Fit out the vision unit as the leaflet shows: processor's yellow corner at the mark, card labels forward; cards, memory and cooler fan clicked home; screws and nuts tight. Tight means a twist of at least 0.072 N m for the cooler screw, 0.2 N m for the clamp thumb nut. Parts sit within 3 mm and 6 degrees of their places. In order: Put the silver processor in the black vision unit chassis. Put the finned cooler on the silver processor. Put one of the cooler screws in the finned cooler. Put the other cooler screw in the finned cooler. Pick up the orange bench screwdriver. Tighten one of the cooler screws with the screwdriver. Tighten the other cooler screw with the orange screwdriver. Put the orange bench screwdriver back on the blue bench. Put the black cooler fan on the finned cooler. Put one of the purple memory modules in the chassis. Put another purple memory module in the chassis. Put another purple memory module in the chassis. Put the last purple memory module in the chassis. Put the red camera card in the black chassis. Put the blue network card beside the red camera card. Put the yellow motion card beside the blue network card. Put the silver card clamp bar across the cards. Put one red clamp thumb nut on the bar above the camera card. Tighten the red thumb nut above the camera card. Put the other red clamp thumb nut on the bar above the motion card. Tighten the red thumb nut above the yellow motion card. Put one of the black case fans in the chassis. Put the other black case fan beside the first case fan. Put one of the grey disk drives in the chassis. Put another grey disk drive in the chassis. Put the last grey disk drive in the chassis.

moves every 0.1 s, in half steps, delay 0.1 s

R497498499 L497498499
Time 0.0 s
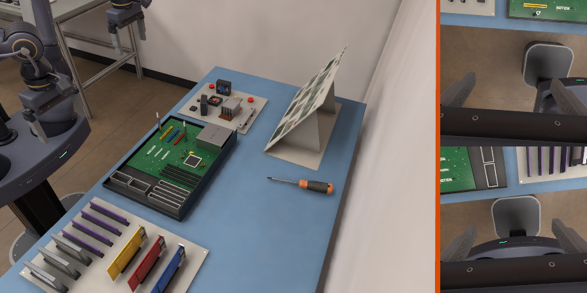C544 R397631403500600500453500412110e327566369 L426620494500600500453500412110e351564518

B502503500
B508510501
R499500503 L499500503 B516520501
B524530502
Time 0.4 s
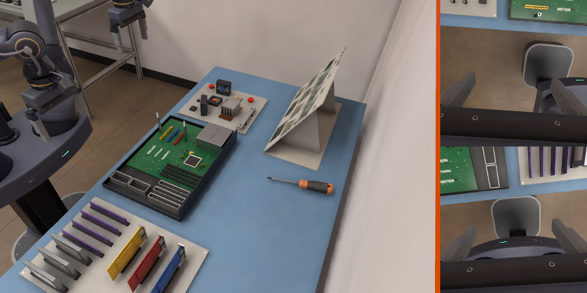C544 R402631405500600500453500412110e333566371 L430619496500600500453500412110e356564521

B530537502
B535543503
B538547503
B539550503
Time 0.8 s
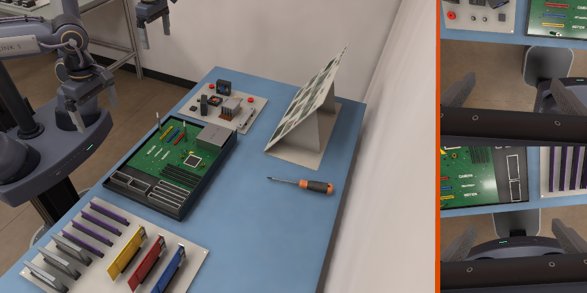C544 R424631415500600500453500411110e355566381 L452620507500600500454500411110e377564530

B538548503
B537547503
L497498499 B532541503
B526534502
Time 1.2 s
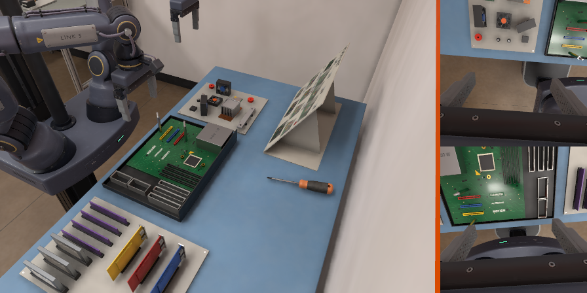C544 R449632427500600500454500411110e379566391 L476620519499600500454500411110e400564541

B520525502
B513515501
hold
hold
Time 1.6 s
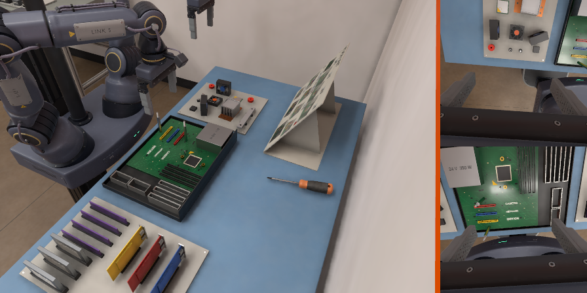C544 R458631431500600500455500411110e387566395 L484620523500600500455500411110e408564545

hold
hold
R502500501
hold
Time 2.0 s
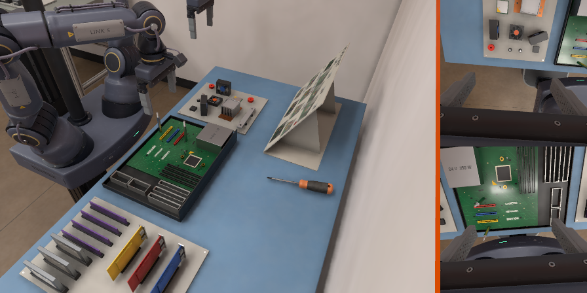C544 R457631431500600500455500411110e388566395 L484620523500600500455500411110e409564545

hold
R494500495500500500460 L498498499
R483510480500500500460 L504494499
R469522461500500500460 L512496498500502500460
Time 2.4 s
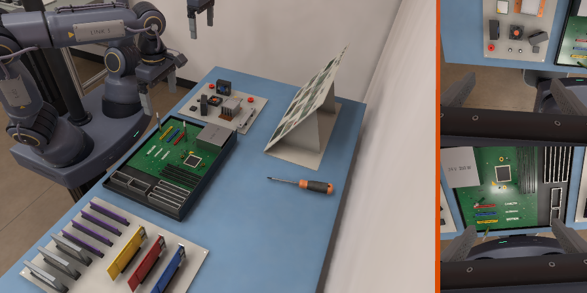C544 R456632429500600500455500411110e386566395 L484619523500600500455500411110e409564545

R455532441 L524530497500502500460
R444540425500500500460 L536570495500502500460
R440544420500500500469 L541586496
R440546420 L541588496499502498460
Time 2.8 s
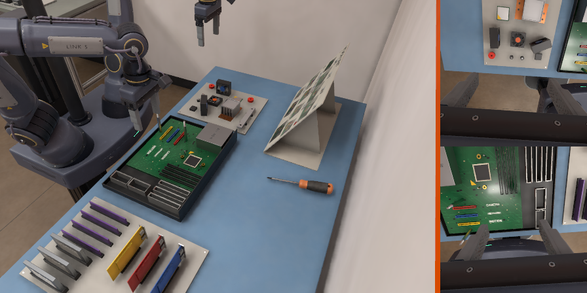C544 R445641414500600500455500411059e372564391 L492632522499600500453499412086e417563541

R441544422 L541590496499504498464
R440544420 L541592496
R442544419 L543590497501502498500
R440544420 L543590497501502498500
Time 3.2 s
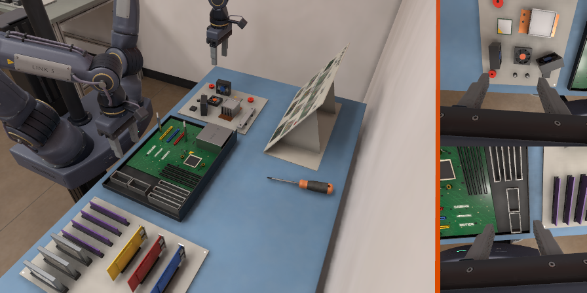C544 R432651397500600500455500411056e360563393 L501652521499600500451500413057e431564535

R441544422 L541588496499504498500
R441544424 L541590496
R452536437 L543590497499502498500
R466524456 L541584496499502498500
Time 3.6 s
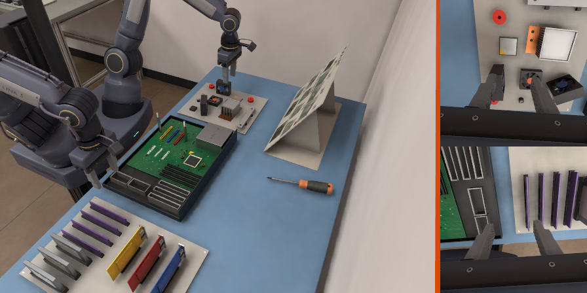C544 R421661381500600500455500411056e354563394 L511672520499600500450500414050e448569529

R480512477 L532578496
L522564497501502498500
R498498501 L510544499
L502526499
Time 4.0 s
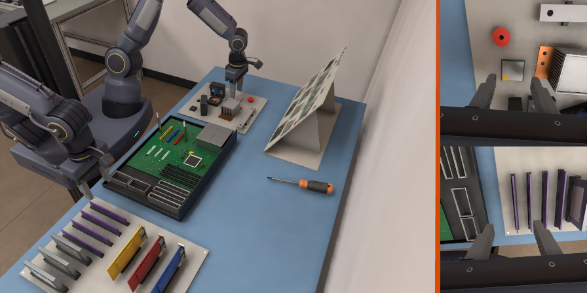C544 R419662378500600500455500411056e354563395 L516687519500600501449500414050e459575526

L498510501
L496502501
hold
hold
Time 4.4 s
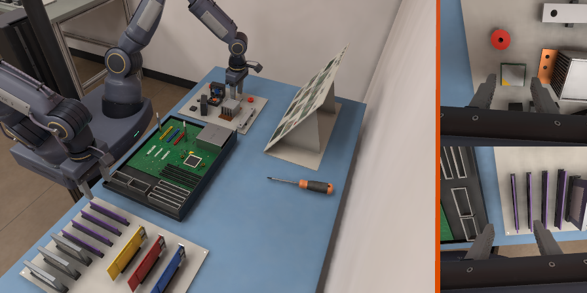C544 R419662378500600500455500411056e354563395 L516688519500600500449501414050e460576526

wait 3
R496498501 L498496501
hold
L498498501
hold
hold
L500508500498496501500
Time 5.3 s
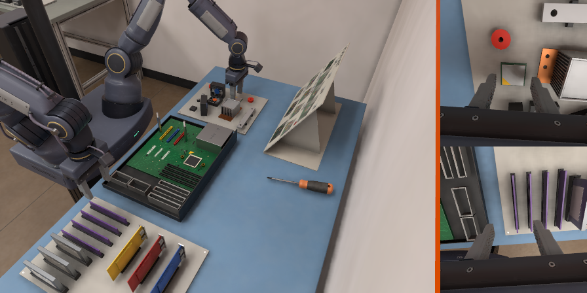C544 R418662378500600500455500411056e353563395 L516688519500600500449501414050e460575526

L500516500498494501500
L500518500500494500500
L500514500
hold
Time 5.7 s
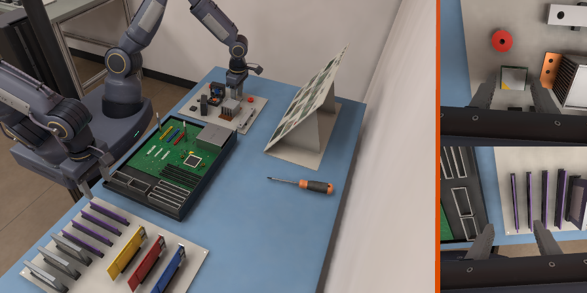C544 R418662378500600500455500411056e353563395 L517692519500600500452500412050e462577525

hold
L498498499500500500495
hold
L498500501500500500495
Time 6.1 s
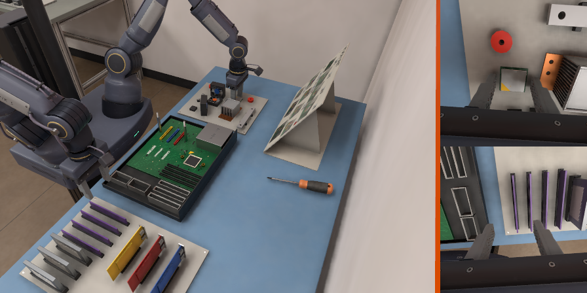C544 R418662378500600500455500411056e353563395 L517692519500600500452500412046e462577525

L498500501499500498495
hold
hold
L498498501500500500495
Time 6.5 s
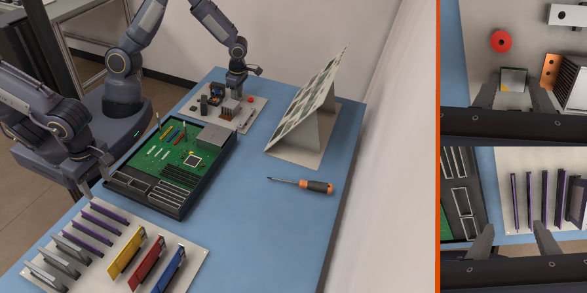C544 R418662378500600500455500411056e353563395 L517692519500600500452500412044e462577525

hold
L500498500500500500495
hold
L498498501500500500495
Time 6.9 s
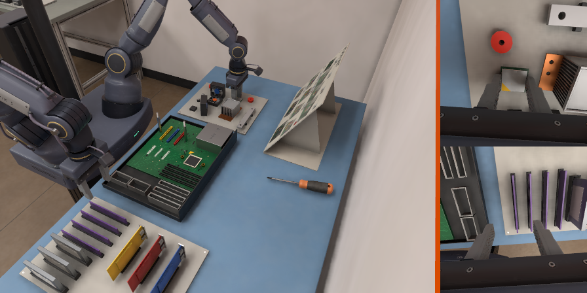C544 R418662378500600500455500411056e353563395 L517692519500600500452500412036e462577525

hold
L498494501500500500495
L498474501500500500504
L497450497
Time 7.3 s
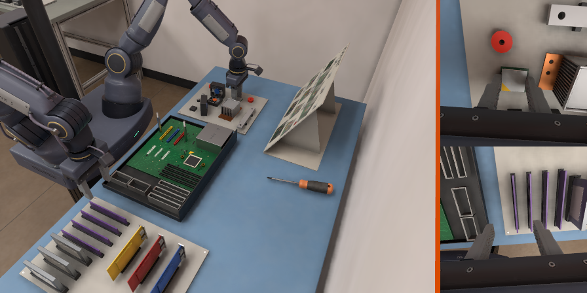C544 R418662378500600500455500411056e353563395 L517690519500600500452500412035e461576526

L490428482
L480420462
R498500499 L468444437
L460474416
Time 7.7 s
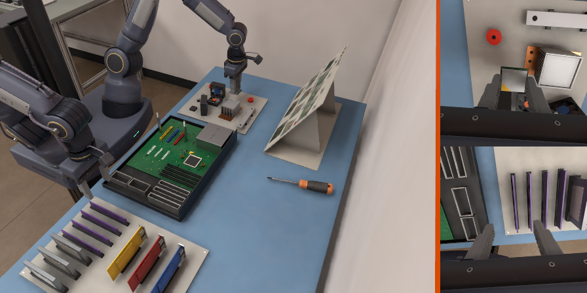C544 R418662378500600500455500411056e353563395 L513676511500600500452500412035e452570525

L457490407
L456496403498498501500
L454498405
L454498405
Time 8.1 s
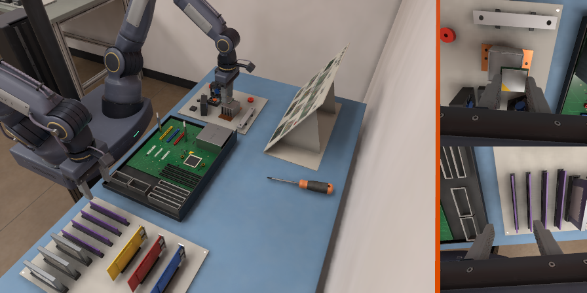C544 R418662378500600500455500411056e354563395 L504675490500600500453500412035e449568520

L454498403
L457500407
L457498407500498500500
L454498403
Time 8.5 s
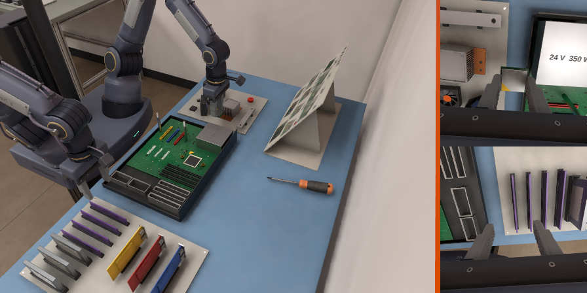C544 R418662378500600500455500411056e354563395 L494675469500600500454500411035e449567511

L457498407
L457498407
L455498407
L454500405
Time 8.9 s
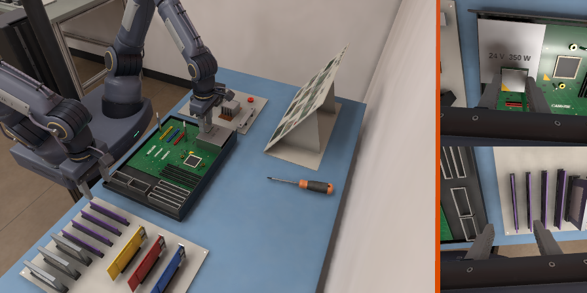C544 R418662378500600500455500411056e353563395 L484674448500600500454500411035e448568499

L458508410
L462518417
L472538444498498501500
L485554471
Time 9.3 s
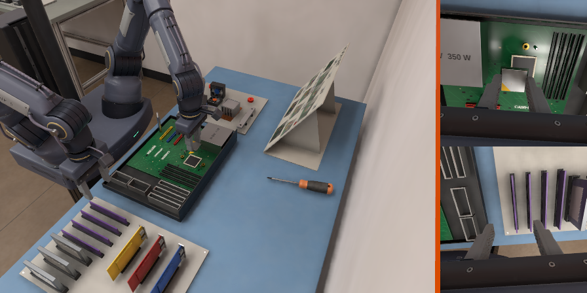C544 R418662377500600500455500411056e353563395 L476679430500600500454500411035e449572485

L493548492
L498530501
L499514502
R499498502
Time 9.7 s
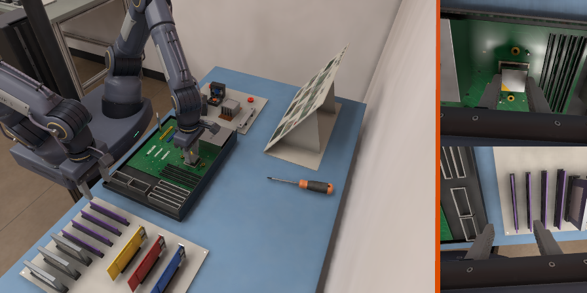C544 R418662377500600500455500411056e353563395 L475687429500600499455499411035e451575481

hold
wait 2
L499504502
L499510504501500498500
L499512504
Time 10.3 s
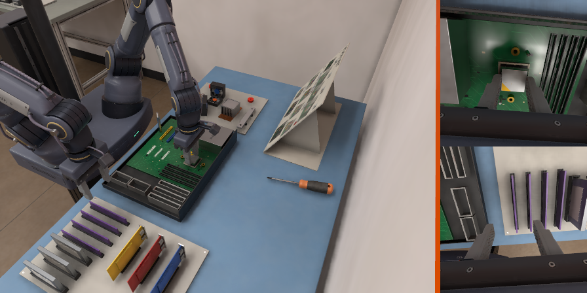C544 R418662377500600500455500411056e353563395 L475688429500600500455500411035e451576480

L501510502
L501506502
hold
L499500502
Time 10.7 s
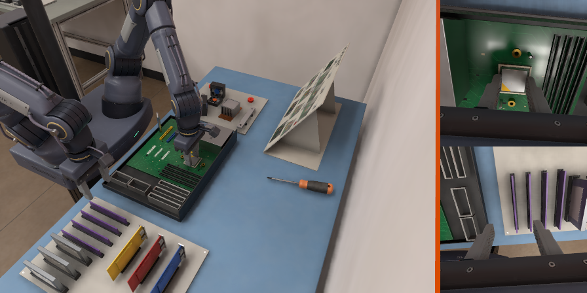C544 R418662377500600500455500411056e353563395 L475690429501600500455500411035e451576479

hold
hold
L498500501500500500510
L498500501500500500508
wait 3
L499500502
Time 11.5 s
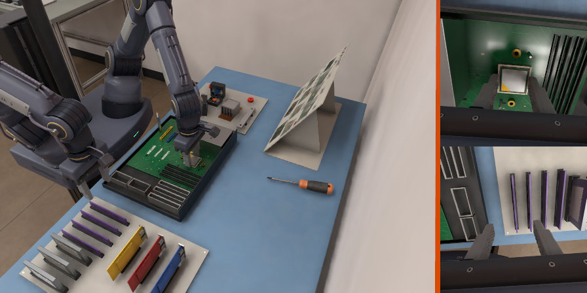C544 R418662377500600500455500411056e353563395 L475690429501600500455500411043e451576479

L499488502
L499464502
L503440510500496500527
L509426524500486500500
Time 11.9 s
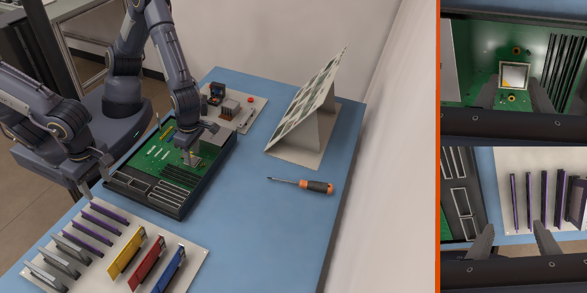C544 R418662377500600500455500411056e353563395 L476683429501600500456500410043e449573483

L517434537500478500500
L521458548500472500500
L525480555500466500500
L526492559500464500500
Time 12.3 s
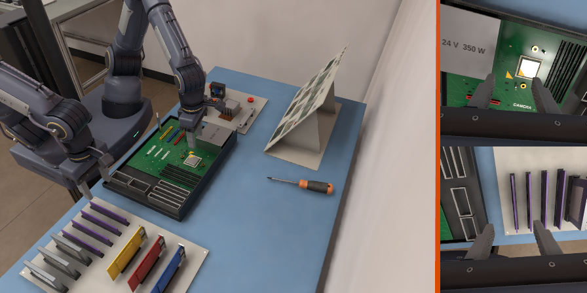C544 R418662377500600500455500411056e353563395 L480673439501600500475500403067e446568493

L526498559500464500500
L526498557500464500500
L525498555500466500500
L526498557500466500500
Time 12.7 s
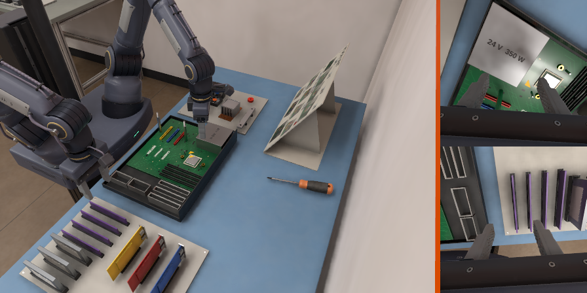C544 R418662377500600500455500411056e353563395 L486673451500600500502500400070e445567499

L526500557500466500500
L526500557500466500500
L526500557500466500500
L526498557502464499500
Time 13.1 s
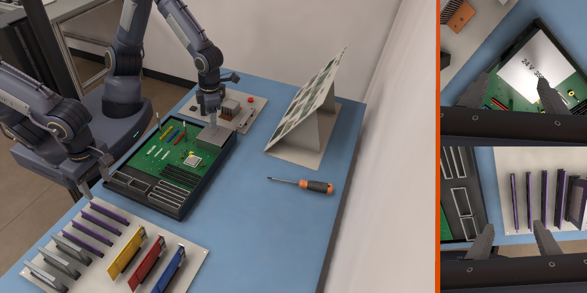C544 R418662378500600500455500411056e353563395 L493673464500600500528500404070e445566504

L526498557502464499500
L525500555500466500500
L526500557500466500500
L525498555500466500500
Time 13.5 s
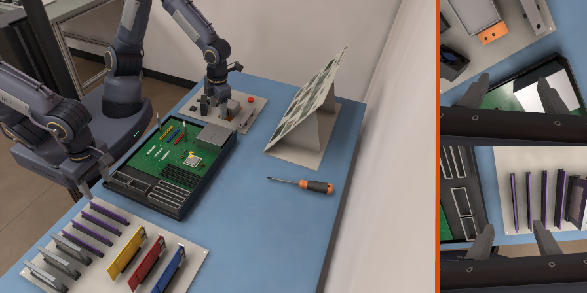C544 R418662378500600500455500411056e353563395 L499673476500600500553500415070e446566507

L526498557500466500500
L524500558500466500500
L523500556500466500500
L525498555500466500500
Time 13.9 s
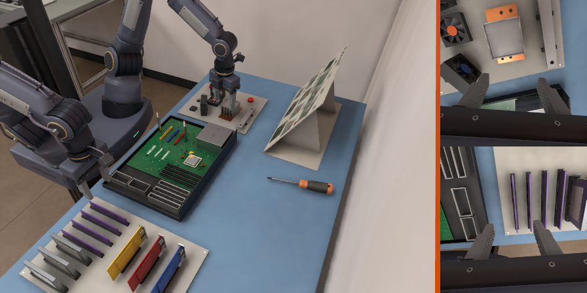C544 R418662378500600500455500411056e353563395 L504673488499600500573500432070e447566510

L525502553502468499500
L521512548501472498500
L514520531499480498500
L504522513500490500500
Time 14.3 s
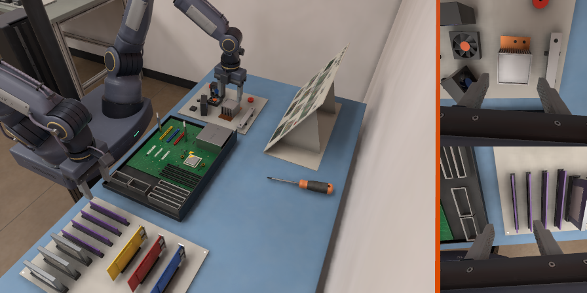C544 R418662378500600500455500411056e353563395 L509675498500600500586500449070e449568511

L499518504
hold
L498500501
hold
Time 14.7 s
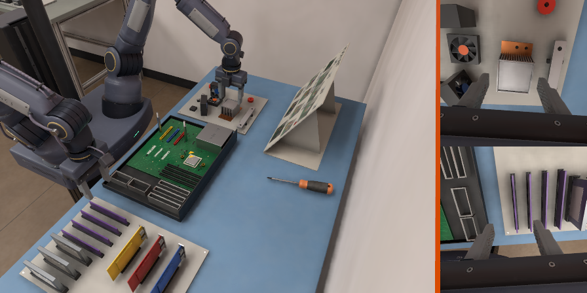C544 R418662378500600500455500411056e353563395 L509678498500600501587500450070e451569510

hold
L499514498500502500500
L499530498
L499536498498502501500
L498532501
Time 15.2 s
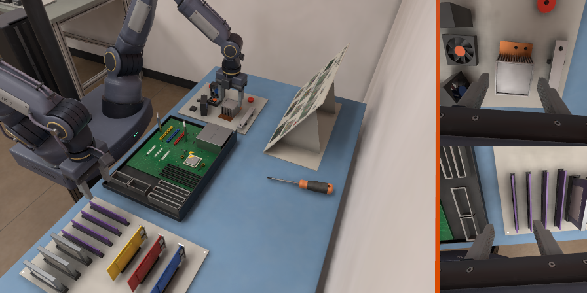C544 R418662378500600500455500411056e353563395 L510682498500600501586501449070e454571509

L498520501499500498500
hold
hold
L499498502500500500460
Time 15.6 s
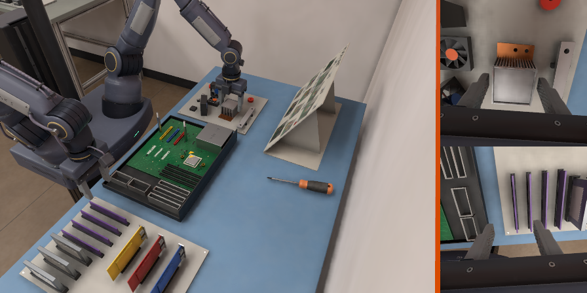C544 R418662378500600500455500411056e353563395 L510686498500600500586500449070e455571508

L499498502500500500460
L498500501500500500460
hold
L498498501500500500460
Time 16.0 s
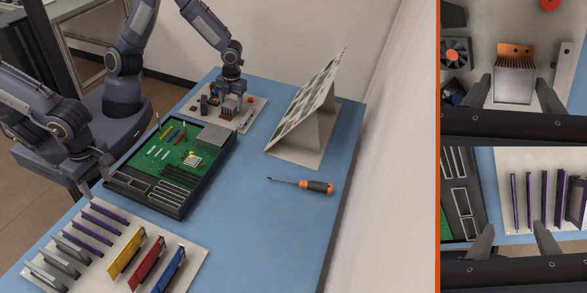C544 R418662378500600500455500411056e353563395 L510686498500600500586500449056e456571508

L498498501500500500490
L498494501500500500490
L498472501500500500490
L496446495500504500500
L487434479500514500500
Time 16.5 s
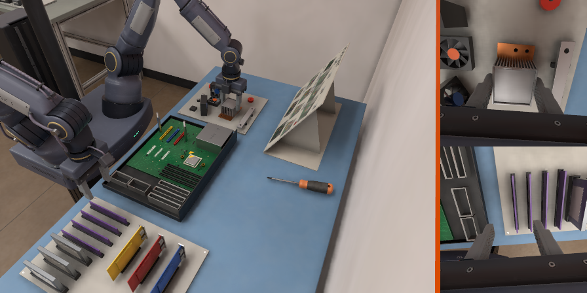C544 R418662378500600500455500411056e353563395 L510682498500600500586500449056e452569509

L479432458500526500500
L474450447500532500500
L472470444500536500500
L470480442500536500500
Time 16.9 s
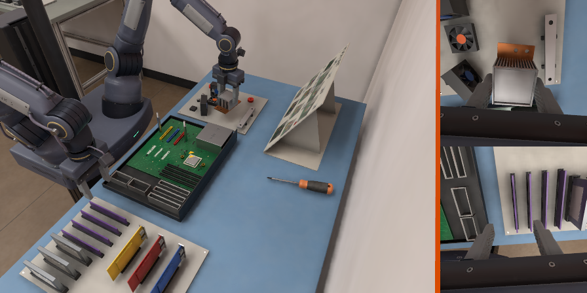C544 R418662378500600500455500411056e353563395 L505671488500600500574500432056e445566511

L470480442500536500500
L470480442500536500500
L470480442498536501500
L470480442498538501500
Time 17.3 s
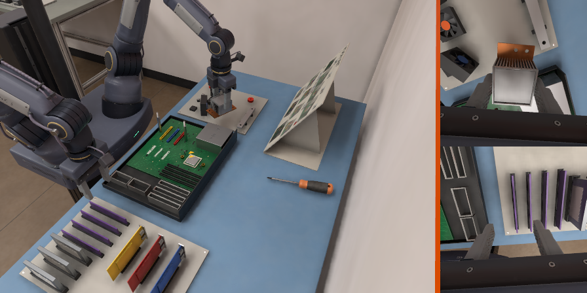C544 R418662378500600500455500411056e353563395 L499667475500600500552500415056e443565509

L472480442500536500500
L470480442500536500500
L470480442500536500500
L470480442500536500500
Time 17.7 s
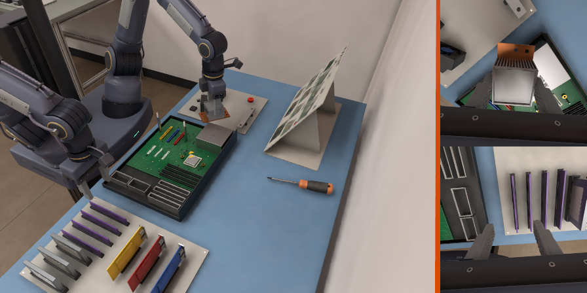C544 R418662378500600500455500411056e353563395 L492663462500600500526500403056e442564507

L470480442500536500500
L470480442498536501500
L470480444498538501500
L472480444500536500500
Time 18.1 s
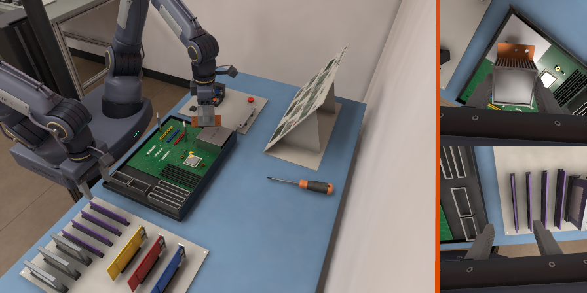C544 R418662378500600500455500411056e353563395 L486659449500600500498500400056e441565502

L470484444500534500500
L470492442500536500500
L471502446500536500500
L475530451498532501500
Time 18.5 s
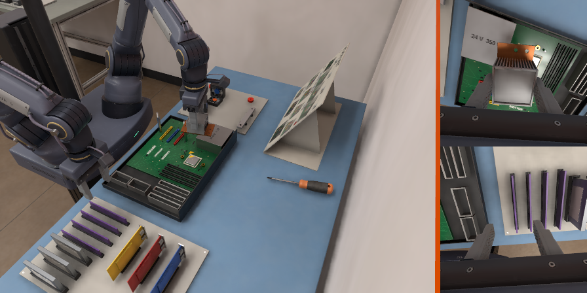C544 R418662377500600500455500411056e353563395 L479657436500600501470501405056e442566496

L479556458498528499500
L486572475500518500500
L493568492
L496552501
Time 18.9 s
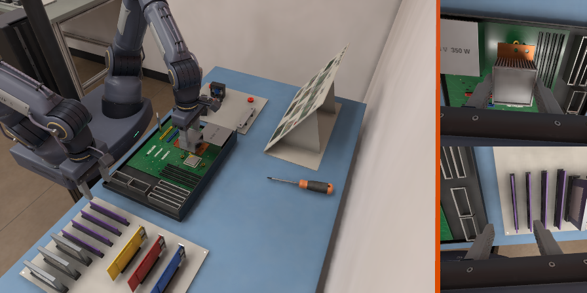C544 R418662377500600500455500411056e353563395 L476670428500600501454500411056e446571487

L499532504
L499512504
hold
L499496502
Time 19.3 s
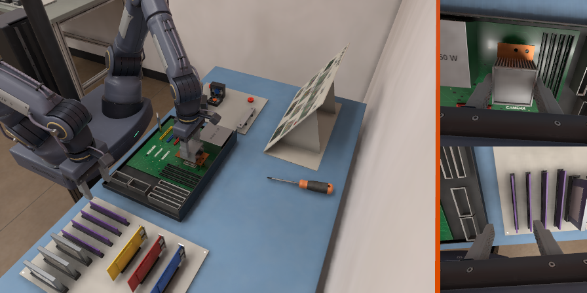C544 R418662377500600500455500411056e353563395 L476677429500600500454500411056e447572485

hold
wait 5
L499502504
L499510504499500498500
L499512502
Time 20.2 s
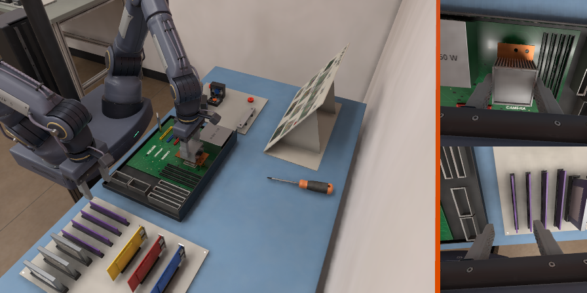C544 R418662377500600500455500411056e353563395 L476678429500600500455500411056e448572485

L498508501
L499508502
L499512502
L499512502
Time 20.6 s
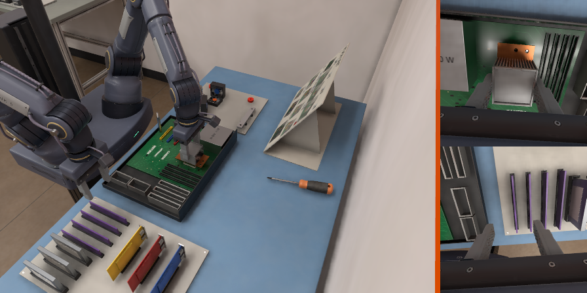C544 R418662377500600500455500411056e353563395 L476681429500600500454500411056e448573483

L499508502
hold
hold
L499500502500500500510
L499500502500500500508
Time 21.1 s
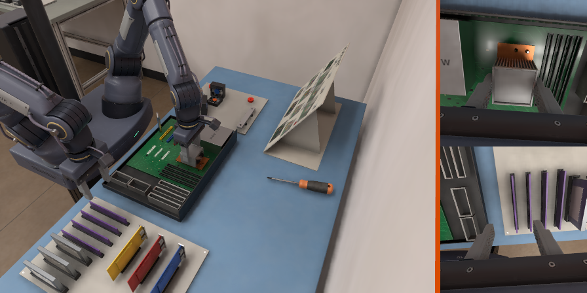C544 R418662377500600500455500411056e353563395 L476683429500600500454500411056e449573483

hold
hold
L501496502
L501474502
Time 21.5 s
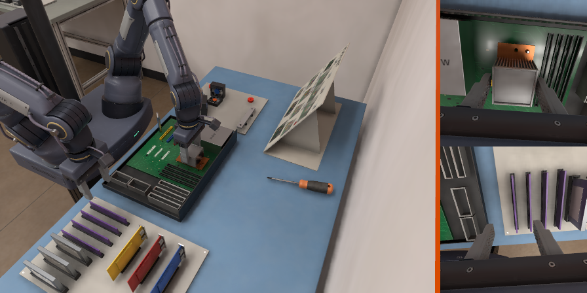C544 R418662377500600500455500411056e353563395 L476683429500600500454500411064e449573483

L499450504498500501460
L498430521500502500460
L496420543500502500490
L497438572500502500490
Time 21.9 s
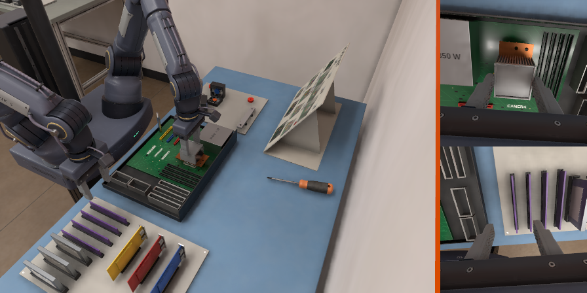C544 R418662377500600500455500411056e353563395 L476671432500600500454500411056e445568492

L498464595500502500490
L499484605500502500500
L500492609502504499500
L500498609504504499474
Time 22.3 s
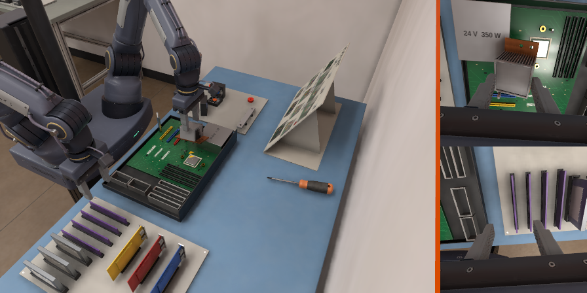C544 R418662377500600500455500411056e353563395 L475664452500600498452499412046e439563510

L498500584502502499500
L497500537
hold
hold
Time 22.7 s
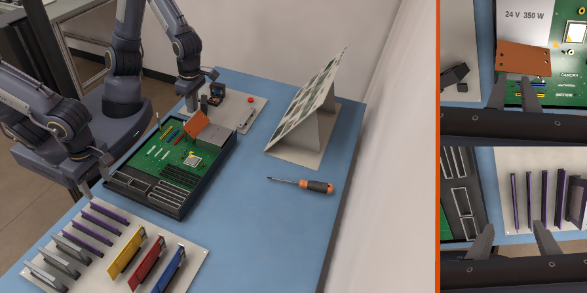C544 R418662378500600500455500411056e354563395 L475664465500600499451499413020e436562518

L498498501500500500500
hold
L499498502500502500540
L499500502498512501540
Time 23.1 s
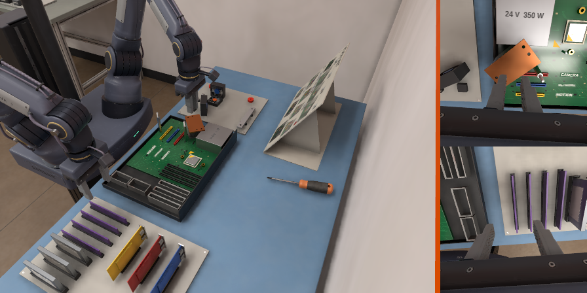C544 R418662378500600500455500411056e354563395 L475664465500600499451500413020e436562518

L499502502498524499540
L499504504498532499540
L499504504498536501528
L497504505498536501500
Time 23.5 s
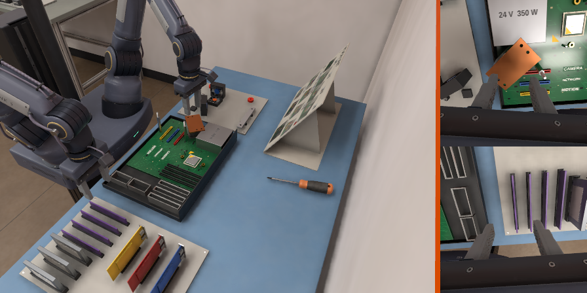C544 R418662378500600500455500411056e354563395 L475665466500600498435498424059e437563519

L497504505498536499500
L499502504498536499500
L499504504498536501500
L497504505498538501500
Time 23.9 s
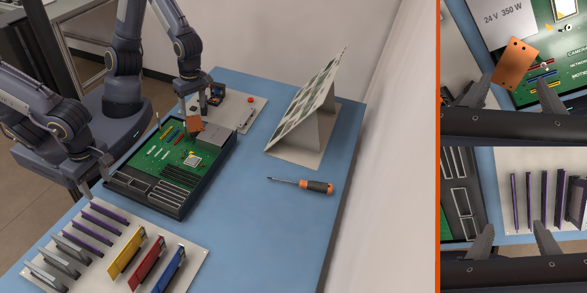C544 R418662378500600500455500411056e354563395 L475666466500600496417498445066e438563521

L497506505498538499500
L497514505498534499500
L499526504498530501500
L499538502500520500500
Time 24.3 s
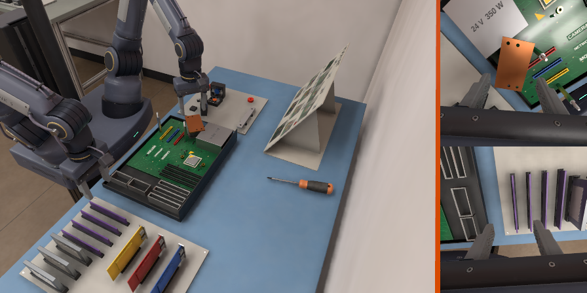C544 R418662378500600500455500411056e354563395 L475669467498600495405497470066e440564520

L498544501
L496530501
L499510502
hold
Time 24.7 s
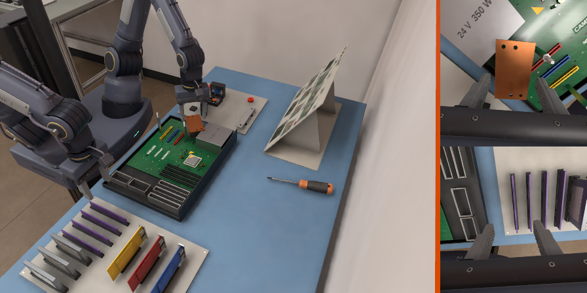C544 R418662377500600500455500411056e354563395 L475676467498600495403497475066e443565517

hold
L500512500
L500526500498502499500
L498534501
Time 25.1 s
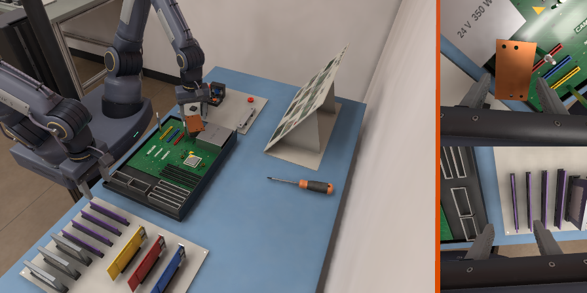C544 R418662378500600500455500411056e354563395 L476678467498600495403497476066e445565516

L498530501500500500500
L498518501
hold
hold
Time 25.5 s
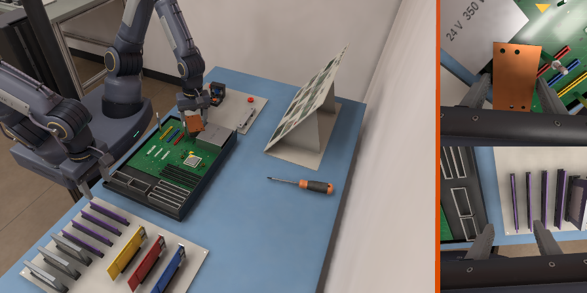C544 R418662378500600500455500411056e354563395 L476684467498600495403497476066e447567513

L498498501500500500460
L498500501500500500460
L498500501500500500460
L499498502500500500460
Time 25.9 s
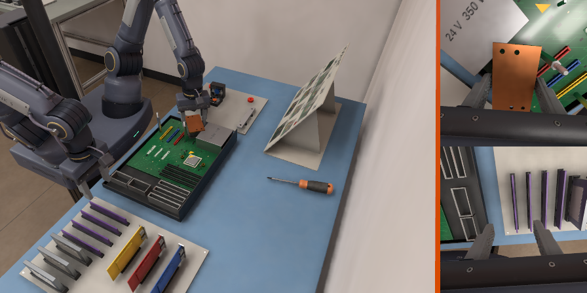C544 R418662378500600500455500411056e354563395 L475684467498600495403497476056e447567513

L499498502500500500490
L499498502500500500490
L498498501500500500490
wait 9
L498470501
L498440501
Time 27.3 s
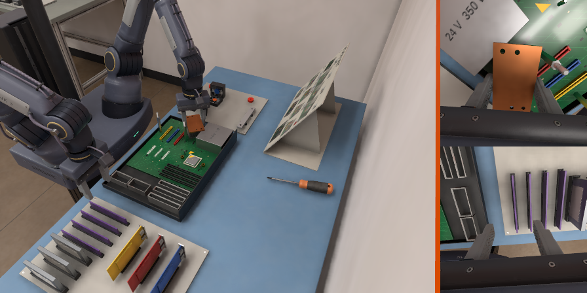C544 R418662378500600500455500411056e353563395 L475683467498600495403497476056e446566515

L500414500
L500396500
L498388499498498501500
R501498504502500499513 L496396495495498504500
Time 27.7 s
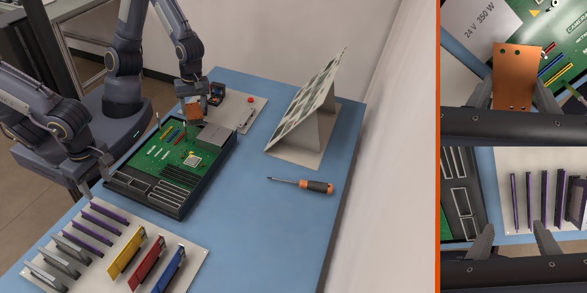C544 R418662378500600500455500411056e354563395 L475663467498600494403497476056e435563525

R511494515511500495500 L493426490490494514500
R521490527522500489500 L490454482484488522500
R528486536527500486500 L489476476481486527500
R531484541531500484500 L486488475479486527500
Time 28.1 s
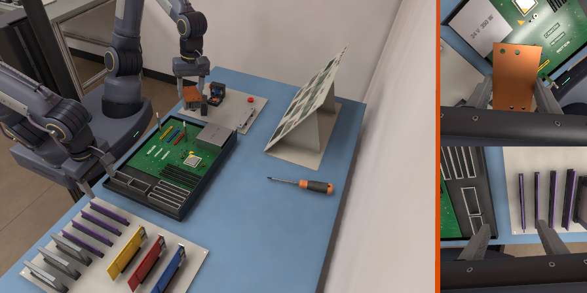C544 R422661382505599511455512412069e354563394 L474649464487598485406483471056e434563527

R531484541533500484500 L487490477477486528500
R531482541533500484500 L487490477477486528500
R531482541531500484500 L487490477479486527500
R531482541532500482500 L487490477479486527500
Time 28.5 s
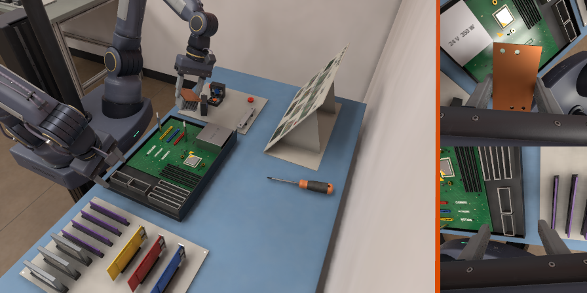C544 R429657390517592534458538418069e356564393 L471648458469589467416458466056e437564526

R531482539532500482500 L487488479478486525500
R531480539531500484500 L487488479478484525500
R531478539531500484500 L489488476479484527500
R531480539533500484500 L489488476479486527500
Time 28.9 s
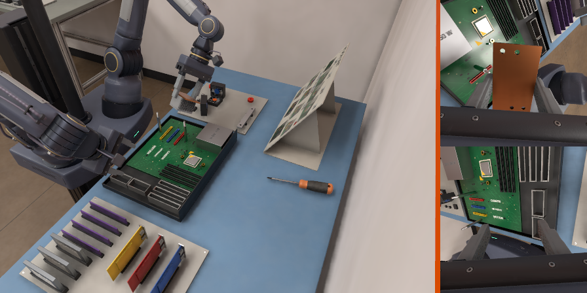C544 R436653399527579555464561429069e359565390 L468646453457575450430437466056e441565526

R531480539533502484500 L489488478479488527500
R531478539533502484500 L490488480477486528500
R529478539531500484500 L490488480477486528500
R528478537531500484500 L489486478479486527500
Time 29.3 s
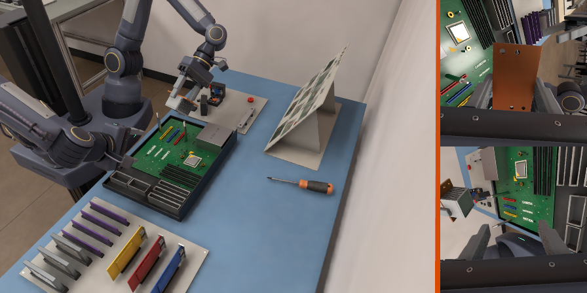C544 R444649407536559572473580447069e364567385 L467643448449555434449419471056e446567525

R529478535533500484500 L491486478479486527500
R529476535533500484500 L492486480479486527500
R529476535532500482500 L492486480479486527500
R528476536530500482500 L492486480477486528500
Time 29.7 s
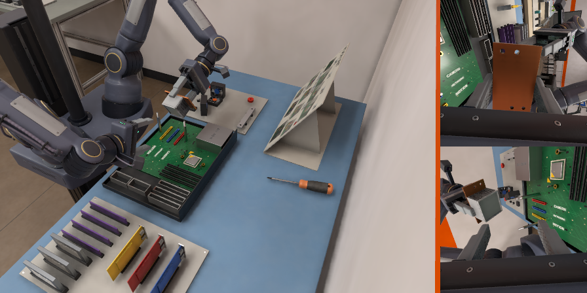C544 R451644415542535583484593469069e370571378 L465641443448533421471406481056e451569525

R528478536531500484500 L492486481478486525500
R528478536533500484500 L494486481478486525500
R523478528529502485500 L495486483480488525500e528516487
R520480523524502489500 L495490485484490522500
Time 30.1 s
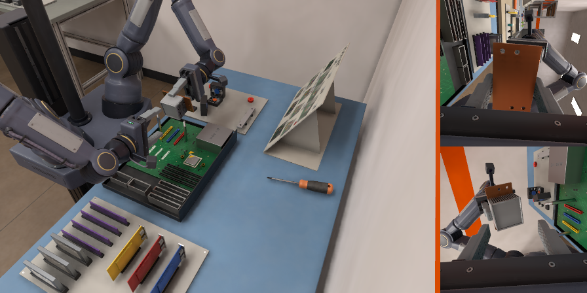C544 R457639422545509589496600492069e378577370 L464638438453509412492400494056e457573523

R508490514513500494500 L496492493491494511500
R502496506
R499498502 L499498502498500501500
L498498501
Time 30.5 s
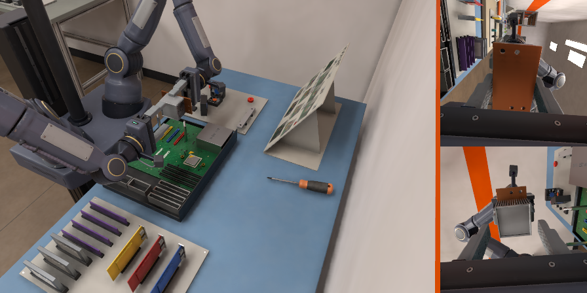C544 R460637425546500589500600500069e380579368 L464637436456500410500400500056e458574523

hold
hold
R504500513502498499500
R510502526504498499500
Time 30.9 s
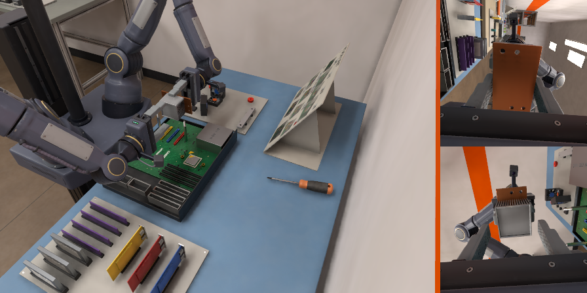C544 R460637425545500589500600500069e381580368 L464637436455500410500400500056e458574523

R513502529504498499500
R511500528
R511498528
R507498523
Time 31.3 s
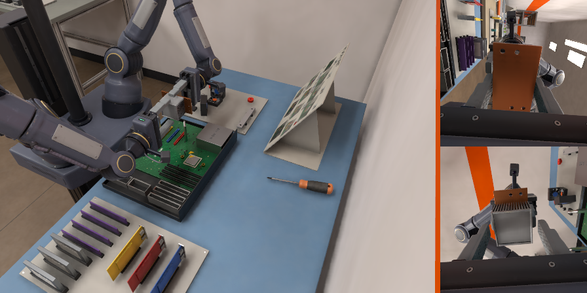C544 R463638431544498590500600502069e385582368 L464637436455500410500400500056e458574523

R504498513
hold
hold
R498498501499500498460
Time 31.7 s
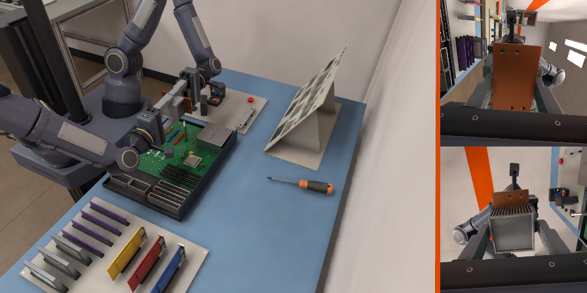C544 R464638433544498590500600502069e386582368 L464637436455500410500400500056e458574523

R496498501499500498460
R496498501500500500460
R498498501500500500460
R498500501500500500490
R498500501500500500490
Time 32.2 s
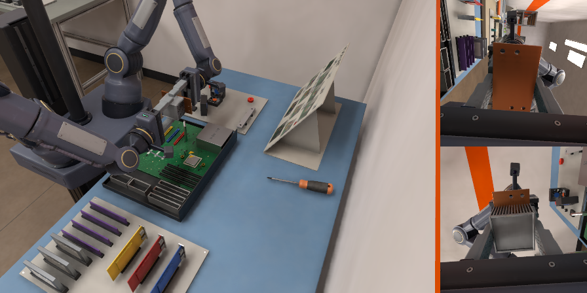C544 R464638433544498590501600502056e386582368 L464637436456500410500400500056e458574523

R498500501500500500490
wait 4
L498498501498500501514
hold
hold
hold
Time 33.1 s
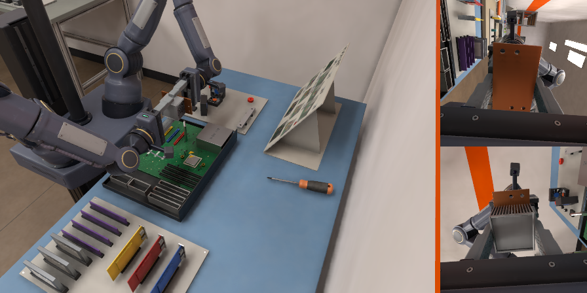C544 R464638433544498590501600502056e386582368 L464637436456500410500400500060e458574523

hold
hold
hold
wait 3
R499494502
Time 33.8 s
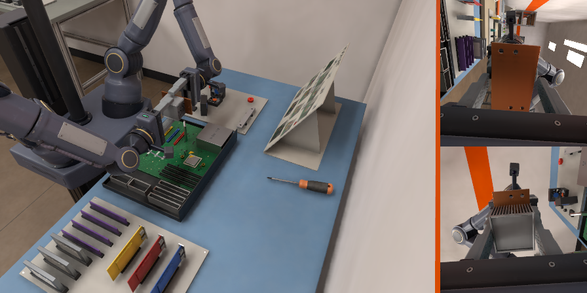C544 R464638433544498590501600502056e386582368 L464637436456499410500400501070e459574523

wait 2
R498498501
hold
L500498506
L508498525
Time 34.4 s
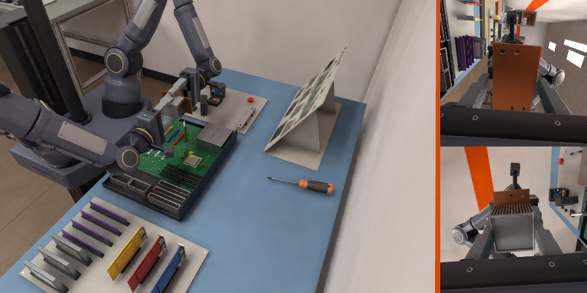C544 R464638434544498590501600502056e386582368 L464637436456499410500400500070e459574523

L518500547501502498500
L525504568509504495500
R498498501498500501500 L526510578516502491500
R501504502489500505500 L516516573523502487500
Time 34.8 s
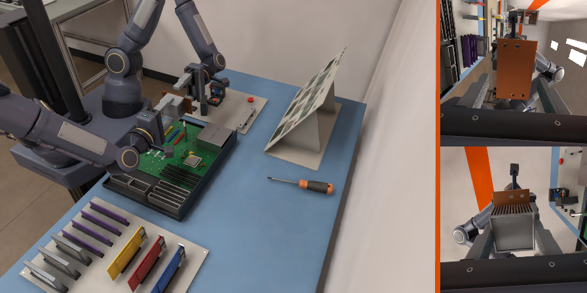C544 R464638433544498590501600502056e386581368 L469638448455505411498400496070e455572528

R505512503480500510500 L504522560529502485460
R509518501474500512500 L500524554530502482460
R508520500471500513500 L499522552532502482460
R508518500469500516500 L500524554532502482500
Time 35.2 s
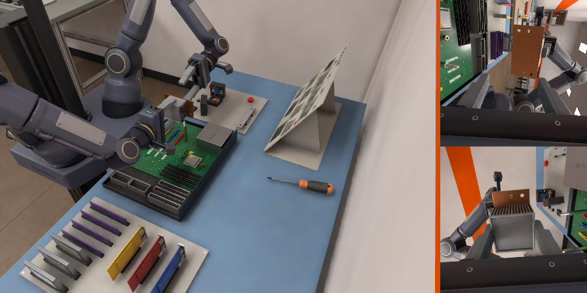C544 R466641434543517589492599485056e384576374 L470643461456529415485404475070e445568531

R508518500469502516500 L500522554532502482500
R508518500469500514500 L500524556534502481462
R508518500469500514500 L500522556532502482500
R508518498469500516500 L500522556532502482500
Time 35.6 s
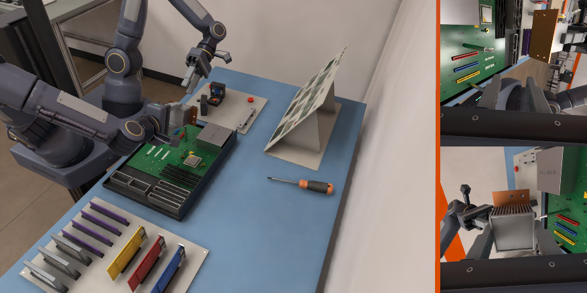C544 R468646434540543581481590462056e384572381 L471649474461555426472416453030e436565534

R506518498471500515500 L502522556532502482500
R507516496471500513500 L503522558532502482500
R507516496469502514500 L501520558533502484500
R507516496469502514500 L501520558533502484500
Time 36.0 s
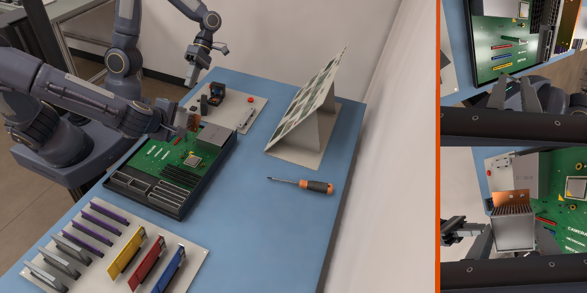C544 R470651433533565568471576442056e386569387 L472654486469576442461435435019e428563537

R507516496469500516500 L503520558532502482500
R507516496469500516500 L503518558532502482500
R507514496469500514500 L504518560534502481500
R505514494471500513500 L501518558532502482500
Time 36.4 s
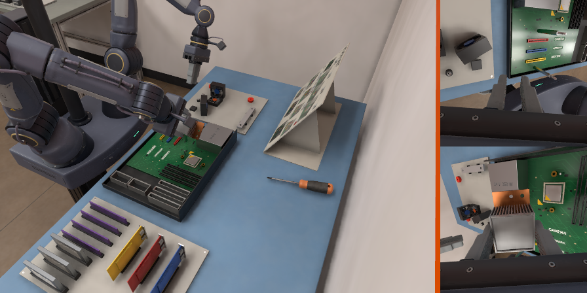C544 R472655432525583550462556426056e391567395 L473658499480591463453458422019e420563539

R505514494469500516500 L503518558532502482500
R505514494469500516500 L504524560532502482500
R505512494469500516500 L503532558532502482500
R505512494469500516500 L502556547527502486500
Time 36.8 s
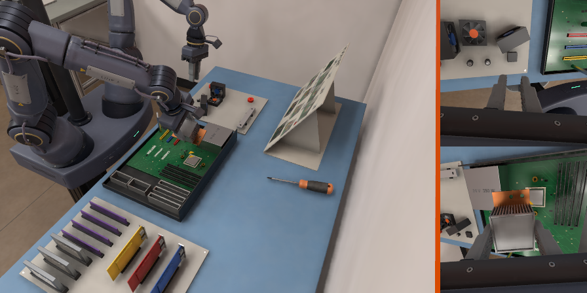C544 R474658431514595529457532416056e398567405 L474663512493599487448485416019e416563540

R505516494469500514500 L502578539522502489500
R506530494471500513500 L499580523513500494500
R505544494474500512500 L498572507
R501556496483500507500 L496554501
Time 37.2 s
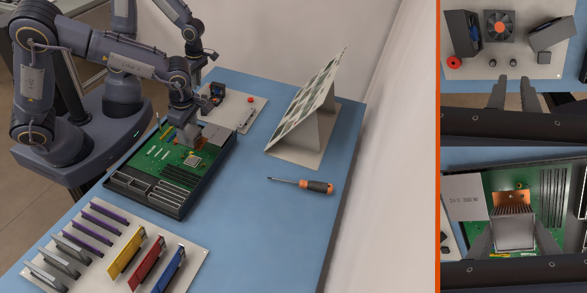C544 R475665429502600506455506411056e407570415 L475680519499600500447500415019e428563537

R499558498492500502500 L496532499
R496546499 L495514497
R496526499 L498502499
R496510499
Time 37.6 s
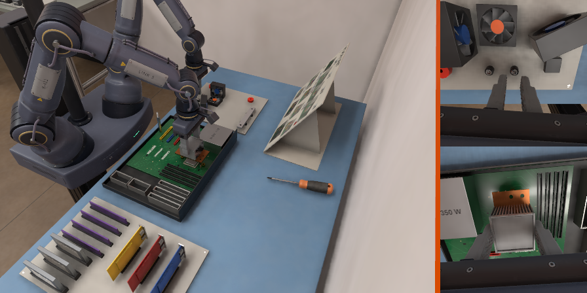C544 R476676429500600500455500411056e412573417 L475687519500600500447500415019e432564536

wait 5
R498496499
hold
hold
R497504497
R497510497
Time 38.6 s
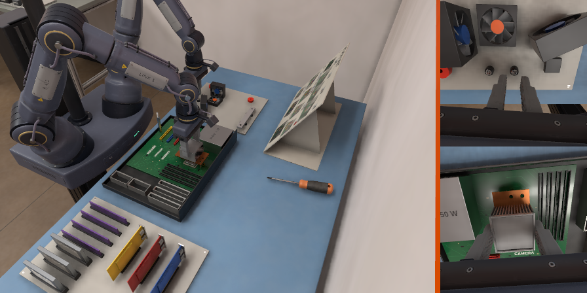C544 R476677429500600500455500411056e413573417 L475686519500600500447500415019e432564536

R498510499
R498508499
R498510499
R498512499
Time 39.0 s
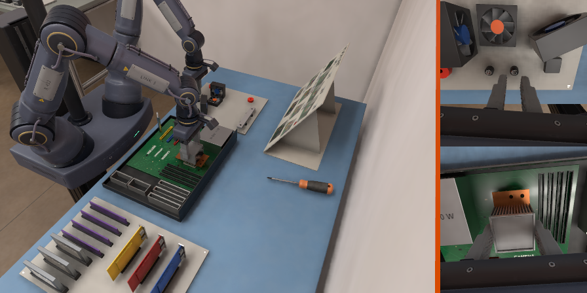C544 R476680429500600500455500411056e414574417 L475686519500600500447500415019e432564536

R498510499
R498508499
hold
hold
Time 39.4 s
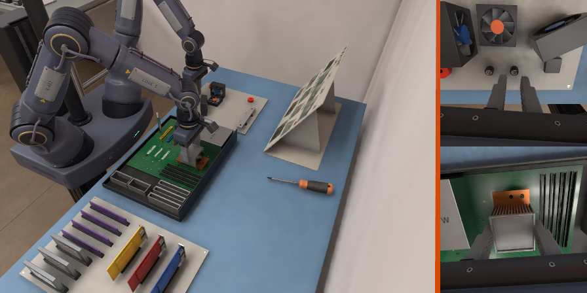C544 R476683429500600500455500411056e415575418 L475686519500600500447500415019e432564536

hold
hold
R496500499
R496502499
hold
hold
R496502499500500500510
R496502499500500500508
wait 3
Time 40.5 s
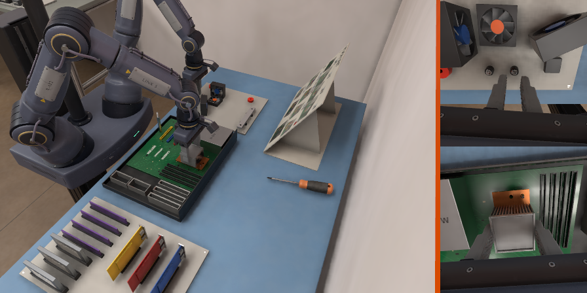C544 R475683429500600500455500411065e415575418 L475686519500600500447500415019e432564536

hold
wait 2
R498474499
R497448497
R486428488
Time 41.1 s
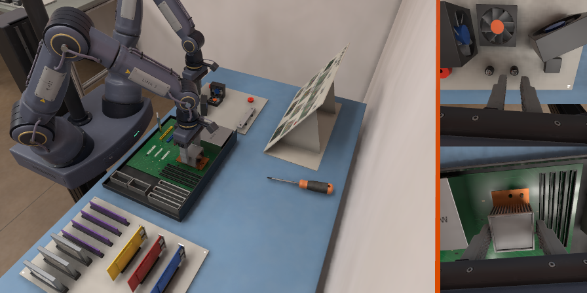C544 R475679429500600500455500411064e412573417 L475686519500600500447500415019e432564536

R472422477
R452436458
R434462443
R426478435
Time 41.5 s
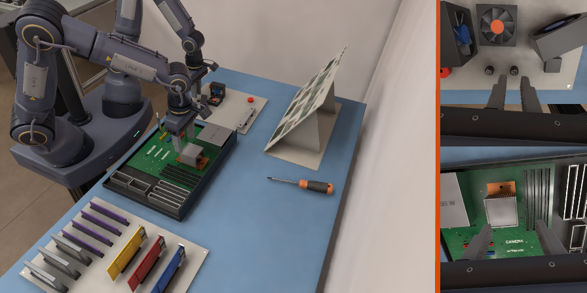C544 R468665422500600500455500411064e398566411 L475686519500600500447500415019e432564536

R425486433
R425488433
R423488432
R423488432
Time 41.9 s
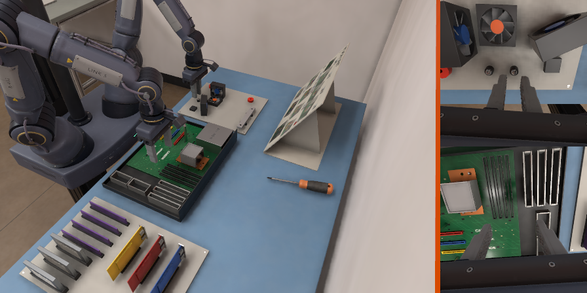C544 R451662407500600500455500411064e382562403 L475686519500600500447500415019e432564536

R425490431
R425490433
R423488432
R426488435
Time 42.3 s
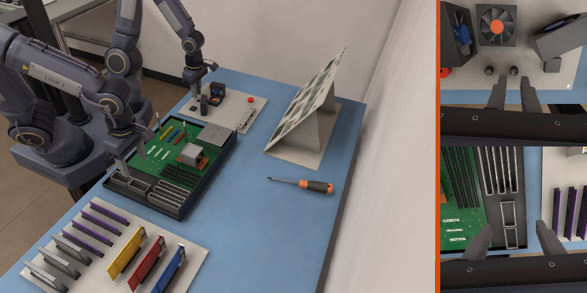C544 R435660392500600500455500411064e365561398 L475686519500600500447500415019e432564536

R428490436
R439500445
R454510460
R475518478
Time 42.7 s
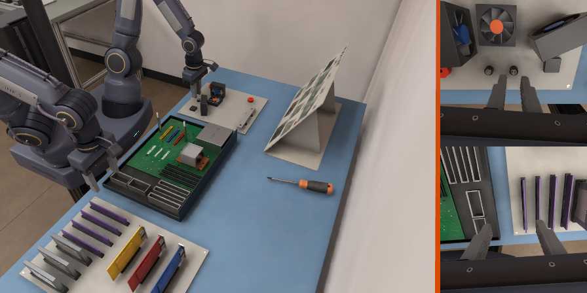C544 R421659379500600500455500411064e354562397 L475686519500600500447500415019e432564536

R493520496
R498512501
hold
hold
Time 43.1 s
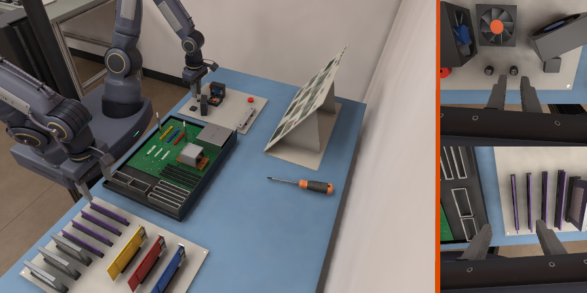C544 R419662377500600500455500411064e355562397 L475686519500600500447500415019e432564536

hold
hold
hold
R501500502
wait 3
L500508500
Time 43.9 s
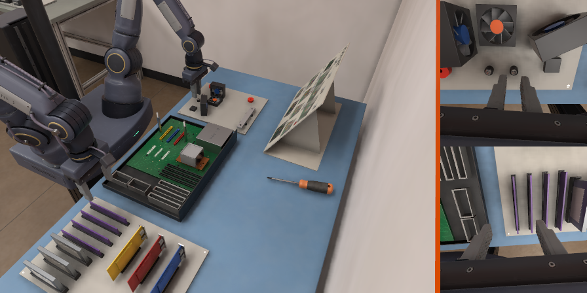C544 R419663378500600500455500411064e355562396 L475686519500600500447500415019e432564536

L500518500
L500518500499500498500
L500514500
hold
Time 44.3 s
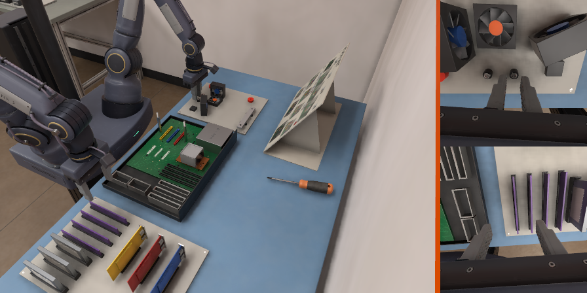C544 R419663378500600500455500411064e355562397 L475690519500600500447500415019e436565535

hold
hold
L498500501500500500496
hold
hold
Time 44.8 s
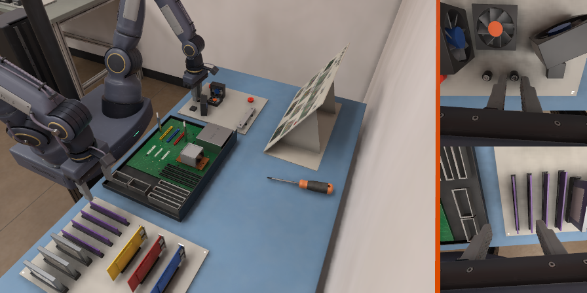C544 R419663378500600500455500411064e355562397 L475691519500600500447500415019e437565534

L498498501500500500496
hold
L498498499500500500497
hold
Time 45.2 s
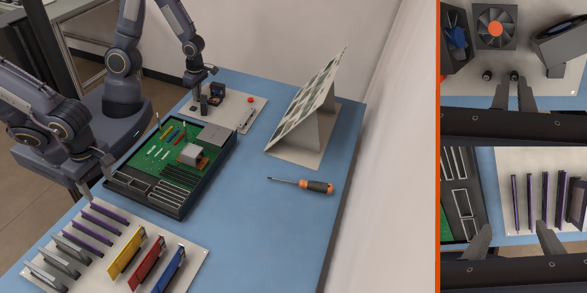C544 R419663378500600500455500411064e355562397 L475690519500600500447500415008e437565534

L498500501500500500497
hold
hold
hold
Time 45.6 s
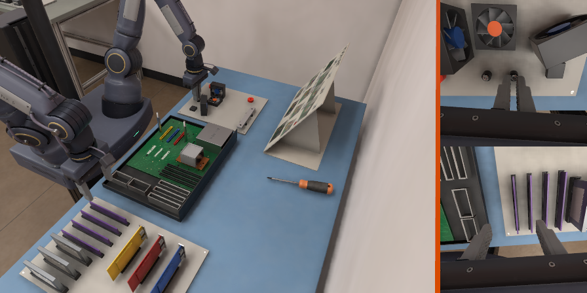C544 R419663378500600500455500411064e355562397 L475690519500600500447500415008e437565534

hold
L498472501
L499442496
L495422478499496498500
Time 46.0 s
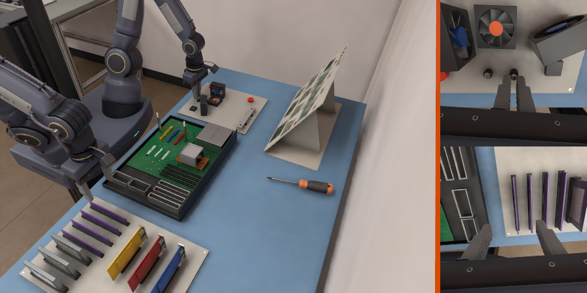C544 R419663378500600500455500411064e355562396 L475684519500600500447500415008e430564536

L492418454500492500500
L490438426500488500500
L489462403500484500500
L488476393501482502500
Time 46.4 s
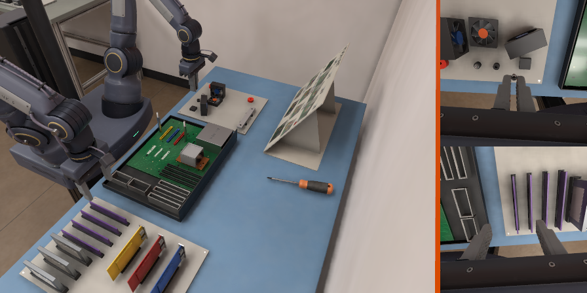C544 R419662378500600500455500411064e355562397 L473671504501600500455501411008e423563538

L486482391499480502500
L485486390498480501500
L485486390499480498500
L486484391500480500500
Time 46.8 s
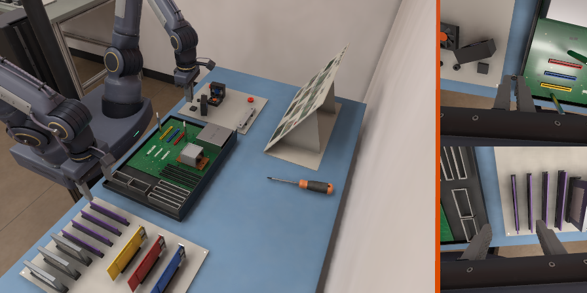C544 R419663378500600500455500411064e355562397 L470667480501600501469501405008e433563531

L486484391498482501500
L486484391498482501500
L486484391498480501500
L486490393498480501500
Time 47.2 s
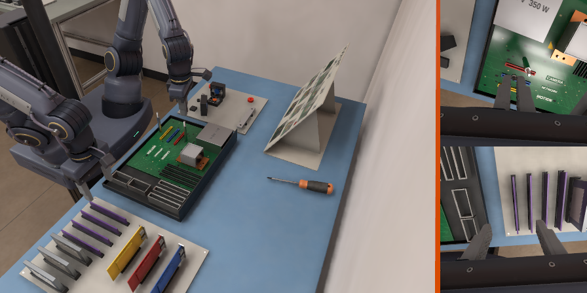C544 R419663378500600500455500411064e355562397 L468664455500600501483501401008e442564517

L487502397498482499500
L488534412499486498500
L492564431500488500500
L495578462498492501500
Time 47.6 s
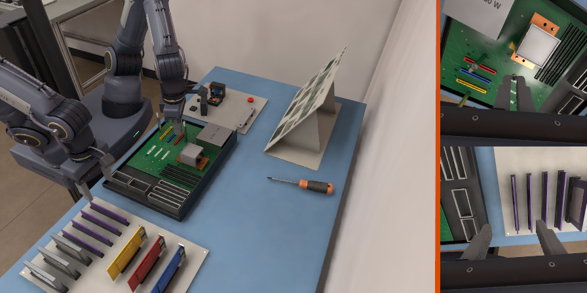C544 R419663377500600500455500411064e355562397 L465671435500600501495501400008e449569498

L498578488
L498560501
L499536504
L501516504
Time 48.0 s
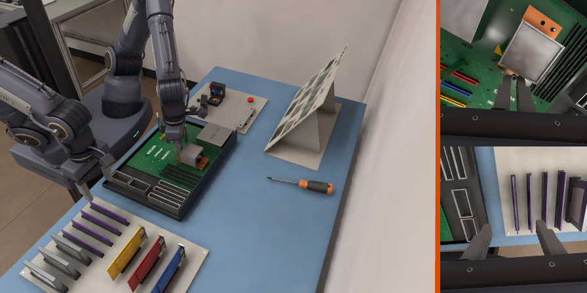C544 R419663377500600500455500411064e355562397 L465684433500600500496500400008e453573490

hold
hold
hold
L498502501
L499508502
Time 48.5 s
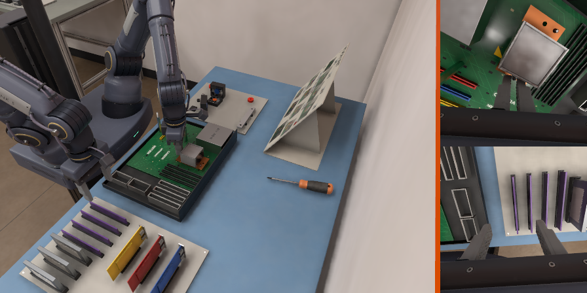C544 R419663377500600500455500411064e355562397 L465685433500600500496500400008e453573490

L499510502
L499510502
L499510502
L499508502
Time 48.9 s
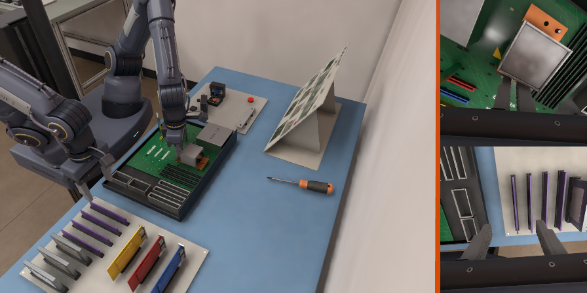C544 R419663377500600500455500411064e355562397 L465687433500600500496500400008e454574489

hold
hold
L498502501500500500506
hold
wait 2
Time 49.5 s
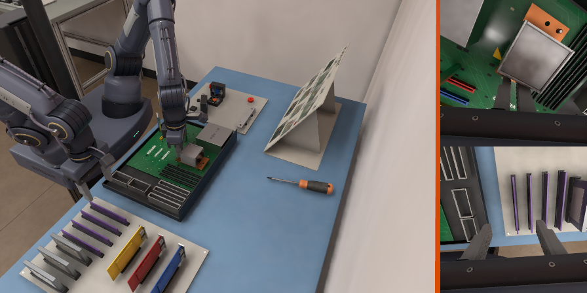C544 R419663377500600500455500411064e355562397 L465688433500600500496500400014e454574488

hold
L499498502
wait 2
L499472502
L499442502
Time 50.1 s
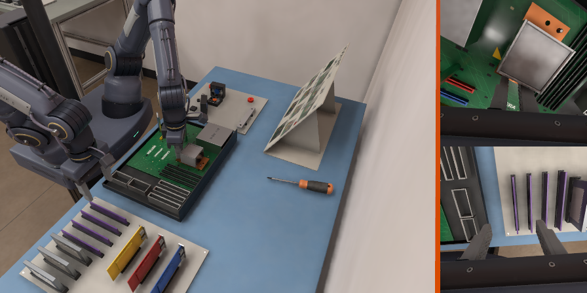C544 R419663377500600500455500411064e355562397 L465687434500600500496500400014e453573489

L500416506
L503404516500502500506
L506406540500506500500
L510422566500510500500
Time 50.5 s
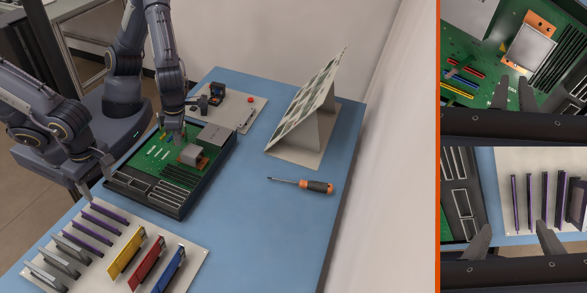C544 R419663377500600500455500411064e355562397 L465669436501600500495500400014e447567502

R499498502 L515454590500514500500
L519486603500516500500
L518506605501518502500
L518516605502518501500
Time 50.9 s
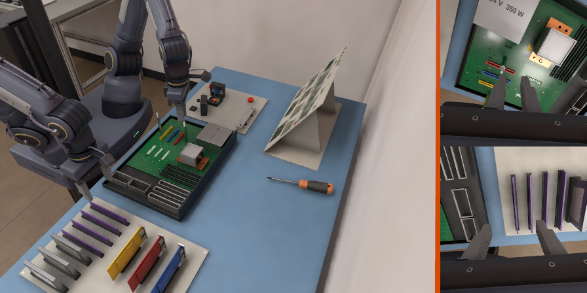C544 R419663378500600500455500411064e355562397 L469661456500600499484499401020e440564520

L518520607502516499500
L516518608500516500500
L516518606500518500500
L518518605502518499500
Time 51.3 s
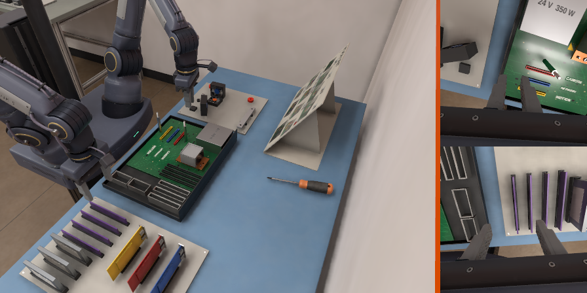C544 R419662378500600500455500411064e355562396 L473665479500600499471499404020e432563532

L518518605502516499500
L518518605500516500500
L518518605500518500500
L518520607502518499500
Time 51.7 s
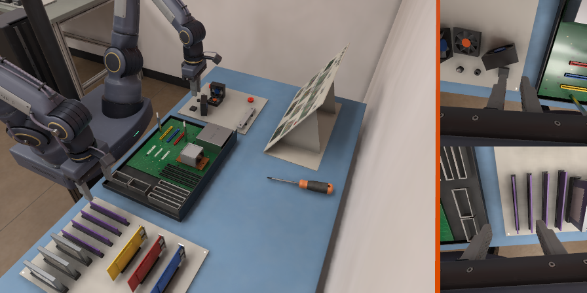C544 R419662378500600500455500411064e355562397 L478669502500600499459499409020e426563537

L518526605502516499500
L517534595501516498500
L510552568501512498500
L505562536502506499500
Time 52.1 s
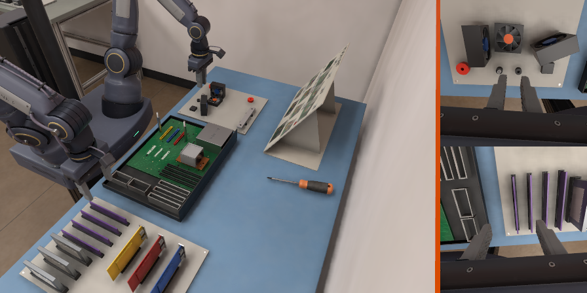C544 R419662378500600500455500411064e355562397 L482676524500600499448499414020e428563537

L502552514
L499532504
L498514501
hold
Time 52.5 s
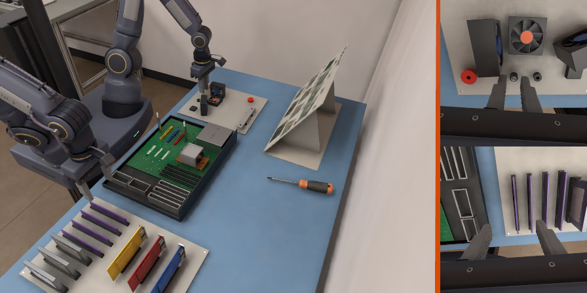C544 R419662378500600500455500411064e355562397 L482687527500600500447500415020e436565535

hold
L499508498
L499516498
L499516498
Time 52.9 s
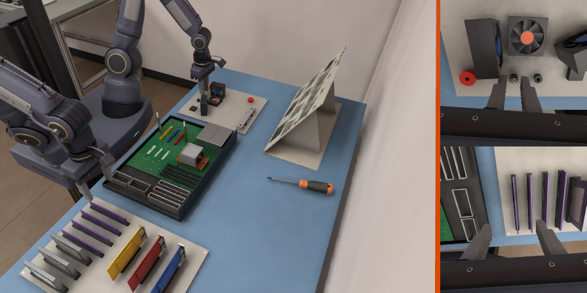C544 R419662378500600500455500411064e355562396 L482688526500600500447500415020e438566535

L500512500499500498500
L498506501
hold
hold
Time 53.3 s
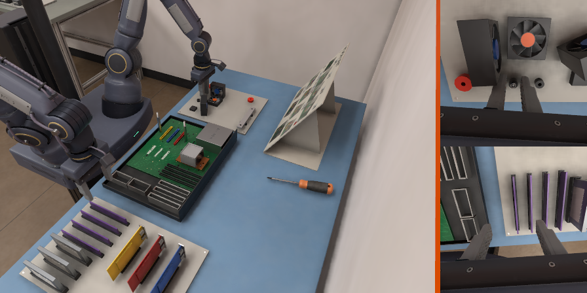C544 R419662378500600500455500411064e355562396 L482690526501600500447500415020e440566535

L498500501500500500496
hold
hold
hold
L498498501500500500496
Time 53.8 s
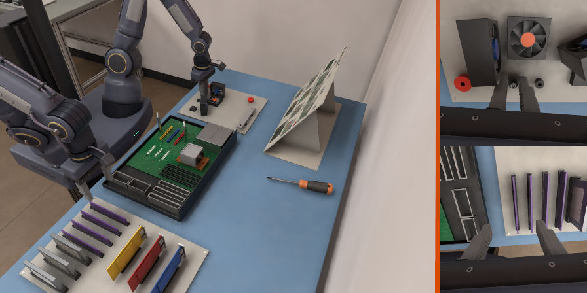C544 R419662378500600500455500411064e355562397 L482691526500600500447500415016e440566535

hold
L500498500500500500497
hold
L498498499500500500497
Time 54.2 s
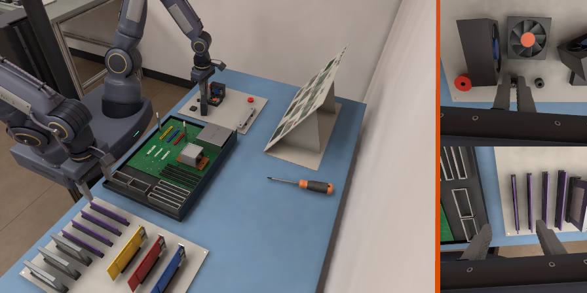C544 R419662378500600500455500411064e355562396 L482690526500600500447500415008e440566535

hold
L498500501
hold
hold
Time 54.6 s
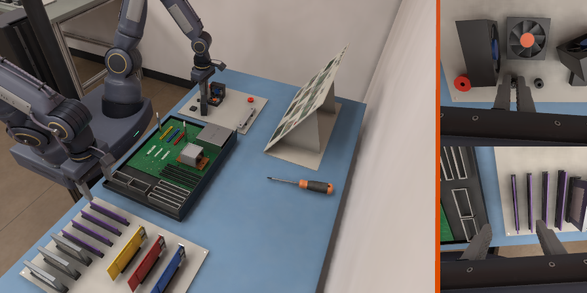C544 R419662378500600500455500411064e355562396 L482690526500600500447500415008e440566535

L498474501
L499448498
L499428482499498498500
L498422461500494500500
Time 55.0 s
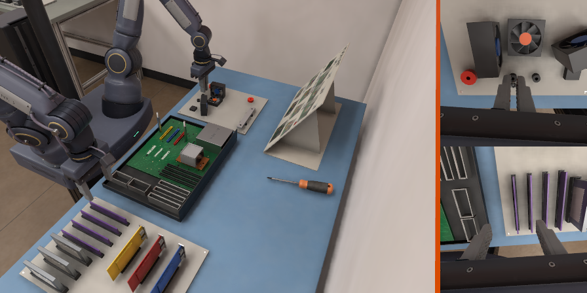C544 R419662378500600500455500411064e355562397 L483681524501600500448500415008e431564536

L500442433500490500500
L502470411500488500500
L505488398501486502500
L504496396498484501500
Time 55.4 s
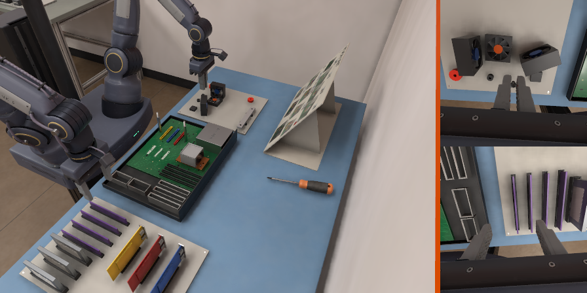C544 R419662378500600500455500411064e355562396 L483672506500600501455501410008e430563535

L503498399498484501500
L501496399500484500500
L502496397500486500500
L503496399498486499500
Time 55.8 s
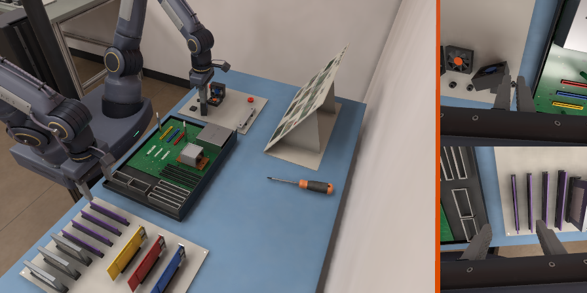C544 R419662378500600500455500411064e355562397 L484672483500600501466501406008e440565526

L503496401498484499500
L503496399498484501500
L503496399498486501500
L504496396500486500500
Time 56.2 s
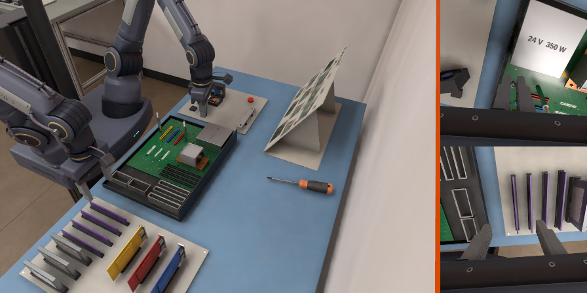C544 R419662378500600500455500411064e355562397 L485671461500600500478500403008e448567513

L503496399500486500500
L502496397499484498500
L503496399498484499500
L504498403498486501500
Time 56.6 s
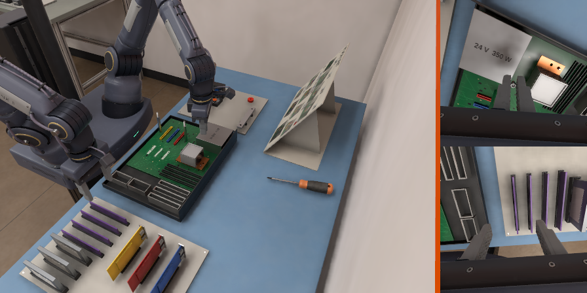C544 R419663377500600500455500411064e355562397 L486670438500600500490500401008e453571496

L503506422500488500500
L503514441499492498500
L501520468498496499500
L500520492
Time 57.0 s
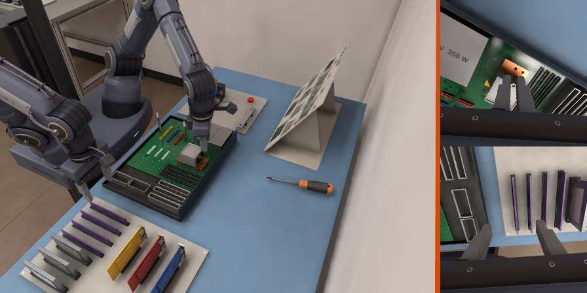C544 R419663377500600500455500411064e355562397 L486673424501600500496500400008e455576485

L499512502
hold
hold
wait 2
L499518502e511510496
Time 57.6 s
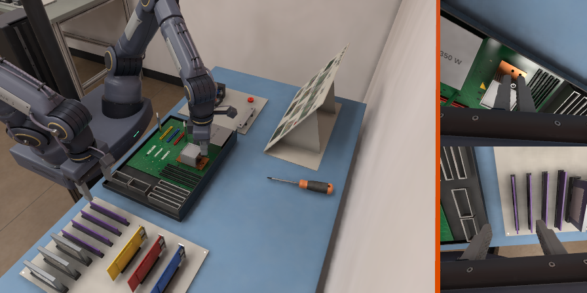C544 R419663377500600500455500411064e355562397 L486675424501600500496500400008e456577485

L499538502
L499544502
L499540502
L499522504500498500500
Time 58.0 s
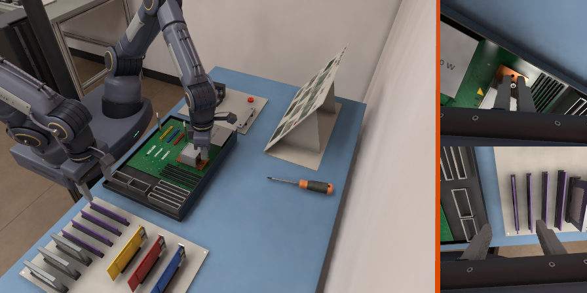C544 R419663377500600500455500411064e355562397 L486683424500600500496500400008e459580482

L499506502
L499498502500500500500
hold
hold
L498502501
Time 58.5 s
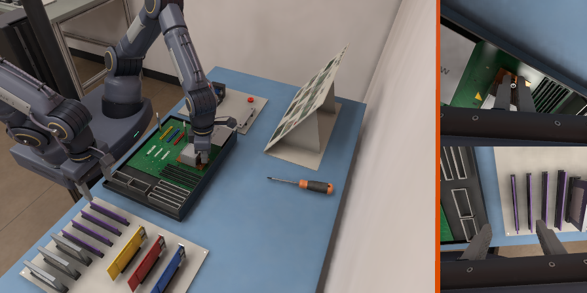C544 R419663377500600500455500411064e355562397 L486685424500600500497500400008e459581482

L498508501
L498510501
L499508502
L499508502
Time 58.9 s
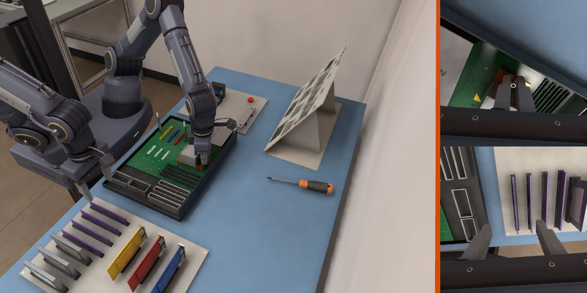C544 R419663377500600500455500411064e355562397 L486686424500600500497500400008e459581481

L499508502
hold
hold
L498504501500502500506
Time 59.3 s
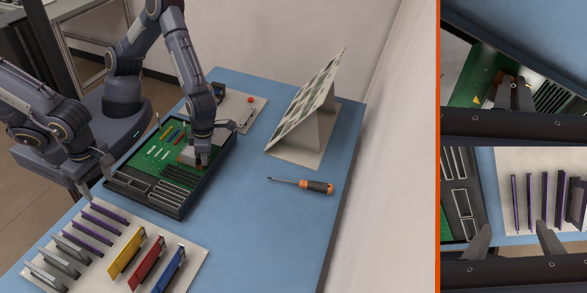C544 R419663377500600500455500411064e355562397 L486687424500600500497500400008e459582481

hold
hold
hold
hold
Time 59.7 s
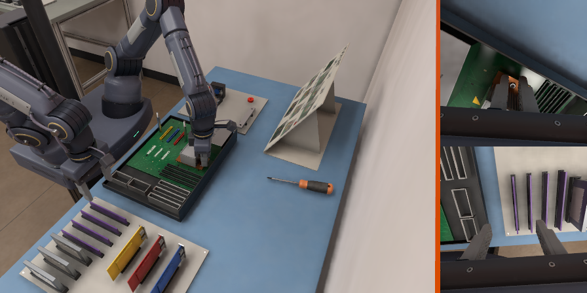C544 R419663377500600500455500411064e355562397 L486688424500600500496500400014e460582480

L499498502
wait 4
L499498502
L499498504
hold
hold
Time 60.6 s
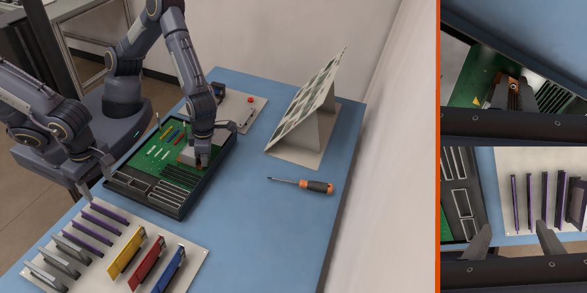C544 R419663377500600500455500411064e355562397 L486688424500600500496500400013e460582481

hold
L499474502
L499446502
L502420499
R500496506502500499488 L514410498499500496500
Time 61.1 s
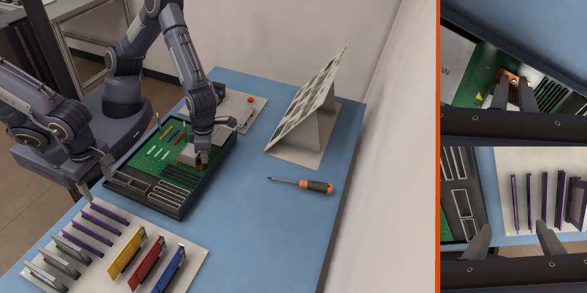C544 R419663377500600500455500411064e355562397 L486680424500600500496500400014e457578484

R511484522507500496500 L547428490498504486500
R525468542514500492500 L580460482497508476540
R539454566522500489500 L600490478496510472540
R548442582528500487500 L606512476494510468540
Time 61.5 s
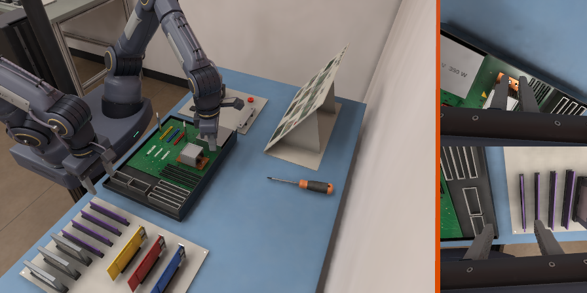C544 R423658384504600508455509411052e353562397 L499667421513599498492499400014e456578484

R549438585531500484500 L606522478494510468540
R550436589533500484500 L608522476494510468500
R550436587531500484500 L606520476494510466500
R550436587531500484500 L608520476494510466500
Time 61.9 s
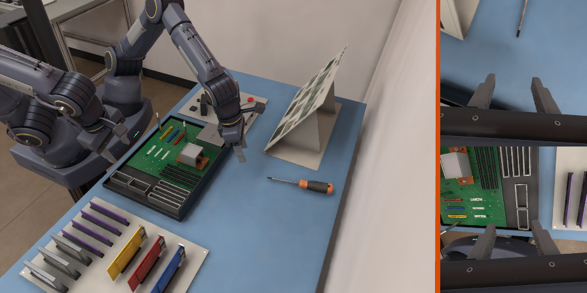C544 R434644402515594530457533416052e352563397 L523672415535593492484498401056e461585477

R548436588531500484500 L605518474494510468500e530548474
R550434587531500484500 L606518476494510468500
R552434587531500484500 L603518475492510467500
R548436582531500484500 L599518476492510467500
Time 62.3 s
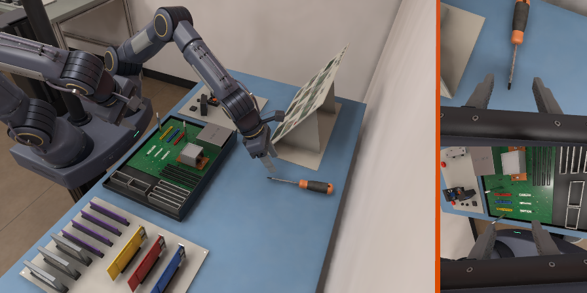C544 R445630421526583550462556426052e355562397 L546676409555582486476499403056e467596471

R537446568526500488500 L586518480496510472500
R525462549518500490500 L562518485496506480500
R513478529511500495500 L540520488496504489500
L522520495
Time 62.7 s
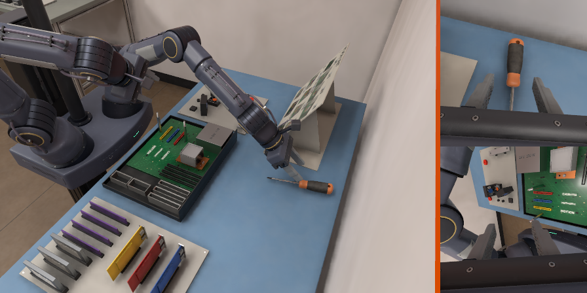C544 R453620434532571563467570437052e358562397 L563680405567571480471500404056e472608466

L510512499
R498500501 L502504499
hold
hold
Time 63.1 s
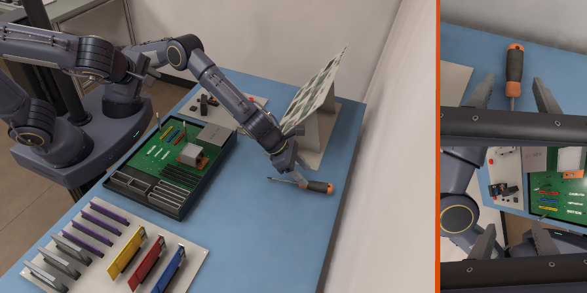C544 R453620434532571563468571437052e358562397 L565683404568571479470500405056e473610466

L504510499
L511520496499498498500
L515526495
L515522495
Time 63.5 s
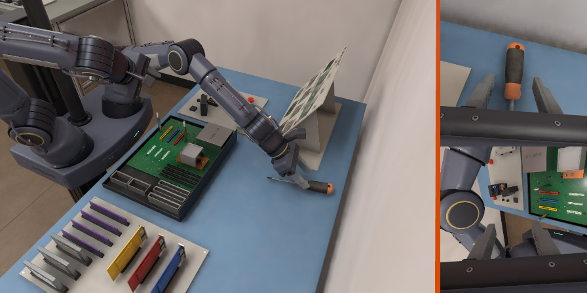C544 R453620434532571563467571437052e358562397 L568686403568570479471500404056e474615464

L514522498
L514520498
L511518496
L510516497
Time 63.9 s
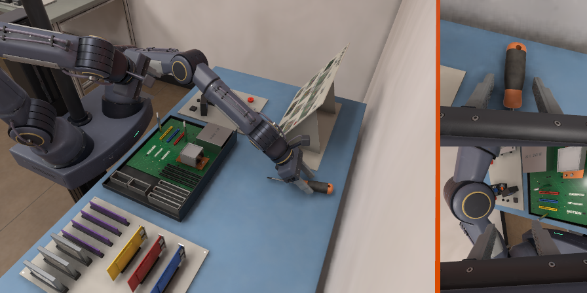C544 R453620434532571563468571437052e358562397 L571691402568570479471500404056e476623463

L506508500
hold
hold
L496498501500500500460
L498498501500500500460
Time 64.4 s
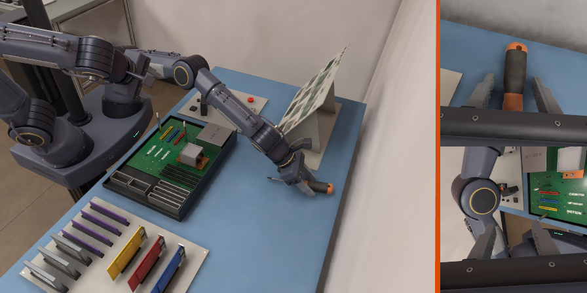C544 R453620434532571563468571437052e358562397 L572693402568570479471500404056e476626463

L498498501500500500460
hold
hold
L499498502499500498460
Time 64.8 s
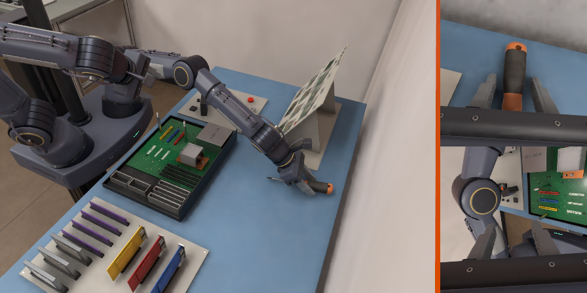C544 R453620434532571563468571437052e358562397 L572693402568570480471500404035e476626463

L499498502500500500490
L499498502500500500490
L497494503500500500490
L489474505
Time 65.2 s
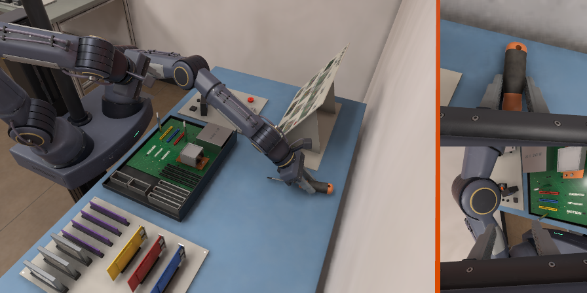C544 R453620434532571563468571437052e358562397 L572693402568570479471500404031e476625463

L478448509
L462426514498502499500
L448414516498508499500
L435422520495514497500
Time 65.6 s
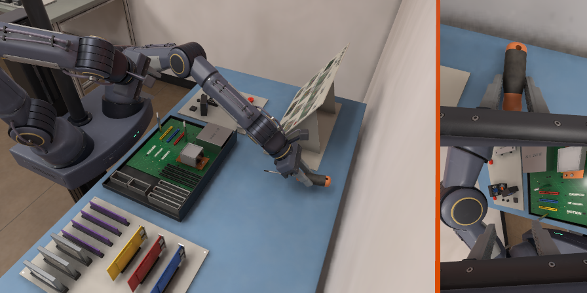C544 R453620434532571563468571437052e358562397 L566681404569569478469499405032e471606467

L421436522491520497500
L410444526488524495500
L406452527488528495500
L404454527488530495500
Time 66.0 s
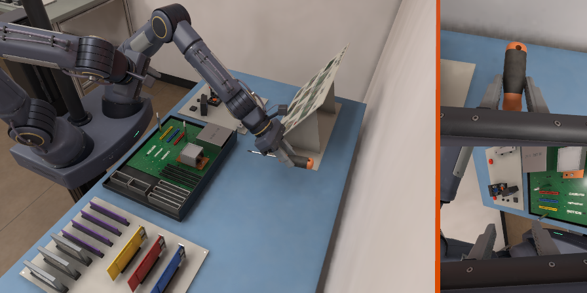C544 R453620434532571563468571437052e358562397 L549667409566565462455494411032e458584475

L404456527486530496500
L411462525486530496500
L417466523488532493500e461460543
L420468525486532494500e469466549
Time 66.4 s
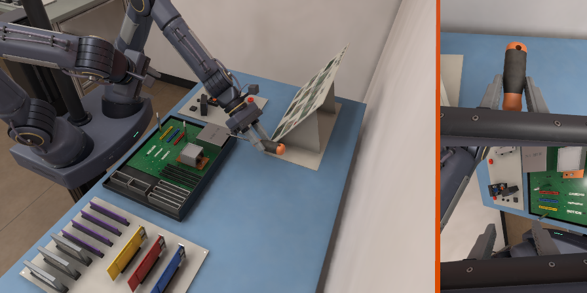C544 R453620434532571563468571437052e358562397 L529658415557557441435488425032e445571484

L424470525486532494500e482472558
L428470526486532494500e493478561
L432474525486532494500e497484557
L434476524486534494500e500490554
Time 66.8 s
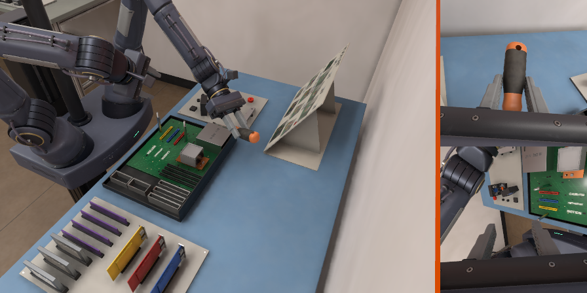C544 R453620434532571563468571437052e358562397 L512651420544547424419484444032e442566497

L439478525486534494500e502494547
L441478526485532492500
L441480526485532492500
L443480526486534494500
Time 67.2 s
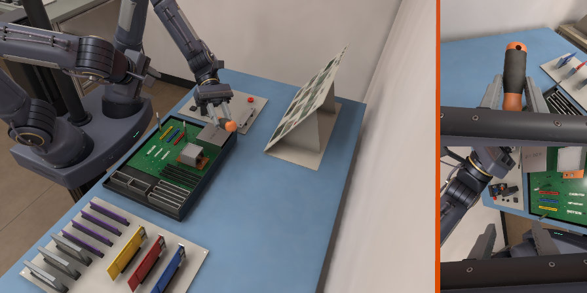C544 R453620434532571563468571437052e358562397 L499647426525536410407483467032e442565506

L444482528486534494500
L444482530485534492500
L444482530485532492500
L444482530486532494500
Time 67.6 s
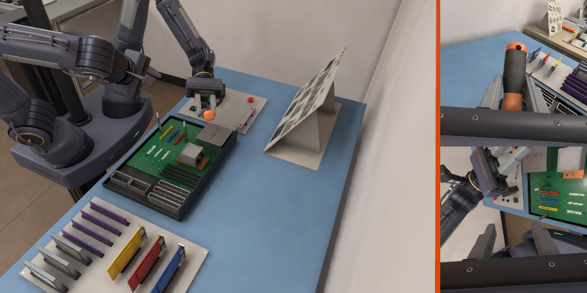C544 R453620434532571563468571437052e358562397 L486643433503525403401486493032e444565512

L442482530485534492500
L444484530485534492500
L442484530486534494500
L443484532486534494500e511504496
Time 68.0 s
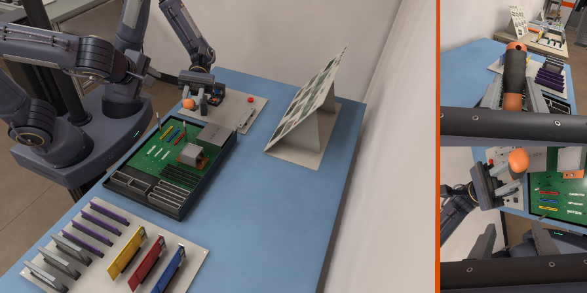C544 R453620434532571563468571437052e358562397 L474639439480515403402491518032e445566514

L443484532485534492500
L448486528486530494500
L458488525488526495500
L476492516493516496500
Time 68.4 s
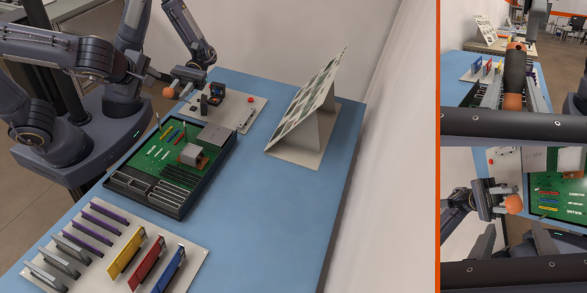C544 R453620434532571563468571437052e358562397 L462636446459506409409498541032e447566515

hold
hold
hold
L498498501
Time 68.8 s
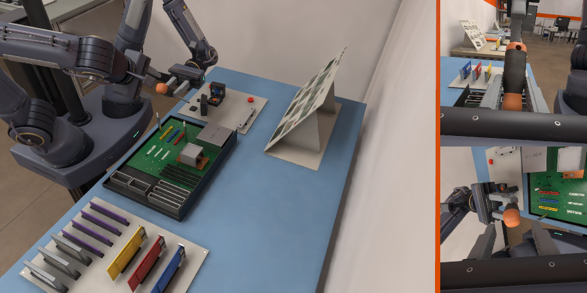C544 R453620434532571563467571437052e358562397 L460636447455505411411500545032e448567514

R499500502
R505514515
R511528528
R515536535
R518540538499500498500
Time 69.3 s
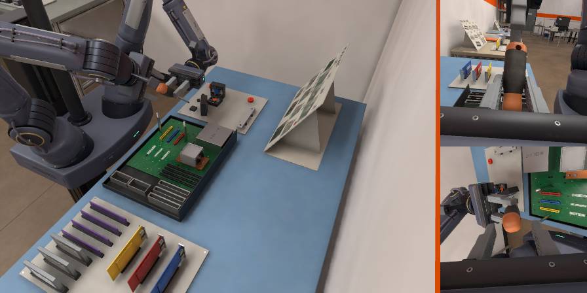C544 R456625439532571563467571437052e362561398 L460636447455505411411500545032e447567514

R515536537
R512530532
R505516517
R500506506
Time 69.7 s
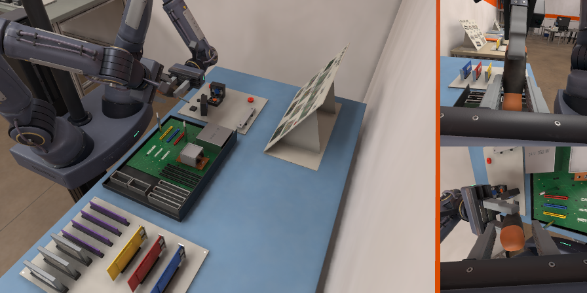C544 R459632446532571563468571437052e368561399 L460636447455505411411500545032e447567514

hold
R498498499500500500460
R498498499500500500460
R498498501500500500460
R498500501500500500460
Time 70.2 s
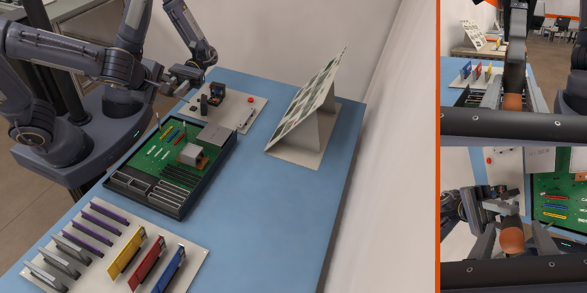C544 R459632446532571563468571437042e368561399 L460636447455505411411500545032e447567514

R498500501500500500465
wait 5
L498498501500500500521
hold
hold
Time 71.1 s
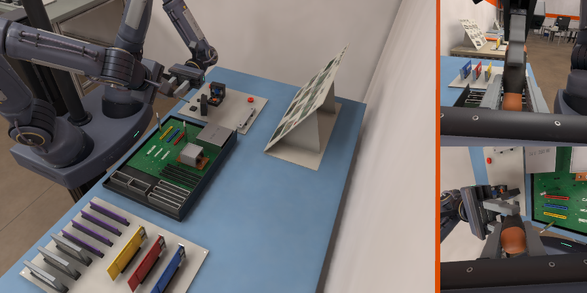C544 R459632446532570563468571437029e368561399 L460636447455505411411500545031e447567514

hold
hold
hold
hold
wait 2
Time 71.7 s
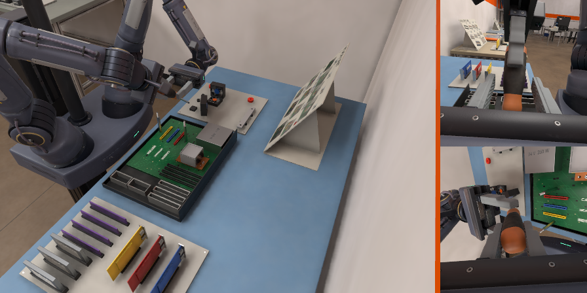C544 R459632446532571563468571437029e368561399 L460636447455505411411500545052e447567515

hold
L496500499
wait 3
L509498522
L520496546
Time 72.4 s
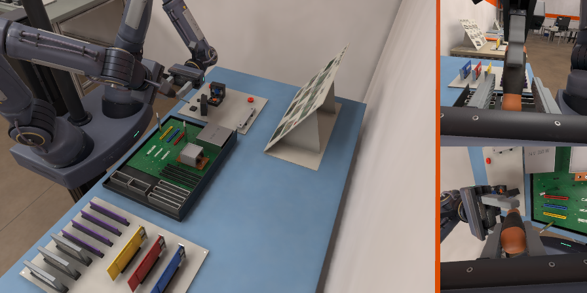C544 R459632446532571563468571437029e368561399 L460636448455505411411500546052e447567515

L530496564
R498498501498498501500e500498508 L534496571
R503496497490494501500 L535494575
R510494497480488502500 L535494573500500500500
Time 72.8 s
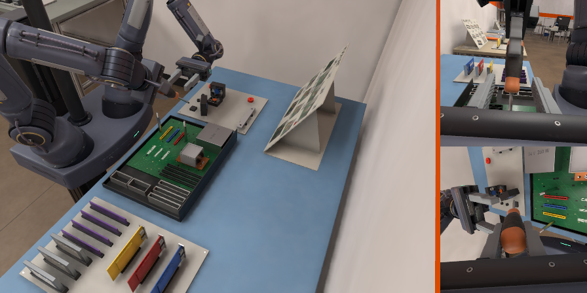C544 R459632446531572562468570436029e369561401 L467635462455505411411500545052e449568519

R513492494475484506500 L530496564
R515492493473482506500 L521498548
R516492491470482505500 L510496526
R514492492470480505500
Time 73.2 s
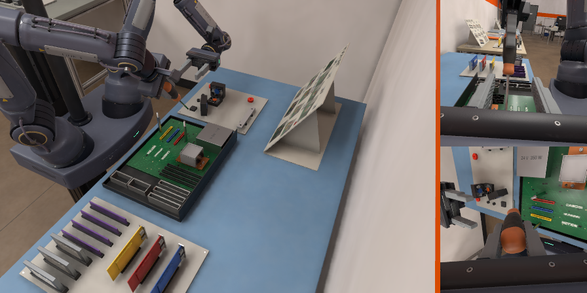C544 R463631444521584550475554420029e377561405 L474634475455505411411500545052e452570521

R514490492470480505500 L498498501
R516490491471482507500
R516490491471482507500
R516492491470482505500
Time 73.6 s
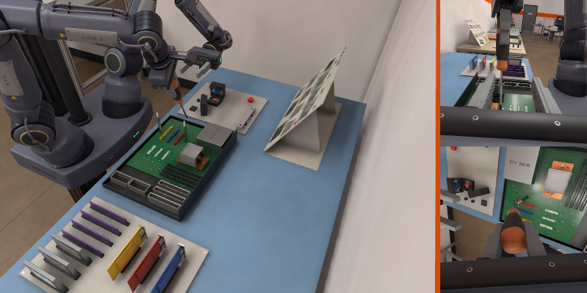C544 R467629442510594531486532407029e386562410 L474634475455505411411500545052e452570521

R515490489470480505500
R515490489472478504500
R513494488476476503500
R512498486478474505500
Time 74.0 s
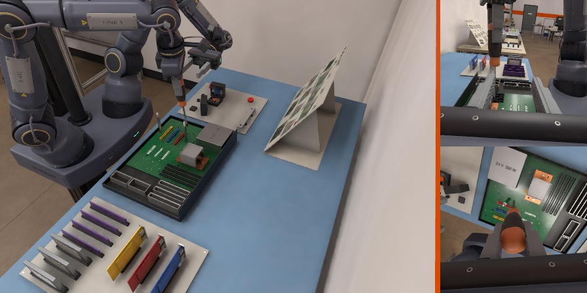C544 R471627440503599511500511401029e393563417 L474634475455505411411500545052e452570521

R510502484484470503500
R507506483490466501500
R505508482496464499500
R502512480499464498500
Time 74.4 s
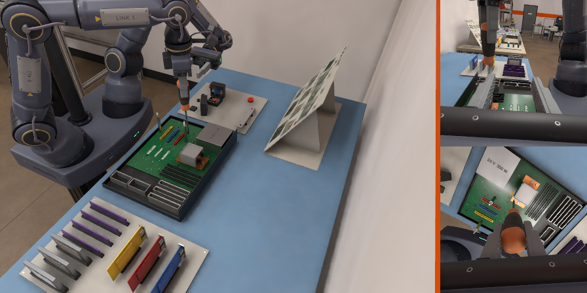C544 R473628436500600500524500403029e397565417 L474634475455505411411500545052e452570521

R500512481500466500500
R502512480500466500500
R503512482500464500500
R503512482500464500500
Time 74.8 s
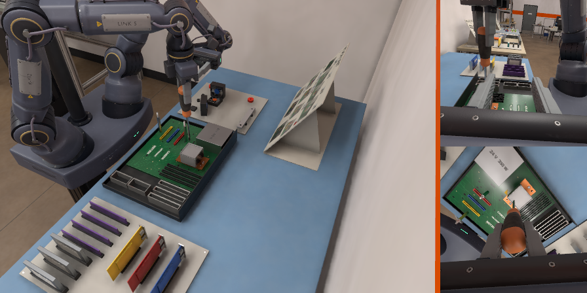C544 R475631432500600500550500413029e398566414 L474634475455505411411500545052e452570521

R502510485500468500500
R500508485500466500500
R500504492500438500500
R499502496500408500500
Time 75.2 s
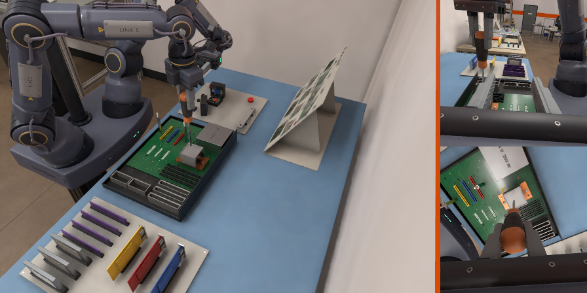C544 R475634429500600500573500431029e400567411 L474634475455505411411500545052e452570521

R498502499500396500500e504504484
R496500499502392499500
R496500501502392499500
R498500499500392500500
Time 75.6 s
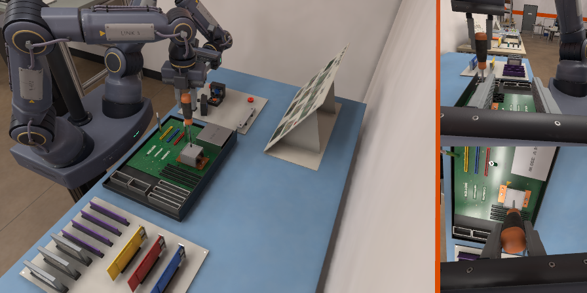C544 R475634429500600500600500504029e401568407 L474634475455505411411500545052e452570521

R498502499500390500500
R498500499501398498500
R496500499501436498500
R496498501500480500500
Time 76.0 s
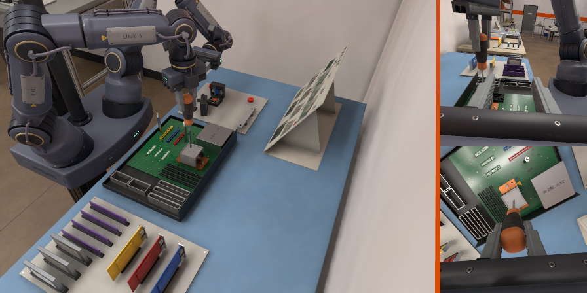C544 R475635429500600500570500572029e401569403 L474634475455505411411500545052e452570521

R498498501
hold
hold
hold
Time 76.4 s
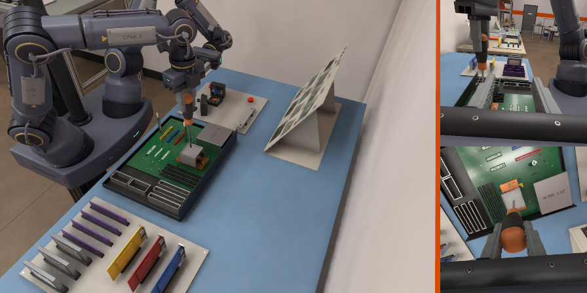C544 R475635429499600500567500574029e402569403 L474634475455505411411500545052e452570521

hold
R495498497
hold
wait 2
R492498502500486500500
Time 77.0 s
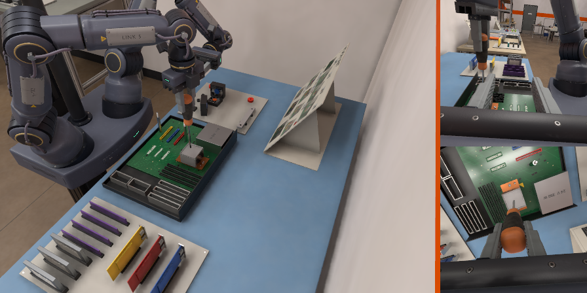C544 R475635429500600500567500574029e402569403 L474634475455505411411500545052e452570521

R487496506500472500500
R483496505500468500500
R481498508500466500500
R481498508500464500500
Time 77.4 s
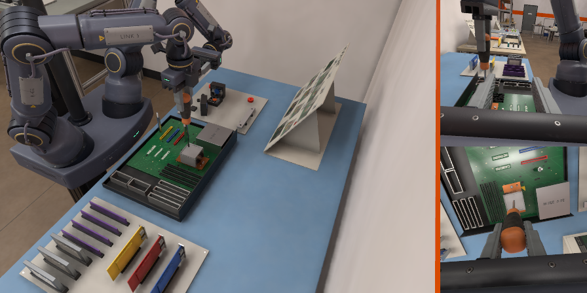C544 R473635430499600500551500586029e400569401 L474634475455505411411500545052e452570521

R483496507499464498500
R483498505500464500500
R481498508500464500500
R481498508500464500500
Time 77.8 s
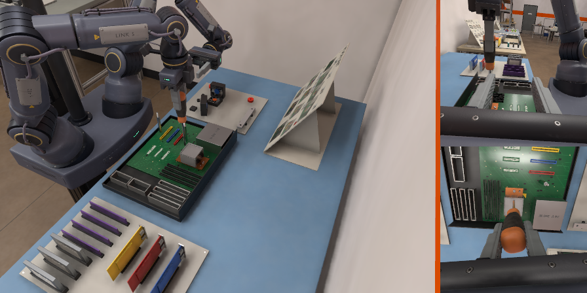C544 R469635432500600500525501597029e398568400 L474634475455505411411500545052e452570521

R483500507500466500500
R487522504500478500500
R492546502500488500500
R496546501502494499500
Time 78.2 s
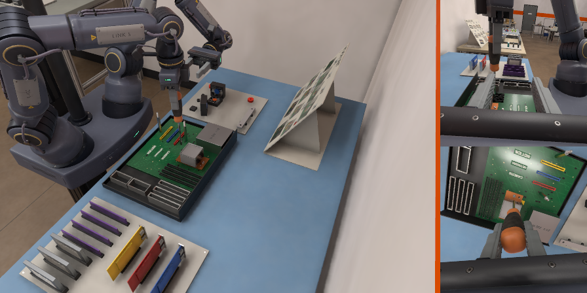C544 R467638433500600499504501600029e398569398 L474634475455505411411500545052e452570521

R498530499
R496514499
hold
hold
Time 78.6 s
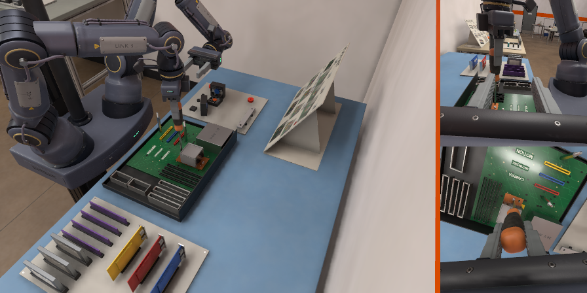C544 R467644433500600500502500600029e398569398 L474634475455505411411500545052e452570521

hold
R498506501
R498514501498500501500
R498516499
R498514499500508500500
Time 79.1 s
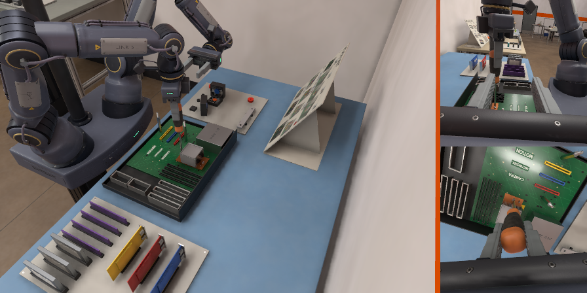C544 R467646433500600499502501600029e399570398 L474634475455505411411500545052e452570521

R498508499500546500500e498494515
R498508499500588500500
R498508499498608501500
R498508499500608500500
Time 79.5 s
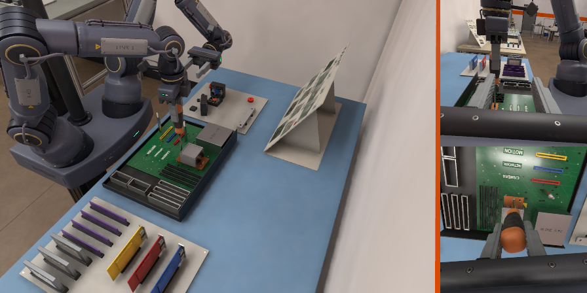C544 R467647433500600500545500589029e398568402 L474634475455505411411500545052e452570521

R496508499500610500500
R496508499498612501500
R496508499498612501500 L498498499
R496508499500610500500
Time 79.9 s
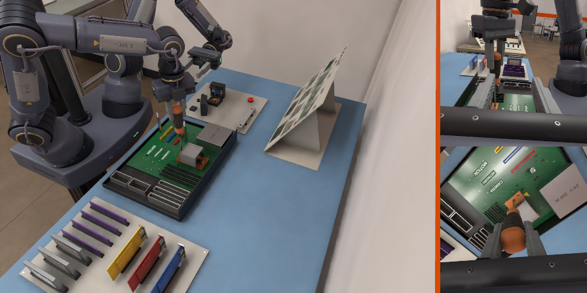C544 R467647433499600500596501526029e397566406 L474634475455505411411500545052e452570521

R496508499500610500500
R496508499500610500500
R496508499500612500500
R496508501500610500500e495494531
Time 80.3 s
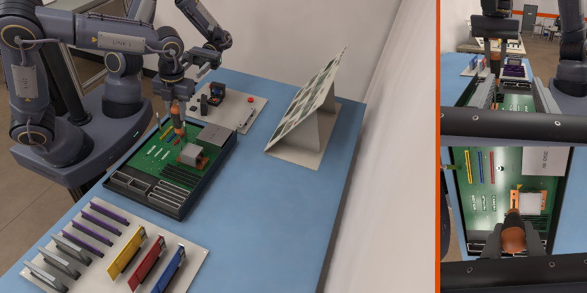C544 R467647433500600500585501447029e395565411 L474634475455505411411500545052e452570521

R496508501500610500500
R498508501500608500500
R498508501500612500500
R498508501500612500500
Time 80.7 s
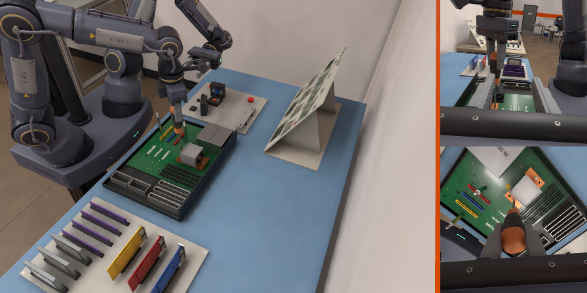C544 R467647433500600501517501401029e394563417 L474634475455505411411500545052e452570521

R496508499500610500500
R496508499500610500500
R498508501500612500500
R498508501500612500500e498500540
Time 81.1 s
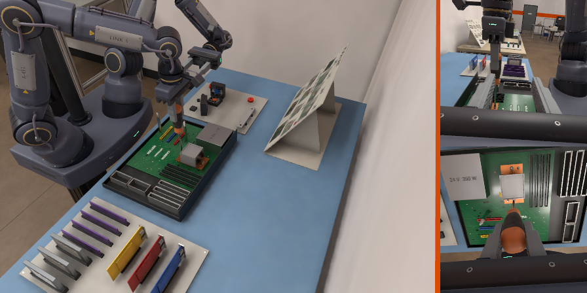C544 R467647433500600501439501421029e393563423 L474634475455505411411500545052e452570521

R498508501500610500500
R496508501499612498500
R498508501499612498500
R498508499500610500500
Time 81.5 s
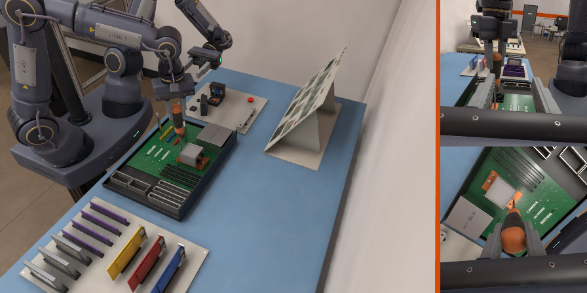C544 R467647433500600500400500492029e392563431 L474634475455505411411500545052e452570521

R498508499500612500500
R498508499499602498500
R498508501498564499500
hold
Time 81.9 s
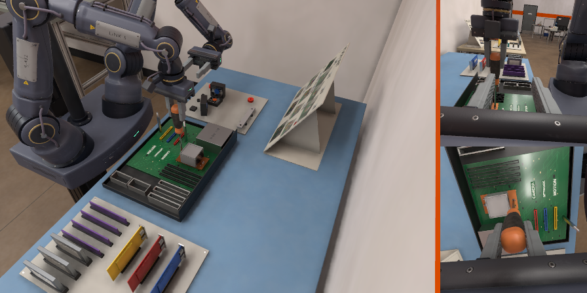C544 R467647433500600500423500563029e392564438 L474634475455505411411500545052e452570521

R498508499499504498500
hold
hold
R498494499
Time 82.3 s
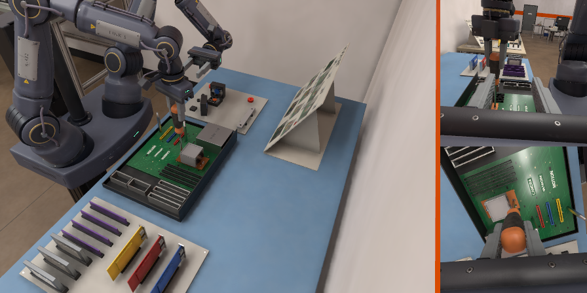C544 R467647433500600500425500567029e392564438 L474634475455505411411500545052e452570521

R498482499500492500500
R498482499500456500500
R496492501500418500500
R496498499500402500500
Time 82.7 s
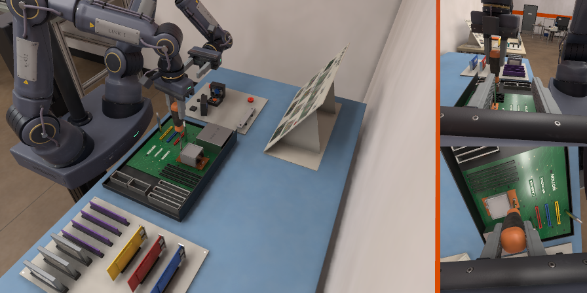C544 R467645433500600500412500548029e392563434 L474634475455505411411500545052e452570521

R496498499502396499500e501496468
R498498499502396499500
R498498501500396500500
R498498499500396500500
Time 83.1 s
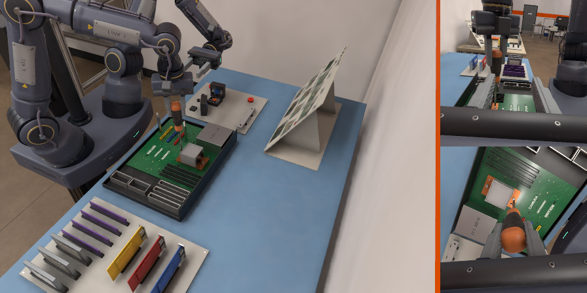C544 R467645433500600500404500472029e392563427 L474634475455505411411500545052e452570521

R496498499502396499500
R496498499502396499500
R498498499500394500500
R498498499500394500500
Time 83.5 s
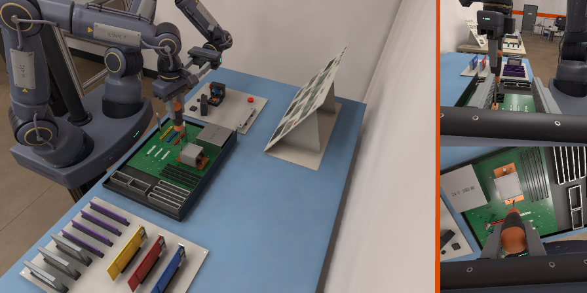C544 R466645433500600501453501412029e393563420 L474634475455505411411500545052e452570521

R498498499500396500500
R496498499500396500500
R496498499500398500500
R498500499500396500500e505504482
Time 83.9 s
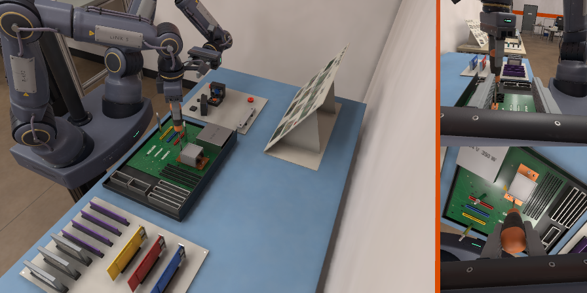C544 R466645433499600500530501405029e394564414 L474634475455505411411500545052e452570521

R498500499500396500500
R498498499500398500500
R498498499502396499500
R498498499502396499500
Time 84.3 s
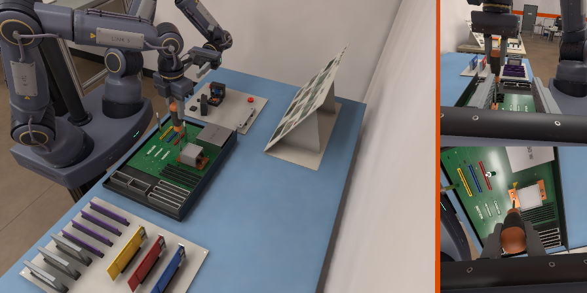C544 R466645433499600500589501455029e395565410 L474634475455505411411500545052e452570521

R498498499500398500500
R498498501500396500500
R498500501500396500500
R498500499499394498500e505506484
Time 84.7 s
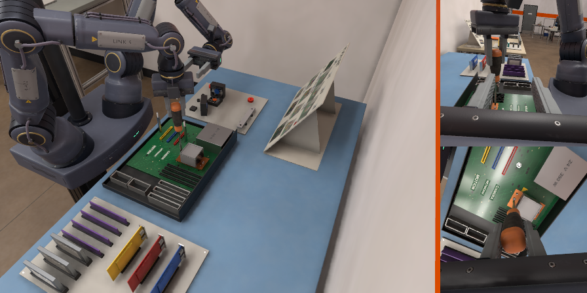C544 R467645433499600500595501532029e397566405 L474634475455505411411500545052e452570521

R498498499502404499500
R498496501502440499500
hold
R498500499
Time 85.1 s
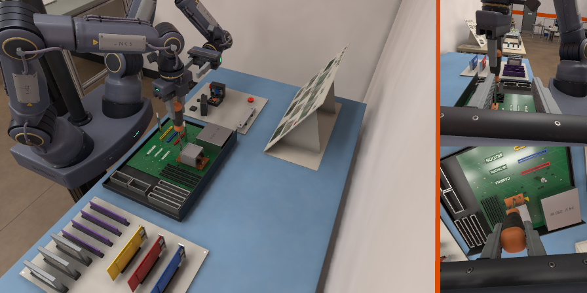C544 R467645433500600500563500578029e397567403 L474634475455505411411500545052e452570521

hold
R498500499500500500500
R498504501
R498510501
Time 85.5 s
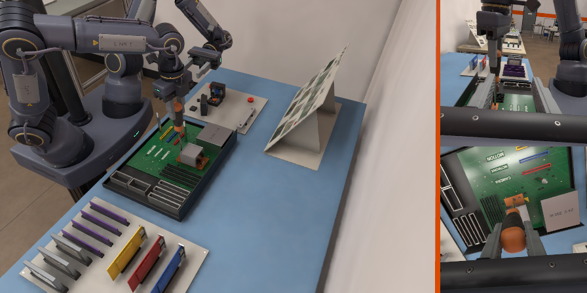C544 R467645433500600500563500578029e397567403 L474634475455505411411500545052e452570521

R498514499
R496514499500508500500
R496508499499544498500
R496508499500582500500
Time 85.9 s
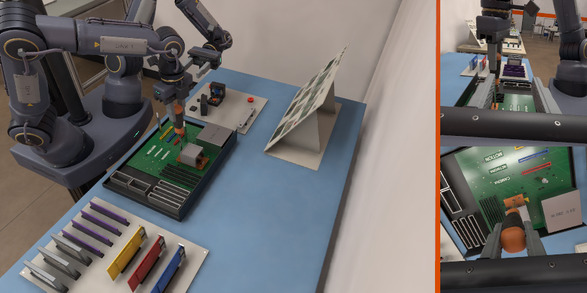C544 R467647433500600500573500568029e397567403 L474634475455505411411500545052e452570521

R498508499500602500500
R498508499500604500500
R498508499500606500500
R496508499500604500500e496492528
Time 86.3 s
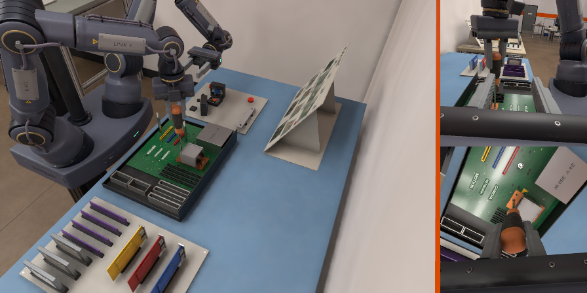C544 R467647433500600500600500497029e396566408 L474634475455505411411500545052e452570521

R496508501500604500500
R496508501500606500500
R496508501500604500500
R498508501500604500500
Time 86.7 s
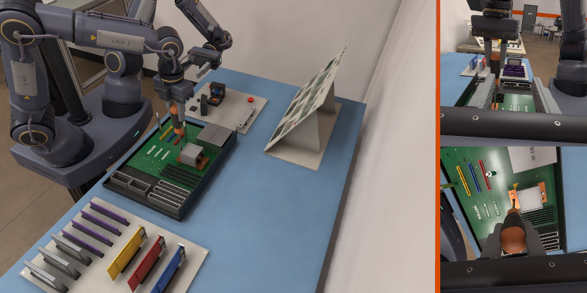C544 R466647433500600500568500427029e395564413 L474634475455505411411500545052e452570521

R498508501500606500500
R496508499500606500500
R496508499500604500500
R496508499500606500500e495498533
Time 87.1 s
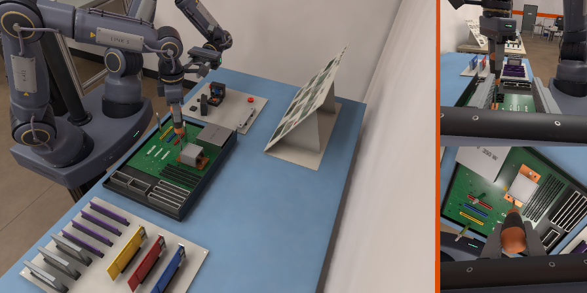C544 R466647433500600500496500400029e394563418 L474634475455505411411500545052e452570521

R498508501500608500500
R498510501500606500500
R498510501500606500500
R496510501499604498500
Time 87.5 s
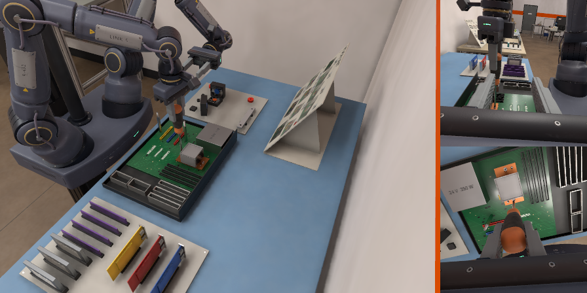C544 R467647433500600501425500433029e393563425 L474634475455505411411500545052e452570521

R496510501499604498500
R498510499500606500500
R498510499500608500500
R498510501500606500500e499506546
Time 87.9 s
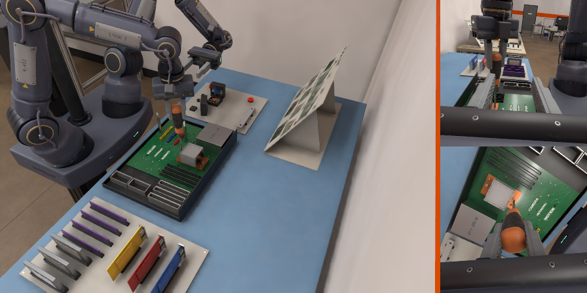C544 R467647433500600500400500506029e392563432 L474634475455505411411500545052e452570521

R498510501499606498500
R498508501499598498500
R498496499499562498500
R498484499499516498500
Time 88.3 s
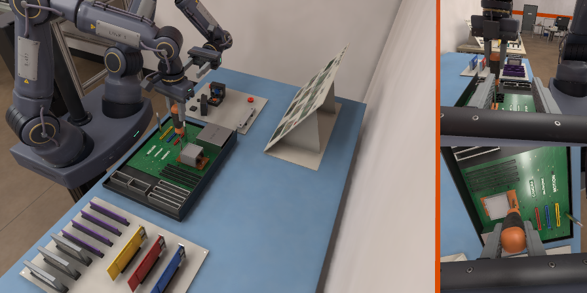C544 R467647433500600500424500566029e392565440 L474634475455505411411500545052e452570521

R496482499499460498500
R496490501500418500500
R498498499500400500500
R498498499500398500500
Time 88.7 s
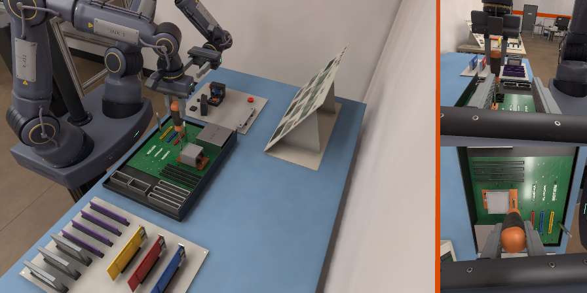C544 R467645434501600500402501520029e391563434 L474634475455505411411500545052e452570521

R496498499500398500500
R496498499500398500500
R496498499501396502500
R496498499501398502500
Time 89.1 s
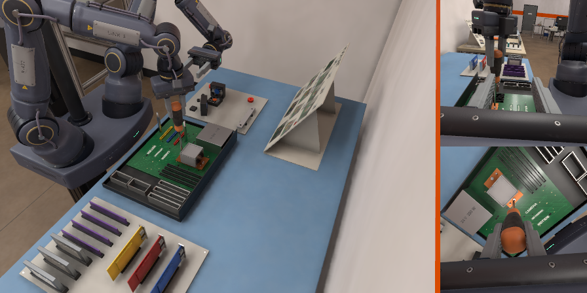C544 R466645434500600500416500445029e392563426 L474634475455505411411500545052e452570521

R498498499500394500500e505500475
R498498499502396499500
R498500499502398499500
R498500499500398500500
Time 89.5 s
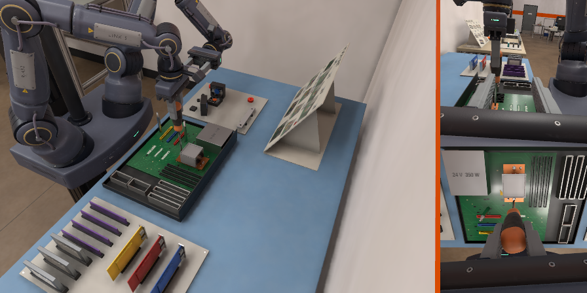C544 R467645433500600501482501402029e393563419 L474634475455505411411500545052e452570521

R498498499500398500500
R498498499500398500500
R498498499499398498500
R498498499500398500500
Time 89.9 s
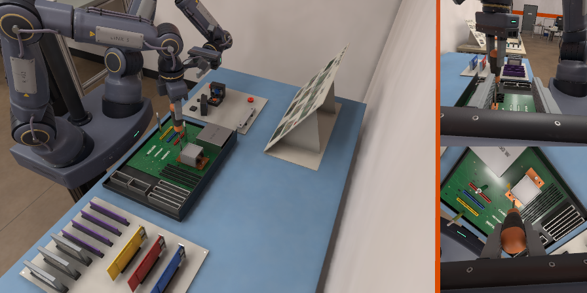C544 R467645433500600500557500418029e394564414 L474634475455505411411500545052e452570521

R498498499500396500500e505504484
R498500499500396500500
R498498499500394500500
R498498499500398500500
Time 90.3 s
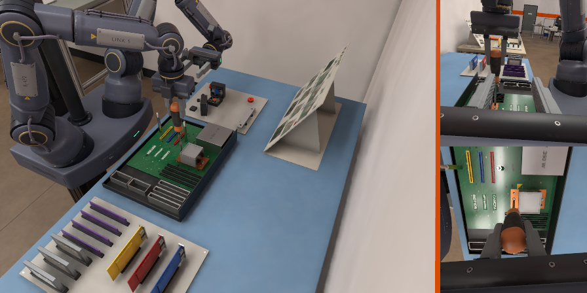C544 R467645433499600500599501483029e395565410 L474634475455505411411500545052e452570521

R498498499502398499500
R498500501502398499500
R498498501500398500500
R498498501500404500500
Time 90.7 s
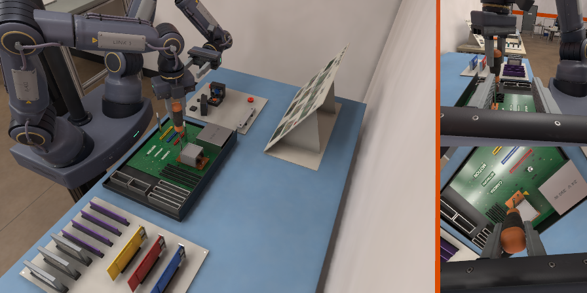C544 R467645433499600499582501558029e397566405 L474634475455505411411500545052e452570521

R498498499500440500500
R498498499499480498500
hold
hold
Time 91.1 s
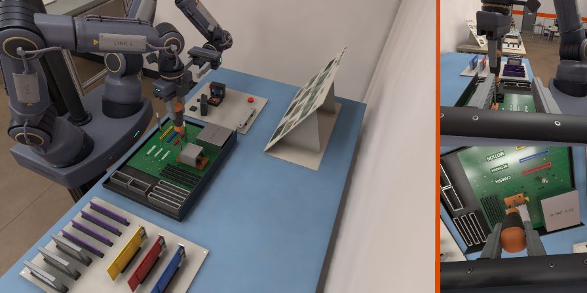C544 R467645433500600499563501578029e397567403 L474634475455505411411500545052e452570521

R498506499
R496512501502500499500
R496514499
R498512499500506500500
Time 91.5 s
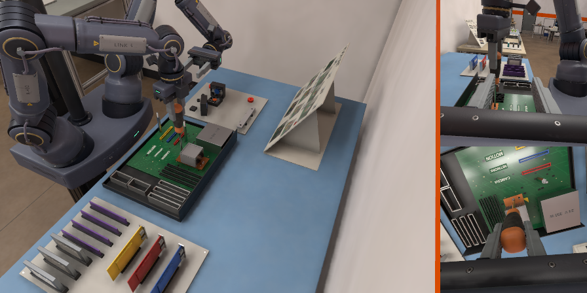C544 R467647433500600500563500578029e397567403 L474634475455505411411500545052e452570521

R498510501500544500500
R498508501500584500500e497494524
R498508499500602500500
R498508499500606500500
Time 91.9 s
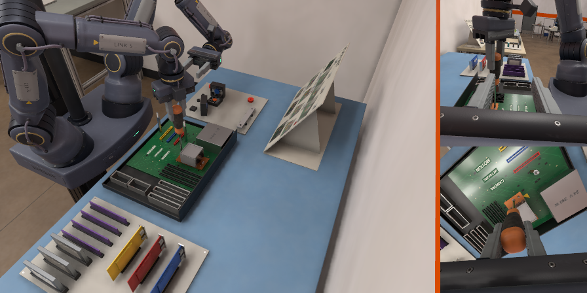C544 R467647433500600500593500536029e397566407 L474634475455505411411500545052e452570521

R496508499500606500500
R496508501500604500500
R496508501500606500500
R498508501500606500500
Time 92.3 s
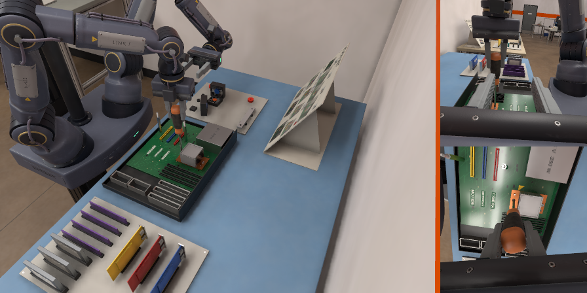C544 R467647433500600500591500459029e396565411 L474634475455505411411500545052e452570521

R498508499500606500500
R498508499500604500500
R496508501499604498500e495496531
R496508501499604498500e493496533
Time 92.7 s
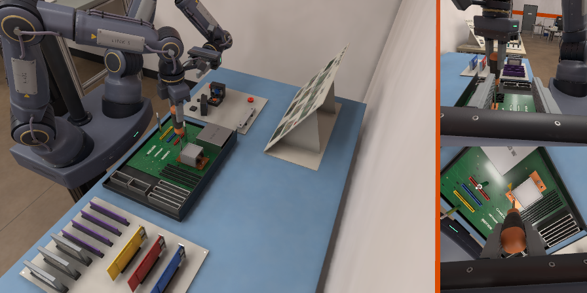C544 R467647433499600500535500406029e394564416 L474634475455505411411500545052e452570521

R498508501499608498500e497496532
R498508501500608500500e499498530
R498508499500604500500e499500530
R498508499499606498500
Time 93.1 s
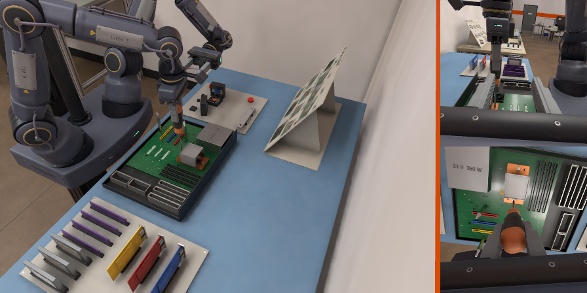C544 R467647433499600500457500410029e394563423 L474634475455505411411500545052e452570521

R496508501499604498500
R498508501499606498500
R498508501500606500500
R498508499500606500500
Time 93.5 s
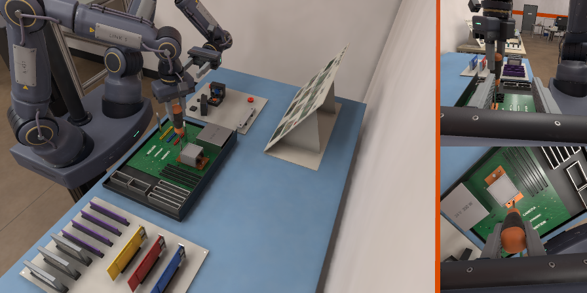C544 R467647433500600500406500467029e393563429 L474634475455505411411500545052e452570521

R496508499499606498500
R496510501499604498500e499506546
R498510501500606500500
R498506501498598501500
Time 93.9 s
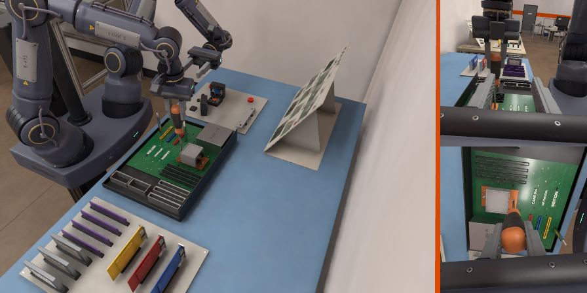C544 R467647433500600500410500544029e392564438 L474634475455505411411500545052e452570521

R496494501498562501500
R496484499499516498500
R496482499499460498500
R496490499500416500500
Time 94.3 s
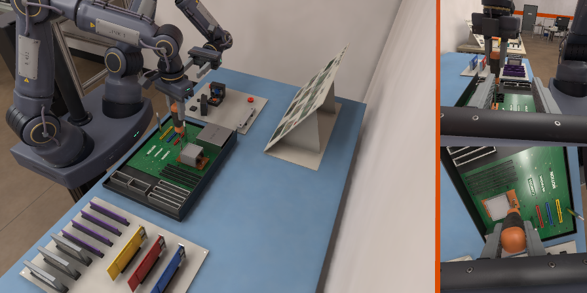C544 R467645434501600500417501555029e391564439 L474634475455505411411500545052e452570521

R498498499500400500500
R498498501502398499500
R498498501500396500500
R498498499500396500500
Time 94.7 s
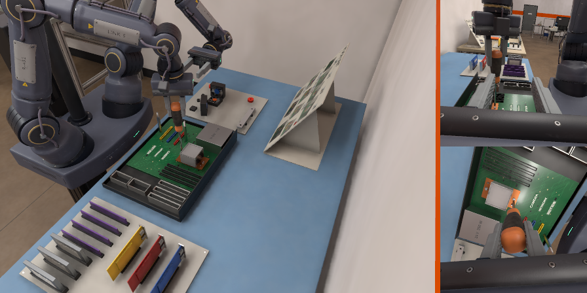C544 R467645434501600500402501481029e391563431 L474634475455505411411500545052e452570521

R498498499500396500500
R496498499500398500500
R496498499500398500500e506502477
R498498499500396500500
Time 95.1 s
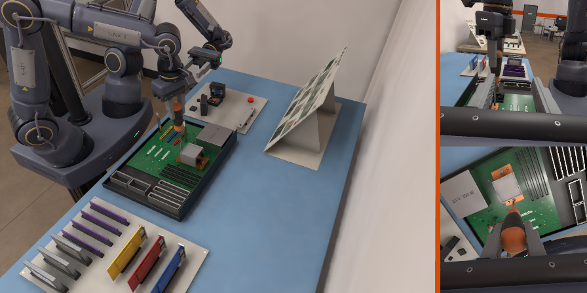C544 R467645433500600500444500417029e392563424 L474634475455505411411500545052e452570521

R498498499500396500500
R498500499500396500500
R498500499500394500500
R498498499500398500500
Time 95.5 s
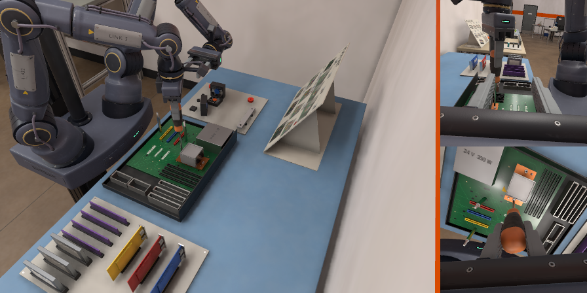C544 R467645433500600500521500402029e393563418 L474634475455505411411500545052e452570521

R498498499500396500500
R498498499500398500500
R496498501500398500500
R496498501500398500500e505504484
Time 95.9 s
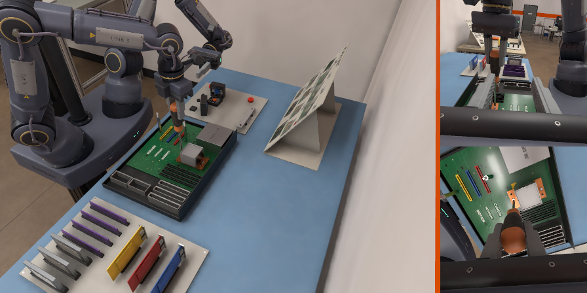C544 R467645433500600500584500446029e394564412 L474634475455505411411500545052e452570521

R498498499500398500500
R498498499500396500500
R498500499500394500500
R498500501500396500500
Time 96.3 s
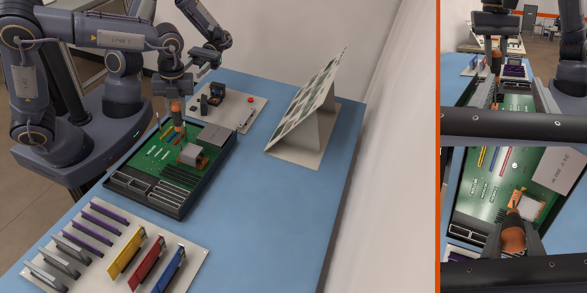C544 R467645433500600500597501523029e396565408 L474634475455505411411500545052e452570521

R498498501500398500500
R498498499502406499500
R498498499502440499500
R498498499500478500500
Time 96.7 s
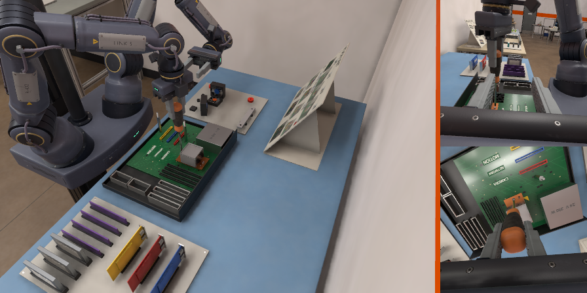C544 R467645433500600500564500577029e397567403 L474634475455505411411500545052e452570521

hold
hold
R498504501
R496512501
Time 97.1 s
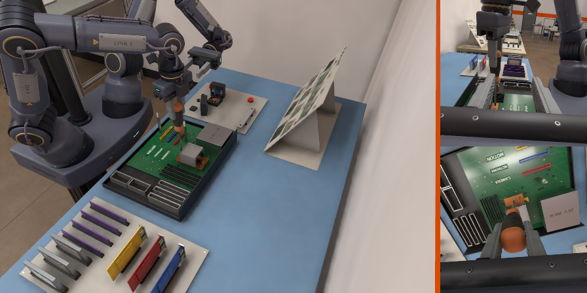C544 R467645433500600500563501578029e397567404 L474634475455505411411500545052e452570521

R496514499
R498514499500506500500
R498510499500542500500
R498508499500584500500e496492522
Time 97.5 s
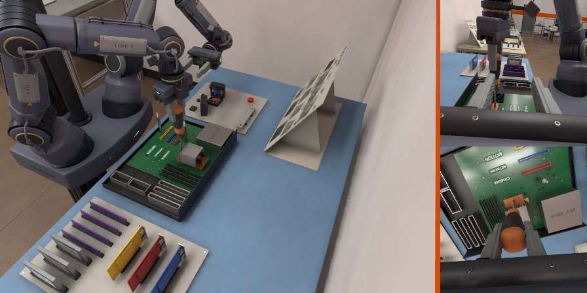C544 R467647433500600500573500568029e398567404 L474634475455505411411500545052e452570521

R496508499500602500500e494492527
R496508499500604500500e495494525
R496508499500604500500
R496508499500606500500
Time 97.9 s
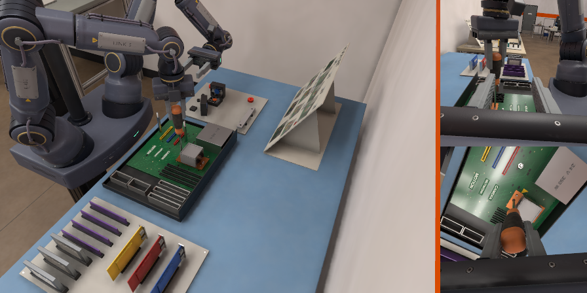C544 R467647433500600500600500498029e396565410 L474634475455505411411500545052e452570521

R496508499500606500500
R498508499500606500500
R498508501500604500500
R496508501500604500500
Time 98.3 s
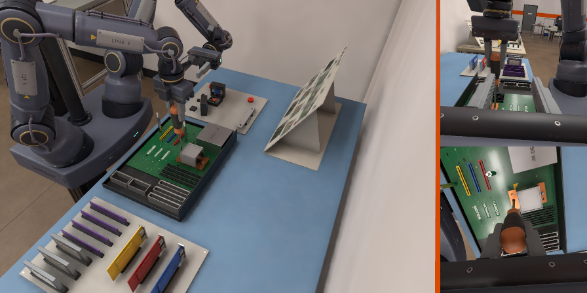C544 R467647433500600500568500427029e395564414 L474634475455505411411500545052e452570521

R496508499500604500500
R496508499500604500500e497496532
R496508499500606500500e498498534
R496508501500606500500e499500532
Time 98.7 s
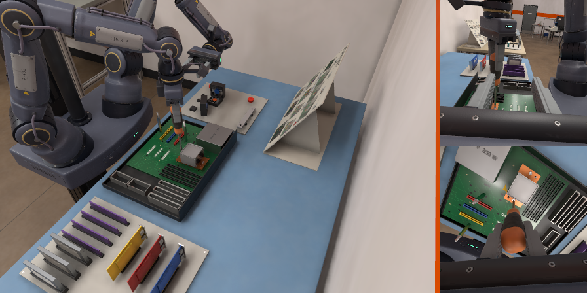C544 R466647433500600500497500400029e393563420 L474634475455505411411500545052e452570521

R498508501500608500500e499500532
R498508501500606500500e500500534
R498508499500604500500
R498508499500606500500
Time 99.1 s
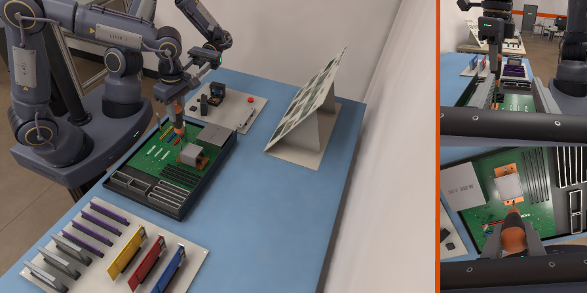C544 R467647434500600500425500433029e393563427 L474634475455505411411500545052e452570521

R496508499500604500500
R496510501500604500500
R496510501500606500500
R498510501500608500500
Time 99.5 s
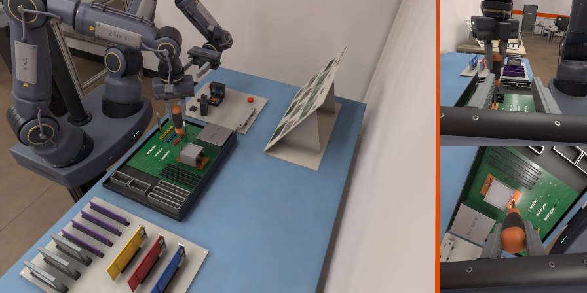C544 R467647434500600500400500506029e392563434 L474634475455505411411500545052e452570521

R498510499500604500500e502510547
R498506499500600500500
R496496499499562498500
R496484501499514498500
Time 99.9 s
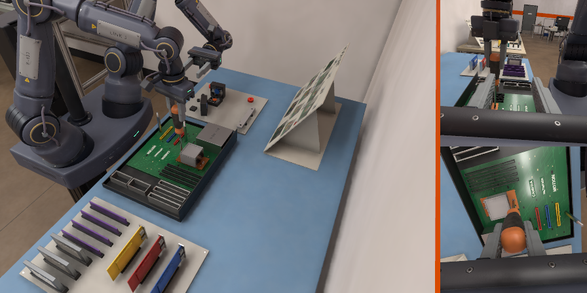C544 R467647434500600500425500566029e392565442 L474634475455505411411500545052e452570521

R496482499500460500500
R496490499500416500500
R498496499500400500500
R498498499500398500500
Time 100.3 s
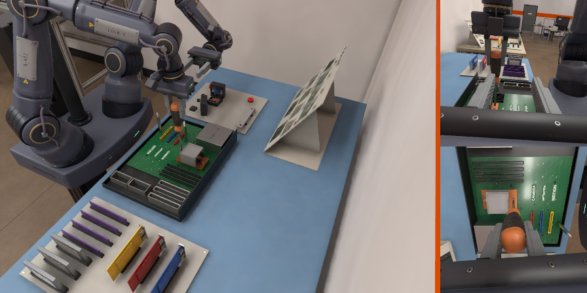C544 R467645434500600500402500520029e391563436 L474634475455505411411500545052e452570521

R498498499502398499500
R496498499502400499500
R496498499500398500500
R496500499500396500500
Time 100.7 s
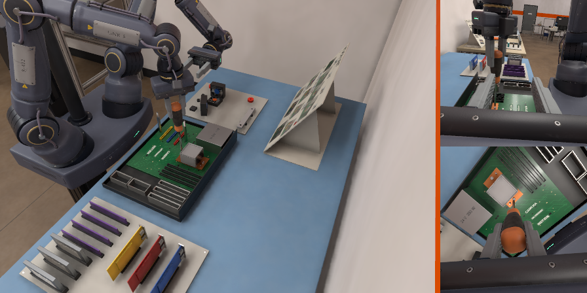C544 R466645434500600500417500444029e392562427 L474634475455505411411500545052e452570521

R498500499500396500500e506502477
R498498499500396500500
R498498499500396500500
R498498499500398500500
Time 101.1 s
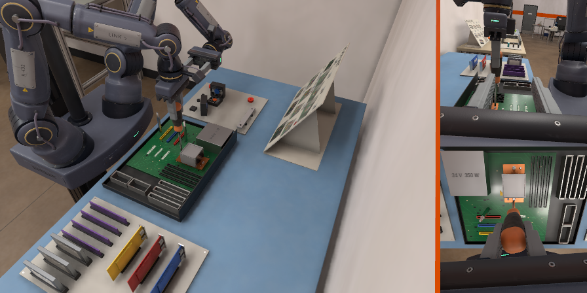C544 R466645434500600500481500402029e392563421 L474634475455505411411500545052e452570521

R498498499500396500500
R498498499500396500500
R498498499500396500500
R498498499500396500500
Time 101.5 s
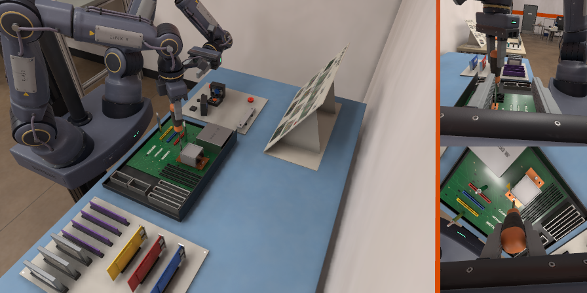C544 R466645433499600500557500418029e394564415 L474634475455505411411500545052e452570521

R498498499500398500500
R498498499500396500500
R498498499502396499500e503502482
R498500499502394499500
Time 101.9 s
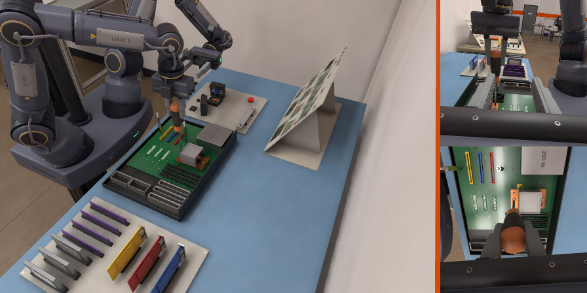C544 R467645433499600500598501482029e395564411 L474634475455505411411500545052e452570521

R498500501499396498500
R498500501499396498500
R498498501500398500500
R498498499500402500500
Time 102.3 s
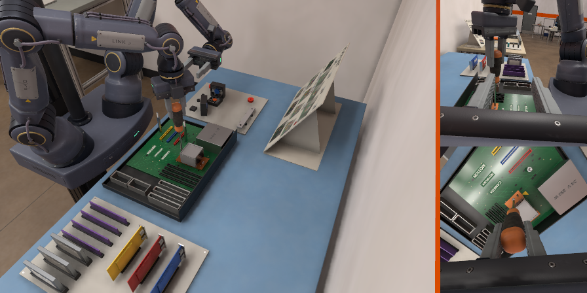C544 R467645433500600500582500558029e396566406 L474634475455505411411500545052e452570521

R498498499500440500500
R496498499500480500500
hold
R498498499500500500500
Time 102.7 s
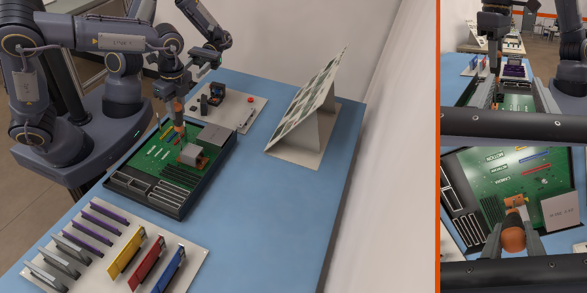C544 R467645433500600500563500577029e396566404 L474634475455505411411500545052e452570521

hold
R498500501
R498506501
R498510499
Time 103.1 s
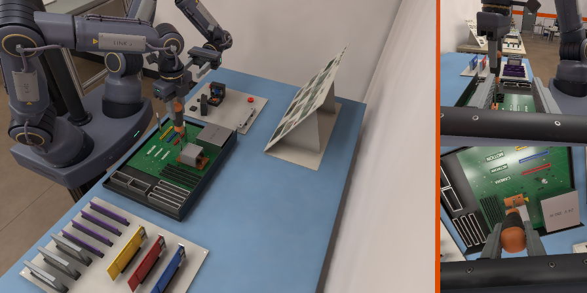C544 R467646434500600500563500578029e397566404 L474634475455505411411500545052e452570521

R498514499
R498514499502506499500
R498508499502542499500
R498508499500582500500
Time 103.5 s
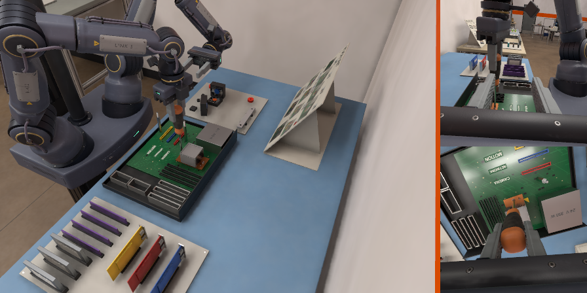C544 R467647433500600500573500568029e397566405 L474634475455505411411500545052e452570521

R496508501500602500500
R496508499500604500500e494494527
R496508499500604500500e494494529
R496508499500606500500
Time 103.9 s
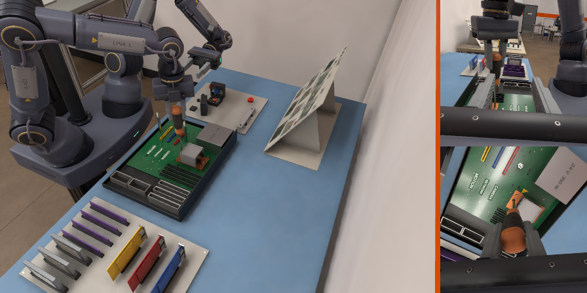C544 R467648433500600500600500497029e395565410 L474634475455505411411500545052e452570521

R496508501500604500500
R498508501500604500500
R498508501500606500500
R496508499500608500500
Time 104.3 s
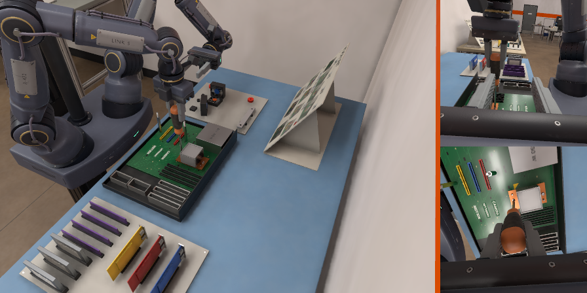C544 R467648433500600500568500427029e395564415 L474634475455505411411500545052e452570521

R496508499500606500500
R496508499500604500500e497496532
R496508501500604500500e498498536
R496508501500606500500
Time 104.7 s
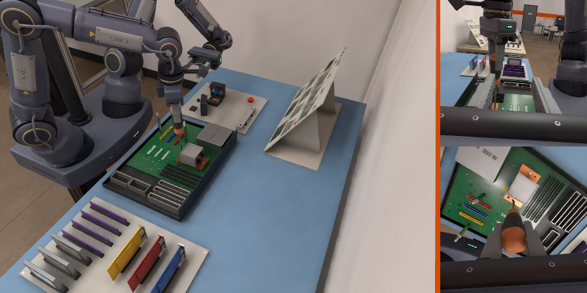C544 R466648433500600500496500400029e393563421 L474634475455505411411500545052e452570521

R498508501500606500500
R498510501500606500500
R498510501500608500500
R496510501500604500500
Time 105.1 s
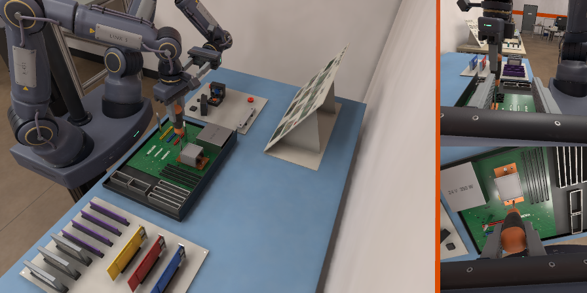C544 R467648434500600500425500433029e393563428 L474634475455505411411500545052e452570521

R496510501500604500500
R496510501500604500500e501506544
R498510501500606500500e502508547
R498510501500606500500
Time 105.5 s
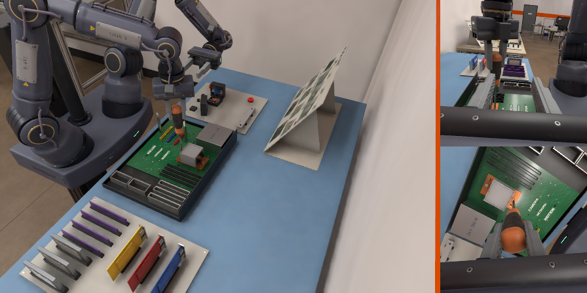C544 R467648434500600500400500507029e393564436 L474634475455505411411500545052e452570521

R496510499500604500500
R496508499499596498500
R496496499499562498500
R498484501500514500500
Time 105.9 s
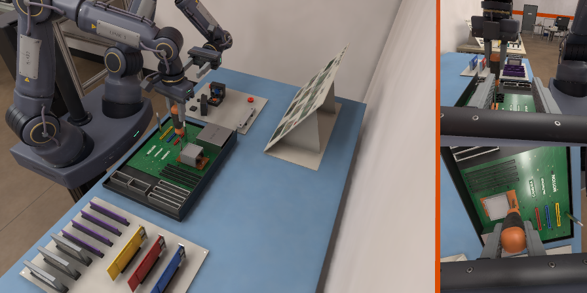C544 R467648434500600500424500565029e392565443 L474634475455505411411500545052e452570521

R498482501500460500500
R496490499500418500500
R496496499500400500500
R496498499500398500500
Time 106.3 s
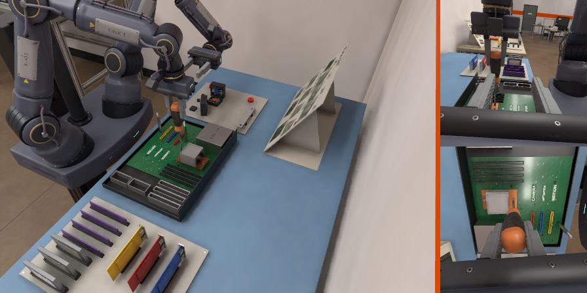C544 R467645434500600500402500520029e392564437 L474634475455505411411500545052e452570521

R496498499500396500500
R498498499502394499500e503496470
R498498499502396499500
R496500499500398500500
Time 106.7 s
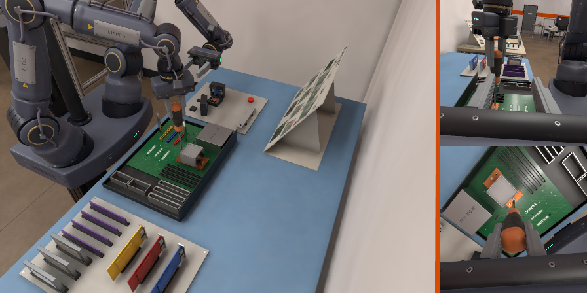C544 R467645434500600500418500443029e392563429 L474634475455505411411500545052e452570521

R496500499500398500500
R498498499500396500500
R498498499500394500500
R498498499500396500500
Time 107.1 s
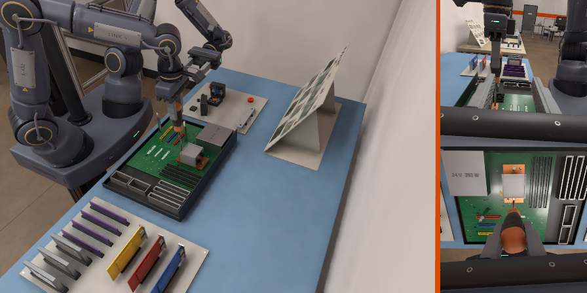C544 R466645434500600500482500402029e392563422 L474634475455505411411500545052e452570521

R498498499500396500500
R498498499500396500500
R498498499500398500500
R498498499500402500500e503504482
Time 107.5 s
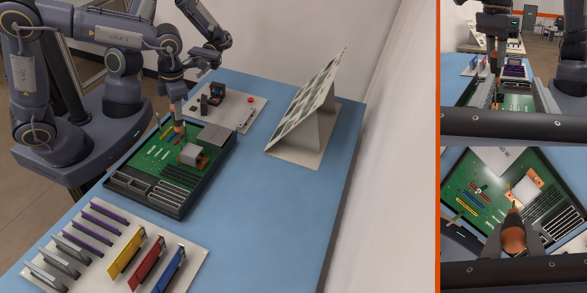C544 R466645433500600500558500419029e394563416 L474634475455505411411500545052e452570521

R498498499500440500500
R498498501500478500500
hold
hold
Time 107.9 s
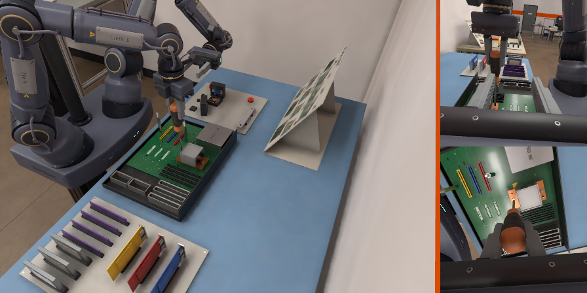C544 R467645433499600500578500437029e394564415 L474634475455505411411500545052e452570521

R496506499501500498500
R495512497
R497514497500500500500
R498514499500506500500
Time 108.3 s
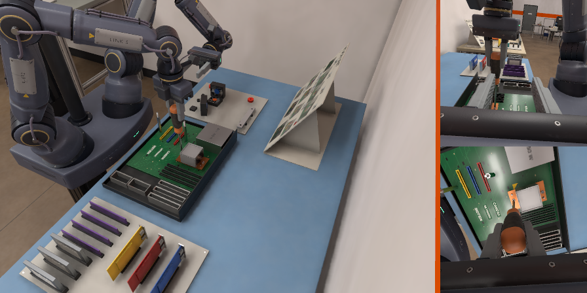C544 R466648433500600500578500437029e394564415 L474634475455505411411500545052e452570521

R498508501500538500500
R498508501500572500500
R498508501500586500500
R496508501500590500500
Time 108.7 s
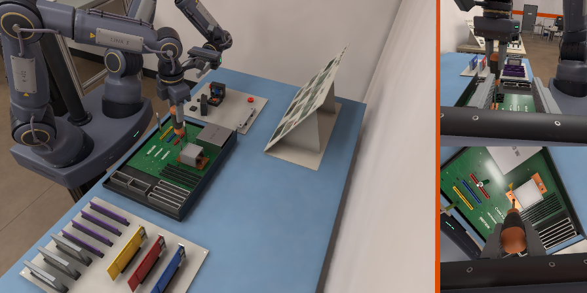C544 R466648433500600500543500410029e394563417 L474634475455505411411500545052e452570521

R496508499500590500500
R496508499500590500500
R498508501500592500500e500498534
R498508501498592501500
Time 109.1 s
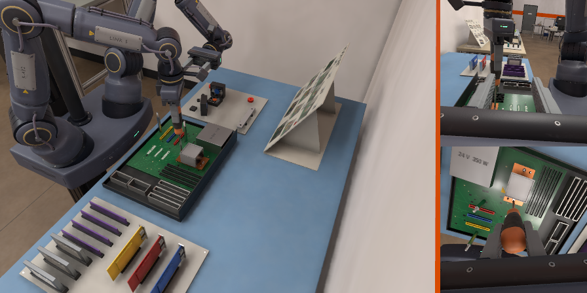C544 R466648433500600500477500403029e393563423 L474634475455505411411500545052e452570521

R496508501500590500500
R496508499500586500500
R496508499500554500500
R498508499500520500500
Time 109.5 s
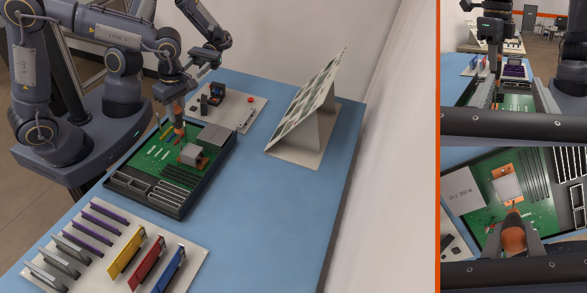C544 R466648434500600500429500429029e393563428 L474634475455505411411500545052e452570521

R498508499
hold
R496506499
R496494499500498500500
R496476499500494500500
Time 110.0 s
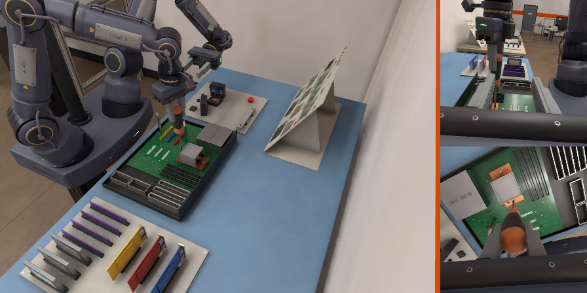C544 R466648433500600500428500430029e392563428 L474634475455505411411500545052e452570521

R496456499500488500500
R498446501500482500500
R503440497500476500500
R512438490500470500500
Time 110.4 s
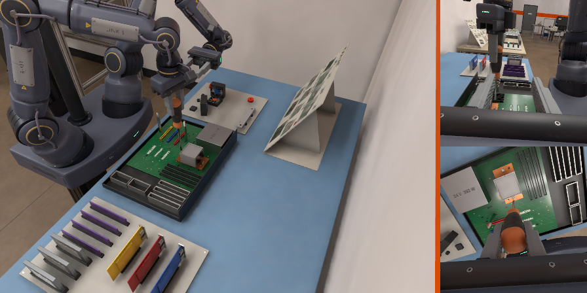C544 R467638433500600500436500423029e390562425 L474634475455505411411500545052e452570521

R534462481500468500500
R552486472500468500500
R563498466500466500500
R561502467499466498500
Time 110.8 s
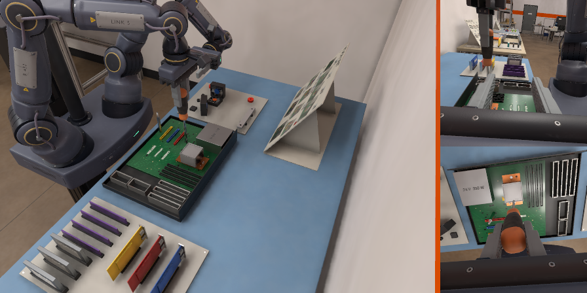C544 R476631429500600500457500410029e400566424 L474634475455505411411500545052e452570521

R543514476499468498500
R523526487499468498500
R508536493500468500500
R501542498500468500500
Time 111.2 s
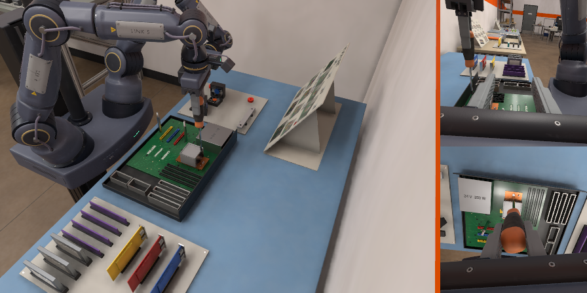C544 R484636424500600500481500402029e407569422 L474634475455505411411500545052e452570521

R498540499500470500500e506504500
R496532499500468500500
R496518499500442500500
R497504497502416499500
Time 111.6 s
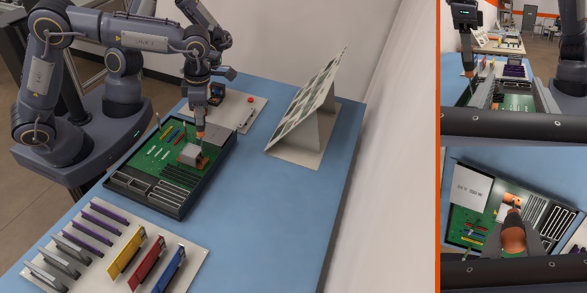C544 R485644424500600500508500400029e408570420 L474634475455505411411500545052e452570521

R497500497502402499500
R498498499500400500500
R498498501499398498500
R498498499500398500500
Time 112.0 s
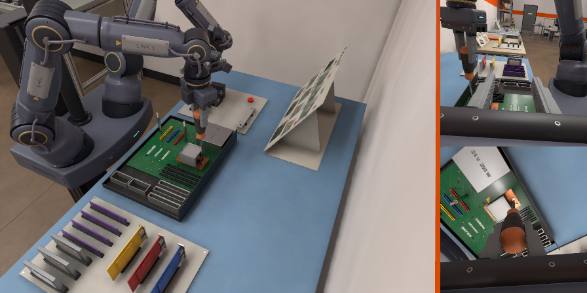C544 R485644424500600500573500432029e408570414 L474634475455505411411500545052e452570521

R498498499500398500500
R498498499500398500500
R498498499502402499500e503506482
R498498501502400499500
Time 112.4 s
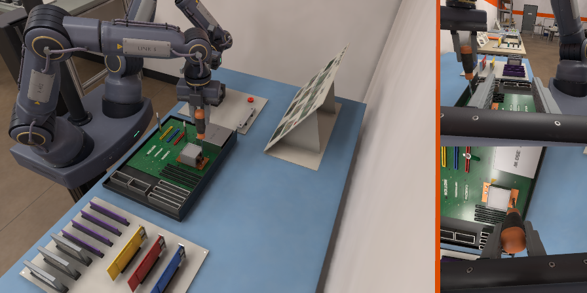C544 R485644424500600500600500502029e409572409 L474634475455505411411500545052e452570521

R498498501499398498500
R498500499499400498500
R498500499500398500500
R498498499500398500500
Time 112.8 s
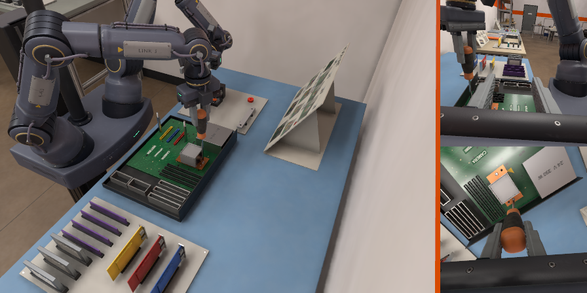C544 R485644424500600500570500572029e410574404 L474634475455505411411500545052e452570521

R498498501500400500500
R496498501500408500500
R498498501500442500500
hold
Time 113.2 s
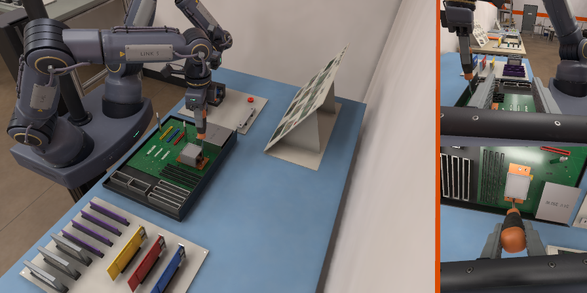C544 R485644424500600500506500600029e411575400 L474634475455505411411500545052e452570521

hold
hold
R496506499
R496512499
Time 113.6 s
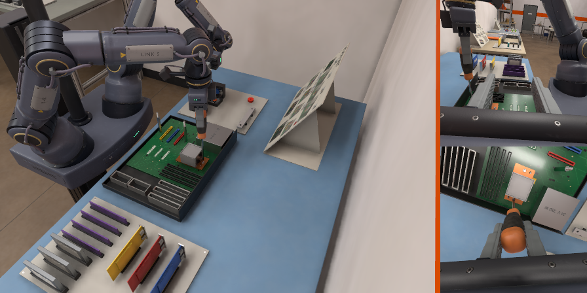C544 R485645424500600500503500600029e411575400 L474634475455505411411500545052e452570521

R498514499
R498514499502506499500
R496510499502544499500
R498508499500588500500
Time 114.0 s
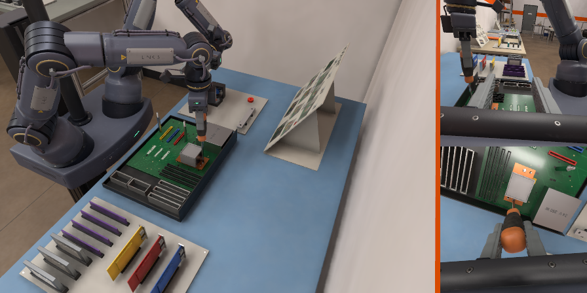C544 R485647424500600500509500600029e411575400 L474634475455505411411500545052e452570521

R498508501501608502500
R498508499501612502500e499492530
R496508499500612500500
R496508501500610500500
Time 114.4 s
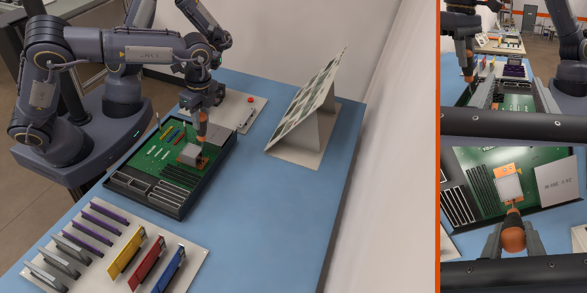C544 R485647424500600500578500563029e410573406 L474634475455505411411500545052e452570521

R496508501500610500500
R498508499500610500500
R498508499500610500500
R498508499500610500500
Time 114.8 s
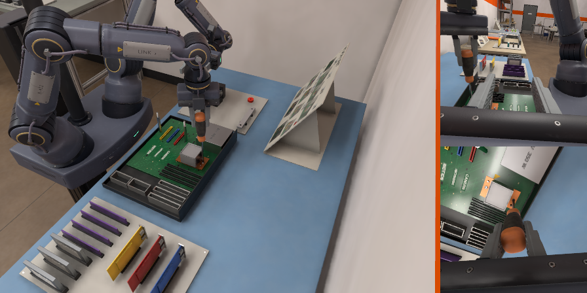C544 R485647424500600500599500485029e409572411 L474634475455505411411500545052e452570521

R496508501500608500500
R496508501500610500500e500496534
R496508501500612500500e501496537
R498508501500612500500
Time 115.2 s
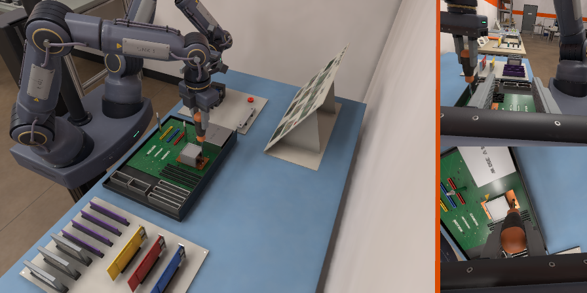C544 R485647424500600500556500417029e408570418 L474634475455505411411500545052e452570521

R498508501500612500500
R498508499500610500500
R496508499500610500500
R496508499500608500500
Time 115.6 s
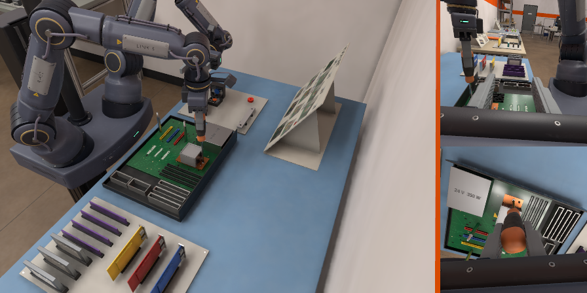C544 R485647424500600500476500403029e408570424 L474634475455505411411500545052e452570521

R496508501498610501500
R498508501498610501500e506508540
R498508499500612500500e507510542
R498508499500610500500
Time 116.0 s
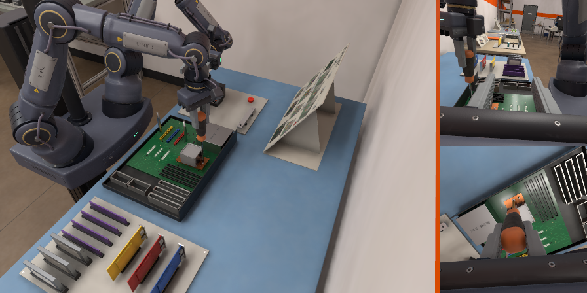C544 R485647424500600500412500453029e409571432 L474634475455505411411500545052e452570521

R496508499500612500500
R496508501500610500500
R498508501500608500500
R498508501501604502500
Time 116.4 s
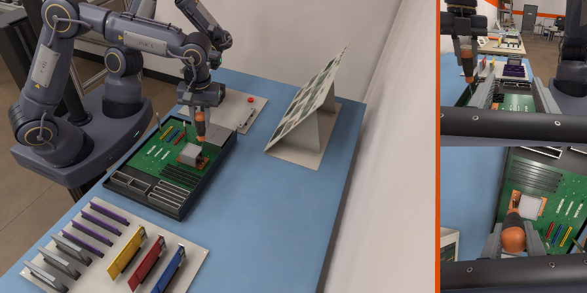C544 R485647424500600500406500533029e409573439 L474634475455505411411500545052e452570521

R498508501500564500500
R496508499500526500500
hold
hold
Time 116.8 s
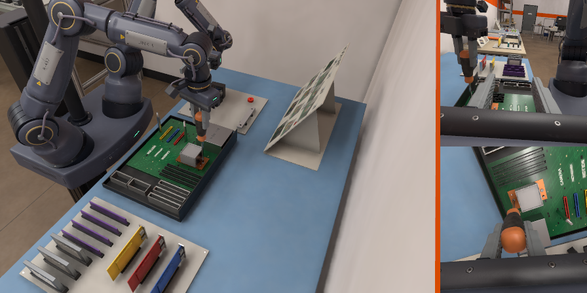C544 R485647424500600500426500567029e410574441 L474634475455505411411500545052e452570521

R496494501
R496482501500492500500
R496482499500456500500
R496492499500416500500
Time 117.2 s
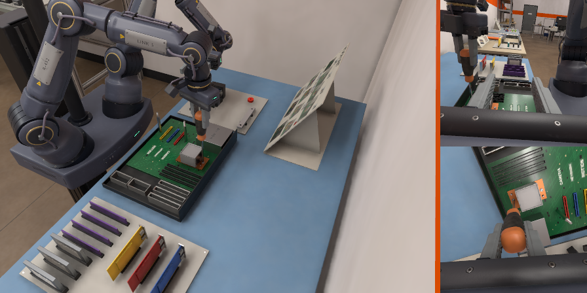C544 R485645424500600500422500562029e409573440 L474634475455505411411500545052e452570521

R498498499500398500500e501492475
R498498499500400500500
R496498499500398500500
R496498499500396500500
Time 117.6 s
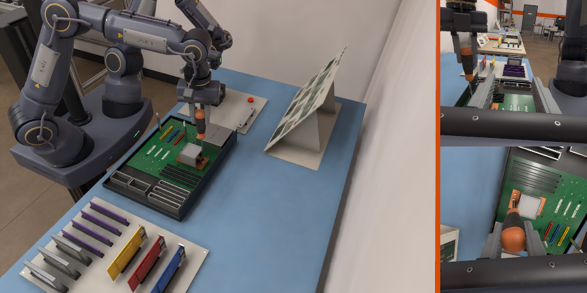C544 R485645424500600500400500490029e408571434 L474634475455505411411500545052e452570521

R498498499500398500500
R498498499500398500500
R498498499500396500500
R496498499500398500500
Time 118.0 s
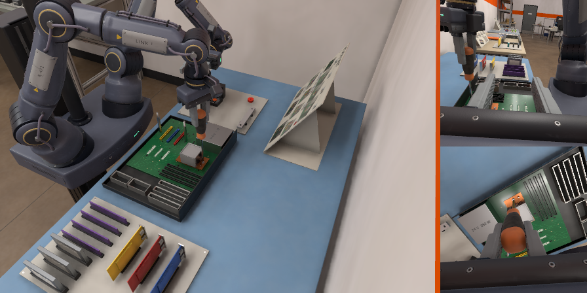C544 R485645424500600500436500423029e408570426 L474634475455505411411500545052e452570521

R498498499500396500500e501500475
R498498499500394500500
R498498499500394500500
R497498497500398500500
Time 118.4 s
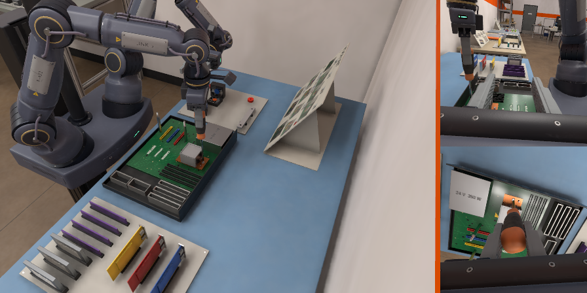C544 R485645424500600500511499401029e408570420 L474634475455505411411500545052e452570521

R498498499500396500500
R498498499500396500500
R498498499500396500500
R498498499500396500500e504506480
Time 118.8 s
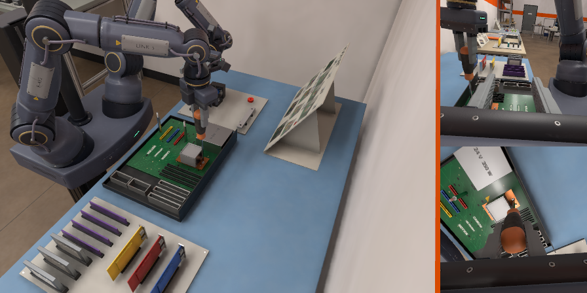C544 R485645424500600500578499438029e408571414 L474634475455505411411500545052e452570521

R498498499500396500500
R498498501500396500500
R498498499500396500500
R498500499500394500500
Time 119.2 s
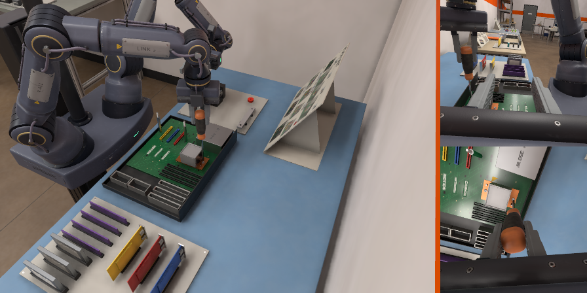C544 R485645424500600500599500512029e409572409 L474634475455505411411500545052e452570521

R498500501500394500500
R496498501500404500500
R496498501502440499500
R498498499
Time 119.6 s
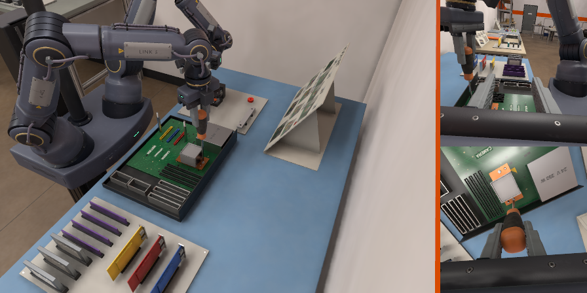C544 R485645424500600500566500575029e410574404 L474634475455505411411500545052e452570521

R498498499500498500500
hold
hold
R496504499500500500500
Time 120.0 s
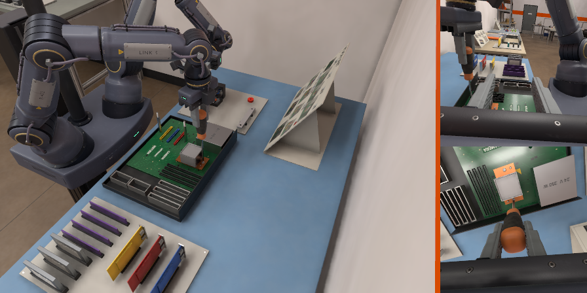C544 R485645424500600500563500578029e410574404 L474634475455505411411500545052e452570521

R496512501
R498514501
R498512499500508500500
R496510499500544500500
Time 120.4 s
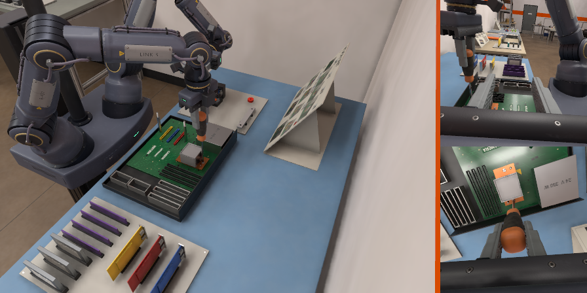C544 R485647424500600500564500577029e410574404 L474634475455505411411500545052e452570521

R498508499500582500500e499494525
R498508499501602502500
R498508499501606502500
R496508501500604500500
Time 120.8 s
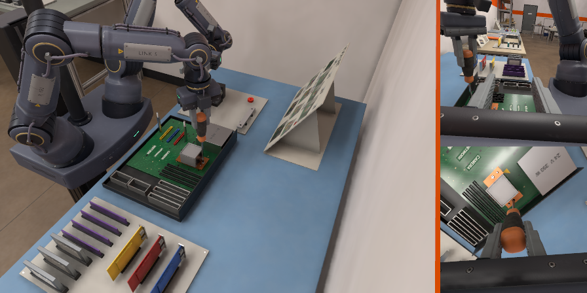C544 R485647424500600500596500527029e409572409 L474634475455505411411500545052e452570521

R496508501500606500500
R496508501500606500500
R498508499501606502500
R498508499500602500500
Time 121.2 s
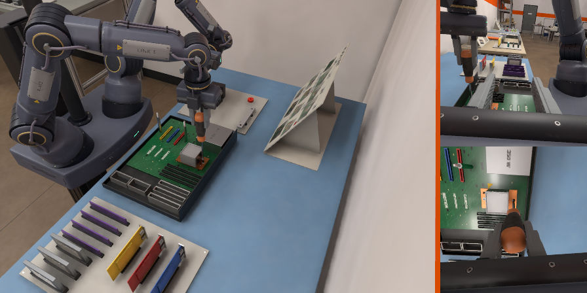C544 R485647424500600500587500450029e409571415 L474634475455505411411500545052e452570521

R496508499500606500500
R496508501500606500500e500498535
R498508501500604500500
R498508501500606500500
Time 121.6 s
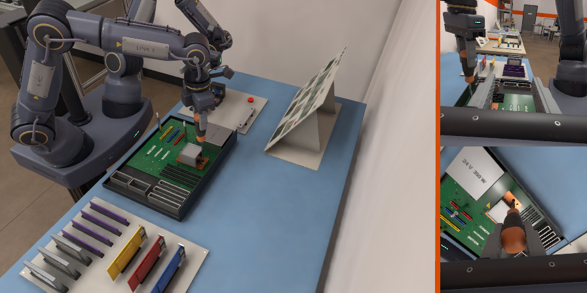C544 R485647424500600500525500403029e408570421 L474634475455505411411500545052e452570521

R498508499500604500500
R496508499500604500500
R496508499500608500500
R498508501500604500500
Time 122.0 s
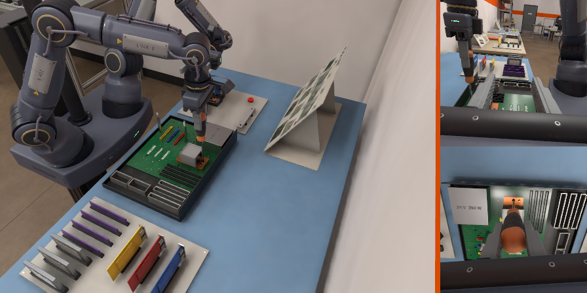C544 R485647424500600500449500414029e408570427 L474634475455505411411500545052e452570521

R498508501500604500500e506506540
R498508501500604500500
R496508499500604500500
R496508499500606500500
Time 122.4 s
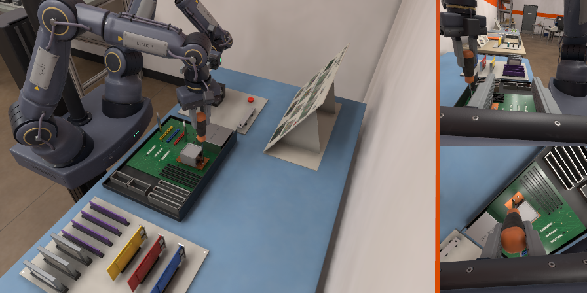C544 R485647424500600500403500476029e409571435 L474634475455505411411500545052e452570521

R498510499500608500500
R498510501498604501500
R498506501498598501500
R496494499500562500500
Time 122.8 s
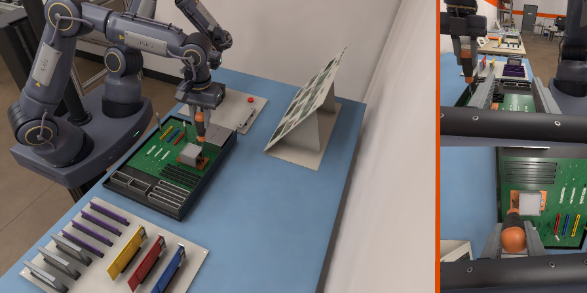C544 R485647424500600500415500552029e410574441 L474634475455505411411500545052e452570521

R496484499500514500500
R496482499500460500500
R498490499500418500500e496492480
R498496499500400500500e496492474
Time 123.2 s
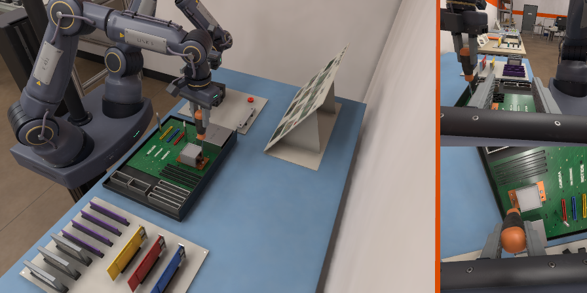C544 R485645424500600500412500548029e409573439 L474634475455505411411500545052e452570521

R498498499500398500500
R498498499502396499500
R496498499502396499500
R496498499500394500500
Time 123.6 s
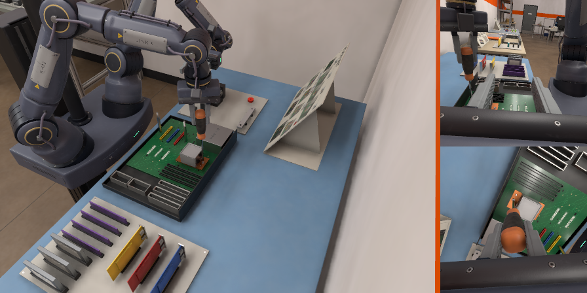C544 R485645424500600500404500472029e408571432 L474634475455505411411500545052e452570521

R496498499500396500500
R498498499500396500500e501498475
R498500499500398500500
R498498499500396500500
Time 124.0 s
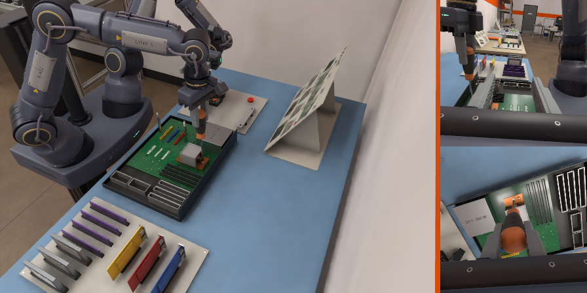C544 R485645424500600500454500411029e408570426 L474634475455505411411500545052e452570521

R498498499500398500500
R498498499500396500500
R498498499500396500500
R498498499502396499500
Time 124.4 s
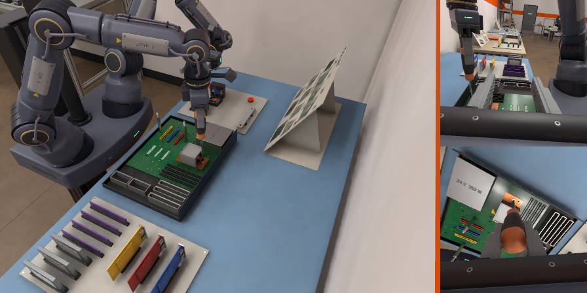C544 R485645424500600500530500405029e408570419 L474634475455505411411500545052e452570521

R498498499502396499500
R498498499500396500500e502504480
R496498499500396500500
R496500501500398500500
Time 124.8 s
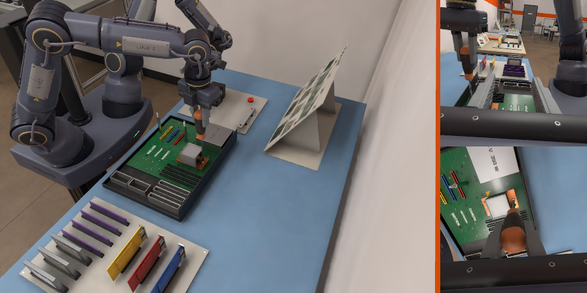C544 R485645424500600500589500455029e408571413 L474634475455505411411500545052e452570521

R498500499500398500500
R498498499500396500500
R498498501501398498500
R498498501501396498500
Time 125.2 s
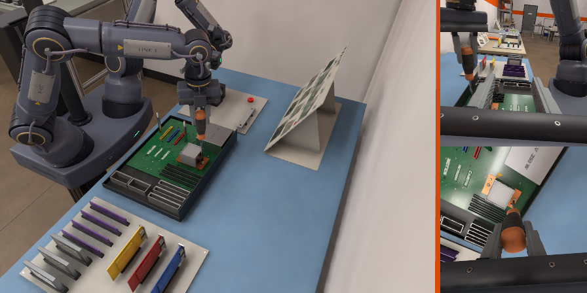C544 R485645424499600500595501532029e409572408 L474634475455505411411500545052e452570521

R498498499500404500500
R498498499500440500500
R498498499500478500500
hold
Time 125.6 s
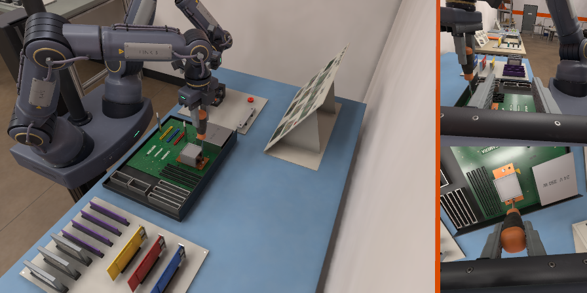C544 R485645424500600500563500577029e410573405 L474634475455505411411500545052e452570521

hold
R496506501
R496512501
R498514499
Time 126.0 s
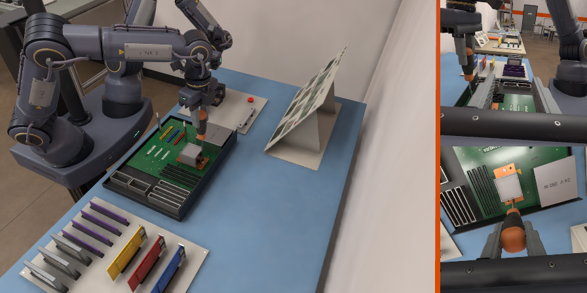C544 R485646424500600500563500578029e410574405 L474634475455505411411500545052e452570521

R498512499500508500500
R496510499500544500500e501498516
R496508499500584500500e499494525
R498508499500602500500e500496527
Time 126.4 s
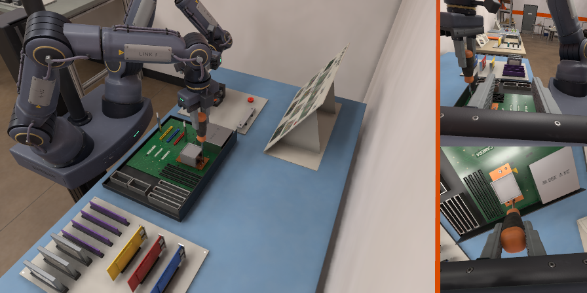C544 R485647424500600500584500554029e409573407 L474634475455505411411500545052e452570521

R498508499501606502500e501496525
R498508501500606500500
R496508501500604500500
R496508501500604500500
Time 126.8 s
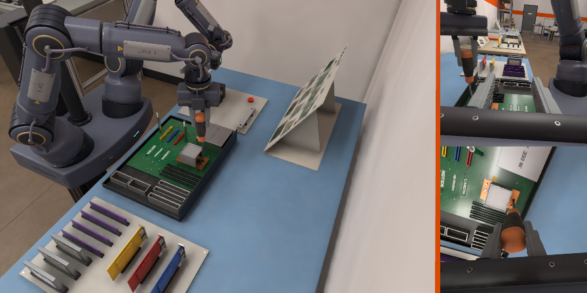C544 R485647424500600500597500478029e409571413 L474634475455505411411500545052e452570521

R498508499500606500500
R498508499500606500500
R498508499500606500500
R496508501500606500500e500500535
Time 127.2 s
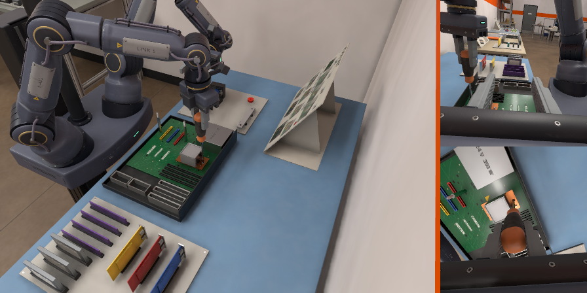C544 R485647424500600500552500415029e408570418 L474634475455505411411500545052e452570521

R496508501500606500500
R496510501500604500500
R498510501500606500500
R498510501500606500500
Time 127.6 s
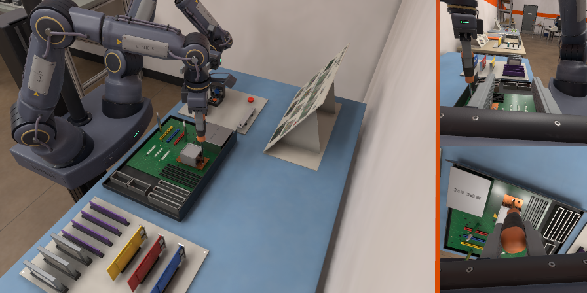C544 R485647424500600500476500403029e408570425 L474634475455505411411500545052e452570521

R498510499500604500500
R498510499500608500500
R496510499500606500500e503506539
R496510501500604500500e504508541
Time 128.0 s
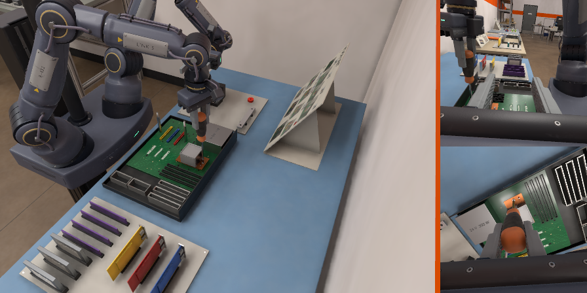C544 R485647424500600500414500449029e409571432 L474634475455505411411500545052e452570521

R496510501500604500500e505510538
R498510501500604500500e507510536
R498510501500604500500e509512535
R498510501500606500500
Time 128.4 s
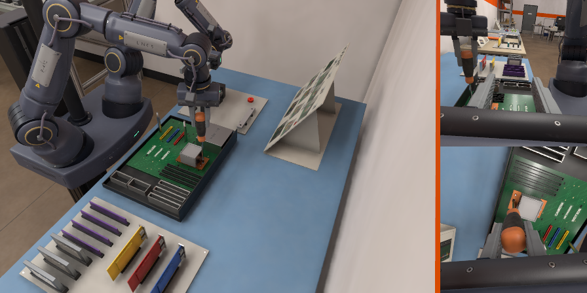C544 R485647424500600500403500525029e409573439 L474634475455505411411500545052e452570521

R496508501500600500500
R496496499500560500500
R496484499500514500500
R496482499500460500500
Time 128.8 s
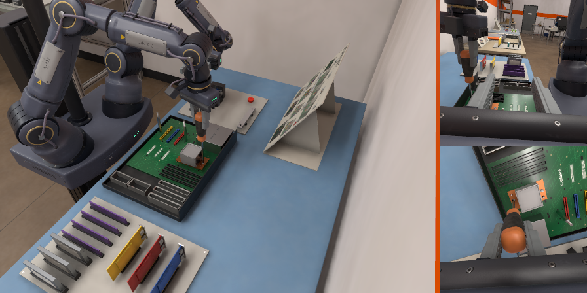C544 R485646424500600500424500565029e410574443 L474634475455505411411500545052e452570521

R498490501500418500500
R498496499500400500500
R498498499500398500500
R496498499502396499500e498492473
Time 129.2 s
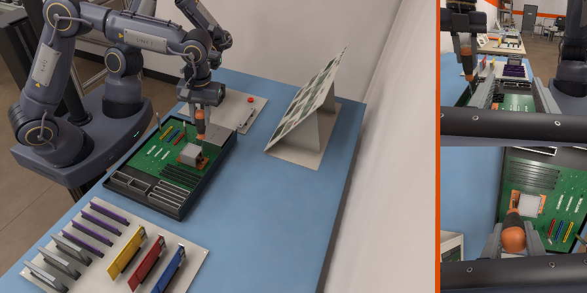C544 R485645424500600500400500502029e408572436 L474634475455505411411500545052e452570521

R496498499502396499500
R498498499500398500500
R498498499500396500500
R498498499500396500500
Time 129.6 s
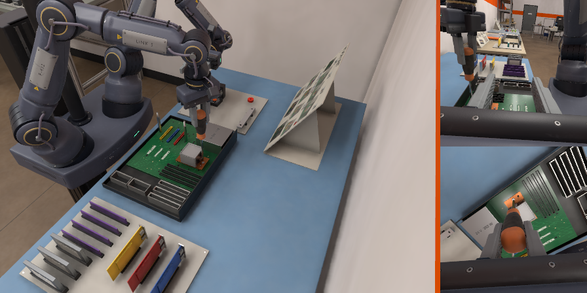C544 R485645424500600500429500429029e408570430 L474634475455505411411500545052e452570521

R496498499500398500500
R498498499500396500500
R498498499502396499500
R498498501502396499500
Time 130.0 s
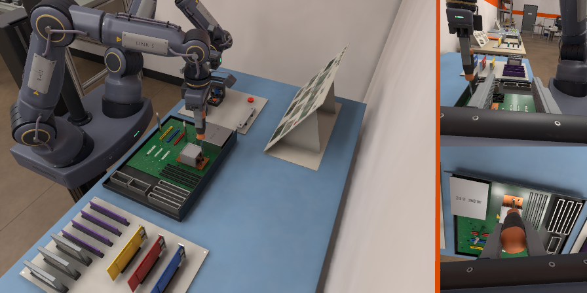C544 R485645424500600500500500400029e408570422 L474634475455505411411500545052e452570521

R496500501500396500500
R498498499500398500500e502502480
R498498499500398500500
R498498499500398500500
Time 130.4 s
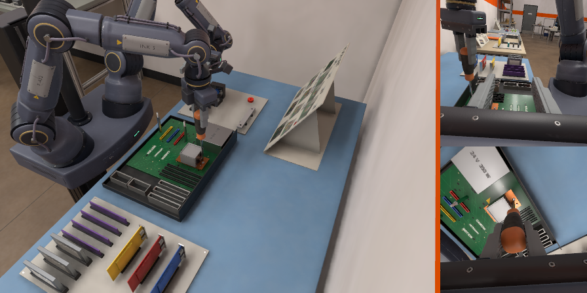C544 R485645424499600500572500430029e408570417 L474634475455505411411500545052e452569521

R498498499500396500500
R498498499502396499500
R496500499502396499500
R496500499499396498500
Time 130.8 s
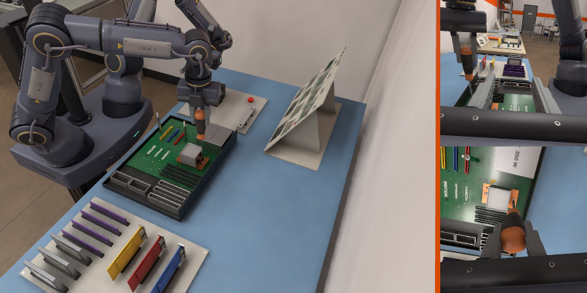C544 R485645424499600500600501503029e409571411 L474634475455505411411500545052e452570521

R498498499499398498500
R498496501500396500500
R498498499500404500500e506508486
R498500499500440500500
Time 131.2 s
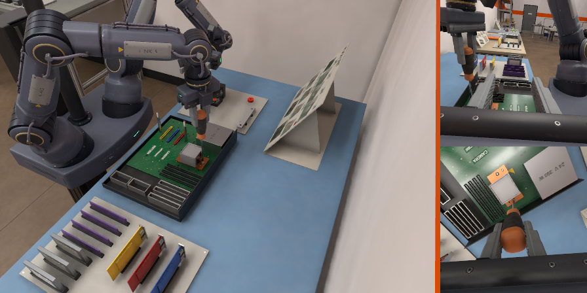C544 R485645424500600500570500572029e410573406 L474634475455505411411500545052e452570521

hold
hold
hold
R498504499
R498510499502500499500
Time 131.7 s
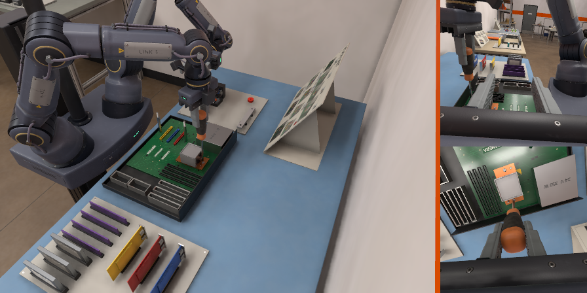C544 R485645424500600500563500577029e410573406 L474634475455505411411500545052e452570521

R498514499
R498512501500506500500
R496508501498544501500
R496508499500584500500
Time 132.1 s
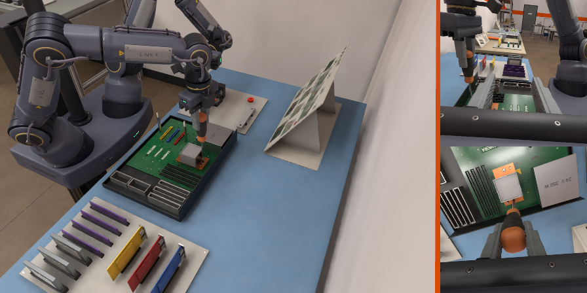C544 R485647424500600500568500573029e410573407 L474634475455505411411500545052e452570521

R498508499500600500500
R498508499500604500500
R498508499500604500500
R498508499500606500500
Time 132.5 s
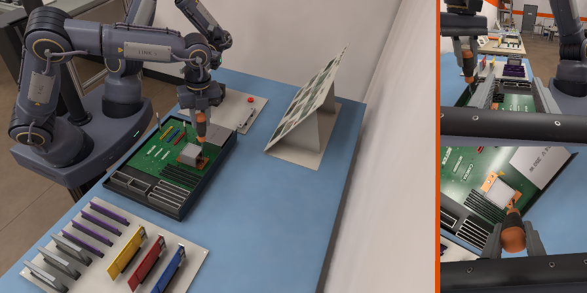C544 R485647424500600500600500507029e409572411 L474634475455505411411500545052e452570521

R498508501500604500500e500496534
R496508501500604500500
R496508501498604501500
R498508501500608500500
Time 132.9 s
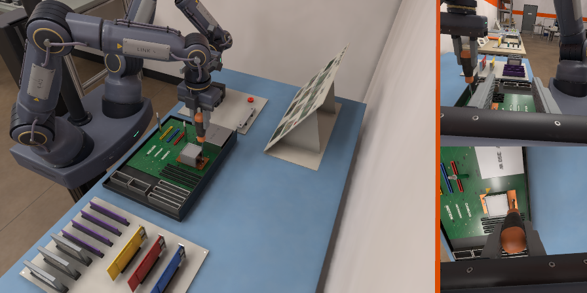C544 R485647424500600500575500434029e408571418 L474634475455505411411500545052e452570521

R498508499500606500500
R498508499500606500500
R496508499500606500500
R496508501500604500500e503502537
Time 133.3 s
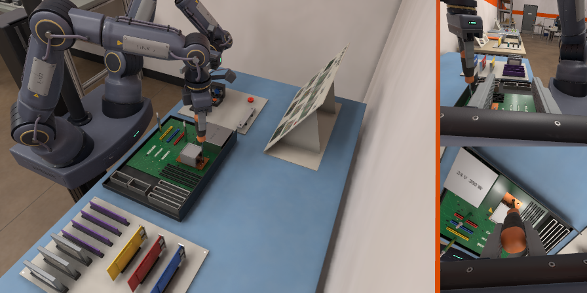C544 R485647424500600500506500400029e408570423 L474634475455505411411500545052e452570521

R496508501500606500500
R496508501500604500500
R498508499500604500500
R498508499500604500500
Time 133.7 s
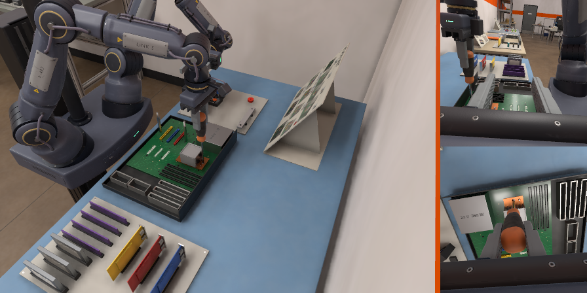C544 R485647424500600500433500426029e409571431 L474634475455505411411500545052e452570521

R498508501500606500500
R498508501500604500500
R496508501500604500500e506512540
R496508501500606500500e507514542
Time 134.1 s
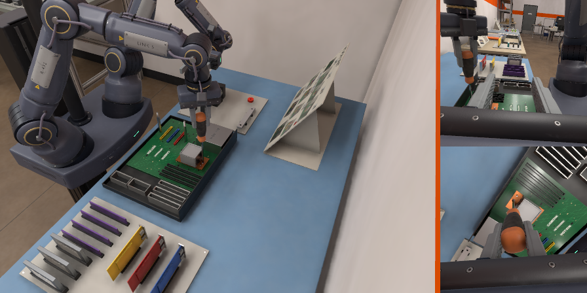C544 R485647424500600500400500496029e409572438 L474634475455505411411500545052e452570521

R496508501500606500500e508516539
R498506501500596500500
R498494501500560500500
R498482499500514500500
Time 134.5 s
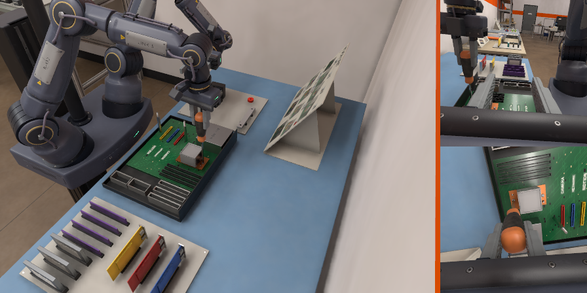C544 R485647424500600500423500564029e410575444 L474634475455505411411500545052e452570521

R496482499500460500500
R496490499500418500500
R498498499500398500500
R498498499500396500500
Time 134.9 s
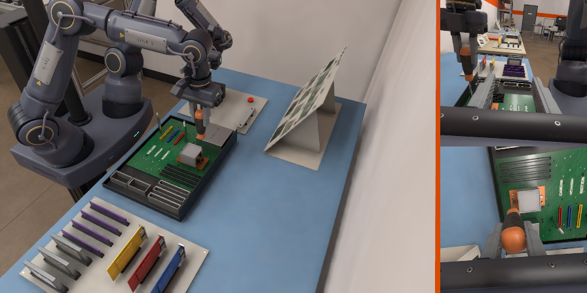C544 R485645424500600500404500530029e409573439 L474634475455505411411500545052e452570521

R496498499502400499500
R496498499502398499500
R498498499500396500500e501494475
R498498499500396500500
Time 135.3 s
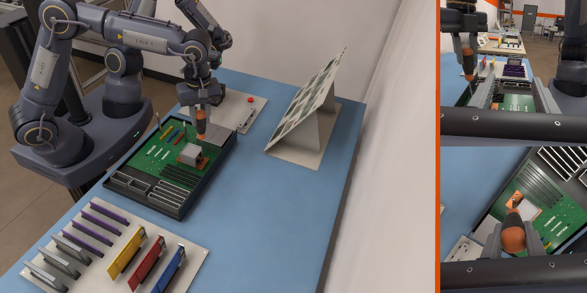C544 R485645424500600500411500454029e408571432 L474634475455505411411500545052e452570521

R498498499500396500500
R496498499500396500500
R496498499500398500500
R498498499500398500500
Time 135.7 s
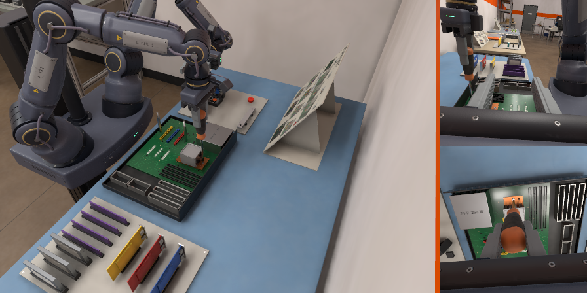C544 R485645424500600500472500404029e408570425 L474634475455505411411500545052e452569521

R498498499502398499500
R498498499502398499500
R498498499500398500500e502504480
R498498499500398500500
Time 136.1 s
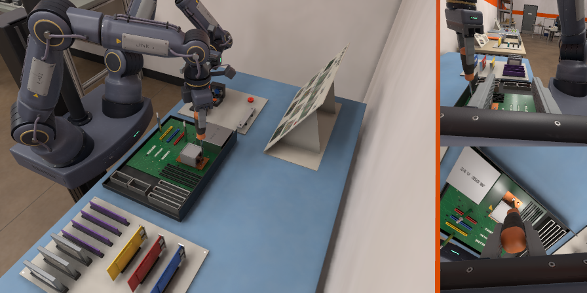C544 R485645424500600500548500413029e408570419 L474634475455505411411500545052e452570521

R498498501500396500500
R498498499500396500500
R496500499500398500500
R496500499502396499500
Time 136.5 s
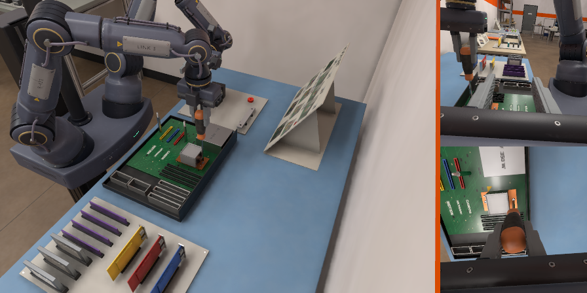C544 R485645424500600500596500472029e409571413 L474634475455505411411500545052e452570521

R498498499502396499500
R498498501499396498500
R498498501499394498500e503506482
R498498499500404500500
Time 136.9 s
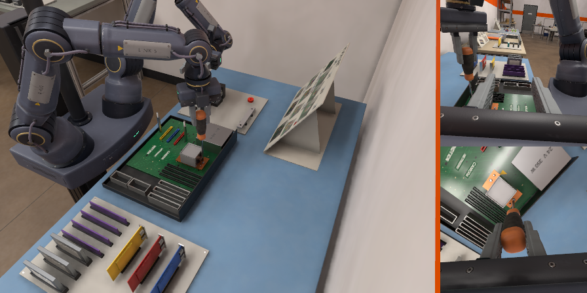C544 R485645424500600500587500550029e409572408 L474634475455505411411500545052e452570521

R498498499500442500500
R498498501500480500500
R496498501
hold
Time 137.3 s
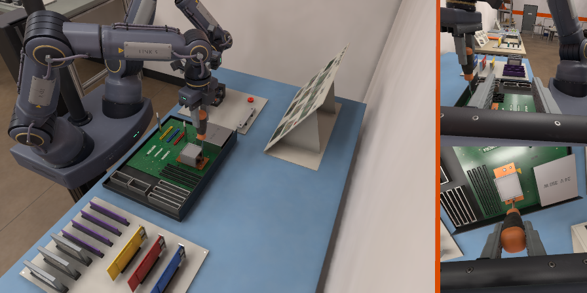C544 R485645424500600500563500577029e409573406 L474634475455505411411500545052e452570521

R498500499502500499500
R498504499
R498510499500498500500
R498514501
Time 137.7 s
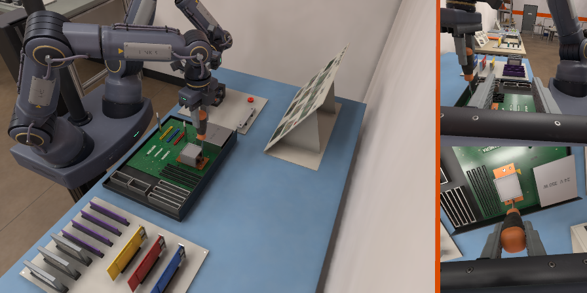C544 R485646424500600500563500578029e410573406 L474634475455505411411500545052e452570521

R498514501500508500500
R496510499500544500500
R496508499500584500500
R498508499500602500500
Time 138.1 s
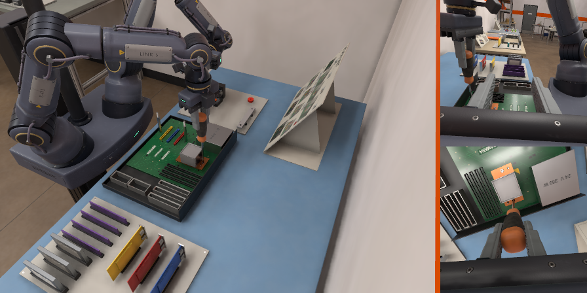C544 R485647424500600500579500562029e409573408 L474634475455505411411500545052e452570521

R498508499500604500500
R498508499500604500500
R496508499500604500500e499494532
R496508499500604500500
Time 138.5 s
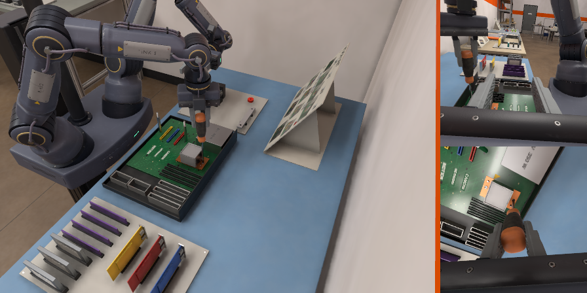C544 R485647424500600500599500487029e409571413 L474634475455505411411500545052e452570521

R496508501500606500500
R498508501500606500500
R498508501500606500500
R498508499500606500500
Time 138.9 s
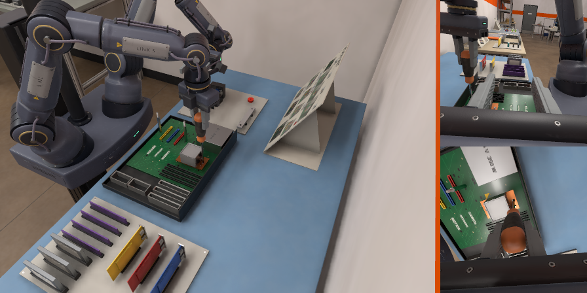C544 R485647424500600500561500421029e408570419 L474634475455505411411500545052e452570521

R498508499500606500500
R496508499500606500500e503502537
R496508499500604500500e502504539
R496508501500604500500e504504534
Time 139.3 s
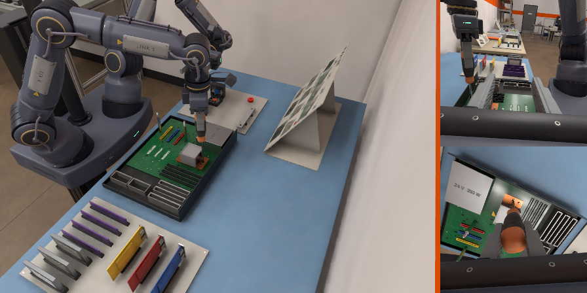C544 R485647424500600500486500401029e408570426 L474634475455505411411500545052e452570521

R498510501500606500500e506506534
R498510501500604500500
R498510499500604500500
R496510499500606500500
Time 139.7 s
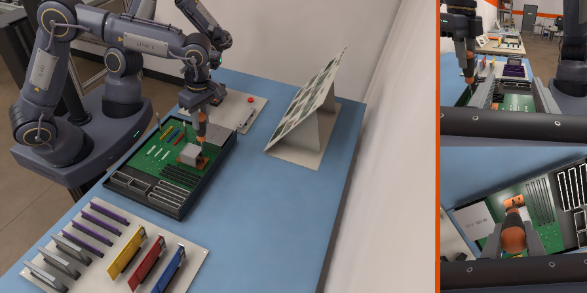C544 R485648424500600500420500440029e409571433 L474634475455505411411500545052e452570521

R496510499500606500500
R496510499500606500500
R498510501500606500500
R498510501500608500500e511518543
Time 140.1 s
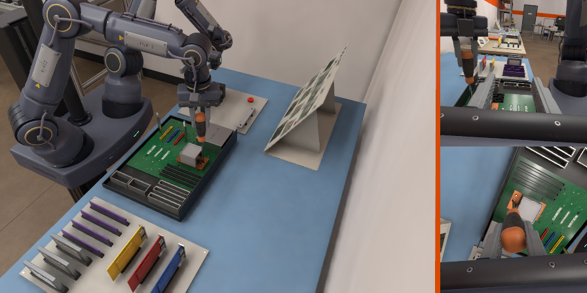C544 R485648424500600500401500515029e410573440 L474634475455505411411500545052e452570521

R498508501500600500500
R496496501500562500500
R496484499500514500500
R496482499500460500500
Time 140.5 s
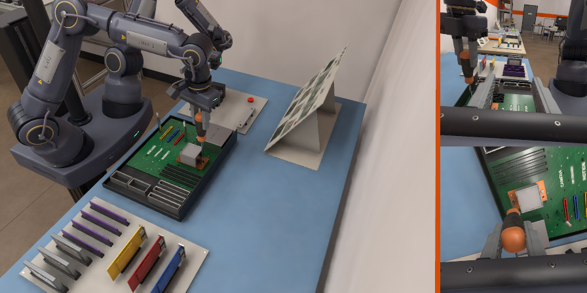C544 R485647424500600500425500566029e410575445 L474634475455505411411500545052e452570521

R496490499500416500500
R498496499502400499500
R498498499502396499500
R498498499500396500500
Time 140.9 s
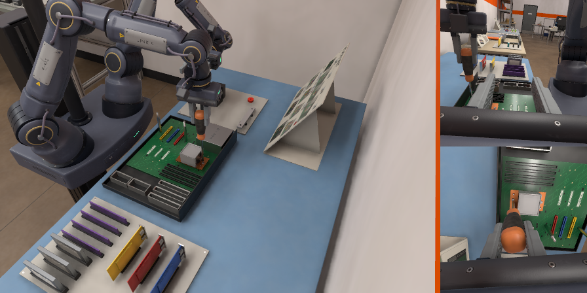C544 R485645424500600500401500510029e409572437 L474634475455505411411500545052e452570521

R498498499500396500500e499494475
R498498499500396500500
R496498499500396500500
R496498499500396500500
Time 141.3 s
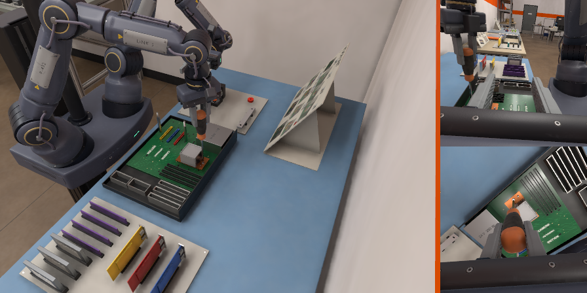C544 R485645424500600500423500436029e408571431 L474634475455505411411500545052e452570521

R498498499502396499500
R498498499500398500500
R498498499500396500500
R498498499500398500500
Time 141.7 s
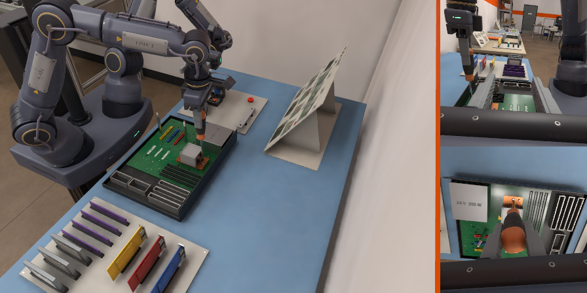C544 R485645424500600500492500400029e408570424 L474634475455505411411500545052e452570521

R498498499500396500500e501502477
R498498499500394500500
R498498501500402500500
R498498499502442499500
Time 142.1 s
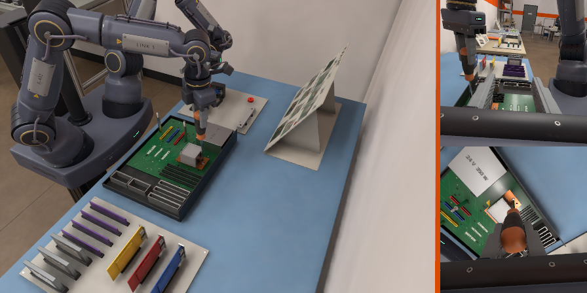C544 R485645424500600499565500424029e408570418 L474634475455505411411500545052e452570521

hold
R496500499500498500500
hold
hold
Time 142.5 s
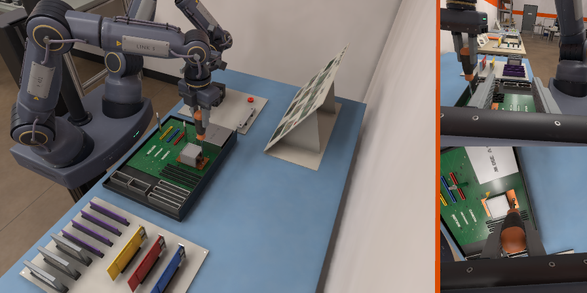C544 R485645424500600500578500437029e408570417 L474634475455505411411500545052e452570521

hold
R498502501499498498500
R498508501
R498512501
R498514499500508500500
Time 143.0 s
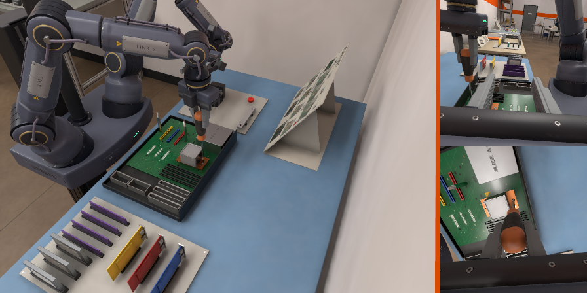C544 R485647424501600500578499438029e408570417 L474634475455505411411500545052e452570521

R498508499500538500500
R498506499500572500500
R498506499500588500500
R496506499500590500500e501500531
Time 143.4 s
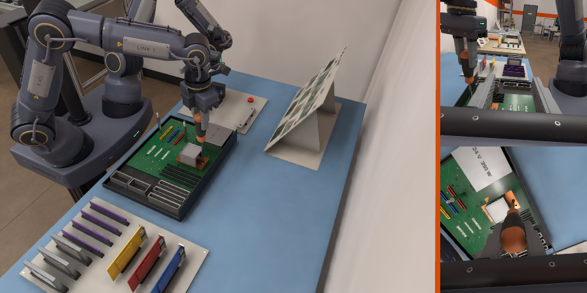C544 R485648424500600500550500413029e408570420 L474634475455505411411500545052e452570521

R496506499500588500500
R496506499500590500500
R498506499500590500500
R498506499500590500500
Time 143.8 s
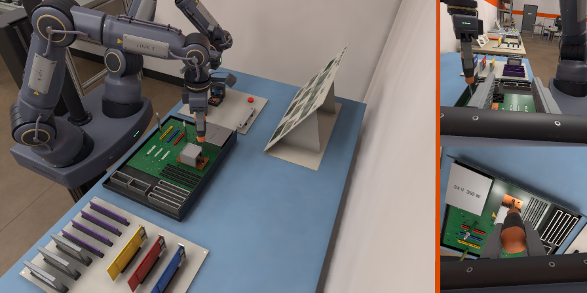C544 R485648424500600499485499401029e408570426 L474634475455505411411500545052e452570521

R496506499500590500500
R496506499500586500500
R498506499500556500500
hold
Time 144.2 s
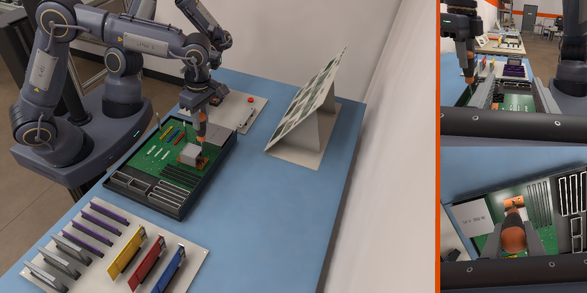C544 R485648424500600499431499428029e409571431 L474634475455505411411500545052e452570521

hold
R496506499
R496504499
R496492499502498499500
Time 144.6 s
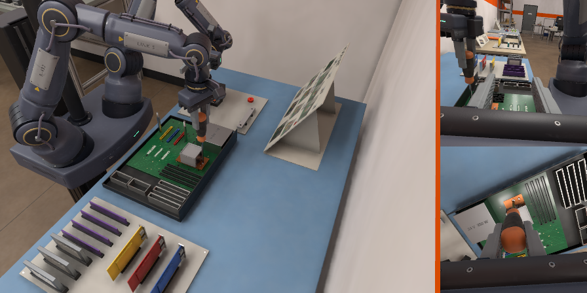C544 R485648424500600499428499430029e409571431 L474634475455505411411500545052e452570521

R498476499502496499500e496500501
R498454499500496500500e494498502
R496440499500498500500e495496497
R498422499e494494495
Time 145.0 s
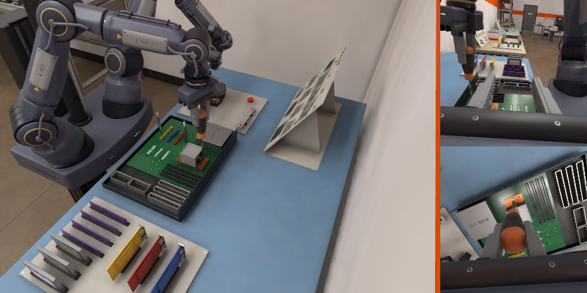C544 R485641424500600499430499429029e407570431 L474634475455505411411500545052e452570521

R496412501502500499500
R488416508507496496500
R477434515514494490500
R469464522521490485500
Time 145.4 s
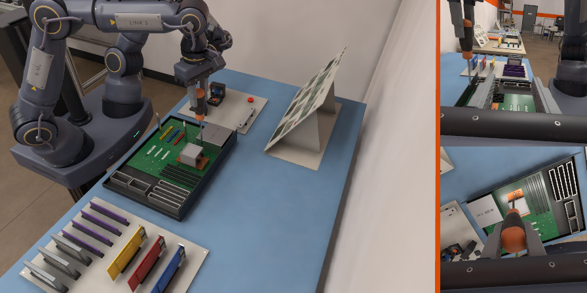C544 R483623425503600503431504427029e402567428 L474634475455505411411500545052e452570521

R464494526524488482500
R460512527526488482500
R459516531528488481500
R459518531528490481500
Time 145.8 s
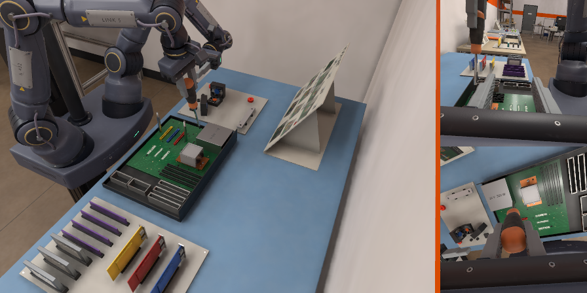C544 R476623432515596522440526425029e387561420 L474634475455505411411500545052e452570521

R461518529526490482500 L497500497
R460518527526488482500 L491500484
R460516527526488482500 L482500470
R458516527526488482500 L476500461
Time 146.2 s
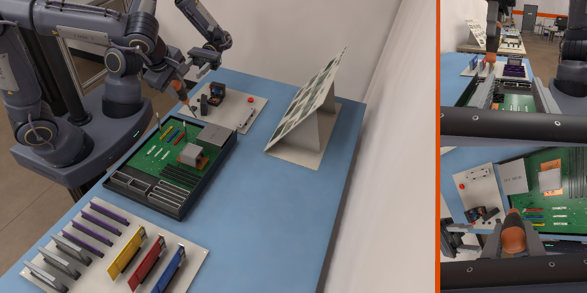C544 R468627438525587543452549428029e375559411 L473634473455505411411500545052e451569521

R459516529526488482500 L475502459
R463514524523490485500 L480502462
R470512519519492488500 L482500468
R481506512512494492500 L488500481
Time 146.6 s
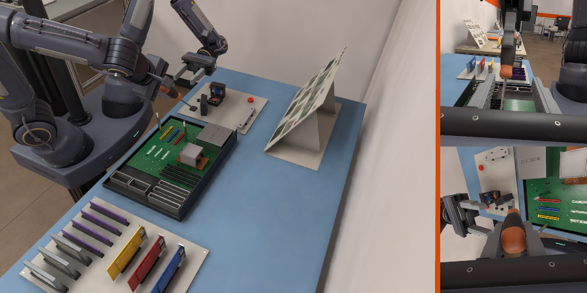C544 R460631444532574559465567435029e368560405 L468635464455505411411500545052e449568519

hold
R498498501
hold
hold
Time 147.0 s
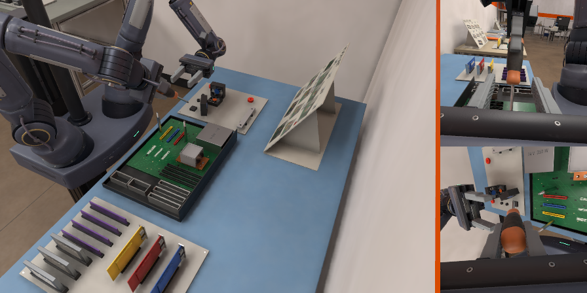C544 R459631445532571563468570437029e367560404 L468635462455505411411500545052e449568519

hold
L488498481
L478500461
L473500452
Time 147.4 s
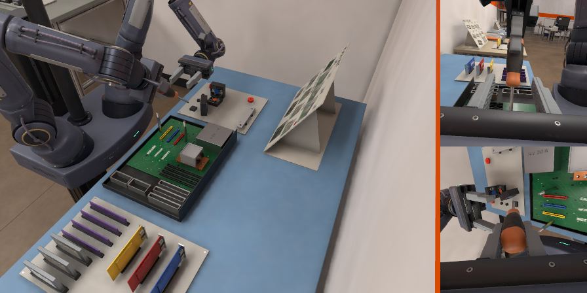C544 R459631445532571562468570437029e367560404 L465635458455505411411500545052e449567518

L472502450
L473502452
L478500461
L485500477
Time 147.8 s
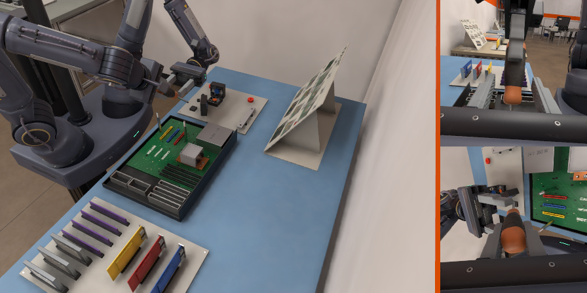C544 R459631445532571562468570437029e367560404 L460636448455505411411500545052e447567516

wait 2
L498498501500500500460
L498498501500500500460
L498498501500500500460
hold
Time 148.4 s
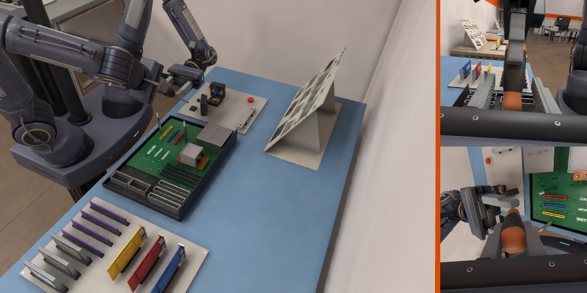C544 R459631445532571562468570437029e367560404 L459636447455505411411500545052e447567516

L498500501500500500460
L498500501499500498466
hold
hold
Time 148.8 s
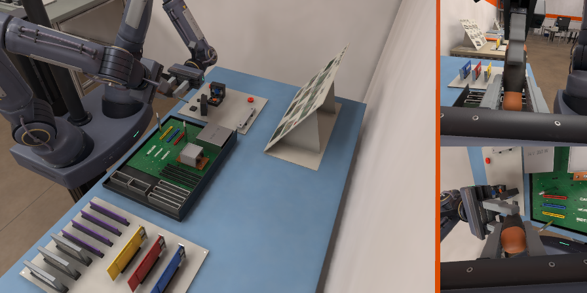C544 R459632445532571562468570436029e367560404 L460636447455505411411500545031e447567516

hold
hold
R498498501500500500524
hold
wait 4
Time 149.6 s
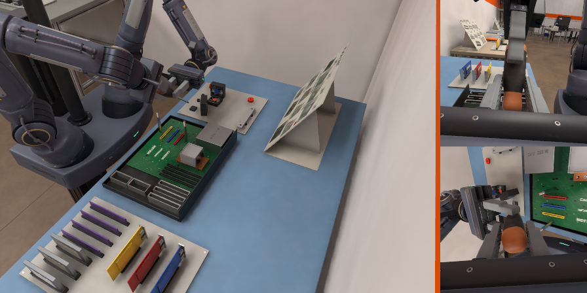C544 R459631445532571562468570436050e367560404 L460636447455505411411501545031e447567516

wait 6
R499500502
hold
hold
hold
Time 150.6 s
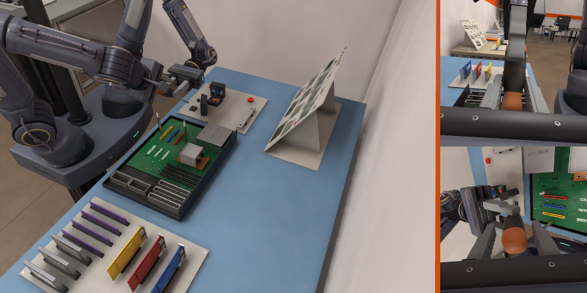C544 R459632445532571562468570436053e368560404 L460636447455505411411501545031e447567516

R489482485
R479462467 L501498498502498501500
R470446449 L517502487505488503500
R464446436499500502500 L535508477509478503500
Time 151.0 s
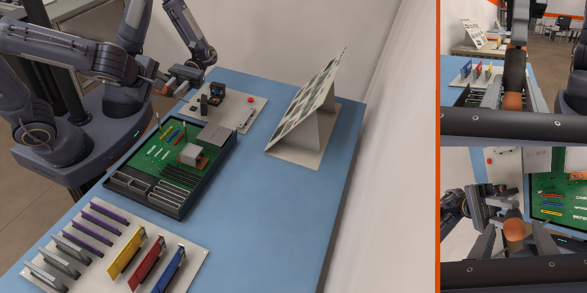C544 R455624439532571562468570436053e361561401 L461636446458506409409499542031e447566516

R457482427487500506500 L546514473514472504500
R451526423478500511500 L552514472514470506500
R447554422475500514500 L555514469514468506500
R448564424473500514461 L555514469514468506500
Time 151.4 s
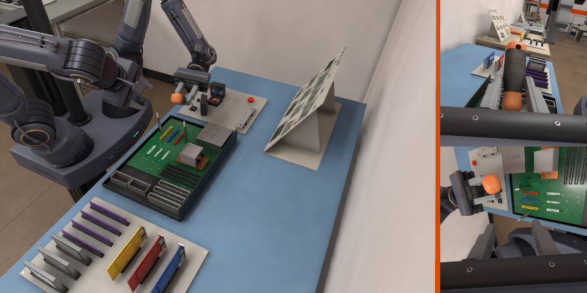C544 R445627422527581552463559428053e353562398 L473639439479515403402491520031e446566515

R448566426471500515500 L554514471514468506500
R450566425471500515500 L554514471514468506500
R450566425471500515500 L554514473514468506500
R448564426471498515500 L554516473514468506500e490496480
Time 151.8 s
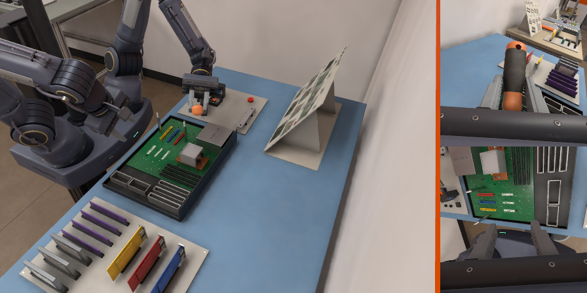C544 R434642405518592534458538418034e350563397 L485643432501525403401485496031e445565513

R448564424471498515500 L554516473516466505500e491496476
R449564423471500513500 L553514474516466504500e491496478
R450562425471500513500 L553514475514468504500e496500474
R451564429472500513500 L555516475514468506500e498502467
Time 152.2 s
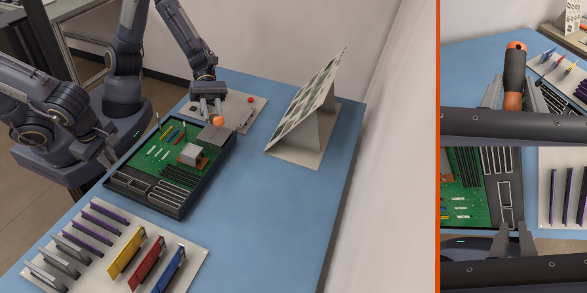C544 R423657388507599513455515412014e351563397 L498647426523536410406483469031e443565507

R459574439476500511500 L559516474514468506500
R470582457482500510500 L559518476514468506500
R483580478e577494514 L560520478514470504500
R492572494496502501500e579498512 L564520476514470504500
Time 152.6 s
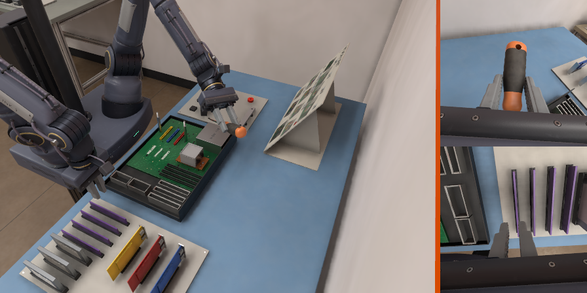C544 R416674378500600501455501411014e364561399 L511651420541547422417484446031e444566498

R498550501 L566522476514468506500
R498530501 L568524477514468506500
R499514502 L572528476514470504500
L577530477514470504500
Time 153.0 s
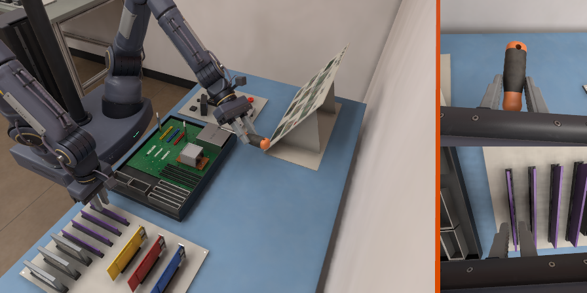C544 R416682378500600500454500411014e373562399 L527657415555557439433487427031e447572485

L583534477514470504500
L587536478514470504500
L591540476514470504500
L594542478512472505500e571584466
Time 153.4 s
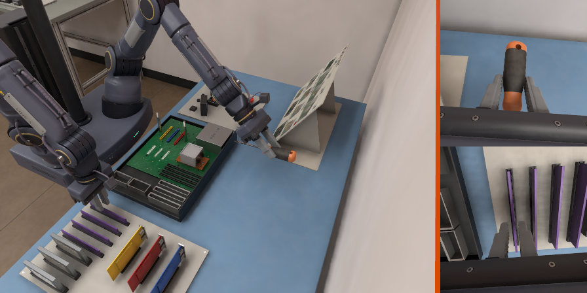C544 R416682378500600500454500411014e373562399 L546666409564565460452494413031e459584476

L594546478512472505500e571600464
L590550481511474503500
R498498501 L576562481509482501500
L562572483504488501500
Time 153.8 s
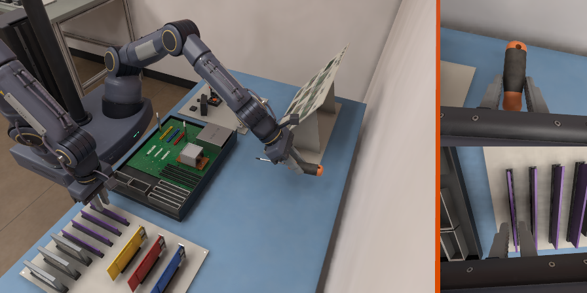C544 R416682378500600500454500411014e373562399 L564678404567570477469500405031e472607468

L545568488
L527554492
L514538498
L504524501
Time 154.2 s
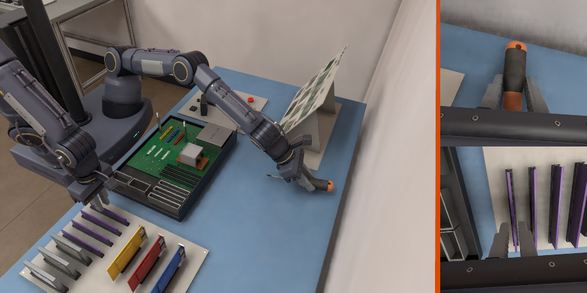C544 R416682378500600500454500411014e372562399 L571691401568571480471500404031e476625464

L501510504
L499502502
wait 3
L499498502
R501498504
L499496504
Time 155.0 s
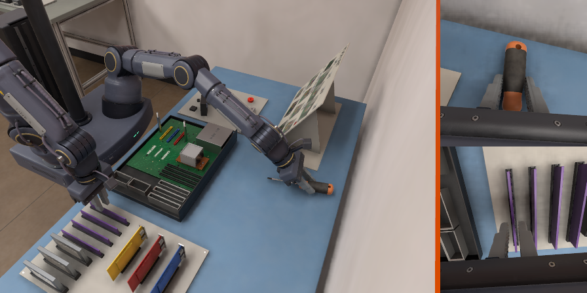C544 R416682378500600500454500411014e373562399 L572693401568570480471500404031e476626463

hold
hold
L498498501
hold
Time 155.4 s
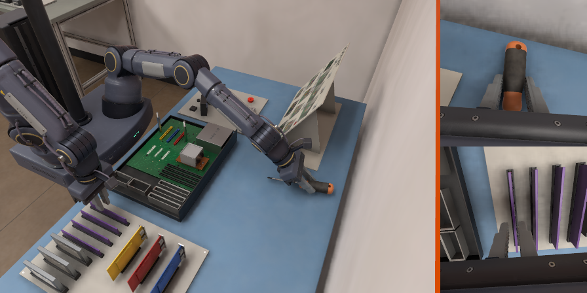C544 R416682378500600500454500411014e373562399 L572692402568570480471500404031e477626464

hold
L499498502500500500516
hold
hold
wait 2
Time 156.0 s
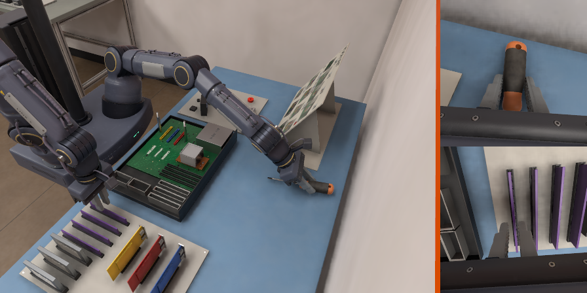C544 R416682378500600500454500411014e373562399 L572693402568570480471500404042e477626463

hold
hold
hold
L485478507
L468454512
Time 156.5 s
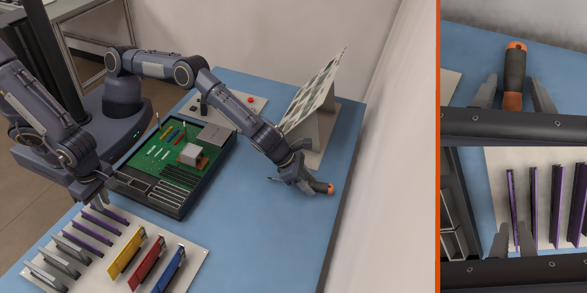C544 R416682378500600500454500411014e373562399 L571691402568570480471500404047e476623464

L451434519501500502500
L439430527502502506500
L425438535505502511500
L415454543507504517500
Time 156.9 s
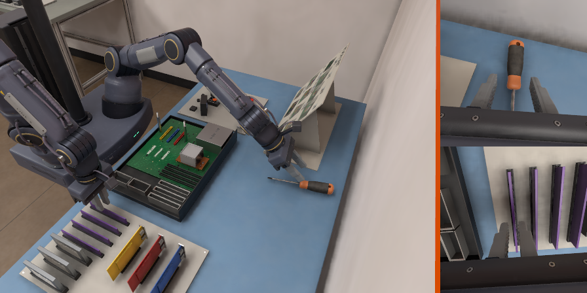C544 R416682378500600500454500411014e373562399 L558677407565573480470501405047e469601469

L406462549508504519500
L405468552508504520515
L404472550509506522500
L406472554509506524500
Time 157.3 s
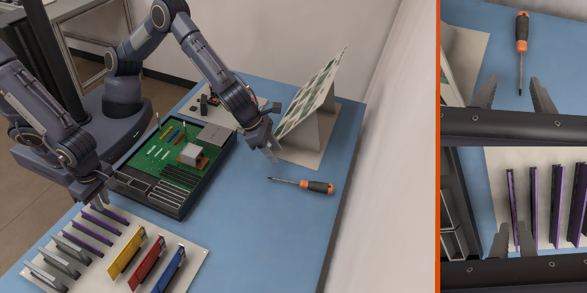C544 R416682378500600500454500411014e373562399 L538670418553583482466502406054e462584481

L410472563511506522500e480452571
L419476571511506522500
L429482582508506520500
L441488593508504520500
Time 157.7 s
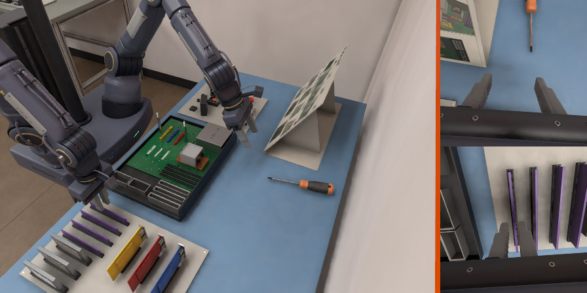C544 R416682378500600500454500411014e373562399 L520665433539591486461503408062e456573497

L455492599508504519500
L463494603507504517500
L469496605507504517500
L469498606507504517500
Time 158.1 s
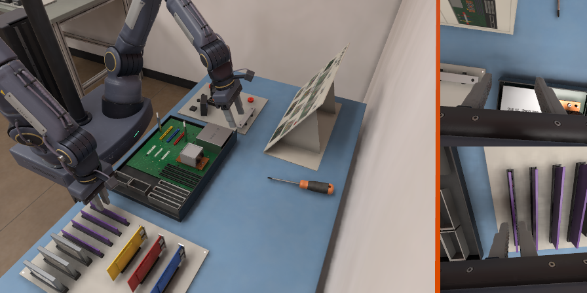C544 R416682378500600500454500411014e373562399 L512663456528596490458503409062e451569513

L471498605507504515500
L470498607507504515500
L469496606507504515500
L469496606507502515500
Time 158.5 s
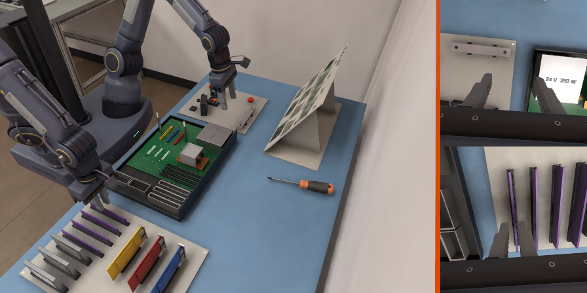C544 R416682378500600500454500411014e373562399 L506663479517598494455502411062e444566526

L470496607507502515500
L469498606507504515500
L471506603507504515500
R500498500 L473518596506504513500
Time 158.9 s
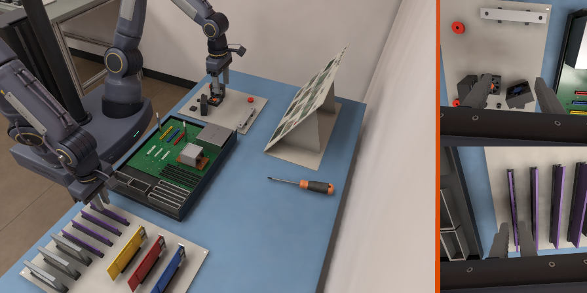C544 R416682378500600500454500411014e373562399 L500663502506600498453501412062e436565533

L479548575505502511500
L485576553504502507500
L491582526
L496572507
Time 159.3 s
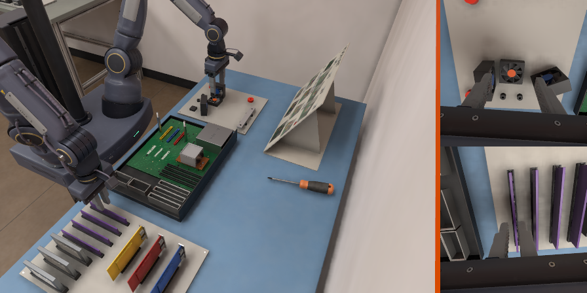C544 R417682378500600500454500411014e373562399 L496678514500600500451500413062e441567533

L498552501
L496558501497500503500
L496560501
L506504505499500502500
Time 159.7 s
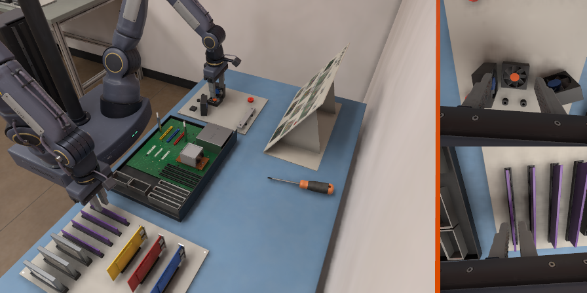C544 R415682378501600500454501411014e374561399 L497679514505600506451508413061e443567532

hold
L503504497490500503500
hold
hold
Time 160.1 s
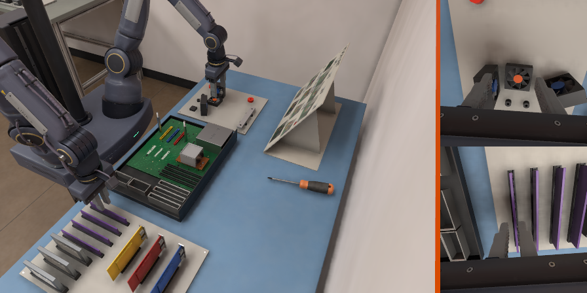C544 R417682378500600500454500411014e373562399 L498679515504600506451507413062e442567532

L498502499
L498500499
L498498499
L496496499
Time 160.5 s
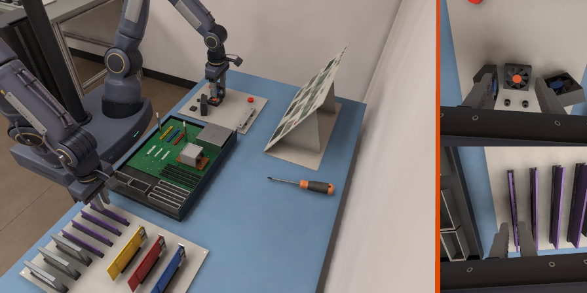C544 R417682378500600500454500411014e373562399 L498678515503600505451506413062e442567532

L496490499498498501500
L498476499498494501500
L498472501498486499500
L496484501499474498500
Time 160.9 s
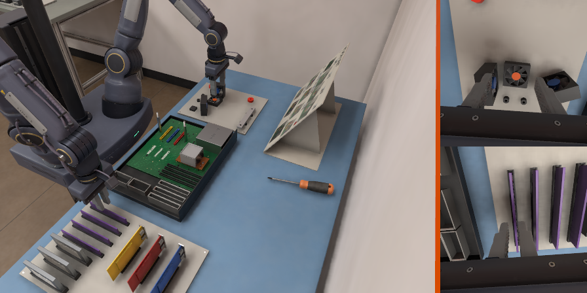C544 R417682378500600500454500411014e373562399 L498675515503600504456505410062e439566533

L494496502500466500500
L496500499498464501500
L496500499498464499500
L494498502498464499500
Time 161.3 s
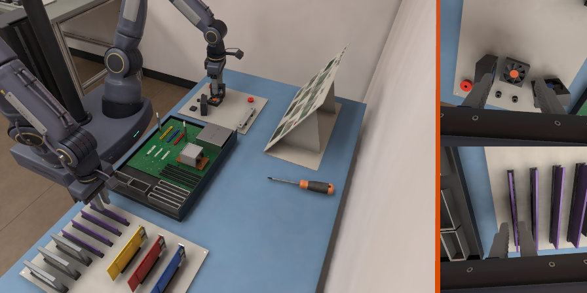C544 R417682378500600500454500411014e373562399 L497675515502600504482504402062e439565533

L494498502498464499500
L494500502500464500500
L494500502500464500500
L496498501498466499500
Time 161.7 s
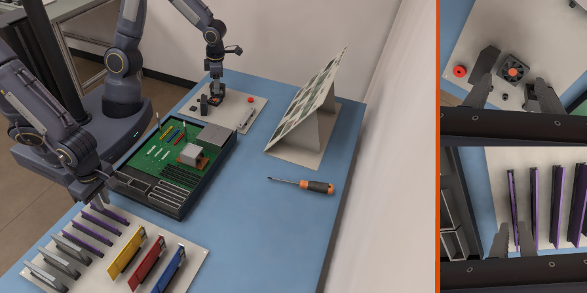C544 R417682378500600500454500411014e373562399 L496675515502600503510503401062e438565532

L494498502498464499500
L494498500498464501500
L496500499498464501500
L496500501498464499500
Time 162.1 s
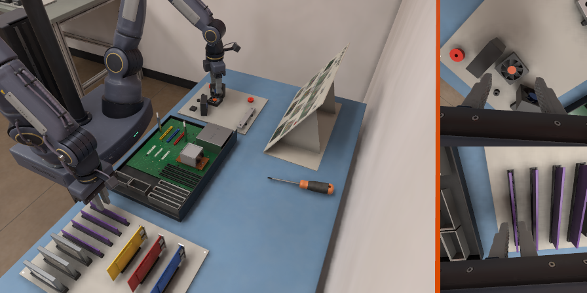C544 R417682378500600500454500411014e373562399 L495674515501600502537502407062e438565532

L494498502499464498500
L494498502500466500500
L494500502498464501500
L496500501498464499500
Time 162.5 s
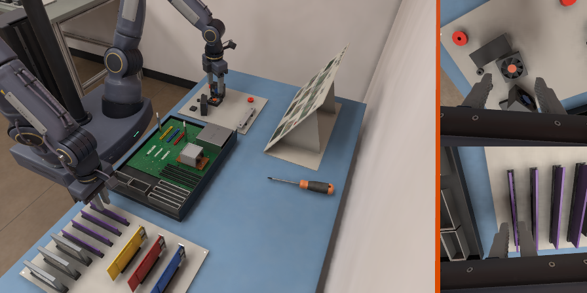C544 R417682378500600500454500411014e373562399 L494675515501600501561501421062e437565532

L494498500498464499500
L494498500498464501500
L494500502500464500500
L496504501499464498500
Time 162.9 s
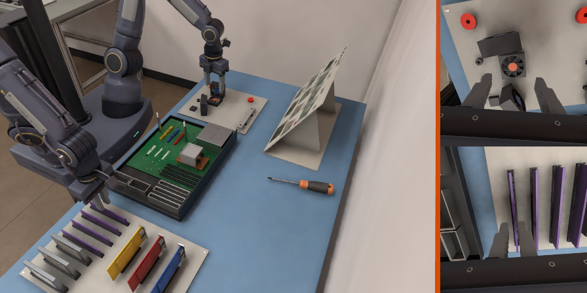C544 R417682378500600500454500411014e373562399 L494675515501600501581500441062e436564532

L496520501498474499500
L496546501498488501500
L498552501
L498542501
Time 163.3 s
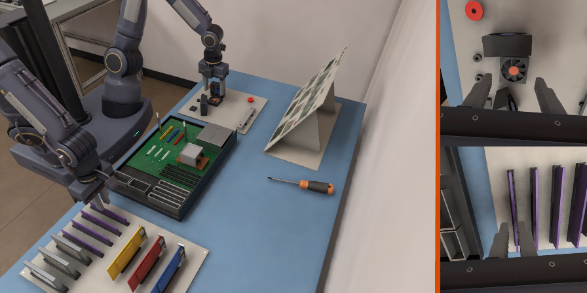C544 R417682378500600500454500411014e373562399 L493683516501600500587499452062e442566530

L498524501
hold
hold
hold
hold
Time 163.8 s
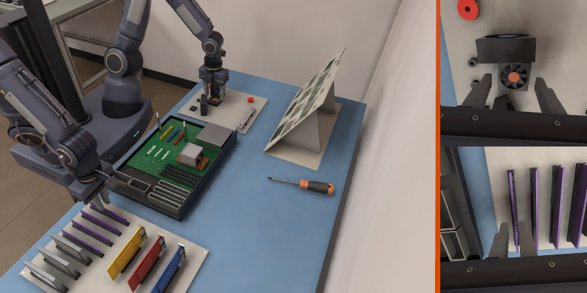C544 R417682378500600500454500411014e373562399 L493686516501600500587499451062e445567529

hold
L498500499
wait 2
L498498501
hold
L498500501
L498510501500498500500
L501520502
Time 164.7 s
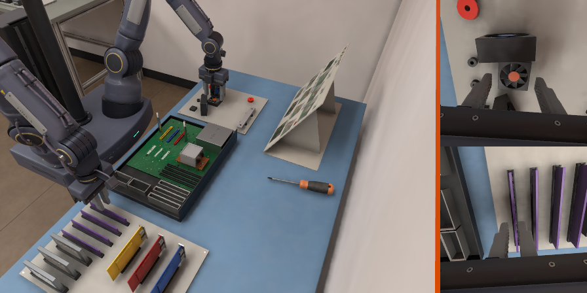C544 R417682378500600500454500411014e373562399 L493686515501600500587499451062e445567528

L501524502501498502500
L499520502
L498510501
hold
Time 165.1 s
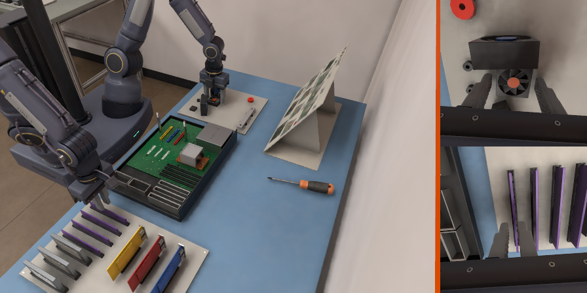C544 R417682378500600500454500411014e373562399 L494691516500600500588500453062e449569527

hold
L498498501500500500460
L498498501500500500460
L498498501500500500460
L498498501501500498460
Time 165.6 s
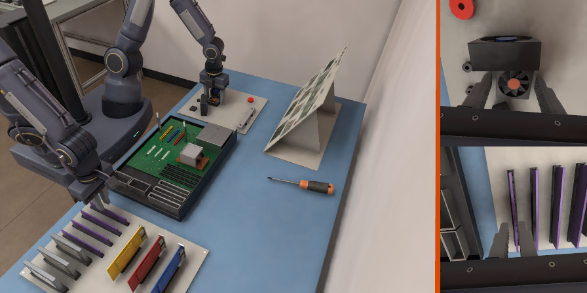C544 R417682378500600500454500411014e373562399 L494691516500600500588500453050e449569527

L498500501501500498490
L498500501500500500490
L500496500500500500490
L500472500500500500500
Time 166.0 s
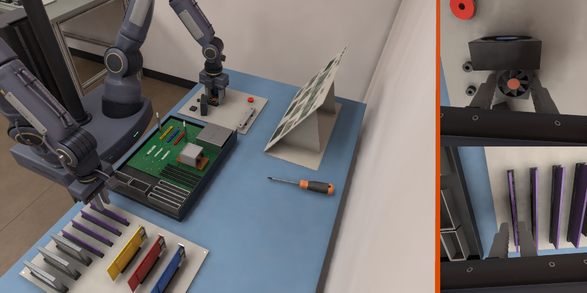C544 R417682378500600500454500411014e373562399 L493691516500600501588500452049e449569527

L498444499
L495420489
L492406473
L488418447
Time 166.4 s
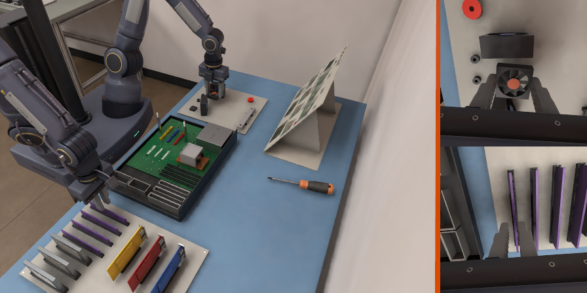C544 R416682378500600500454500411014e373562399 L493677514501600500588500453049e437564531

L484440421
L481464403
L477482396
L476490394498498501500
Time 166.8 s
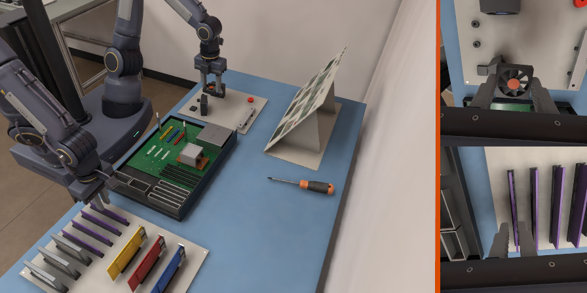C544 R417682378500600500454500411014e373562399 L490666496501600501588500453049e435563529

L476490392
L475492391
L478492394
L477492396500498500500
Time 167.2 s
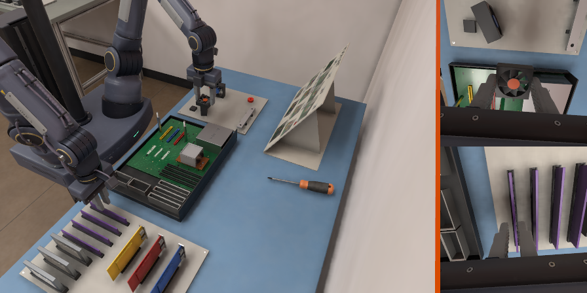C544 R417682378500600500454500411014e373562399 L485664472500600501588500453049e440564518

L477492396
L476492392
L476492394e522510435
L478496394
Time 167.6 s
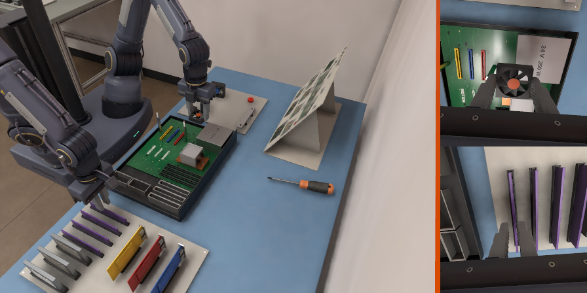C544 R417682378500600500454500411014e373561399 L480663448500600501589500454049e445566504

L480506400
L485532431498498499500
L490554461
L496550487
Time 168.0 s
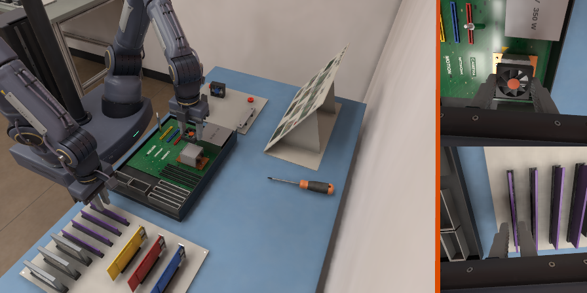C544 R416682378500600500454500411014e374561399 L476667430500600501589500455049e448570490

L498534499
L499514504
hold
hold
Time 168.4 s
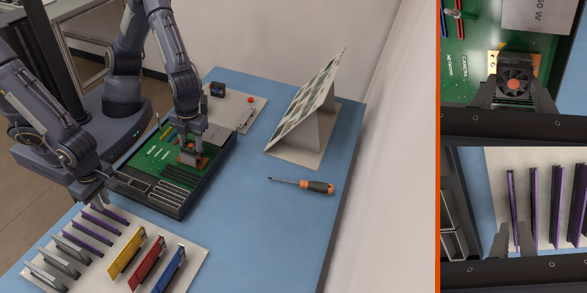C544 R416682378500600500454500411014e374561399 L476674428501600500589500455049e449571488

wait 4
L501498504
hold
L499498502
hold
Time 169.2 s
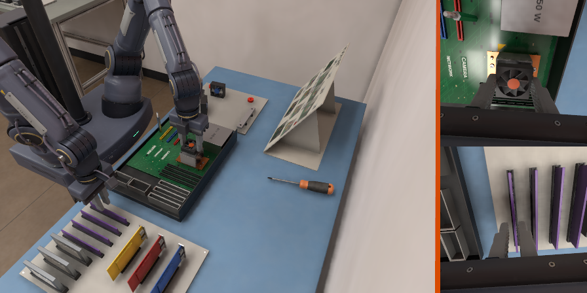C544 R416682378500600500454500411014e374561399 L476674429501600500589500455049e449571488

L498500501
L498506501
L499512502501502502500
L499512502
L498510501
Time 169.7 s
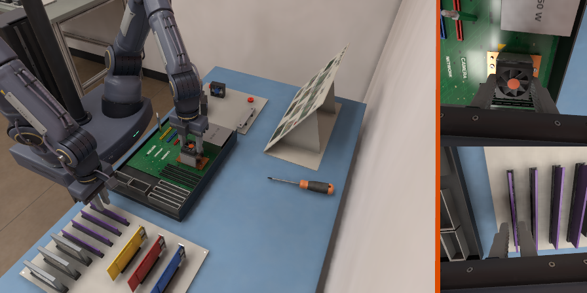C544 R416682378500600500454500411014e374561399 L476676429500600501589501454049e450572487

L498510501
L499514502
L499520502
L499524502
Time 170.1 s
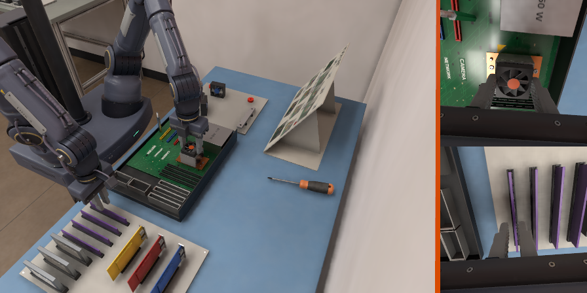C544 R416682378500600500454500411014e374561399 L476677429500600500589500454049e450572487

hold
hold
L499514502
L499506502
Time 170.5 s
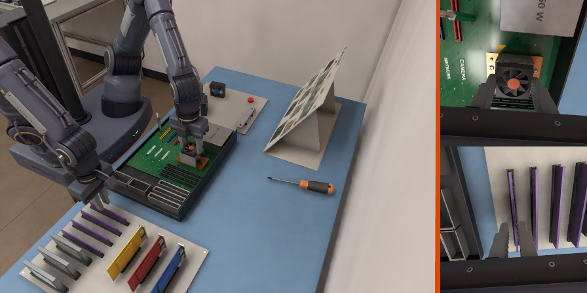C544 R416682378500600500454500411014e374561399 L476677429500600500589500454049e450572487

L498500501
L498496501
L498496501500500500500
hold
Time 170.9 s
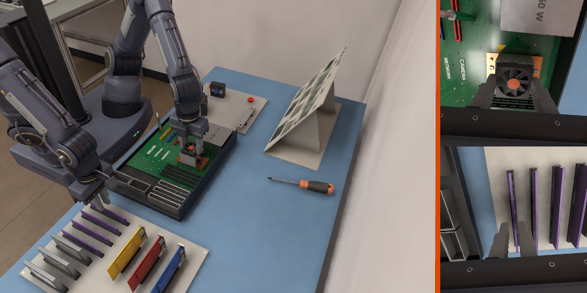C544 R417682378500600500454500411014e374561399 L476677429500600500589500454049e450572487

hold
L498498501
L498500501500500500510
L498500501500500500508
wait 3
L499500502
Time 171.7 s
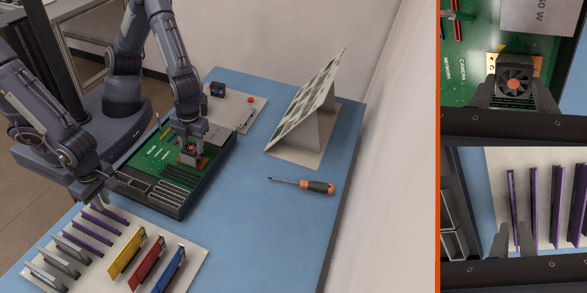C544 R416682378500600500454500411014e374561399 L476677429500600500589500454057e450572487

hold
hold
L502476506
L508454512500500500477
L528462537
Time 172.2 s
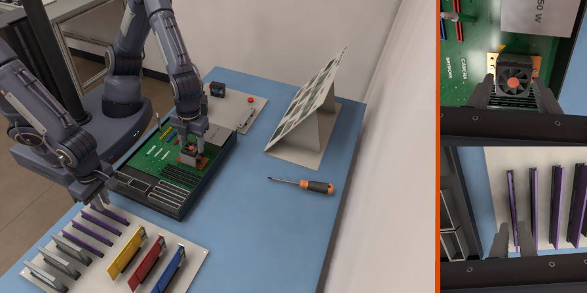C544 R416682378500600500454500411014e374561399 L476672430500600500589500454057e449571489

L551486564
L563504577e523502547
L567512582
L565516583
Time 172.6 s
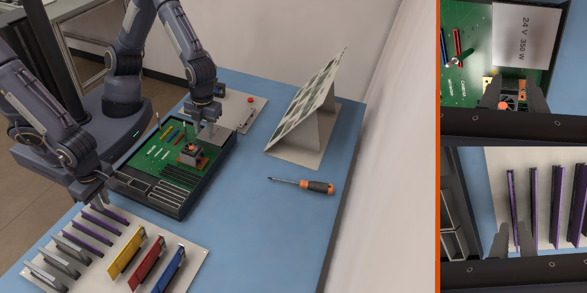C544 R417682378500600500454500411014e374561399 L489672445500600500589501454034e453570499

L565516583
L567518582
L566516580
L564516581
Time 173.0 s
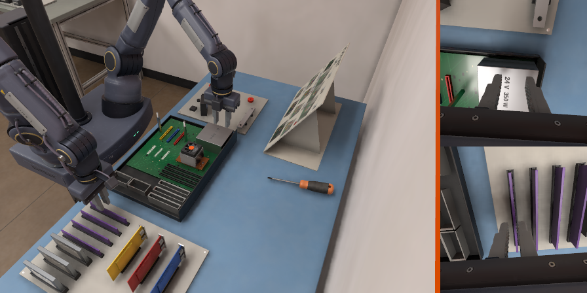C544 R417682378500600500454500411014e373561399 L504676463499600500589501454034e457572506

L565516583
L564516581
L563518577
L551522566
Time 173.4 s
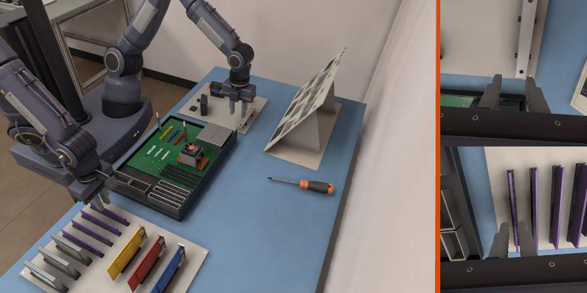C544 R417682378500600500454500411014e373561399 L519680480499600500589501454034e463576512

L538524549
L521526527
L505524509
L498512501
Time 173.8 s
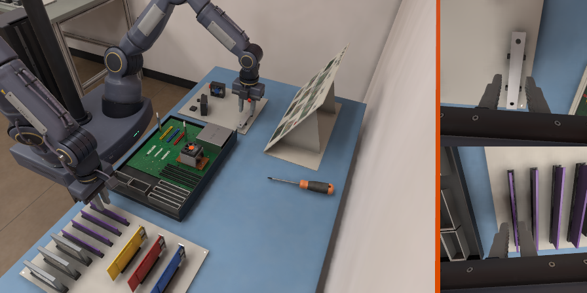C544 R417682378500600500454500411014e373561399 L525685487499600500589501454034e467580513

hold
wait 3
L498498499
L497498497
hold
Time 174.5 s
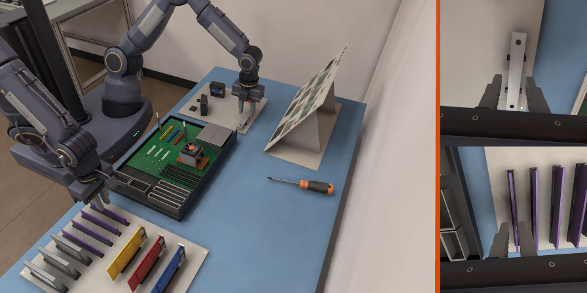C544 R417682378500600500454500411014e374561399 L524686487500600500589500454034e468580513

hold
hold
R498510499
R495524497
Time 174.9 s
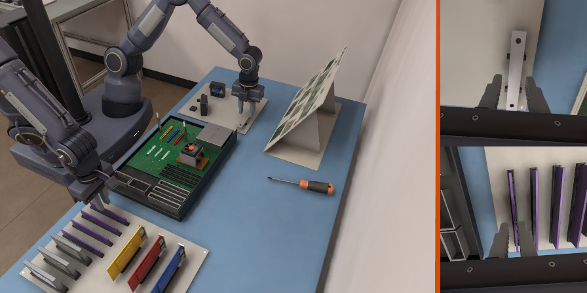C544 R416683378500600500454500411014e375561399 L524686487500600500589500454034e468580513

R496530499
R498528501
R498516501
hold
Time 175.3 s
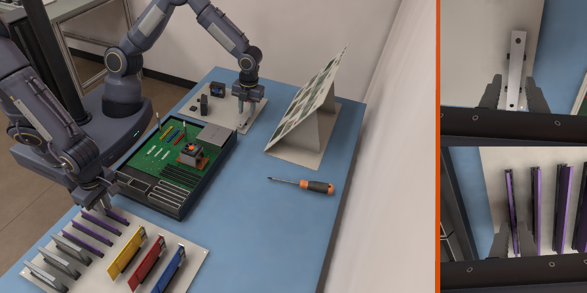C544 R416689378500600500454500411014e381563398 L524686486500600500589500454034e468580513

hold
R498498501500500500486
hold
hold
hold
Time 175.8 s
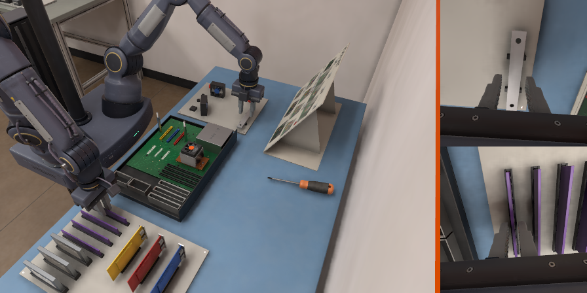C544 R416689378500600500454500411011e381563398 L524686487500600500589500454034e468580513

hold
hold
R500494500
R501472502
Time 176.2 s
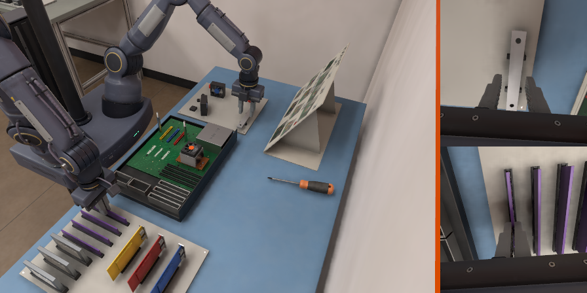C544 R416688378500600500454500411003e381563398 L524686486500600500589500454034e468580513

R504450507
R528444525
R555452544
R573474561
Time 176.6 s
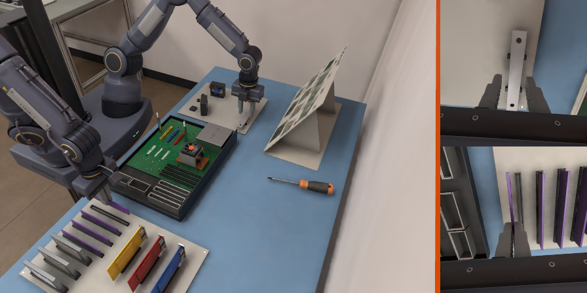C544 R423678383500600500454500411003e374561401 L524686486500600500589500454034e468580513

R582494569
R582502569
R584502569
R584502569
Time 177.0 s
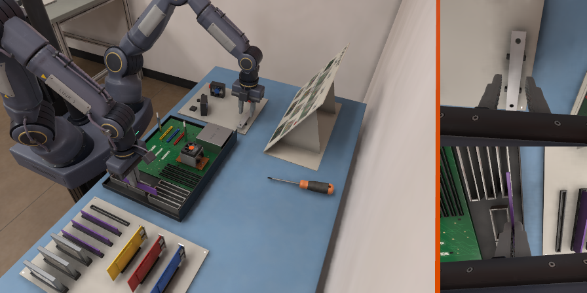C544 R441677398499600500454500411003e388562409 L524686487500600500589500454034e468580513

R584504569
R584504570 L498498501
R581504567e563524548
R570510558
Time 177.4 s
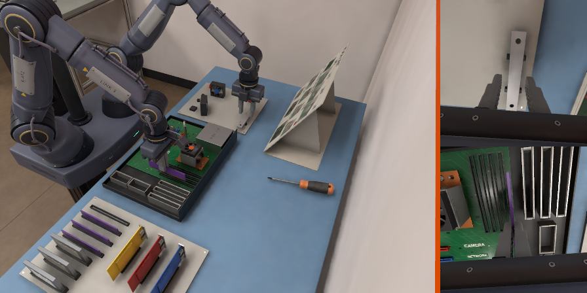C544 R460678412499600500454500411003e402567418 L525686487500600500589500454034e467580513

R556516546
R530522524
R508522506499500498500
R498514499
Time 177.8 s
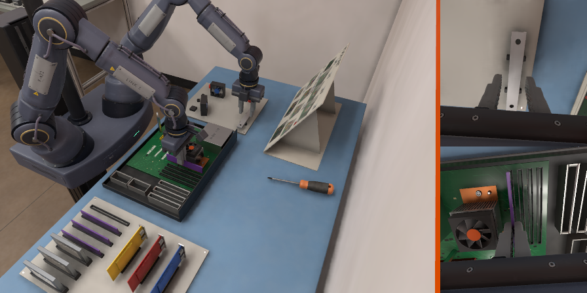C544 R468683419500600500454500411003e410571423 L525686487500600500589500454034e467580513

hold
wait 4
R495498497
hold
hold
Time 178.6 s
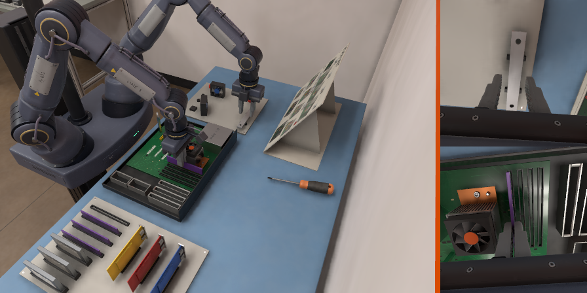C544 R468683419500600500454500411003e410571423 L524686487500600500589500454034e468580513

R498500499
hold
hold
R498504501
R498510501
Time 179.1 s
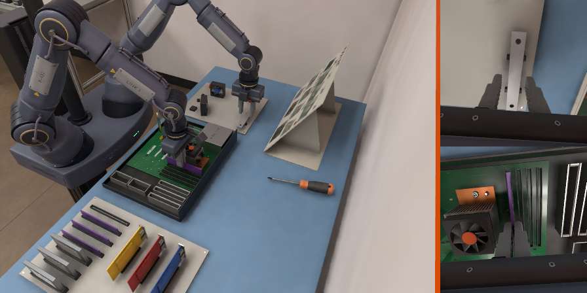C544 R468684418500600500454500411003e411571423 L524686487500600500589500454034e468580513

R496512501
R498512501
R498514499
R498514499
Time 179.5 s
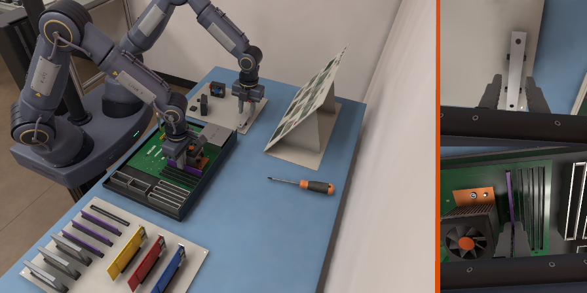C544 R468687419500600500454500411003e412572423 L524686487500600500589500454034e468580513

R498514499
R498518499
hold
hold
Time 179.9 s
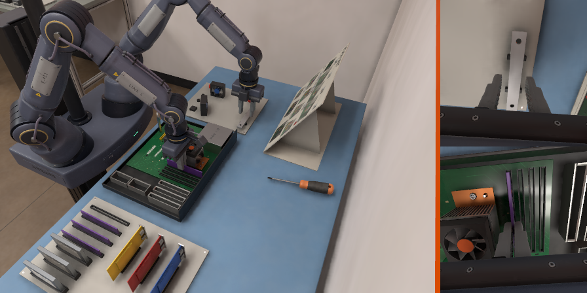C544 R468687419500600500454500411003e413573423 L524686487500600500589500454034e468580513

R496510499
R496504499
R496500499
R496496499
hold
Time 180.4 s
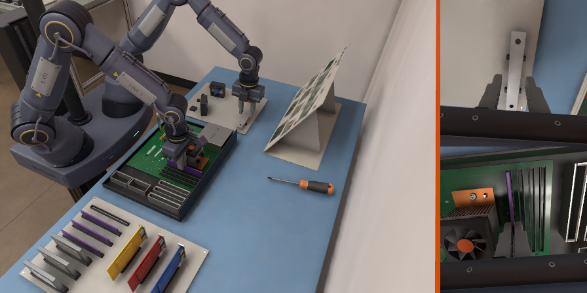C544 R468687419500600500454500411003e412573423 L525686487500600500589500454034e468580513

hold
R496498499
R496500499500500500510
R498500499500500500506
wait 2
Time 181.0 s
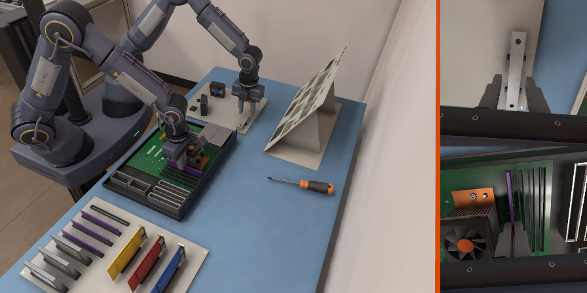C544 R468687419500600500454500411004e413573423 L524686487500600500589500454034e467580513

R498500499
hold
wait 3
R498496499
R498490499
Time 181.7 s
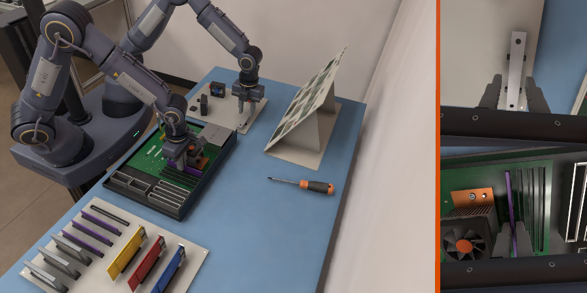C544 R468687419500600500454500411007e413572423 L524686487500600500589500454034e468580513

R496470499
R492450494500500500507
R472444477
R449450455
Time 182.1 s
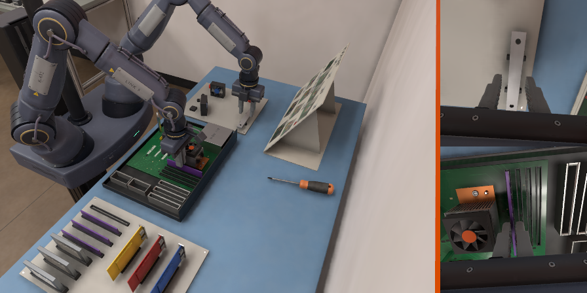C544 R467680417500600500454500411007e406568421 L525686487500600500589500454034e467580513

R429472440
R423494432
R420502428
R418504431
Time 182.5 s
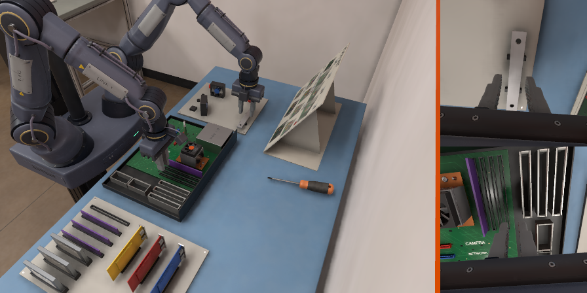C544 R452675404500600500454500411014e392563411 L524686487500600500589500454034e468580513

R418504431
R420502430
R421502432
R420504430
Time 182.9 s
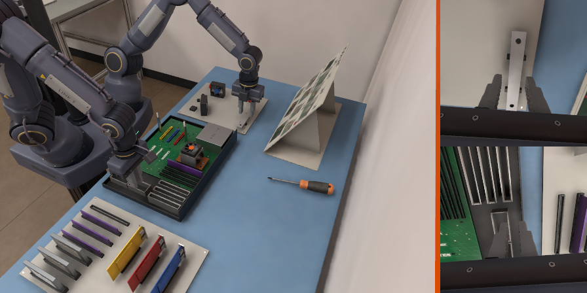C544 R434676389500600500454500411014e379561403 L524686487500600500589500454034e468580513

R420504430
R421504432
R435510445
R449518457
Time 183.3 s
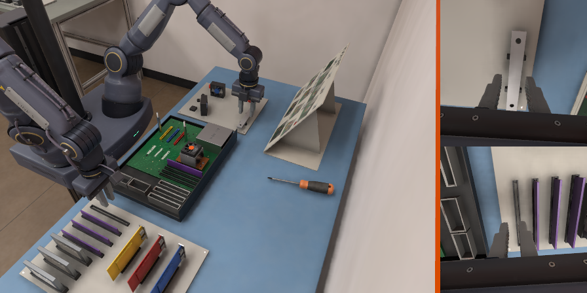C544 R417677374501600500454500411014e369561398 L524686487500600500589500454034e468580513

R472522477
R489524493
R498514501
hold
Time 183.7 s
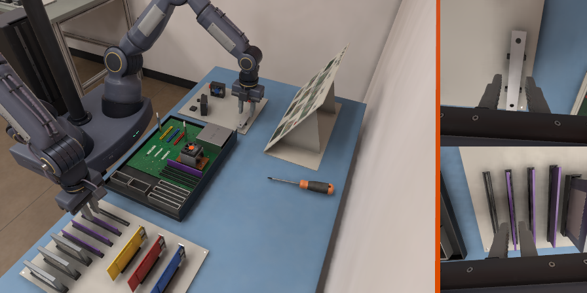C544 R412682370500600500454500411014e372562396 L524686487500600500589500454034e468580513

hold
hold
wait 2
R501498502
hold
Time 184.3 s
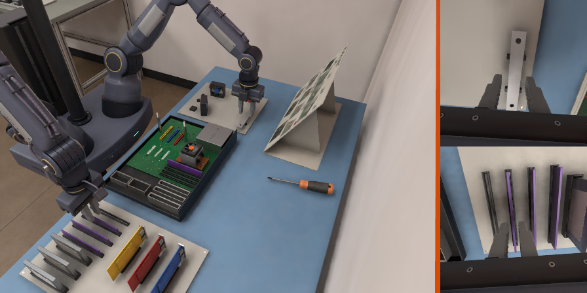C544 R412682370500600500454500411014e371562396 L524686487500600500589500454034e468580513

hold
hold
R498512501
R498524501502498499500
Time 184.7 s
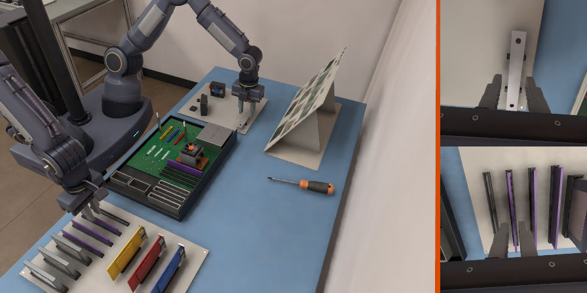C544 R412683370500600500454500411014e373562396 L524686487500600500589500454034e468580513

R498528501
R498526501
R499516502e525506501
hold
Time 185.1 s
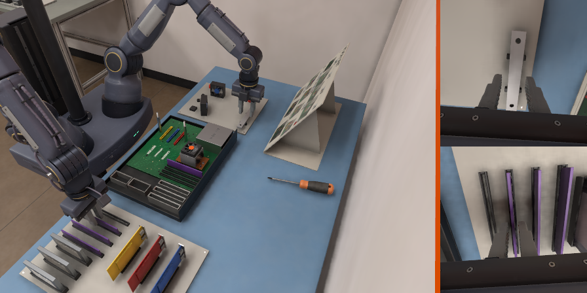C544 R412689370500600501455501411014e379563395 L524686487500600500589500454034e468580513

hold
R498498501500500500486
hold
hold
hold
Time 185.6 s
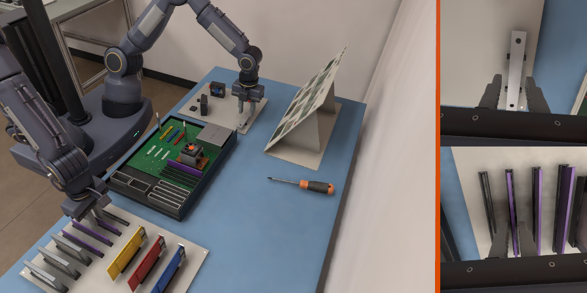C544 R412689370500600501455501411006e379563395 L524686487500600500589500454034e467580513

hold
hold
R498496501
R498476501
R504454505
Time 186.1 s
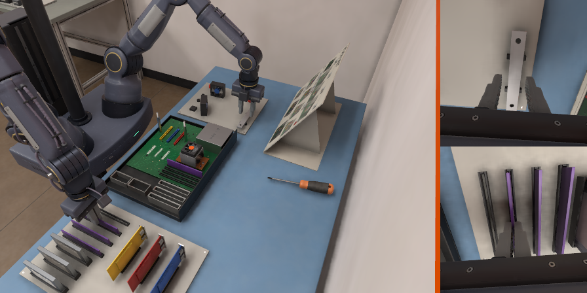C544 R412688370500600501455501411003e377563396 L524686487500600500589500454034e467580513

R523444522
R546448540
R563470554
R571492562
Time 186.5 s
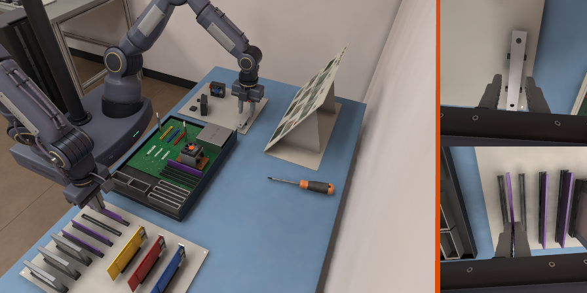C544 R420677376500600500455500411003e373561400 L524686487500600500589500454034e468580513

R577502567
R575502567
R577502568
R575502567
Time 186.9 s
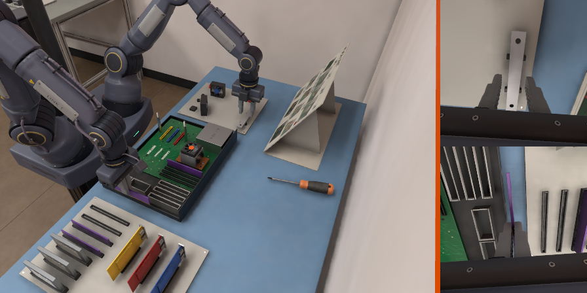C544 R437677390499600500455500411003e387562406 L524686487500600500589500454034e467580513

R577502567
R577502567499500498500
R574502565
R574502565e555522544
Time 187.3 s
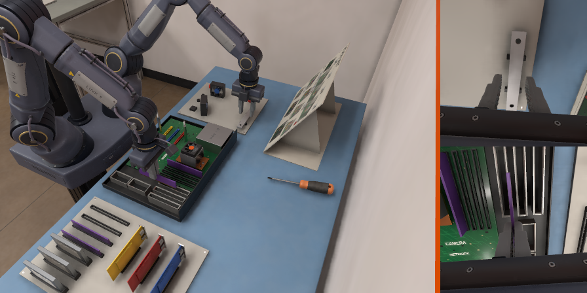C544 R454678405500600500455500411003e399565415 L524686487500600500589500454034e467580513

R561510555e552524539
R543518537
R520522519
R503520503
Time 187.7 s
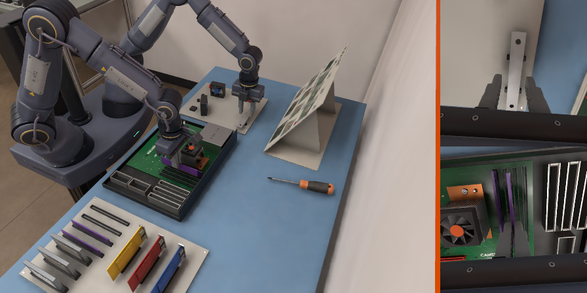C544 R466681415500600500455500411003e409570421 L525686487500600500589500454034e467580513

R498512499
hold
hold
hold
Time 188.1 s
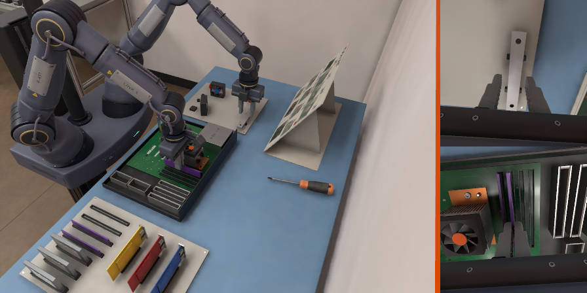C544 R467683415500600500455500411003e410571421 L524686487500600500589500454034e467580513

hold
hold
R495498497
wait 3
R498506499
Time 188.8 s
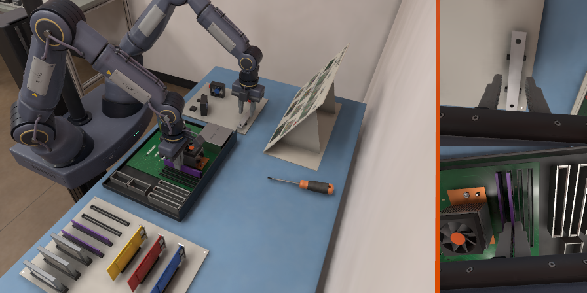C544 R466683415500600500455500411003e409570421 L524686487500600500589500454034e467580513

R498512499500502500500
R498512501
R498512501
R498514501
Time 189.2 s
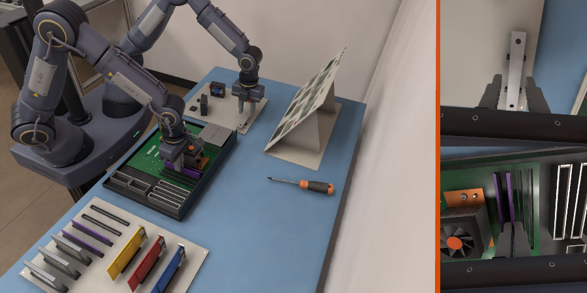C544 R466686415500600500454500411003e411572421 L525686487500600500589500454034e467580513

R498516499
R498514499
R498518499
hold
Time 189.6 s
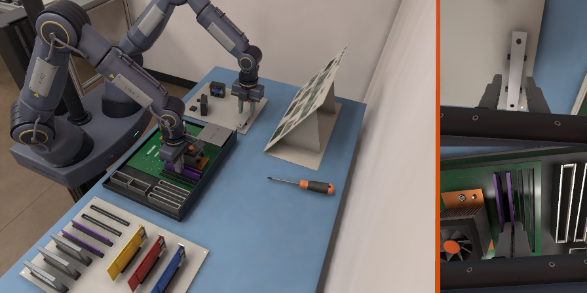C544 R466687415500600500454500411003e412572421 L524686487500600500589500454034e468580513

hold
R498510499
R498504499
R498500499
R498496499
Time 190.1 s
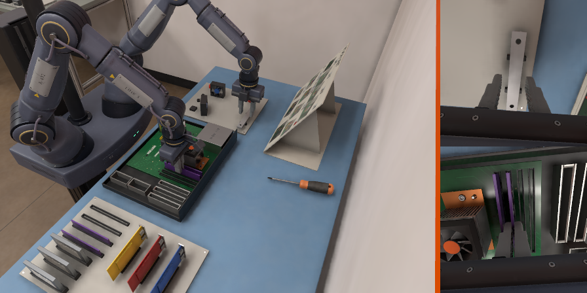C544 R466687415500600500454500411003e412572421 L525686487500600500589500454034e468580513

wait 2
R498498499
R498500499500500500510
R498502499500500500506
hold
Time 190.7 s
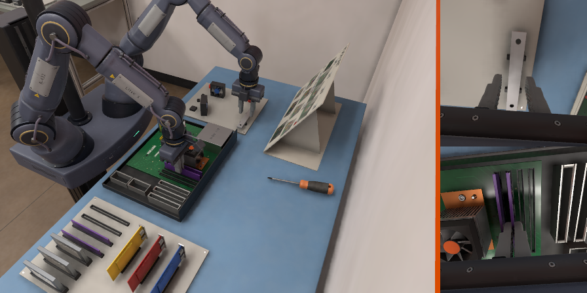C544 R466687415500600500454500411003e412572421 L524686487500600500589500454034e467580513

hold
hold
hold
hold
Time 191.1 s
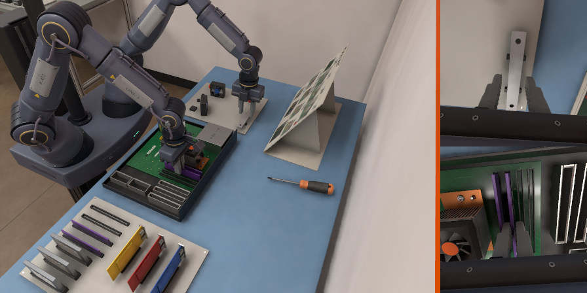C544 R466688415500600500454500411007e412572421 L524686487500600500589500454034e467580513

hold
R496494499
R496488499
R495470497
R489454491500500500507
R462456465
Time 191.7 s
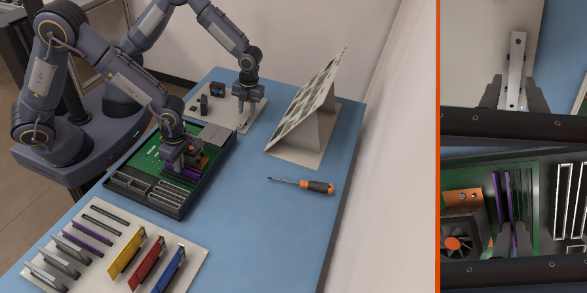C544 R466683415500600500454500411007e408569420 L525686487500600500589500454034e467580513

R436472442
R424486429
R422496428
R419498426
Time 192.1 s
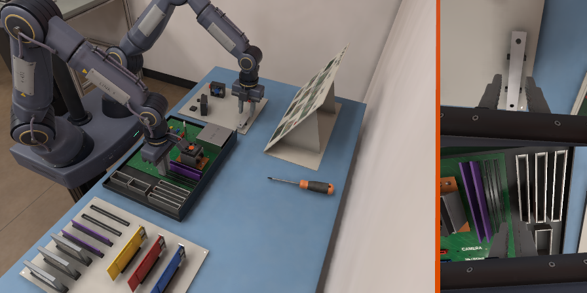C544 R452678402500600500454500411014e395564411 L524686487500600500589500454034e467580513

R419498426
R420498428
R422498428
R419498426
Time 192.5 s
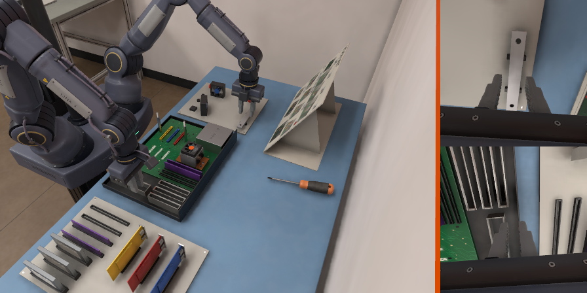C544 R435677386500600501454501411014e382562402 L524686487500600500589500454034e467580513

R420498428
R420498428e454498480
R422500430
R434508441
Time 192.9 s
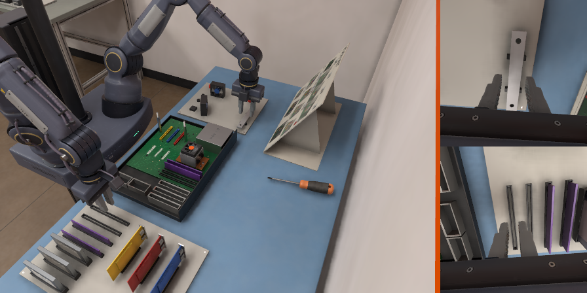C544 R417677370500600501454501411014e370561397 L524686487500600500589500454034e468580513

R448514453
R471520473
R491522492
R498514501
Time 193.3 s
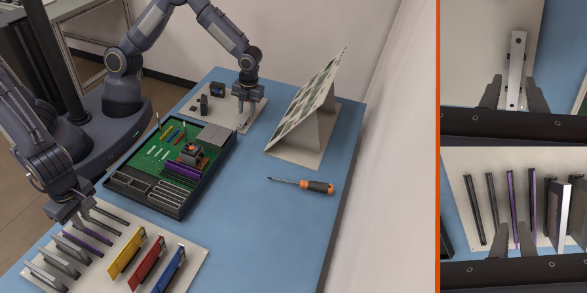C544 R408681362500600501454501411014e371562395 L524686487500600500589500454034e468580513

hold
hold
hold
hold
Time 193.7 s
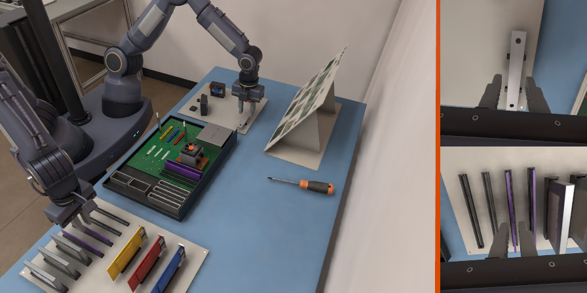C544 R408682362500600500454500411014e372562395 L524686487500600500589500454034e468580513

R501498502
R501498504
hold
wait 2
R498512501
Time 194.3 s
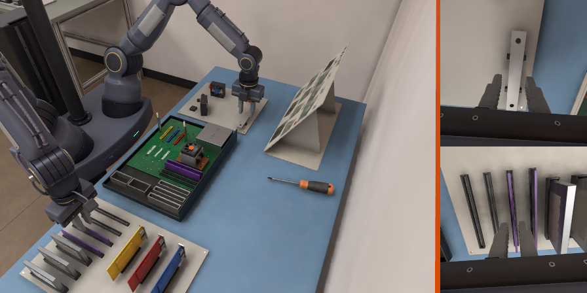C544 R408682362500600500454500411014e372562395 L524686487500600500589500454034e468580513

R498524501
R498528501
R498526501499500498500
R498516501
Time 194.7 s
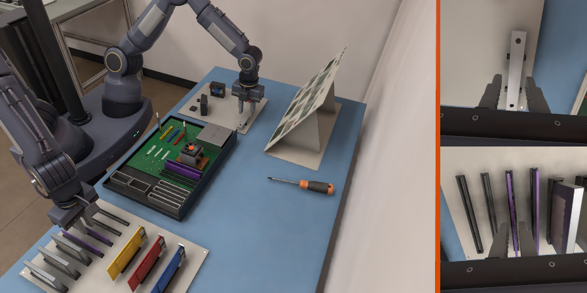C544 R409687362500600500454500411014e378564393 L524686487500600500589500454034e468580513

hold
hold
R496500501500500500486
hold
hold
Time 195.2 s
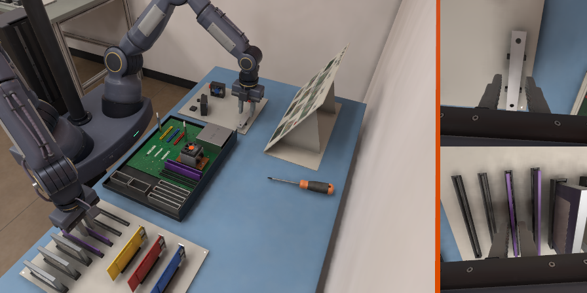C544 R408689362500600500454500411014e378564392 L524686487500600500589500454034e468580513

hold
hold
hold
R500494500
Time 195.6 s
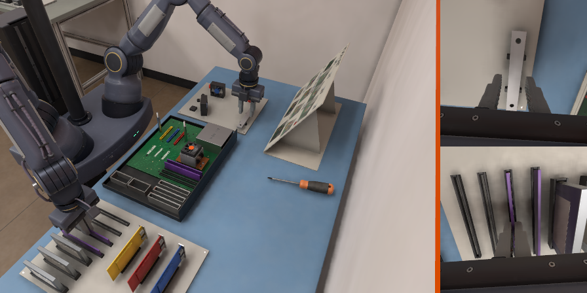C544 R408689362500600500454500411003e378564392 L524686487500600500589500454034e468580513

R501472502
R504450507
R525444526
R549450546
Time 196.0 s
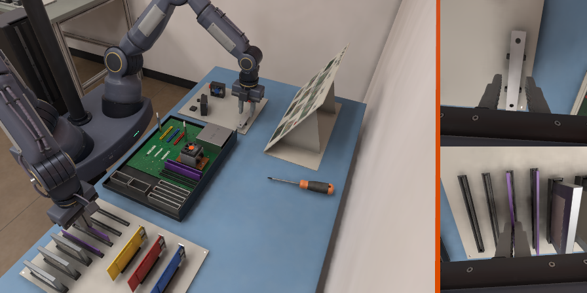C544 R409682363501600500454500411003e370562396 L524686487500600500589500454034e468580513

R567470561
R573494568
R578502570
R578502570e565504535
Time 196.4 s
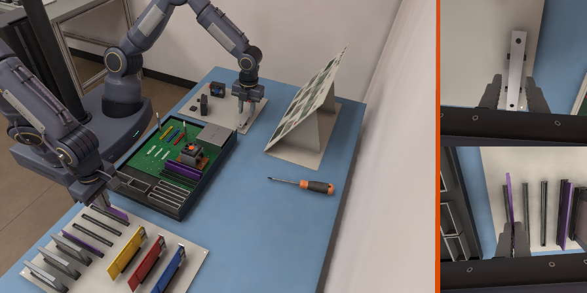C544 R425677376500600500454500411003e378561400 L524686487500600500589500454034e468580513

R579502574
R577502573
R576502571
R575502569
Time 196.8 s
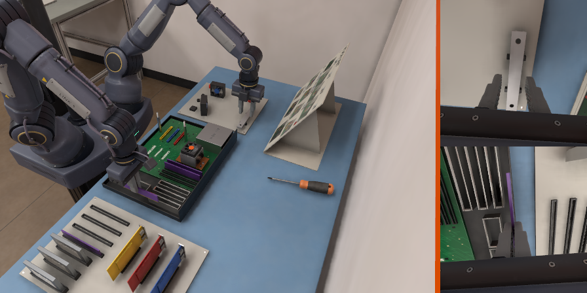C544 R443678392500600500454500411003e392563409 L524686487500600500589500454034e467580513

R578502570
R578504570
R564510560
R547516544
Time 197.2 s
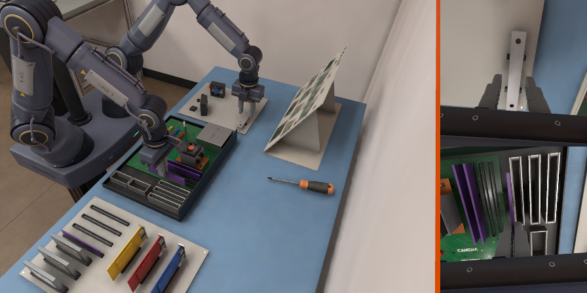C544 R460679408500600500454500411003e404567417 L525686487500600500589500454034e467580513

R524522524
R506522506
R498512499
hold
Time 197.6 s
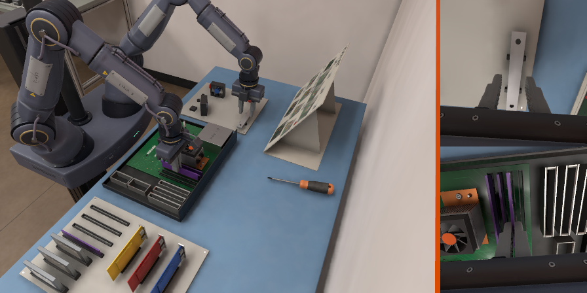C544 R465683412500600500454500411003e409570419 L524686487500600500589500454034e467580513

hold
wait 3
R497500497
hold
hold
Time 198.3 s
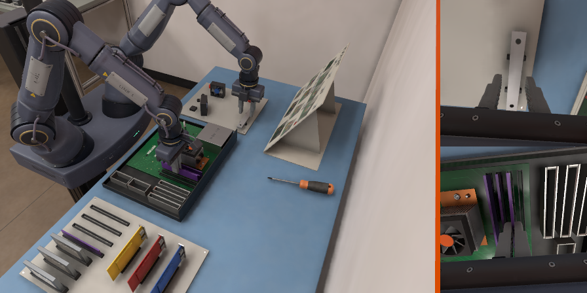C544 R465684412500600500454500411003e408570419 L524686487500600500589500454034e467580513

hold
R496504501
R496510501
R496512501
R496510501
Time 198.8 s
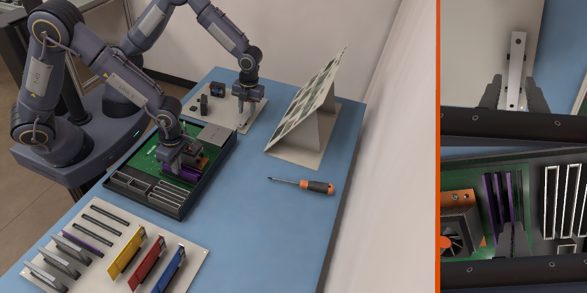C544 R465685412500600500454500411003e410571419 L524686487500600500589500454034e467580513

R498514499
R498516499
R498514499
R496514499
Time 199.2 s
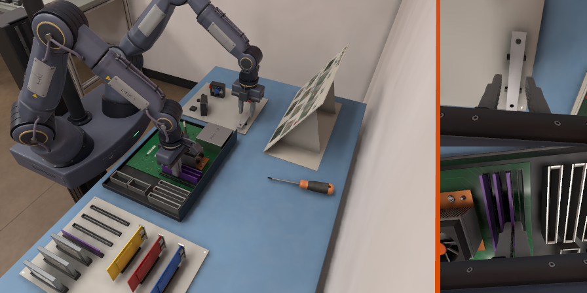C544 R465687412501600500454500411003e411572419 L524686487500600500589500454034e467580513

hold
hold
R496508499
R496502499
R496498499
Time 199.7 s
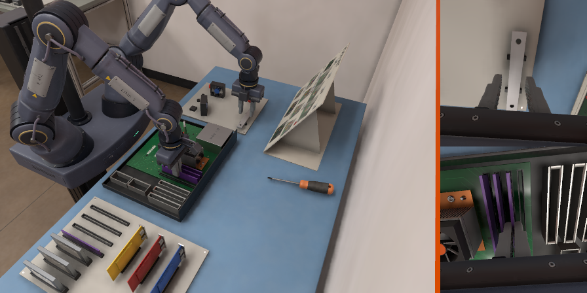C544 R465687412501600500454500411003e411572419 L524686487500600500589500454034e468580513

R496494499
R496492499
hold
hold
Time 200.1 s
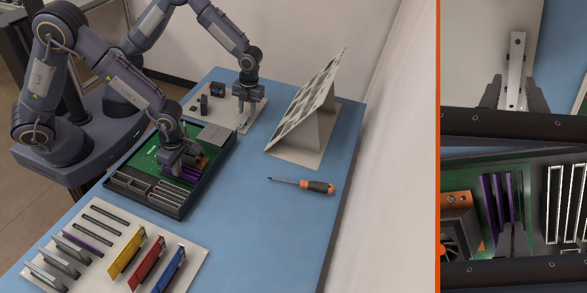C544 R465687412501600500454500411003e411571419 L525686487500600500589500454034e467580513

R496496501
R496500501498500501510
R496500499500500500506
hold
hold
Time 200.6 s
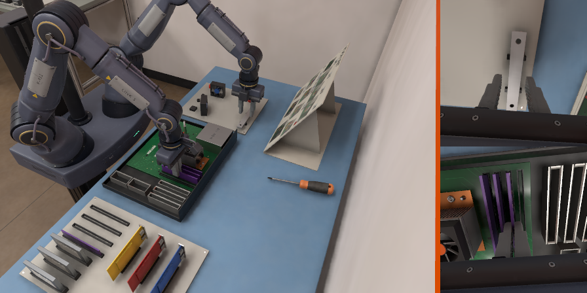C544 R465687412501600500454500411005e411571419 L524686487500600500589500454034e467580513

hold
hold
R500498500
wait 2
R498496499
R498490499
R496470499
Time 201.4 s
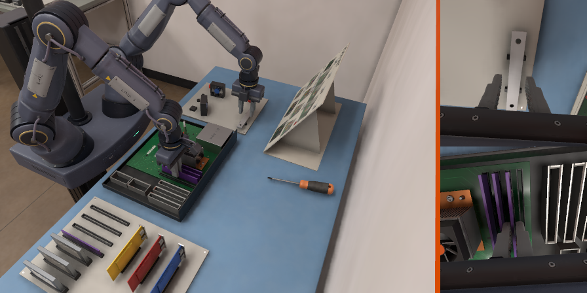C544 R464687412500600500454500411007e410571419 L524686487500600500589500454034e467580513

R492452494500500500505
R474444477
R453448456
R436470440
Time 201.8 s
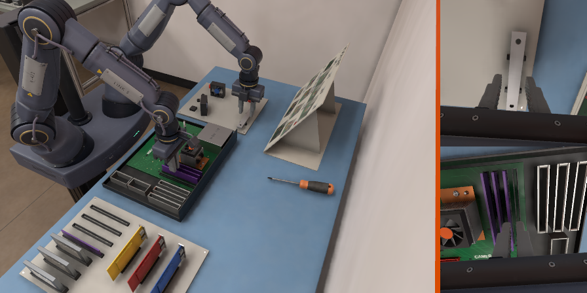C544 R461677408501600500454500411012e400566415 L525686487500600500589500454034e467580513

R427494430e453484468
R426502428
R426502429
R422502428499500502503
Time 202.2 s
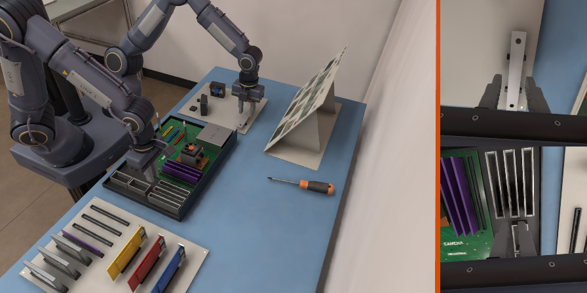C544 R445675393501600500454500411012e388562408 L524686487500600500589500454034e467580513

R424504429
R424504429
R424502429
R424502429500500500494
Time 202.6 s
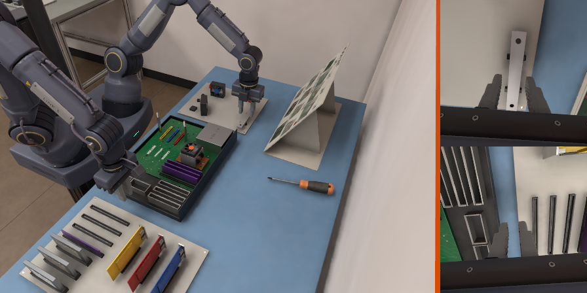C544 R429676378500600500454500411015e377561400 L524686487500600500589500454034e468580513

R423502427
R426502428
R427504430
R438512441
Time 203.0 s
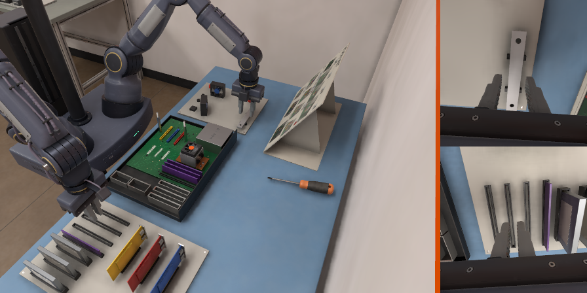C544 R412677362500600500454500411008e369562395 L524686487500600500589500454034e468580513

R454518458
R474522477
R492522494
R499512502
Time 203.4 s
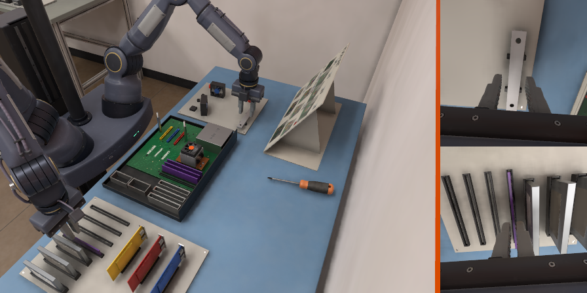C544 R404681354500600500454500411008e371563393 L524686486500600500589500454034e468580513

hold
R498498501
hold
hold
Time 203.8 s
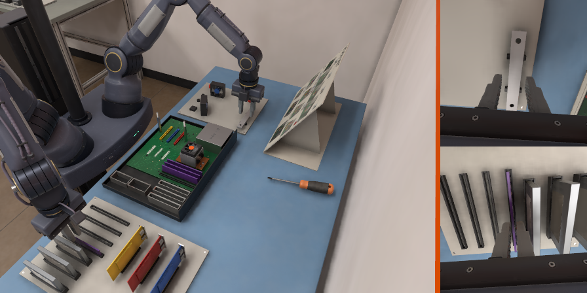C544 R404682354500600500454500411008e372563393 L524686487500600500589500454034e467580513

hold
R501500502
R501500504
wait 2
R498498501
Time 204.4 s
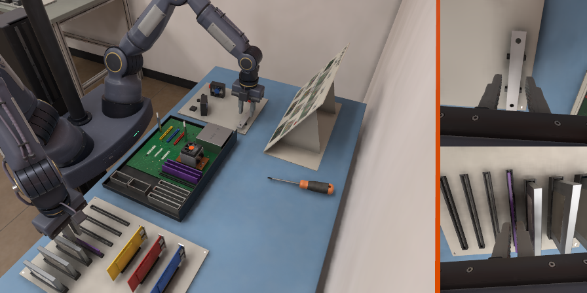C544 R404682354500600500454500411008e372563393 L524686487500600500589500454034e467580513

hold
R498504501
R498516501
R498526501
R498530501
R498522501499500498500
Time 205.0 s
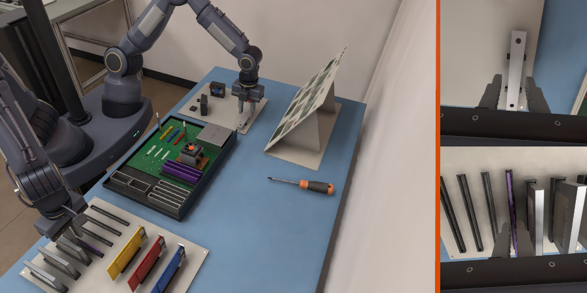C544 R404686354500600500454500411008e377565390 L524686487500600500589500454034e468580513

hold
R499500502
hold
R498500501500500500492
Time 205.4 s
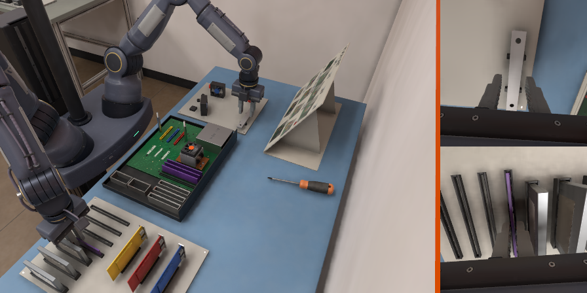C544 R404689354501600500454500411008e377565390 L524686487500600500589500454034e467580513

hold
hold
hold
R498486501
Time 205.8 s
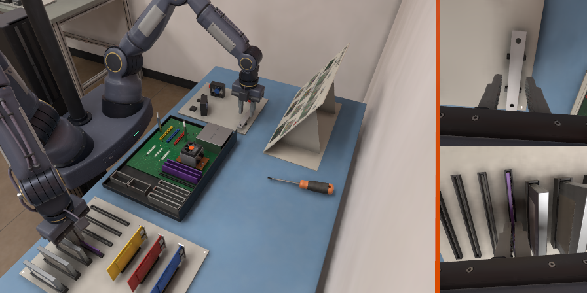C544 R404689354500600500454500411003e377565390 L524686487500600500589500454034e467580513

R499464502
R510448514
R531442532
R551454549e487488527
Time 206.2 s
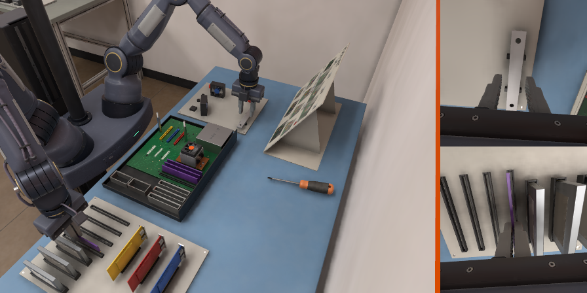C544 R406681356501600500454500411003e369562394 L524686487500600500589500454034e467580513

R565480562e522494523 Le504502505
R571498568
R571502568
R571502568
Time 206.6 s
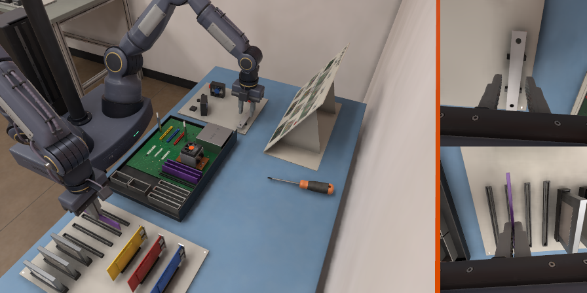C544 R421677370500600500454500411003e376561399 L525686487500600500589500455034e468580514

R572502570
R572502570
R572502570
R570500566
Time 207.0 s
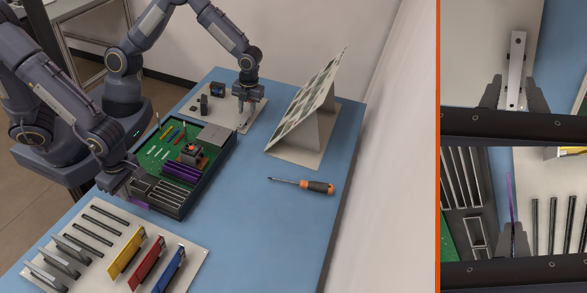C544 R437677385500600499454499411003e388562406 L524686487500600500589500454034e468580514

R571500568
R572502570
R571502568
R562506560e550520541
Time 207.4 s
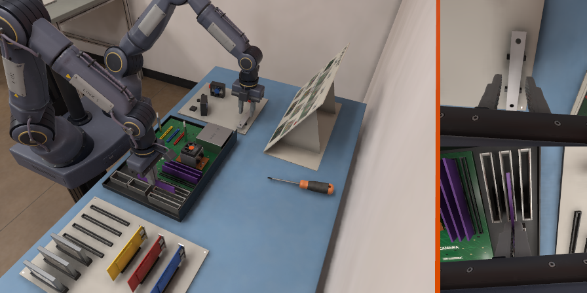C544 R454678400500600500454500411003e400566414 L524686487500600500589500454034e468580514

R546514547
R530520531
R512522511
R500516500
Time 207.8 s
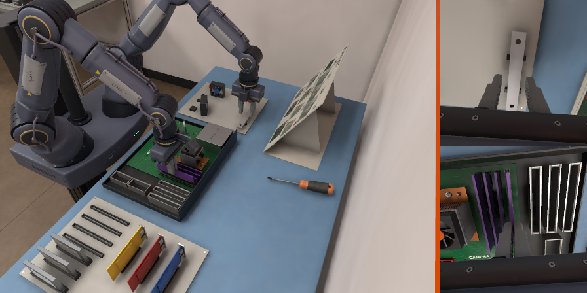C544 R463682409500600500455500411003e407569419 L525686487500600500589500454034e468580514

hold
hold
R498500499
hold
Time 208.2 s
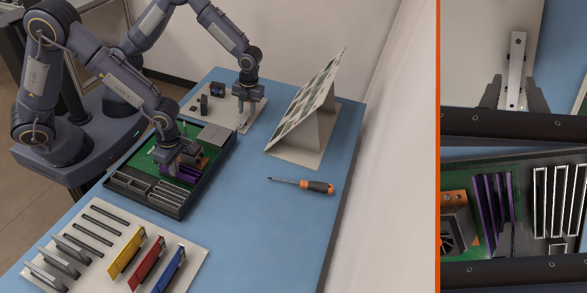C544 R463683409500600500454500411003e408570419 L524686487500600500589500454034e468580514

R496502499
R496508499
R496512501
R498512501
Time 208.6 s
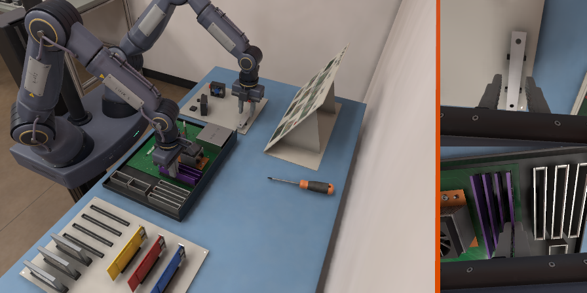C544 R463685409500600500455500411003e409570419 L524686487500600500589500454034e468580514

R498512499500500500500
R498514499
R498516501
R498516501
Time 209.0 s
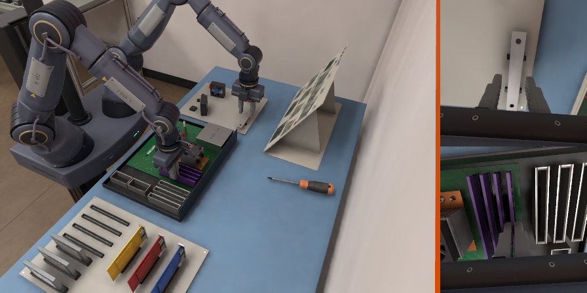C544 R463687409501600500454500411003e410571419 L524686487500600500589500454034e468580514

R498518499
hold
R496512501
R496506501
R496502501
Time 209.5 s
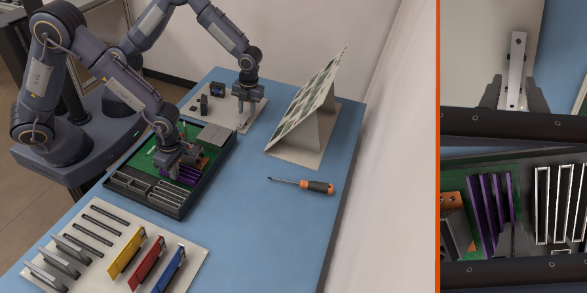C544 R463687409500600500454500411003e410571418 L524686487500600500589501454034e468581514

R496496501
R496494501
hold
hold
hold
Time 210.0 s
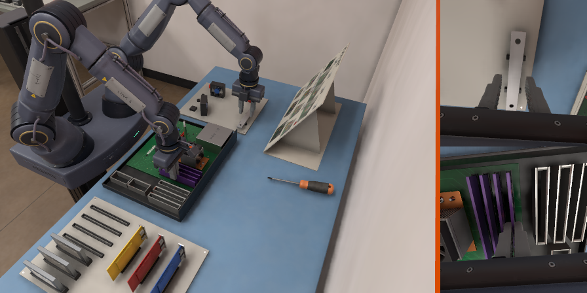C544 R463687409500600500454500411003e410571419 L525686487500600500589500454034e468580514

R498498501
R498500501501500502510
R498502501500500500506
hold
hold
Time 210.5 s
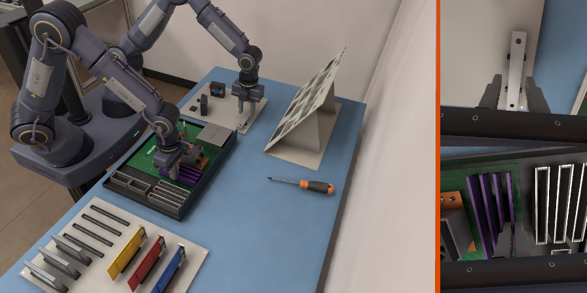C544 R463687408500600499454500411011e410571418 L524686487500600500589500454034e468580514

hold
R499500502
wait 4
R498496501
R498490499500498500518
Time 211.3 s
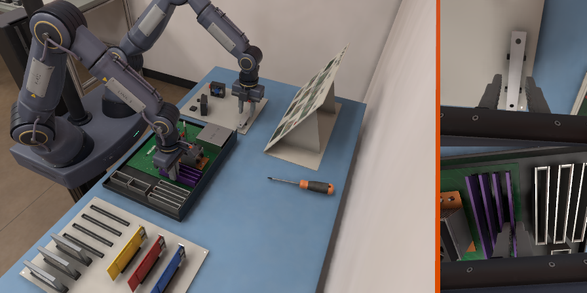C544 R463687408500600500454500411007e410571419 L524686487500600500589500454034e468580514

R497468497
R497448489500494500500
R494452468500482500500
R491466449500470500500
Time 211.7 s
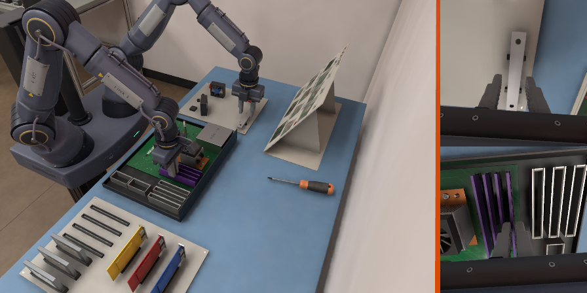C544 R463680407500600499458500409012e404568416 L524686487500600500589500454034e468580514

R490480438500464500500
R490488438500462500500
R490490438500462500500
R490490438500464500500
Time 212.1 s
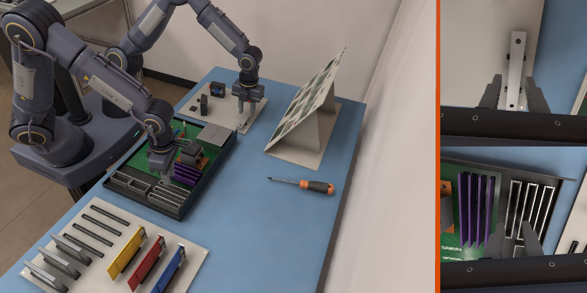C544 R461676394500600500485500401025e401567406 L524686487500600500589500454034e468580514

R490490440500464500500
R491490438500464500500
R490490438500464500500
R490492440500464500500
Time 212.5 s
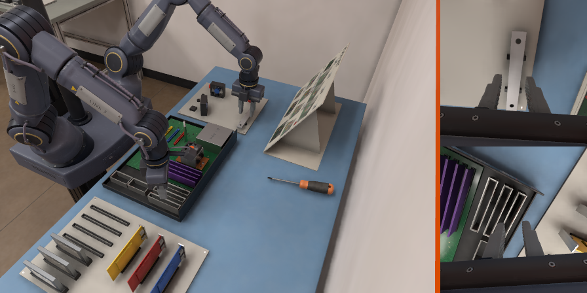C544 R459674380500600500513500401025e398569398 L524686487500600500589500454034e468580514

R490490440500462500500
R490490438500462500500
R490490438498462501500
R490490438498464499500
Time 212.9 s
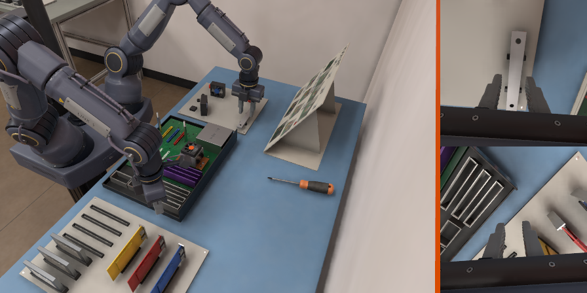C544 R457672366500600500541500409025e396570391 L524686487500600500589500454034e468580514

R492490440499464498500
R490490440500464500500
R490492440500462500500
R490490438500462500500
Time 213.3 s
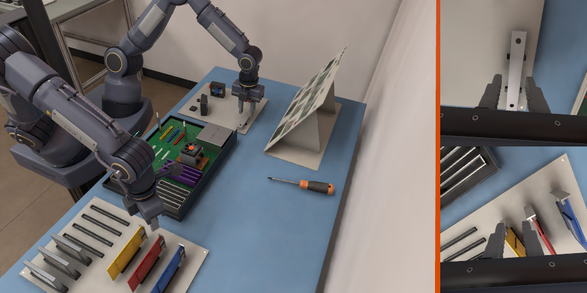C544 R455670352500600500565500424025e395573384 L524686487500600500589500454034e468580514

R490490440500464500500
R491492438500464500500e506516477
R491500444500466500500
R491508450500470500500
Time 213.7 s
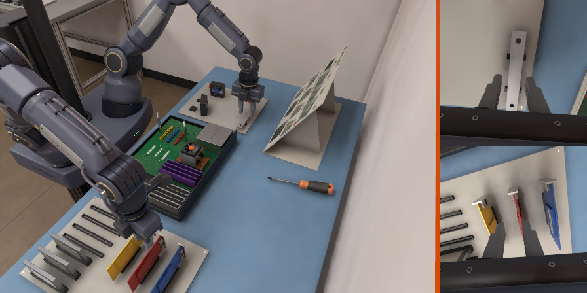C544 R453668339500600500583500445025e395577379 L524686487500600500589500454034e468580514

R494516473499482498500
R498520492498494499500
R499512502
R499502502500500500500
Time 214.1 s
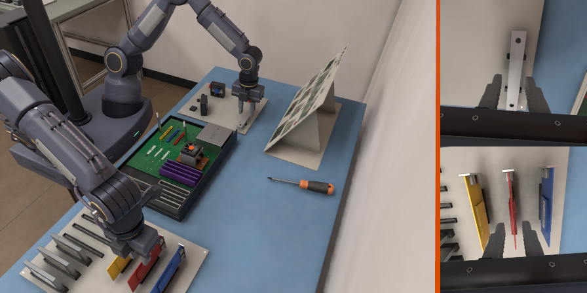C544 R453672334500600500589500455025e396579376 L524686487500600500589500454034e468580514

hold
hold
R498510501
R499520502
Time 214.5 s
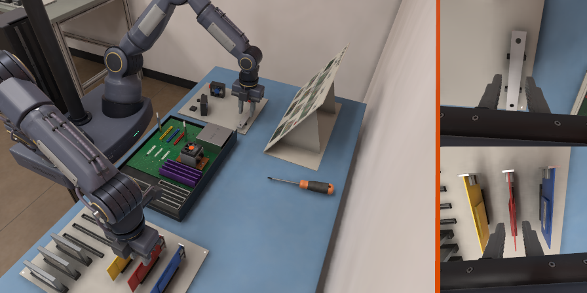C544 R453673334500600500589500455025e396579376 L524686487500600500589500454034e468580514

R499526502
R498526501
R498524501
R498522501
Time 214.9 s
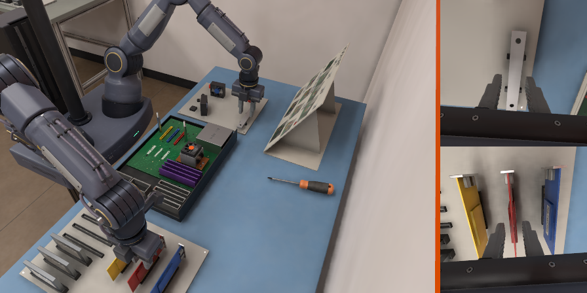C544 R453679334500600500589500455025e398581375 L524686487500600500589500454034e468580514

R498512501
hold
R499498502
R499498502500500500475
hold
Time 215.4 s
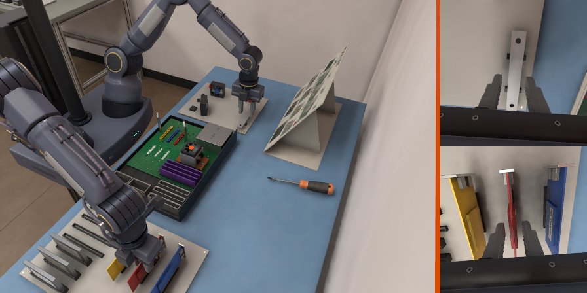C544 R453681334500600500589500455025e398582374 L524686487500600500589500454034e468580514

hold
hold
hold
hold
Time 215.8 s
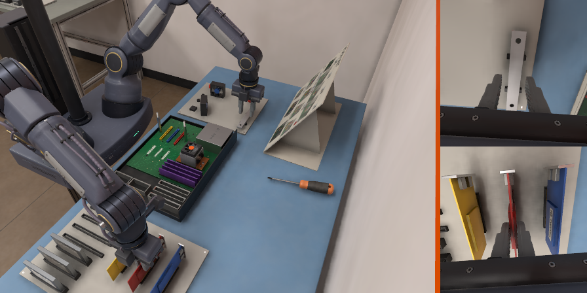C544 R453681334500600500589500455009e399582374 L524686487500600500589500454034e468580514

R498486501
R498460501
R500434513
R501416531
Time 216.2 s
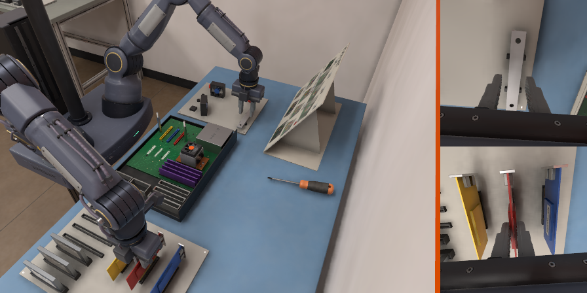C544 R453673335500600500589500455009e396579376 L524686486500600500589500454034e468580514

R502424554
R502446581
R503466599
R505476607
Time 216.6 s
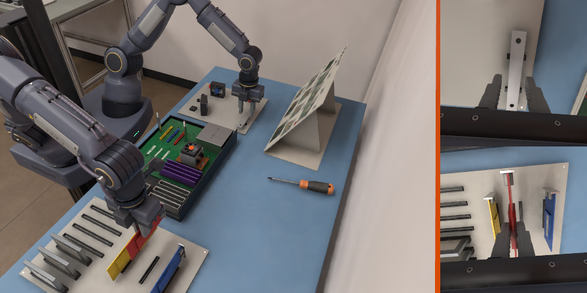C544 R454661351500600500589500455009e389571385 L524686487500600500589500454034e468580514

R507482605
R505482605
R505482607
R504482603
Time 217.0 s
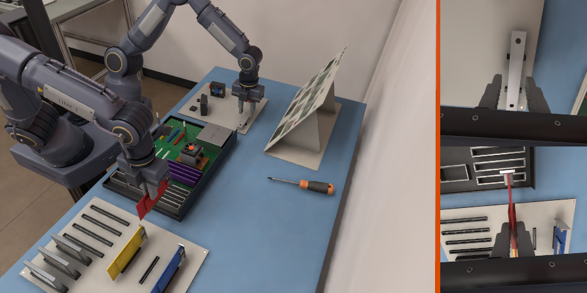C544 R455657374500600500589500455009e386566392 L524686487500600500589500454034e468580514

R505482605
R505482605
R505482607e504490534
R504482603
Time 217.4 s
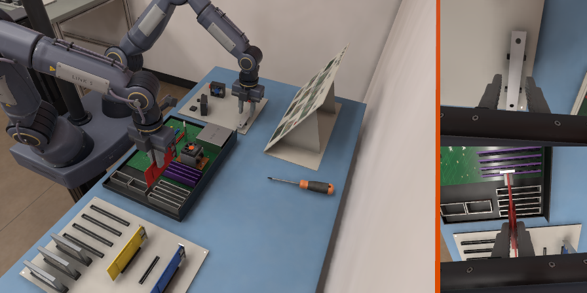C544 R457653397500600500589500455009e385563398 L524686487500600500589500454034e468580514

R504482603
R506482603
R506482603
R505482607
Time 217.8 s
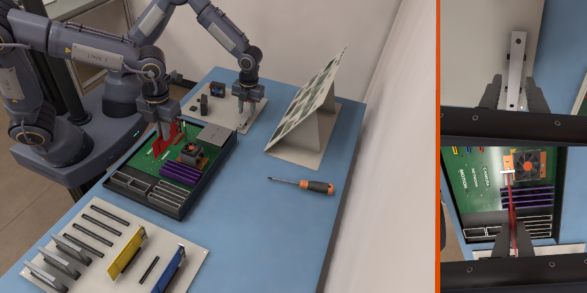C544 R459650420500600500589500455009e387562405 L524686487500600500589500454034e468580514

R505484605
R504490603
R504506601
R504528597
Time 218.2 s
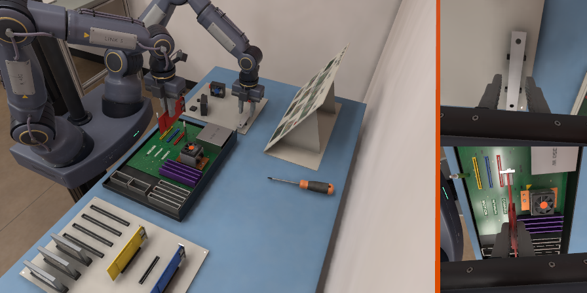C544 R461649444500600500589500455009e393563414 L524686487500600500589500454034e468580514

R503556572
R500582548
R499590523
R498580507
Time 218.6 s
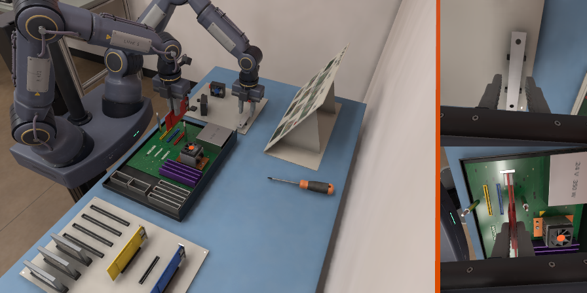C544 R462665456500600500589500455009e403567421 L525686487500600500589500454034e468580514

R498562499
R498542499
R496522499
R496506499
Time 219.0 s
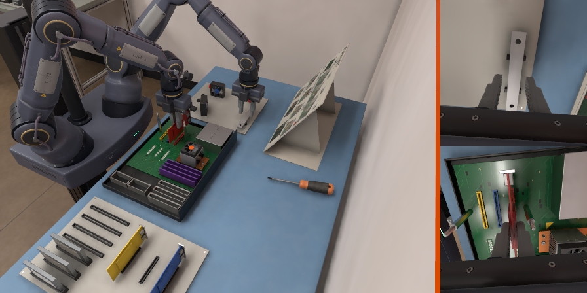C544 R461675456500600500589500455009e408569423 L525686487500600500589500454034e468580514

R498500499
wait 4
R496498499
R495498497
hold
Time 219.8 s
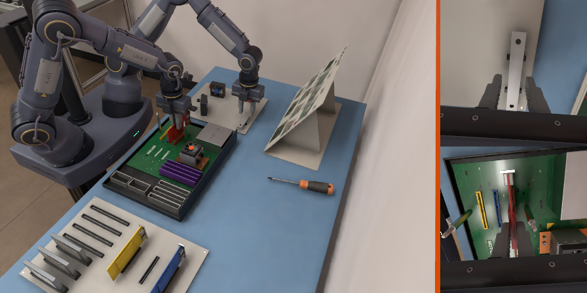C544 R461676456500600500589500455009e408569423 L525686487500600500589500454034e468580514

hold
hold
R498504501500502500500
R498510501
R498510501
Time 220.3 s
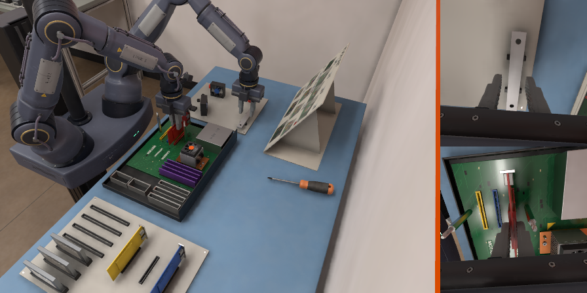C544 R461677456500600500589500454009e408570423 L525686487500600500589500454034e468580514

R498508499
R498506499
R498506499
R498510499
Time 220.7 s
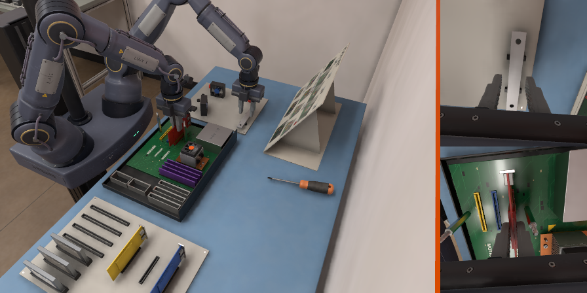C544 R461678456500600500589500454009e409570424 L524686487500600500589500454034e468580514

R498518499
R498520499
R498520499
hold
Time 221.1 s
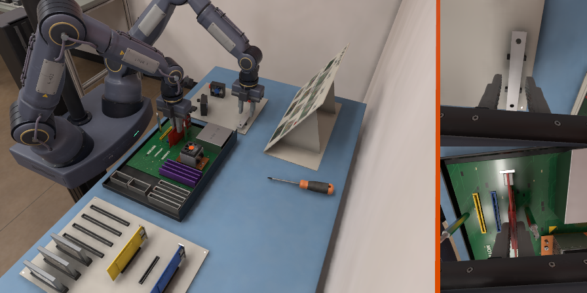C544 R461679456500600500589500454009e410571424 L524686487500600500589500454034e468580514

hold
R498508499
R498502499e497500509
R498498499e497498509
R496494499e497498503
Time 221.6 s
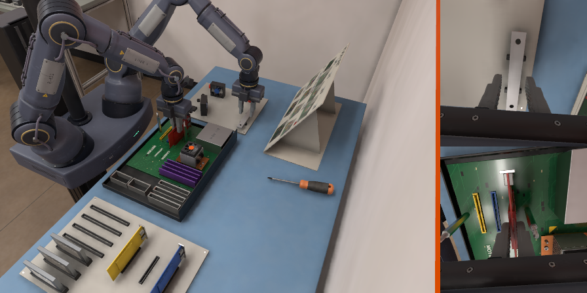C544 R461679456500600501589500454009e409571425 L525686487500600500589500454034e468581514

Re498498501
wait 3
R498496499
R498500499500500500510
R498500499500500500505
hold
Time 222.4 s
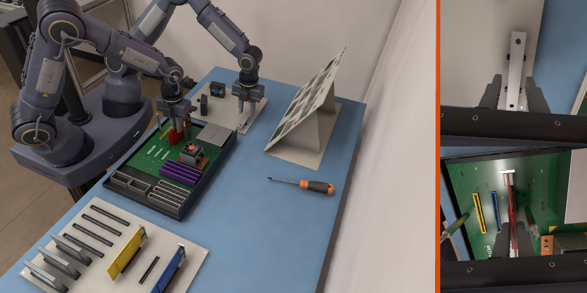C544 R461679456500600500589500454009e409570425 L524686487500600500589500454034e468580514

hold
hold
hold
hold
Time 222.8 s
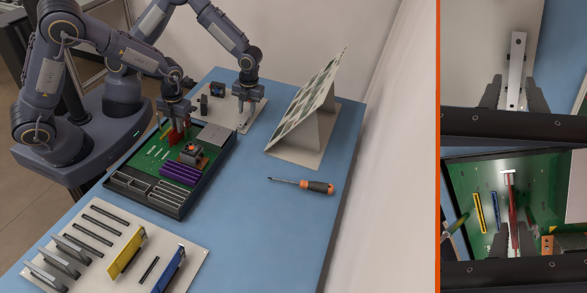C544 R461680456500600500589500454014e409570425 L525686487500600500589500454034e468580514

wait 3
R498496499
R498492499
R498484501
R498476501
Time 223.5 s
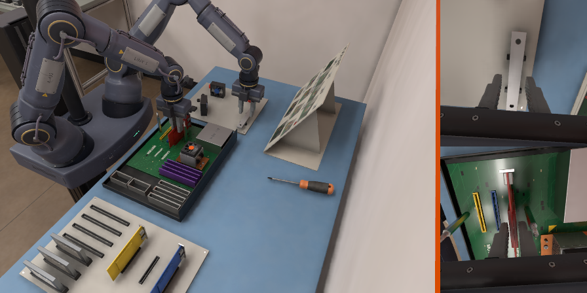C544 R461678456500600500589500454014e408570424 L525686487500600500589500454034e468580514

R497460497
R496450487500500500510
R499456454
R501468420
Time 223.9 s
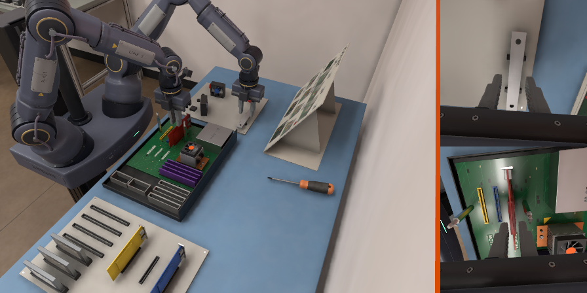C544 R461669451500600500589500454014e403567420 L524686487500600500589500454034e468580514

R501482401
R501488395
R502492397
R502494397
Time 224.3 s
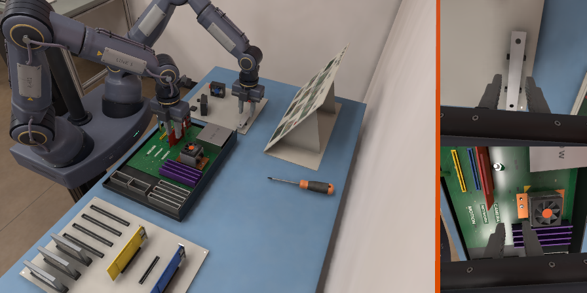C544 R462666429500600501589500454024e398566409 L524686487500600500589500454034e468580514

R503494394
R502492397
R501492395
R501494393
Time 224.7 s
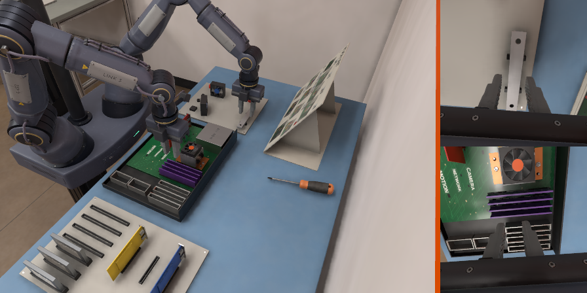C544 R463664406500600501589500454024e395567400 L524686487500600500589500454034e468580514

R504494396
R502492397
R501492395
R503494399
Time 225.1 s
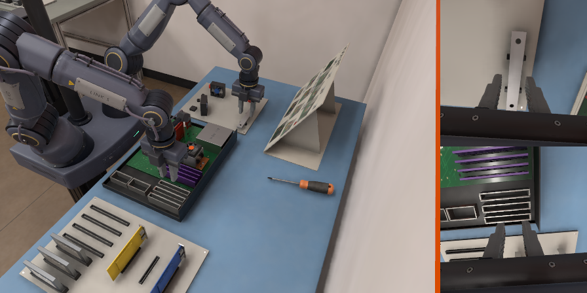C544 R464663382500600501589500454024e394569392 L524686487500600500589500454034e468580514

R503494399
R503492394
R503494399e519522473
R503494399
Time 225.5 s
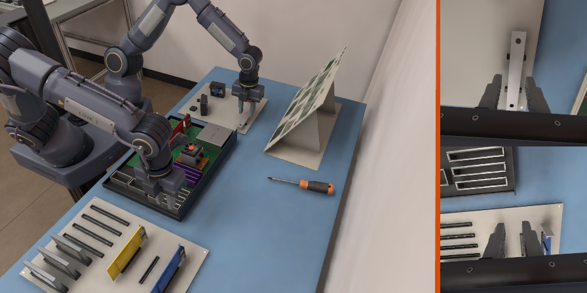C544 R465662360500600501589500454024e397573385 L524686487500600500589500454034e468580514

R503492394
R502494397
R503502399498500499500
R502512405
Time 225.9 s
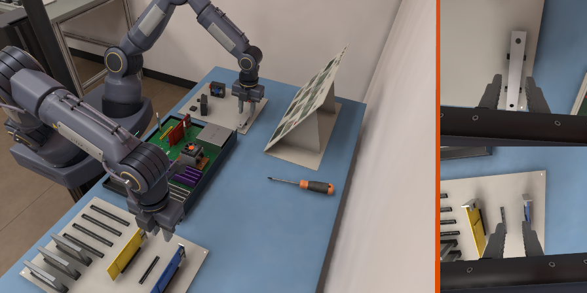C544 R466661336500600500589500454024e402581377 L524686487500600500589500454034e468580514

R501534435
R498552467
R499546490
R499530498
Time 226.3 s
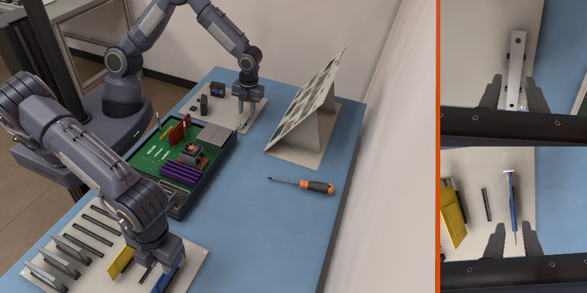C544 R466671327500600500589500454024e405588372 L524686486500600500589500454034e468580514

R498514501
hold
hold
R499498502
hold
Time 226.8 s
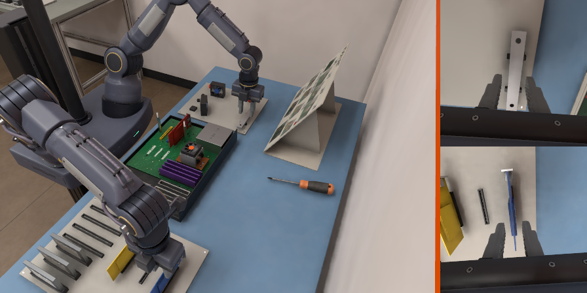C544 R466673327500600500589499454024e405589371 L524686487500600500589500454034e468580514

hold
hold
R499498502
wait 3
R499514502
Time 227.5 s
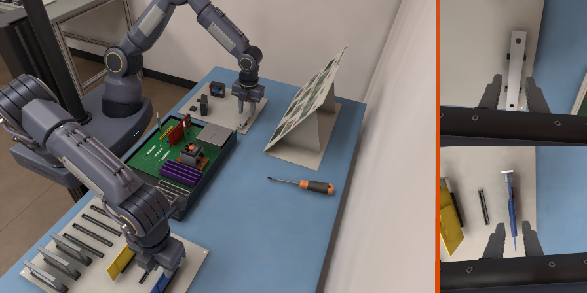C544 R466672327500600500589499454024e406589371 L524686487500600500589500454034e468580514

R497530503501498502500
R496538501
R498534501
R499520502
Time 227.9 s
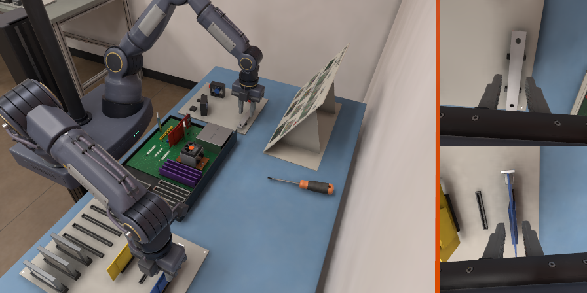C544 R466680327499600500589500455024e407592370 L524686486500600500589500454034e468580514

R499506502
hold
R498498501499500498476
hold
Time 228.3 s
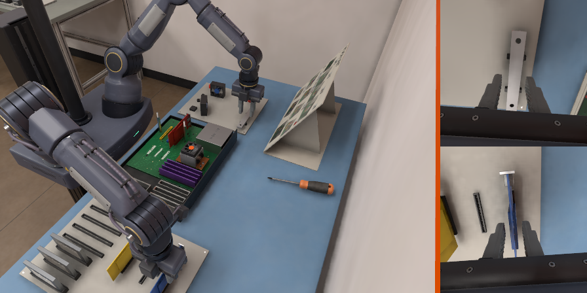C544 R466681327500600500589500455024e407592370 L524686487500600500589500454034e468580514

hold
hold
hold
hold
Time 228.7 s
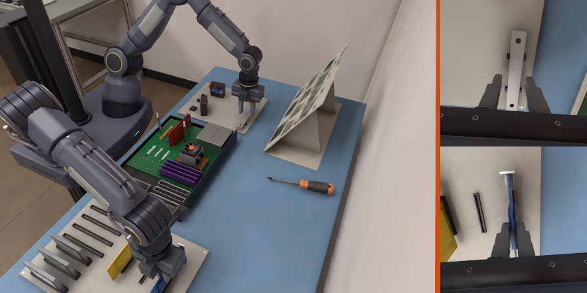C544 R466681327500600500589500455009e407592370 L524686487500600500589500454034e468580514

R498494501
R499472502
R499448509
R496436535
R493438565
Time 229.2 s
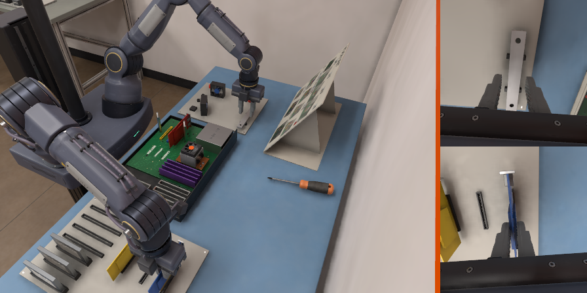C544 R466674329500600500589500455009e404587373 L524686486500600500589500454034e468580514

R489456589
R489474602
R489484608502500501500
R488486606
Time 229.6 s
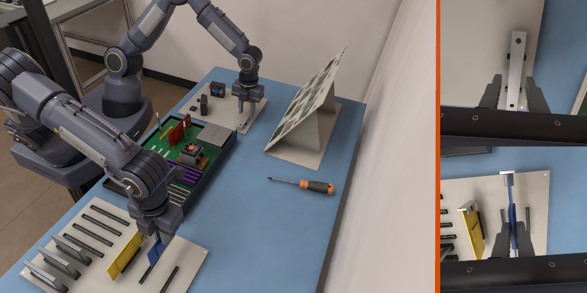C544 R464666348500600499589499455009e398576382 L524686487500600500589500454034e468580514

R488486606
R488484606
R489484608e483474541
R489484608
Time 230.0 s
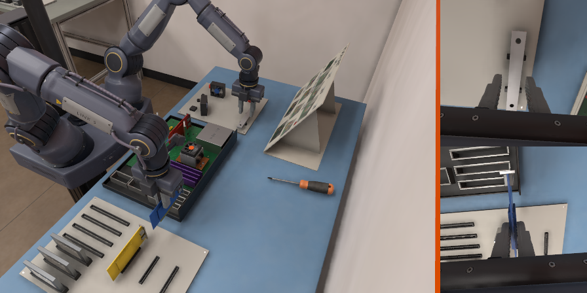C544 R462663372500600500589500455009e393569391 L524686487500600500589500454034e468580514

R488486604
R488486604
R488484606
R490484603
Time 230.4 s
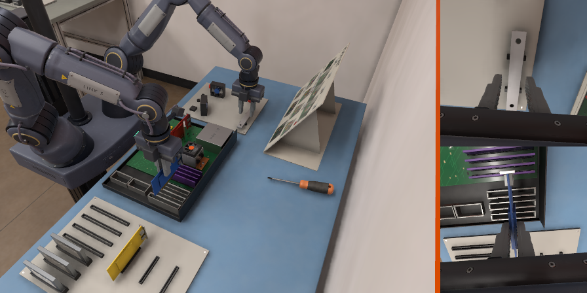C544 R460660395500600500589500455009e390565398 L524686487500600500589500454034e468580514

R488486606
R489486608
R488486604
R488484606
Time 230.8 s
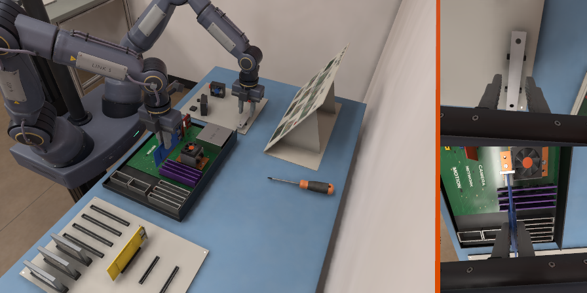C544 R458657419500600500589500455009e390563404 L524686487500600500589500454034e468580514

R488484606
R488486606
R487494602
R489506602
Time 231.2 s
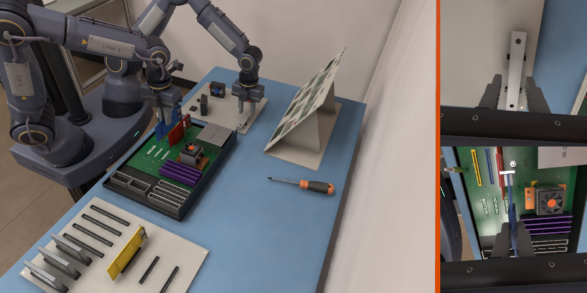C544 R456654442500600500589500455009e392563413 L524686487500600500589500454034e468580514

R490540585e532508551
R492570563
R493578533
R497572509
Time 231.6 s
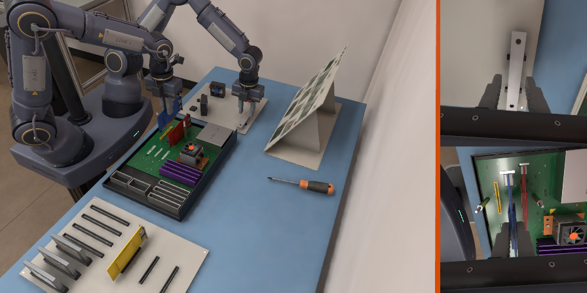C544 R455665459499600500589501455009e401566422 L525686487500600500589500454034e468580514

R498552499
R498532499
R498512499
hold
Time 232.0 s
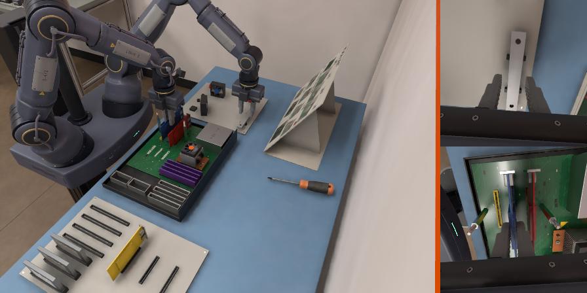C544 R455675460500600500589501455009e405568424 L525686487500600500589500454034e468580514

hold
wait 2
R498500499
hold
R497498497
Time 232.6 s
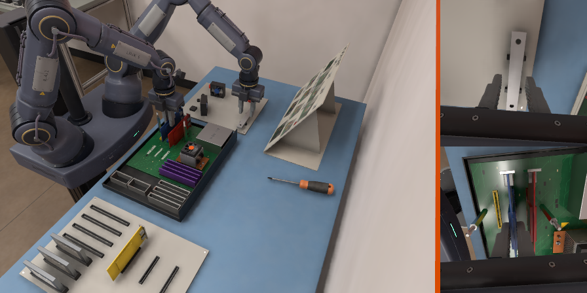C544 R455675459500600500589500455009e405568424 L525686487500600500589500454034e468580514

hold
R498498499
hold
R498500501
R498504501
R498510501498500499500
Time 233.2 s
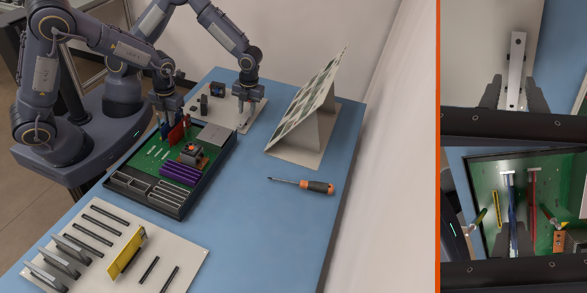C544 R455676459500600500589500455009e405568424 L525686487500600500589500454034e468580514

R498512499
R498510499
R498504499
R498504499
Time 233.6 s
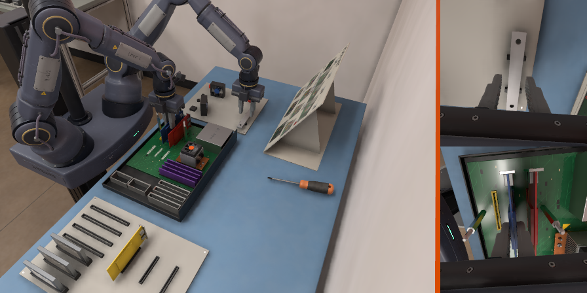C544 R455678459500600499589500455009e406568425 L524686487500600500589500454034e468580514

R498510499
R498518499
R498520499
R498520499
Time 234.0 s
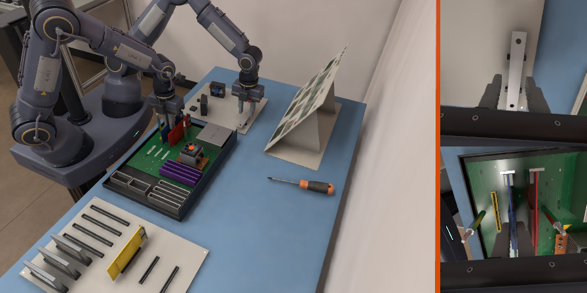C544 R455679459500600500589500455009e407569426 L524686487500600500589500454034e468580514

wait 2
R498508499
R498502499
R498498499
R498494499
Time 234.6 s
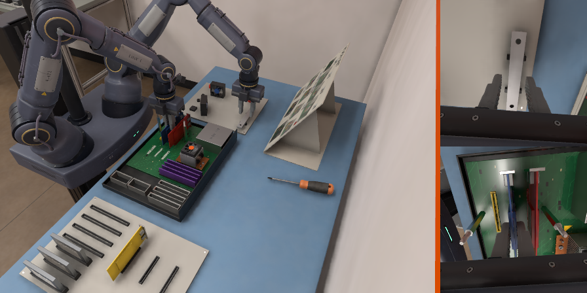C544 R455680459500600500589500455009e407569425 L525686487500600500589500454034e468581514

hold
hold
R498496499
R498500499500500500510
R498502499500500500505
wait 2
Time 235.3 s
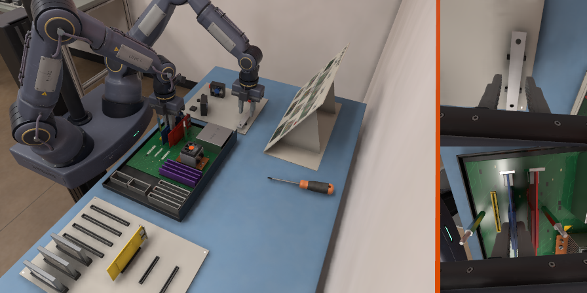C544 R455680459500600500589500455010e407569425 L524686487500600500589500454034e468580514

hold
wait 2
R498498501
hold
hold
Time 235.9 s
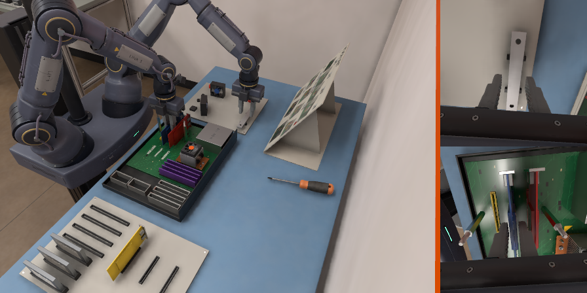C544 R455680459500600500589500455014e407569426 L525686487500600500589500454034e468580514

hold
R498496499
R498490499
R498484499
R498476499
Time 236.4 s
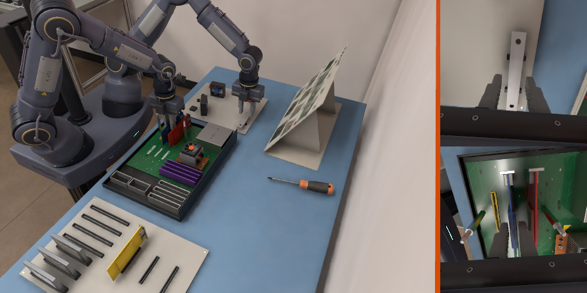C544 R455678459500600500589500455014e406568425 L525686487500600500589500454034e468580514

R497462497
R496452489500500500510
R493458456
R489470422
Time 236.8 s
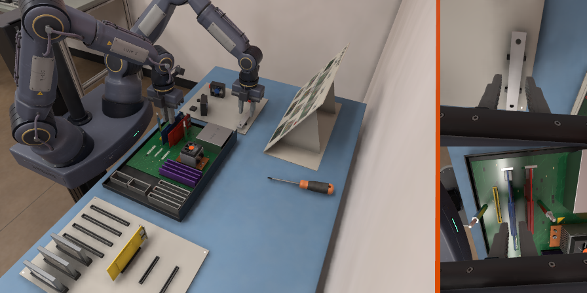C544 R454669455500600500589500455014e400565420 L524686487500600500589500454034e468580514

R485486404
R484496398
R484500400
R484498400
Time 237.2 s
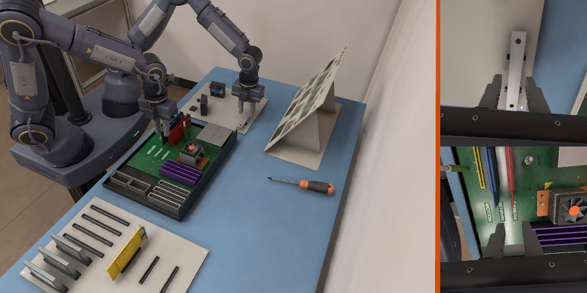C544 R451668433500600500589500455024e392563408 L524686487500600500589500454034e468580514

R486498398
R486500398
R486500398
R484498398
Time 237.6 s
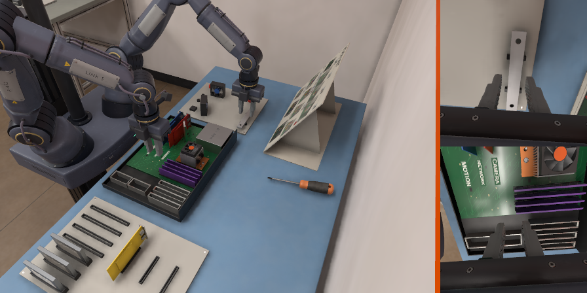C544 R449668411500600500589500455024e385563399 L524686487500600500589500454034e468580514

R484498398
R486498400e483502480
R486500398e488504483
R486500398
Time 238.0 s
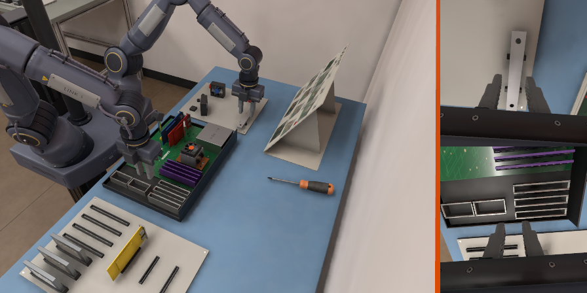C544 R445668388500600500589500455024e381564394 L524686487500600500589500454034e468580514

R486498400
R484498400
R484500400
R486500398
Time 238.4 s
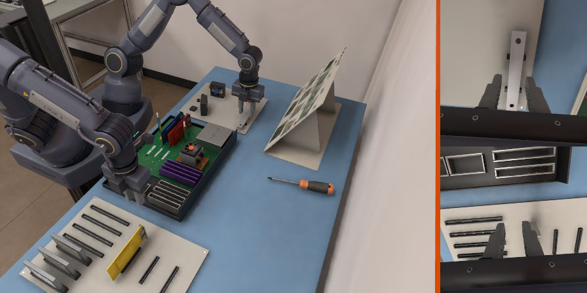C544 R442668365500600500589500455024e381566389 L524686487500600500589500454034e468580514

R486498400
R487500402499502498500
R488508420
R490516440
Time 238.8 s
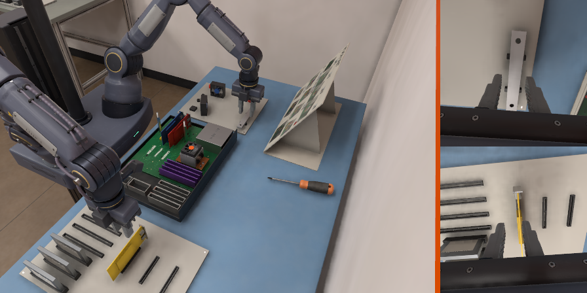C544 R440668345500600500589500454024e383570382 L524686486500600500589500454034e468580514

R494520468
R498520492
R499512502
hold
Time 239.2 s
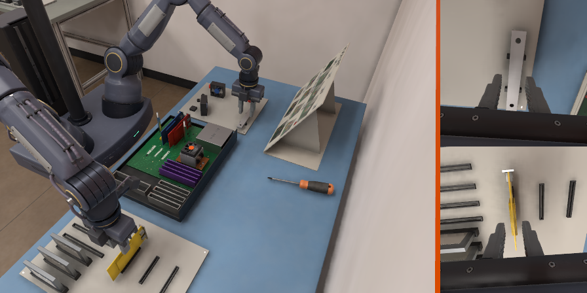C544 R439673340500600500589500454024e385572380 L524686487500600500589500454034e468580514

hold
R498498501
hold
R498508501
R499522502
R499534502501498502500
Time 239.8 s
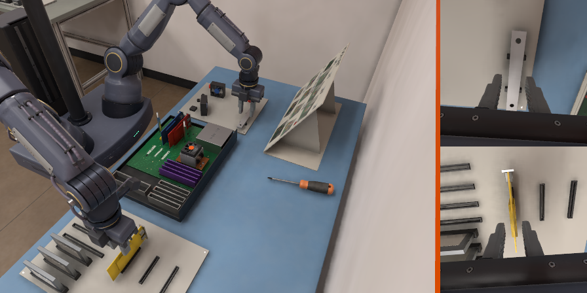C544 R439675341500600500589500454024e386573379 L524686487500600500589500454034e468580514

R499538502
R498528501500500500500
R498512501
hold
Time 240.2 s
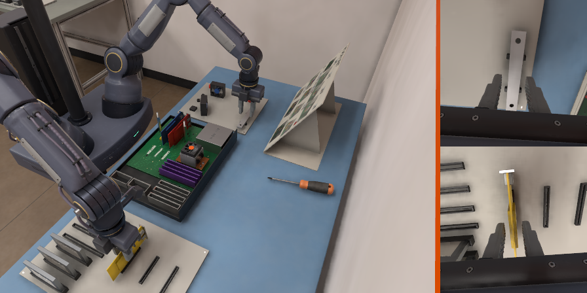C544 R439681341500600500589500455024e389575377 L524686486500600500589500454034e468580514

R499498502
R499498502500500500476
R498498501
hold
hold
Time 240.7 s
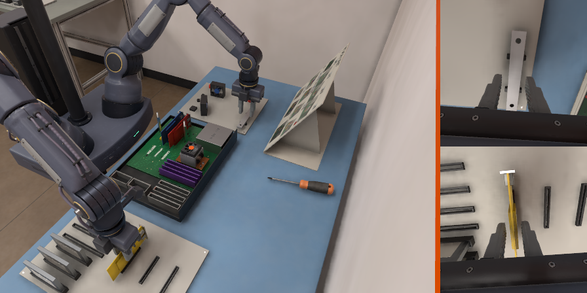C544 R439681341500600500589500455010e389575377 L524686487500600500589500454034e468580514

hold
hold
R499484502
R499460502
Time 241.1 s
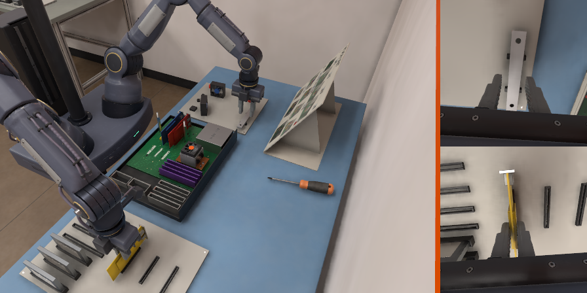C544 R439680341500600500589500455009e388574378 L524686486500600500589500454034e468580514

R500440521
R501434552
R504446580
R506468596
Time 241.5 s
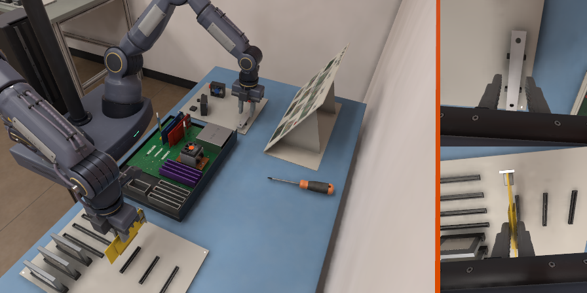C544 R440668351500600500589500455009e381569384 L524686487500600500589500454034e468580514

R507480606500500500500
R505484605
R505484607
R506484609
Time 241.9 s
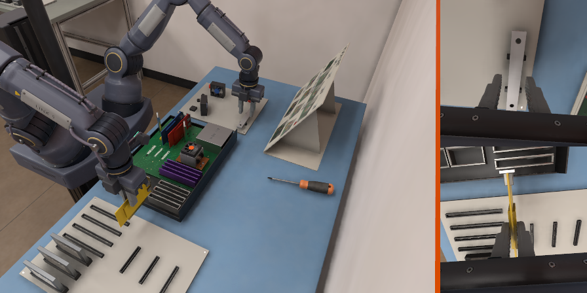C544 R442664374500600499589500455009e376564391 L524686487500600500589500454034e468580514

R505484607
R504484610
R504484608e504490526
R505484605
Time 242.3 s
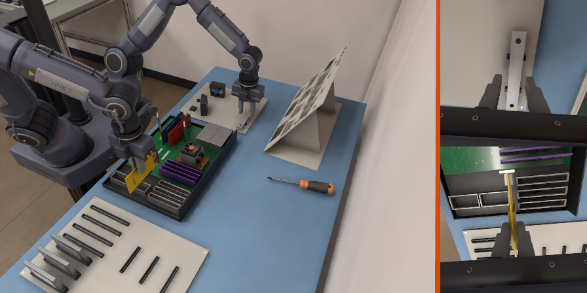C544 R443661398500600499589500455009e375562396 L524686487500600500589500454034e468580514

R507484606
R505484607
R505484607
R505484605
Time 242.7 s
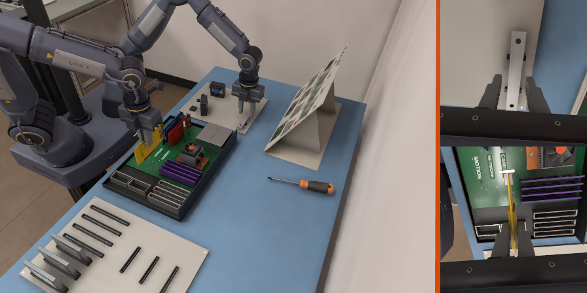C544 R445657421500600499589500454009e379561402 L524686487500600500589500454034e468580514

R505484607
R505484605
R505488605
R505496605
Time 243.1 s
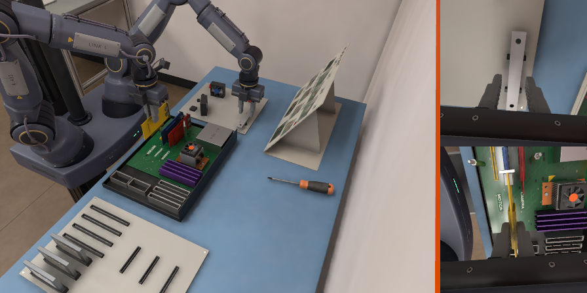C544 R447654445500600499589500455009e386561410 L524686487500600500589500454034e468580514

R504520595
R504554574
R503574549e548516548
R500576519
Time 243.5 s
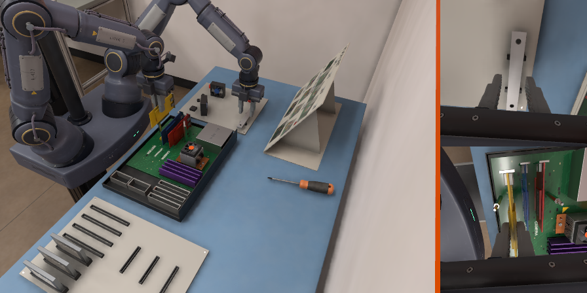C544 R448664462499600499589500455009e397564421 L525686487500600500589500454034e468580514

R497566503
R498544499
R498522499
R498506499
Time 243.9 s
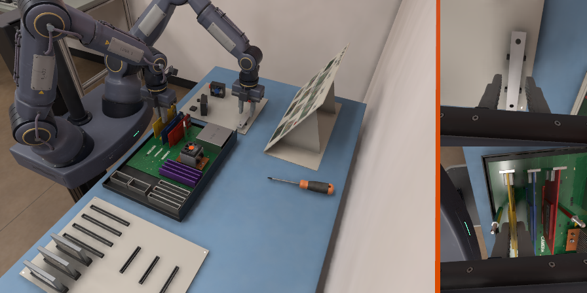C544 R448675463500600500589500455009e402566424 L525686487500600500589500454034e468580514

hold
hold
R497504497
R497512497
R497512497
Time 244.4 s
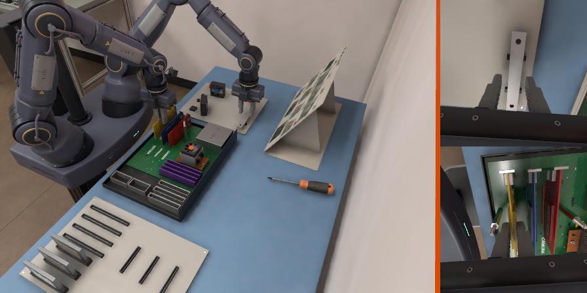C544 R448676463500600500589500455009e403567425 L524686487500600500589500454034e468580514

R498510499
R498506499
R498504499
R498510499
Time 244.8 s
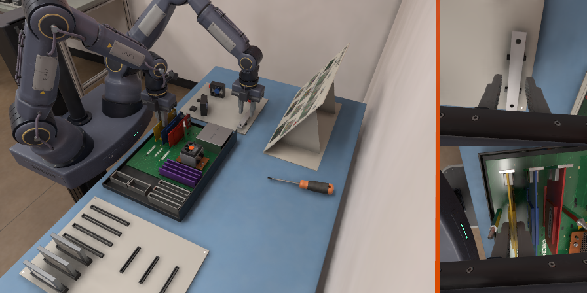C544 R448678463500600500589500455009e403567425 L524686487500600500589500454034e468580514

R498518499
R498520499
R498520499
R498516499500500500500
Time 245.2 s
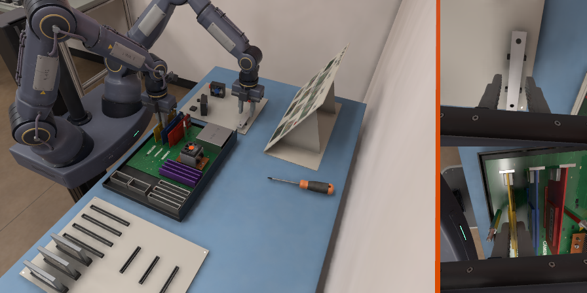C544 R448680462500600500589500455009e404567425 L524686487500600500589500454034e468580514

R498514499
R498508499
R498502499
R498498499
R498494499
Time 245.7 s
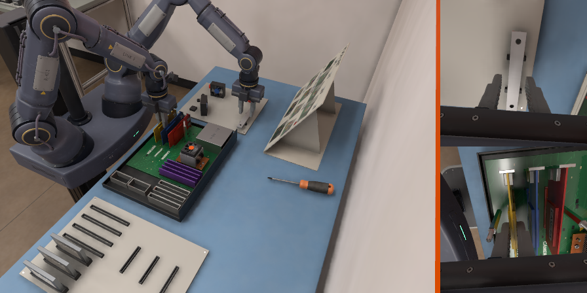C544 R448680462500600500589501455009e404568425 L525686487500600500589500454034e468581514

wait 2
R498496501
R498500501499500498510
R498500499499500498505
hold
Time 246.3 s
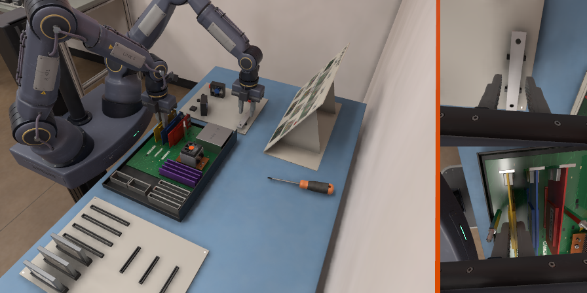C544 R448680462500600500589500455009e404567425 L524686487500600500589500454034e468580514

hold
hold
hold
hold
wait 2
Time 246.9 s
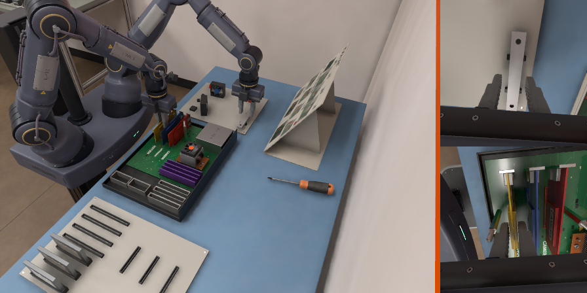C544 R448680462500600500589500455014e404567425 L525686487500600500589500454034e468580514

R498500501
hold
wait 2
R498494499
R498490499
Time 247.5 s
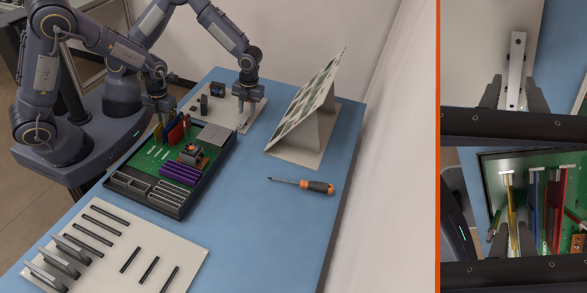C544 R448680462500600500589500455014e404567425 L525686487500600500589500454034e468580514

R498484499
R496476499
R495462497
R493452490500504500508
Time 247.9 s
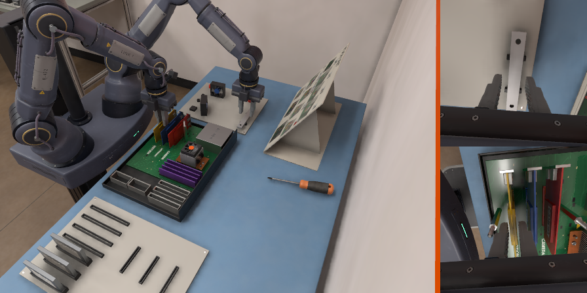C544 R448675462500600500589500455014e401566423 L525686487500600500589500454034e468580514

R483458459500516500500
R472472429500528500500
R465486412500534500500
R464494409500534500500
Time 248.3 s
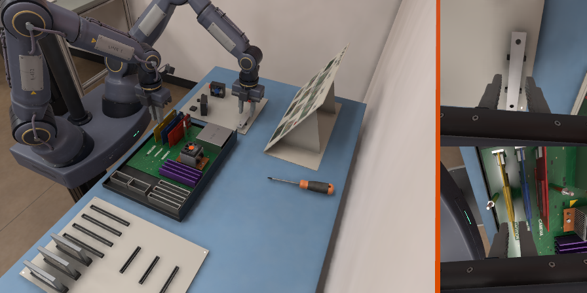C544 R444668451501600500581500442014e390562415 L524686487500600500589500454034e468580514

R464498411500534500500
R462500409501536502500
R461500407500536500500
R464498409498534501500
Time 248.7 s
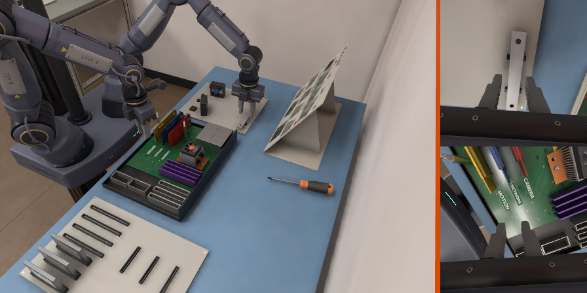C544 R436668431500600501563500422022e377560405 L524686487500600500589500454034e468580514

R465498412498534501500
R465500412498534501500
R464500409498536501500
R464498409500536500500
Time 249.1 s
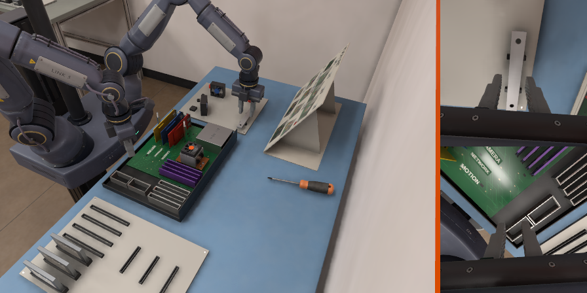C544 R428668411500600500540500408022e366560399 L524686487500600500589500454034e468580514

R465498412500534500500
R462498411498534501500
R464498411498534501500
R464500411498534501500
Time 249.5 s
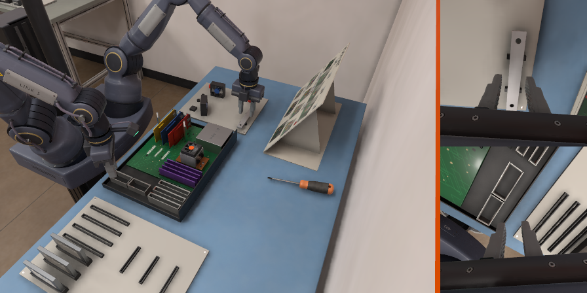C544 R420667391501600501514500401022e357562397 L524686487500600500589500454034e468580514

R465500412498534501500
R464498411498536501500
R466498410500534500500
R466498408500534500500
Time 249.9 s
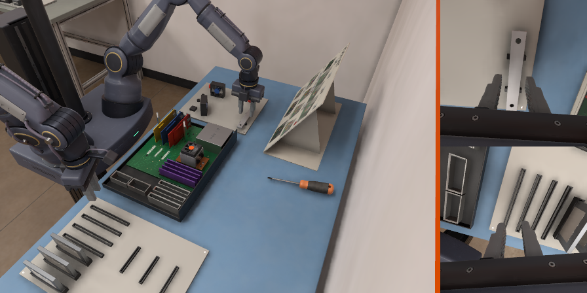C544 R413667372500600500487500401022e355562396 L524686487500600500589500454034e468580514

R464498411498534501500
R466500414498534501500
R470508428498530501500
R476516442498522501500
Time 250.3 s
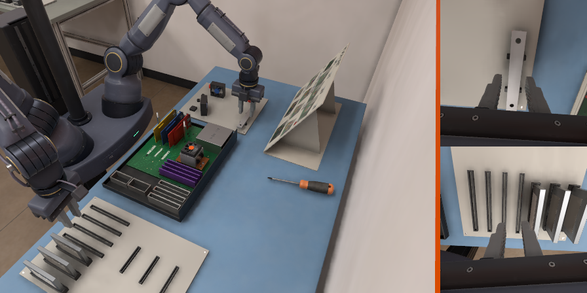C544 R405668352500600500462500407022e359562394 L524686487500600500589500454034e468580514

R486520467498512501500
R495520491500504500500e528502496
R498512501
hold
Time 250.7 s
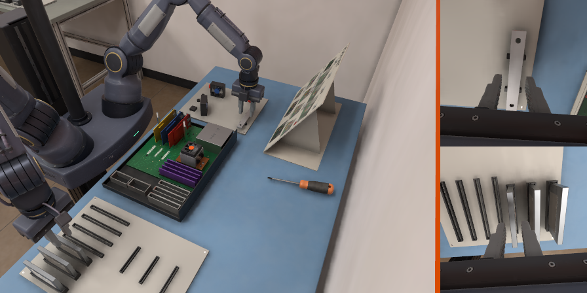C544 R403672346500600500455500411022e365563393 L524686486500600500589500454034e468580514

R499500502
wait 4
R499498502
hold
hold
hold
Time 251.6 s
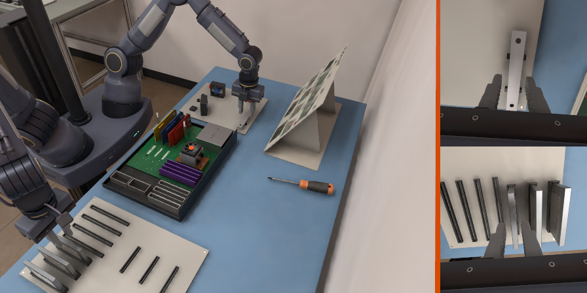C544 R403672346500600500455500411022e365563393 L524686487500600500589500454034e468580514

L500510500
L500518500
L501520502
L501516502
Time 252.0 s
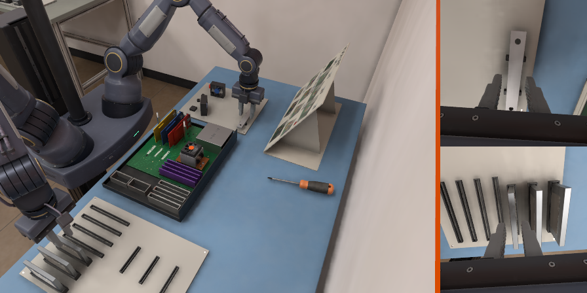C544 R403672346500600500455500411022e365563393 L525689486500600500589500454034e469582513

L498508501
L498502501499500498500
hold
L498498501500500500466
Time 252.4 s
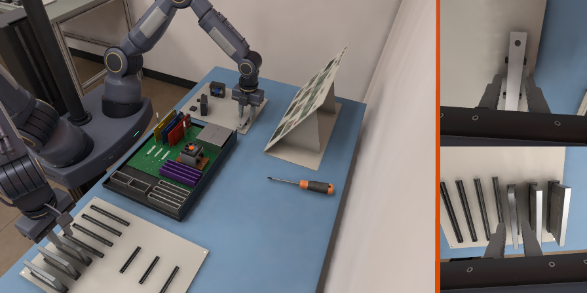C544 R403672346500600500455500411022e365563393 L525690486500600500589500454034e470582513

hold
hold
hold
hold
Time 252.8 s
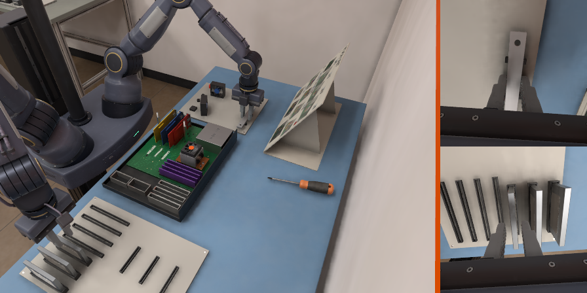C544 R403672346500600500455500411022e365563393 L525690486500600500589500454019e470582513

hold
L499494502
L498474501
L496450499500502500500
L479438494500512500500
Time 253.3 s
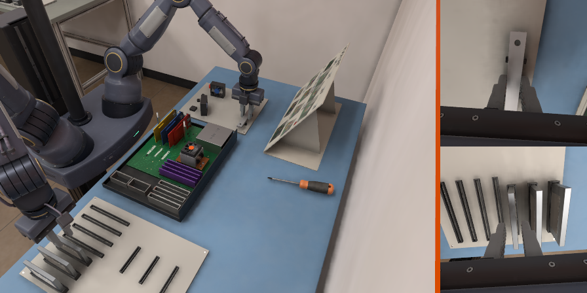C544 R403672346500600500455500411022e365563393 L525687486500600500589500454019e467580514

L462438486500524500500
L451454484500532500500
L447474483500532500500
R501500502 L444484481500534500500
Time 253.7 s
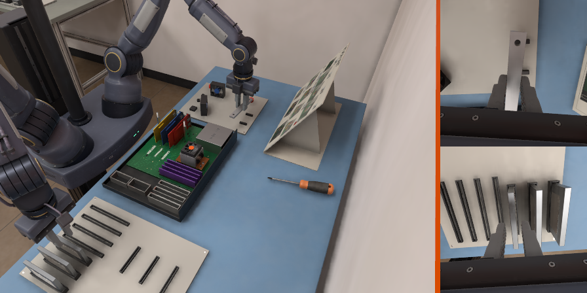C544 R403672346500600500455500411022e365563393 L516676483500600500579500438019e459573517

L446486481500534500500
L446486481501536502500
R498498501 L444484481501536502500
L444484481500534500500
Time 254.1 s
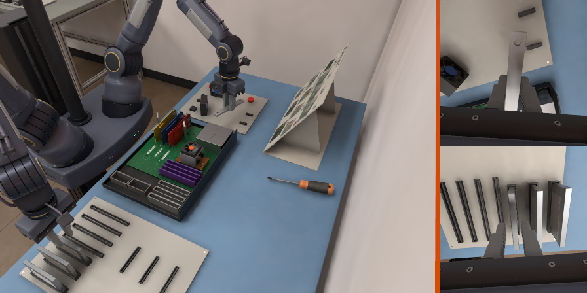C544 R403672347500600500455500411022e365563393 L505673479500600501559500419019e453569519

L444484480498536501500
L444486481500536500500
L447486483500534500500
L446484481501534502500
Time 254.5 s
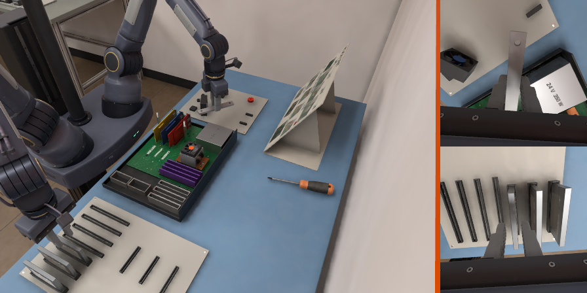C544 R403672346500600500455500411022e365563393 L492670475501600500535500406019e447566522

L446486481501534502500
L446486481500534500500
L444484481498536501500
L444484481498536501500
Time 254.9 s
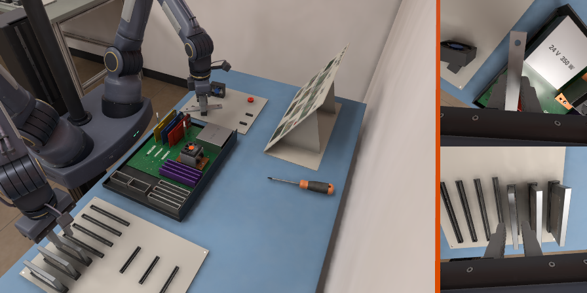C544 R403672346500600500455500411022e365563393 L481667470501600500509500400019e442565524

L447486483500534500500
L446486481500534500500
L446486481501534502500
L445486483501534502500
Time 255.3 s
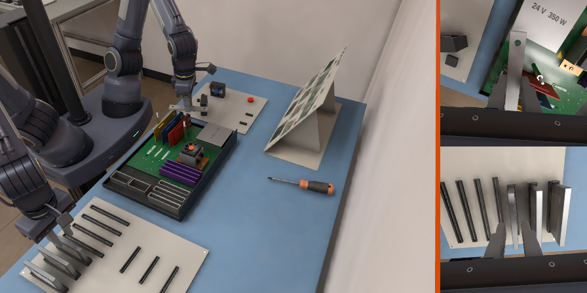C544 R403672346500600500455500411022e365563393 L469664466501600500483500402019e438563525

L444486481500536500500
L449494482500532500500
L460506487500526500500
L477516494498516501500
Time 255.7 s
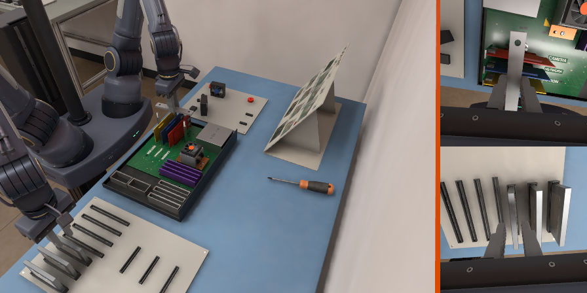C544 R403672346500600500455500411022e365563393 L457662462500600500458500409019e437563525

L491518499
L496512501
L499504502
hold
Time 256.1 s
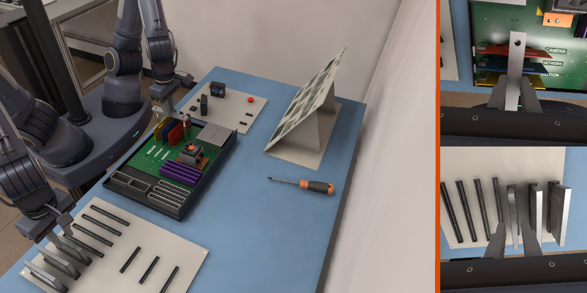C544 R403672346500600500455500411022e365563393 L456665461500600499454500411019e438563524

hold
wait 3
L501500502
hold
hold
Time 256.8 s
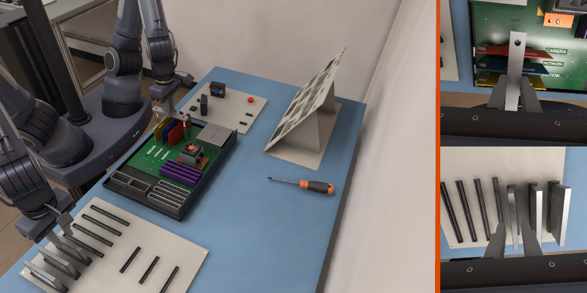C544 R403672346500600500455500411022e365563393 L456666461500600499454500411019e438563524

hold
L499504502502500499500
L499510502
L498512501
L498512501
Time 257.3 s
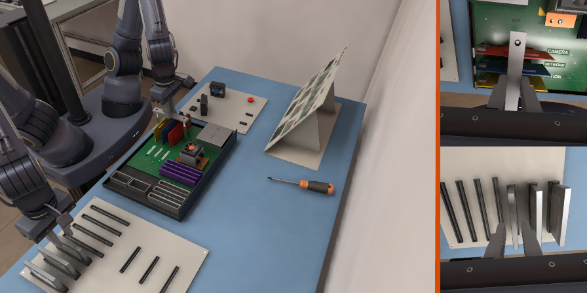C544 R403672346500600500455500411022e365563393 L456667461500600500454501411019e439563523

L497514503
L499516502
L499516502
L499516502
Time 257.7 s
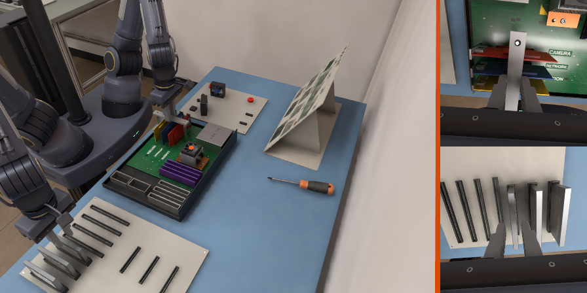C544 R403672346500600500455500411022e365563393 L456671461500600500454501411019e441564521

L499514502
L498510501
hold
hold
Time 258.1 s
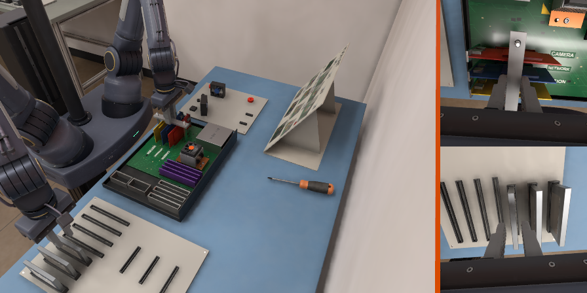C544 R403672346500600500455500411022e365563393 L456673461500600500454501411019e442564519

L499502502500500500510
L499502502500500500508
hold
hold
hold
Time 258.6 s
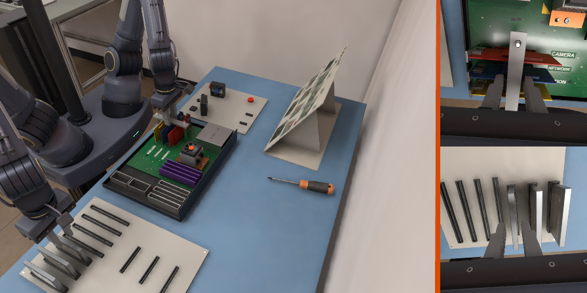C544 R403672346500600500455500411022e365563393 L456674461500600501454501411027e442564519

hold
hold
L500498500
hold
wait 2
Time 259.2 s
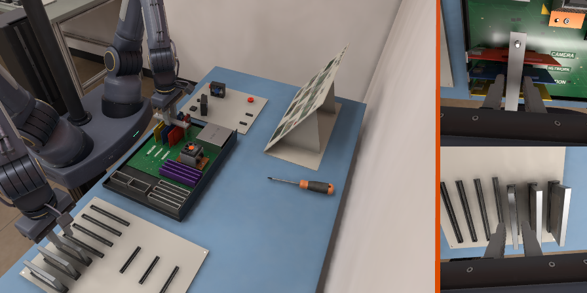C544 R403672346500600500455500411022e365563393 L456674461500600501454501411027e442564519

L501474504500498500500
L509454510500494500511
L534466529500484500500
L561486548500472500500
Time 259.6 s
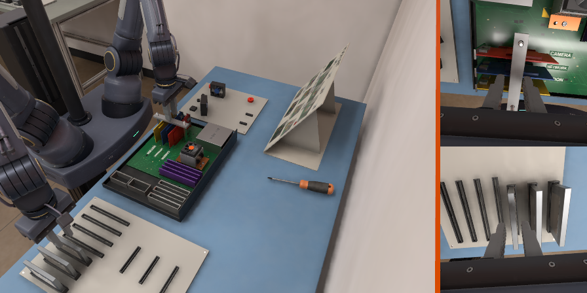C544 R403672346500600500455500411022e365563393 L459667464500600501460501408035e438563524

L576504556498466501500
L577514560500466500500
L577516560502466499500
L575516561500464500500
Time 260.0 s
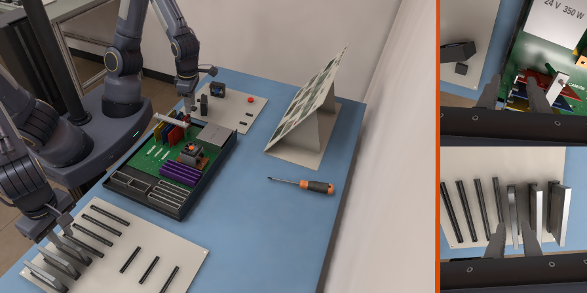C544 R403672346500600500455500411022e365563393 L477669477499600500485500401038e440564527

L577516560499464498500
L576514558501466498500
L576516558502464499500e533516505
L577516560500464500500e537518505
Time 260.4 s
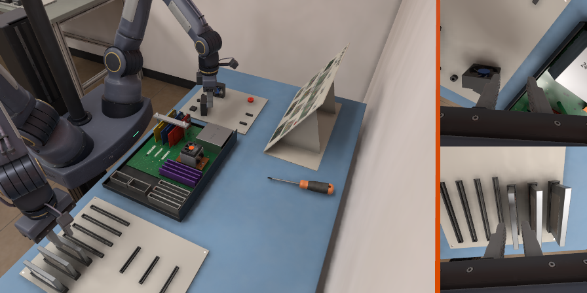C544 R403672346500600500455500411022e365563393 L494673489499600500513501401038e446567528

L577516560499466498500
L579516560499464498500
L579516560501464498500
L577516560502464499500
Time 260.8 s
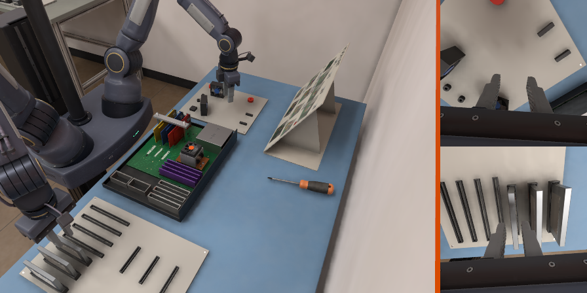C544 R403672347500600500455500411022e365563393 L512677502500600500539500408038e454572527

L574516559500466500500
L573516555499466498500
L563522548499470498500
L547526536499478498500
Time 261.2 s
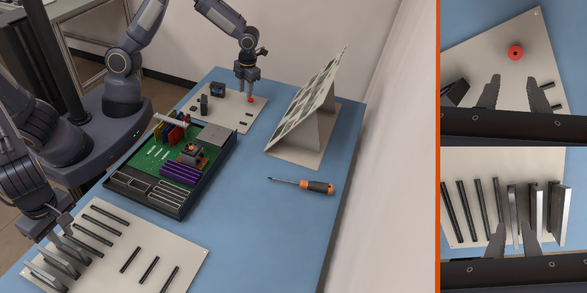C544 R403672347500600500455500411022e365563393 L528681514499600500561500421038e464579527

L525526522501488498500
L506522506
L498512501500500500500
hold
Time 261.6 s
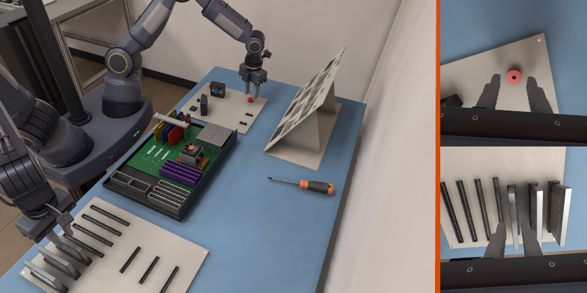C544 R403672347500600500455500411022e365563393 L531686517499600500565501424038e468583527

hold
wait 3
L498498499
hold
hold
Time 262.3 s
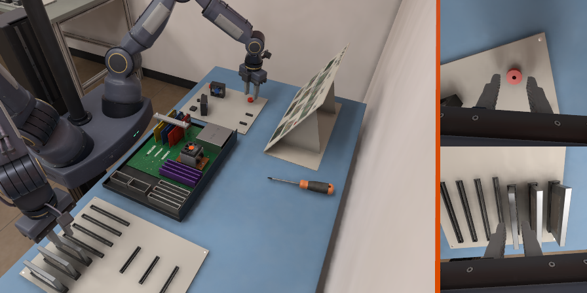C544 R403672347500600500455500411022e365563393 L531686517499600500565500424038e468582527

hold
L500510500499506498500
L500522500499510498500
L498526501500508500500
L498520501
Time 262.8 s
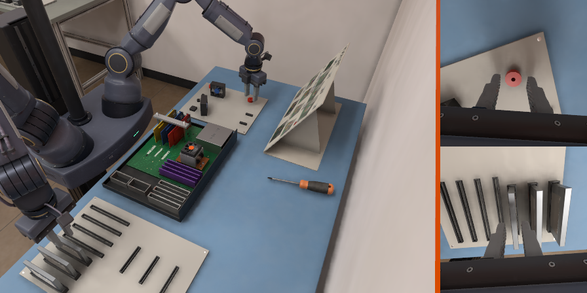C544 R403672347500600500455500411022e365563393 L531690517500600500562500421038e470584527

L498512501
hold
hold
L498498501500500500462
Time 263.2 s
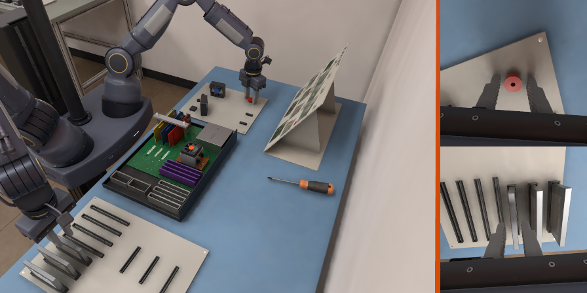C544 R403672347500600500455500411022e365563393 L531692517500600500561500421038e470585527

hold
L498498501
hold
hold
hold
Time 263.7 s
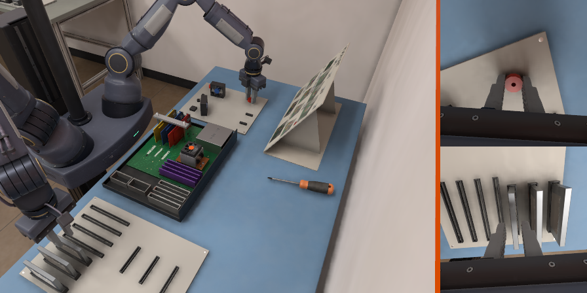C544 R403672347500600500455500411022e365563393 L531692517500600500561500421023e470585527

L498494501
L492476494499498498500
L481456485499496498500
L459452462500490500500
L438456440501482502500
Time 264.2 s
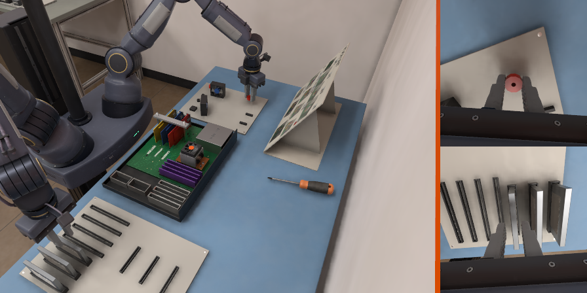C544 R403672347500600500455500411022e365563393 L528686514501600500563499422023e465579526

L428460430500480500500
L426462429500480500500
L426462429501480502500
L429462432501480502500
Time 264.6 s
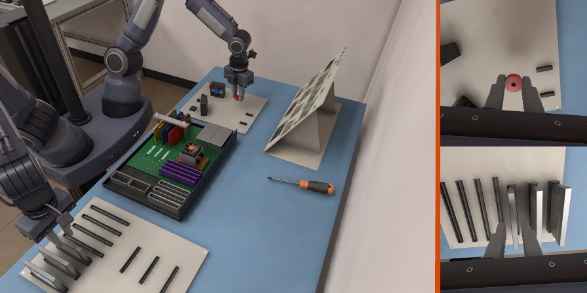C544 R403672347500600500455500411022e365563393 L513677499501600500574500433023e454570522

L426460429500480500500e456476499
L426460429500480500500
L427460430498478501500
L426460428498478501500
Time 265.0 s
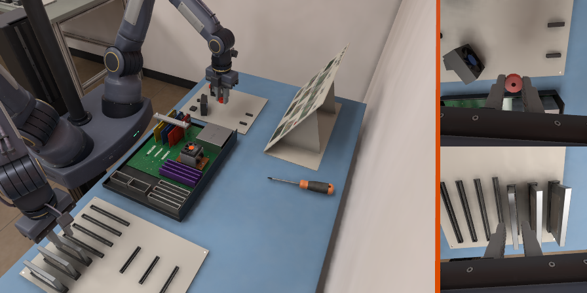C544 R403672347500600500455500411022e365563393 L497669483501600501584500445023e444565522

L427462430501480502500
L426462429501480502500
L429462432498480501500
L430464434498480501500
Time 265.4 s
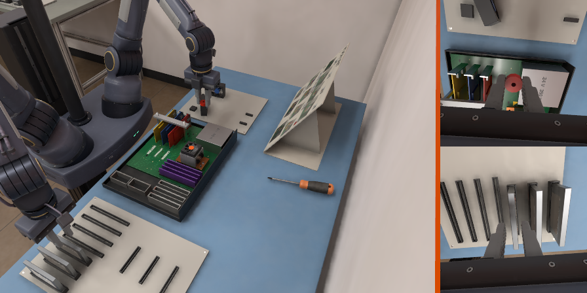C544 R403672346500600500455500411022e365563393 L481660467500600501591500459023e438563520

L438476441500482500500
L450490453500486500500
L472506475
L490518495
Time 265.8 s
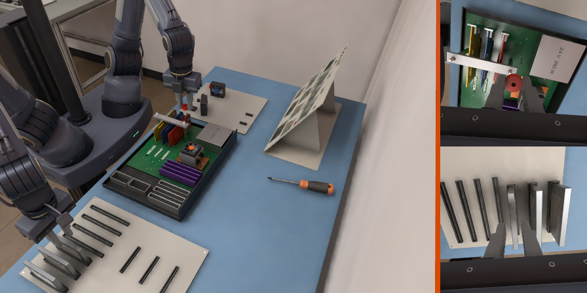C544 R403672346500600500455500411022e365563393 L469656455501600501595500470023e437562517

L499514502
L501504502
hold
L499498502500498500500
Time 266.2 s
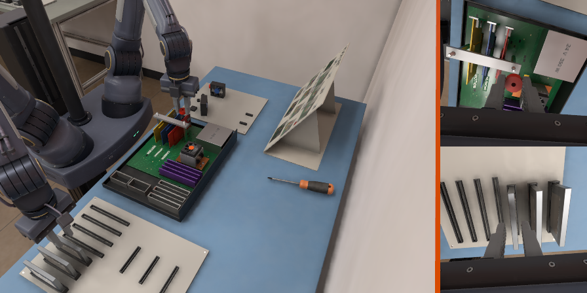C544 R403672346500600500455500411022e365563393 L468659455500600500595500470023e437562516

hold
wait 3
L501500502
hold
hold
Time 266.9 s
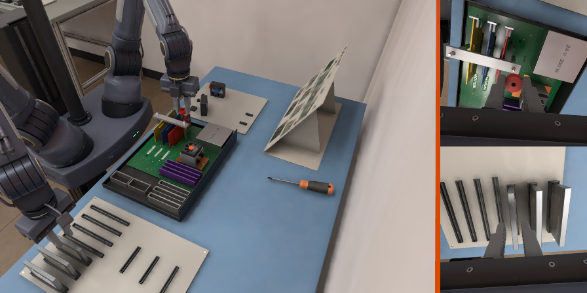C544 R403672346500600500455500411022e365563393 L468659455500600501596500471023e437562516

hold
L497520503
L497540503498502501500
L499538502
L499524502
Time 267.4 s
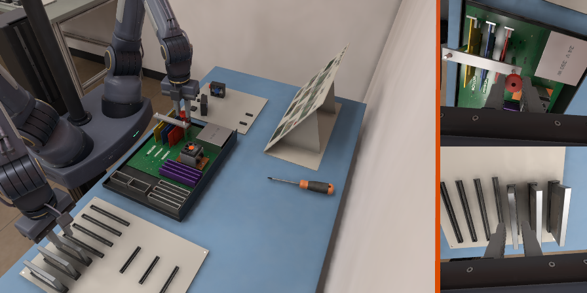C544 R403672346500600500455500411022e365563393 L468664455500600500595500470023e439563513

L499516502
L499512502
L498510501
L498508501
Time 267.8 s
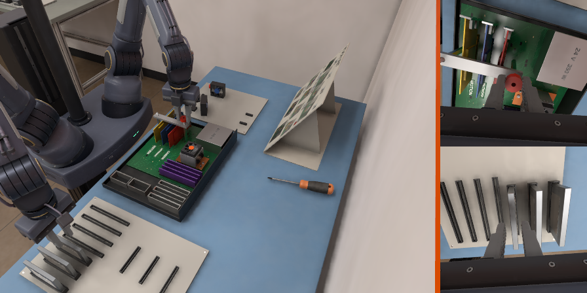C544 R403672346500600500455500411022e365563393 L468668455500600500595500470023e440563512

L501508502
L501510502
L499508502
hold
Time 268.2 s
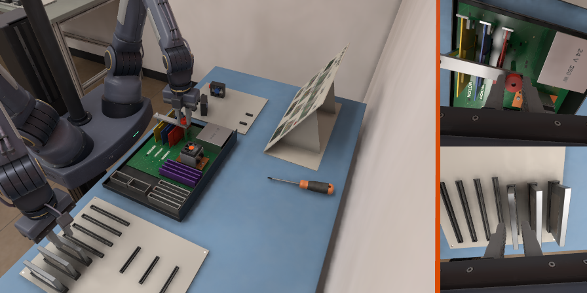C544 R403672346500600500455500411022e365563393 L468670455500600500595500470023e441563511

hold
L499504502500544500500
L499504502500590500500
L499504502500606500500
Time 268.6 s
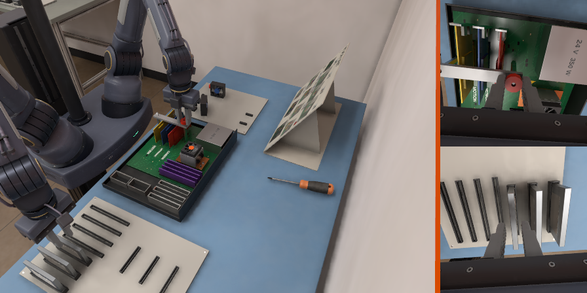C544 R403672346500600500455500411022e365563392 L468670455500600500581500441023e442564512

L499504502500610500500
L499504502500610500500
L499504502500608500500
L499504502500608500500
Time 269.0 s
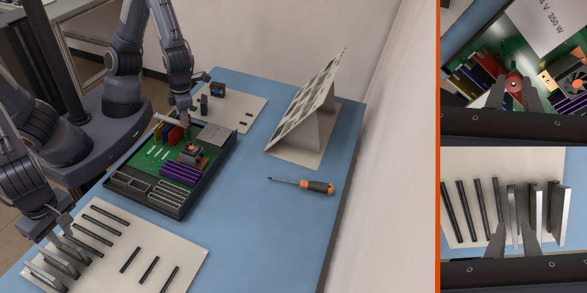C544 R403672346500600500455500411022e365563393 L468670455500600500512500401023e445565514

L499504502500608500500e522510512
L499504502500610500500
L499504502500608500500
L499504502500608500500
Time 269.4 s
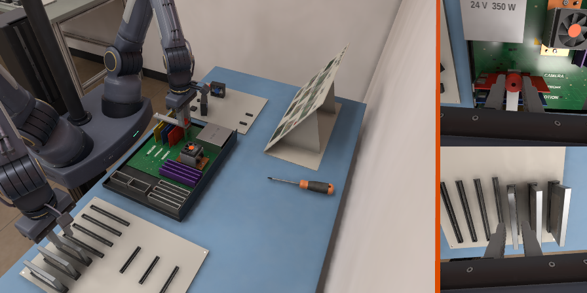C544 R403672346500600500455500411022e365563392 L468670455500600500435500424023e449567517

L499504502500608500500
L499504502500608500500
L499504502500606500500
L499504502500608500500
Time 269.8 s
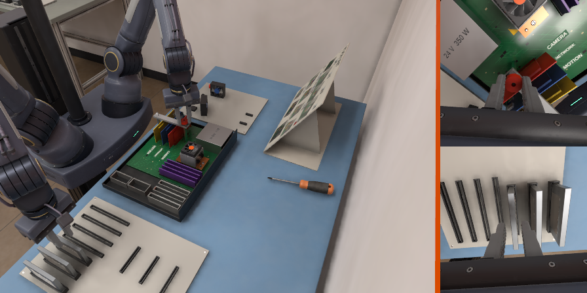C544 R403672346500600500455500411022e365563392 L468670455500600500400500495023e452569519

L499504502500610500500
L499504502500610500500
L499504502500606500500e525518513
L499504502500608500500
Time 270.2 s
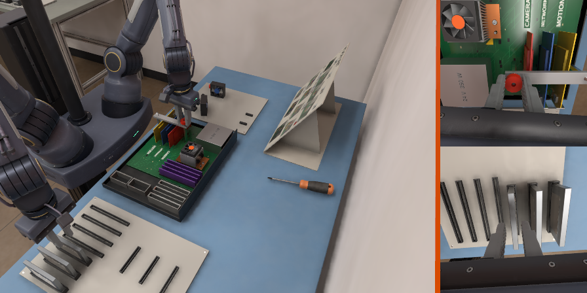C544 R403672346500600500455500411022e365563392 L468670455500600500427500569023e456572521

L499504502500610500500
L499504502500608500500
L499504502500608500500
L499504502500610500500
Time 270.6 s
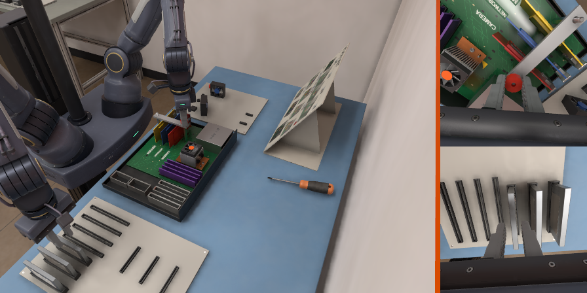C544 R403672346500600500455500411022e365563392 L468670455500600500501500600023e461575524

L499504502500608500500
L499504502500608500500e531528513
L499504502500602500500
L499504502500562500500
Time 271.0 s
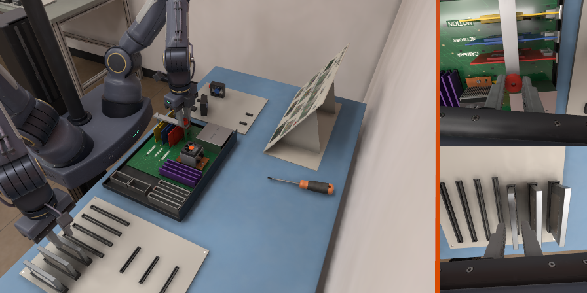C544 R403672346500600500455500411022e365563392 L468670455500600500572500569023e466580527

hold
L499504502500504500500
hold
L499504502500502500510
L499504502500502500509
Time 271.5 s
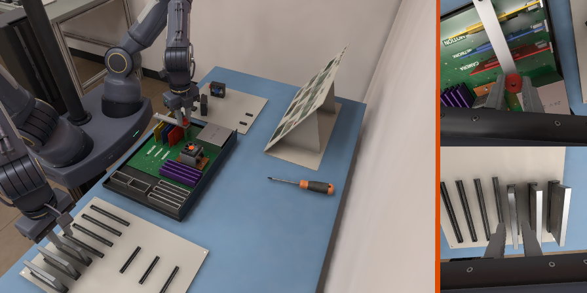C544 R403672346500600500455500411022e365563392 L468670455500600500579500561023e467581527

L499504502500500500500
hold
hold
hold
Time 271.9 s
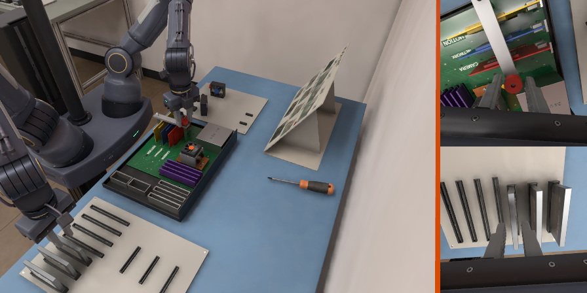C544 R403672346500600500455500411022e365563392 L468671455500600500579500561032e467581527

hold
hold
L498498501500456500500
L498498501500414500500
L499498502500400500500
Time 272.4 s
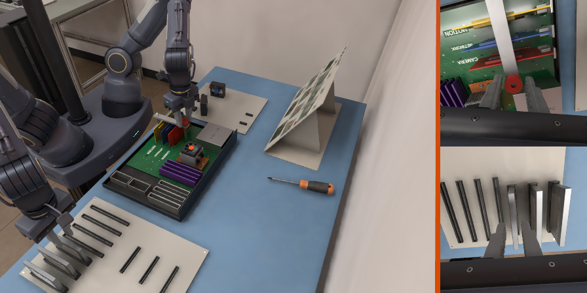C544 R403672346500600500455500411022e365563392 L468671455500600500556500583032e465579526

L499498502500396500500
L499498502500398500500
L499496502500398500500
L498496501500398500500
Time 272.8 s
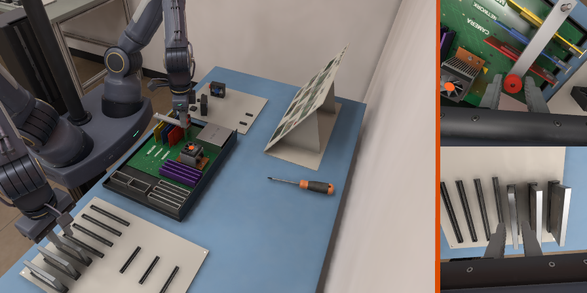C544 R403672346500600500455500411022e365563392 L468670455500600500481500598032e459574523

L498498501500396500500
L501498502500398500500
L499498502500396500500e487492491
L499498502500398500500
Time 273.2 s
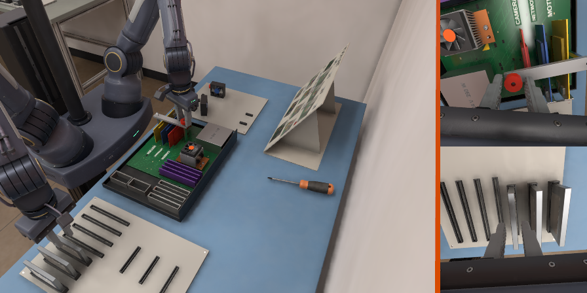C544 R403672346500600500455500411022e365563392 L468670455500600500416500555032e455571521

L498498501500400500500
L500498500500398500500
L499498502500398500500
L499500502500398500500
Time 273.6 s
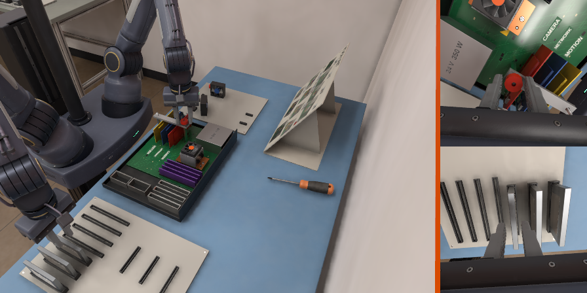C544 R403672346500600500455500411022e365563392 L468670455500600500402500481032e452569519

L499500502500396500500
L498498501500398500500
L498498501500398500500
L499498502500396500500
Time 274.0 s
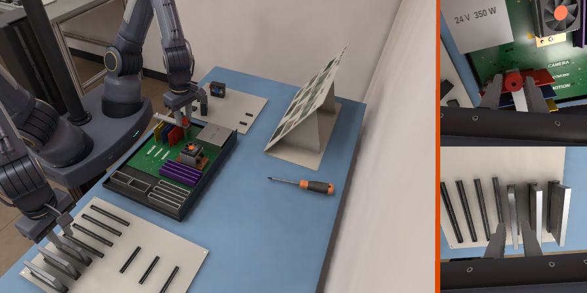C544 R403672346500600500455500411022e365563392 L468670455500600500445500417032e448567516

L499500502500398500500
L499500502500398500500
L499500502500396500500
L498498501500398500500e492496494
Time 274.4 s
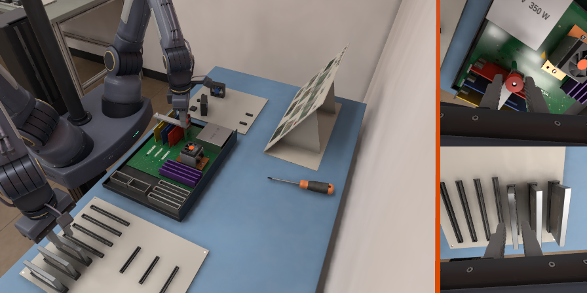C544 R403672346500600500455500411022e365563393 L468670455500600500519500402032e445565514

L498498501500396500500
L501500502500398500500
L501500502499398498500
L499498502499400498500
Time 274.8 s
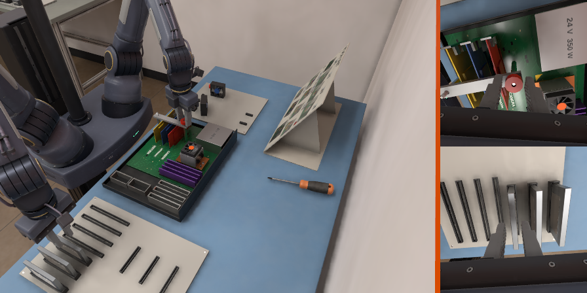C544 R403672346500600500455500411022e365563393 L469670455500600500584500445032e442564512

L498498501500406500500
L498498501500440500500
hold
L499500502
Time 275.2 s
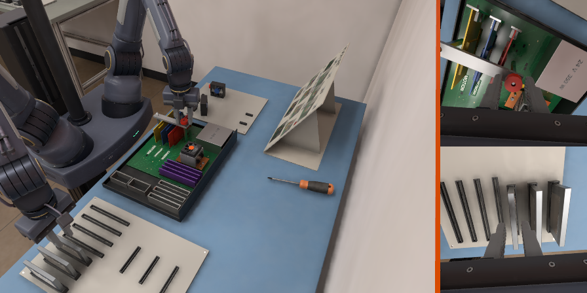C544 R403672346500600500455500411022e365563393 L468670455500600500599500488032e440563510

L499500502500500500468
hold
hold
hold
hold
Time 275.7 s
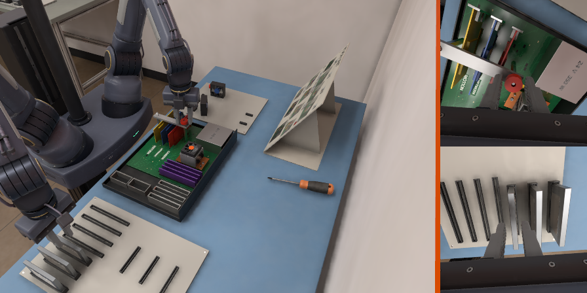C544 R403672346500600500455500411022e365563392 L468670455500600500599500488030e441563510

hold
L499498502500508500500
L499500502500544500500
L499500502500582500500
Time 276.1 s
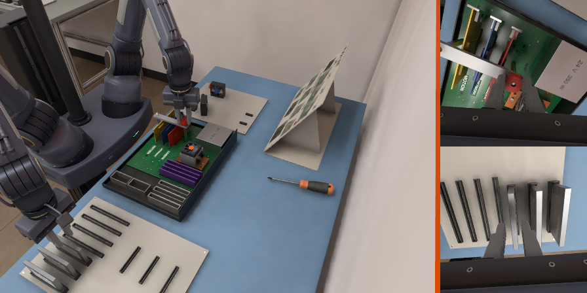C544 R403672346500600500455500411022e365563392 L468670455500600500598500481023e441563511

L499500502500600500500
L499500502500602500500
L499500502500604500500
L499500502500604500500
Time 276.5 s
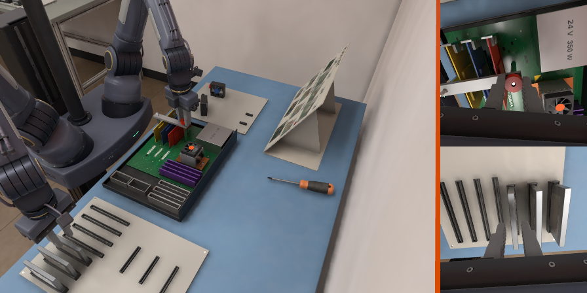C544 R403672346500600500455500411022e365563393 L468670455500600500559500419023e444564513

L499500502500602500500
L499500502500604500500
L499500502500602500500e521510514
L499500502500602500500
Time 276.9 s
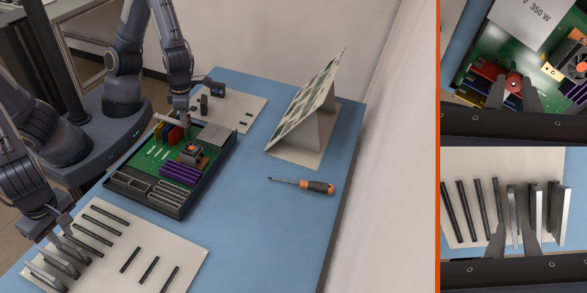C544 R403672346500600500455500411022e365563393 L468670455500600500485500401023e447566516

L499500502501604502500
L497500503500602500500
L499500502500602500500
L499500504500602500500
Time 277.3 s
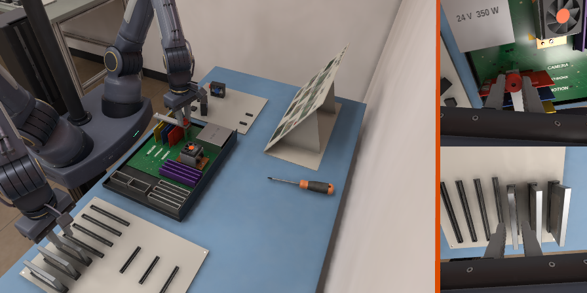C544 R403672346500600500455500411022e365563392 L468670455500600500419500441023e451568518

L499500504500602500500
L499500504500602500500
L499500504500604500500
L499500504500604500500
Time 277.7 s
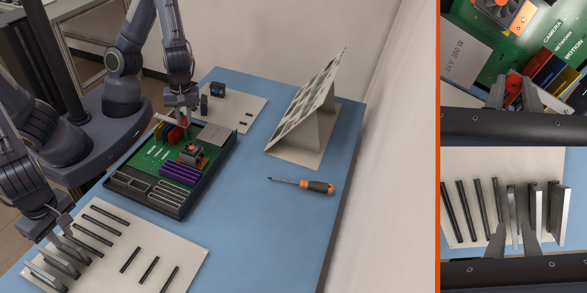C544 R403672346500600500455500411022e365563392 L468670455500600500401500515023e454570520

L499500504500604500500
L499500504500602500500
L499500504500600500500e522518512
L499500504500602500500
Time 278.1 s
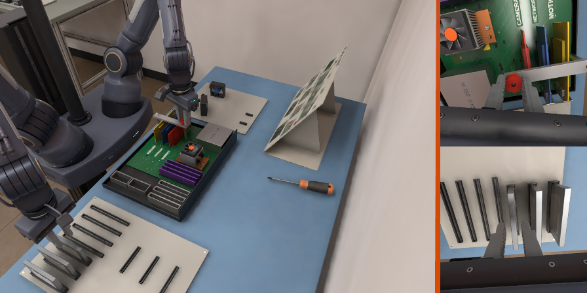C544 R403672346500600500455500411022e365563393 L468670455500600500441500581023e458573523

L499500504500604500500
L499500504500604500500
L499500502500602500500
L499500502500604500500
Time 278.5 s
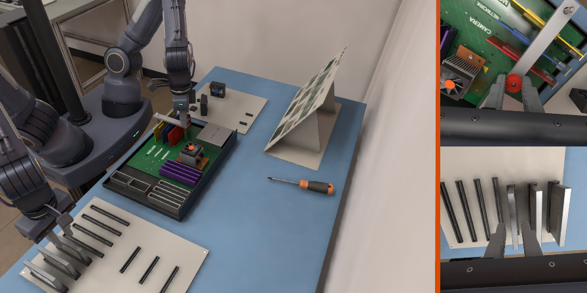C544 R403672346500600500455500411022e365563393 L468670455500600500516500599023e462577525

L499500502499600498500
L499500502499594498500e525526513
L499500502500560500500
L499500502500522500500
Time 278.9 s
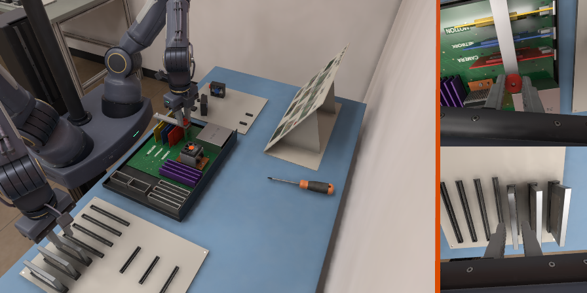C544 R403672346500600500455500411022e365563393 L468670455500600500576500564023e467581527

hold
hold
L499500502500500500510
L499500502500500500509
hold
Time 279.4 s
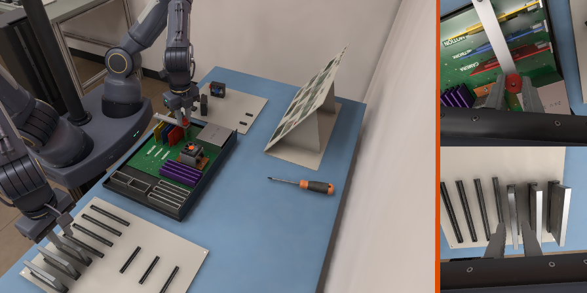C544 R403672346500600500455500411022e365563393 L468670455500600500579500561025e467581527

hold
hold
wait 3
L500498500500456500500
L500498500500412500500
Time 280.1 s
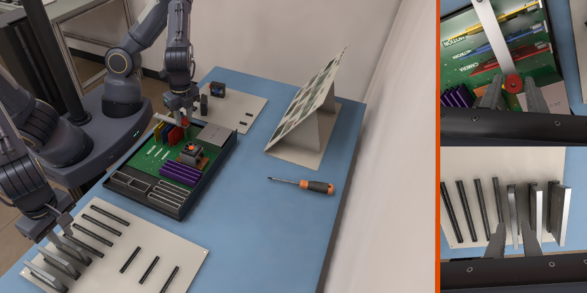C544 R403672346500600500455500411022e365563393 L468670455500600500577500564032e466580527

L499498502500398500500
L499498502500398500500
L499498502500396500500
L498498501500396500500
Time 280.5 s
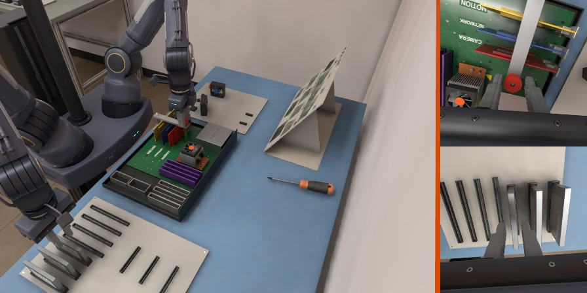C544 R403672346500600500455500411022e365563393 L468670455500600500509500600032e460575524

L498498501500400500500
L498498501500398500500
L499498502502396499500
L499500502500398500500
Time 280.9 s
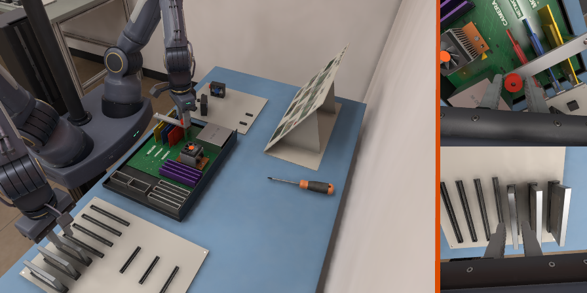C544 R403672346500600500455500411022e365563393 L468670455500600500436500577032e456572521

L498500501500400500500
L499498502500396500500
L499498502500396500500e489492493
L499500502500396500500
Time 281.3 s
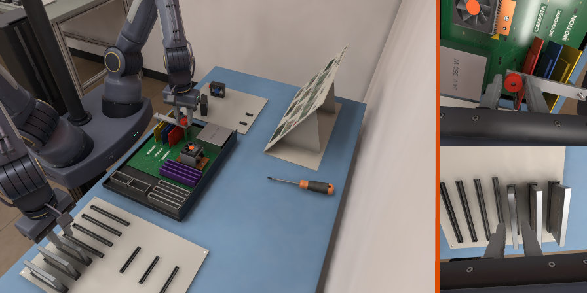C544 R403672346500600500455500411022e365563393 L468670455500600500401500510032e452569519

L498500501500396500500
L498498501500398500500
L499498502500398500500
L499498502500398500500
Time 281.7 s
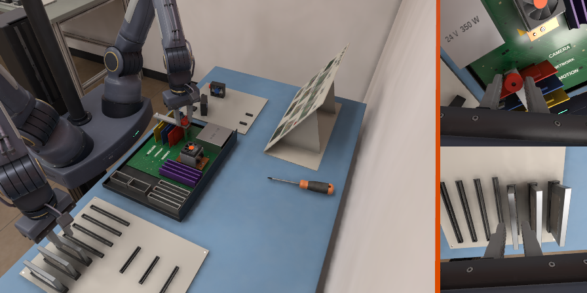C544 R403672346500600500455500411022e365563392 L468670455500600500423500436032e449567517

L499500502500398500500
L500500500500396500500
L498498501500396500500
L499498502500396500500
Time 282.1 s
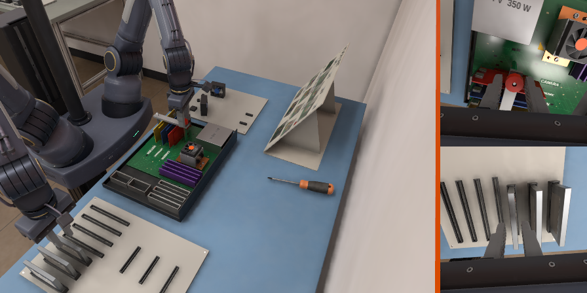C544 R403672346500600500455500411022e365563393 L468670455500600500490500400032e446565514

L499500502500398500500
L499500502500398500500
L498498501500398500500
L498498501500398500500e492496494
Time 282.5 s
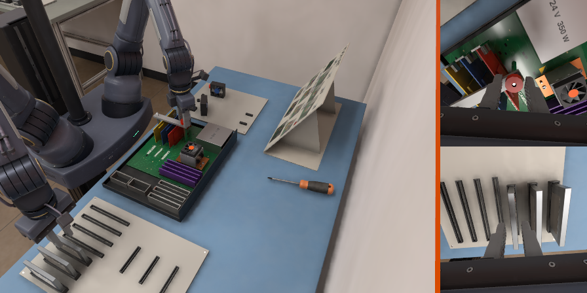C544 R403672346500600500455500411022e365563393 L468670455500600500564500423032e443564512

L499500502500398500500
L501500502500406500500
L499498502500440500500
hold
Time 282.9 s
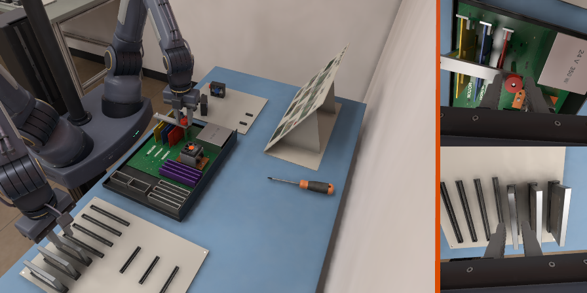C544 R403672346500600500455500411022e365563393 L468670455500600500599500484032e441563510

L499500502499498498500
L500500500499500498468
hold
L499498502
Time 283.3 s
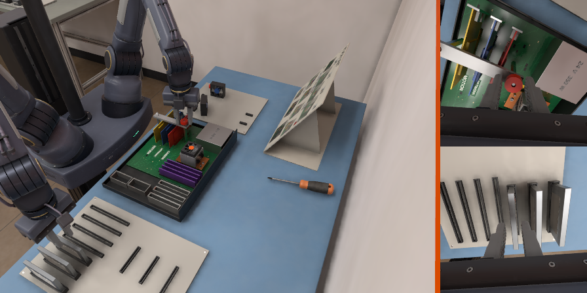C544 R403672346500600500455500411022e365563392 L468670455500600500599500488032e441563510

hold
L499498502500508500500
L499498502500544500500
L499498502500582500500
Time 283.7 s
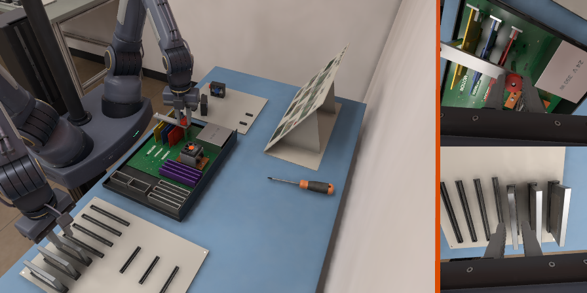C544 R403672346500600500455500411022e365563392 L468670455500600500598500481023e441563511

L499498502500600500500
L499498502500604500500
L499498502500604500500
L499498502500604500500
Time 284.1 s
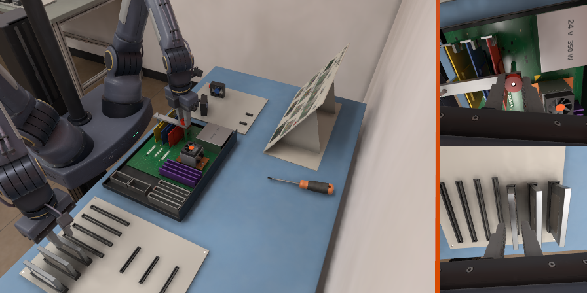C544 R403672346500600500455500411022e365563393 L468670455500600500559500419023e444565513

L499498502500604500500
L499498502500602500500
L499498502500602500500
L499498502500602500500
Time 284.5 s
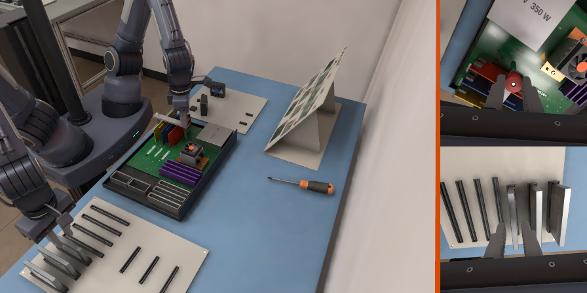C544 R403672346500600500455500411022e365563393 L468670455500600500485500401023e447566515

L499498502500604500500
L499498502500604500500e519512515
L499498502500602500500
L499498502500602500500
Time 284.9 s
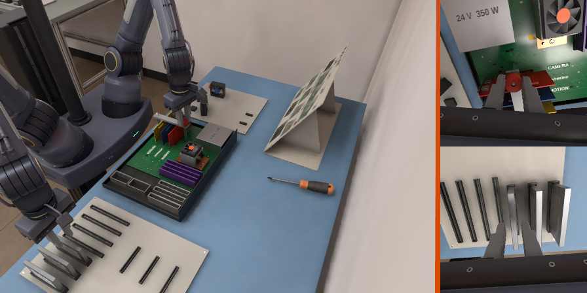C544 R403672346500600500455500411022e365563393 L468670455500600500419500441023e451568518

L499500502500602500500
L499500504500602500500
L499500504500604500500
L499500504500602500500
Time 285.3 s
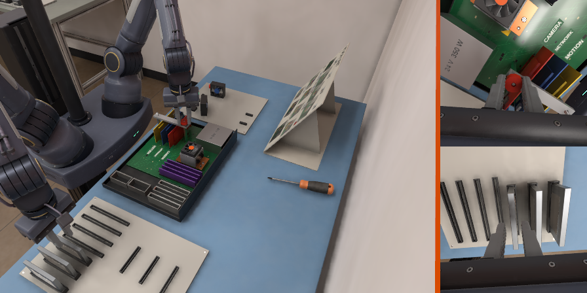C544 R403672346500600500455500411022e365563393 L468670455500600500401500516023e454570520

L499500504500602500500
L499500504500604500500
L499500504500604500500
L499500502500604500500e527520513
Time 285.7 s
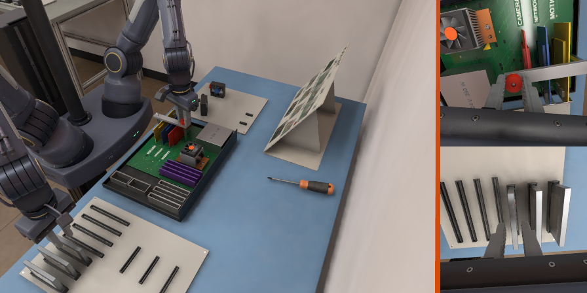C544 R403672346500600500455500411022e365563393 L468670455500600500441500580023e457573522

L499500502500604500500
L499500502500604500500
L499500502500604500500
L499500502500602500500
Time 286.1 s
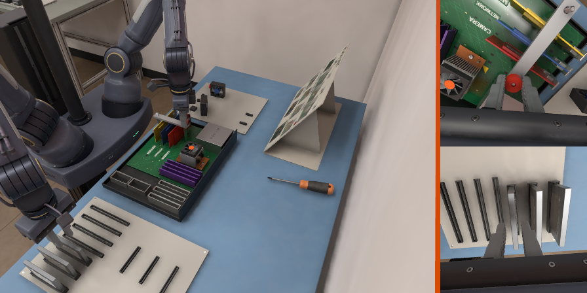C544 R403672346500600500455500411022e365563392 L468670455500600500516500599023e462577525

L499500502500600500500
L499500502500594500500
L499500502500558500500
L499500502500520500500
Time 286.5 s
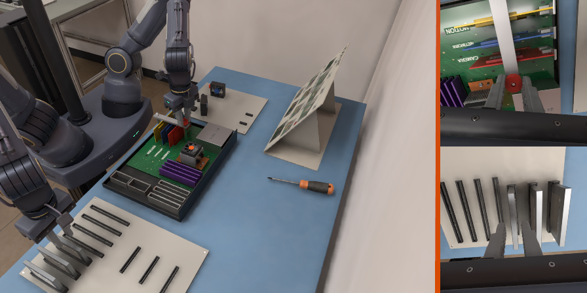C544 R403672346500600500455500411022e365563393 L468670455500600500577500564023e466581527

hold
hold
L499500502500500500510
L499500502500500500509
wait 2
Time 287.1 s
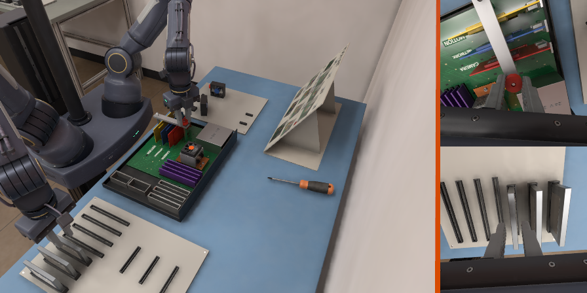C544 R403672346500600500455500411022e365563392 L468670455500600500579500561027e466581527

hold
hold
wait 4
L499498502500456500500
L499498502500414500500
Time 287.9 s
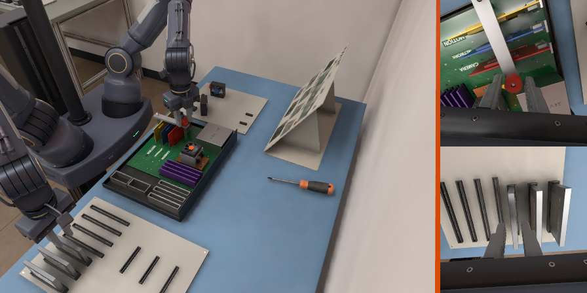C544 R403672346500600500455500411022e365563393 L468671455500600500576500565032e465580527

L498496501499398498500e480482489
L498498501502398499500
L500498500500396500500
L500498500500398500500
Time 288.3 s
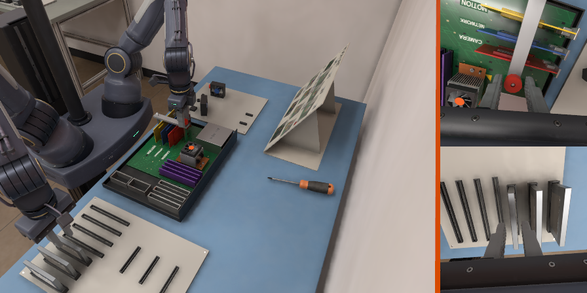C544 R403672346500600500455500411022e365563393 L468670455500600500510500600032e461576524

L499498502500396500500
L499498502500400500500
L499498502500398500500
L498498501500398500500
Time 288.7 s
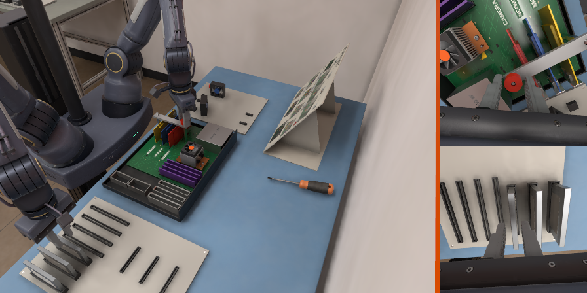C544 R403672346500600500455500411022e365563393 L468670455500600500437500577032e456572522

L498500501500396500500
L499500502500398500500
L499498502500398500500
L499498502500398500500
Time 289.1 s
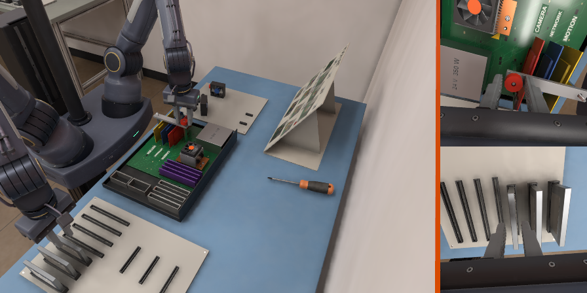C544 R403672346500600500455500411022e365563393 L468670455500600500400500510032e452569519

L498500501500396500500
L498500501500398500500
L499498502500398500500e491494492
L499498502500396500500
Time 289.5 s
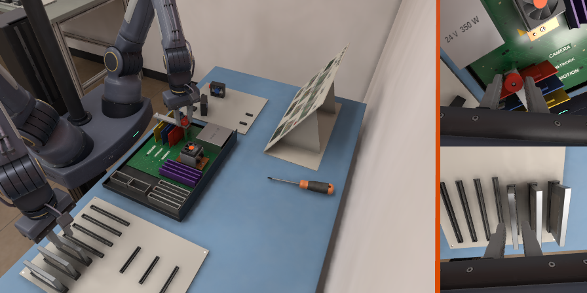C544 R403672346500600500455500411022e365563392 L468670455500600500423500437032e449567517

L499498502500396500500
L498498501500398500500
L500500500500396500500
L499500502500398500500
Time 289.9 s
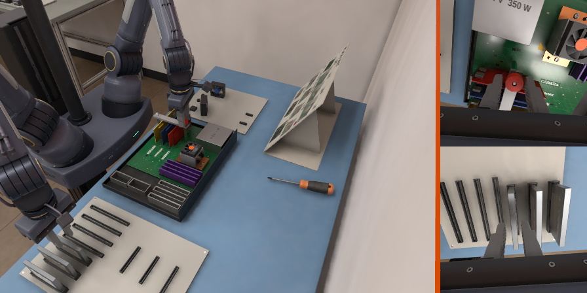C544 R403672346500600500455500411022e365563392 L468670455500600500490500400032e446566514

L499498502500398500500
L499498502500396500500
L500500500500396500500
L498500501500398500500
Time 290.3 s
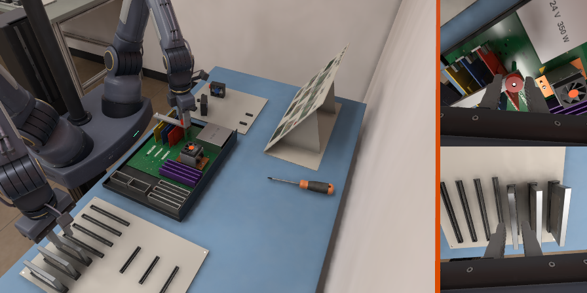C544 R403672346500600500455500411022e365563392 L468670455500600500564500423032e443564512

L499498502500400500500
L499498502499404498500e490498495
L499498502499442498500
L499500502500480500500
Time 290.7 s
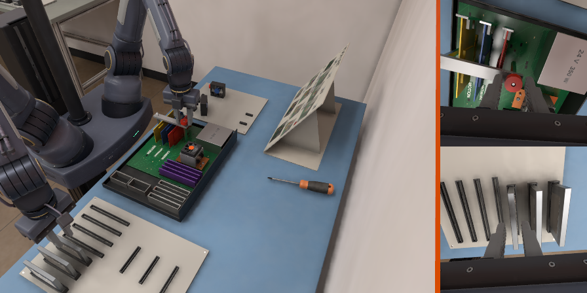C544 R403672346500600500455500411022e365563393 L468670455500600500599500484032e441563511

hold
L499500502500502500468
L499498502
hold
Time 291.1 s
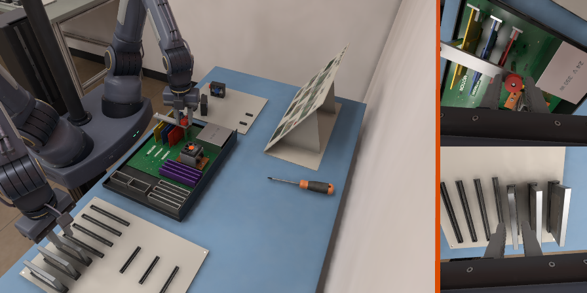C544 R403672346500600500455500411022e365563393 L468670455500600500599500487032e441563510

hold
L498498501500506500500
L498498501500544500500
L498500501500582500500
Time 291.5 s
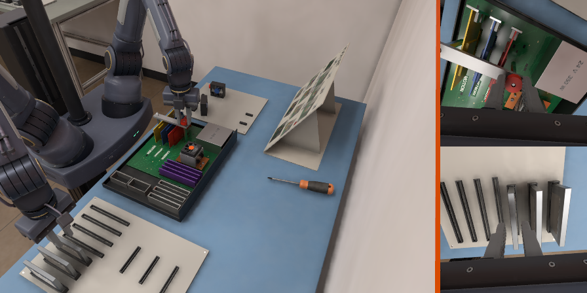C544 R403672346500600500455500411022e365563393 L468670455500600500598500481023e441564511

L498500501500598500500
L498500501500602500500
L498500501500602500500
L496500501500604500500
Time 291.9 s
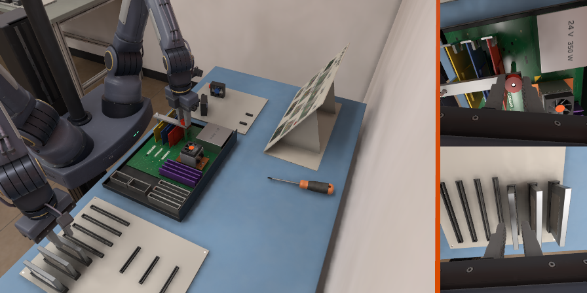C544 R403672346500600500455500411022e365563393 L469670455500600500559500419023e444565513

L497500503500604500500
L497500503500602500500
L497500503500602500500
L497500503501600502500
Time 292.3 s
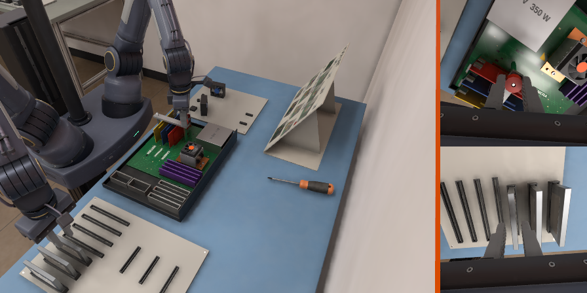C544 R403672346500600500455500411022e365563393 L469670455500600500484500401023e447566515

L497500503501600502500
L497500503500604500500
L497500505500602500500
L497500505501604502500e521512514
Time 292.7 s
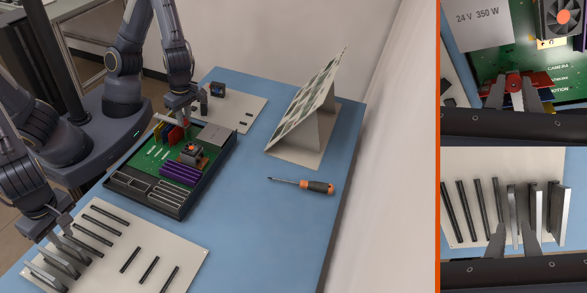C544 R403672346500600500455500411022e365563393 L469670455500600500419500441023e450568517

L497500505501602502500
L497500505500604500500
L497500505500602500500
L499500504500602500500
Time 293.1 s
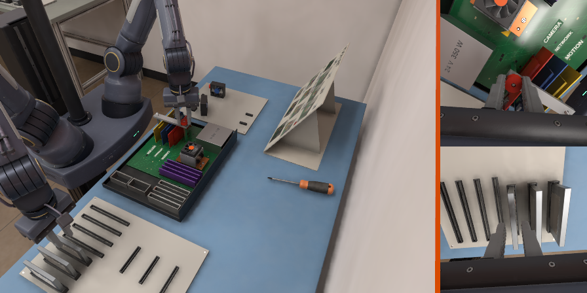C544 R403672346500600500455500411022e365563393 L468670455500600500401500515023e454570520

L499500504500604500500
L499500504500604500500
L499500504500604500500e523518514
L499500504500604500500
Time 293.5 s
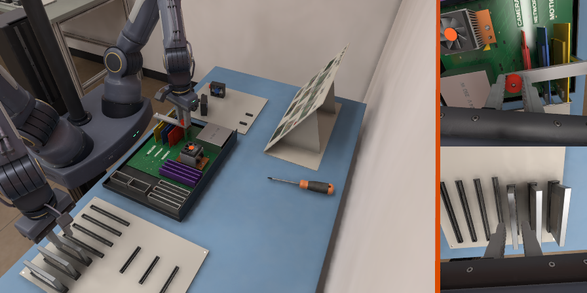C544 R403672346500600500455500411022e365563393 L468670455500600500441500581023e458573522

L501500504500602500500
L501500504500602500500
L501500504499602498500
L501500504499604498500
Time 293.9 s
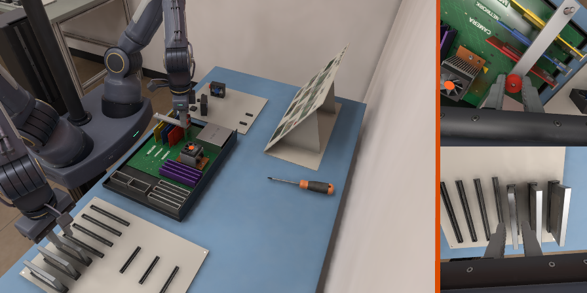C544 R403672346500600500455500411022e365563393 L468671455500600500516500599023e462577525

L501500502499600498500
L501500502499594498500e526526511
L501500502500558500500
L501500502500522500500
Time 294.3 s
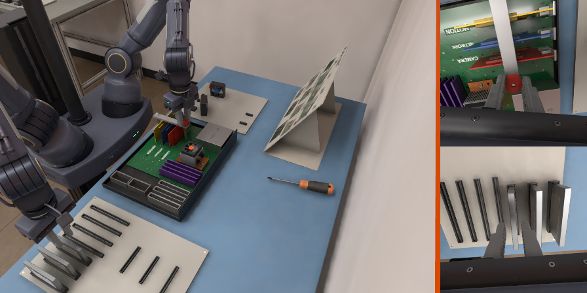C544 R403672346500600500455500411022e365563393 L468671455500600500577500564023e467581527

hold
hold
L501500502500498500510
L501500502499498498509
hold
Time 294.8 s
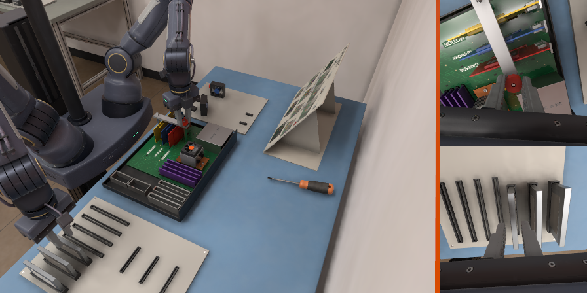C544 R403672346500600500455500411022e365563393 L468671455500600500579500561023e467582527

hold
hold
hold
hold
hold
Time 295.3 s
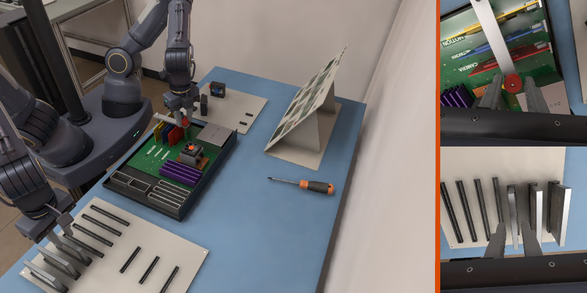C544 R403672346500600500455500411022e365563393 L468671455501600500579500561032e467581527

L498498501500456500500
L498498501500412500500
L498498501500400500500
L499498502500398500500
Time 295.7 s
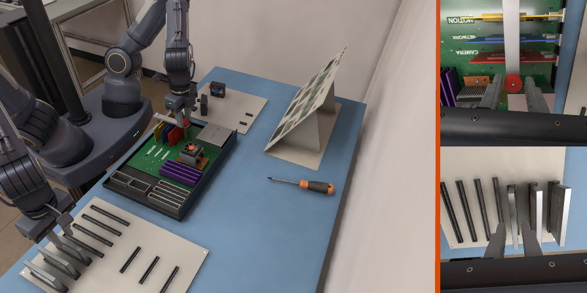C544 R403672346500600500455500411022e365563393 L468671455500600500538500593032e463578525

L499498502500398500500
L498498501500398500500
L498500501500400500500
L499500502500400500500
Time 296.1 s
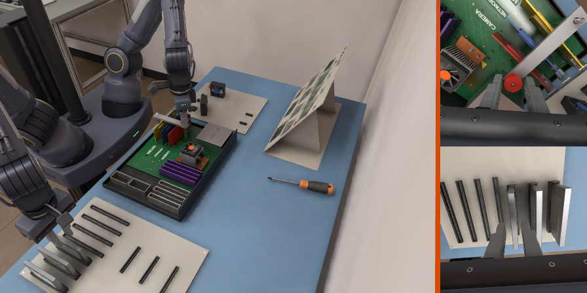C544 R403672346500600500455500411022e365563393 L468671455500600500461500592032e458574522

L499498502500400500500
L498498501500396500500
L498498501500398500500
L499498502500398500500e489492493
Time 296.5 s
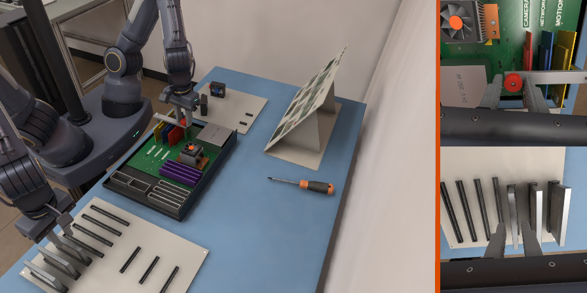C544 R403672346500600500455500411022e365563393 L468671455500600500408499538032e454570520

L501498502500396500500
L499500502500396500500
L498500501500398500500
L498500501500400500500
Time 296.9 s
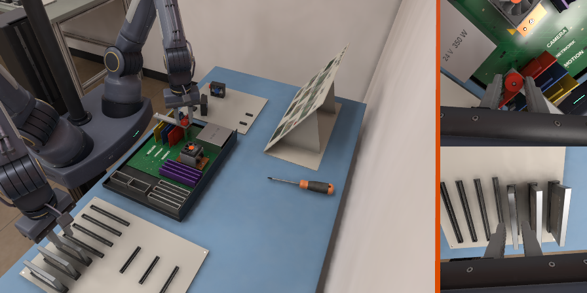C544 R403672346500600500455500411022e365563392 L468671455499600500408499461032e451568518

L499498502500398500500
L499498502500396500500
L499498502500396500500
L501500502500396500500
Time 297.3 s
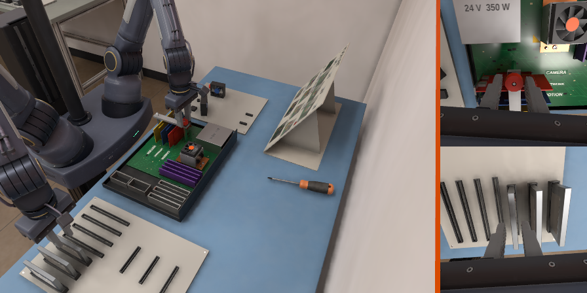C544 R403672346500600500455500411022e365563392 L468670455500600500462500408032e448566516

L499500502500396500500
L498498501500398500500
L498498501500400500500
L499500502500406500500
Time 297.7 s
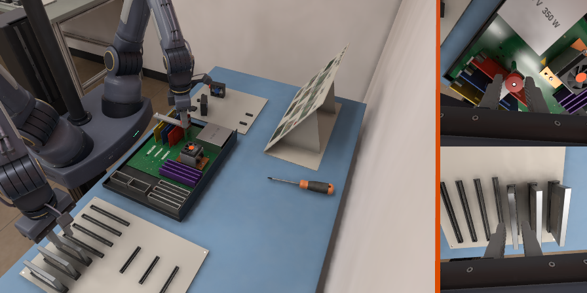C544 R403672346500600500455500411022e365563392 L468671455500600500538500408032e444565513

L499500502500440500500e497500497
hold
L501498502500498500500
L498498501500500500468
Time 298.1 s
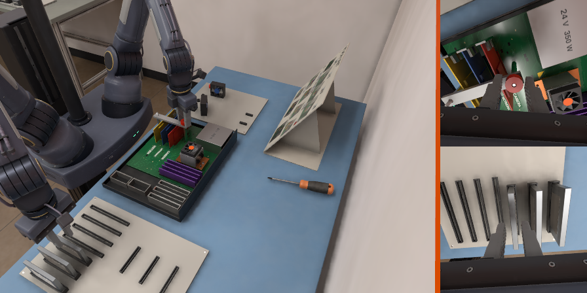C544 R403672346500600500455500411022e365563393 L468670455500600500561500421032e444565513

hold
hold
hold
hold
hold
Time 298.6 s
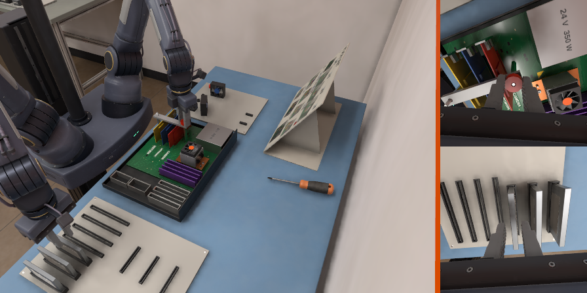C544 R403672346500600500455500411022e365563393 L468671455500600500561500421023e444565513

L499498502500508500500
L499500502500544500500
L499500502500582500500
L499500502500598500500
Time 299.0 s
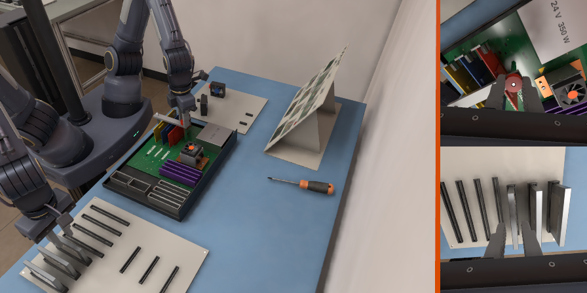C544 R403672346500600500455500411022e365563393 L468671455500600500533500405023e445565513

L499500502500602500500
L499500502500602500500
L499500502500600500500
L499500502500602500500
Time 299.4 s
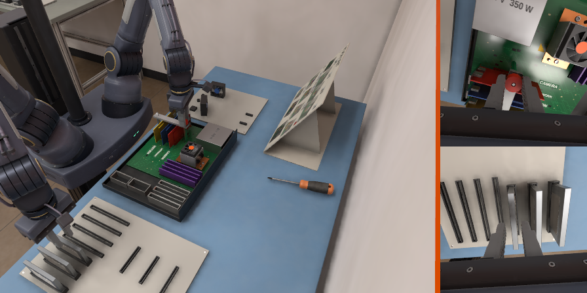C544 R403672346500600500455500411022e365563393 L468671455500600500457500410023e448567515

L499500502498602501500
L499500502498602501500
L499500502500602500500
L499500502500602500500e521512514
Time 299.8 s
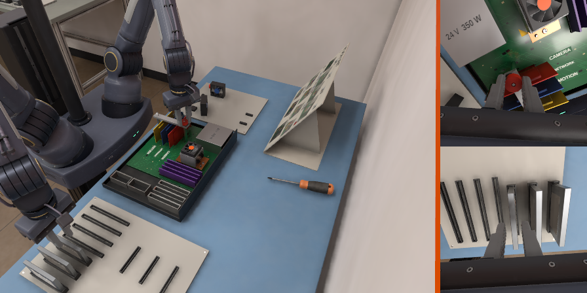C544 R403672346500600500455500411022e365563393 L468671455500600500406500466023e451568518

L499500502500602500500
L499500504500602500500
L499500504500602500500
L499500504500602500500
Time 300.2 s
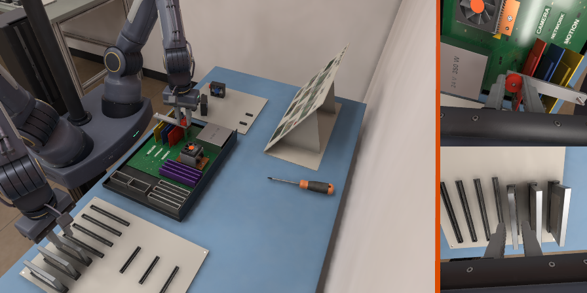C544 R403672346500600500455500411022e365563393 L468671455500600500409500542023e455571520

L499500504500604500500
L499500502500604500500
L499500502500602500500
L499500502500602500500
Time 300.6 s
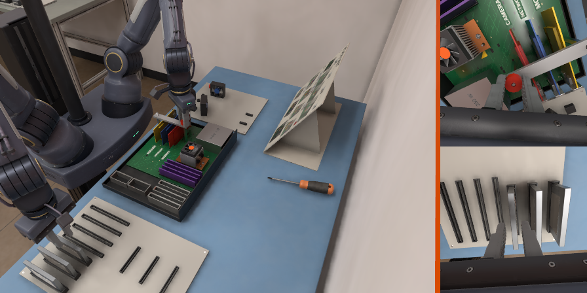C544 R403672346500600500455500411022e365563393 L468671455500600500466500594023e459574523

L499500502500594500500e523520514
L499500502500560500500
L499500502500524500500
hold
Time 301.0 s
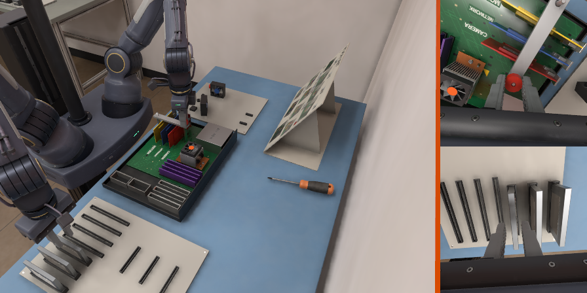C544 R403672346500600500455500411022e365563393 L468671455500600500510500600023e462576525

hold
L499500502500520500500
L499500502500536500500
L499500502500530500500
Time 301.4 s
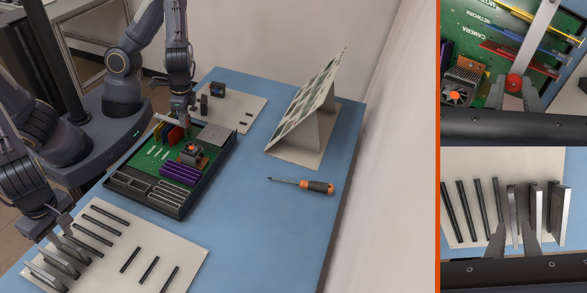C544 R403672346500600500455500411022e365563393 L468671455500600500522500597023e462577525

hold
hold
L497500503500502500510
hold
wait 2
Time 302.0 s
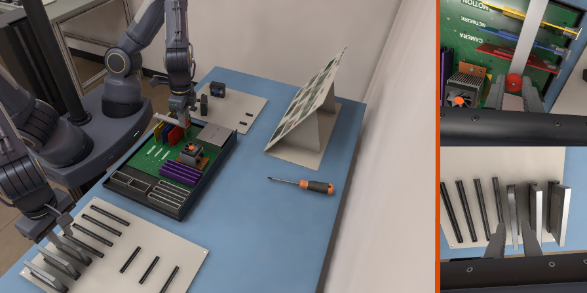C544 R403672346500600500455500411022e365563393 L469671455500600500527500596024e463577525

hold
hold
hold
hold
L498476501500486500500
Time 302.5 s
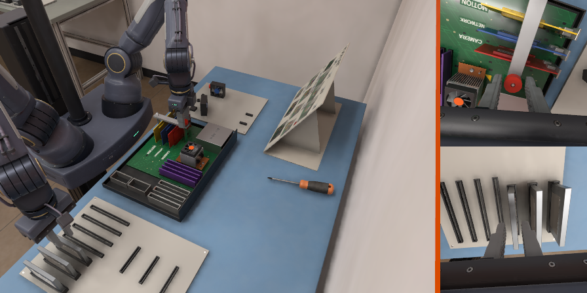C544 R403672346500600500455500411022e365563393 L468671455500600500528500596034e463577525

L499456502500466500500
L501466502500438500500
L501488502500414500500
L500500500500406500500
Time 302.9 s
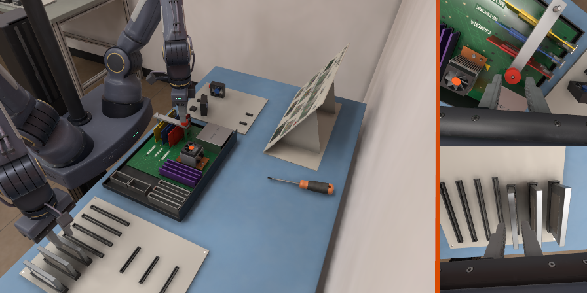C544 R403672346500600500455500411022e365563393 L468665455500600500484500599034e457573525

L498500501500404500500
L499498502500404500500
L499498502500406500500
L499500502500404500500
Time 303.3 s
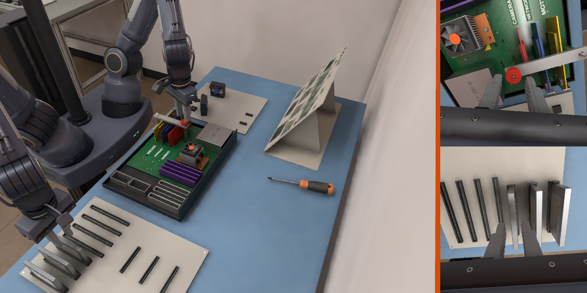C544 R403672346500600500455500411022e365563393 L468665455500600500422500562034e453570523

L498498501500404500500
L498498501500402500500
L499500502500406500500
L499500502500406500500
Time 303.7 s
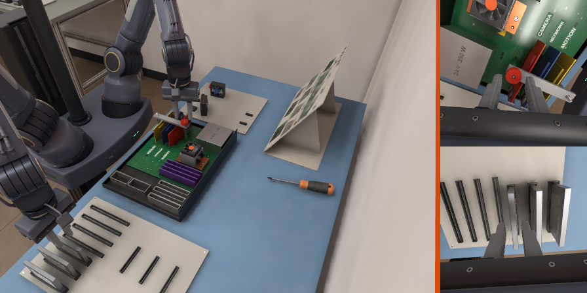C544 R403672346500600500455500411022e365563393 L468665455500600500400500494034e450568521

L498498501500404500500e494496494
L498498501500402500500
L499500502500402500500
L499498502500404500500
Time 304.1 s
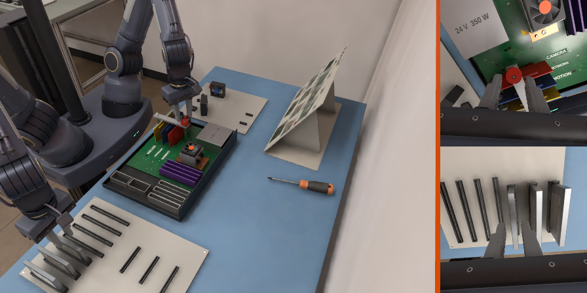C544 R403672346500600500455500411022e365563393 L468665455500600500430500429034e447567519

L499496504500410500504
L502480512500440500500
L504468526500472500500
L513480557498480501500
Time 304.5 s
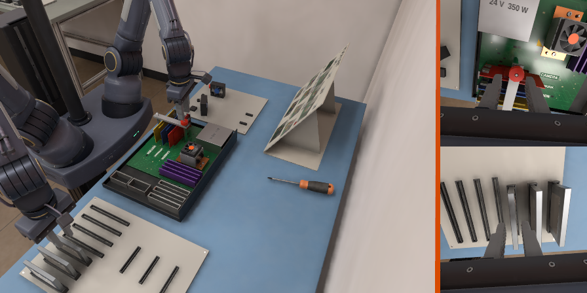C544 R403672346500600500455500411022e365563393 L469661458500600500470500405038e443565521

L520500586500472500500
L522508600500468500500
L522510600500466500500
L523510602500466500500
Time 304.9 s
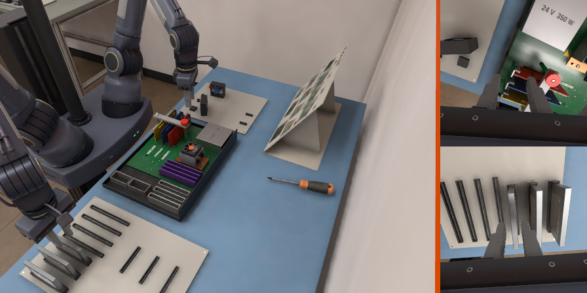C544 R403672347500600500455500411022e365563393 L474662478500600499493499400038e434563532

L523510602500466500500
L523510604502466499500
L520508600502466499500
L523508602502466499500
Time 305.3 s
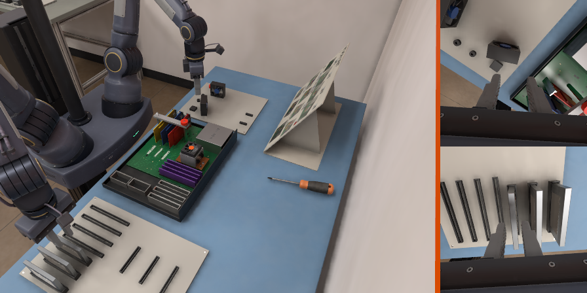C544 R403672346500600500455500411022e365563392 L479664500500600499519500402038e425563537

L522510600500468500500
L523510602500466500500
L523510602502466499500
L525510601502466499500
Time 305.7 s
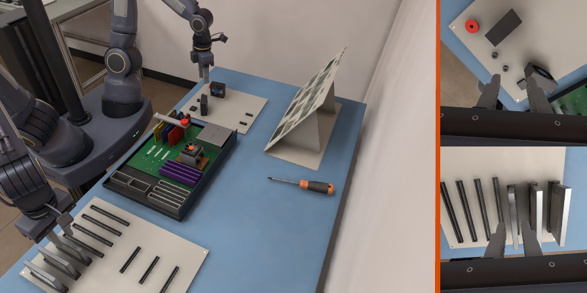C544 R403672347500600500455500411022e365563392 L485667522500600499544500410038e423563538

L522514598502466499500
L517536585502472499500
L515558571500476500500
L510566541500486500500
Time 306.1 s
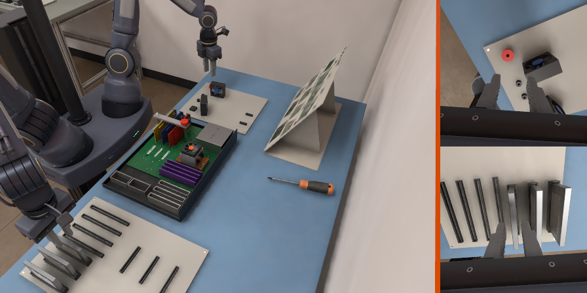C544 R403672347500600500455500411022e365563392 L489675541499600499563500422038e432564538

L503564516
L497548505501498498500
L498528501
L498512499
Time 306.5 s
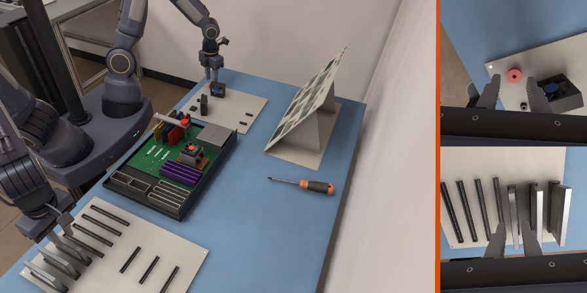C544 R403672347500600500455500411022e365563393 L490686543500600500565500424038e440567538

L498504499
hold
hold
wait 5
L498510499500506500500
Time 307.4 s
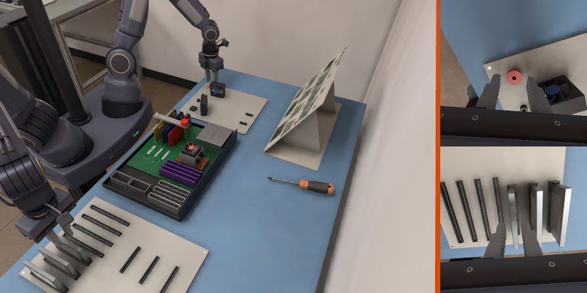C544 R403672347500600500455500411022e365563393 L490686543500600500565500424038e441567538

L498522499501510502500
L498524499500508500500
L500520500
L498510501500500500500
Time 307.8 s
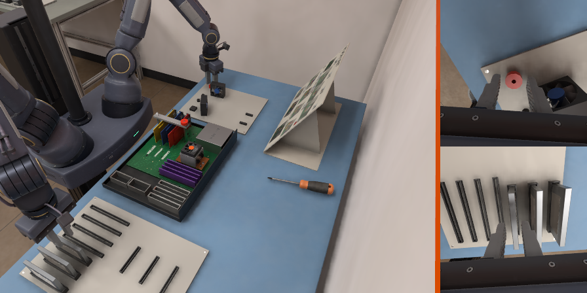C544 R403672347500600500455500411022e365563393 L490691543500600500561500421038e445569538

hold
hold
L498498501500500500462
hold
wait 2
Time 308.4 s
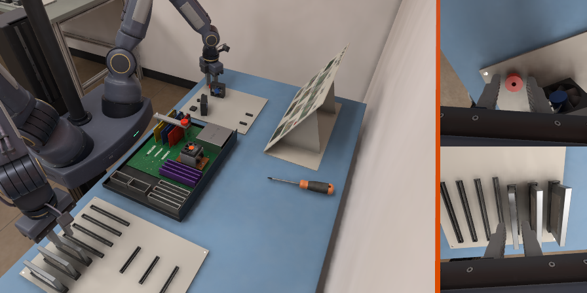C544 R403672347500600500455500411022e365563393 L490692543499600500561500421037e445569538

hold
hold
L498496501
L498474501
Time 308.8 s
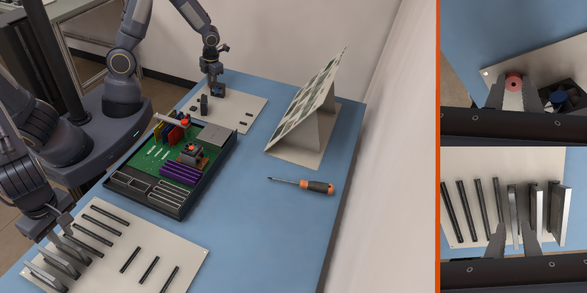C544 R403672347500600500455500411022e365563393 L490692543499600500561500421023e445569538

L498446499
L493422492500498500500
L488408481500496500500
L474414462500492500500
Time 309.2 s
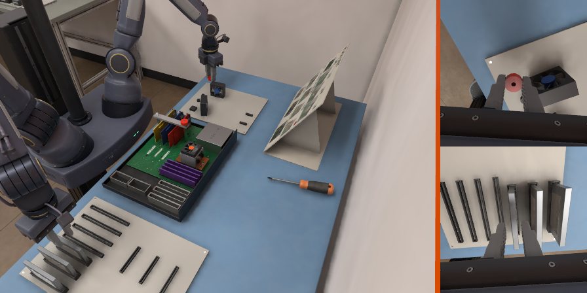C544 R403672347500600500455500411022e365563393 L489676541500600500562500422023e431564537

L461430441500486500500
L451454423500482500500
L447472416498480501500
L443480411499478502500
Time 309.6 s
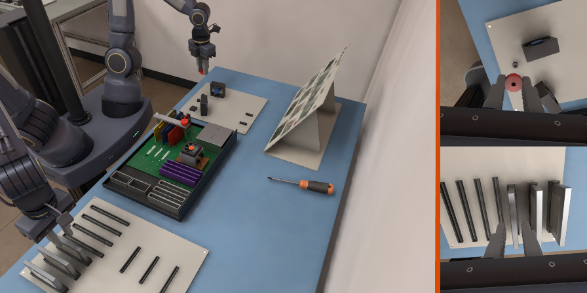C544 R403672347500600500455500411022e365563392 L479664525501600500572500430023e416562540

L443482411499478502500
L443484411498480501500
L444484413498480501500
L443482409498478501500
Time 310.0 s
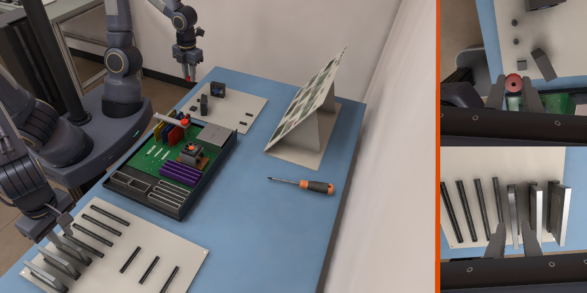C544 R403672347500600500455500411022e365563392 L467661505500600501582500443023e410563542

L443482411498478501500
L443484409498478501500
L443484409498480501500
L443484411499480502500
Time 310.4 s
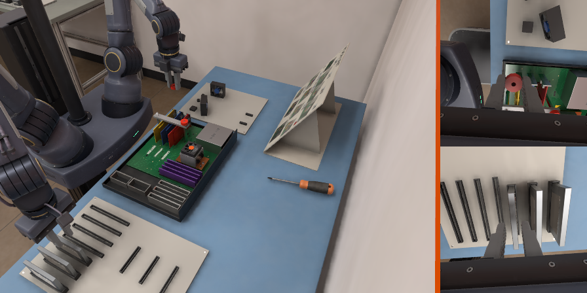C544 R403672346500600500455500411022e365563393 L454657486501600501590500457023e414563543

L443484411499480502500
L454494424498482501500
L463504440498486501500
L477516467499492502500
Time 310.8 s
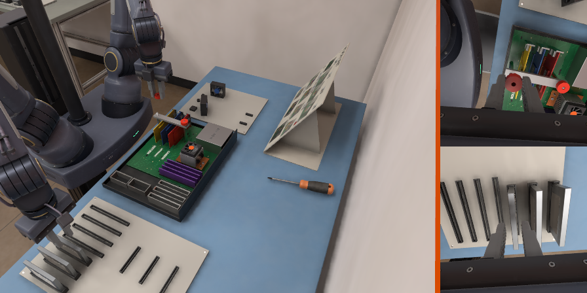C544 R403672346500600500455500411022e365563393 L444655469500600501595500469023e425562537

L491522490
L498514501498500501500
hold
hold
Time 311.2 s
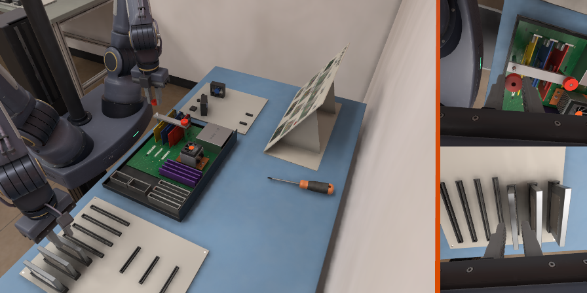C544 R403672346500600500455500411022e365563393 L443659468500600500596500470023e428562535

L500520500
L501540502499500498500
L499538502
L498524501
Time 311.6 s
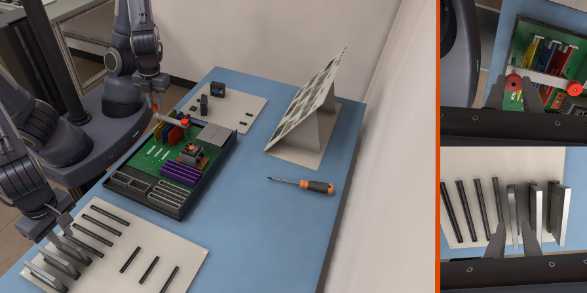C544 R403672346500600500455500411022e365563393 L443665468500600500595500470023e432563532

L499516502
L499512502
L498508501
L498508501
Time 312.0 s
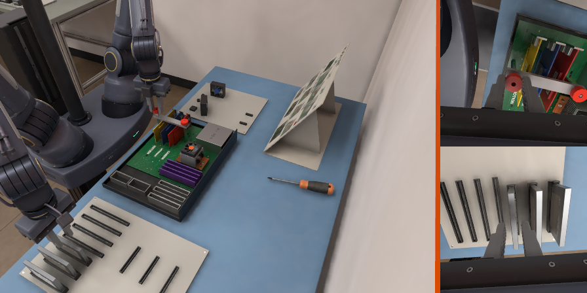C544 R403672346500600500455500411022e365563393 L443668468500600500596500470023e434563530

L499510502
L499510502
L499506502
hold
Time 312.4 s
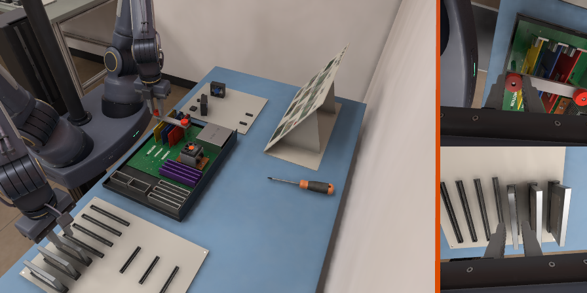C544 R403672346500600500455500411022e365563393 L443670468500600500595500470023e435563529

hold
L498504501500544500500e515504500
L498504501500590500500
L498504501500608500500
L498504501500608500500
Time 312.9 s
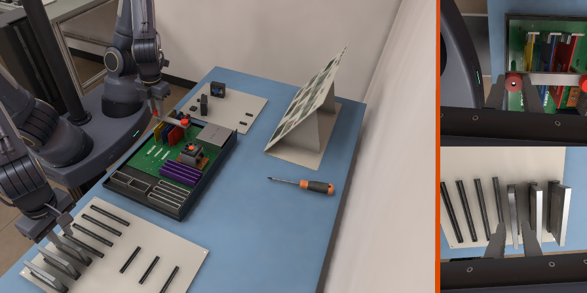C544 R403672347500600500455500411022e365563392 L443670468500600500575500434023e437564530

L498504501500610500500
L498504501500610500500
L498504501500610500500
L498504501500608500500
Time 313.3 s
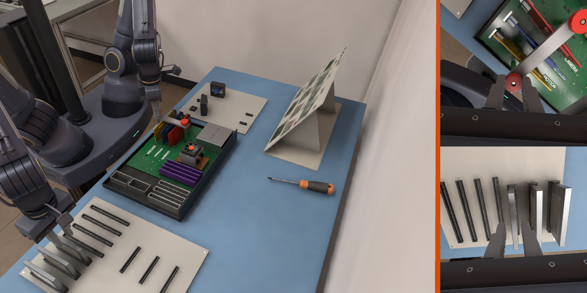C544 R403672347500600500455500411022e365563392 L443670468500600500501500400023e438564530

L498504501500606500500e518508505
L498504501500608500500
L498504501498608501500
L498504501498608501500
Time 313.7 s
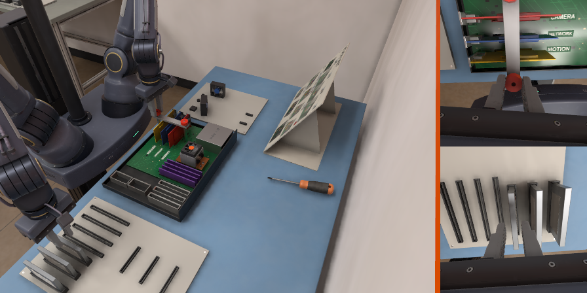C544 R403672347500600500455500411022e365563392 L443670468500600500428500430023e441566531

L498504501500608500500e525512505
L498504501500608500500
L498504501498608501500
L498504501498610501500
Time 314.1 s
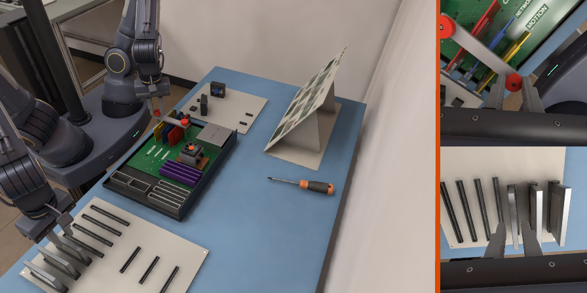C544 R403672347500600500455500411022e365563393 L443670468500600500400500505023e445568533

L498504501500608500500e535520506
L498504501500610500500
L498504501500610500500
L498504501500608500500e545530509
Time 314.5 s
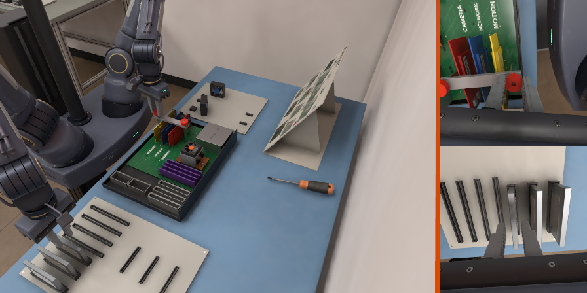C544 R403672347500600500455500411022e365563393 L443670468500600500435500576023e451572535

L498504501500608500500
L498504501500610500500
L498504501500610500500
L498504501500608500500e558550505
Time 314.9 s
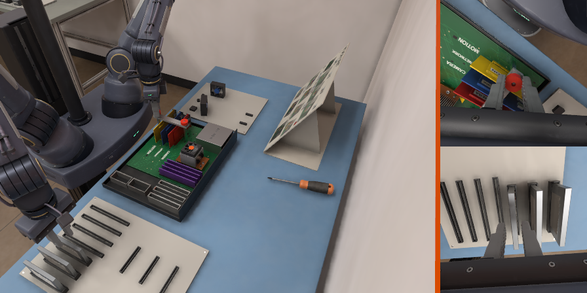C544 R403672347500600500455500411022e365563393 L443670468500600501512499599023e461579537

L498504501501608502500
L498504501501600502500
L498504501500566500500
hold
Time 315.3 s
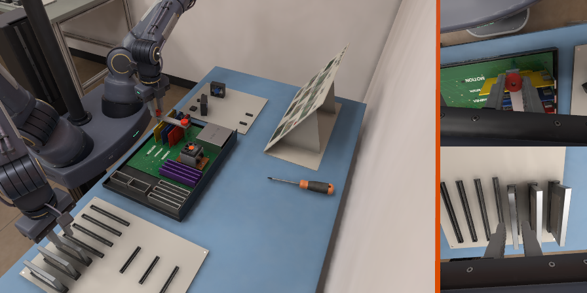C544 R403672347500600500455500411022e365563393 L443670468500600501576499565023e471589537

hold
hold
L498504501500500500510
L498504501500500500509
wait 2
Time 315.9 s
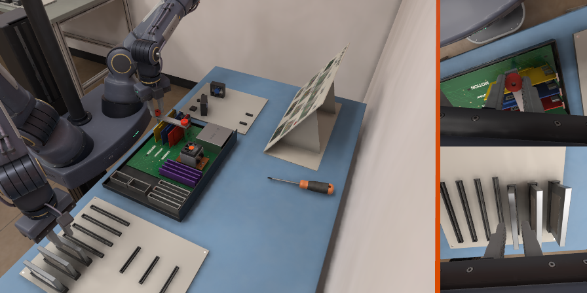C544 R403672347500600500455500411022e365563392 L443670468500600501579499562023e471589537

hold
hold
hold
hold
hold
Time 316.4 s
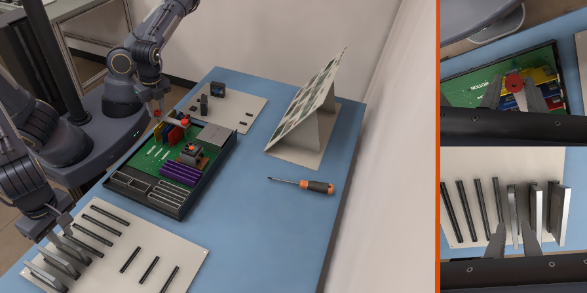C544 R403672346500600500455500411022e365563393 L443671468500600501579499562032e471589537

hold
hold
L499500502
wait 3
L499498502500458500500
L499498502500414500500
L498498501500398500500
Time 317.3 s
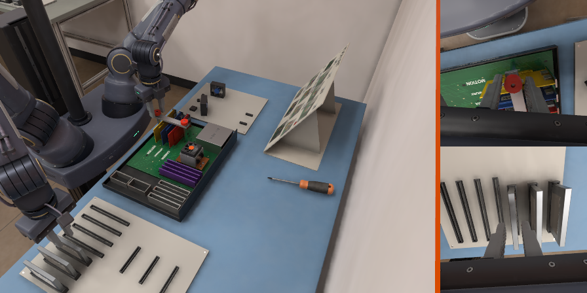C544 R403672346500600500455500411022e365563393 L443670468500600501555499583032e467585537

L498498501500398500500
L500498500500398500500e457460496
L499496502500396500500
L499496502500398500500
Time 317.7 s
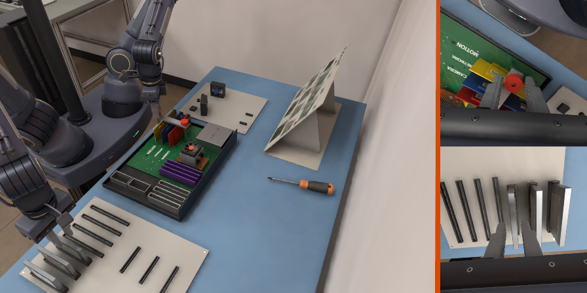C544 R403672346500600500455500411022e365563393 L443670468499600501479499598032e456575536

L498498501500400500500
L498498501500400500500e469480493
L499498502500398500500
L499498502500398500500
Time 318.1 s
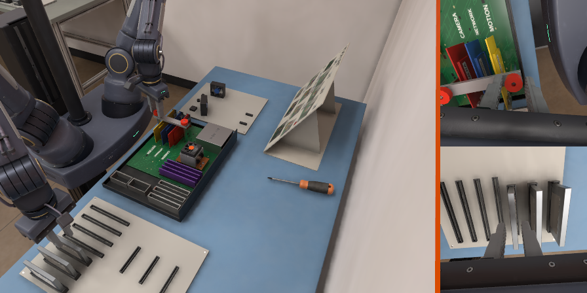C544 R403672346500600500455500411022e365563393 L444670468499600500417499555032e448570534

L498500501500398500500
L498500501500400500500
L499498502500396500500
L499498502500398500500
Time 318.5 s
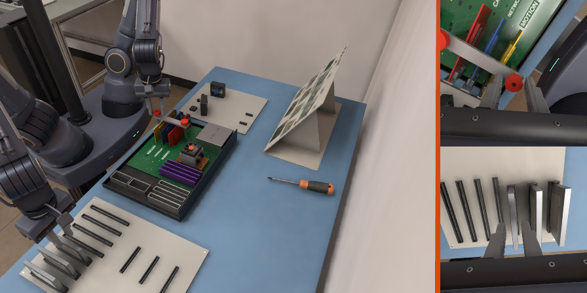C544 R403672346500600500455500411022e365563393 L443670468499600500402499479032e442567532

L499500502500398500500e494494495
L498500501500396500500
L498500501500398500500
L498498501500396500500
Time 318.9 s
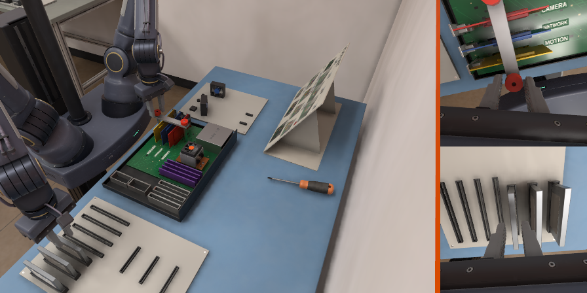C544 R403672346500600500455500411022e366563392 L443670468500600500445500417032e440565531

L499498502500398500500
L499500502500398500500
L499500502500398500500
L500498500500396500500
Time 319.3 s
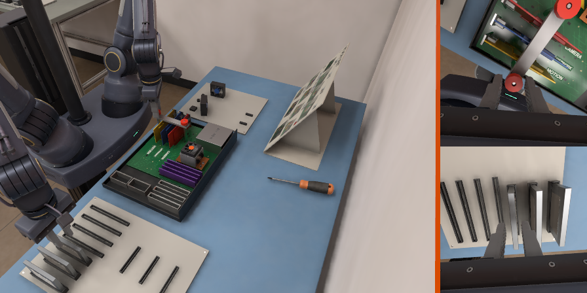C544 R403672346500600500455500411022e366563392 L443670468500600500520500402032e438564530

L500498500500396500500
L499500502500396500500
L497500503500398500500
L499498502500398500500
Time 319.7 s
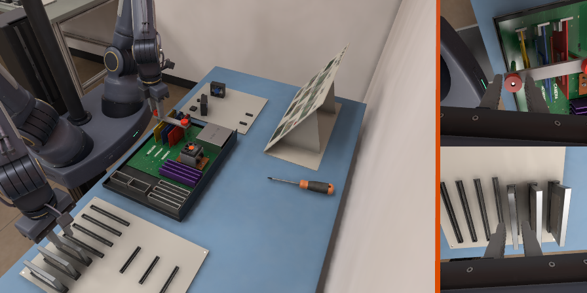C544 R403672346500600500455500411022e366563392 L443670468500600500583500445032e436563529

L499498502500404500500
L499500502499442498500e501502502
L498500501499482498500
hold
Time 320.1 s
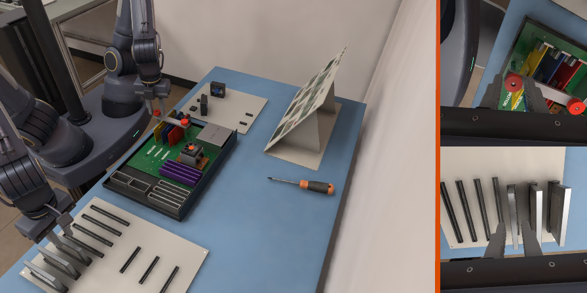C544 R403672346500600500455500411022e365563392 L444670468500600500599500488032e436563529

L498498501500500500468
hold
hold
hold
hold
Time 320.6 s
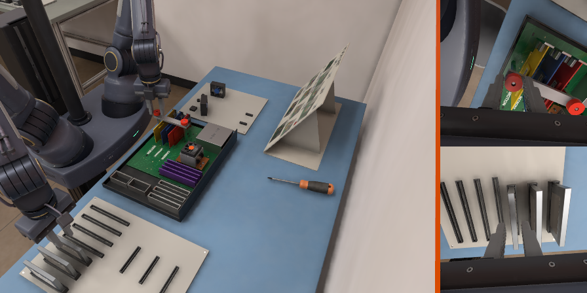C544 R403672346500600500455500411022e365563392 L443670468500600500599500488023e436563529

hold
L499500502500508500500
L499500502500544500500
L499500502500582500500
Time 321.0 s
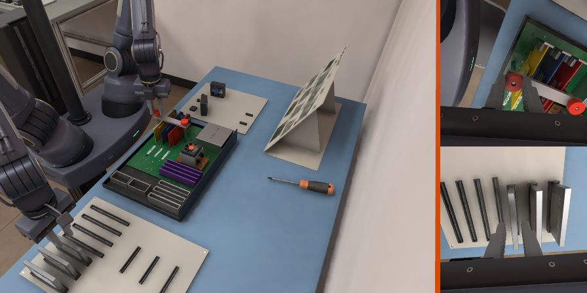C544 R403672346500600500455500411022e365563392 L443670468500600500598500481023e436563529

L499500502500598500500
L499500502500602500500
L499500502500602500500
L499500502500604500500
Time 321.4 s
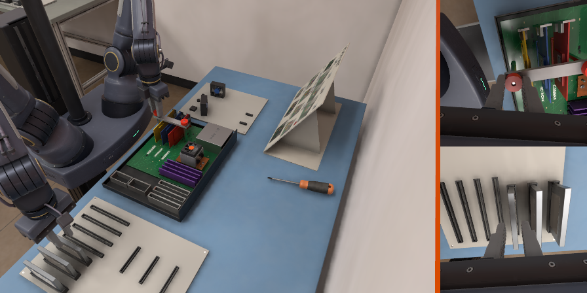C544 R403672346500600500455500411022e365563392 L443670468500600500560500420023e437564530

L499500502500604500500
L499500502500602500500
L499500502500602500500e514508506
L499500502500600500500
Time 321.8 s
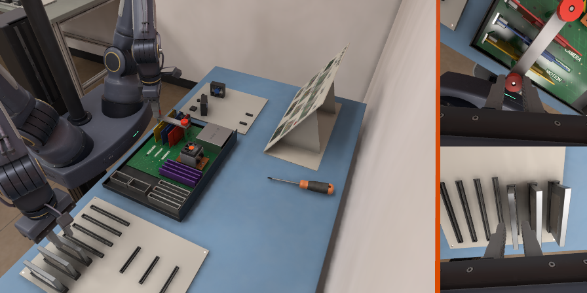C544 R403672346500600500455500411022e365563392 L443670468500600500485500401023e439565531

L499500502500604500500
L499500502500602500500
L499500502500602500500
L499500502500602500500
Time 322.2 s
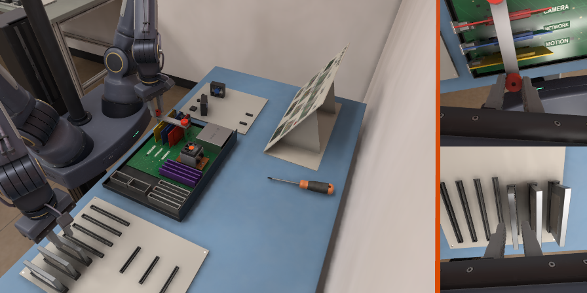C544 R403672346500600500455500411022e365563392 L443670468500600500420500441023e441566532

L499500502500604500500e523512508
L499500502500602500500
L499500502500602500500
L499500502500604500500
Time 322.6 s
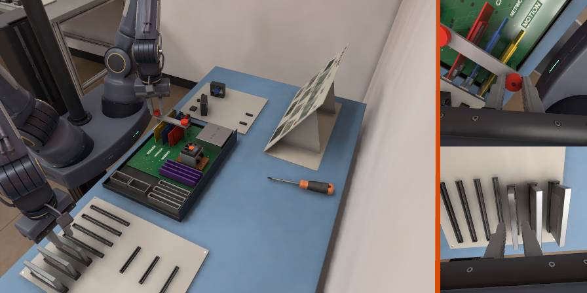C544 R403672346500600500455500411022e365563392 L443670468500600500401500514023e446568533

L499500502500604500500
L499500502500604500500e534522508
L499500502500602500500
L499500502500602500500
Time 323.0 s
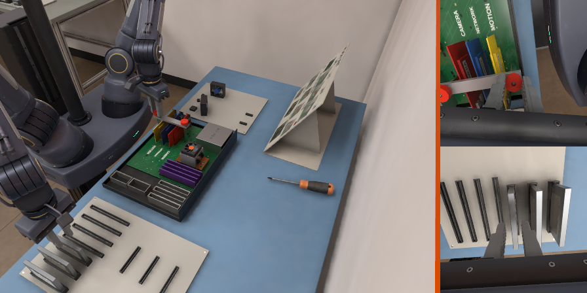C544 R403672346500600500455500411022e365563392 L443670468500600500441500580023e452572535

L499500502500604500500
L499500502500604500500e547538511
L499500502500602500500
L499500502500604500500
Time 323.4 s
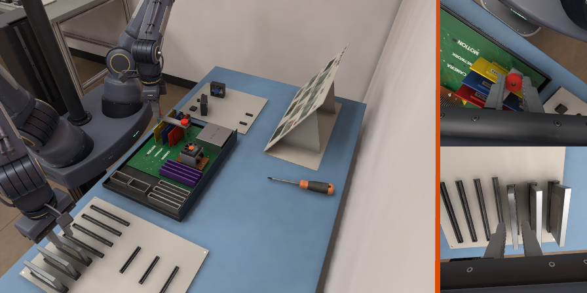C544 R403672346500600500455500411022e365563393 L443670468500600500515500599023e462580537

L499500502500604500500
L499500502500594500500
L499500502500558500500
L499500502500518500500
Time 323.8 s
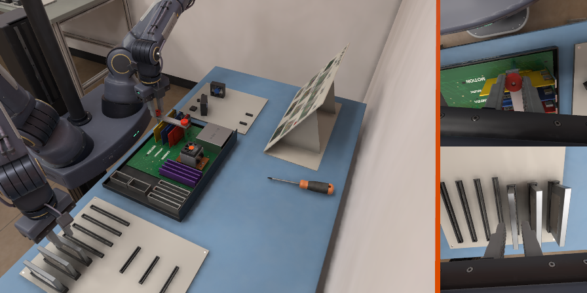C544 R403672346500600500455500411022e365563393 L443670468500600500577499564023e470588537

hold
hold
L499500502500500500510
L499500502500500500509
hold
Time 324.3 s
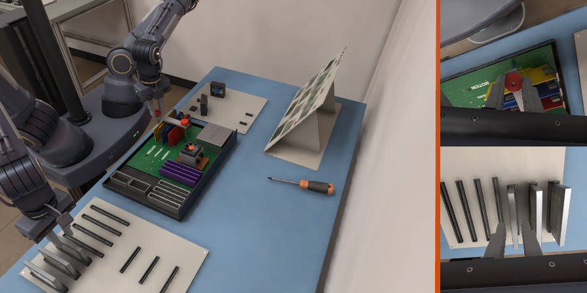C544 R403672346500600500455500411022e365563393 L443670468500600500579499561025e470588537

hold
hold
hold
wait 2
L498498501500456500500
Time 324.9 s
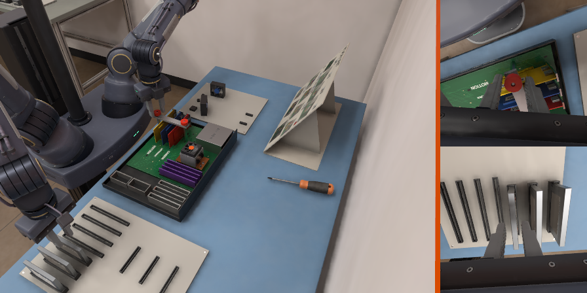C544 R403672346500600500455500411022e365563393 L444670468500600500579499561032e470588537

L498498501500412500500e464462498
L498498501500400500500
L499500502500398500500
L499500502500396500500
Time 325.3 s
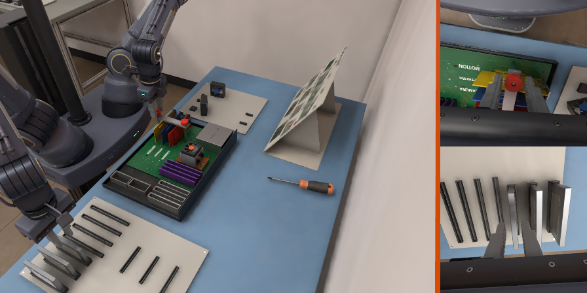C544 R403672346500600500455500411022e365563393 L443670468500600501519500598032e461579537

L498498501500398500500
L498498501500400500500
L499498502500400500500e466474492
L499500502500396500500
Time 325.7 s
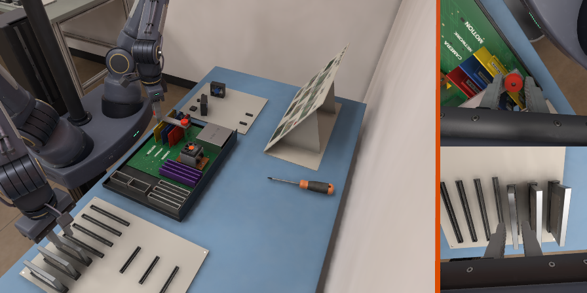C544 R403672346500600500455500411022e365563393 L443670468500600500444500583032e451572535

L498500501500398500500
L498498501500398500500
L499498502500396500500
L499500502500396500500
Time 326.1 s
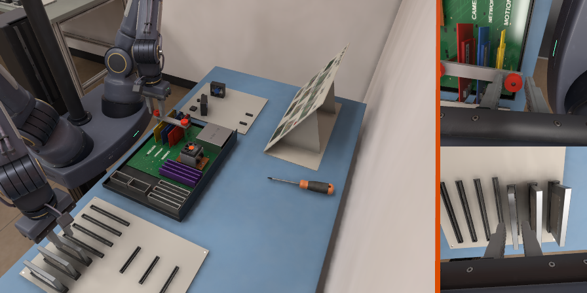C544 R403672346500600500455500411022e365563392 L443670468500600500402500519032e445568533

L499500502500398500500e486494496
L498498501500398500500
L500498500500398500500
L500498500500398500500
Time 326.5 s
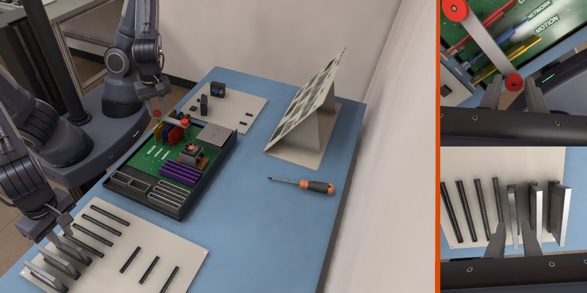C544 R403672346500600500455500411022e365563392 L444670468500600500417500444032e441566531

L499500502500398500500
L499500502500396500500
L499498502500398500500
L498498501500396500500
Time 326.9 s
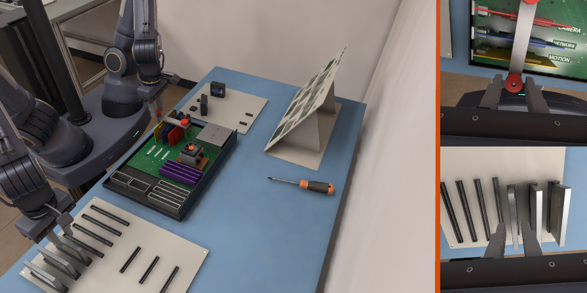C544 R403672346500600500455500411022e365563392 L444670468500600500481500402032e438564530

L498500501500398500500
L499500502500398500500
L499500502500396500500
L499498502500398500500
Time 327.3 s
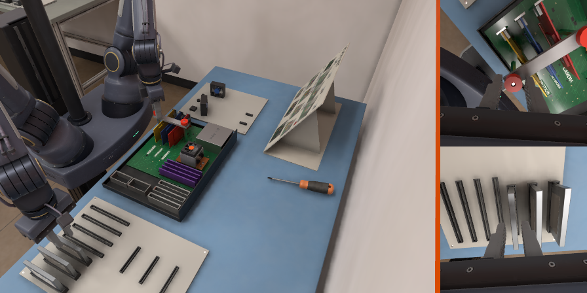C544 R403672346500600500455500411022e365563392 L444670468500600500556500417032e437564529

L499498502500398500500e498500501
L499500502499400498500
L499500502500404500500
L498498501500440500500
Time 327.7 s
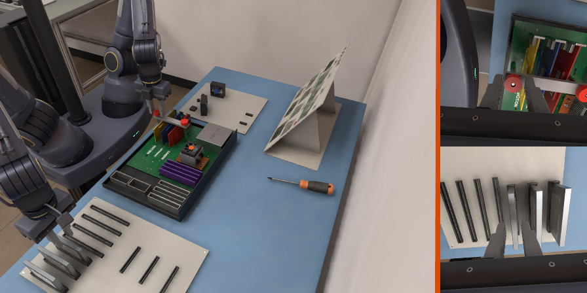C544 R403672346500600500455500411022e365563392 L444670468500600500598500479032e436563529

hold
hold
L499500502500500500468
hold
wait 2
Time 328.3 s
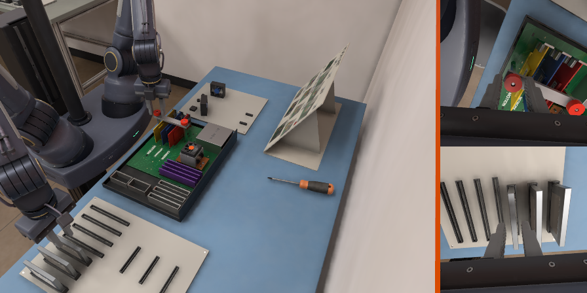C544 R403672346500600500455500411022e365563392 L444670468500600500599500488032e436563529

hold
hold
L499498502500508500500
L499498502500544500500
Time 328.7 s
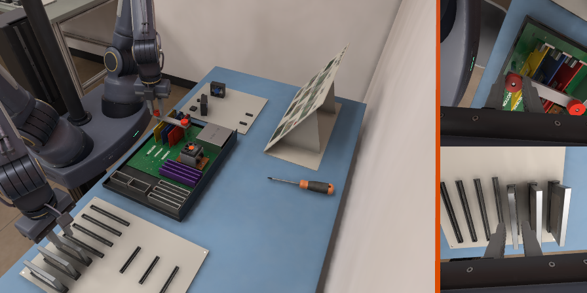C544 R403672346500600500455500411022e365563392 L443670468500600500599500485023e436563529

L498498501499582498500
L498498501500600500500
L498498501500602500500
L498498501498602501500
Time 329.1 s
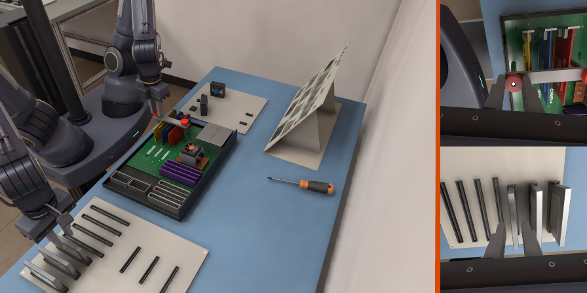C544 R403672346500600500455500411022e365563392 L444670468500600500567500426023e437564529

L498498501498602501500
L499498502500604500500e512506507
L499498502500604500500
L499498502500602500500
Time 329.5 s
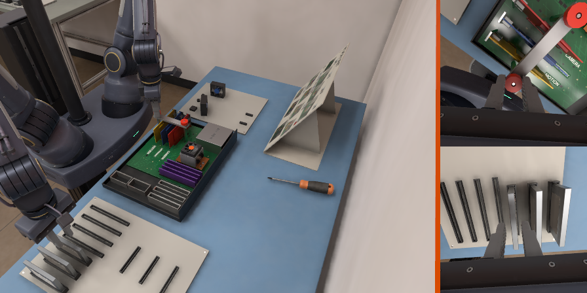C544 R403672346500600500455500411022e365563393 L444670468500600500494500400023e439565530

L499500502500602500500
L499500502500602500500
L499500502500602500500
L499500502500602500500
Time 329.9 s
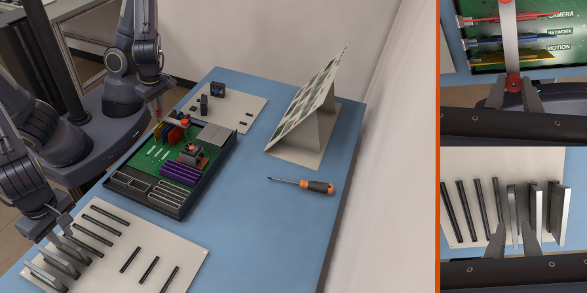C544 R403672346500600500455500411022e365563393 L444670468500600500426500433023e441566531

L499500502500604500500e517510507
L499500502500604500500
L499500502500602500500
L499500502500602500500
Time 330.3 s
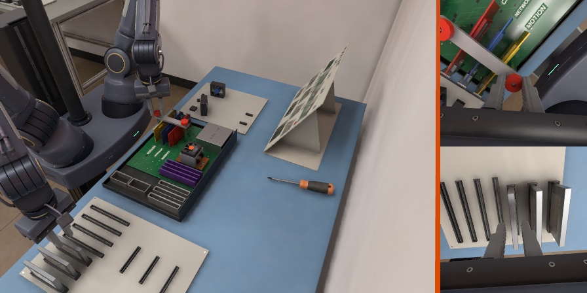C544 R403672346500600500455500411022e365563393 L443670468500600500400500505023e444568532

L499500502500604500500e526514509
L499500502500602500500
L499500502500602500500
L499500502500602500500e535522510
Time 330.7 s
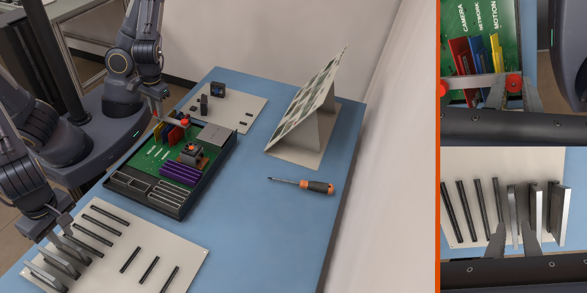C544 R403672346500600500455500411022e365563392 L443670468500600500433500575023e450571534

L499500502500602500500
L499500502500602500500
L499500502500604500500
L499500502500600500500e549540508
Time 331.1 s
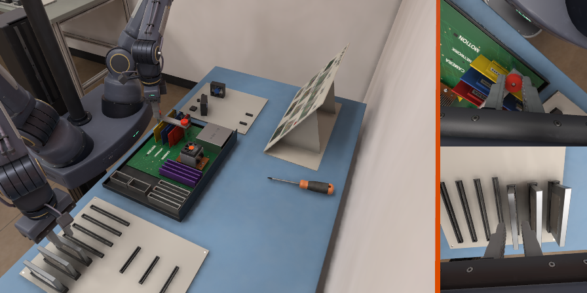C544 R403672346500600500455500411022e365563392 L443670468500600500505500600023e458577536

L501500502500604500500
L501500502500604500500
L501500502500594500500
L501500502500558500500
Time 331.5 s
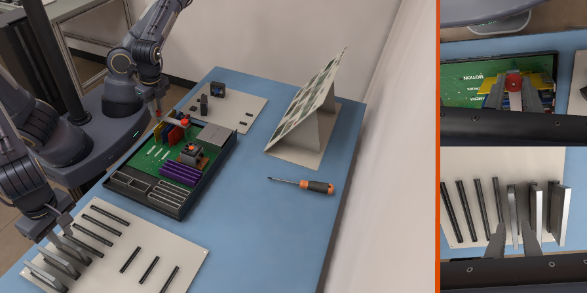C544 R403672346500600500455500411022e365563392 L443670468500600500573500568023e469587537

L501500502500520500500
hold
hold
L499500502500500500510
L499500502500500500509
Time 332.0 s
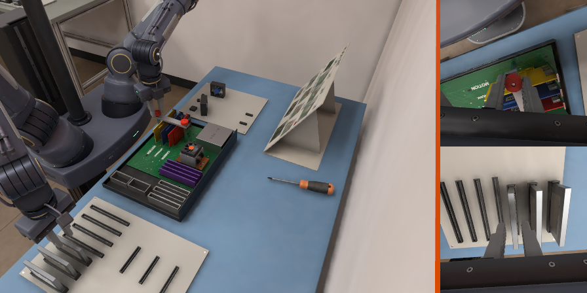C544 R403672346500600500455500411022e365563392 L443670468500600500579500561023e470588537

L499500502500498500500
hold
L498498501
hold
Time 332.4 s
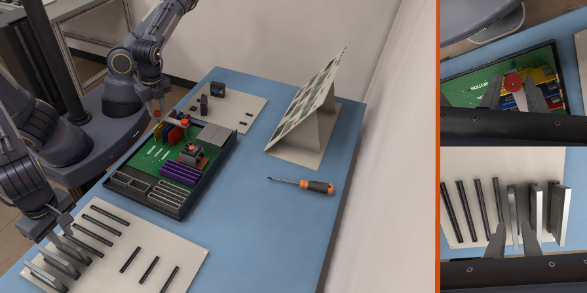C544 R403672346500600500455500411022e365563393 L444670468500600500579500561032e470588537

hold
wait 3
L498500501500456500500
L498498501500412500500
L499496502500398500500e455456497
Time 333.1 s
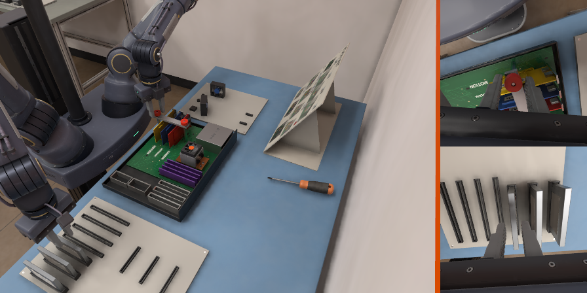C544 R403672346500600500455500411022e365563393 L444670468500600500563500578032e465583537

L499498502500398500500
L498500501500398500500
L498498501500398500500
L498498501500398500500
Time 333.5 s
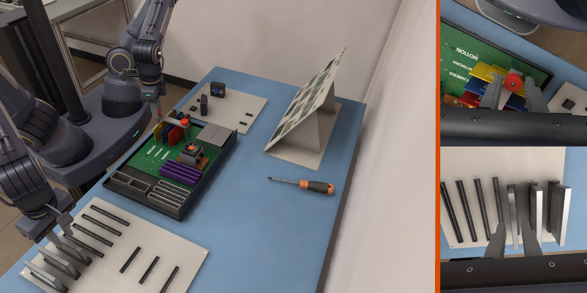C544 R403672346500600500455500411022e365563392 L443670468500600500490500599032e455574536

L498498501500396500500
L499500502500398500500e470482492
L499500502500398500500
L499498502500400500500
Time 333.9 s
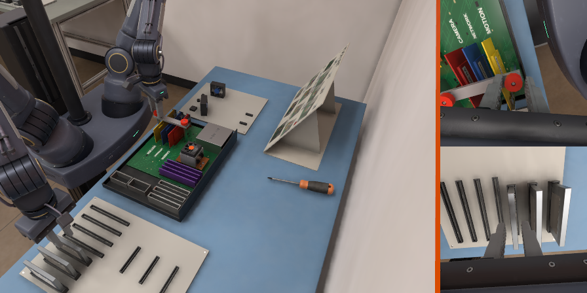C544 R403672346500600500455500411022e365563392 L443670468500600500422500562032e448569534

L498498501500398500500
L498500501500396500500
L499498502500400500500
L499498502500398500500
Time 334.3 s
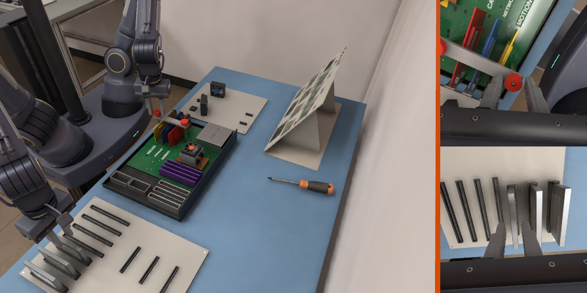C544 R403672346500600500455500411022e365563392 L443670468500600500401500489032e442566532

L498500501500398500500
L498500501500398500500
L499498502500400500500e493498498
L499498502500398500500
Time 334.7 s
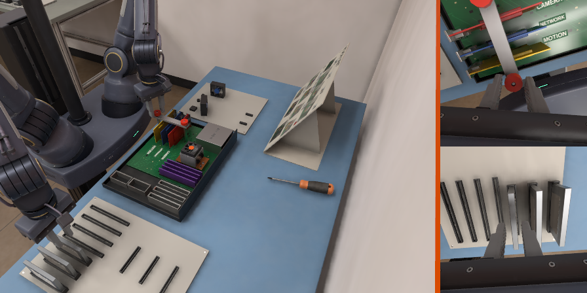C544 R403672346500600500455500411022e365563392 L443670468500600500436500423032e440565531

L501500502500396500500
L500500500500396500500
L498498501500398500500
L498498501500398500500
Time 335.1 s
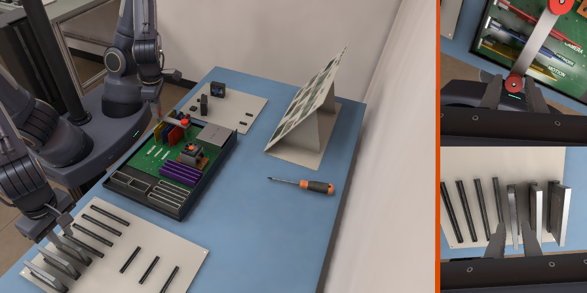C544 R403672346500600500455500411022e365563392 L444670468500600500510500401032e438564530

L499500502499396498500
L499500502499398498500
L497498503500400500500
L498498501500400500500
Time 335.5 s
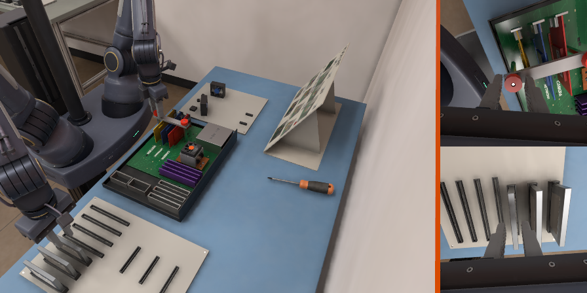C544 R403672346500600500455500411022e365563392 L444670468501600500578500437032e436563529

L498500501500406500500
L499500502500440500500
L499498502500480500500
hold
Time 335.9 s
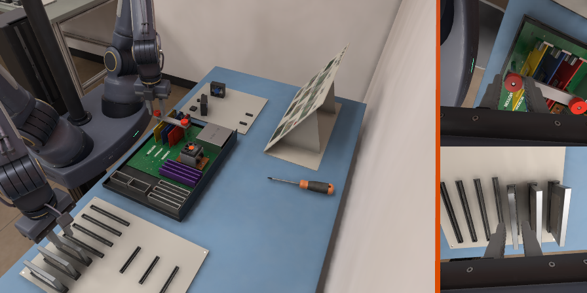C544 R403672346500600500455500411022e365563392 L444670468500600501599500487032e435563528

L499500502499500498468
L499500502
hold
hold
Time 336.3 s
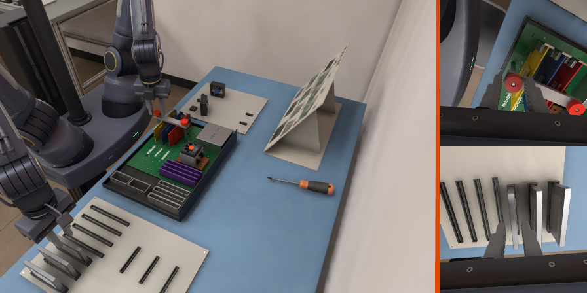C544 R403672346500600500455500411022e365563392 L443670468501600500599499488032e435563528

hold
hold
L498498501500508500500
L498498501500544500500
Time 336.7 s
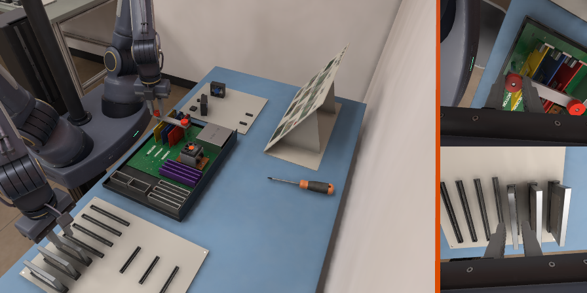C544 R403672346500600500455500411022e365563392 L443670468501600500599499487023e435563528

L498498501498582501500e511504507
L498498501500598500500
L498500501500604500500
L498500501500604500500
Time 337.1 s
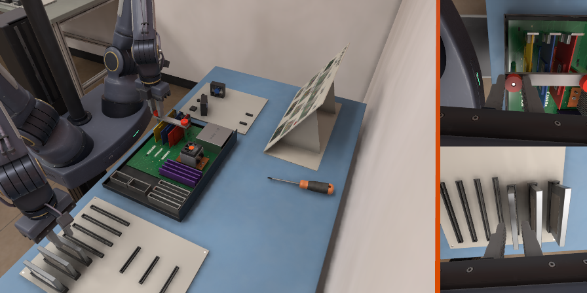C544 R403672346500600500455500411022e366563392 L444670468501600500573499432023e437563529

L498500501501602502500
L498500501500602500500
L498500501500604500500
L499500502500602500500
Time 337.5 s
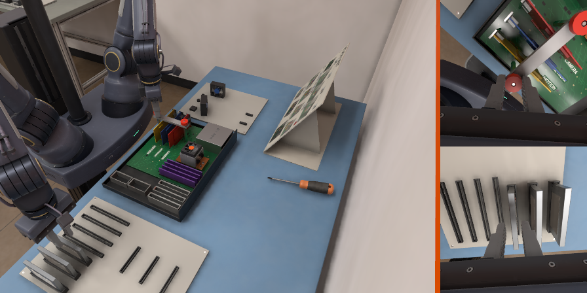C544 R403672346500600500455500411022e366563392 L444670468501600500504500400023e439564530

L499500502500602500500
L499500502500602500500
L499500502500602500500e517510507
L499500502500604500500
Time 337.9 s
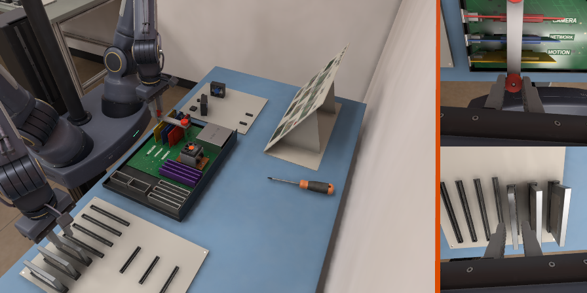C544 R403672346500600500455500411022e365563392 L444670468500600499433500426023e441565531

L499500502500604500500
L499500502500604500500
L499500502500602500500
L499500502500602500500
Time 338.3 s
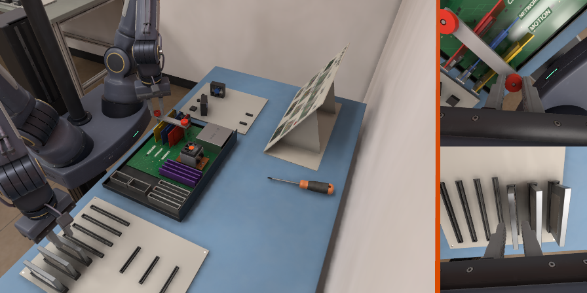C544 R403672346500600500455500411022e365563392 L443670468500600500400500496023e444567532

L499500502500602500500e526516509
L499500504500600500500
L499500504500602500500
L499500504500604500500e534522508
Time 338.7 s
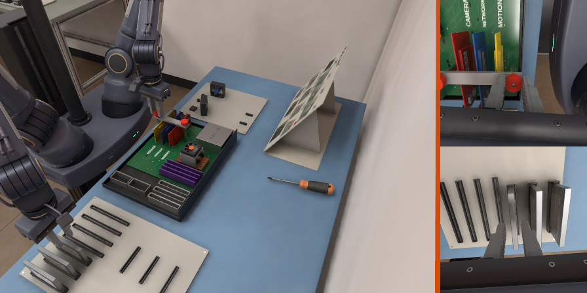C544 R403672346500600500455500411022e365563393 L443670468499600500426499568023e450571534

L499500502500602500500
L501500502500602500500
L501500502500604500500
L501500502500602500500e547540509
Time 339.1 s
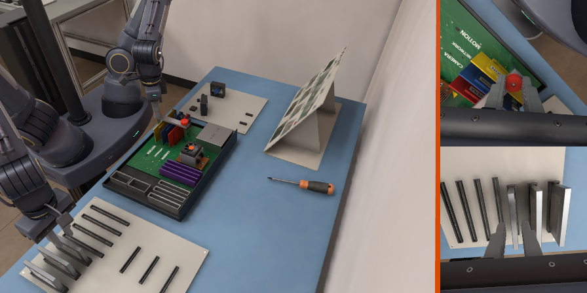C544 R403672346500600500455500411022e365563392 L443670468500600500496500600023e458577536

L501500502500604500500
L501500502500602500500
L501500502498596501500
L501500502498560501500
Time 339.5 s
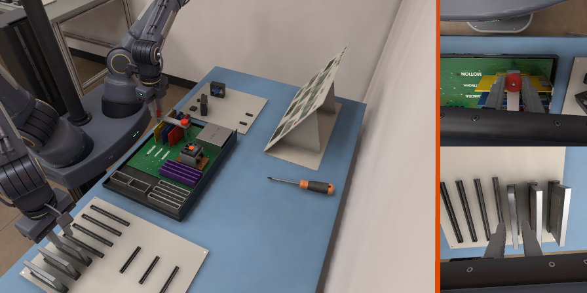C544 R403672346500600500455500411022e365563393 L443670468500600501567500575023e468586537

hold
hold
hold
L500500500500500500510
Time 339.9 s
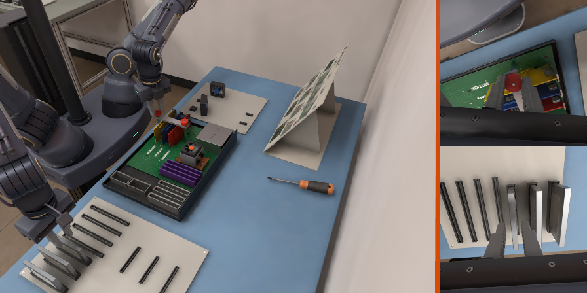C544 R403672346500600500455500411022e365563393 L443670468500600501579500561023e469588537

L500500500500500500509
hold
hold
hold
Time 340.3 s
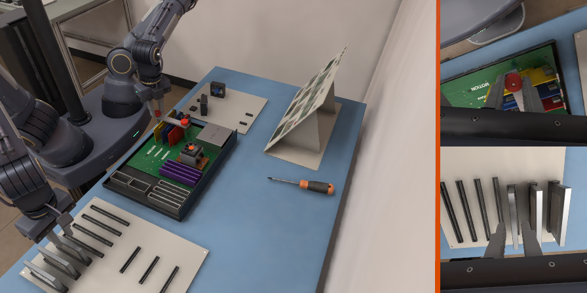C544 R403672346500600500455500411022e365563393 L444670468500600501579500561032e470588537

hold
L497498503
hold
hold
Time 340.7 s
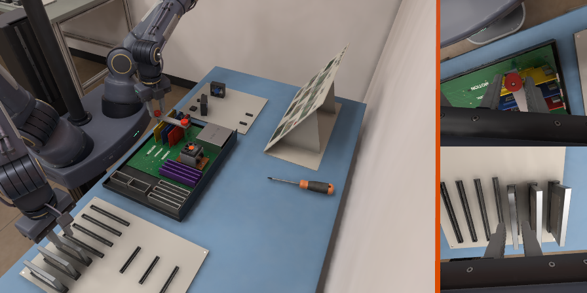C544 R403672346500600500455500411022e365563393 L444670468500600501579500561032e469588537

hold
L498500501500456500500e485482498
L498500501500412500500
L498498501499398498500
L498498501499398498500
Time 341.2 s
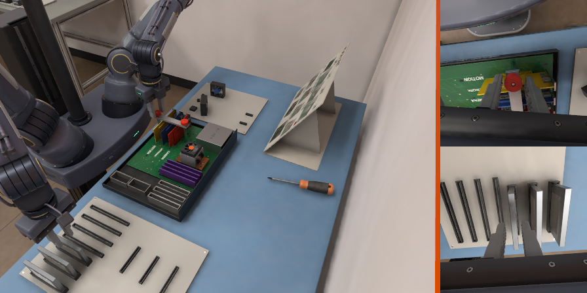C544 R403672346500600500455500411022e365563393 L444671468500600500547500588032e463581537

L498498501500396500500e458464494
L499498502500396500500
L499498502500396500500
L498498501500396500500
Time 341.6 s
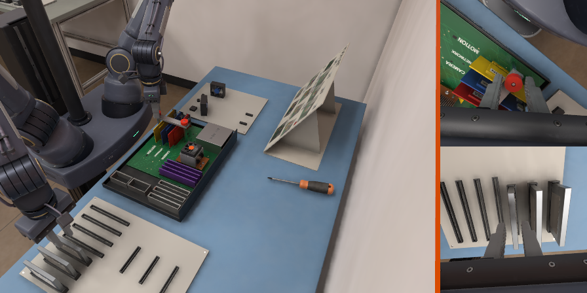C544 R403672346500600500455500411022e365563393 L443670468500600500470500595032e453573535

L498500501500400500500
L499500502500400500500
L499500502500398500500e479486494
L498498501500398500500
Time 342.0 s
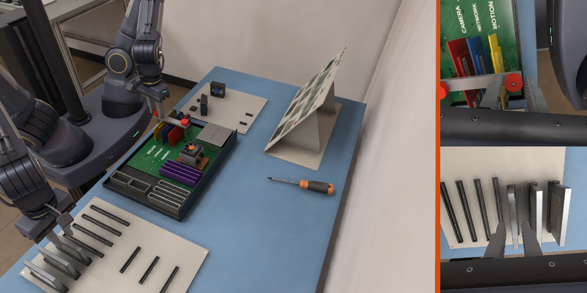C544 R403672346500600500455500411022e365563392 L443670468500600500412500547032e446569533

L498498501500398500500
L498498501500398500500
L499500502500396500500
L501500502500398500500
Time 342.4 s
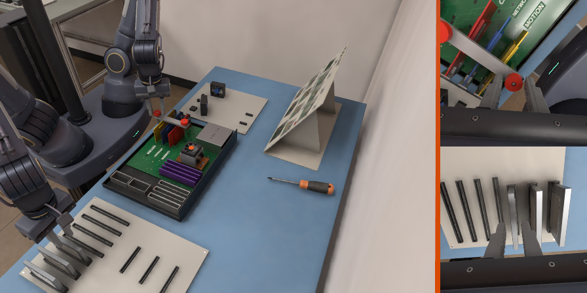C544 R403672346500600500455500411022e365563392 L443670468500600500404500470032e442566531

L499498502500398500500
L498498501500396500500
L498500501500400500500
L498500501500396500500e496498499
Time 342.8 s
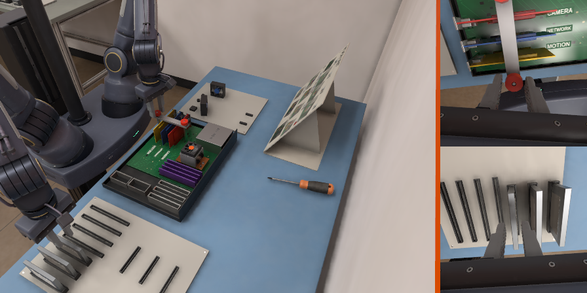C544 R403672346500600500455500411022e365563392 L444670468500600500453500412032e439565530

L499498502500396500500
L499498502500400500500
L498500501499398498500
L499500502499404498500
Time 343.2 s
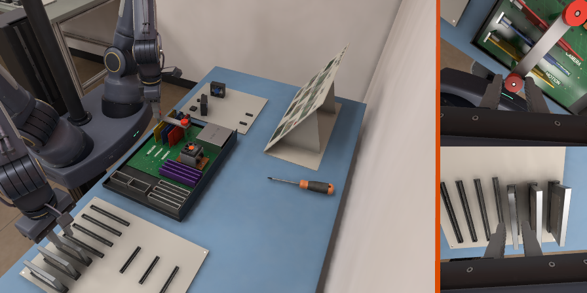C544 R403672346500600500455500411022e365563393 L443670468500600500529500404032e437564529

L499498502500440500500
hold
L498500501500498500500
L499500502500500500468
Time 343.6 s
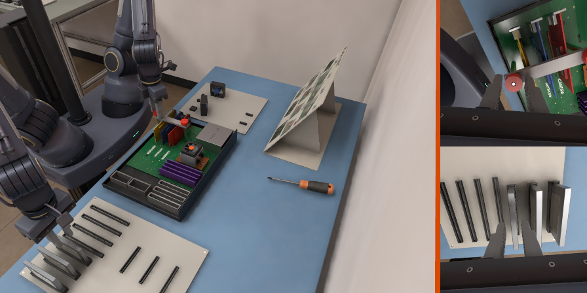C544 R403672346500600500455500411022e365563393 L443670468500600500561500421032e437564529

hold
hold
hold
hold
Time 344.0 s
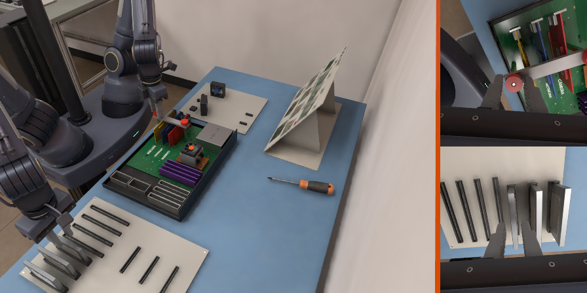C544 R403672346500600500455500411022e365563393 L444670468500600500561500421024e437564529

hold
L498500501500506500500
L498500501500544500500
L498500501500582500500
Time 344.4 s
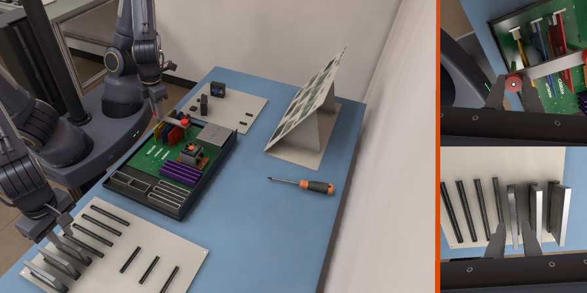C544 R403672346500600500455500411022e365563393 L444670468500600500556500417023e437564529

L498500501500598500500
L498500501500602500500
L499500502500604500500e514506506
L499500502500602500500
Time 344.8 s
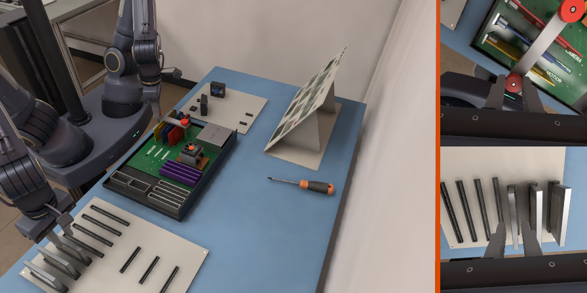C544 R403672346500600500455500411022e365563393 L444670468500600500484500401023e439565530

L499500502500600500500
L499500502500600500500
L499500502500600500500
L499500502500604500500
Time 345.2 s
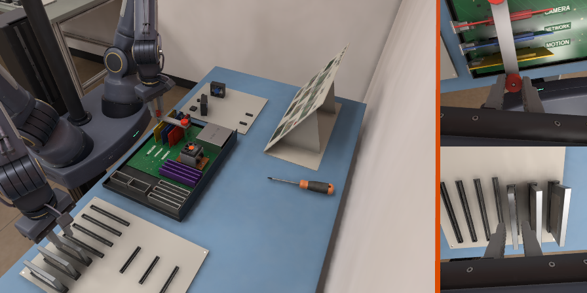C544 R403672346500600500455500411022e365563392 L444670468500600500420500440023e441566531

L499500502500602500500e519510509
L499500502500602500500
L499500502500602500500
L499500502500602500500
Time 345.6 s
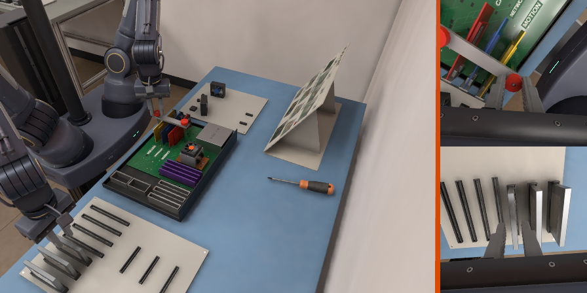C544 R403672346500600500455500411022e365563393 L443670468500600500401500515023e445568532

L499500502500602500500e526514511
L499500502500602500500
L499500502500602500500
L499500502500604500500e537524512
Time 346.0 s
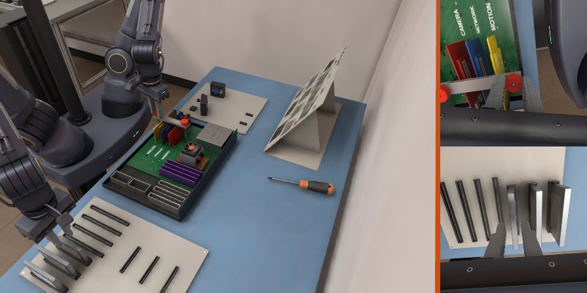C544 R403672346500600500455500411022e365563392 L443671468500600500440500580023e451572534

L499500502500602500500
L501500502500596500500
L501500502500562500500
hold
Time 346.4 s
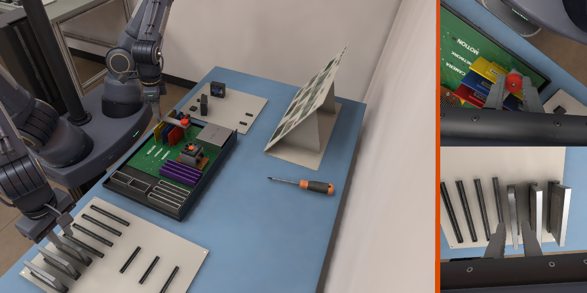C544 R403672346500600500455500411022e365563392 L443671468500600501506499600023e458577536

hold
hold
L499500502500502500511
hold
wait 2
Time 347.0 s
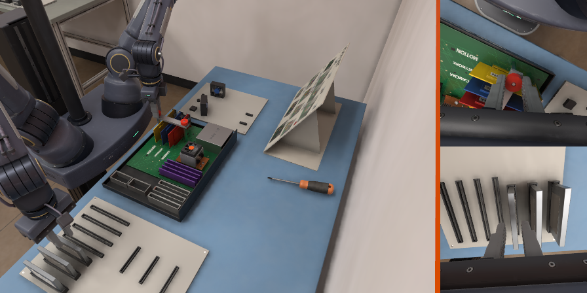C544 R403672346500600500455500411022e365563392 L443671468500600500510500600023e459577536

hold
hold
hold
hold
L498476501500484500500
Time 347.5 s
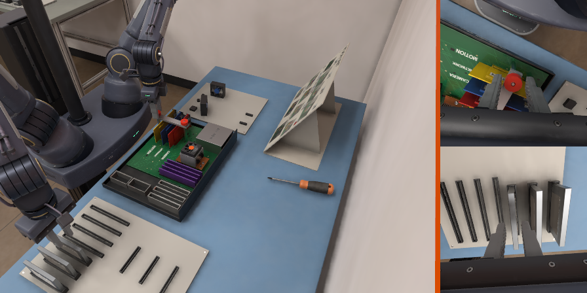C544 R403672346500600500455500411022e365563393 L443671468500600501511499599034e459577536

L498456501500468500500
L499468502500454500500
L499488502500442500500
L498498501500438500500
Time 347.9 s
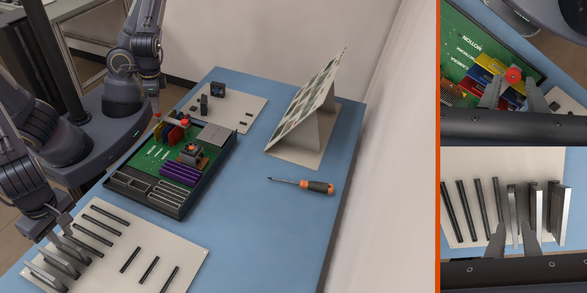C544 R403672346500600500455500411022e365563393 L443665468500600500476500597034e449571538

L501498502500444500506
L506482506500462500500
L512470513500478500500e453484517
L524482524500478500500e449484518
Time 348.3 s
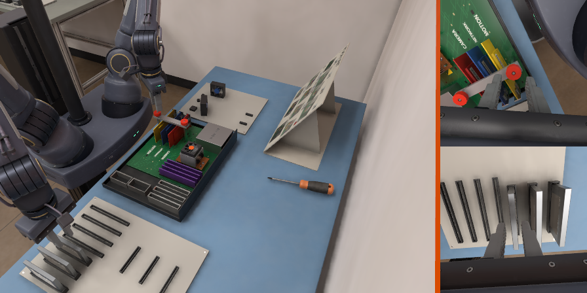C544 R403672346500600500455500411022e365563392 L445661469500600500448500585034e441568539

L538500535500472500500e454486512
L543510539500468500500
L543512539500466500500
L543510539500466500500
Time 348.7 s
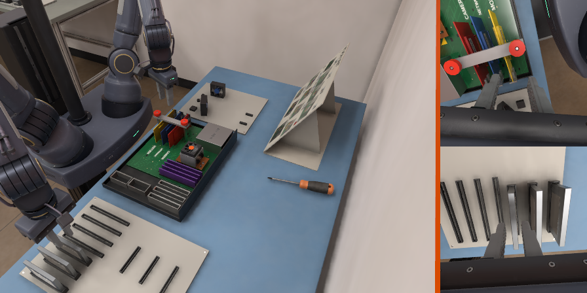C544 R403672346500600500455500411022e365563392 L454663477499600500429499570040e432565541

L543510537499466498500
L541510538501466498500
L543510539502466499500
L545510538500466500500
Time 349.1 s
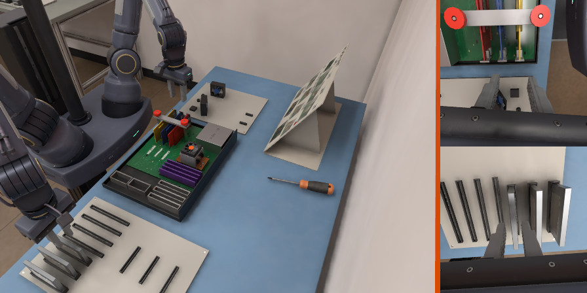C544 R403672346500600500455500411022e365563392 L464665485499600500413499550040e429565541

L543510539500466500500
L541510540499466498500
L543510539499466498500
L541510538502468499500
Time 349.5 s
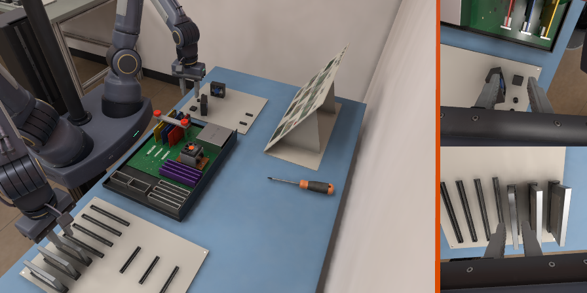C544 R403672346500600500455500411022e365563392 L474667493499600499403500525040e431565542

L543512537502468499500
L537518533500470500500
L528524525500476500500
L515526514
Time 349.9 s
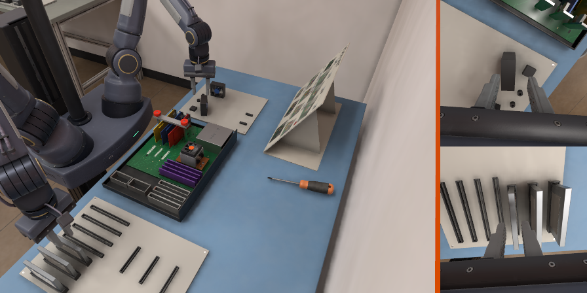C544 R403672347500600500455500411022e365563392 L482672500499600500400499503040e437569545

L504522505499496498500
L498512501
Le504506507
hold
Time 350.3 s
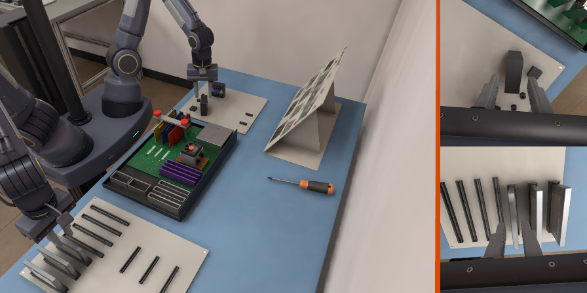C544 R403672347500600500455500411022e365563392 L483675500500600499400500502040e439570546

hold
L499512502502502499500
L499528502
L499534502
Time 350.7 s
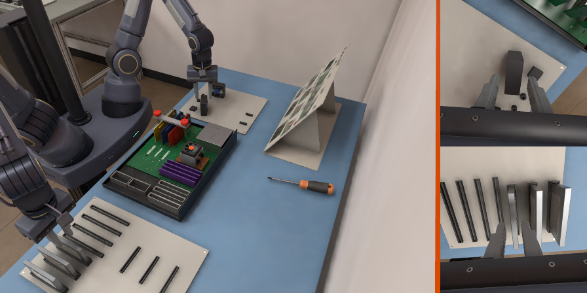C544 R403672346500600500455500411022e365563392 L483678501500600500400500502040e442572547

L498532501499502498500
L496518501
L498504501
hold
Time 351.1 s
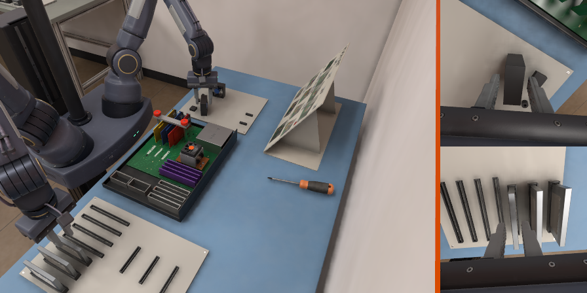C544 R403672347500600500455500411022e365563393 L483683501500600500400500503040e446574548

L498498501500500500460
hold
hold
hold
hold
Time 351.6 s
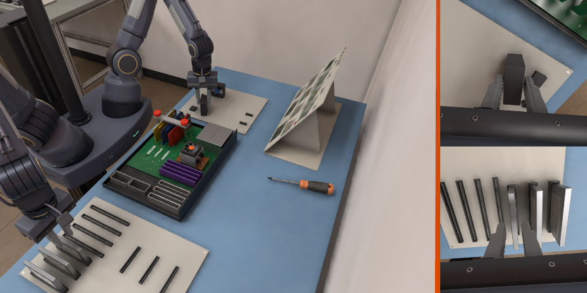C544 R403672347500600500455500411022e365563393 L483683501500600500400500503024e446574548

hold
L498496501
L498474501
L498448501
L497422497500498500500
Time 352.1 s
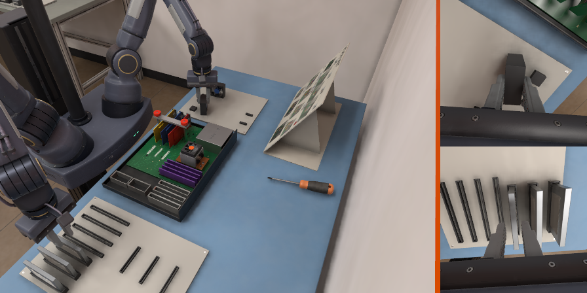C544 R403672347500600500455500411022e365563393 L483679501500600500400500503024e441571547

L495404491500496500500
L486404473500492500500
L475418453501484502500
L466442431501478502500
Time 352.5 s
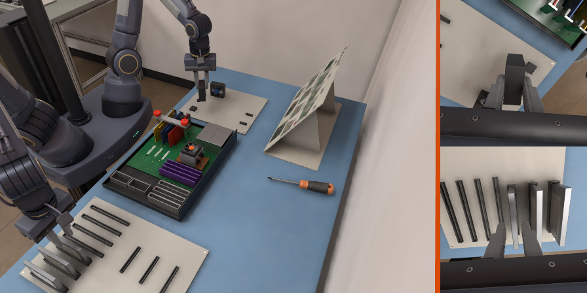C544 R403672347500600500455500411022e365563392 L481659496501600500400501498024e427564540

L460466416500472500500
L456486409500470500500
L455500407498470501500e586530501
L455504407498470501500
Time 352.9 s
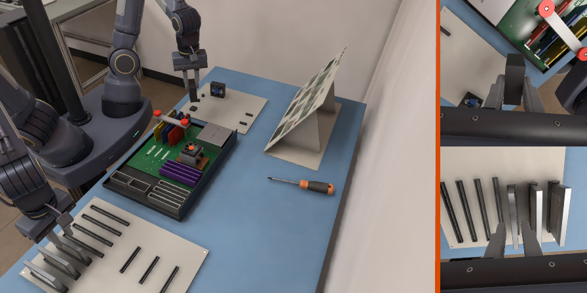C544 R403672346500600500455500411022e365563393 L472653477500600501403501477024e439568541

L452506406498468501500
L455506407498468501500
L452504404498468501500
L453504408500468500500
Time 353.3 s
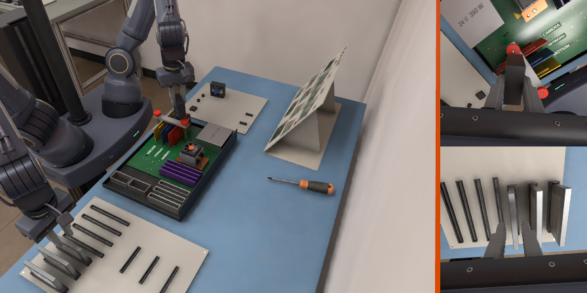C544 R403672346500600500455500411022e365563393 L462654456500600501411500455024e455573528

L454504403500468500500e547518406
L455504407498470501500e535518408
L456506409498468499500e520516406
L454506410498468499500e508516403
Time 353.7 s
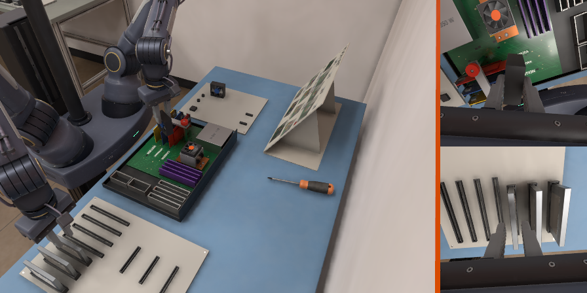C544 R403672346500600500455500411022e365563393 L452656435500600501424500435024e463576507

L452504406498468501500
L454504405498470501500
L455510407498470501500
L460530418498472501500
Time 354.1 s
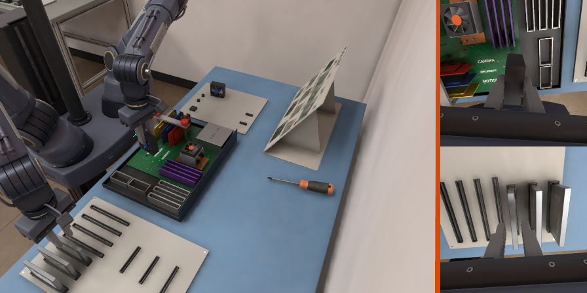C544 R403672346500600500455500411022e365563393 L442657414500600501442501419024e461580484

L468550435498478499500e489534422
L480564460498486499500
L493564485498494501500
L499550498
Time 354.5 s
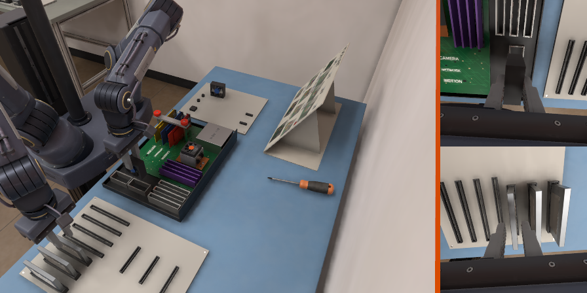C544 R403673346500600500455500411022e365563393 L436669401500600501454501411024e459587471

L501530504
L499514504
hold
hold
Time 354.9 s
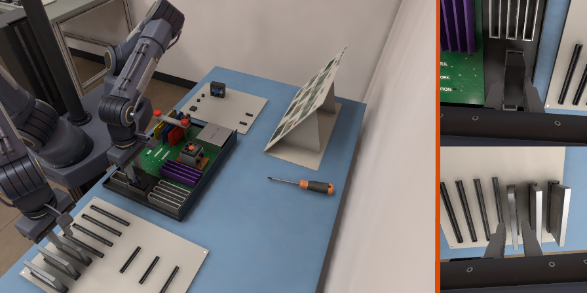C544 R403672346500600500455500411022e365563393 L436675401500600500454500411024e460588470

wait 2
L499504502
L499512504499498498500
L499514504
L499510502
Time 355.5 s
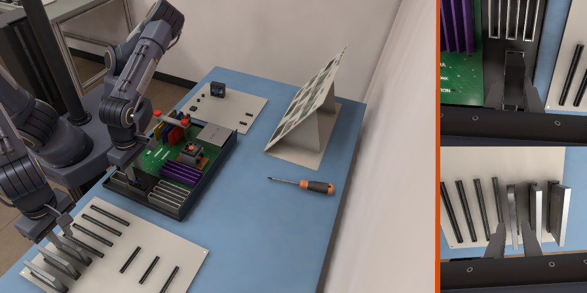C544 R403672346500600500455500411022e365563393 L436677402500600500455500411024e460589470

L501512502
L501516502
L499516502
L499516502
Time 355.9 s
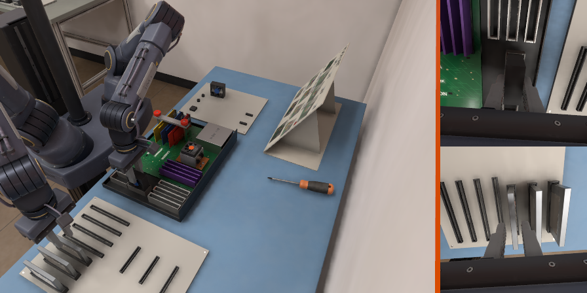C544 R403672346500600500455500411022e365563393 L436681401500600500455500411024e460590468

L499514502
L499510502
hold
hold
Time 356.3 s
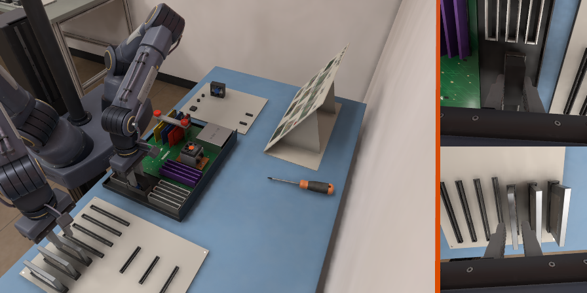C544 R403672346500600500455500411022e365563393 L436683401500600500455500411024e460591468

L499504502500500500510
L499504502500500500508
hold
hold
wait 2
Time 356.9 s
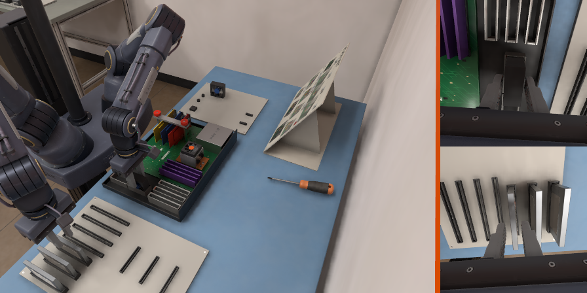C544 R403672346500600500455500411022e365563393 L436684401500600500455500411032e460591467

hold
hold
L501470502e504494511
L502442506500500500508e501482523
L509424524e500468542
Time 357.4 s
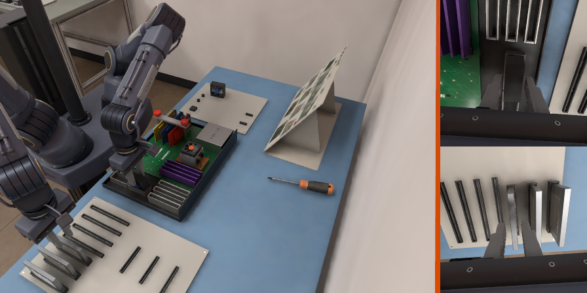C544 R403672346500600500455500411022e365563393 L436678402500600500455500411032e460589470

L520420544
L532444570500498500500
L540474590
L545490599500498500500e515474596
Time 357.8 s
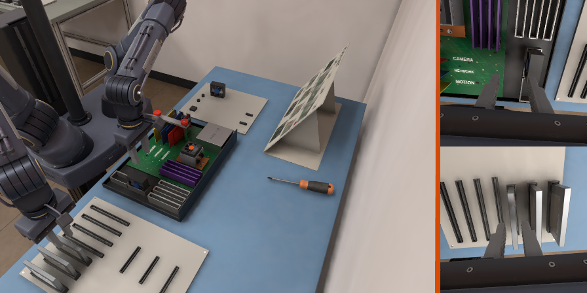C544 R403672346500600500455500411022e365563393 L443666416500600500455500410040e462580487

L545494601
L545496601500498500500
L544496597
L547496599502498501500
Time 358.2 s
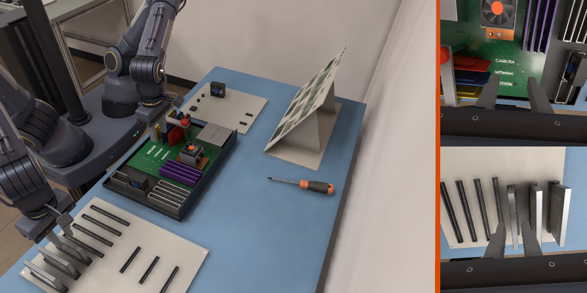C544 R403672346500600500455500411022e365563393 L453665437501600499457500410040e461575509

L547496601e472482592
L545496601500498500500e462484587
L545496599
L545496601502498499500
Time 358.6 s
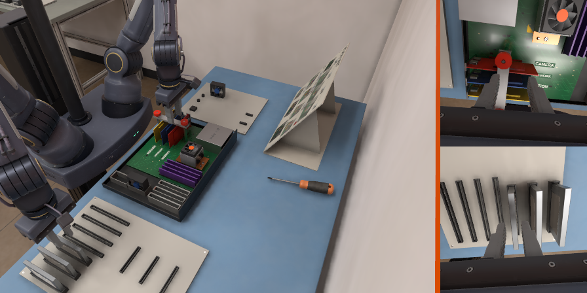C544 R403672346500600500455500411022e365563392 L464664459500600499458499409040e452570528

L545496601502498499500
L544496597500498500500
L546496597500498500500
L547496599502498499500
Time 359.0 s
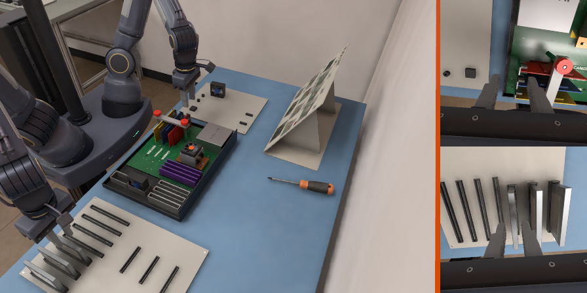C544 R403672346500600500455500411022e365563392 L474664481500600499459499409040e437566538

L544496597502498499500
L545496601
L544496597500498500500
L545496601
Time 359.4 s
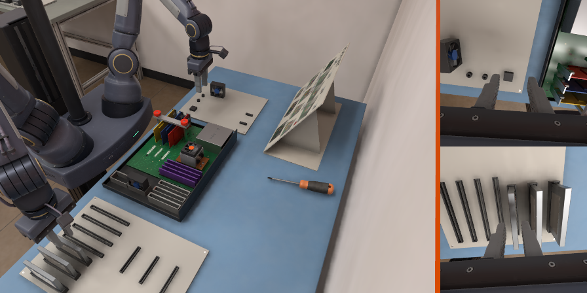C544 R403672346500600500455500411022e365563392 L485663502499600499461499408040e429564540

L545498599501498498500
L545502599
L542512590502498499500
L531536566
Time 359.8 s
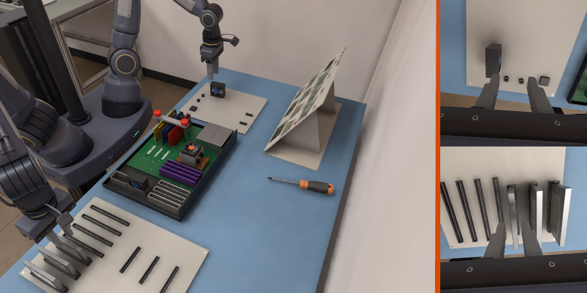C544 R403672347500600500455500411022e365563392 L495664523500600500462500407040e430565541

L515556537
L505550515e529518520
L499532502
L496516499
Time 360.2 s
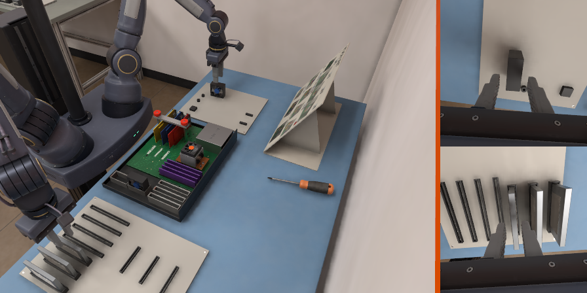C544 R403672347500600500455500411022e365563392 L497674529500600500462500407040e437569545

hold
hold
hold
L500512500
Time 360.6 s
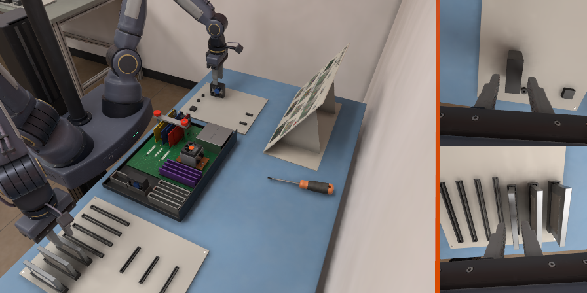C544 R403672347500600500455500411022e365563392 L497675528500600500462500407040e437569545

L498528501
L498536501
L498532501
L498520501
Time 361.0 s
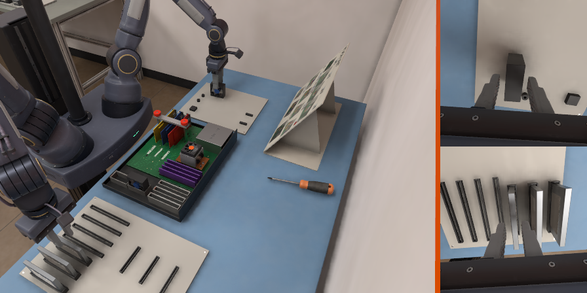C544 R403672347500600500455500411022e365563392 L497682528500600500462500407040e442571546

hold
hold
L496498501500500500460
hold
L498500501
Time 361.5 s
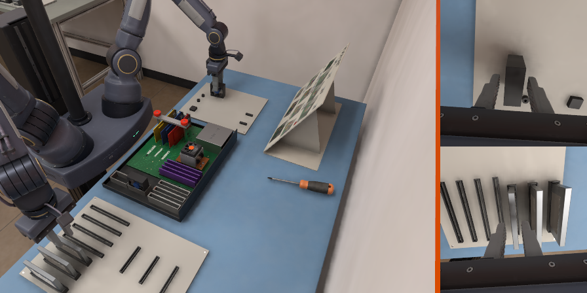C544 R403672347500600500455500411022e365563393 L497683528500600500462500407040e442571546

hold
hold
hold
L498494501
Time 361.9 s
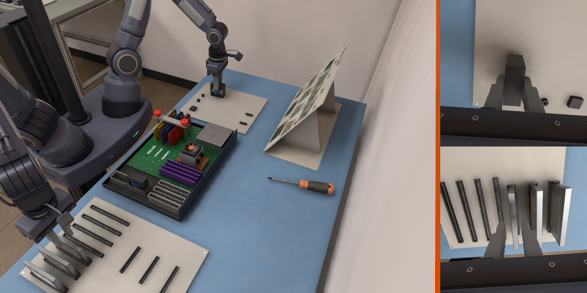C544 R403672347500600500455500411022e365563392 L497683528500600500462500407024e442572547

L498472501
L498444499
L493418490
L485408477
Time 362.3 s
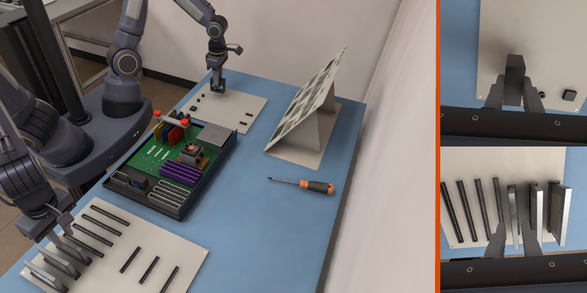C544 R403672347500600500455500411022e365563393 L497672527500600500462500407024e435567544

L470418455500502500500
L454438432
L444466419
L442484411498502501500
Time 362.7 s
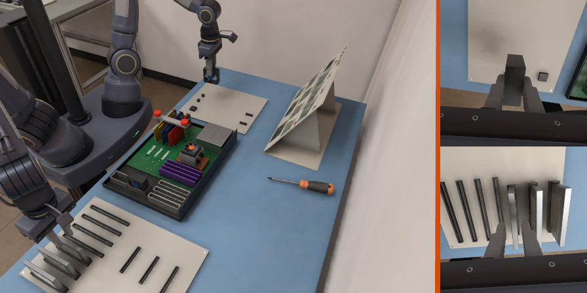C544 R403672346500600500455500411022e365563392 L488658514500600501461501408024e423562538

L441492409
L438494408
L438494408500502500500
L438494408
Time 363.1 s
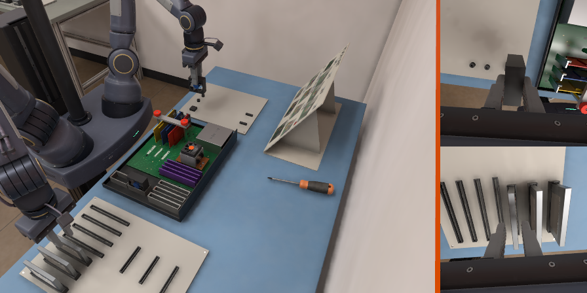C544 R403672346500600500455500411022e365563392 L475657493501600501460501408024e421562538

L440494407498502501500
L441494409
L441494409499502502500e572516495
L440494405e589522483
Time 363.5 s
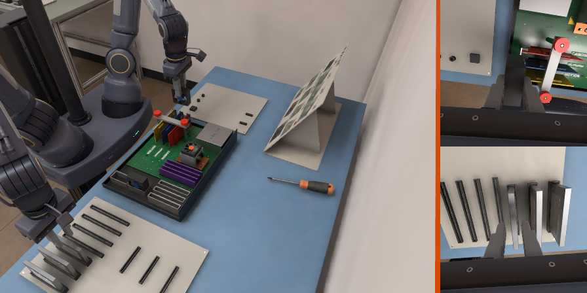C544 R403672346500600500455500411022e365563393 L461655473501600501459501409024e432564538

L440494407498502501500e592522466
L441494409
L440494407498502501500
L439494410498502501500
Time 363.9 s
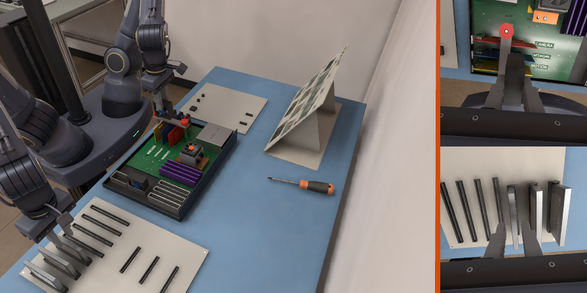C544 R403672346500600500455500411022e365563392 L448654452500600500458500409024e451569526

L440494412498502501500
L441494409e536520399
L440494407500502500500e524522394
L439494410e508522395
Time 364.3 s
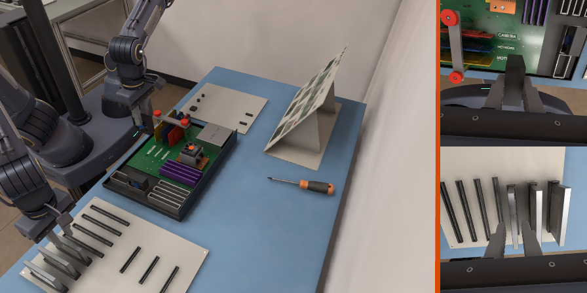C544 R403672346500600500455500411022e365563393 L435653432500600501456501410024e458573503

L442500413498502501500e496522399
L443512415e490524399
L454542430498502501500e491528409
L465570446e494534420
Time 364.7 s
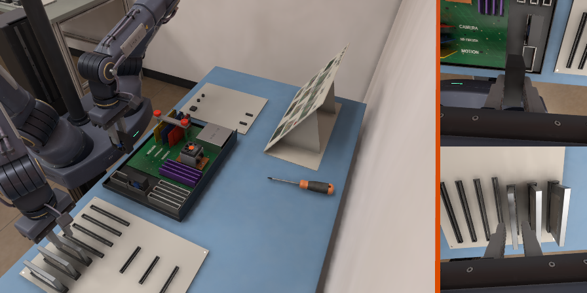C544 R403672346500600500455500411022e365563393 L423657413500600501455501411024e457579481

L481582470e501534443
L493578492e506530465
L499554502e507520481
L499532504
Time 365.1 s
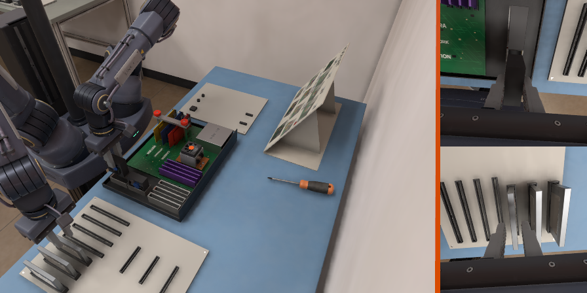C544 R403672346500600500455500411022e365563393 L420673409500600500455500411024e457585472

L499516504
hold
L501498502
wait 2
L499504504499502498500
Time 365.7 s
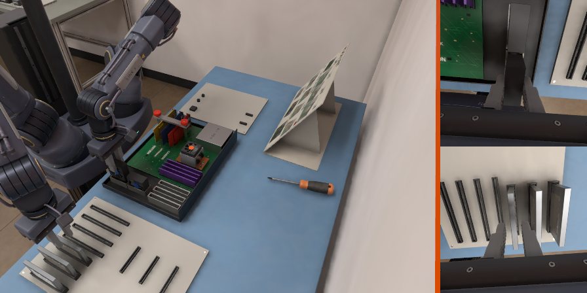C544 R403672346500600500455500411022e365563393 L420675409500600500455500411024e457586471

L499512504
L499512502
L501510502
L501512502
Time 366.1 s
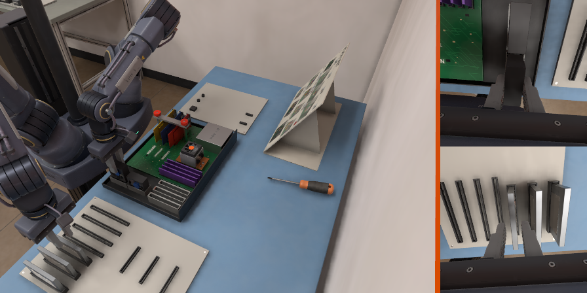C544 R403672346500600500455500411022e365563393 L420678409501600500454500411024e457586470

L499516502
L501518502
L501516502
L501514502
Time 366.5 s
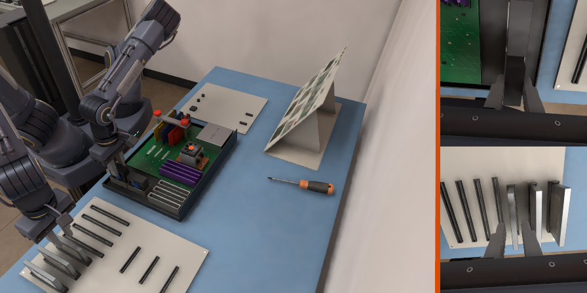C544 R403672346500600500455500411022e365563393 L420682409500600500454500411024e457588468

L501510502
hold
L499502502
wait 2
L501502502499500498510
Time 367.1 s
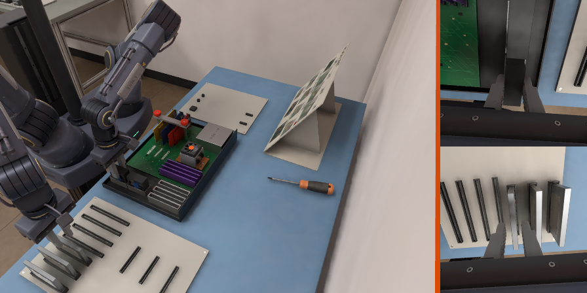C544 R403672346500600500455500411022e365563393 L420683409500600500454500411024e457588468

L501502502499500498508
hold
hold
hold
hold
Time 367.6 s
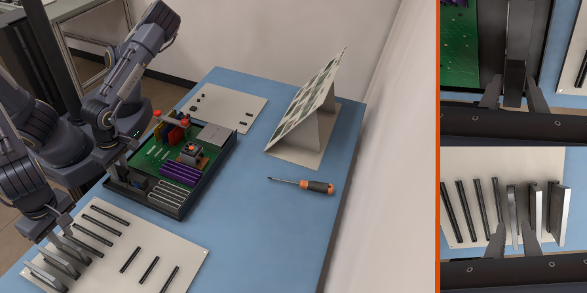C544 R403672346500600500455500411022e365563393 L421684409501600500454501411032e457588468

hold
hold
L499476502
L502450508500500500540e505484524
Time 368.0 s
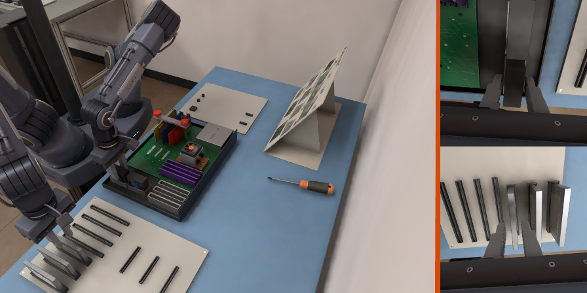C544 R403672346500600500455500411022e365563393 L421682409501600500454500411032e457587468

L516436524500500500540
L534436544500500500540
L548452561500500500540
L558470572501500502540
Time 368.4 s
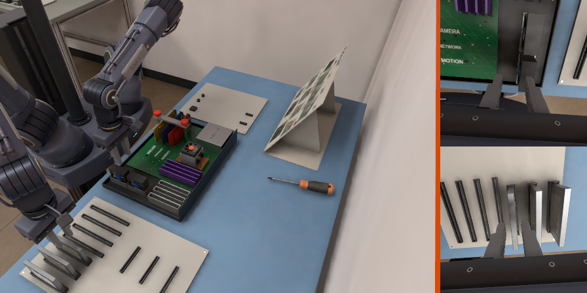C544 R403672346500600500455500411022e365563392 L428669418501600500454500411032e460581482

L561478578501500502540e520482594
L562480579500500500540e512484595
L564480579500500500540e502482596
L564480579500500500540e491482595
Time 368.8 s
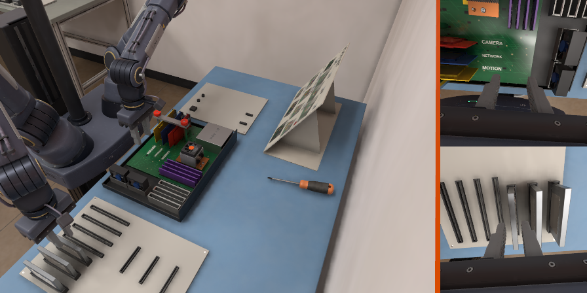C544 R403672346500600500455500411022e365563392 L442665434500600499454499411053e462576504

L562480579502500499527e482484591
L561480577e474486585
L563480577e464484582
L564480579e456484576
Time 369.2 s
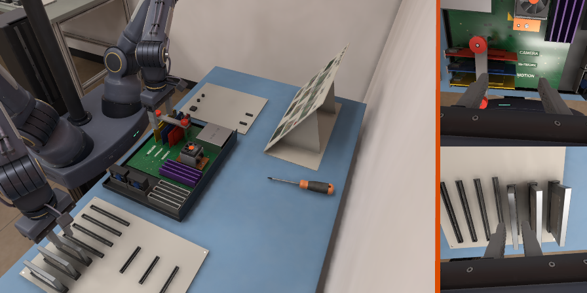C544 R403672346500600500455500411022e365563393 L456660451500600500454500411080e456572524

L564480579e451484565
L561480577e448484556
L561480577
L560482574
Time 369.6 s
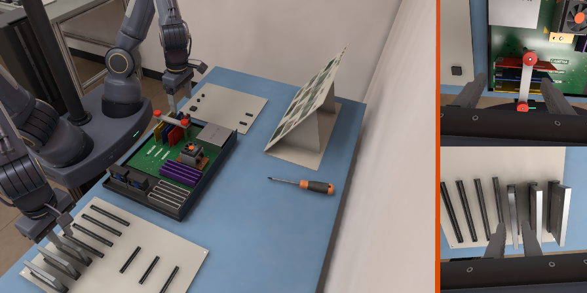C544 R403672346500600500455500411022e365563393 L470656468500600500454500411080e445569537

L550492562
L535504546
L518516526
L505520509
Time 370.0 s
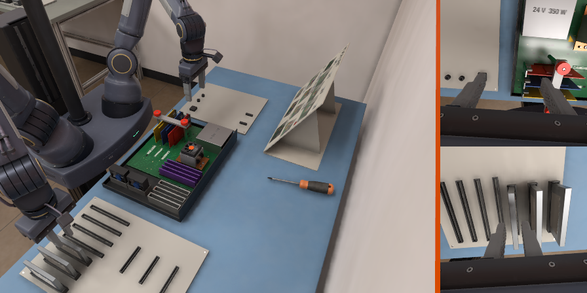C544 R403672346500600500455500411022e365563392 L479657478500600500454500411080e440568540

L498512501
hold
hold
hold
R499514502
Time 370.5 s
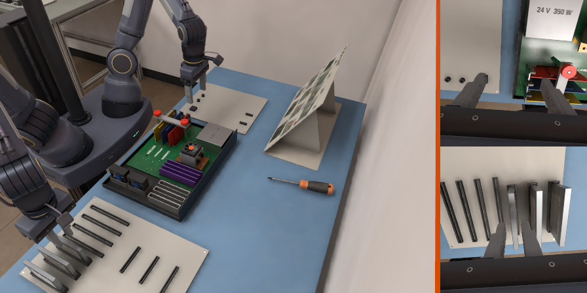C544 R403672346500600500455500411022e365563393 L478658478500600500454500411080e441568539

R497530503500502500500
R496534501
R496534501
R498520501
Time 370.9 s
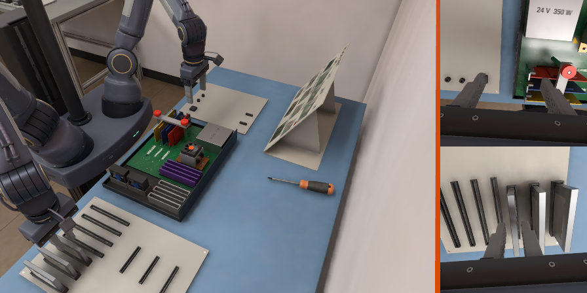C544 R403679347500600500454500411022e371564390 L479659478500600500454500411080e441568539

hold
hold
R499498502498500499478
hold
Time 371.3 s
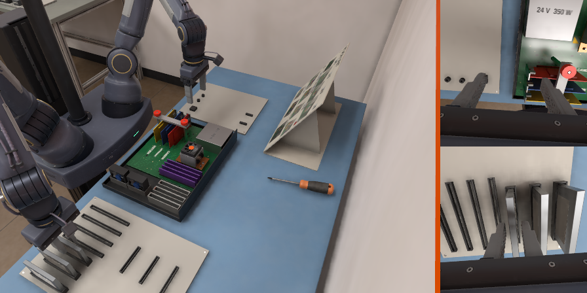C544 R403680347500600500454500411022e371564390 L478658478500600500454500411080e441568539

R498498501500500500500
hold
hold
R499500502
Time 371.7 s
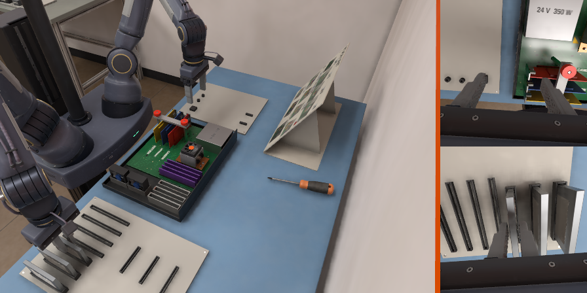C544 R403680347500600500454500411009e371564390 L479658478500600500454500411080e441568539

R499496502
R501474502
R504450505
R523438522
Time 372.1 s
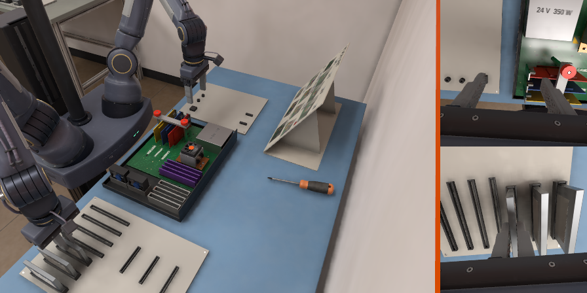C544 R403677347500600499454500411009e367563392 L479659478500600500454500411080e441568539

R546438540
R563458554
R574476565
R579486568
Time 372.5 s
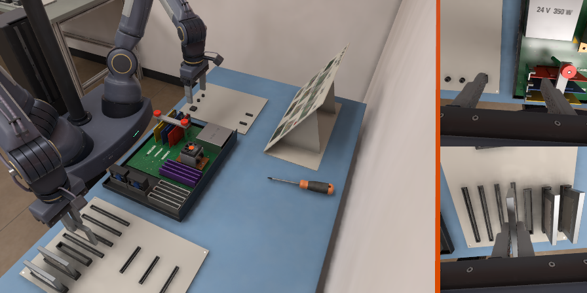C544 R414666356500600499454499411009e364562395 L478658478500600500454500411080e441568539

R579486568
R577486568
R578486570
R579486568
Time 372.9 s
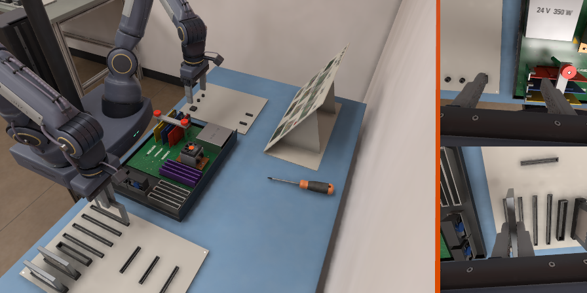C544 R432663371500600499454499411009e373562397 L479658478500600500454500411080e441568539

R579486568
R577486568
R577488568
R577496567e564510533
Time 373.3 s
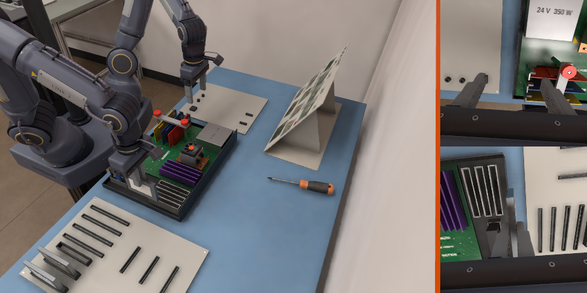C544 R450661385500600499454499411009e386563402 L479659478500600500454500411080e441568539

R573506561e567514534
R548530542
R523550520
R506548506
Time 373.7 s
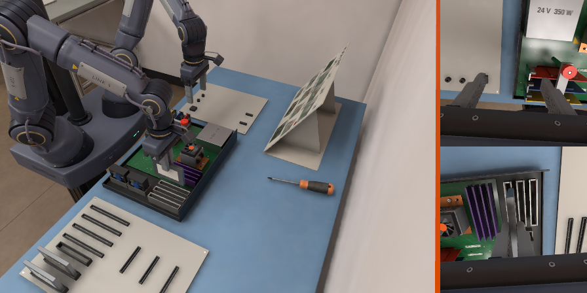C544 R463665397500600499454499411009e398566407 L479659478500600500454500411080e441568539

R498530501
R498512499
R498502501500498500500
R498498501
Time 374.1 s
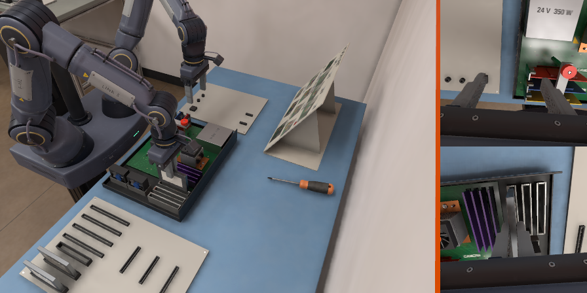C544 R464671397500600500454500411009e401567407 L479659478500600500454500411080e441568539

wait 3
R498498499
hold
R496498499
hold
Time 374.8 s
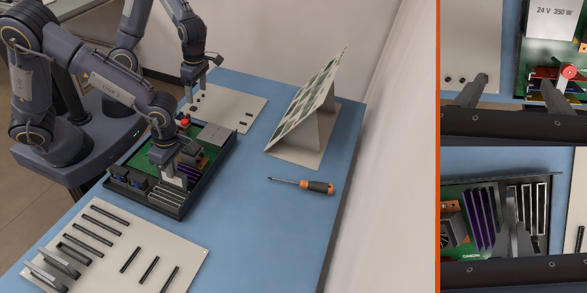C544 R464671397500600500455500411009e400567407 L479659478500600500454500411080e441568539

hold
hold
R500504500
R500512500
R498512501502500499500
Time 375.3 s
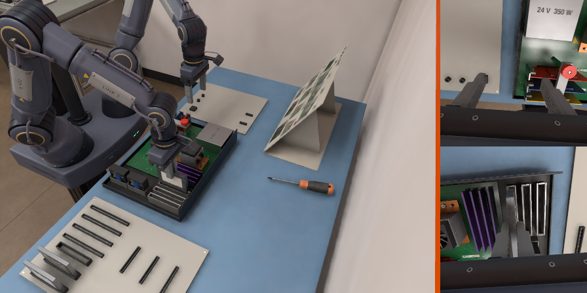C544 R464673397500600500455500411009e401568407 L479659478500600500454500411080e441568539

R496512499
R498516499
R498522501
R498524501
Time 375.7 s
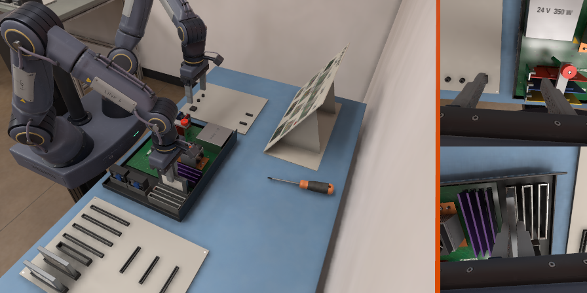C544 R464676397500600500455500411009e403569406 L479659478500600500454500411080e441568539

R498524501
R498518499
R498512499
hold
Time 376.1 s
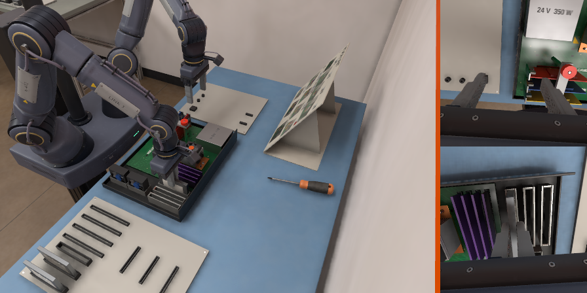C544 R464681397500600500455500411009e406570406 L479658478500600500454500411080e441568539

R498502501
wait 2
R498502501500500500510
R498502501500500500506
hold
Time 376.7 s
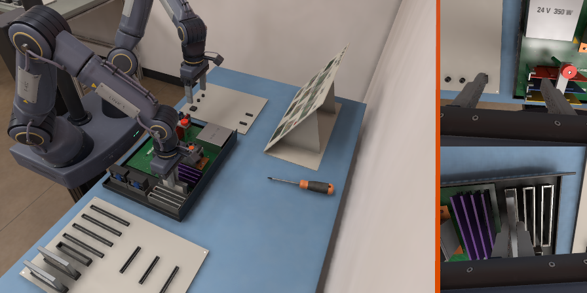C544 R464681397500600500455500411016e406570407 L479659478500600500454500411080e441568539

hold
hold
hold
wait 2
R498476499
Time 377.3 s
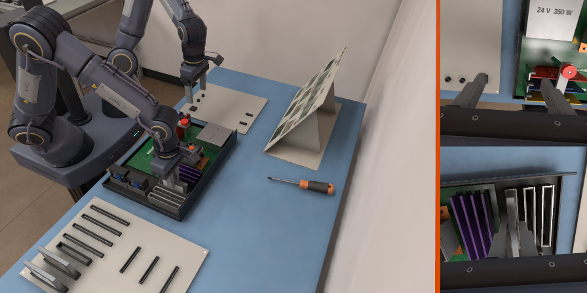C544 R464681397500600500455500411015e406570406 L479659478500600500454500411080e441568539

R495450497500500500507
R484430488
R470426476
R451446456
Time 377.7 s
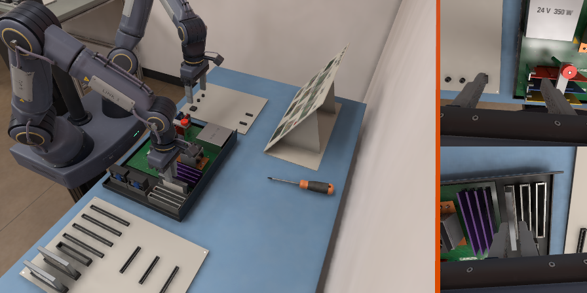C544 R462670395500600500455500411015e396566405 L479659478500600500454500411080e441568539

R433474439
R425494431
R423500432
R423502433
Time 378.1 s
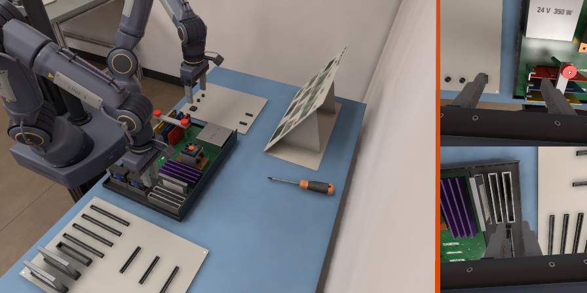C544 R448665382500600500455500411022e383563399 L479659478500600500454500411080e441568539

R423504432
R425504433
R426502435
R425502433
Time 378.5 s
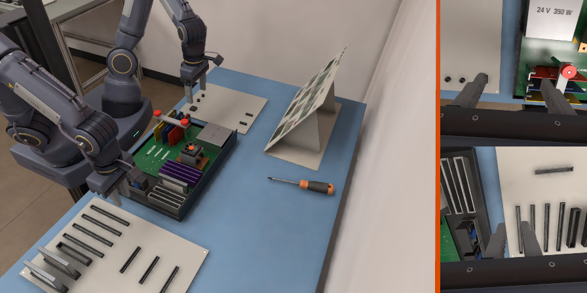C544 R431666367500600500455500411022e372562395 L479658478500600500454500411080e441568539

R423504432
R425504433
R425502433
R425502433
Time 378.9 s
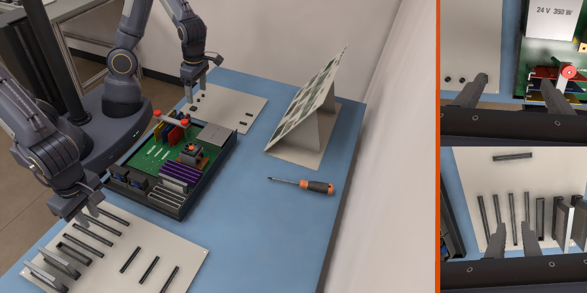C544 R414667352500600500455501411022e365563393 L478658478500600500454500411080e441568539

R428504436
R440512447
R457518463
R477522480
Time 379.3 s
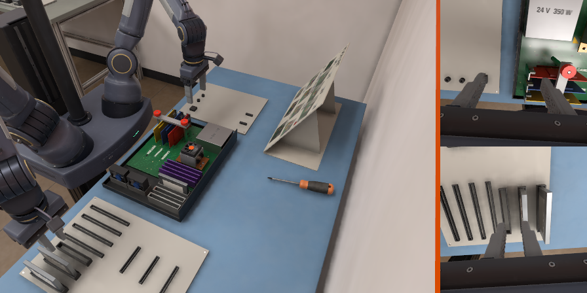C544 R400669339500600500455501411022e365564391 L478658478500600500454500411080e441568539

R492520494
R498512501
hold
hold
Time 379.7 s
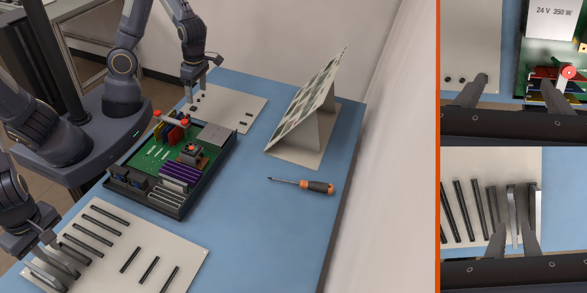C544 R398672337500600500455500411022e367564389 L479658478500600500454500411080e441568539

R499498502
R499500502
R499514502
R499528504e523504493
R499534504e528506489
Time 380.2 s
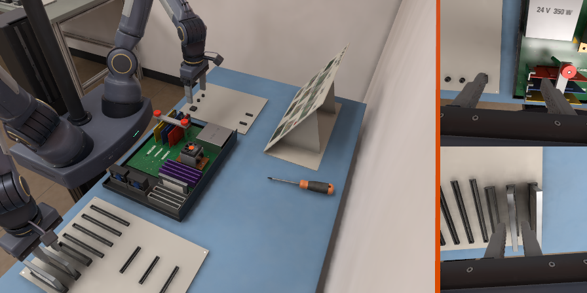C544 R398676338500600500455500411022e369565388 L478658478500600500454500411080e441568539

R499532502e526508488
R498518501
hold
hold
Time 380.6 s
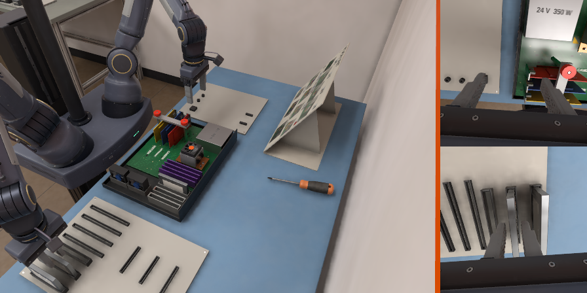C544 R398680338500600500455500411022e373566387 L478658478500600500454500411080e441568539

R496500501499500498478
R498500501
hold
hold
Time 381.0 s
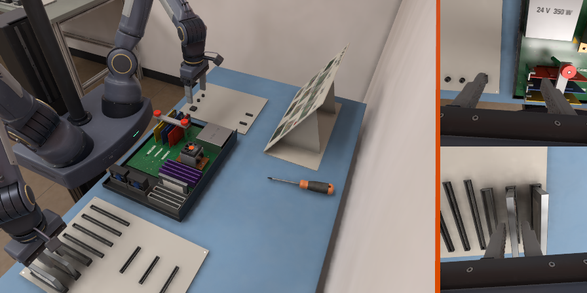C544 R398680338501600500455500411022e373566387 L478658478500600500454500411080e441568539

R499498502
hold
R498494501
R499474502
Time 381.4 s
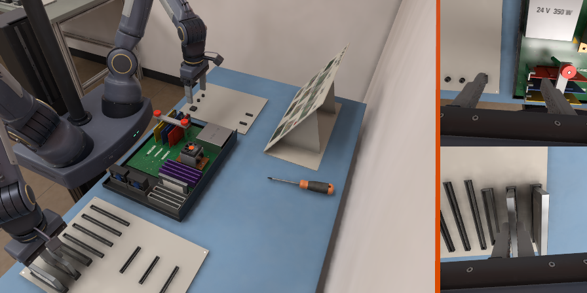C544 R398680338501600500455500411009e372566387 L478658478500600500454500411080e441568539

R504452505
R523442522
R544442541
R561464555
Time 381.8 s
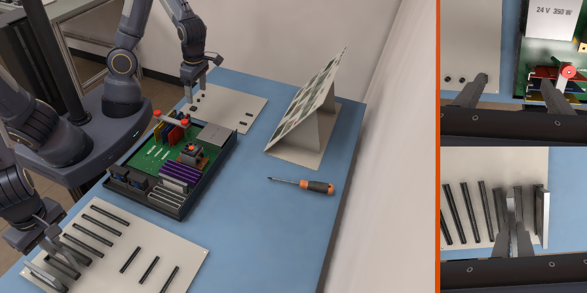C544 R404669342501600500454500411009e365563392 L478658478500600500454500411080e441568539

R572486564
R575496567
R577496568
R575496569500500500500
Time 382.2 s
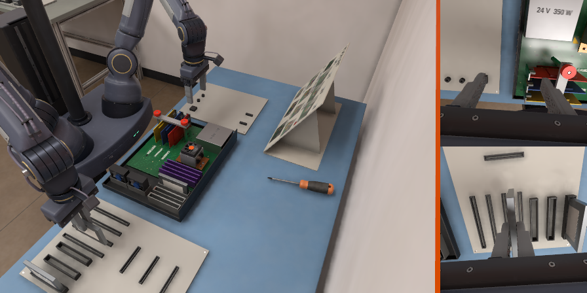C544 R420667356500600500455500411009e369562394 L479659478500600500454500411080e441568539

R575496569
R575496569
R577496568
R574496565
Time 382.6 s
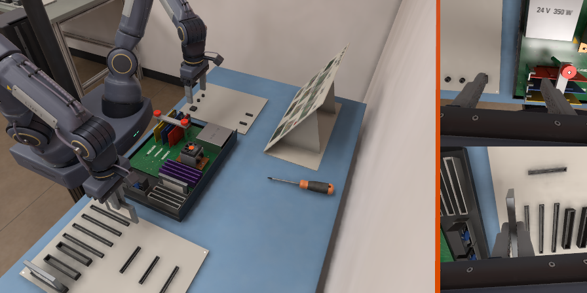C544 R437667371500600499454499411009e379563397 L479659478500600500454500411080e441568539

R575496567e558504526
R575496567e559506530
R572498566
R561506555
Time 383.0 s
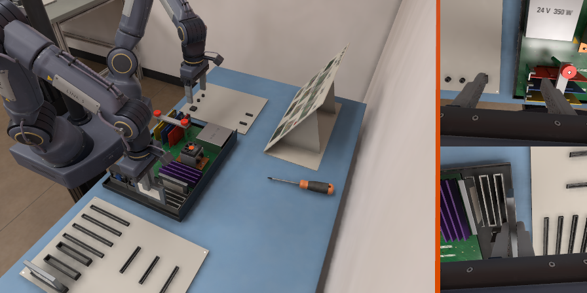C544 R454666386500600499455499411009e391564403 L479659478500600500454500411080e441568539

R546514540
R523520520
R504520505
R496512499
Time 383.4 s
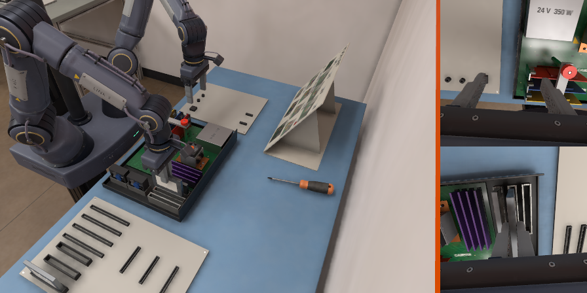C544 R461671391500600500454500411009e398566405 L479659478500600500454500411080e441568539

hold
hold
hold
R498504499
R498510499
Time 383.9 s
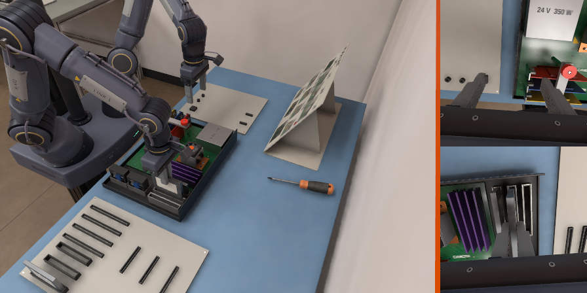C544 R461672391500600500454500411009e399567405 L479659478500600500454500411080e441568539

R498512501
R498512501
R498516499
R498522499
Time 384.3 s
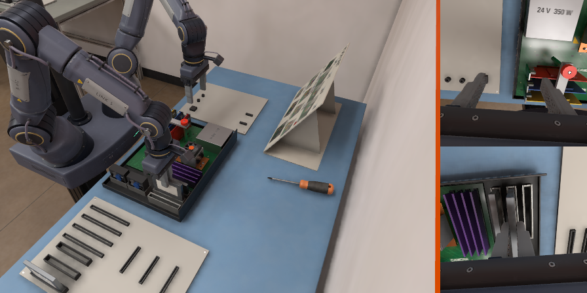C544 R461675391500600500454500411009e401568405 L479659478500600500454500411080e441568539

R498524501
R498524501
R498518501
R498512501
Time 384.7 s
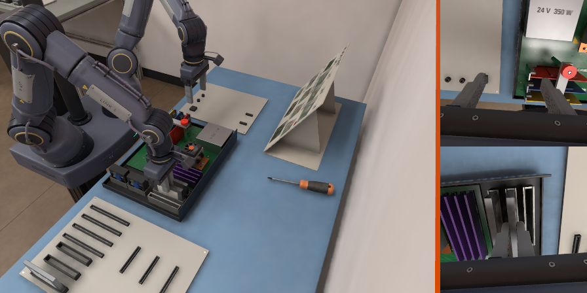C544 R461680391500600500455500411009e404569404 L479659478500600500454500411080e441568539

hold
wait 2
R498500499500500500510
R498500499500500500506
hold
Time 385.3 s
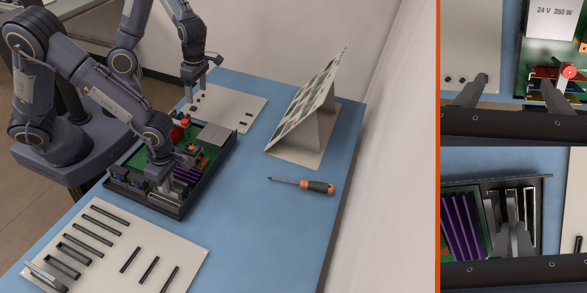C544 R461681391500600500455500411013e404569404 L479659478500600500454500411080e441568539

R498500501
hold
hold
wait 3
R498474499
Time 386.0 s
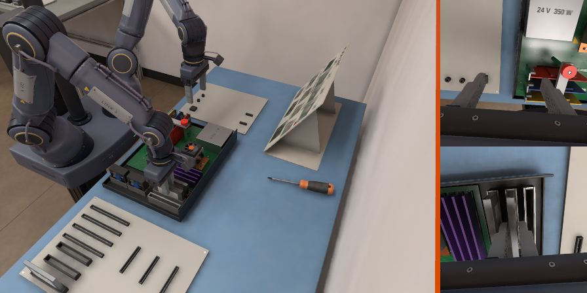C544 R461681391500600500455500411015e404569404 L479659478500600500454500411080e441568539

R495448497500500500507
R481428487
R469426474
R450448453
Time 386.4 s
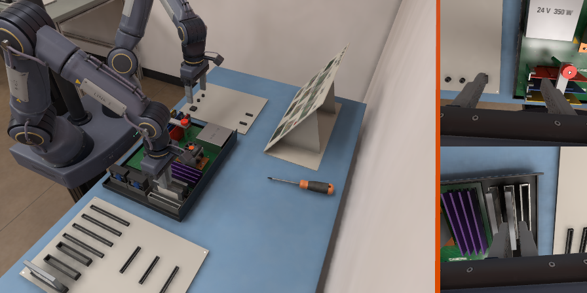C544 R458669389500600500455500411017e394565403 L479659478500600500454500411080e441568539

R433478437
R422494430
R423500432
R422504428
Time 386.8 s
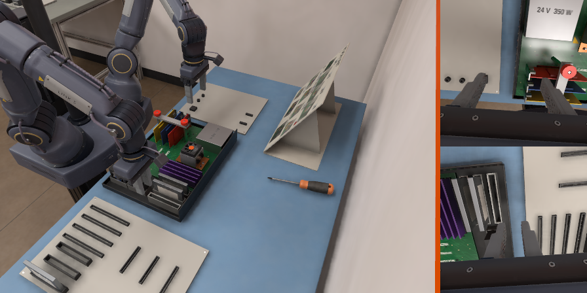C544 R444664375500600500455500411022e381563398 L479659478500600500454500411080e441568539

R425504431
R422504430
R425502431
R424502429
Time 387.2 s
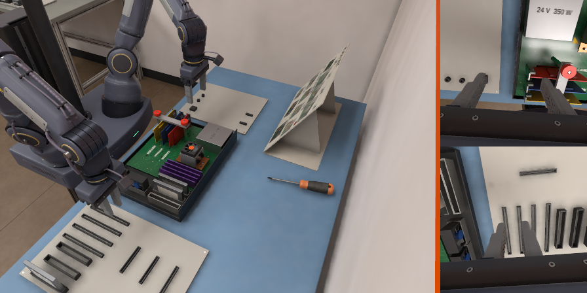C544 R427666360500600500455500411022e371562394 L479658478500600500454500411080e441568539

R424502429
R425504431
R425504431
R422502430
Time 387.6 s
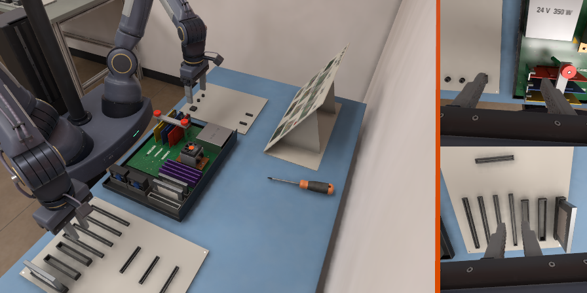C544 R410667344500600500455500411022e367563391 L479658478500600500454500411080e441568539

R428504434
R436510442
R454518458
R475522478
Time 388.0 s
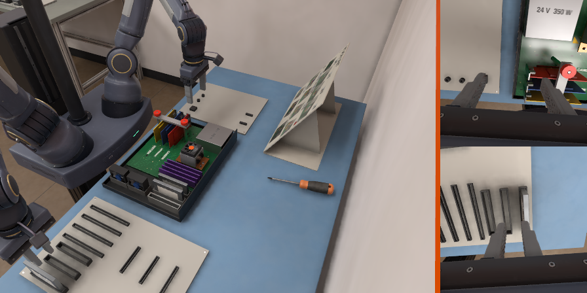C544 R396669330500600500455500411022e368565387 L478658478500600500454500411080e441568539

R490522495
R499512502
R501502502500500500500
hold
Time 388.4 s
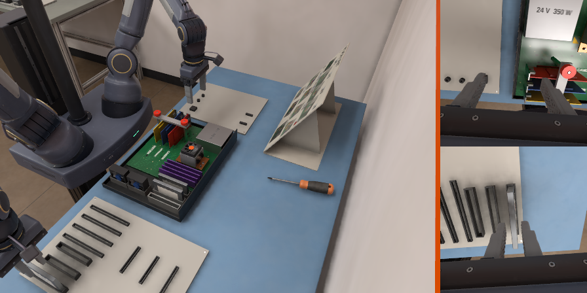C544 R394672329500600500455500411022e370566386 L478658478500600500454500411080e441568539

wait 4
R501498502
hold
R499498502
hold
R499502502
R499514502
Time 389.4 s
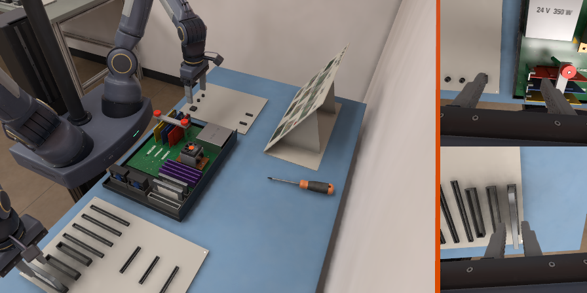C544 R394672329500600500455500411022e370566386 L478658478500600500454500411080e441568539

R497528503500502500500e522508491
R496534501
R498534501
R499520502
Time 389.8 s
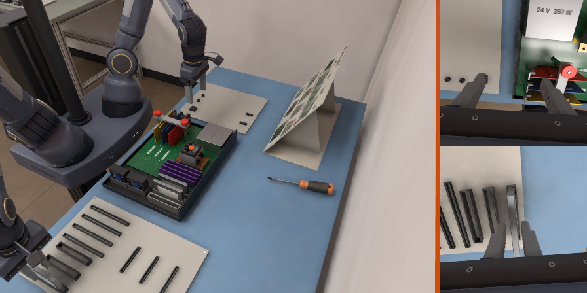C544 R394680329500600500454500411022e374568383 L479658478500600500454500411080e441568539

hold
hold
R498498501500500500478
hold
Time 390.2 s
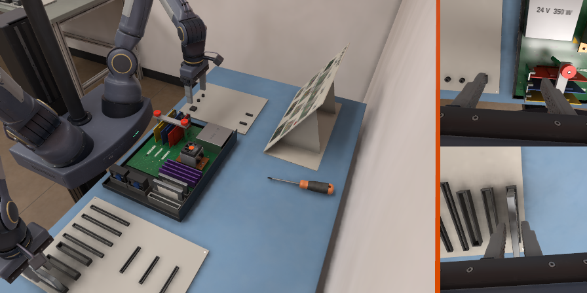C544 R394680329500600500454500411022e375568383 L478658478500600500454500411080e441568539

hold
hold
hold
hold
R501494502
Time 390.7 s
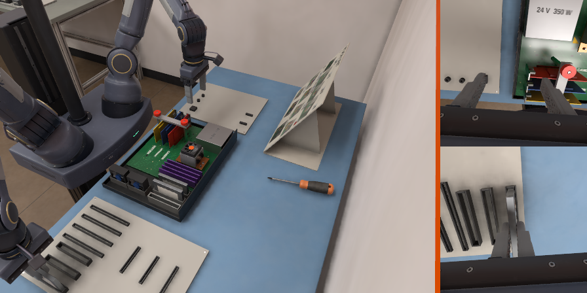C544 R394680329500600500454500411009e375568383 L478658478500600500454500411080e441568539

R501474502
R504452507
R524442524
R547444544
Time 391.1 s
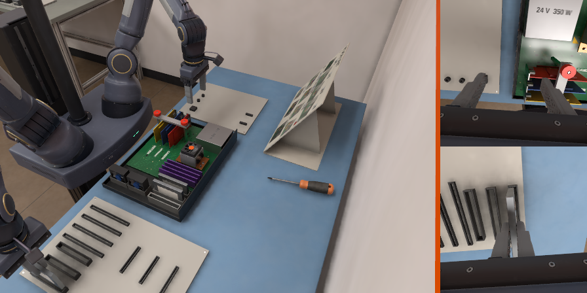C544 R396672331500600500454500411009e370565387 L478658478500600500454500411080e441568539

R562464559
R573484568
R576496571
R578498570
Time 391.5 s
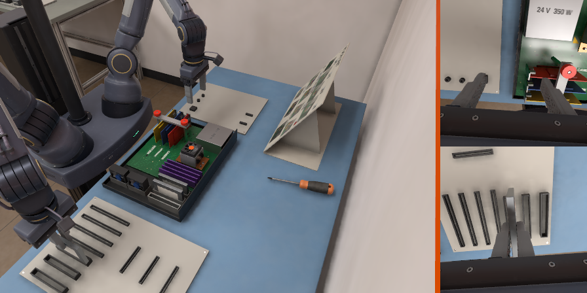C544 R412667345500600500454500411009e369563392 L479659478500600500454500411080e441568539

R578496572
R576496571
R575496569
R575496569
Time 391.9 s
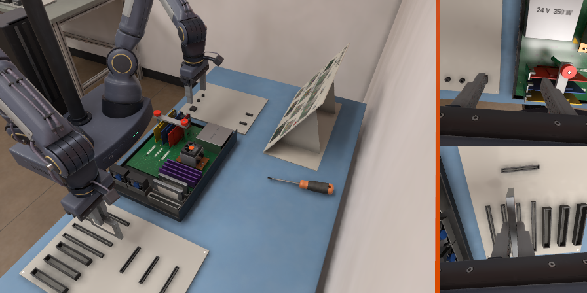C544 R429667360500600500454500411009e376563395 L479658478500600500454500411080e441568539

R578496572
R576496571499498498500
R575496569e553506530
R572498566
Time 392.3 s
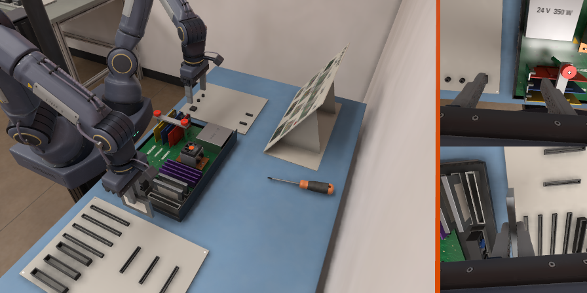C544 R447666375500600500454500411009e386564400 L479659478500600500454500411080e441568539

R562504559500500500500
R547512544
R524520524
R504520507
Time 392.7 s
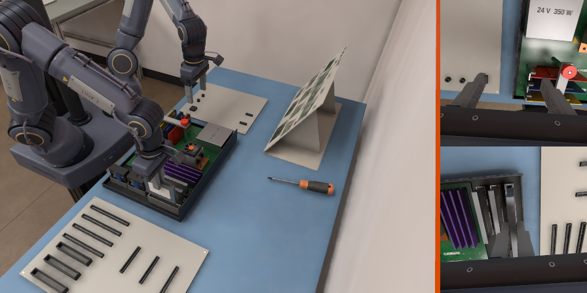C544 R458669385500600500454499411009e396566404 L479659478500600500454500411080e441568539

R496512499
R498504499
hold
hold
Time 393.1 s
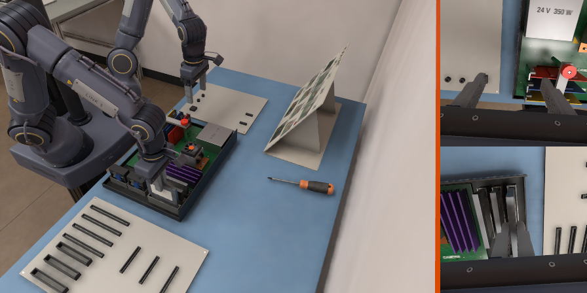C544 R458671385500600500454500411009e397566403 L479659478500600500454500411080e441568539

hold
hold
R498498499
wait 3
R496504499
R494510500
R496512501
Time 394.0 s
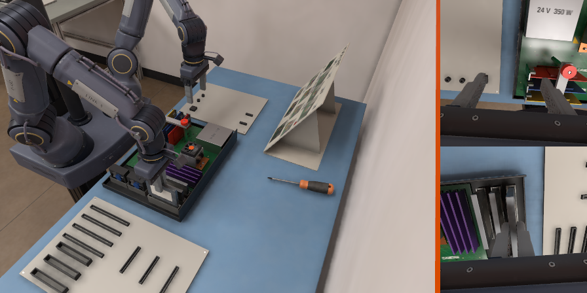C544 R457672385500600500454500411009e397567403 L479659478500600500454500411080e441568539

R498510501
R498516501
R498524501
R498526501
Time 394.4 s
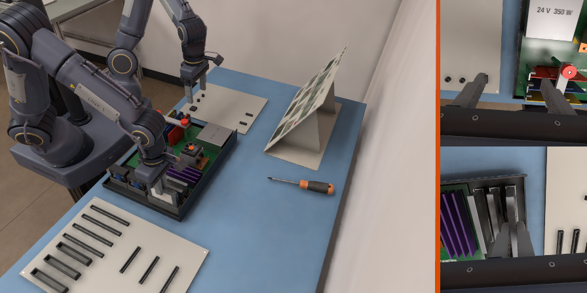C544 R457677385500600500454500411009e400568403 L479659478500600500454500411080e441568539

R498524501
R498518501
R498510501
R498504501
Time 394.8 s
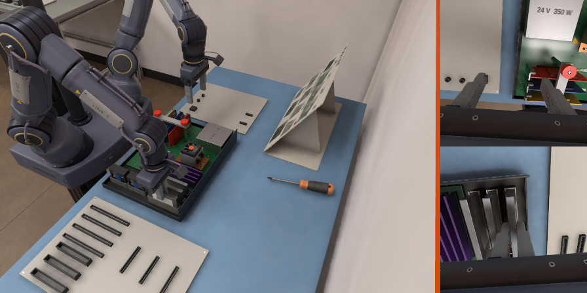C544 R457681385500600500454500411009e402569403 L479659478500600500454500411080e441568539

hold
hold
R498500501500500500510
R498500501500500500506
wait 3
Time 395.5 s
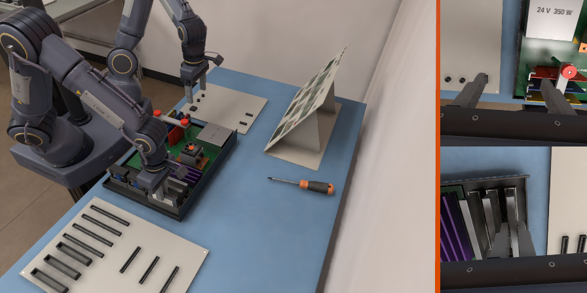C544 R457681385500600500454500411015e402569403 L479659478500600500454500411080e441568539

hold
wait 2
R498472499
R495442497502500499540
R481420493500500500540
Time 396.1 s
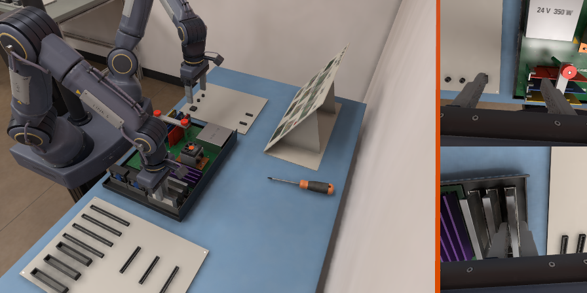C544 R457677385500600500454500411015e398567403 L479659478500600500454500411080e441568539

R462412484500500500540
R439420471500500500540
R419440462500500500540
R409452457500500500540
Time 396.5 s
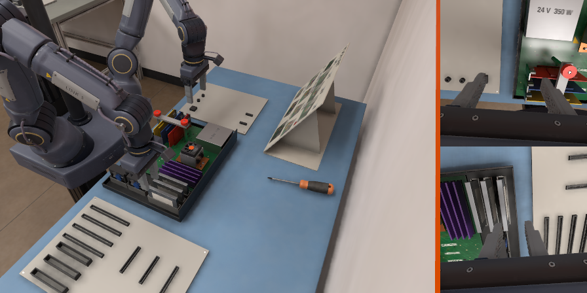C544 R447660380500600500454500411046e379562401 L479659478500600500454500411080e441568539

R407460455500500500527
R417474462
R432486469
R461504483
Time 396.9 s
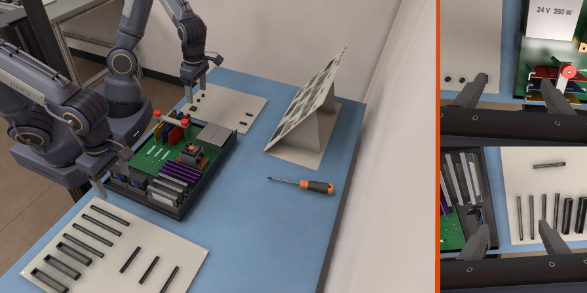C544 R429652371501600500454501411080e360561398 L478658478500600500454500411080e441568539

R488518493
R498514501
hold
hold
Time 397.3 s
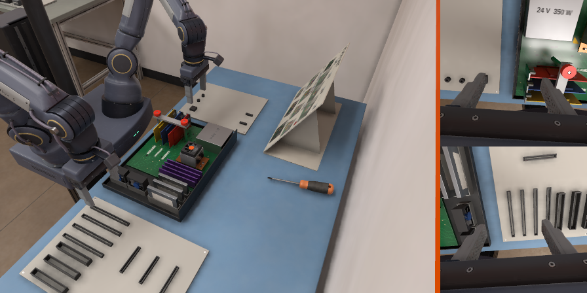C544 R426655370500600500454500411080e361561397 L479659478500600500454500411080e441568539

hold
hold
R501500502
hold
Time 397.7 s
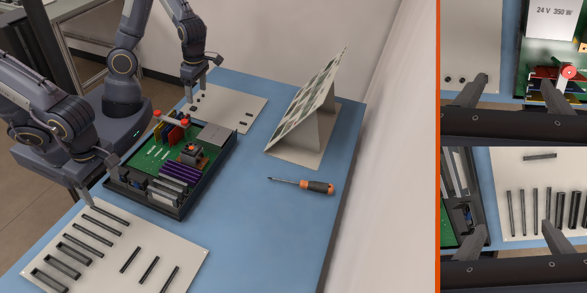C544 R426655370500600500454500411080e361561397 L479658478500600500454500411080e441568539

hold
hold
hold
hold
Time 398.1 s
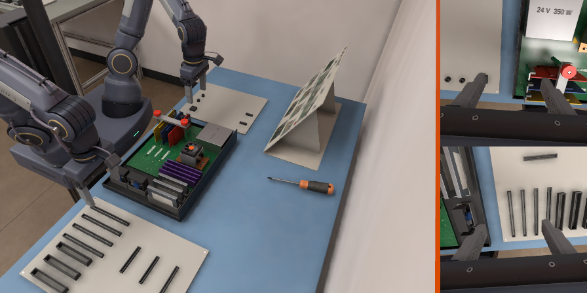C544 R426655370500600500454500411080e361561397 L479659478500600500454500411080e441568539

hold
hold
hold
hold
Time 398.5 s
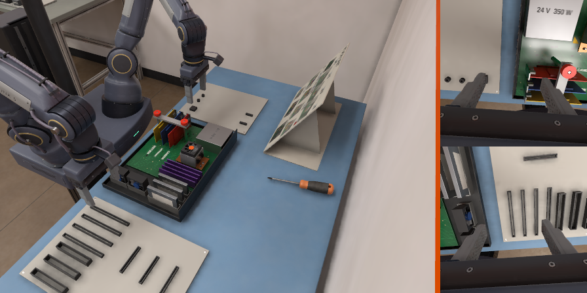C544 R426655370501600500454500411080e361561397 L479659478500600500454500411080e441568539

done
